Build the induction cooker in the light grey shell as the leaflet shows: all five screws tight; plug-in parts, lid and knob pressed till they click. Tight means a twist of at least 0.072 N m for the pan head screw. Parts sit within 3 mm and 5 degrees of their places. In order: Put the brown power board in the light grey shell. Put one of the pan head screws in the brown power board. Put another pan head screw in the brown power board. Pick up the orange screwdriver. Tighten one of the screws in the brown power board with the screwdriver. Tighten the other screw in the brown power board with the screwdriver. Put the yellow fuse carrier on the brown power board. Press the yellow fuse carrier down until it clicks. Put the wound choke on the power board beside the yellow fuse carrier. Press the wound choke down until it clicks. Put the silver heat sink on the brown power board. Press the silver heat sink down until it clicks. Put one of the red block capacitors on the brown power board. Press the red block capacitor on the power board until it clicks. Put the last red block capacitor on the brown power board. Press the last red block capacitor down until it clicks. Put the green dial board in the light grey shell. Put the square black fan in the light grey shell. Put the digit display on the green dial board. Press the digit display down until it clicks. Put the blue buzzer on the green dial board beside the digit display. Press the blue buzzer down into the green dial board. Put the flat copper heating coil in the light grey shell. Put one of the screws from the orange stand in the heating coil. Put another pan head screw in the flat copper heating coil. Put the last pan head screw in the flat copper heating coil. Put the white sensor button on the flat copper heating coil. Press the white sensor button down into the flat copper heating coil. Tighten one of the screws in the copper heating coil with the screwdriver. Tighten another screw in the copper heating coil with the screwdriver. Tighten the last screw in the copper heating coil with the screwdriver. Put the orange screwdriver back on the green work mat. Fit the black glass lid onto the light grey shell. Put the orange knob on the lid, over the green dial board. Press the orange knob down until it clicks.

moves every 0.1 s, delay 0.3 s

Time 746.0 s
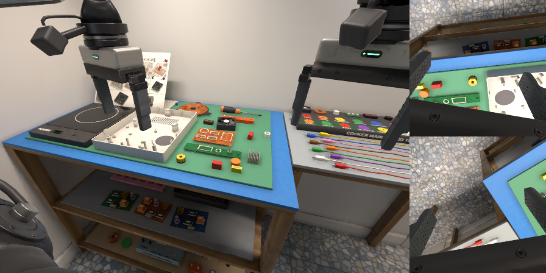C531 R549533311500600500419500559110e579490246 L459537330500600500419500559110e399493291 E537531

hold
R500498500 L500498500
R500491500e500491500 L500491500e500491500
R500483500e500482500 L500483500e500482500
R500477500e500478500 L500477500e500478500
R500474500e498478500 L500474500e501477499
R500477500e499479500 L500477500e501479499
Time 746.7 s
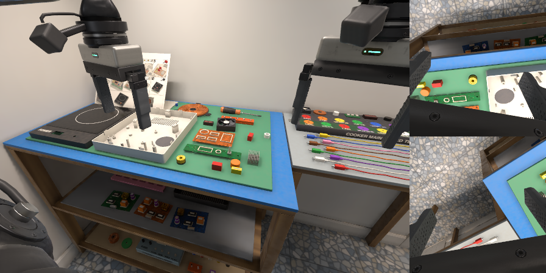C531 R549533311500600500419500559110e579490246 L459536330500600500419500559110e399493291 E537531

R500480500e500480500 L500480500e500481500
R500482500e501481500 L500482500e500481500
R500481500e500481500 L500481500e500481500
R500483500e501482500 L500482500e500482500
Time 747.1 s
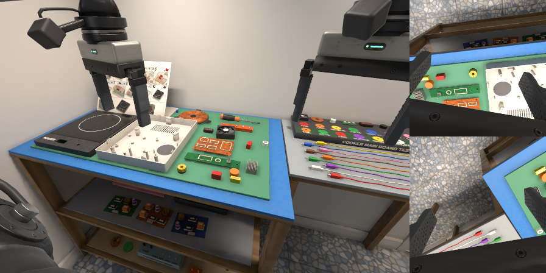C531 R549532311500600500419500559110e578490246 L459535330500600500419500559110e400493291 E537531

R500488500e502483500 L500488500e498484501
hold
hold
hold
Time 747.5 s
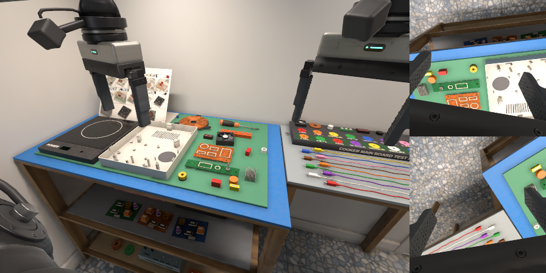C531 R549533311500600500419500559110e579490246 L459536330500600500419500559110e399493291 E537531

hold
hold
hold
hold
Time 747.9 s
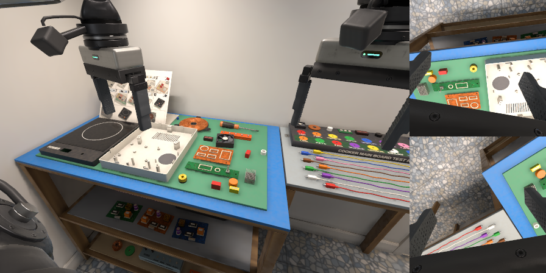C531 R549533311500600500419500559110e579490246 L459537330500600500419500559110e399493291 E537531

L498501502500499499500
L496502503499498497500
L494503505499497496500
L493504506499496495500
L493506507498495494500
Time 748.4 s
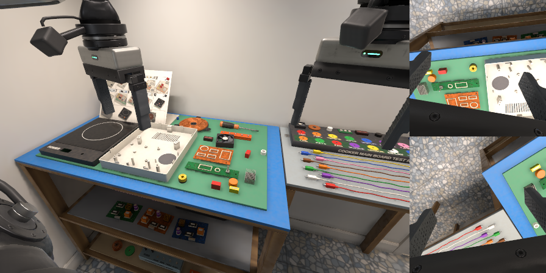C531 R549533311500600500419500559110e579490246 L458537331502600499419502558110e398495291 E537531

L492509508497495493500e490522503
L493511509497496493500e490526506
L495513510497496493500e492526507
L498515510496497492500e494528509
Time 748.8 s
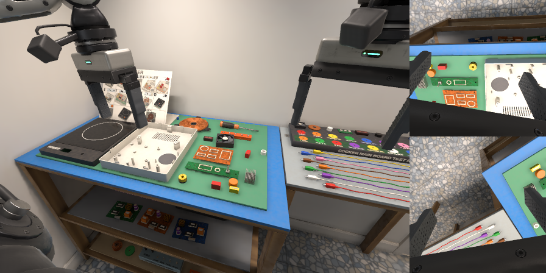C531 R549533311500600500419500559110e579490246 L455540334512599497415512552110e394503292 E537531

L502517510496498492500e496530511
L506518511496499493500e500531515
L510518511495500494500e504529518
L514518510495501495500e507528520
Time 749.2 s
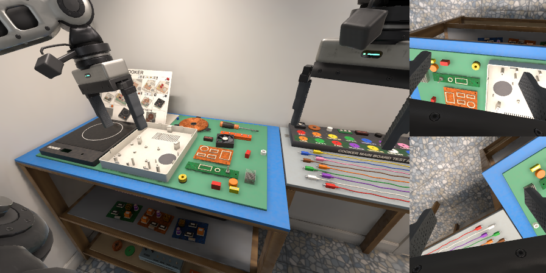C531 R549534311500600500419500559110e579490246 L454547338524597492415525547110e391515295 E537531

L519518510496502496500e510525522
L523516510497504497500e514519523
L526513509498506499500e518516524
Re499499500 L527510508499506501500e521512525
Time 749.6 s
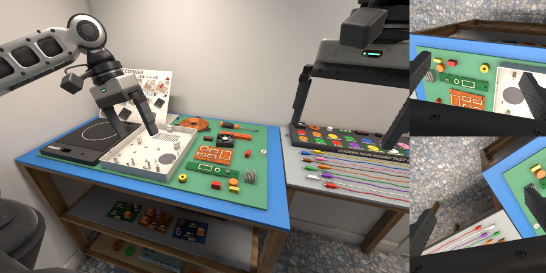C531 R549533311500600500419500559110e579490246 L460555343532594485419535546110e394528304 E537531

L528508508500506502500e523507525
Re499499500 L529504508502507503500e525500524
Re499500500 L527502507503507505500e525494521
L524499507505506506500e525490518
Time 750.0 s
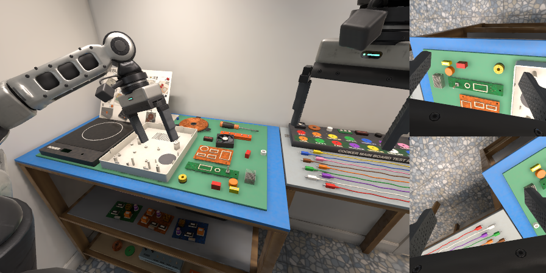C531 R549534311500600500419500559110e579490246 L470559346531593480422536551110e400533312 E537531

L522497507505505507500e524487516
L519495507506504507500e523486514
L516493508507504507500e521484511
L512492508507503507500e518483508
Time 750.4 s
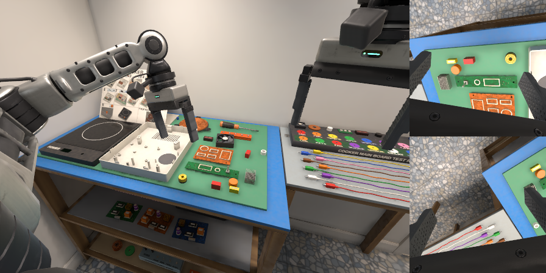C531 R549533311500600500419500559110e579490246 L483560350519597483426526562110e414529324 E537531

L510492507506502507500e517482506
L508492506506501506500e514484504
L505492506506501505500e510487502
L503493505504501504500e508488501
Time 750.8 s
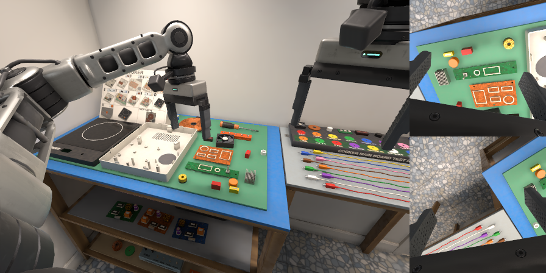C531 R549534311500600500419500559110e579490246 L489556354507599492427511567110e422522328 E537531

L502495504503501503500
L502497502502500502500
L501499501
L500500501501500500500
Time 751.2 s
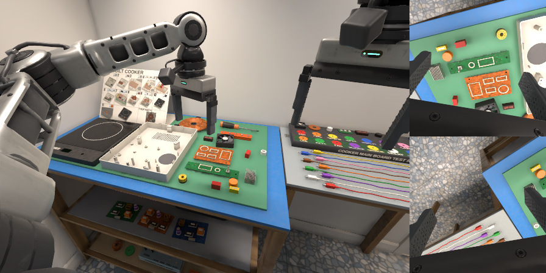C531 R549533311500600500419500559110e579490246 L491553356501600499427501568110e426517328 E537531

hold
hold
B500500501
B500500510
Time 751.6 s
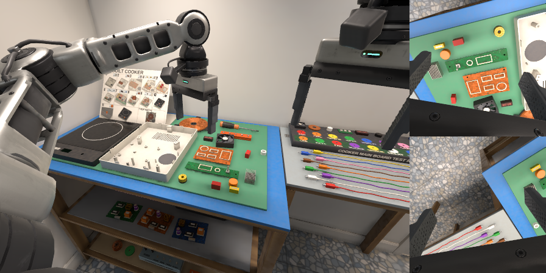C531 R549534311500600500419500559110e579490246 L491553356500600500427500568110e427516329 E537531

B500500525
R498500501 L498500500 B500500541
B501500554
B501500563
B501500566
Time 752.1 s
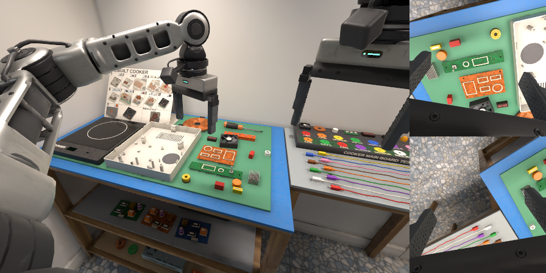C531 R549534311500600500419500559110e578490248 L491553356500600500427500568110e424516327 E537531

B500500565
B500500560
B501500551
B501500538
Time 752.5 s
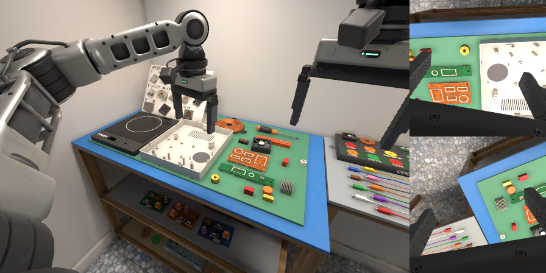C531 R549534311500600500419500559110e578490248 L491553356500600500427500568110e424517327 E537531

B500500522
R501500499 B500500508
L501499499 B502500507
L502500500 B506500515
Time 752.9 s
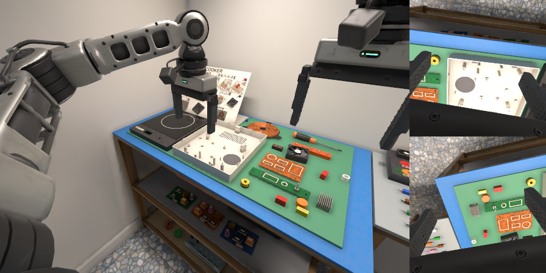C531 R549534311500600500419500559110e578490246 L491553356500600500427500568110e427517328 E537531

B510500526
L499501501 B513501536
B516501544
R499500501 L498500500 B519501552
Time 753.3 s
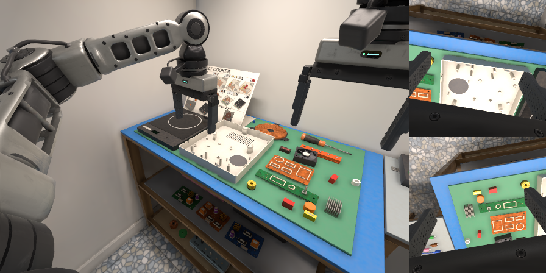C531 R549534311500600500419500559110e579490248 L491553356500600500427500568110e426516328 E537531

B522501559
B524501565
B525501570
B526502574
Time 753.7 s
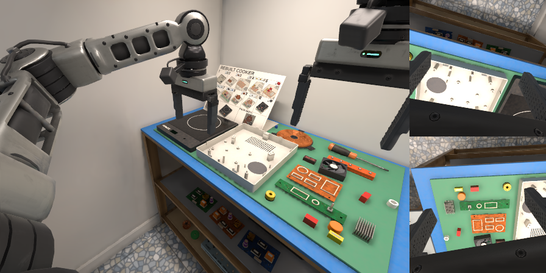C531 R549534311500600500419500559110e578490249 L490553356500600500427500568110e424517328 E537531

R499500500 B527502577
B528502578
B529502578
B529502578
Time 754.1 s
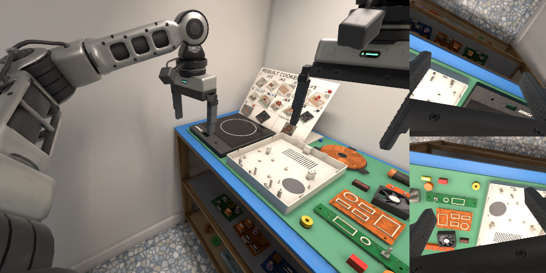C531 R549534311500600500419500559110e578490250 L490553356500600500427500568110e424517328 E537531

L499500500 B527502576
L499500500 B526502573
B525502569
B523502563
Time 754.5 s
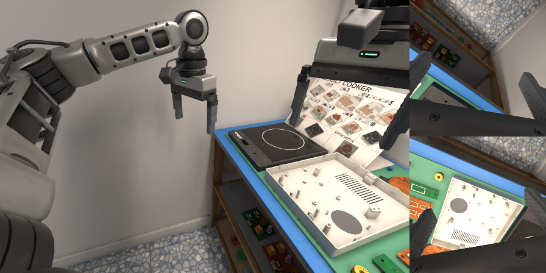C531 R549534311500600500419500559110e578490250 L490553356500600500427500568110e424517327 E537531

B520501557
B518501550
B515500542
R501500500 L501500500 B512500533
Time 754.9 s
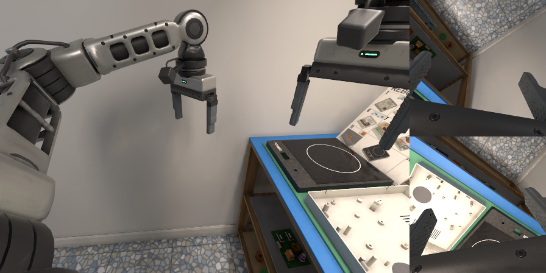C531 R549534311500600500419500559110e578490249 L490553356500600500427500568110e424517328 E537531

B508500523
B505500514
R501500499 L501500500
R501500499
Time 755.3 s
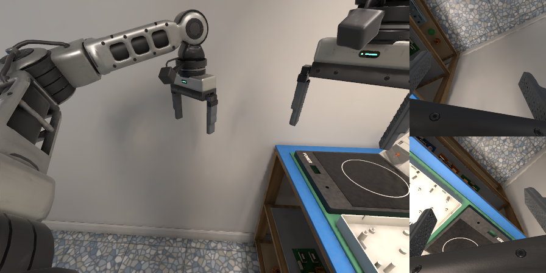C531 R549534311500600500419500559110e578490246 L490553356500600500427500568110e426517328 E537531

hold
hold
L500500500
hold
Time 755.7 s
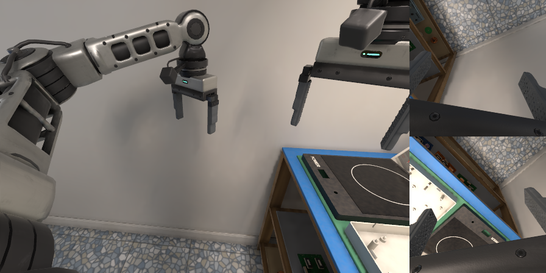C531 R549534311500600500419500559110e579490246 L491553356500600500427500568110e427517329 E537531

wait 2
E492501
E472504
E443507
E412511
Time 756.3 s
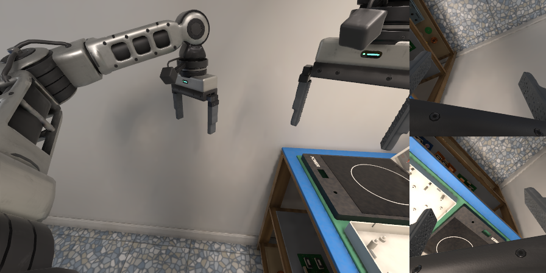C531 R549534311500600500419500559110e579490246 L491553356500600500427500568110e427516329 E537531

E384515
E362518
E349520
E345520
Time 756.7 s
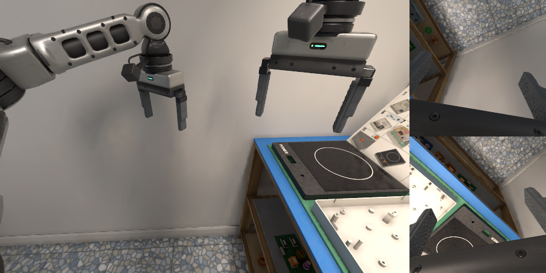C533 R525533322500600500407500536110e571489267 L457552350500600500412500547110e402516306 E521533

E351519
E366518
E389515
E419511
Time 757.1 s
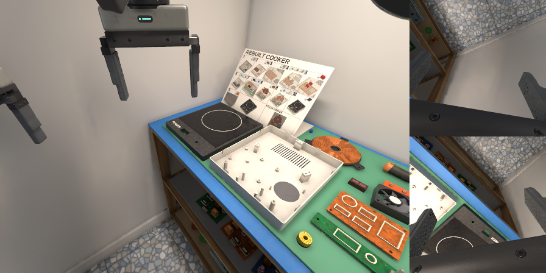C538 R462531320500600500404500472110e531487304 L391550300500600500401500483110e374514232 E484538

E453506
hold
hold
hold
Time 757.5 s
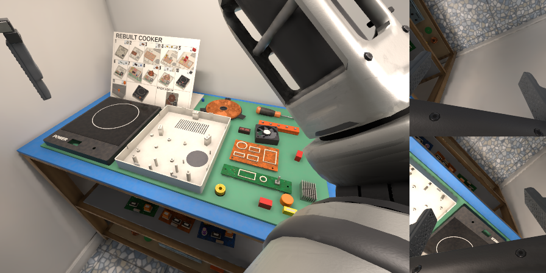C541 R426530296500600500425500433110e496486311 L370549248500600500418500443110e384512180 E458541

hold
hold
hold
R508505505500505500466
R517510511500512500500
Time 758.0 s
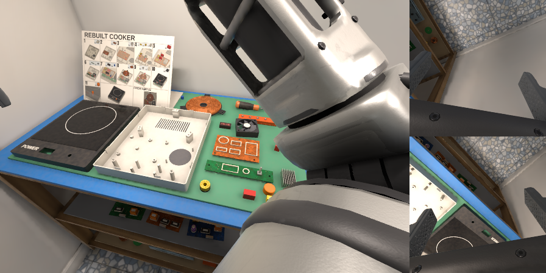C542 R421529291500600500431500428110e489486311 L369549238500600500423500437110e388512171 E454542

R528516519500521500500
R538522524500528500500
R543525527500531500500e544498527
R544525528500532500500e545499522
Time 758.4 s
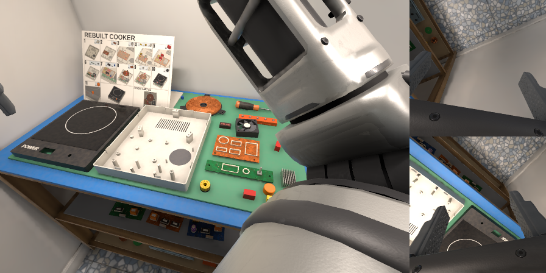C542 R428534295500600500419500442076e497485318 L369549238500600500423500437110e388512171 E454542

R544525527499532500500e545502520
R543526527499532500500e544505517
R543526528500532499500
R544525528500532499500
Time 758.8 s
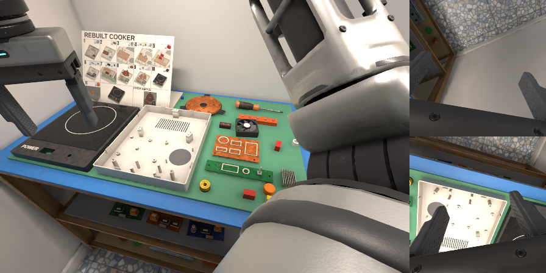C542 R448545307499600500401499487076e517485328 L369549238500600500423500437110e388512171 E454542

R544525527500532500500
R543526527500532500500
R543525528500532499500e545530510
R543525528500532499500e546539509
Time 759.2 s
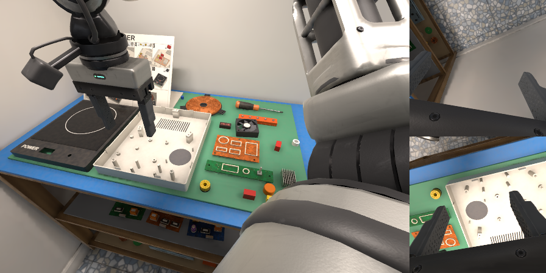C542 R467557320499600500406499535076e537491335 L369549238500600500423500437110e388512171 E454542

R544526528500532499500e546543504
R544526527501532499500e546544498
R544526527501532499500e545540491
R543525528500532500500e540537486
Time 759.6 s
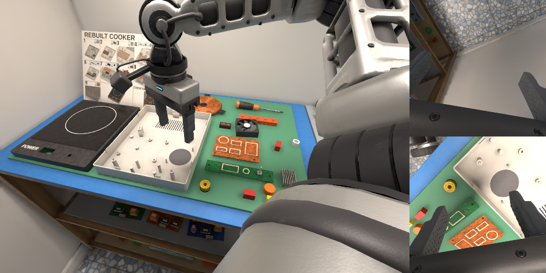C542 R486568332499600499435500576076e558507338 L369549238500600500423500437110e388512171 E454542

R543525528500532500500e537534482
R544526528500532499500
R543526527500532499500
R540526525501530499500
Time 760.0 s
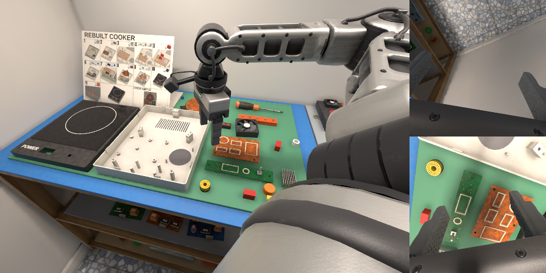C542 R506580344499600500479500598076e577524332 L369549238500600500423500437110e388512171 E454542

R527523517501519500500
R513519509500509500500
R504511503
hold
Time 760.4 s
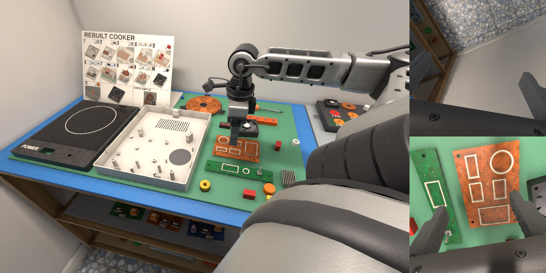C542 R521590354500600500519500598076e586531325 L369549238500600500423500437110e388512171 E454542

R500500500
hold
R500502500
R500513502
R500525503501499500500
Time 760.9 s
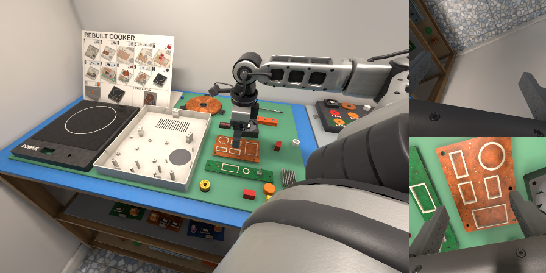C542 R523594356500600500523500597076e587533323 L369549238500600500423500437110e388512171 E454542

R500526502
R501521501
R500514500
R500507500
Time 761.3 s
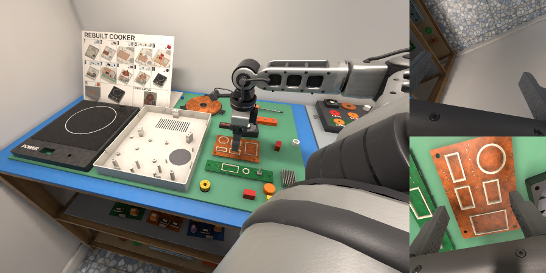C542 R523601356500600500522500598076e586532325 L369549238500600500423500437110e388512171 E454542

hold
hold
hold
R500500500500500500495
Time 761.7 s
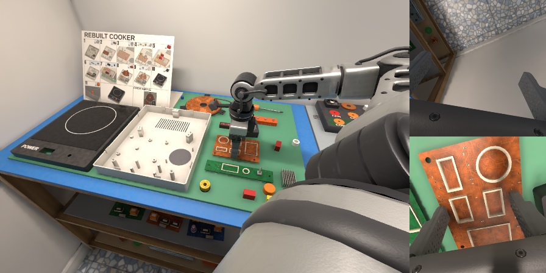C542 R523606356500600501522499598076e585532325 L369549238500600500423500437110e388512171 E454542

hold
R500500500500500500495
hold
R500500500500500500495
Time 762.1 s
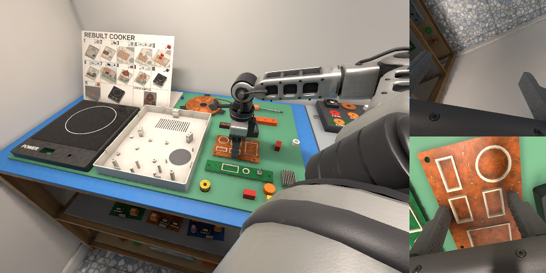C542 R523606356500600501522499598071e585532325 L369549238500600500423500437110e388512171 E454542

hold
R500500500500500500495
hold
R500499500500500500495
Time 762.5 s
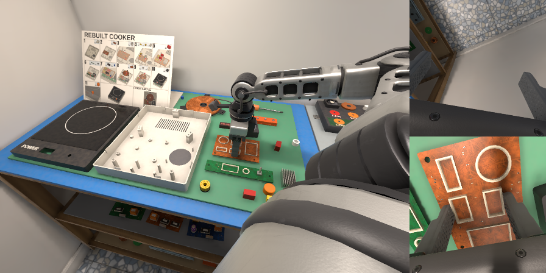C542 R523606356500600501522499598061e585532325 L369549238500600500423500437110e388512171 E454542

R500493500500500500504
R499486500
R498482500
R494479500
R478477499
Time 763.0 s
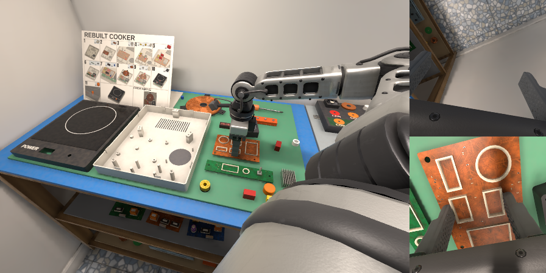C542 R523604356500600501522499598061e586532325 L369549238500600500423500437110e388512171 E454542

R461478499
R450486499
R445495498
R444499498
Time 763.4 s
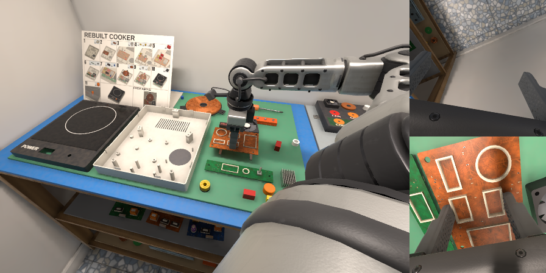C542 R516595356500600501522499598061e580528330 L369549238500600500423500437110e388512171 E454542

R443500498
R443499498
R443499498
R443499498
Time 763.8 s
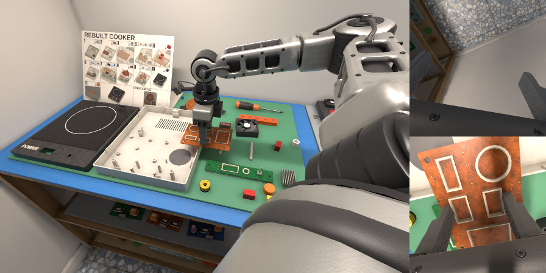C542 R492592355501600500522500598061e557520341 L369549238500600500423500437110e388512171 E454542

R444499498
R444499499
R447499499
R459499498
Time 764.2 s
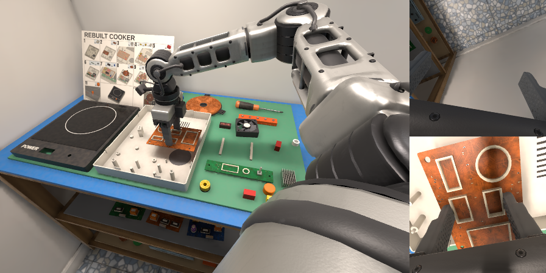C542 R467592354501600500522500598061e532518344 L369549238500600500423500437110e388512171 E454542

R474499499
R488499500
hold
hold
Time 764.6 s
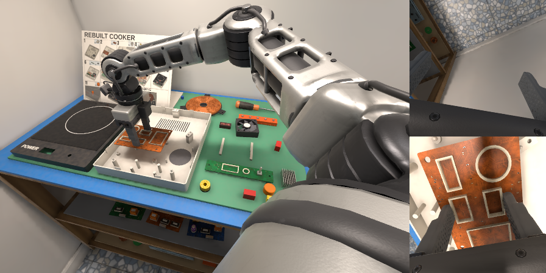C542 R446592353501600500522500598061e514520342 L369549238500600500423500437110e388512171 E454542

R501500501
R501501501
R501507501
R501514502499500500500
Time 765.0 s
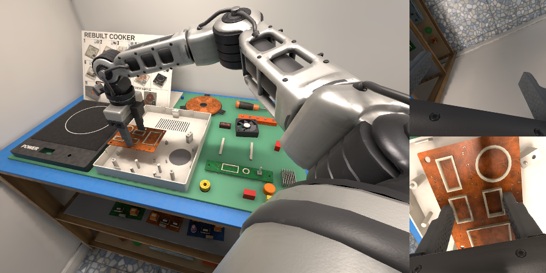C542 R444592354500600501522499598061e513520341 L369549238500600500423500437110e388512171 E454542

R500516502
R500515501
R501515501
R501513503
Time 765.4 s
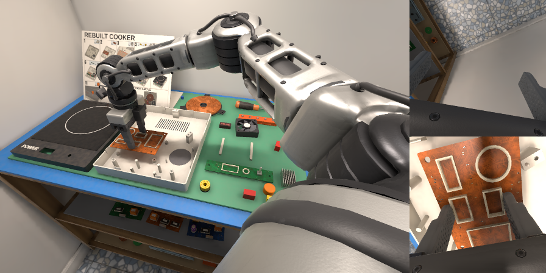C542 R445597354500600500522500598061e513523341 L369549238500600500423500437110e388512171 E454542

R500510503
R500507501
R500505501
R501505501
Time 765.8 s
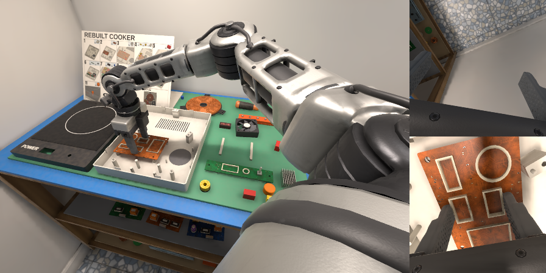C542 R445603355500600499522501598061e512526341 L369549238500600500423500437110e388512171 E454542

hold
hold
R501501501500501500500
R501500501500501500510
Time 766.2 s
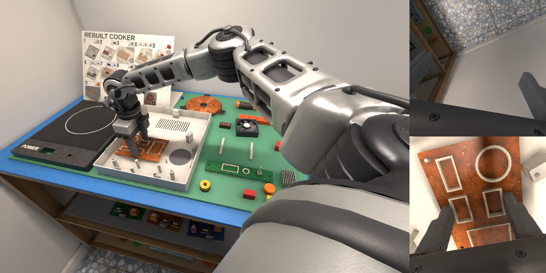C542 R445604355500600500521500598061e512527342 L369549238500600500423500437110e388512171 E454542

R501500501500501500509
R500500500
hold
hold
hold
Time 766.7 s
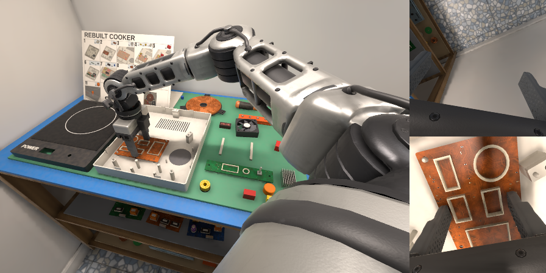C542 R445604355500600500522500598070e512526341 L369549238500600500423500437110e388512171 E454542

R500493500
R501486500
R504482501500501500500e506488501
R511481504500504500495e513485502
R530486510500511500500
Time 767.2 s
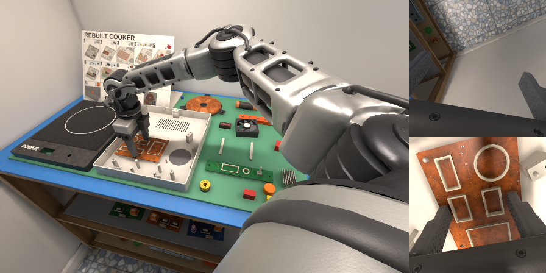C542 R445602355500600500522500597070e513525342 L369549238500600500423500437110e388512171 E454542

R548492515500519500495
R557495517500522500500
R558496517500522500495
R557497517500522500500
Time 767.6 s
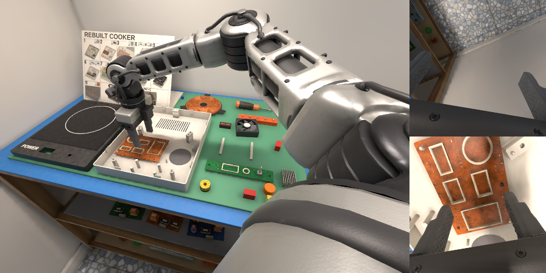C542 R455595358500600500534500594059e526520344 L369549238500600500423500437110e388512171 E454542

R557497517499521499495
R558496517499521499500
R557497517500522500495
R557497517500522500500
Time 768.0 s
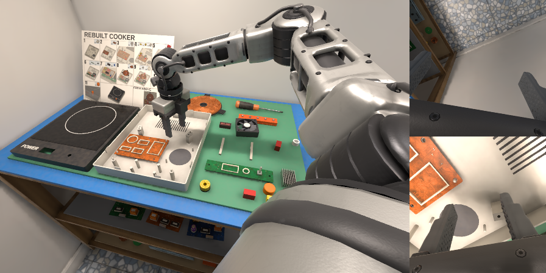C542 R480593366499600500564500577049e549520343 L369549238500600500423500437110e388512171 E454542

R557497518500521499495
R557497517500521499500
R557496517500522499495
R557496517500522500500
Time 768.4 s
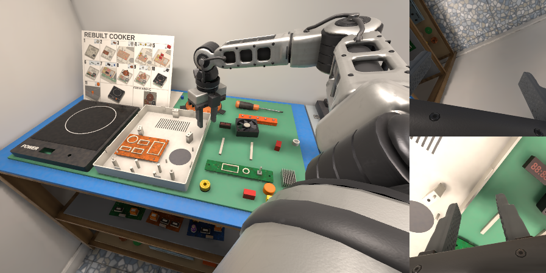C542 R506592374499600500586501552039e569524337 L369549238500600500423500437110e388512171 E454542

R557497517500521500495
R557497518500521499500
R557496518500522499495
R557497517500522500500
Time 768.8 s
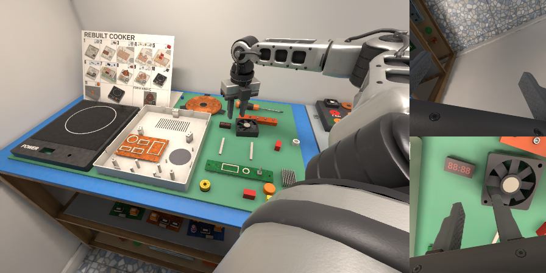C542 R531590381499600500598501520029e582529328 L369549238500600500423500437110e388512171 E454542

R555499516500520500497
R539505512500514499500
R520511506500508499500
R506509503
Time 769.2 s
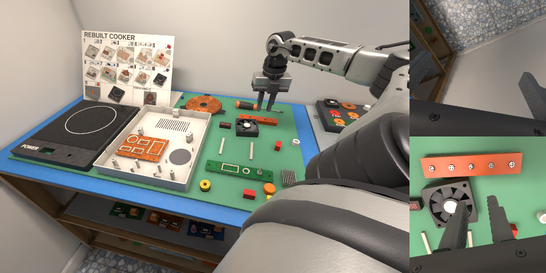C542 R554589388499600500600501491025e587531324 L369549238500600500423500437110e388512171 E454542

hold
hold
hold
R500500500
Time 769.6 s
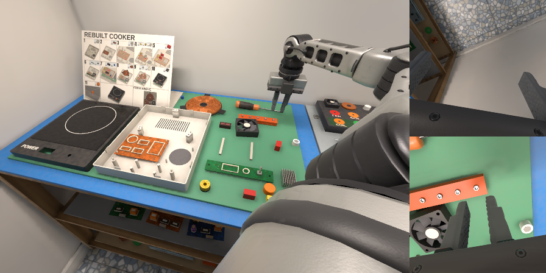C542 R565592392500600500597500476022e587531324 L369549238500600500423500437110e388512171 E454542

R500502500
R500513502
R499524504500499500500
R500525503
R500521501
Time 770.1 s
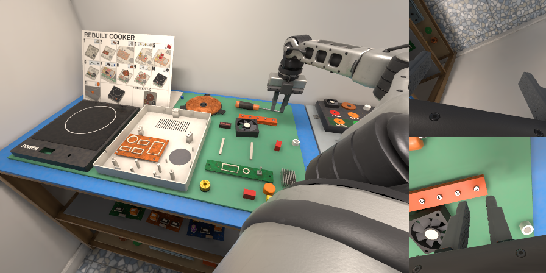C542 R565593392500600500597500477022e587531324 L369549238500600500423500437110e388512171 E454542

R500514500
R500508500
R500503500
R500501500
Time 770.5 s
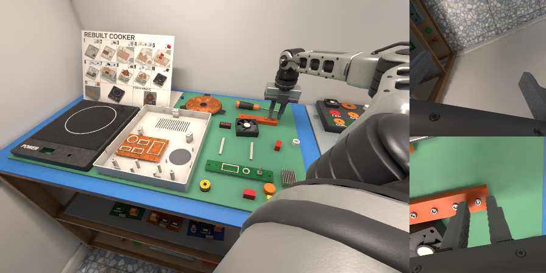C542 R565603393500600500597500477022e585531326 L369549238500600500423500437110e388512171 E454542

hold
hold
R500501500500500500497
hold
R500501500500500500497
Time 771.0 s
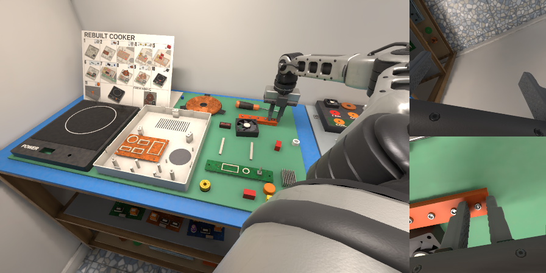C542 R565605393500600500597500477022e584531326 L369549238500600500423500437110e388512171 E454542

hold
R500501500500500500497
hold
R500501500500500500497
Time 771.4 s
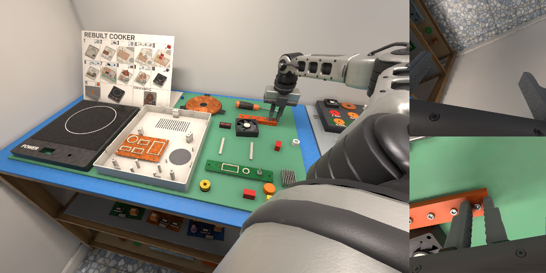C542 R565605393500600500597500477016e585531326 L369549238500600500423500437110e388512171 E454542

hold
R500501500500500500497
hold
hold
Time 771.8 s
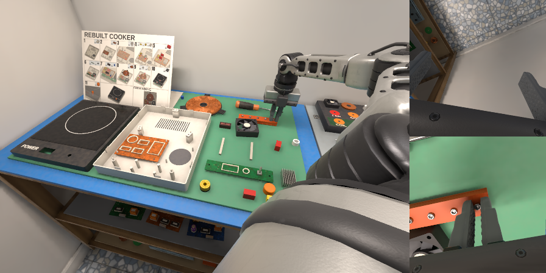C542 R565605393500600500597500477009e585531326 L369549238500600500423500437110e388512171 E454542

hold
R500497500
R500491500
R499484500
R497479499
R487477497
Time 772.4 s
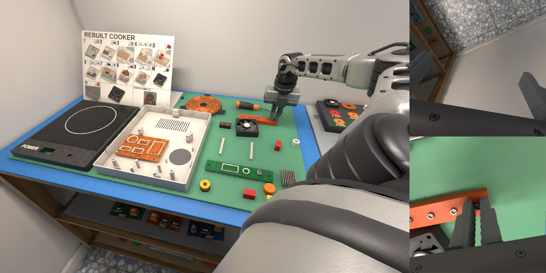C542 R565604393500600500597500477008e585531326 L369549238500600500423500437110e388512171 E454542

R468477493
R453482490
R446491488
R444498486
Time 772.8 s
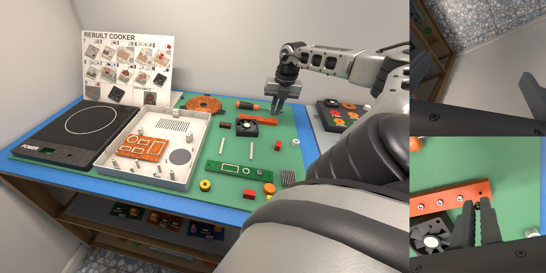C542 R560594392500600500597500477008e586530325 L369549238500600500423500437110e388512171 E454542

R443499486
R443499487
R443499487e473491517
R443499487e470489517
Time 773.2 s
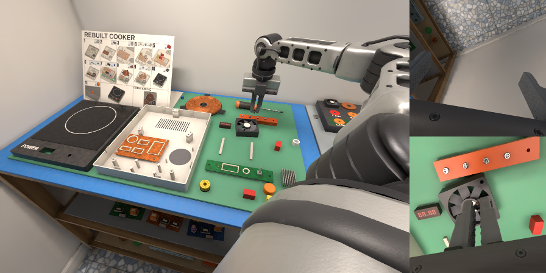C542 R536591386500600500597500477008e579528330 L369549238500600500423500437110e388512171 E454542

R443498487e467491517
R444498487e464493516
R443499487e459491515
R443499487
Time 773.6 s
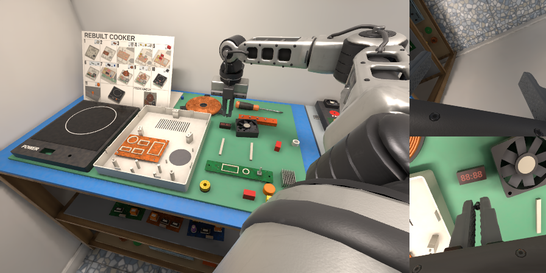C542 R511590380500600500597500477008e566525338 L369549238500600500423500437110e388512171 E454542

R443498487
R444498487
R444499487
R443499487
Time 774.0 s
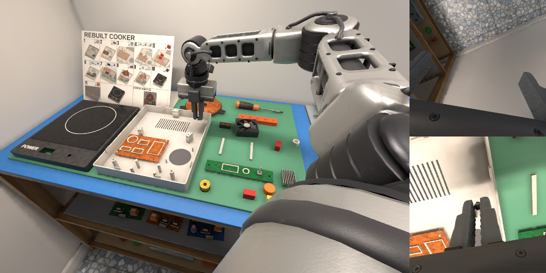C542 R486590374500600500597500477008e547521344 L369549238500600500423500437110e388512171 E454542

R443499487
R454503489
R473510493
R488511498
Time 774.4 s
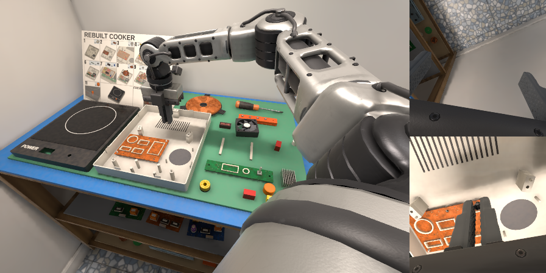C542 R460589368500600500597500477008e524521344 L369549238500600500423500437110e388512171 E454542

hold
hold
hold
hold
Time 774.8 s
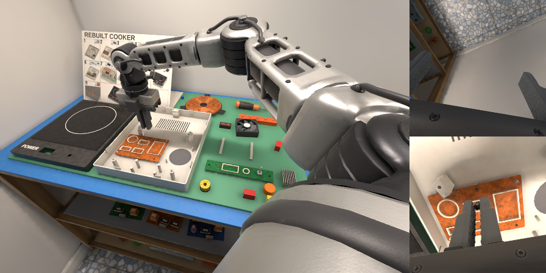C542 R449592365500600500597500477008e516524343 L369549238500600500423500437110e388512171 E454542

R500512501
R500522501
R501520500500499500500
R501511500
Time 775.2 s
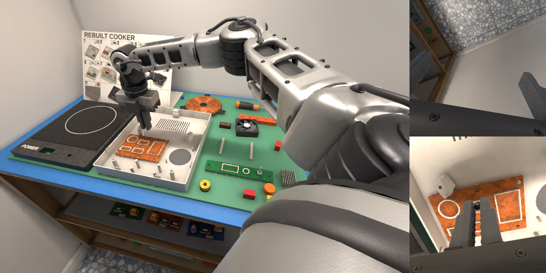C542 R449593366500600500597500477008e516525343 L369549238500600500423500437110e388512171 E454542

R500507500
R500506500
R500505500
R500505500
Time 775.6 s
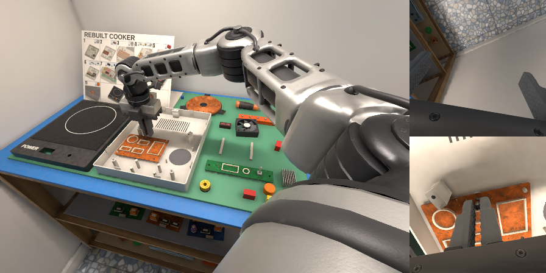C542 R450600366500600500598500478008e516528343 L369549238500600500423500437110e388512171 E454542

R500505500
R500505500
hold
hold
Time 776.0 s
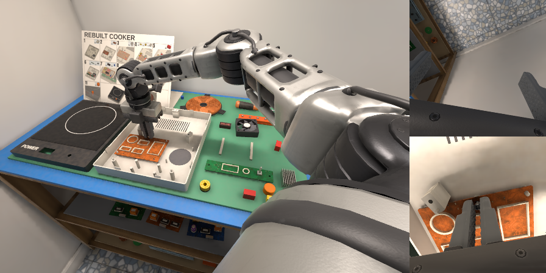C542 R450603366500600500598500478008e515529343 L369549238500600500423500437110e388512171 E454542

hold
R500500500500500500505
hold
hold
hold
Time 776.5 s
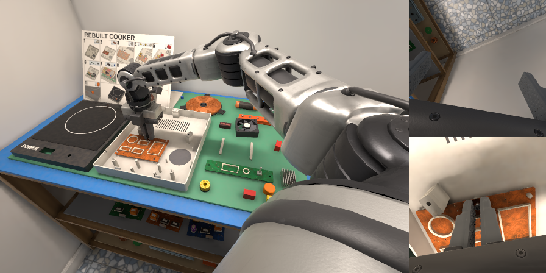C542 R450604366500600500598500478008e515529342 L369549238500600500423500437110e388512171 E454542

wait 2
R500493500
R501486501
R504482501500501500500
R511482502500503500509
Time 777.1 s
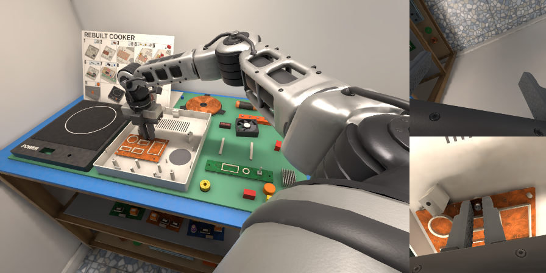C542 R450603366500600500598500478013e515529343 L369549238500600500423500437110e388512171 E454542

R530485508500509500500e529487505
R549491513500514500500
R557495515500516500500
R558497516500516500500
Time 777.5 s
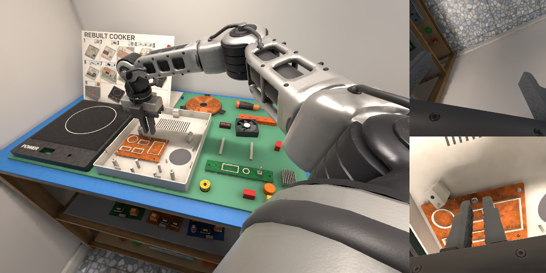C542 R454596367500600500597500475022e523524344 L369549238500600500423500437110e388512171 E454542

R558497515500516500500
R558497515499516499500
R558496515499516499500
R558496515500516500500
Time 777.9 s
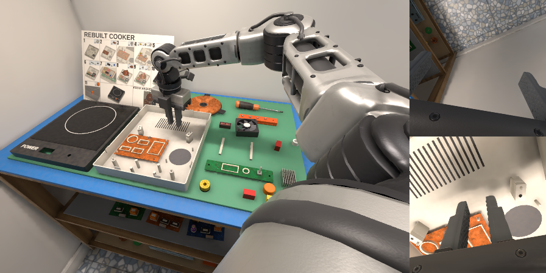C542 R479593374499600501588501452022e546523344 L369549238500600500423500437110e388512171 E454542

R557496515500516500500
R557497515500516500500
R557497516500516499500
R558496516500516499500
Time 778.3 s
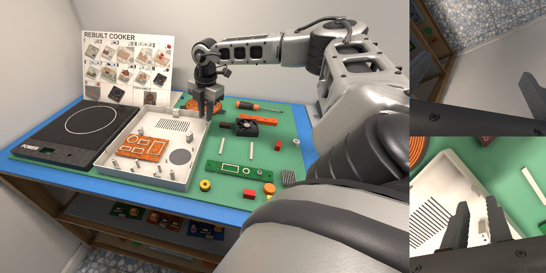C542 R505591380499600500573501432022e565525339 L369549238500600500423500437110e388512171 E454542

R557496515500516500500
R558496515500516500500
R558497515500516499500
R554498515500515499500
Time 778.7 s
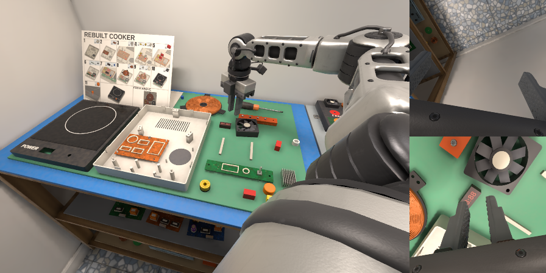C542 R527590387500600500556500417022e575527333 L369549238500600500423500437110e388512171 E454542

R538505510500511500500
R520511505500506500500
R508509502
hold
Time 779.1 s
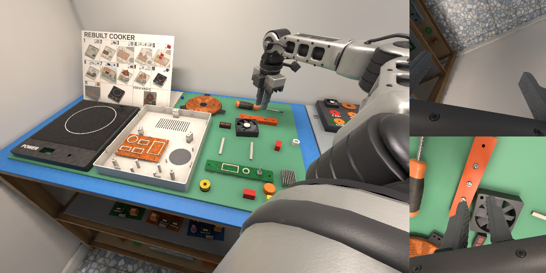C542 R554589394500600500532500405022e583529327 L369549238500600500423500437110e388512171 E454542

hold
hold
R499514500
R498526500
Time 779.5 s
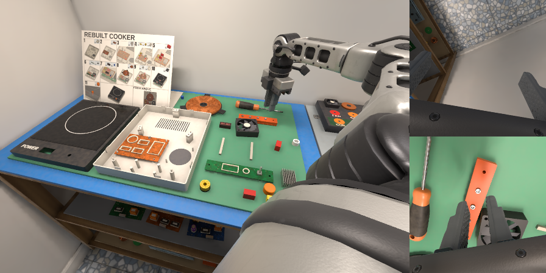C542 R558592395500600500529500404022e583529327 L369549238500600500423500437110e388512171 E454542

R499527500
R500521500
R500514500
R500508500
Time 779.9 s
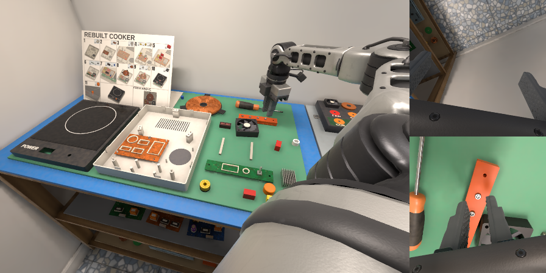C542 R557600395500600500530500405022e582530328 L369549238500600500423500437110e388512171 E454542

R500504500
hold
hold
R500501500500501500497
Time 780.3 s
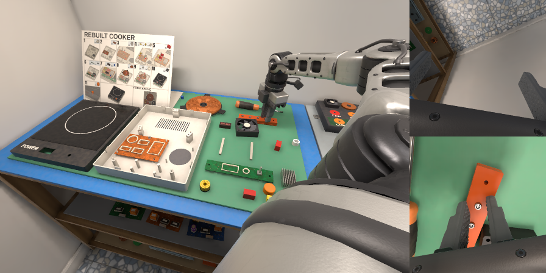C542 R558605395500600500530500404022e581530329 L369549238500600500423500437110e388512171 E454542

hold
R500501500500500500497
R500501500500500500497
R500501500500500500497
R500501500500500500497
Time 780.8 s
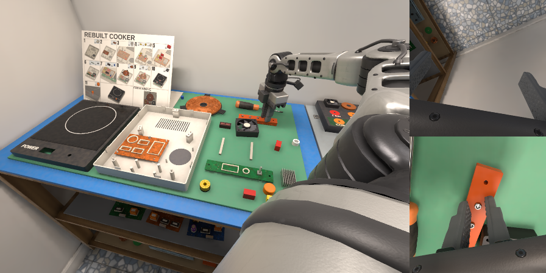C542 R558604395500600500529500404019e581530329 L369549238500600500423500437110e388512171 E454542

R500501500500500500497
R500501500500500500497
R500501500500500500497
hold
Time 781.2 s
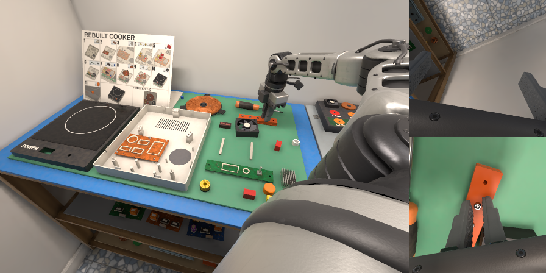C542 R558604395500600500529500404012e581530329 L369549238500600500423500437110e388512171 E454542

R500501501500500500497
hold
R499500500
R499494500
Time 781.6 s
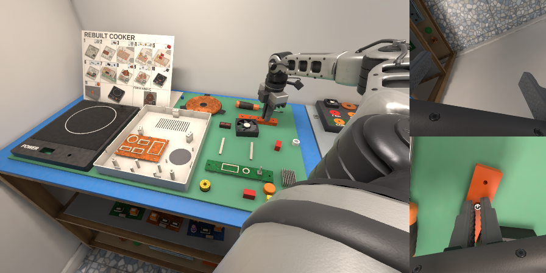C542 R558604395500600500529500404008e581530329 L369549238500600500423500437110e388512171 E454542

R499487500
R496482498501499500500
R490481494500497500500
R473486486500492500500
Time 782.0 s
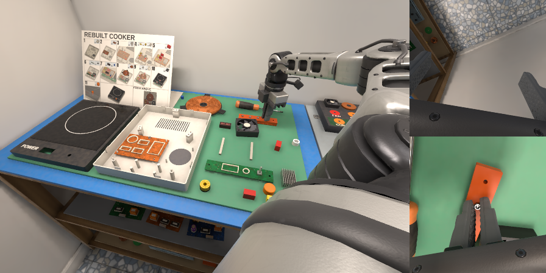C542 R557603395500600500529500404008e581530329 L369549238500600500423500437110e388512171 E454542

R455491477500486500500
R447494473500484499500
R447496472500484500500
R447497472499484500500
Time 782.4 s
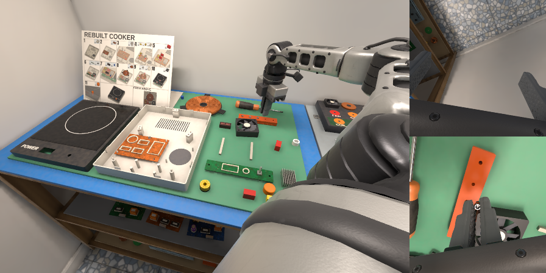C542 R548596390500600501538501407008e583530327 L369549238500600500423500437110e388512171 E454542

R447497472499484500500
R446496473500483500500
R447496473500484500500e475493516 Le500500500
R447496472499484500500
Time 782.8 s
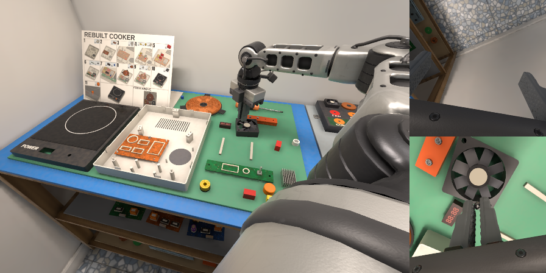C542 R528594379501600501557500418008e580529330 L369549238500600500423500437110e388512171 E454542

R447495473499484501500
R447497472499484501500
R447497472500484500500
R446496473500484500500e456492512
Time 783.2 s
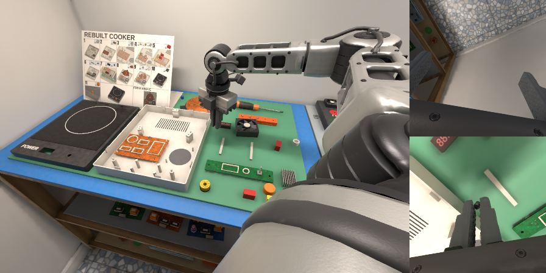C542 R501592365501600501578500437008e565526339 L369549238500600500423500437110e388512171 E454542

R446495473500484501500
R447495473500484501500
R450497474500485500500
R465505482500489500500
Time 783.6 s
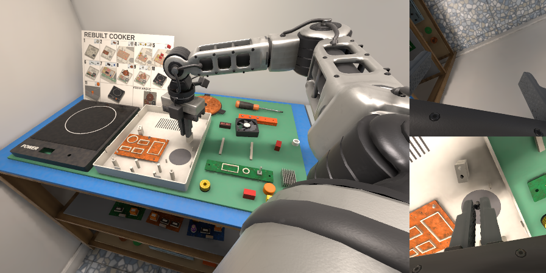C542 R477590353501600501591500458008e545523344 L369548238500600500423500437110e388512171 E454542

R481512490499494500500
R493509497
R499503499500500501500
R500500500
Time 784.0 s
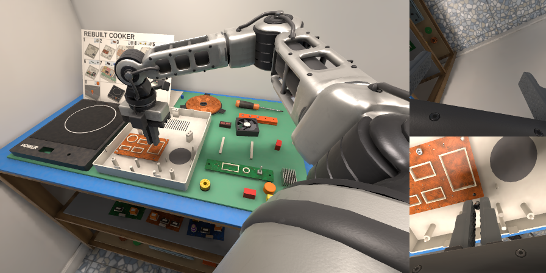C542 R459590343501600501597499477008e529523345 L369548238500600500423500437110e388512171 E454542

hold
R500502500
R501510500
R502518500500499500500
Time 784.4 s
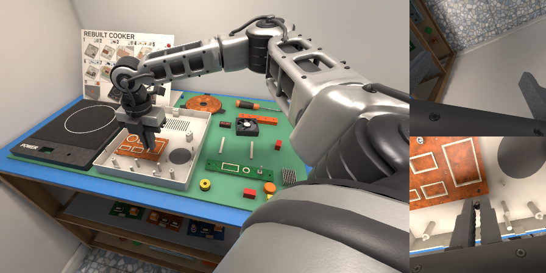C542 R458592342500600500597500477008e529524345 L369548238500600500423500437110e388512171 E454542

R502517500
R501511500
R500507500
R500506500
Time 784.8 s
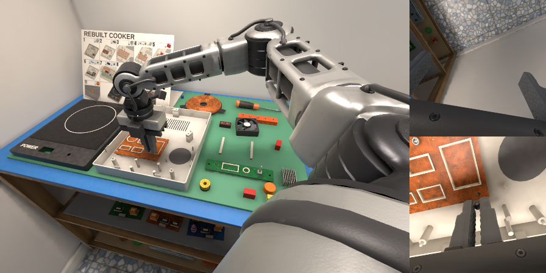C542 R458597342500600500598500478008e529526345 L369548238500600500423500437110e388512171 E454542

R500506500
R500505500
R500505500
R500505500
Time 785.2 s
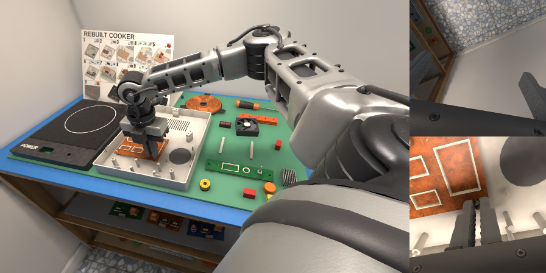C542 R458600342500600500598500478008e528527345 L369548238500600500423500437110e388512171 E454542

hold
hold
hold
hold
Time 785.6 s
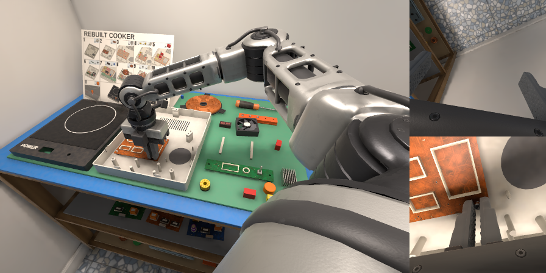C542 R458602342500600500598500478008e528528345 L369548238500600500423500437110e388512171 E454542

R500499501500500500506
hold
hold
hold
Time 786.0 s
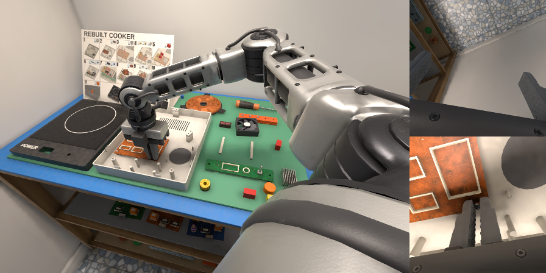C542 R458602342500600500598500478008e528528345 L369548238500600500423500437110e388512171 E454542

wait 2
R500493500
R500486500
R503482502500501500500
R508482506500503500522
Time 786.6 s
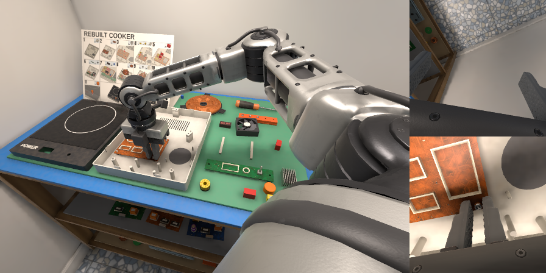C542 R458602343500600500598500478014e528528345 L369548238500600500423500437110e388512171 E454542

R524487518501511500500e524490500
R538492530503519501500
R545496535503521501500
R546498536503521500500
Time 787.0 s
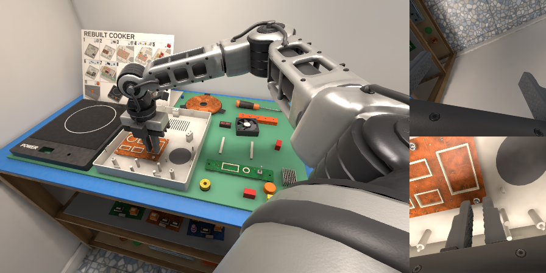C542 R461594345500600501597500474036e534524345 L369548238500600500423500437110e388512171 E454542

R546499536503522501500
R546499536503522501500
R547498536503521501500e533501490
R546498536503521502500e530501489
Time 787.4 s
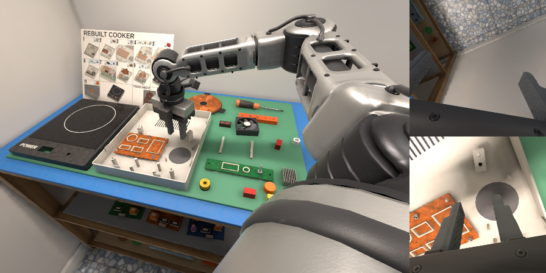C542 R481592360500600505583503445036e553524343 L369547238500600500423500437110e388512171 E454542

R546499536503521502500e527501488
R546498536503521502500
R545497536503521502500
R546498536503522503500
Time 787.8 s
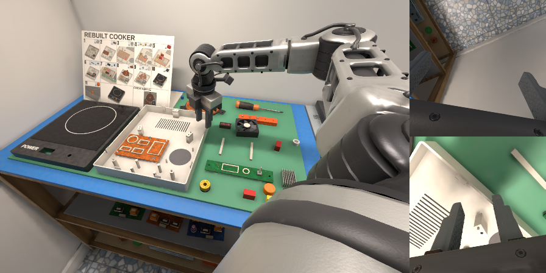C542 R502593376499600510560508421036e567527338 L369549238500600500423500437110e388512171 E454542

R546498536503522503500
R546498535503521503500
R545498535503521503500
R546498536503521503500
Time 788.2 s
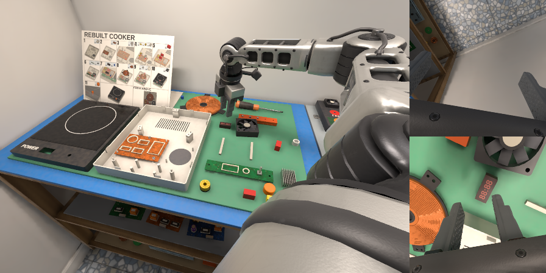C542 R522592393499599514530514406036e574528334 L369549238500600500423500437110e388512171 E454542

R546499536503521504500
R542500534503519504500
R529506523503513503500
R514511512502507501500
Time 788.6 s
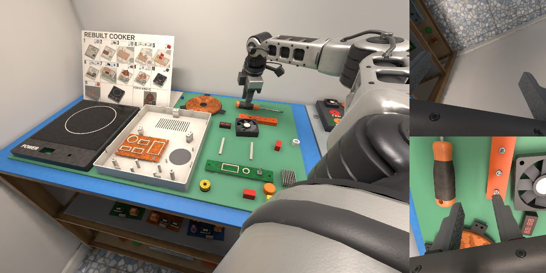C542 R543591409499598518497518402036e574528334 L369549238500600500423500437110e388512171 E454542

R506508505
R501503502
hold
hold
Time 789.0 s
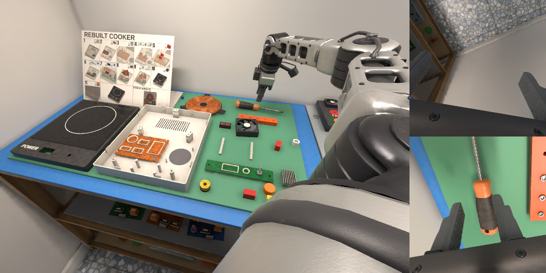C542 R554594417499598521479521404036e571530336 L369549238500600500423500437110e388512171 E454542

R498514500500503500500
R497527500500505500500
R498528500e492504505
R499521500
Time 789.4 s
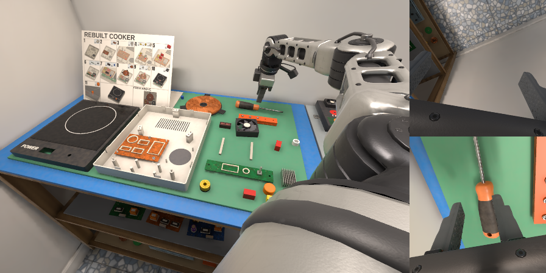C542 R554594418499598521480521404036e570530336 L369549238500600500423500437110e388512171 E454542

R500512500
R499507500
hold
hold
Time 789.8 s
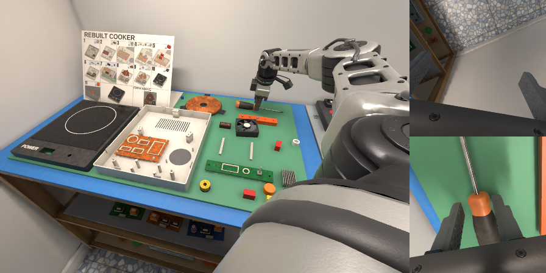C542 R553606418500598522475521405036e567532338 L369549238500600500423500437110e388512171 E454542

hold
R501500500500500500464
hold
hold
R500500500
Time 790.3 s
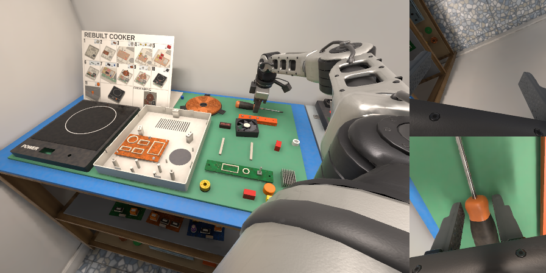C542 R553607418500598522476521405036e567532338 L369549238500600500423500437110e388512171 E454542

R500496500 L502500502501503500460
R500489500 L506499506503510499460
R499482499 L512498511505519498460
R496479496 L517497516508528497479
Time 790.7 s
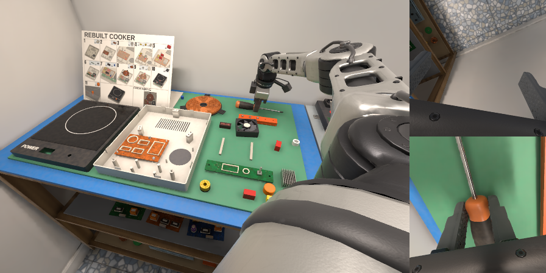C542 R553607418500598521476521405027e567532338 L369549238500600500422500437110e388512171 E454542

R486480487498497501500 L521497520510534497500
R471482474495491503500 L522497521512536499500
R461484465494488504500 L522496521513536500500
R458486462494488504500 L522496521513535501500e500500501
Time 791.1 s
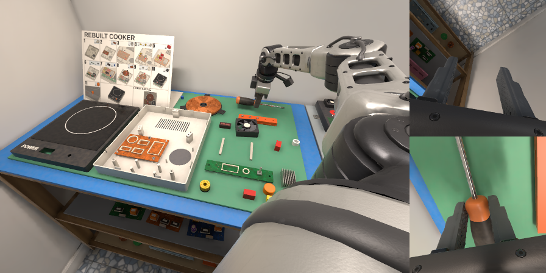C542 R552599416499598521476521405027e571530336 L375548244505599509406507467050e387514172 E454542

R457487461494488504500 L522496521514535503500
R456487460493487504500 L523495521515535504500
R456487460493487505500 L522496521516535505500
R456487461494488506500 L522496521517534507500
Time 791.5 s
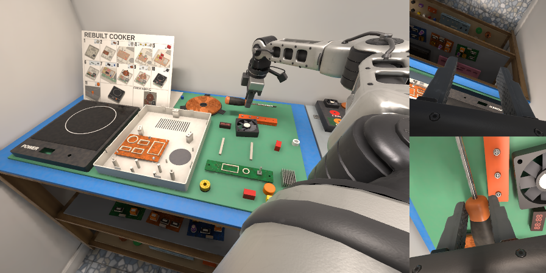C542 R535592401491599512492512401027e577529332 L385546254513596524403507523050e387514173 E454542

R456487461495488506500 L522495521517533508500
R456487460495487506500e494496503 L522495521517532509500
R456487460495487506500e491495505 L522495521518532510500
R457486461495488506500e488494506 L522495520519531512500
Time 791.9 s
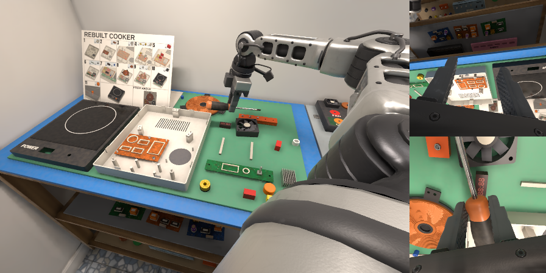C542 R516586383483599501510503401027e577528332 L395544263520590538428487568050e386517174 E454542

R457486461495488506500 L522495520520530513500
R457486461496488507500 L522495521521529514500
R457487461496488507500 L521495521521528514500e498507505
R457486462496488508500 L521495520521527515500e499504507
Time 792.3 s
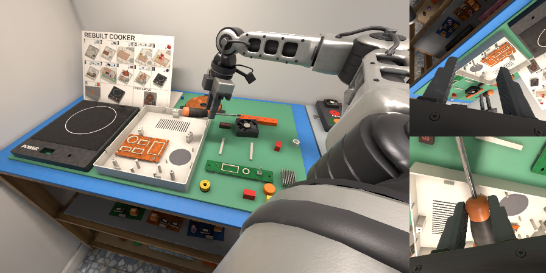C542 R497580366475596491529498404027e572526335 L405542272527582550472457586050e385521177 E454542

R458486462496489508500e480496509 L519495517519522514500e499505508
R458485461497489508500e477493509 L514496512514516511500
R457485461497489509500e474493509 L507497507509509507500
R457486461497489509500e472494508 L503500502
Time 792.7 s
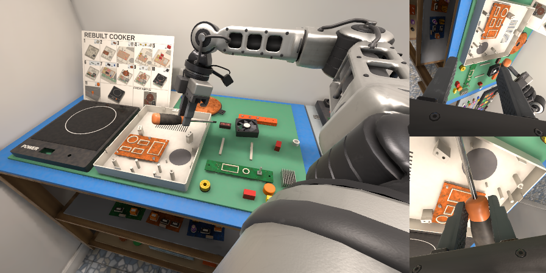C542 R478574348468592480547497412027e563524339 L414539282534571562518430569050e384523180 E454542

R458486462497489509500 L501500500
R458485462498489509500
R457486462498489510500
R457486462498490510500
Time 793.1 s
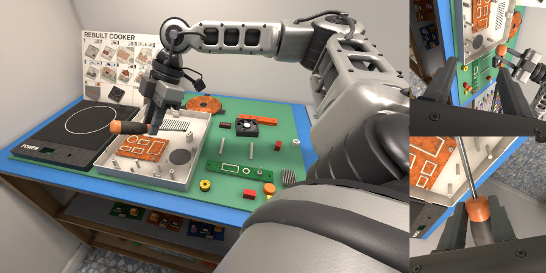C542 R459567331461587469561500421027e550521343 L417538284535567565532426559050e384524181 E454542

R458485462498490510500
R459485462498490510500
R465488468498492509500
R475491477499495507500
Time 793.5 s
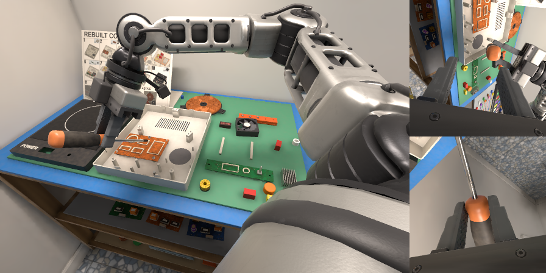C542 R440561313455579460573507432027e534520345 L417538284535567565532426559050e384524181 E454542

R486494487500497504500 L500500500500501500500
hold
R499500500
R500500501
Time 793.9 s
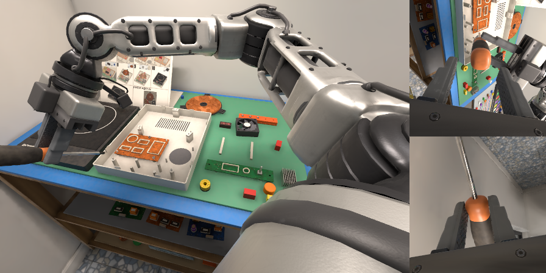C542 R427557302451573453579514440027e524520344 L417538284535567565532426559050e384524181 E454542

hold
L501502502
L503505505
L505509509
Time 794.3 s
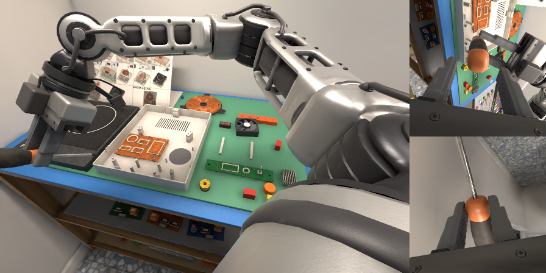C542 R425556300450573453579516441027e523520344 L417538284536567565532426558050e384524181 E454542

L508514514
L509518518
L509520519
L508516516
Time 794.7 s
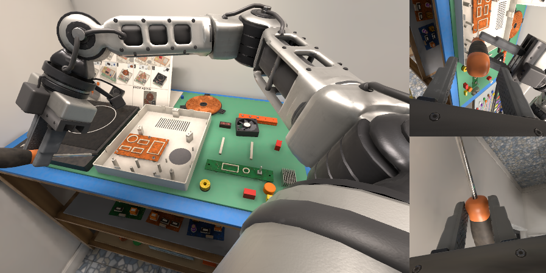C542 R425556300450573453579516441027e523520344 L419542288536567565532426558050e384525185 E454542

L506511510
L504507506
L503505505
L501503504
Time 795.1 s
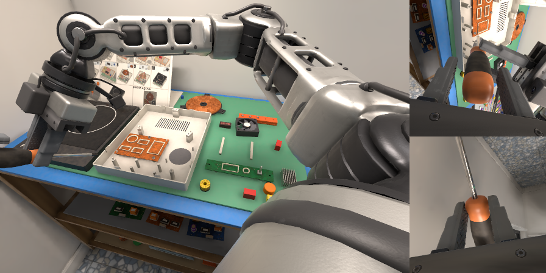C542 R425556300450573453579516441027e523520344 L423549295536567565532426559050e383528191 E454542

hold
hold
L500500500500500500460
L500500500500500500460
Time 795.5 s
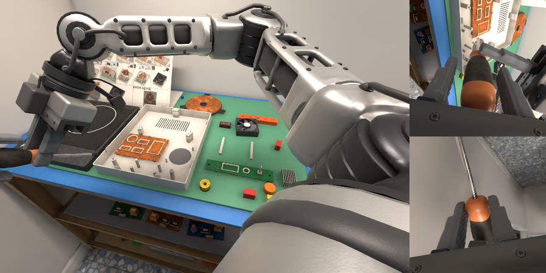C542 R425556300450573453579516441027e523520344 L423551297536567565532426559050e383528193 E454542

L501500500500500500460
L501500499500500500490
L500500499500500500490
L500500500500500500490
hold
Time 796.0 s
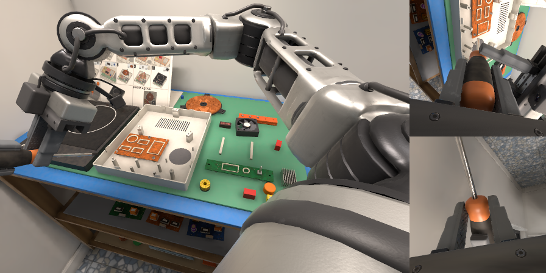C542 R425556300450573453579516441027e523520344 L423551297536567565532426559029e383528193 E454542

hold
hold
hold
R500500500500500500519
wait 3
R502498502
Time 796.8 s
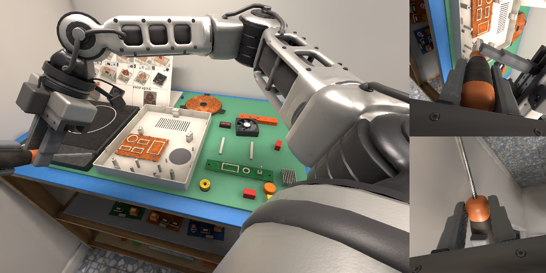C542 R425556300450573453579516441035e523520344 L424551297536567565532426559029e383528193 E454542

R505493505
R510486509
R515479513
R515478514
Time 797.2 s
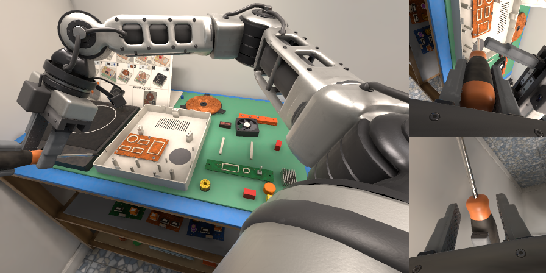C542 R426555301450573453579516441046e524520344 L424551297536567565532426559029e383528193 E454542

R511483511
R507491506
R503496502
hold
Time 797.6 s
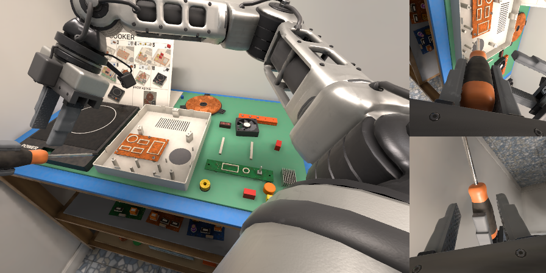C542 R432546307450573453579516441046e530518344 L424551297536567565532426559029e383528193 E454542

hold
hold
R506504506501501498500 L500499499497496497500
R514508514504501495500e505499500 L500499498492492494500e500490503
R525512525507501492500e517496500 L501498497486486491500
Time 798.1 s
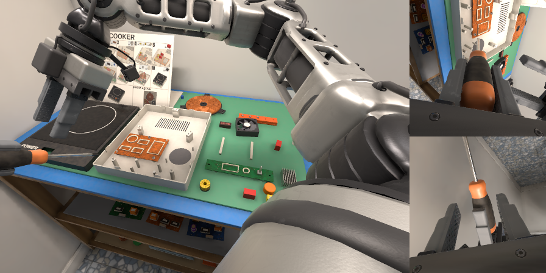C542 R433545307450573453579516441046e531517344 L424551297536567565532426559029e383528193 E454542

R534516534509501489500e521494499 L501497496481479488500
R539519538510501487500 L501497495479475487500
R539519539511502487500 L501497494479474488500
R540519539512502487500 L500497494480473489500
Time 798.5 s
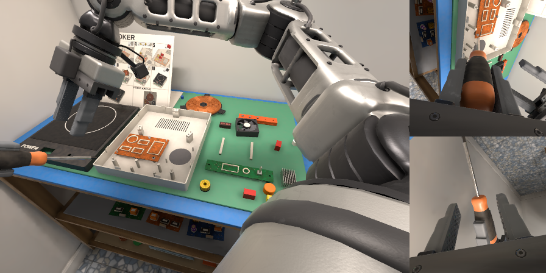C542 R441550316457581459580513441046e537517344 L424551295533573560513434574029e384523196 E454542

R540518539512501486500 L500497495481472490500
R540518539511502486500 L501497495481472491500
R540518539511502487500 L501497494482471493500e507479513
R539518538512502487500 L501497494483470494500e508478512
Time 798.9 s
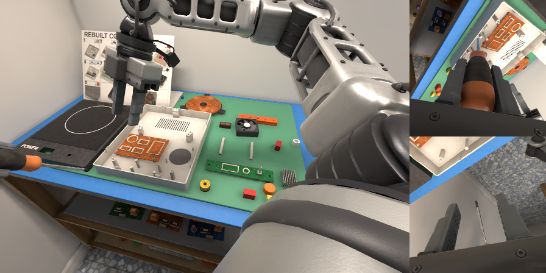C542 R459558333473593475580507441046e546517343 L424549293525585547470461587029e385515202 E454542

R537516536511502488500 L500496494483469495500e509480513
R528511528508501491500 L500496494484469496500e510481514
R518507519506501494500 L501495495485468498500
R508504508 L500495494486467499500
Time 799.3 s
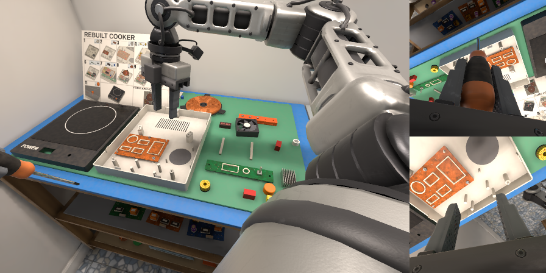C542 R476566350492599492579502439046e552518342 L424548290517593531430489571029e389506208 E454542

R502502502501500499500 L500496494486467500500
R500500500 L500496494487468501500
L501496494489470503500e513483512
L501496496492476503500e511486509
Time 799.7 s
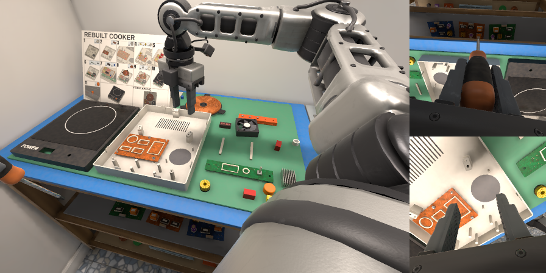C542 R483569357499600499578500438046e554518342 L424546288508599515404503529029e394499214 E454542

L500497497495484502500e507492506
L500500498497493501500
hold
L500499500500500500500
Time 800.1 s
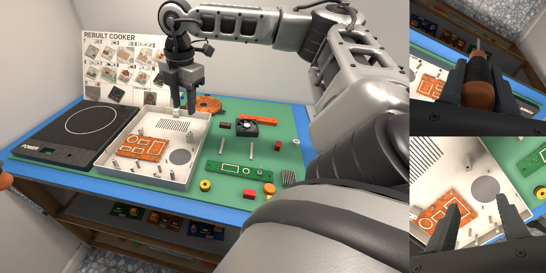C542 R483569357500600500578500438046e554518342 L424545286501600503400502491029e397494217 E454542

hold
hold
B500500507
B500500518
B500500531
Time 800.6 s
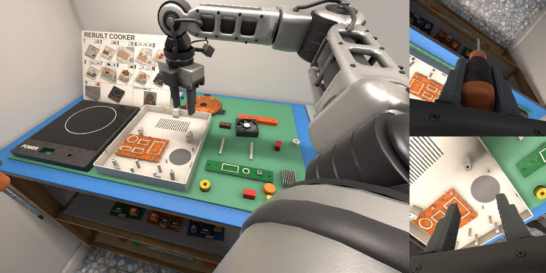C542 R483569357500600500579500438046e554518342 L425545285500600500401500485029e398494218 E454542

R499500499 L499500500 B500500543
L499500499 B500500553
R499500500 L499500499500499500500 B500500561
R499500500 B500500567
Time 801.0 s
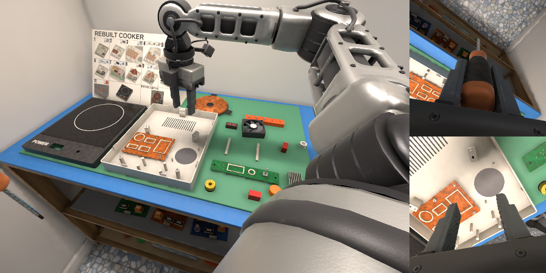C542 R483569357500600500578500438046e551518343 L425545285500600500401500485029e398494216 E454542

B500500572
B500500574
B500500574
B500500572
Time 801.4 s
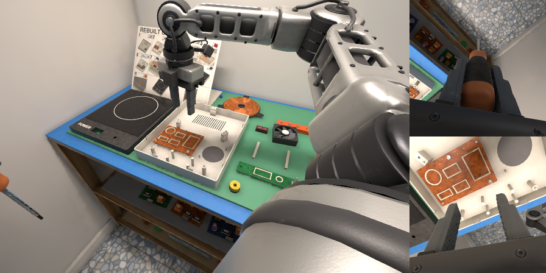C542 R483569357500600499579500438046e550518343 L424545285500600500401501484029e398494215 E454542

B500500567
B500500559
B500500551
B500500541
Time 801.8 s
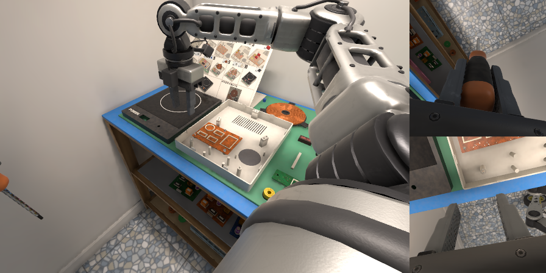C542 R483569357500600499578500438046e550518343 L424545285501600500401501484029e398494215 E454542

B500500529
R501500500 B500500516
R502500500 L501500501 B502500504
B510500493
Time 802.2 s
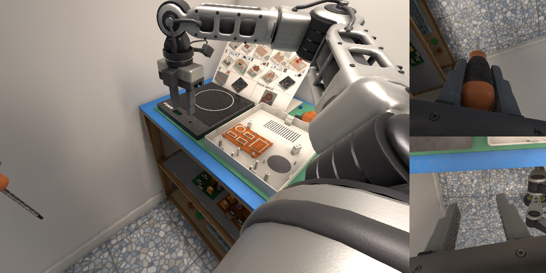C542 R483569357500600500578500438046e552518342 L424545285501600500401501484029e398494217 E454542

R500500501 B523500484
B537499476
R499501502 L499501502 B548499470
B555498465
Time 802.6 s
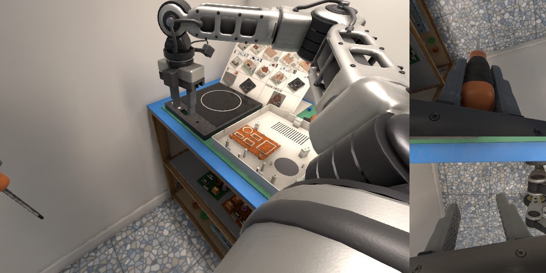C542 R483569357499600500579500438046e553518343 L424544285500600501401500484029e396494220 E454542

L500500501500501500500 B559498462
B560498461
B558498462
R501500500 B553498465
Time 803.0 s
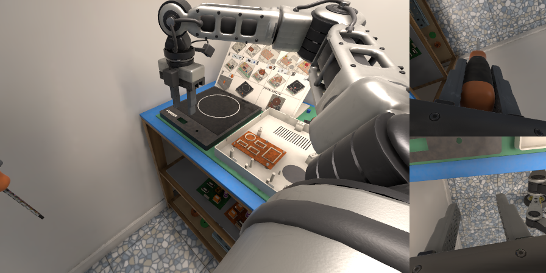C542 R483569357500600500578500438046e553518344 L425545286500600500401500484029e396494222 E454542

B545499471
B534499478
B521499486
R500499499 B508500494
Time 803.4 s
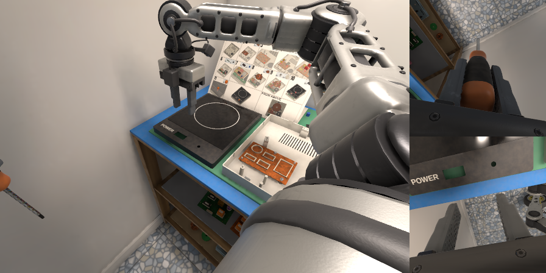C542 R484569357500600499578500438046e554518343 L425545286500600500401500485029e397494220 E454542

B500500495
R500499498 B498500489
B499500480
B500500471
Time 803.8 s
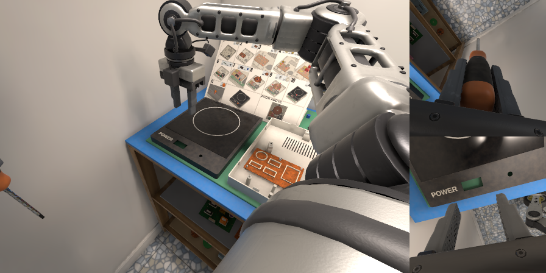C542 R483569357500600499578500438046e554518341 L425545286500600500401500485029e399494218 E454542

B500500462
R501500500 B500500455
B500500448
B500500442
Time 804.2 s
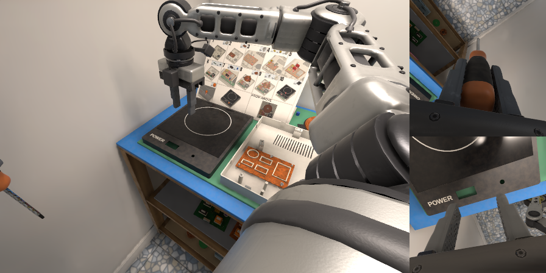C542 R483569357500600500578500438046e556518341 L425545286500600500401500485029e398494220 E454542

R501500500 B500500437
L501499500 B499500432
B499500428
B499501424
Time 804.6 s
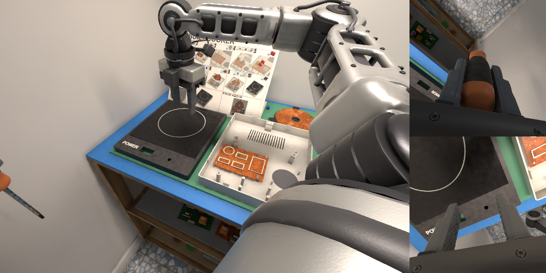C542 R483569357500600500578500438046e557518341 L425545286500600500401500485029e398494221 E454542

L500500501 B499501422
R500500500 B499500420
B499500420
B499500420
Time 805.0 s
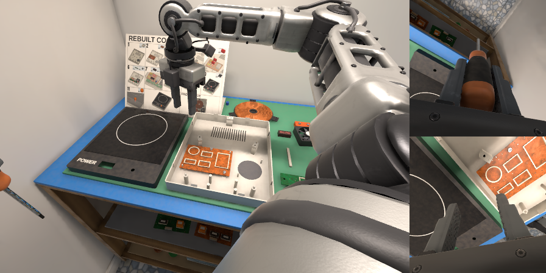C542 R484569357500600500578500438046e558518340 L425545286500600500401500485029e398494222 E454542

B499500422
B499500424
B499500427
B500500431
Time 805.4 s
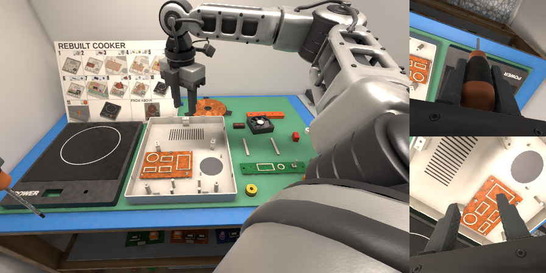C542 R484569357500600500578500438046e558519340 L425545286500600500401500485029e398494222 E454542

B500500436
B499500442
L500500499 B499500448
B499500455
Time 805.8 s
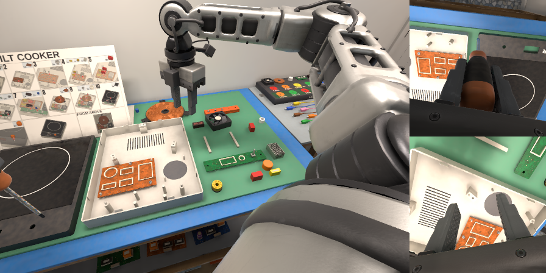C542 R484569357499600500578500438046e554519342 L425545286500600500401500485029e398494218 E454542

R499500500 B500500462
B500500470
R499500500 B500500478
L499499499 B500500486
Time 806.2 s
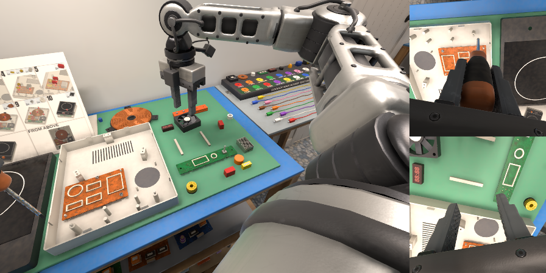C542 R484569357499600500579500438046e556519341 L425545286500600500401500485029e398494220 E454542

R499500500
R499500500
hold
hold
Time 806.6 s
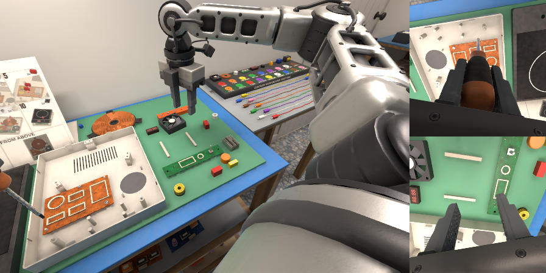C542 R483569357500600500578500438046e554518342 L424545286500600500401500485029e398494218 E454542

hold
E508500
E532500
E564500
E591500
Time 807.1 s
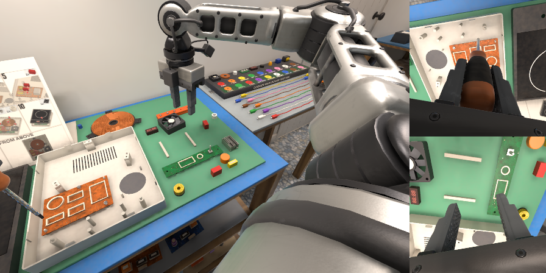C542 R483569357500600500578500438046e554518342 L424545285500600500401500485029e398494218 E454542

E600500
E588500
E558500
hold
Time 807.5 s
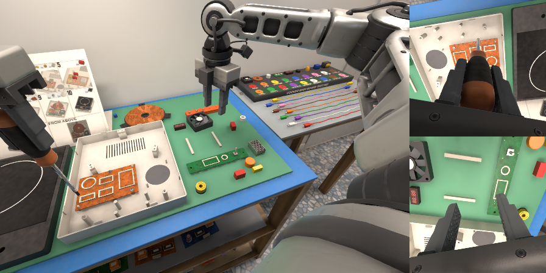C542 R519569356500600500558500419046e583518322 L443545304500600500401500513029e399494246 E470542

hold
hold
hold
hold
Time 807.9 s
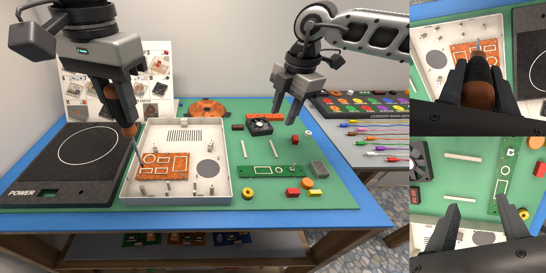C542 R551569347499600500536500407046e604518298 L464545315500600500407500537029e407494270 E485542

hold
L501501503500494500500
L501503507500486500500
L502505511500476500500
L503507515500467500500
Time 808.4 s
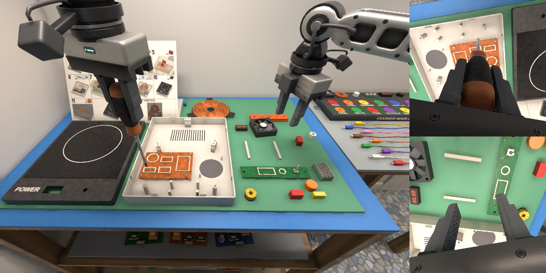C542 R551569347499600500535500406046e604518297 L464545316500600500406500535029e407494271 E485542

L504508517500464500500e513497506
L504508517500463500500e514496505
L504507517500463500500e514498506
L504507517500463500500e514499506
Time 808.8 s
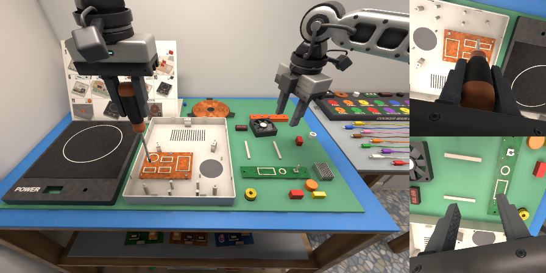C542 R551569347499600500535500406046e604518297 L466548322500600500401500490029e412493274 E485542

L504507517500463500500
L504507517501463500500
L504508517501463500500
L504508517500463500500e517502507
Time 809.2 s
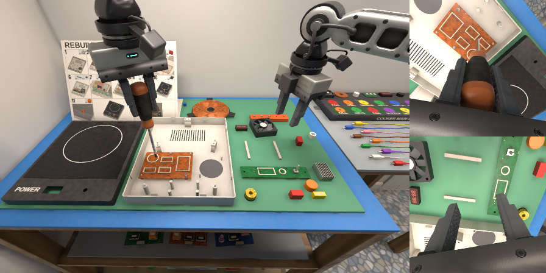C542 R551569347499600500535500406046e604518297 L467551330500600500422500437029e418493277 E485542

L504508517500463500500e518502507
L504507517500463500500e517503507
L503507516500463500500e517505507
L503508516500463500500e517507507
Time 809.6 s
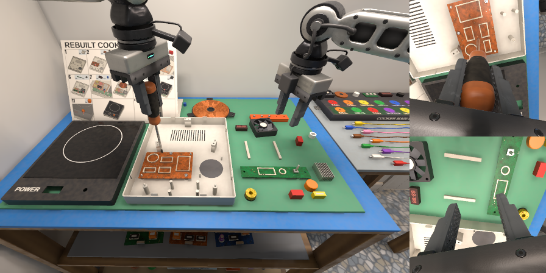C542 R551569347499600500535500406046e604518297 L469555337500600500468500405029e425494280 E485542

L504508516501463500500e517507507
L503509514501465500500
L502512510500477500500
L501514506500489500500
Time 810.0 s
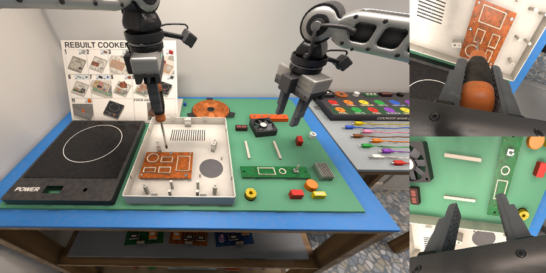C542 R551569347500600500535500406046e604518297 L471558345500600500525500403029e433497283 E485542

L501509503
hold
hold
hold
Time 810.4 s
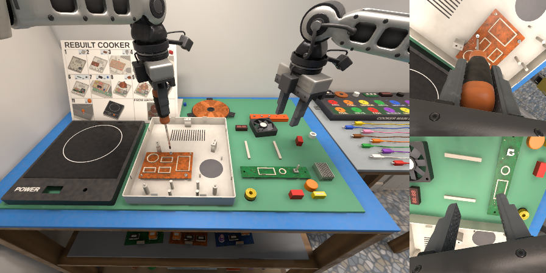C542 R551569347499600500535500406046e604518297 L471563348500600500547500411029e436501285 E485542

L500505500500492500500
L500510500500486500500
L500511499500490500500
L500509499
L499505500
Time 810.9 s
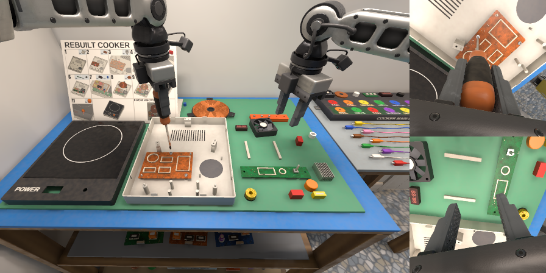C542 R551569347499600500535500406046e604518297 L471565348500600500553500415029e436501285 E485542

L500502500499500500500
hold
hold
L500502499500524500500e499501501
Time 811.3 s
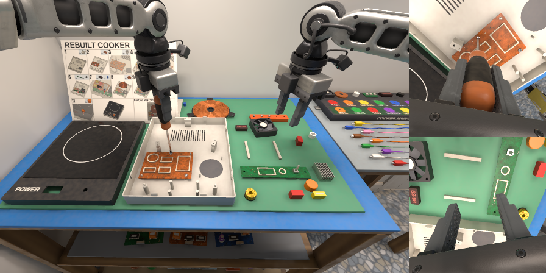C542 R551569347499600500535500406046e604518297 L471567348500600501558501419029e436502286 E485542

L500502499500548500500
L500502500499556500500
L500502500499556500500e497506502
L500502499499556500500
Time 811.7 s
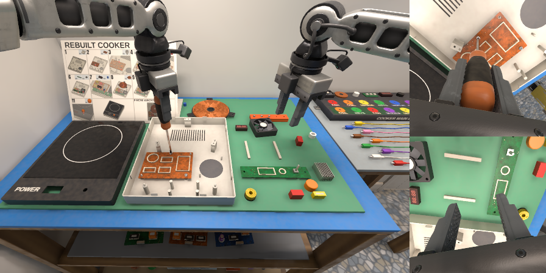C542 R551569347499600500535500406046e604518297 L471567348500600501537501407029e435503286 E485542

L500501499500557500500
L499501499500556500500e496505501
L499501499499556500500
L499501499499556500500
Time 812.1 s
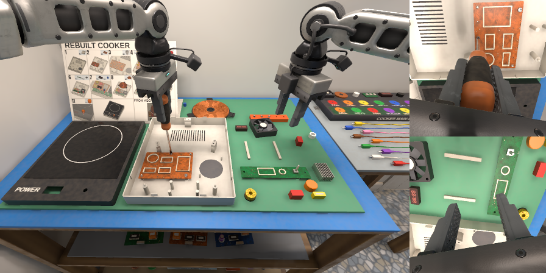C542 R551569347499600500535500406046e604519297 L471568348500600500454500411029e433506287 E485542

L499501499499556500500e497505501
L499501499500555500500
L499501499500555501500
L499501500500556501500e499505501
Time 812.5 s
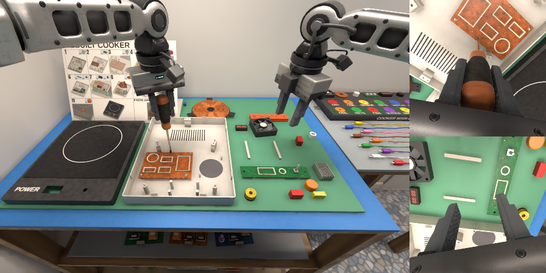C542 R551569347499600500535500406046e604518297 L471568347500600500403500477029e431508287 E485542

L498501500499556500500
L498501500499556500500e499505501
L498501500500556500500
L499501500500555501500e500503501
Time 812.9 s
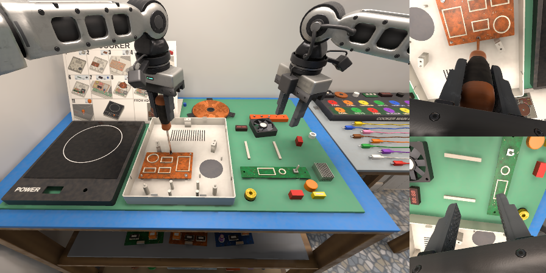C542 R551569347499600500535500406046e604518297 L471568347500600500419500558029e430510287 E485542

L499501501500555501500
L499501501500556501500
L499501501500556500500e501502501
L499501501500556500500
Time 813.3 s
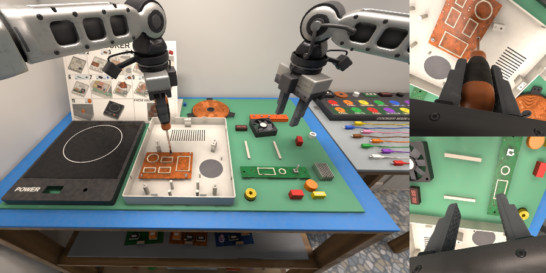C542 R551569347499600500535500406046e604518297 L471568347500600500490500599029e430512288 E485542

L500501501500556501500
L500501501500556501500
L500501500500556500500e500501500
L500501500500555500500
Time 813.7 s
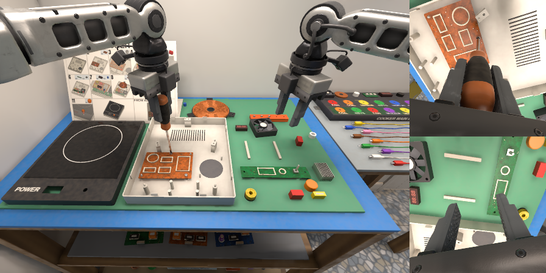C542 R551569347499600500535500406046e604518297 L471568348500600500568500573029e430514288 E485542

L500501500500552500500
L500501500500532500500
L500501500500511500500
hold
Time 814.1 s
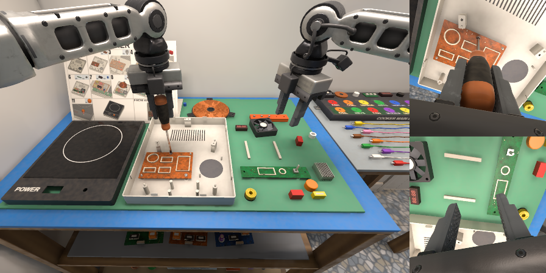C542 R551569347499600500535500406046e604518297 L471568348500600500600500497029e429515288 E485542

hold
L500498500500490500500
L500495500500478500500
L500494499500462500500e502492500
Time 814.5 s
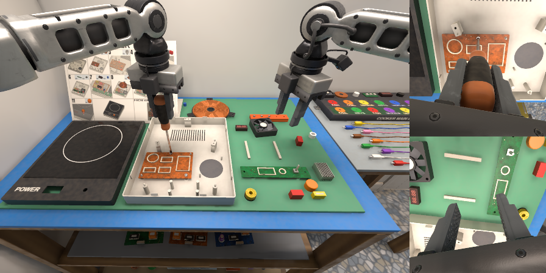C542 R551569347499600500535500406046e604518297 L471568348500600500598500478029e429516289 E485542

L501497499500448500500e502491499
L501499499500443500500
L500500499500443500500
L500500500500442500500e501496499
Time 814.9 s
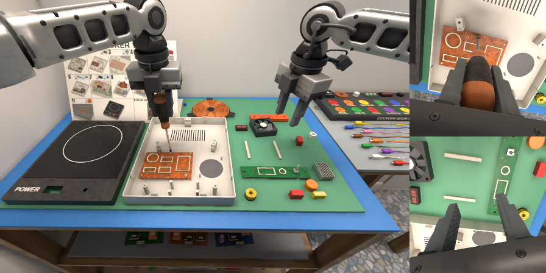C542 R551569347499600500535500406046e604518297 L471566347500600500598500522029e430513288 E485542

L500500500500442500500
L501499499500442500500
L500499499500442500500e502494500
L500499500500442500500
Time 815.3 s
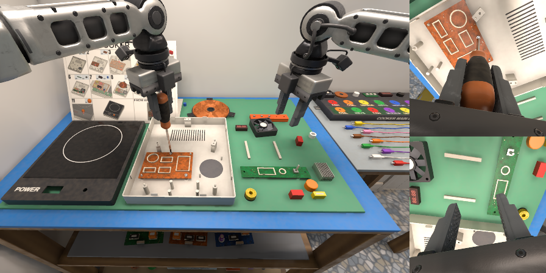C542 R551569347499600500535500406046e604518297 L471566347500600500545500589029e430512288 E485542

L501500500500442500500
L501500500500441500500e503495499
L501500500500441500500
L500499500500442500500
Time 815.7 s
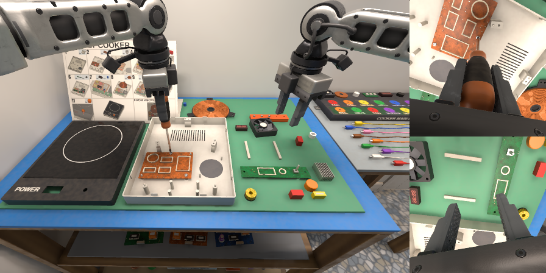C542 R551569347499600500535500406046e604518297 L471566347500600500460500591029e430510288 E485542

L500500501500442500500e504494499
L500500501500442500500
L501499500500442500500
L500500500500442500500e503494499
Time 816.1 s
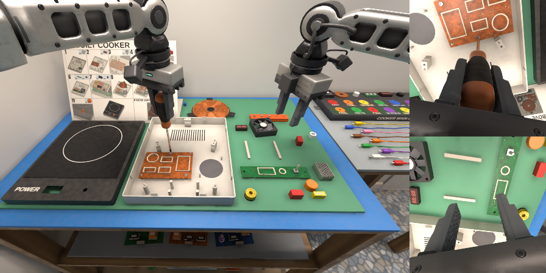C542 R551569347499600500535500406046e604518297 L471566347500600500403500526029e432508287 E485542

L500500501500442500500
L500499501501442500500
L499500501501444500500e503494499
L499504500500455500500
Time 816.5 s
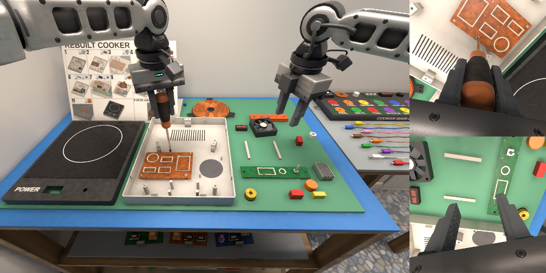C542 R551569347499600500535500406046e604518297 L471567347500600499419499441029e433506287 E485542

L500506500500472500500
L501505500500507500500
L500502500500541500500e499504502
L500502499500556500500
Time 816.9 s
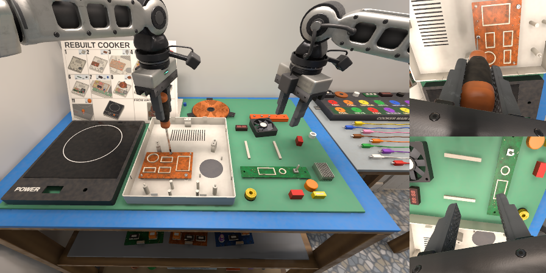C542 R551569347499600500535500406046e604518297 L471567348500600500480500402029e434504286 E485542

L500502499500558500500
L500502500500558500500e497505501
L499502500499558500500
L500502500500558500500
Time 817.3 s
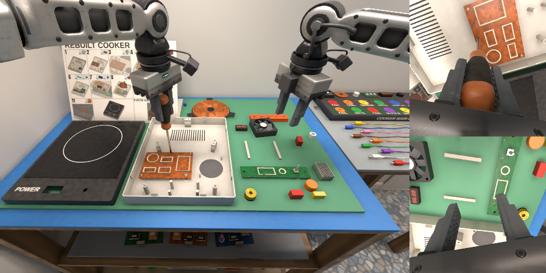C542 R551569347499600500535500406046e604518297 L471568347500600500429500429029e432507287 E485542

L499502499500558500500e496505501
L499502499500559500500
L499502500500559500500
L499502500500558500500e497505501
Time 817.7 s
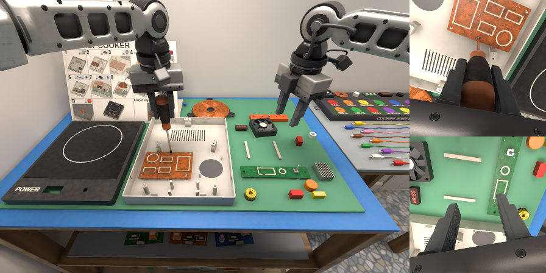C542 R551569347499600500535500406046e604518297 L471568347500600500400500509029e431509287 E485542

L499502500500558500500
L500502500500558500500e499504501
L499502500500558500500
L499502500500558500500
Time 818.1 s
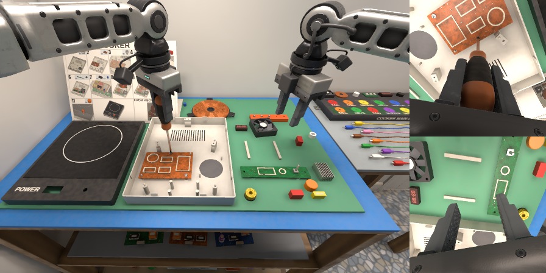C542 R551569347499600500535500406046e604518297 L471568347500600500444500583029e430511288 E485542

L499502501499558500500e501504501
L500502501499558500500
L500502500500558500500
L500502500500558500500e499504501
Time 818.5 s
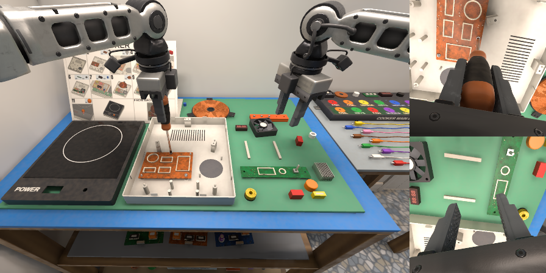C542 R551569347499600500535500406046e604518297 L471568347500600500527500596029e430513288 E485542

L500502500500558500500
L500502500500558500500
L500502501499554500500e501504500
L500502501499534500500
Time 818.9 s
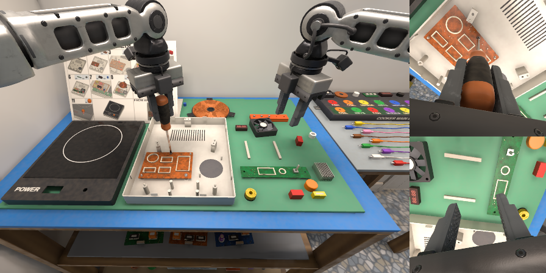C542 R551569347499600500535500406046e604518297 L471568348500600500591500540029e429515288 E485542

hold
L500502499500503500500
L500502499500501500500
hold
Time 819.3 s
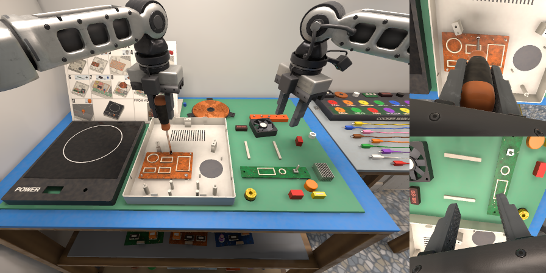C542 R551569347499600500535500406046e604518297 L471568348500600500598500481029e430515289 E485542

L500501500499498500500
L500498500500490500500
L500495499500479500500
L500494499500463500500e502494500
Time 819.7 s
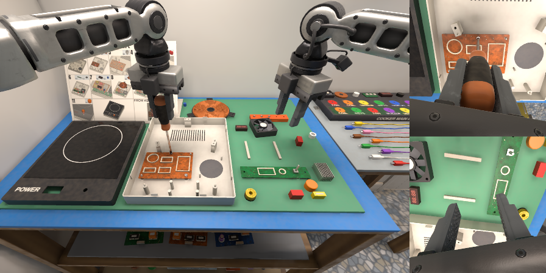C542 R551569347499600500535500406046e604518297 L471568348500600500598500478029e429516289 E485542

L500497500500449500500e502493499
L500500500500443500500
L500500499500442500500
L500500499500442500500e501496500
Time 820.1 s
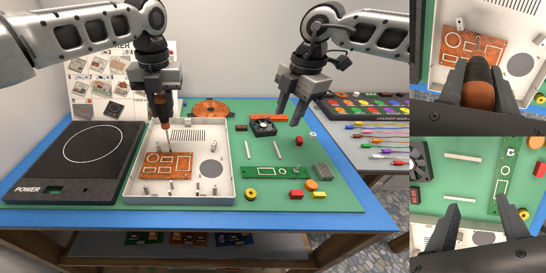C542 R551569347499600500535500406046e604518297 L471566347500600500598500522029e430513288 E485542

L500499500500442500500
L501499500500442500500
L501500499500442500500e502493499
L500500499500442500500
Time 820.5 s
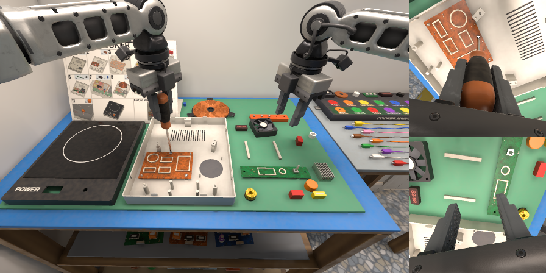C542 R551569347499600500535500406046e604518297 L471566347500600500545500589029e430512288 E485542

L500499500500442500500
L500500500500442500500e503496500
L501500500500442500500
L501499500500442500500e503494499
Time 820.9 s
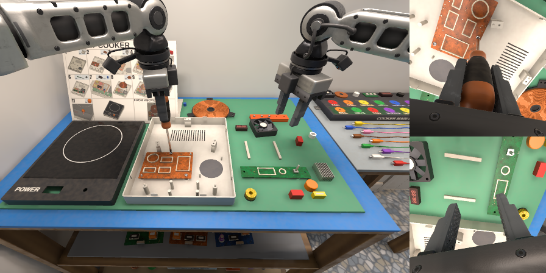C542 R551569347499600500535500406046e604518297 L471567347500600500459500591029e430510288 E485542

L500500501500442500500
L500500501500442500500
L500500500500442500500e504494499
L501499500500442500500
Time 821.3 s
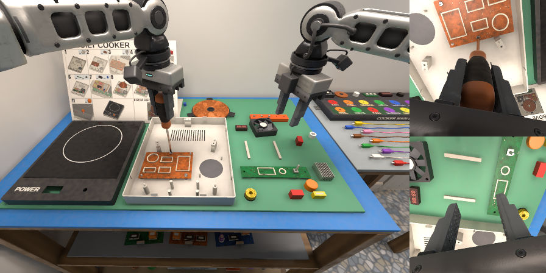C542 R551569347499600500535500406046e604518297 L471566347500600500403500526029e432508287 E485542

L501499501500441500500
L499500501501441500500e503493499
L499501501501444500500
L500503500500455500500
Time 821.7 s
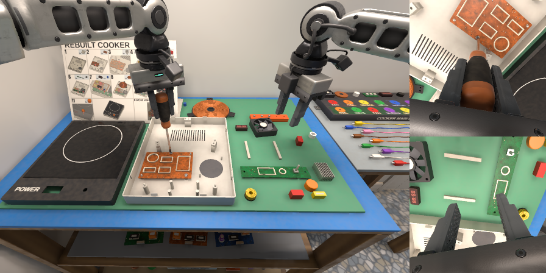C542 R551569347499600500535500406046e604518297 L472566347500600499419499441029e433506287 E485542

L500506500500473500500
L500505500500508500500e500501500
L500502499500541500500e498503501
L500502499500555500500
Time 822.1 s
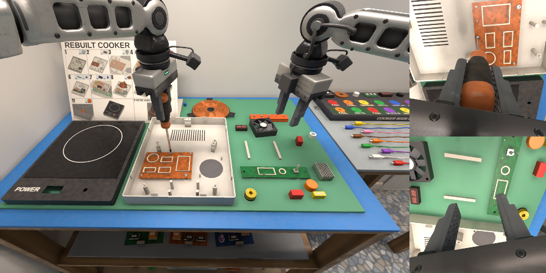C542 R551569347499600500535500406046e604518297 L471567348500600500480500402029e434505286 E485542

L500502500500558500500e497506502
L500502500500559500500
L500502499500559500500
L499502500500559500500e497505502
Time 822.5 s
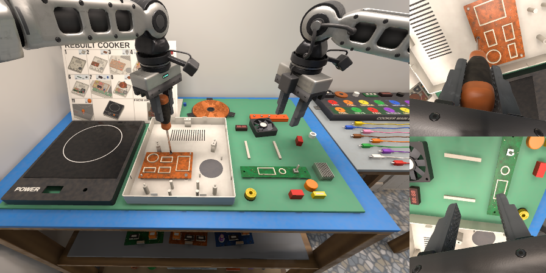C542 R551569347499600500535500406046e604518297 L471568348500600500430500429029e433506287 E485542

L499502500500559500500
L499502500500558500500
L499502500500559500500e498504501
L499502500500559500500
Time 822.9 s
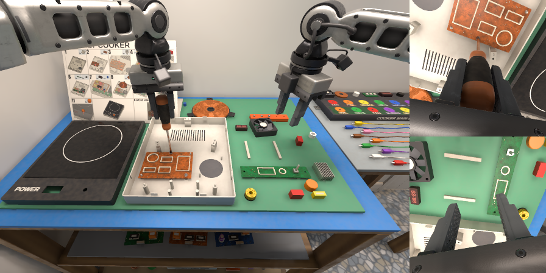C542 R551569347499600500535500406046e604518297 L471568347500600500400500509029e431509287 E485542

L500502500500559500500
L499502500500559500500
L499502500500559500500e498504501
L499502500500558500500
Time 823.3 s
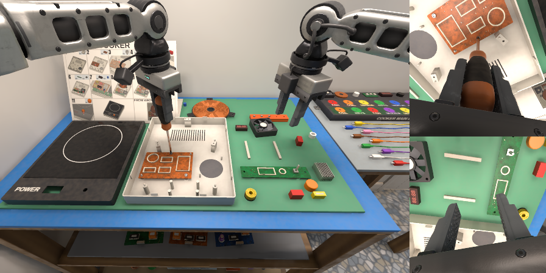C542 R551569347499600500535500406046e604518297 L471568347500600500443500582029e430511288 E485542

L499502501500558500500
L499502501499559500500e500503500
L500502501500559500500
L500502500500559500500
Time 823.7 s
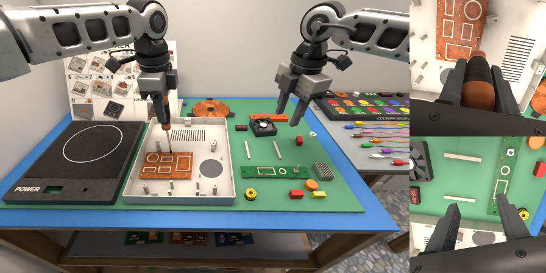C542 R551569347499600500535500406046e604518297 L471568347500600500527500596029e429513288 E485542

L500502500500559500500
L500502501500559500500e501504502
L500502501499554500500
L500502500500534500500
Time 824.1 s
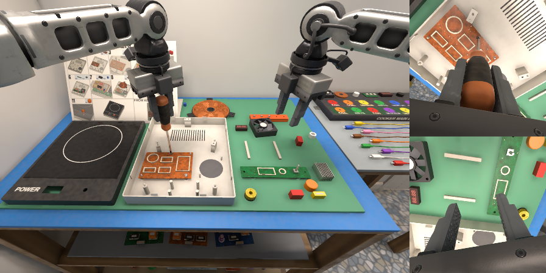C542 R551569347499600500535500406046e604518297 L471568347500600500591500541029e429515288 E485542

L500502500500513500500
hold
hold
L500498500500491500500
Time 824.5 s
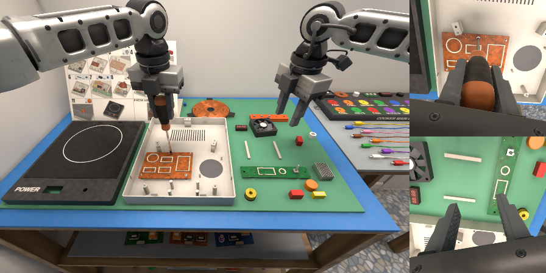C542 R551569347499600500535500406046e604518297 L471568348500600500598500479029e429516289 E485542

L499495499500478500500e500493499
L499495499500462500500e500492499
L500497499500449500500e500495499
L500499500500444500500
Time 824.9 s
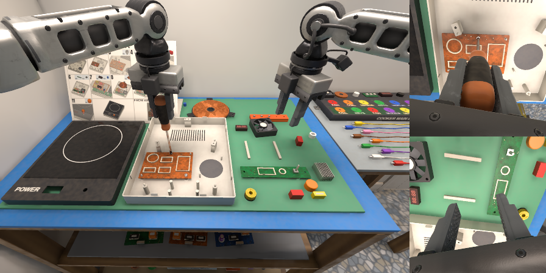C542 R551569347499600500535500406046e604518297 L471568348500600500599500489029e430515288 E485542

L500500500500443500500
L501500499500442500500e501495499
L501500499500442500500
L501499499500442500500
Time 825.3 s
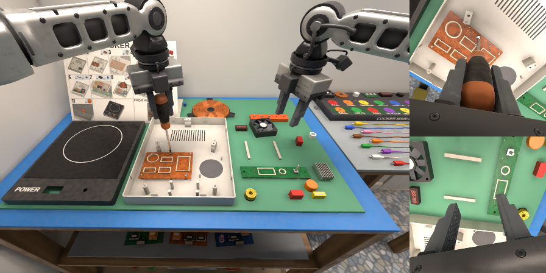C542 R551569347499600500535500406046e604518297 L471567347500600500585500552029e430514288 E485542

L500500499500441500500e502494500
L500499500500441500500
L501499500500442500500
L501500500500442500500e503494499
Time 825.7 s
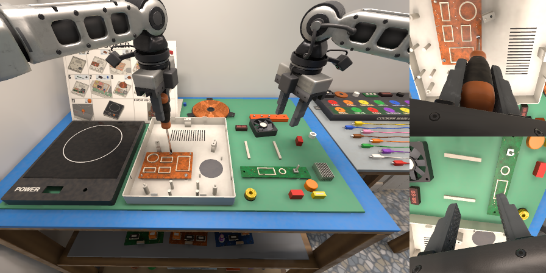C542 R551569347499600500535500406046e604518297 L471567347500600500503500600029e430511288 E485542

L501500500500442500500
L500499500500442500500
L500500501500442500500e503495499
L500500501500442500500
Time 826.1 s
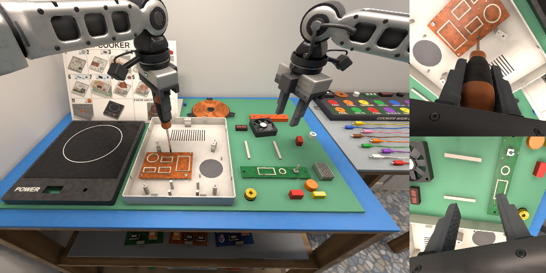C542 R551569347499600500535500406046e604518297 L471567347500600500424500565029e431509287 E485542

L500500500500442500500
L501500500500442500500e504494499
L500499501500442500500
L500499501500442500500
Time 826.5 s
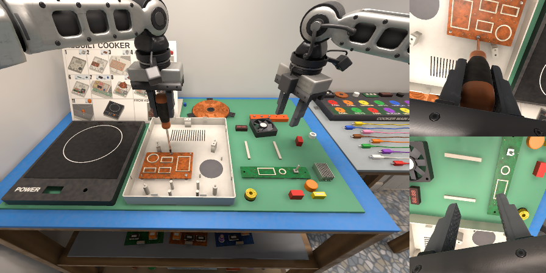C542 R551569347499600500535500406046e604518297 L471567347500600500402500482029e432508287 E485542

L499500501500444500500e504494498
L499504501500454500500
L500506500501472500500
L500505499500508500500
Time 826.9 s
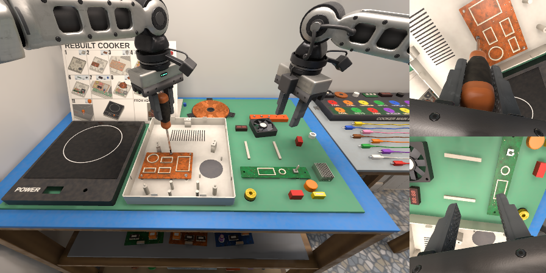C542 R551569347499600500535500406046e604519297 L471567348500600499452500412029e434505286 E485542

L500502500500541500500
L500502500500555500500e498504501
L500502499500558500500
L500502499500558500500
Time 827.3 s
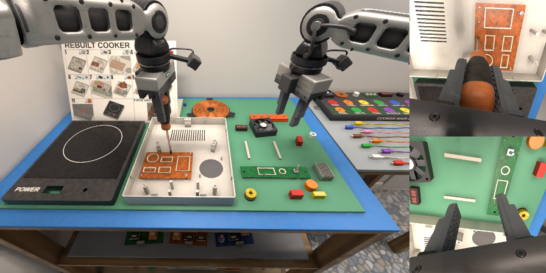C542 R551569347499600500535500406046e604518297 L471568348500600500465500406029e433506287 E485542

L500502499500558500500e497506502
L500502500500559500500
L500502500500559500500
L499502500500558500500e498505502
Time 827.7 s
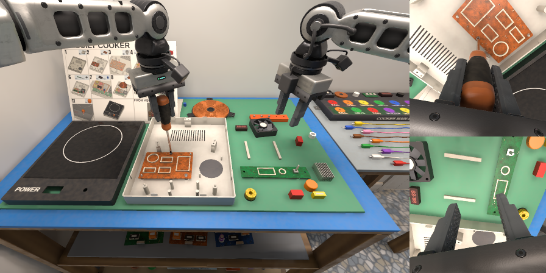C542 R551569347499600500535500406046e604518297 L471568347500600500406500466029e432508287 E485542

L499502500500558500500
L499502500500558500500
L499502500500558500500e498504501
L499502500500559500500
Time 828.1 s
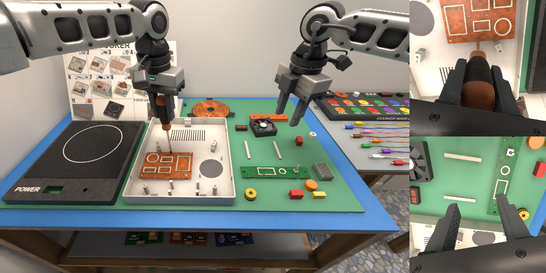C542 R551569347499600500535500406046e604518297 L471568347500600500414500550029e431510288 E485542

L499502500500559500500
L499502500500558500500e499504502
L499502500500558500500
L500502501500559500500
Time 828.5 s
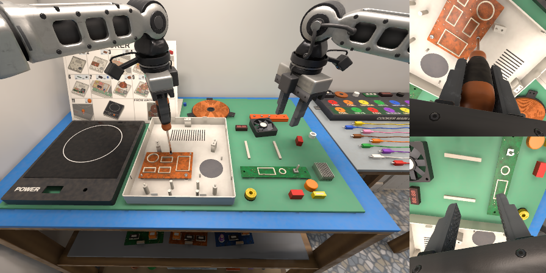C542 R551569347499600500535500406046e604518297 L471568347500600500484500599029e430512288 E485542

L500502501499559500500e502503501
L500502501500558500500
L500502500500558500500
L500502500500558500500
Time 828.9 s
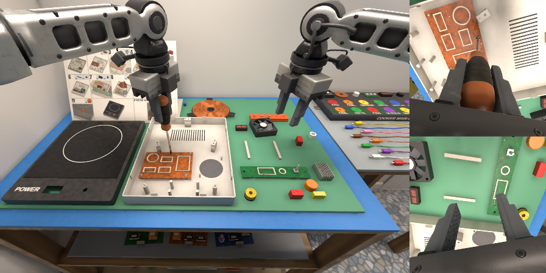C542 R551569347499600500535500406046e604518297 L471568347500600500566500575029e430514288 E485542

L500502500500554500500e501502502
L500502500500534500500
L500502500499513500500
hold
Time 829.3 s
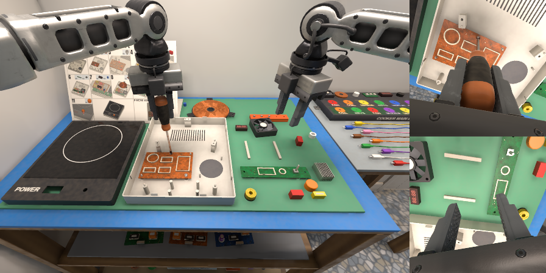C542 R551569347499600500535500406046e604518297 L471568348500600500600500509029e429515288 E485542

hold
L500498499500490501500
L500495499500478500500
L500495499500463500500
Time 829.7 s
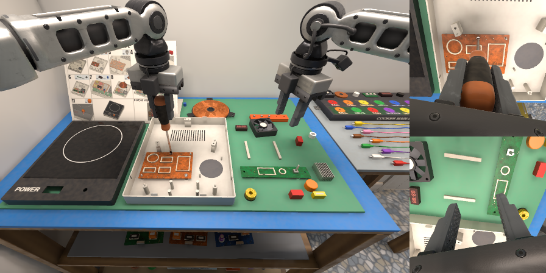C542 R551569347499600500535500406046e604518297 L471568348500600500598500478029e429515288 E485542

L500497499500449500500e501496500
L500499500500443500500
L500500500500442500500e501495499
L500500499500442500500
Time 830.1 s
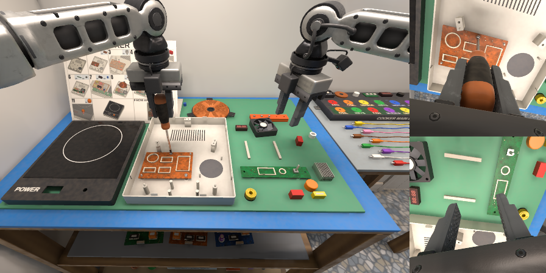C542 R551569347499600500535500406046e604518297 L471567347500600500598500521029e429514288 E485542

L501499499500442500500
L500500500500442500500e502494499
L500500500500442500500
L501499500500442500500
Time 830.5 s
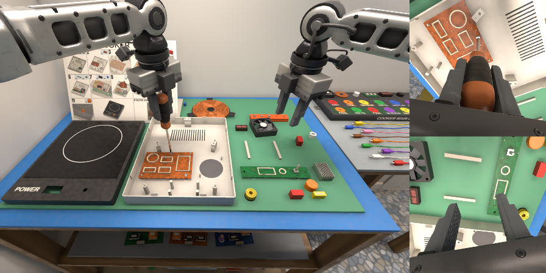C542 R551569347499600500535500406046e604518297 L471567347500600500545500589029e429513288 E485542

L501500500500442500500e503495499
L500500500500441500500
L500499500500441500500
L501499500500442500500e503495499
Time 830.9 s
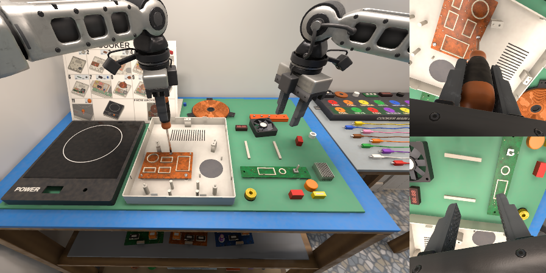C542 R551569347499600500535500406046e604518297 L471567347500600500459500591029e431510287 E485542

L501500500500442500500
L500500500500442500500e503494499
L500500501500442500500
L500499501500442500500
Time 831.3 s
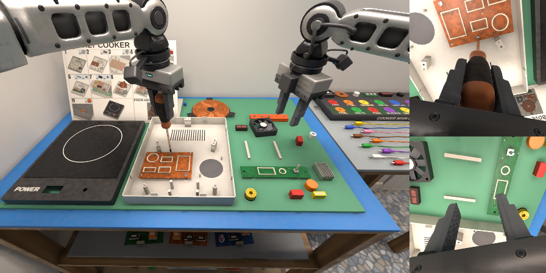C542 R551569347499600500535500406046e604518297 L471567347500600500403500526029e432508287 E485542

L500500501500442500500e504493498
L500500501501442500500
L500500500501444500500
L500504500500455500500
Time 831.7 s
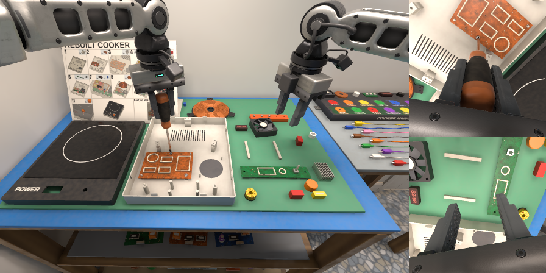C542 R551569347499600500535500406046e604518297 L471567347500600499419500441029e433506287 E485542

L499506500500472500500e502498500
L500505500500508500500e501500500
L500502500500541500500e498504501
L500502500500555500500
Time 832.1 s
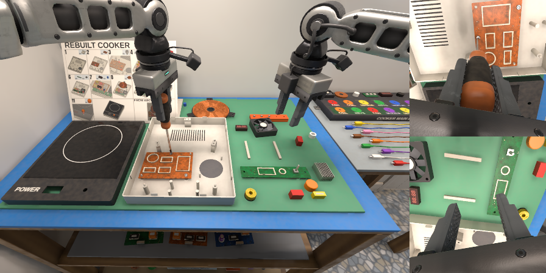C542 R551569347499600500535500406046e604518297 L471568348500600500480500402029e434505286 E485542

L500502499500558500500
L500502499500559500500e497506502
L500502500500559500500
L500502500500558500500
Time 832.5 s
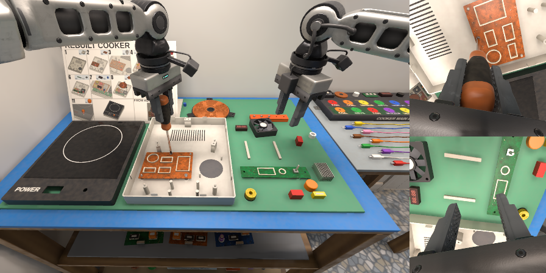C542 R551569347499600500535500406046e604518297 L471568348500600500430500429029e432507287 E485542

L499502500500558500500e497505501
L499502500500559500500
L499502500500559500500
L499502500500558500500e498503501
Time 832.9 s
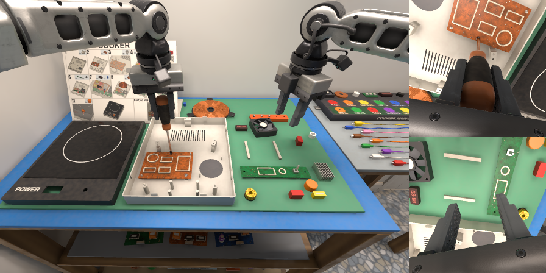C542 R551569347499600500535500406046e604518297 L471568347500600500400500509029e431509287 E485542

L499502500500558500500
L500502500500559500500
L499502500500559500500
L499502500500558500500e498504501
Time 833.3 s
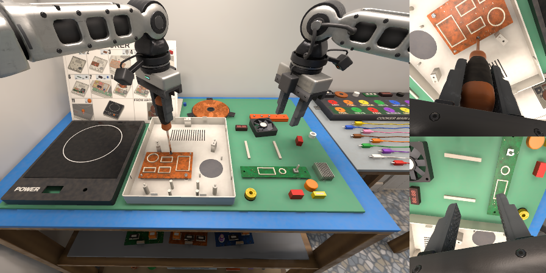C542 R551569347499600500535500406046e604518297 L471568347500600500434500575029e431510288 E485542

L499502500500558500500
L500502501499559500500
L500502501499559500500e501505501
L500502500500558500500
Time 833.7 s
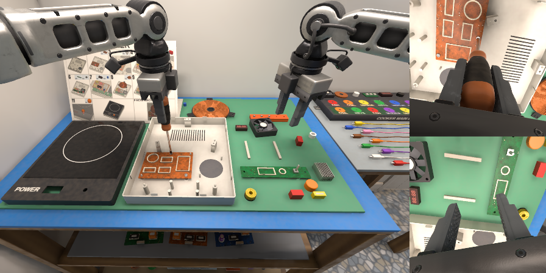C542 R551569347499600500535500406046e604518297 L471568347500600500527500596029e429513288 E485542

L500502500500558500500e499503500
L500502501500559500500
L500502501499555500500
L500502500500534500500
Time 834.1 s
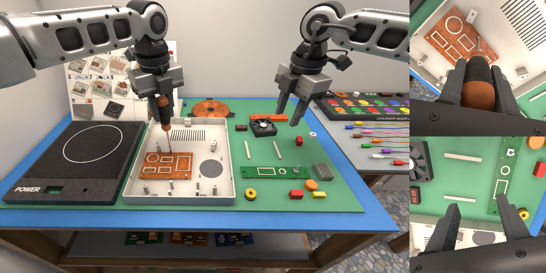C542 R551569347499600500535500406046e604519297 L471568347500600500591500541029e429515288 E485542

L500502500500512500500
hold
hold
L500498500500491500500e500495499
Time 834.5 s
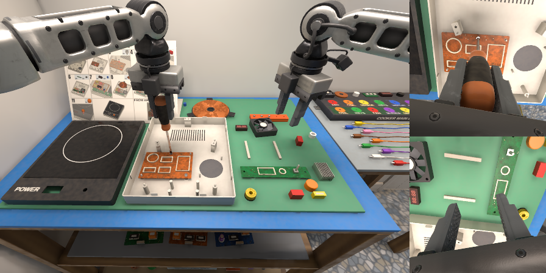C542 R551569347499600500535500406046e604518297 L471568348500600500598500480029e429516289 E485542

L499495499500479500500
L499494499500465500500
L500498499500453500500e501496500
L500500500500447500500
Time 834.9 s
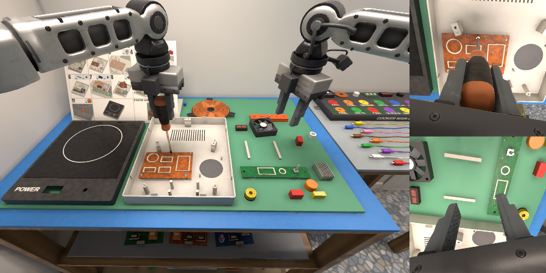C542 R551569347499600500535500406046e604518297 L471568348500600500599500484029e430515288 E485542

L501500500500446500500
L501499499500446500500e501495499
L500499499500447500500
L500499500500447500500
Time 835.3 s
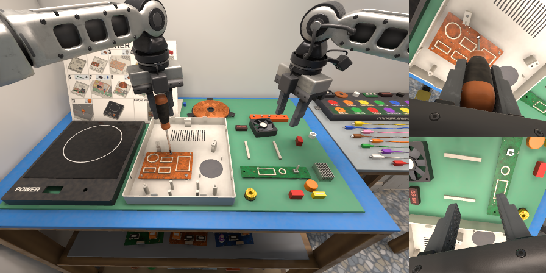C542 R551569347499600500535500406046e604518297 L471567347500600500582500557029e429514288 E485542

L500500500500446500500e502494499
L501500499500446500500
L501499499500446500500
L500500500500446500500
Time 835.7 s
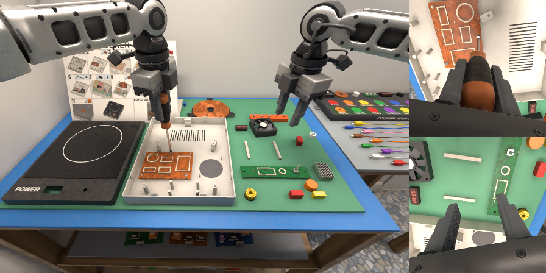C542 R551569347499600500535500406046e604518297 L471567347500600500514500599029e430511288 E485542

L500500501500446500500e503494499
L501500500500446500500
L501500500500448500500
L500504500500458500500
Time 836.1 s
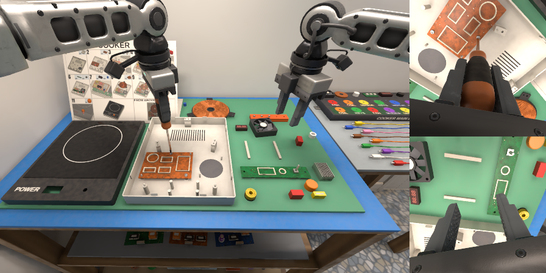C542 R551569347499600500535500406046e604518297 L471567347500600500437500578029e431510287 E485542

L499506501500474500500e502499500
L500505500500508500500e501500500
L500502500500540500500e498503500
L500502500500554500500
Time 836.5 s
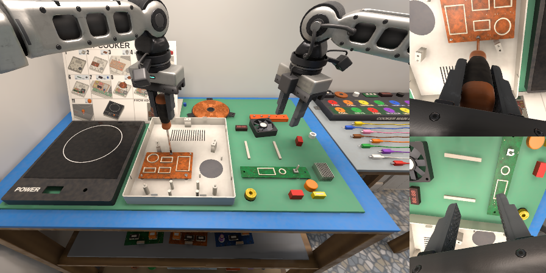C542 R551569347499600500535500406046e604519297 L471568347500600500402500520029e431509287 E485542

L499502500500558500500
L499502500500558500500e497505501
L499502500500558500500
L499502500500558500500
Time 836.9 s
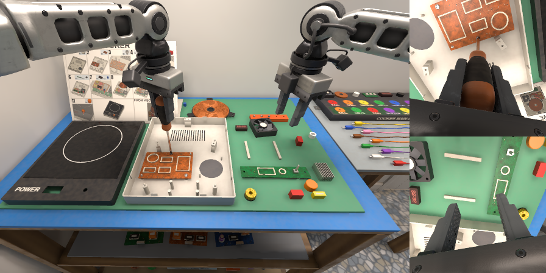C542 R551569347499600500535500406046e604518297 L471569347499600500428500570029e430511288 E485542

L499502500499558500500e500504501
L499502501499558500500
L500502500500558500500
L500502500500559500500e499504501
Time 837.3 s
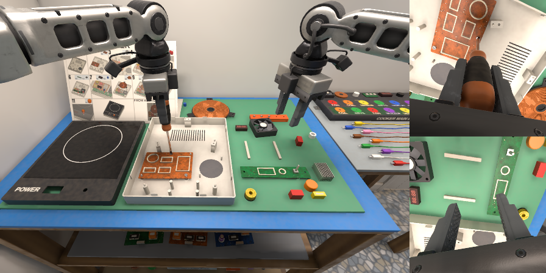C542 R551569347499600500535500406046e604519297 L471569347500600500507500600029e430513288 E485542

L500502500500555500500
L500502500500535500500
L500502500500514500500
hold
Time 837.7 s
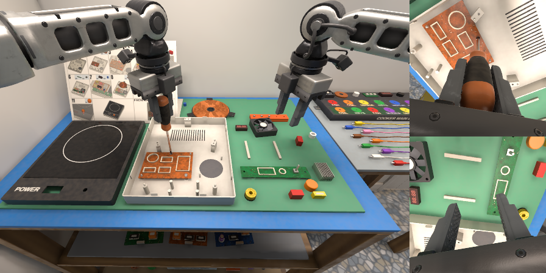C542 R551569347499600500535500406046e604518297 L471568347500600500580500560029e429514288 E485542

hold
L500502500500520500500
L500502500500538500500e501500501
L500502500500544500500
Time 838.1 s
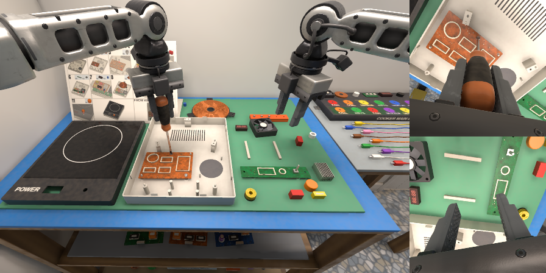C542 R551569347499600500535500406046e604518297 L471569348500600500590500543029e429515288 E485542

L500502500500542501500
L500502500500527501500
L500502500500512500500
hold
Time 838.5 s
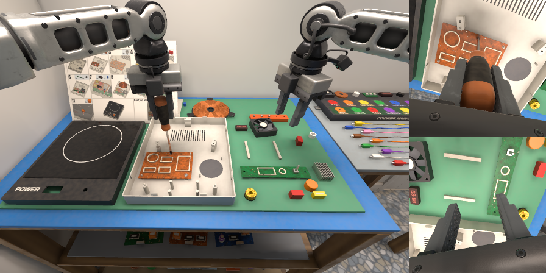C542 R551569347499600500535500406046e604518297 L471568348500600500600500495029e429515288 E485542

hold
L500501500500496501500
L500499500500491501500
L500495500500492500500
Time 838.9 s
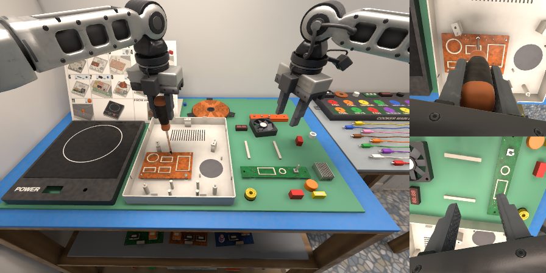C542 R551569347499600500535500406046e604518297 L471568348501600500598500481029e429516288 E485542

L500491499
L501486498500498500500
L503485496500494500500
L504489496500481500500e501490498
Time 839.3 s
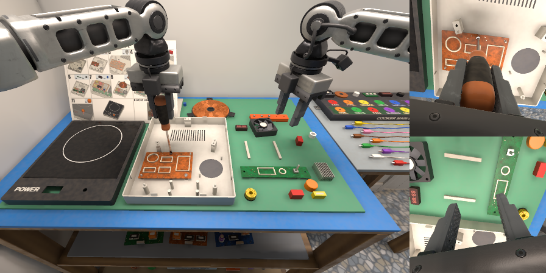C542 R551569347499600500535500406046e604518297 L471567348500600500600500491029e429515288 E485542

L503495496499469500500e501492498
L502498496499463500500e500495499
L502498496500462500500e499496499
L503499495500461500500e498496498
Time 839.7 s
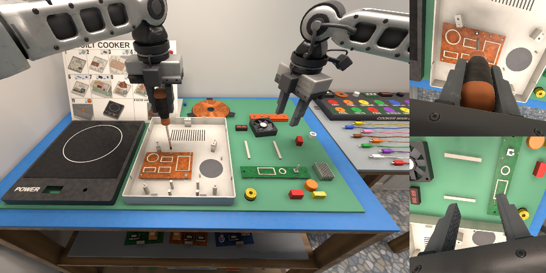C542 R551569347499600500535500406046e604518297 L472562346500600500599500511029e430511288 E485542

L504500495500461500500e499496499
L503500495500462501500e500495499
L503500494500462500500e499494499
L504500494500461500500
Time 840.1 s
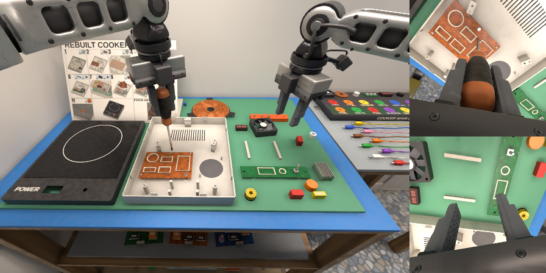C542 R551569347499600500535500406046e604518297 L473562344500600500576500565029e429509287 E485542

L504500494500461500500
L504500494500461500500
L503500495500461500500
L503500495500462500500e500493498
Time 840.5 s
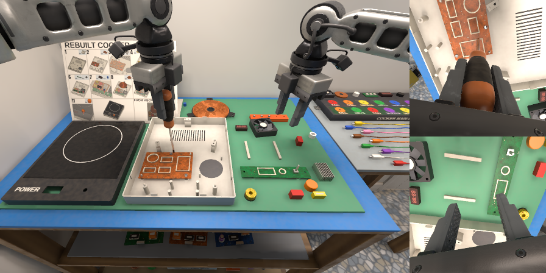C542 R551569347499600500535500406046e604518297 L475562342500600500527500596029e428508286 E485542

L504501494500462500500e501491497
L505500494500461500500e501493497
L504500494500461500500e501494498
L504500494500462500500e500494498
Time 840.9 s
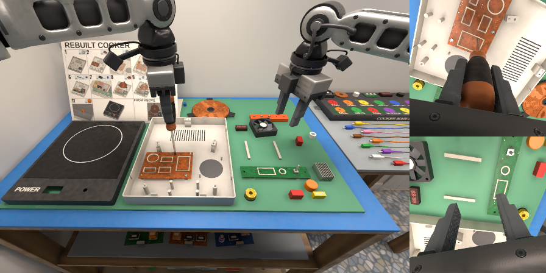C542 R551569347499600500535500406046e604519297 L476562339500600500469500595029e428505285 E485542

L504501494500462500500e501493498
L504500495500461500500e501493497
L504500494500461500500e502492497
L504500494500462500500e502492497
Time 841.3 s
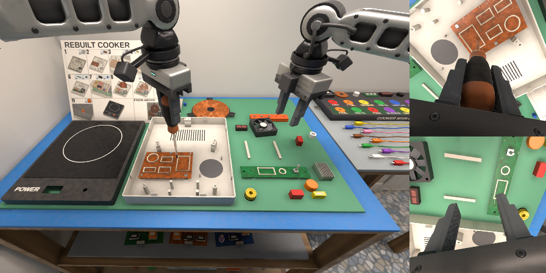C542 R551569347499600500535500406046e604518297 L478562337500600500426500567029e428503285 E485542

L503500495500462500500e502492497
L503501494500461500500e502492497
L504500494500461500500e503491496
L504500494500462500500e504491496
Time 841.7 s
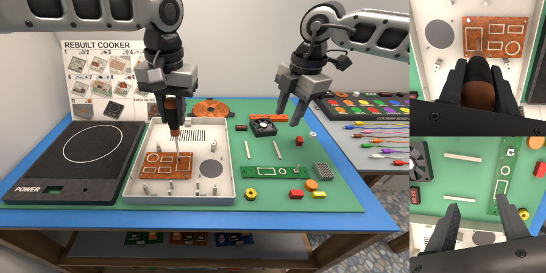C542 R551569347499600500535500406046e604518297 L480563334500600500400500507029e430499283 E485542

L504500495500462500500e504491496
L504500494500461500500e504491496
L504500494500461500500e505490495
L504501494500461500500e506490495
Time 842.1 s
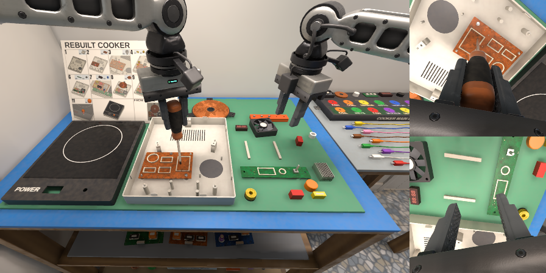C542 R551569347499600500535500406046e604518297 L481563332500600500410500457029e431496282 E485542

L504500495500462500500e506490495
L503500494500462500500e506490495
L503500495500463500500e507490495
L503500496500471500500
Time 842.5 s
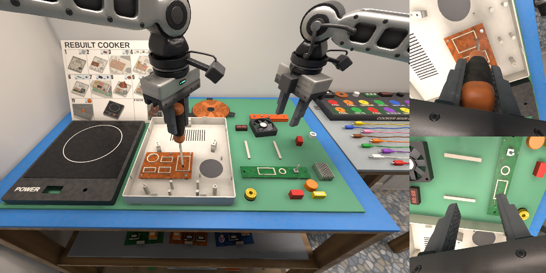C542 R551569347499600500535500406046e604518297 L483563329500600500456500410029e434490280 E485542

L502500497500481500500
L501500498500491500500
hold
hold
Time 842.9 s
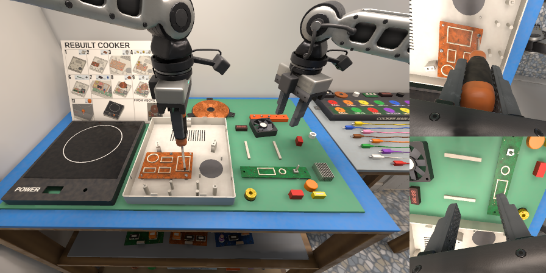C542 R551569347499600500535500406046e604518297 L485563327500600499500499400029e436487278 E485542

L500500501500500500500
hold
L500501500500497500500
L500505500501484500500
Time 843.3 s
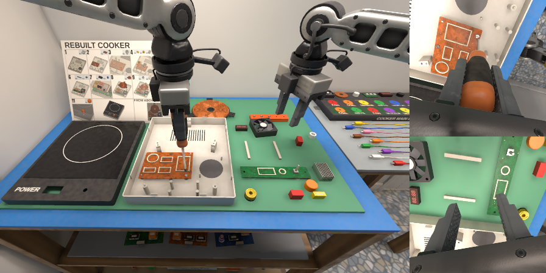C542 R551569347499600500535500406046e604518297 L485563327500600500508500400029e436487278 E485542

L500509501501474500500
L500510500500481500500
L500508500500493500500
L500505500
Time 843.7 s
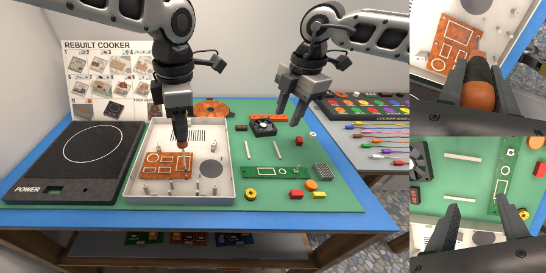C542 R551569347499600500535500406046e604518297 L485566327500600500530500404029e437487278 E485542

hold
hold
L500502500501524500500e497503502
L500502500501548500500
L500502500500556500500e489512506
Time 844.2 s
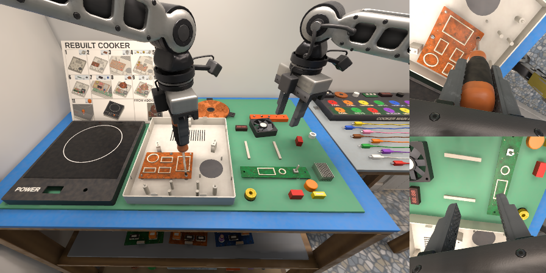C542 R551569347499600500535500406046e604518297 L485568327500600500536500407029e438487278 E485542

L500502501500557500500
L500502500500557500500e490512506
L500502500500557500500
L500502500500557500500e491513505
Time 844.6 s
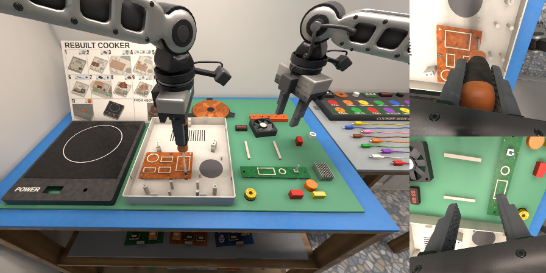C542 R551569347499600500535500406046e604518297 L485567327500600500470500405029e434491280 E485542

L499501500500556500500
L499501500500556500500e492511503
L499501501500557500500
L499501501500557500500e494510503
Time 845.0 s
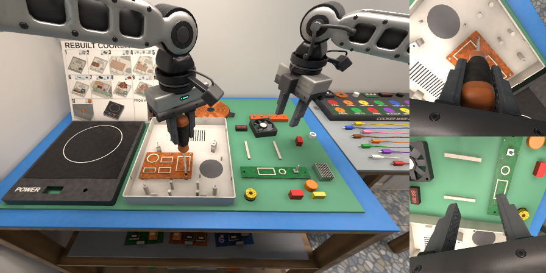C542 R551569347499600500535500406046e604518297 L485568326499600500408500460029e430497283 E485542

L499501501500556500500
L499501500501556500500
L499501501501556500500e494509502
L499501501500556500500
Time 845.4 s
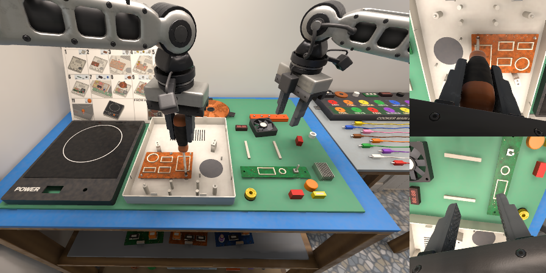C542 R551569347499600500535500406046e604518297 L485568326500600500410500543029e428501284 E485542

L500501501500556500500e497508502
L500501501500556500500
L500501501500556500500
L499501501500556500500e497509502
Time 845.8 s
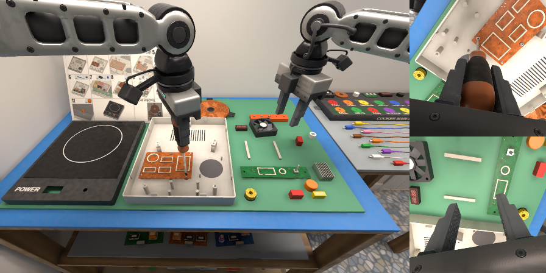C542 R551569347499600500535500406046e604518297 L485568326500600500473500596029e426505285 E485542

L499501501500556500500
L500501501500556500500e498506501
L500501501500555500500
L500501501500555500500e499506501
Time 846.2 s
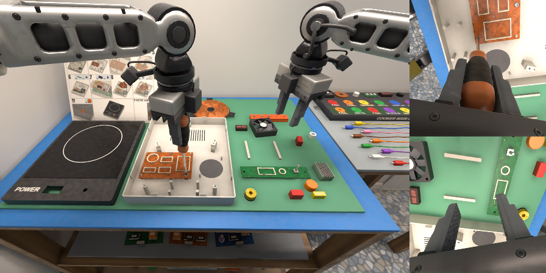C542 R551569347499600500535500406046e604518297 L484568326500600500555500583029e425510286 E485542

L500501501500556500500
L500501501500556500500e499506501
L500501501500552500500
L500501501501532500500
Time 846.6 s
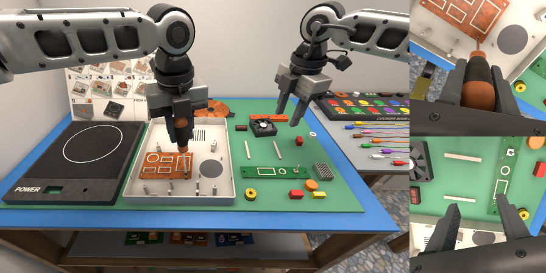C542 R551569347499600500535500406046e604518297 L484568327500600500599500513029e425512287 E485542

L500501500501511500500
hold
hold
L500498501500490500500
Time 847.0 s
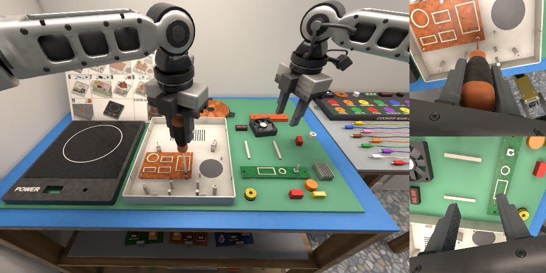C542 R551569347499600500535500406046e604518297 L485568327500600500589500454029e424514287 E485542

L500495501500478500500
L500494500501462500500e501490498
L500497499501449500500e501489498
L500499499500443500500
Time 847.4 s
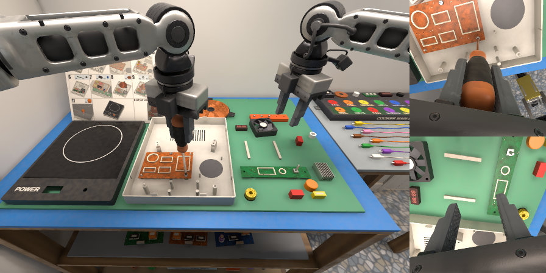C542 R551569347499600500535500406046e604518297 L485567327500600500593500464029e424513287 E485542

L499500500500442500500e502493499
L500500499500442499500
L500500499500442499500e501492498
L500500500500442500500
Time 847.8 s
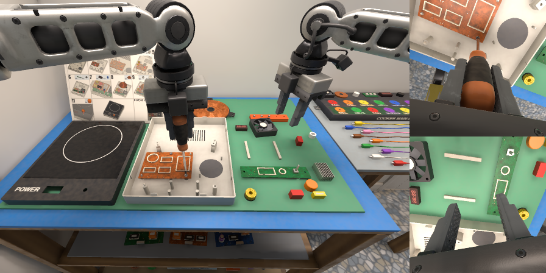C542 R551569347499600500535500406046e604518297 L485566327500600500592500539029e425510286 E485542

L501499500500442500500e503491498
L501499499500442500500
L500500499500442500500e503490497
L500500500500442500500
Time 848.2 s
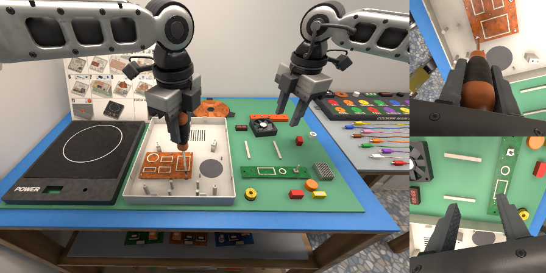C542 R551569347499600500535500406046e604518297 L485566326500600500528500596029e425506285 E485542

L501499500500442499500e503490497
L501499500500442499500
L500500500500442500500e505489497
L500500501500441500500
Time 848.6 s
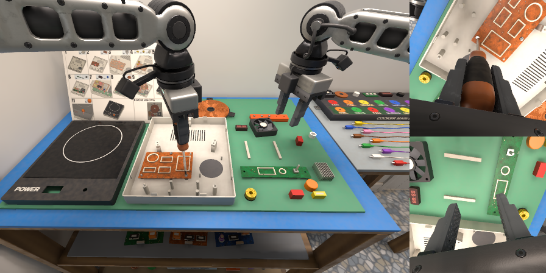C542 R551569347499600500535500406046e604518297 L485566326499600500453500588029e427503284 E485542

L501500501500441500500e506489496
L500500500500442500500
L500499500501442500500e507488495
L500499500501442500500
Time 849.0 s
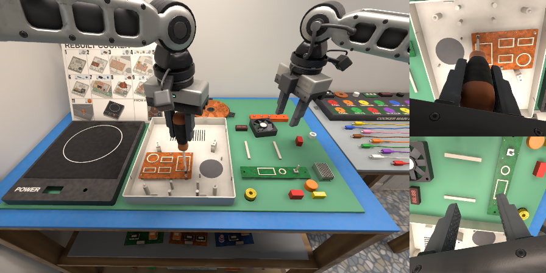C542 R551569347499600500535500406046e604518297 L485567326500600500402500518029e428499283 E485542

L500500500500444500500e509488495
L500504501500455499500
L500506501500473499500
L500505500500508500500
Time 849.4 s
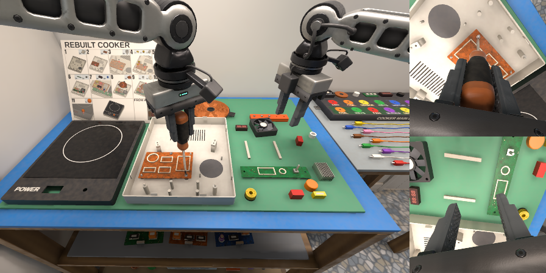C542 R551569347499600500535500406046e604518297 L485566326499600501424500435029e432493281 E485542

L500503500501541500500e495508504
L500502500501555500500
L500502500500558500500e492512505
L500502501500559500500
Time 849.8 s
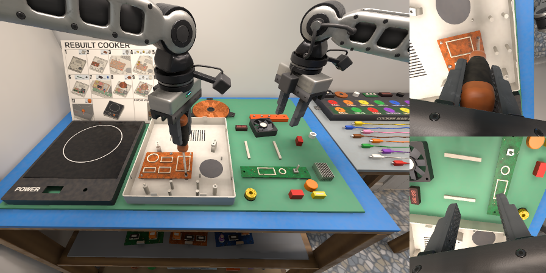C542 R551569347499600500535500406046e604518297 L485568327500600500443500418029e432493281 E485542

L500502501500559500500e492512504
L499502500500558500500
L499502500500558500500e493511503
L499502501500559500500
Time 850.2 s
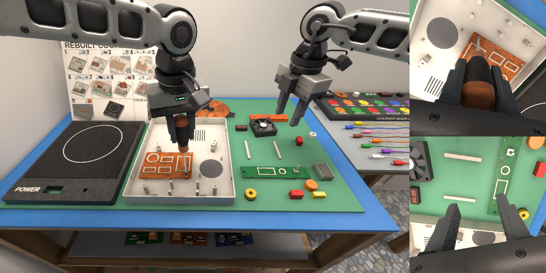C542 R551569347499600500535500406046e604518297 L485568326499600500400499491029e429498283 E485542

L499502501500559500500e495511503
L499502501500558500500
L499502501501558499500e495510503
L499502501500559499500
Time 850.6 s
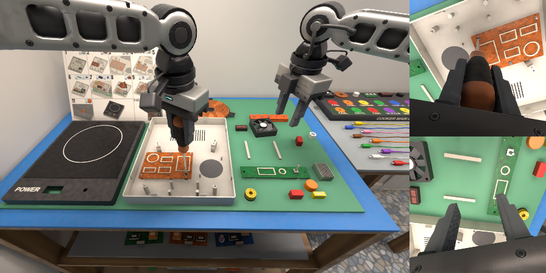C542 R551569347499600500535500406046e604519297 L485568326499600500430500571029e427503285 E485542

L500502501500559500500e497509502
L500502501500559500500
L500502501500559500500
L499502501500558499500e497509502
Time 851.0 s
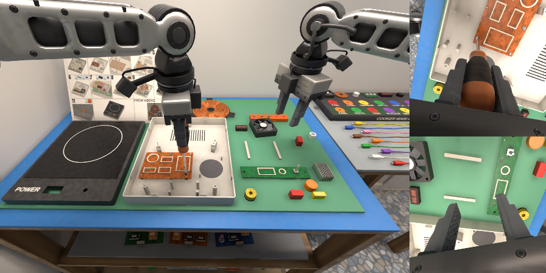C542 R551569347499600500535500406046e604519297 L485568326500600500510500600029e426507286 E485542

L499502501500558499500
L500502501501559500500e498506501
L500502501501559500500
L500502501500558500500
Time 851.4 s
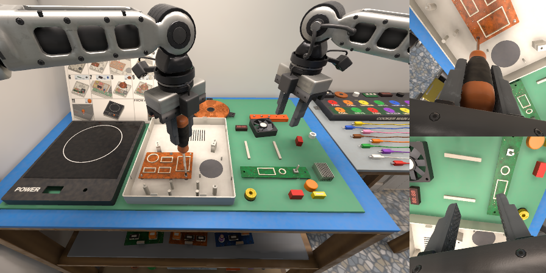C542 R551569347499600500535500406046e604518297 L484568326500600500583500556029e425511286 E485542

L500502501500554500500e499506501
L500502501500534500500
L500502501500513500500
hold
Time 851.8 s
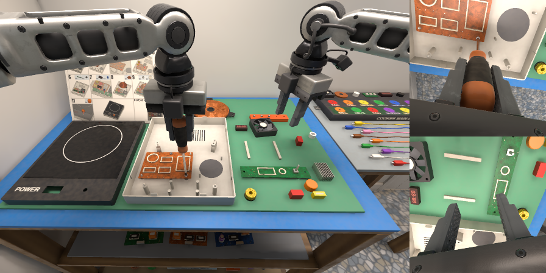C542 R551569347499600500535500406046e604518297 L485568327500600500596500473029e424513287 E485542

hold
L500498500501491500500
L500495500501479500500
L499495500501463500500e501492499
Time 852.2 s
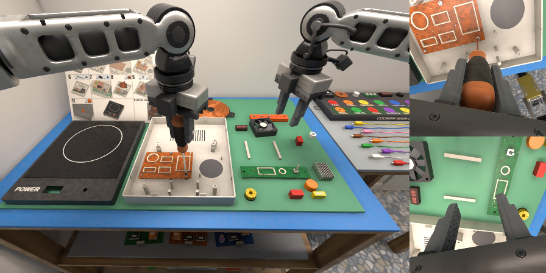C542 R551569347499600500535500406046e604518297 L485568327500600500589500454029e425513287 E485542

L499497500500449500500e500491498
L500499499500443499500
L500500499500442500500e501493498
L500500499500442500500
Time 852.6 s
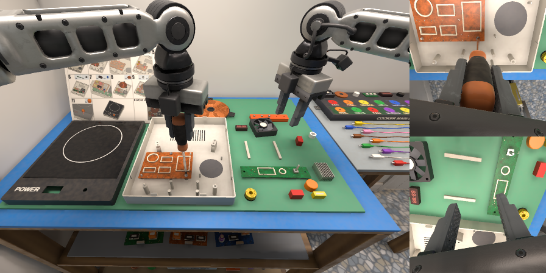C542 R551569347499600500535500406046e604518297 L485567327500600501599500485029e424512286 E485542

L500499500500442500500e502492498
L500500500500442500500
L501500500500442500500e503491498
L501500499500442500500
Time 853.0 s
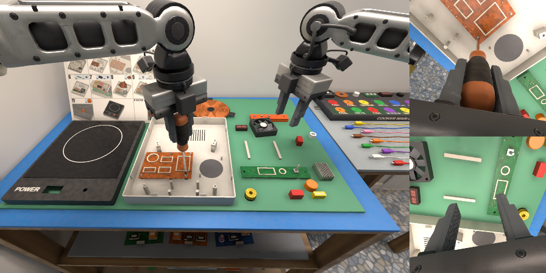C542 R551569347499600500535500406046e604518297 L484566326500600500567500575029e425508285 E485542

L501499500500442500500e503490497
L500500500500442499500
L500499500501441499500e503489497
L500500500500441500500
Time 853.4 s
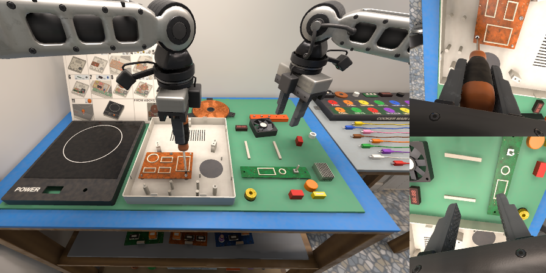C542 R551569347499600500535500406046e604518297 L485567326499600500484500599029e426504285 E485542

L501500500500442500500e506489497
L501500500500442500500
L500499500500442500500e506489496
L500499501500442499500
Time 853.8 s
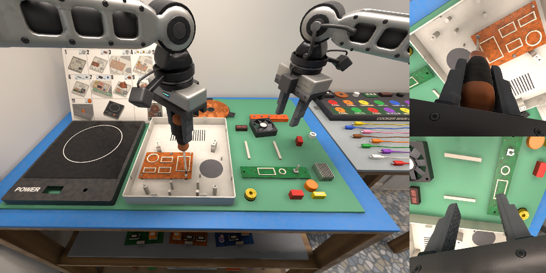C542 R551569347499600500535500406046e604518297 L485567326500600500413500549029e428500283 E485542

L500500501500442499500e507488495
L500500500500442500500
L500500500500444500500
L500503500500455500500e508491496
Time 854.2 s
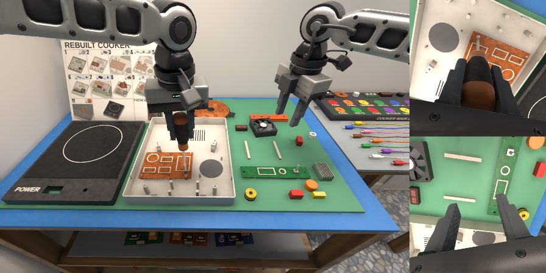C542 R551569347499600500535500406046e604518297 L485566326500600500403500474029e430496282 E485542

L500506500500473500500
L500505500501508501500
L500502500501541500500
L499502501500555500500e490512505
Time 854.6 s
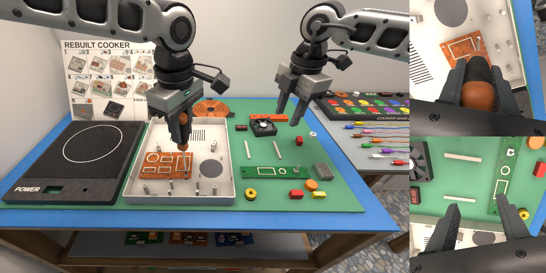C542 R551569347499600500535500406046e604518297 L485567327500600500456500410029e434491280 E485542

L500502501500558500500
L500502501500559500500e492512505
L499502500500559500500
L499502500500558500500e492512503
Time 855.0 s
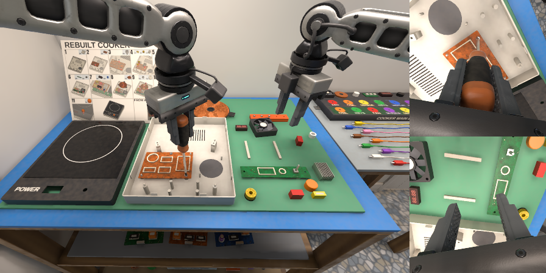C542 R551569347499600500535500406046e604518297 L485568326500600500414500449029e431496282 E485542

L499502501500559500500
L499502501500559500500e494511503
L499502501500558500500
L499502501501559500500e495510503
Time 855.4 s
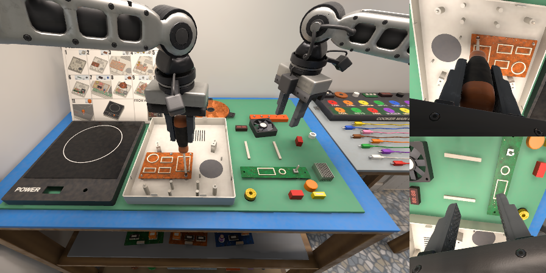C542 R551569347499600500535500406046e604518297 L485568326499600500406499534029e428501284 E485542

L499502501500559500500
L499502501500558500500e495510502
L499502501500558499500
L499502501500559500500e496510502
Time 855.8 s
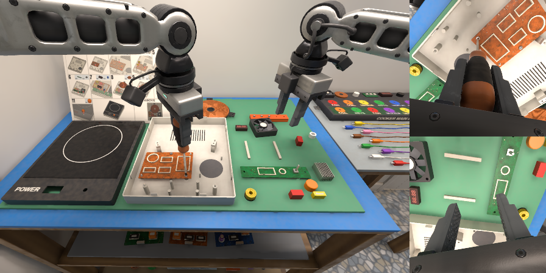C542 R551569347499600500535500406046e604518297 L485568326499600500466500594029e426505285 E485542

L500502501500559500500
L500502501500559500500e498509502
L500502501500559500500
L500502501500559500500e498507501
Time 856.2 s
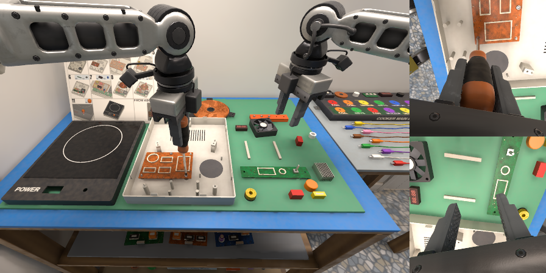C542 R551569347499600500535500406046e604518297 L485568326499600500551500586029e425509286 E485542

L500502501500558500500
L500502501500558500500e498507501
L499502501500555500500
L499502501500535499500
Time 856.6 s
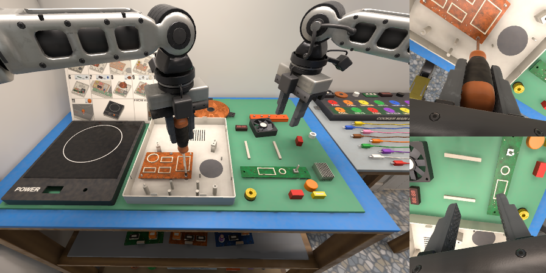C542 R551569347499600500535500406046e604518297 L485568326499600500599501516029e425512287 E485542

hold
hold
hold
L500498501500491500500
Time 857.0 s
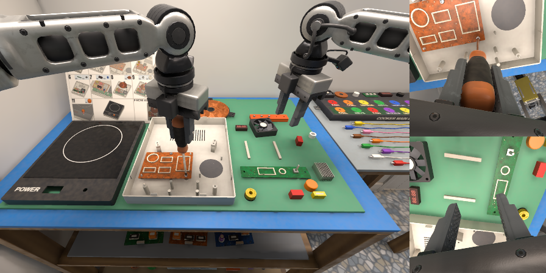C542 R551569347499600500535500406046e604518297 L485568327500600500590500456029e424514287 E485542

L500495501500479500500e501494499
L500495500501463500500e501490498
L500497499501449500500e500491498
L499499499500443500500
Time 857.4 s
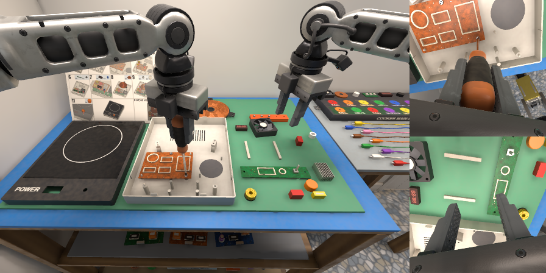C542 R551569347499600500535500406046e604518297 L485568327500600500593500464029e424513287 E485542

L499500500500442500500e501493498
L500500500500442500500
L501499499500442499500e501492498
L501500499500442499500
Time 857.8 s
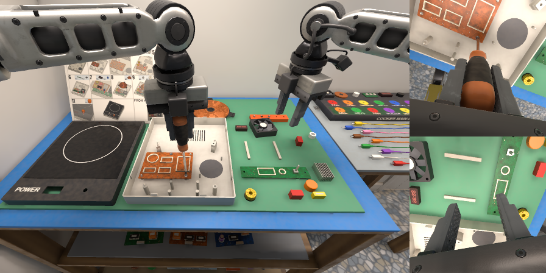C542 R551569347499600500535500406046e604519297 L484567326500600501592500539029e425510286 E485542

L500500500500442500500e503491498
L500500500500442500500
L501499500500442500500e503490497
L501500499500442500500
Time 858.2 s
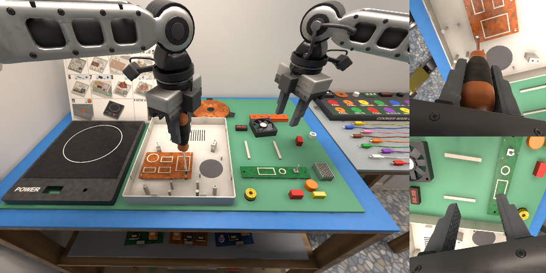C542 R551569347499600500535500406046e604518297 L485567326500600500528500596029e426506285 E485542

L500500500500442500500e505489497
L500500500500442499500
L501499500500442499500e504489496
L501499500500442500500
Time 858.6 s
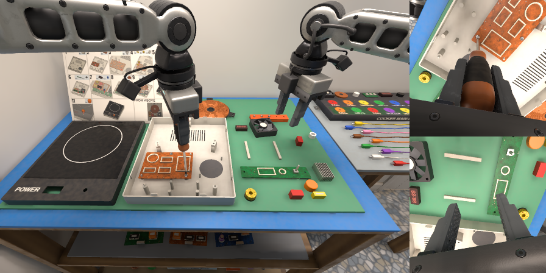C542 R551569347499600500535500406046e604518297 L485567326499600500443499582029e427502284 E485542

L500499501500442500500
L500500501500442500500e507488496
L500500500500442500500
L500499500501442500500e508487494
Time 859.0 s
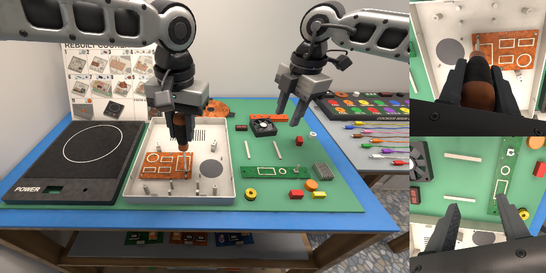C542 R551569347499600500535500406046e604518297 L485567326500600500400500508029e429497283 E485542

L500501500501444500500
L500504501500455500500e508491496
L500506501500472500500
L500504500500507500500
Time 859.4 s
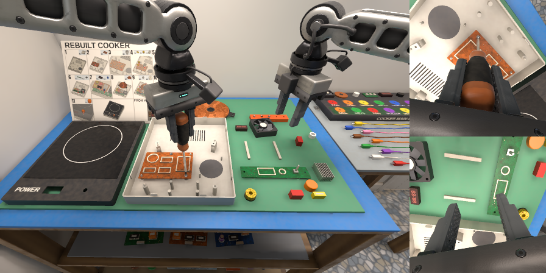C542 R551569347500600500535500406046e604518297 L485566326500600501431500428029e433492280 E485542

L500503500500541500500
L500502500500556500500e490512505
L499502500500558499500
L499502500500558500500e491511503
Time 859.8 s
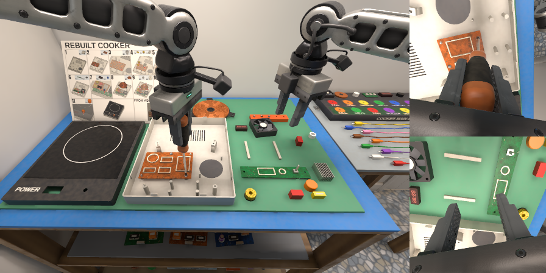C542 R551569347499600500535500406046e604518297 L485568327499600500451500413029e434492281 E485542

L500502500500559500500
L500502500500559500500e493512504
L499502500500558500500
L499502500500558499500e493511503
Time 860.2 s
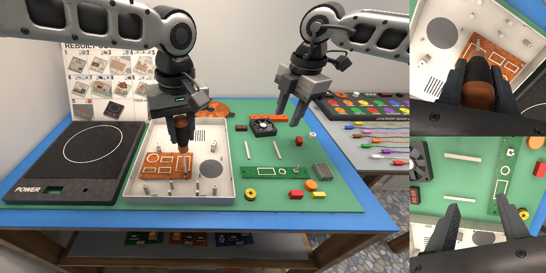C542 R551569347500600500535500406046e604519297 L485568326500600500400500491029e430498283 E485542

L499502501500559500500
L500502501500559500500e495511503
L500502501500558500500
L499502501500558500500e495510502
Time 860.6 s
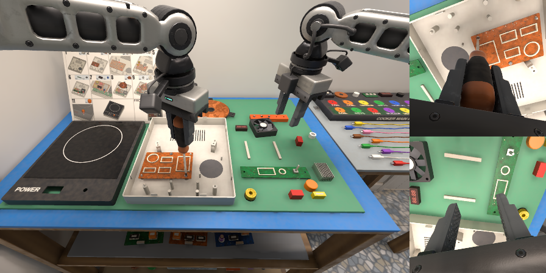C542 R551569347499600500535500406046e604518297 L485568326500600500422500563029e428501284 E485542

L499502501500559499500
L499502501500559499500e496510502
L500502501500558500500
L500502501501558500500e497507501
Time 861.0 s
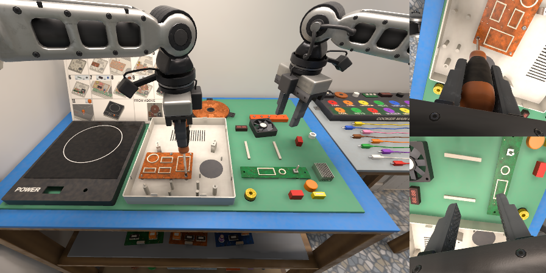C542 R551569347499600500535500406046e604519297 L485568326499600500499500600029e426506285 E485542

L500502501500559500500
L500502501500559500500
L500502501500558500500e498507501
L500502501500558500500
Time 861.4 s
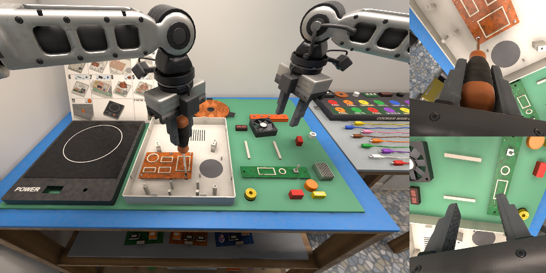C542 R551569347499600500535500406046e604518297 L484568326500600500583500556029e425510286 E485542

L500502501500555500500
L500502501500534500500e499502500
L499502501500512500500
hold
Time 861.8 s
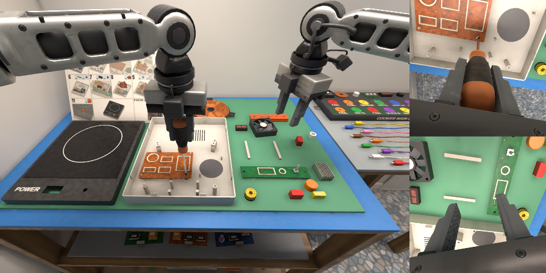C542 R551569347499600500535500406046e604518297 L485568327499600500596501473029e425514287 E485542

L500502500501501500500
hold
hold
L499498501500491500500
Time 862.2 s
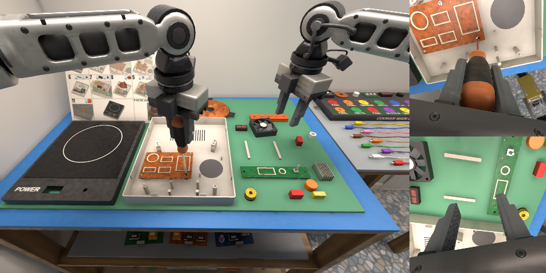C542 R551569347499600500535500406046e604518297 L485568327500600500589500454029e425513287 E485542

L499495501500478500500
L499495500501462500500
L500497499501449500500e500492498
L500499499500444500500
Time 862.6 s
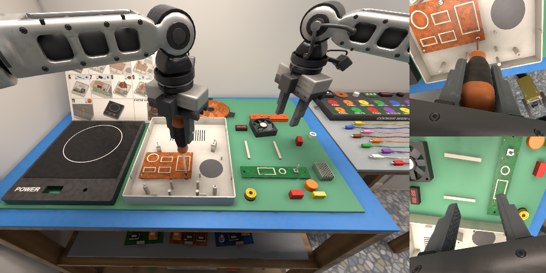C542 R551569347499600500535500406046e604518297 L485568327500600500593500464029e424512287 E485542

L500499500500442499500e501491498
L500500500500442499500
L500500499500442500500
L501500499500442500500e503492498
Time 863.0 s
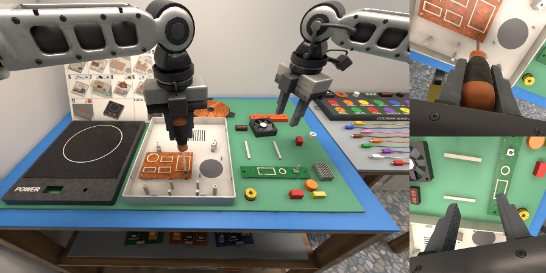C542 R551569347499600500535500406046e604518297 L484567326500600500592500539029e425509286 E485542

L501500499500442500500
L501499500500442500500e503490497
L500500500500442500500
L500500500500442499500e503489497
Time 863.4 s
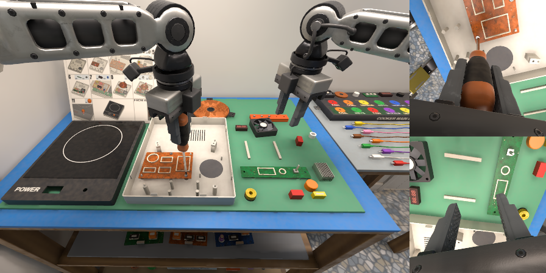C542 R551569347499600500535500406046e604518297 L485567326500600501539500592029e425507285 E485542

L500500500500442499500
L501499500500442500500
L501500500500441500500e506489497
L500500501500441500500
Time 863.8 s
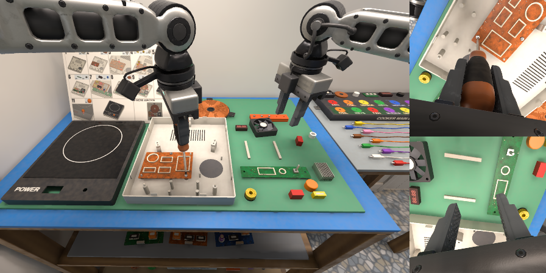C542 R551569347499600500535500406046e604518297 L485567326500600500443500582029e427501284 E485542

L500499500500442500500e507488496
L500499500500442500500
L500499500501442500500e507488495
L500500501501442499500
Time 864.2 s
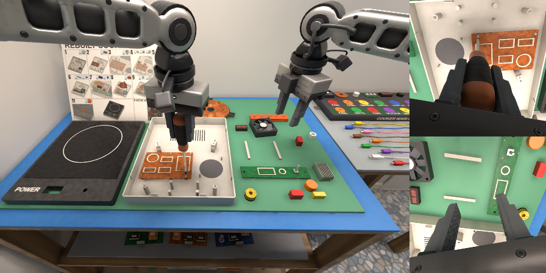C542 R551569347499600500535500406046e604519297 L485567326500600500400500507029e430497282 E485542

L500501501500444499500e509488495
L500504501500455500500
L500506500500473500500
L500505499500508500500
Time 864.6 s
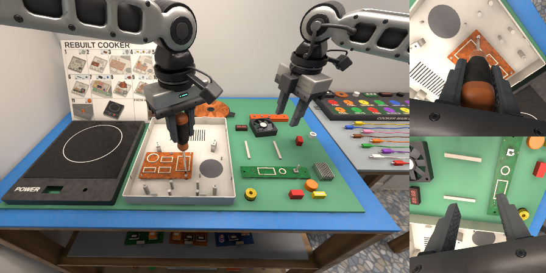C542 R551569347499600500535500406046e604518297 L485567327500600500431500427029e433492280 E485542

L500505499500541500500e493510505
L500505499499556500500e491513505
L500505499499559500500e491514506
L499505499499559500500e491514506
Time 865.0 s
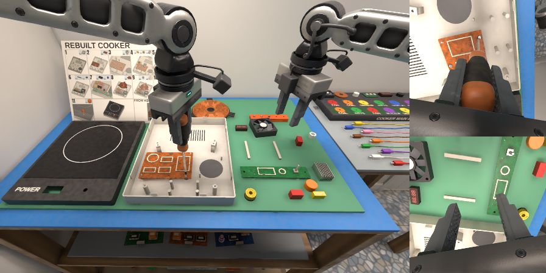C542 R551569347499600500535500406046e604518297 L485568327499600501443501418029e433492281 E485542

L499505499499559500500e492514505
L499505500500559501500e493514505
L499505500500559501500e493514505
L498505500500558501500e494514505
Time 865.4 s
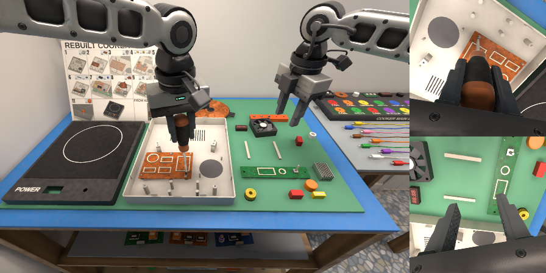C542 R551569347499600500535500406046e604519297 L485568326500600501400500491029e430497283 E485542

L498505500500558500500e494513504
L498505500499559501500e495512503
L499505500499559501500e498512504
L498505500500559501500e496512503
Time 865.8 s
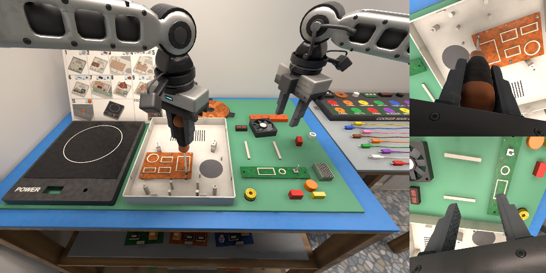C542 R551569347499600500535500406046e604519297 L485568326500600501429499570029e427502284 E485542

L498505500499559501500e496512503
L498505500499559501500e497512503
L498505500499559501500e498511503
L498505500499559501500e498509502
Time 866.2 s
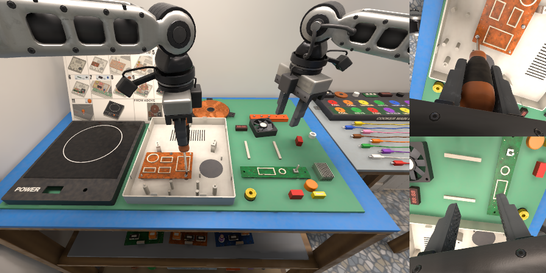C542 R551569347499600500535500406046e604518297 L485568326500600501509499600029e425506285 E485542

L498505500499559501500
L498505500500559501500
L498505501500559502500e500509502
L499505501500559502500e501507502
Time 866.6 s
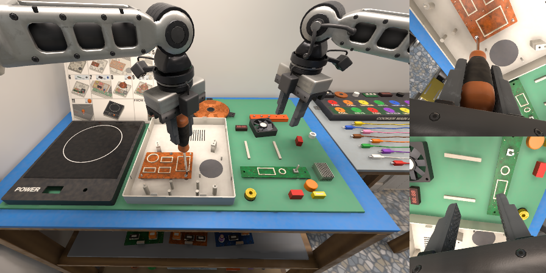C542 R551569347499600500535500406046e604518297 L485568327501600501583499556029e424510286 E485542

L498505501500554502500e500508502
L498505501500534501500e500505501
L498505501500513501500
hold
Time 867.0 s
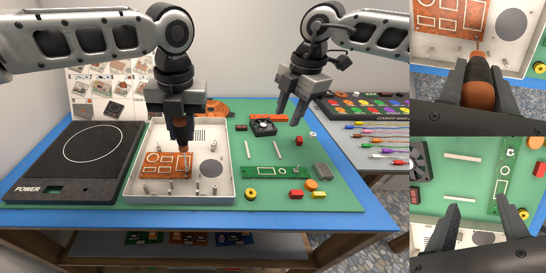C542 R551569347499600500535500406046e604518297 L485568327501600501596500473029e424513287 E485542

hold
L498501500500491501500
L498498500500479501500
L498497500500465501500
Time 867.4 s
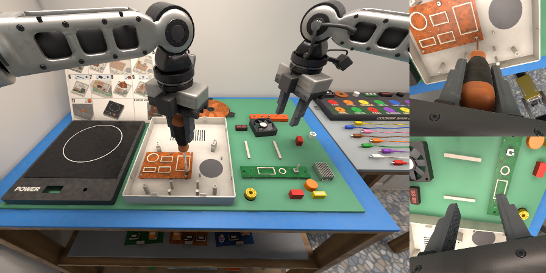C542 R551569347499600500535500406046e604518297 L485567327501600500589499454029e424513287 E485542

L499498500500453500500e501493499
L500499500500447500500
L500499500500446500500e501492498
L500500499500446500500
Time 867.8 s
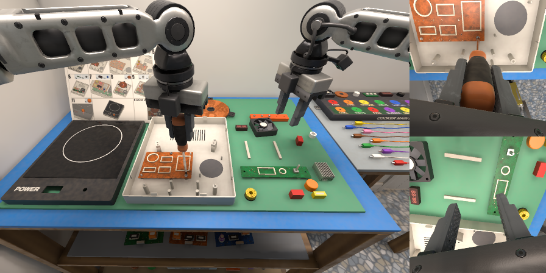C542 R551569347499600500535500406046e604518297 L484567326500600500600500494029e424511286 E485542

L500500499500447500500e501492498
L500500499500447500500
L500500500500446500500
L501500500500446500500e504491498
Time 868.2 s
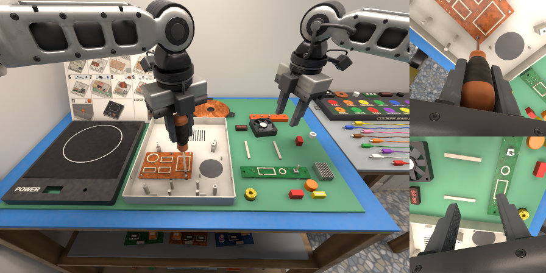C542 R551569347499600500535500406046e604518297 L484567326500600500573500569029e425508286 E485542

L501499500501446500500
L501499499501446500500
L500500500500447499500e503490497
L500500500500447499500
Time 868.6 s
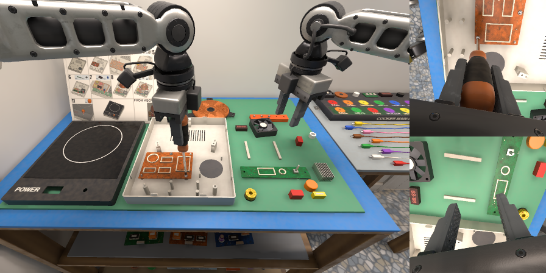C542 R551569347499600500535500406046e604518297 L485567326499600500499500600029e426504285 E485542

L501499500500448500500
L500500500500457500500e504493498
L500500501500469500500
L500502500500484500500
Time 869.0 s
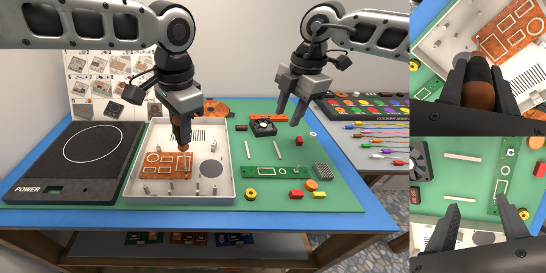C542 R551569347499600500535500406046e604518297 L485567326500600501427499568029e428501284 E485542

L500503500500495500500
L500504500
L500504500
hold
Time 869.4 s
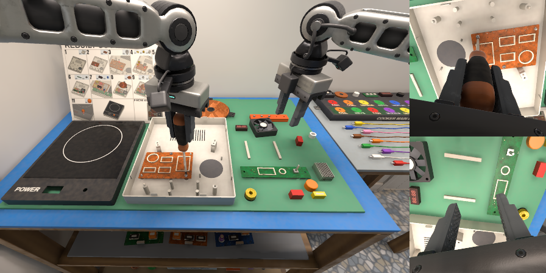C542 R551569347499600500535500406046e604518297 L485567326499600500406499535029e428499283 E485542

L500503501
hold
hold
L499503500501524500500e497503501
L499503500501549500500
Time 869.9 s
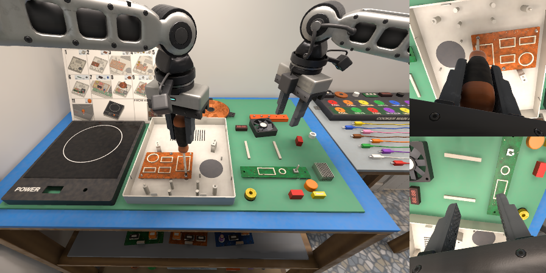C542 R551569347499600500535500406046e604518297 L485568326499600500406500535029e429500284 E485542

L499503500500557500500e495510503
L499502501500557500500
L499502501500558500500e495510502
L499502501500558500500
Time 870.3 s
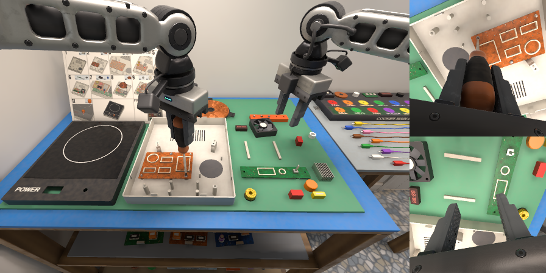C542 R551569347499600500535500406046e604518297 L485569326500600500432500573029e427503284 E485542

L499502501500557500500e496509502
L499502501500558500500
L499502501500558500500
L500502501500558500500e498507501
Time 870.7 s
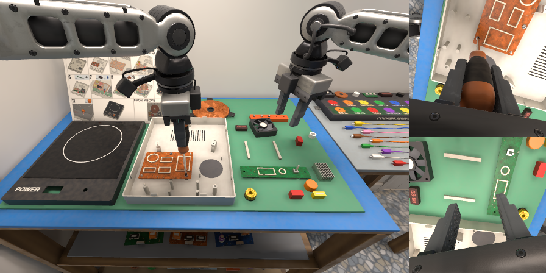C542 R551569347499600500535500406046e604518297 L485568326500600500501500600029e426506285 E485542

L500502501500558500500
L500502501501554500500
L500502500501533500500
L500502500500512500500
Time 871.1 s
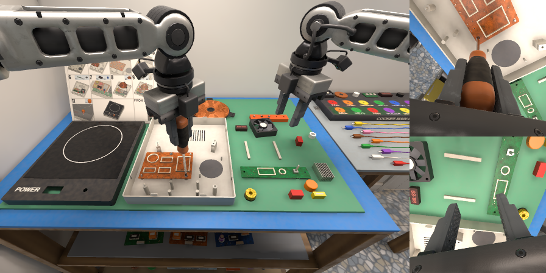C542 R551569347499600500535500406046e604518297 L484568327500600500584500554029e425510286 E485542

hold
hold
L500502501500518500500e499499499
L500502501500536500500
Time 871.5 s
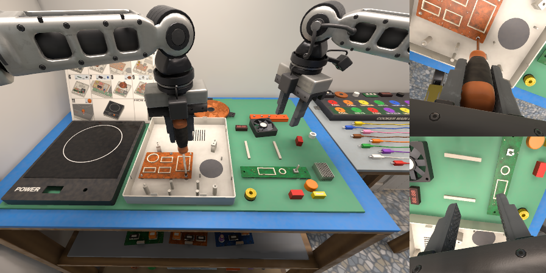C542 R551569347499600500535500406046e604518297 L484568327500600500599500517029e424512287 E485542

L500502500500542500500
L500502500501539500500
L500502500501525500500
hold
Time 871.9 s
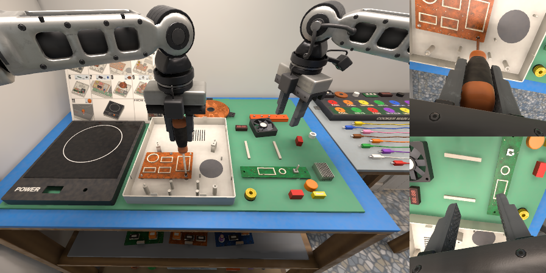C542 R551569347499600500535500406046e604518297 L484568327500600500598500482029e424513287 E485542

hold
L500502501500500500500
hold
hold
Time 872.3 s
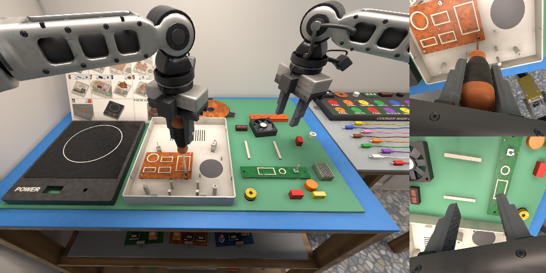C542 R551569347499600500535500406046e604518297 L485568327500600500589500454029e424514287 E485542

L500498500500491500500e501494499
L499495500500479500500
L499495500501463500500
L500497500501450500500e500493498
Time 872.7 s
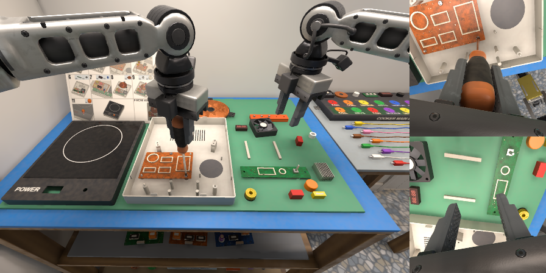C542 R551569347499600500535500406046e604518297 L485568327500600500590500456029e425513287 E485542

L500499500500444500500
L500500499500443500500e501492498
L500500499500443500500
L500500499500445500500e501492498
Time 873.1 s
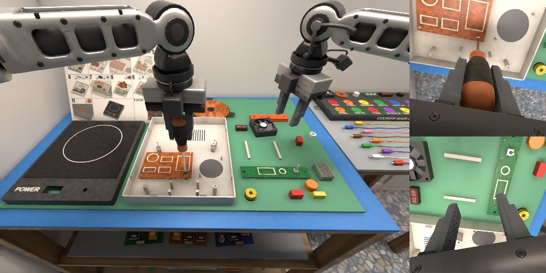C542 R551569347499600500535500406046e604518297 L484567327500600501599500516029e425510286 E485542

L500504500500456499500
L500506500500472500500
L500505500500505500500
L500502500500536500500e499504501
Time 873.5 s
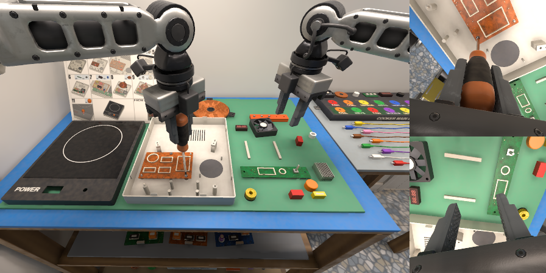C542 R551569347499600500535500406046e604518297 L484567326500600500554500584029e425508285 E485542

L500502501500549500500
L500502501500551500500
L500502501500552500500e499506501
L500502501500549500500
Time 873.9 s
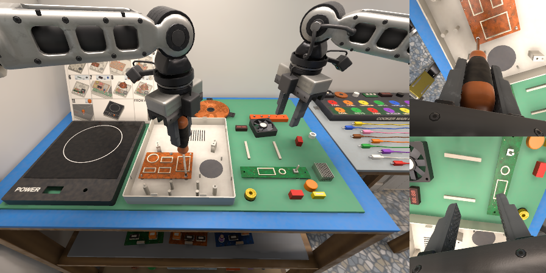C542 R551569347499600500535500406046e604519297 L484569326500600500570500572029e425509286 E485542

L500502500500530500500
L500502500500511500500
hold
hold
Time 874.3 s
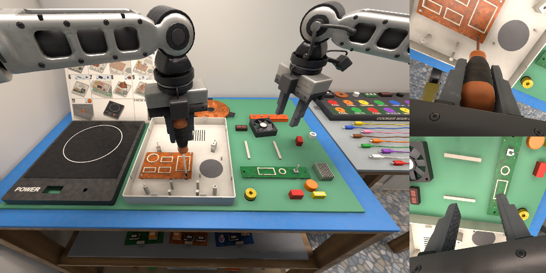C542 R551569347499600500535500406046e604518297 L484569327500600500600500509029e425512287 E485542

L500502500500515500500
L500502500500529500500
L500502501500534500500e499502500
L500502501500532500500
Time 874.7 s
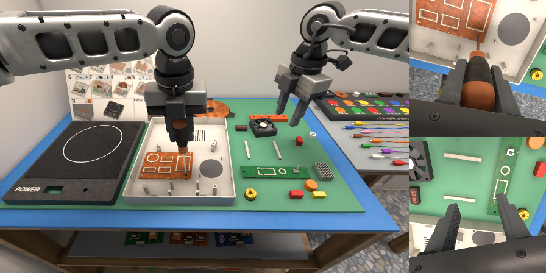C542 R551569347499600500535500406046e604518297 L485569327500600500600500505029e425512287 E485542

L500502500500520500500
L500502500500508500500
hold
hold
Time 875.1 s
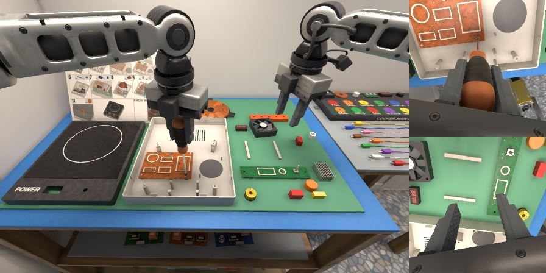C542 R551569347499600500535500406046e604518297 L485569327500600500592500460029e424513287 E485542

L499498500500491500500
L499495500500478500500
L500495500501462500500e500492498
L500497500501449500500e501491498
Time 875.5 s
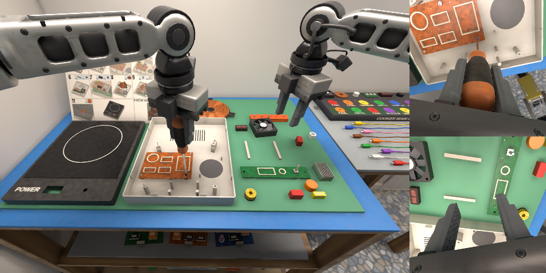C542 R551569347499600500535500406046e604518297 L485569327500600500590500456029e424513287 E485542

L500499500500444500500
L499500500500442500500e501492498
L500500499500442500500
L500499499500442499500e501491498
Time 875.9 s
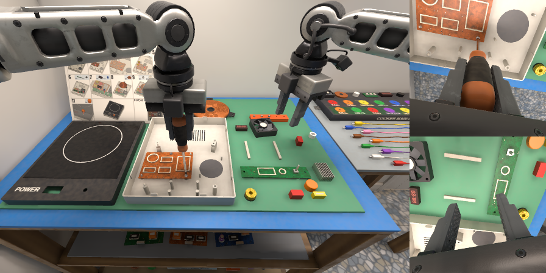C542 R551569347499600500535500406046e604518297 L484567327500600501598500518029e425510286 E485542

L500500499500442499500
L500500499500442500500e503491498
L501500500500442500500
L501499500500442500500e504490497
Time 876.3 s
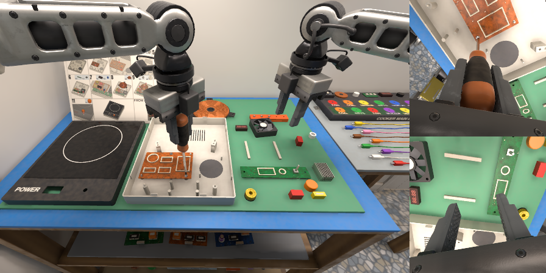C542 R551569347499600500535500406046e604518297 L484567326500600501548500588029e425507285 E485542

L500499500500442500500
L500500499500442500500e504490497
L501500500500442499500
L501500500500442499500e505488496
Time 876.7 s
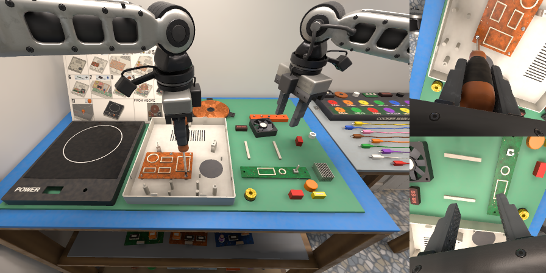C542 R551569347500600500535500406046e604518297 L485567326500600500473499596029e426503284 E485542

L501499500500441500500
L500499500500442500500e508488496
L500500501500442500500
L500500501500442500500e508488495
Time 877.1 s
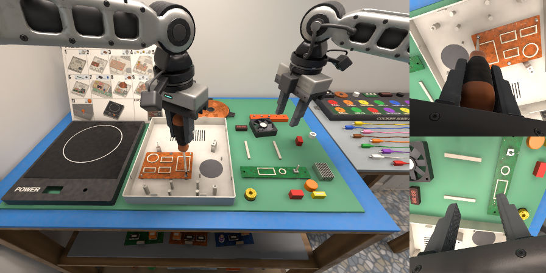C542 R551569347499600500535500406046e604518297 L485567326500600500404500529029e429497283 E485542

L500500500501442500500
L500500500501444500500
L500503501500455500500e508492497
L500506501500472500500
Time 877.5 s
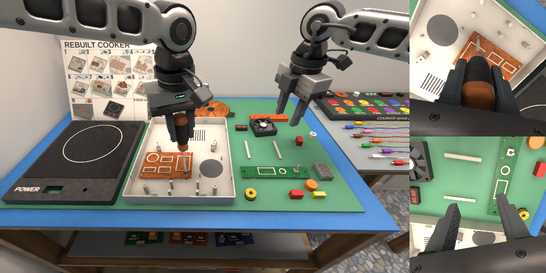C542 R551569347499600500535500406046e604518297 L485567326500600500417500444029e433492280 E485542

L500505500500508500500
L500503500500541500500e493509504
L499502500500556500500
L499502500500559500500e490512504
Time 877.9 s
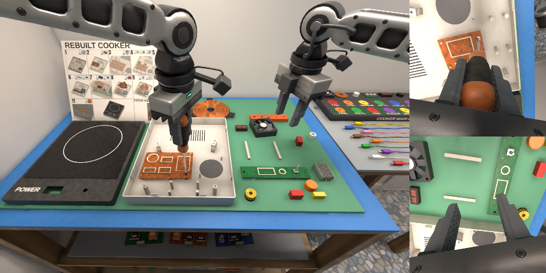C542 R551569347499600500535500406046e604519297 L485569327500600500457500410029e434491280 E485542

L499502500500559500500
L500502500500556500500
L500502500500536500500
L500502500501514500500
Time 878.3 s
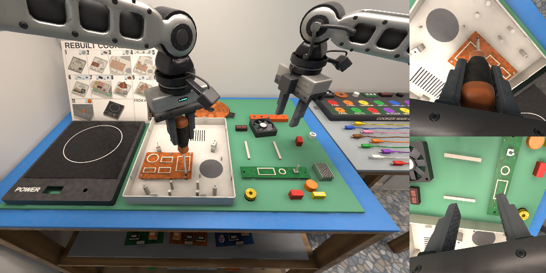C542 R551569347499600500535500406046e604519297 L485569326500600500409500459029e431495282 E485542

Le500498499
hold
hold
R504505493500494500493 L500501501500496500500
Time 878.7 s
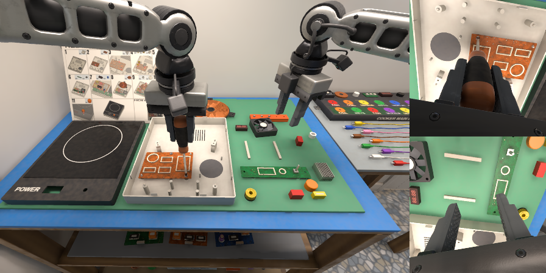C542 R551569347499600500535500406046e604518297 L485569326500600500400500509029e429498283 E485542

R510511484500487500500 L500499501500490500500
R517518472500478500500 L500495500501492500500
R522524462500470500500 L499490500
R525527457500466500500 L496485499500499500500
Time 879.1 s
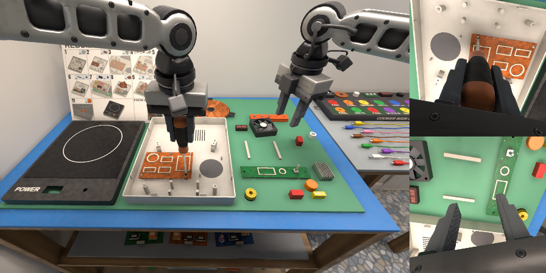C542 R553570344500600500541500409039e607520294 L485568326500600500400500504029e430497283 E485542

R526527456500465500500 L490482497
R525527457500466500500 L473482493500496500500e477487487
R523526460500468500500 L455485489500492500500e463485479
R515524473500478499500 L446488487500490500500e457489475
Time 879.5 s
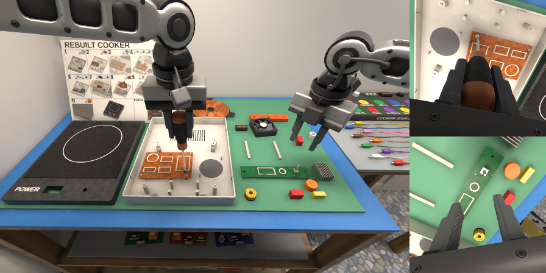C542 R563581328499600500578500437039e619527277 L484564326500600500400500498029e427495281 E485542

R507520487500490499500 L444490486500491500500e457493473
R502511496499497500500 L444490487499491500500e459496471
R500503499499499500500 L444490486499491500500e463499470
L445490486500491501500e466500468
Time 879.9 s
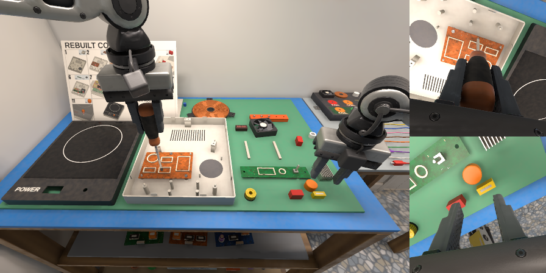C542 R571592314500600501596500472039e623530264 L464557321500600501401500486029e410490270 E485542

L445490487500491501500e468502467
L445490487499490500500e471505467
L445490486500490500500e474507467
L445490486500491501500e476508468
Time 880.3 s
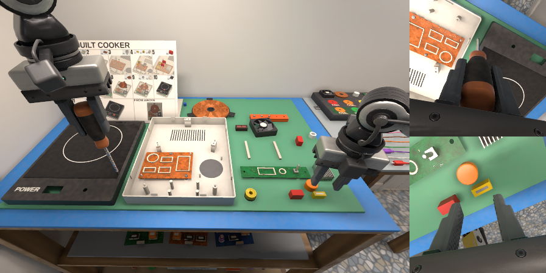C542 R571594313500600500596500473039e623530264 L439553315500600501404500473029e394490256 E485542

L445490486500491501500e480509470
L445490487500491500500e483510472
L448490488500491500500e487509476
L460492490500493500500
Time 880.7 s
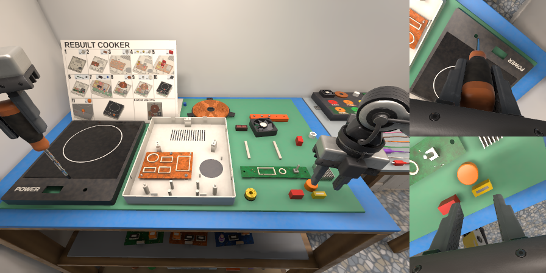C542 R571594313500600500596500473039e623531264 L414549308500600501409500459029e383494241 E485542

L474495494499496501500
L487497497499498501500
hold
hold
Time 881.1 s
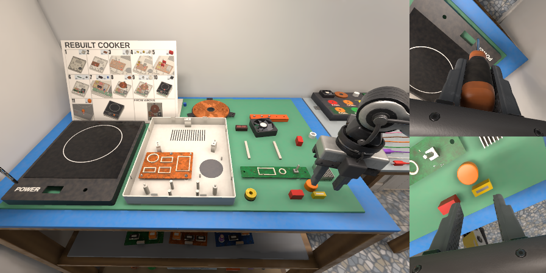C542 R571594313500600500596500473039e624530264 L394545303500600501414501448029e378497233 E485542

hold
R504514500501485500505
R507527500501473500500
R506528499500481500500
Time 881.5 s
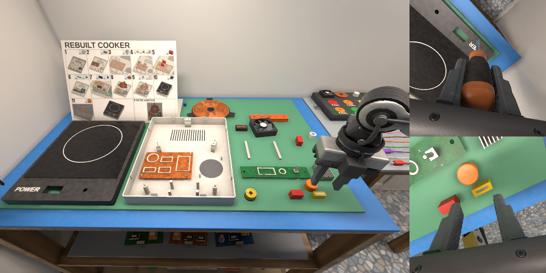C542 R571594313500600500596500473039e623530264 L392544303500600500415500448029e378497232 E485542

R502522500
R500513500500499500500
R500506500
R500503500 L500500500
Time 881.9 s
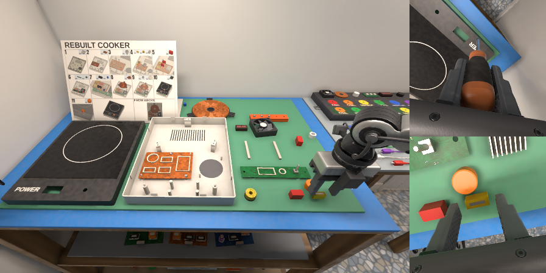C542 R573605313500600500600500499044e623531264 L392544303500600500415500448029e378497232 E485542

hold
hold
hold
R500499500500500500460
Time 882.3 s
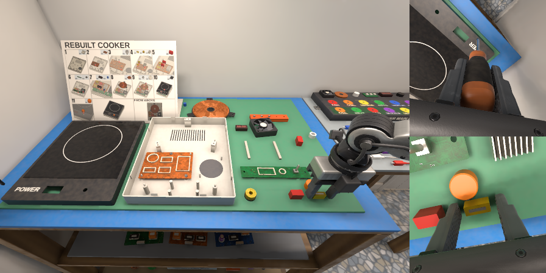C542 R573607313500600500600500499044e623531265 L392545303500600500415500448029e378497232 E485542

R500500500500500500460
R500500500500500500471
hold
R500496500
R500490500
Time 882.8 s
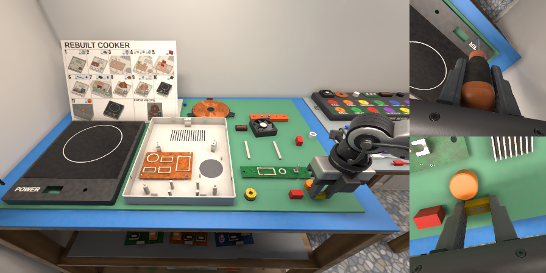C542 R573607313500600500600500499029e623531265 L392545303500600500415500448029e378497232 E485542

R499484500
R498480500
R487477502
R469476505
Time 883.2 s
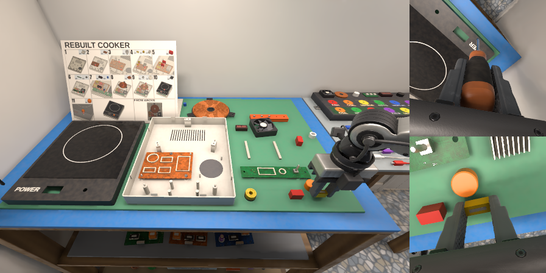C542 R573603313500600500600500499029e623530264 L392545303500600500415500448029e378497232 E485542

R454481507
R446490509e477489554 Le500500500
R443496510
R443497510
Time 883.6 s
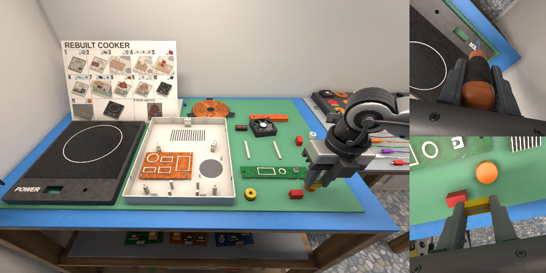C542 R564594314500600501600500499029e622530269 L392545303500600500415500448029e378497233 E485542

R443497509
R443497509
R443498509e451492539
R443497509
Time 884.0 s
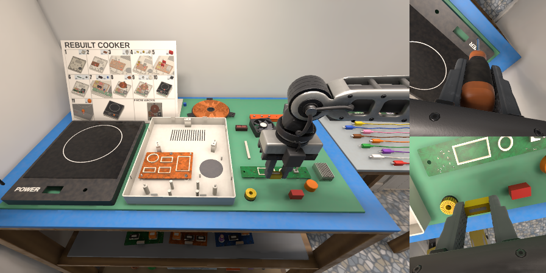C542 R536591319501600500600499499029e604524299 L392545303500600500415500448029e378497232 E485542

R443496509
R443497509
R443498509
R443497509
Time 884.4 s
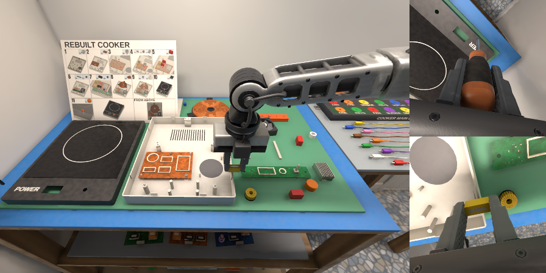C542 R510590323501600500600499499029e580522314 L392544303500600500415500448029e378497232 E485542

R443497510
R443497510
R443497510
R443497510
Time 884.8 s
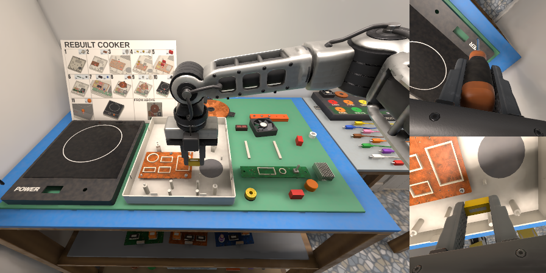C542 R485588327501600500600499499029e555523320 L392544303500600500415500448029e378497232 E485542

R454502508
R473510505501499501500
R489511503
R498506502
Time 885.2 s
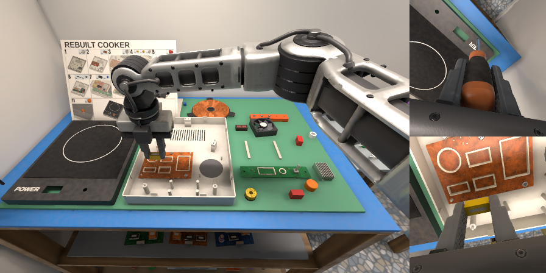C542 R461588330501600500600499499029e531525317 L392544303500600500415500448029e378497233 E485542

hold
hold
hold
R500512500
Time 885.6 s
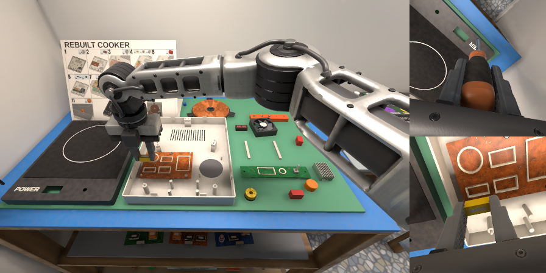C542 R458591331500600501600500500029e528527317 L392544303500600500415500448029e378497232 E485542

R499522500499500499500
R499519500
R500511500
R500507500
R500506500
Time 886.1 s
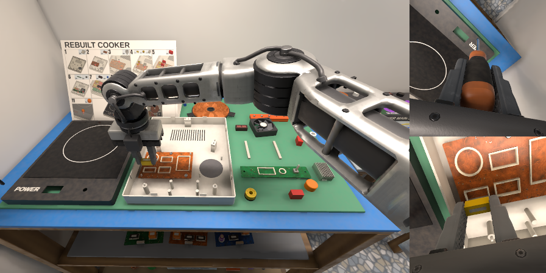C542 R458597331501600499600499500029e527530316 L392544303500600500415500448029e378497232 E485542

R500506500
R500507500
R500507500
R500506500
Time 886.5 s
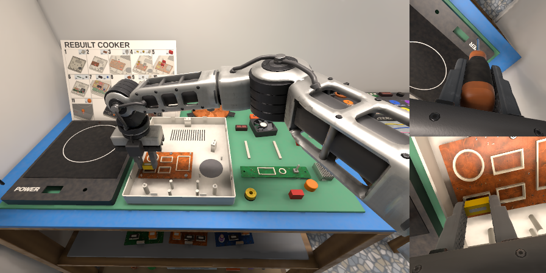C542 R458600331500600500600500500029e527532316 L392544303500600500415500448029e378497232 E485542

R501503500
R501501500
R501501500500500500500
hold
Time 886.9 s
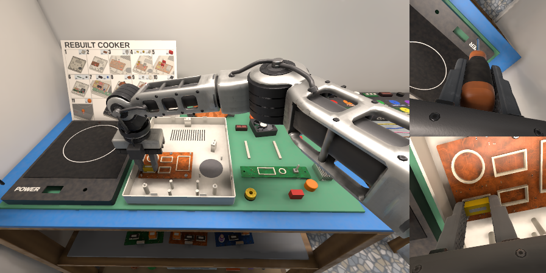C542 R457602331500600500600500500029e526533316 L392544303500600500415500448029e378497233 E485542

hold
R500501500500500500510
R500501500500500500509
hold
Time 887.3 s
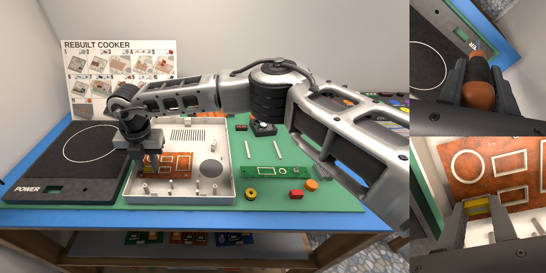C542 R458602331500600500600500500029e527533316 L392544303500600500415500448029e378497233 E485542

hold
R500495500
R500488500
R500487500
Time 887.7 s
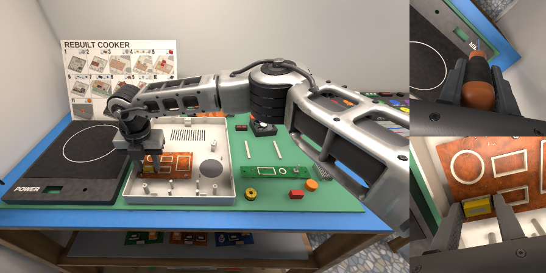C542 R458602331500600500600500500039e527533316 L392544303500600500415500448029e378497232 E485542

R500493500
hold
hold
R500500500500500500462
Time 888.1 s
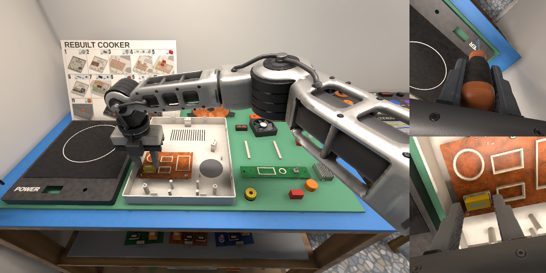C542 R458598331500600500600500500038e527531316 L392544303500600500415500448029e378497233 E485542

hold
hold
hold
hold
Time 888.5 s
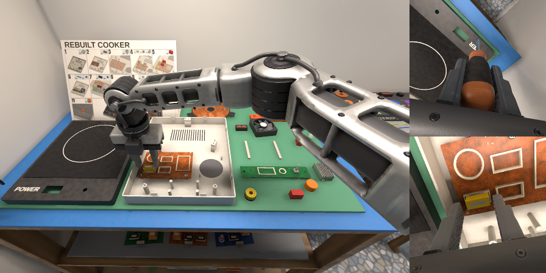C542 R458598331500600500600500500014e527530316 L392544303500600500415500448029e378497232 E485542

R500503500
R500506500
R500508500
R500508500
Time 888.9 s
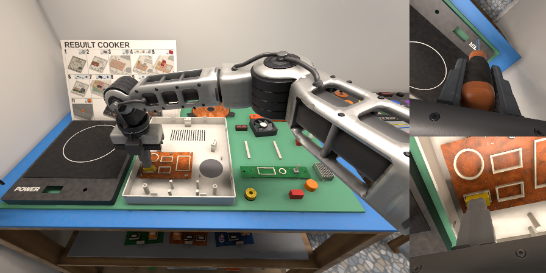C542 R458598331500600500600500500000e527531316 L392544303500600500415500448029e378497232 E485542

R501510499
R501513499
R501515499
R501517500
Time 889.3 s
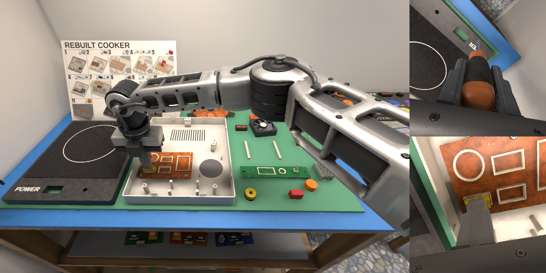C542 R457600332500600501600500500000e527532317 L392544303500600500415500448029e378497233 E485542

hold
R501516500
R501509500
R501502500
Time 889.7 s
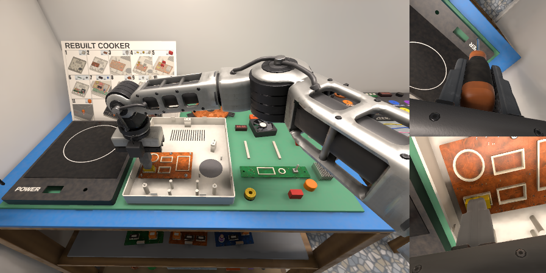C542 R457600332499600501600501500000e526532317 L392544303500600500415500448029e378497233 E485542

R501501500
hold
hold
hold
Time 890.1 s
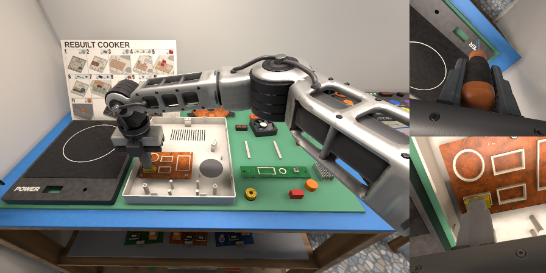C542 R458600331500600500600500500000e527531316 L392544303500600500415500448029e378497232 E485542

R500495500
R501489499
R504482499
R512481497500500500540e514484504
R531487492500500500540
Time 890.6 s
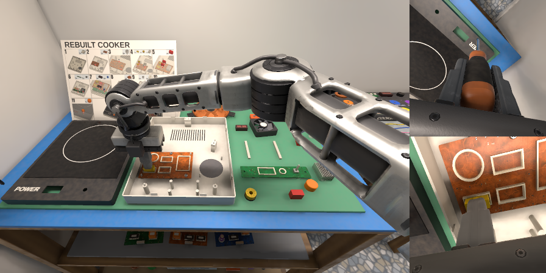C542 R458598331500600500600500500000e527530316 L392544303500600500415500448029e378497232 E485542

R549493488500500500532
R557497486
R558498485
R559499485
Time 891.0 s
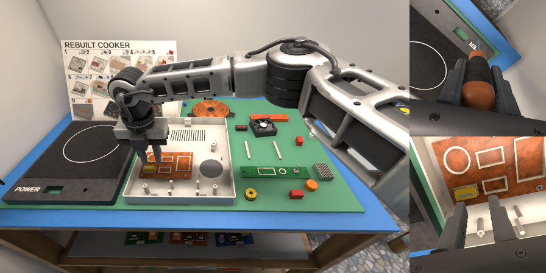C542 R468592329500600500600500500044e542525320 L392545303500600500415500448029e378497233 E485542

R559499485
R559499484
R559498484
R559498485
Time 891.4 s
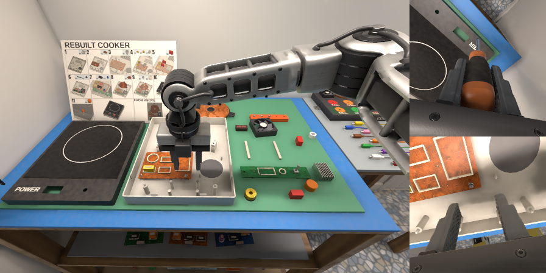C542 R493591322500600501600500500044e568523318 L392545303500600500415500448029e378497232 E485542

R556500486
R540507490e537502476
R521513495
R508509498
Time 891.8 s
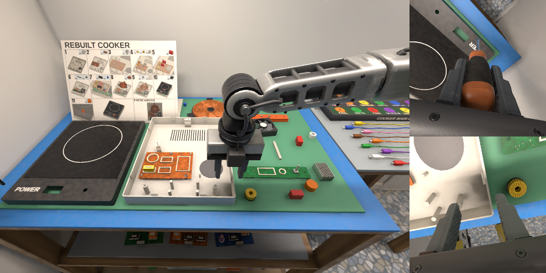C542 R519590315500600500600500500044e593523307 L392545303500600500415500448029e378497232 E485542

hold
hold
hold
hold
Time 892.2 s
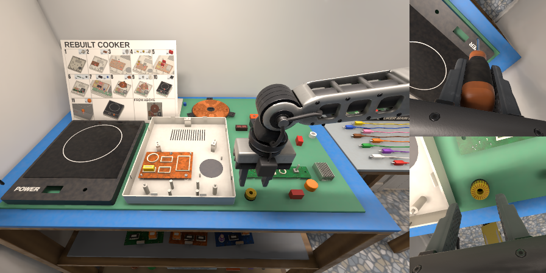C542 R528593313500600500600500500044e598524304 L392544303500600500415500448029e378497232 E485542

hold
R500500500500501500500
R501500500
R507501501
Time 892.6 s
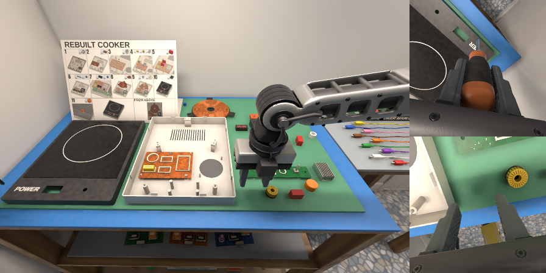C542 R528593313500600500600500500044e598524304 L392544303500600500415500448029e378497232 E485542

R515501502
R526501503
R533500504
R529500503
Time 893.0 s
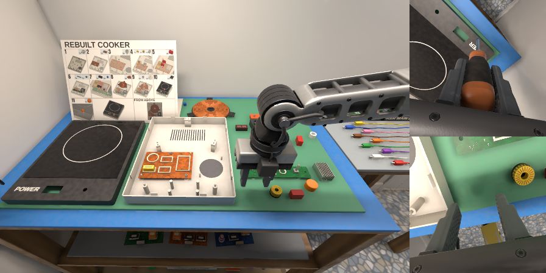C542 R530594313500600500600500499044e601524301 L392544303500600500415500448029e378497232 E485542

R519500502
R509500501
hold
hold
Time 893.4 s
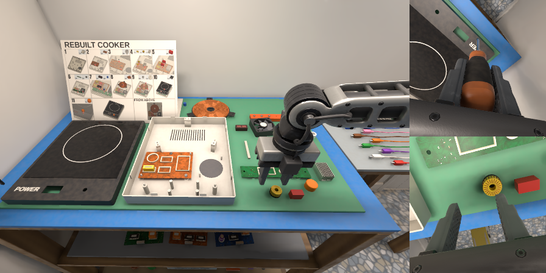C542 R542594315500600500600500499044e610526292 L392544303500600500415500448029e378497233 E485542

hold
R504514501
R508527502499500500500
R506527501
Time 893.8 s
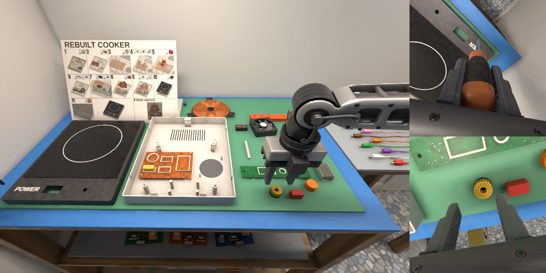C542 R543594315500600500600500499044e610526291 L392544303500600500415500448029e378497232 E485542

R502521500
R500513499e498500504
R500507500
hold
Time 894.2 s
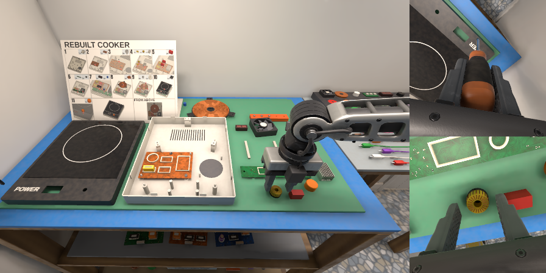C542 R546605316500600499600500499044e610529291 L392544303500600500415500448029e378497232 E485542

hold
hold
R500500500500500500460
R500500500500500500460
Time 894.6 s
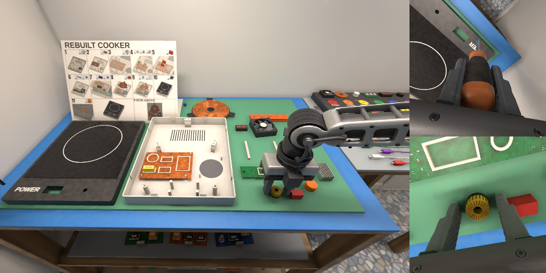C542 R546607315500600499600500499044e610529292 L392545303500600500415500448029e378497232 E485542

R500500500500500500471
hold
R500496500
R500490500
R500483500
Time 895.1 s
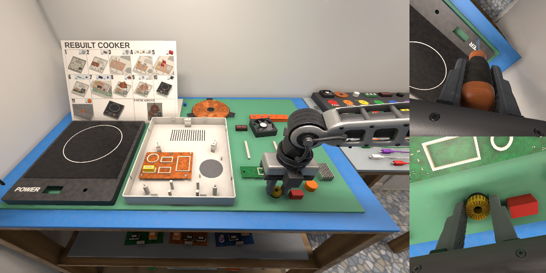C542 R546607315500600499600500499029e610529292 L392545303500600500415500448029e378497232 E485542

R499479500
R490473503
R476467507
R462471513
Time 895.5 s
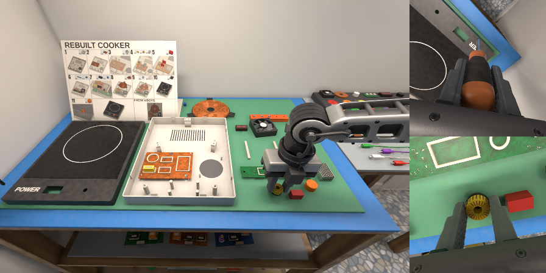C542 R545601316500600499600500499029e611528291 L392545303500600500415500448029e378497232 E485542

R451486516
R445497517e449491540
R444501518e446494535
R444502518e448497528
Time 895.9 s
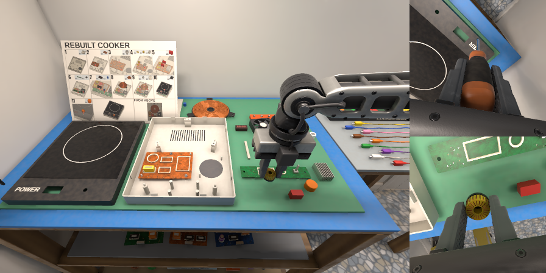C542 R533589320500600499600500499029e599523303 L392545303500600500415500448029e378497233 E485542

R444503517
R444502518
R444502518
R445503518
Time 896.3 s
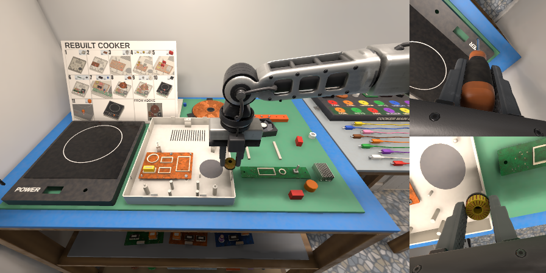C542 R508589327501600499600499499029e574521316 L392545303500600500415500448029e378497232 E485542

R445503519
R445502519
R445502519
R453503516
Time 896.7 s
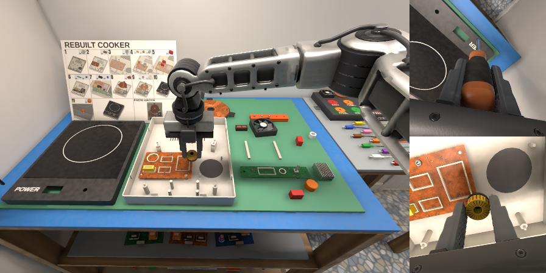C542 R486590334501600499600499499029e555523320 L392544303500600500415500448029e378497232 E485542

R467502511
R482501508
hold
R499500502
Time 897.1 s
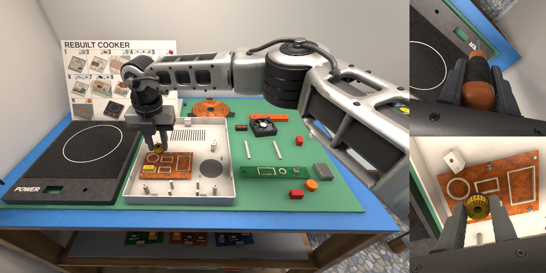C542 R461591342500600498600500499029e526527316 L392545303500600500415500448029e378497232 E485542

hold
hold
R501511499501499500500
R501521499
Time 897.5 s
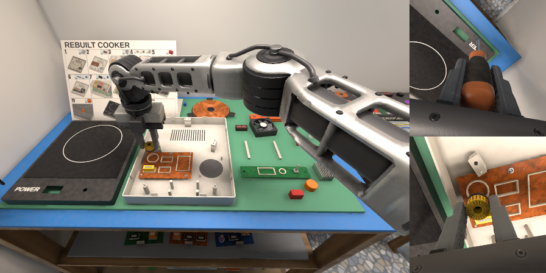C542 R457591343500600499600500499029e523528315 L392544303500600500415500448029e378497232 E485542

R500519499
R500511500
R500506500
R500506500
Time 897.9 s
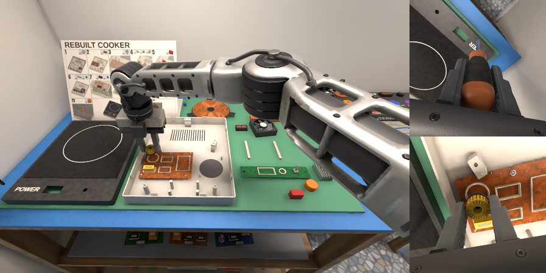C542 R458597343500600500600500500029e523531315 L392544303500600500415500448029e378497232 E485542

R500507500
R500507500
R500506500
R500506500
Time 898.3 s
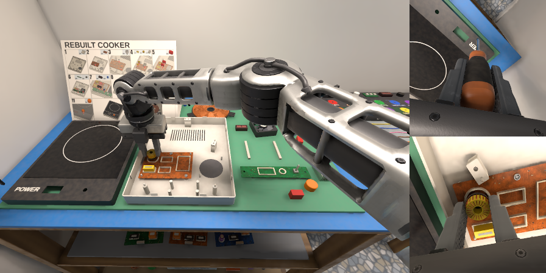C542 R458600343500600500600500500029e523533315 L392544303500600500415500448029e378497232 E485542

R500503500
R500501500
hold
hold
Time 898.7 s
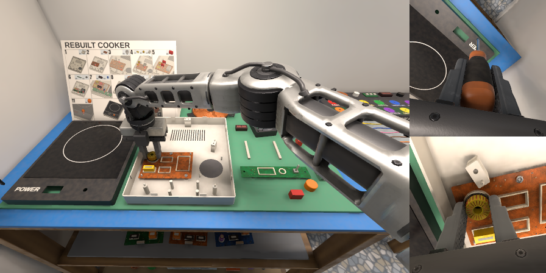C542 R457602343500600500600500500029e522534315 L392544303500600500415500448029e378497233 E485542

R500501500500500500510
R500501500500500500509
hold
hold
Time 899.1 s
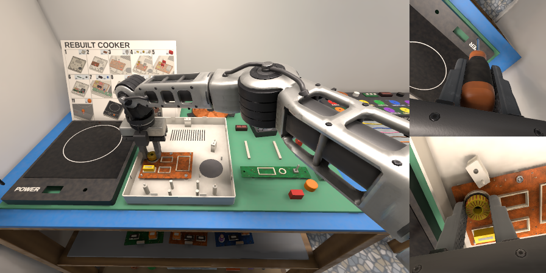C542 R458602343500600500600500500037e523533314 L392544303500600500415500448029e378497233 E485542

R501498500
R501492500
R500485500
R500489500
R500496500
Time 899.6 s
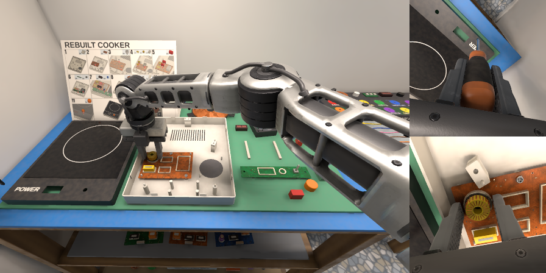C542 R458602343500600500600500500038e523533314 L392544303500600500415500448029e378497232 E485542

R500500500
R500500500500500500462
hold
hold
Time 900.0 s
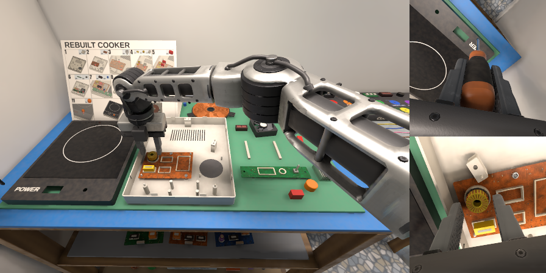C542 R458598343500600500600500500038e523531315 L392544303500600500415500448029e378497232 E485542

hold
R500501500
R500503500
R500506500
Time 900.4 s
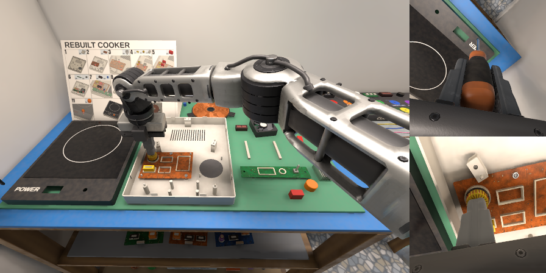C542 R458598343500600500600500500000e523531315 L392544303500600500415500448029e378497232 E485542

R500508500
R500508500
R500510500
R500513500
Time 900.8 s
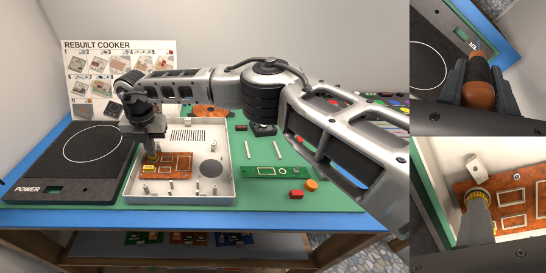C542 R458599343500600500600500500000e523532315 L392544303500600500415500448029e378497233 E485542

R500516500
R500518500
R500518500
R500517500
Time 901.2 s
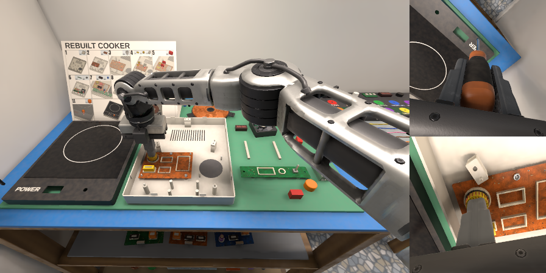C542 R457600343500600500600500500000e522533315 L392544303500600500415500448029e378497233 E485542

R500510500
R500503500
R500501500
hold
hold
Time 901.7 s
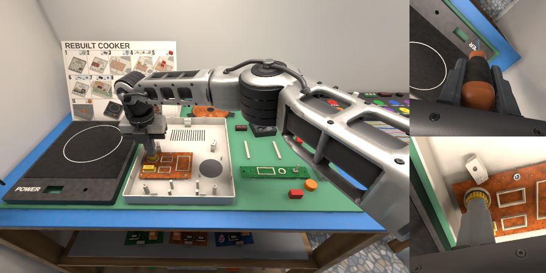C542 R458600343500600500600500500000e523532315 L392545303500600500415500448029e378497233 E485542

hold
R500495500
R500489500
R504483500
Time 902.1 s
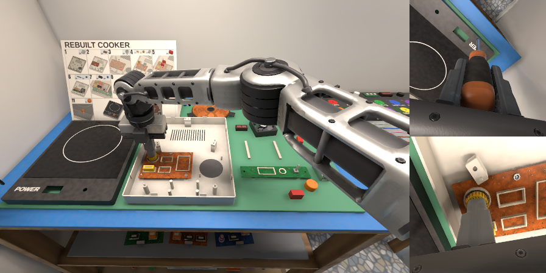C542 R458600343500600500600500500000e523532315 L392544303500600500415500448029e378497233 E485542

R512482499500499500540
R531488498
R550496496500499500500
R559499495500498500500
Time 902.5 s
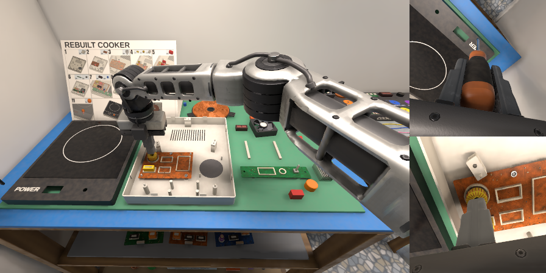C542 R459594343500600500600500500000e527528316 L392544303500600500415500448029e378497233 E485542

R560501494e561490503
R560501495500498499500e557491498
R560501495
R560501495499498500500
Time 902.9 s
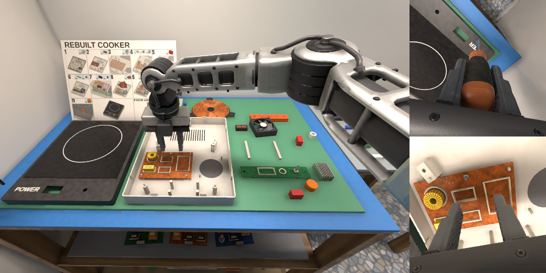C542 R481592341500600501600500503040e552524320 L392544303500600500415500448029e378497232 E485542

R560502494
R560502494500498499500
R560501495500498499500
R559501495
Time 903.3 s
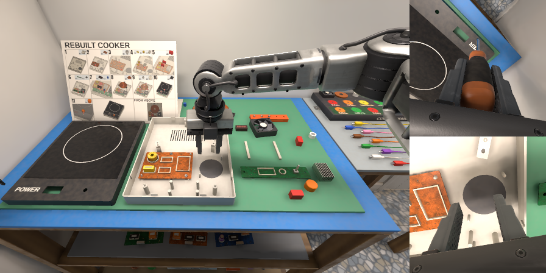C542 R507593339499600500600501505040e578524315 L392545303500600500415500448029e378497232 E485542

R559501495500499500500
R559501495500498499500
R559501495499498499500
R559501495
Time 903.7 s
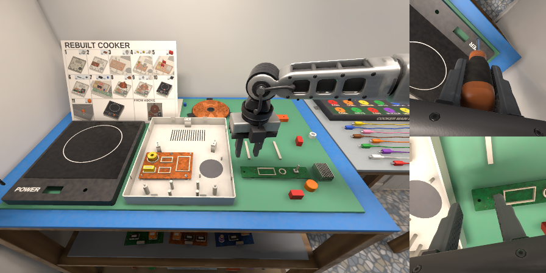C542 R534593336500600501600500507040e600525302 L392545303500600500415500448029e378497232 E485542

R560501495500499500500
R559501495500498500500
R556501495500498499500
R543501496
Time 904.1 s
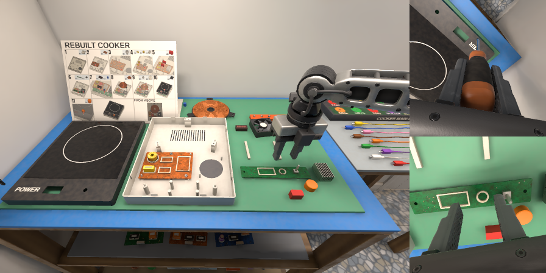C542 R560593334500600500600500510040e615528284 L392545303500600500415500448029e378497232 E485542

R528501498
R514500499
R504500500500499500500
hold
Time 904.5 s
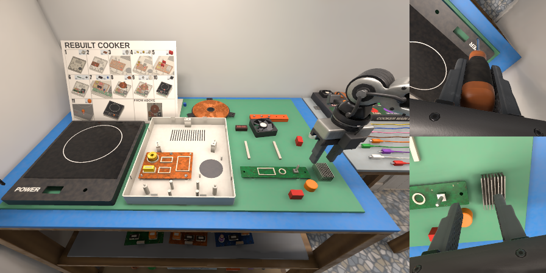C542 R580594332500600501599500512040e620529273 L392545303500600500415500448029e378497233 E485542

hold
R500500500
hold
R501507499500505500508
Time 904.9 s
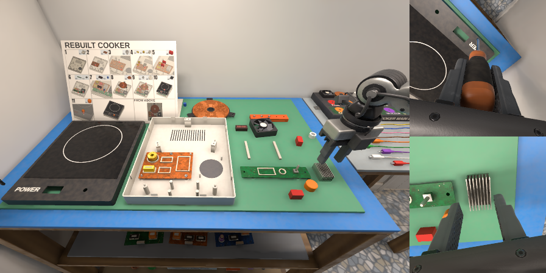C542 R584594332500600501599500513040e621529271 L392545303500600500415500448029e378497232 E485542

R502521498499512500500
R502527498499512500500
R500524499500506500500
R500517500
R500510500
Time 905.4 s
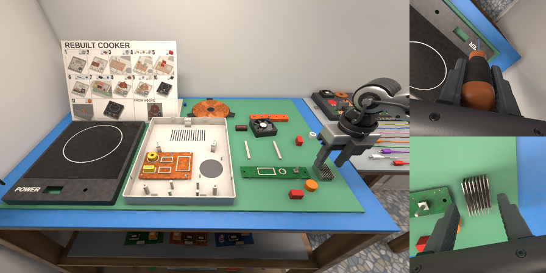C542 R585601332500600499600500500048e621530272 L392545303500600500415500448029e378497232 E485542

R500505500
R500502500
hold
hold
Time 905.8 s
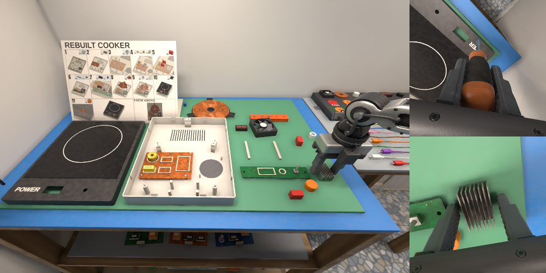C542 R585607331500600500600500499048e621530273 L392545303500600500415500448029e378497232 E485542

R500499500500500500460
R500500500500500500460
R500500500500500500460
R500500500500500500490
R500499500500500500490
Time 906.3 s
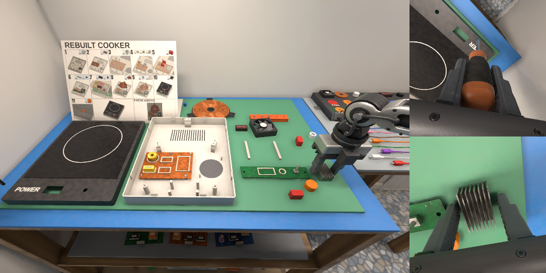C542 R585607332500600500600500499033e621530273 L392545303500600500415500448029e378497232 E485542

R500493500500500500490
R500486500
R499482500
R494479500
R478477502
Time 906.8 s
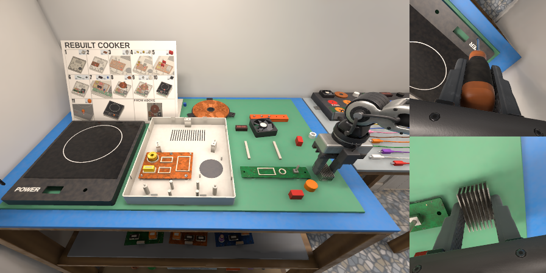C542 R585604332500600500600500499033e621530272 L392545303500600500415500448029e378497232 E485542

R462478503
R451486503e486491531 Le500500499
R446495503
R444498504
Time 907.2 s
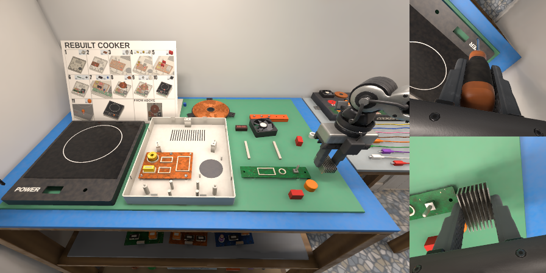C542 R578595332500600500600500499033e619529276 L392545303500600500415500448029e378497233 E485542

R443500504
R443499504
R444499503
R444499504e461495534
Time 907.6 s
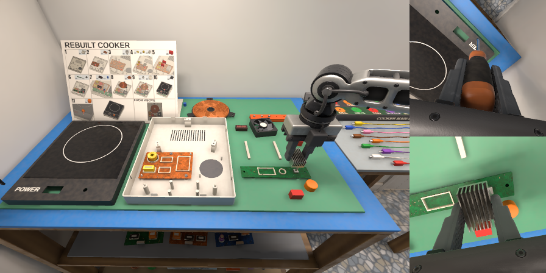C542 R554592333501600500600499499033e609525293 L392545303500600500415500448029e378497232 E485542

R444499504e456494532
R444499504e454494528
R444499504e453498524
R444498504
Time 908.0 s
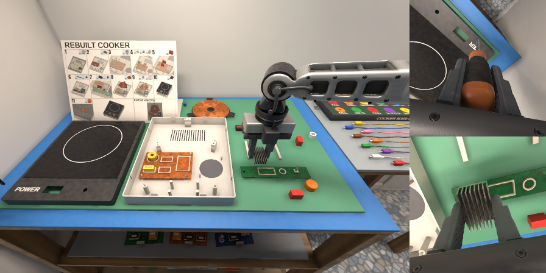C542 R529592335501600500600499499033e591523309 L392545303500600500415500448029e378497232 E485542

R444499503
R445499503
R448499504
R460499503500499501500
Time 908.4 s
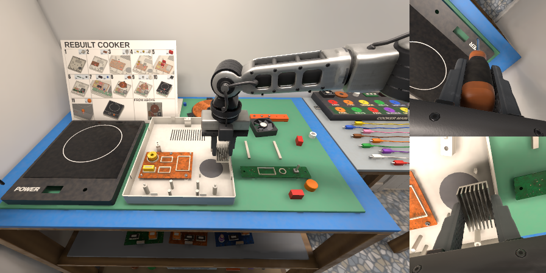C542 R504591337501600499600499499033e568523318 L392544303500600500415500448029e378497232 E485542

R474499501
R488499501
hold
R500500500
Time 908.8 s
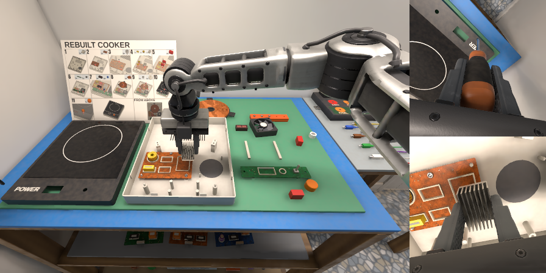C542 R485591338501600499600499499033e553524320 L392544303500600500415500448029e378497232 E485542

hold
R500502500
R501511499501500500500
R501520498501499500500
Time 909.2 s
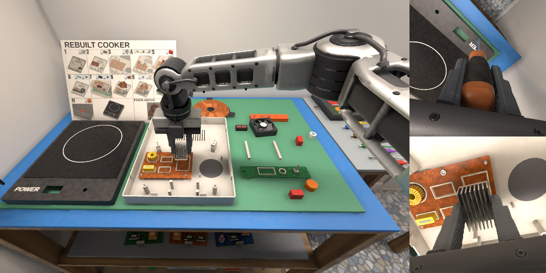C542 R481591338500600499600500500033e550524320 L392544303500600500415500448029e378497232 E485542

R501518498
R500511500
R500507500
R500506500
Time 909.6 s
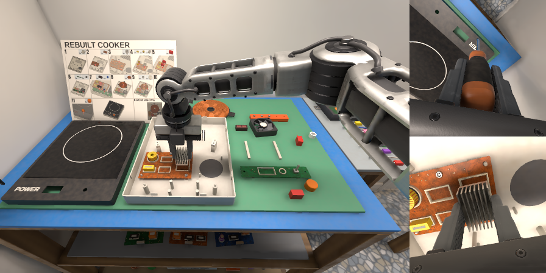C542 R482598337500600500600500501033e550527320 L392544303500600500415500448029e378497232 E485542

R500506500
R500506500
R500506500
R500506500
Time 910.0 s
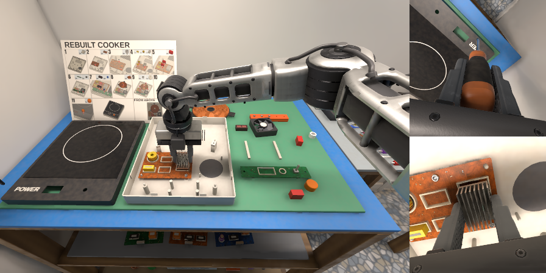C542 R482601337500600500600500500033e550529320 L392544303500600500415500448029e378497232 E485542

R500503500
R500502500
R500501500
hold
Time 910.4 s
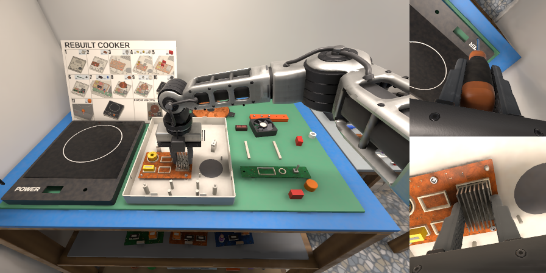C542 R482602338500600500600500500033e549530320 L392544303500600500415500448029e378497233 E485542

hold
R501501500500500500510
R501501500500500500509
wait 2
R500495499
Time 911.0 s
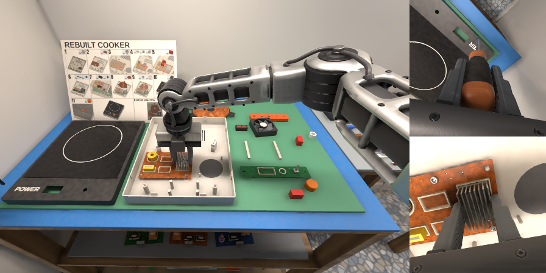C542 R482602338500600500600500501043e550530320 L392544303500600500415500448029e378497232 E485542

R500485499
R499482500
R500490501
hold
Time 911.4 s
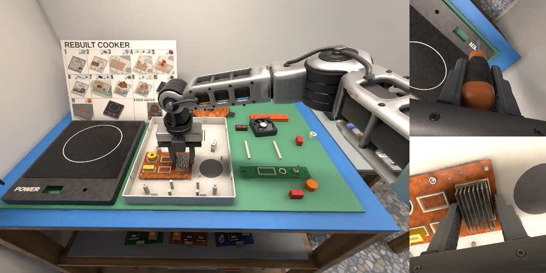C542 R482600337500600500600500501042e550528320 L392544303500600500415500448029e378497232 E485542

hold
R500500500500500500460
R500500500500500500460
R500500500500500500460
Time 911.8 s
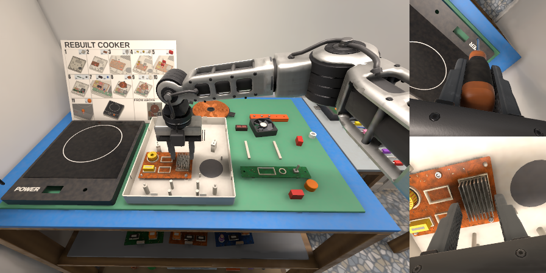C542 R482597337500600500600500501042e550527320 L392544303500600500415500448029e378497232 E485542

R500500500500500500488
R500501500
R500504500
R500506500
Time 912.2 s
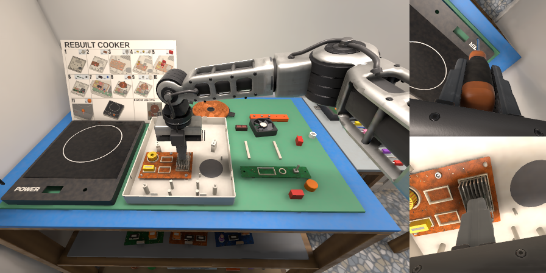C542 R482597337500600500600500501000e550527320 L392544303500600500415500448029e378497232 E485542

R500507500
R500507500
R500510500
R500513500
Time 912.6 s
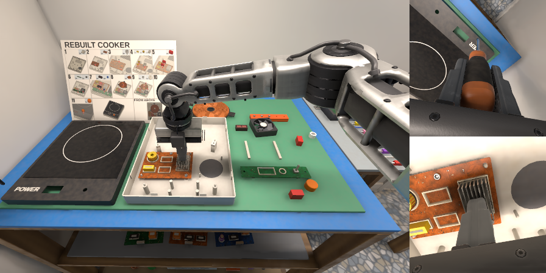C542 R482598337500600500600500500000e550528320 L392544303500600500415500448029e378497232 E485542

R500516500
R500518500
R500518500
R500517500
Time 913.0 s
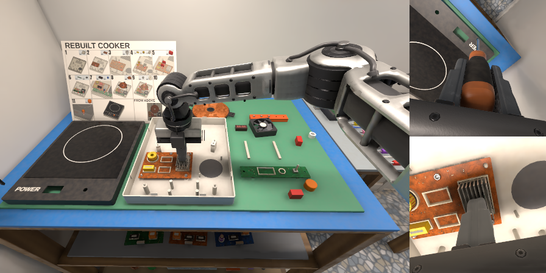C542 R481598338500600501600500500000e550528321 L392544303500600500415500448029e378497233 E485542

R500510500
R500503500e500498500
R500501500e499496500
hold
hold
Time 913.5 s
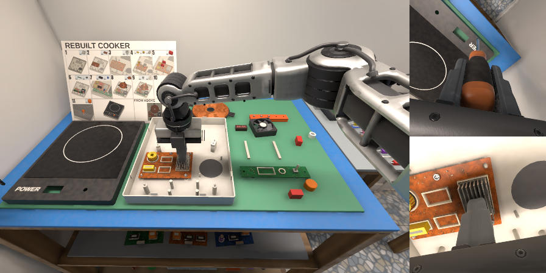C542 R482598338500600500600500500000e550528321 L392545303500600500415500448029e378497233 E485542

hold
R500495500
R500489500
R503484499500499500500
R509483497500496500530
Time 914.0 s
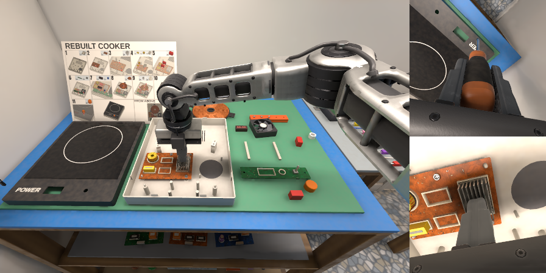C542 R482599337500600500600500500000e550528320 L392545303500600500415500448029e378497232 E485542

R526489492500485500500
R543496486500474500500
R551500484500470500500
R553502483500469499500
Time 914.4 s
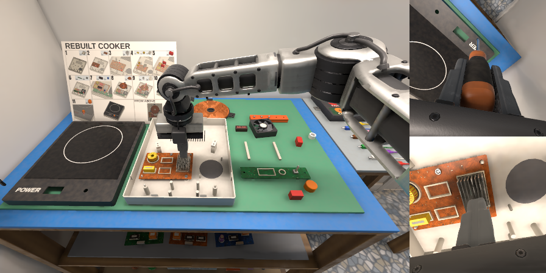C542 R485592336500600500600500507015e557524320 L392545303500600500415500448029e378497232 E485542

R554503482500468499500
R554502482499468499500
R554502483499469499500
R553503483500469500500
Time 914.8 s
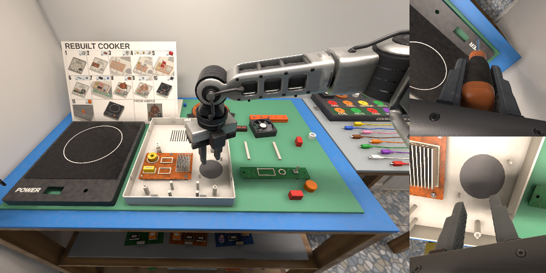C542 R508593329500600501586499550030e580524314 L392545303500600500415500448029e378498232 E485542

R553503483500469500500
R554502483499468499500
R553502483499469499500
R549502484500471499500
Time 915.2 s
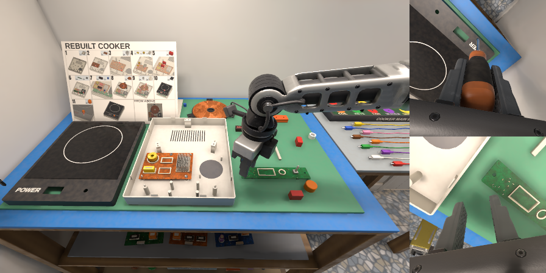C542 R531594321499600501553499585030e603526300 L392545303500600500415500448029e378497232 E485542

R538502487500477499500
R525502492500484500500
R512501496499492500500
R504500499
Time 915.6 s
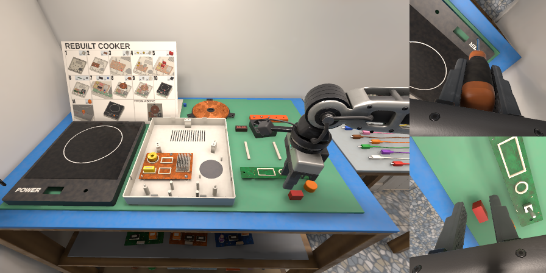C542 R554594314500600501511499599030e618528279 L392545303500600500415500448029e378498232 E485542

hold
hold
R499514501
R499527501
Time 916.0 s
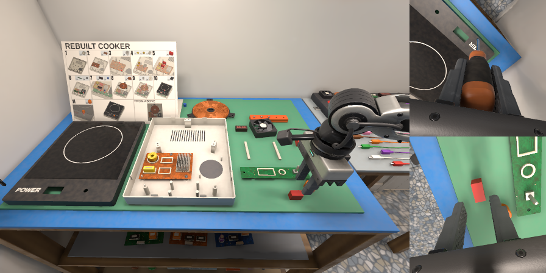C542 R559595313500600500500500600030e620529276 L392545303500600500415500448029e378497232 E485542

R500527500
R500521500
R500513500
R500507500
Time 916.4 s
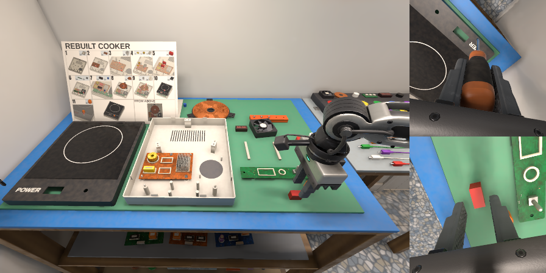C542 R558602313500600500501500600030e618530278 L392545303500600500415500448029e378497232 E485542

hold
hold
hold
R500500500500500500470
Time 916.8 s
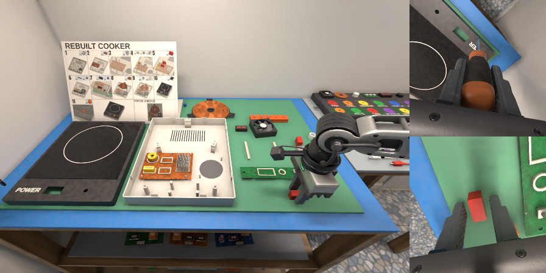C542 R558607313500600500501500600030e618531279 L392545303500600500415500448029e378497232 E485542

hold
hold
hold
R500496500
R500490500
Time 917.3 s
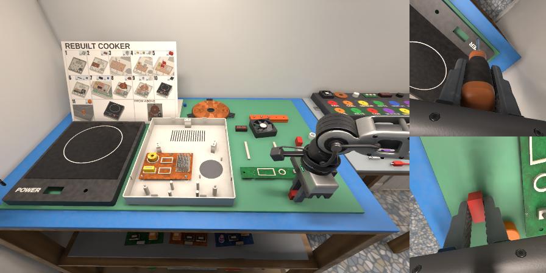C542 R558607313500600500501500600015e618531279 L392545303500600500415500448029e378497232 E485542

R499483500
R497479501
R486477505
R469476510e482490532 Le501500500
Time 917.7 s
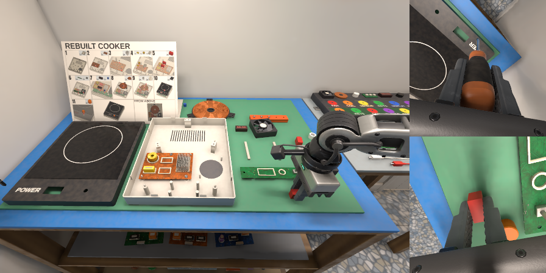C542 R558604313500600500501500600015e618530278 L392545303500600500415500448029e378497232 E485542

R454481515e470486547
R447489517e461487551
R444495518e453489549
R444497518501500500500e451492543
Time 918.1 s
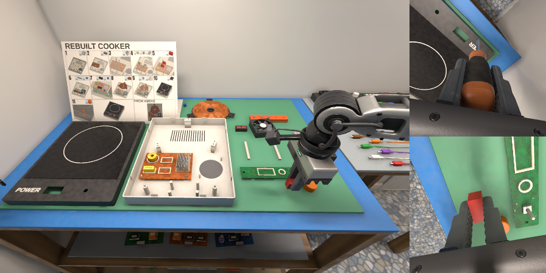C542 R549594316500600500501500600015e611526290 L392545303500600500415500448029e378497232 E485542

R443497518
R443497518
R444497518
R444497518
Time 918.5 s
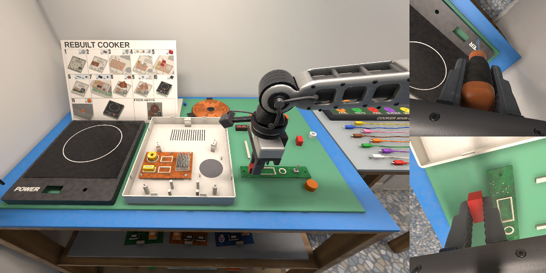C542 R524591324501600500501500600015e589522309 L392544303500600500415500448029e378497232 E485542

R444496518
R443496518
R444497518
R444497519
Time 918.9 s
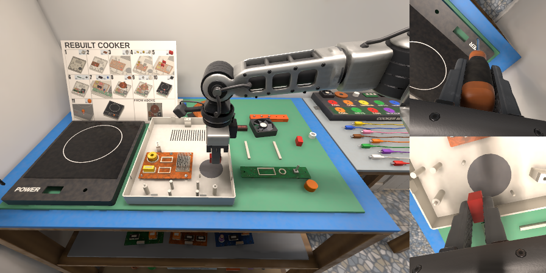C542 R499590332501600500501500600015e565522319 L392545303500600500415500448029e378497232 E485542

R455502516
R473510510
R488511505
R497506502
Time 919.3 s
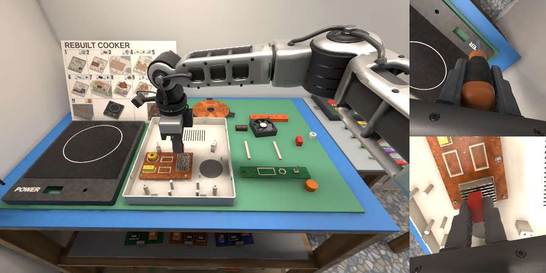C542 R474588339501600500501500600015e540524319 L392545303500600500415500448029e378497232 E485542

hold
hold
R500511500499499501500
R500521499
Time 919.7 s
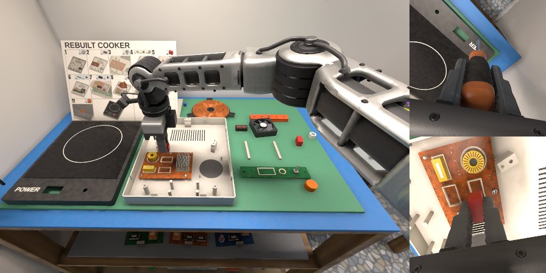C542 R469591341501600501501499600015e536526319 L392545303500600500415500448029e378497232 E485542

R501519499
R500511500
R500507500
R500506500
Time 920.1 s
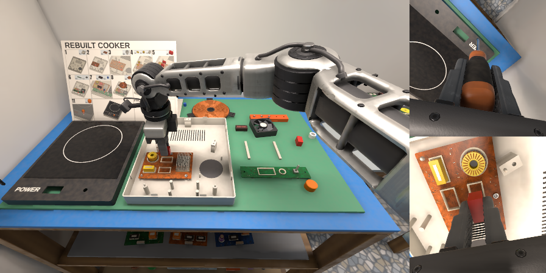C542 R469597341500600499500501600015e536530319 L392545303500600500415500448029e378497232 E485542

R500506500
R500506500
R500507500e497501500
R500507500e497501500
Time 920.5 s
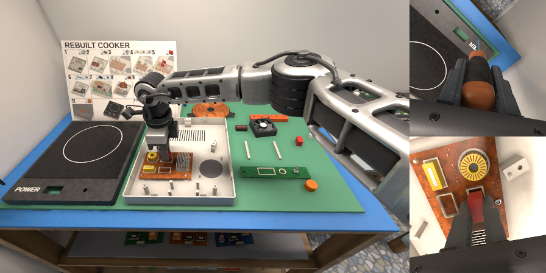C542 R469601341500600500500500600015e536531319 L392545303500600500415500448029e378497232 E485542

R500503500
R500501500
hold
hold
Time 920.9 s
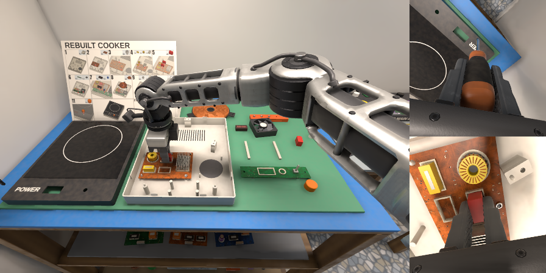C542 R469602341500600500500500600015e535531319 L392544303500600500415500448029e378497233 E485542

R500501500500500500510
R500501500500500500509
hold
hold
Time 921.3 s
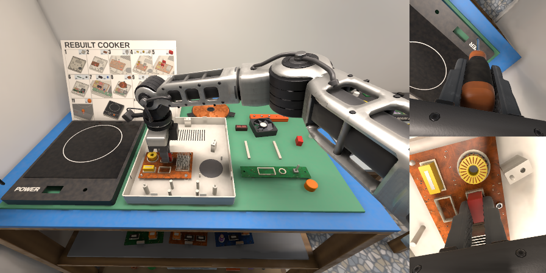C542 R469602341500600500500500600025e535531319 L392544303500600500415500448029e378497232 E485542

R500498500
R500489500
R501482500
R500487500
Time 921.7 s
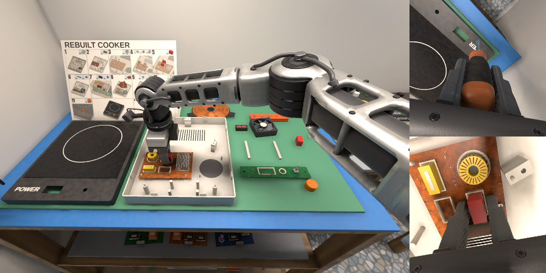C542 R469602341500600500500500600024e535531319 L392544303500600500415500448029e378497232 E485542

R500496500
hold
R500500500500500500476
hold
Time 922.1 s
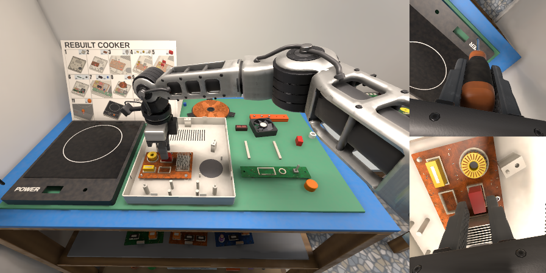C542 R469597341500600500500500600024e536528319 L392544303500600500415500448029e378497232 E485542

hold
R500500500
hold
R500503500
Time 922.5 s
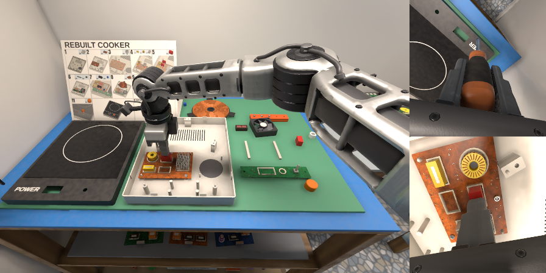C542 R469597341500600500500500600000e536528319 L392544303500600500415500448029e378497232 E485542

R500506500
R500508500
R500508500
R500510500
R500513500
R500516500
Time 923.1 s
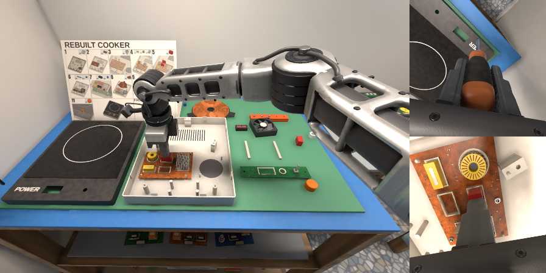C542 R469598341500600500500500600000e536529319 L392544303500600500415500448029e378497233 E485542

R500518500
R500519500
R500517500
R500510500
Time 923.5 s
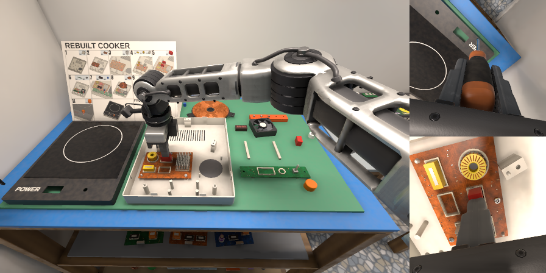C542 R468599342500600500500500600000e535530319 L392544303500600500415500448029e378497233 E485542

R500503500
R500501500
hold
hold
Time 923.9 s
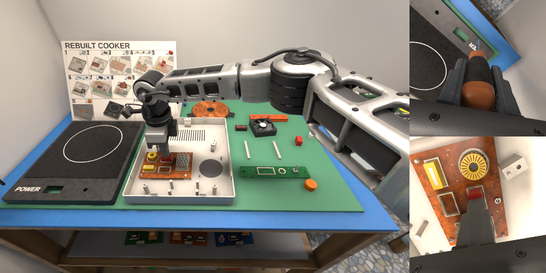C542 R469599341500600500500500600000e535529319 L392545303500600500415500448029e378497233 E485542

hold
R500495500
R501489500
R504483501500501500500
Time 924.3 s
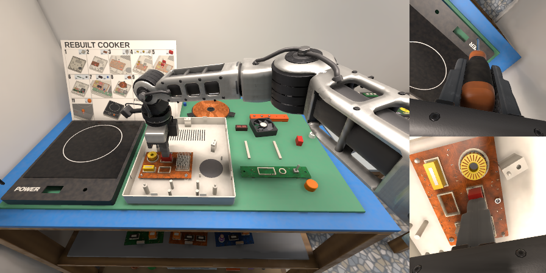C542 R469599341500600500500500600000e536529319 L392544303500600500415500448029e378497232 E485542

R511482503500505500530
R531488507500514500500
R550496511500523500500
R558501513500527500500
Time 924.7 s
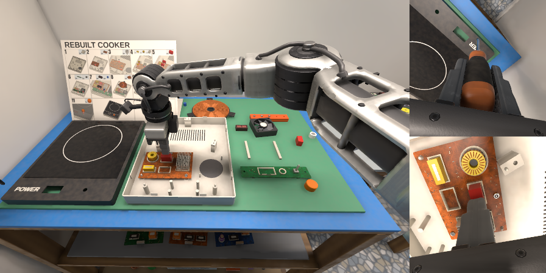C542 R470593341500600500501500600000e539526319 L392544303500600500415500448029e378497232 E485542

R558502512500527500500
R558502512500526500500e548494493
R558502512499526500500
R558502512499527500500
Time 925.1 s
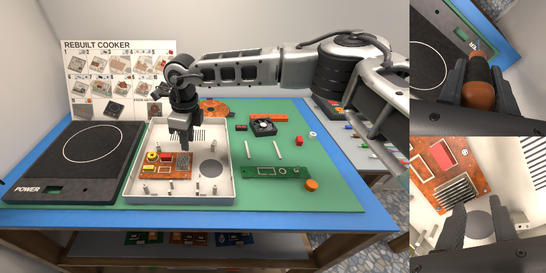C542 R491592346500600500536500593030e561524319 L392544303500600500415500448029e378497232 E485542

R558502512500527499500
R558502512500526499500
R559502512500526500500
R559502513500526500500
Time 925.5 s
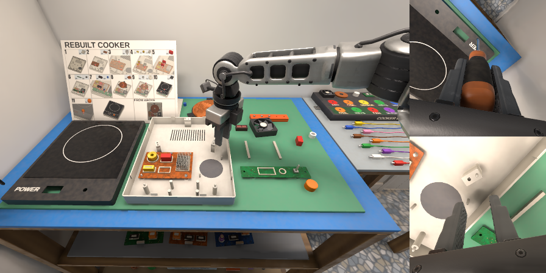C542 R518592352499600500570501571030e580523314 L392544303500600500415500448029e378497232 E485542

R558502513500526500500
R558502512499527499500
R558502512499527499500e520500483
R558502512500526500500e517499485
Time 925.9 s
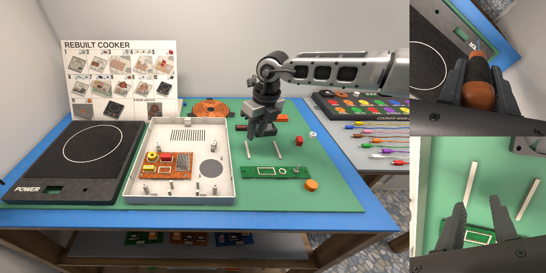C542 R544593357499600500593501538030e595525306 L392544303500600500415500448029e378497232 E485542

R555501512500524500500
R542501509500519499500
R528501506500513499500
R513501503
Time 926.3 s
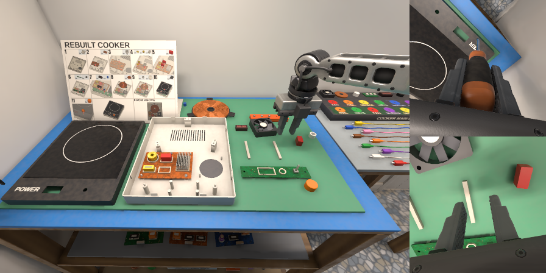C542 R569594363499600500600501497030e603525299 L392544303500600500415500448029e378497232 E485542

R504500500500502500500
R500500500
hold
R499502500
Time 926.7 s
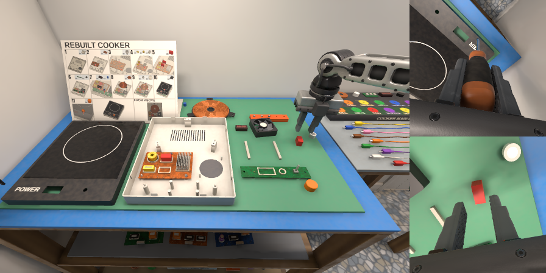C542 R580595365499600499598500481030e604526298 L392545303500600500415500448029e378497232 E485542

R499513499501501499500
R499524499501502499500
R500525499
R500521500
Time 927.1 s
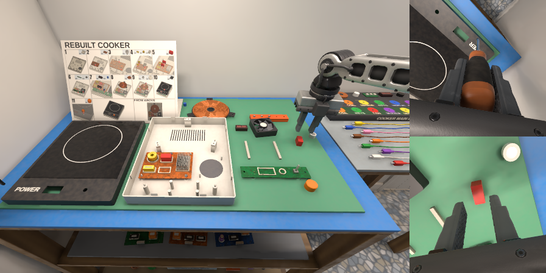C542 R580595365500600500598500480030e604527298 L392545303500600500415500448029e378497232 E485542

R500514500
R500507500
hold
hold
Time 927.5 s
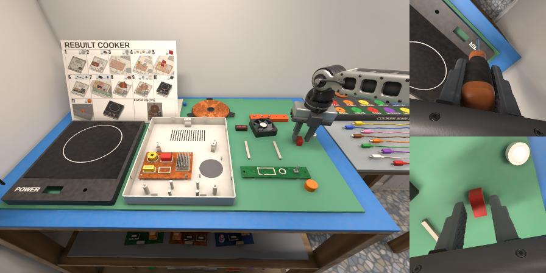C542 R580606364500600500598500479030e603530299 L392545303500600500415500448029e378497232 E485542

R500500500
hold
R500500500500500500470
hold
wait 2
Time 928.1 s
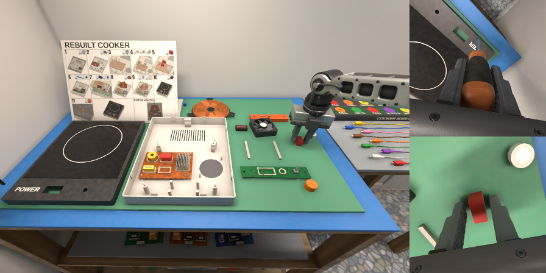C542 R580607365500600500598500479030e603530300 L392545303500600500415500448029e378497232 E485542

R500499500
R500493500
R500487500
R497483499
R491482497500497500500
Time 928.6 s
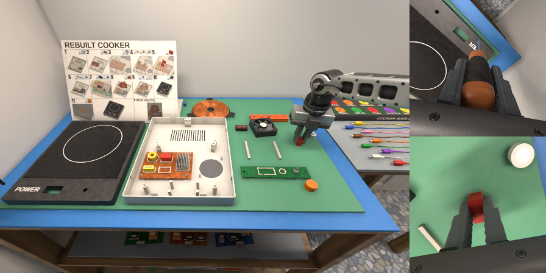C542 R580606365500600500598500479015e603530299 L392545303500600500415500448029e378497232 E485542

R473485492500488500500
R456490487499479500500e494493505
R448493485500475500500e490491509
R446494483500475500500e487495512
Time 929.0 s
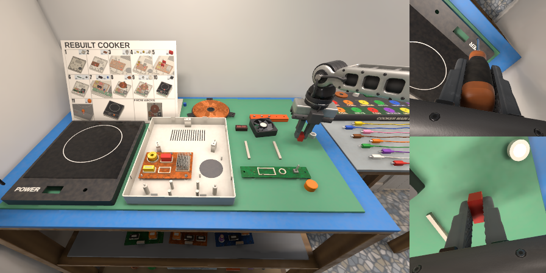C542 R576599364500600501599500483015e604527299 L392545303500600500415500448029e378497232 E485542

R446495483500475500500e485498513
R446496484499475500500e481497515
R446495484499475500500e476495517
R446495484500476500500
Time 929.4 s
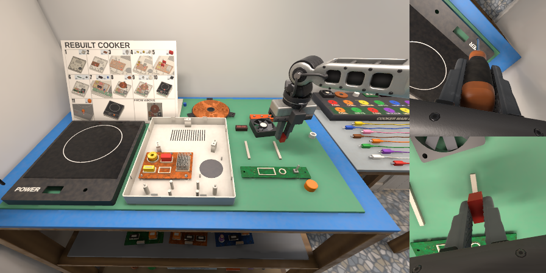C542 R553596357501600501598499520015e598525304 L392545303500600500415500448029e378497232 E485542

R447495483500476500500
R447494484500475501500
R446495484499475501500
R446495484500476500500
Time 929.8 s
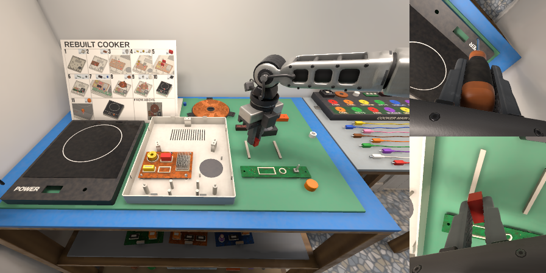C542 R529593349501600501583499556015e586522311 L392544303500600500415500448029e379497232 E485542

R447496484500476500500
R447495484500475500500
R446495484500475500500e453496508
R446495484500475500500
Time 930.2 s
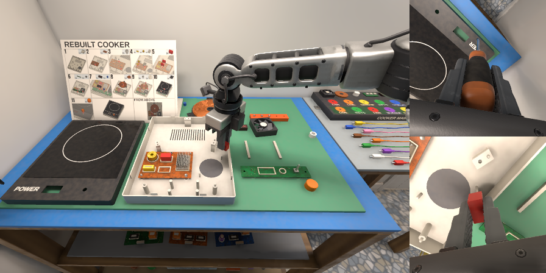C542 R505591342501600501556499583015e569522318 L392544303500600500415500448029e379497232 E485542

R447495484500475501500
R450497485500477501500
R465504490500485500500
R482511494500492500500
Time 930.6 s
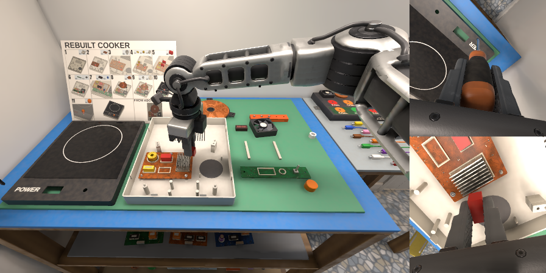C542 R484589335501600500525499597015e553522320 L392545303500600500415500448029e378497232 E485542

R495509498
hold
R500500500
hold
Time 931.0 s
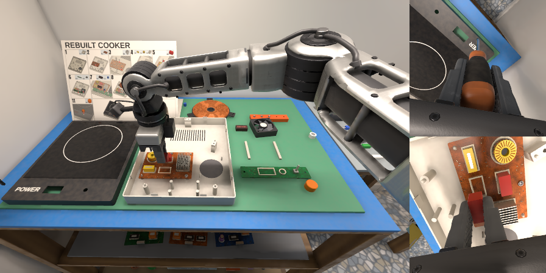C542 R468591330501600500500500600015e538524319 L392545303500600500415500448029e378497232 E485542

R500502500
R500510501
R500519502
R500517501500500501500
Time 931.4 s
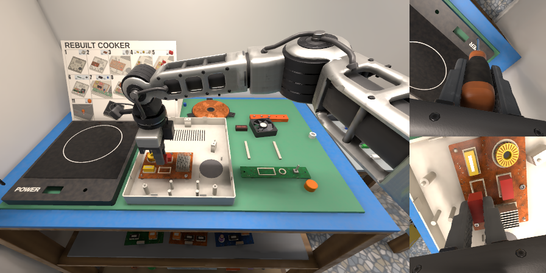C542 R468592330501600500500500600015e538525319 L392545303500600500415500448029e378497232 E485542

R500510501
R500507500
R500506500
R500506500
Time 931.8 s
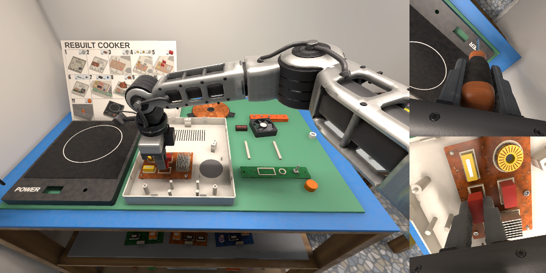C542 R468598331500600500500500600015e538528319 L392545303500600500415500448029e378497232 E485542

R500507500
R500507500
R500506500
R500504500
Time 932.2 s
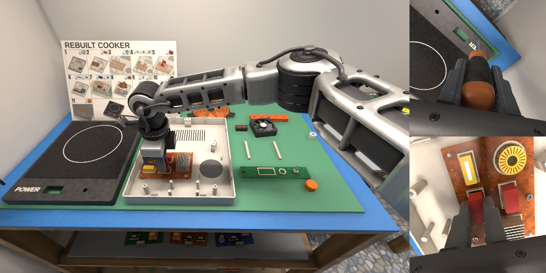C542 R468601331500600500500500600015e538530319 L392545303500600500415500448029e378497232 E485542

R500502500
hold
hold
R500500500500500500510
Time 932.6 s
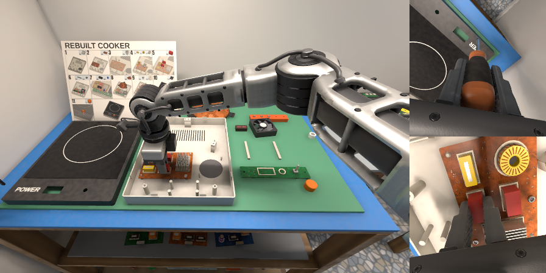C542 R468602331500600500500500600015e538530319 L392545303500600500415500448029e378497232 E485542

R500500500500500500509
hold
hold
R500498500
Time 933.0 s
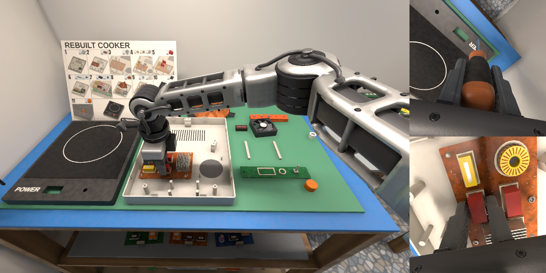C542 R468602331500600500500500600024e538530319 L392545303500600500415500448029e378497232 E485542

R500490500
R500483500
R500487500
hold
hold
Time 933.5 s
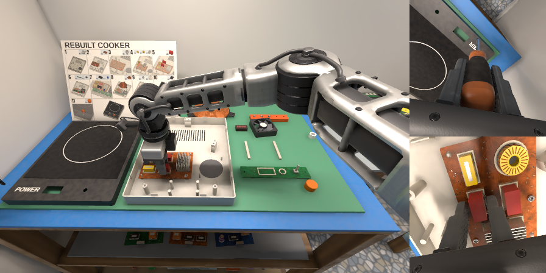C542 R468599331500600500500500600024e538528319 L392545303500600500415500448029e378497232 E485542

R500500500500500500476
hold
hold
hold
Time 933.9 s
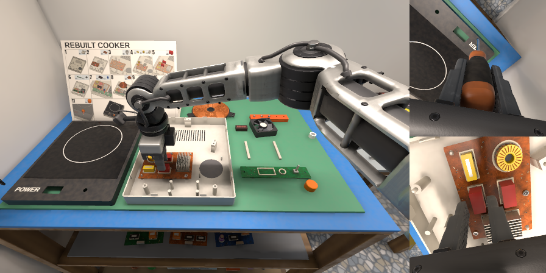C542 R468597331500600500500500600024e538528319 L392545303500600500415500448029e378497232 E485542

R500501500
R500503500
R500506500
R500508500
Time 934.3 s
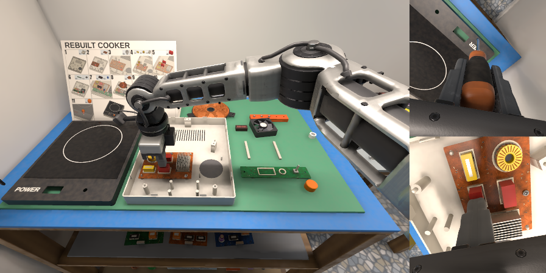C542 R468597331500600500500500600000e538528319 L392545303500600500415500448029e378497232 E485542

R500508500
R500510500
R500512500
R500515500
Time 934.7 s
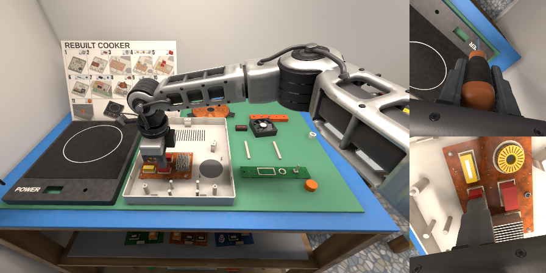C542 R468599331500600501500499600000e538529319 L392545303500600500415500448029e378497233 E485542

R500517500
hold
R500516500
R500509500
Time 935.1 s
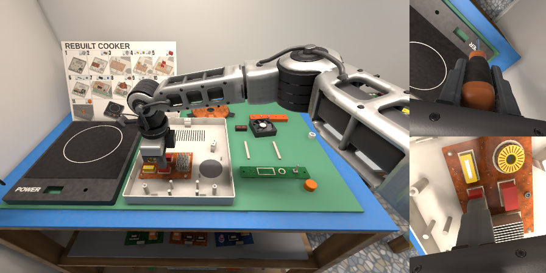C542 R468599332500600501500499600000e537529320 L392545303500600500415500448029e378497233 E485542

R500503500
R500501500
hold
hold
hold
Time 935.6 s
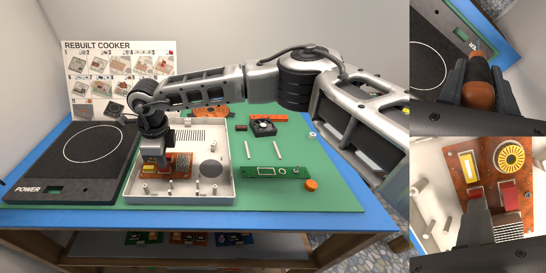C542 R468599331500600500500500600000e538529319 L392545303500600500415500448029e378497232 E485542

R500495500
R501489500
R503484500
R508484500500500500540
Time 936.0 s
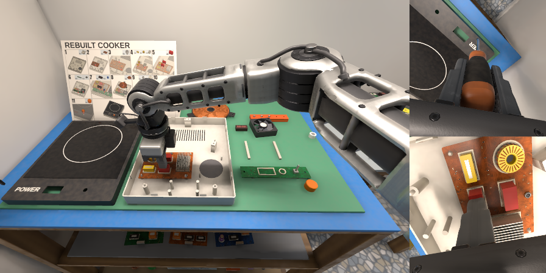C542 R468599331500600500500500600000e538529319 L392545303500600500415500448029e378497232 E485542

R526489501
R543495501
R552499501e548494500
R553501500499501500500e550495496
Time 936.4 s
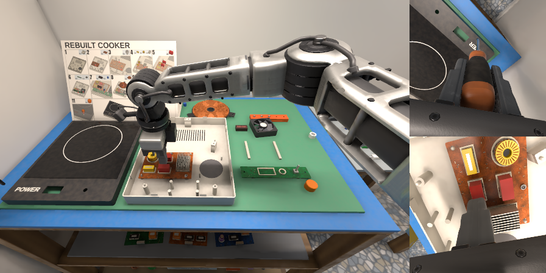C542 R472592331500600501500499600018e545525320 L392545303500600500415500448029e379497232 E485542

R554502500e551498492
R554503500e551499488
R553502500
R553502501
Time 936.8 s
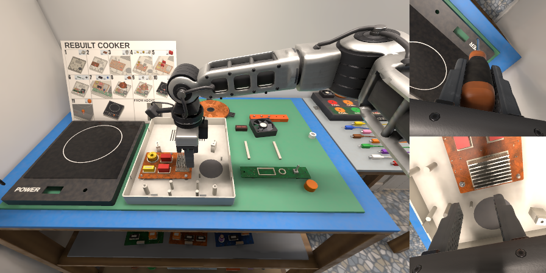C542 R494592331499600500501500600040e567523318 L392545303500600500415500448029e378497232 E485542

R554502501
R554502500
R552502500
R549502500
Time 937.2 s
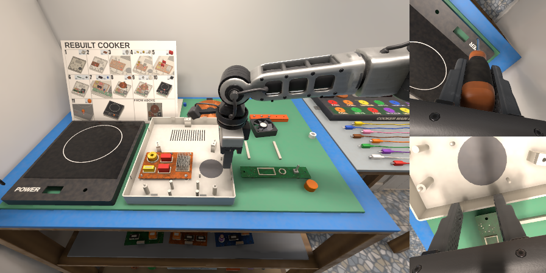C542 R518593332499600500501500600040e589523310 L392545303500600500415500448029e378497232 E485542

R538502500500501499500
R524501501
R511501501
R503500500
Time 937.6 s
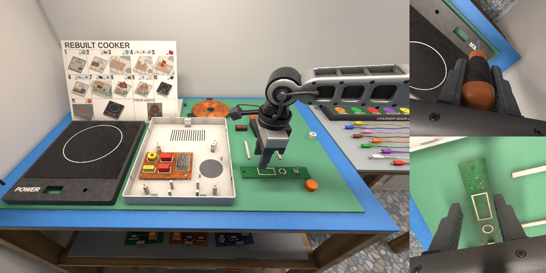C542 R540594332499600500501500600040e604525298 L392545303500600500415500448029e378497232 E485542

hold
hold
R502513500500499500500e499501501
R505526500e499504501
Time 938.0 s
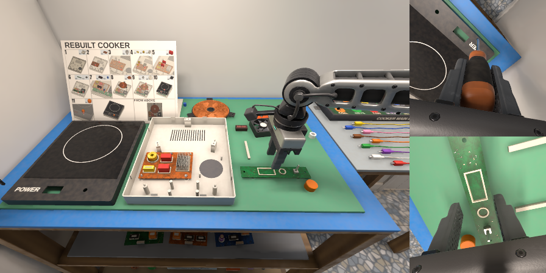C542 R545594332500600500502500600040e606526296 L392545303500600500415500448029e378497232 E485542

R504528500
R501521500
R500513500
R500507500
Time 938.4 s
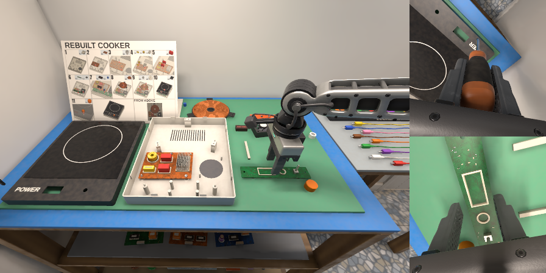C542 R546602332500600500501500600040e606527296 L392545303500600500415500448029e378497232 E485542

R500503500
hold
hold
R500500500500500500495
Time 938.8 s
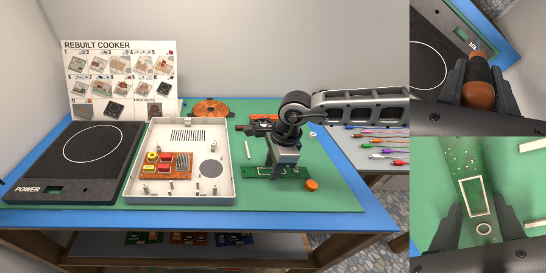C542 R546606332500600500501500600040e605528297 L392545303500600500415500448029e378497232 E485542

hold
R500500500500500500495
hold
R500500500500500500495
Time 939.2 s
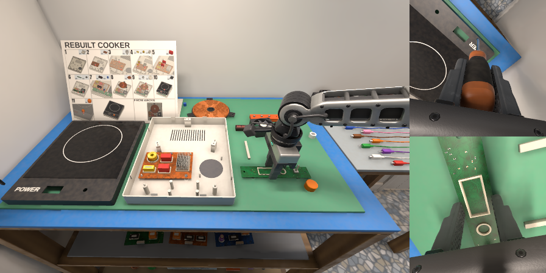C542 R546606332500600500501500600035e605528297 L392545303500600500415500448029e378497232 E485542

hold
R500500500500500500495
hold
R500499500500500500495
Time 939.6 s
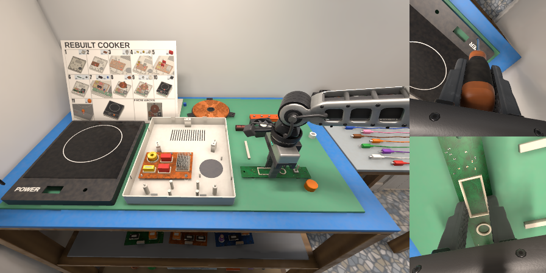C542 R546606332500600500501500600025e605528297 L392545303500600500415500448029e378497232 E485542

R500493500500500500504
R500486500
R499482500
R496480499
R483476496
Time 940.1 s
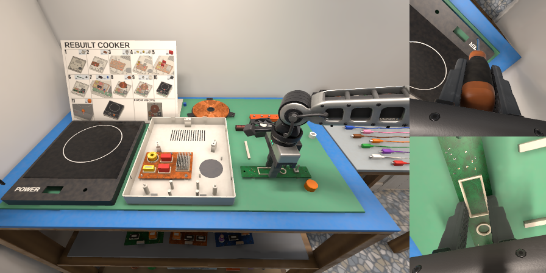C542 R546604332500600500501500600024e606528296 L392545303500600500415500448029e378497232 E485542

R468473492
R457479489e474487523
R451488487
R448492487
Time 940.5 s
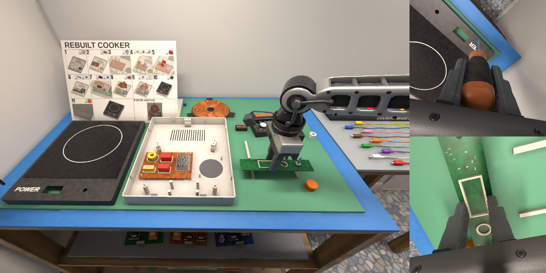C542 R543596331500600500501500600024e605526297 L392544303500600500415500448029e378497232 E485542

R448492487
R448492487
R448492487
R449492487e453491515
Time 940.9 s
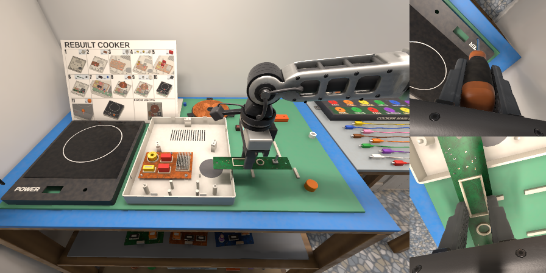C542 R519588325501600500501500600024e586521311 L392544303500600500415500448029e378497232 E485542

R449492487
R449493487
R453495488
R468502492
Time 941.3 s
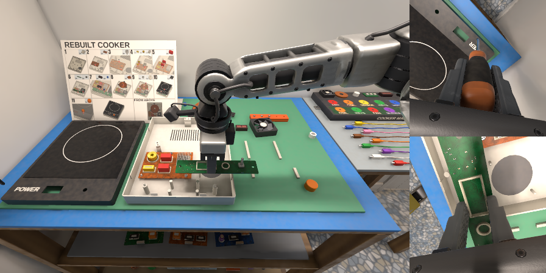C542 R496585319500600500501500600024e564517318 L392544303500600500415500448029e378497232 E485542

R484509496
R495508499
hold
hold
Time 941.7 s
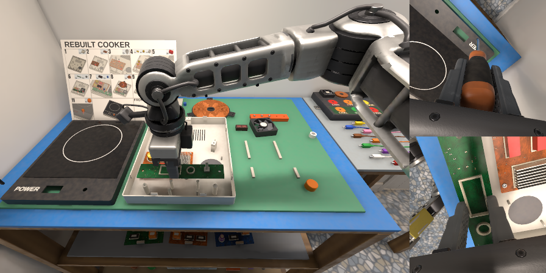C542 R479584315500600500501500600024e550518320 L392544303500600500415500448029e379497232 E485542

R500500500
R500502500
R501512500
R502522500
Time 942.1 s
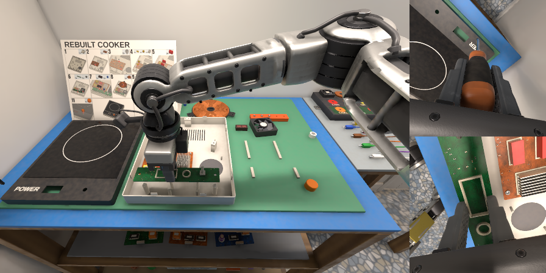C542 R478586314500600500501500600024e549519320 L392544303500600500415500448029e378497232 E485542

R501519500
R500511500
R500507500
R500506500
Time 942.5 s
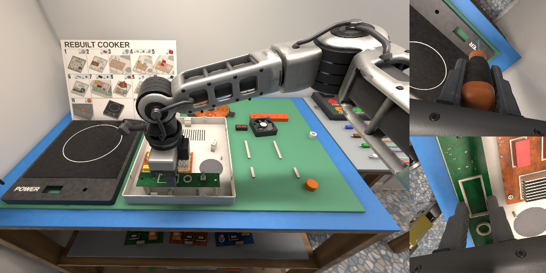C542 R479593314500600500501500600024e549522320 L392544303500600500415500448029e378497232 E485542

R500505500
R500505500
R500505500
R500505500
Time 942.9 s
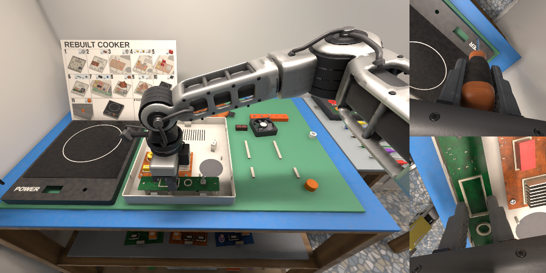C542 R479595314500600500501500600024e549524320 L392544303500600500415500448029e378497232 E485542

R500503500
hold
hold
hold
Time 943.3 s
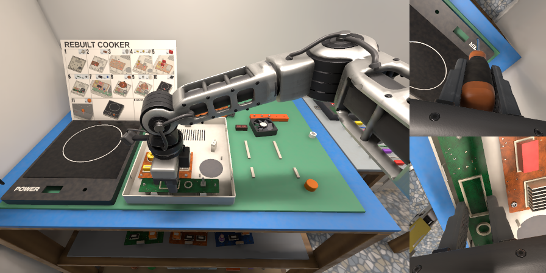C542 R479597314500600500501500600024e548525320 L392544303500600500415500448029e378497232 E485542

R500501500500500500510
hold
hold
R500500500
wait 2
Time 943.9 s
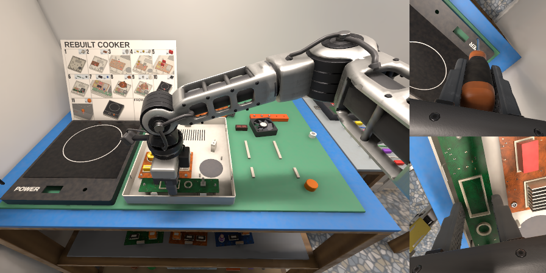C542 R479597314500600500501500600034e548525320 L392544303500600500415500448029e378497232 E485542

R500494500
R501486500
R503482503501501500500
R509482509501504500540
R523488522502513501540
R537496534503521501540
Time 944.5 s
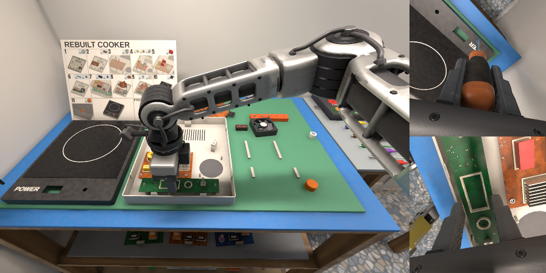C542 R479592315500600501501499600034e549522320 L392544303500600500415500448029e378497232 E485542

R544501539503524501525e540498495
R544502541503524502500e538499493
R544502541503524502500e537501491
R544502541503524502500e533502490
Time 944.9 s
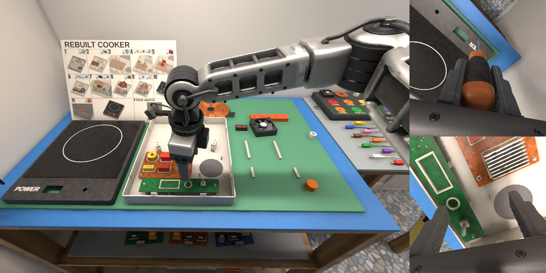C542 R493590328499600504529496596089e564520319 L392544303500600500415500448029e378497232 E485542

R544502541504524502500e528502490
R544502541504524502500e525503490
R544502540503524503500e522503490
R544502540503523504500
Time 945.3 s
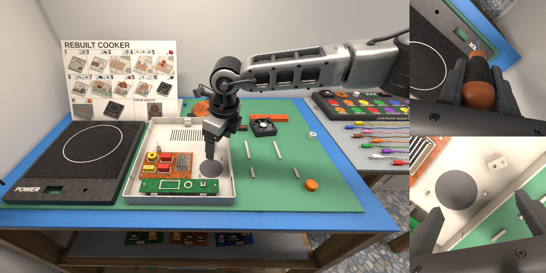C542 R513591346498600510562493578089e579521314 L392545303500600500415500448029e378497232 E485542

R544501541503523504500
R543502541503524504500
R543502540504524504500
R541502538503522504500
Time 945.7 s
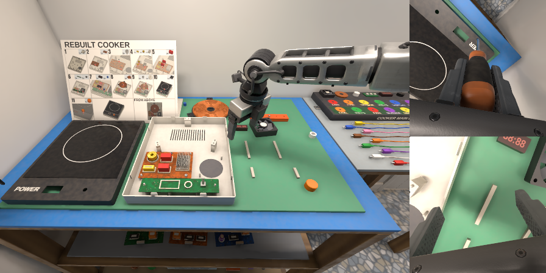C542 R533591365497599515586495551089e588523310 L392544303500600500415500448029e378497232 E485542

R532501530502517503500
R521501519502511502500
R510500509502505501500
hold
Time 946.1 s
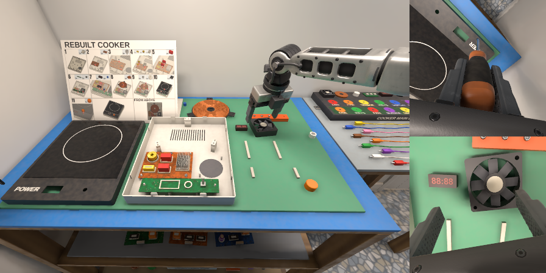C542 R550592381497598519598499520089e589526310 L392544303500600500415500448029e378497232 E485542

R499500500500500500500
R499500500
hold
R500502500
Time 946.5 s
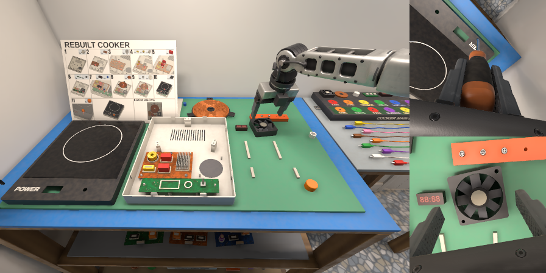C542 R552592383497598521599500515089e589526310 L392544303500600500415500448029e378497232 E485542

R500513500
R500525499
R500527499
R500521500
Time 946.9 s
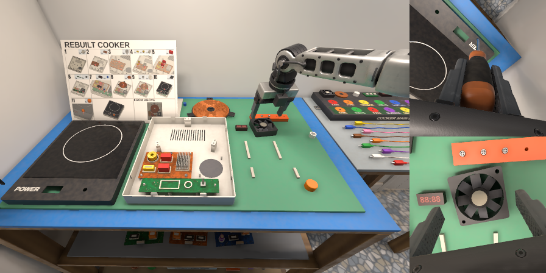C542 R552594383496598521599500515089e589527310 L392544303500600500415500448029e378497232 E485542

R500513501
R500507500
hold
hold
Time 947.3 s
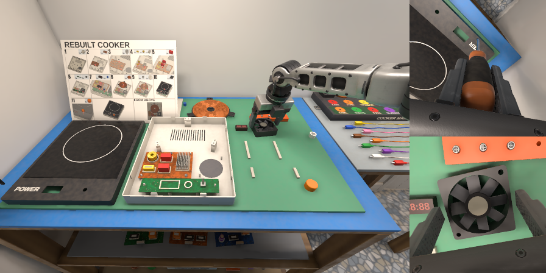C542 R552604383497598521599500515089e588531311 L392544303500600500415500448029e378497232 E485542

hold
R500500500500501499493
hold
R500500500500500500493
hold
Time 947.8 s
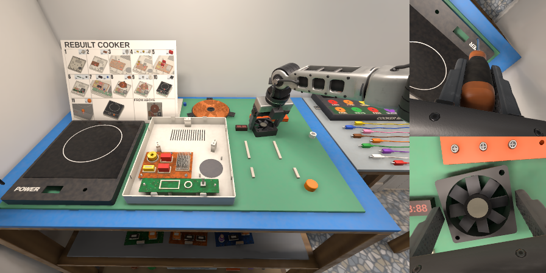C542 R552604383497598521599500515088e588531311 L392544303500600500415500448029e378497232 E485542

hold
hold
R500497500500500500493
R500490500500500500504
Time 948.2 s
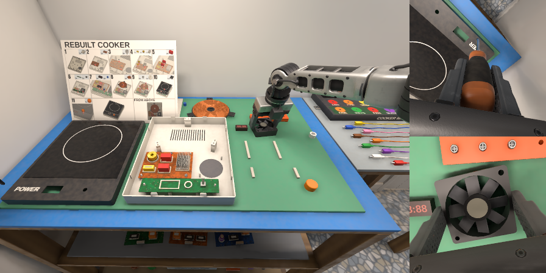C542 R552604383497598521599500515079e587531311 L392544303500600500415500448029e378497232 E485542

R500483500
R499480499e503489499
R494475494e504485497
R485467487500501500500
R476470477500502500500
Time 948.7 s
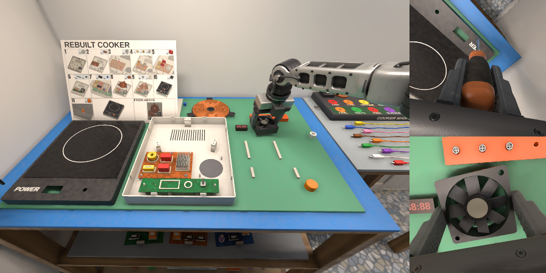C542 R552600383497598521599500515079e588529310 L392544303500600500415500448029e378497232 E485542

R467481469500503500500
R463494464499504500500
R461500463499504500500
R460502463500503500500
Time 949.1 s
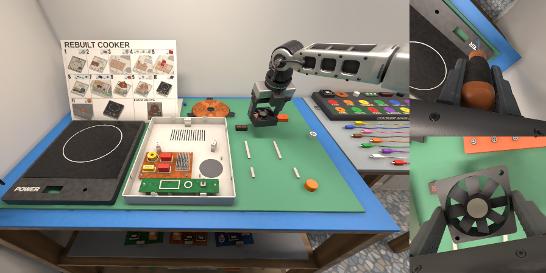C542 R544587375498598521599500513079e591522308 L392544303500600500415500448029e378497232 E485542

R460501463500503501500
R461501463499504501500e484493508
R461502462499504500500
R461502463500504500500
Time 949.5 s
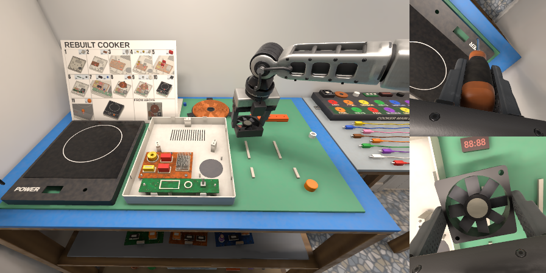C542 R527587359499598521600499507079e587521310 L392544303500600500415500448029e378497232 E485542

R461502464500504500500
R469505471
R482511483
R493511493500501501500
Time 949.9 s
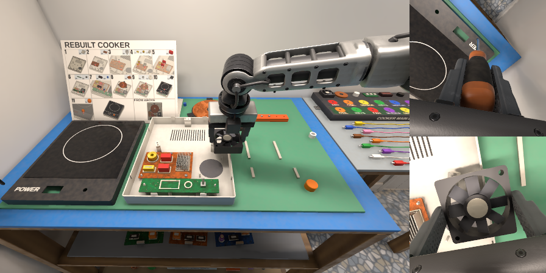C542 R512588344500598521600500502079e580519314 L392544303500600500415500448029e378497232 E485542

R498506498
hold
hold
R501511500
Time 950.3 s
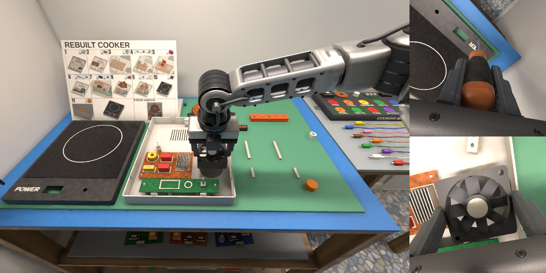C542 R503592335500598521600500499079e572521317 L392544303500600500415500448029e378497232 E485542

R501521500499500499500
R501518500
R500510501500500500500
R500507500
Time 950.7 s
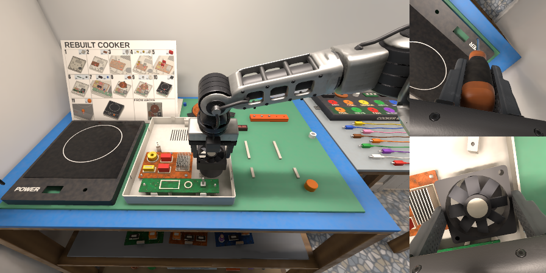C542 R503594336500598521600500499079e572522317 L392544303500600500415500448029e378497232 E485542

R500506500
R500505500
R500505500
R500505500
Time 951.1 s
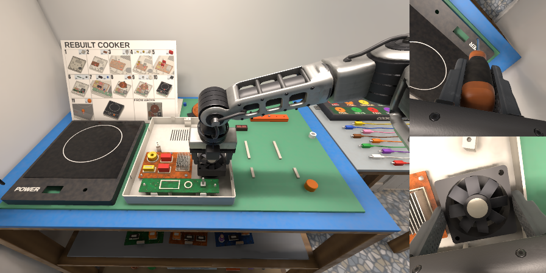C542 R503600336501598520600500499079e571525318 L392544303500600500415500448029e378497232 E485542

R500505500
R500503500e500498500
hold
hold
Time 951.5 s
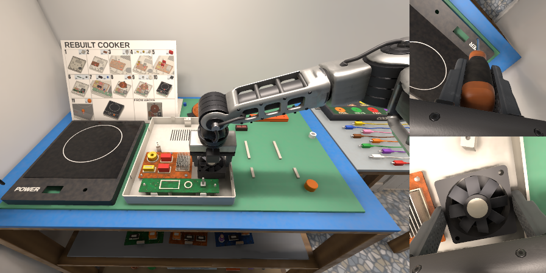C542 R503602336501598520600499499079e571527318 L392544303500600500415500448029e378497232 E485542

hold
hold
R501500500500500500510
R501500500500500500504
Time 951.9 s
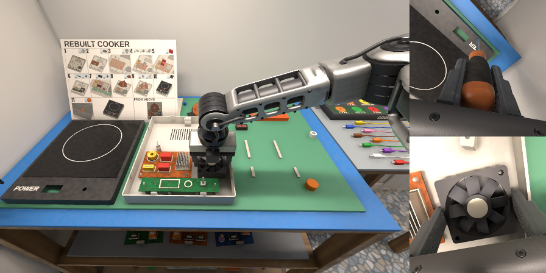C542 R503602336501598521600499499079e570525318 L392544303500600500415500448029e379497232 E485542

hold
hold
hold
hold
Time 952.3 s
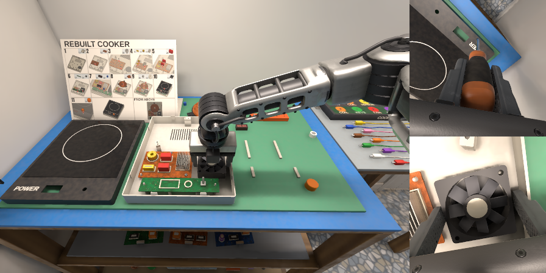C542 R503602336501598521600499499083e571525318 L392544303500600500415500448029e379497232 E485542

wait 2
R499493500 L507500492500504500500
R499486500 L515500482500510500500
R500482500 L525500470500517500500
R501480500 L532500462500521500500e492506477
R500469500 L528500467500518500500e494504481
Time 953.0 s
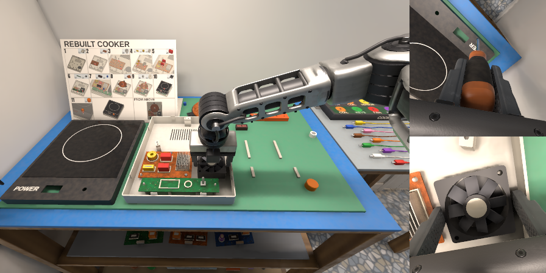C542 R503600336501598521600499499083e571524317 L395544300500600500412500452029e378498229 E485542

R500461500 L520500477500513500500
R500467500 L510501488499507499500
R500478500
R500489500
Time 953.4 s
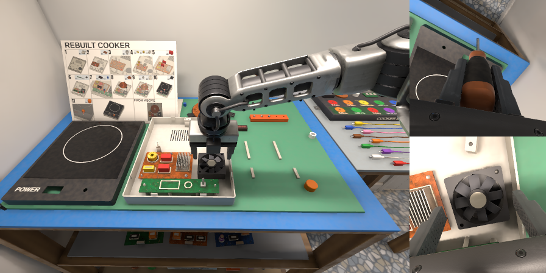C542 R503589336501598521600500499083e573518316 L406545287499600501403499477029e375501222 E485542

hold
hold
hold
B500500503
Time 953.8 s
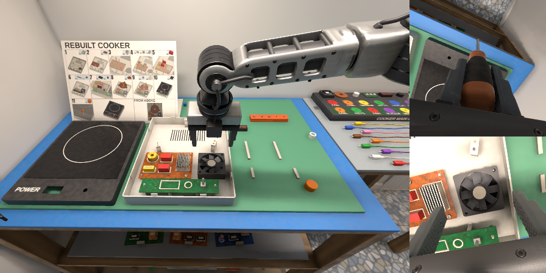C542 R503581336501598521600499499083e573515316 L408545285500600500402500480029e375501221 E485542

B500500511
B500500523
R499500500 B500500535
L499500499 B500500546
R499500500 B500500556
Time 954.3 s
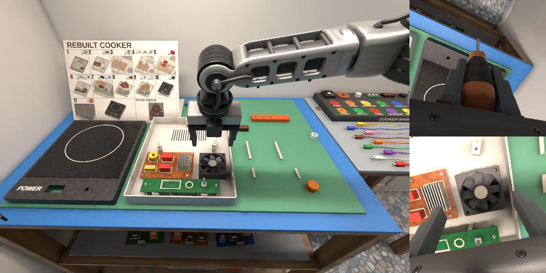C542 R503581336501598521600499499083e572515316 L408545285500600500402500480029e375501220 E485542

R499500500 B500500563
R499500500 L500499499 B499500569
B499500573
B500500575
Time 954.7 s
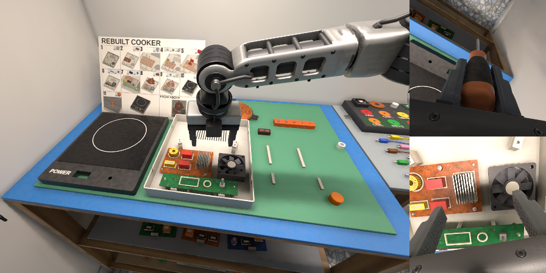C542 R503581336501598521600499499083e570515318 L408545284500600500402500480029e375502218 E485542

B500500575
B500500573
B500500569
L500500500 B500500563
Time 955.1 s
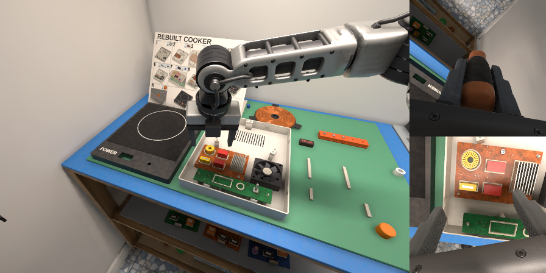C542 R502581336501598520600499499083e570515318 L408545284500600500402500480029e375502217 E485542

B500500555
B499500546
B499500535
R501500500 B500500524
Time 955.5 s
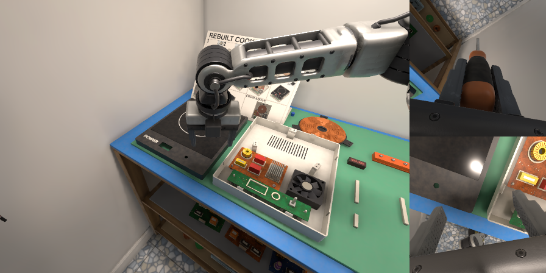C542 R502581336501598520600499499083e571515317 L408545284500600500402500480029e375502219 E485542

L501499501 B500500512
R501500500 L501500502
hold
R501500500
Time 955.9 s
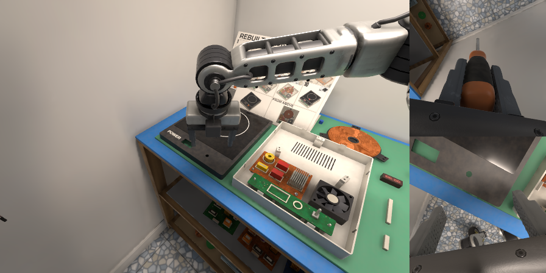C542 R503581336501598521600499499083e573515316 L408545284500600500402500480029e375502221 E485542

hold
hold
hold
E491500
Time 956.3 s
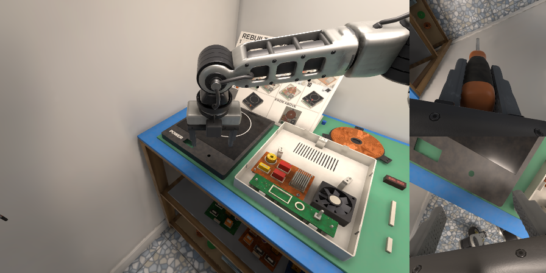C542 R503581336501598521600499499083e573515316 L408545285500600500402500480029e375501221 E485542

E467500
E435500
E402500
E379500
E369500
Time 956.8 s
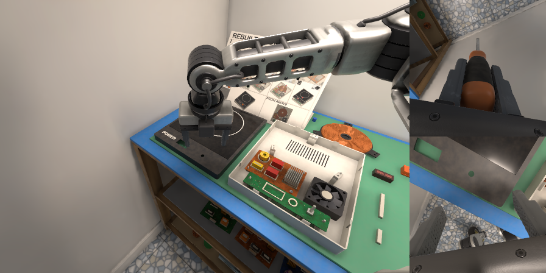C542 R490581336498598521599499511083e562516324 L402545274500600500405500469029e376501207 E478542

E374500
E393500
E425500
hold
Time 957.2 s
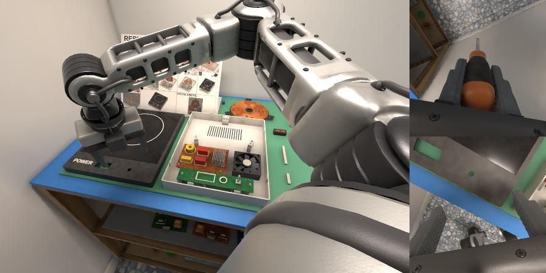C542 R442581320489598517583499555083e512516343 L392545225500600500430500429029e400501154 E451542

hold
hold
hold
hold
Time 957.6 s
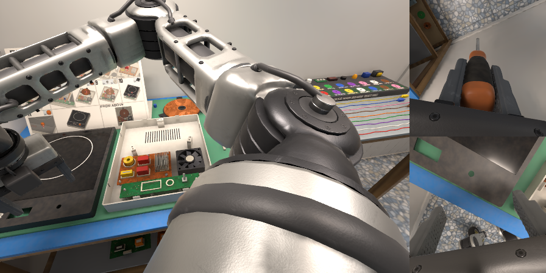C542 R416581297484598513561499579083e475516341 L399545191500600500456500410029e429501126 E432542

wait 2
R507501508499502500493
R516502517498504499500
R527504529496506499493
R536506538495507499500
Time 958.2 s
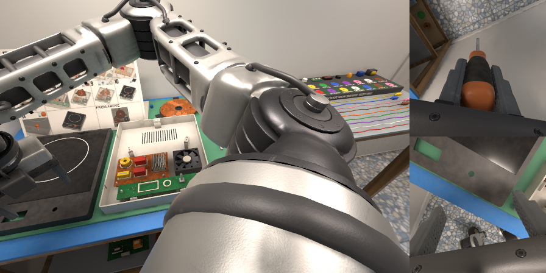C542 R417581298484598513562500579078e476516342 L399545190500600500457500410029e430501126 E432542

R540506542494508498493
R541506543494509497500
R541506543495509497494
R541506543495509497500
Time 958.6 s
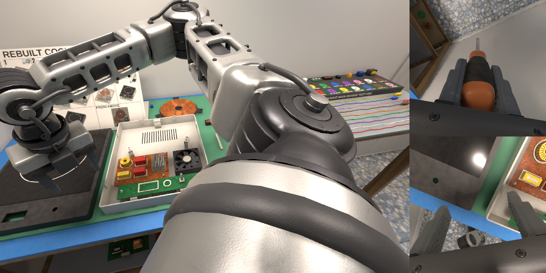C542 R431583314487599507570504571064e496520352 L399545190500600500457500410029e430501126 E432542

R540506543495509497500
R540506543495509497500
R541506543495509497500
R541506543495509497500
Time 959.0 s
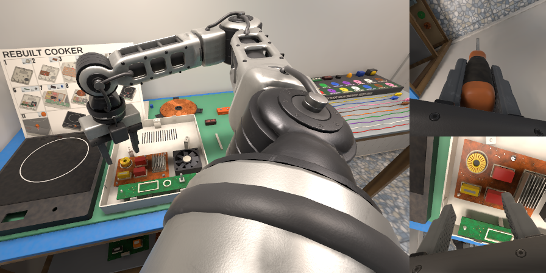C542 R449586333492600500579507561058e522525355 L399545190500600500457500410029e430502126 E432542

R540506543496509496500
R540506543496509496500
R540505543496509496500e524507489
R540506543496509496500e518508490
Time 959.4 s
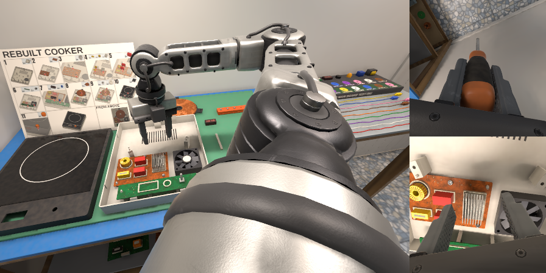C542 R467589352496600493587507548058e541529351 L399545190500600500457500410029e429502126 E432542

R540506542496509496500
R540506543496509496500
R540506543496509495500
R538505540496509495500
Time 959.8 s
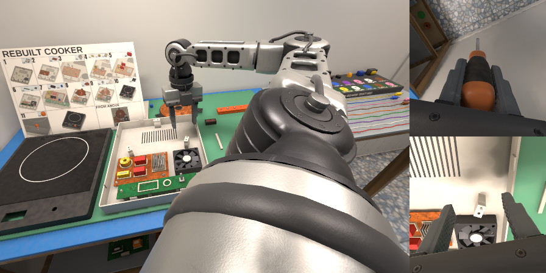C542 R485591371500599486593505535058e550532348 L399545190500600500456500410029e430501126 E432542

R530504531498507496500
R519502521499504498500
R508501511
hold
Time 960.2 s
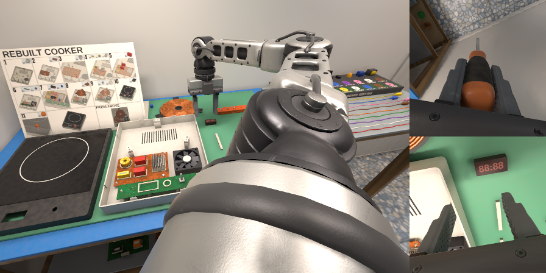C542 R502593388504598480597501523058e550531348 L399545190500600500457500410029e430501126 E432542

R500500500
hold
R500502500
R499513500500501499500
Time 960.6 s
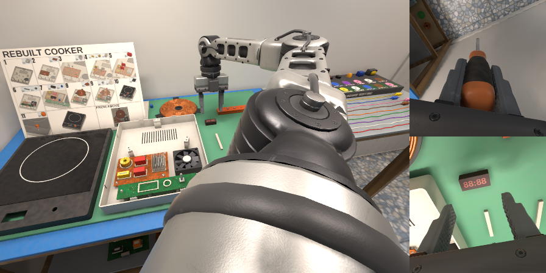C542 R504594391504598479598501521058e549531348 L399545190500600500457500410029e430501126 E432542

R499525500501502499500
R499526500
R500521500
R500513500
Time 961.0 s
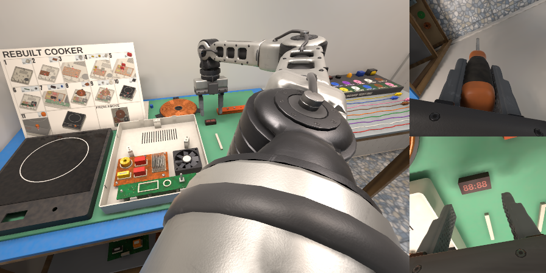C542 R504599391505598480598499520058e548531349 L399545190500600500457500410029e430501126 E432542

R500507500
hold
hold
R500500500
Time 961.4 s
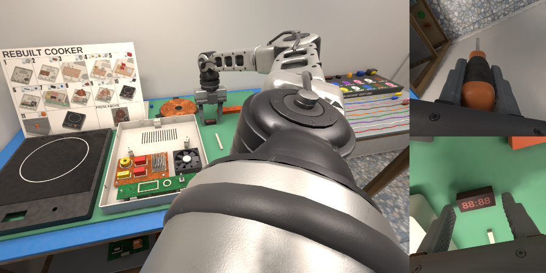C542 R504606391505598480598499520058e546531350 L399545190500600500457500410029e430501126 E432542

hold
R500500500500500500460
R500500500500500500460
R500500500500500500460
R500500500500500500490
R500499500500500500490
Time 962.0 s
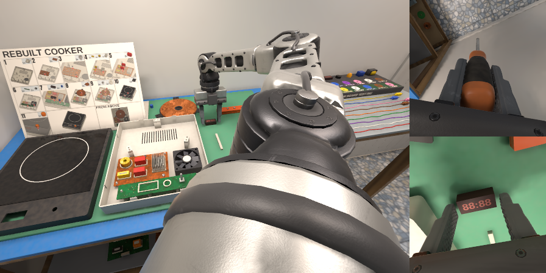C542 R504606391505598480598499520043e546531350 L399545190500600500457500410029e430501126 E432542

R500493500500500500490
R500486500
R499482499
R498479495
R491475481e510504494
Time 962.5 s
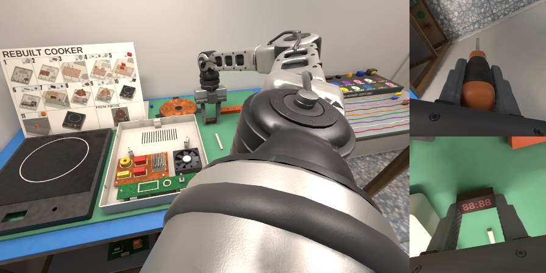C542 R503603391504598480598500520043e547531349 L399545190500600500457500410029e430501126 E432542

R482474467e513505493
R477480457e509504495
R475489451e505503497
R473492449
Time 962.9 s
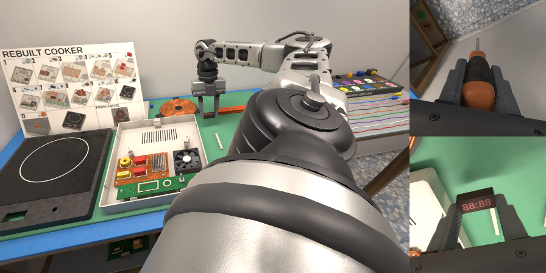C542 R499592383504598481598500520043e552532347 L399545190500600500457500410029e429501126 E432542

R474493449
R473493449
R473493449
R473493449
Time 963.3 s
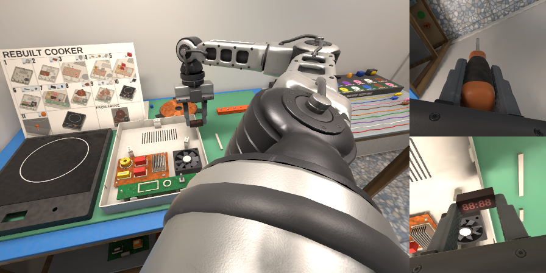C542 R489588364505598481598499520043e553533346 L399545190500600500457500410029e430501126 E432542

R473493449
R473493449
R473493449
R473493449
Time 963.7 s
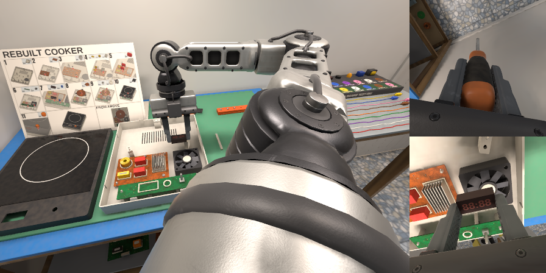C542 R476585339505598481598499520043e546530350 L399545190500600500457500410029e429501126 E432542

R475494452e459488509
R483502467e469489505
R491510483e482495502
R497508493e493502501
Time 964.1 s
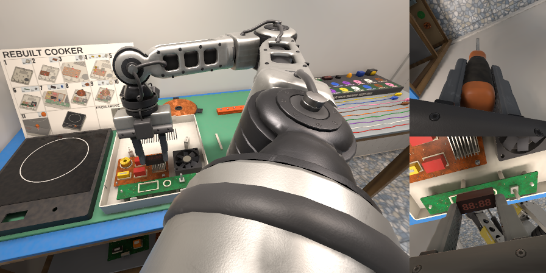C542 R465582316505598481598499520043e529526355 L399545190500600500457500410029e430501126 E432542

R499503499e498502500
Re501500500
hold
R500500500
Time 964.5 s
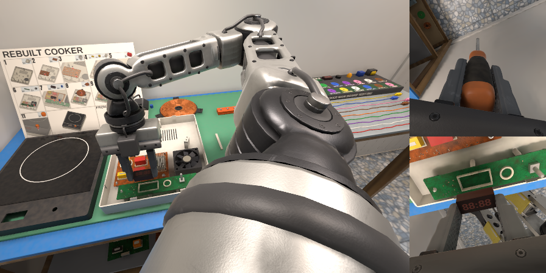C542 R462585312505598480598499520043e524525355 L399545190500600500457500410029e430501126 E432542

R501502500
R501510500499499500500
R501518500
R500517500
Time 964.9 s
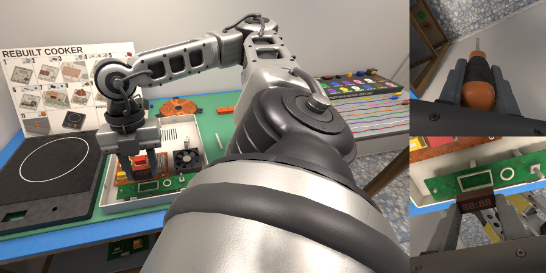C542 R462585312505598480598499520043e524525355 L399545190500600500457500410029e430501126 E432542

R500511499
R500507500
R500506500
R500506500
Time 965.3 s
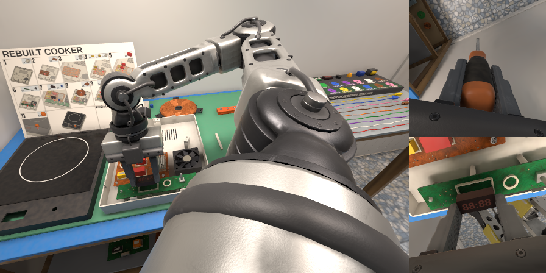C542 R463591312505598479598499521043e524526355 L399545190500600500457500410029e430501126 E432542

R500507500
R500507500
R500506500
R500502500
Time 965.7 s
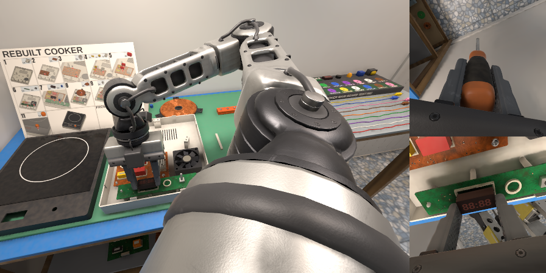C542 R463594312505598479598500521043e523527355 L399545190500600500457500410029e430501126 E432542

R500501500
R500500500
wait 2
R500500500500500500510
hold
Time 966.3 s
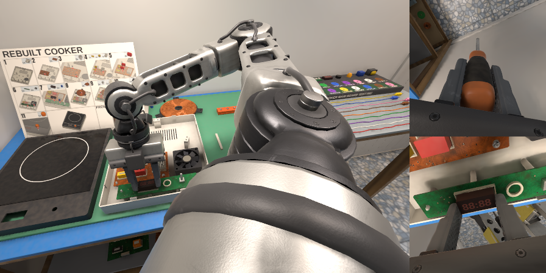C542 R463595312505598480598500521043e523527356 L399545190500600500457500410029e430501126 E432542

hold
hold
R500497500
R500491500
R501489499
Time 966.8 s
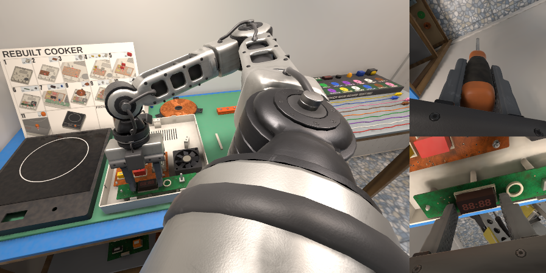C542 R463595312505598480598500521053e523527356 L399545190500600500457500410029e430501126 E432542

R501494497
R500499497
hold
hold
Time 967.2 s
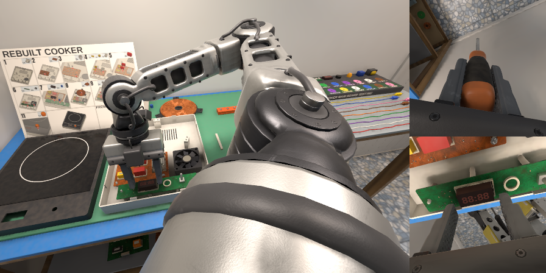C542 R463591311505598480598500521053e524527355 L399545190500600500457500410029e430501126 E432542

R501500500500500500460
R500500500500500500460
R500500500500500500465
hold
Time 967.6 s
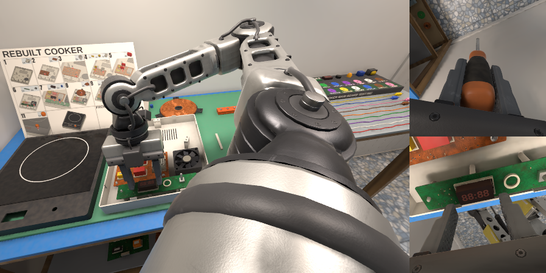C542 R463591311505598480598500521035e523527355 L399545190500600500457500410029e430501126 E432542

hold
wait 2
R500503500
R500506500
R500508500
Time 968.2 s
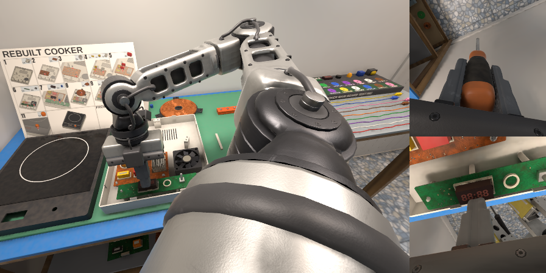C542 R463591311505598480598499521000e523527355 L399545190500600500457500410029e430501126 E432542

R500508499
R500510499
R500512499
R500515499
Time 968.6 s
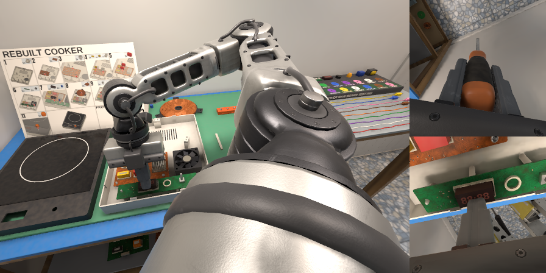C542 R463593311504598480598500521000e523527356 L399545191500600500457500410029e429501126 E432542

R500517499499500500500
hold
R500516499
R500509499
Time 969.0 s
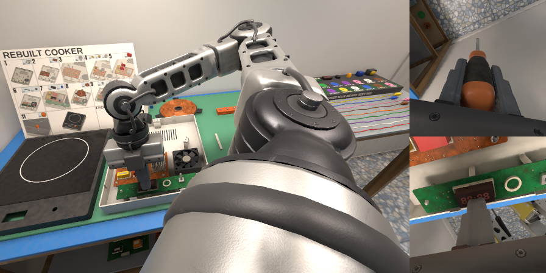C542 R462594311504598481598500521000e522527356 L399545191500600500457500410029e429502126 E432542

R500502500
R500501500
R500501500
hold
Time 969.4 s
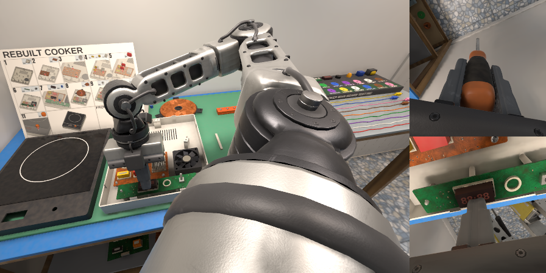C542 R463593311505598480598500521000e523527355 L399545190500600500457500410029e430501126 E432542

hold
R500495500
R500489500
R500483501
R500480506500499501528
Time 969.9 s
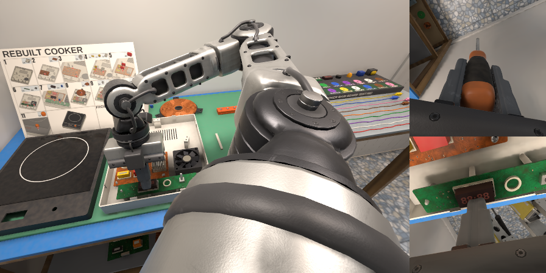C542 R463593311505598479598500521000e523527355 L399545190500600500457500410029e430501126 E432542

R499480523503495506500
R497482540505490513500
R497491551507486516500
R498500556509485516500
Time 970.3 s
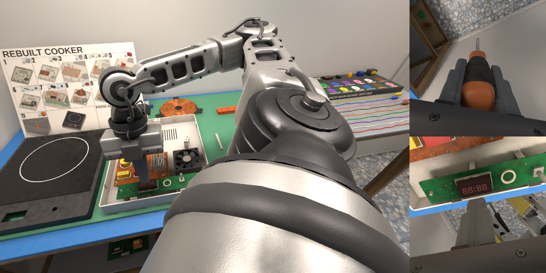C542 R463585313503598480597502522026e528526355 L399545190500600500457500410029e430501126 E432542

R497504558510485516500
R497505558511485516500
R498504558512485515500e523508489
R498504558513485514500e517508490
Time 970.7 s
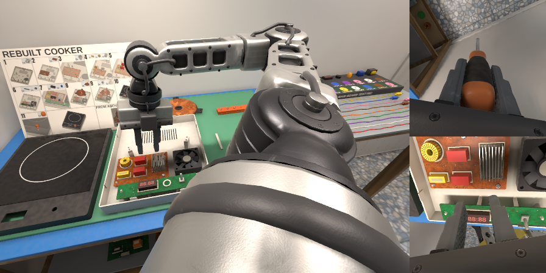C542 R461582336482598490588520543028e544530350 L399545190500600500457500410029e430501126 E432542

R497503558514486514500e514507492
R497503558515486514500
R497503558516487513500
R497503557517487513500
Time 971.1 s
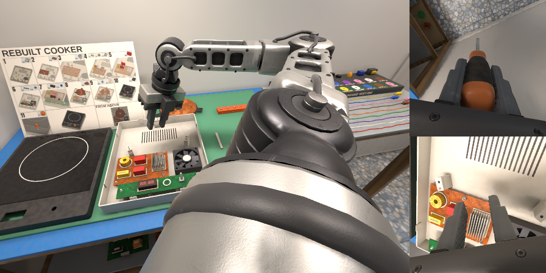C542 R460583359464593499573528563028e551532347 L399545190500600500457500410029e430501126 E432542

R497502557517488513500
R496502557518489512500
R492503552518489511500
R488503546518490510500
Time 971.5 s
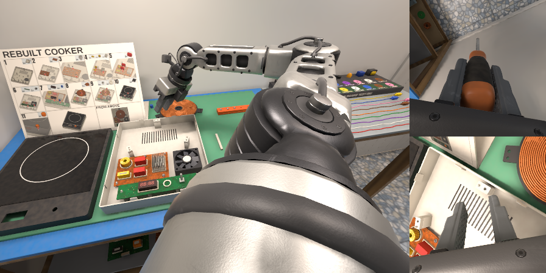C542 R459585388443581512550523584028e553533346 L399545190500600500457500410029e430502126 E432542

R483504541515493508500
R475507535510496505500
R467509527506498503500
R463511518
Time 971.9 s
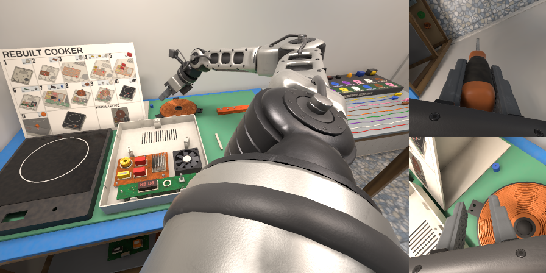C542 R456587410428566521534506594028e543531351 L399545190500600500457500410029e430501126 E432542

R466511510e460507506 Le500500500
R475509504
R486506501
R493501500
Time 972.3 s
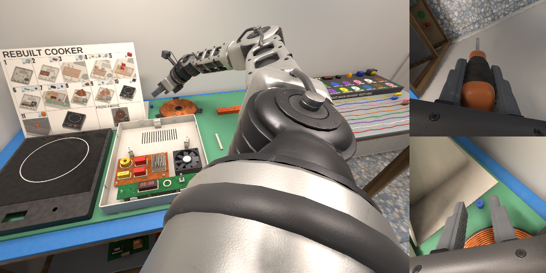C542 R442591421425562524531500595028e523531355 L399545190500600500457500410029e430502126 E432542

hold
hold
hold
R500513500
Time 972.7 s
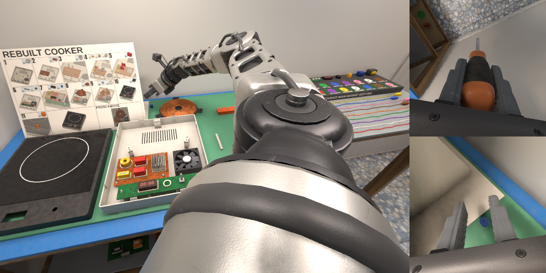C542 R437593422425562524531500595028e519532356 L399545190500600500457500410029e430501126 E432542

R500526500
R500528500
R500521500
R500513499
R500507499
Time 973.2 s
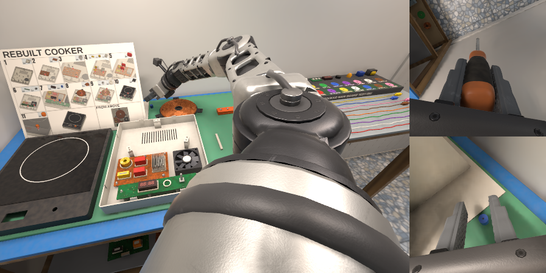C542 R437600422425562524531500595028e516537355 L399545190500600500457500410029e430501126 E432542

hold
hold
hold
R500500500500500500472
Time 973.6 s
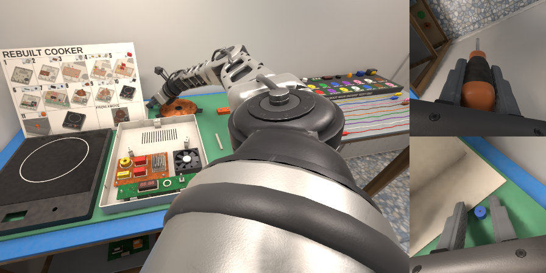C542 R437605422425562524531500595028e515539355 L399545190500600500457500410029e430501126 E432542

hold
hold
hold
R500496500
R500490500
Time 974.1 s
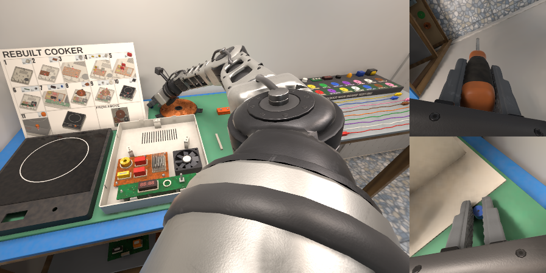C542 R437605422425562524531500595012e515539355 L399545190500600500457500410029e430501126 E432542

R504485499
R510485497
R519481492500496501500
R528473485500489501500
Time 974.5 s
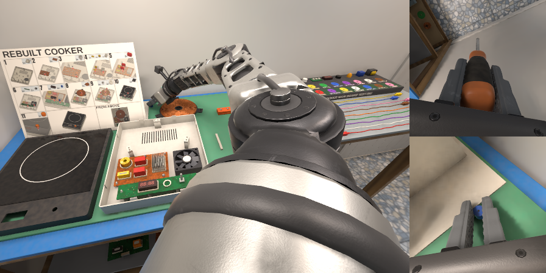C542 R437602421425562524531500595012e517536355 L399545190500600500457500410029e430501126 E432542

R531468476500482500500
R530471465500478500500
R524478455500475500500
R518485447500472500500
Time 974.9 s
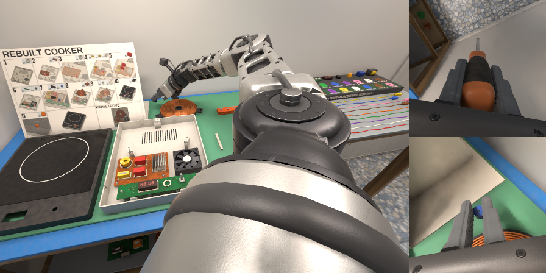C542 R447592417423561516520500598012e532531354 L399545190500600500457500410029e430501126 E432542

R512491442499470500500
R509495440499468500500
R509497439500467500500
R510498440500466500500
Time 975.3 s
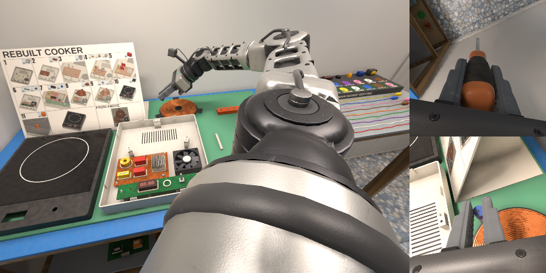C542 R456584399422561491488499599012e543530351 L399545190500600500457500410029e429501126 E432542

R510498440499465500500
R510497440499465499500
R511497441500465500500
R512497442500466500500
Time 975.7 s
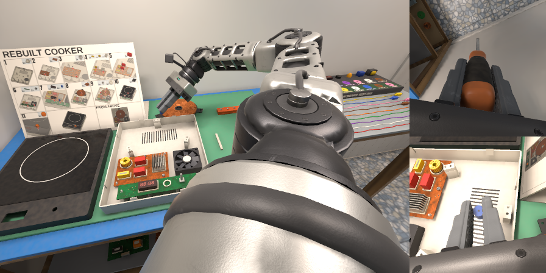C542 R461582370438562451438499578012e546530350 L399545190500600500457500410029e429501126 E432542

R512498443499468500500
R512500444499469500500
R513502445500471499500
R514504447500474499500
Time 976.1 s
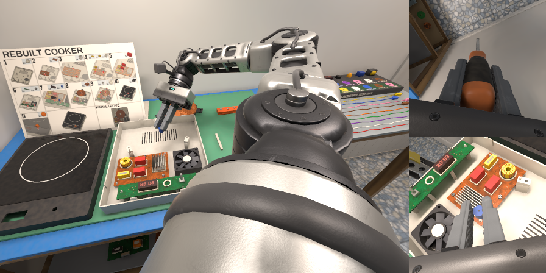C542 R466581344470562427407499537012e543530351 L399545190500600500457500410029e430501126 E432542

R512504456499478500500
R510504469499481500500
R506503483500486500500
R502502493
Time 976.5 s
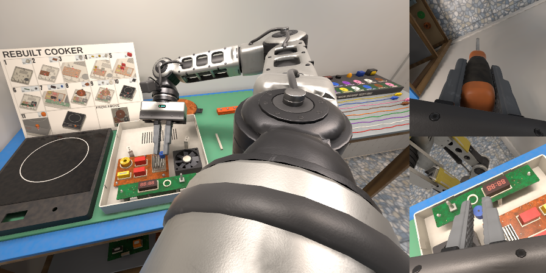C542 R472582321503562422400500496012e538530353 L399545190500600500457500410029e430501126 E432542

R500500499
hold
hold
R500500500
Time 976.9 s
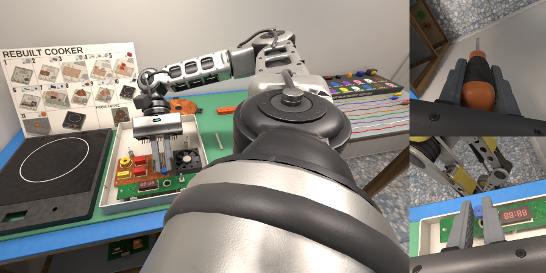C542 R474583314516562423402500479012e535531353 L399545190500600500457500410029e430501126 E432542

R500502500
R500512500
R499521500
R499518500
R500511500
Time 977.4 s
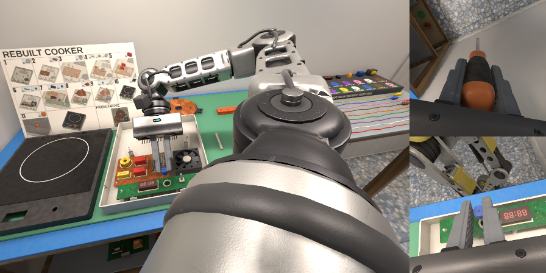C542 R474584314516562423402500480012e535531354 L399545190500600500457500410029e430501126 E432542

R501507500
R500506500
R499506500
R500507500
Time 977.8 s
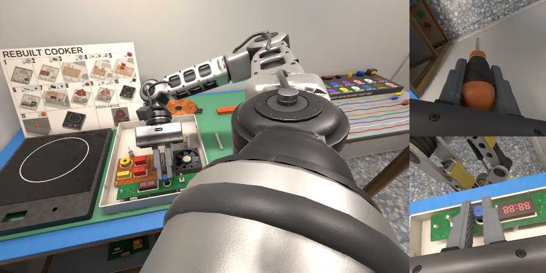C542 R474591314516562423402500480012e533532354 L399545190500600500457500410029e430501126 E432542

R501507499
R500506499
R500503500
R500501501
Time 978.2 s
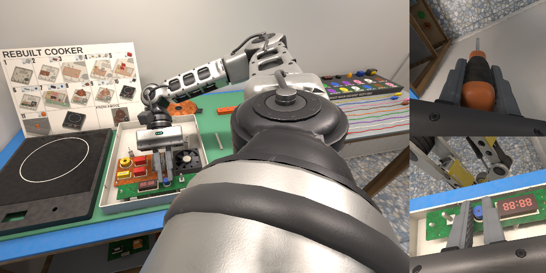C542 R474594314516562423402500480012e532532354 L399545190500600500457500410029e430501126 E432542

hold
hold
hold
R499500501500500500510
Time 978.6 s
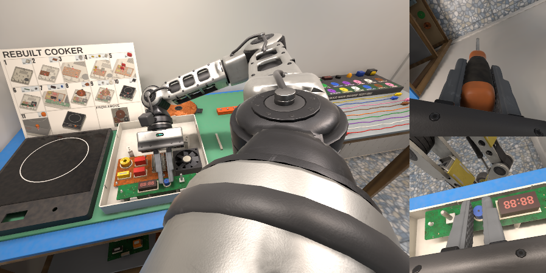C542 R474594314516562423402500480012e532532354 L399545190500600500457500410029e430501126 E432542

hold
R500500500
hold
R500496500
R500491500
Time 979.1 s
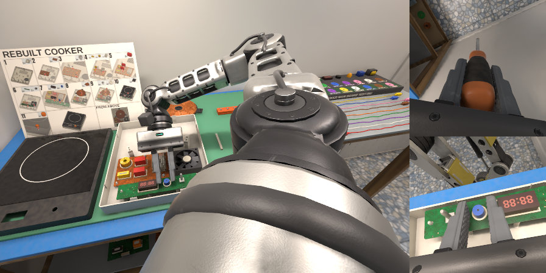C542 R474594314516562423402500480022e532532354 L399545190500600500457500410029e430501126 E432542

R500489499505500501500
R501492498515500503500
R501495498524500505478
R500499499529500506500
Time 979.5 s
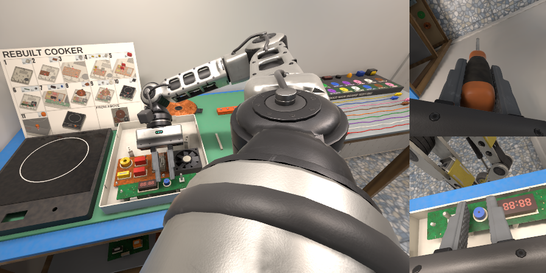C542 R474591314516564425402500480022e533532354 L399545190500600500457500410029e430501126 E432542

R500502500531500506500
R500503500532500506500
R500504503532500506500
R499505507529500506500
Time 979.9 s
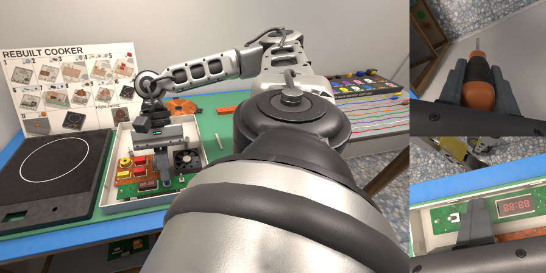C542 R474590313509590458402500480000e539530352 L399545190500600500457500410029e430501126 E432542

R498505507521500505500
R498503503
R500504501
R500506501500500500500
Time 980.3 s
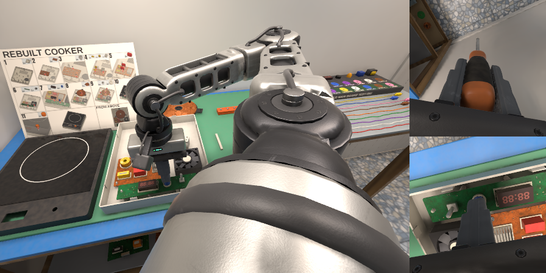C542 R474592315500600498402500480000e535530353 L399545190500600500457500410029e430501126 E432542

R500507500
R500507499
R500508500
R500511500
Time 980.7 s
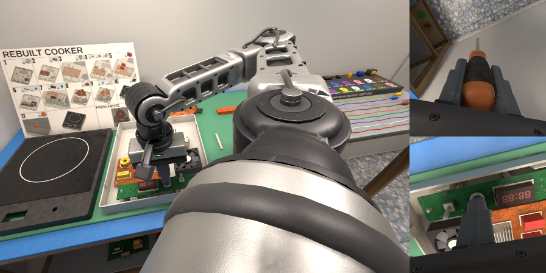C542 R474594316500600500402500480000e534530354 L399545190500600500457500410029e430501126 E432542

R500513500
R500516500
R500518500
hold
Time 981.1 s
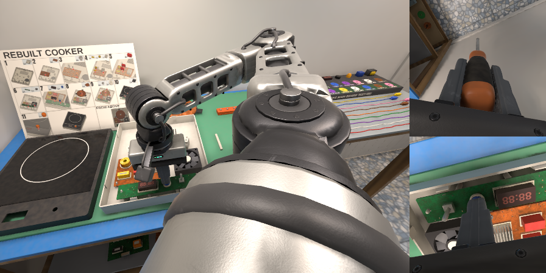C542 R473594316499600501402500479000e534531354 L399546191500600500457500410029e429502126 E432542

R500514500
R500506500
R500502500
R500501500
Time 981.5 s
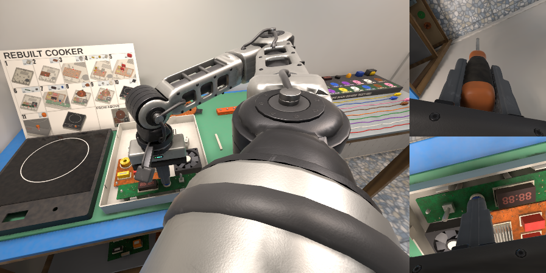C542 R473594316499600501402500479000e534531354 L399546191500600500457500410029e429502126 E432542

hold
hold
hold
R500496500
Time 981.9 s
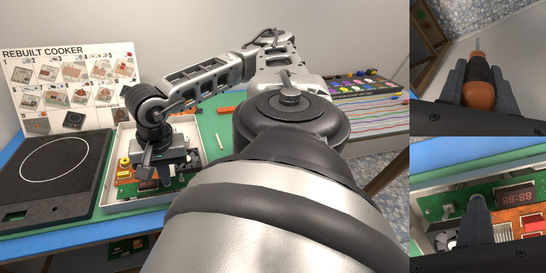C542 R474594316500600500402500480000e534531354 L399545190500600500457500410029e430501126 E432542

R500489500
R500484503
R501484509500502500500
R502491527500507500500
R503498545500511500540
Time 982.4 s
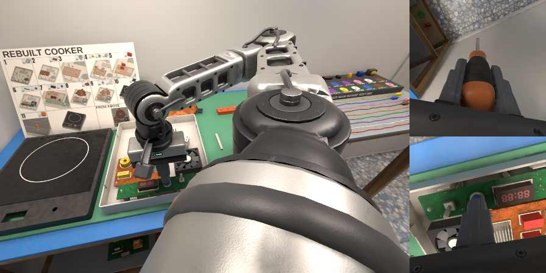C542 R474591316500600500402500480000e535530353 L399545190500600500457500410029e430501126 E432542

R504502553500513500540
R504504555500513500540
R504505555500513500540e512503495 Le500500500
R504505554501514500537
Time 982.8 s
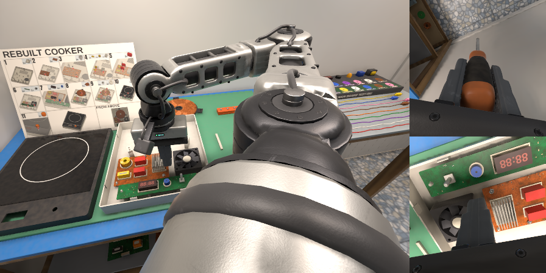C542 R474588330500600500400500492018e545529350 L399545190500600500457500410029e430501126 E432542

R504504554501514500500
R504505555500513500500
R503505555500513500500
R503504554501513500500
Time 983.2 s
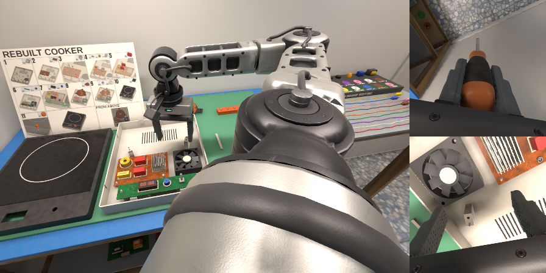C542 R476590354500600500401500513080e548529349 L399545190500600500457500410029e430501126 E432542

R504504554501513500500
R504505554501513500500
R502505554501513500500
R502504551501512500500
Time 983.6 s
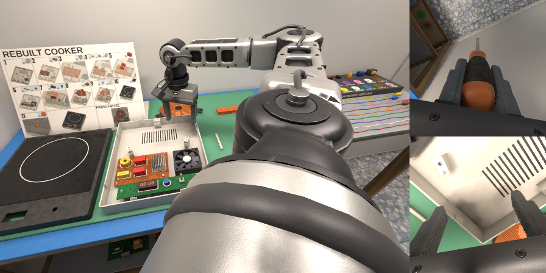C542 R478591379500600499405500532080e543529351 L399545190500600500457500410029e430501126 E432542

R501503538501509500500
R500502524501506500500
R500501512
hold
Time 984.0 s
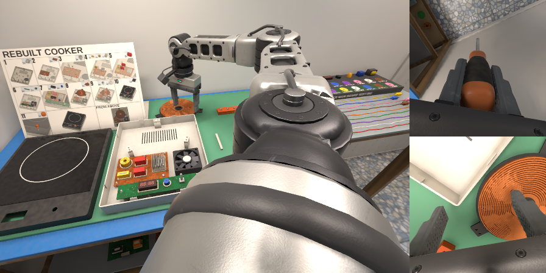C542 R480593401500600499413500550080e532530354 L399545190500600500457500410029e430501126 E432542

hold
hold
R497514505500502499500
R495527509500503499500
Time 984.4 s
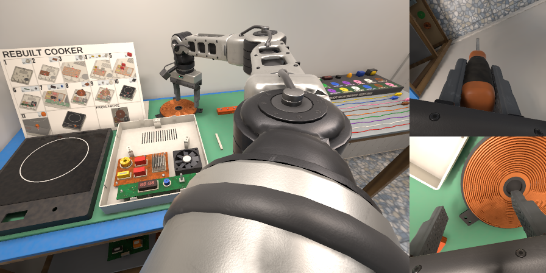C542 R480594406500600500415500553080e530530355 L399545190500600500457500410029e430501126 E432542

R496528507
R499521503e492502501
R500513500
R499506500
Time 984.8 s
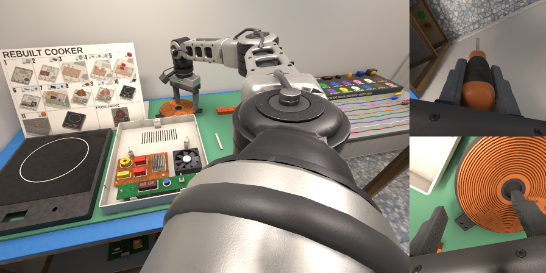C542 R479601408501600500417501555080e525533355 L399545190500600500457500410029e430501126 E432542

hold
R500501500
hold
hold
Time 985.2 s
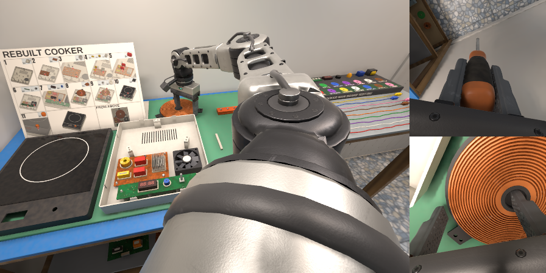C542 R478606409500600500417500555079e523533355 L399545190500600500457500410029e430501126 E432542

R500501500500500500493
hold
R501501499500500500493
hold
hold
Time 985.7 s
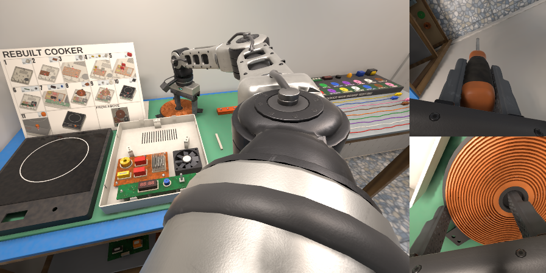C542 R478606409500600500417500555073e523533355 L399545190500600500457500410029e430501126 E432542

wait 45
R500497500
R500490500
R499483500
R499479500
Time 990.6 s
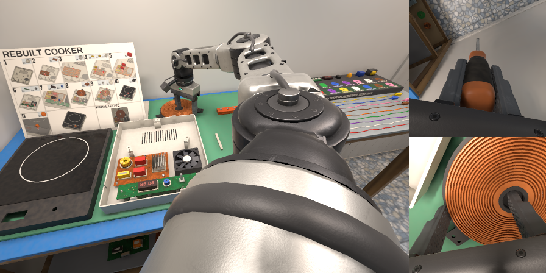C542 R479606409500600500417500555072e524533355 L399545190500600500457500410029e430501126 E432542

R501474493
R504465482
R507467469
R509478457
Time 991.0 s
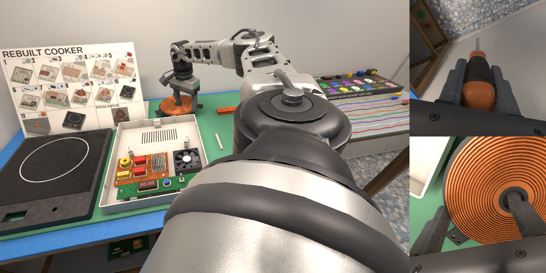C542 R479597407501600500417501555072e527531355 L399545190500600500457500410029e430501126 E432542

R506489450
R501496447
R493498447499500500500
R484498448
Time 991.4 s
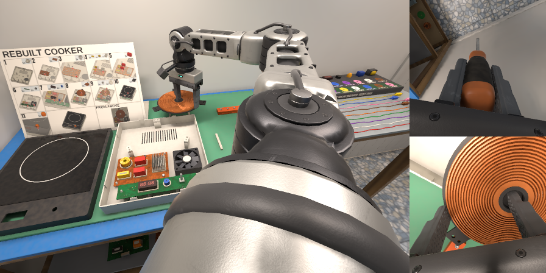C542 R482588393500600501417500555072e539529352 L399545190500600500457500410029e430501126 E432542

R476498452
R471499456
R473499463
R480499474
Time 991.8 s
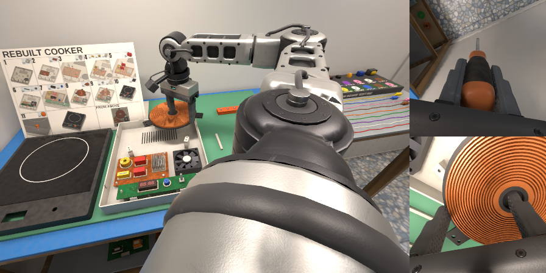C542 R476587368501600500417500555072e546529350 L399545190500600500457500410029e430501126 E432542

R489499486
R496499495
R499499499
hold
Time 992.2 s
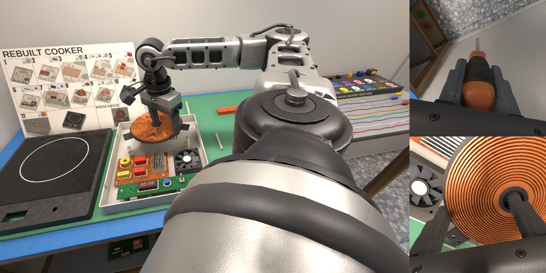C542 R467587356501600500417501555072e539529352 L399545190500600500457500410029e430501126 E432542

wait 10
R500500500
R500509500
R501518500501500501500
R501516500
R501509499
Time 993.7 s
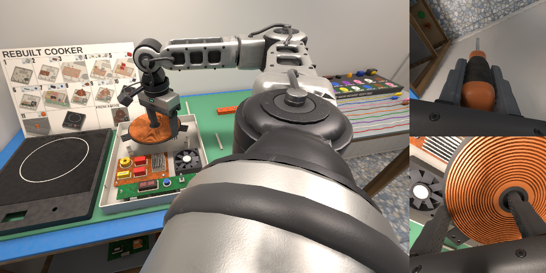C542 R467587355501600500417501555072e539529352 L399545190500600500457500410029e430501126 E432542

R500505500
R500505500
R500505500
R500504500
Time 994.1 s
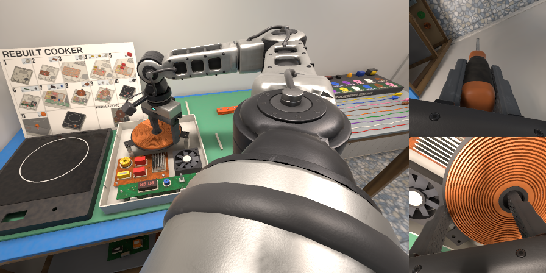C542 R468594355500600500417500555072e539530352 L399545190500600500457500410029e430501126 E432542

R500504500
R500504500
R500503500
hold
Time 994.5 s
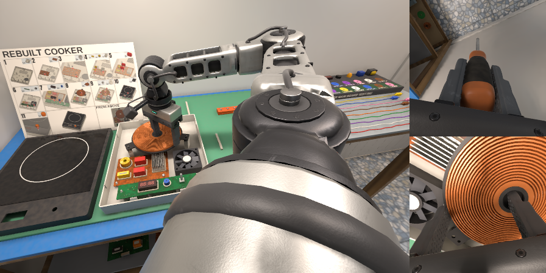C542 R467596355500600500417500555072e538530352 L399545190500600500457500410029e430501126 E432542

hold
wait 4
R499499500500500501510
R499499500500500501504
hold
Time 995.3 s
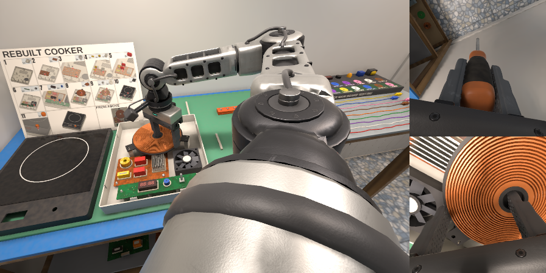C542 R467597355500600500417500555072e538530352 L399545190500600500457500410029e430501126 E432542

R500499500
hold
hold
R500492500
R501486501
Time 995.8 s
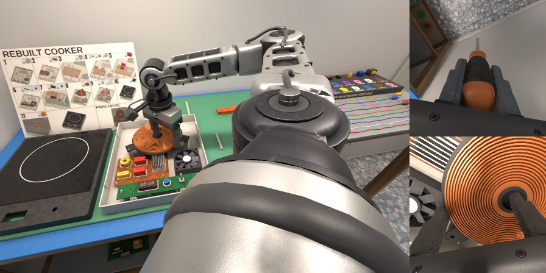C542 R467597355500600500417500555076e539530352 L399545190500600500457500410029e430501126 E432542

R504483503500501500500
R508482507500504500493
R522489521500513500500
R536497534500522500493e528501489 Le500500500
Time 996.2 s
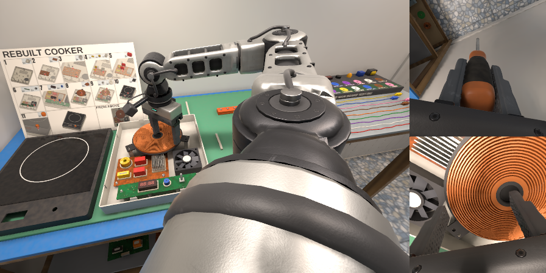C542 R468592356499600500417499556076e540529352 L399545190500600500457500410029e430501126 E432542

R542501539500526500500e528503487
R542502540500526500493e524502487
R543502541500526499500e519500489
R543502541500525500493e515501490
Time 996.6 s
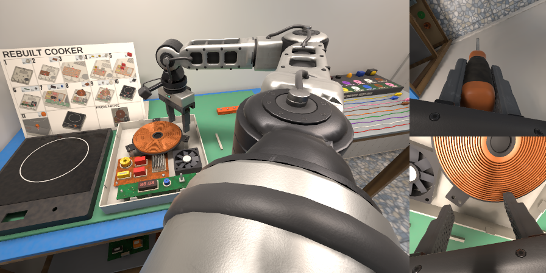C542 R481589369499600500436499577062e551529347 L399545190500600500457500410029e429501126 E432542

R543503540500525500500
R542503540500526500493
R542502541500526500500
R542502541501525500493
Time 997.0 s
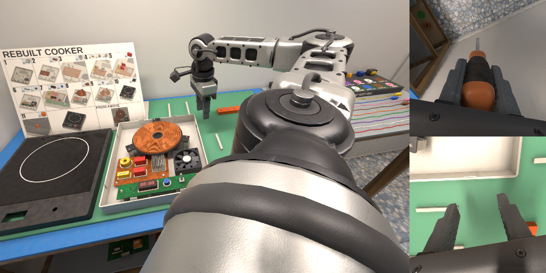C542 R500590387499600500471500596048e558530343 L399545190500600500457500410029e430501126 E432542

R542502540501525499500
R539502538500524499493e487502508
R530501529500519500500e487503508
R520501519501512500495e490501506
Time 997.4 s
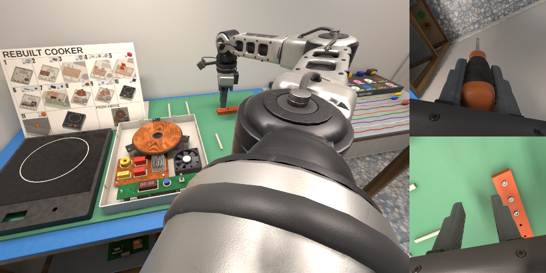C542 R519591405499600500511500599034e557529344 L399545190500600500457500410029e430502126 E432542

R509500510501505499500e493500502
R502500503
R499500500500500500500
R500500500
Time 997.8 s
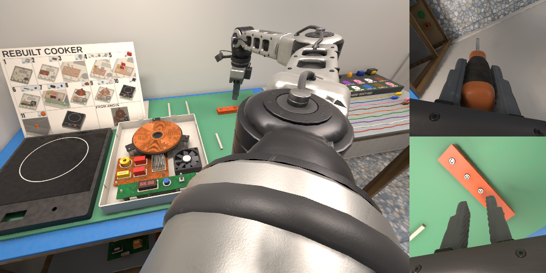C542 R529592414499600500531500595022e553530346 L399545190500600500456500410029e429501126 E432542

hold
R499503500
R499514500500500499500
R500526500
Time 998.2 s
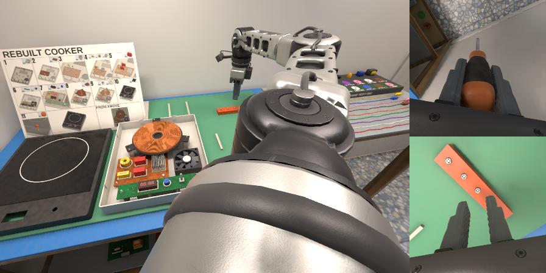C542 R529592414499600500531500595022e553530346 L399545190500600500457500410029e430501126 E432542

R500527501
R501522501
R500514500
R500508500
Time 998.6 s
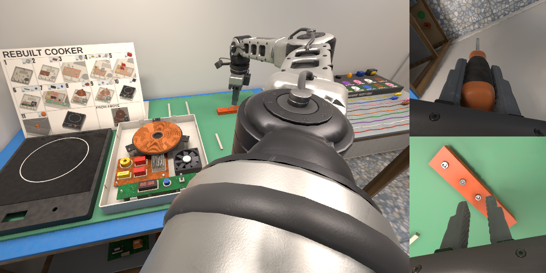C542 R529601415500600500531500595022e551530348 L399545190500600500457500410029e430501126 E432542

R500504500
hold
hold
R500501500500500500497
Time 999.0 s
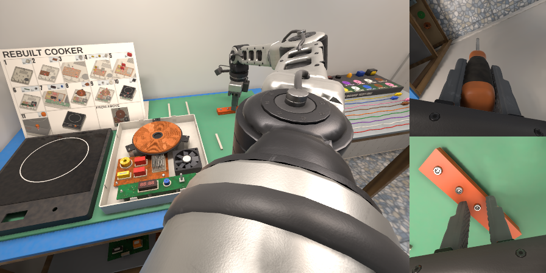C542 R529605415500600500531500595021e549530348 L399545190500600500457500410029e430501126 E432542

hold
hold
R501501500500500500497
hold
R501501500500500499497
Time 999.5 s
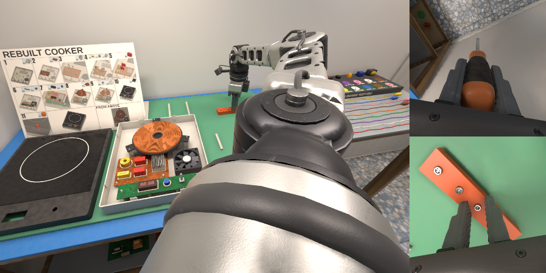C542 R529605415500600500531500595019e549530348 L399545190500600500457500410029e430502126 E432542

hold
R500502500500500500497
hold
R501501501500500500497
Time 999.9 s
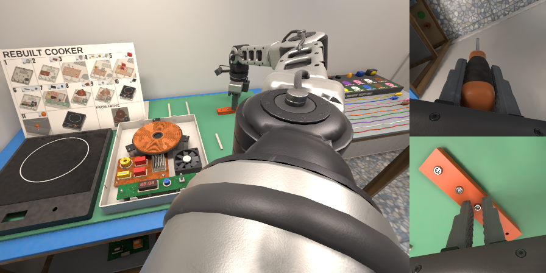C542 R529605415500600500531500595013e549530348 L399545190500600500457500410029e430501126 E432542

hold
hold
R500500500
R500495500
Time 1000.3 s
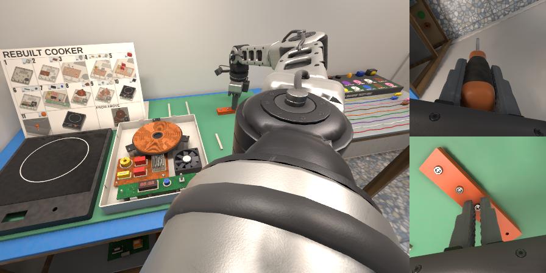C542 R529605415500600500531500595008e549530348 L399545190500600500457500410029e430501126 E432542

R499488499
R497482496500499500500
R493479491500498500500
R481483477500494500500e518501488
R468487462500490500500e522501487
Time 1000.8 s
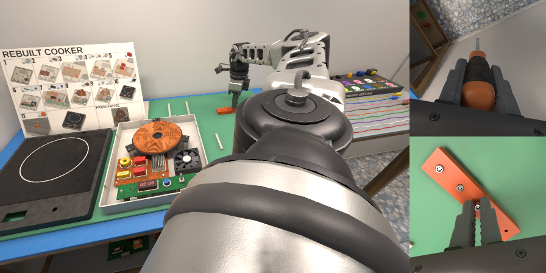C542 R529601414500600500531500595008e551530347 L399545190500600500457500410029e430501126 E432542

R463490455500488500500e518500488
R462491454500488500500e513499491
R461491454499488500500e506499496
R461492453499488500500e501500499
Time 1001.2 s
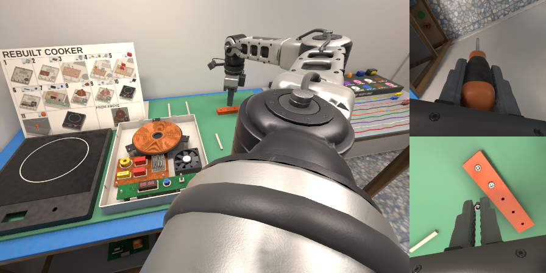C542 R519594402500600501520499598008e560530342 L399545190500600500457500410029e429501126 E432542

R462492453499488500500e498500502
R462492453499488500500e493500505
R461492453499488500500e488500509
R462492456499488500500
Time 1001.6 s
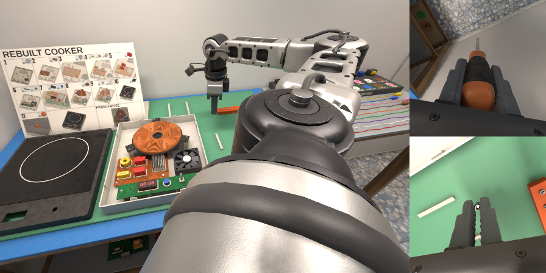C542 R502590381500600501501499600008e561530341 L399545190500600500457500410029e430501126 E432542

R472494466499491500500
R482496477499494500500
R491498488
hold
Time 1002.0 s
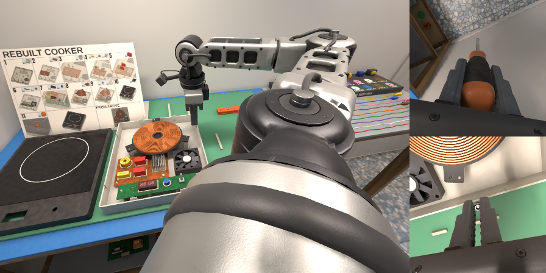C542 R486586362501600501483499599008e555529345 L399545190500600500457500410029e430501126 E432542

hold
hold
hold
R499511501500500501500
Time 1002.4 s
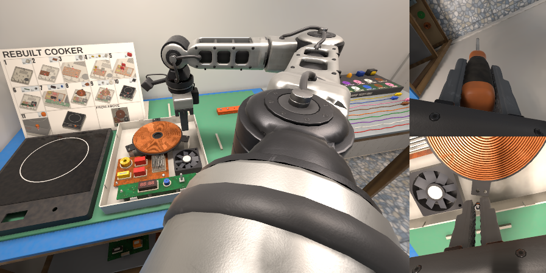C542 R482586357501600500480500598008e553529346 L399545190500600500457500410029e430501126 E432542

R499521501
R500519500
R500511500
R500507500
R500506500
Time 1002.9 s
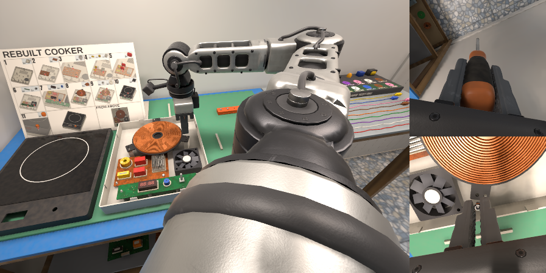C542 R482591358500600500480500598008e553529346 L399545190500600500457500410029e430501126 E432542

R500505500
R500505500
R500505500
R500505500
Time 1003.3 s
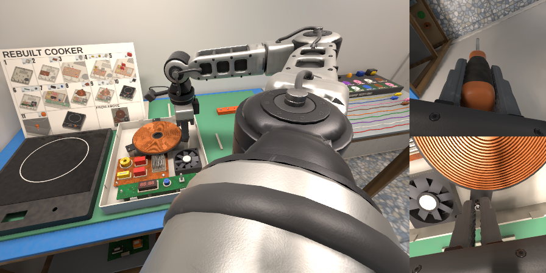C542 R482595358500600500480500598008e553529346 L399545190500600500457500410029e430501126 E432542

hold
hold
hold
hold
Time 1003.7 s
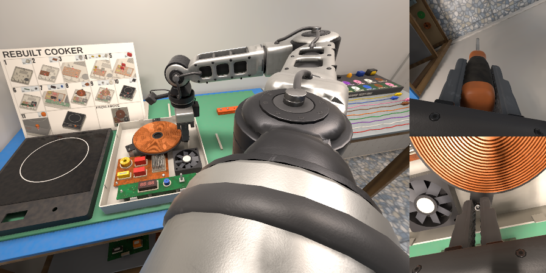C542 R482597358500600500480500598008e552529347 L399545190500600500457500410029e430501126 E432542

R499500501500499500506
hold
hold
hold
R501494499
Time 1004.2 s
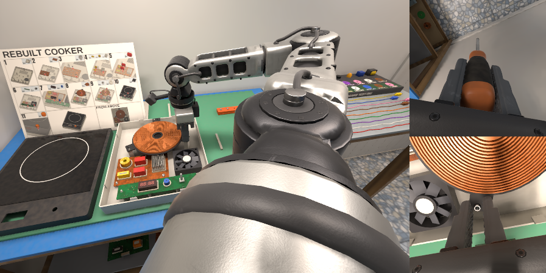C542 R482597358500600500479500598014e552529347 L399545190500600500457500410029e430501126 E432542

R501487500
R502483503500501500500
R506483508500502500508
R516489523500506500500e511502494
R527497537500510500500e514503492
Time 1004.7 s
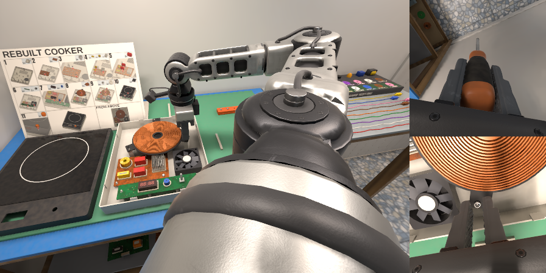C542 R482593358500600500479500598014e553529346 L399545190500600500457500410029e430501126 E432542

R532501544499512500500e513501493
R533503545500512500500e509500495
R533504545501512500500e505500497
R533504546500512500500e500500500
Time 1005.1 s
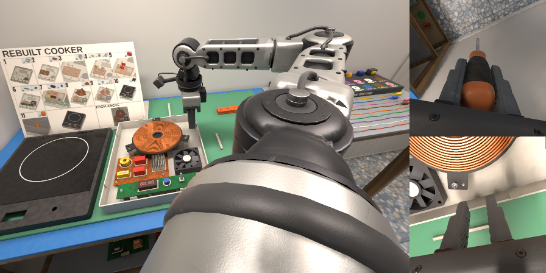C542 R491589370500600500490500600022e558529343 L399545190500600500457500410029e430501126 E432542

R533504546500513500500e496500503
R532504545501512500500e492500506
R531503545501512499500e488500508
R530503542500511499500e483500510
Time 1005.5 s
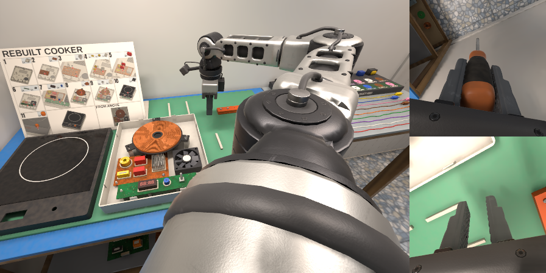C542 R505590390499600499509501600022e559529343 L399545190500600500457500410029e430501126 E432542

R523503532500508500500e484500509
R514502521501506500500e487500506
R506501511e493500503
R502500504e497500501
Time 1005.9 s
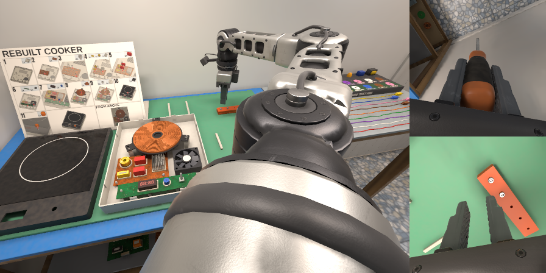C542 R519592409499600499527501596022e552529347 L399545190500600500457500410029e430501126 E432542

Re500500499
hold
hold
R500513499
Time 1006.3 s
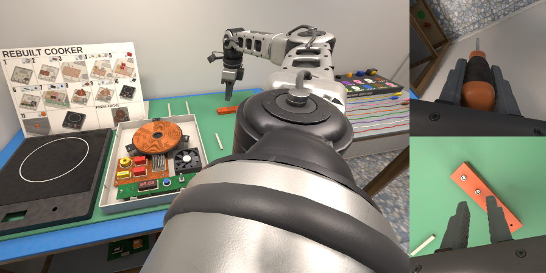C542 R522592413499600500530500595022e551529348 L399545190500600500457500410029e430501126 E432542

R501526499500501499500
R501527500
R500521500
R500514500
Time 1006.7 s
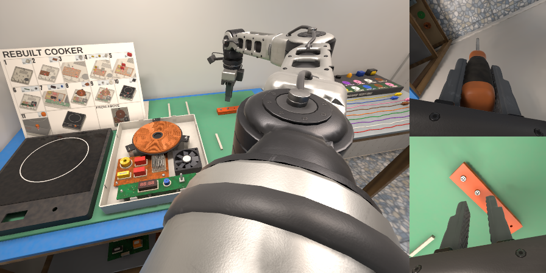C542 R522596413500600500531500595022e550529348 L399545190500600500457500410029e430501126 E432542

R500508500
hold
hold
hold
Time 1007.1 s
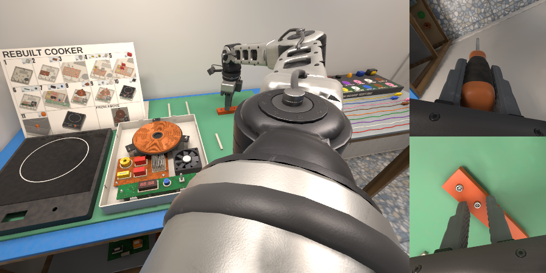C542 R522605413500600500531500595022e548530349 L399545190500600500457500410029e430501126 E432542

R500501500500500500497
hold
R500501500500500500497
hold
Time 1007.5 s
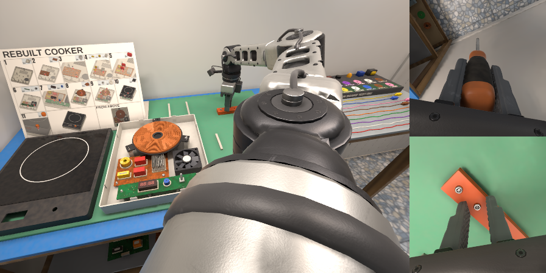C542 R522605413500600500531500595019e548530349 L399545190500600500457500410029e430501126 E432542

R501501500500500500497
hold
R501501500500500500497
hold
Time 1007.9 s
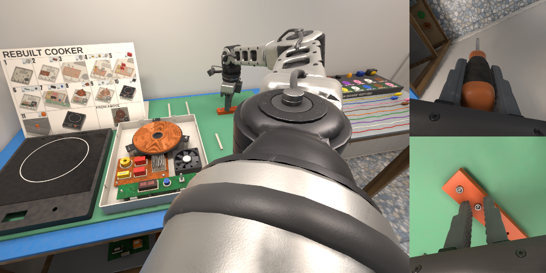C542 R522605413500600500531500595013e548530349 L399545190500600500457500410029e430501126 E432542

R500501500500500500497
hold
hold
hold
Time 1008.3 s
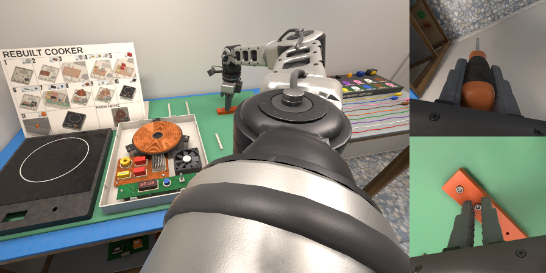C542 R522605413500600500531500595008e548530349 L399545190500600500457500410029e430501126 E432542

R501498501
R501491501
R499484499
R496481497
R485483489500495500500
R470488477500489500500e508501495
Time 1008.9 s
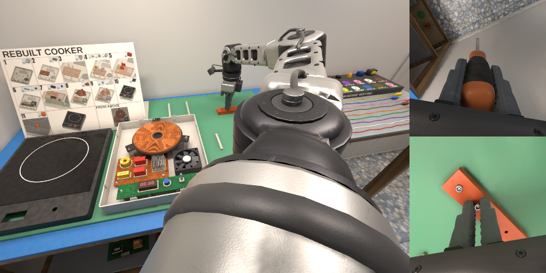C542 R522602413500600500531500595008e549529348 L399545190500600500457500410029e430501126 E432542

R459491469500485500500e505502497
R456493466500484500500e500500499
R455494465500484500500e495499502
R455494466499484500500e490500505
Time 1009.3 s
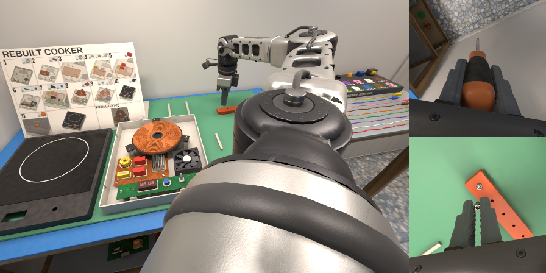C542 R513595406500600500520500598008e553529346 L399545190500600500457500410029e430501126 E432542

R455494466499484500500e487501507
R455494466500484500500
R456495466500484500500
R456495466499484500500
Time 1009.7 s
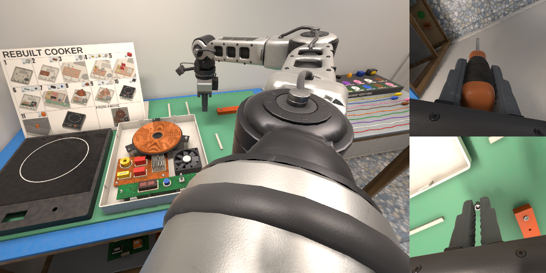C542 R493593391500600500495500600008e549529348 L399545190500600500457500410029e430502126 E432542

R455494466499485500500
R455494466500485500500
R456494466500484500500
R456495466499484500500e464497508
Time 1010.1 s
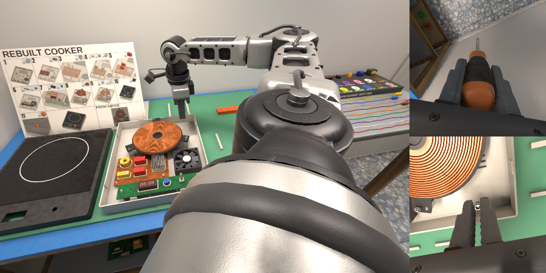C542 R473590375501600500471500596008e539529352 L399545190500600500457500410029e430501126 E432542

R456495466499484501500e461496506
R456494467500484501500e459496503 Le501499500
R463495471500487500500e464498501
R473496480500491500500e473498499
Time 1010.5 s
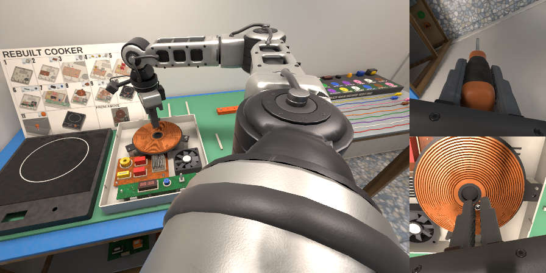C542 R453588360501600500449500586008e522529356 L399546191500600500456500410029e429502126 E432542

R485498489499495500500
R494499496
hold
hold
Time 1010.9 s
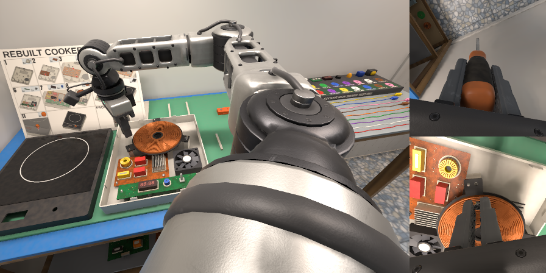C542 R439586349501600500434500575008e510528355 L399545190500600500457500410029e430501126 E432542

R501511500501499501500
R501521500
R501519500
R500511500
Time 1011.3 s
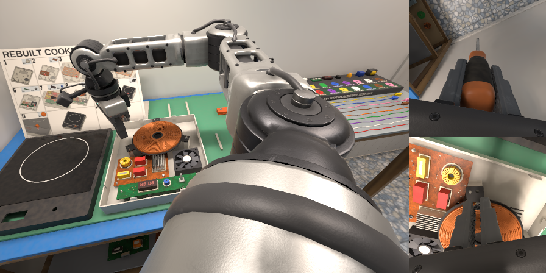C542 R438586348500600500434500575008e510528355 L399545190500600500457500410029e430501126 E432542

R500507500
R500506500
R500506500
R500505500
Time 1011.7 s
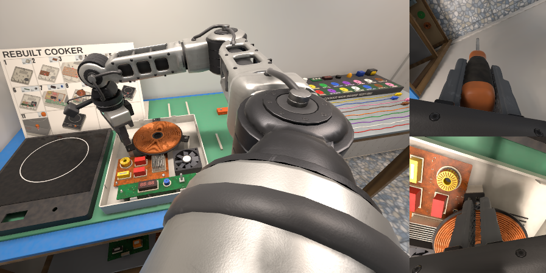C542 R438593348500600501433500574008e510530355 L399545190500600500457500410029e430501126 E432542

R500505500
R500504500
R500503500
R500501500
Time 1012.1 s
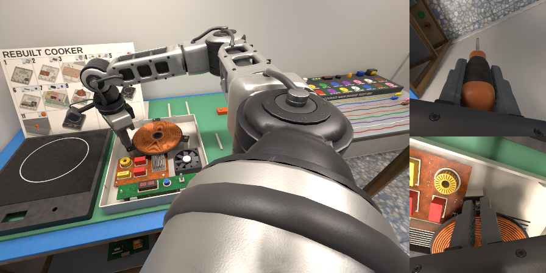C542 R438595348500600500433499574008e509531355 L399545190500600500457500410029e430501126 E432542

hold
hold
hold
R500500500500500500505
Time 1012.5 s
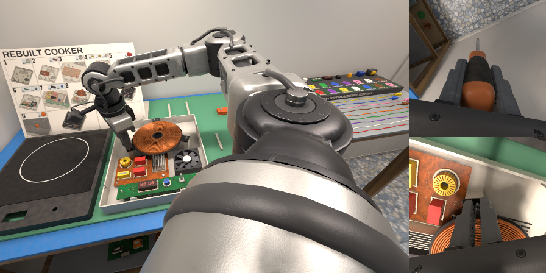C542 R438597348500600500433500574008e509531355 L399545190500600500457500410029e430501126 E432542

hold
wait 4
R500493500
R501486500
R504482503500501501500
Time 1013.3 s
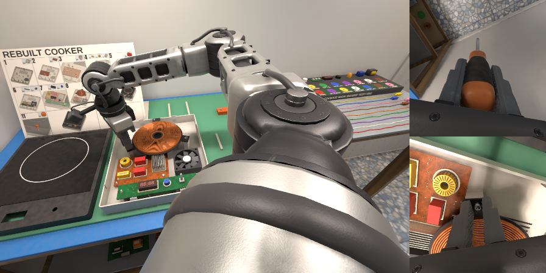C542 R438597348500600500433500574013e509531355 L399545190500600500457500410029e430501126 E432542

R510483507500503500509
R524489520500509500500
R538497532500515500500
R545502537499518500500
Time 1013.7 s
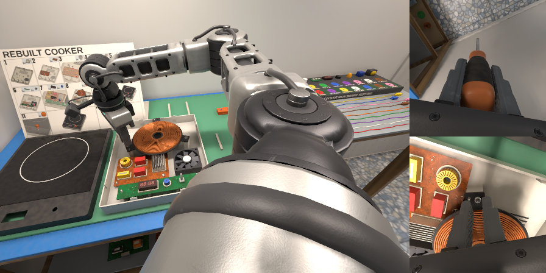C542 R439591349499600501434499575015e512529356 L399545190500600500457500410029e430501126 E432542

R546503537499518500500
R545502538500518500500
R545502538500518500500
R546503537500518499500
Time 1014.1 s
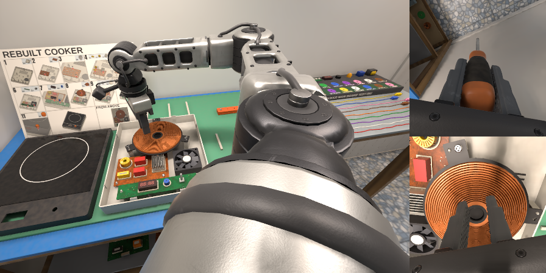C542 R456589363499600500453500588022e530529354 L399545190500600500457500410029e430501126 E432542

R546503537500518499500
R545502538500518500500
R545502538501518500500
R545502538501518500500e514503494 Le500500500
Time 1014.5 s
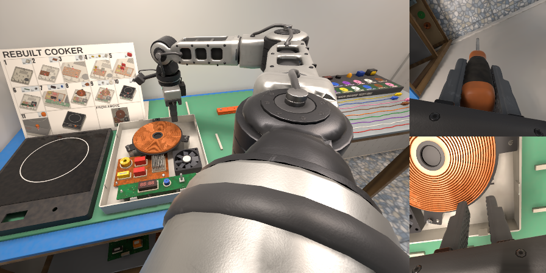C542 R476590380500600500479500598022e544529351 L399545190500600500457500410029e430501126 E432542

R545503537500517500500
R545503537500517500500
R543502535500517499500
R533501527500513499500
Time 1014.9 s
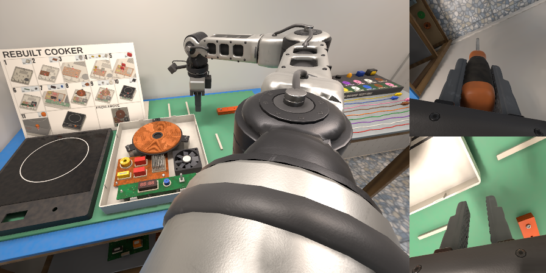C542 R496591397499600500507500600022e550529348 L399545190500600500457500410029e430501126 E432542

R521501518501508500500
R510501509501504500500
hold
hold
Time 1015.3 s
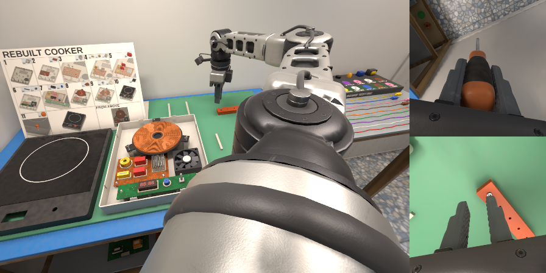C542 R513592410499600500529501596022e549529348 L399545190500600500457500410029e430501126 E432542

hold
R500513500
R500525500500500499500
R499526500
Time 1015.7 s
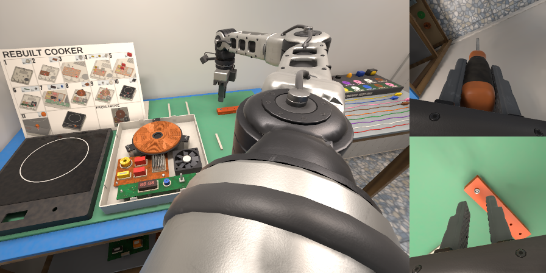C542 R515592412499600500531500595022e549529348 L399545190500600500457500410029e430501126 E432542

R499521499
R501514500
R500508500
R500504500
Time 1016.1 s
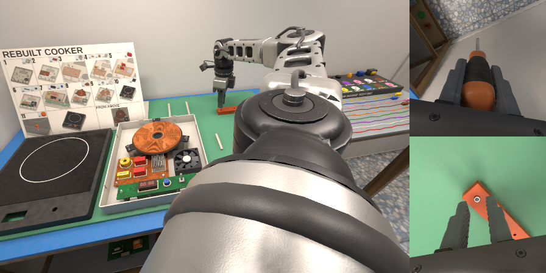C542 R514602411500600500531500595022e547530349 L399545190500600500457500410029e430501126 E432542

hold
hold
R500501500500500500497
hold
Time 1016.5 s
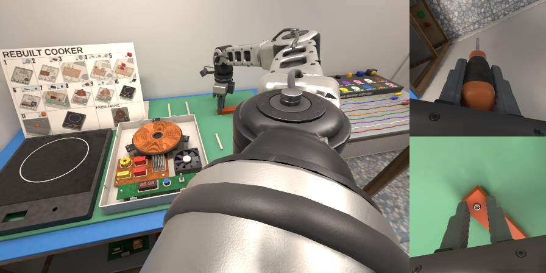C542 R515605412500600500531500595022e546530350 L399545190500600500457500410029e430501126 E432542

R500501500500500500497
hold
R500501500500500500497
hold
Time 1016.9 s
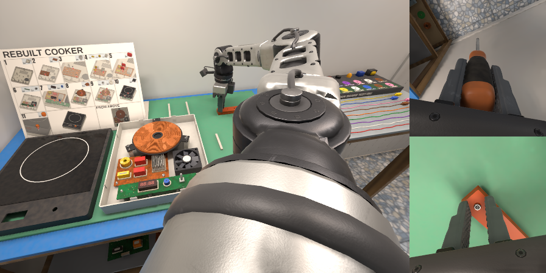C542 R515605412500600500531500595016e546530350 L399545190500600500457500410029e430501126 E432542

R500501501500500500497
hold
R500501501500500500497
hold
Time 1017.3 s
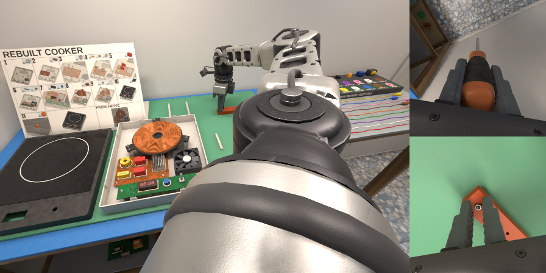C542 R514605412500600500531500595010e546530350 L399545190500600500457500410029e430501126 E432542

R500500500
R500494500
R500487500
R498483498
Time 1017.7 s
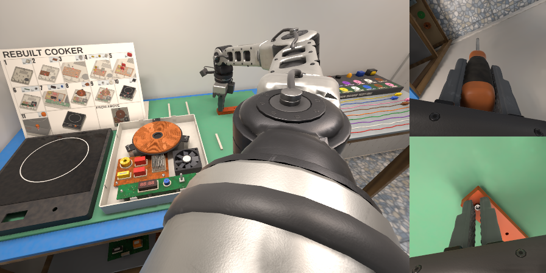C542 R514605412500600500531500595008e546530350 L399545190500600500457500410029e430501126 E432542

R493482497500496500500
R482484493500483500500
R472488488500471500500
R466492485500465500500
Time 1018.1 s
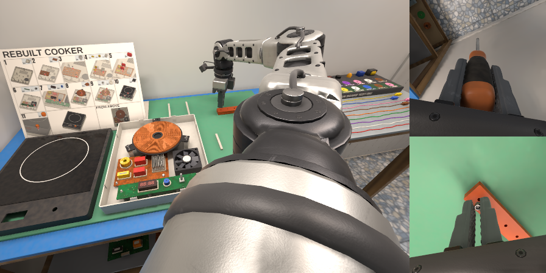C542 R513598411500600500528500596008e548529349 L399545190500600500457500410029e430501126 E432542

R464493484500463500500
R463493484500463500500
R463494483500464500500
R463494483500464499500
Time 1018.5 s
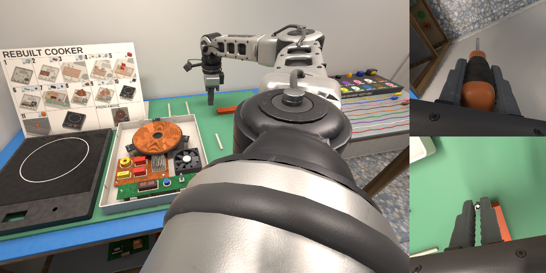C542 R499594405500600500479500598008e545529350 L399545190500600500457500410029e430501126 E432542

R463493484500464500500
R463493484499464500500
R464494484499464500500
R463494484500463500500e478497505 Le500500500
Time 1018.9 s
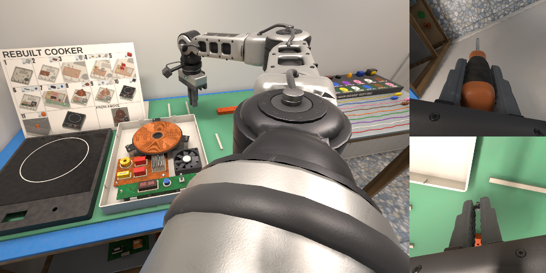C542 R483591397500600501430500571008e539529352 L399545190500600500457500410029e430501126 E432542

R463493484500463500500
R463492484500464501500
R466495485500466500500
R474496488500474500500
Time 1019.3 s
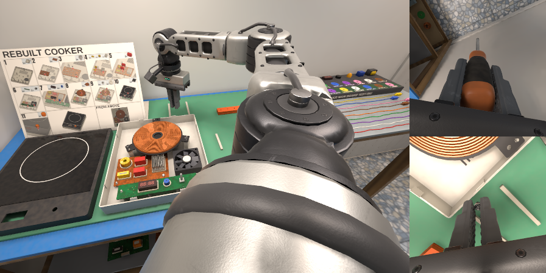C542 R466587390500600500402500522008e529529355 L399545190500600500457500410029e430501126 E432542

R483497492500483500500
R492498496500492500500
hold
hold
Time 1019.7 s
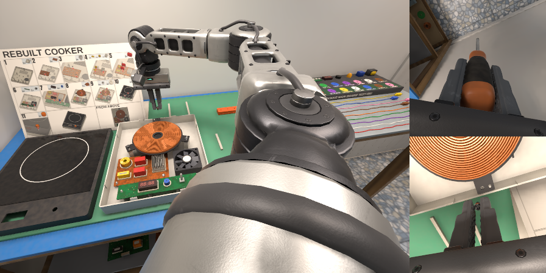C542 R454585385500600500402500482008e521528356 L399545190500600500457500410029e430501126 E432542

R500500501500500500500
hold
R501506500
R501517501499500500500
R501521501
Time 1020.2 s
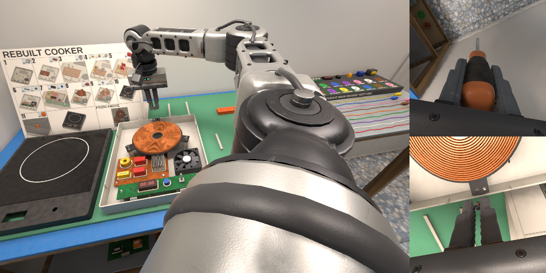C542 R454585384500600501402500480008e520528356 L399545190500600500457500410029e430501126 E432542

R500515500
R500508500
R500506500
R500506500
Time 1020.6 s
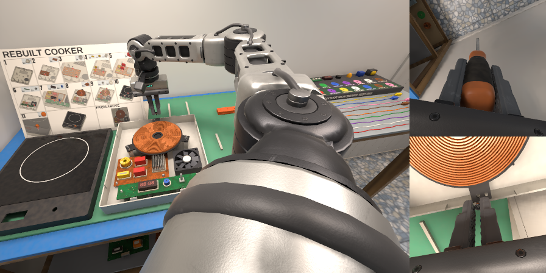C542 R454592385500600500402500480008e519530356 L399545190500600500457500410029e430501126 E432542

R500505500
R500505500
R500505500
R500504500
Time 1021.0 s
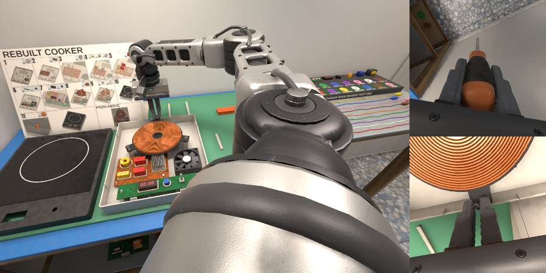C542 R454595385500600500402500480008e519530356 L399545190500600500457500410029e430501126 E432542

hold
hold
hold
hold
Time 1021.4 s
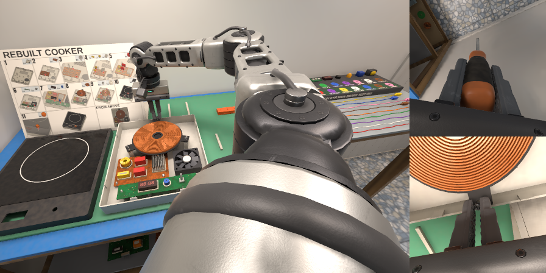C542 R454596385500600500402500480008e519531356 L399545191500600500457500410029e430501126 E432542

hold
R500497500
R500491500
R500485500
R500484500
R500485500
R500486500
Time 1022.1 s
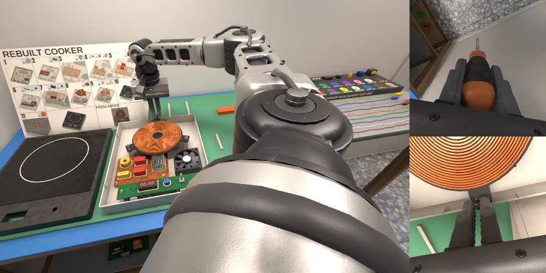C542 R454592385500600500402500480008e519530356 L399545190500600500457500410029e430501126 E432542

R500491500
hold
hold
hold
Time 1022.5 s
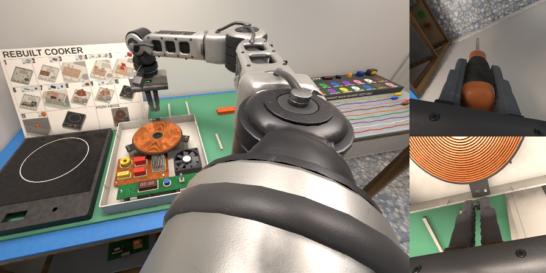C542 R454586385500600500402500480008e520529356 L399545190500600500457500410029e430501126 E432542

hold
R500505500
R500510500
R500512500
R500512500
R500512500
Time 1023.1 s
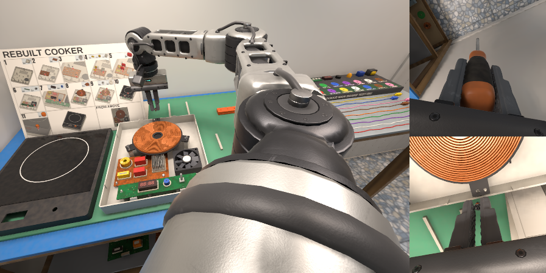C542 R454587385500600500402500480008e520529356 L399545190500600500457500410029e430501126 E432542

R500510500500500501500
R500506500
hold
R500502500
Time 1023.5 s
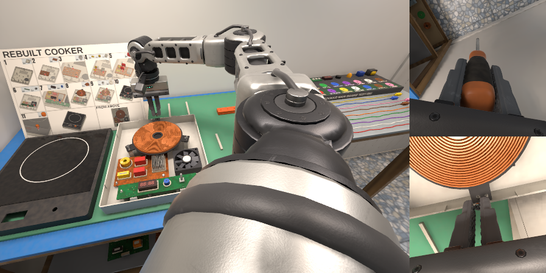C542 R454593385500600500402500480008e519530356 L399545190500600500457500410029e430501126 E432542

R500504500e500496501
R500505500e499497500
R499504500
R500503499
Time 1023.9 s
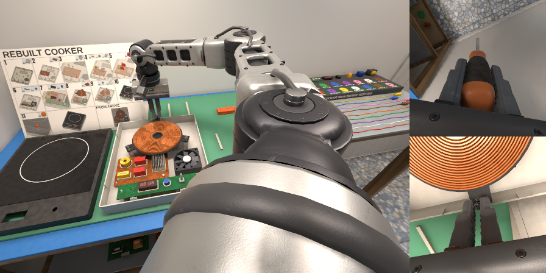C542 R454595385500600500402499480008e519530356 L399545190500600500457500410029e430501126 E432542

hold
R500503500
hold
hold
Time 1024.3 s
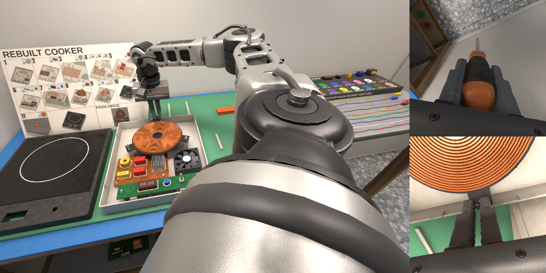C542 R454596385499600500402499480008e519530356 L399545190500600500457500410029e430501126 E432542

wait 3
R500499500
R500495500
R500495501
hold
R500502501
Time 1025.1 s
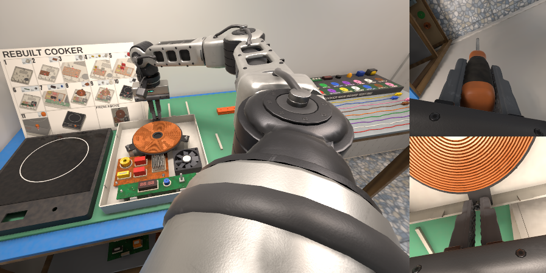C542 R454595384500600500402500480008e520530356 L399545190500600500457500410029e430501126 E432542

R500504500
R500505500
R500505500
hold
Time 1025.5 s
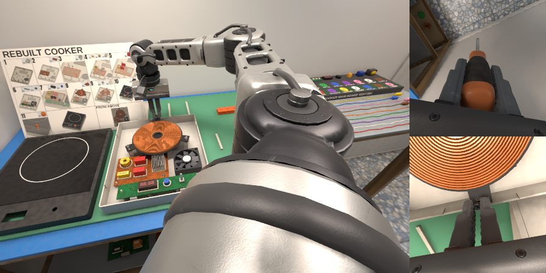C542 R454595385500600500402499480008e519530356 L399545190500600500457500410029e430501126 E432542

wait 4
R500499500
R500495500
R499495500
hold
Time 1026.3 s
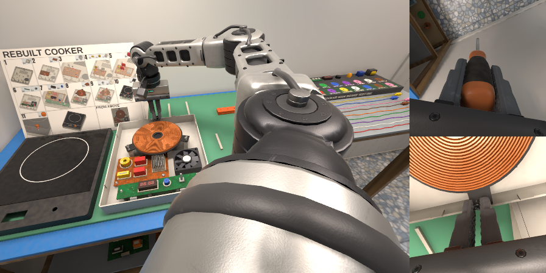C542 R454596385499600500402499480008e519530356 L399545190500600500457500410029e430501126 E432542

R500502499
R500504500
R500505500
R500505500
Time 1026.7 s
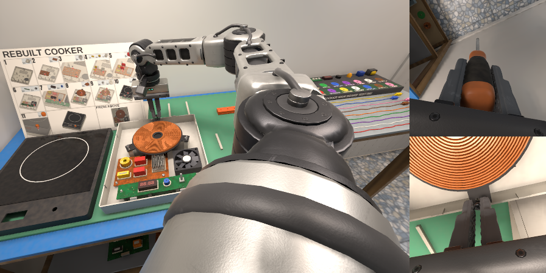C542 R454594385499600500402499480008e519530356 L399545190500600500457500410029e430501126 E432542

R500503500
hold
hold
hold
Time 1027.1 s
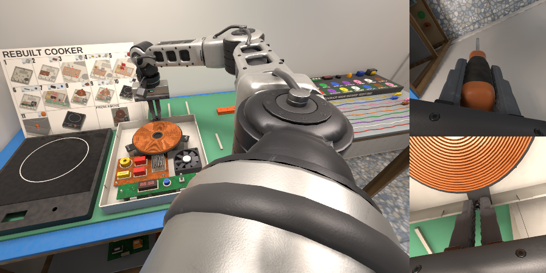C542 R454596385499600500402499480008e519530356 L399545190500600500457500410029e430501126 E432542

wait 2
R500499500
R500495500
R500495500
R500498499
R500501499
R500504500
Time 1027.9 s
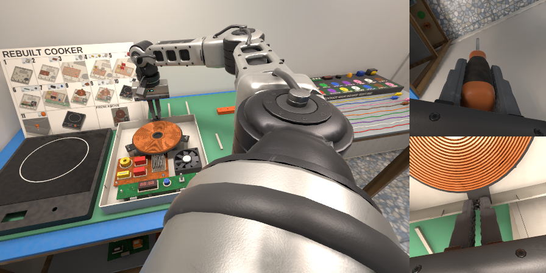C542 R454595385500600500402500480008e519530356 L399545190500600500457500410029e430501126 E432542

R500505500
R500505500
hold
R500503500
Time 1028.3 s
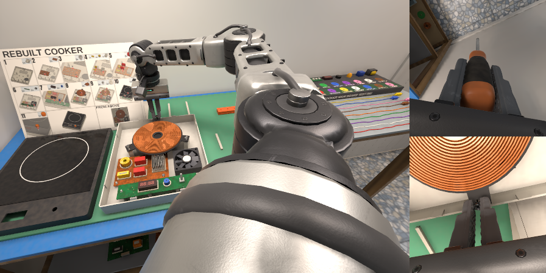C542 R454595385500600500402499480008e519530356 L399545190500600500457500410029e430501126 E432542

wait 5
R500499500
R500495500
R500494500
R501498499
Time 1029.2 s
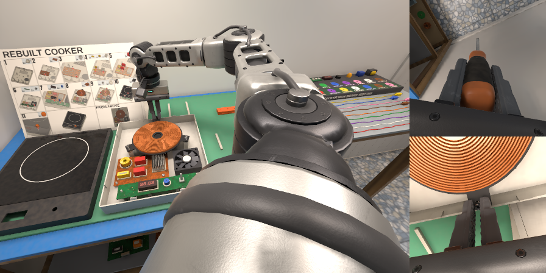C542 R454596385499600500402499480008e519530356 L399545190500600500457500410029e430501126 E432542

R501502500
R500504500
R500505500
R500505500
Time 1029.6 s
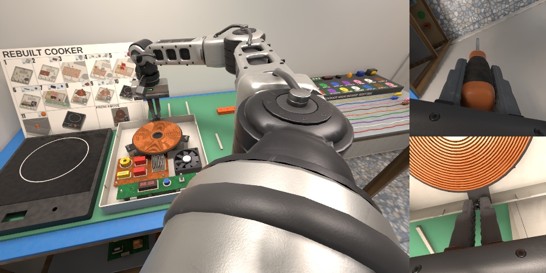C542 R454594384499600500402499480008e520530356 L399545190500600500457500410029e430501126 E432542

hold
R500501500
hold
hold
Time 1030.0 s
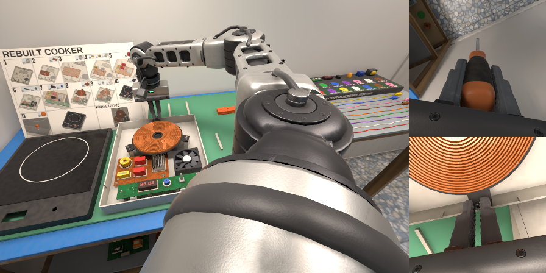C542 R454596384500600500402499480008e519530356 L399545190500600500457500410029e430501126 E432542

hold
R500500500500500500505
hold
hold
hold
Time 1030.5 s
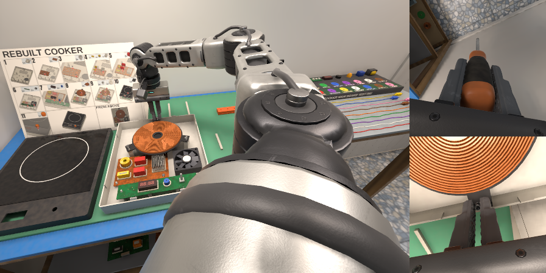C542 R454596384500600500402499480008e519530356 L399545190500600500457500410029e430501126 E432542

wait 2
R500493500
R501486500
R505482501500501500500
R512483502500503500523
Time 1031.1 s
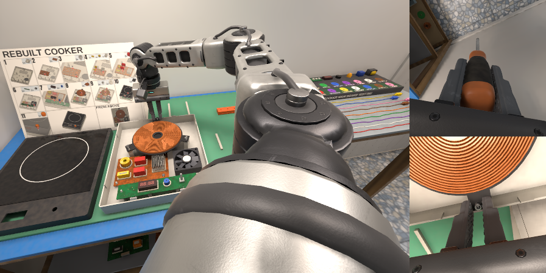C542 R454596384500600500402499480013e519530356 L399545190500600500457500410029e430501126 E432542

R531490503499509501500
R550498504498514502500
R559501505497515502500
R559503505497515502500
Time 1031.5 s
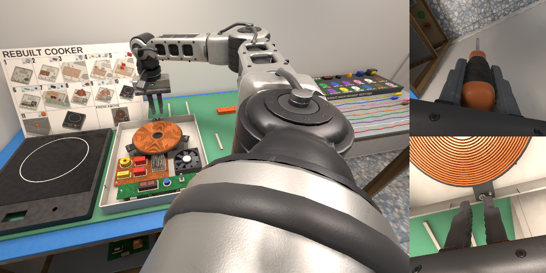C542 R458589385499600500401499483036e527529355 L399545190500600500457500410029e430501126 E432542

R558504505497516502500
R559503505497516501500e541501480
R559503505497516501500e537504479 Le500501499
R559504505497515501500
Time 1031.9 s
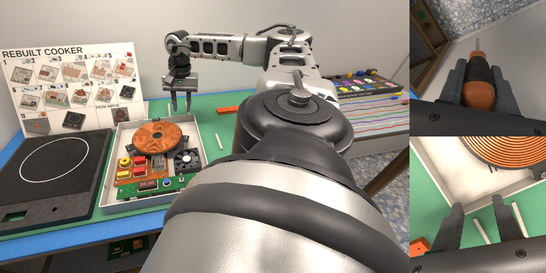C542 R484590387495600496400496507036e549529348 L399545190500600500457500410029e430501126 E432542

R559504505497515501500
R559503505496516501500
R558503506496516501500e520503481
R558503506496515501500e516505484
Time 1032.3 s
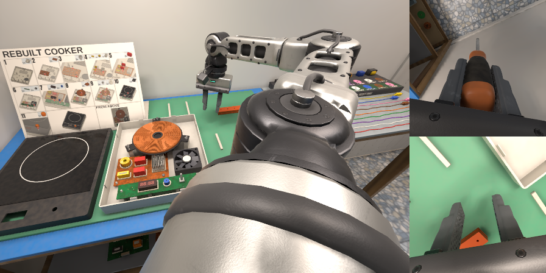C542 R510591389492599493405494531036e564530339 L399545190500600500456500410029e430501126 E432542

R558503506496515500500e513503485
R559504505496515500500
R558504505496515500500
R555503505496515500500
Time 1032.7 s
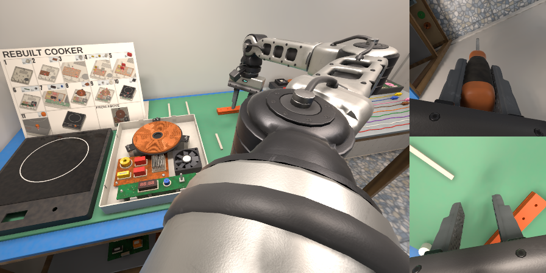C542 R536592392488599490416495553036e572531331 L399545190500600500457500410029e430501126 E432542

R543502504497511500500
R529501502498507499500
R513501501
R503500501500501500500
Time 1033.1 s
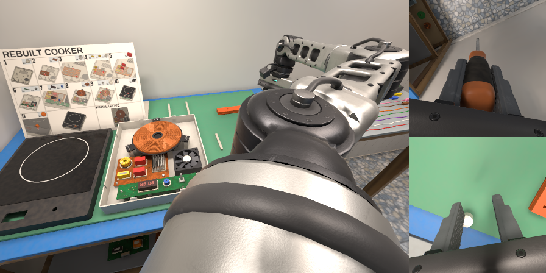C542 R561594394484598487430499571036e573531330 L399545190500600500457500410029e430501126 E432542

R500500501
hold
R500502500
R499513500500500499500
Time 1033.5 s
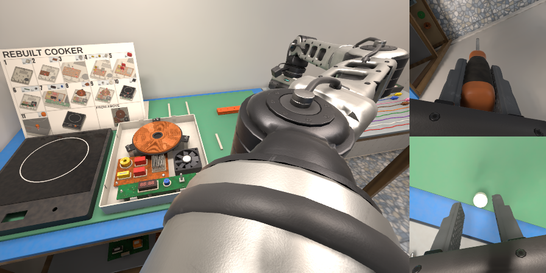C542 R566594395484598486433499575036e572531331 L399545190500600500457500410029e430501126 E432542

R499524500e497511504
R500525501e496512504
R501521500e497509503
R500514500e498505502
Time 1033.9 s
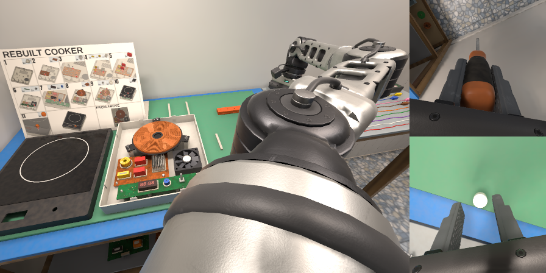C542 R566598395485598486433500574036e571533332 L399545190500600500457500410029e430501126 E432542

R500507500e499504502
hold
hold
R500500500
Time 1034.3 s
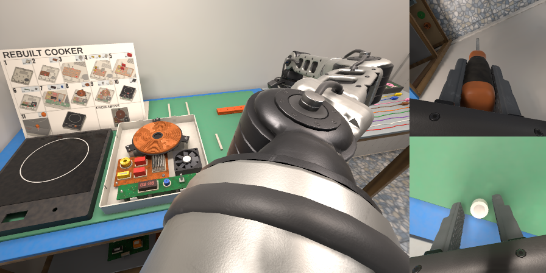C542 R566606395485598486433500575036e570536332 L399545190500600500457500410029e430501126 E432542

hold
R500500500500500500464
hold
hold
hold
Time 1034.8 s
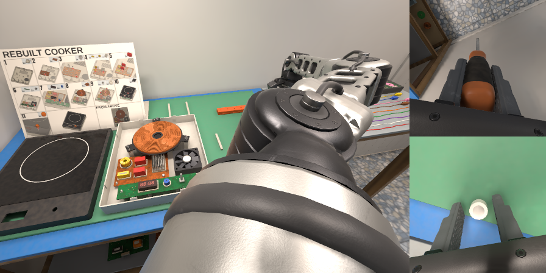C542 R566606395485598486433500574031e570536332 L399545190500600500457500410029e430501126 E432542

R500499500
R500493500
R499487500
R496482499500499499500
R489480496500496499500
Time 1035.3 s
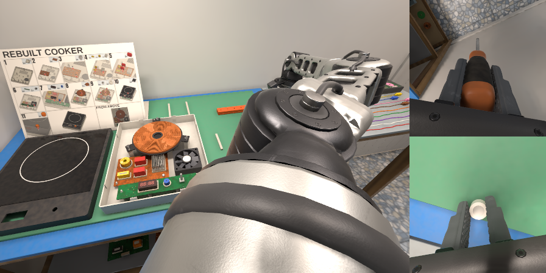C542 R566606395485598486433500574020e570536332 L399545190500600500457500410029e430501126 E432542

R471484490501488500500
R453489485502480500500e508496490
R445492483502476499500e503499496
R444493482502476499500
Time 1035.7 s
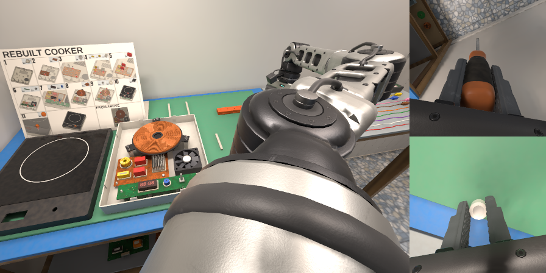C542 R562598394486598486430500571020e572533331 L399545190500600500457500410029e430501126 E432542

R443493482501476500500
R444493482501477500500
R444493482500477500500
R444493481500476499500e481500519
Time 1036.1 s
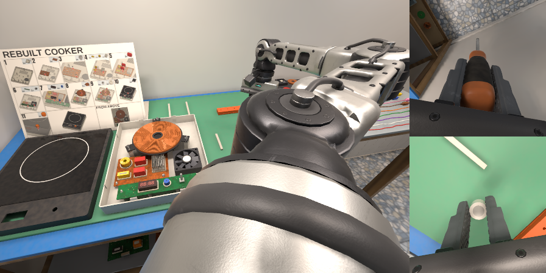C542 R535594385494599486407500537020e573530330 L399545190500600500457500410029e430501126 E432542

R444493482500476499500e476502522
R444493483499477500500e471501524
R444493482499477500500e466500525
R444493482499476499500
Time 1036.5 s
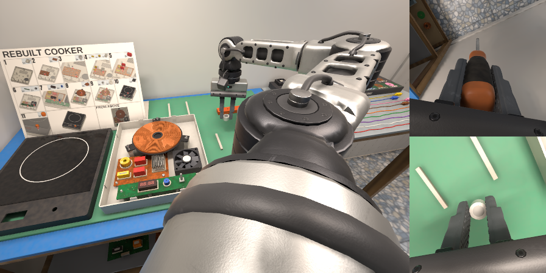C542 R513591377500599485400501506020e567529336 L399545190500600500457500410029e430501126 E432542

R444493482498476499500
R444493482498477500500
R445493482498477500500
R448493483497478500500
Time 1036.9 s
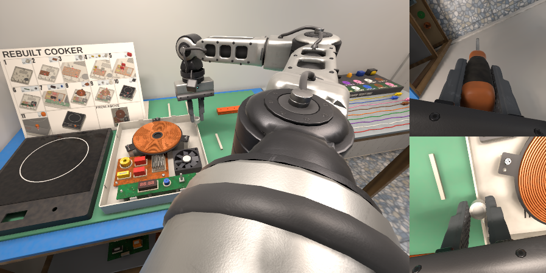C542 R485587368508599485406502465020e547529349 L399545190500600500457500410029e430501126 E432542

R459495487497483499500
R473496491498489500500
R487498496500494501500
R496499499
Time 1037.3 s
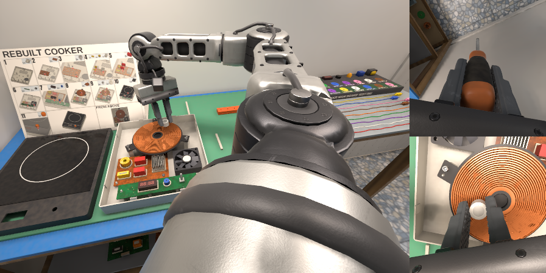C542 R463585361514598484422501437020e526529355 L399545190500600500457500410029e430501126 E432542

R500500500500500500500
hold
R500502500
R501511500
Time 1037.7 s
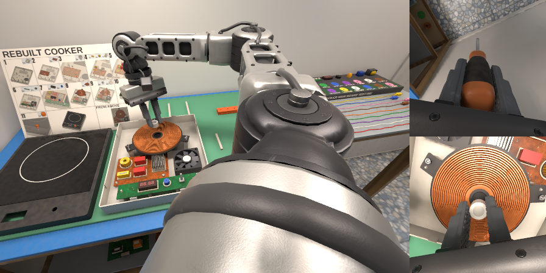C542 R459584360514598485425500433020e523529356 L399545190500600500457500410029e430501126 E432542

R501520500500501500500
R501518500
R500511500
R500507500
R501506500
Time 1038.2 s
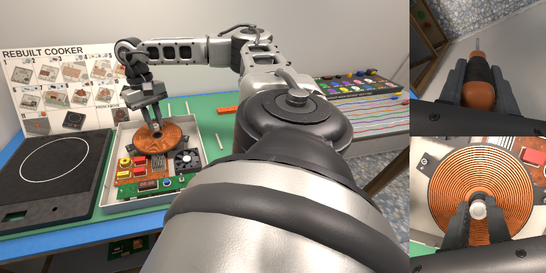C542 R460590360514598484425500434020e523530355 L399545190500600500457500410029e430501126 E432542

R501506500
R500506500
R500507500
R500507500e499497501
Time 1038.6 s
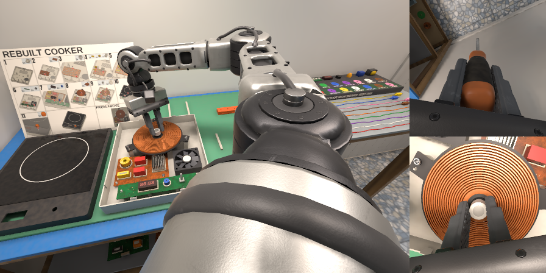C542 R460593360514598484425500434020e523531356 L399545190500600500457500410029e430501126 E432542

R500502500
R501500500
hold
hold
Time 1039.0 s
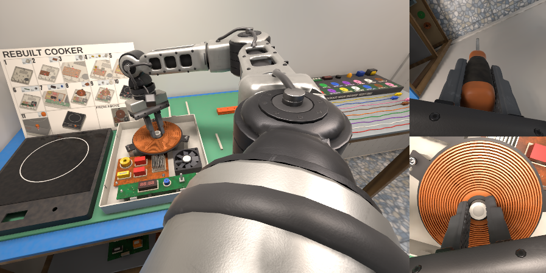C542 R460595360514598485425500434020e522530356 L399545191500600500457500410029e430501126 E432542

R500499500500500500510
hold
hold
R500500500
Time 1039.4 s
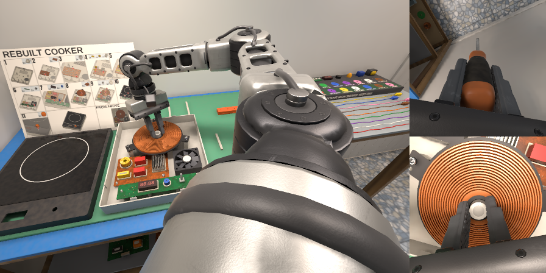C542 R460595360514598484425500434029e522530356 L399545190500600500457500410029e430501126 E432542

R500499500
R500494500
R500488500
R501491498
R503497497
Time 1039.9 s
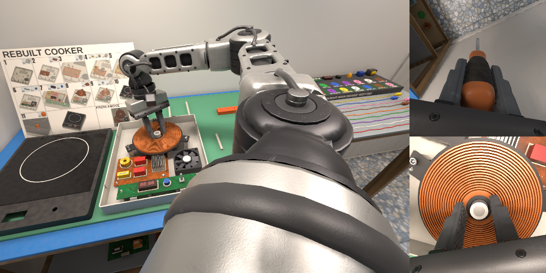C542 R460594360514598484425500434030e522530356 L399545190500600500457500410029e430501126 E432542

hold
hold
R500500500500500500470
hold
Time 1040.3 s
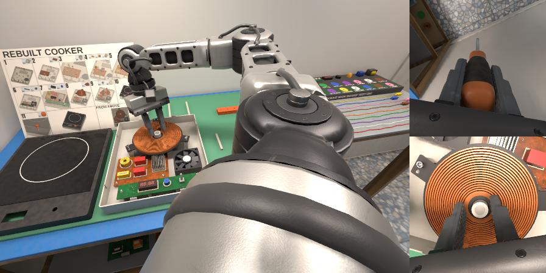C542 R461591359514598484425500434030e523530355 L399545190500600500457500410029e430501126 E432542

hold
hold
R500501500
R500504500
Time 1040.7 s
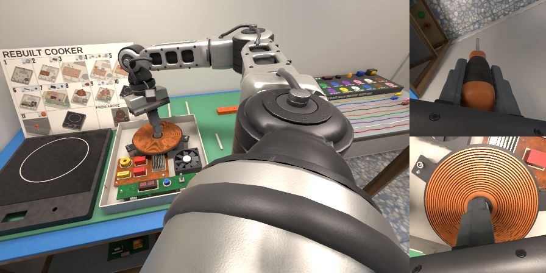C542 R461591359514598484425500434000e524530355 L399545190500600500457500410029e430501126 E432542

R500506500
R500507500
R500508499
R501509499
R501512499499500499500
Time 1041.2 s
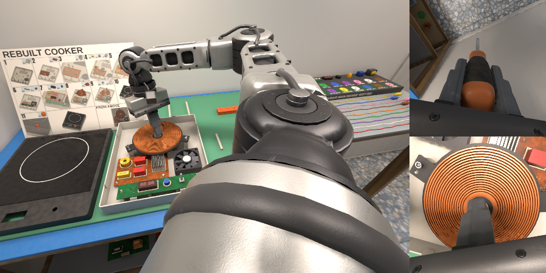C542 R461593359514598484425500434000e523530355 L399545190500600500457500410029e430501126 E432542

R501514499
R502517498
hold
R501516499
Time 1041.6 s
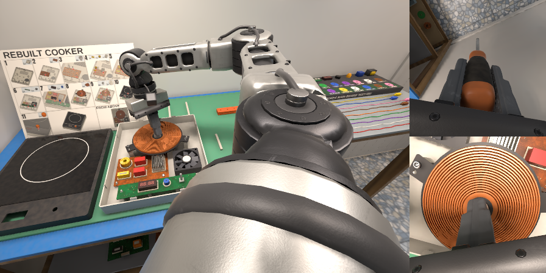C542 R460593360513598485425500434000e523530356 L399545191500600500457500410029e429501126 E432542

R501509499
R500502500
R500501500
hold
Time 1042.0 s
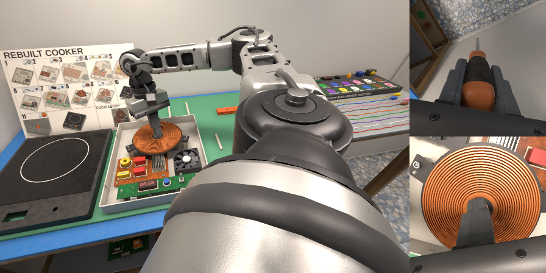C542 R460593360513598485425500434000e523530356 L399546191500600500457500410029e429502126 E432542

hold
hold
R500495500
R500489500
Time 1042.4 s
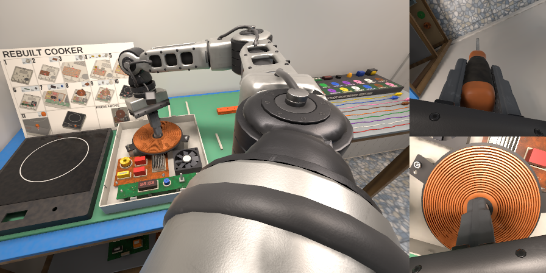C542 R460593359514598484425500434000e523530356 L399545190500600500457500410029e430501126 E432542

R499485499
R496484497
R486480491502500502500
R476475484505499505500
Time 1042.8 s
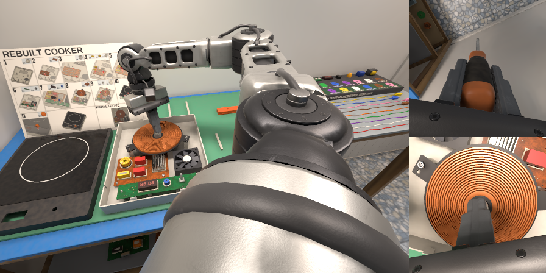C542 R460589359514598484425500434000e523529355 L399545190500600500457500410029e430501126 E432542

R469474479506498506500
R466475477506499505500
R466477478506499505500
R468479479506499505500e475489498
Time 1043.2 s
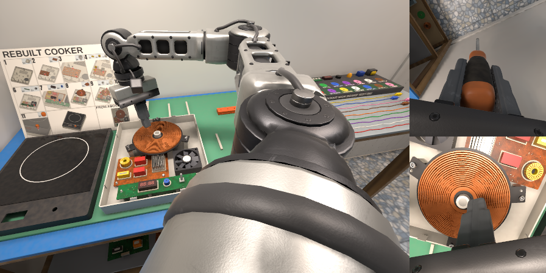C542 R451579353508599490426500433000e518527356 L399545190500600500457500410029e430501126 E432542

R477485484504499504500
R486490490503499503500
R493496496
R498499499
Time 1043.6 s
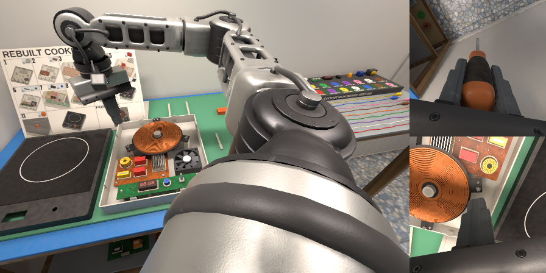C542 R438570344502600498427500432000e508523355 L399545190500600500457500410029e430501126 E432542

hold
hold
hold
B499500499
B495500492
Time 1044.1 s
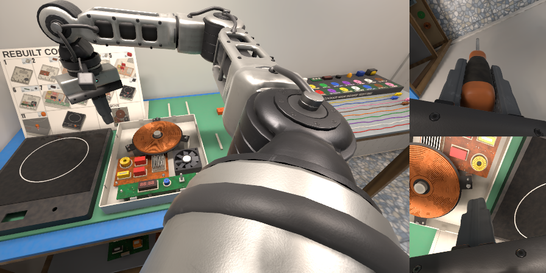C542 R436569343500600500427500432000e506523355 L399545190500600500457500410029e430501126 E432542

B487500480
B478501465
L502499501 B470501452
R502499500 L501499501 B463502442
R502500501 B458502435
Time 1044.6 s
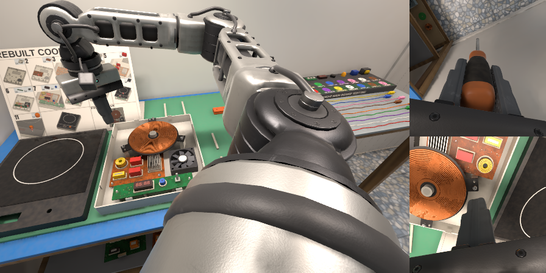C542 R436569343501600500427500432000e510523354 L399545191500600500456500410029e430501127 E432542

B456503431
B455503430
R500500499500501500500 B457503431
L500500500 B460503436
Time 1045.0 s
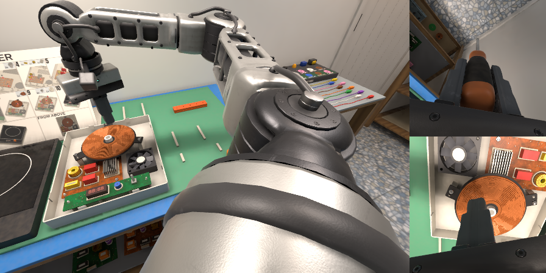C542 R436569343500600500427500432000e513523354 L399545191500600500456500410029e429501127 E432542

R499500500500500500500 B465502444
B471501455
B479501467
L499501499 B489501481
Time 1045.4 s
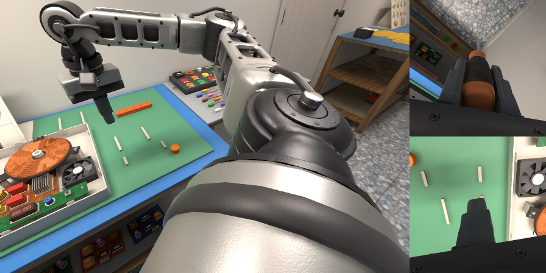C542 R436569343500600500426500432000e511523354 L399545191500600500457500410029e429501127 E432542

R498500499 B497500492
R497501499 L499500499 B503500493
B506500484
L500500500 B509499472
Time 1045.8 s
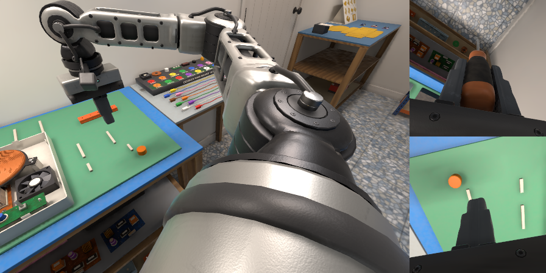C542 R436568343500600500427500432000e506523355 L399545191500600500457500410029e429501126 E432542

R501500501 L499500501 B511499461
L499500502 B513499452
R501500501 B516499445
B518499438
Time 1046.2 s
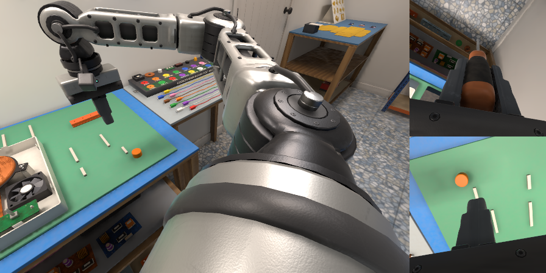C542 R436569343500600500427500432000e508523355 L399545190500600500457500410029e427501128 E432542

B520499432
B521499428
B522499425
B523498423
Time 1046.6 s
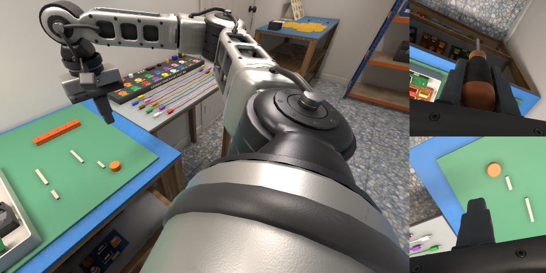C542 R436569343500600500427500432000e509523355 L399545191500600500457500410029e426501129 E432542

L500500501 B523498422
B522498423
R501500500 B521499426
B520499430
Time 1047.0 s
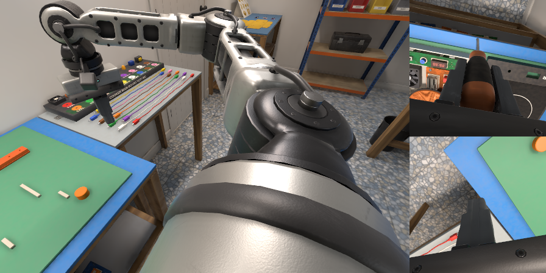C542 R436569343500600500427500432000e510523355 L399545191500600500457500410029e425501129 E432542

B519499436
B517499442
L501499499 B515499450
L501499499 B513499458
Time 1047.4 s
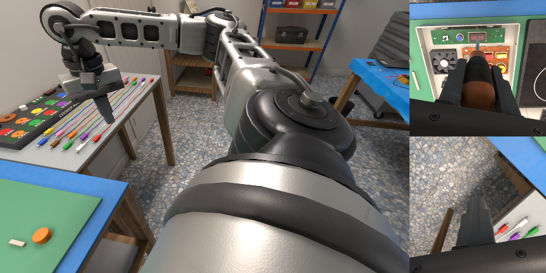C542 R437569343500600500427500432000e509523355 L399545191500600500457500410029e426501129 E432542

R499500499 B510500467
B506500477
L500500499 B503500488
R500499499 L501500498
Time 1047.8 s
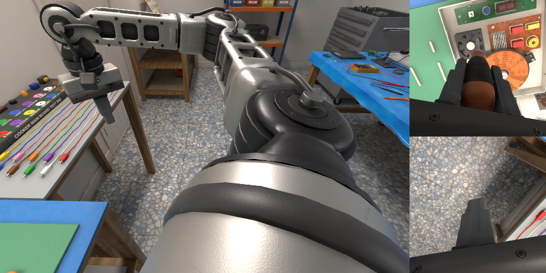C542 R437569343500600500427500432000e507523355 L399545191500600500457500410029e429501126 E432542

hold
hold
R500500501
hold
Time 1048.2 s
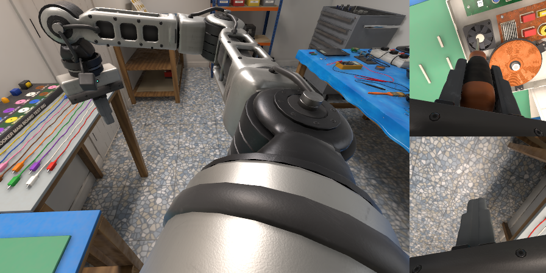C542 R436569343500600500427500432000e506523355 L399545190500600500457500410029e430501126 E432542

hold
hold
E504500
E519500
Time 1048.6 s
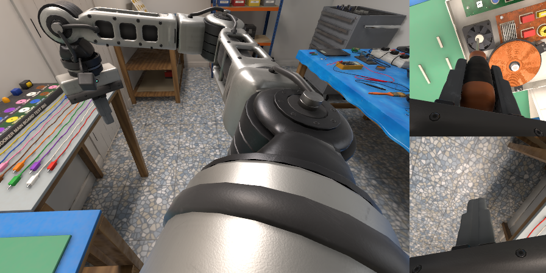C542 R436569343500600500427500432000e506523355 L399545190500600500457500410029e430501126 E432542

E543500
E571500
E599500
E624500
E644500
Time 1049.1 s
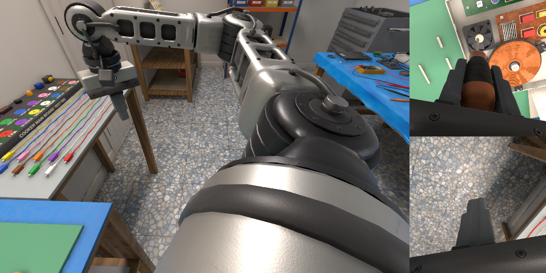C542 R454569351500600500417500444000e526523352 L394545206500600500443500418029e415501138 E441542

E658500
E665500
E667500
E661500
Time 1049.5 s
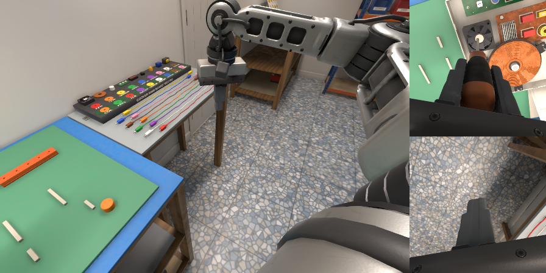C542 R530569355500600500400500500000e590523316 L400545268500600500407500464029e378501200 E475542

E650500
E633500
E610500
E583500
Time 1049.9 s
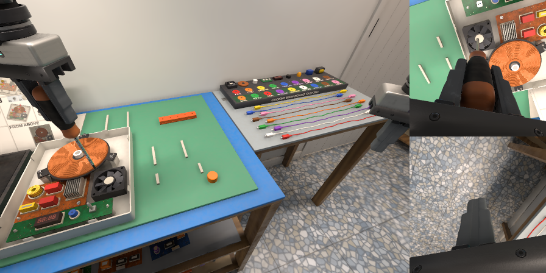C542 R605569302500600500425500566000e625523234 L450545323500600500406500534029e389501286 E516542

E552500
hold
hold
hold
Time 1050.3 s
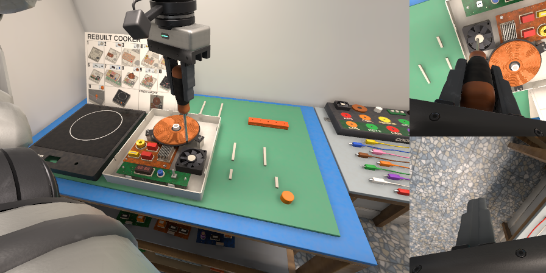C542 R626569253500600500458500591000e616523182 L492545335500600500427500569029e421501325 E540542

hold
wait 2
L500500500500499500500
L501501502500494500500
L502502505500487500500
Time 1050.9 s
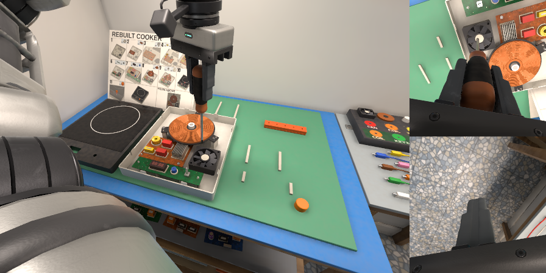C542 R627569249500600500461500592000e614523178 L496545335500600500430500571029e425501328 E542542

L504504508500477500500
L505505511500469500500
L505506513500465500500
L506506513500464500500
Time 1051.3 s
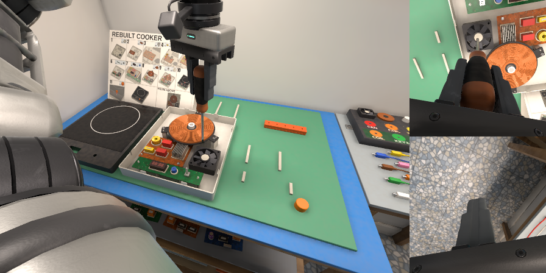C542 R627569249500600500461500592000e614523178 L497546337500600500417500555029e426501329 E542542

L506506513500464500500
L506506513500464500500
L506506513500464500500
L505506513501464500500e506505505
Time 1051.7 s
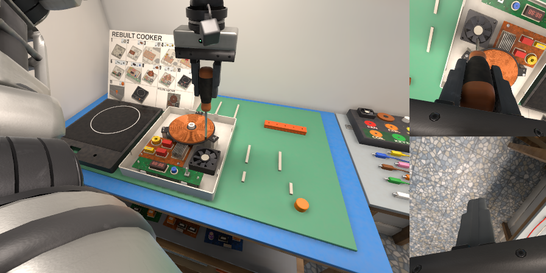C542 R627569249500600500461500592000e614523178 L499549343500600500400500504029e428500330 E542542

L505506513501464500500
L505506513500463500500
L506506512500463499500
L506506512500464499500e507506505
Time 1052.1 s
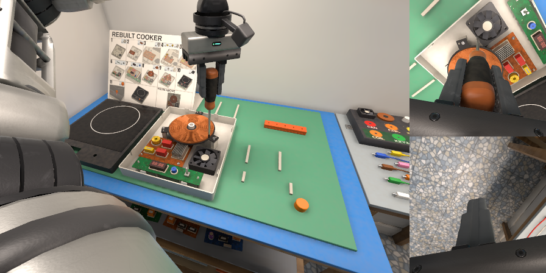C542 R627569249500600500461500592000e614523178 L502552349500600500413500451029e432501332 E542542

L506506513500465500500e508503504
L505506512500466500500
L504504509501474500500
L503503506501483500500
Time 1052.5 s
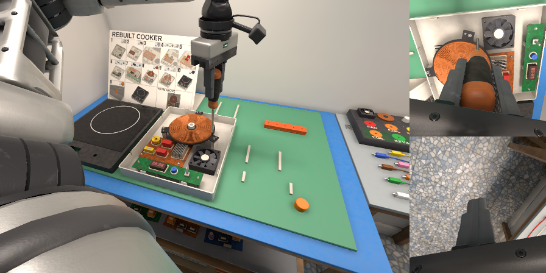C542 R627569249500600500461500592000e614523178 L504555354500600500452500412029e435502333 E542542

L501501503500491500500
hold
hold
L500505500500496500500
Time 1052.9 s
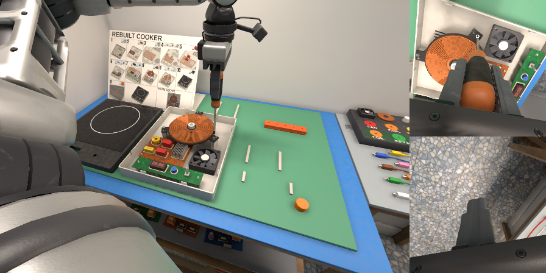C542 R627569249500600500461500592000e614523178 L505556357500600500480500402029e437502334 E542542

L500510500500492501500
L500511500500494501500
L500509499
L500505499
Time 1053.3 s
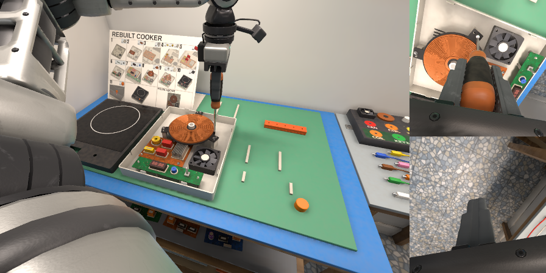C542 R627569249500600500461500592000e614523178 L505559357500600500486500401029e437502334 E542542

hold
hold
L500501500499524500500
L500502500499547500500e500503501
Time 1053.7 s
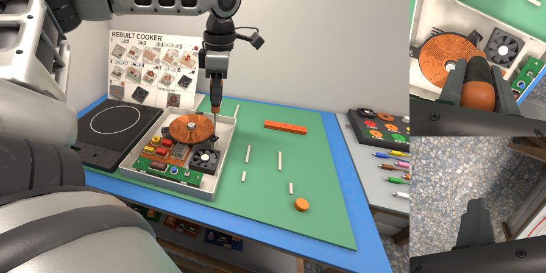C542 R627569249500600500461500592000e614523178 L506561357500600500488500401029e437503334 E542542

L500502499500555500500
L500502499500556500500
L500502500499556500500e499504501
L500502500499556500500
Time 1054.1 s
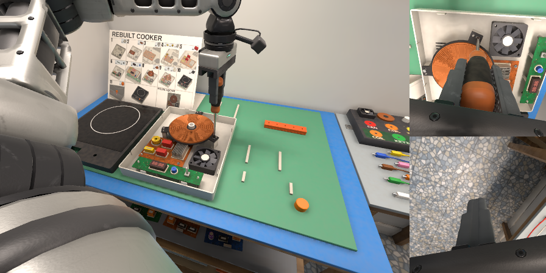C542 R627569249500600500461500592000e614523178 L506561357500600500437500423029e437504335 E542542

L500502499500556500500
L499502499500556500500e499504501
L499502500499556500500
L499502500499556500500
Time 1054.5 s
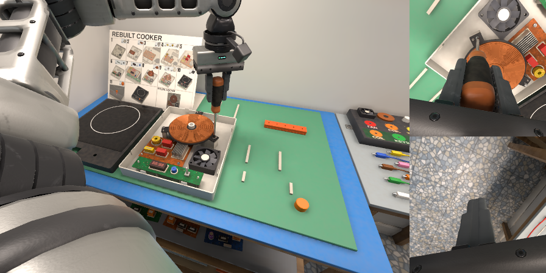C542 R627568249500600500461500592000e614523178 L505561357499600501400500497029e437506335 E542542

L500502500499556500500e500503501
L500502500499556500500
L500502500499556500500
L499502500499556500500e500503501
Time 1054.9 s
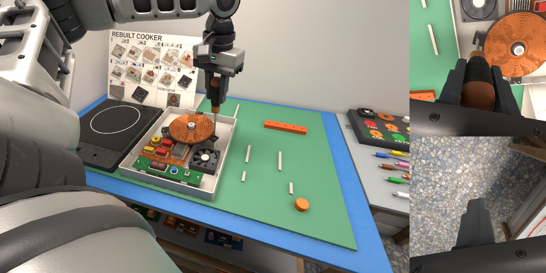C542 R627568249500600500461500592000e614523178 L505561357500600500432500573029e436508336 E542542

L499502500499556500500
L500502499500556500500
L500502500500556500500e500503501
L500502500499556500500
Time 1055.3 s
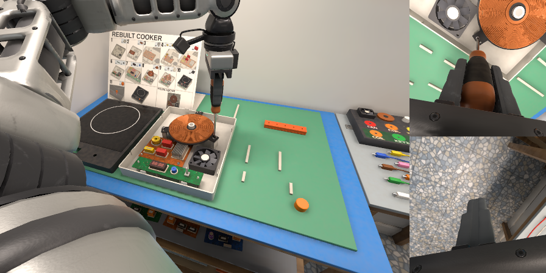C542 R627569249500600500461500592000e614523178 L505561357500600500511500599029e436510336 E542542

L500502500499556500500
L500502500499556500500e499502500
L500502500499556500500
L500502500499556501500
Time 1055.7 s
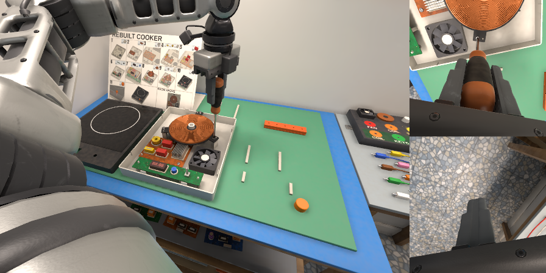C542 R627569249500600500461500592000e614523178 L505561357500600501582500557029e436512337 E542542

L500502500499556501500
L500502500499556500500e500501500
L500502500499555500500
L500502500500552500500
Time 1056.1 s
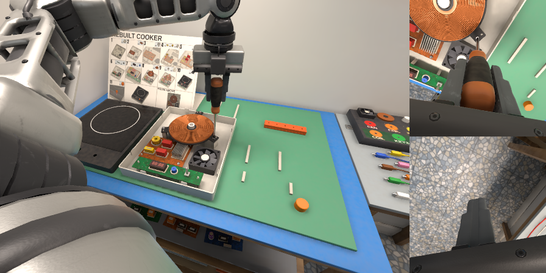C542 R627569249500600500461500592000e614523178 L505561357500600500597500475029e436513337 E542542

L500502500500532500500
L500502500500511500500
hold
hold
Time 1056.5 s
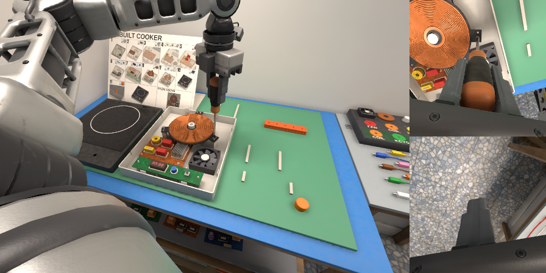C542 R627568249500600500461500592000e614523178 L505561357500600500559500419029e436513337 E542542

L500498500500490500500
L500495500500478500500e501494499
L500494500500462500500e501493499
L500497500500449500500e500496499
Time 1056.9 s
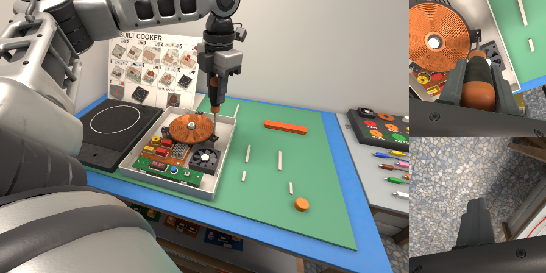C542 R627568249500600500461500592000e614523178 L505561357500600500562500421029e436513337 E542542

L499500500500443500500
L499500500500442500500
L499499499500442500500e500496499
L500499499500442500500
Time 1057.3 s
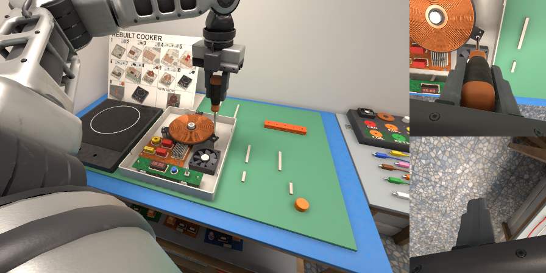C542 R627569249500600500461500592000e614523178 L505559357500600500595500470029e436511337 E542542

L500500499500442500500
L500500500500442500500e500496499
L500500500500442500500
L501499499500442500500
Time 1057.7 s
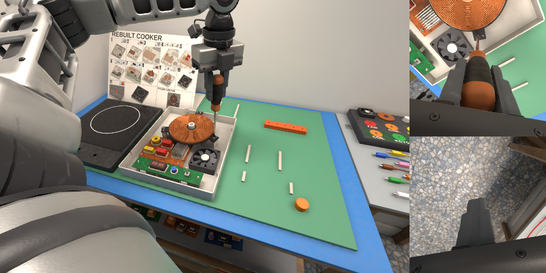C542 R627568249500600500461500592000e614523178 L505559357500600500577500564029e436510336 E542542

L500500499500442500500e501495499
L500500500500442500500
L500500500500442500500
L501500500500441500500e501495499
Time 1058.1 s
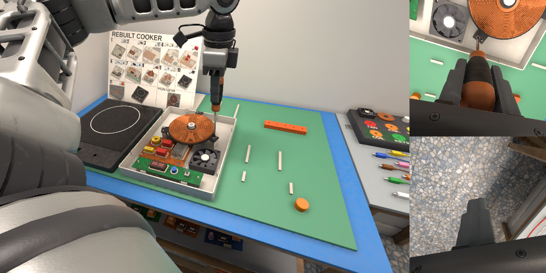C542 R627568249500600500461500592000e614523178 L505559357500600500510500599029e436510336 E542542

L501499500500441500500
L501499500500442500500
L500500500500442500500e500495498
L500500500500442500500
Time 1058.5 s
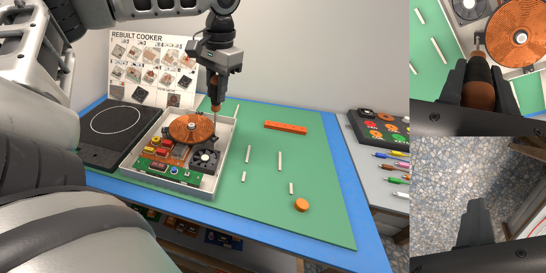C542 R627569249500600500461500592000e614523178 L505560357500600500421500562029e437507336 E542542

L500499500500442500500
L500500500500444500500e499495498
L501504500500455500500
L501507500500472500500
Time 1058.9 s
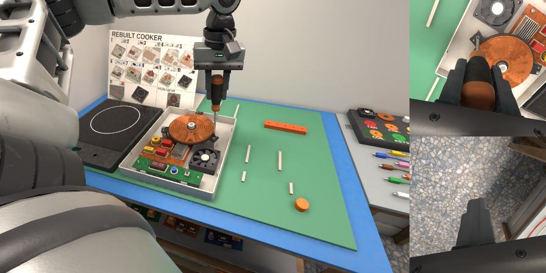C542 R627569249500600500461500592000e614523178 L505559357500600500402499478029e437506335 E542542

L500505500500508500500
L499502499500541500500
L499502499500555500500e499503501
L499502500499558500500
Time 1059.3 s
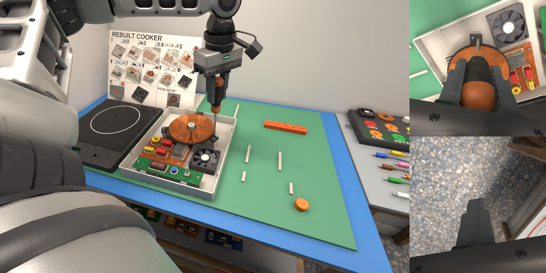C542 R627569249500600500461500592000e614523178 L506561357500600500416500446029e437505335 E542542

L500502500499558500500
L499502500499558500500e500504501
L499502500499558500500
L499502500499558500500
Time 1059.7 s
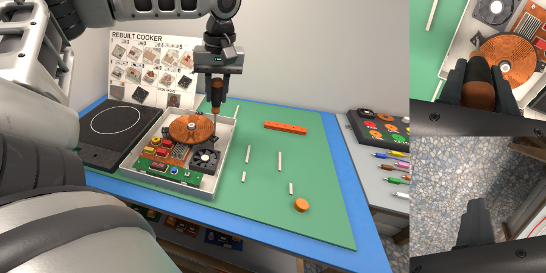C542 R627569249500600500461500592000e614523178 L505561357499600500404499528029e437507336 E542542

L499502500499559500500e499504501
L499502500499559500500
L500502500499558500500
L500502500499558500500e499502500
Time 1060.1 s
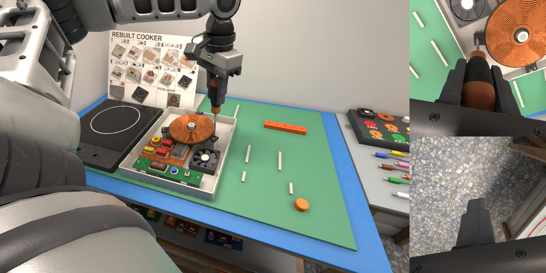C542 R627569249500600500461500592000e614523178 L505561357500600500461500592029e436509336 E542542

L500502500499558500500
L500502500499558500500
L500502500499558500500
L499502500499559500500e499502500
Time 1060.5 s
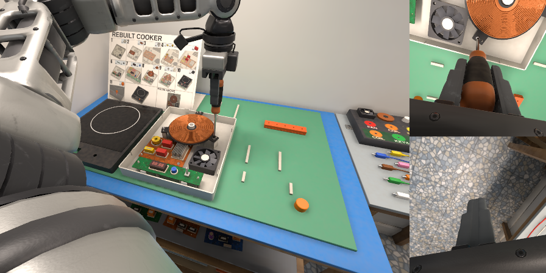C542 R627569249500600500461500592000e614523178 L505561357500600500545500589029e436510336 E542542

L499502500499559500500
L500502500499558500500
L500502500499558500500e500503501
L500502500499558500500
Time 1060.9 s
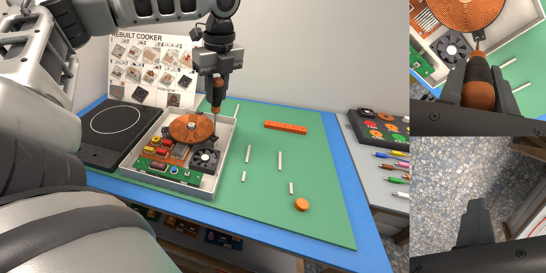C542 R627568249500600500461500592000e614523178 L505561357500600500598500522029e436511337 E542542

L500502499500558500500
L500502500500554500500e499501500
L500502500499534500500
L500502500499512500500
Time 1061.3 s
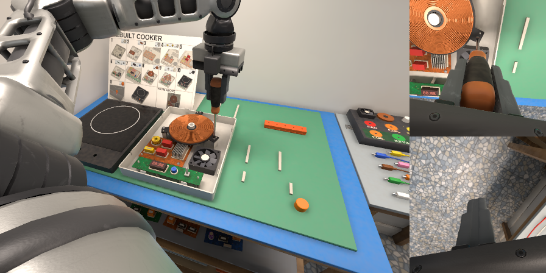C542 R627569249500600500461500592000e614523178 L505561357500600501579500439029e436513337 E542542

hold
hold
L499498500500491500500
L499495500500479500500
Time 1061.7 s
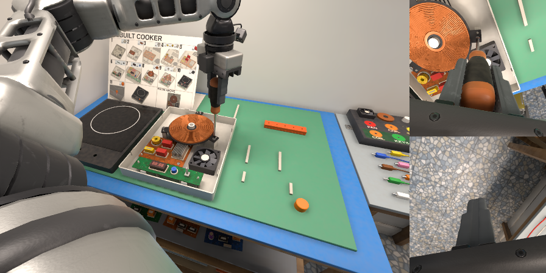C542 R627569249500600500461500592000e614523178 L506561357500600500558500418029e437512337 E542542

L499495500500462500500
L500497500500449500500e501495499
L500499500500443500500
L500499500500442500500
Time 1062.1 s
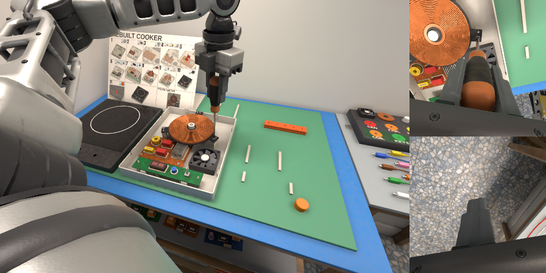C542 R627569249500600500461500592000e614523178 L505560357500600500581500441029e436512337 E542542

L499500500500442500500e500496499
L499500500500442500500
L500499499500442500500
L500500499500442500500
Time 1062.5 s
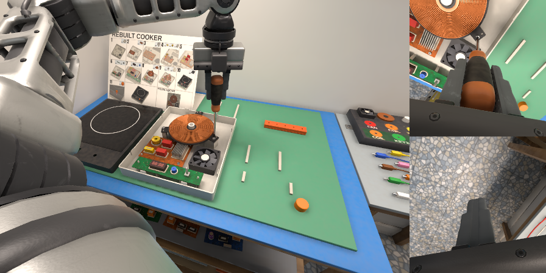C542 R627569249500600500461500592000e614523178 L505560357500600500597500525029e436510336 E542542

L500500499500442500500e501495499
L500500500500442500500
L500499500500442500500
L500500500500441500500e501495499
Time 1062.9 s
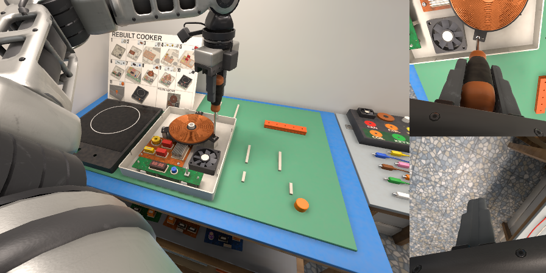C542 R627569249500600500461500592000e614523178 L505560357500600500542500591029e436509336 E542542

L501500499500441500500
L501499499500442500500
L500500500500442500500e501496499
L500500500500442500500
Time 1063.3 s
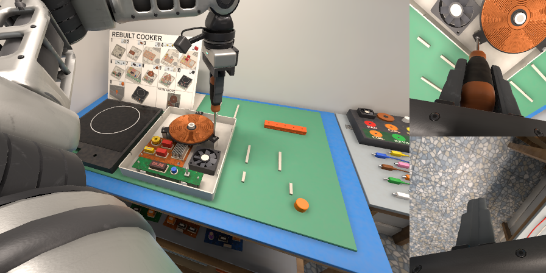C542 R627569249500600500461500592000e614523178 L505560357500600500456500590029e436508336 E542542

L501499500500442500500e501494498
L501500500500442500500
L501500500500442500500
L500500500500444500500e499495498
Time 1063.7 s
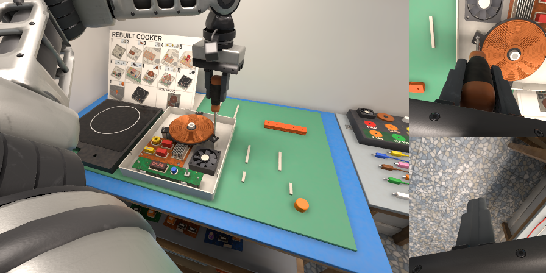C542 R627569249500600500461500592000e614523178 L505560357500600500403500522029e437506335 E542542

L500503500500455500500
L500506500501472500500
L500506500500507500500
L500502500500541500500
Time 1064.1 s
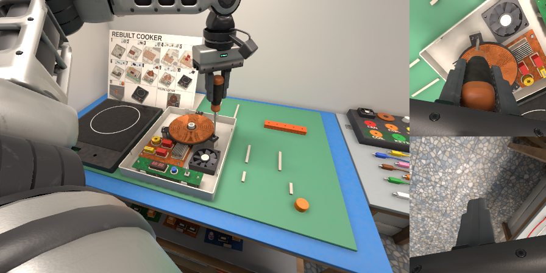C542 R627569249500600500461500592000e614523178 L506560357500600500416500445029e437504335 E542542

L499502500500556500500e499503501
L499502500499558500500
L499502500499558500500
L499502500500559500500e499505501
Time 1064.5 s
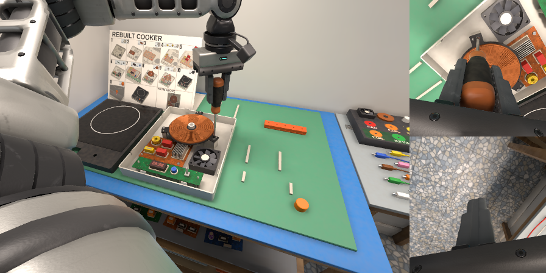C542 R627569249500600500461500592000e614523178 L505561357500600500401500485029e437506335 E542542

L499502500500559500500
L499502500499558500500
L500502501499558500500e500503501
L500502500499559500500
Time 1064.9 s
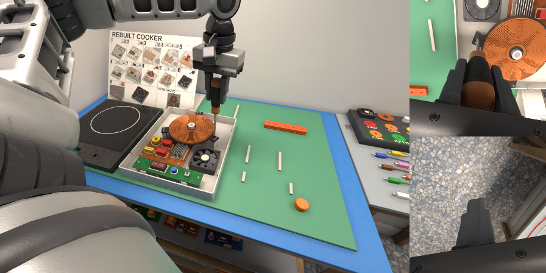C542 R627569249500600500461500592000e614523178 L505561357500600501425500566029e436508336 E542542

L500502500500559500500
L500502500500559500500e498503500
L500502501499558500500
L500502501499558500500
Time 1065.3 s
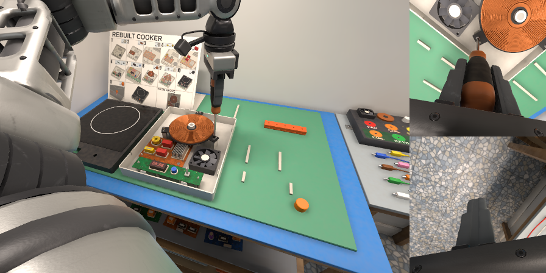C542 R627569249500600500461500592000e614523178 L505561357500600500503500600029e436509336 E542542

L500502500499559500500e499504501
L500502500500559500500
L500502500500559500500
L500502500499558500500e499502500
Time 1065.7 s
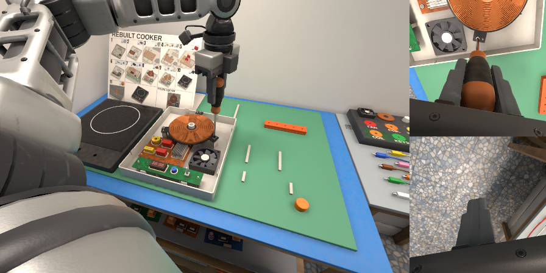C542 R627569249500600500461500592000e614523178 L505561357500600500579500561029e436511336 E542542

L500502500499558500500
L500502500499559500500
L500502500499559500500e501502501
L500502500499554500500
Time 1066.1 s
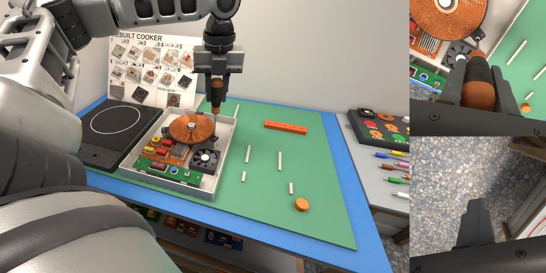C542 R627569249500600500461500592000e614523178 L505561357500600501598500479029e437512337 E542542

L500502500500534500500
hold
L499502500500503500500
hold
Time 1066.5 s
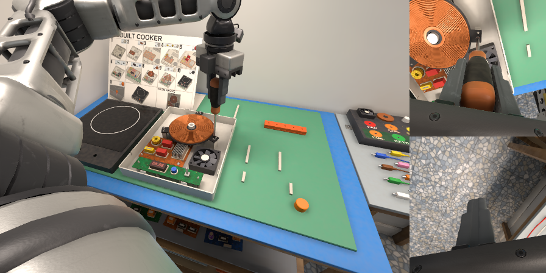C542 R627569249500600500461500592000e614523178 L506561357500600500559500419029e437513337 E542542

hold
L499498500499490500500
L499495500499478500500
L499495500500463500500e501495499
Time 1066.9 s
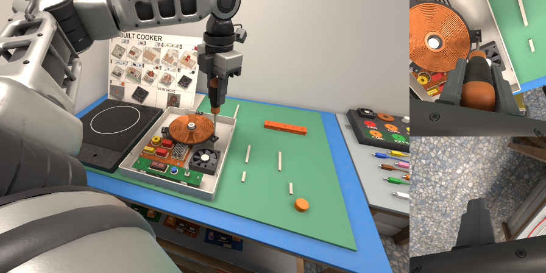C542 R627569249500600500461500592000e614523178 L506561357500600500557500418029e436513337 E542542

L500497500500450500500e501494499
L500499500500443500500
L500500500500442500500
L499500500500442501500e500497499
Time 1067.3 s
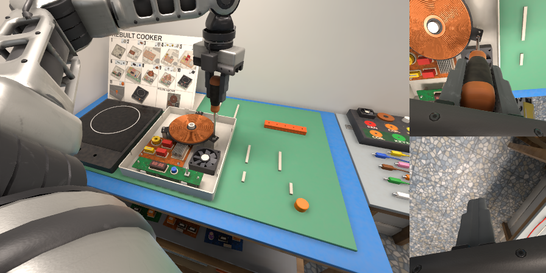C542 R627569249500600500461500592000e614523178 L505560357500600500586500450029e436512337 E542542

L499500500500442501500
L500499500500442500500e501495499
L500500499500442500500
L500500499501442500500
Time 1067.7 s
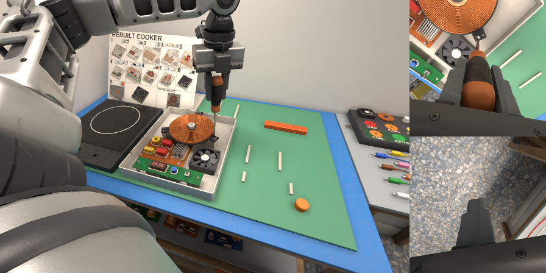C542 R627569249500600500461500592000e614523178 L505560357499600500594501535029e436511336 E542542

L500500500500442500500e500496499
L500499500500441500500
L500499499500441500500
L501500499500442500500e500495498
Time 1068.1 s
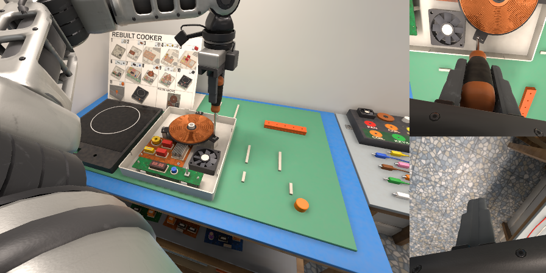C542 R627569249500600500461500592000e614523178 L505560357500600500521500598029e436509336 E542542

L501500500500442500500
L501499500500442500500
L500500500500442500500e500496499
L500500500500442500500
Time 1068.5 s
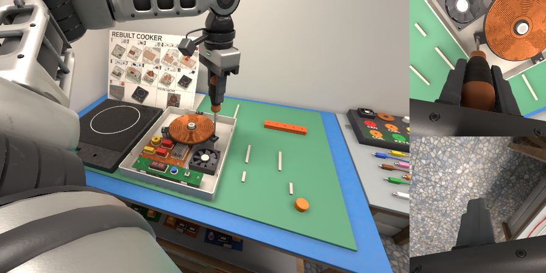C542 R627569249500600500461500592000e614523178 L505560357500600500437500578029e436507335 E542542

L500500500500442500500e501494498
L500500500500442500500
L501500500500444500500
L501503500500455500500
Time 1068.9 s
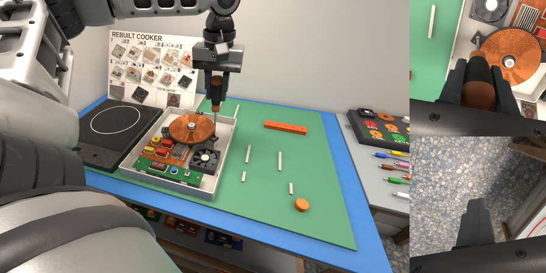C542 R627569249500600500461500592000e614523178 L505560357500600500400500500029e437505335 E542542

L500506500500472500500e501498500
L500505500500507500500e500499500
L500502499500541500500e500502501
L499502500500555500500
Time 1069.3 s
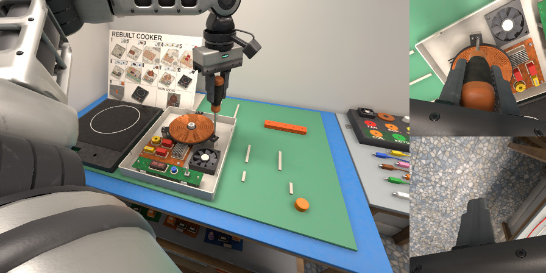C542 R627568249500600500461500592000e614523178 L505561357500600500421500439029e437504335 E542542

L499502500500558500500
L499502500500558500500e499505501
L499502500500558500500
L499502500499559500500
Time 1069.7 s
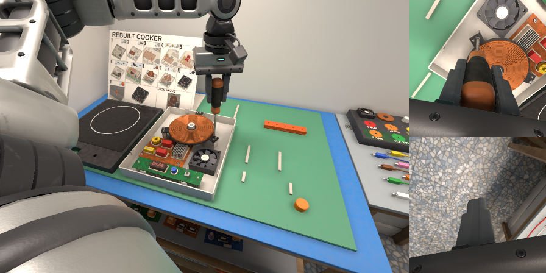C542 R627569249500600500461500592000e614523178 L505561357500600500400500495029e437505335 E542542

L499502501499559500500e500503501
L500502501499558500500
L500502500500558500500
L500502500500558500500e499504501
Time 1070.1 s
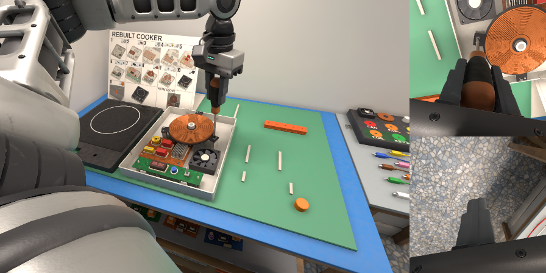C542 R627569249500600500461500592000e614523178 L505561357500600500441500581029e436508336 E542542

L500502500499558500500
L500502501499559500500
L500502500499559500500e498503500
L500502500499558499500
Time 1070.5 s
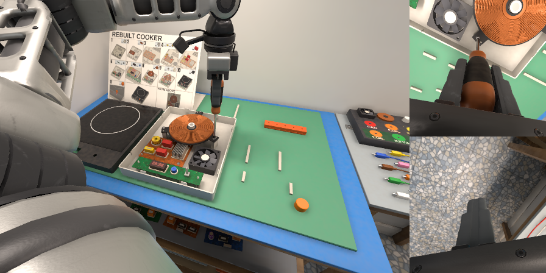C542 R627569249500600500461500592000e614523178 L505561357500600500514500599029e436509336 E542542

L500502500500558500500
L500502500499558500500e501502501
L500502500499558500500
L500502500499558500500
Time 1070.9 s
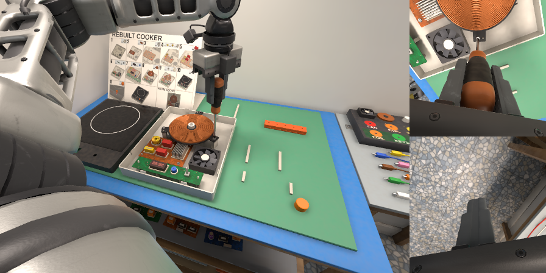C542 R627569249500600500461500592000e614523178 L505561357500600500590500543029e436511337 E542542

L500502500499559500500e498503500
L500502500499559500500
L500502499500554500500
L499502500500533500500
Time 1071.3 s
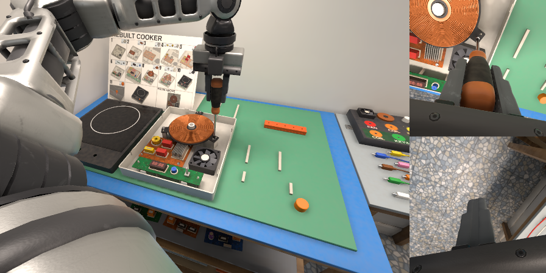C542 R627569249500600500461500592000e614523178 L505561358500600500590500457029e437512337 E542542

L499502500499512500500
hold
hold
L500498500500491500500
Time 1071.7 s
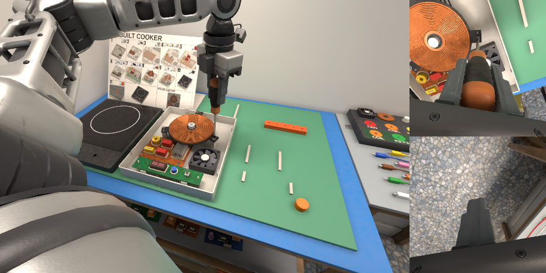C542 R627569249500600500461500592000e614523178 L506561357500600500558500418029e436513337 E542542

L499495500500478500500e501494499
L499494500500462500500e499493498
L500497500500449500500e500496499
L500500500500443500500
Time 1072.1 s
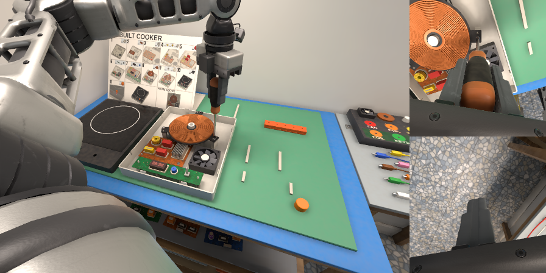C542 R627569249500600500461500592000e614523178 L505561357500600500570500428029e436512337 E542542

L499500500500442500500
L499500500500442500500e500496499
L500500500500442500500
L500499499500442500500
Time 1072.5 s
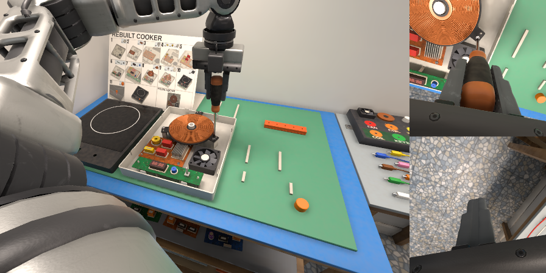C542 R627569249500600500461500592000e614523178 L505560357500600500600500503029e436511336 E542542

L500500499500442500500e500496499
L500500499500442500500
L500499499500442500500
L500500500500442500500e502495499
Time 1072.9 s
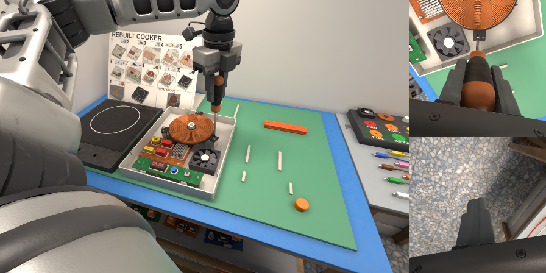C542 R627569249500600500461500592000e614523178 L505560357500600500561500579029e436510336 E542542

L500500500500442500500
L500499500500442500500
L500500499500442500500e501495499
L501500499500442500500
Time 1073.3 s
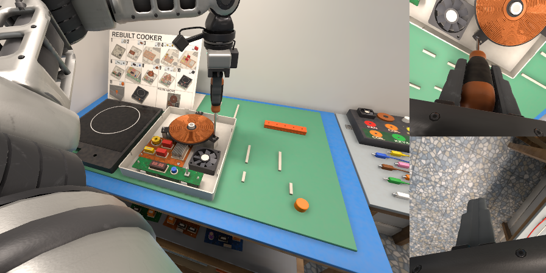C542 R627569249500600500461500592000e614523178 L505560357500600500477500597029e436508336 E542542

L501499500500442500500
L500500500500441500500e501495498
L500500500500441500500
L501499500500442500500
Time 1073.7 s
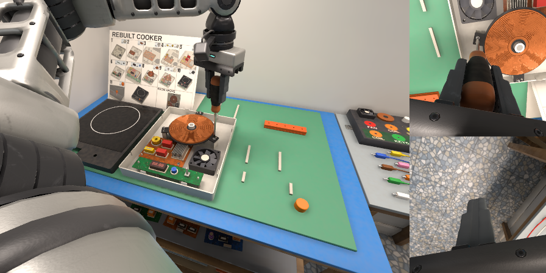C542 R627569249500600500461500592000e614523178 L505560357500600500410500544029e437507335 E542542

L500500500500444500500e501495499
L500504500500455500500
L500506500501473500500
L500505500500508500500e499509503
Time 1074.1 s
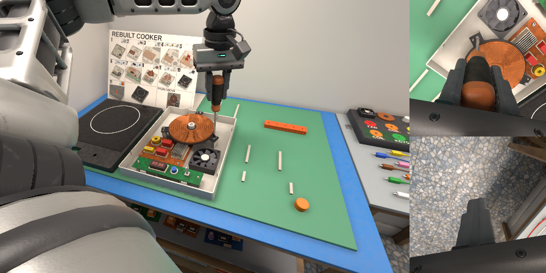C542 R627568249500600500461500592000e614523178 L505560357500600499409499458029e437504335 E542542

L500502500500540500500e499510503
L499502500500555500500
L499502500499558500500
L499502500499558500500e499504501
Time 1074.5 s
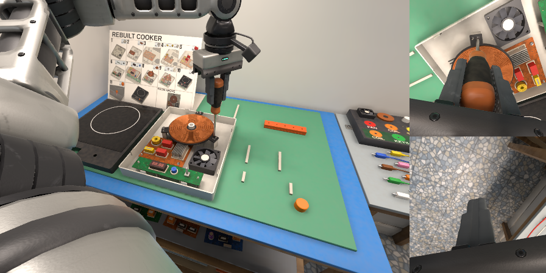C542 R627569249500600500461500592000e614523178 L506562357500600500407500464029e437506335 E542542

L499502500500558500500
L500502500500558500500
L500502501499559500500e500503501
L499502501499559500500
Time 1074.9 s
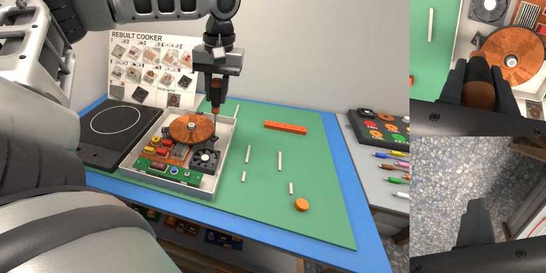C542 R627569249500600500461500592000e614523178 L505562357500600500412500548029e436509336 E542542

L500502500500558500500
L500502500500558500500e499503500
L500502501499558500500
L500502501499558500500
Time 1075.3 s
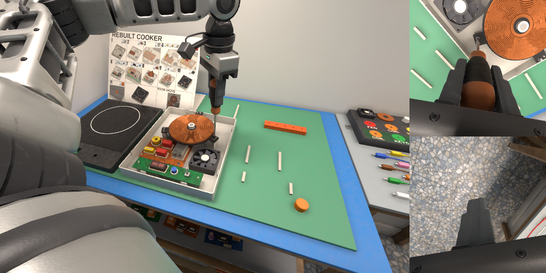C542 R627569249500600500461500592000e614523178 L505562357500600500471500596029e436510336 E542542

L500502500500559500500e500503501
L500502500500559499500
L500502500499558500500
L500502500499558500500e500501500
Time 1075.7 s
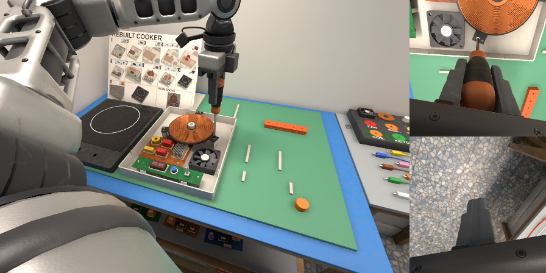C542 R627568249500600500461500592000e614523178 L505561357499600500564500577029e436511337 E542542

L500502500499558500500
L500502500499559500500
L500502500499559500500e501502501
L500502500499558500500
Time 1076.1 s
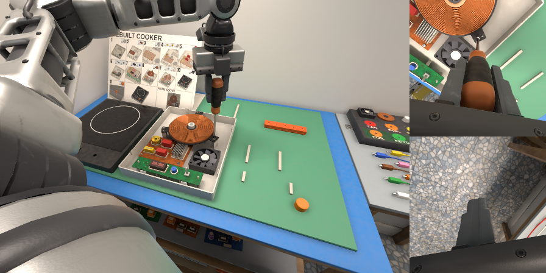C542 R627568249500600500461500592000e614523178 L505561357500600500600500500029e436512337 E542542

L500502499500554500500
L500502499500534500500
hold
hold
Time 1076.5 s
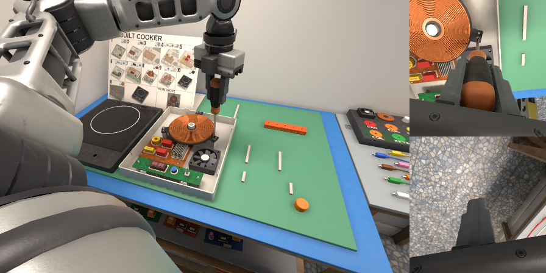C542 R627569249500600500461500592000e614523178 L506562357500600500566500424029e437514337 E542542

hold
L499498500499491500500
L499495500499479500500e500495499
L499494500500464500500e501494499
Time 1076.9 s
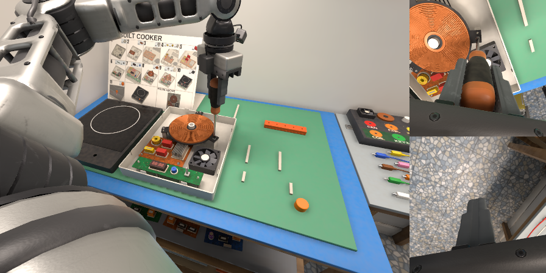C542 R627569249500600500461500592000e614523178 L506562357500600500557500418029e436514337 E542542

L500497500500452500500e500496499
L500500500500448500500
L500500500500447501500
L500500500500446501500e500496499
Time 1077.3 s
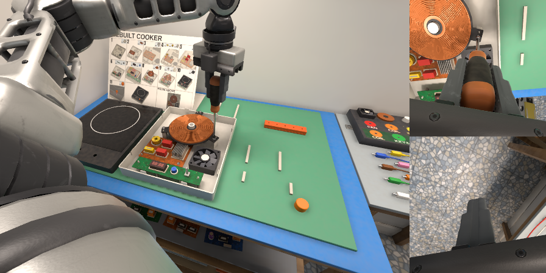C542 R627569249500600500461500592000e614523178 L505560357500600500590500457029e436512337 E542542

L500500500500446500500
L499499500501446500500
L499500499500446500500e499497499
L500500499500447500500
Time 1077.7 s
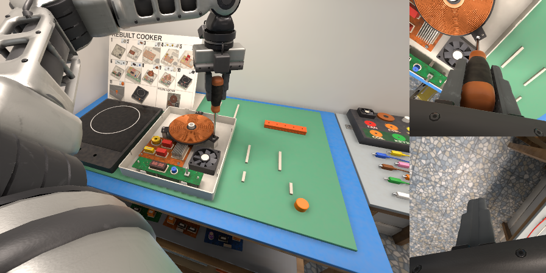C542 R627569249500600500461500592000e614523178 L505560357500600500593500537029e436511337 E542542

L501499500500447500500
L500500500500446500500e500496499
L500500499500446500500
L500499499500446500500
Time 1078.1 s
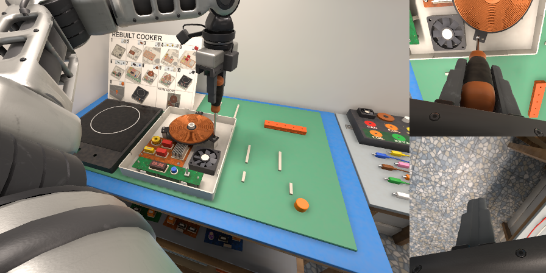C542 R627569249500600500461500592000e614523178 L505560357500600500546500589029e436510336 E542542

L500500500500448500500e500497499
L500504500500458500500
L501506500500474500500
L500505500500507500500
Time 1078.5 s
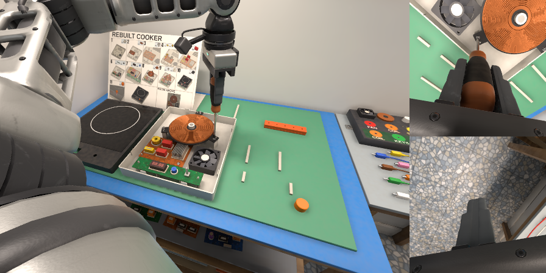C542 R627569249500600500461500592000e614523178 L505560357500600500457500590029e436509336 E542542

L500502500500540500500e499502500
L499502500500555500500
L500502500500558500500
L500502501499558500500e500502501
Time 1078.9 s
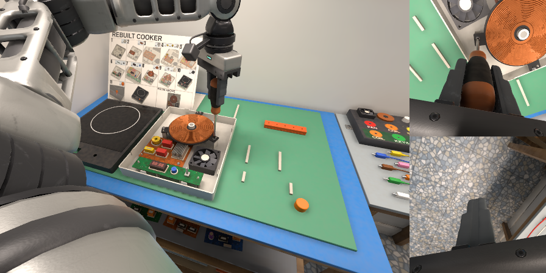C542 R627569249500600500461500592000e614523178 L505562357500600500454500589029e436509336 E542542

L500502501499558500500
L500502500499559500500
L500502500500559500500e499503500
L500502500499559500500
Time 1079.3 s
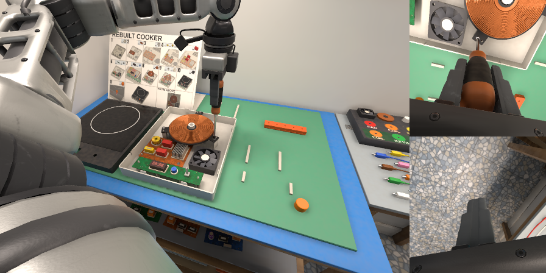C542 R627569249500600500461500592000e614523178 L505562357500600500547500588029e436511337 E542542

L500502500499559500500
L500502500499560500500e498502500
L500502500499556500500
L500502499500536500500
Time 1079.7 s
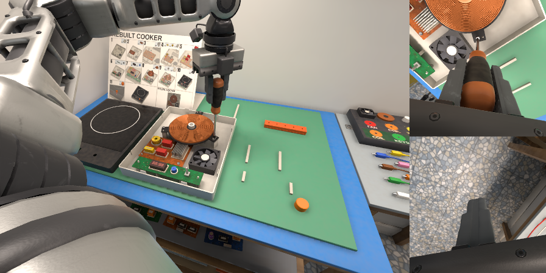C542 R627568249500600500461500592000e614523178 L505561357499600500598500522029e437512337 E542542

L500502499500515500500
hold
hold
L500501500500497500500
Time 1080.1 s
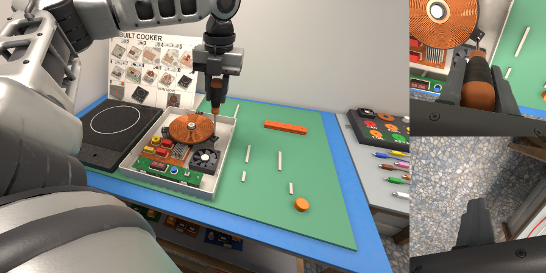C542 R627569249500600500461500592000e614523178 L505562357500600500596500473029e436512337 E542542

L500499500500491500500
L499495500499493500500
L499491500500497500500
L499486502500498500500
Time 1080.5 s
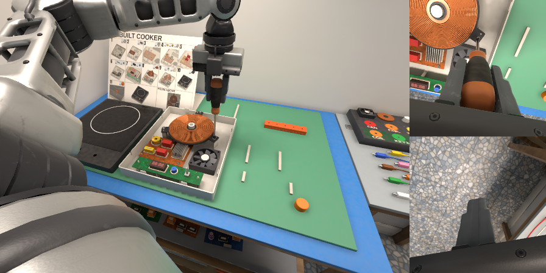C542 R627569249500600500461500592000e614523178 L505561357500600500598500478029e436513337 E542542

L499484505500495500500
L499489506500482500500
L499494506500470500500e501494499
L498497506500465500500e499494498
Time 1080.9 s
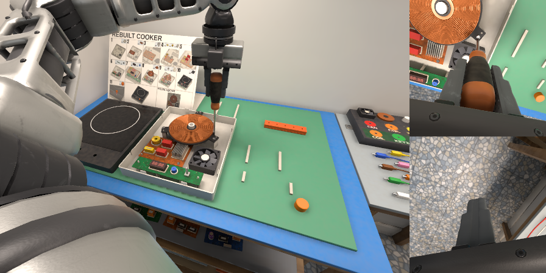C542 R627569249500600500461500592000e614523178 L505556358500600500599500484029e437511337 E542542

L498499507501463500500
L497500508500463500500
L497500509500463500500
L497500509500463501500
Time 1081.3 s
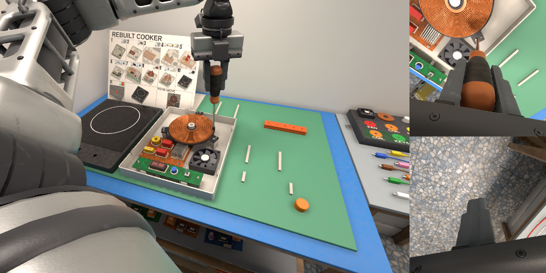C542 R627569249500600500461500592000e614523178 L504555361500600500594500535029e437509336 E542542

L498500509500463501500e502495499
L498501509500463500500
L497500509500463500500
L496500509500463500500
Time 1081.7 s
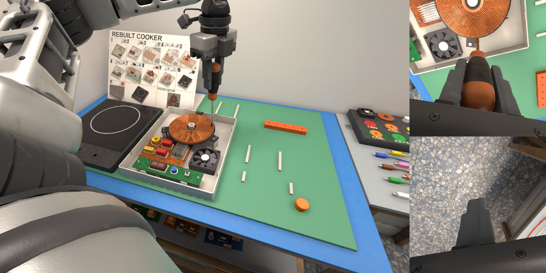C542 R627569249500600500461500592000e614523178 L503555365499600500560501580029e438509336 E542542

L497500509501463500500
L497500509501463500500e500497499
L498500509500463500500e502496499
L498500509500463500500e503497500
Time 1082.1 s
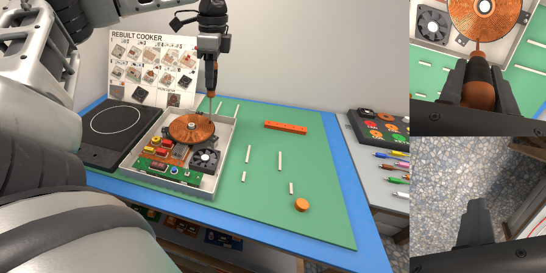C542 R627569249500600500461500592000e614523178 L501555369500600500508500600029e438509336 E542542

L497501509500463500500e502498500
L497500509500463500500
L497500509500463500500
L497500509500463500500
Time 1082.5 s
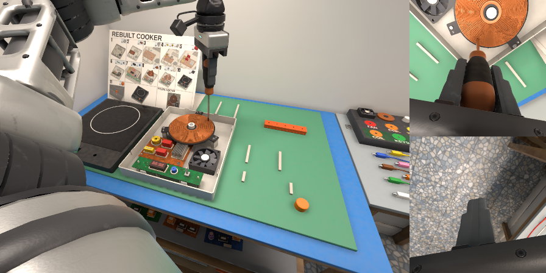C542 R627569249500600500461500592000e614523178 L500555373500600500452500588029e439507336 E542542

L497501509501463500500
L498501509501463500500e503496500
L498500509500463500500e504495500
L497499509500463500500e504497500
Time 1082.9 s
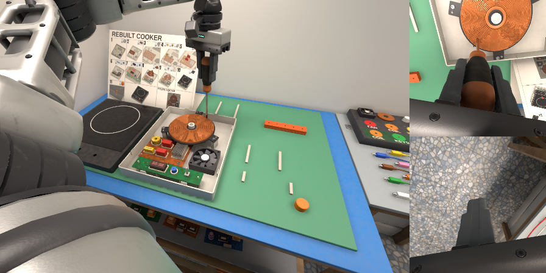C542 R627568249500600500461500592000e614523178 L499555377500600500412500548029e440508337 E542542

L497500509500463500500e503499500
L497500509500463500500e503499500
L497501509500463500500e504500501
L498500509501463500500e504498500
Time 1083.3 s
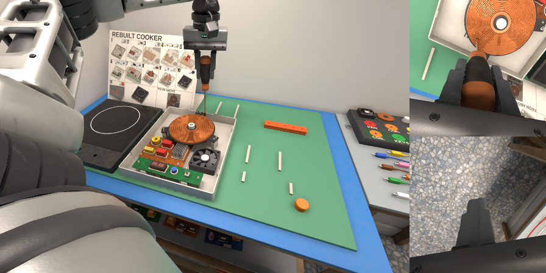C542 R627569249500600500461500592000e614523178 L498556382500600500400500493029e442506337 E542542

L498500509501463500500e504497500
L497500508500463500500e504498500
L497501509500463500500
L497500509500463500500
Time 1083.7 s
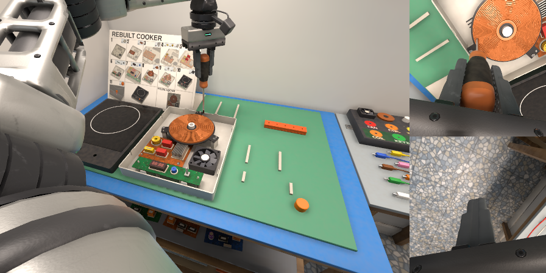C542 R627569249500600500461500592000e614523178 L497556386500600500420500440029e444506337 E542542

L497500509500463500500
L497500509500463500500
L497500509500463500500e506497500
L498500509501463500500e507496500
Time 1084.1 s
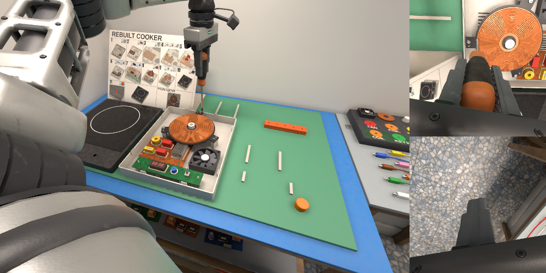C542 R627569249500600500461500592000e614523178 L495556390500600500465500406029e446506337 E542542

L498500508501465500500e507497501
L498500506500473500500e505500501
L498500505500482500500
L499500502500491500500
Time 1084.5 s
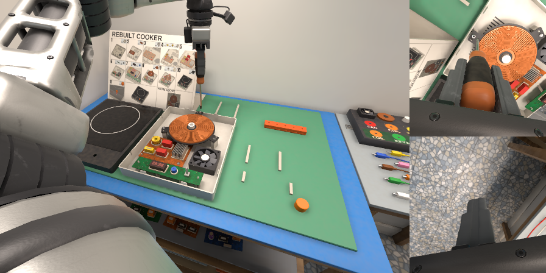C542 R627569249500600500461500592000e614523178 L494556393500600500520500402029e449505337 E542542

hold
hold
hold
L501505501500495500500
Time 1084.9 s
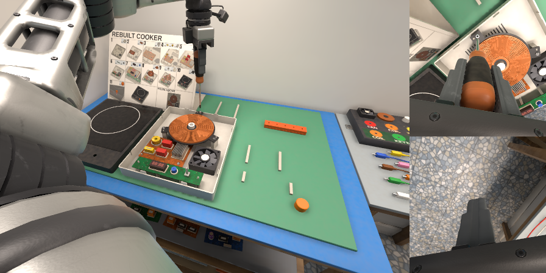C542 R627569249500600500461500592000e614523178 L494556395500600500537500407029e450505338 E542542

L501510501500491500500e499509503
L500511500500493501500
L499509500
L500505500
hold
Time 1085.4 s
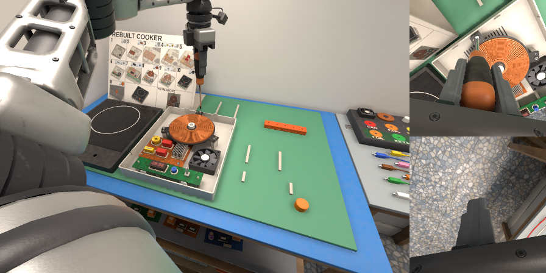C542 R627569249500600500461500592000e614523178 L494559395500600500544500410029e449508338 E542542

hold
L500502500500524500500
L499502500500548500500
L499502500500555499500e497502501
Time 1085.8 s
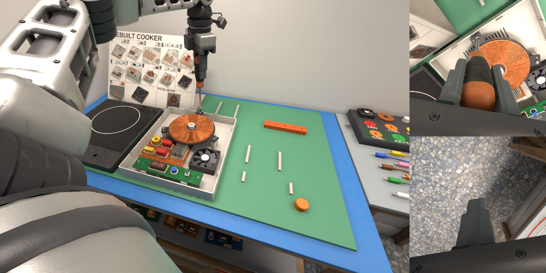C542 R627569249500600500461500592000e614523178 L494561395499600500545500411029e449508339 E542542

L499501500499556500500
L500501500500556500500
L500501500500556500500
L500501500500556500500e500500500
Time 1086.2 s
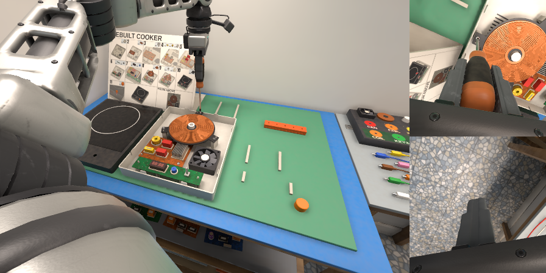C542 R627569249500600500461500592000e614523178 L494561395500600500469500405029e448509339 E542542

L500501500500556500500
L500501500500556500500
L499501500500556500500
L499501500500556500500e498501500
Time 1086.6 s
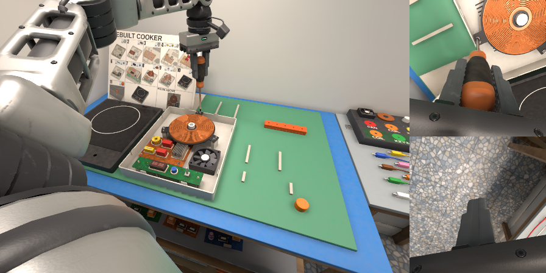C542 R627569249500600500461500592000e614523178 L494561395500600500408500461029e448510339 E542542

L499501500500555500500
L500501501500555500500
L500501501500556500500e500501500
L500501501500556500500
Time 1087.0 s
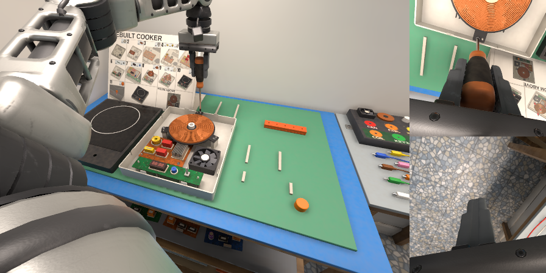C542 R627569249500600500461500592000e614523178 L493561394500600500410500543029e447511339 E542542

L500501500500556500500
L500501500500556500500
L500501500500556500500e499500500
L500501501500556500500
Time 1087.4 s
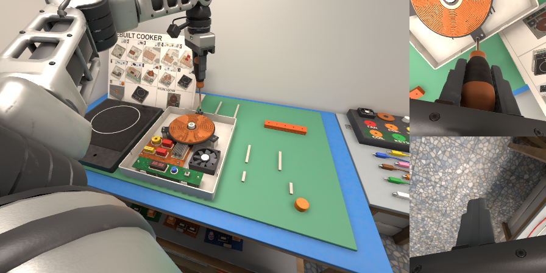C542 R627568249500600500461500592000e614523178 L493561395500600500474500596029e447512339 E542542

L500501501499556500500
L500501501499556500500e501502500
L500501500500556500500
L501501500500556500500
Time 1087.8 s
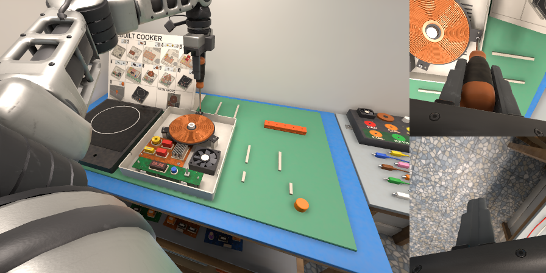C542 R627569249500600500461500592000e614523178 L493561395500600500556500583029e447513340 E542542

L501501500500555500500e500501500
L500501500500555500500
L500501500499552500500
L500501501499533500500
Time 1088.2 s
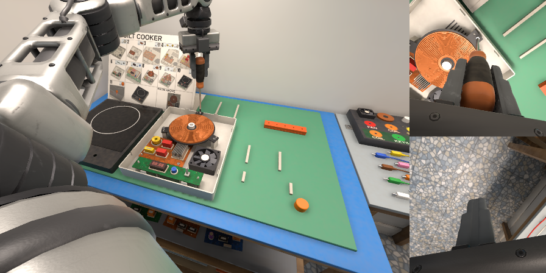C542 R627569249500600500461500592000e614523178 L493561395500600500599500513029e447514340 E542542

hold
hold
hold
L500497500500490500500e500495499
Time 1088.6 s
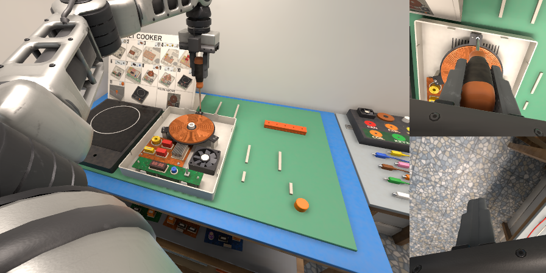C542 R627569249500600500461500592000e614523178 L493561395500600500593500464029e448515340 E542542

L500495500500478500500
L500495500500463500500
L500497500501449500500
L500499500500443501500e501496498
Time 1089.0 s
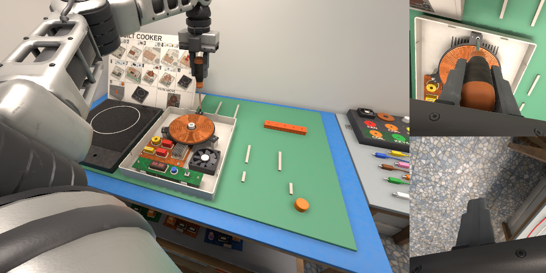C542 R627569249500600500461500592000e614523178 L493560395500600500598500479029e448514340 E542542

L499500500500442500500
L500499499500442500500
L500500499500442500500
L500500500500442500500e500496499
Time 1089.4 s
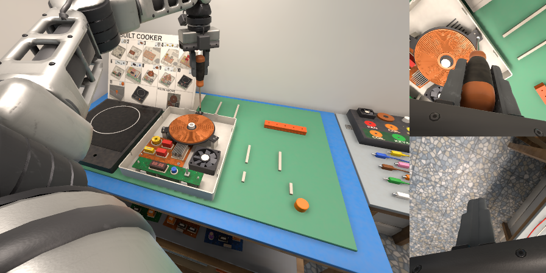C542 R627569249500600500461500592000e614523178 L493559395500600500582500558029e448512340 E542542

L500500500500442500500
L500499499501442500500
L500500499500442500500
L500500500500442500500e501496499
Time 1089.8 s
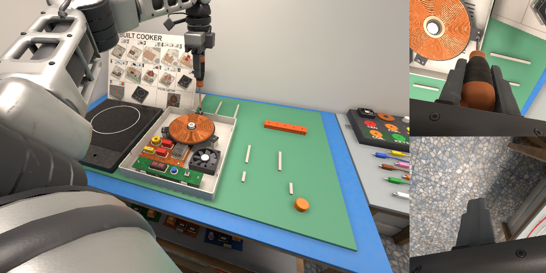C542 R627569249500600500461500592000e614523178 L493560395500600500507500600029e448512339 E542542

L501500500500442500500
L501499499500442500500
L500500499500441500500e500497499
L500500500500441500500
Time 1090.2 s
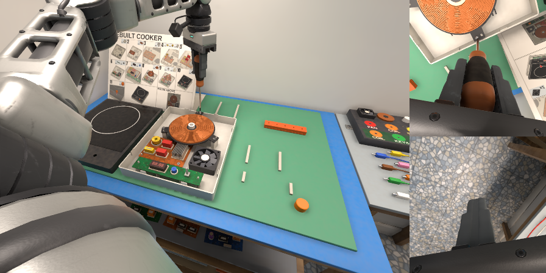C542 R627569249500600500461500592000e614523178 L493560395500600500427500568029e448511339 E542542

L501499500500442500500
L500500500500442500500
L500500501501442500500e500496499
L500500501501442500500
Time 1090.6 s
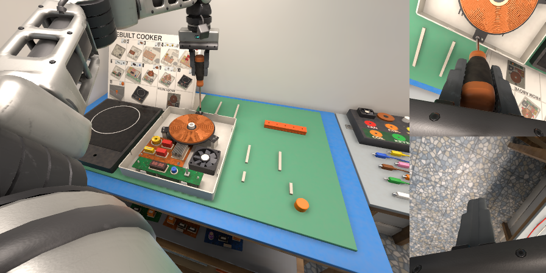C542 R627569249500600500461500592000e614523178 L494559394500600500400500497029e448510339 E542542

L501499500500444500500
L500503500500455500500
L500506500500472500500e500499500
L500505500500507500500e500500500
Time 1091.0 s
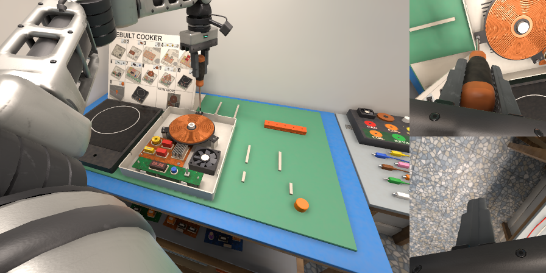C542 R627569249500600500461500592000e614523178 L494560395500600500448500415029e448510339 E542542

L500502500500541500500e499502500
L500502500500555500500
L499502500500558500500
L499502500500559500500e498501500
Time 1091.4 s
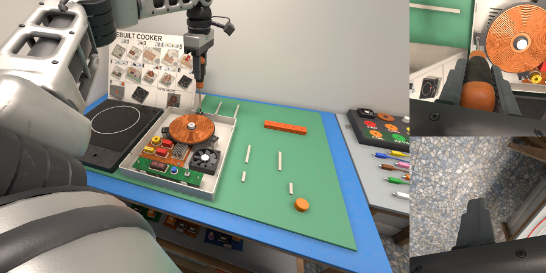C542 R627569249500600500461500592000e614523178 L494561395500600500443500418029e448510339 E542542

L499502500500559500500
L500502500500558500500
L499502500500558500500
L499502501500558500500e499500500
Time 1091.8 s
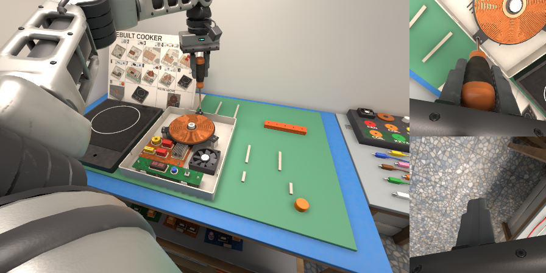C542 R627569249500600500461500592000e614523178 L494561395500600500400500492029e447511339 E542542

L499502501499558500500
L500502501500559500500
L500502500500559500500
L500502501500558500500e500501500
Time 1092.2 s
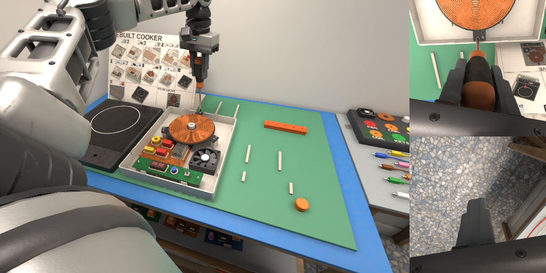C542 R627569249500600500461500592000e614523178 L493561395500600500430500571029e447512339 E542542

L500502501500558500500
L500502501500558500500
L500502501500558500500
L500502501500558500500e500500500
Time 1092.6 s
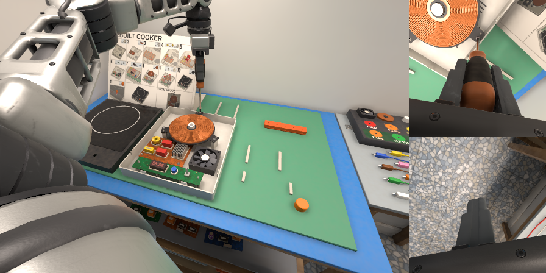C542 R627569249500600500461500592000e614523178 L493561395500600500511500599029e447513340 E542542

L500502501500558500500
L500502501500558500500
L500502501500558500500
L500502500500558500500e499500500
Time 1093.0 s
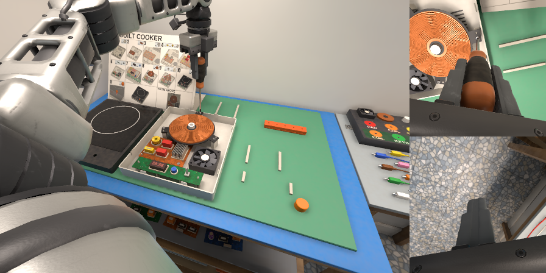C542 R627569249500600500461500592000e614523178 L493561395500600500583500555029e448513340 E542542

L500502500500554500500
L500502500500533500500
L500502501500511500500
L500502501500502500500
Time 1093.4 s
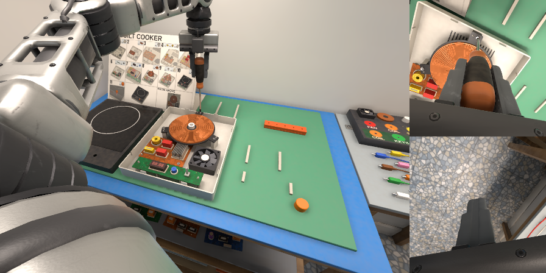C542 R627569249500600500461500592000e614523178 L493561395500600500598500482029e448514340 E542542

hold
L500501500500499500500
L500498500500490500500
L500495500500479500500
L499495500500463500500
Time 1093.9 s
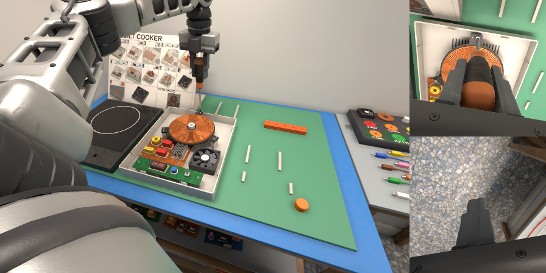C542 R627569249500600500461500592000e614523178 L494561395500600500593500464029e448514340 E542542

L499497500500449500500e500496499
L500499500500443500500
L500499499501442500500
L500500499500442500500e499497499
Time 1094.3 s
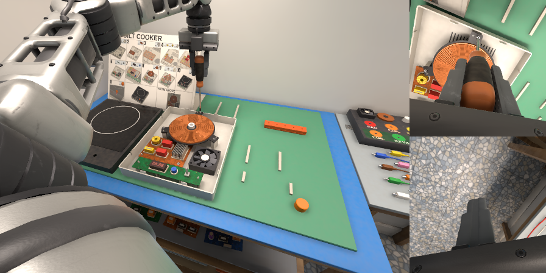C542 R627569249500600500461500592000e614523178 L493560395500600500600500506029e448513340 E542542

L500500500500442500500
L500500500500442500500
L500500499500442500500e499498499
L500500499500442500500
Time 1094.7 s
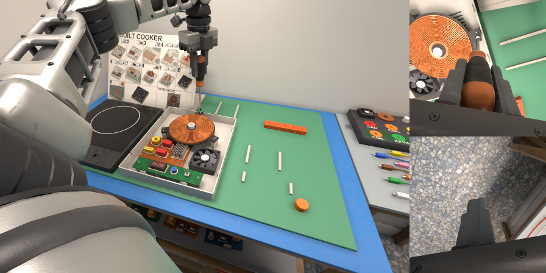C542 R627569249500600500461500592000e614523178 L493560395500600500558500581029e448512339 E542542

L501499499500442500500
L501500500500442500500e501497499
L500500500500442500500
L500499500500441500500
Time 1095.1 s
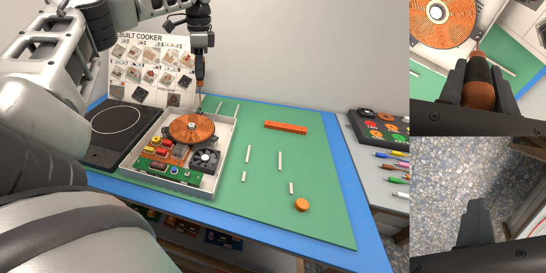C542 R627569249500600500461500592000e614523178 L493560395500600500485500599029e447512339 E542542

L500500500500441500500e500497499
L500500500500442500500
L501499500500442500500
L500500500500442500500e501497499
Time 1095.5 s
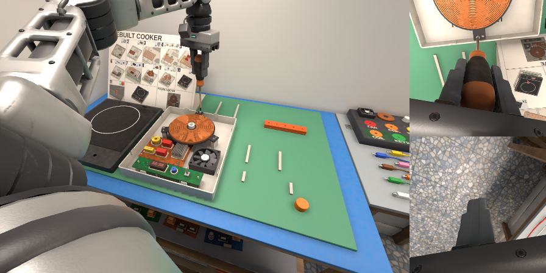C542 R627568249500600500461500592000e614523178 L493560395500600500408500540029e448511339 E542542

L500500500500442500500
L500499500501442500500
L500500501501444500500
L500504501500455500500e501497499
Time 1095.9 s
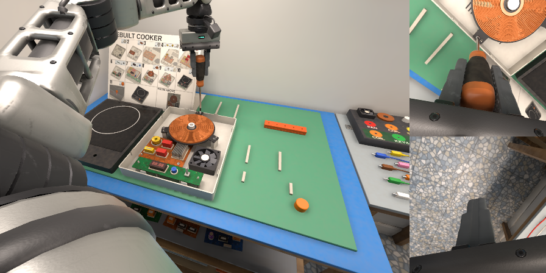C542 R627569249500600500461500592000e614523178 L493560395500600500411500454029e448509339 E542542

L500507500500472500500
L501504500500507500500
L500502500500541500500
L500502500500555500500
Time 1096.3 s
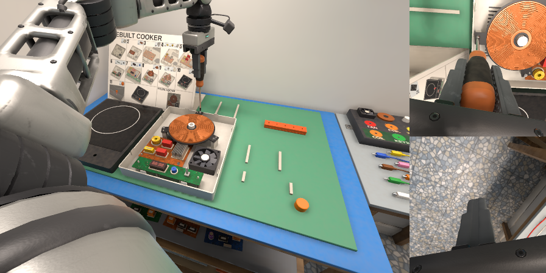C542 R627568249500600500461500592000e614523178 L494561395500600500465500406029e448509339 E542542

L500502500500558500500e498502500
L499502500500558500500
L499502500500558500500
L499502500500558500500e499501501
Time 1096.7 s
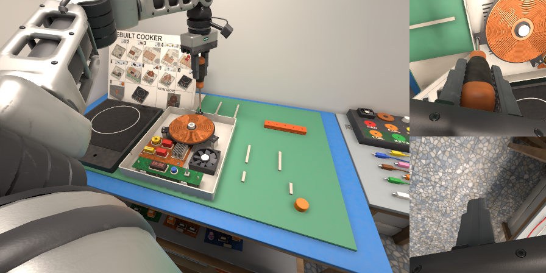C542 R627569249500600500461500592000e614523178 L494561395499600500419500441029e448510339 E542542

L499502500500559500500
L500502500500559500500
L500502501499558500500
L499502501499558500500e500502500
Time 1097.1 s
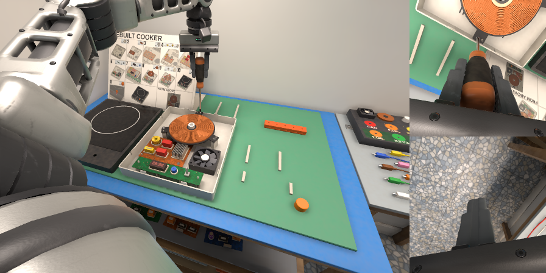C542 R627569249500600500461500592000e614523178 L493561394500600500403500524029e447511339 E542542

L499502500500558500500
L500502500500558500500
L500502501500558500500e501501501
L500502501500558500500
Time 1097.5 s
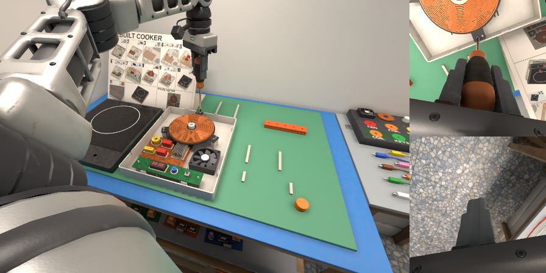C542 R627569249500600500461500592000e614523178 L493561395500600500457500590029e447512339 E542542

L500502501500558500500
L500502501500558500500e500501500
L500502501500558500500
L500502500500558500500
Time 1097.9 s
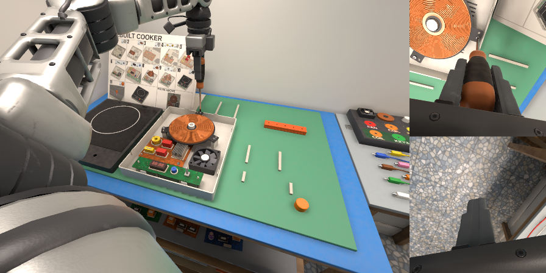C542 R627569249500600500461500592000e614523178 L493561395500600500542500591029e447513340 E542542

L500502501500558500500
L500502501500558500500e500500500
L500502500500553500500
L500502500500533500500
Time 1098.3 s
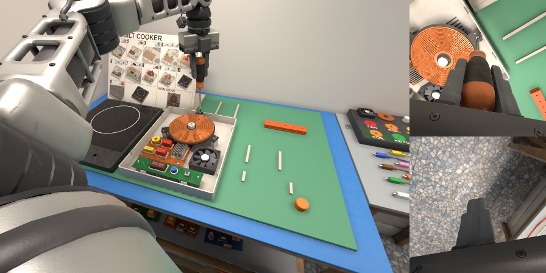C542 R627568249500600500461500592000e614523178 L493561395500600500593500535029e447514340 E542542

L500502501500512500500
hold
hold
L500498500500490500500
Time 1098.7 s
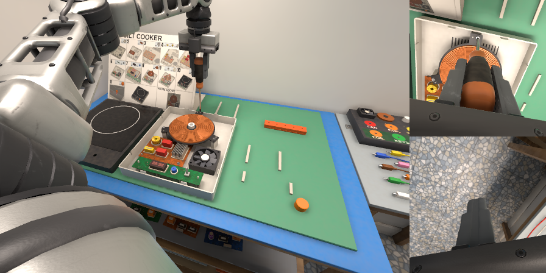C542 R627568249500600500461500592000e614523178 L493561395500600500594500465029e447514340 E542542

L500495500500478500500
L500495500500462500500
L500497500500449500500e501495499
L500499500500443500500
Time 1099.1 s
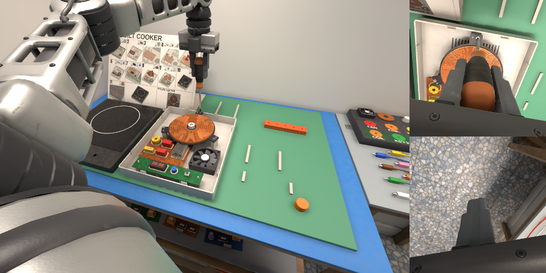C542 R627569249500600500461500592000e614523178 L493561395500600500596500474029e447514340 E542542

L500499499500442500500
L499500499500442500500
L499500500500442500500e500497500
L500500499500442500500
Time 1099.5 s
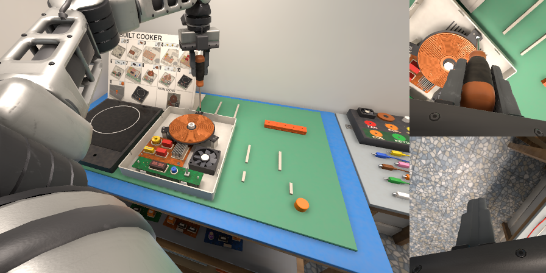C542 R627568249500600500461500592000e614523178 L493560395500600500588500548029e448513340 E542542

L501499499500442500500
L500500500500442500500e501498500
L500500500500442500500
L501499499500442500500e501496499
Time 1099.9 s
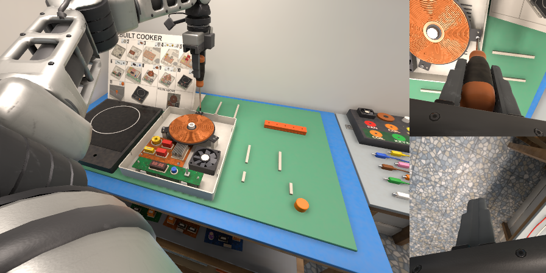C542 R627569249500600500461500592000e614523178 L493560395500600500518500598029e447513339 E542542

L501500499500442500500
L501500500500442500500
L500500500500442500500e501497500
L500500500500441500500
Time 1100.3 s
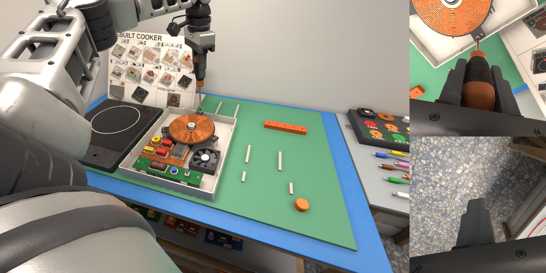C542 R627568249500600500461500592000e614523178 L493560394500600500435500576029e447511339 E542542

L501499500500441500500
L500500500500442500500e501497499
L500500500500442500500
L500499501501442500500
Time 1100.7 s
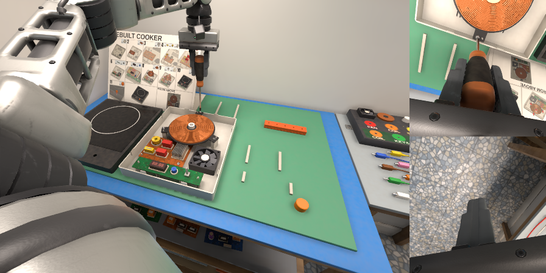C542 R627569249500600500461500592000e614523178 L494560394500600500400500497029e448511339 E542542

L500500501501444500500e501497500
L500504500500455500500
L500506500500472500500
L500505500500508500500
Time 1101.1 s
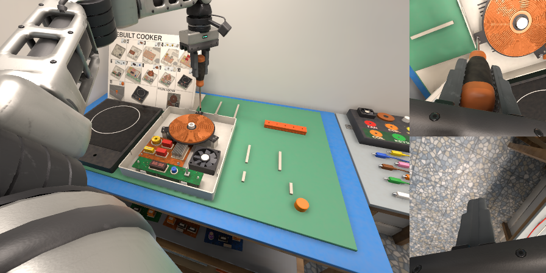C542 R627568249500600500461500592000e614523178 L494560395500600500439500421029e448509339 E542542

L500502500500541500500
L500502500500555500500e499500500
L499502500500558500500
L499502500500559500500
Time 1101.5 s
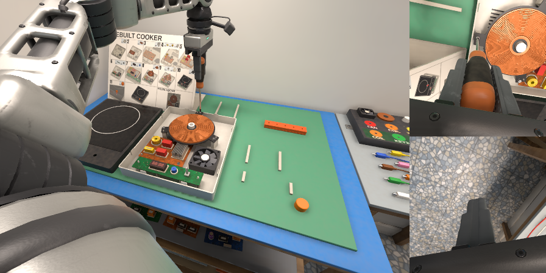C542 R627569249500600500461500592000e614523178 L494561395499600500451500413029e448510339 E542542

L499502500499559500500
L500502500499559500500e500501500
L499502500500558500500
L500502500500558500500
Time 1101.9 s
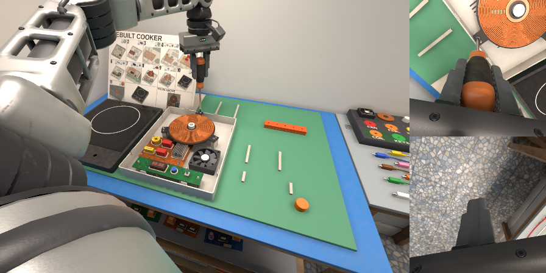C542 R627569249500600500461500592000e614523178 L494561395500600500405500470029e448511339 E542542

L499502500499559500500
L499502501499559500500e501500500
L499502500500558500500
L500502500500558500500
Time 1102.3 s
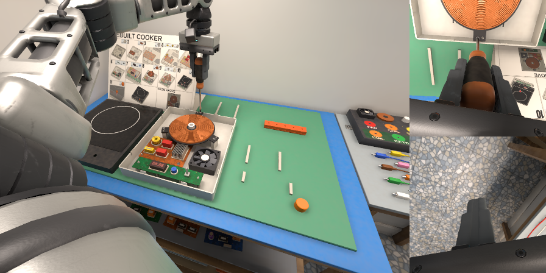C542 R627569249500600500461500592000e614523178 L494561394500600500416499554029e447512339 E542542

L500502501500559500500
L500502501499559500500e501501500
L500502501500558500500
L500502500500558500500
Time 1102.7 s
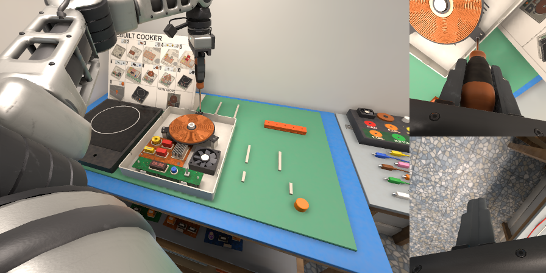C542 R627569249500600500461500592000e614523178 L493561395500600500499500600029e447513340 E542542

L500502501500558500500
L500502501500558500500e500500500
L500502501500559500500
L500502501500559500500
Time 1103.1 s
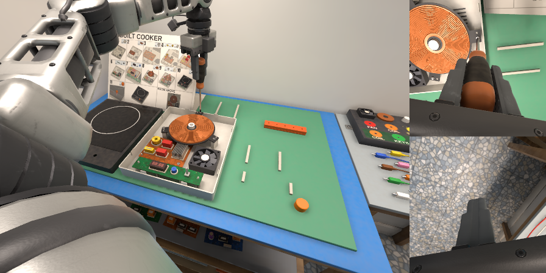C542 R627569249500600500461500592000e614523178 L493562395500600500576500564029e447514340 E542542

L500502501500554500500
L500502500500534500500
hold
hold
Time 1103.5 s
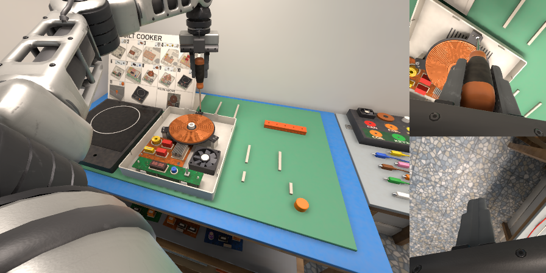C542 R627569249500600500461500592000e614523178 L493561395500600500600500493029e447514340 E542542

hold
L500498501500491500500
L500495501500479500500e502494499
L500495500500463500500e502492499
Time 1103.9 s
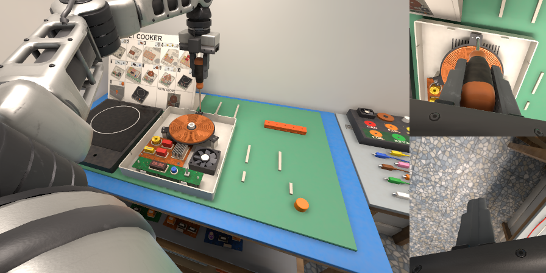C542 R627569249500600500461500592000e614523178 L493561395500600500593500464029e447515340 E542542

L499497499500449500500
L499499500500443500500
L500500500500442500500
L500500499500442500500e499498499
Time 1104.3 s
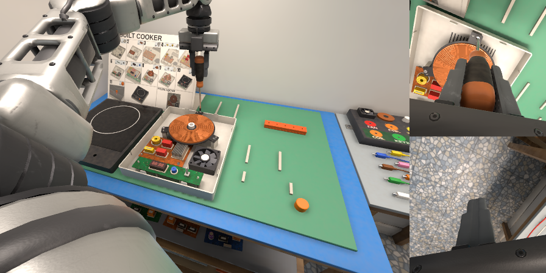C542 R627569249500600500461500592000e614523178 L493560395500600500600500496029e448513340 E542542

L500500499500442500500
L500499500500442500500
L500500500500442501500e501497499
L500500499500442500500
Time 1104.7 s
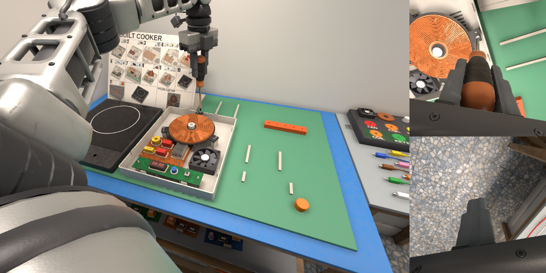C542 R627568249500600500461500592000e614523178 L493560395500600500559500581029e447512339 E542542

L501499499501442500500
L500500500500441500500e500497499
L501500500500441500500
L501499499500442500500
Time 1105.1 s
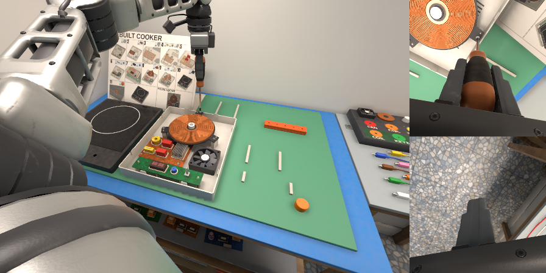C542 R627569249500600500461500592000e614523178 L493560395500600500474500597029e447512339 E542542

L500500499500442500500e500497499
L500500500500442500500
L501499501500442500500
L500500501500442500500
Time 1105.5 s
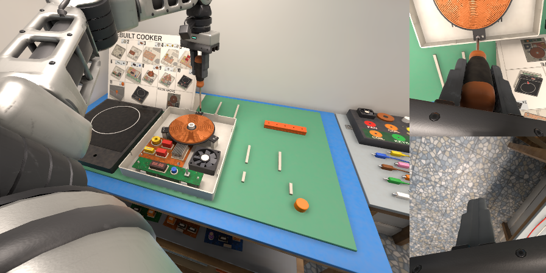C542 R627569249500600500461500592000e614523178 L494560394500600500409500540029e448511339 E542542

L500500500501442500500e500495499
L500500500501442500500
L500500500500444500500
L500504501500454500500
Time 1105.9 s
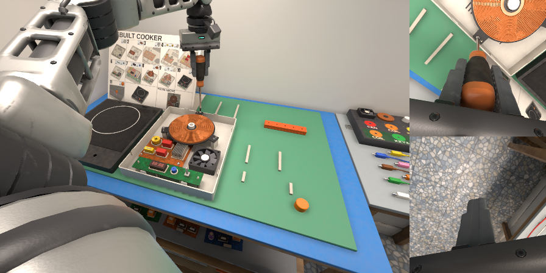C542 R627569249500600500461500592000e614523178 L494560395500600500411499454029e448510339 E542542

L500506500500472500500
L500504500500508500500e500500500
L500502500500541500500e499499499
L500502500500555500500
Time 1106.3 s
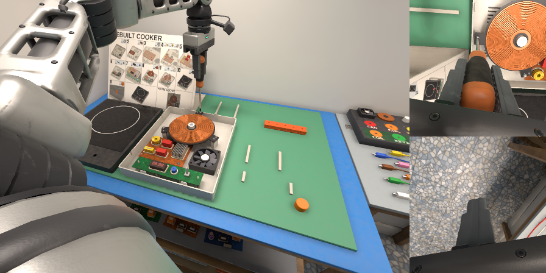C542 R627569249500600500461500592000e614523178 L494561395499600500466500406029e448510339 E542542

L500502500500558500500
L499502500500559500500
L499502500500559500500e497502500
L499502500499558500500
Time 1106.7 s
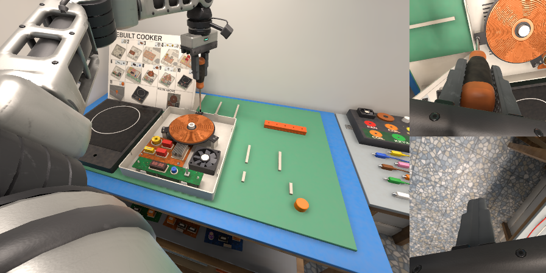C542 R627569249500600500461500592000e614523178 L494561395499600500420500440029e448511339 E542542

L499502500499558500500
L499502500500559500500e499501501
L499502500500559500500
L500502500500558500500
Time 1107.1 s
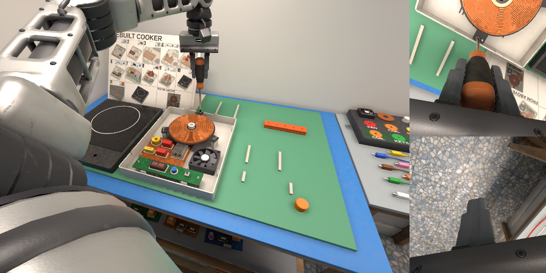C542 R627569249500600500461500592000e614523178 L494562395500600500403500524029e447512339 E542542

L500502501500558500500
L500502501499558500500e502500500
L499502501500558500500
L500502500500558500500
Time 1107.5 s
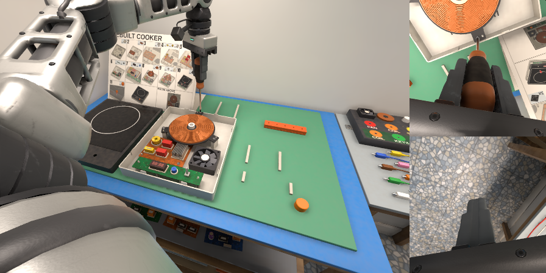C542 R627569249500600500461500592000e614523178 L493562394500600500457500590029e447513340 E542542

L500502501500558500500
L500502501500559500500e501500501
L500502501500559500500
L500502500500558500500
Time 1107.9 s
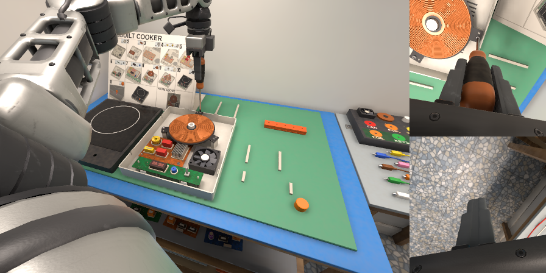C542 R627569249500600500461500592000e614523178 L493561395500600500532500595029e447513340 E542542

L500502500500558500500
L500502501500558500500e500500500
L500502501500554500500
L500502500500533500500
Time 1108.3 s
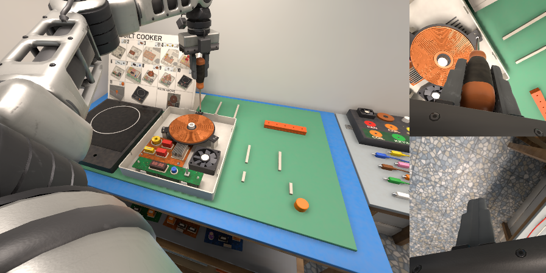C542 R627569249500600500461500592000e614523178 L493562395500600500597500525029e447514340 E542542

L500502500500512500500
hold
hold
L500498501500490500500
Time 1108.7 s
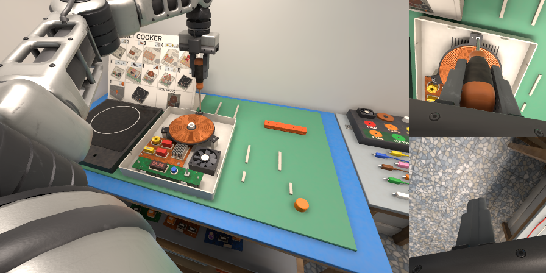C542 R627569249500600500461500592000e614523178 L493562395500600500594500465029e447514340 E542542

L500495501500478500500
L500495500500464500500
L500497499500453500500e500496499
L499499499500448500500
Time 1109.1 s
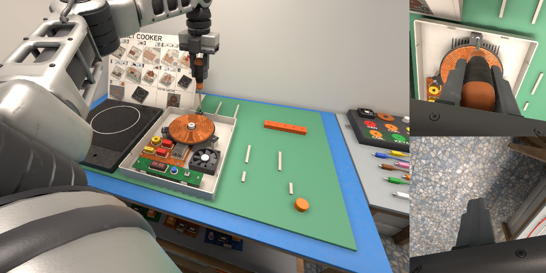C542 R627569249500600500461500592000e614523178 L493561395500600500596500473029e448514340 E542542

L500499500500446500500
L500500500500446500500e501497500
L500500499500446500500
L500499499500446500500
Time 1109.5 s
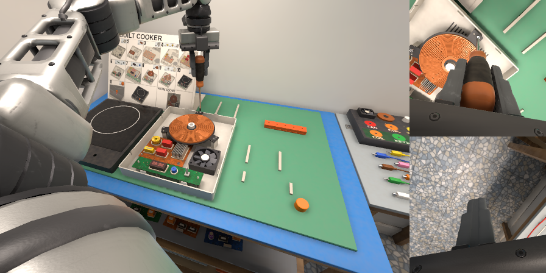C542 R627569249500600500461500592000e614523178 L493560395500600500590500543029e447513340 E542542

L500500500500446500500
L500500500500447500500e501497500
L500500499500447500500
L501499499500446500500
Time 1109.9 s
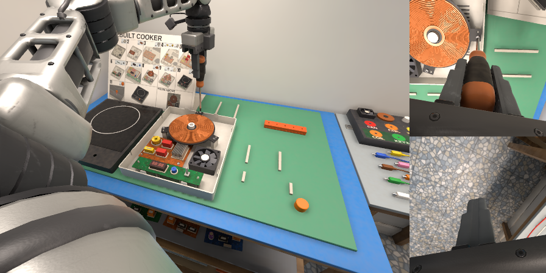C542 R627569249500600500461500592000e614523178 L493560395500600500529500596029e447513340 E542542

L500500499500446500500e501496500
L500500500500446500500
L501500500500448500500
L501504500500458500500
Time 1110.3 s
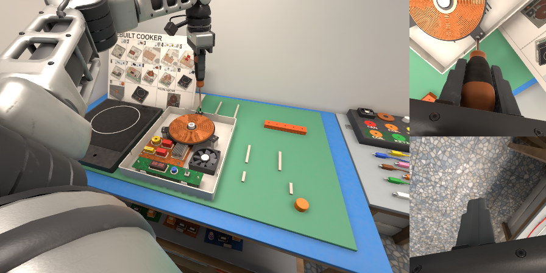C542 R627569249500600500461500592000e614523178 L493560394500600500450500587029e447511339 E542542

L500507500500473500500
L499505500500507500500
L499502500500541500500e499500500
L499502500500555500500
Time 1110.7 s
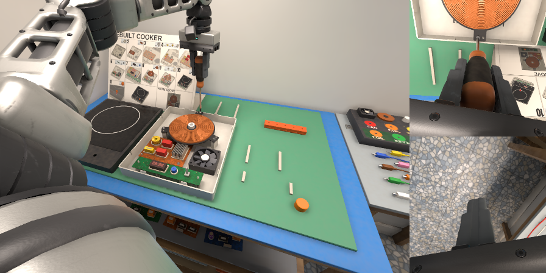C542 R627569249500600500461500592000e614523178 L494561394500600500406500535029e447512339 E542542

L500502500500558500500
L500502501499558500500e501501500
L499502501499558500500
L500502501500559500500
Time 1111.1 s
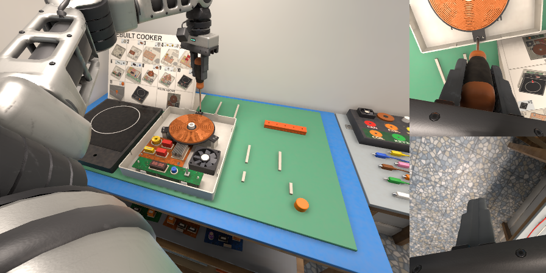C542 R627569249500600500461500592000e614523178 L493562394500600500432500573029e447512339 E542542

L500502500500558500500
L500502501500558500500e500501500
L500502501500559500500
L500502501500559500500
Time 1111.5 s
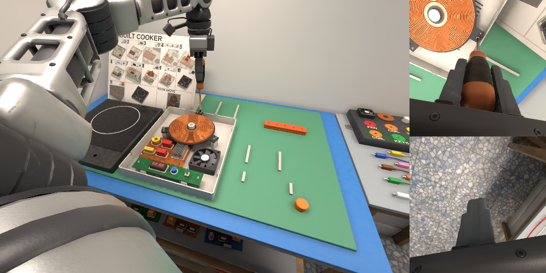C542 R627569249500600500461500592000e614523178 L493562395500600500523500597029e447514340 E542542

L500502501500555500500e499502500
L500502500500535500500
L500502500500514500500
hold
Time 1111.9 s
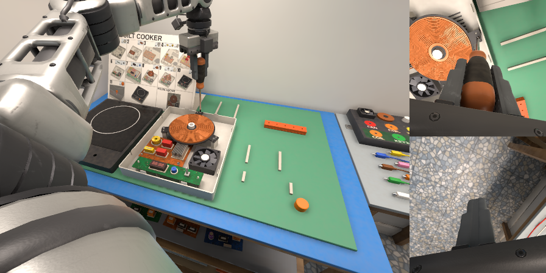C542 R627569249500600500461500592000e614523178 L493562395500600500588500547029e447514340 E542542

hold
L500501500500496500500
L500499500500490500500
L500495500500492500500
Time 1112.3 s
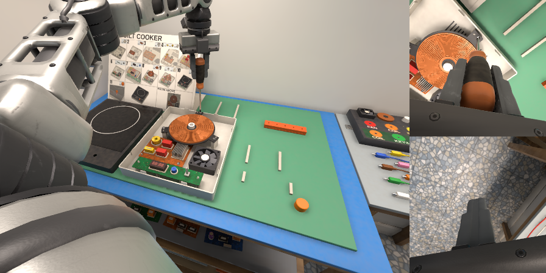C542 R627569249500600500461500592000e614523178 L493562395500600500596500529029e447514340 E542542

L499491500500497500500
L498486499500498500500
L496484497500494500500
L495488496500481500500
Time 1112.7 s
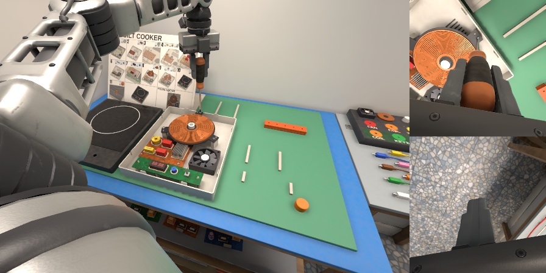C542 R627569249500600500461500592000e614523178 L493560395500600500592500538029e447513340 E542542

L494494495500468500500e492494497
L493498495500463500500
L492499494500462500500
L492500493500462500500
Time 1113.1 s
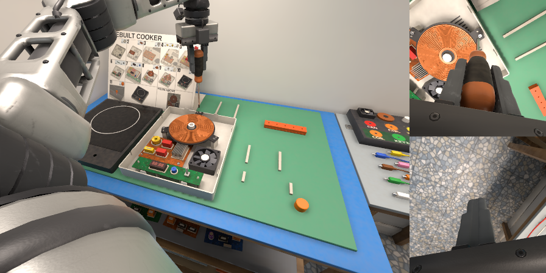C542 R627569249500600500461500592000e614523178 L492555393500600500582500557029e445511339 E542542

L491500493500462500500
L491500493500462500500e488499497
L491500493500461500500e488498496
L491500493500461500500e488500496
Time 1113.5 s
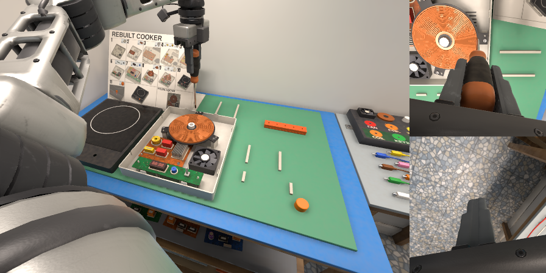C542 R627569249500600500461500592000e614523178 L488555391500600500538500593029e440511338 E542542

L491501493499462500500e489502497
L491501493499462500500e489503497
L492501493500462500500e489501496
L491500493500461500500
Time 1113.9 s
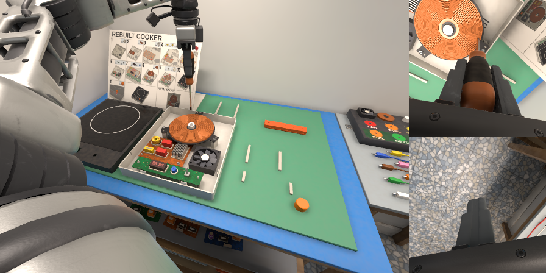C542 R627568249500600500461500592000e614523178 L484555388500600500479500598029e434511336 E542542

L491499493500461500500
L491500493500462500500
L491501494500462500500
L491500493500461500500
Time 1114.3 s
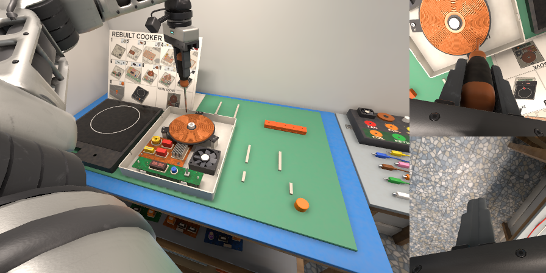C542 R627569249500600500461500592000e614523178 L480555384500600500428500570029e429512334 E542542

L491500493500461500500e489502495
L492500493500462500500e490500495
L492501493500462500500e490502495
L491501493500462500500e490504495
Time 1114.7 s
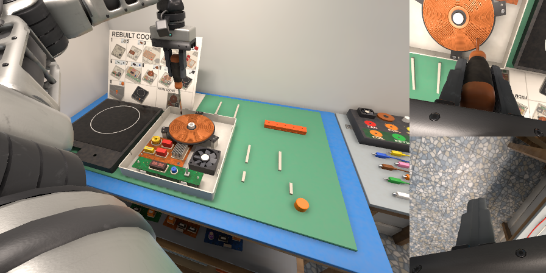C542 R627568249500600500461500592000e614523178 L476555381500600500402500518029e424514332 E542542

L491500493500461500500
L491500493500461500500
L491500493500462500500
L491500493500462500500
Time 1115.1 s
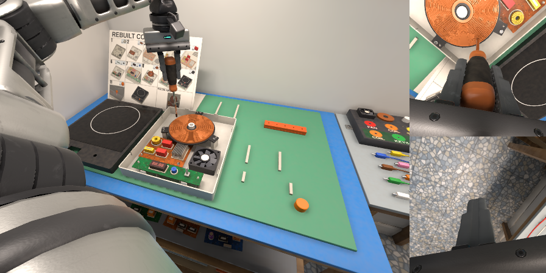C542 R627569249500600500461500592000e614523178 L473556379500600500405500468029e421515330 E542542

L491500493500462500500
L491501494500461500500
L491501494500461500500
L491500493500462500500
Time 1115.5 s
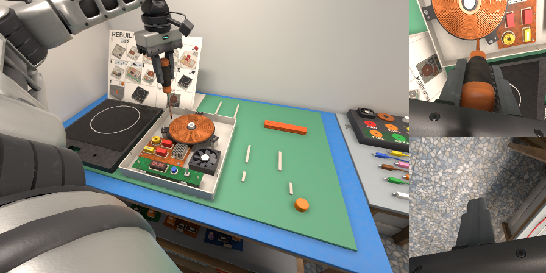C542 R627569249500600500461500592000e614523178 L469556376500600500439500420029e417518328 E542542

L492500493500464500500
L494500495500472500500
L496500497499481500500
L498500498500490500500
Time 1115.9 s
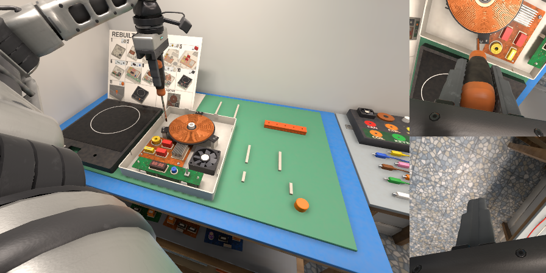C542 R627569249500600500461500592000e614523178 L464556372500600500501500400029e412522326 E542542

hold
hold
hold
L500505500499499500500
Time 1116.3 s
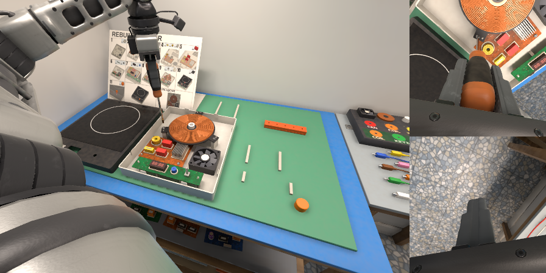C542 R627569249500600500461500592000e614523178 L463556371500600500526500403029e411522325 E542542

L500511500
L500512500500499500500
L500509499
L500505500
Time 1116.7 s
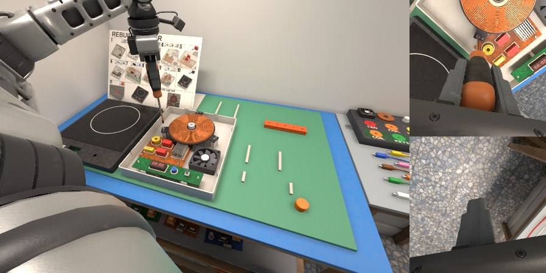C542 R627569249500600500461500592000e614523178 L463558371500600499526499404029e411523325 E542542

hold
hold
L500503500
L500503500500504500500
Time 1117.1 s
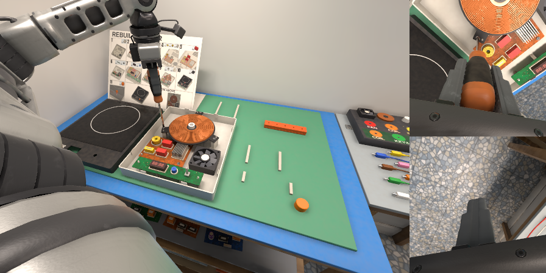C542 R627569249500600500461500592000e614523179 L463561371500600500527500404029e411523325 E542542

L500502500500524500500
L500502500499545500500
L500502500499554499500e499498498
L500502500500556499500
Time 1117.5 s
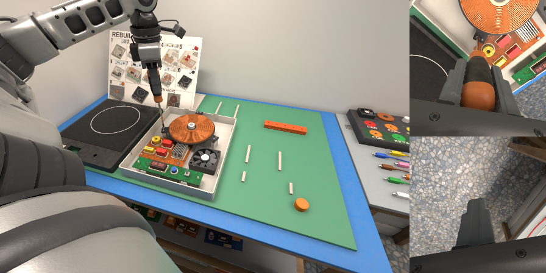C542 R627569249500600500461500592000e614523178 L463561371499600500525500403029e411524325 E542542

L500502499500557500500
L500502500500557500500
L500502500499556500500
L499502500499556500500
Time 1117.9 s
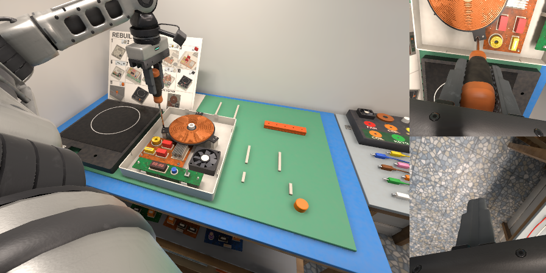C542 R627569249500600500461500592000e614523178 L463561371500600500443500418029e410524324 E542542

L499501500500556500500
L499501500500556500500
L500501500500556500500
L500501500500556500500
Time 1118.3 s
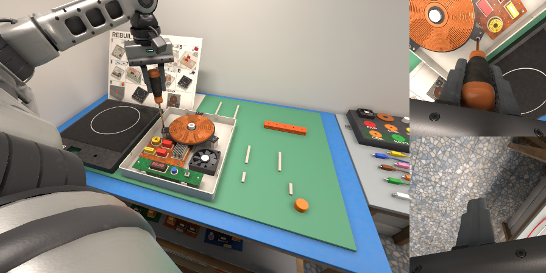C542 R627569249500600500461500592000e614523178 L462561371500600500401500490029e410524324 E542542

L500501500500556500500
L499501500499556500500
L499501500499556500500
L500501500500556500500
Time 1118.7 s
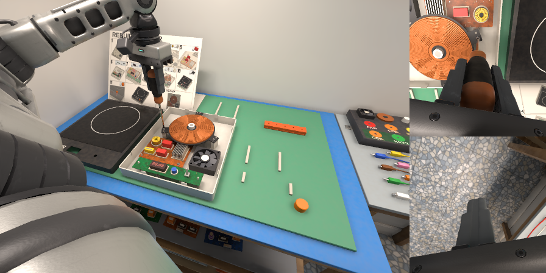C542 R627569249500600500461500592000e614523178 L462561371500600500427500568029e410525324 E542542

L500501500500555500500
L500501501499555500500
L500501501499556500500
L500501500500556500500
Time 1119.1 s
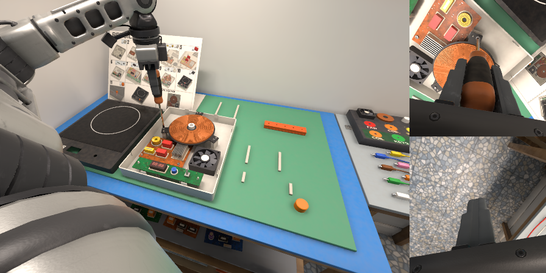C542 R627569249500600500461500592000e614523178 L462561371500600500504500600029e410525324 E542542

L500501500500556500500
L500501500499556500500
L500501501499556500500
L500501500500556500500
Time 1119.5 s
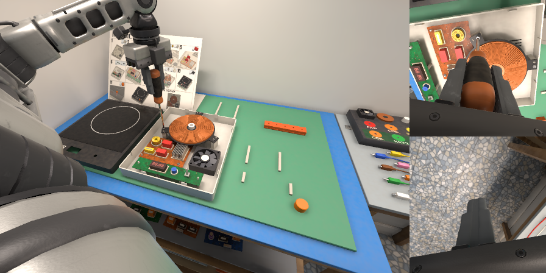C542 R627569249500600500461500592000e614523178 L462561371500600500578500563029e410525324 E542542

L500501500500556500500
L500501500499552500500
L500501500499532500500
L500501500500511500500
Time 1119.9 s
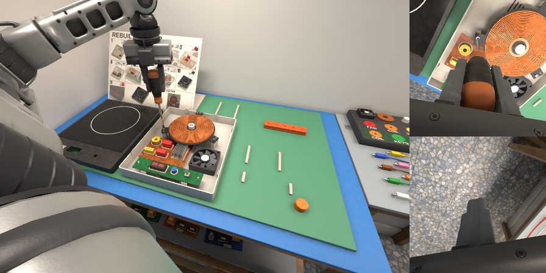C542 R627569249500600500461500592000e614523178 L462561371500600500598500483029e410526325 E542542

hold
hold
L500497500500490500500
L500495500500478500500
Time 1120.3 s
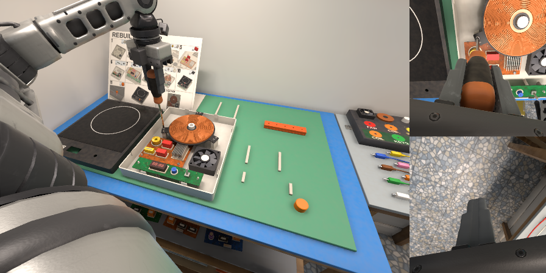C542 R627569249500600500461500592000e614523178 L462562371500600500584500446029e410526325 E542542

L500495500500462500500
L500498500500449500500
L500499500500443500500
L499499500500442500500
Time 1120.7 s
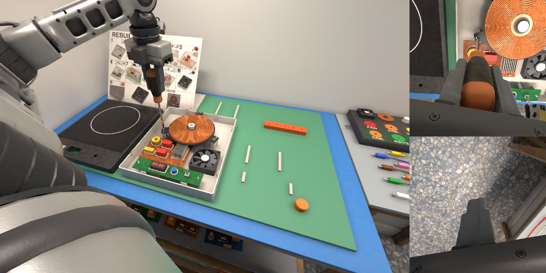C542 R627569249500600500461500592000e614523178 L462560371500600500592500460029e411525325 E542542

L499500500500442500500
L500500500500442500500
L500500499500442501500
L500500499500442501500
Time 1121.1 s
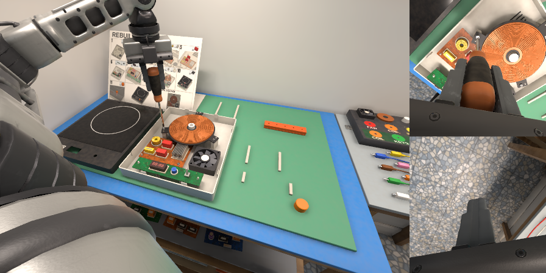C542 R627569249500600500461500592000e614523178 L462560371500600500586500551029e411526325 E542542

L500499500500442500500
L500500499500442500500
L500500499500442500500
L501500500500442500500
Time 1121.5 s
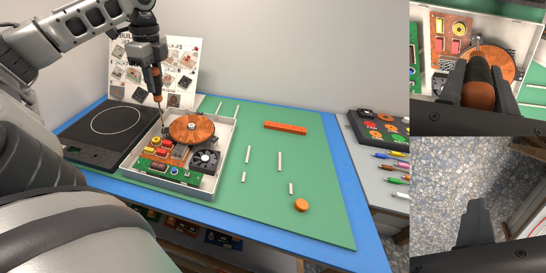C542 R627569249500600500461500592000e614523178 L462560371500600500515500599029e411526325 E542542

L501500500500441500500e500497500
L501499500500441500500
L500500500500442500500
L500500500500442500500
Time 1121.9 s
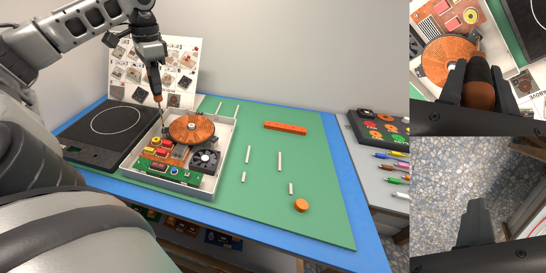C542 R627569249500600500461500592000e614523178 L462560370500600499433500574029e411526325 E542542

L500500500500442501500
L501499500500442501500
L501499500500442500500
L500501500501444500500
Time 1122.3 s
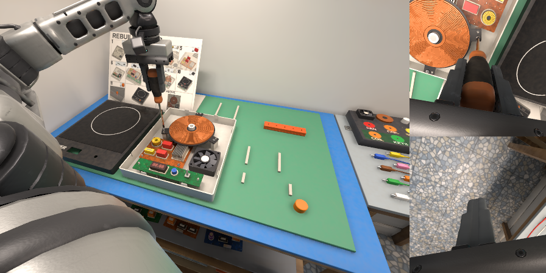C542 R627570249500600500461500592000e614524178 L462561370500600499400500494029e411527325 E542542

L500504500501455500500
L500506500500472500500
L500504500500507500500
L500502500500541500500
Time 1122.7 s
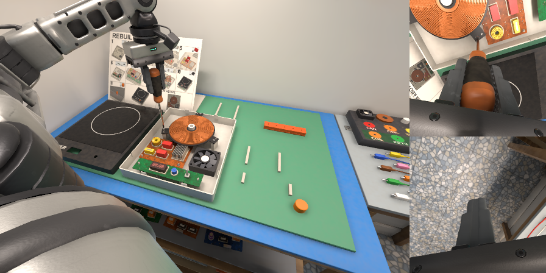C542 R627570249500600500461500592000e614524178 L463561371500600500438500421029e411527325 E542542

L500502500499555500500
L500502500499558500500
L500502500500559500500
L499502500500558500500
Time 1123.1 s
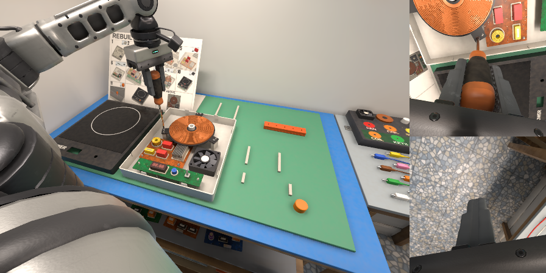C542 R627570249500600500461500592000e614524178 L463562371500600500421500439029e411527325 E542542

L499502500499558500500
L499502500499558500500
L499502500499558500500
L499502500500558500500
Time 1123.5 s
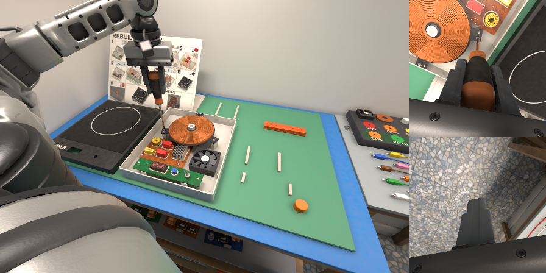C542 R627570249500600500461500592000e614524178 L462562371500600500401500511029e410527325 E542542

L500502500500559500500
L500502500499559500500
L500502501499558500500
L500502500499558500500
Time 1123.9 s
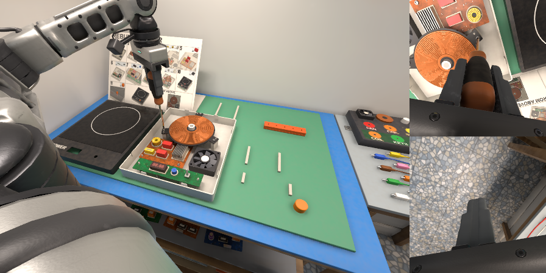C542 R627570249500600500461500592000e614524178 L462563371500600500454500589029e410528325 E542542

L500502500500558500500
L500502500500558500500
L500502501499559500500
L500502501499559500500
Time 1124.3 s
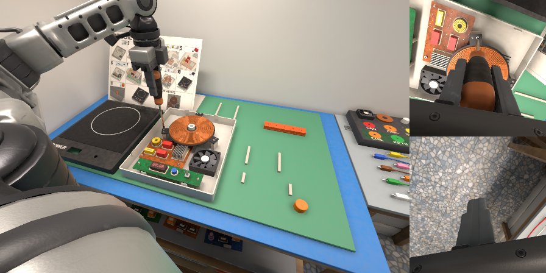C542 R627570249500600500461500592000e614524178 L462563371500600500540500592029e410528325 E542542

L500502501499558500500
L500502500500558500500
L500502500500558500500
L500502500500554500500
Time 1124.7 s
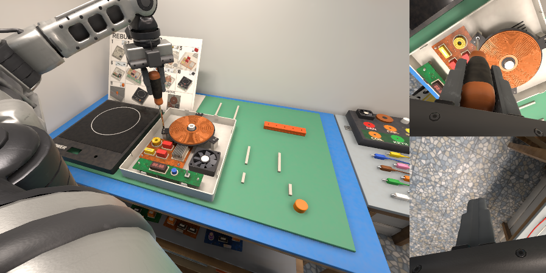C542 R627570249500600500461500592000e614524178 L462563371500600500596500528029e411528325 E542542

L500502500499534500500
L500502500500513500500
hold
hold
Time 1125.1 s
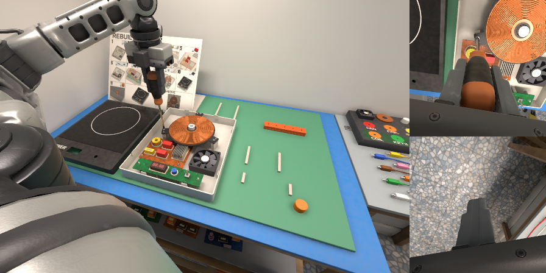C542 R627570249500600500461500592000e614524178 L462563371500600500587500451029e411528325 E542542

L500498501499490500500
L500495501499478500500
L500495500500463500500
L500497499501449500500
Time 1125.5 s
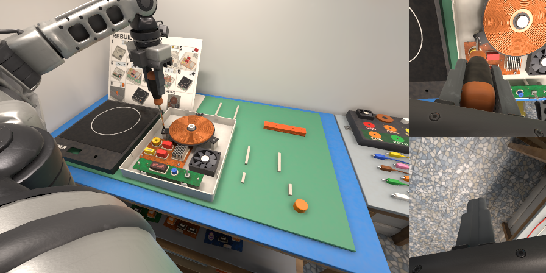C542 R627570249500600500461500592000e614524178 L462563371500600500585500448029e411528325 E542542

L499499500500443501500
L499500500500442500500
L500500500500442500500
L500500499500442500500
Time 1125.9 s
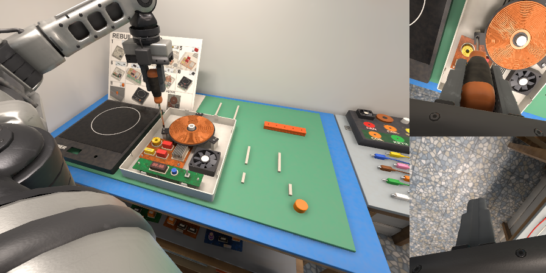C542 R627570249500600500461500592000e614524178 L462561371500600500600500509029e411528325 E542542

L500500499500442500500
L500500499500442500500
L500500500500442500500
L501500500500442501500
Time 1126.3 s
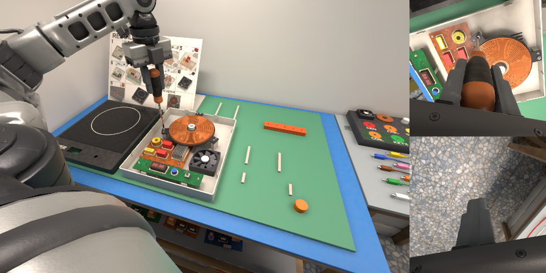C542 R627570249500600500461500592000e614524178 L462561371500600500556500583029e411529325 E542542

L501499500500442501500
L500499499500442500500
L500500499500442500500
L500500500500441500500
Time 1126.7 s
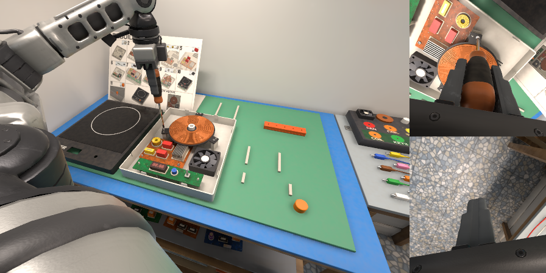C542 R627570249500600500461500592000e614524178 L462561371499600500471500596029e411529325 E542542

L501500500500441500500
L501500500500442500500e499498500
L500500500500442500500
L500500500500442500500
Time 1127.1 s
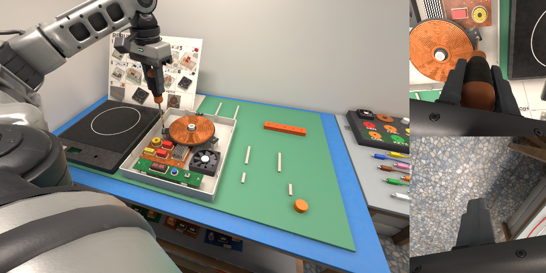C542 R627570249500600500461500592000e614524178 L462561370500600500407500537029e411529325 E542542

L500500500501442500500
L500500501501444500500
L500503501500455500500
L501506500500472500500
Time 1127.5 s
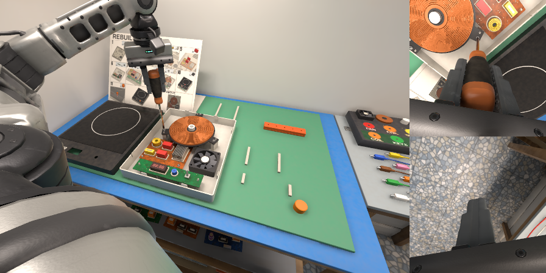C542 R627571249500600500461500592000e614524178 L463562370500600499412500452029e411529325 E542542

L501505499500508500500
L500502499500541500500
L500502500499555500500
L499502500499558500500
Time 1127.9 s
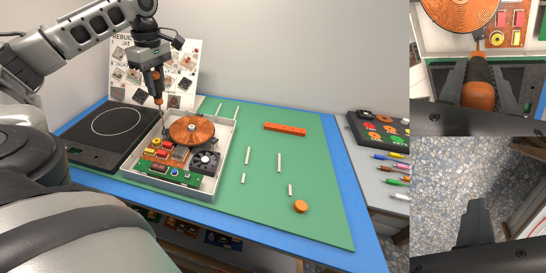C542 R627571249500600500461500592000e614524178 L463563371500600500449500414029e411529325 E542542

L499502500500559500500
L500502500500559500500
L500502500500558500500
L500502500500558500500
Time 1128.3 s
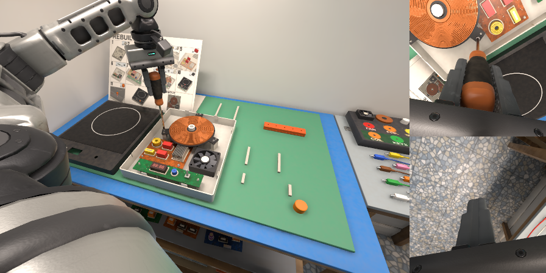C542 R627571249500600500461500592000e614524178 L462563371500600500402500478029e411530325 E542542

L499502500500559500500
L500502501499559500500
L500502501499559500500
L500502500500559500500
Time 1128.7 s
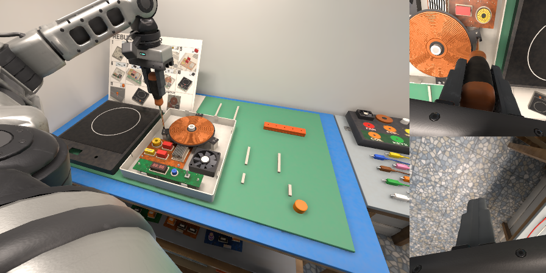C542 R627571249500600500461500592000e614524178 L462563370500600500421500561029e411530325 E542542

L500502500500559499500
L500502501499559500500
L500502501499558500500
L500502500500558500500
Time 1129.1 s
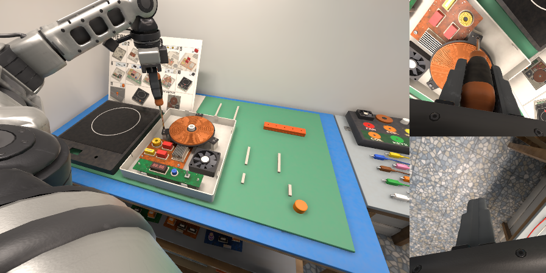C542 R627571249500600500461500592000e614524178 L462563371500600500497500600029e411530325 E542542

L500502500500559499500
L500502501499559500500
L500502501499559500500
L500502500500559500500
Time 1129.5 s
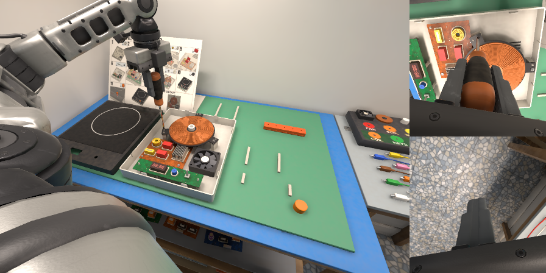C542 R627571249500600500461500592000e614524178 L462563371500600500575500567029e411530325 E542542

L500502500500558499500
L500502500499554500500
L501502500499535500500
L500502500500513500500
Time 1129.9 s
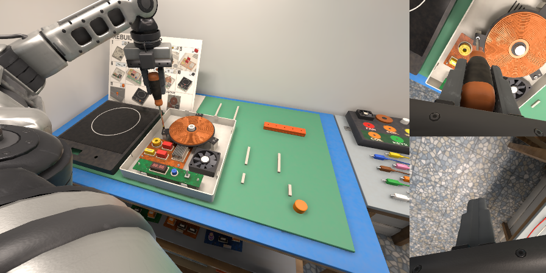C542 R627571249500600500461500592000e614524178 L462563371500600500599500485029e411530325 E542542

hold
hold
L500498500500491500500
L500495500500479500500
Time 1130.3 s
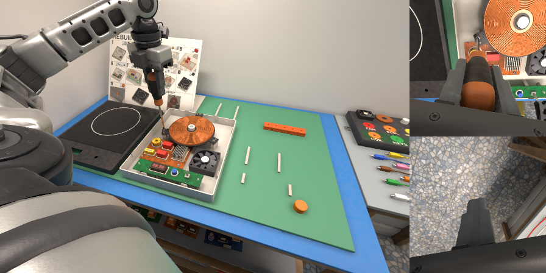C542 R627571249500600500461500592000e614524178 L462563371500600500585500447029e411531325 E542542

L500495500500463500500
L500497500500449500500
L499499500500443500500
L499500500500442500500
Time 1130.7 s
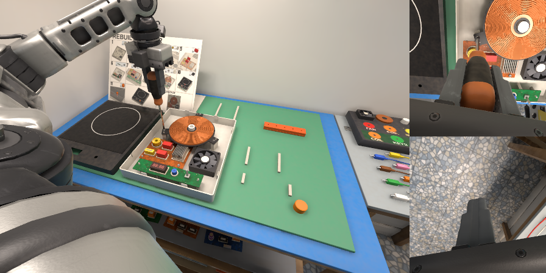C542 R627571249500600500461500592000e614524178 L462562371500600500595500467029e411531325 E542542

L500500500500442500500
L500500499500442500500
L500500499500442500500
L500500499500442500500
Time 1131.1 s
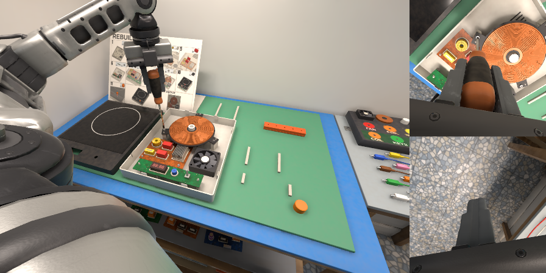C542 R627571249500600500461500592000e614524178 L462562371500600500586500551029e411531325 E542542

L500500500500442500500
L500500500500442500500
L500500500499441500500
L501499499499442500500
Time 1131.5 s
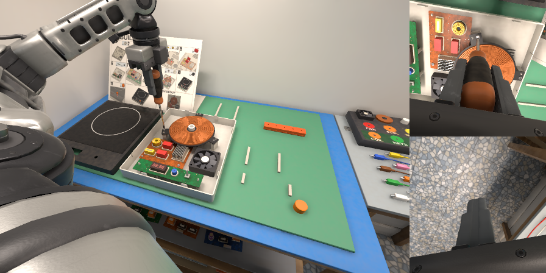C542 R627571249500600500461500592000e614524178 L462562371500600500515500599029e411531325 E542542

L501499499500442500500
L500500500500442501500
L500500500500442500500
L501500500500442500500e499498500
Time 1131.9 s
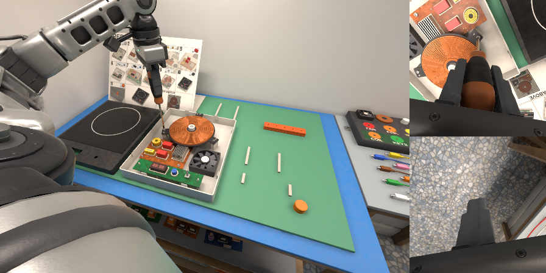C542 R627571249500600500461500592000e614524178 L462562370500600499433501574029e411531325 E542542

L501500500500442500500
L501500501500441500500
L500500501500441500500
L500500500500444501500
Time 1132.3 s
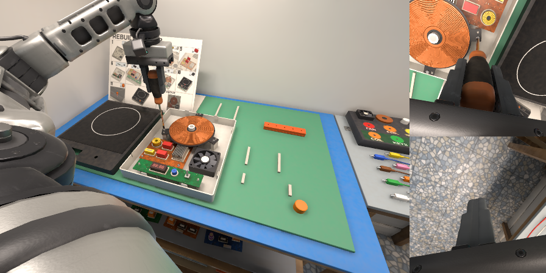C542 R627571249500600500461500592000e614524178 L462562370500600499400500495029e412531326 E542542

L500503500500455501500
L500506500501473500500
L500505500501508500500
L500502499500540500500
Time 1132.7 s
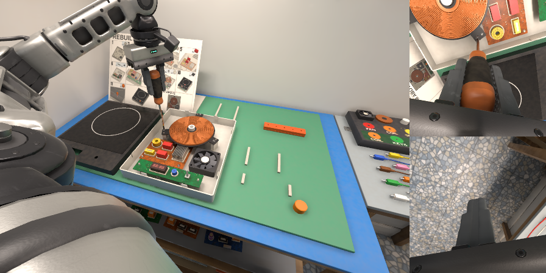C542 R627571249500600500461500592000e614524178 L463563371500600499439499421029e412532326 E542542

L500502500499555500500
L500502500499559500500
L499502500500559500500
L499502500500559500500
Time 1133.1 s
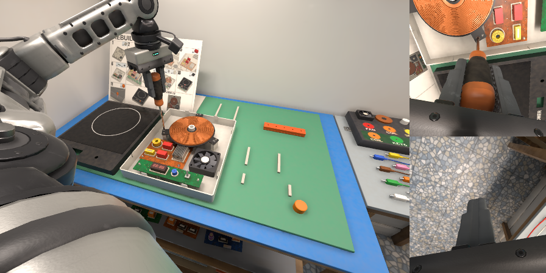C542 R627571249500600500461500592000e614524178 L463564371500600500428500430029e411532325 E542542

L499502500500559500500
L500502500500559500500
L500502500500558500500
L500502501499558500500
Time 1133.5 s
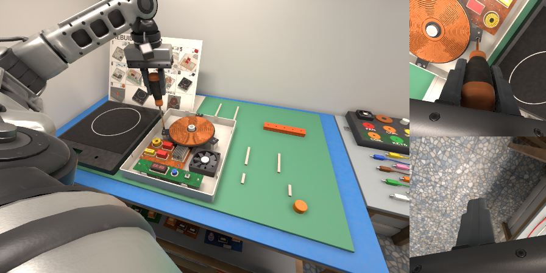C542 R627571249500600500461500592000e614524178 L462564371500600500402500522029e411531325 E542542

L500502501499559500500
L500502500500559500500e498497500
L500502500500559500500
L500502501500559500500
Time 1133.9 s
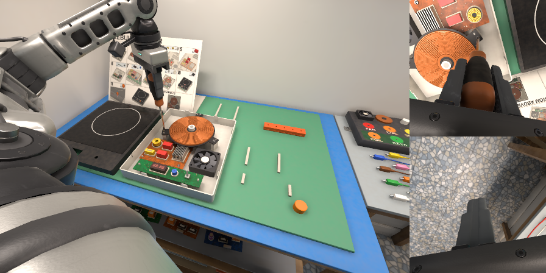C542 R627571249500600500461500592000e614524178 L462564371500600500454500589029e411532325 E542542

L500502501499559500500
L500502501500559500500
L500502500500559499500
L500502501500559499500
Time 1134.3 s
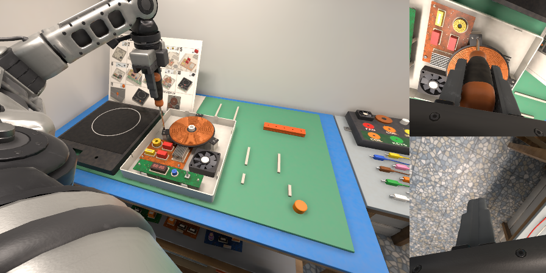C542 R627571249500600500461500592000e614524178 L462564371500600500539500592029e411531325 E542542

L501502501500559500500
L501502500500558500500
L501502500500558500500
L500502500499555500500
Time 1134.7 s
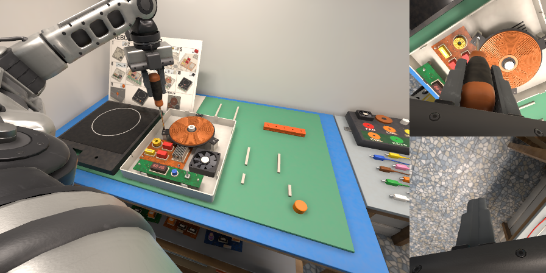C542 R627571249500600500461500592000e614524178 L462564371500600500596500528029e411532325 E542542

L500502501499535500500
L500502500
L500502500500503500500
hold
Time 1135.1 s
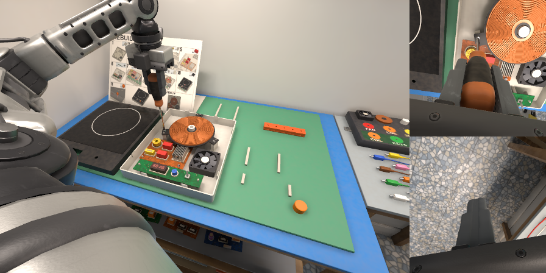C542 R627571249500600500461500592000e614524178 L462564371500600500587500451029e411532326 E542542

hold
L500498500500491500500
L500495500500479500500
L500495500500463500500
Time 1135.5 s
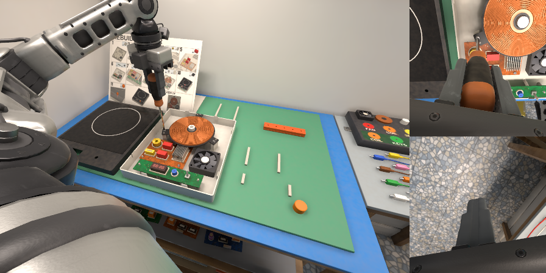C542 R627571249500600500461500592000e614524178 L462564371500600500584500447029e411532326 E542542

L500497500500449500500
L499500500500443500500
L499500500500442500500
L500499499500442500500
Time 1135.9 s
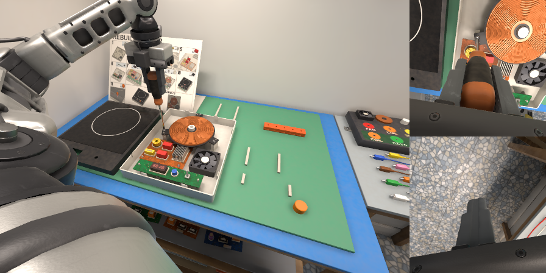C542 R627571249500600500461500592000e614524178 L462563371500600500597500476029e412532326 E542542

L500500499500442500500
L500500499500442501500
L500500500500442501500
L500500500500442500500
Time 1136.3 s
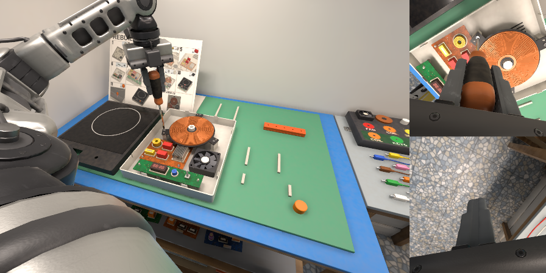C542 R627571249500600500461500592000e614524178 L462563371500600500573500568029e411532325 E542542

L500500499500442500500
L500499499500442500500
L501500500500441500500
L501500500500441500500
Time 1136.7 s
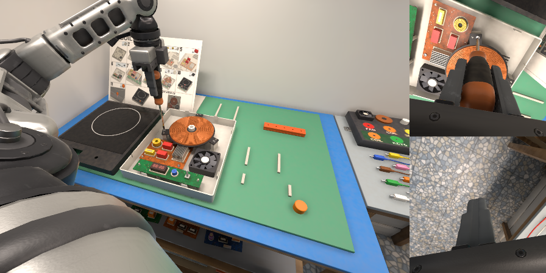C542 R627571249500600500461500592000e614524178 L462563371500600500493500600029e412532326 E542542

L500500500500442500500
L500500500500442500500
L500500500500442500500e499497500
L501499500500442500500
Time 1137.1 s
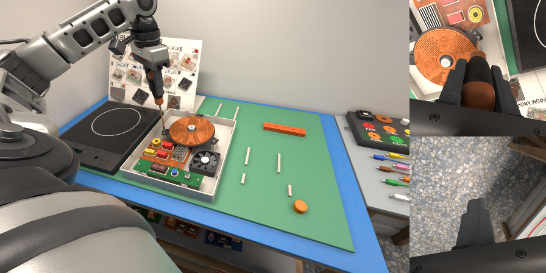C542 R627571249500600500461500592000e614524178 L462563370500600500418500557029e412533326 E542542

L500499500500442500500
L500500500500442500500
L500501500500444500500
L501503500500455500500
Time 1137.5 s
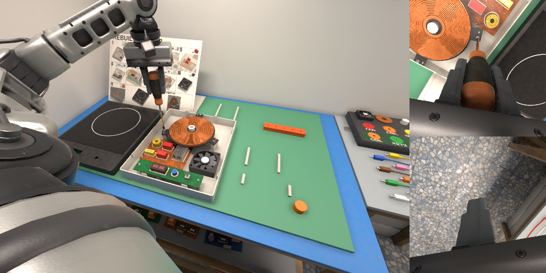C542 R627571249500600500461500592000e614524178 L463563371500600500404500472029e412532326 E542542

L501506500500472501500
L500505500500507500500
L500502500500541500500
L500502500500556500500
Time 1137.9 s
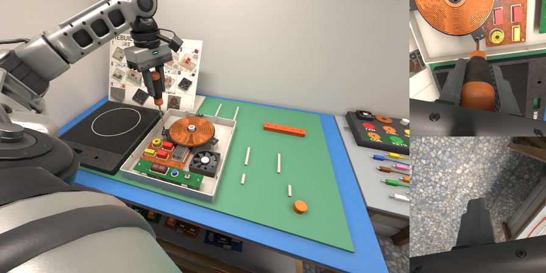C542 R627571249500600500461500592000e614524178 L463564371500600500448500415029e412533326 E542542

L500502500499558500500
L500502500499558500500
L499502500500559500500
L499502500500559499500
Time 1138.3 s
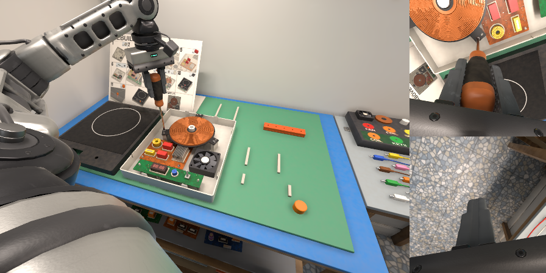C542 R627571249500600500461500592000e614524178 L463564371500600500410500457029e411533326 E542542

L500502500499559500500
L500502500500559500500
L500502500500559500500
L500502501499559500500
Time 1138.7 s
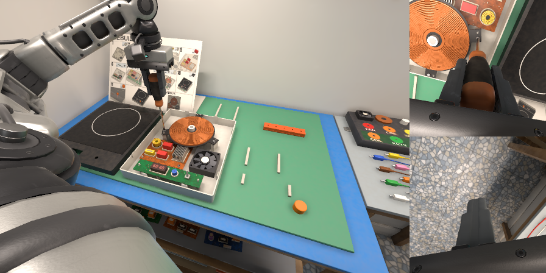C542 R627571249500600500461500592000e614524178 L462564371500600500409500542029e411533325 E542542

L500502501499559500500
L500502501499559499500
L500502500500559499500
L500502500500558500500
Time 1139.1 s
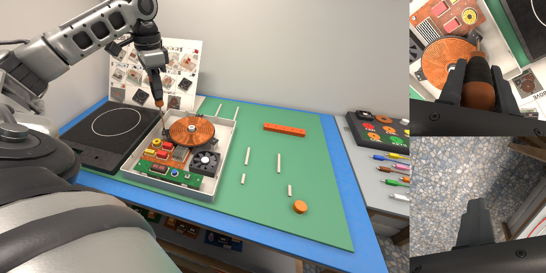C542 R627571249500600500461500592000e614524178 L462564371500600500475500597029e411533325 E542542

L500502500500558500500e498497500
L500502501499559500500
L500502501499559500500
L500502500500559500500
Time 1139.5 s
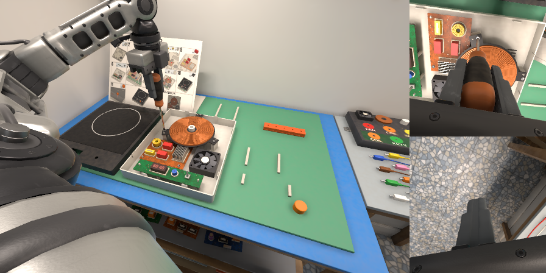C542 R627571249500600500461500592000e614524178 L462564371500600500549500587029e411533325 E542542

L500502500500559500500
L501502500499558500500
L501502500499554500500
L500502500500535500500
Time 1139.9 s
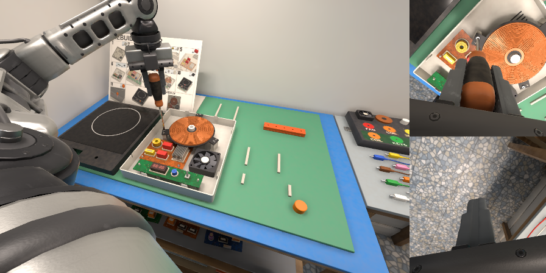C542 R627571249500600500461500592000e614524178 L462564371500600500600500506029e411532325 E542542

hold
hold
hold
L500498500499491500500
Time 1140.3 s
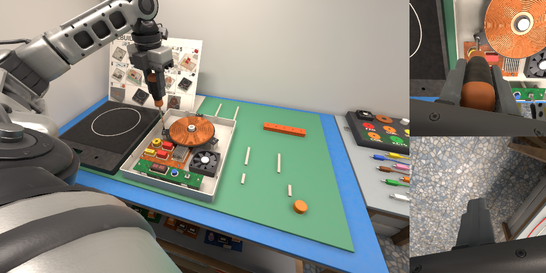C542 R627571249500600500461500592000e614524178 L462564371500600500585500447029e411532325 E542542

L500495500499479500500
L500495500500465500500
L499497500501453500500
L499499500500447500500
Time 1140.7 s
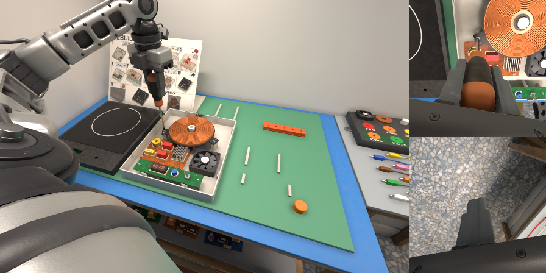C542 R627571249500600500461500592000e614524178 L462564371500600499590500456029e412533326 E542542

L500500500500446500500
L500500499500447501500
L500500499500447501500e498497500
L500500500500446500500
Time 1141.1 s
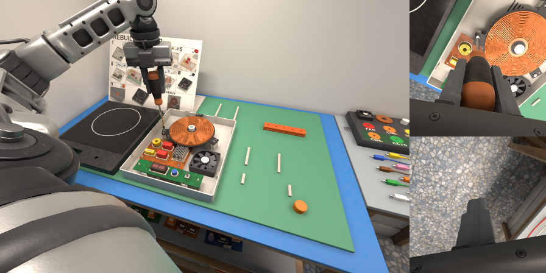C542 R627571249500600500461500592000e614524178 L462563371500600500597500526029e412533326 E542542

L500499500500446500500
L500500499500446500500
L500500499500446500500
L500500500500446500500
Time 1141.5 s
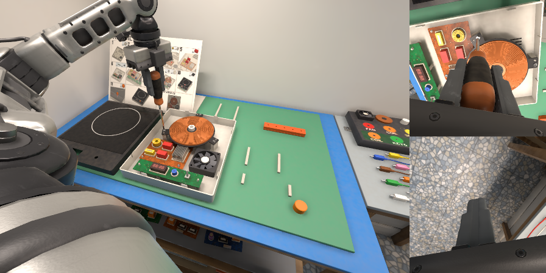C542 R627571249500600500461500592000e614524178 L462563371500600500547500588029e412532326 E542542

L500500500500447500500
L501500500500447500500
L501500499500448500500
L500503499500457500500
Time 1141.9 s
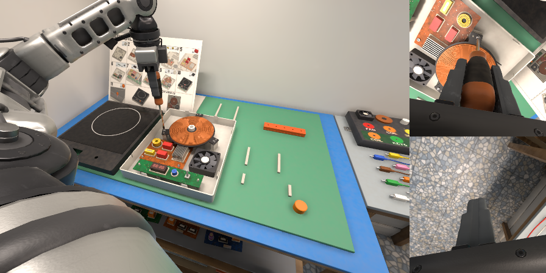C542 R627571249500600500461500592000e614524178 L462563371500600499468501595029e412532325 E542542

L500506500500473500500
L500505500500508500500
L500502500500541500500
L500502500500555500500
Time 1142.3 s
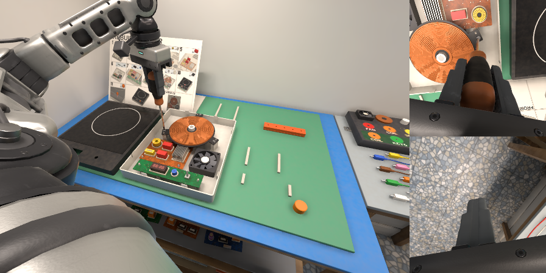C542 R627571249500600500461500592000e614524178 L462564370500600500415500552029e411532325 E542542

L500502501499557500500
L500502501499558500500
L500502500500558500500
L500502500500558499500
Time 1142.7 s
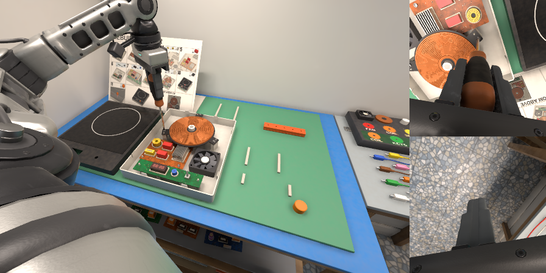C542 R627571249500600500461500592000e614524178 L462564370500600500457500590029e411532325 E542542

L500502501499558499500
L500502501499558500500
L500502500500558500500
L500502500500558500500
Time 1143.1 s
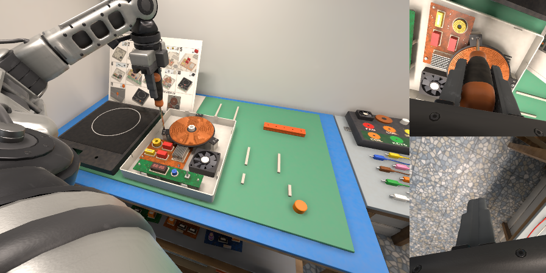C542 R627571249500600500461500592000e614524178 L462564371500600500541500591029e411532325 E542542

L500502500500554500500
L500502500499534500500
L500502500499513500500
hold
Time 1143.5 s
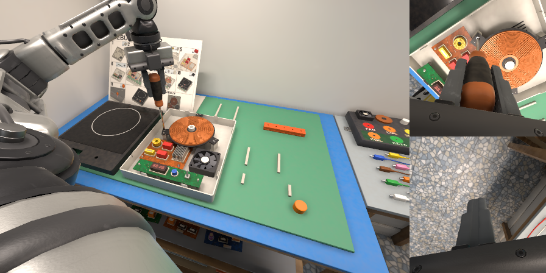C542 R627571249500600500461500592000e614524178 L462564371500600500596500528029e411532325 E542542

hold
L500502500500519500500
L501502500500537500500
L501502500499543500500e499497501
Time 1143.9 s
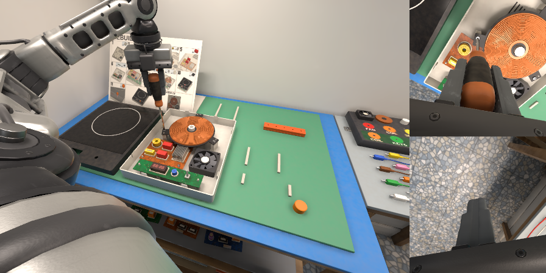C542 R627571249500600500461500592000e614524178 L462564371500600500600500509029e411533325 E542542

L501502500499541500500
L500502500500526500500
L500502500500511500500
hold
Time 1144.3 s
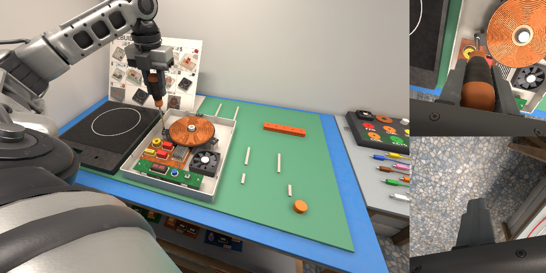C542 R627571249500600500461500592000e614524178 L462564371500600500592500460029e411532325 E542542

hold
L500498500500492500500
L500495500500480500500
L500495500500464500500
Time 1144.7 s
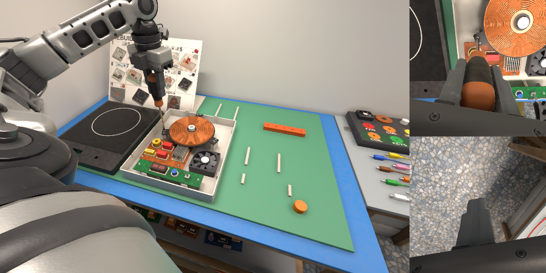C542 R627571249500600500461500592000e614524178 L462564371500600500585500447029e411532325 E542542

L500497500500450500500
L500499500500444500500
L500500499500443500500
L500500499500443500500
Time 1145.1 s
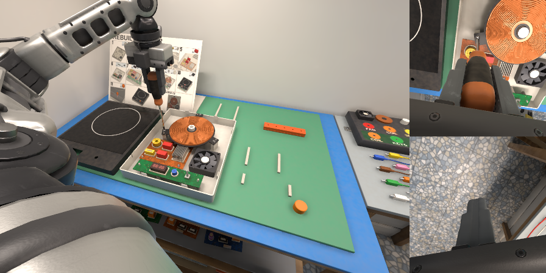C542 R627571249500600500461500592000e614524178 L462563371500600500599500486029e412532326 E542542

L499500500500445500500
L499504500500456500500
L500507500500472500500
L500505499500505501500
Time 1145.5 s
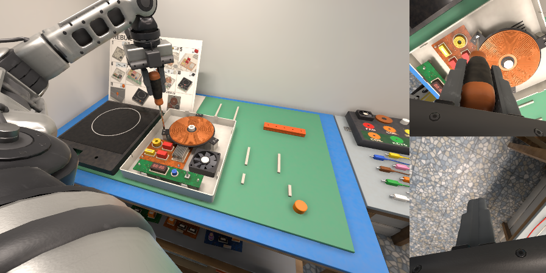C542 R627571249500600500461500592000e614524178 L462563371500600500575500566029e411532325 E542542

L500502500500536500500
L500502501499549500500
L500502501499553500500
L501502500500555500500
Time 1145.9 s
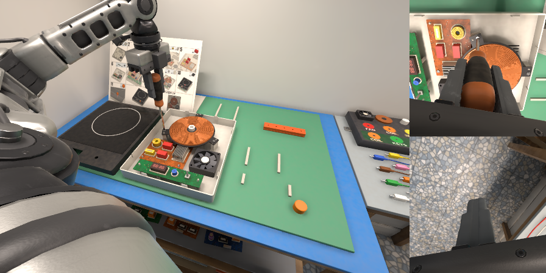C542 R627571249500600500461500592000e614524178 L462564371500600500562500579029e411532325 E542542

L501502500500552500500
L501502500500534500500
hold
hold
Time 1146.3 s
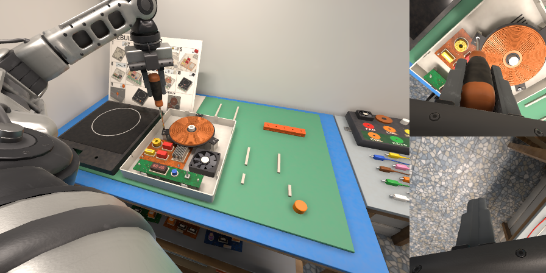C542 R627571249500600500461500592000e614524178 L462564371500600500599500517029e411532325 E542542

hold
L500501500500499500500
L500499500500493500500
L500495500500493500500
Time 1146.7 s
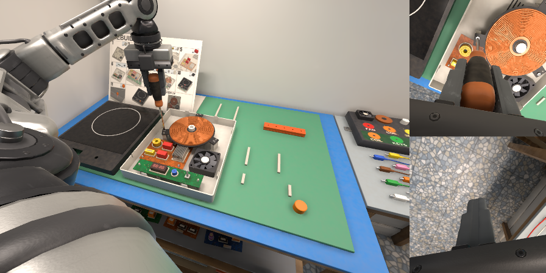C542 R627571249500600500461500592000e614524178 L462564371500600500600500500029e411532325 E542542

L501491499
L503486499500498500500
L505482499500495500500
L510485497500483500500e508497507
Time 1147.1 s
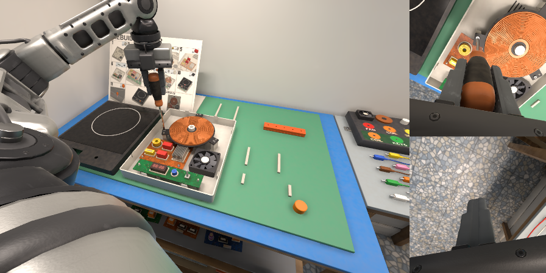C542 R627571249500600500461500592000e614524178 L462563371500600500600500508029e412533326 E542542

L515490495500471500500e507491507
L519493494500465500500e508492507
L522494493500463500500e510495508
L522495493500463500500e513496509
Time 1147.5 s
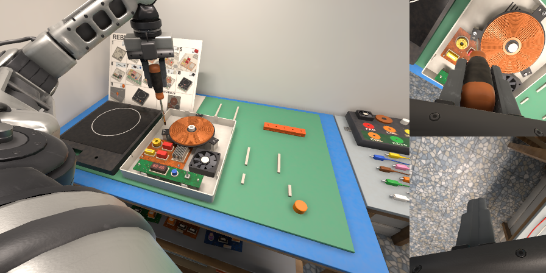C542 R627571249500600500461500592000e614524178 L466557370500600500597500526029e416532329 E542542

L522495493500463500500e512496508
L522495493500462500500e513495508
Re500499501 L522494493500462500500e514495507
Re500500501 L521495493500463500500e514495507
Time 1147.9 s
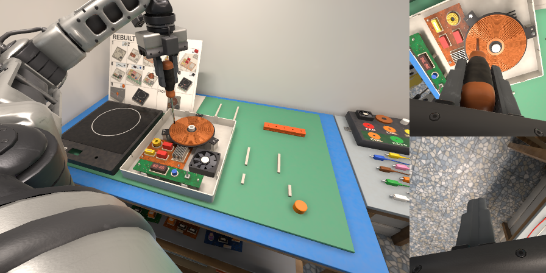C542 R627571249500600500461500592000e614524178 L474554367500600500573500568029e419530331 E542542

L521495494500463500500e515495506
L522494494500462499500e516496507
L522494493500462499500e515495506
L522495493500463500500e513486504
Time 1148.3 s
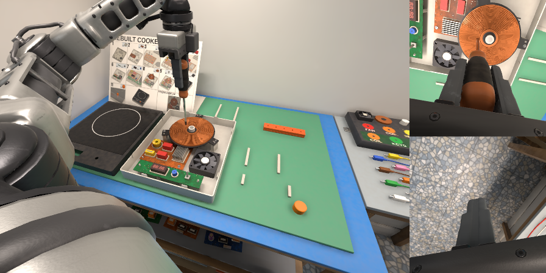C542 R627572249500600500461500592000e614524178 L484553364499600500524500597029e426528334 E542542

L522495493500463500500e512481503
L521494493500463500500e513484503
L520495494500465500500e513489503
L515496496500473500500e511491502
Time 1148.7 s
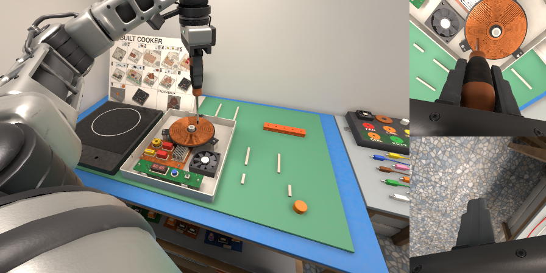C542 R627571249500600500461500592000e614524178 L495549361500600500461500592029e433522337 E542542

L510497497500482500500e505491500
L505499498500491499500
L501500499500497499500
L500500500
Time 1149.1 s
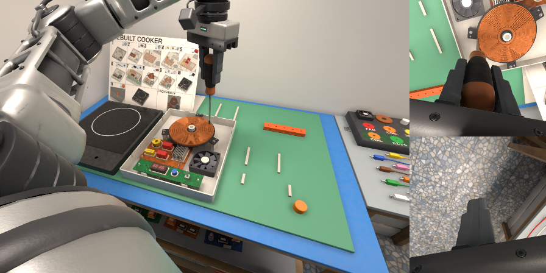C542 R627571249500600500461500592000e614524178 L502548359499600500426500567029e438518338 E542542

hold
hold
B500500504
B500500510
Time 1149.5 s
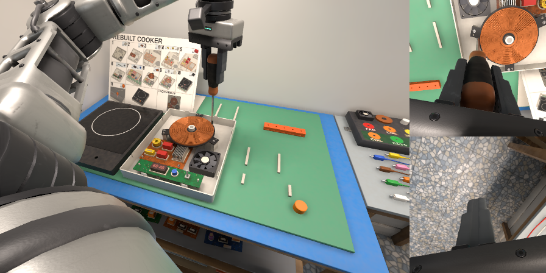C542 R627571249500600500461500592000e614524178 L503547358500600500421500561029e438517338 E542542

B500500517
B500500524
R500500501 L499500500 B500500531
B500500537
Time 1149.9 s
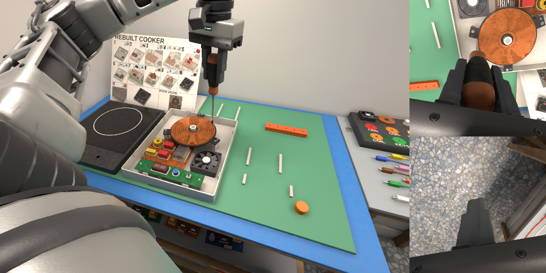C542 R627571249500600500461500592000e614524179 L503547358500600500421500561029e437517338 E542542

L499500500 B500500543
L499499500 B500500549
B499500554
B499500559
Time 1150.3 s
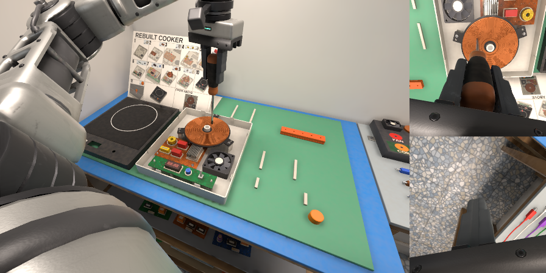C542 R627571249500600500461500592000e615524181 L503547358500600500421500561029e436517337 E542542

R499499501 L499500500500499501500 B500500564
B500500569
B500500572
B500500575
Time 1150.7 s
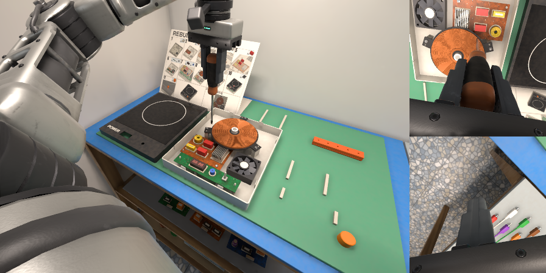C542 R627571249500600500461500592000e615524182 L503547358500600500421500561029e435517337 E542542

B500500578
B500500580
B500500581
B500500582
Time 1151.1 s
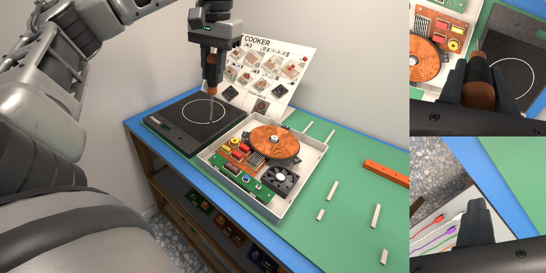C542 R626571249500600500461500592000e615524182 L503547358499600500420500560029e434517337 E542542

B499500582
B499500582
B500500581
B500500579
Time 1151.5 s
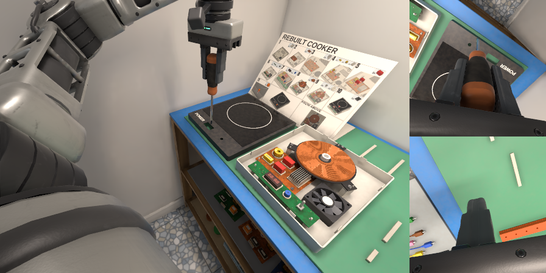C542 R626571249500600500461500592000e615524182 L503547358500600500420500560029e434517336 E542542

B500500577
B500500574
B500500571
B500500567
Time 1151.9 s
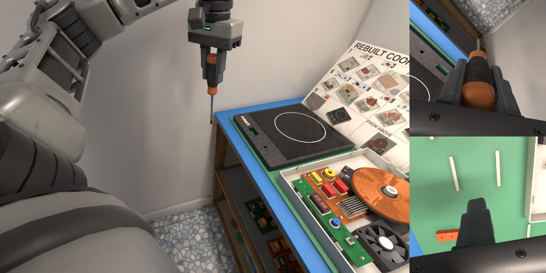C542 R626571249500600500461500592000e615524182 L503547358500600500420500560029e434517336 E542542

B500500563
B499500558
B499500553
R500500499 B500500548
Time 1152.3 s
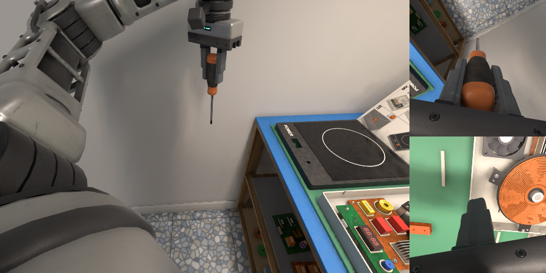C542 R626571249500600500461500592000e615524182 L503547358500600500420500560029e435517337 E542542

B500500542
L501500500 B500500535
R500500499 B500500528
L501499500 B500500522
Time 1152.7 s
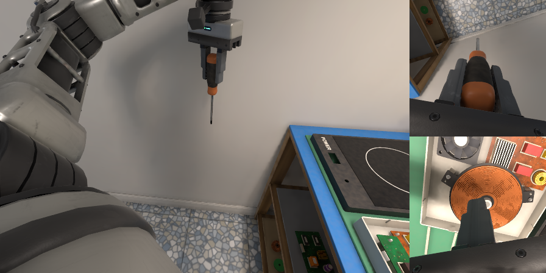C542 R626571249500600500461500592000e615524180 L503547358500600500420500560029e436517337 E542542

B500500515
R500500499 L501500500500501500500 B500500508
hold
hold
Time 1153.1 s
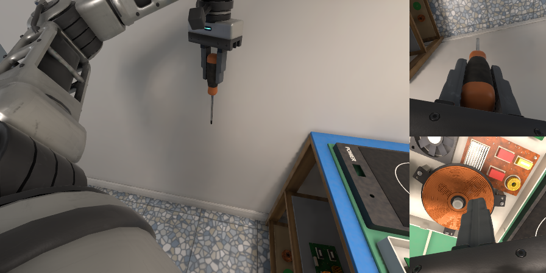C542 R626571249500600500461500592000e614524179 L503547358499600500420500560029e438517338 E542542

hold
E489500
E468500
E440500
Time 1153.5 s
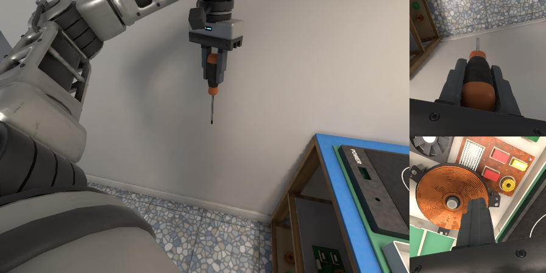C542 R626571249500600500461500592000e614524178 L503547358500600500421500561029e438517338 E542542

E412500
E385500
E363500
E347500
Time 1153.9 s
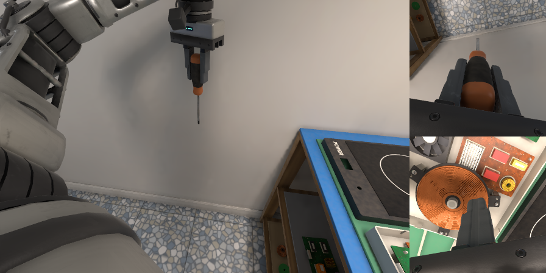C542 R622571269500600500447500585000e621524197 L482547357500600500412500547029e422517327 E533542

E338499
E337499
E342500
E354500
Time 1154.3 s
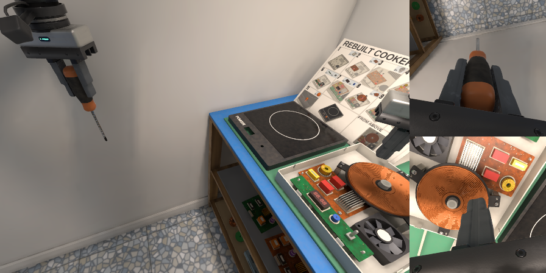C542 R577571332500600500408500539000e617524272 L412547326500600500401500489029e379517266 E498542

E373500
E398500
E427500
E457500
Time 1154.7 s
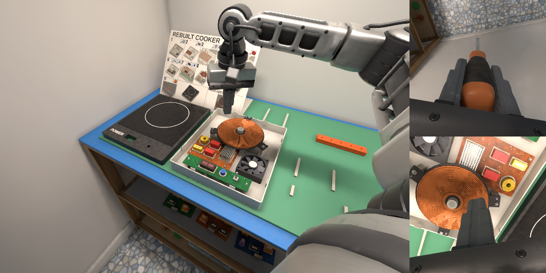C542 R494571358500600500404500472000e562524338 L370547249500600499430500429029e382517182 E459542

hold
hold
hold
hold
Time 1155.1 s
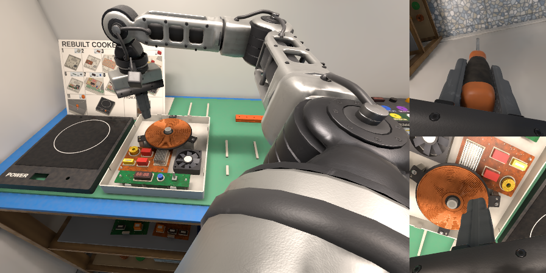C542 R454571351500600500417500444000e526524352 L370547208500600500455500410029e402517149 E441542

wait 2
R495497492498504502540 L503500505501506499500
R489494482495510504540 L506501510503514498500
R481490470492517507526 L509502518506523498500
R475486459489524509500 L512503524508530498500
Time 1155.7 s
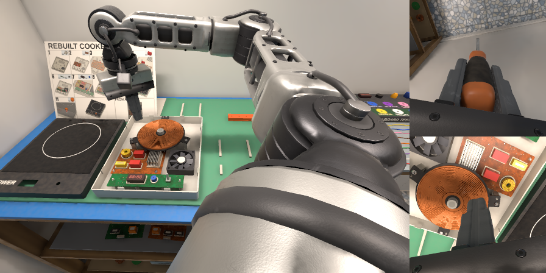C542 R452571350500600499417500444003e523524353 L370547207500600500456500410029e403517148 E440542

R472484453485526509500 L514504527509534498500
R470483453483527509500 L515503527510535499500
R469482453482527507500e488496499 L515503527511535500500
R470481452481526506500e486495498 L514503527512535501500e497504505
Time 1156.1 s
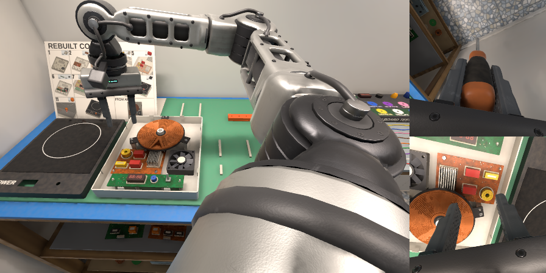C542 R443566335487598487406483471044e520523353 L375549216505600508425509434029e402519150 E440542

R470481452480525505500e485498498 L514503527513534503500e497503506
R471482453478524504500e485499498 L515503527513534504500
R471482454477523503500 L514502527513534504500
R473482456478521502500 L514502527514534505500
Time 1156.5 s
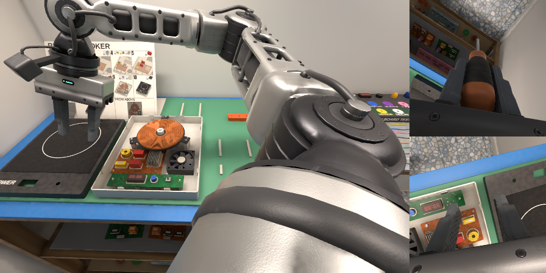C542 R429558313468590470405472516044e513522352 L381550228512597521403516484029e400521153 E440542

R479486467483516501500 L514503527515533507500
R487491479488510501500 L514502527515532508500
R494496490494505501500 L515502527515532509500
L514502527516531509500
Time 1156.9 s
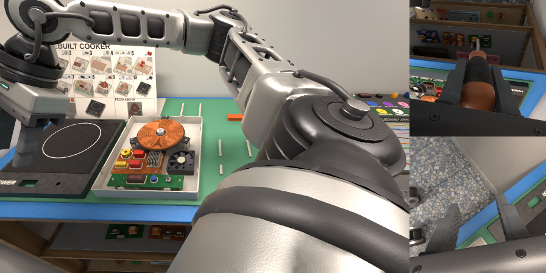C542 R417550294453576456418481554044e506522350 L388551240519593533408506538029e398525157 E440542

L514502527517531510500e497509510
L514502527518530512500e498509509
L514502527518529513500e498512510
L514502527518529513500e498514512
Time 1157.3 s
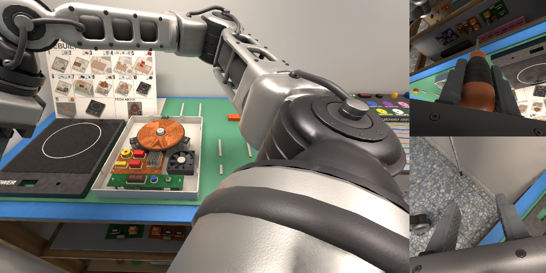C542 R415548290449573453422485561044e505522350 L394552252525586543437481575029e396529163 E440542

L514502527519528514500e498513514
R500500500 L514502526520527515500e499514512
L514501526520526516500e499513514
L513502525519524516500
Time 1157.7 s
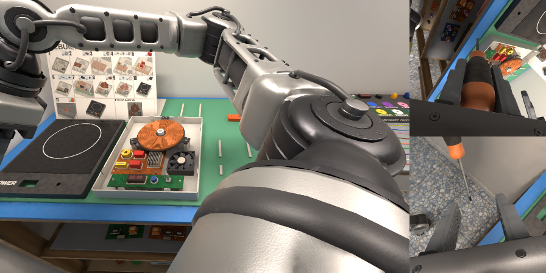C542 R415549290449573453422484561044e505522350 L400554264531578554481450584029e395535168 E440542

L510501519515518512500
L507500512510512508500
L503500505505506504500
hold
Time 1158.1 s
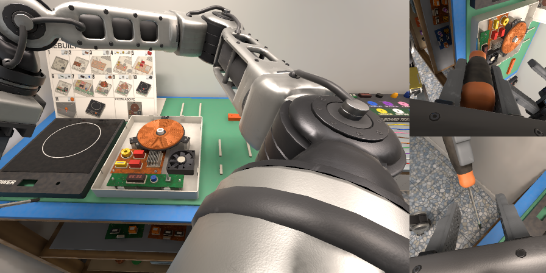C542 R415548290449573453422484561044e505522350 L406554275536569562525429565029e395540174 E440542

L500500500
L500500500500500500500
R500501499e498505499 Le499503502
R499506494
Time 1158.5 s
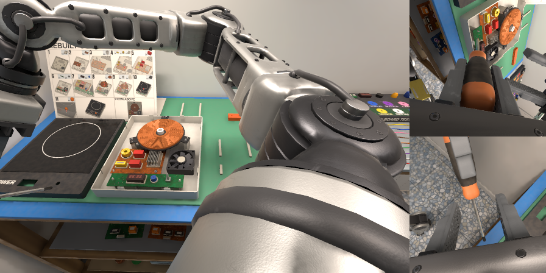C542 R415548290449573453422484561044e505522350 L408554278537567564533426558029e395541175 E440542

R497511489
R495514486500500499500
R494516487
R492516489
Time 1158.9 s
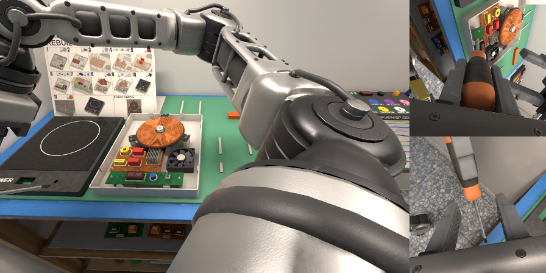C542 R414548287449573453422484561044e503522349 L408552278537567564534426558029e395540175 E440542

R492515491
R493510493
R496506497
hold
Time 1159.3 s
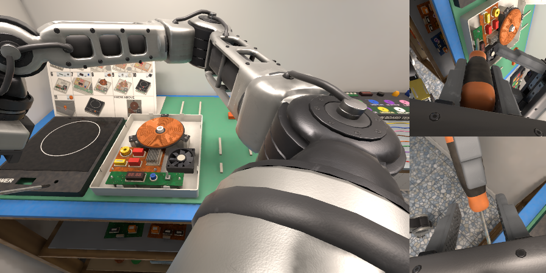C542 R411555282450573453422485561044e498524348 L408552278537567564534426558029e395540175 E440542

hold
R500500499500500500460
R500500499500500500460
R500500500500500500470
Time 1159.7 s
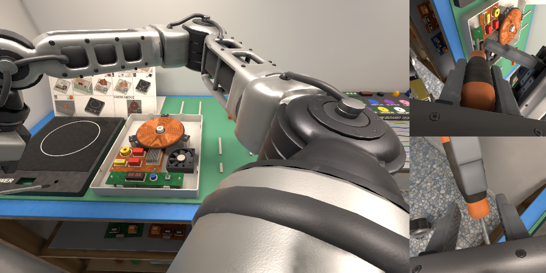C542 R410557281450573454422485561044e497524348 L408552278537567564533426558029e395540175 E440542

hold
hold
hold
L500500500500500500517
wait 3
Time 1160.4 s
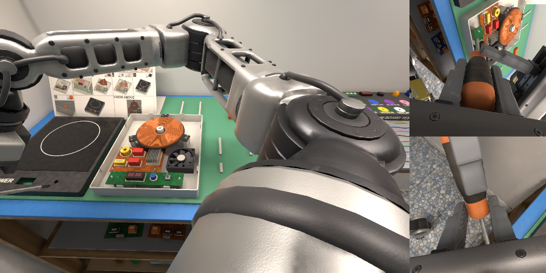C542 R410557281450573454422485561027e496524348 L408552278537567564533426558029e395540175 E440542

L499497497
L496492492
L491484485
L486476477
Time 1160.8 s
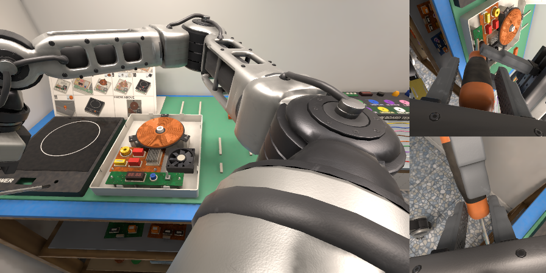C542 R410557281450573454422485561027e496524348 L407552277537567564533426558046e395540175 E440542

L486475476
L489480481
R504501504 L494489489
R510503511500502498500 L498496496
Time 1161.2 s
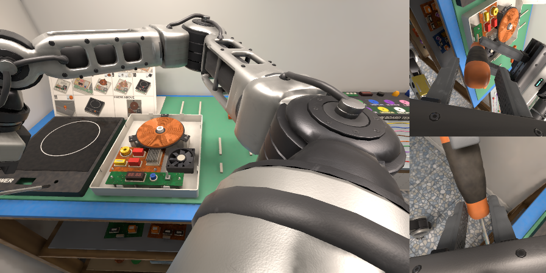C542 R410557281450573454422485561027e496524348 L402542268537567564533426558046e395536169 E440542

R520506522501504496500 L500499500
R531511534502506494500
R537514541502507492500
R539514543502507492500e545500506
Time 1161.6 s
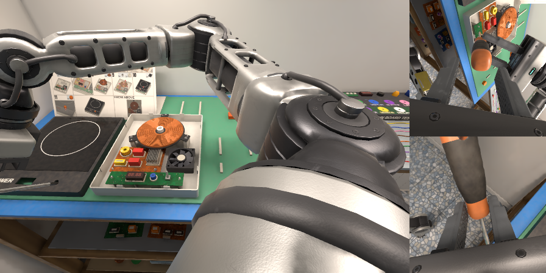C542 R413558285451574455423487562027e499525349 L401539265537567564533426558046e396535168 E440542

R539513543502507492500
R539513543502508492500
R540514544503508492500
R540514544503508492500
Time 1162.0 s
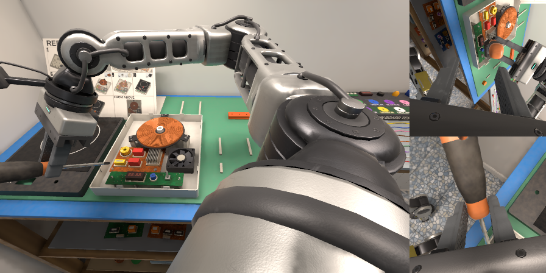C542 R431565305455581463430493571027e523526353 L401539266537567564533426558046e395535168 E440542

R539513543503508492500
R539513543503509493500
R539514544503509493500
R539514544503509493500
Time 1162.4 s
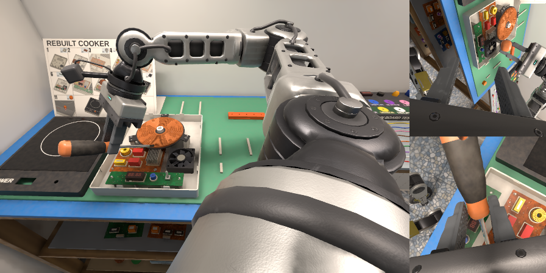C542 R449571325461588472439498579027e542528351 L401539266537567564533426558046e395535168 E440542

R539513544504508493500
R539513544504508493500
R539513543504509494500
R540513543504509494500
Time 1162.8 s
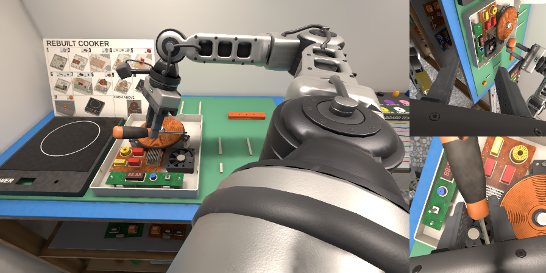C542 R466577344467592481450500586027e556529345 L401539266537567564533426558046e395535168 E440542

R540513543504509494500e516503490 Le501500500
R539513544504509495500
R538512544504509495500
R540513543504510494500
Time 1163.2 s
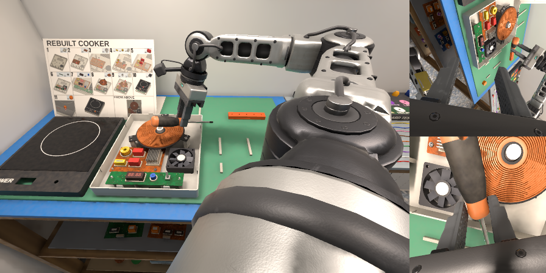C542 R484583364474596490462499593027e565529340 L401539266537567564533426558046e395535168 E440542

R539512543505510495500
R539512544505509496500
R539513544505509496500
R539513543505509495500
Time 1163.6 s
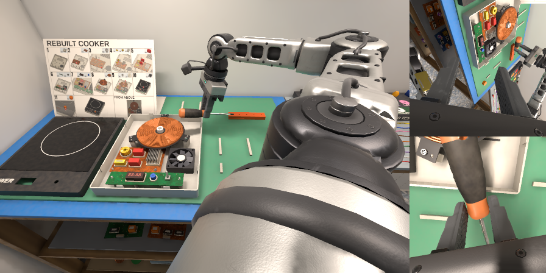C542 R502589383480598500476496597027e568529338 L401540266537567564533426558046e396535168 E440542

R539512543506509495500
R539512544506509496500
R539512544506510497500
R538512543506510497500
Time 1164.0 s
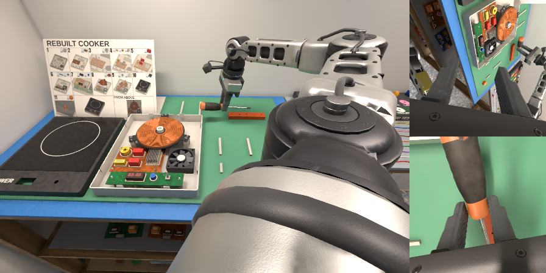C542 R519594403488599509489489599027e567528339 L401540266537567564533426558046e396535168 E440542

R532510537505508497500
R523507526504505497500
R512509515503503498500
R504516506
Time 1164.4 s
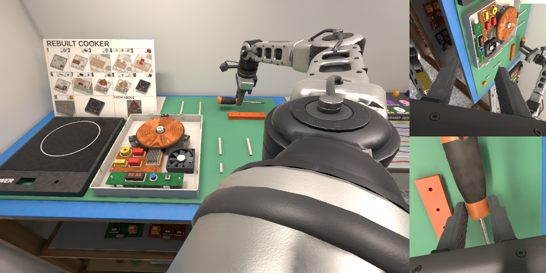C542 R536600421494598518502482598027e559530344 L401540266537567564533426558046e395535168 E440542

R500518502
R499512500
R500505500
hold
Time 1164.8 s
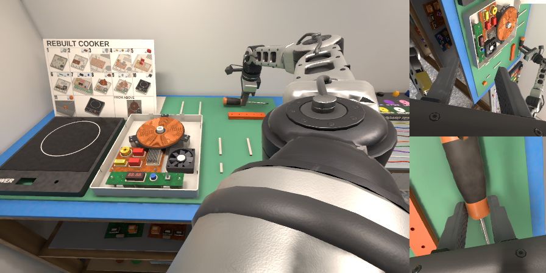C542 R539606425496598521505480598027e555531346 L401540266537567564533426558046e395535168 E440542

hold
R499501500500500500510
R499501500500500500504
hold
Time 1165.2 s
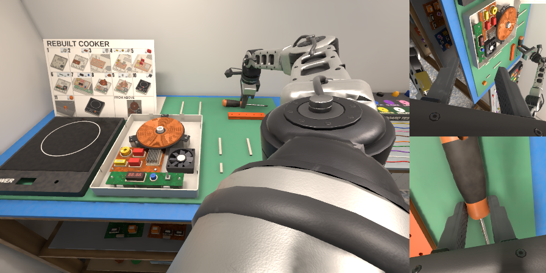C542 R540607425496598521505480598027e554532346 L401540266537567564533426558046e396535168 E440542

hold
hold
hold
hold
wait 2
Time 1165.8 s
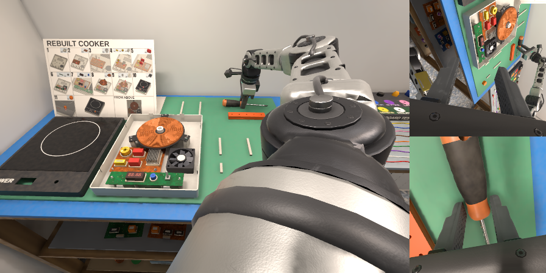C542 R539607425496598521505480598031e554532346 L401540266537567564533426558046e395535168 E440542

hold
R500495499 L502506500497501504500
R500489498 L505513500493503508500
R500485498 L510523501486505512500
R500484499 L513533501481507517500
R498483499e501499499 L515536501478509519500e497484528
R494482495499498500500e507498496 L515536500477509519500
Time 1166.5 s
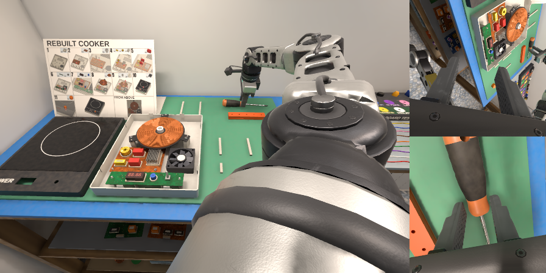C542 R539603424496598521505479598031e557530345 L403546266532578554544438565046e395533172 E440542

R480482483499491499500e514498492 L514535499476510518500
R466483472498485497500e515498491 L513532499477510516500
R460485466498483496500e511499494 L509523500483507512500
R458487465498482496500e506499496 L506514500490504507500
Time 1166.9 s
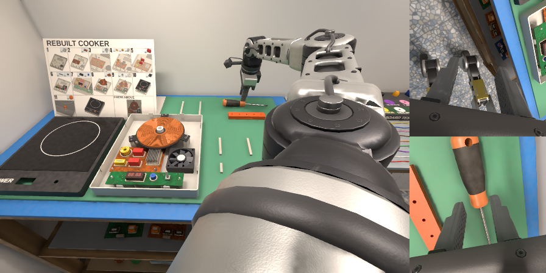C542 R535594421496598520498480598031e561529343 L410561266512597519566478571046e394527186 E440542

R458488464497482496500e501499499 L503507500495502503500
R458488464497482497500e496499502 L501502500
R458488464497482497500e493500504
R458488465497482497500
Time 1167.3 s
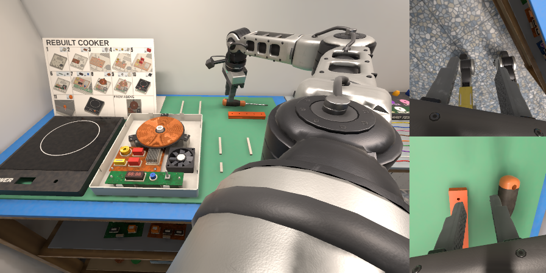C542 R517588405497599516471484594031e564528341 L413568266500600500573500568046e395525197 E440542

R458488465497482497500
R458488465497482498500
R458488464497482498500
R458488464497482498500
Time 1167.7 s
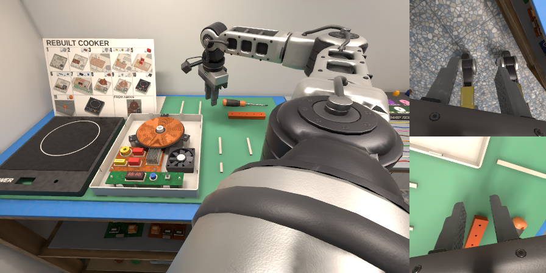C542 R498582390498599511445489583031e560528343 L413568266500600500573500568046e396525197 E440542

R458488465497482498500e472495512 Le501500500
R458488465496481498500e469493511 Le501500500
R458487465497482499500
R459487465497482499500
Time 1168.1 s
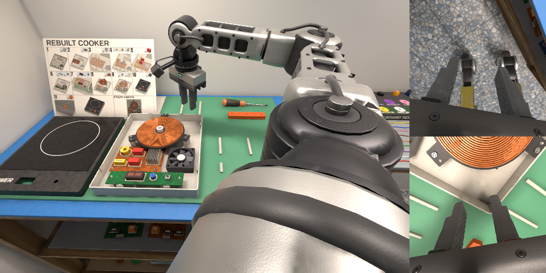C542 R482578376499600508427494568031e552529347 L413569266500600500573500568046e396525197 E440542

R459487465497482499500
R461489467497483499500
R470491475498487500500
R481494484498492500500e481493500
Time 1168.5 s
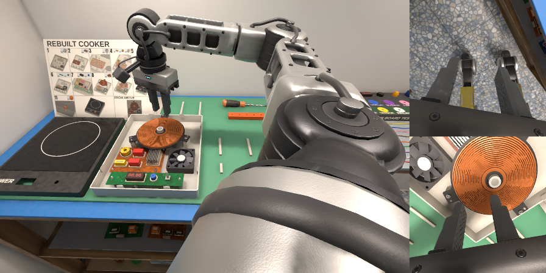C542 R461572358500600502409499541031e533527352 L413569266500600500573500568046e395526197 E440542

R491497493499496500500e492496500
Re498499500
hold
hold
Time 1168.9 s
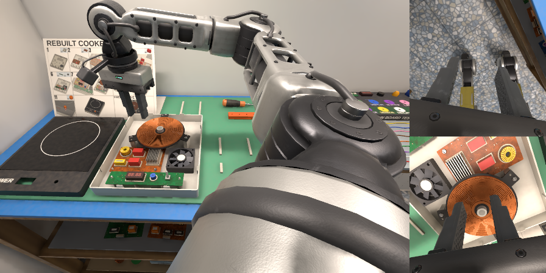C542 R452568350500600500404500528031e523524353 L413569266500600500573500568046e396526197 E440542

B500500501
B500500504
B500500511
B500500519
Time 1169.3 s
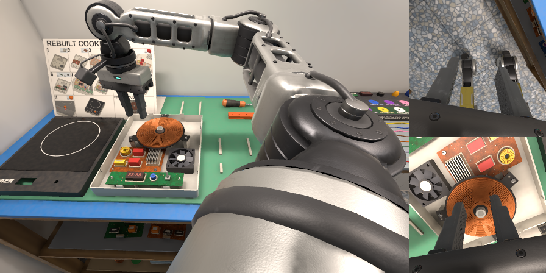C542 R452569350500600500404500528031e523524353 L413569266500600500573500568046e395526197 E440542

B500500527
R499500499 L500500499 B500500534
B500500541
B500500547
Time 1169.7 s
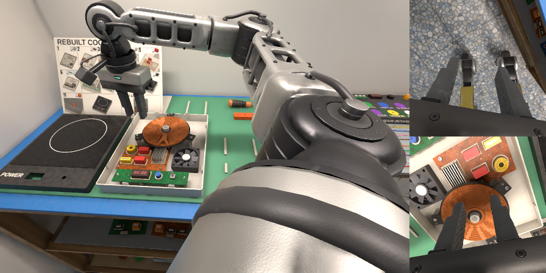C542 R452569350500600500404500528031e523524353 L413569266500600500573500568046e395526196 E440542

B500500553
B500500559
B500500564
R499500500 B500500569
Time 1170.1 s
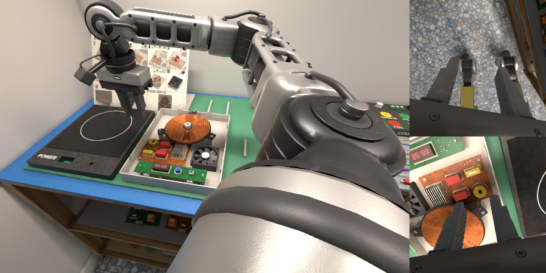C542 R452569350500600500404500528031e526524352 L413569266500600500573500568046e395526199 E440542

L500500499 B500500573
B500500576
R500500499 B500500578
B500500579
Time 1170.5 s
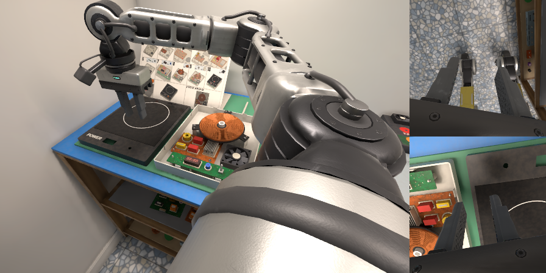C542 R451569350500600500404500528031e523524353 L413569265500600500573500568046e395526196 E440542

B500500581
B500500581
L499500500 B500500581
B500500579
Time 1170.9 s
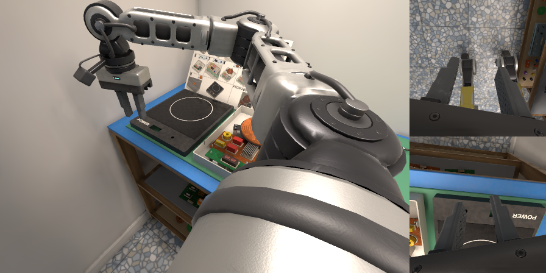C542 R451569350500600500404500528031e523524353 L413569265500600500573500568046e395526196 E440542

L500500500 B500500577
B500500574
B500500571
B500500567
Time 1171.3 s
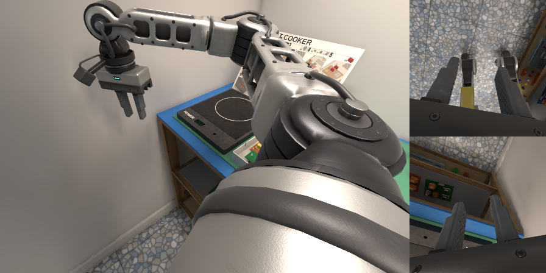C542 R451569350500600500404500528031e523524353 L412569265500600500573500568046e395526196 E440542

B500500563
B500500557
B500500551
R501500501 B500500545
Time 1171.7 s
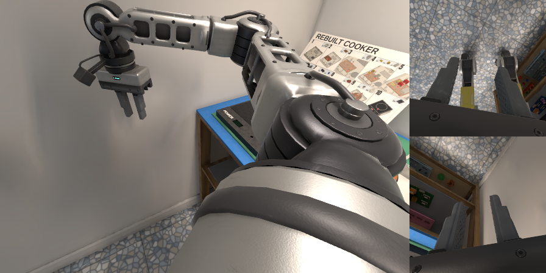C542 R452569350500600500404500528031e523524353 L413569265500600500573500568046e395526196 E440542

B500500538
L501500501 B500500531
B500500524
R501500500 B500500516
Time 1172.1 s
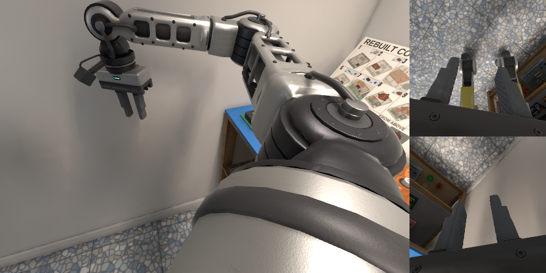C542 R452569350500600500404500528031e523524353 L413569265500600500573500568046e395526196 E440542

L500500501 B500500508
B504500502
B517500500
B532500500
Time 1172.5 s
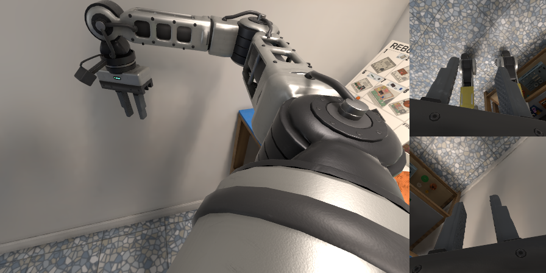C542 R452569350500600500404500528031e523524353 L413569266500600500573500568046e396526197 E440542

B540500500
R499501501 B538500500
B526500500
hold
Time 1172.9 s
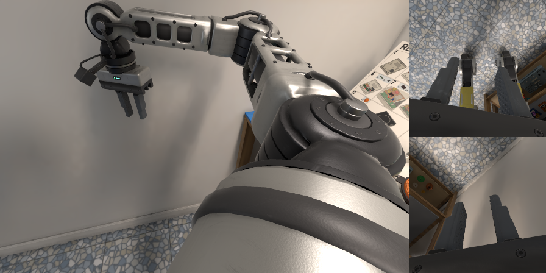C542 R452569350500600500404500528031e525524352 L413569266500600500573500568046e397526195 E440542

B500500497
B499500492
B501500486
B503500481
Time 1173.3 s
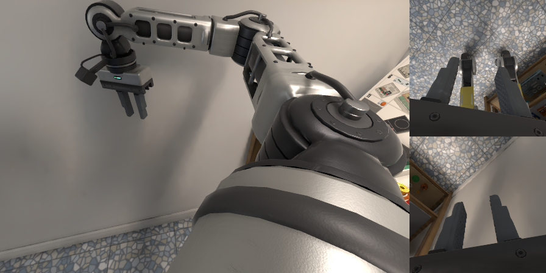C542 R452569350500600500404500528031e523524353 L413569266500600500573500568046e395526197 E440542

B505500477
B506500472
R500501501 B506500467
B507500462
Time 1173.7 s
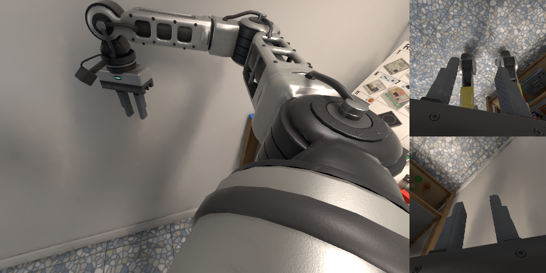C542 R452569350500600500404500528031e523524353 L413569266500600500573500568046e395526197 E440542

R501500500 B508500458
L500500501 B509499453
B509499449
R501500501 B510499445
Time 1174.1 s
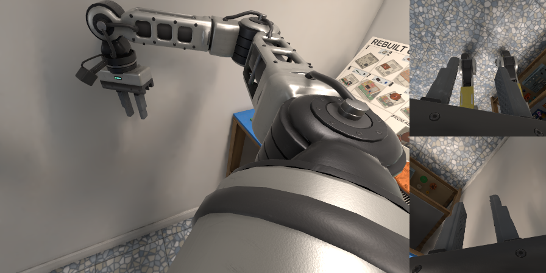C542 R452569350500600500404500528031e523524353 L413569266500600500573500568046e395526197 E440542

B510500442
L500500500 B511500438
B512499435
B513499431
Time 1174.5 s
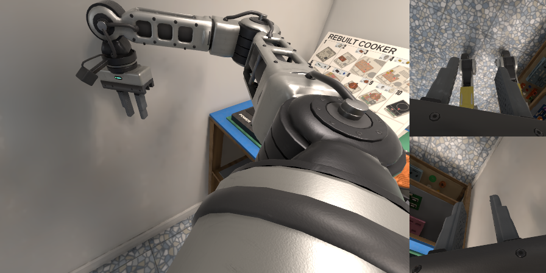C542 R452569350500600500404500528031e524524353 L413569266500600500573500568046e396526197 E440542

R500500500500501500500 B513499428
B513499426
B513499424
B514499422
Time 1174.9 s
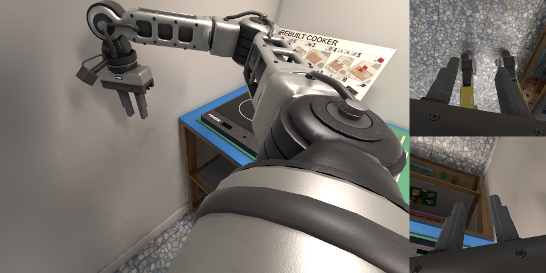C542 R452569350500600500404500528031e524524353 L413569266500600500573500568046e396526197 E440542

B515499420
B515499419
B514499417
R501500500 B515499416
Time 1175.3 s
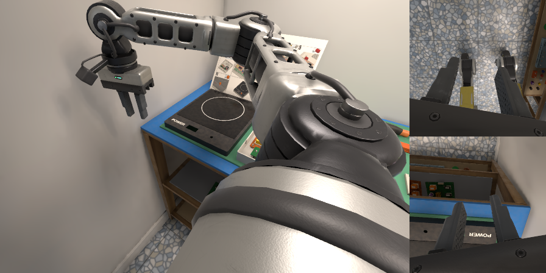C542 R452569350500600500404500529031e524524353 L413569266500600500573500568046e396526197 E440542

B515499416
L500500501 B515499416
B515499416
B515499416
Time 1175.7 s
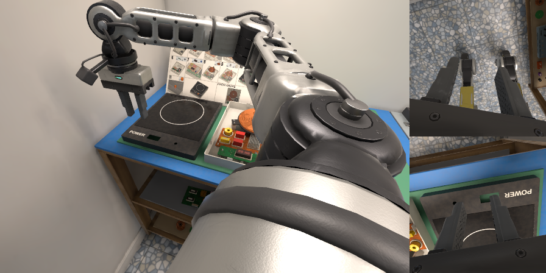C542 R453569350500600500404500529031e524524353 L413569266500600500573500568046e396526197 E440542

B515499417
B515499418
B515498419
B514498421
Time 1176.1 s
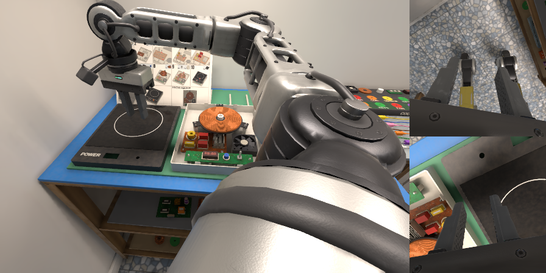C542 R453569350500600500404500529031e524524353 L413569266500600500573500568046e396526197 E440542

B514499423
R500500500 B513500425
L500500499 B513499428
B512499430
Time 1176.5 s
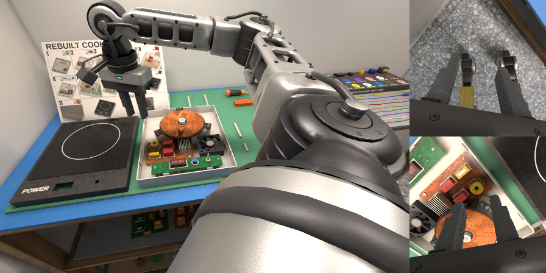C542 R453569350500600500404500529031e524524353 L413569266500600500573500568046e396526197 E440542

B512499433
B512500436
B511500440
B510499444
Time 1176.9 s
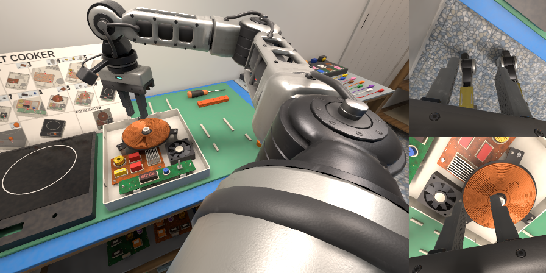C542 R452569350500600500404500529031e524524353 L413569266500600500573500568046e396526197 E440542

B509499448
R500500500 L500500500 B509500452
B508500456
B507500460
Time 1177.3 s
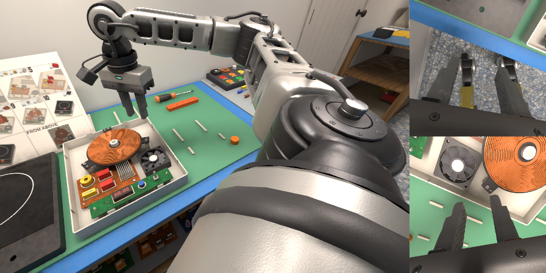C542 R452569350500600500404500529031e524524353 L413569266500600500573500568046e396526197 E440542

R500500500 B506500465
L500500499 B505500470
B505499474
R499500500 B504499479
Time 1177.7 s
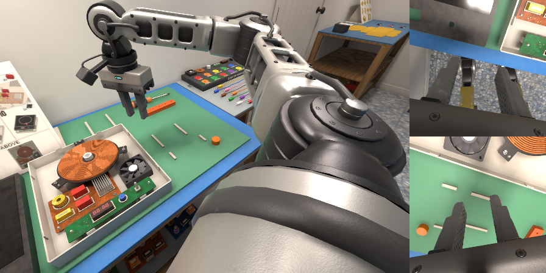C542 R452569350500600500404500529031e524524353 L413569266500600500573500568046e395526197 E440542

B503500484
R499500499500499500500 B502501490
B501500495
hold
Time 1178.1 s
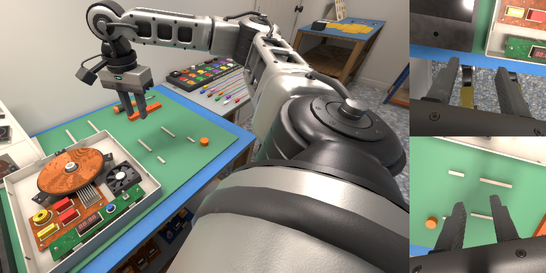C542 R452569350500600500404500529031e523524352 L413569266500600500573500568046e395526196 E440542

L500500500
hold
hold
hold
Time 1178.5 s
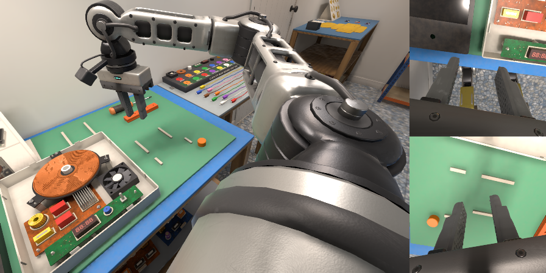C542 R452569350500600500404500528031e523524353 L413569266500600500573500568046e395526196 E440542

hold
E508500
E530500
E562500
E595500
E621500
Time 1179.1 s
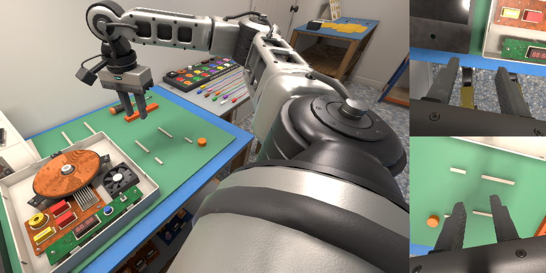C542 R454569351500600500404500530031e526524352 L413569267500600500574500567046e395526198 E441542

E635500
E635500
E622500
E596500
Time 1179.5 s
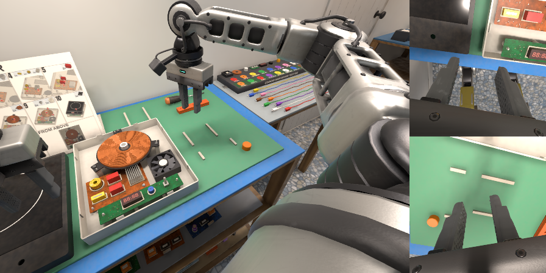C542 R507569358500600500425500566031e573524331 L436569298500600500595500531046e391526243 E465542

E561500
hold
hold
hold
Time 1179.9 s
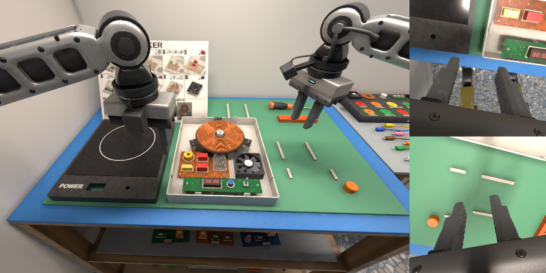C542 R565569340500600500463500593031e611524285 L475569319500600500599500484046e410526290 E492542

hold
hold
hold
L497501504500494500540
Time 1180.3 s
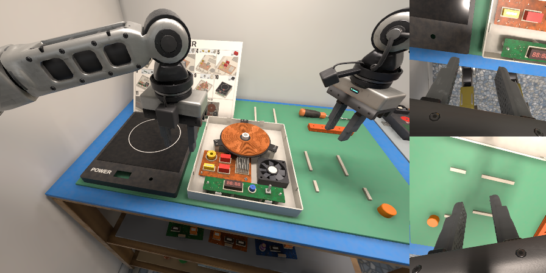C542 R577569332500600500473500596031e617524273 L485569321500600500597500474046e417526299 E498542

L493503508500487500540
L489505514500477499540
R498500500500500500540 L485506519500469499524
R491502502501497500540 L483507521499466499500
R482504505501494500540 L482508521499465499500
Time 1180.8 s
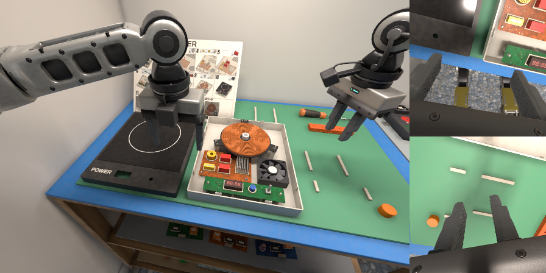C542 R577569332500600500473500596031e617524273 L482570324501600500600499494100e415527298 E498542

R467507509502490501540 L481507521499464499500
R455509512503486501539 L481507521499465499500e493501497
R449510513503483500500 L481508520499465500500e494500497
R447511513504483500500 L481507520499464500500e495500498
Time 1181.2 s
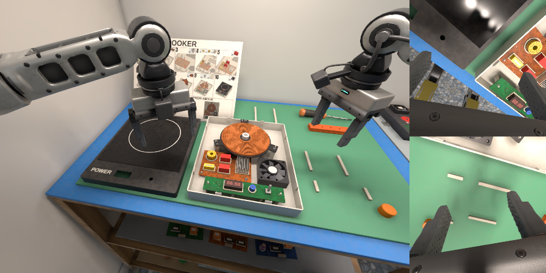C542 R568571334499600502464498593100e613525278 L474573334502600499589498546110e411529297 E498542

R447511513504484500500 L481507519499464499500
R448510514504484500500 L481507518499465499500
R448510514504483500500 L480508518499465500500
R447511514504483500500 L480508518498465500500
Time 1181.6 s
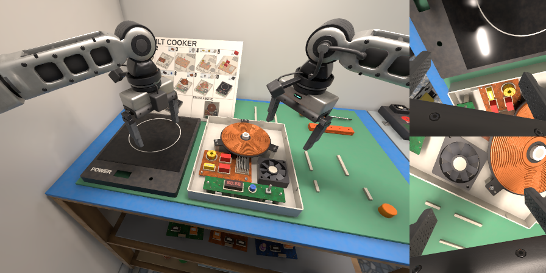C542 R545575340498600507442494581110e601526290 L465576343504600499551499586110e409529296 E498542

R447511513504484500500 L479508517498465499500
R448510513504484500500e460501518 L479508516499465499500
R448510514505483499500 L479508516498465500500
R448510514505483499500 L478509516498464500500
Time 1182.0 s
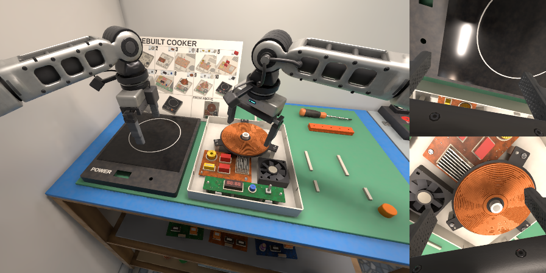C542 R521580346497599512423490563110e584528301 L456580350505600499499501600110e408531295 E498542

R448511513504484498500 L478509515498464500500e500501500
R448511513504484498500 L477508514498465500500
R448510513505484498500 L477508514498465499500
R452509513505485499500 L478509514498465499500
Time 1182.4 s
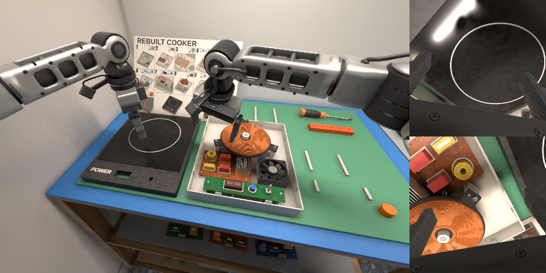C542 R498585352495598517409489541110e564529307 L446584357506600498447505584110e408533295 E498542

R463507510504489499500 L477509513497466500500
R477505507502493499500 L478508512497467500500
R489502504501496500500 L483506509498474500500
L489504505499484500500
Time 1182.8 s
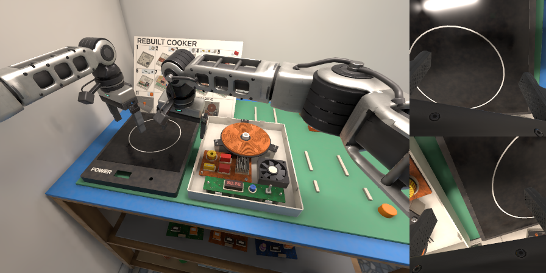C542 R478589357494597521403489520110e543531307 L436588363508600498411508545110e410535296 E498542

L495502502500493500500
L499500501500498500500
hold
hold
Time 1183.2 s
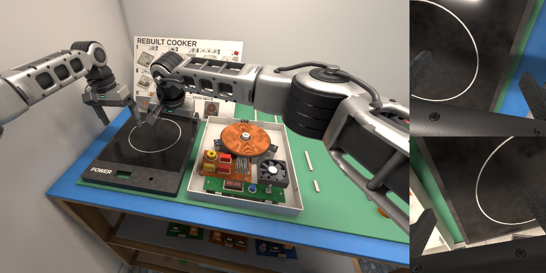C542 R475589358493597522402489516110e539532306 L431590366509600498402509519110e411535296 E498542

L500500500
hold
hold
R500500499
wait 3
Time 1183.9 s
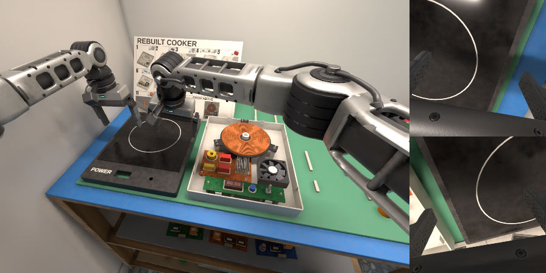C542 R475589358493597522402489516110e539532306 L431590366509600498402509518110e411535296 E498542

R499506499 L500506498
R498512498500500499500 L500512496500500501500e495502497
R498518498 L500518497
R499520499 L500520499
R501521500 L500522500
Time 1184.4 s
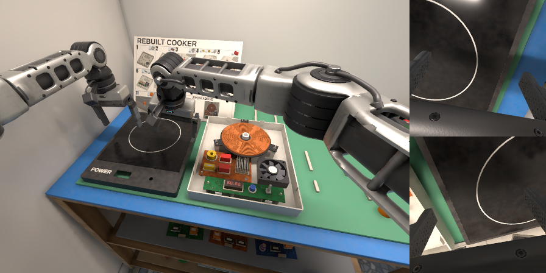C542 R474591357493597522402489516110e539533306 L431592366509600498402509518110e410536296 E498542

R501520500 L500520500
R500514500 L500514500
R500507500 L500507500
R500503500
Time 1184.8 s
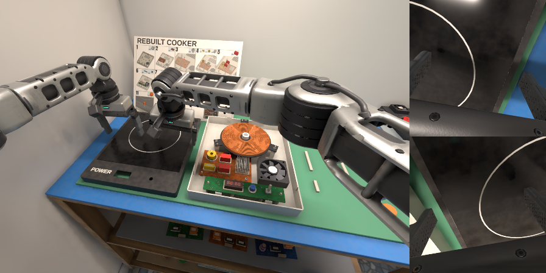C542 R474600357494597522402490516110e538538306 L431600365508600498402508518110e411540296 E498542

hold
hold
R498500500 L501500500
R497500501 L503500500
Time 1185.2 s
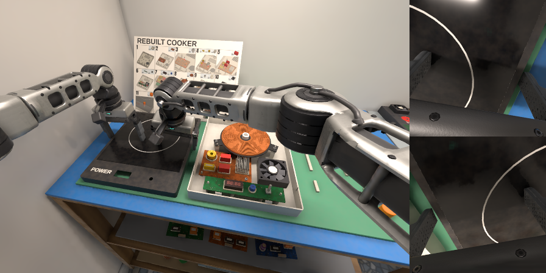C542 R474603357494597522402490516110e537539305 L431603365508600498402508518110e411541296 E498542

R495500501 L505500499
R494500501 L506500499
R492500501 L508500498
R490499501501499501500 L511500498
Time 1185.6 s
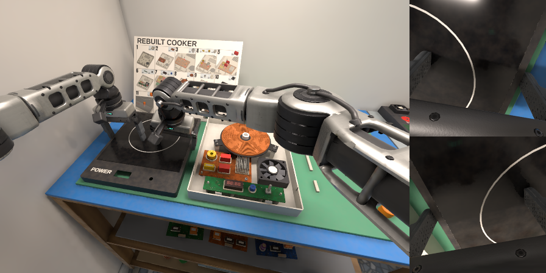C542 R473603357494597522402490516110e536539305 L431603365508600499402508518110e411541296 E498542

R490496501 L511496498
R490492501 L512492498
R491486500 L513486498
R491481499 L513482498
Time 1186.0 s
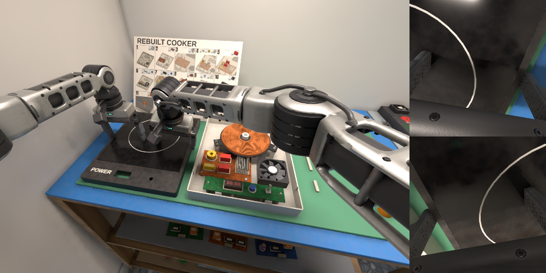C542 R473603357494597522402491516110e535539305 L431603365507600499402507517110e411541295 E498542

R491473499 L513474499
R491465499 L514466499
R495461498 L517462498
R500464497 L523464496e503482503
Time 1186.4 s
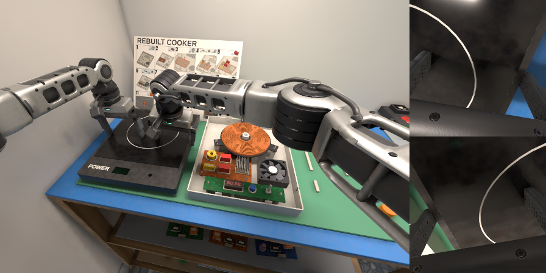C542 R473596358494597522402491515110e536535305 L431596365507600499402507517110e410538295 E498542

R512474495 L534475495e506485503
R524484493 L546485493e512494506
R530492493 L552493492e516499508
R531495492 L553496491
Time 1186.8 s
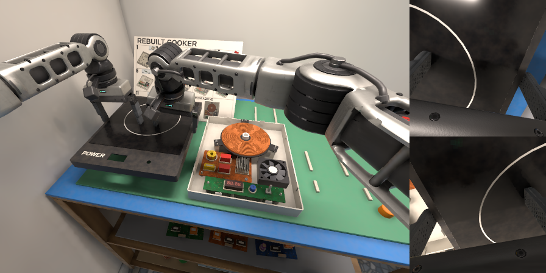C542 R478583357494597522402491516110e543528307 L436583364507600499402507517110e410532296 E498542

R530496492 L553497491
R530496492 L553498491
R531496492 L553498491
R531496492 L553498491
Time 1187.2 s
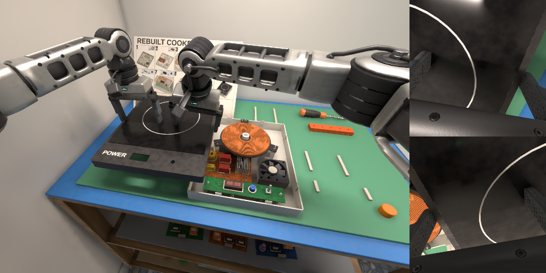C542 R495582354494597522402491516110e562527307 L453582361507600498402507517110e416532298 E498542

R530496492 L553498491
R528496492 L550498491
R520496494 L542498492e522496504
R510495496 L532497494
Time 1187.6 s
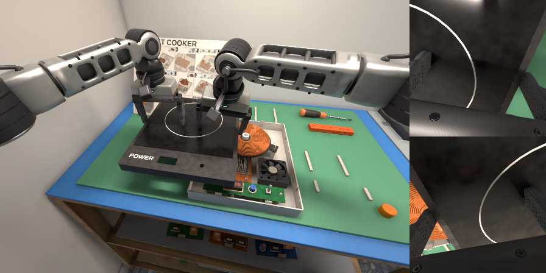C542 R511582352495597522402491516110e575527305 L469582359507600498402507517110e422532301 E498542

R499495498 L522497496
hold
R490496499 L512498497
hold
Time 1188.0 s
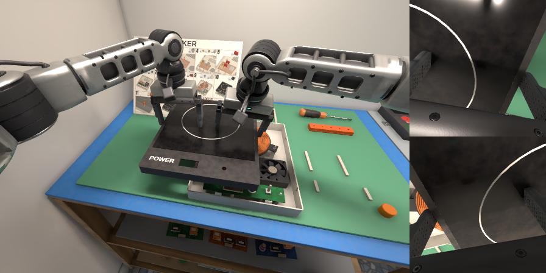C542 R522582350495597522402491517110e587527300 L480582357507600498402507518110e431532303 E498542

R491496499 L513498496
R495496498 L517498496
R501496497 L523497495
R511496495 L533497493
R518496494 L541498492
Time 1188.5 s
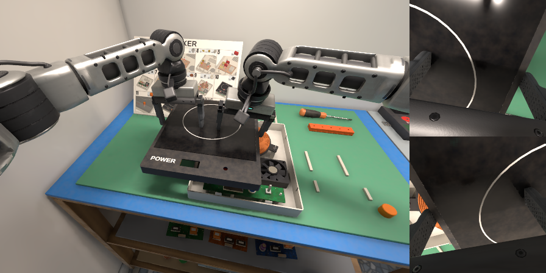C542 R523582350495597522402491517110e587527300 L481582357507600498402507518110e431532303 E498542

R522496493 L544498491
R522496493 L544498490
R522496493500499501500 L544498490
R521498493 L544500491
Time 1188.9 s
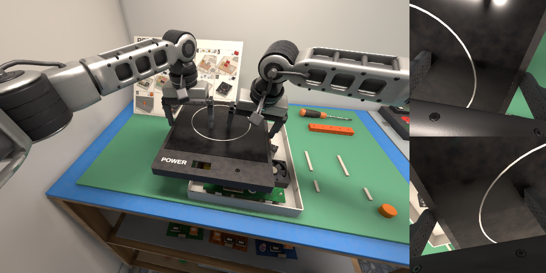C542 R533582348495597522402491517110e597527294 L491582355507600498402507518110e440532303 E498542

R515503495 L537505492
R506509496 L528511493
R497512498 L519514495
R493511499 L514513496
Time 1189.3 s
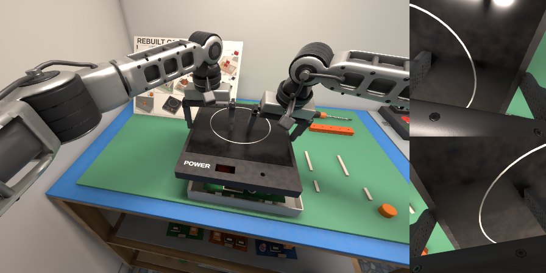C542 R547583345495598522402491518110e606528287 L505583353507600498402507518110e451532303 E498542

R490505500 L512507496
hold
R489497500501499502500
L511498496
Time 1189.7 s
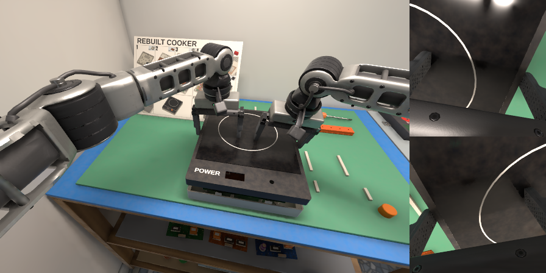C542 R550589344495598522402491518110e607531285 L508589352507600498402507518110e453535302 E498542

R490496500
hold
R489497500501498502500 L511499496
R489499501 L511501496
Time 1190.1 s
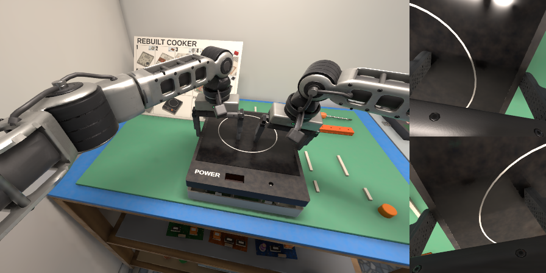C542 R550589344495597522402491518110e607531285 L508589352507600498402507518110e453535302 E498542

R489501501 L511503496
R489501501 L511504496
R489502501 L511504496
R489502500 L511504496
R490502500 L511505496
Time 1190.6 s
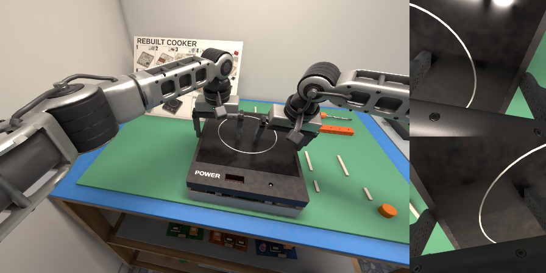C542 R550590344495597522402491517110e607531285 L508591352507600498402507518110e453536302 E498542

R490503500501498501500 L512505496e504499498
hold
R490501501
hold
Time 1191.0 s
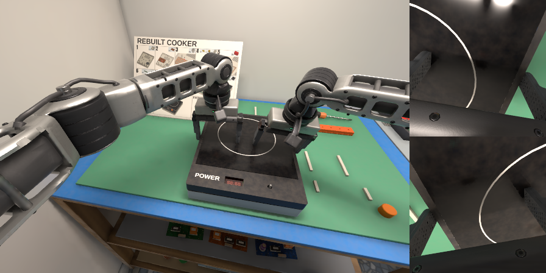C542 R550593344495597522402491517110e607532285 L508593352507600498402507518110e453537302 E498542

hold
R496501500 L505503498
R500502500 L500504500
R501504500 L499506500
R501505501 L499507500
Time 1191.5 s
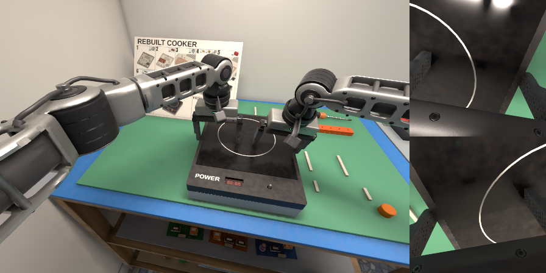C542 R550593344495597522402491517110e607532285 L508593352507600499402507518110e453537303 E498542

R501507501 L499509500
R501509501 L499511500
R501512501 L499514500
R501513501 L499515500
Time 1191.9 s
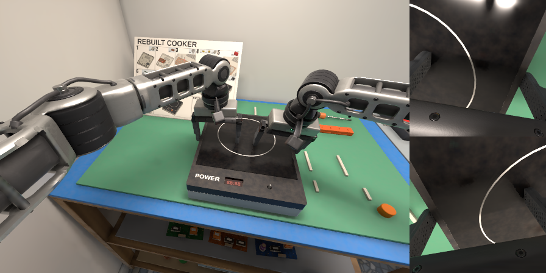C542 R550593345493597523402489516110e608533285 L508594353509600499402509518110e452537303 E498542

R501513501 L499515500
R501512501 L499514501
R501506501 L499508501
R502501500 L499503501
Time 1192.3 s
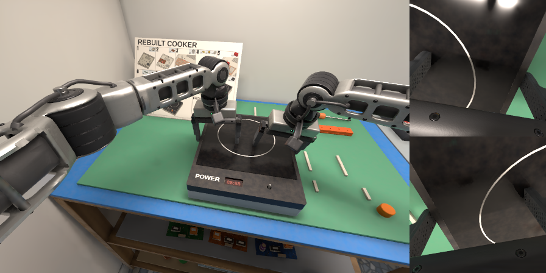C542 R550594345492597524402488515110e608533285 L508594353510599499402510518110e451538304 E498542

R502500500 L499502501
R501500500
hold
hold
L499502501 E491500
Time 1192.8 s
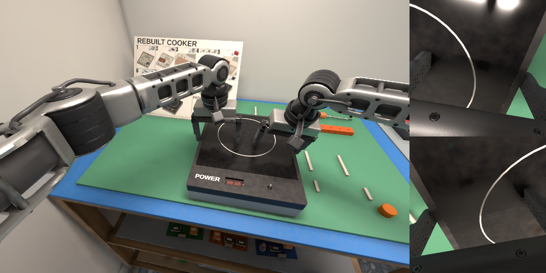C542 R550593344493597523402489516110e608533285 L508594352510600498402510518110e451538303 E498542

E467500
E436500
E409500
E400500
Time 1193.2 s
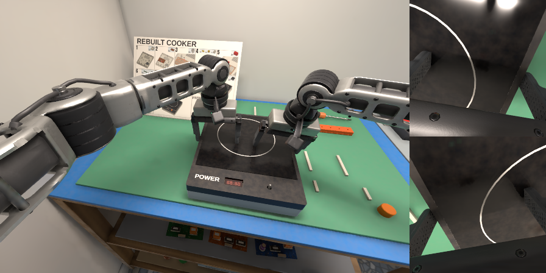C542 R548593345493597522401490514110e607533287 L505594352509600498402509516110e450537302 E497542

E412500
L499502500 E442500
hold
hold
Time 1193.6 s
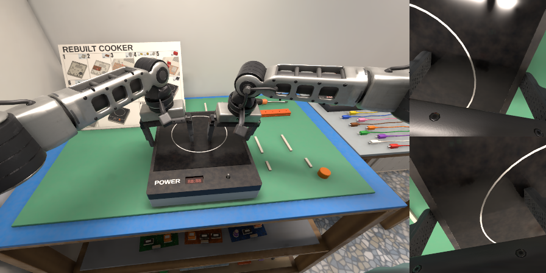C542 R502593355485597518403490477110e578533322 L460594347509600502403509480110e427537279 E475542

hold
hold
hold
hold
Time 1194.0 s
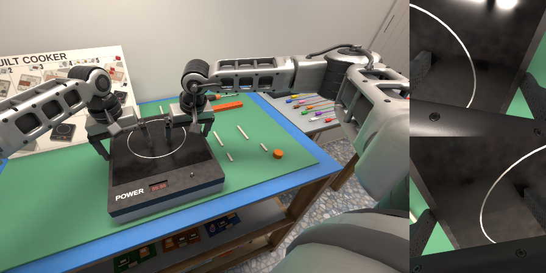C542 R483593355483597516408490463110e563533333 L443594340508600503407509466110e420537268 E467542

R500491500 L499493500
R501481500 L499483500
R505478500500501500500 L499479498
R513482499499503500460 L496481494
R531492499497506499460 L487481482500502501500
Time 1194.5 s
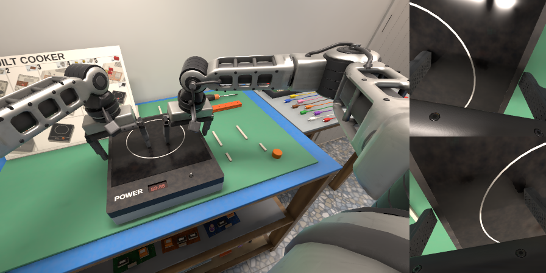C542 R483589354483597516408490463110e564531333 L442590339508600503407508465110e420536268 E467542

R550503497495510498460 L478481469500505502500e461491479
R559508496494512497475 L474482462499506503500e458491471
R560509496494512497500 L473483459499506503500e461492470
R559509497495512497500 L471484458499506502500e463492467
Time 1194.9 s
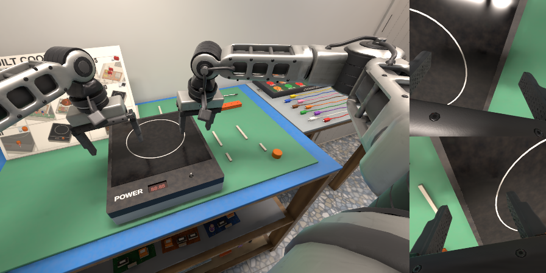C542 R497585354485598513405490472058e575530329 L437581332506600503405507468110e409532262 E467542

R559509497495513497500 L471485458498506502500
R559509496495513496500 L472485459498506502500
R560509496496512496500 L474486462499506502500
R559508497496512496500 L480489471499505502500
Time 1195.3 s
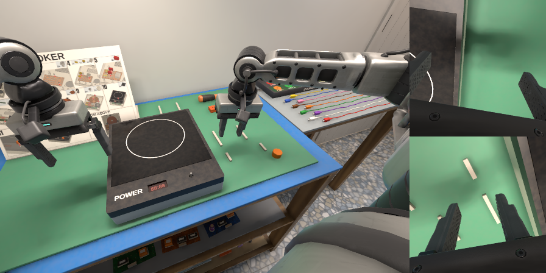C542 R523589352492599508401492492044e593530317 L425574313502600501403503477110e393528248 E467542

R556508497496512496500 L488493481
R544507498497509497500 L494497492499501500500
R529504499498506498500
R514502500
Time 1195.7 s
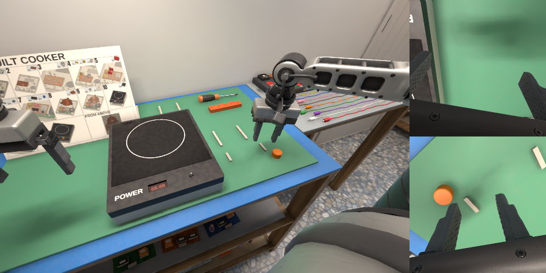C542 R549593351498600502401498511044e605529303 L416569301500600501401500484110e385527236 E467542

L500500500
hold
hold
hold
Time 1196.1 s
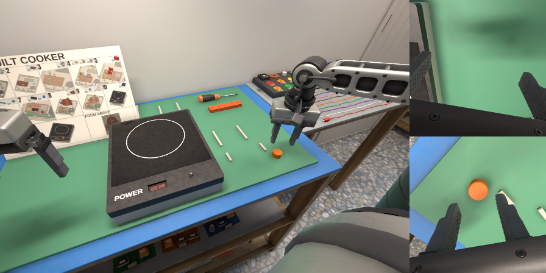C542 R557594351500600500401500516044e607528299 L415569300500600500401500484110e385527236 E467542

R499514500
R499528499
R499528499
R499521500
R500513500
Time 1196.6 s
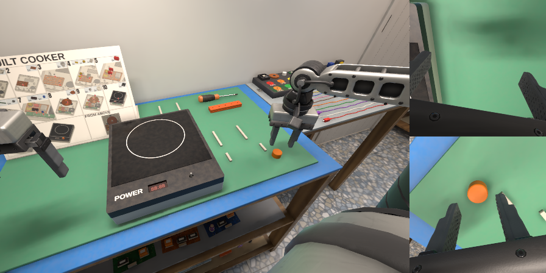C542 R557600350500600500401500516044e607529301 L415569300500600500401500484110e385527236 E467542

R500507500
R500503500
hold
hold
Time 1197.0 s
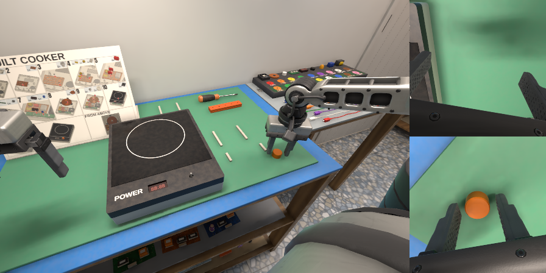C542 R557606350500600500401500516044e606529302 L415569300500600500401500484110e385527236 E467542

R500500500499500500460
R500500500499500500460
R500500500500500500470
hold
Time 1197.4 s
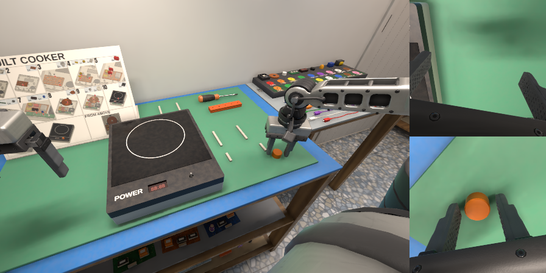C542 R557607350500600500401500516030e605529302 L415569300500600500401500484110e385527236 E467542

R500496500
R500490500
R499484500
R497482498
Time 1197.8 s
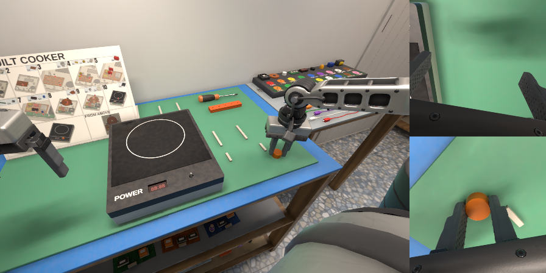C542 R557606350500600500401500516028e606529302 L415569300500600500401500484110e385527236 E467542

R486482493500495500500
R469482486500486500500
R458483481500480499500
R454485478500479500500
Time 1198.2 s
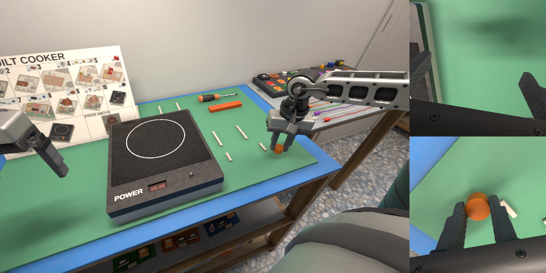C542 R554599349500600500401500513028e606529301 L415569300500600500401500484110e385527236 E467542

R452487478499479500500
R452487478499479500500
R452487477500479500500
R452487477500479501500e468494530
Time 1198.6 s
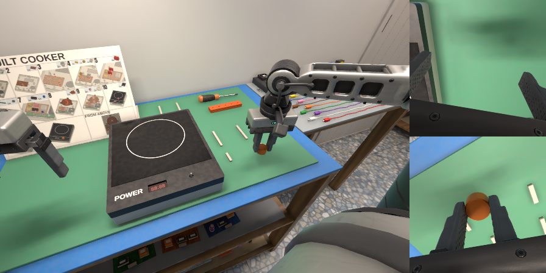C542 R534592340501600500402501482028e599530310 L415569300500600500401500484110e385527236 E467542

R453487478499479501500e462490530
R453487478500479500500e457492527
R453488477500479500500
R454487478500479501500
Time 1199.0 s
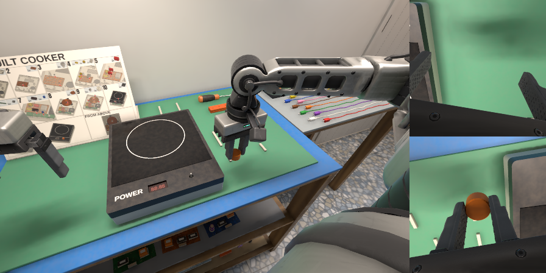C542 R513586330500600500413500451028e584529323 L415569300500600500401500484110e385527236 E467542

R461488482499482501500
R472492487499488500500
R484496492500494500500
hold
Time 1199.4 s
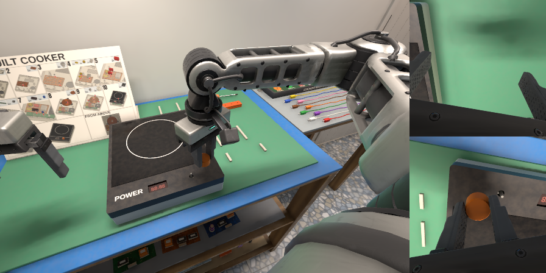C542 R493581320500600500432500427028e564527333 L415569300500600500401500484110e385527236 E467542

R499500500500499501500
hold
hold
R501508501
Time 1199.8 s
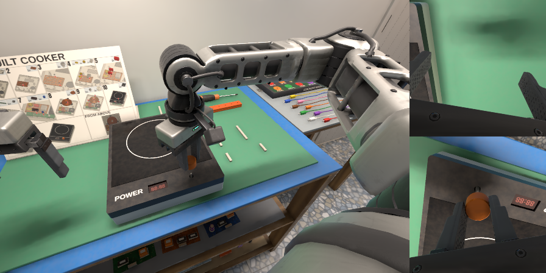C542 R489580318500600500437500423028e559527334 L415569300500600500401500484110e385527236 E467542

R502515501
R501514500
R500510500
R500507500
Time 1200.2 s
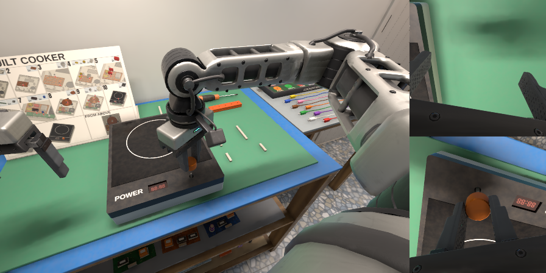C542 R490583318500600500437500423028e560528334 L415569300500600500401500484110e385527236 E467542

R500506500
R500506500
R500505500
R500505500
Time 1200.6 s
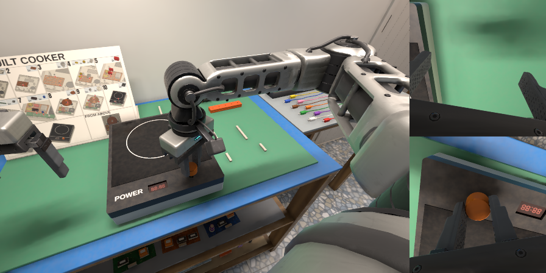C542 R490587318500600500437500423028e560530334 L415569300500600500401500484110e385527236 E467542

R500506500
R500506500
R500505500
R500505500
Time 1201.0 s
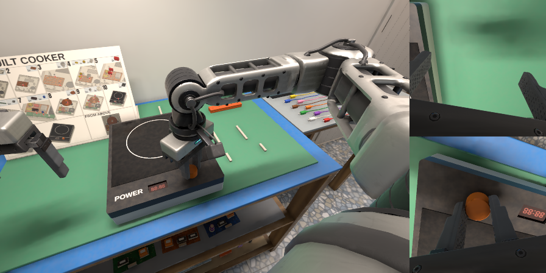C542 R490589318500600500437500423028e560531334 L415569300500600500401500484110e385527236 E467542

R500505500
R500503500
R500501500
hold
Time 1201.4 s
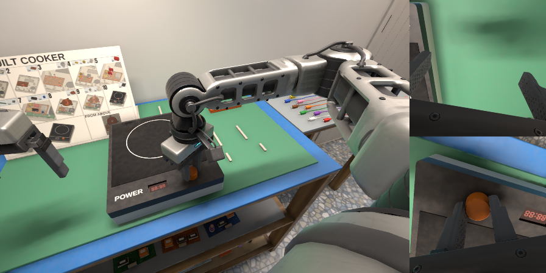C542 R489591319500600500437500423028e560532334 L415569300500600500401500484110e385527236 E467542

hold
R500501500500500500510
hold
hold
hold
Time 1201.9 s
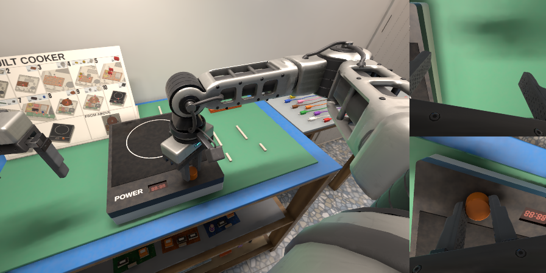C542 R490591318500600500437500423039e560532334 L415569300500600500401500484110e385527236 E467542

R500498500
R500491500e498493500
R500486500e499489501
R500490500e499493500
R500496500e499499500
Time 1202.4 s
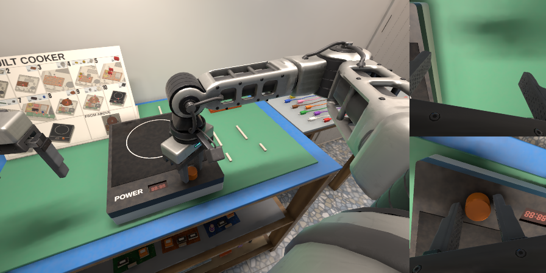C542 R490590318500600500437500423038e560531334 L415569300500600500401500484110e385527236 E467542

hold
hold
R500501500500500500462
hold
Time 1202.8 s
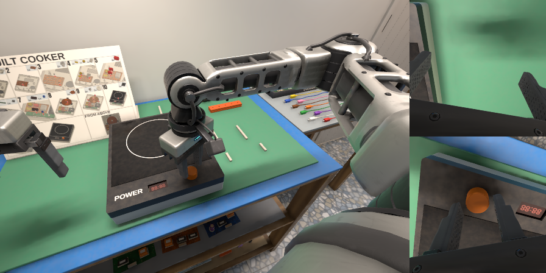C542 R489586318500600500437500423038e560529334 L415569300500600500401500484110e385527236 E467542

R500500500
hold
R500500500
R500503500
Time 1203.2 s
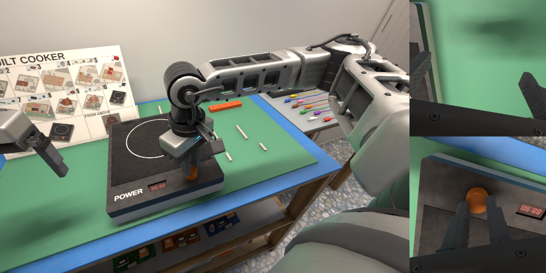C542 R489586318500600500437500423000e560529334 L415569300500600500401500484110e385527236 E467542

R500506500
R500508500
R500507500
R500510500
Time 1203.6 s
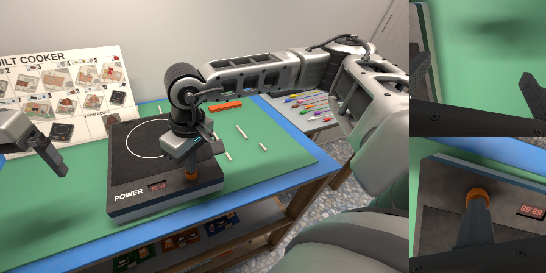C542 R489587318500600500437500423000e560529334 L415569300500600500401500484110e385527236 E467542

R500513500
R500516500
R500518500
R500518500
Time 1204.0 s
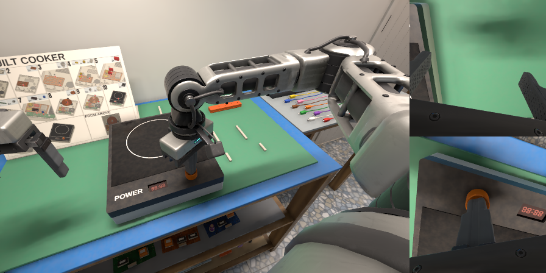C542 R489588319500600501437500423000e560530335 L415569300500600500401500484110e385527236 E467542

R500517500
R500510500
R500503500
R500501500
R500501500500500500500
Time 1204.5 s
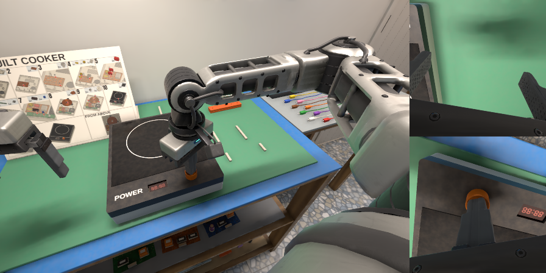C542 R489588319500600501437500423000e559530335 L415569300500600500401500484110e385527236 E467542

hold
hold
R500495500
R500489500
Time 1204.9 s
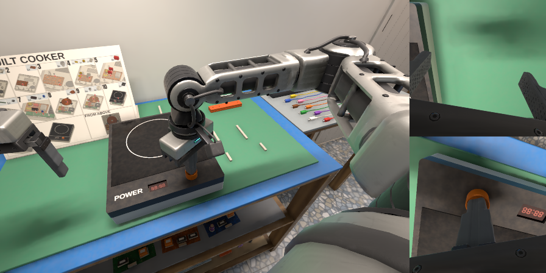C542 R489588318500600500437500423000e560530334 L415569300500600500401500484110e385527236 E467542

R496485501500501500500
R492483501500502500540
R486474501500503500540
R481466502500504500540
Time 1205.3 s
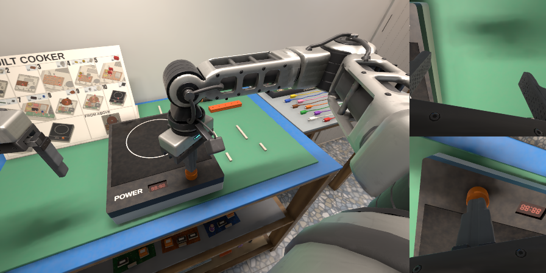C542 R489584319500600500436500423000e559528334 L415569300500600500401500484110e385527236 E467542

R484470501500504500540
R490480500
R495491500500501500500
hold
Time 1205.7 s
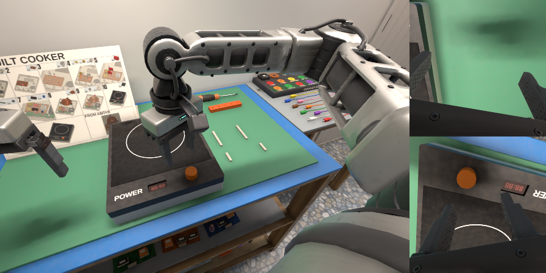C542 R482571319500600500432500427080e552523335 L415569300500600500401500484110e385527236 E467542

hold
hold
hold
hold
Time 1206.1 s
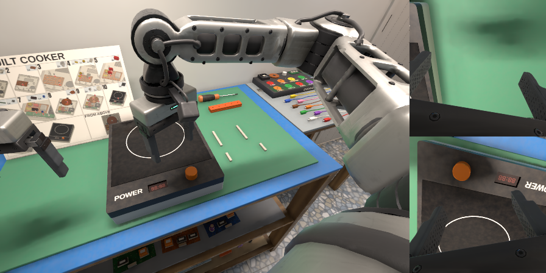C542 R481569319500600500432500427080e550522335 L415569300500600500401500484110e385527236 E467542

hold
hold
hold
hold
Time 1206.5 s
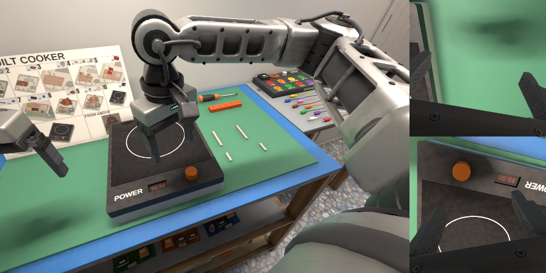C542 R481569319500600500432500427080e551522335 L415569300500600500401500484110e385527236 E467542

hold
hold
hold
hold
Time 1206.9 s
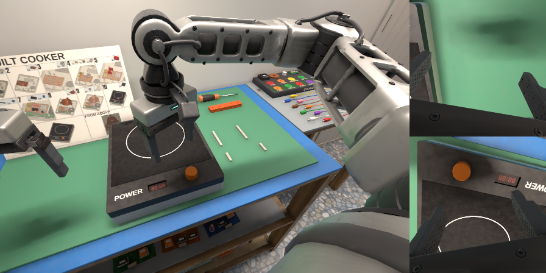C542 R481569319500600500432500427080e551522335 L415569300500600500401500484110e385527236 E467542

done
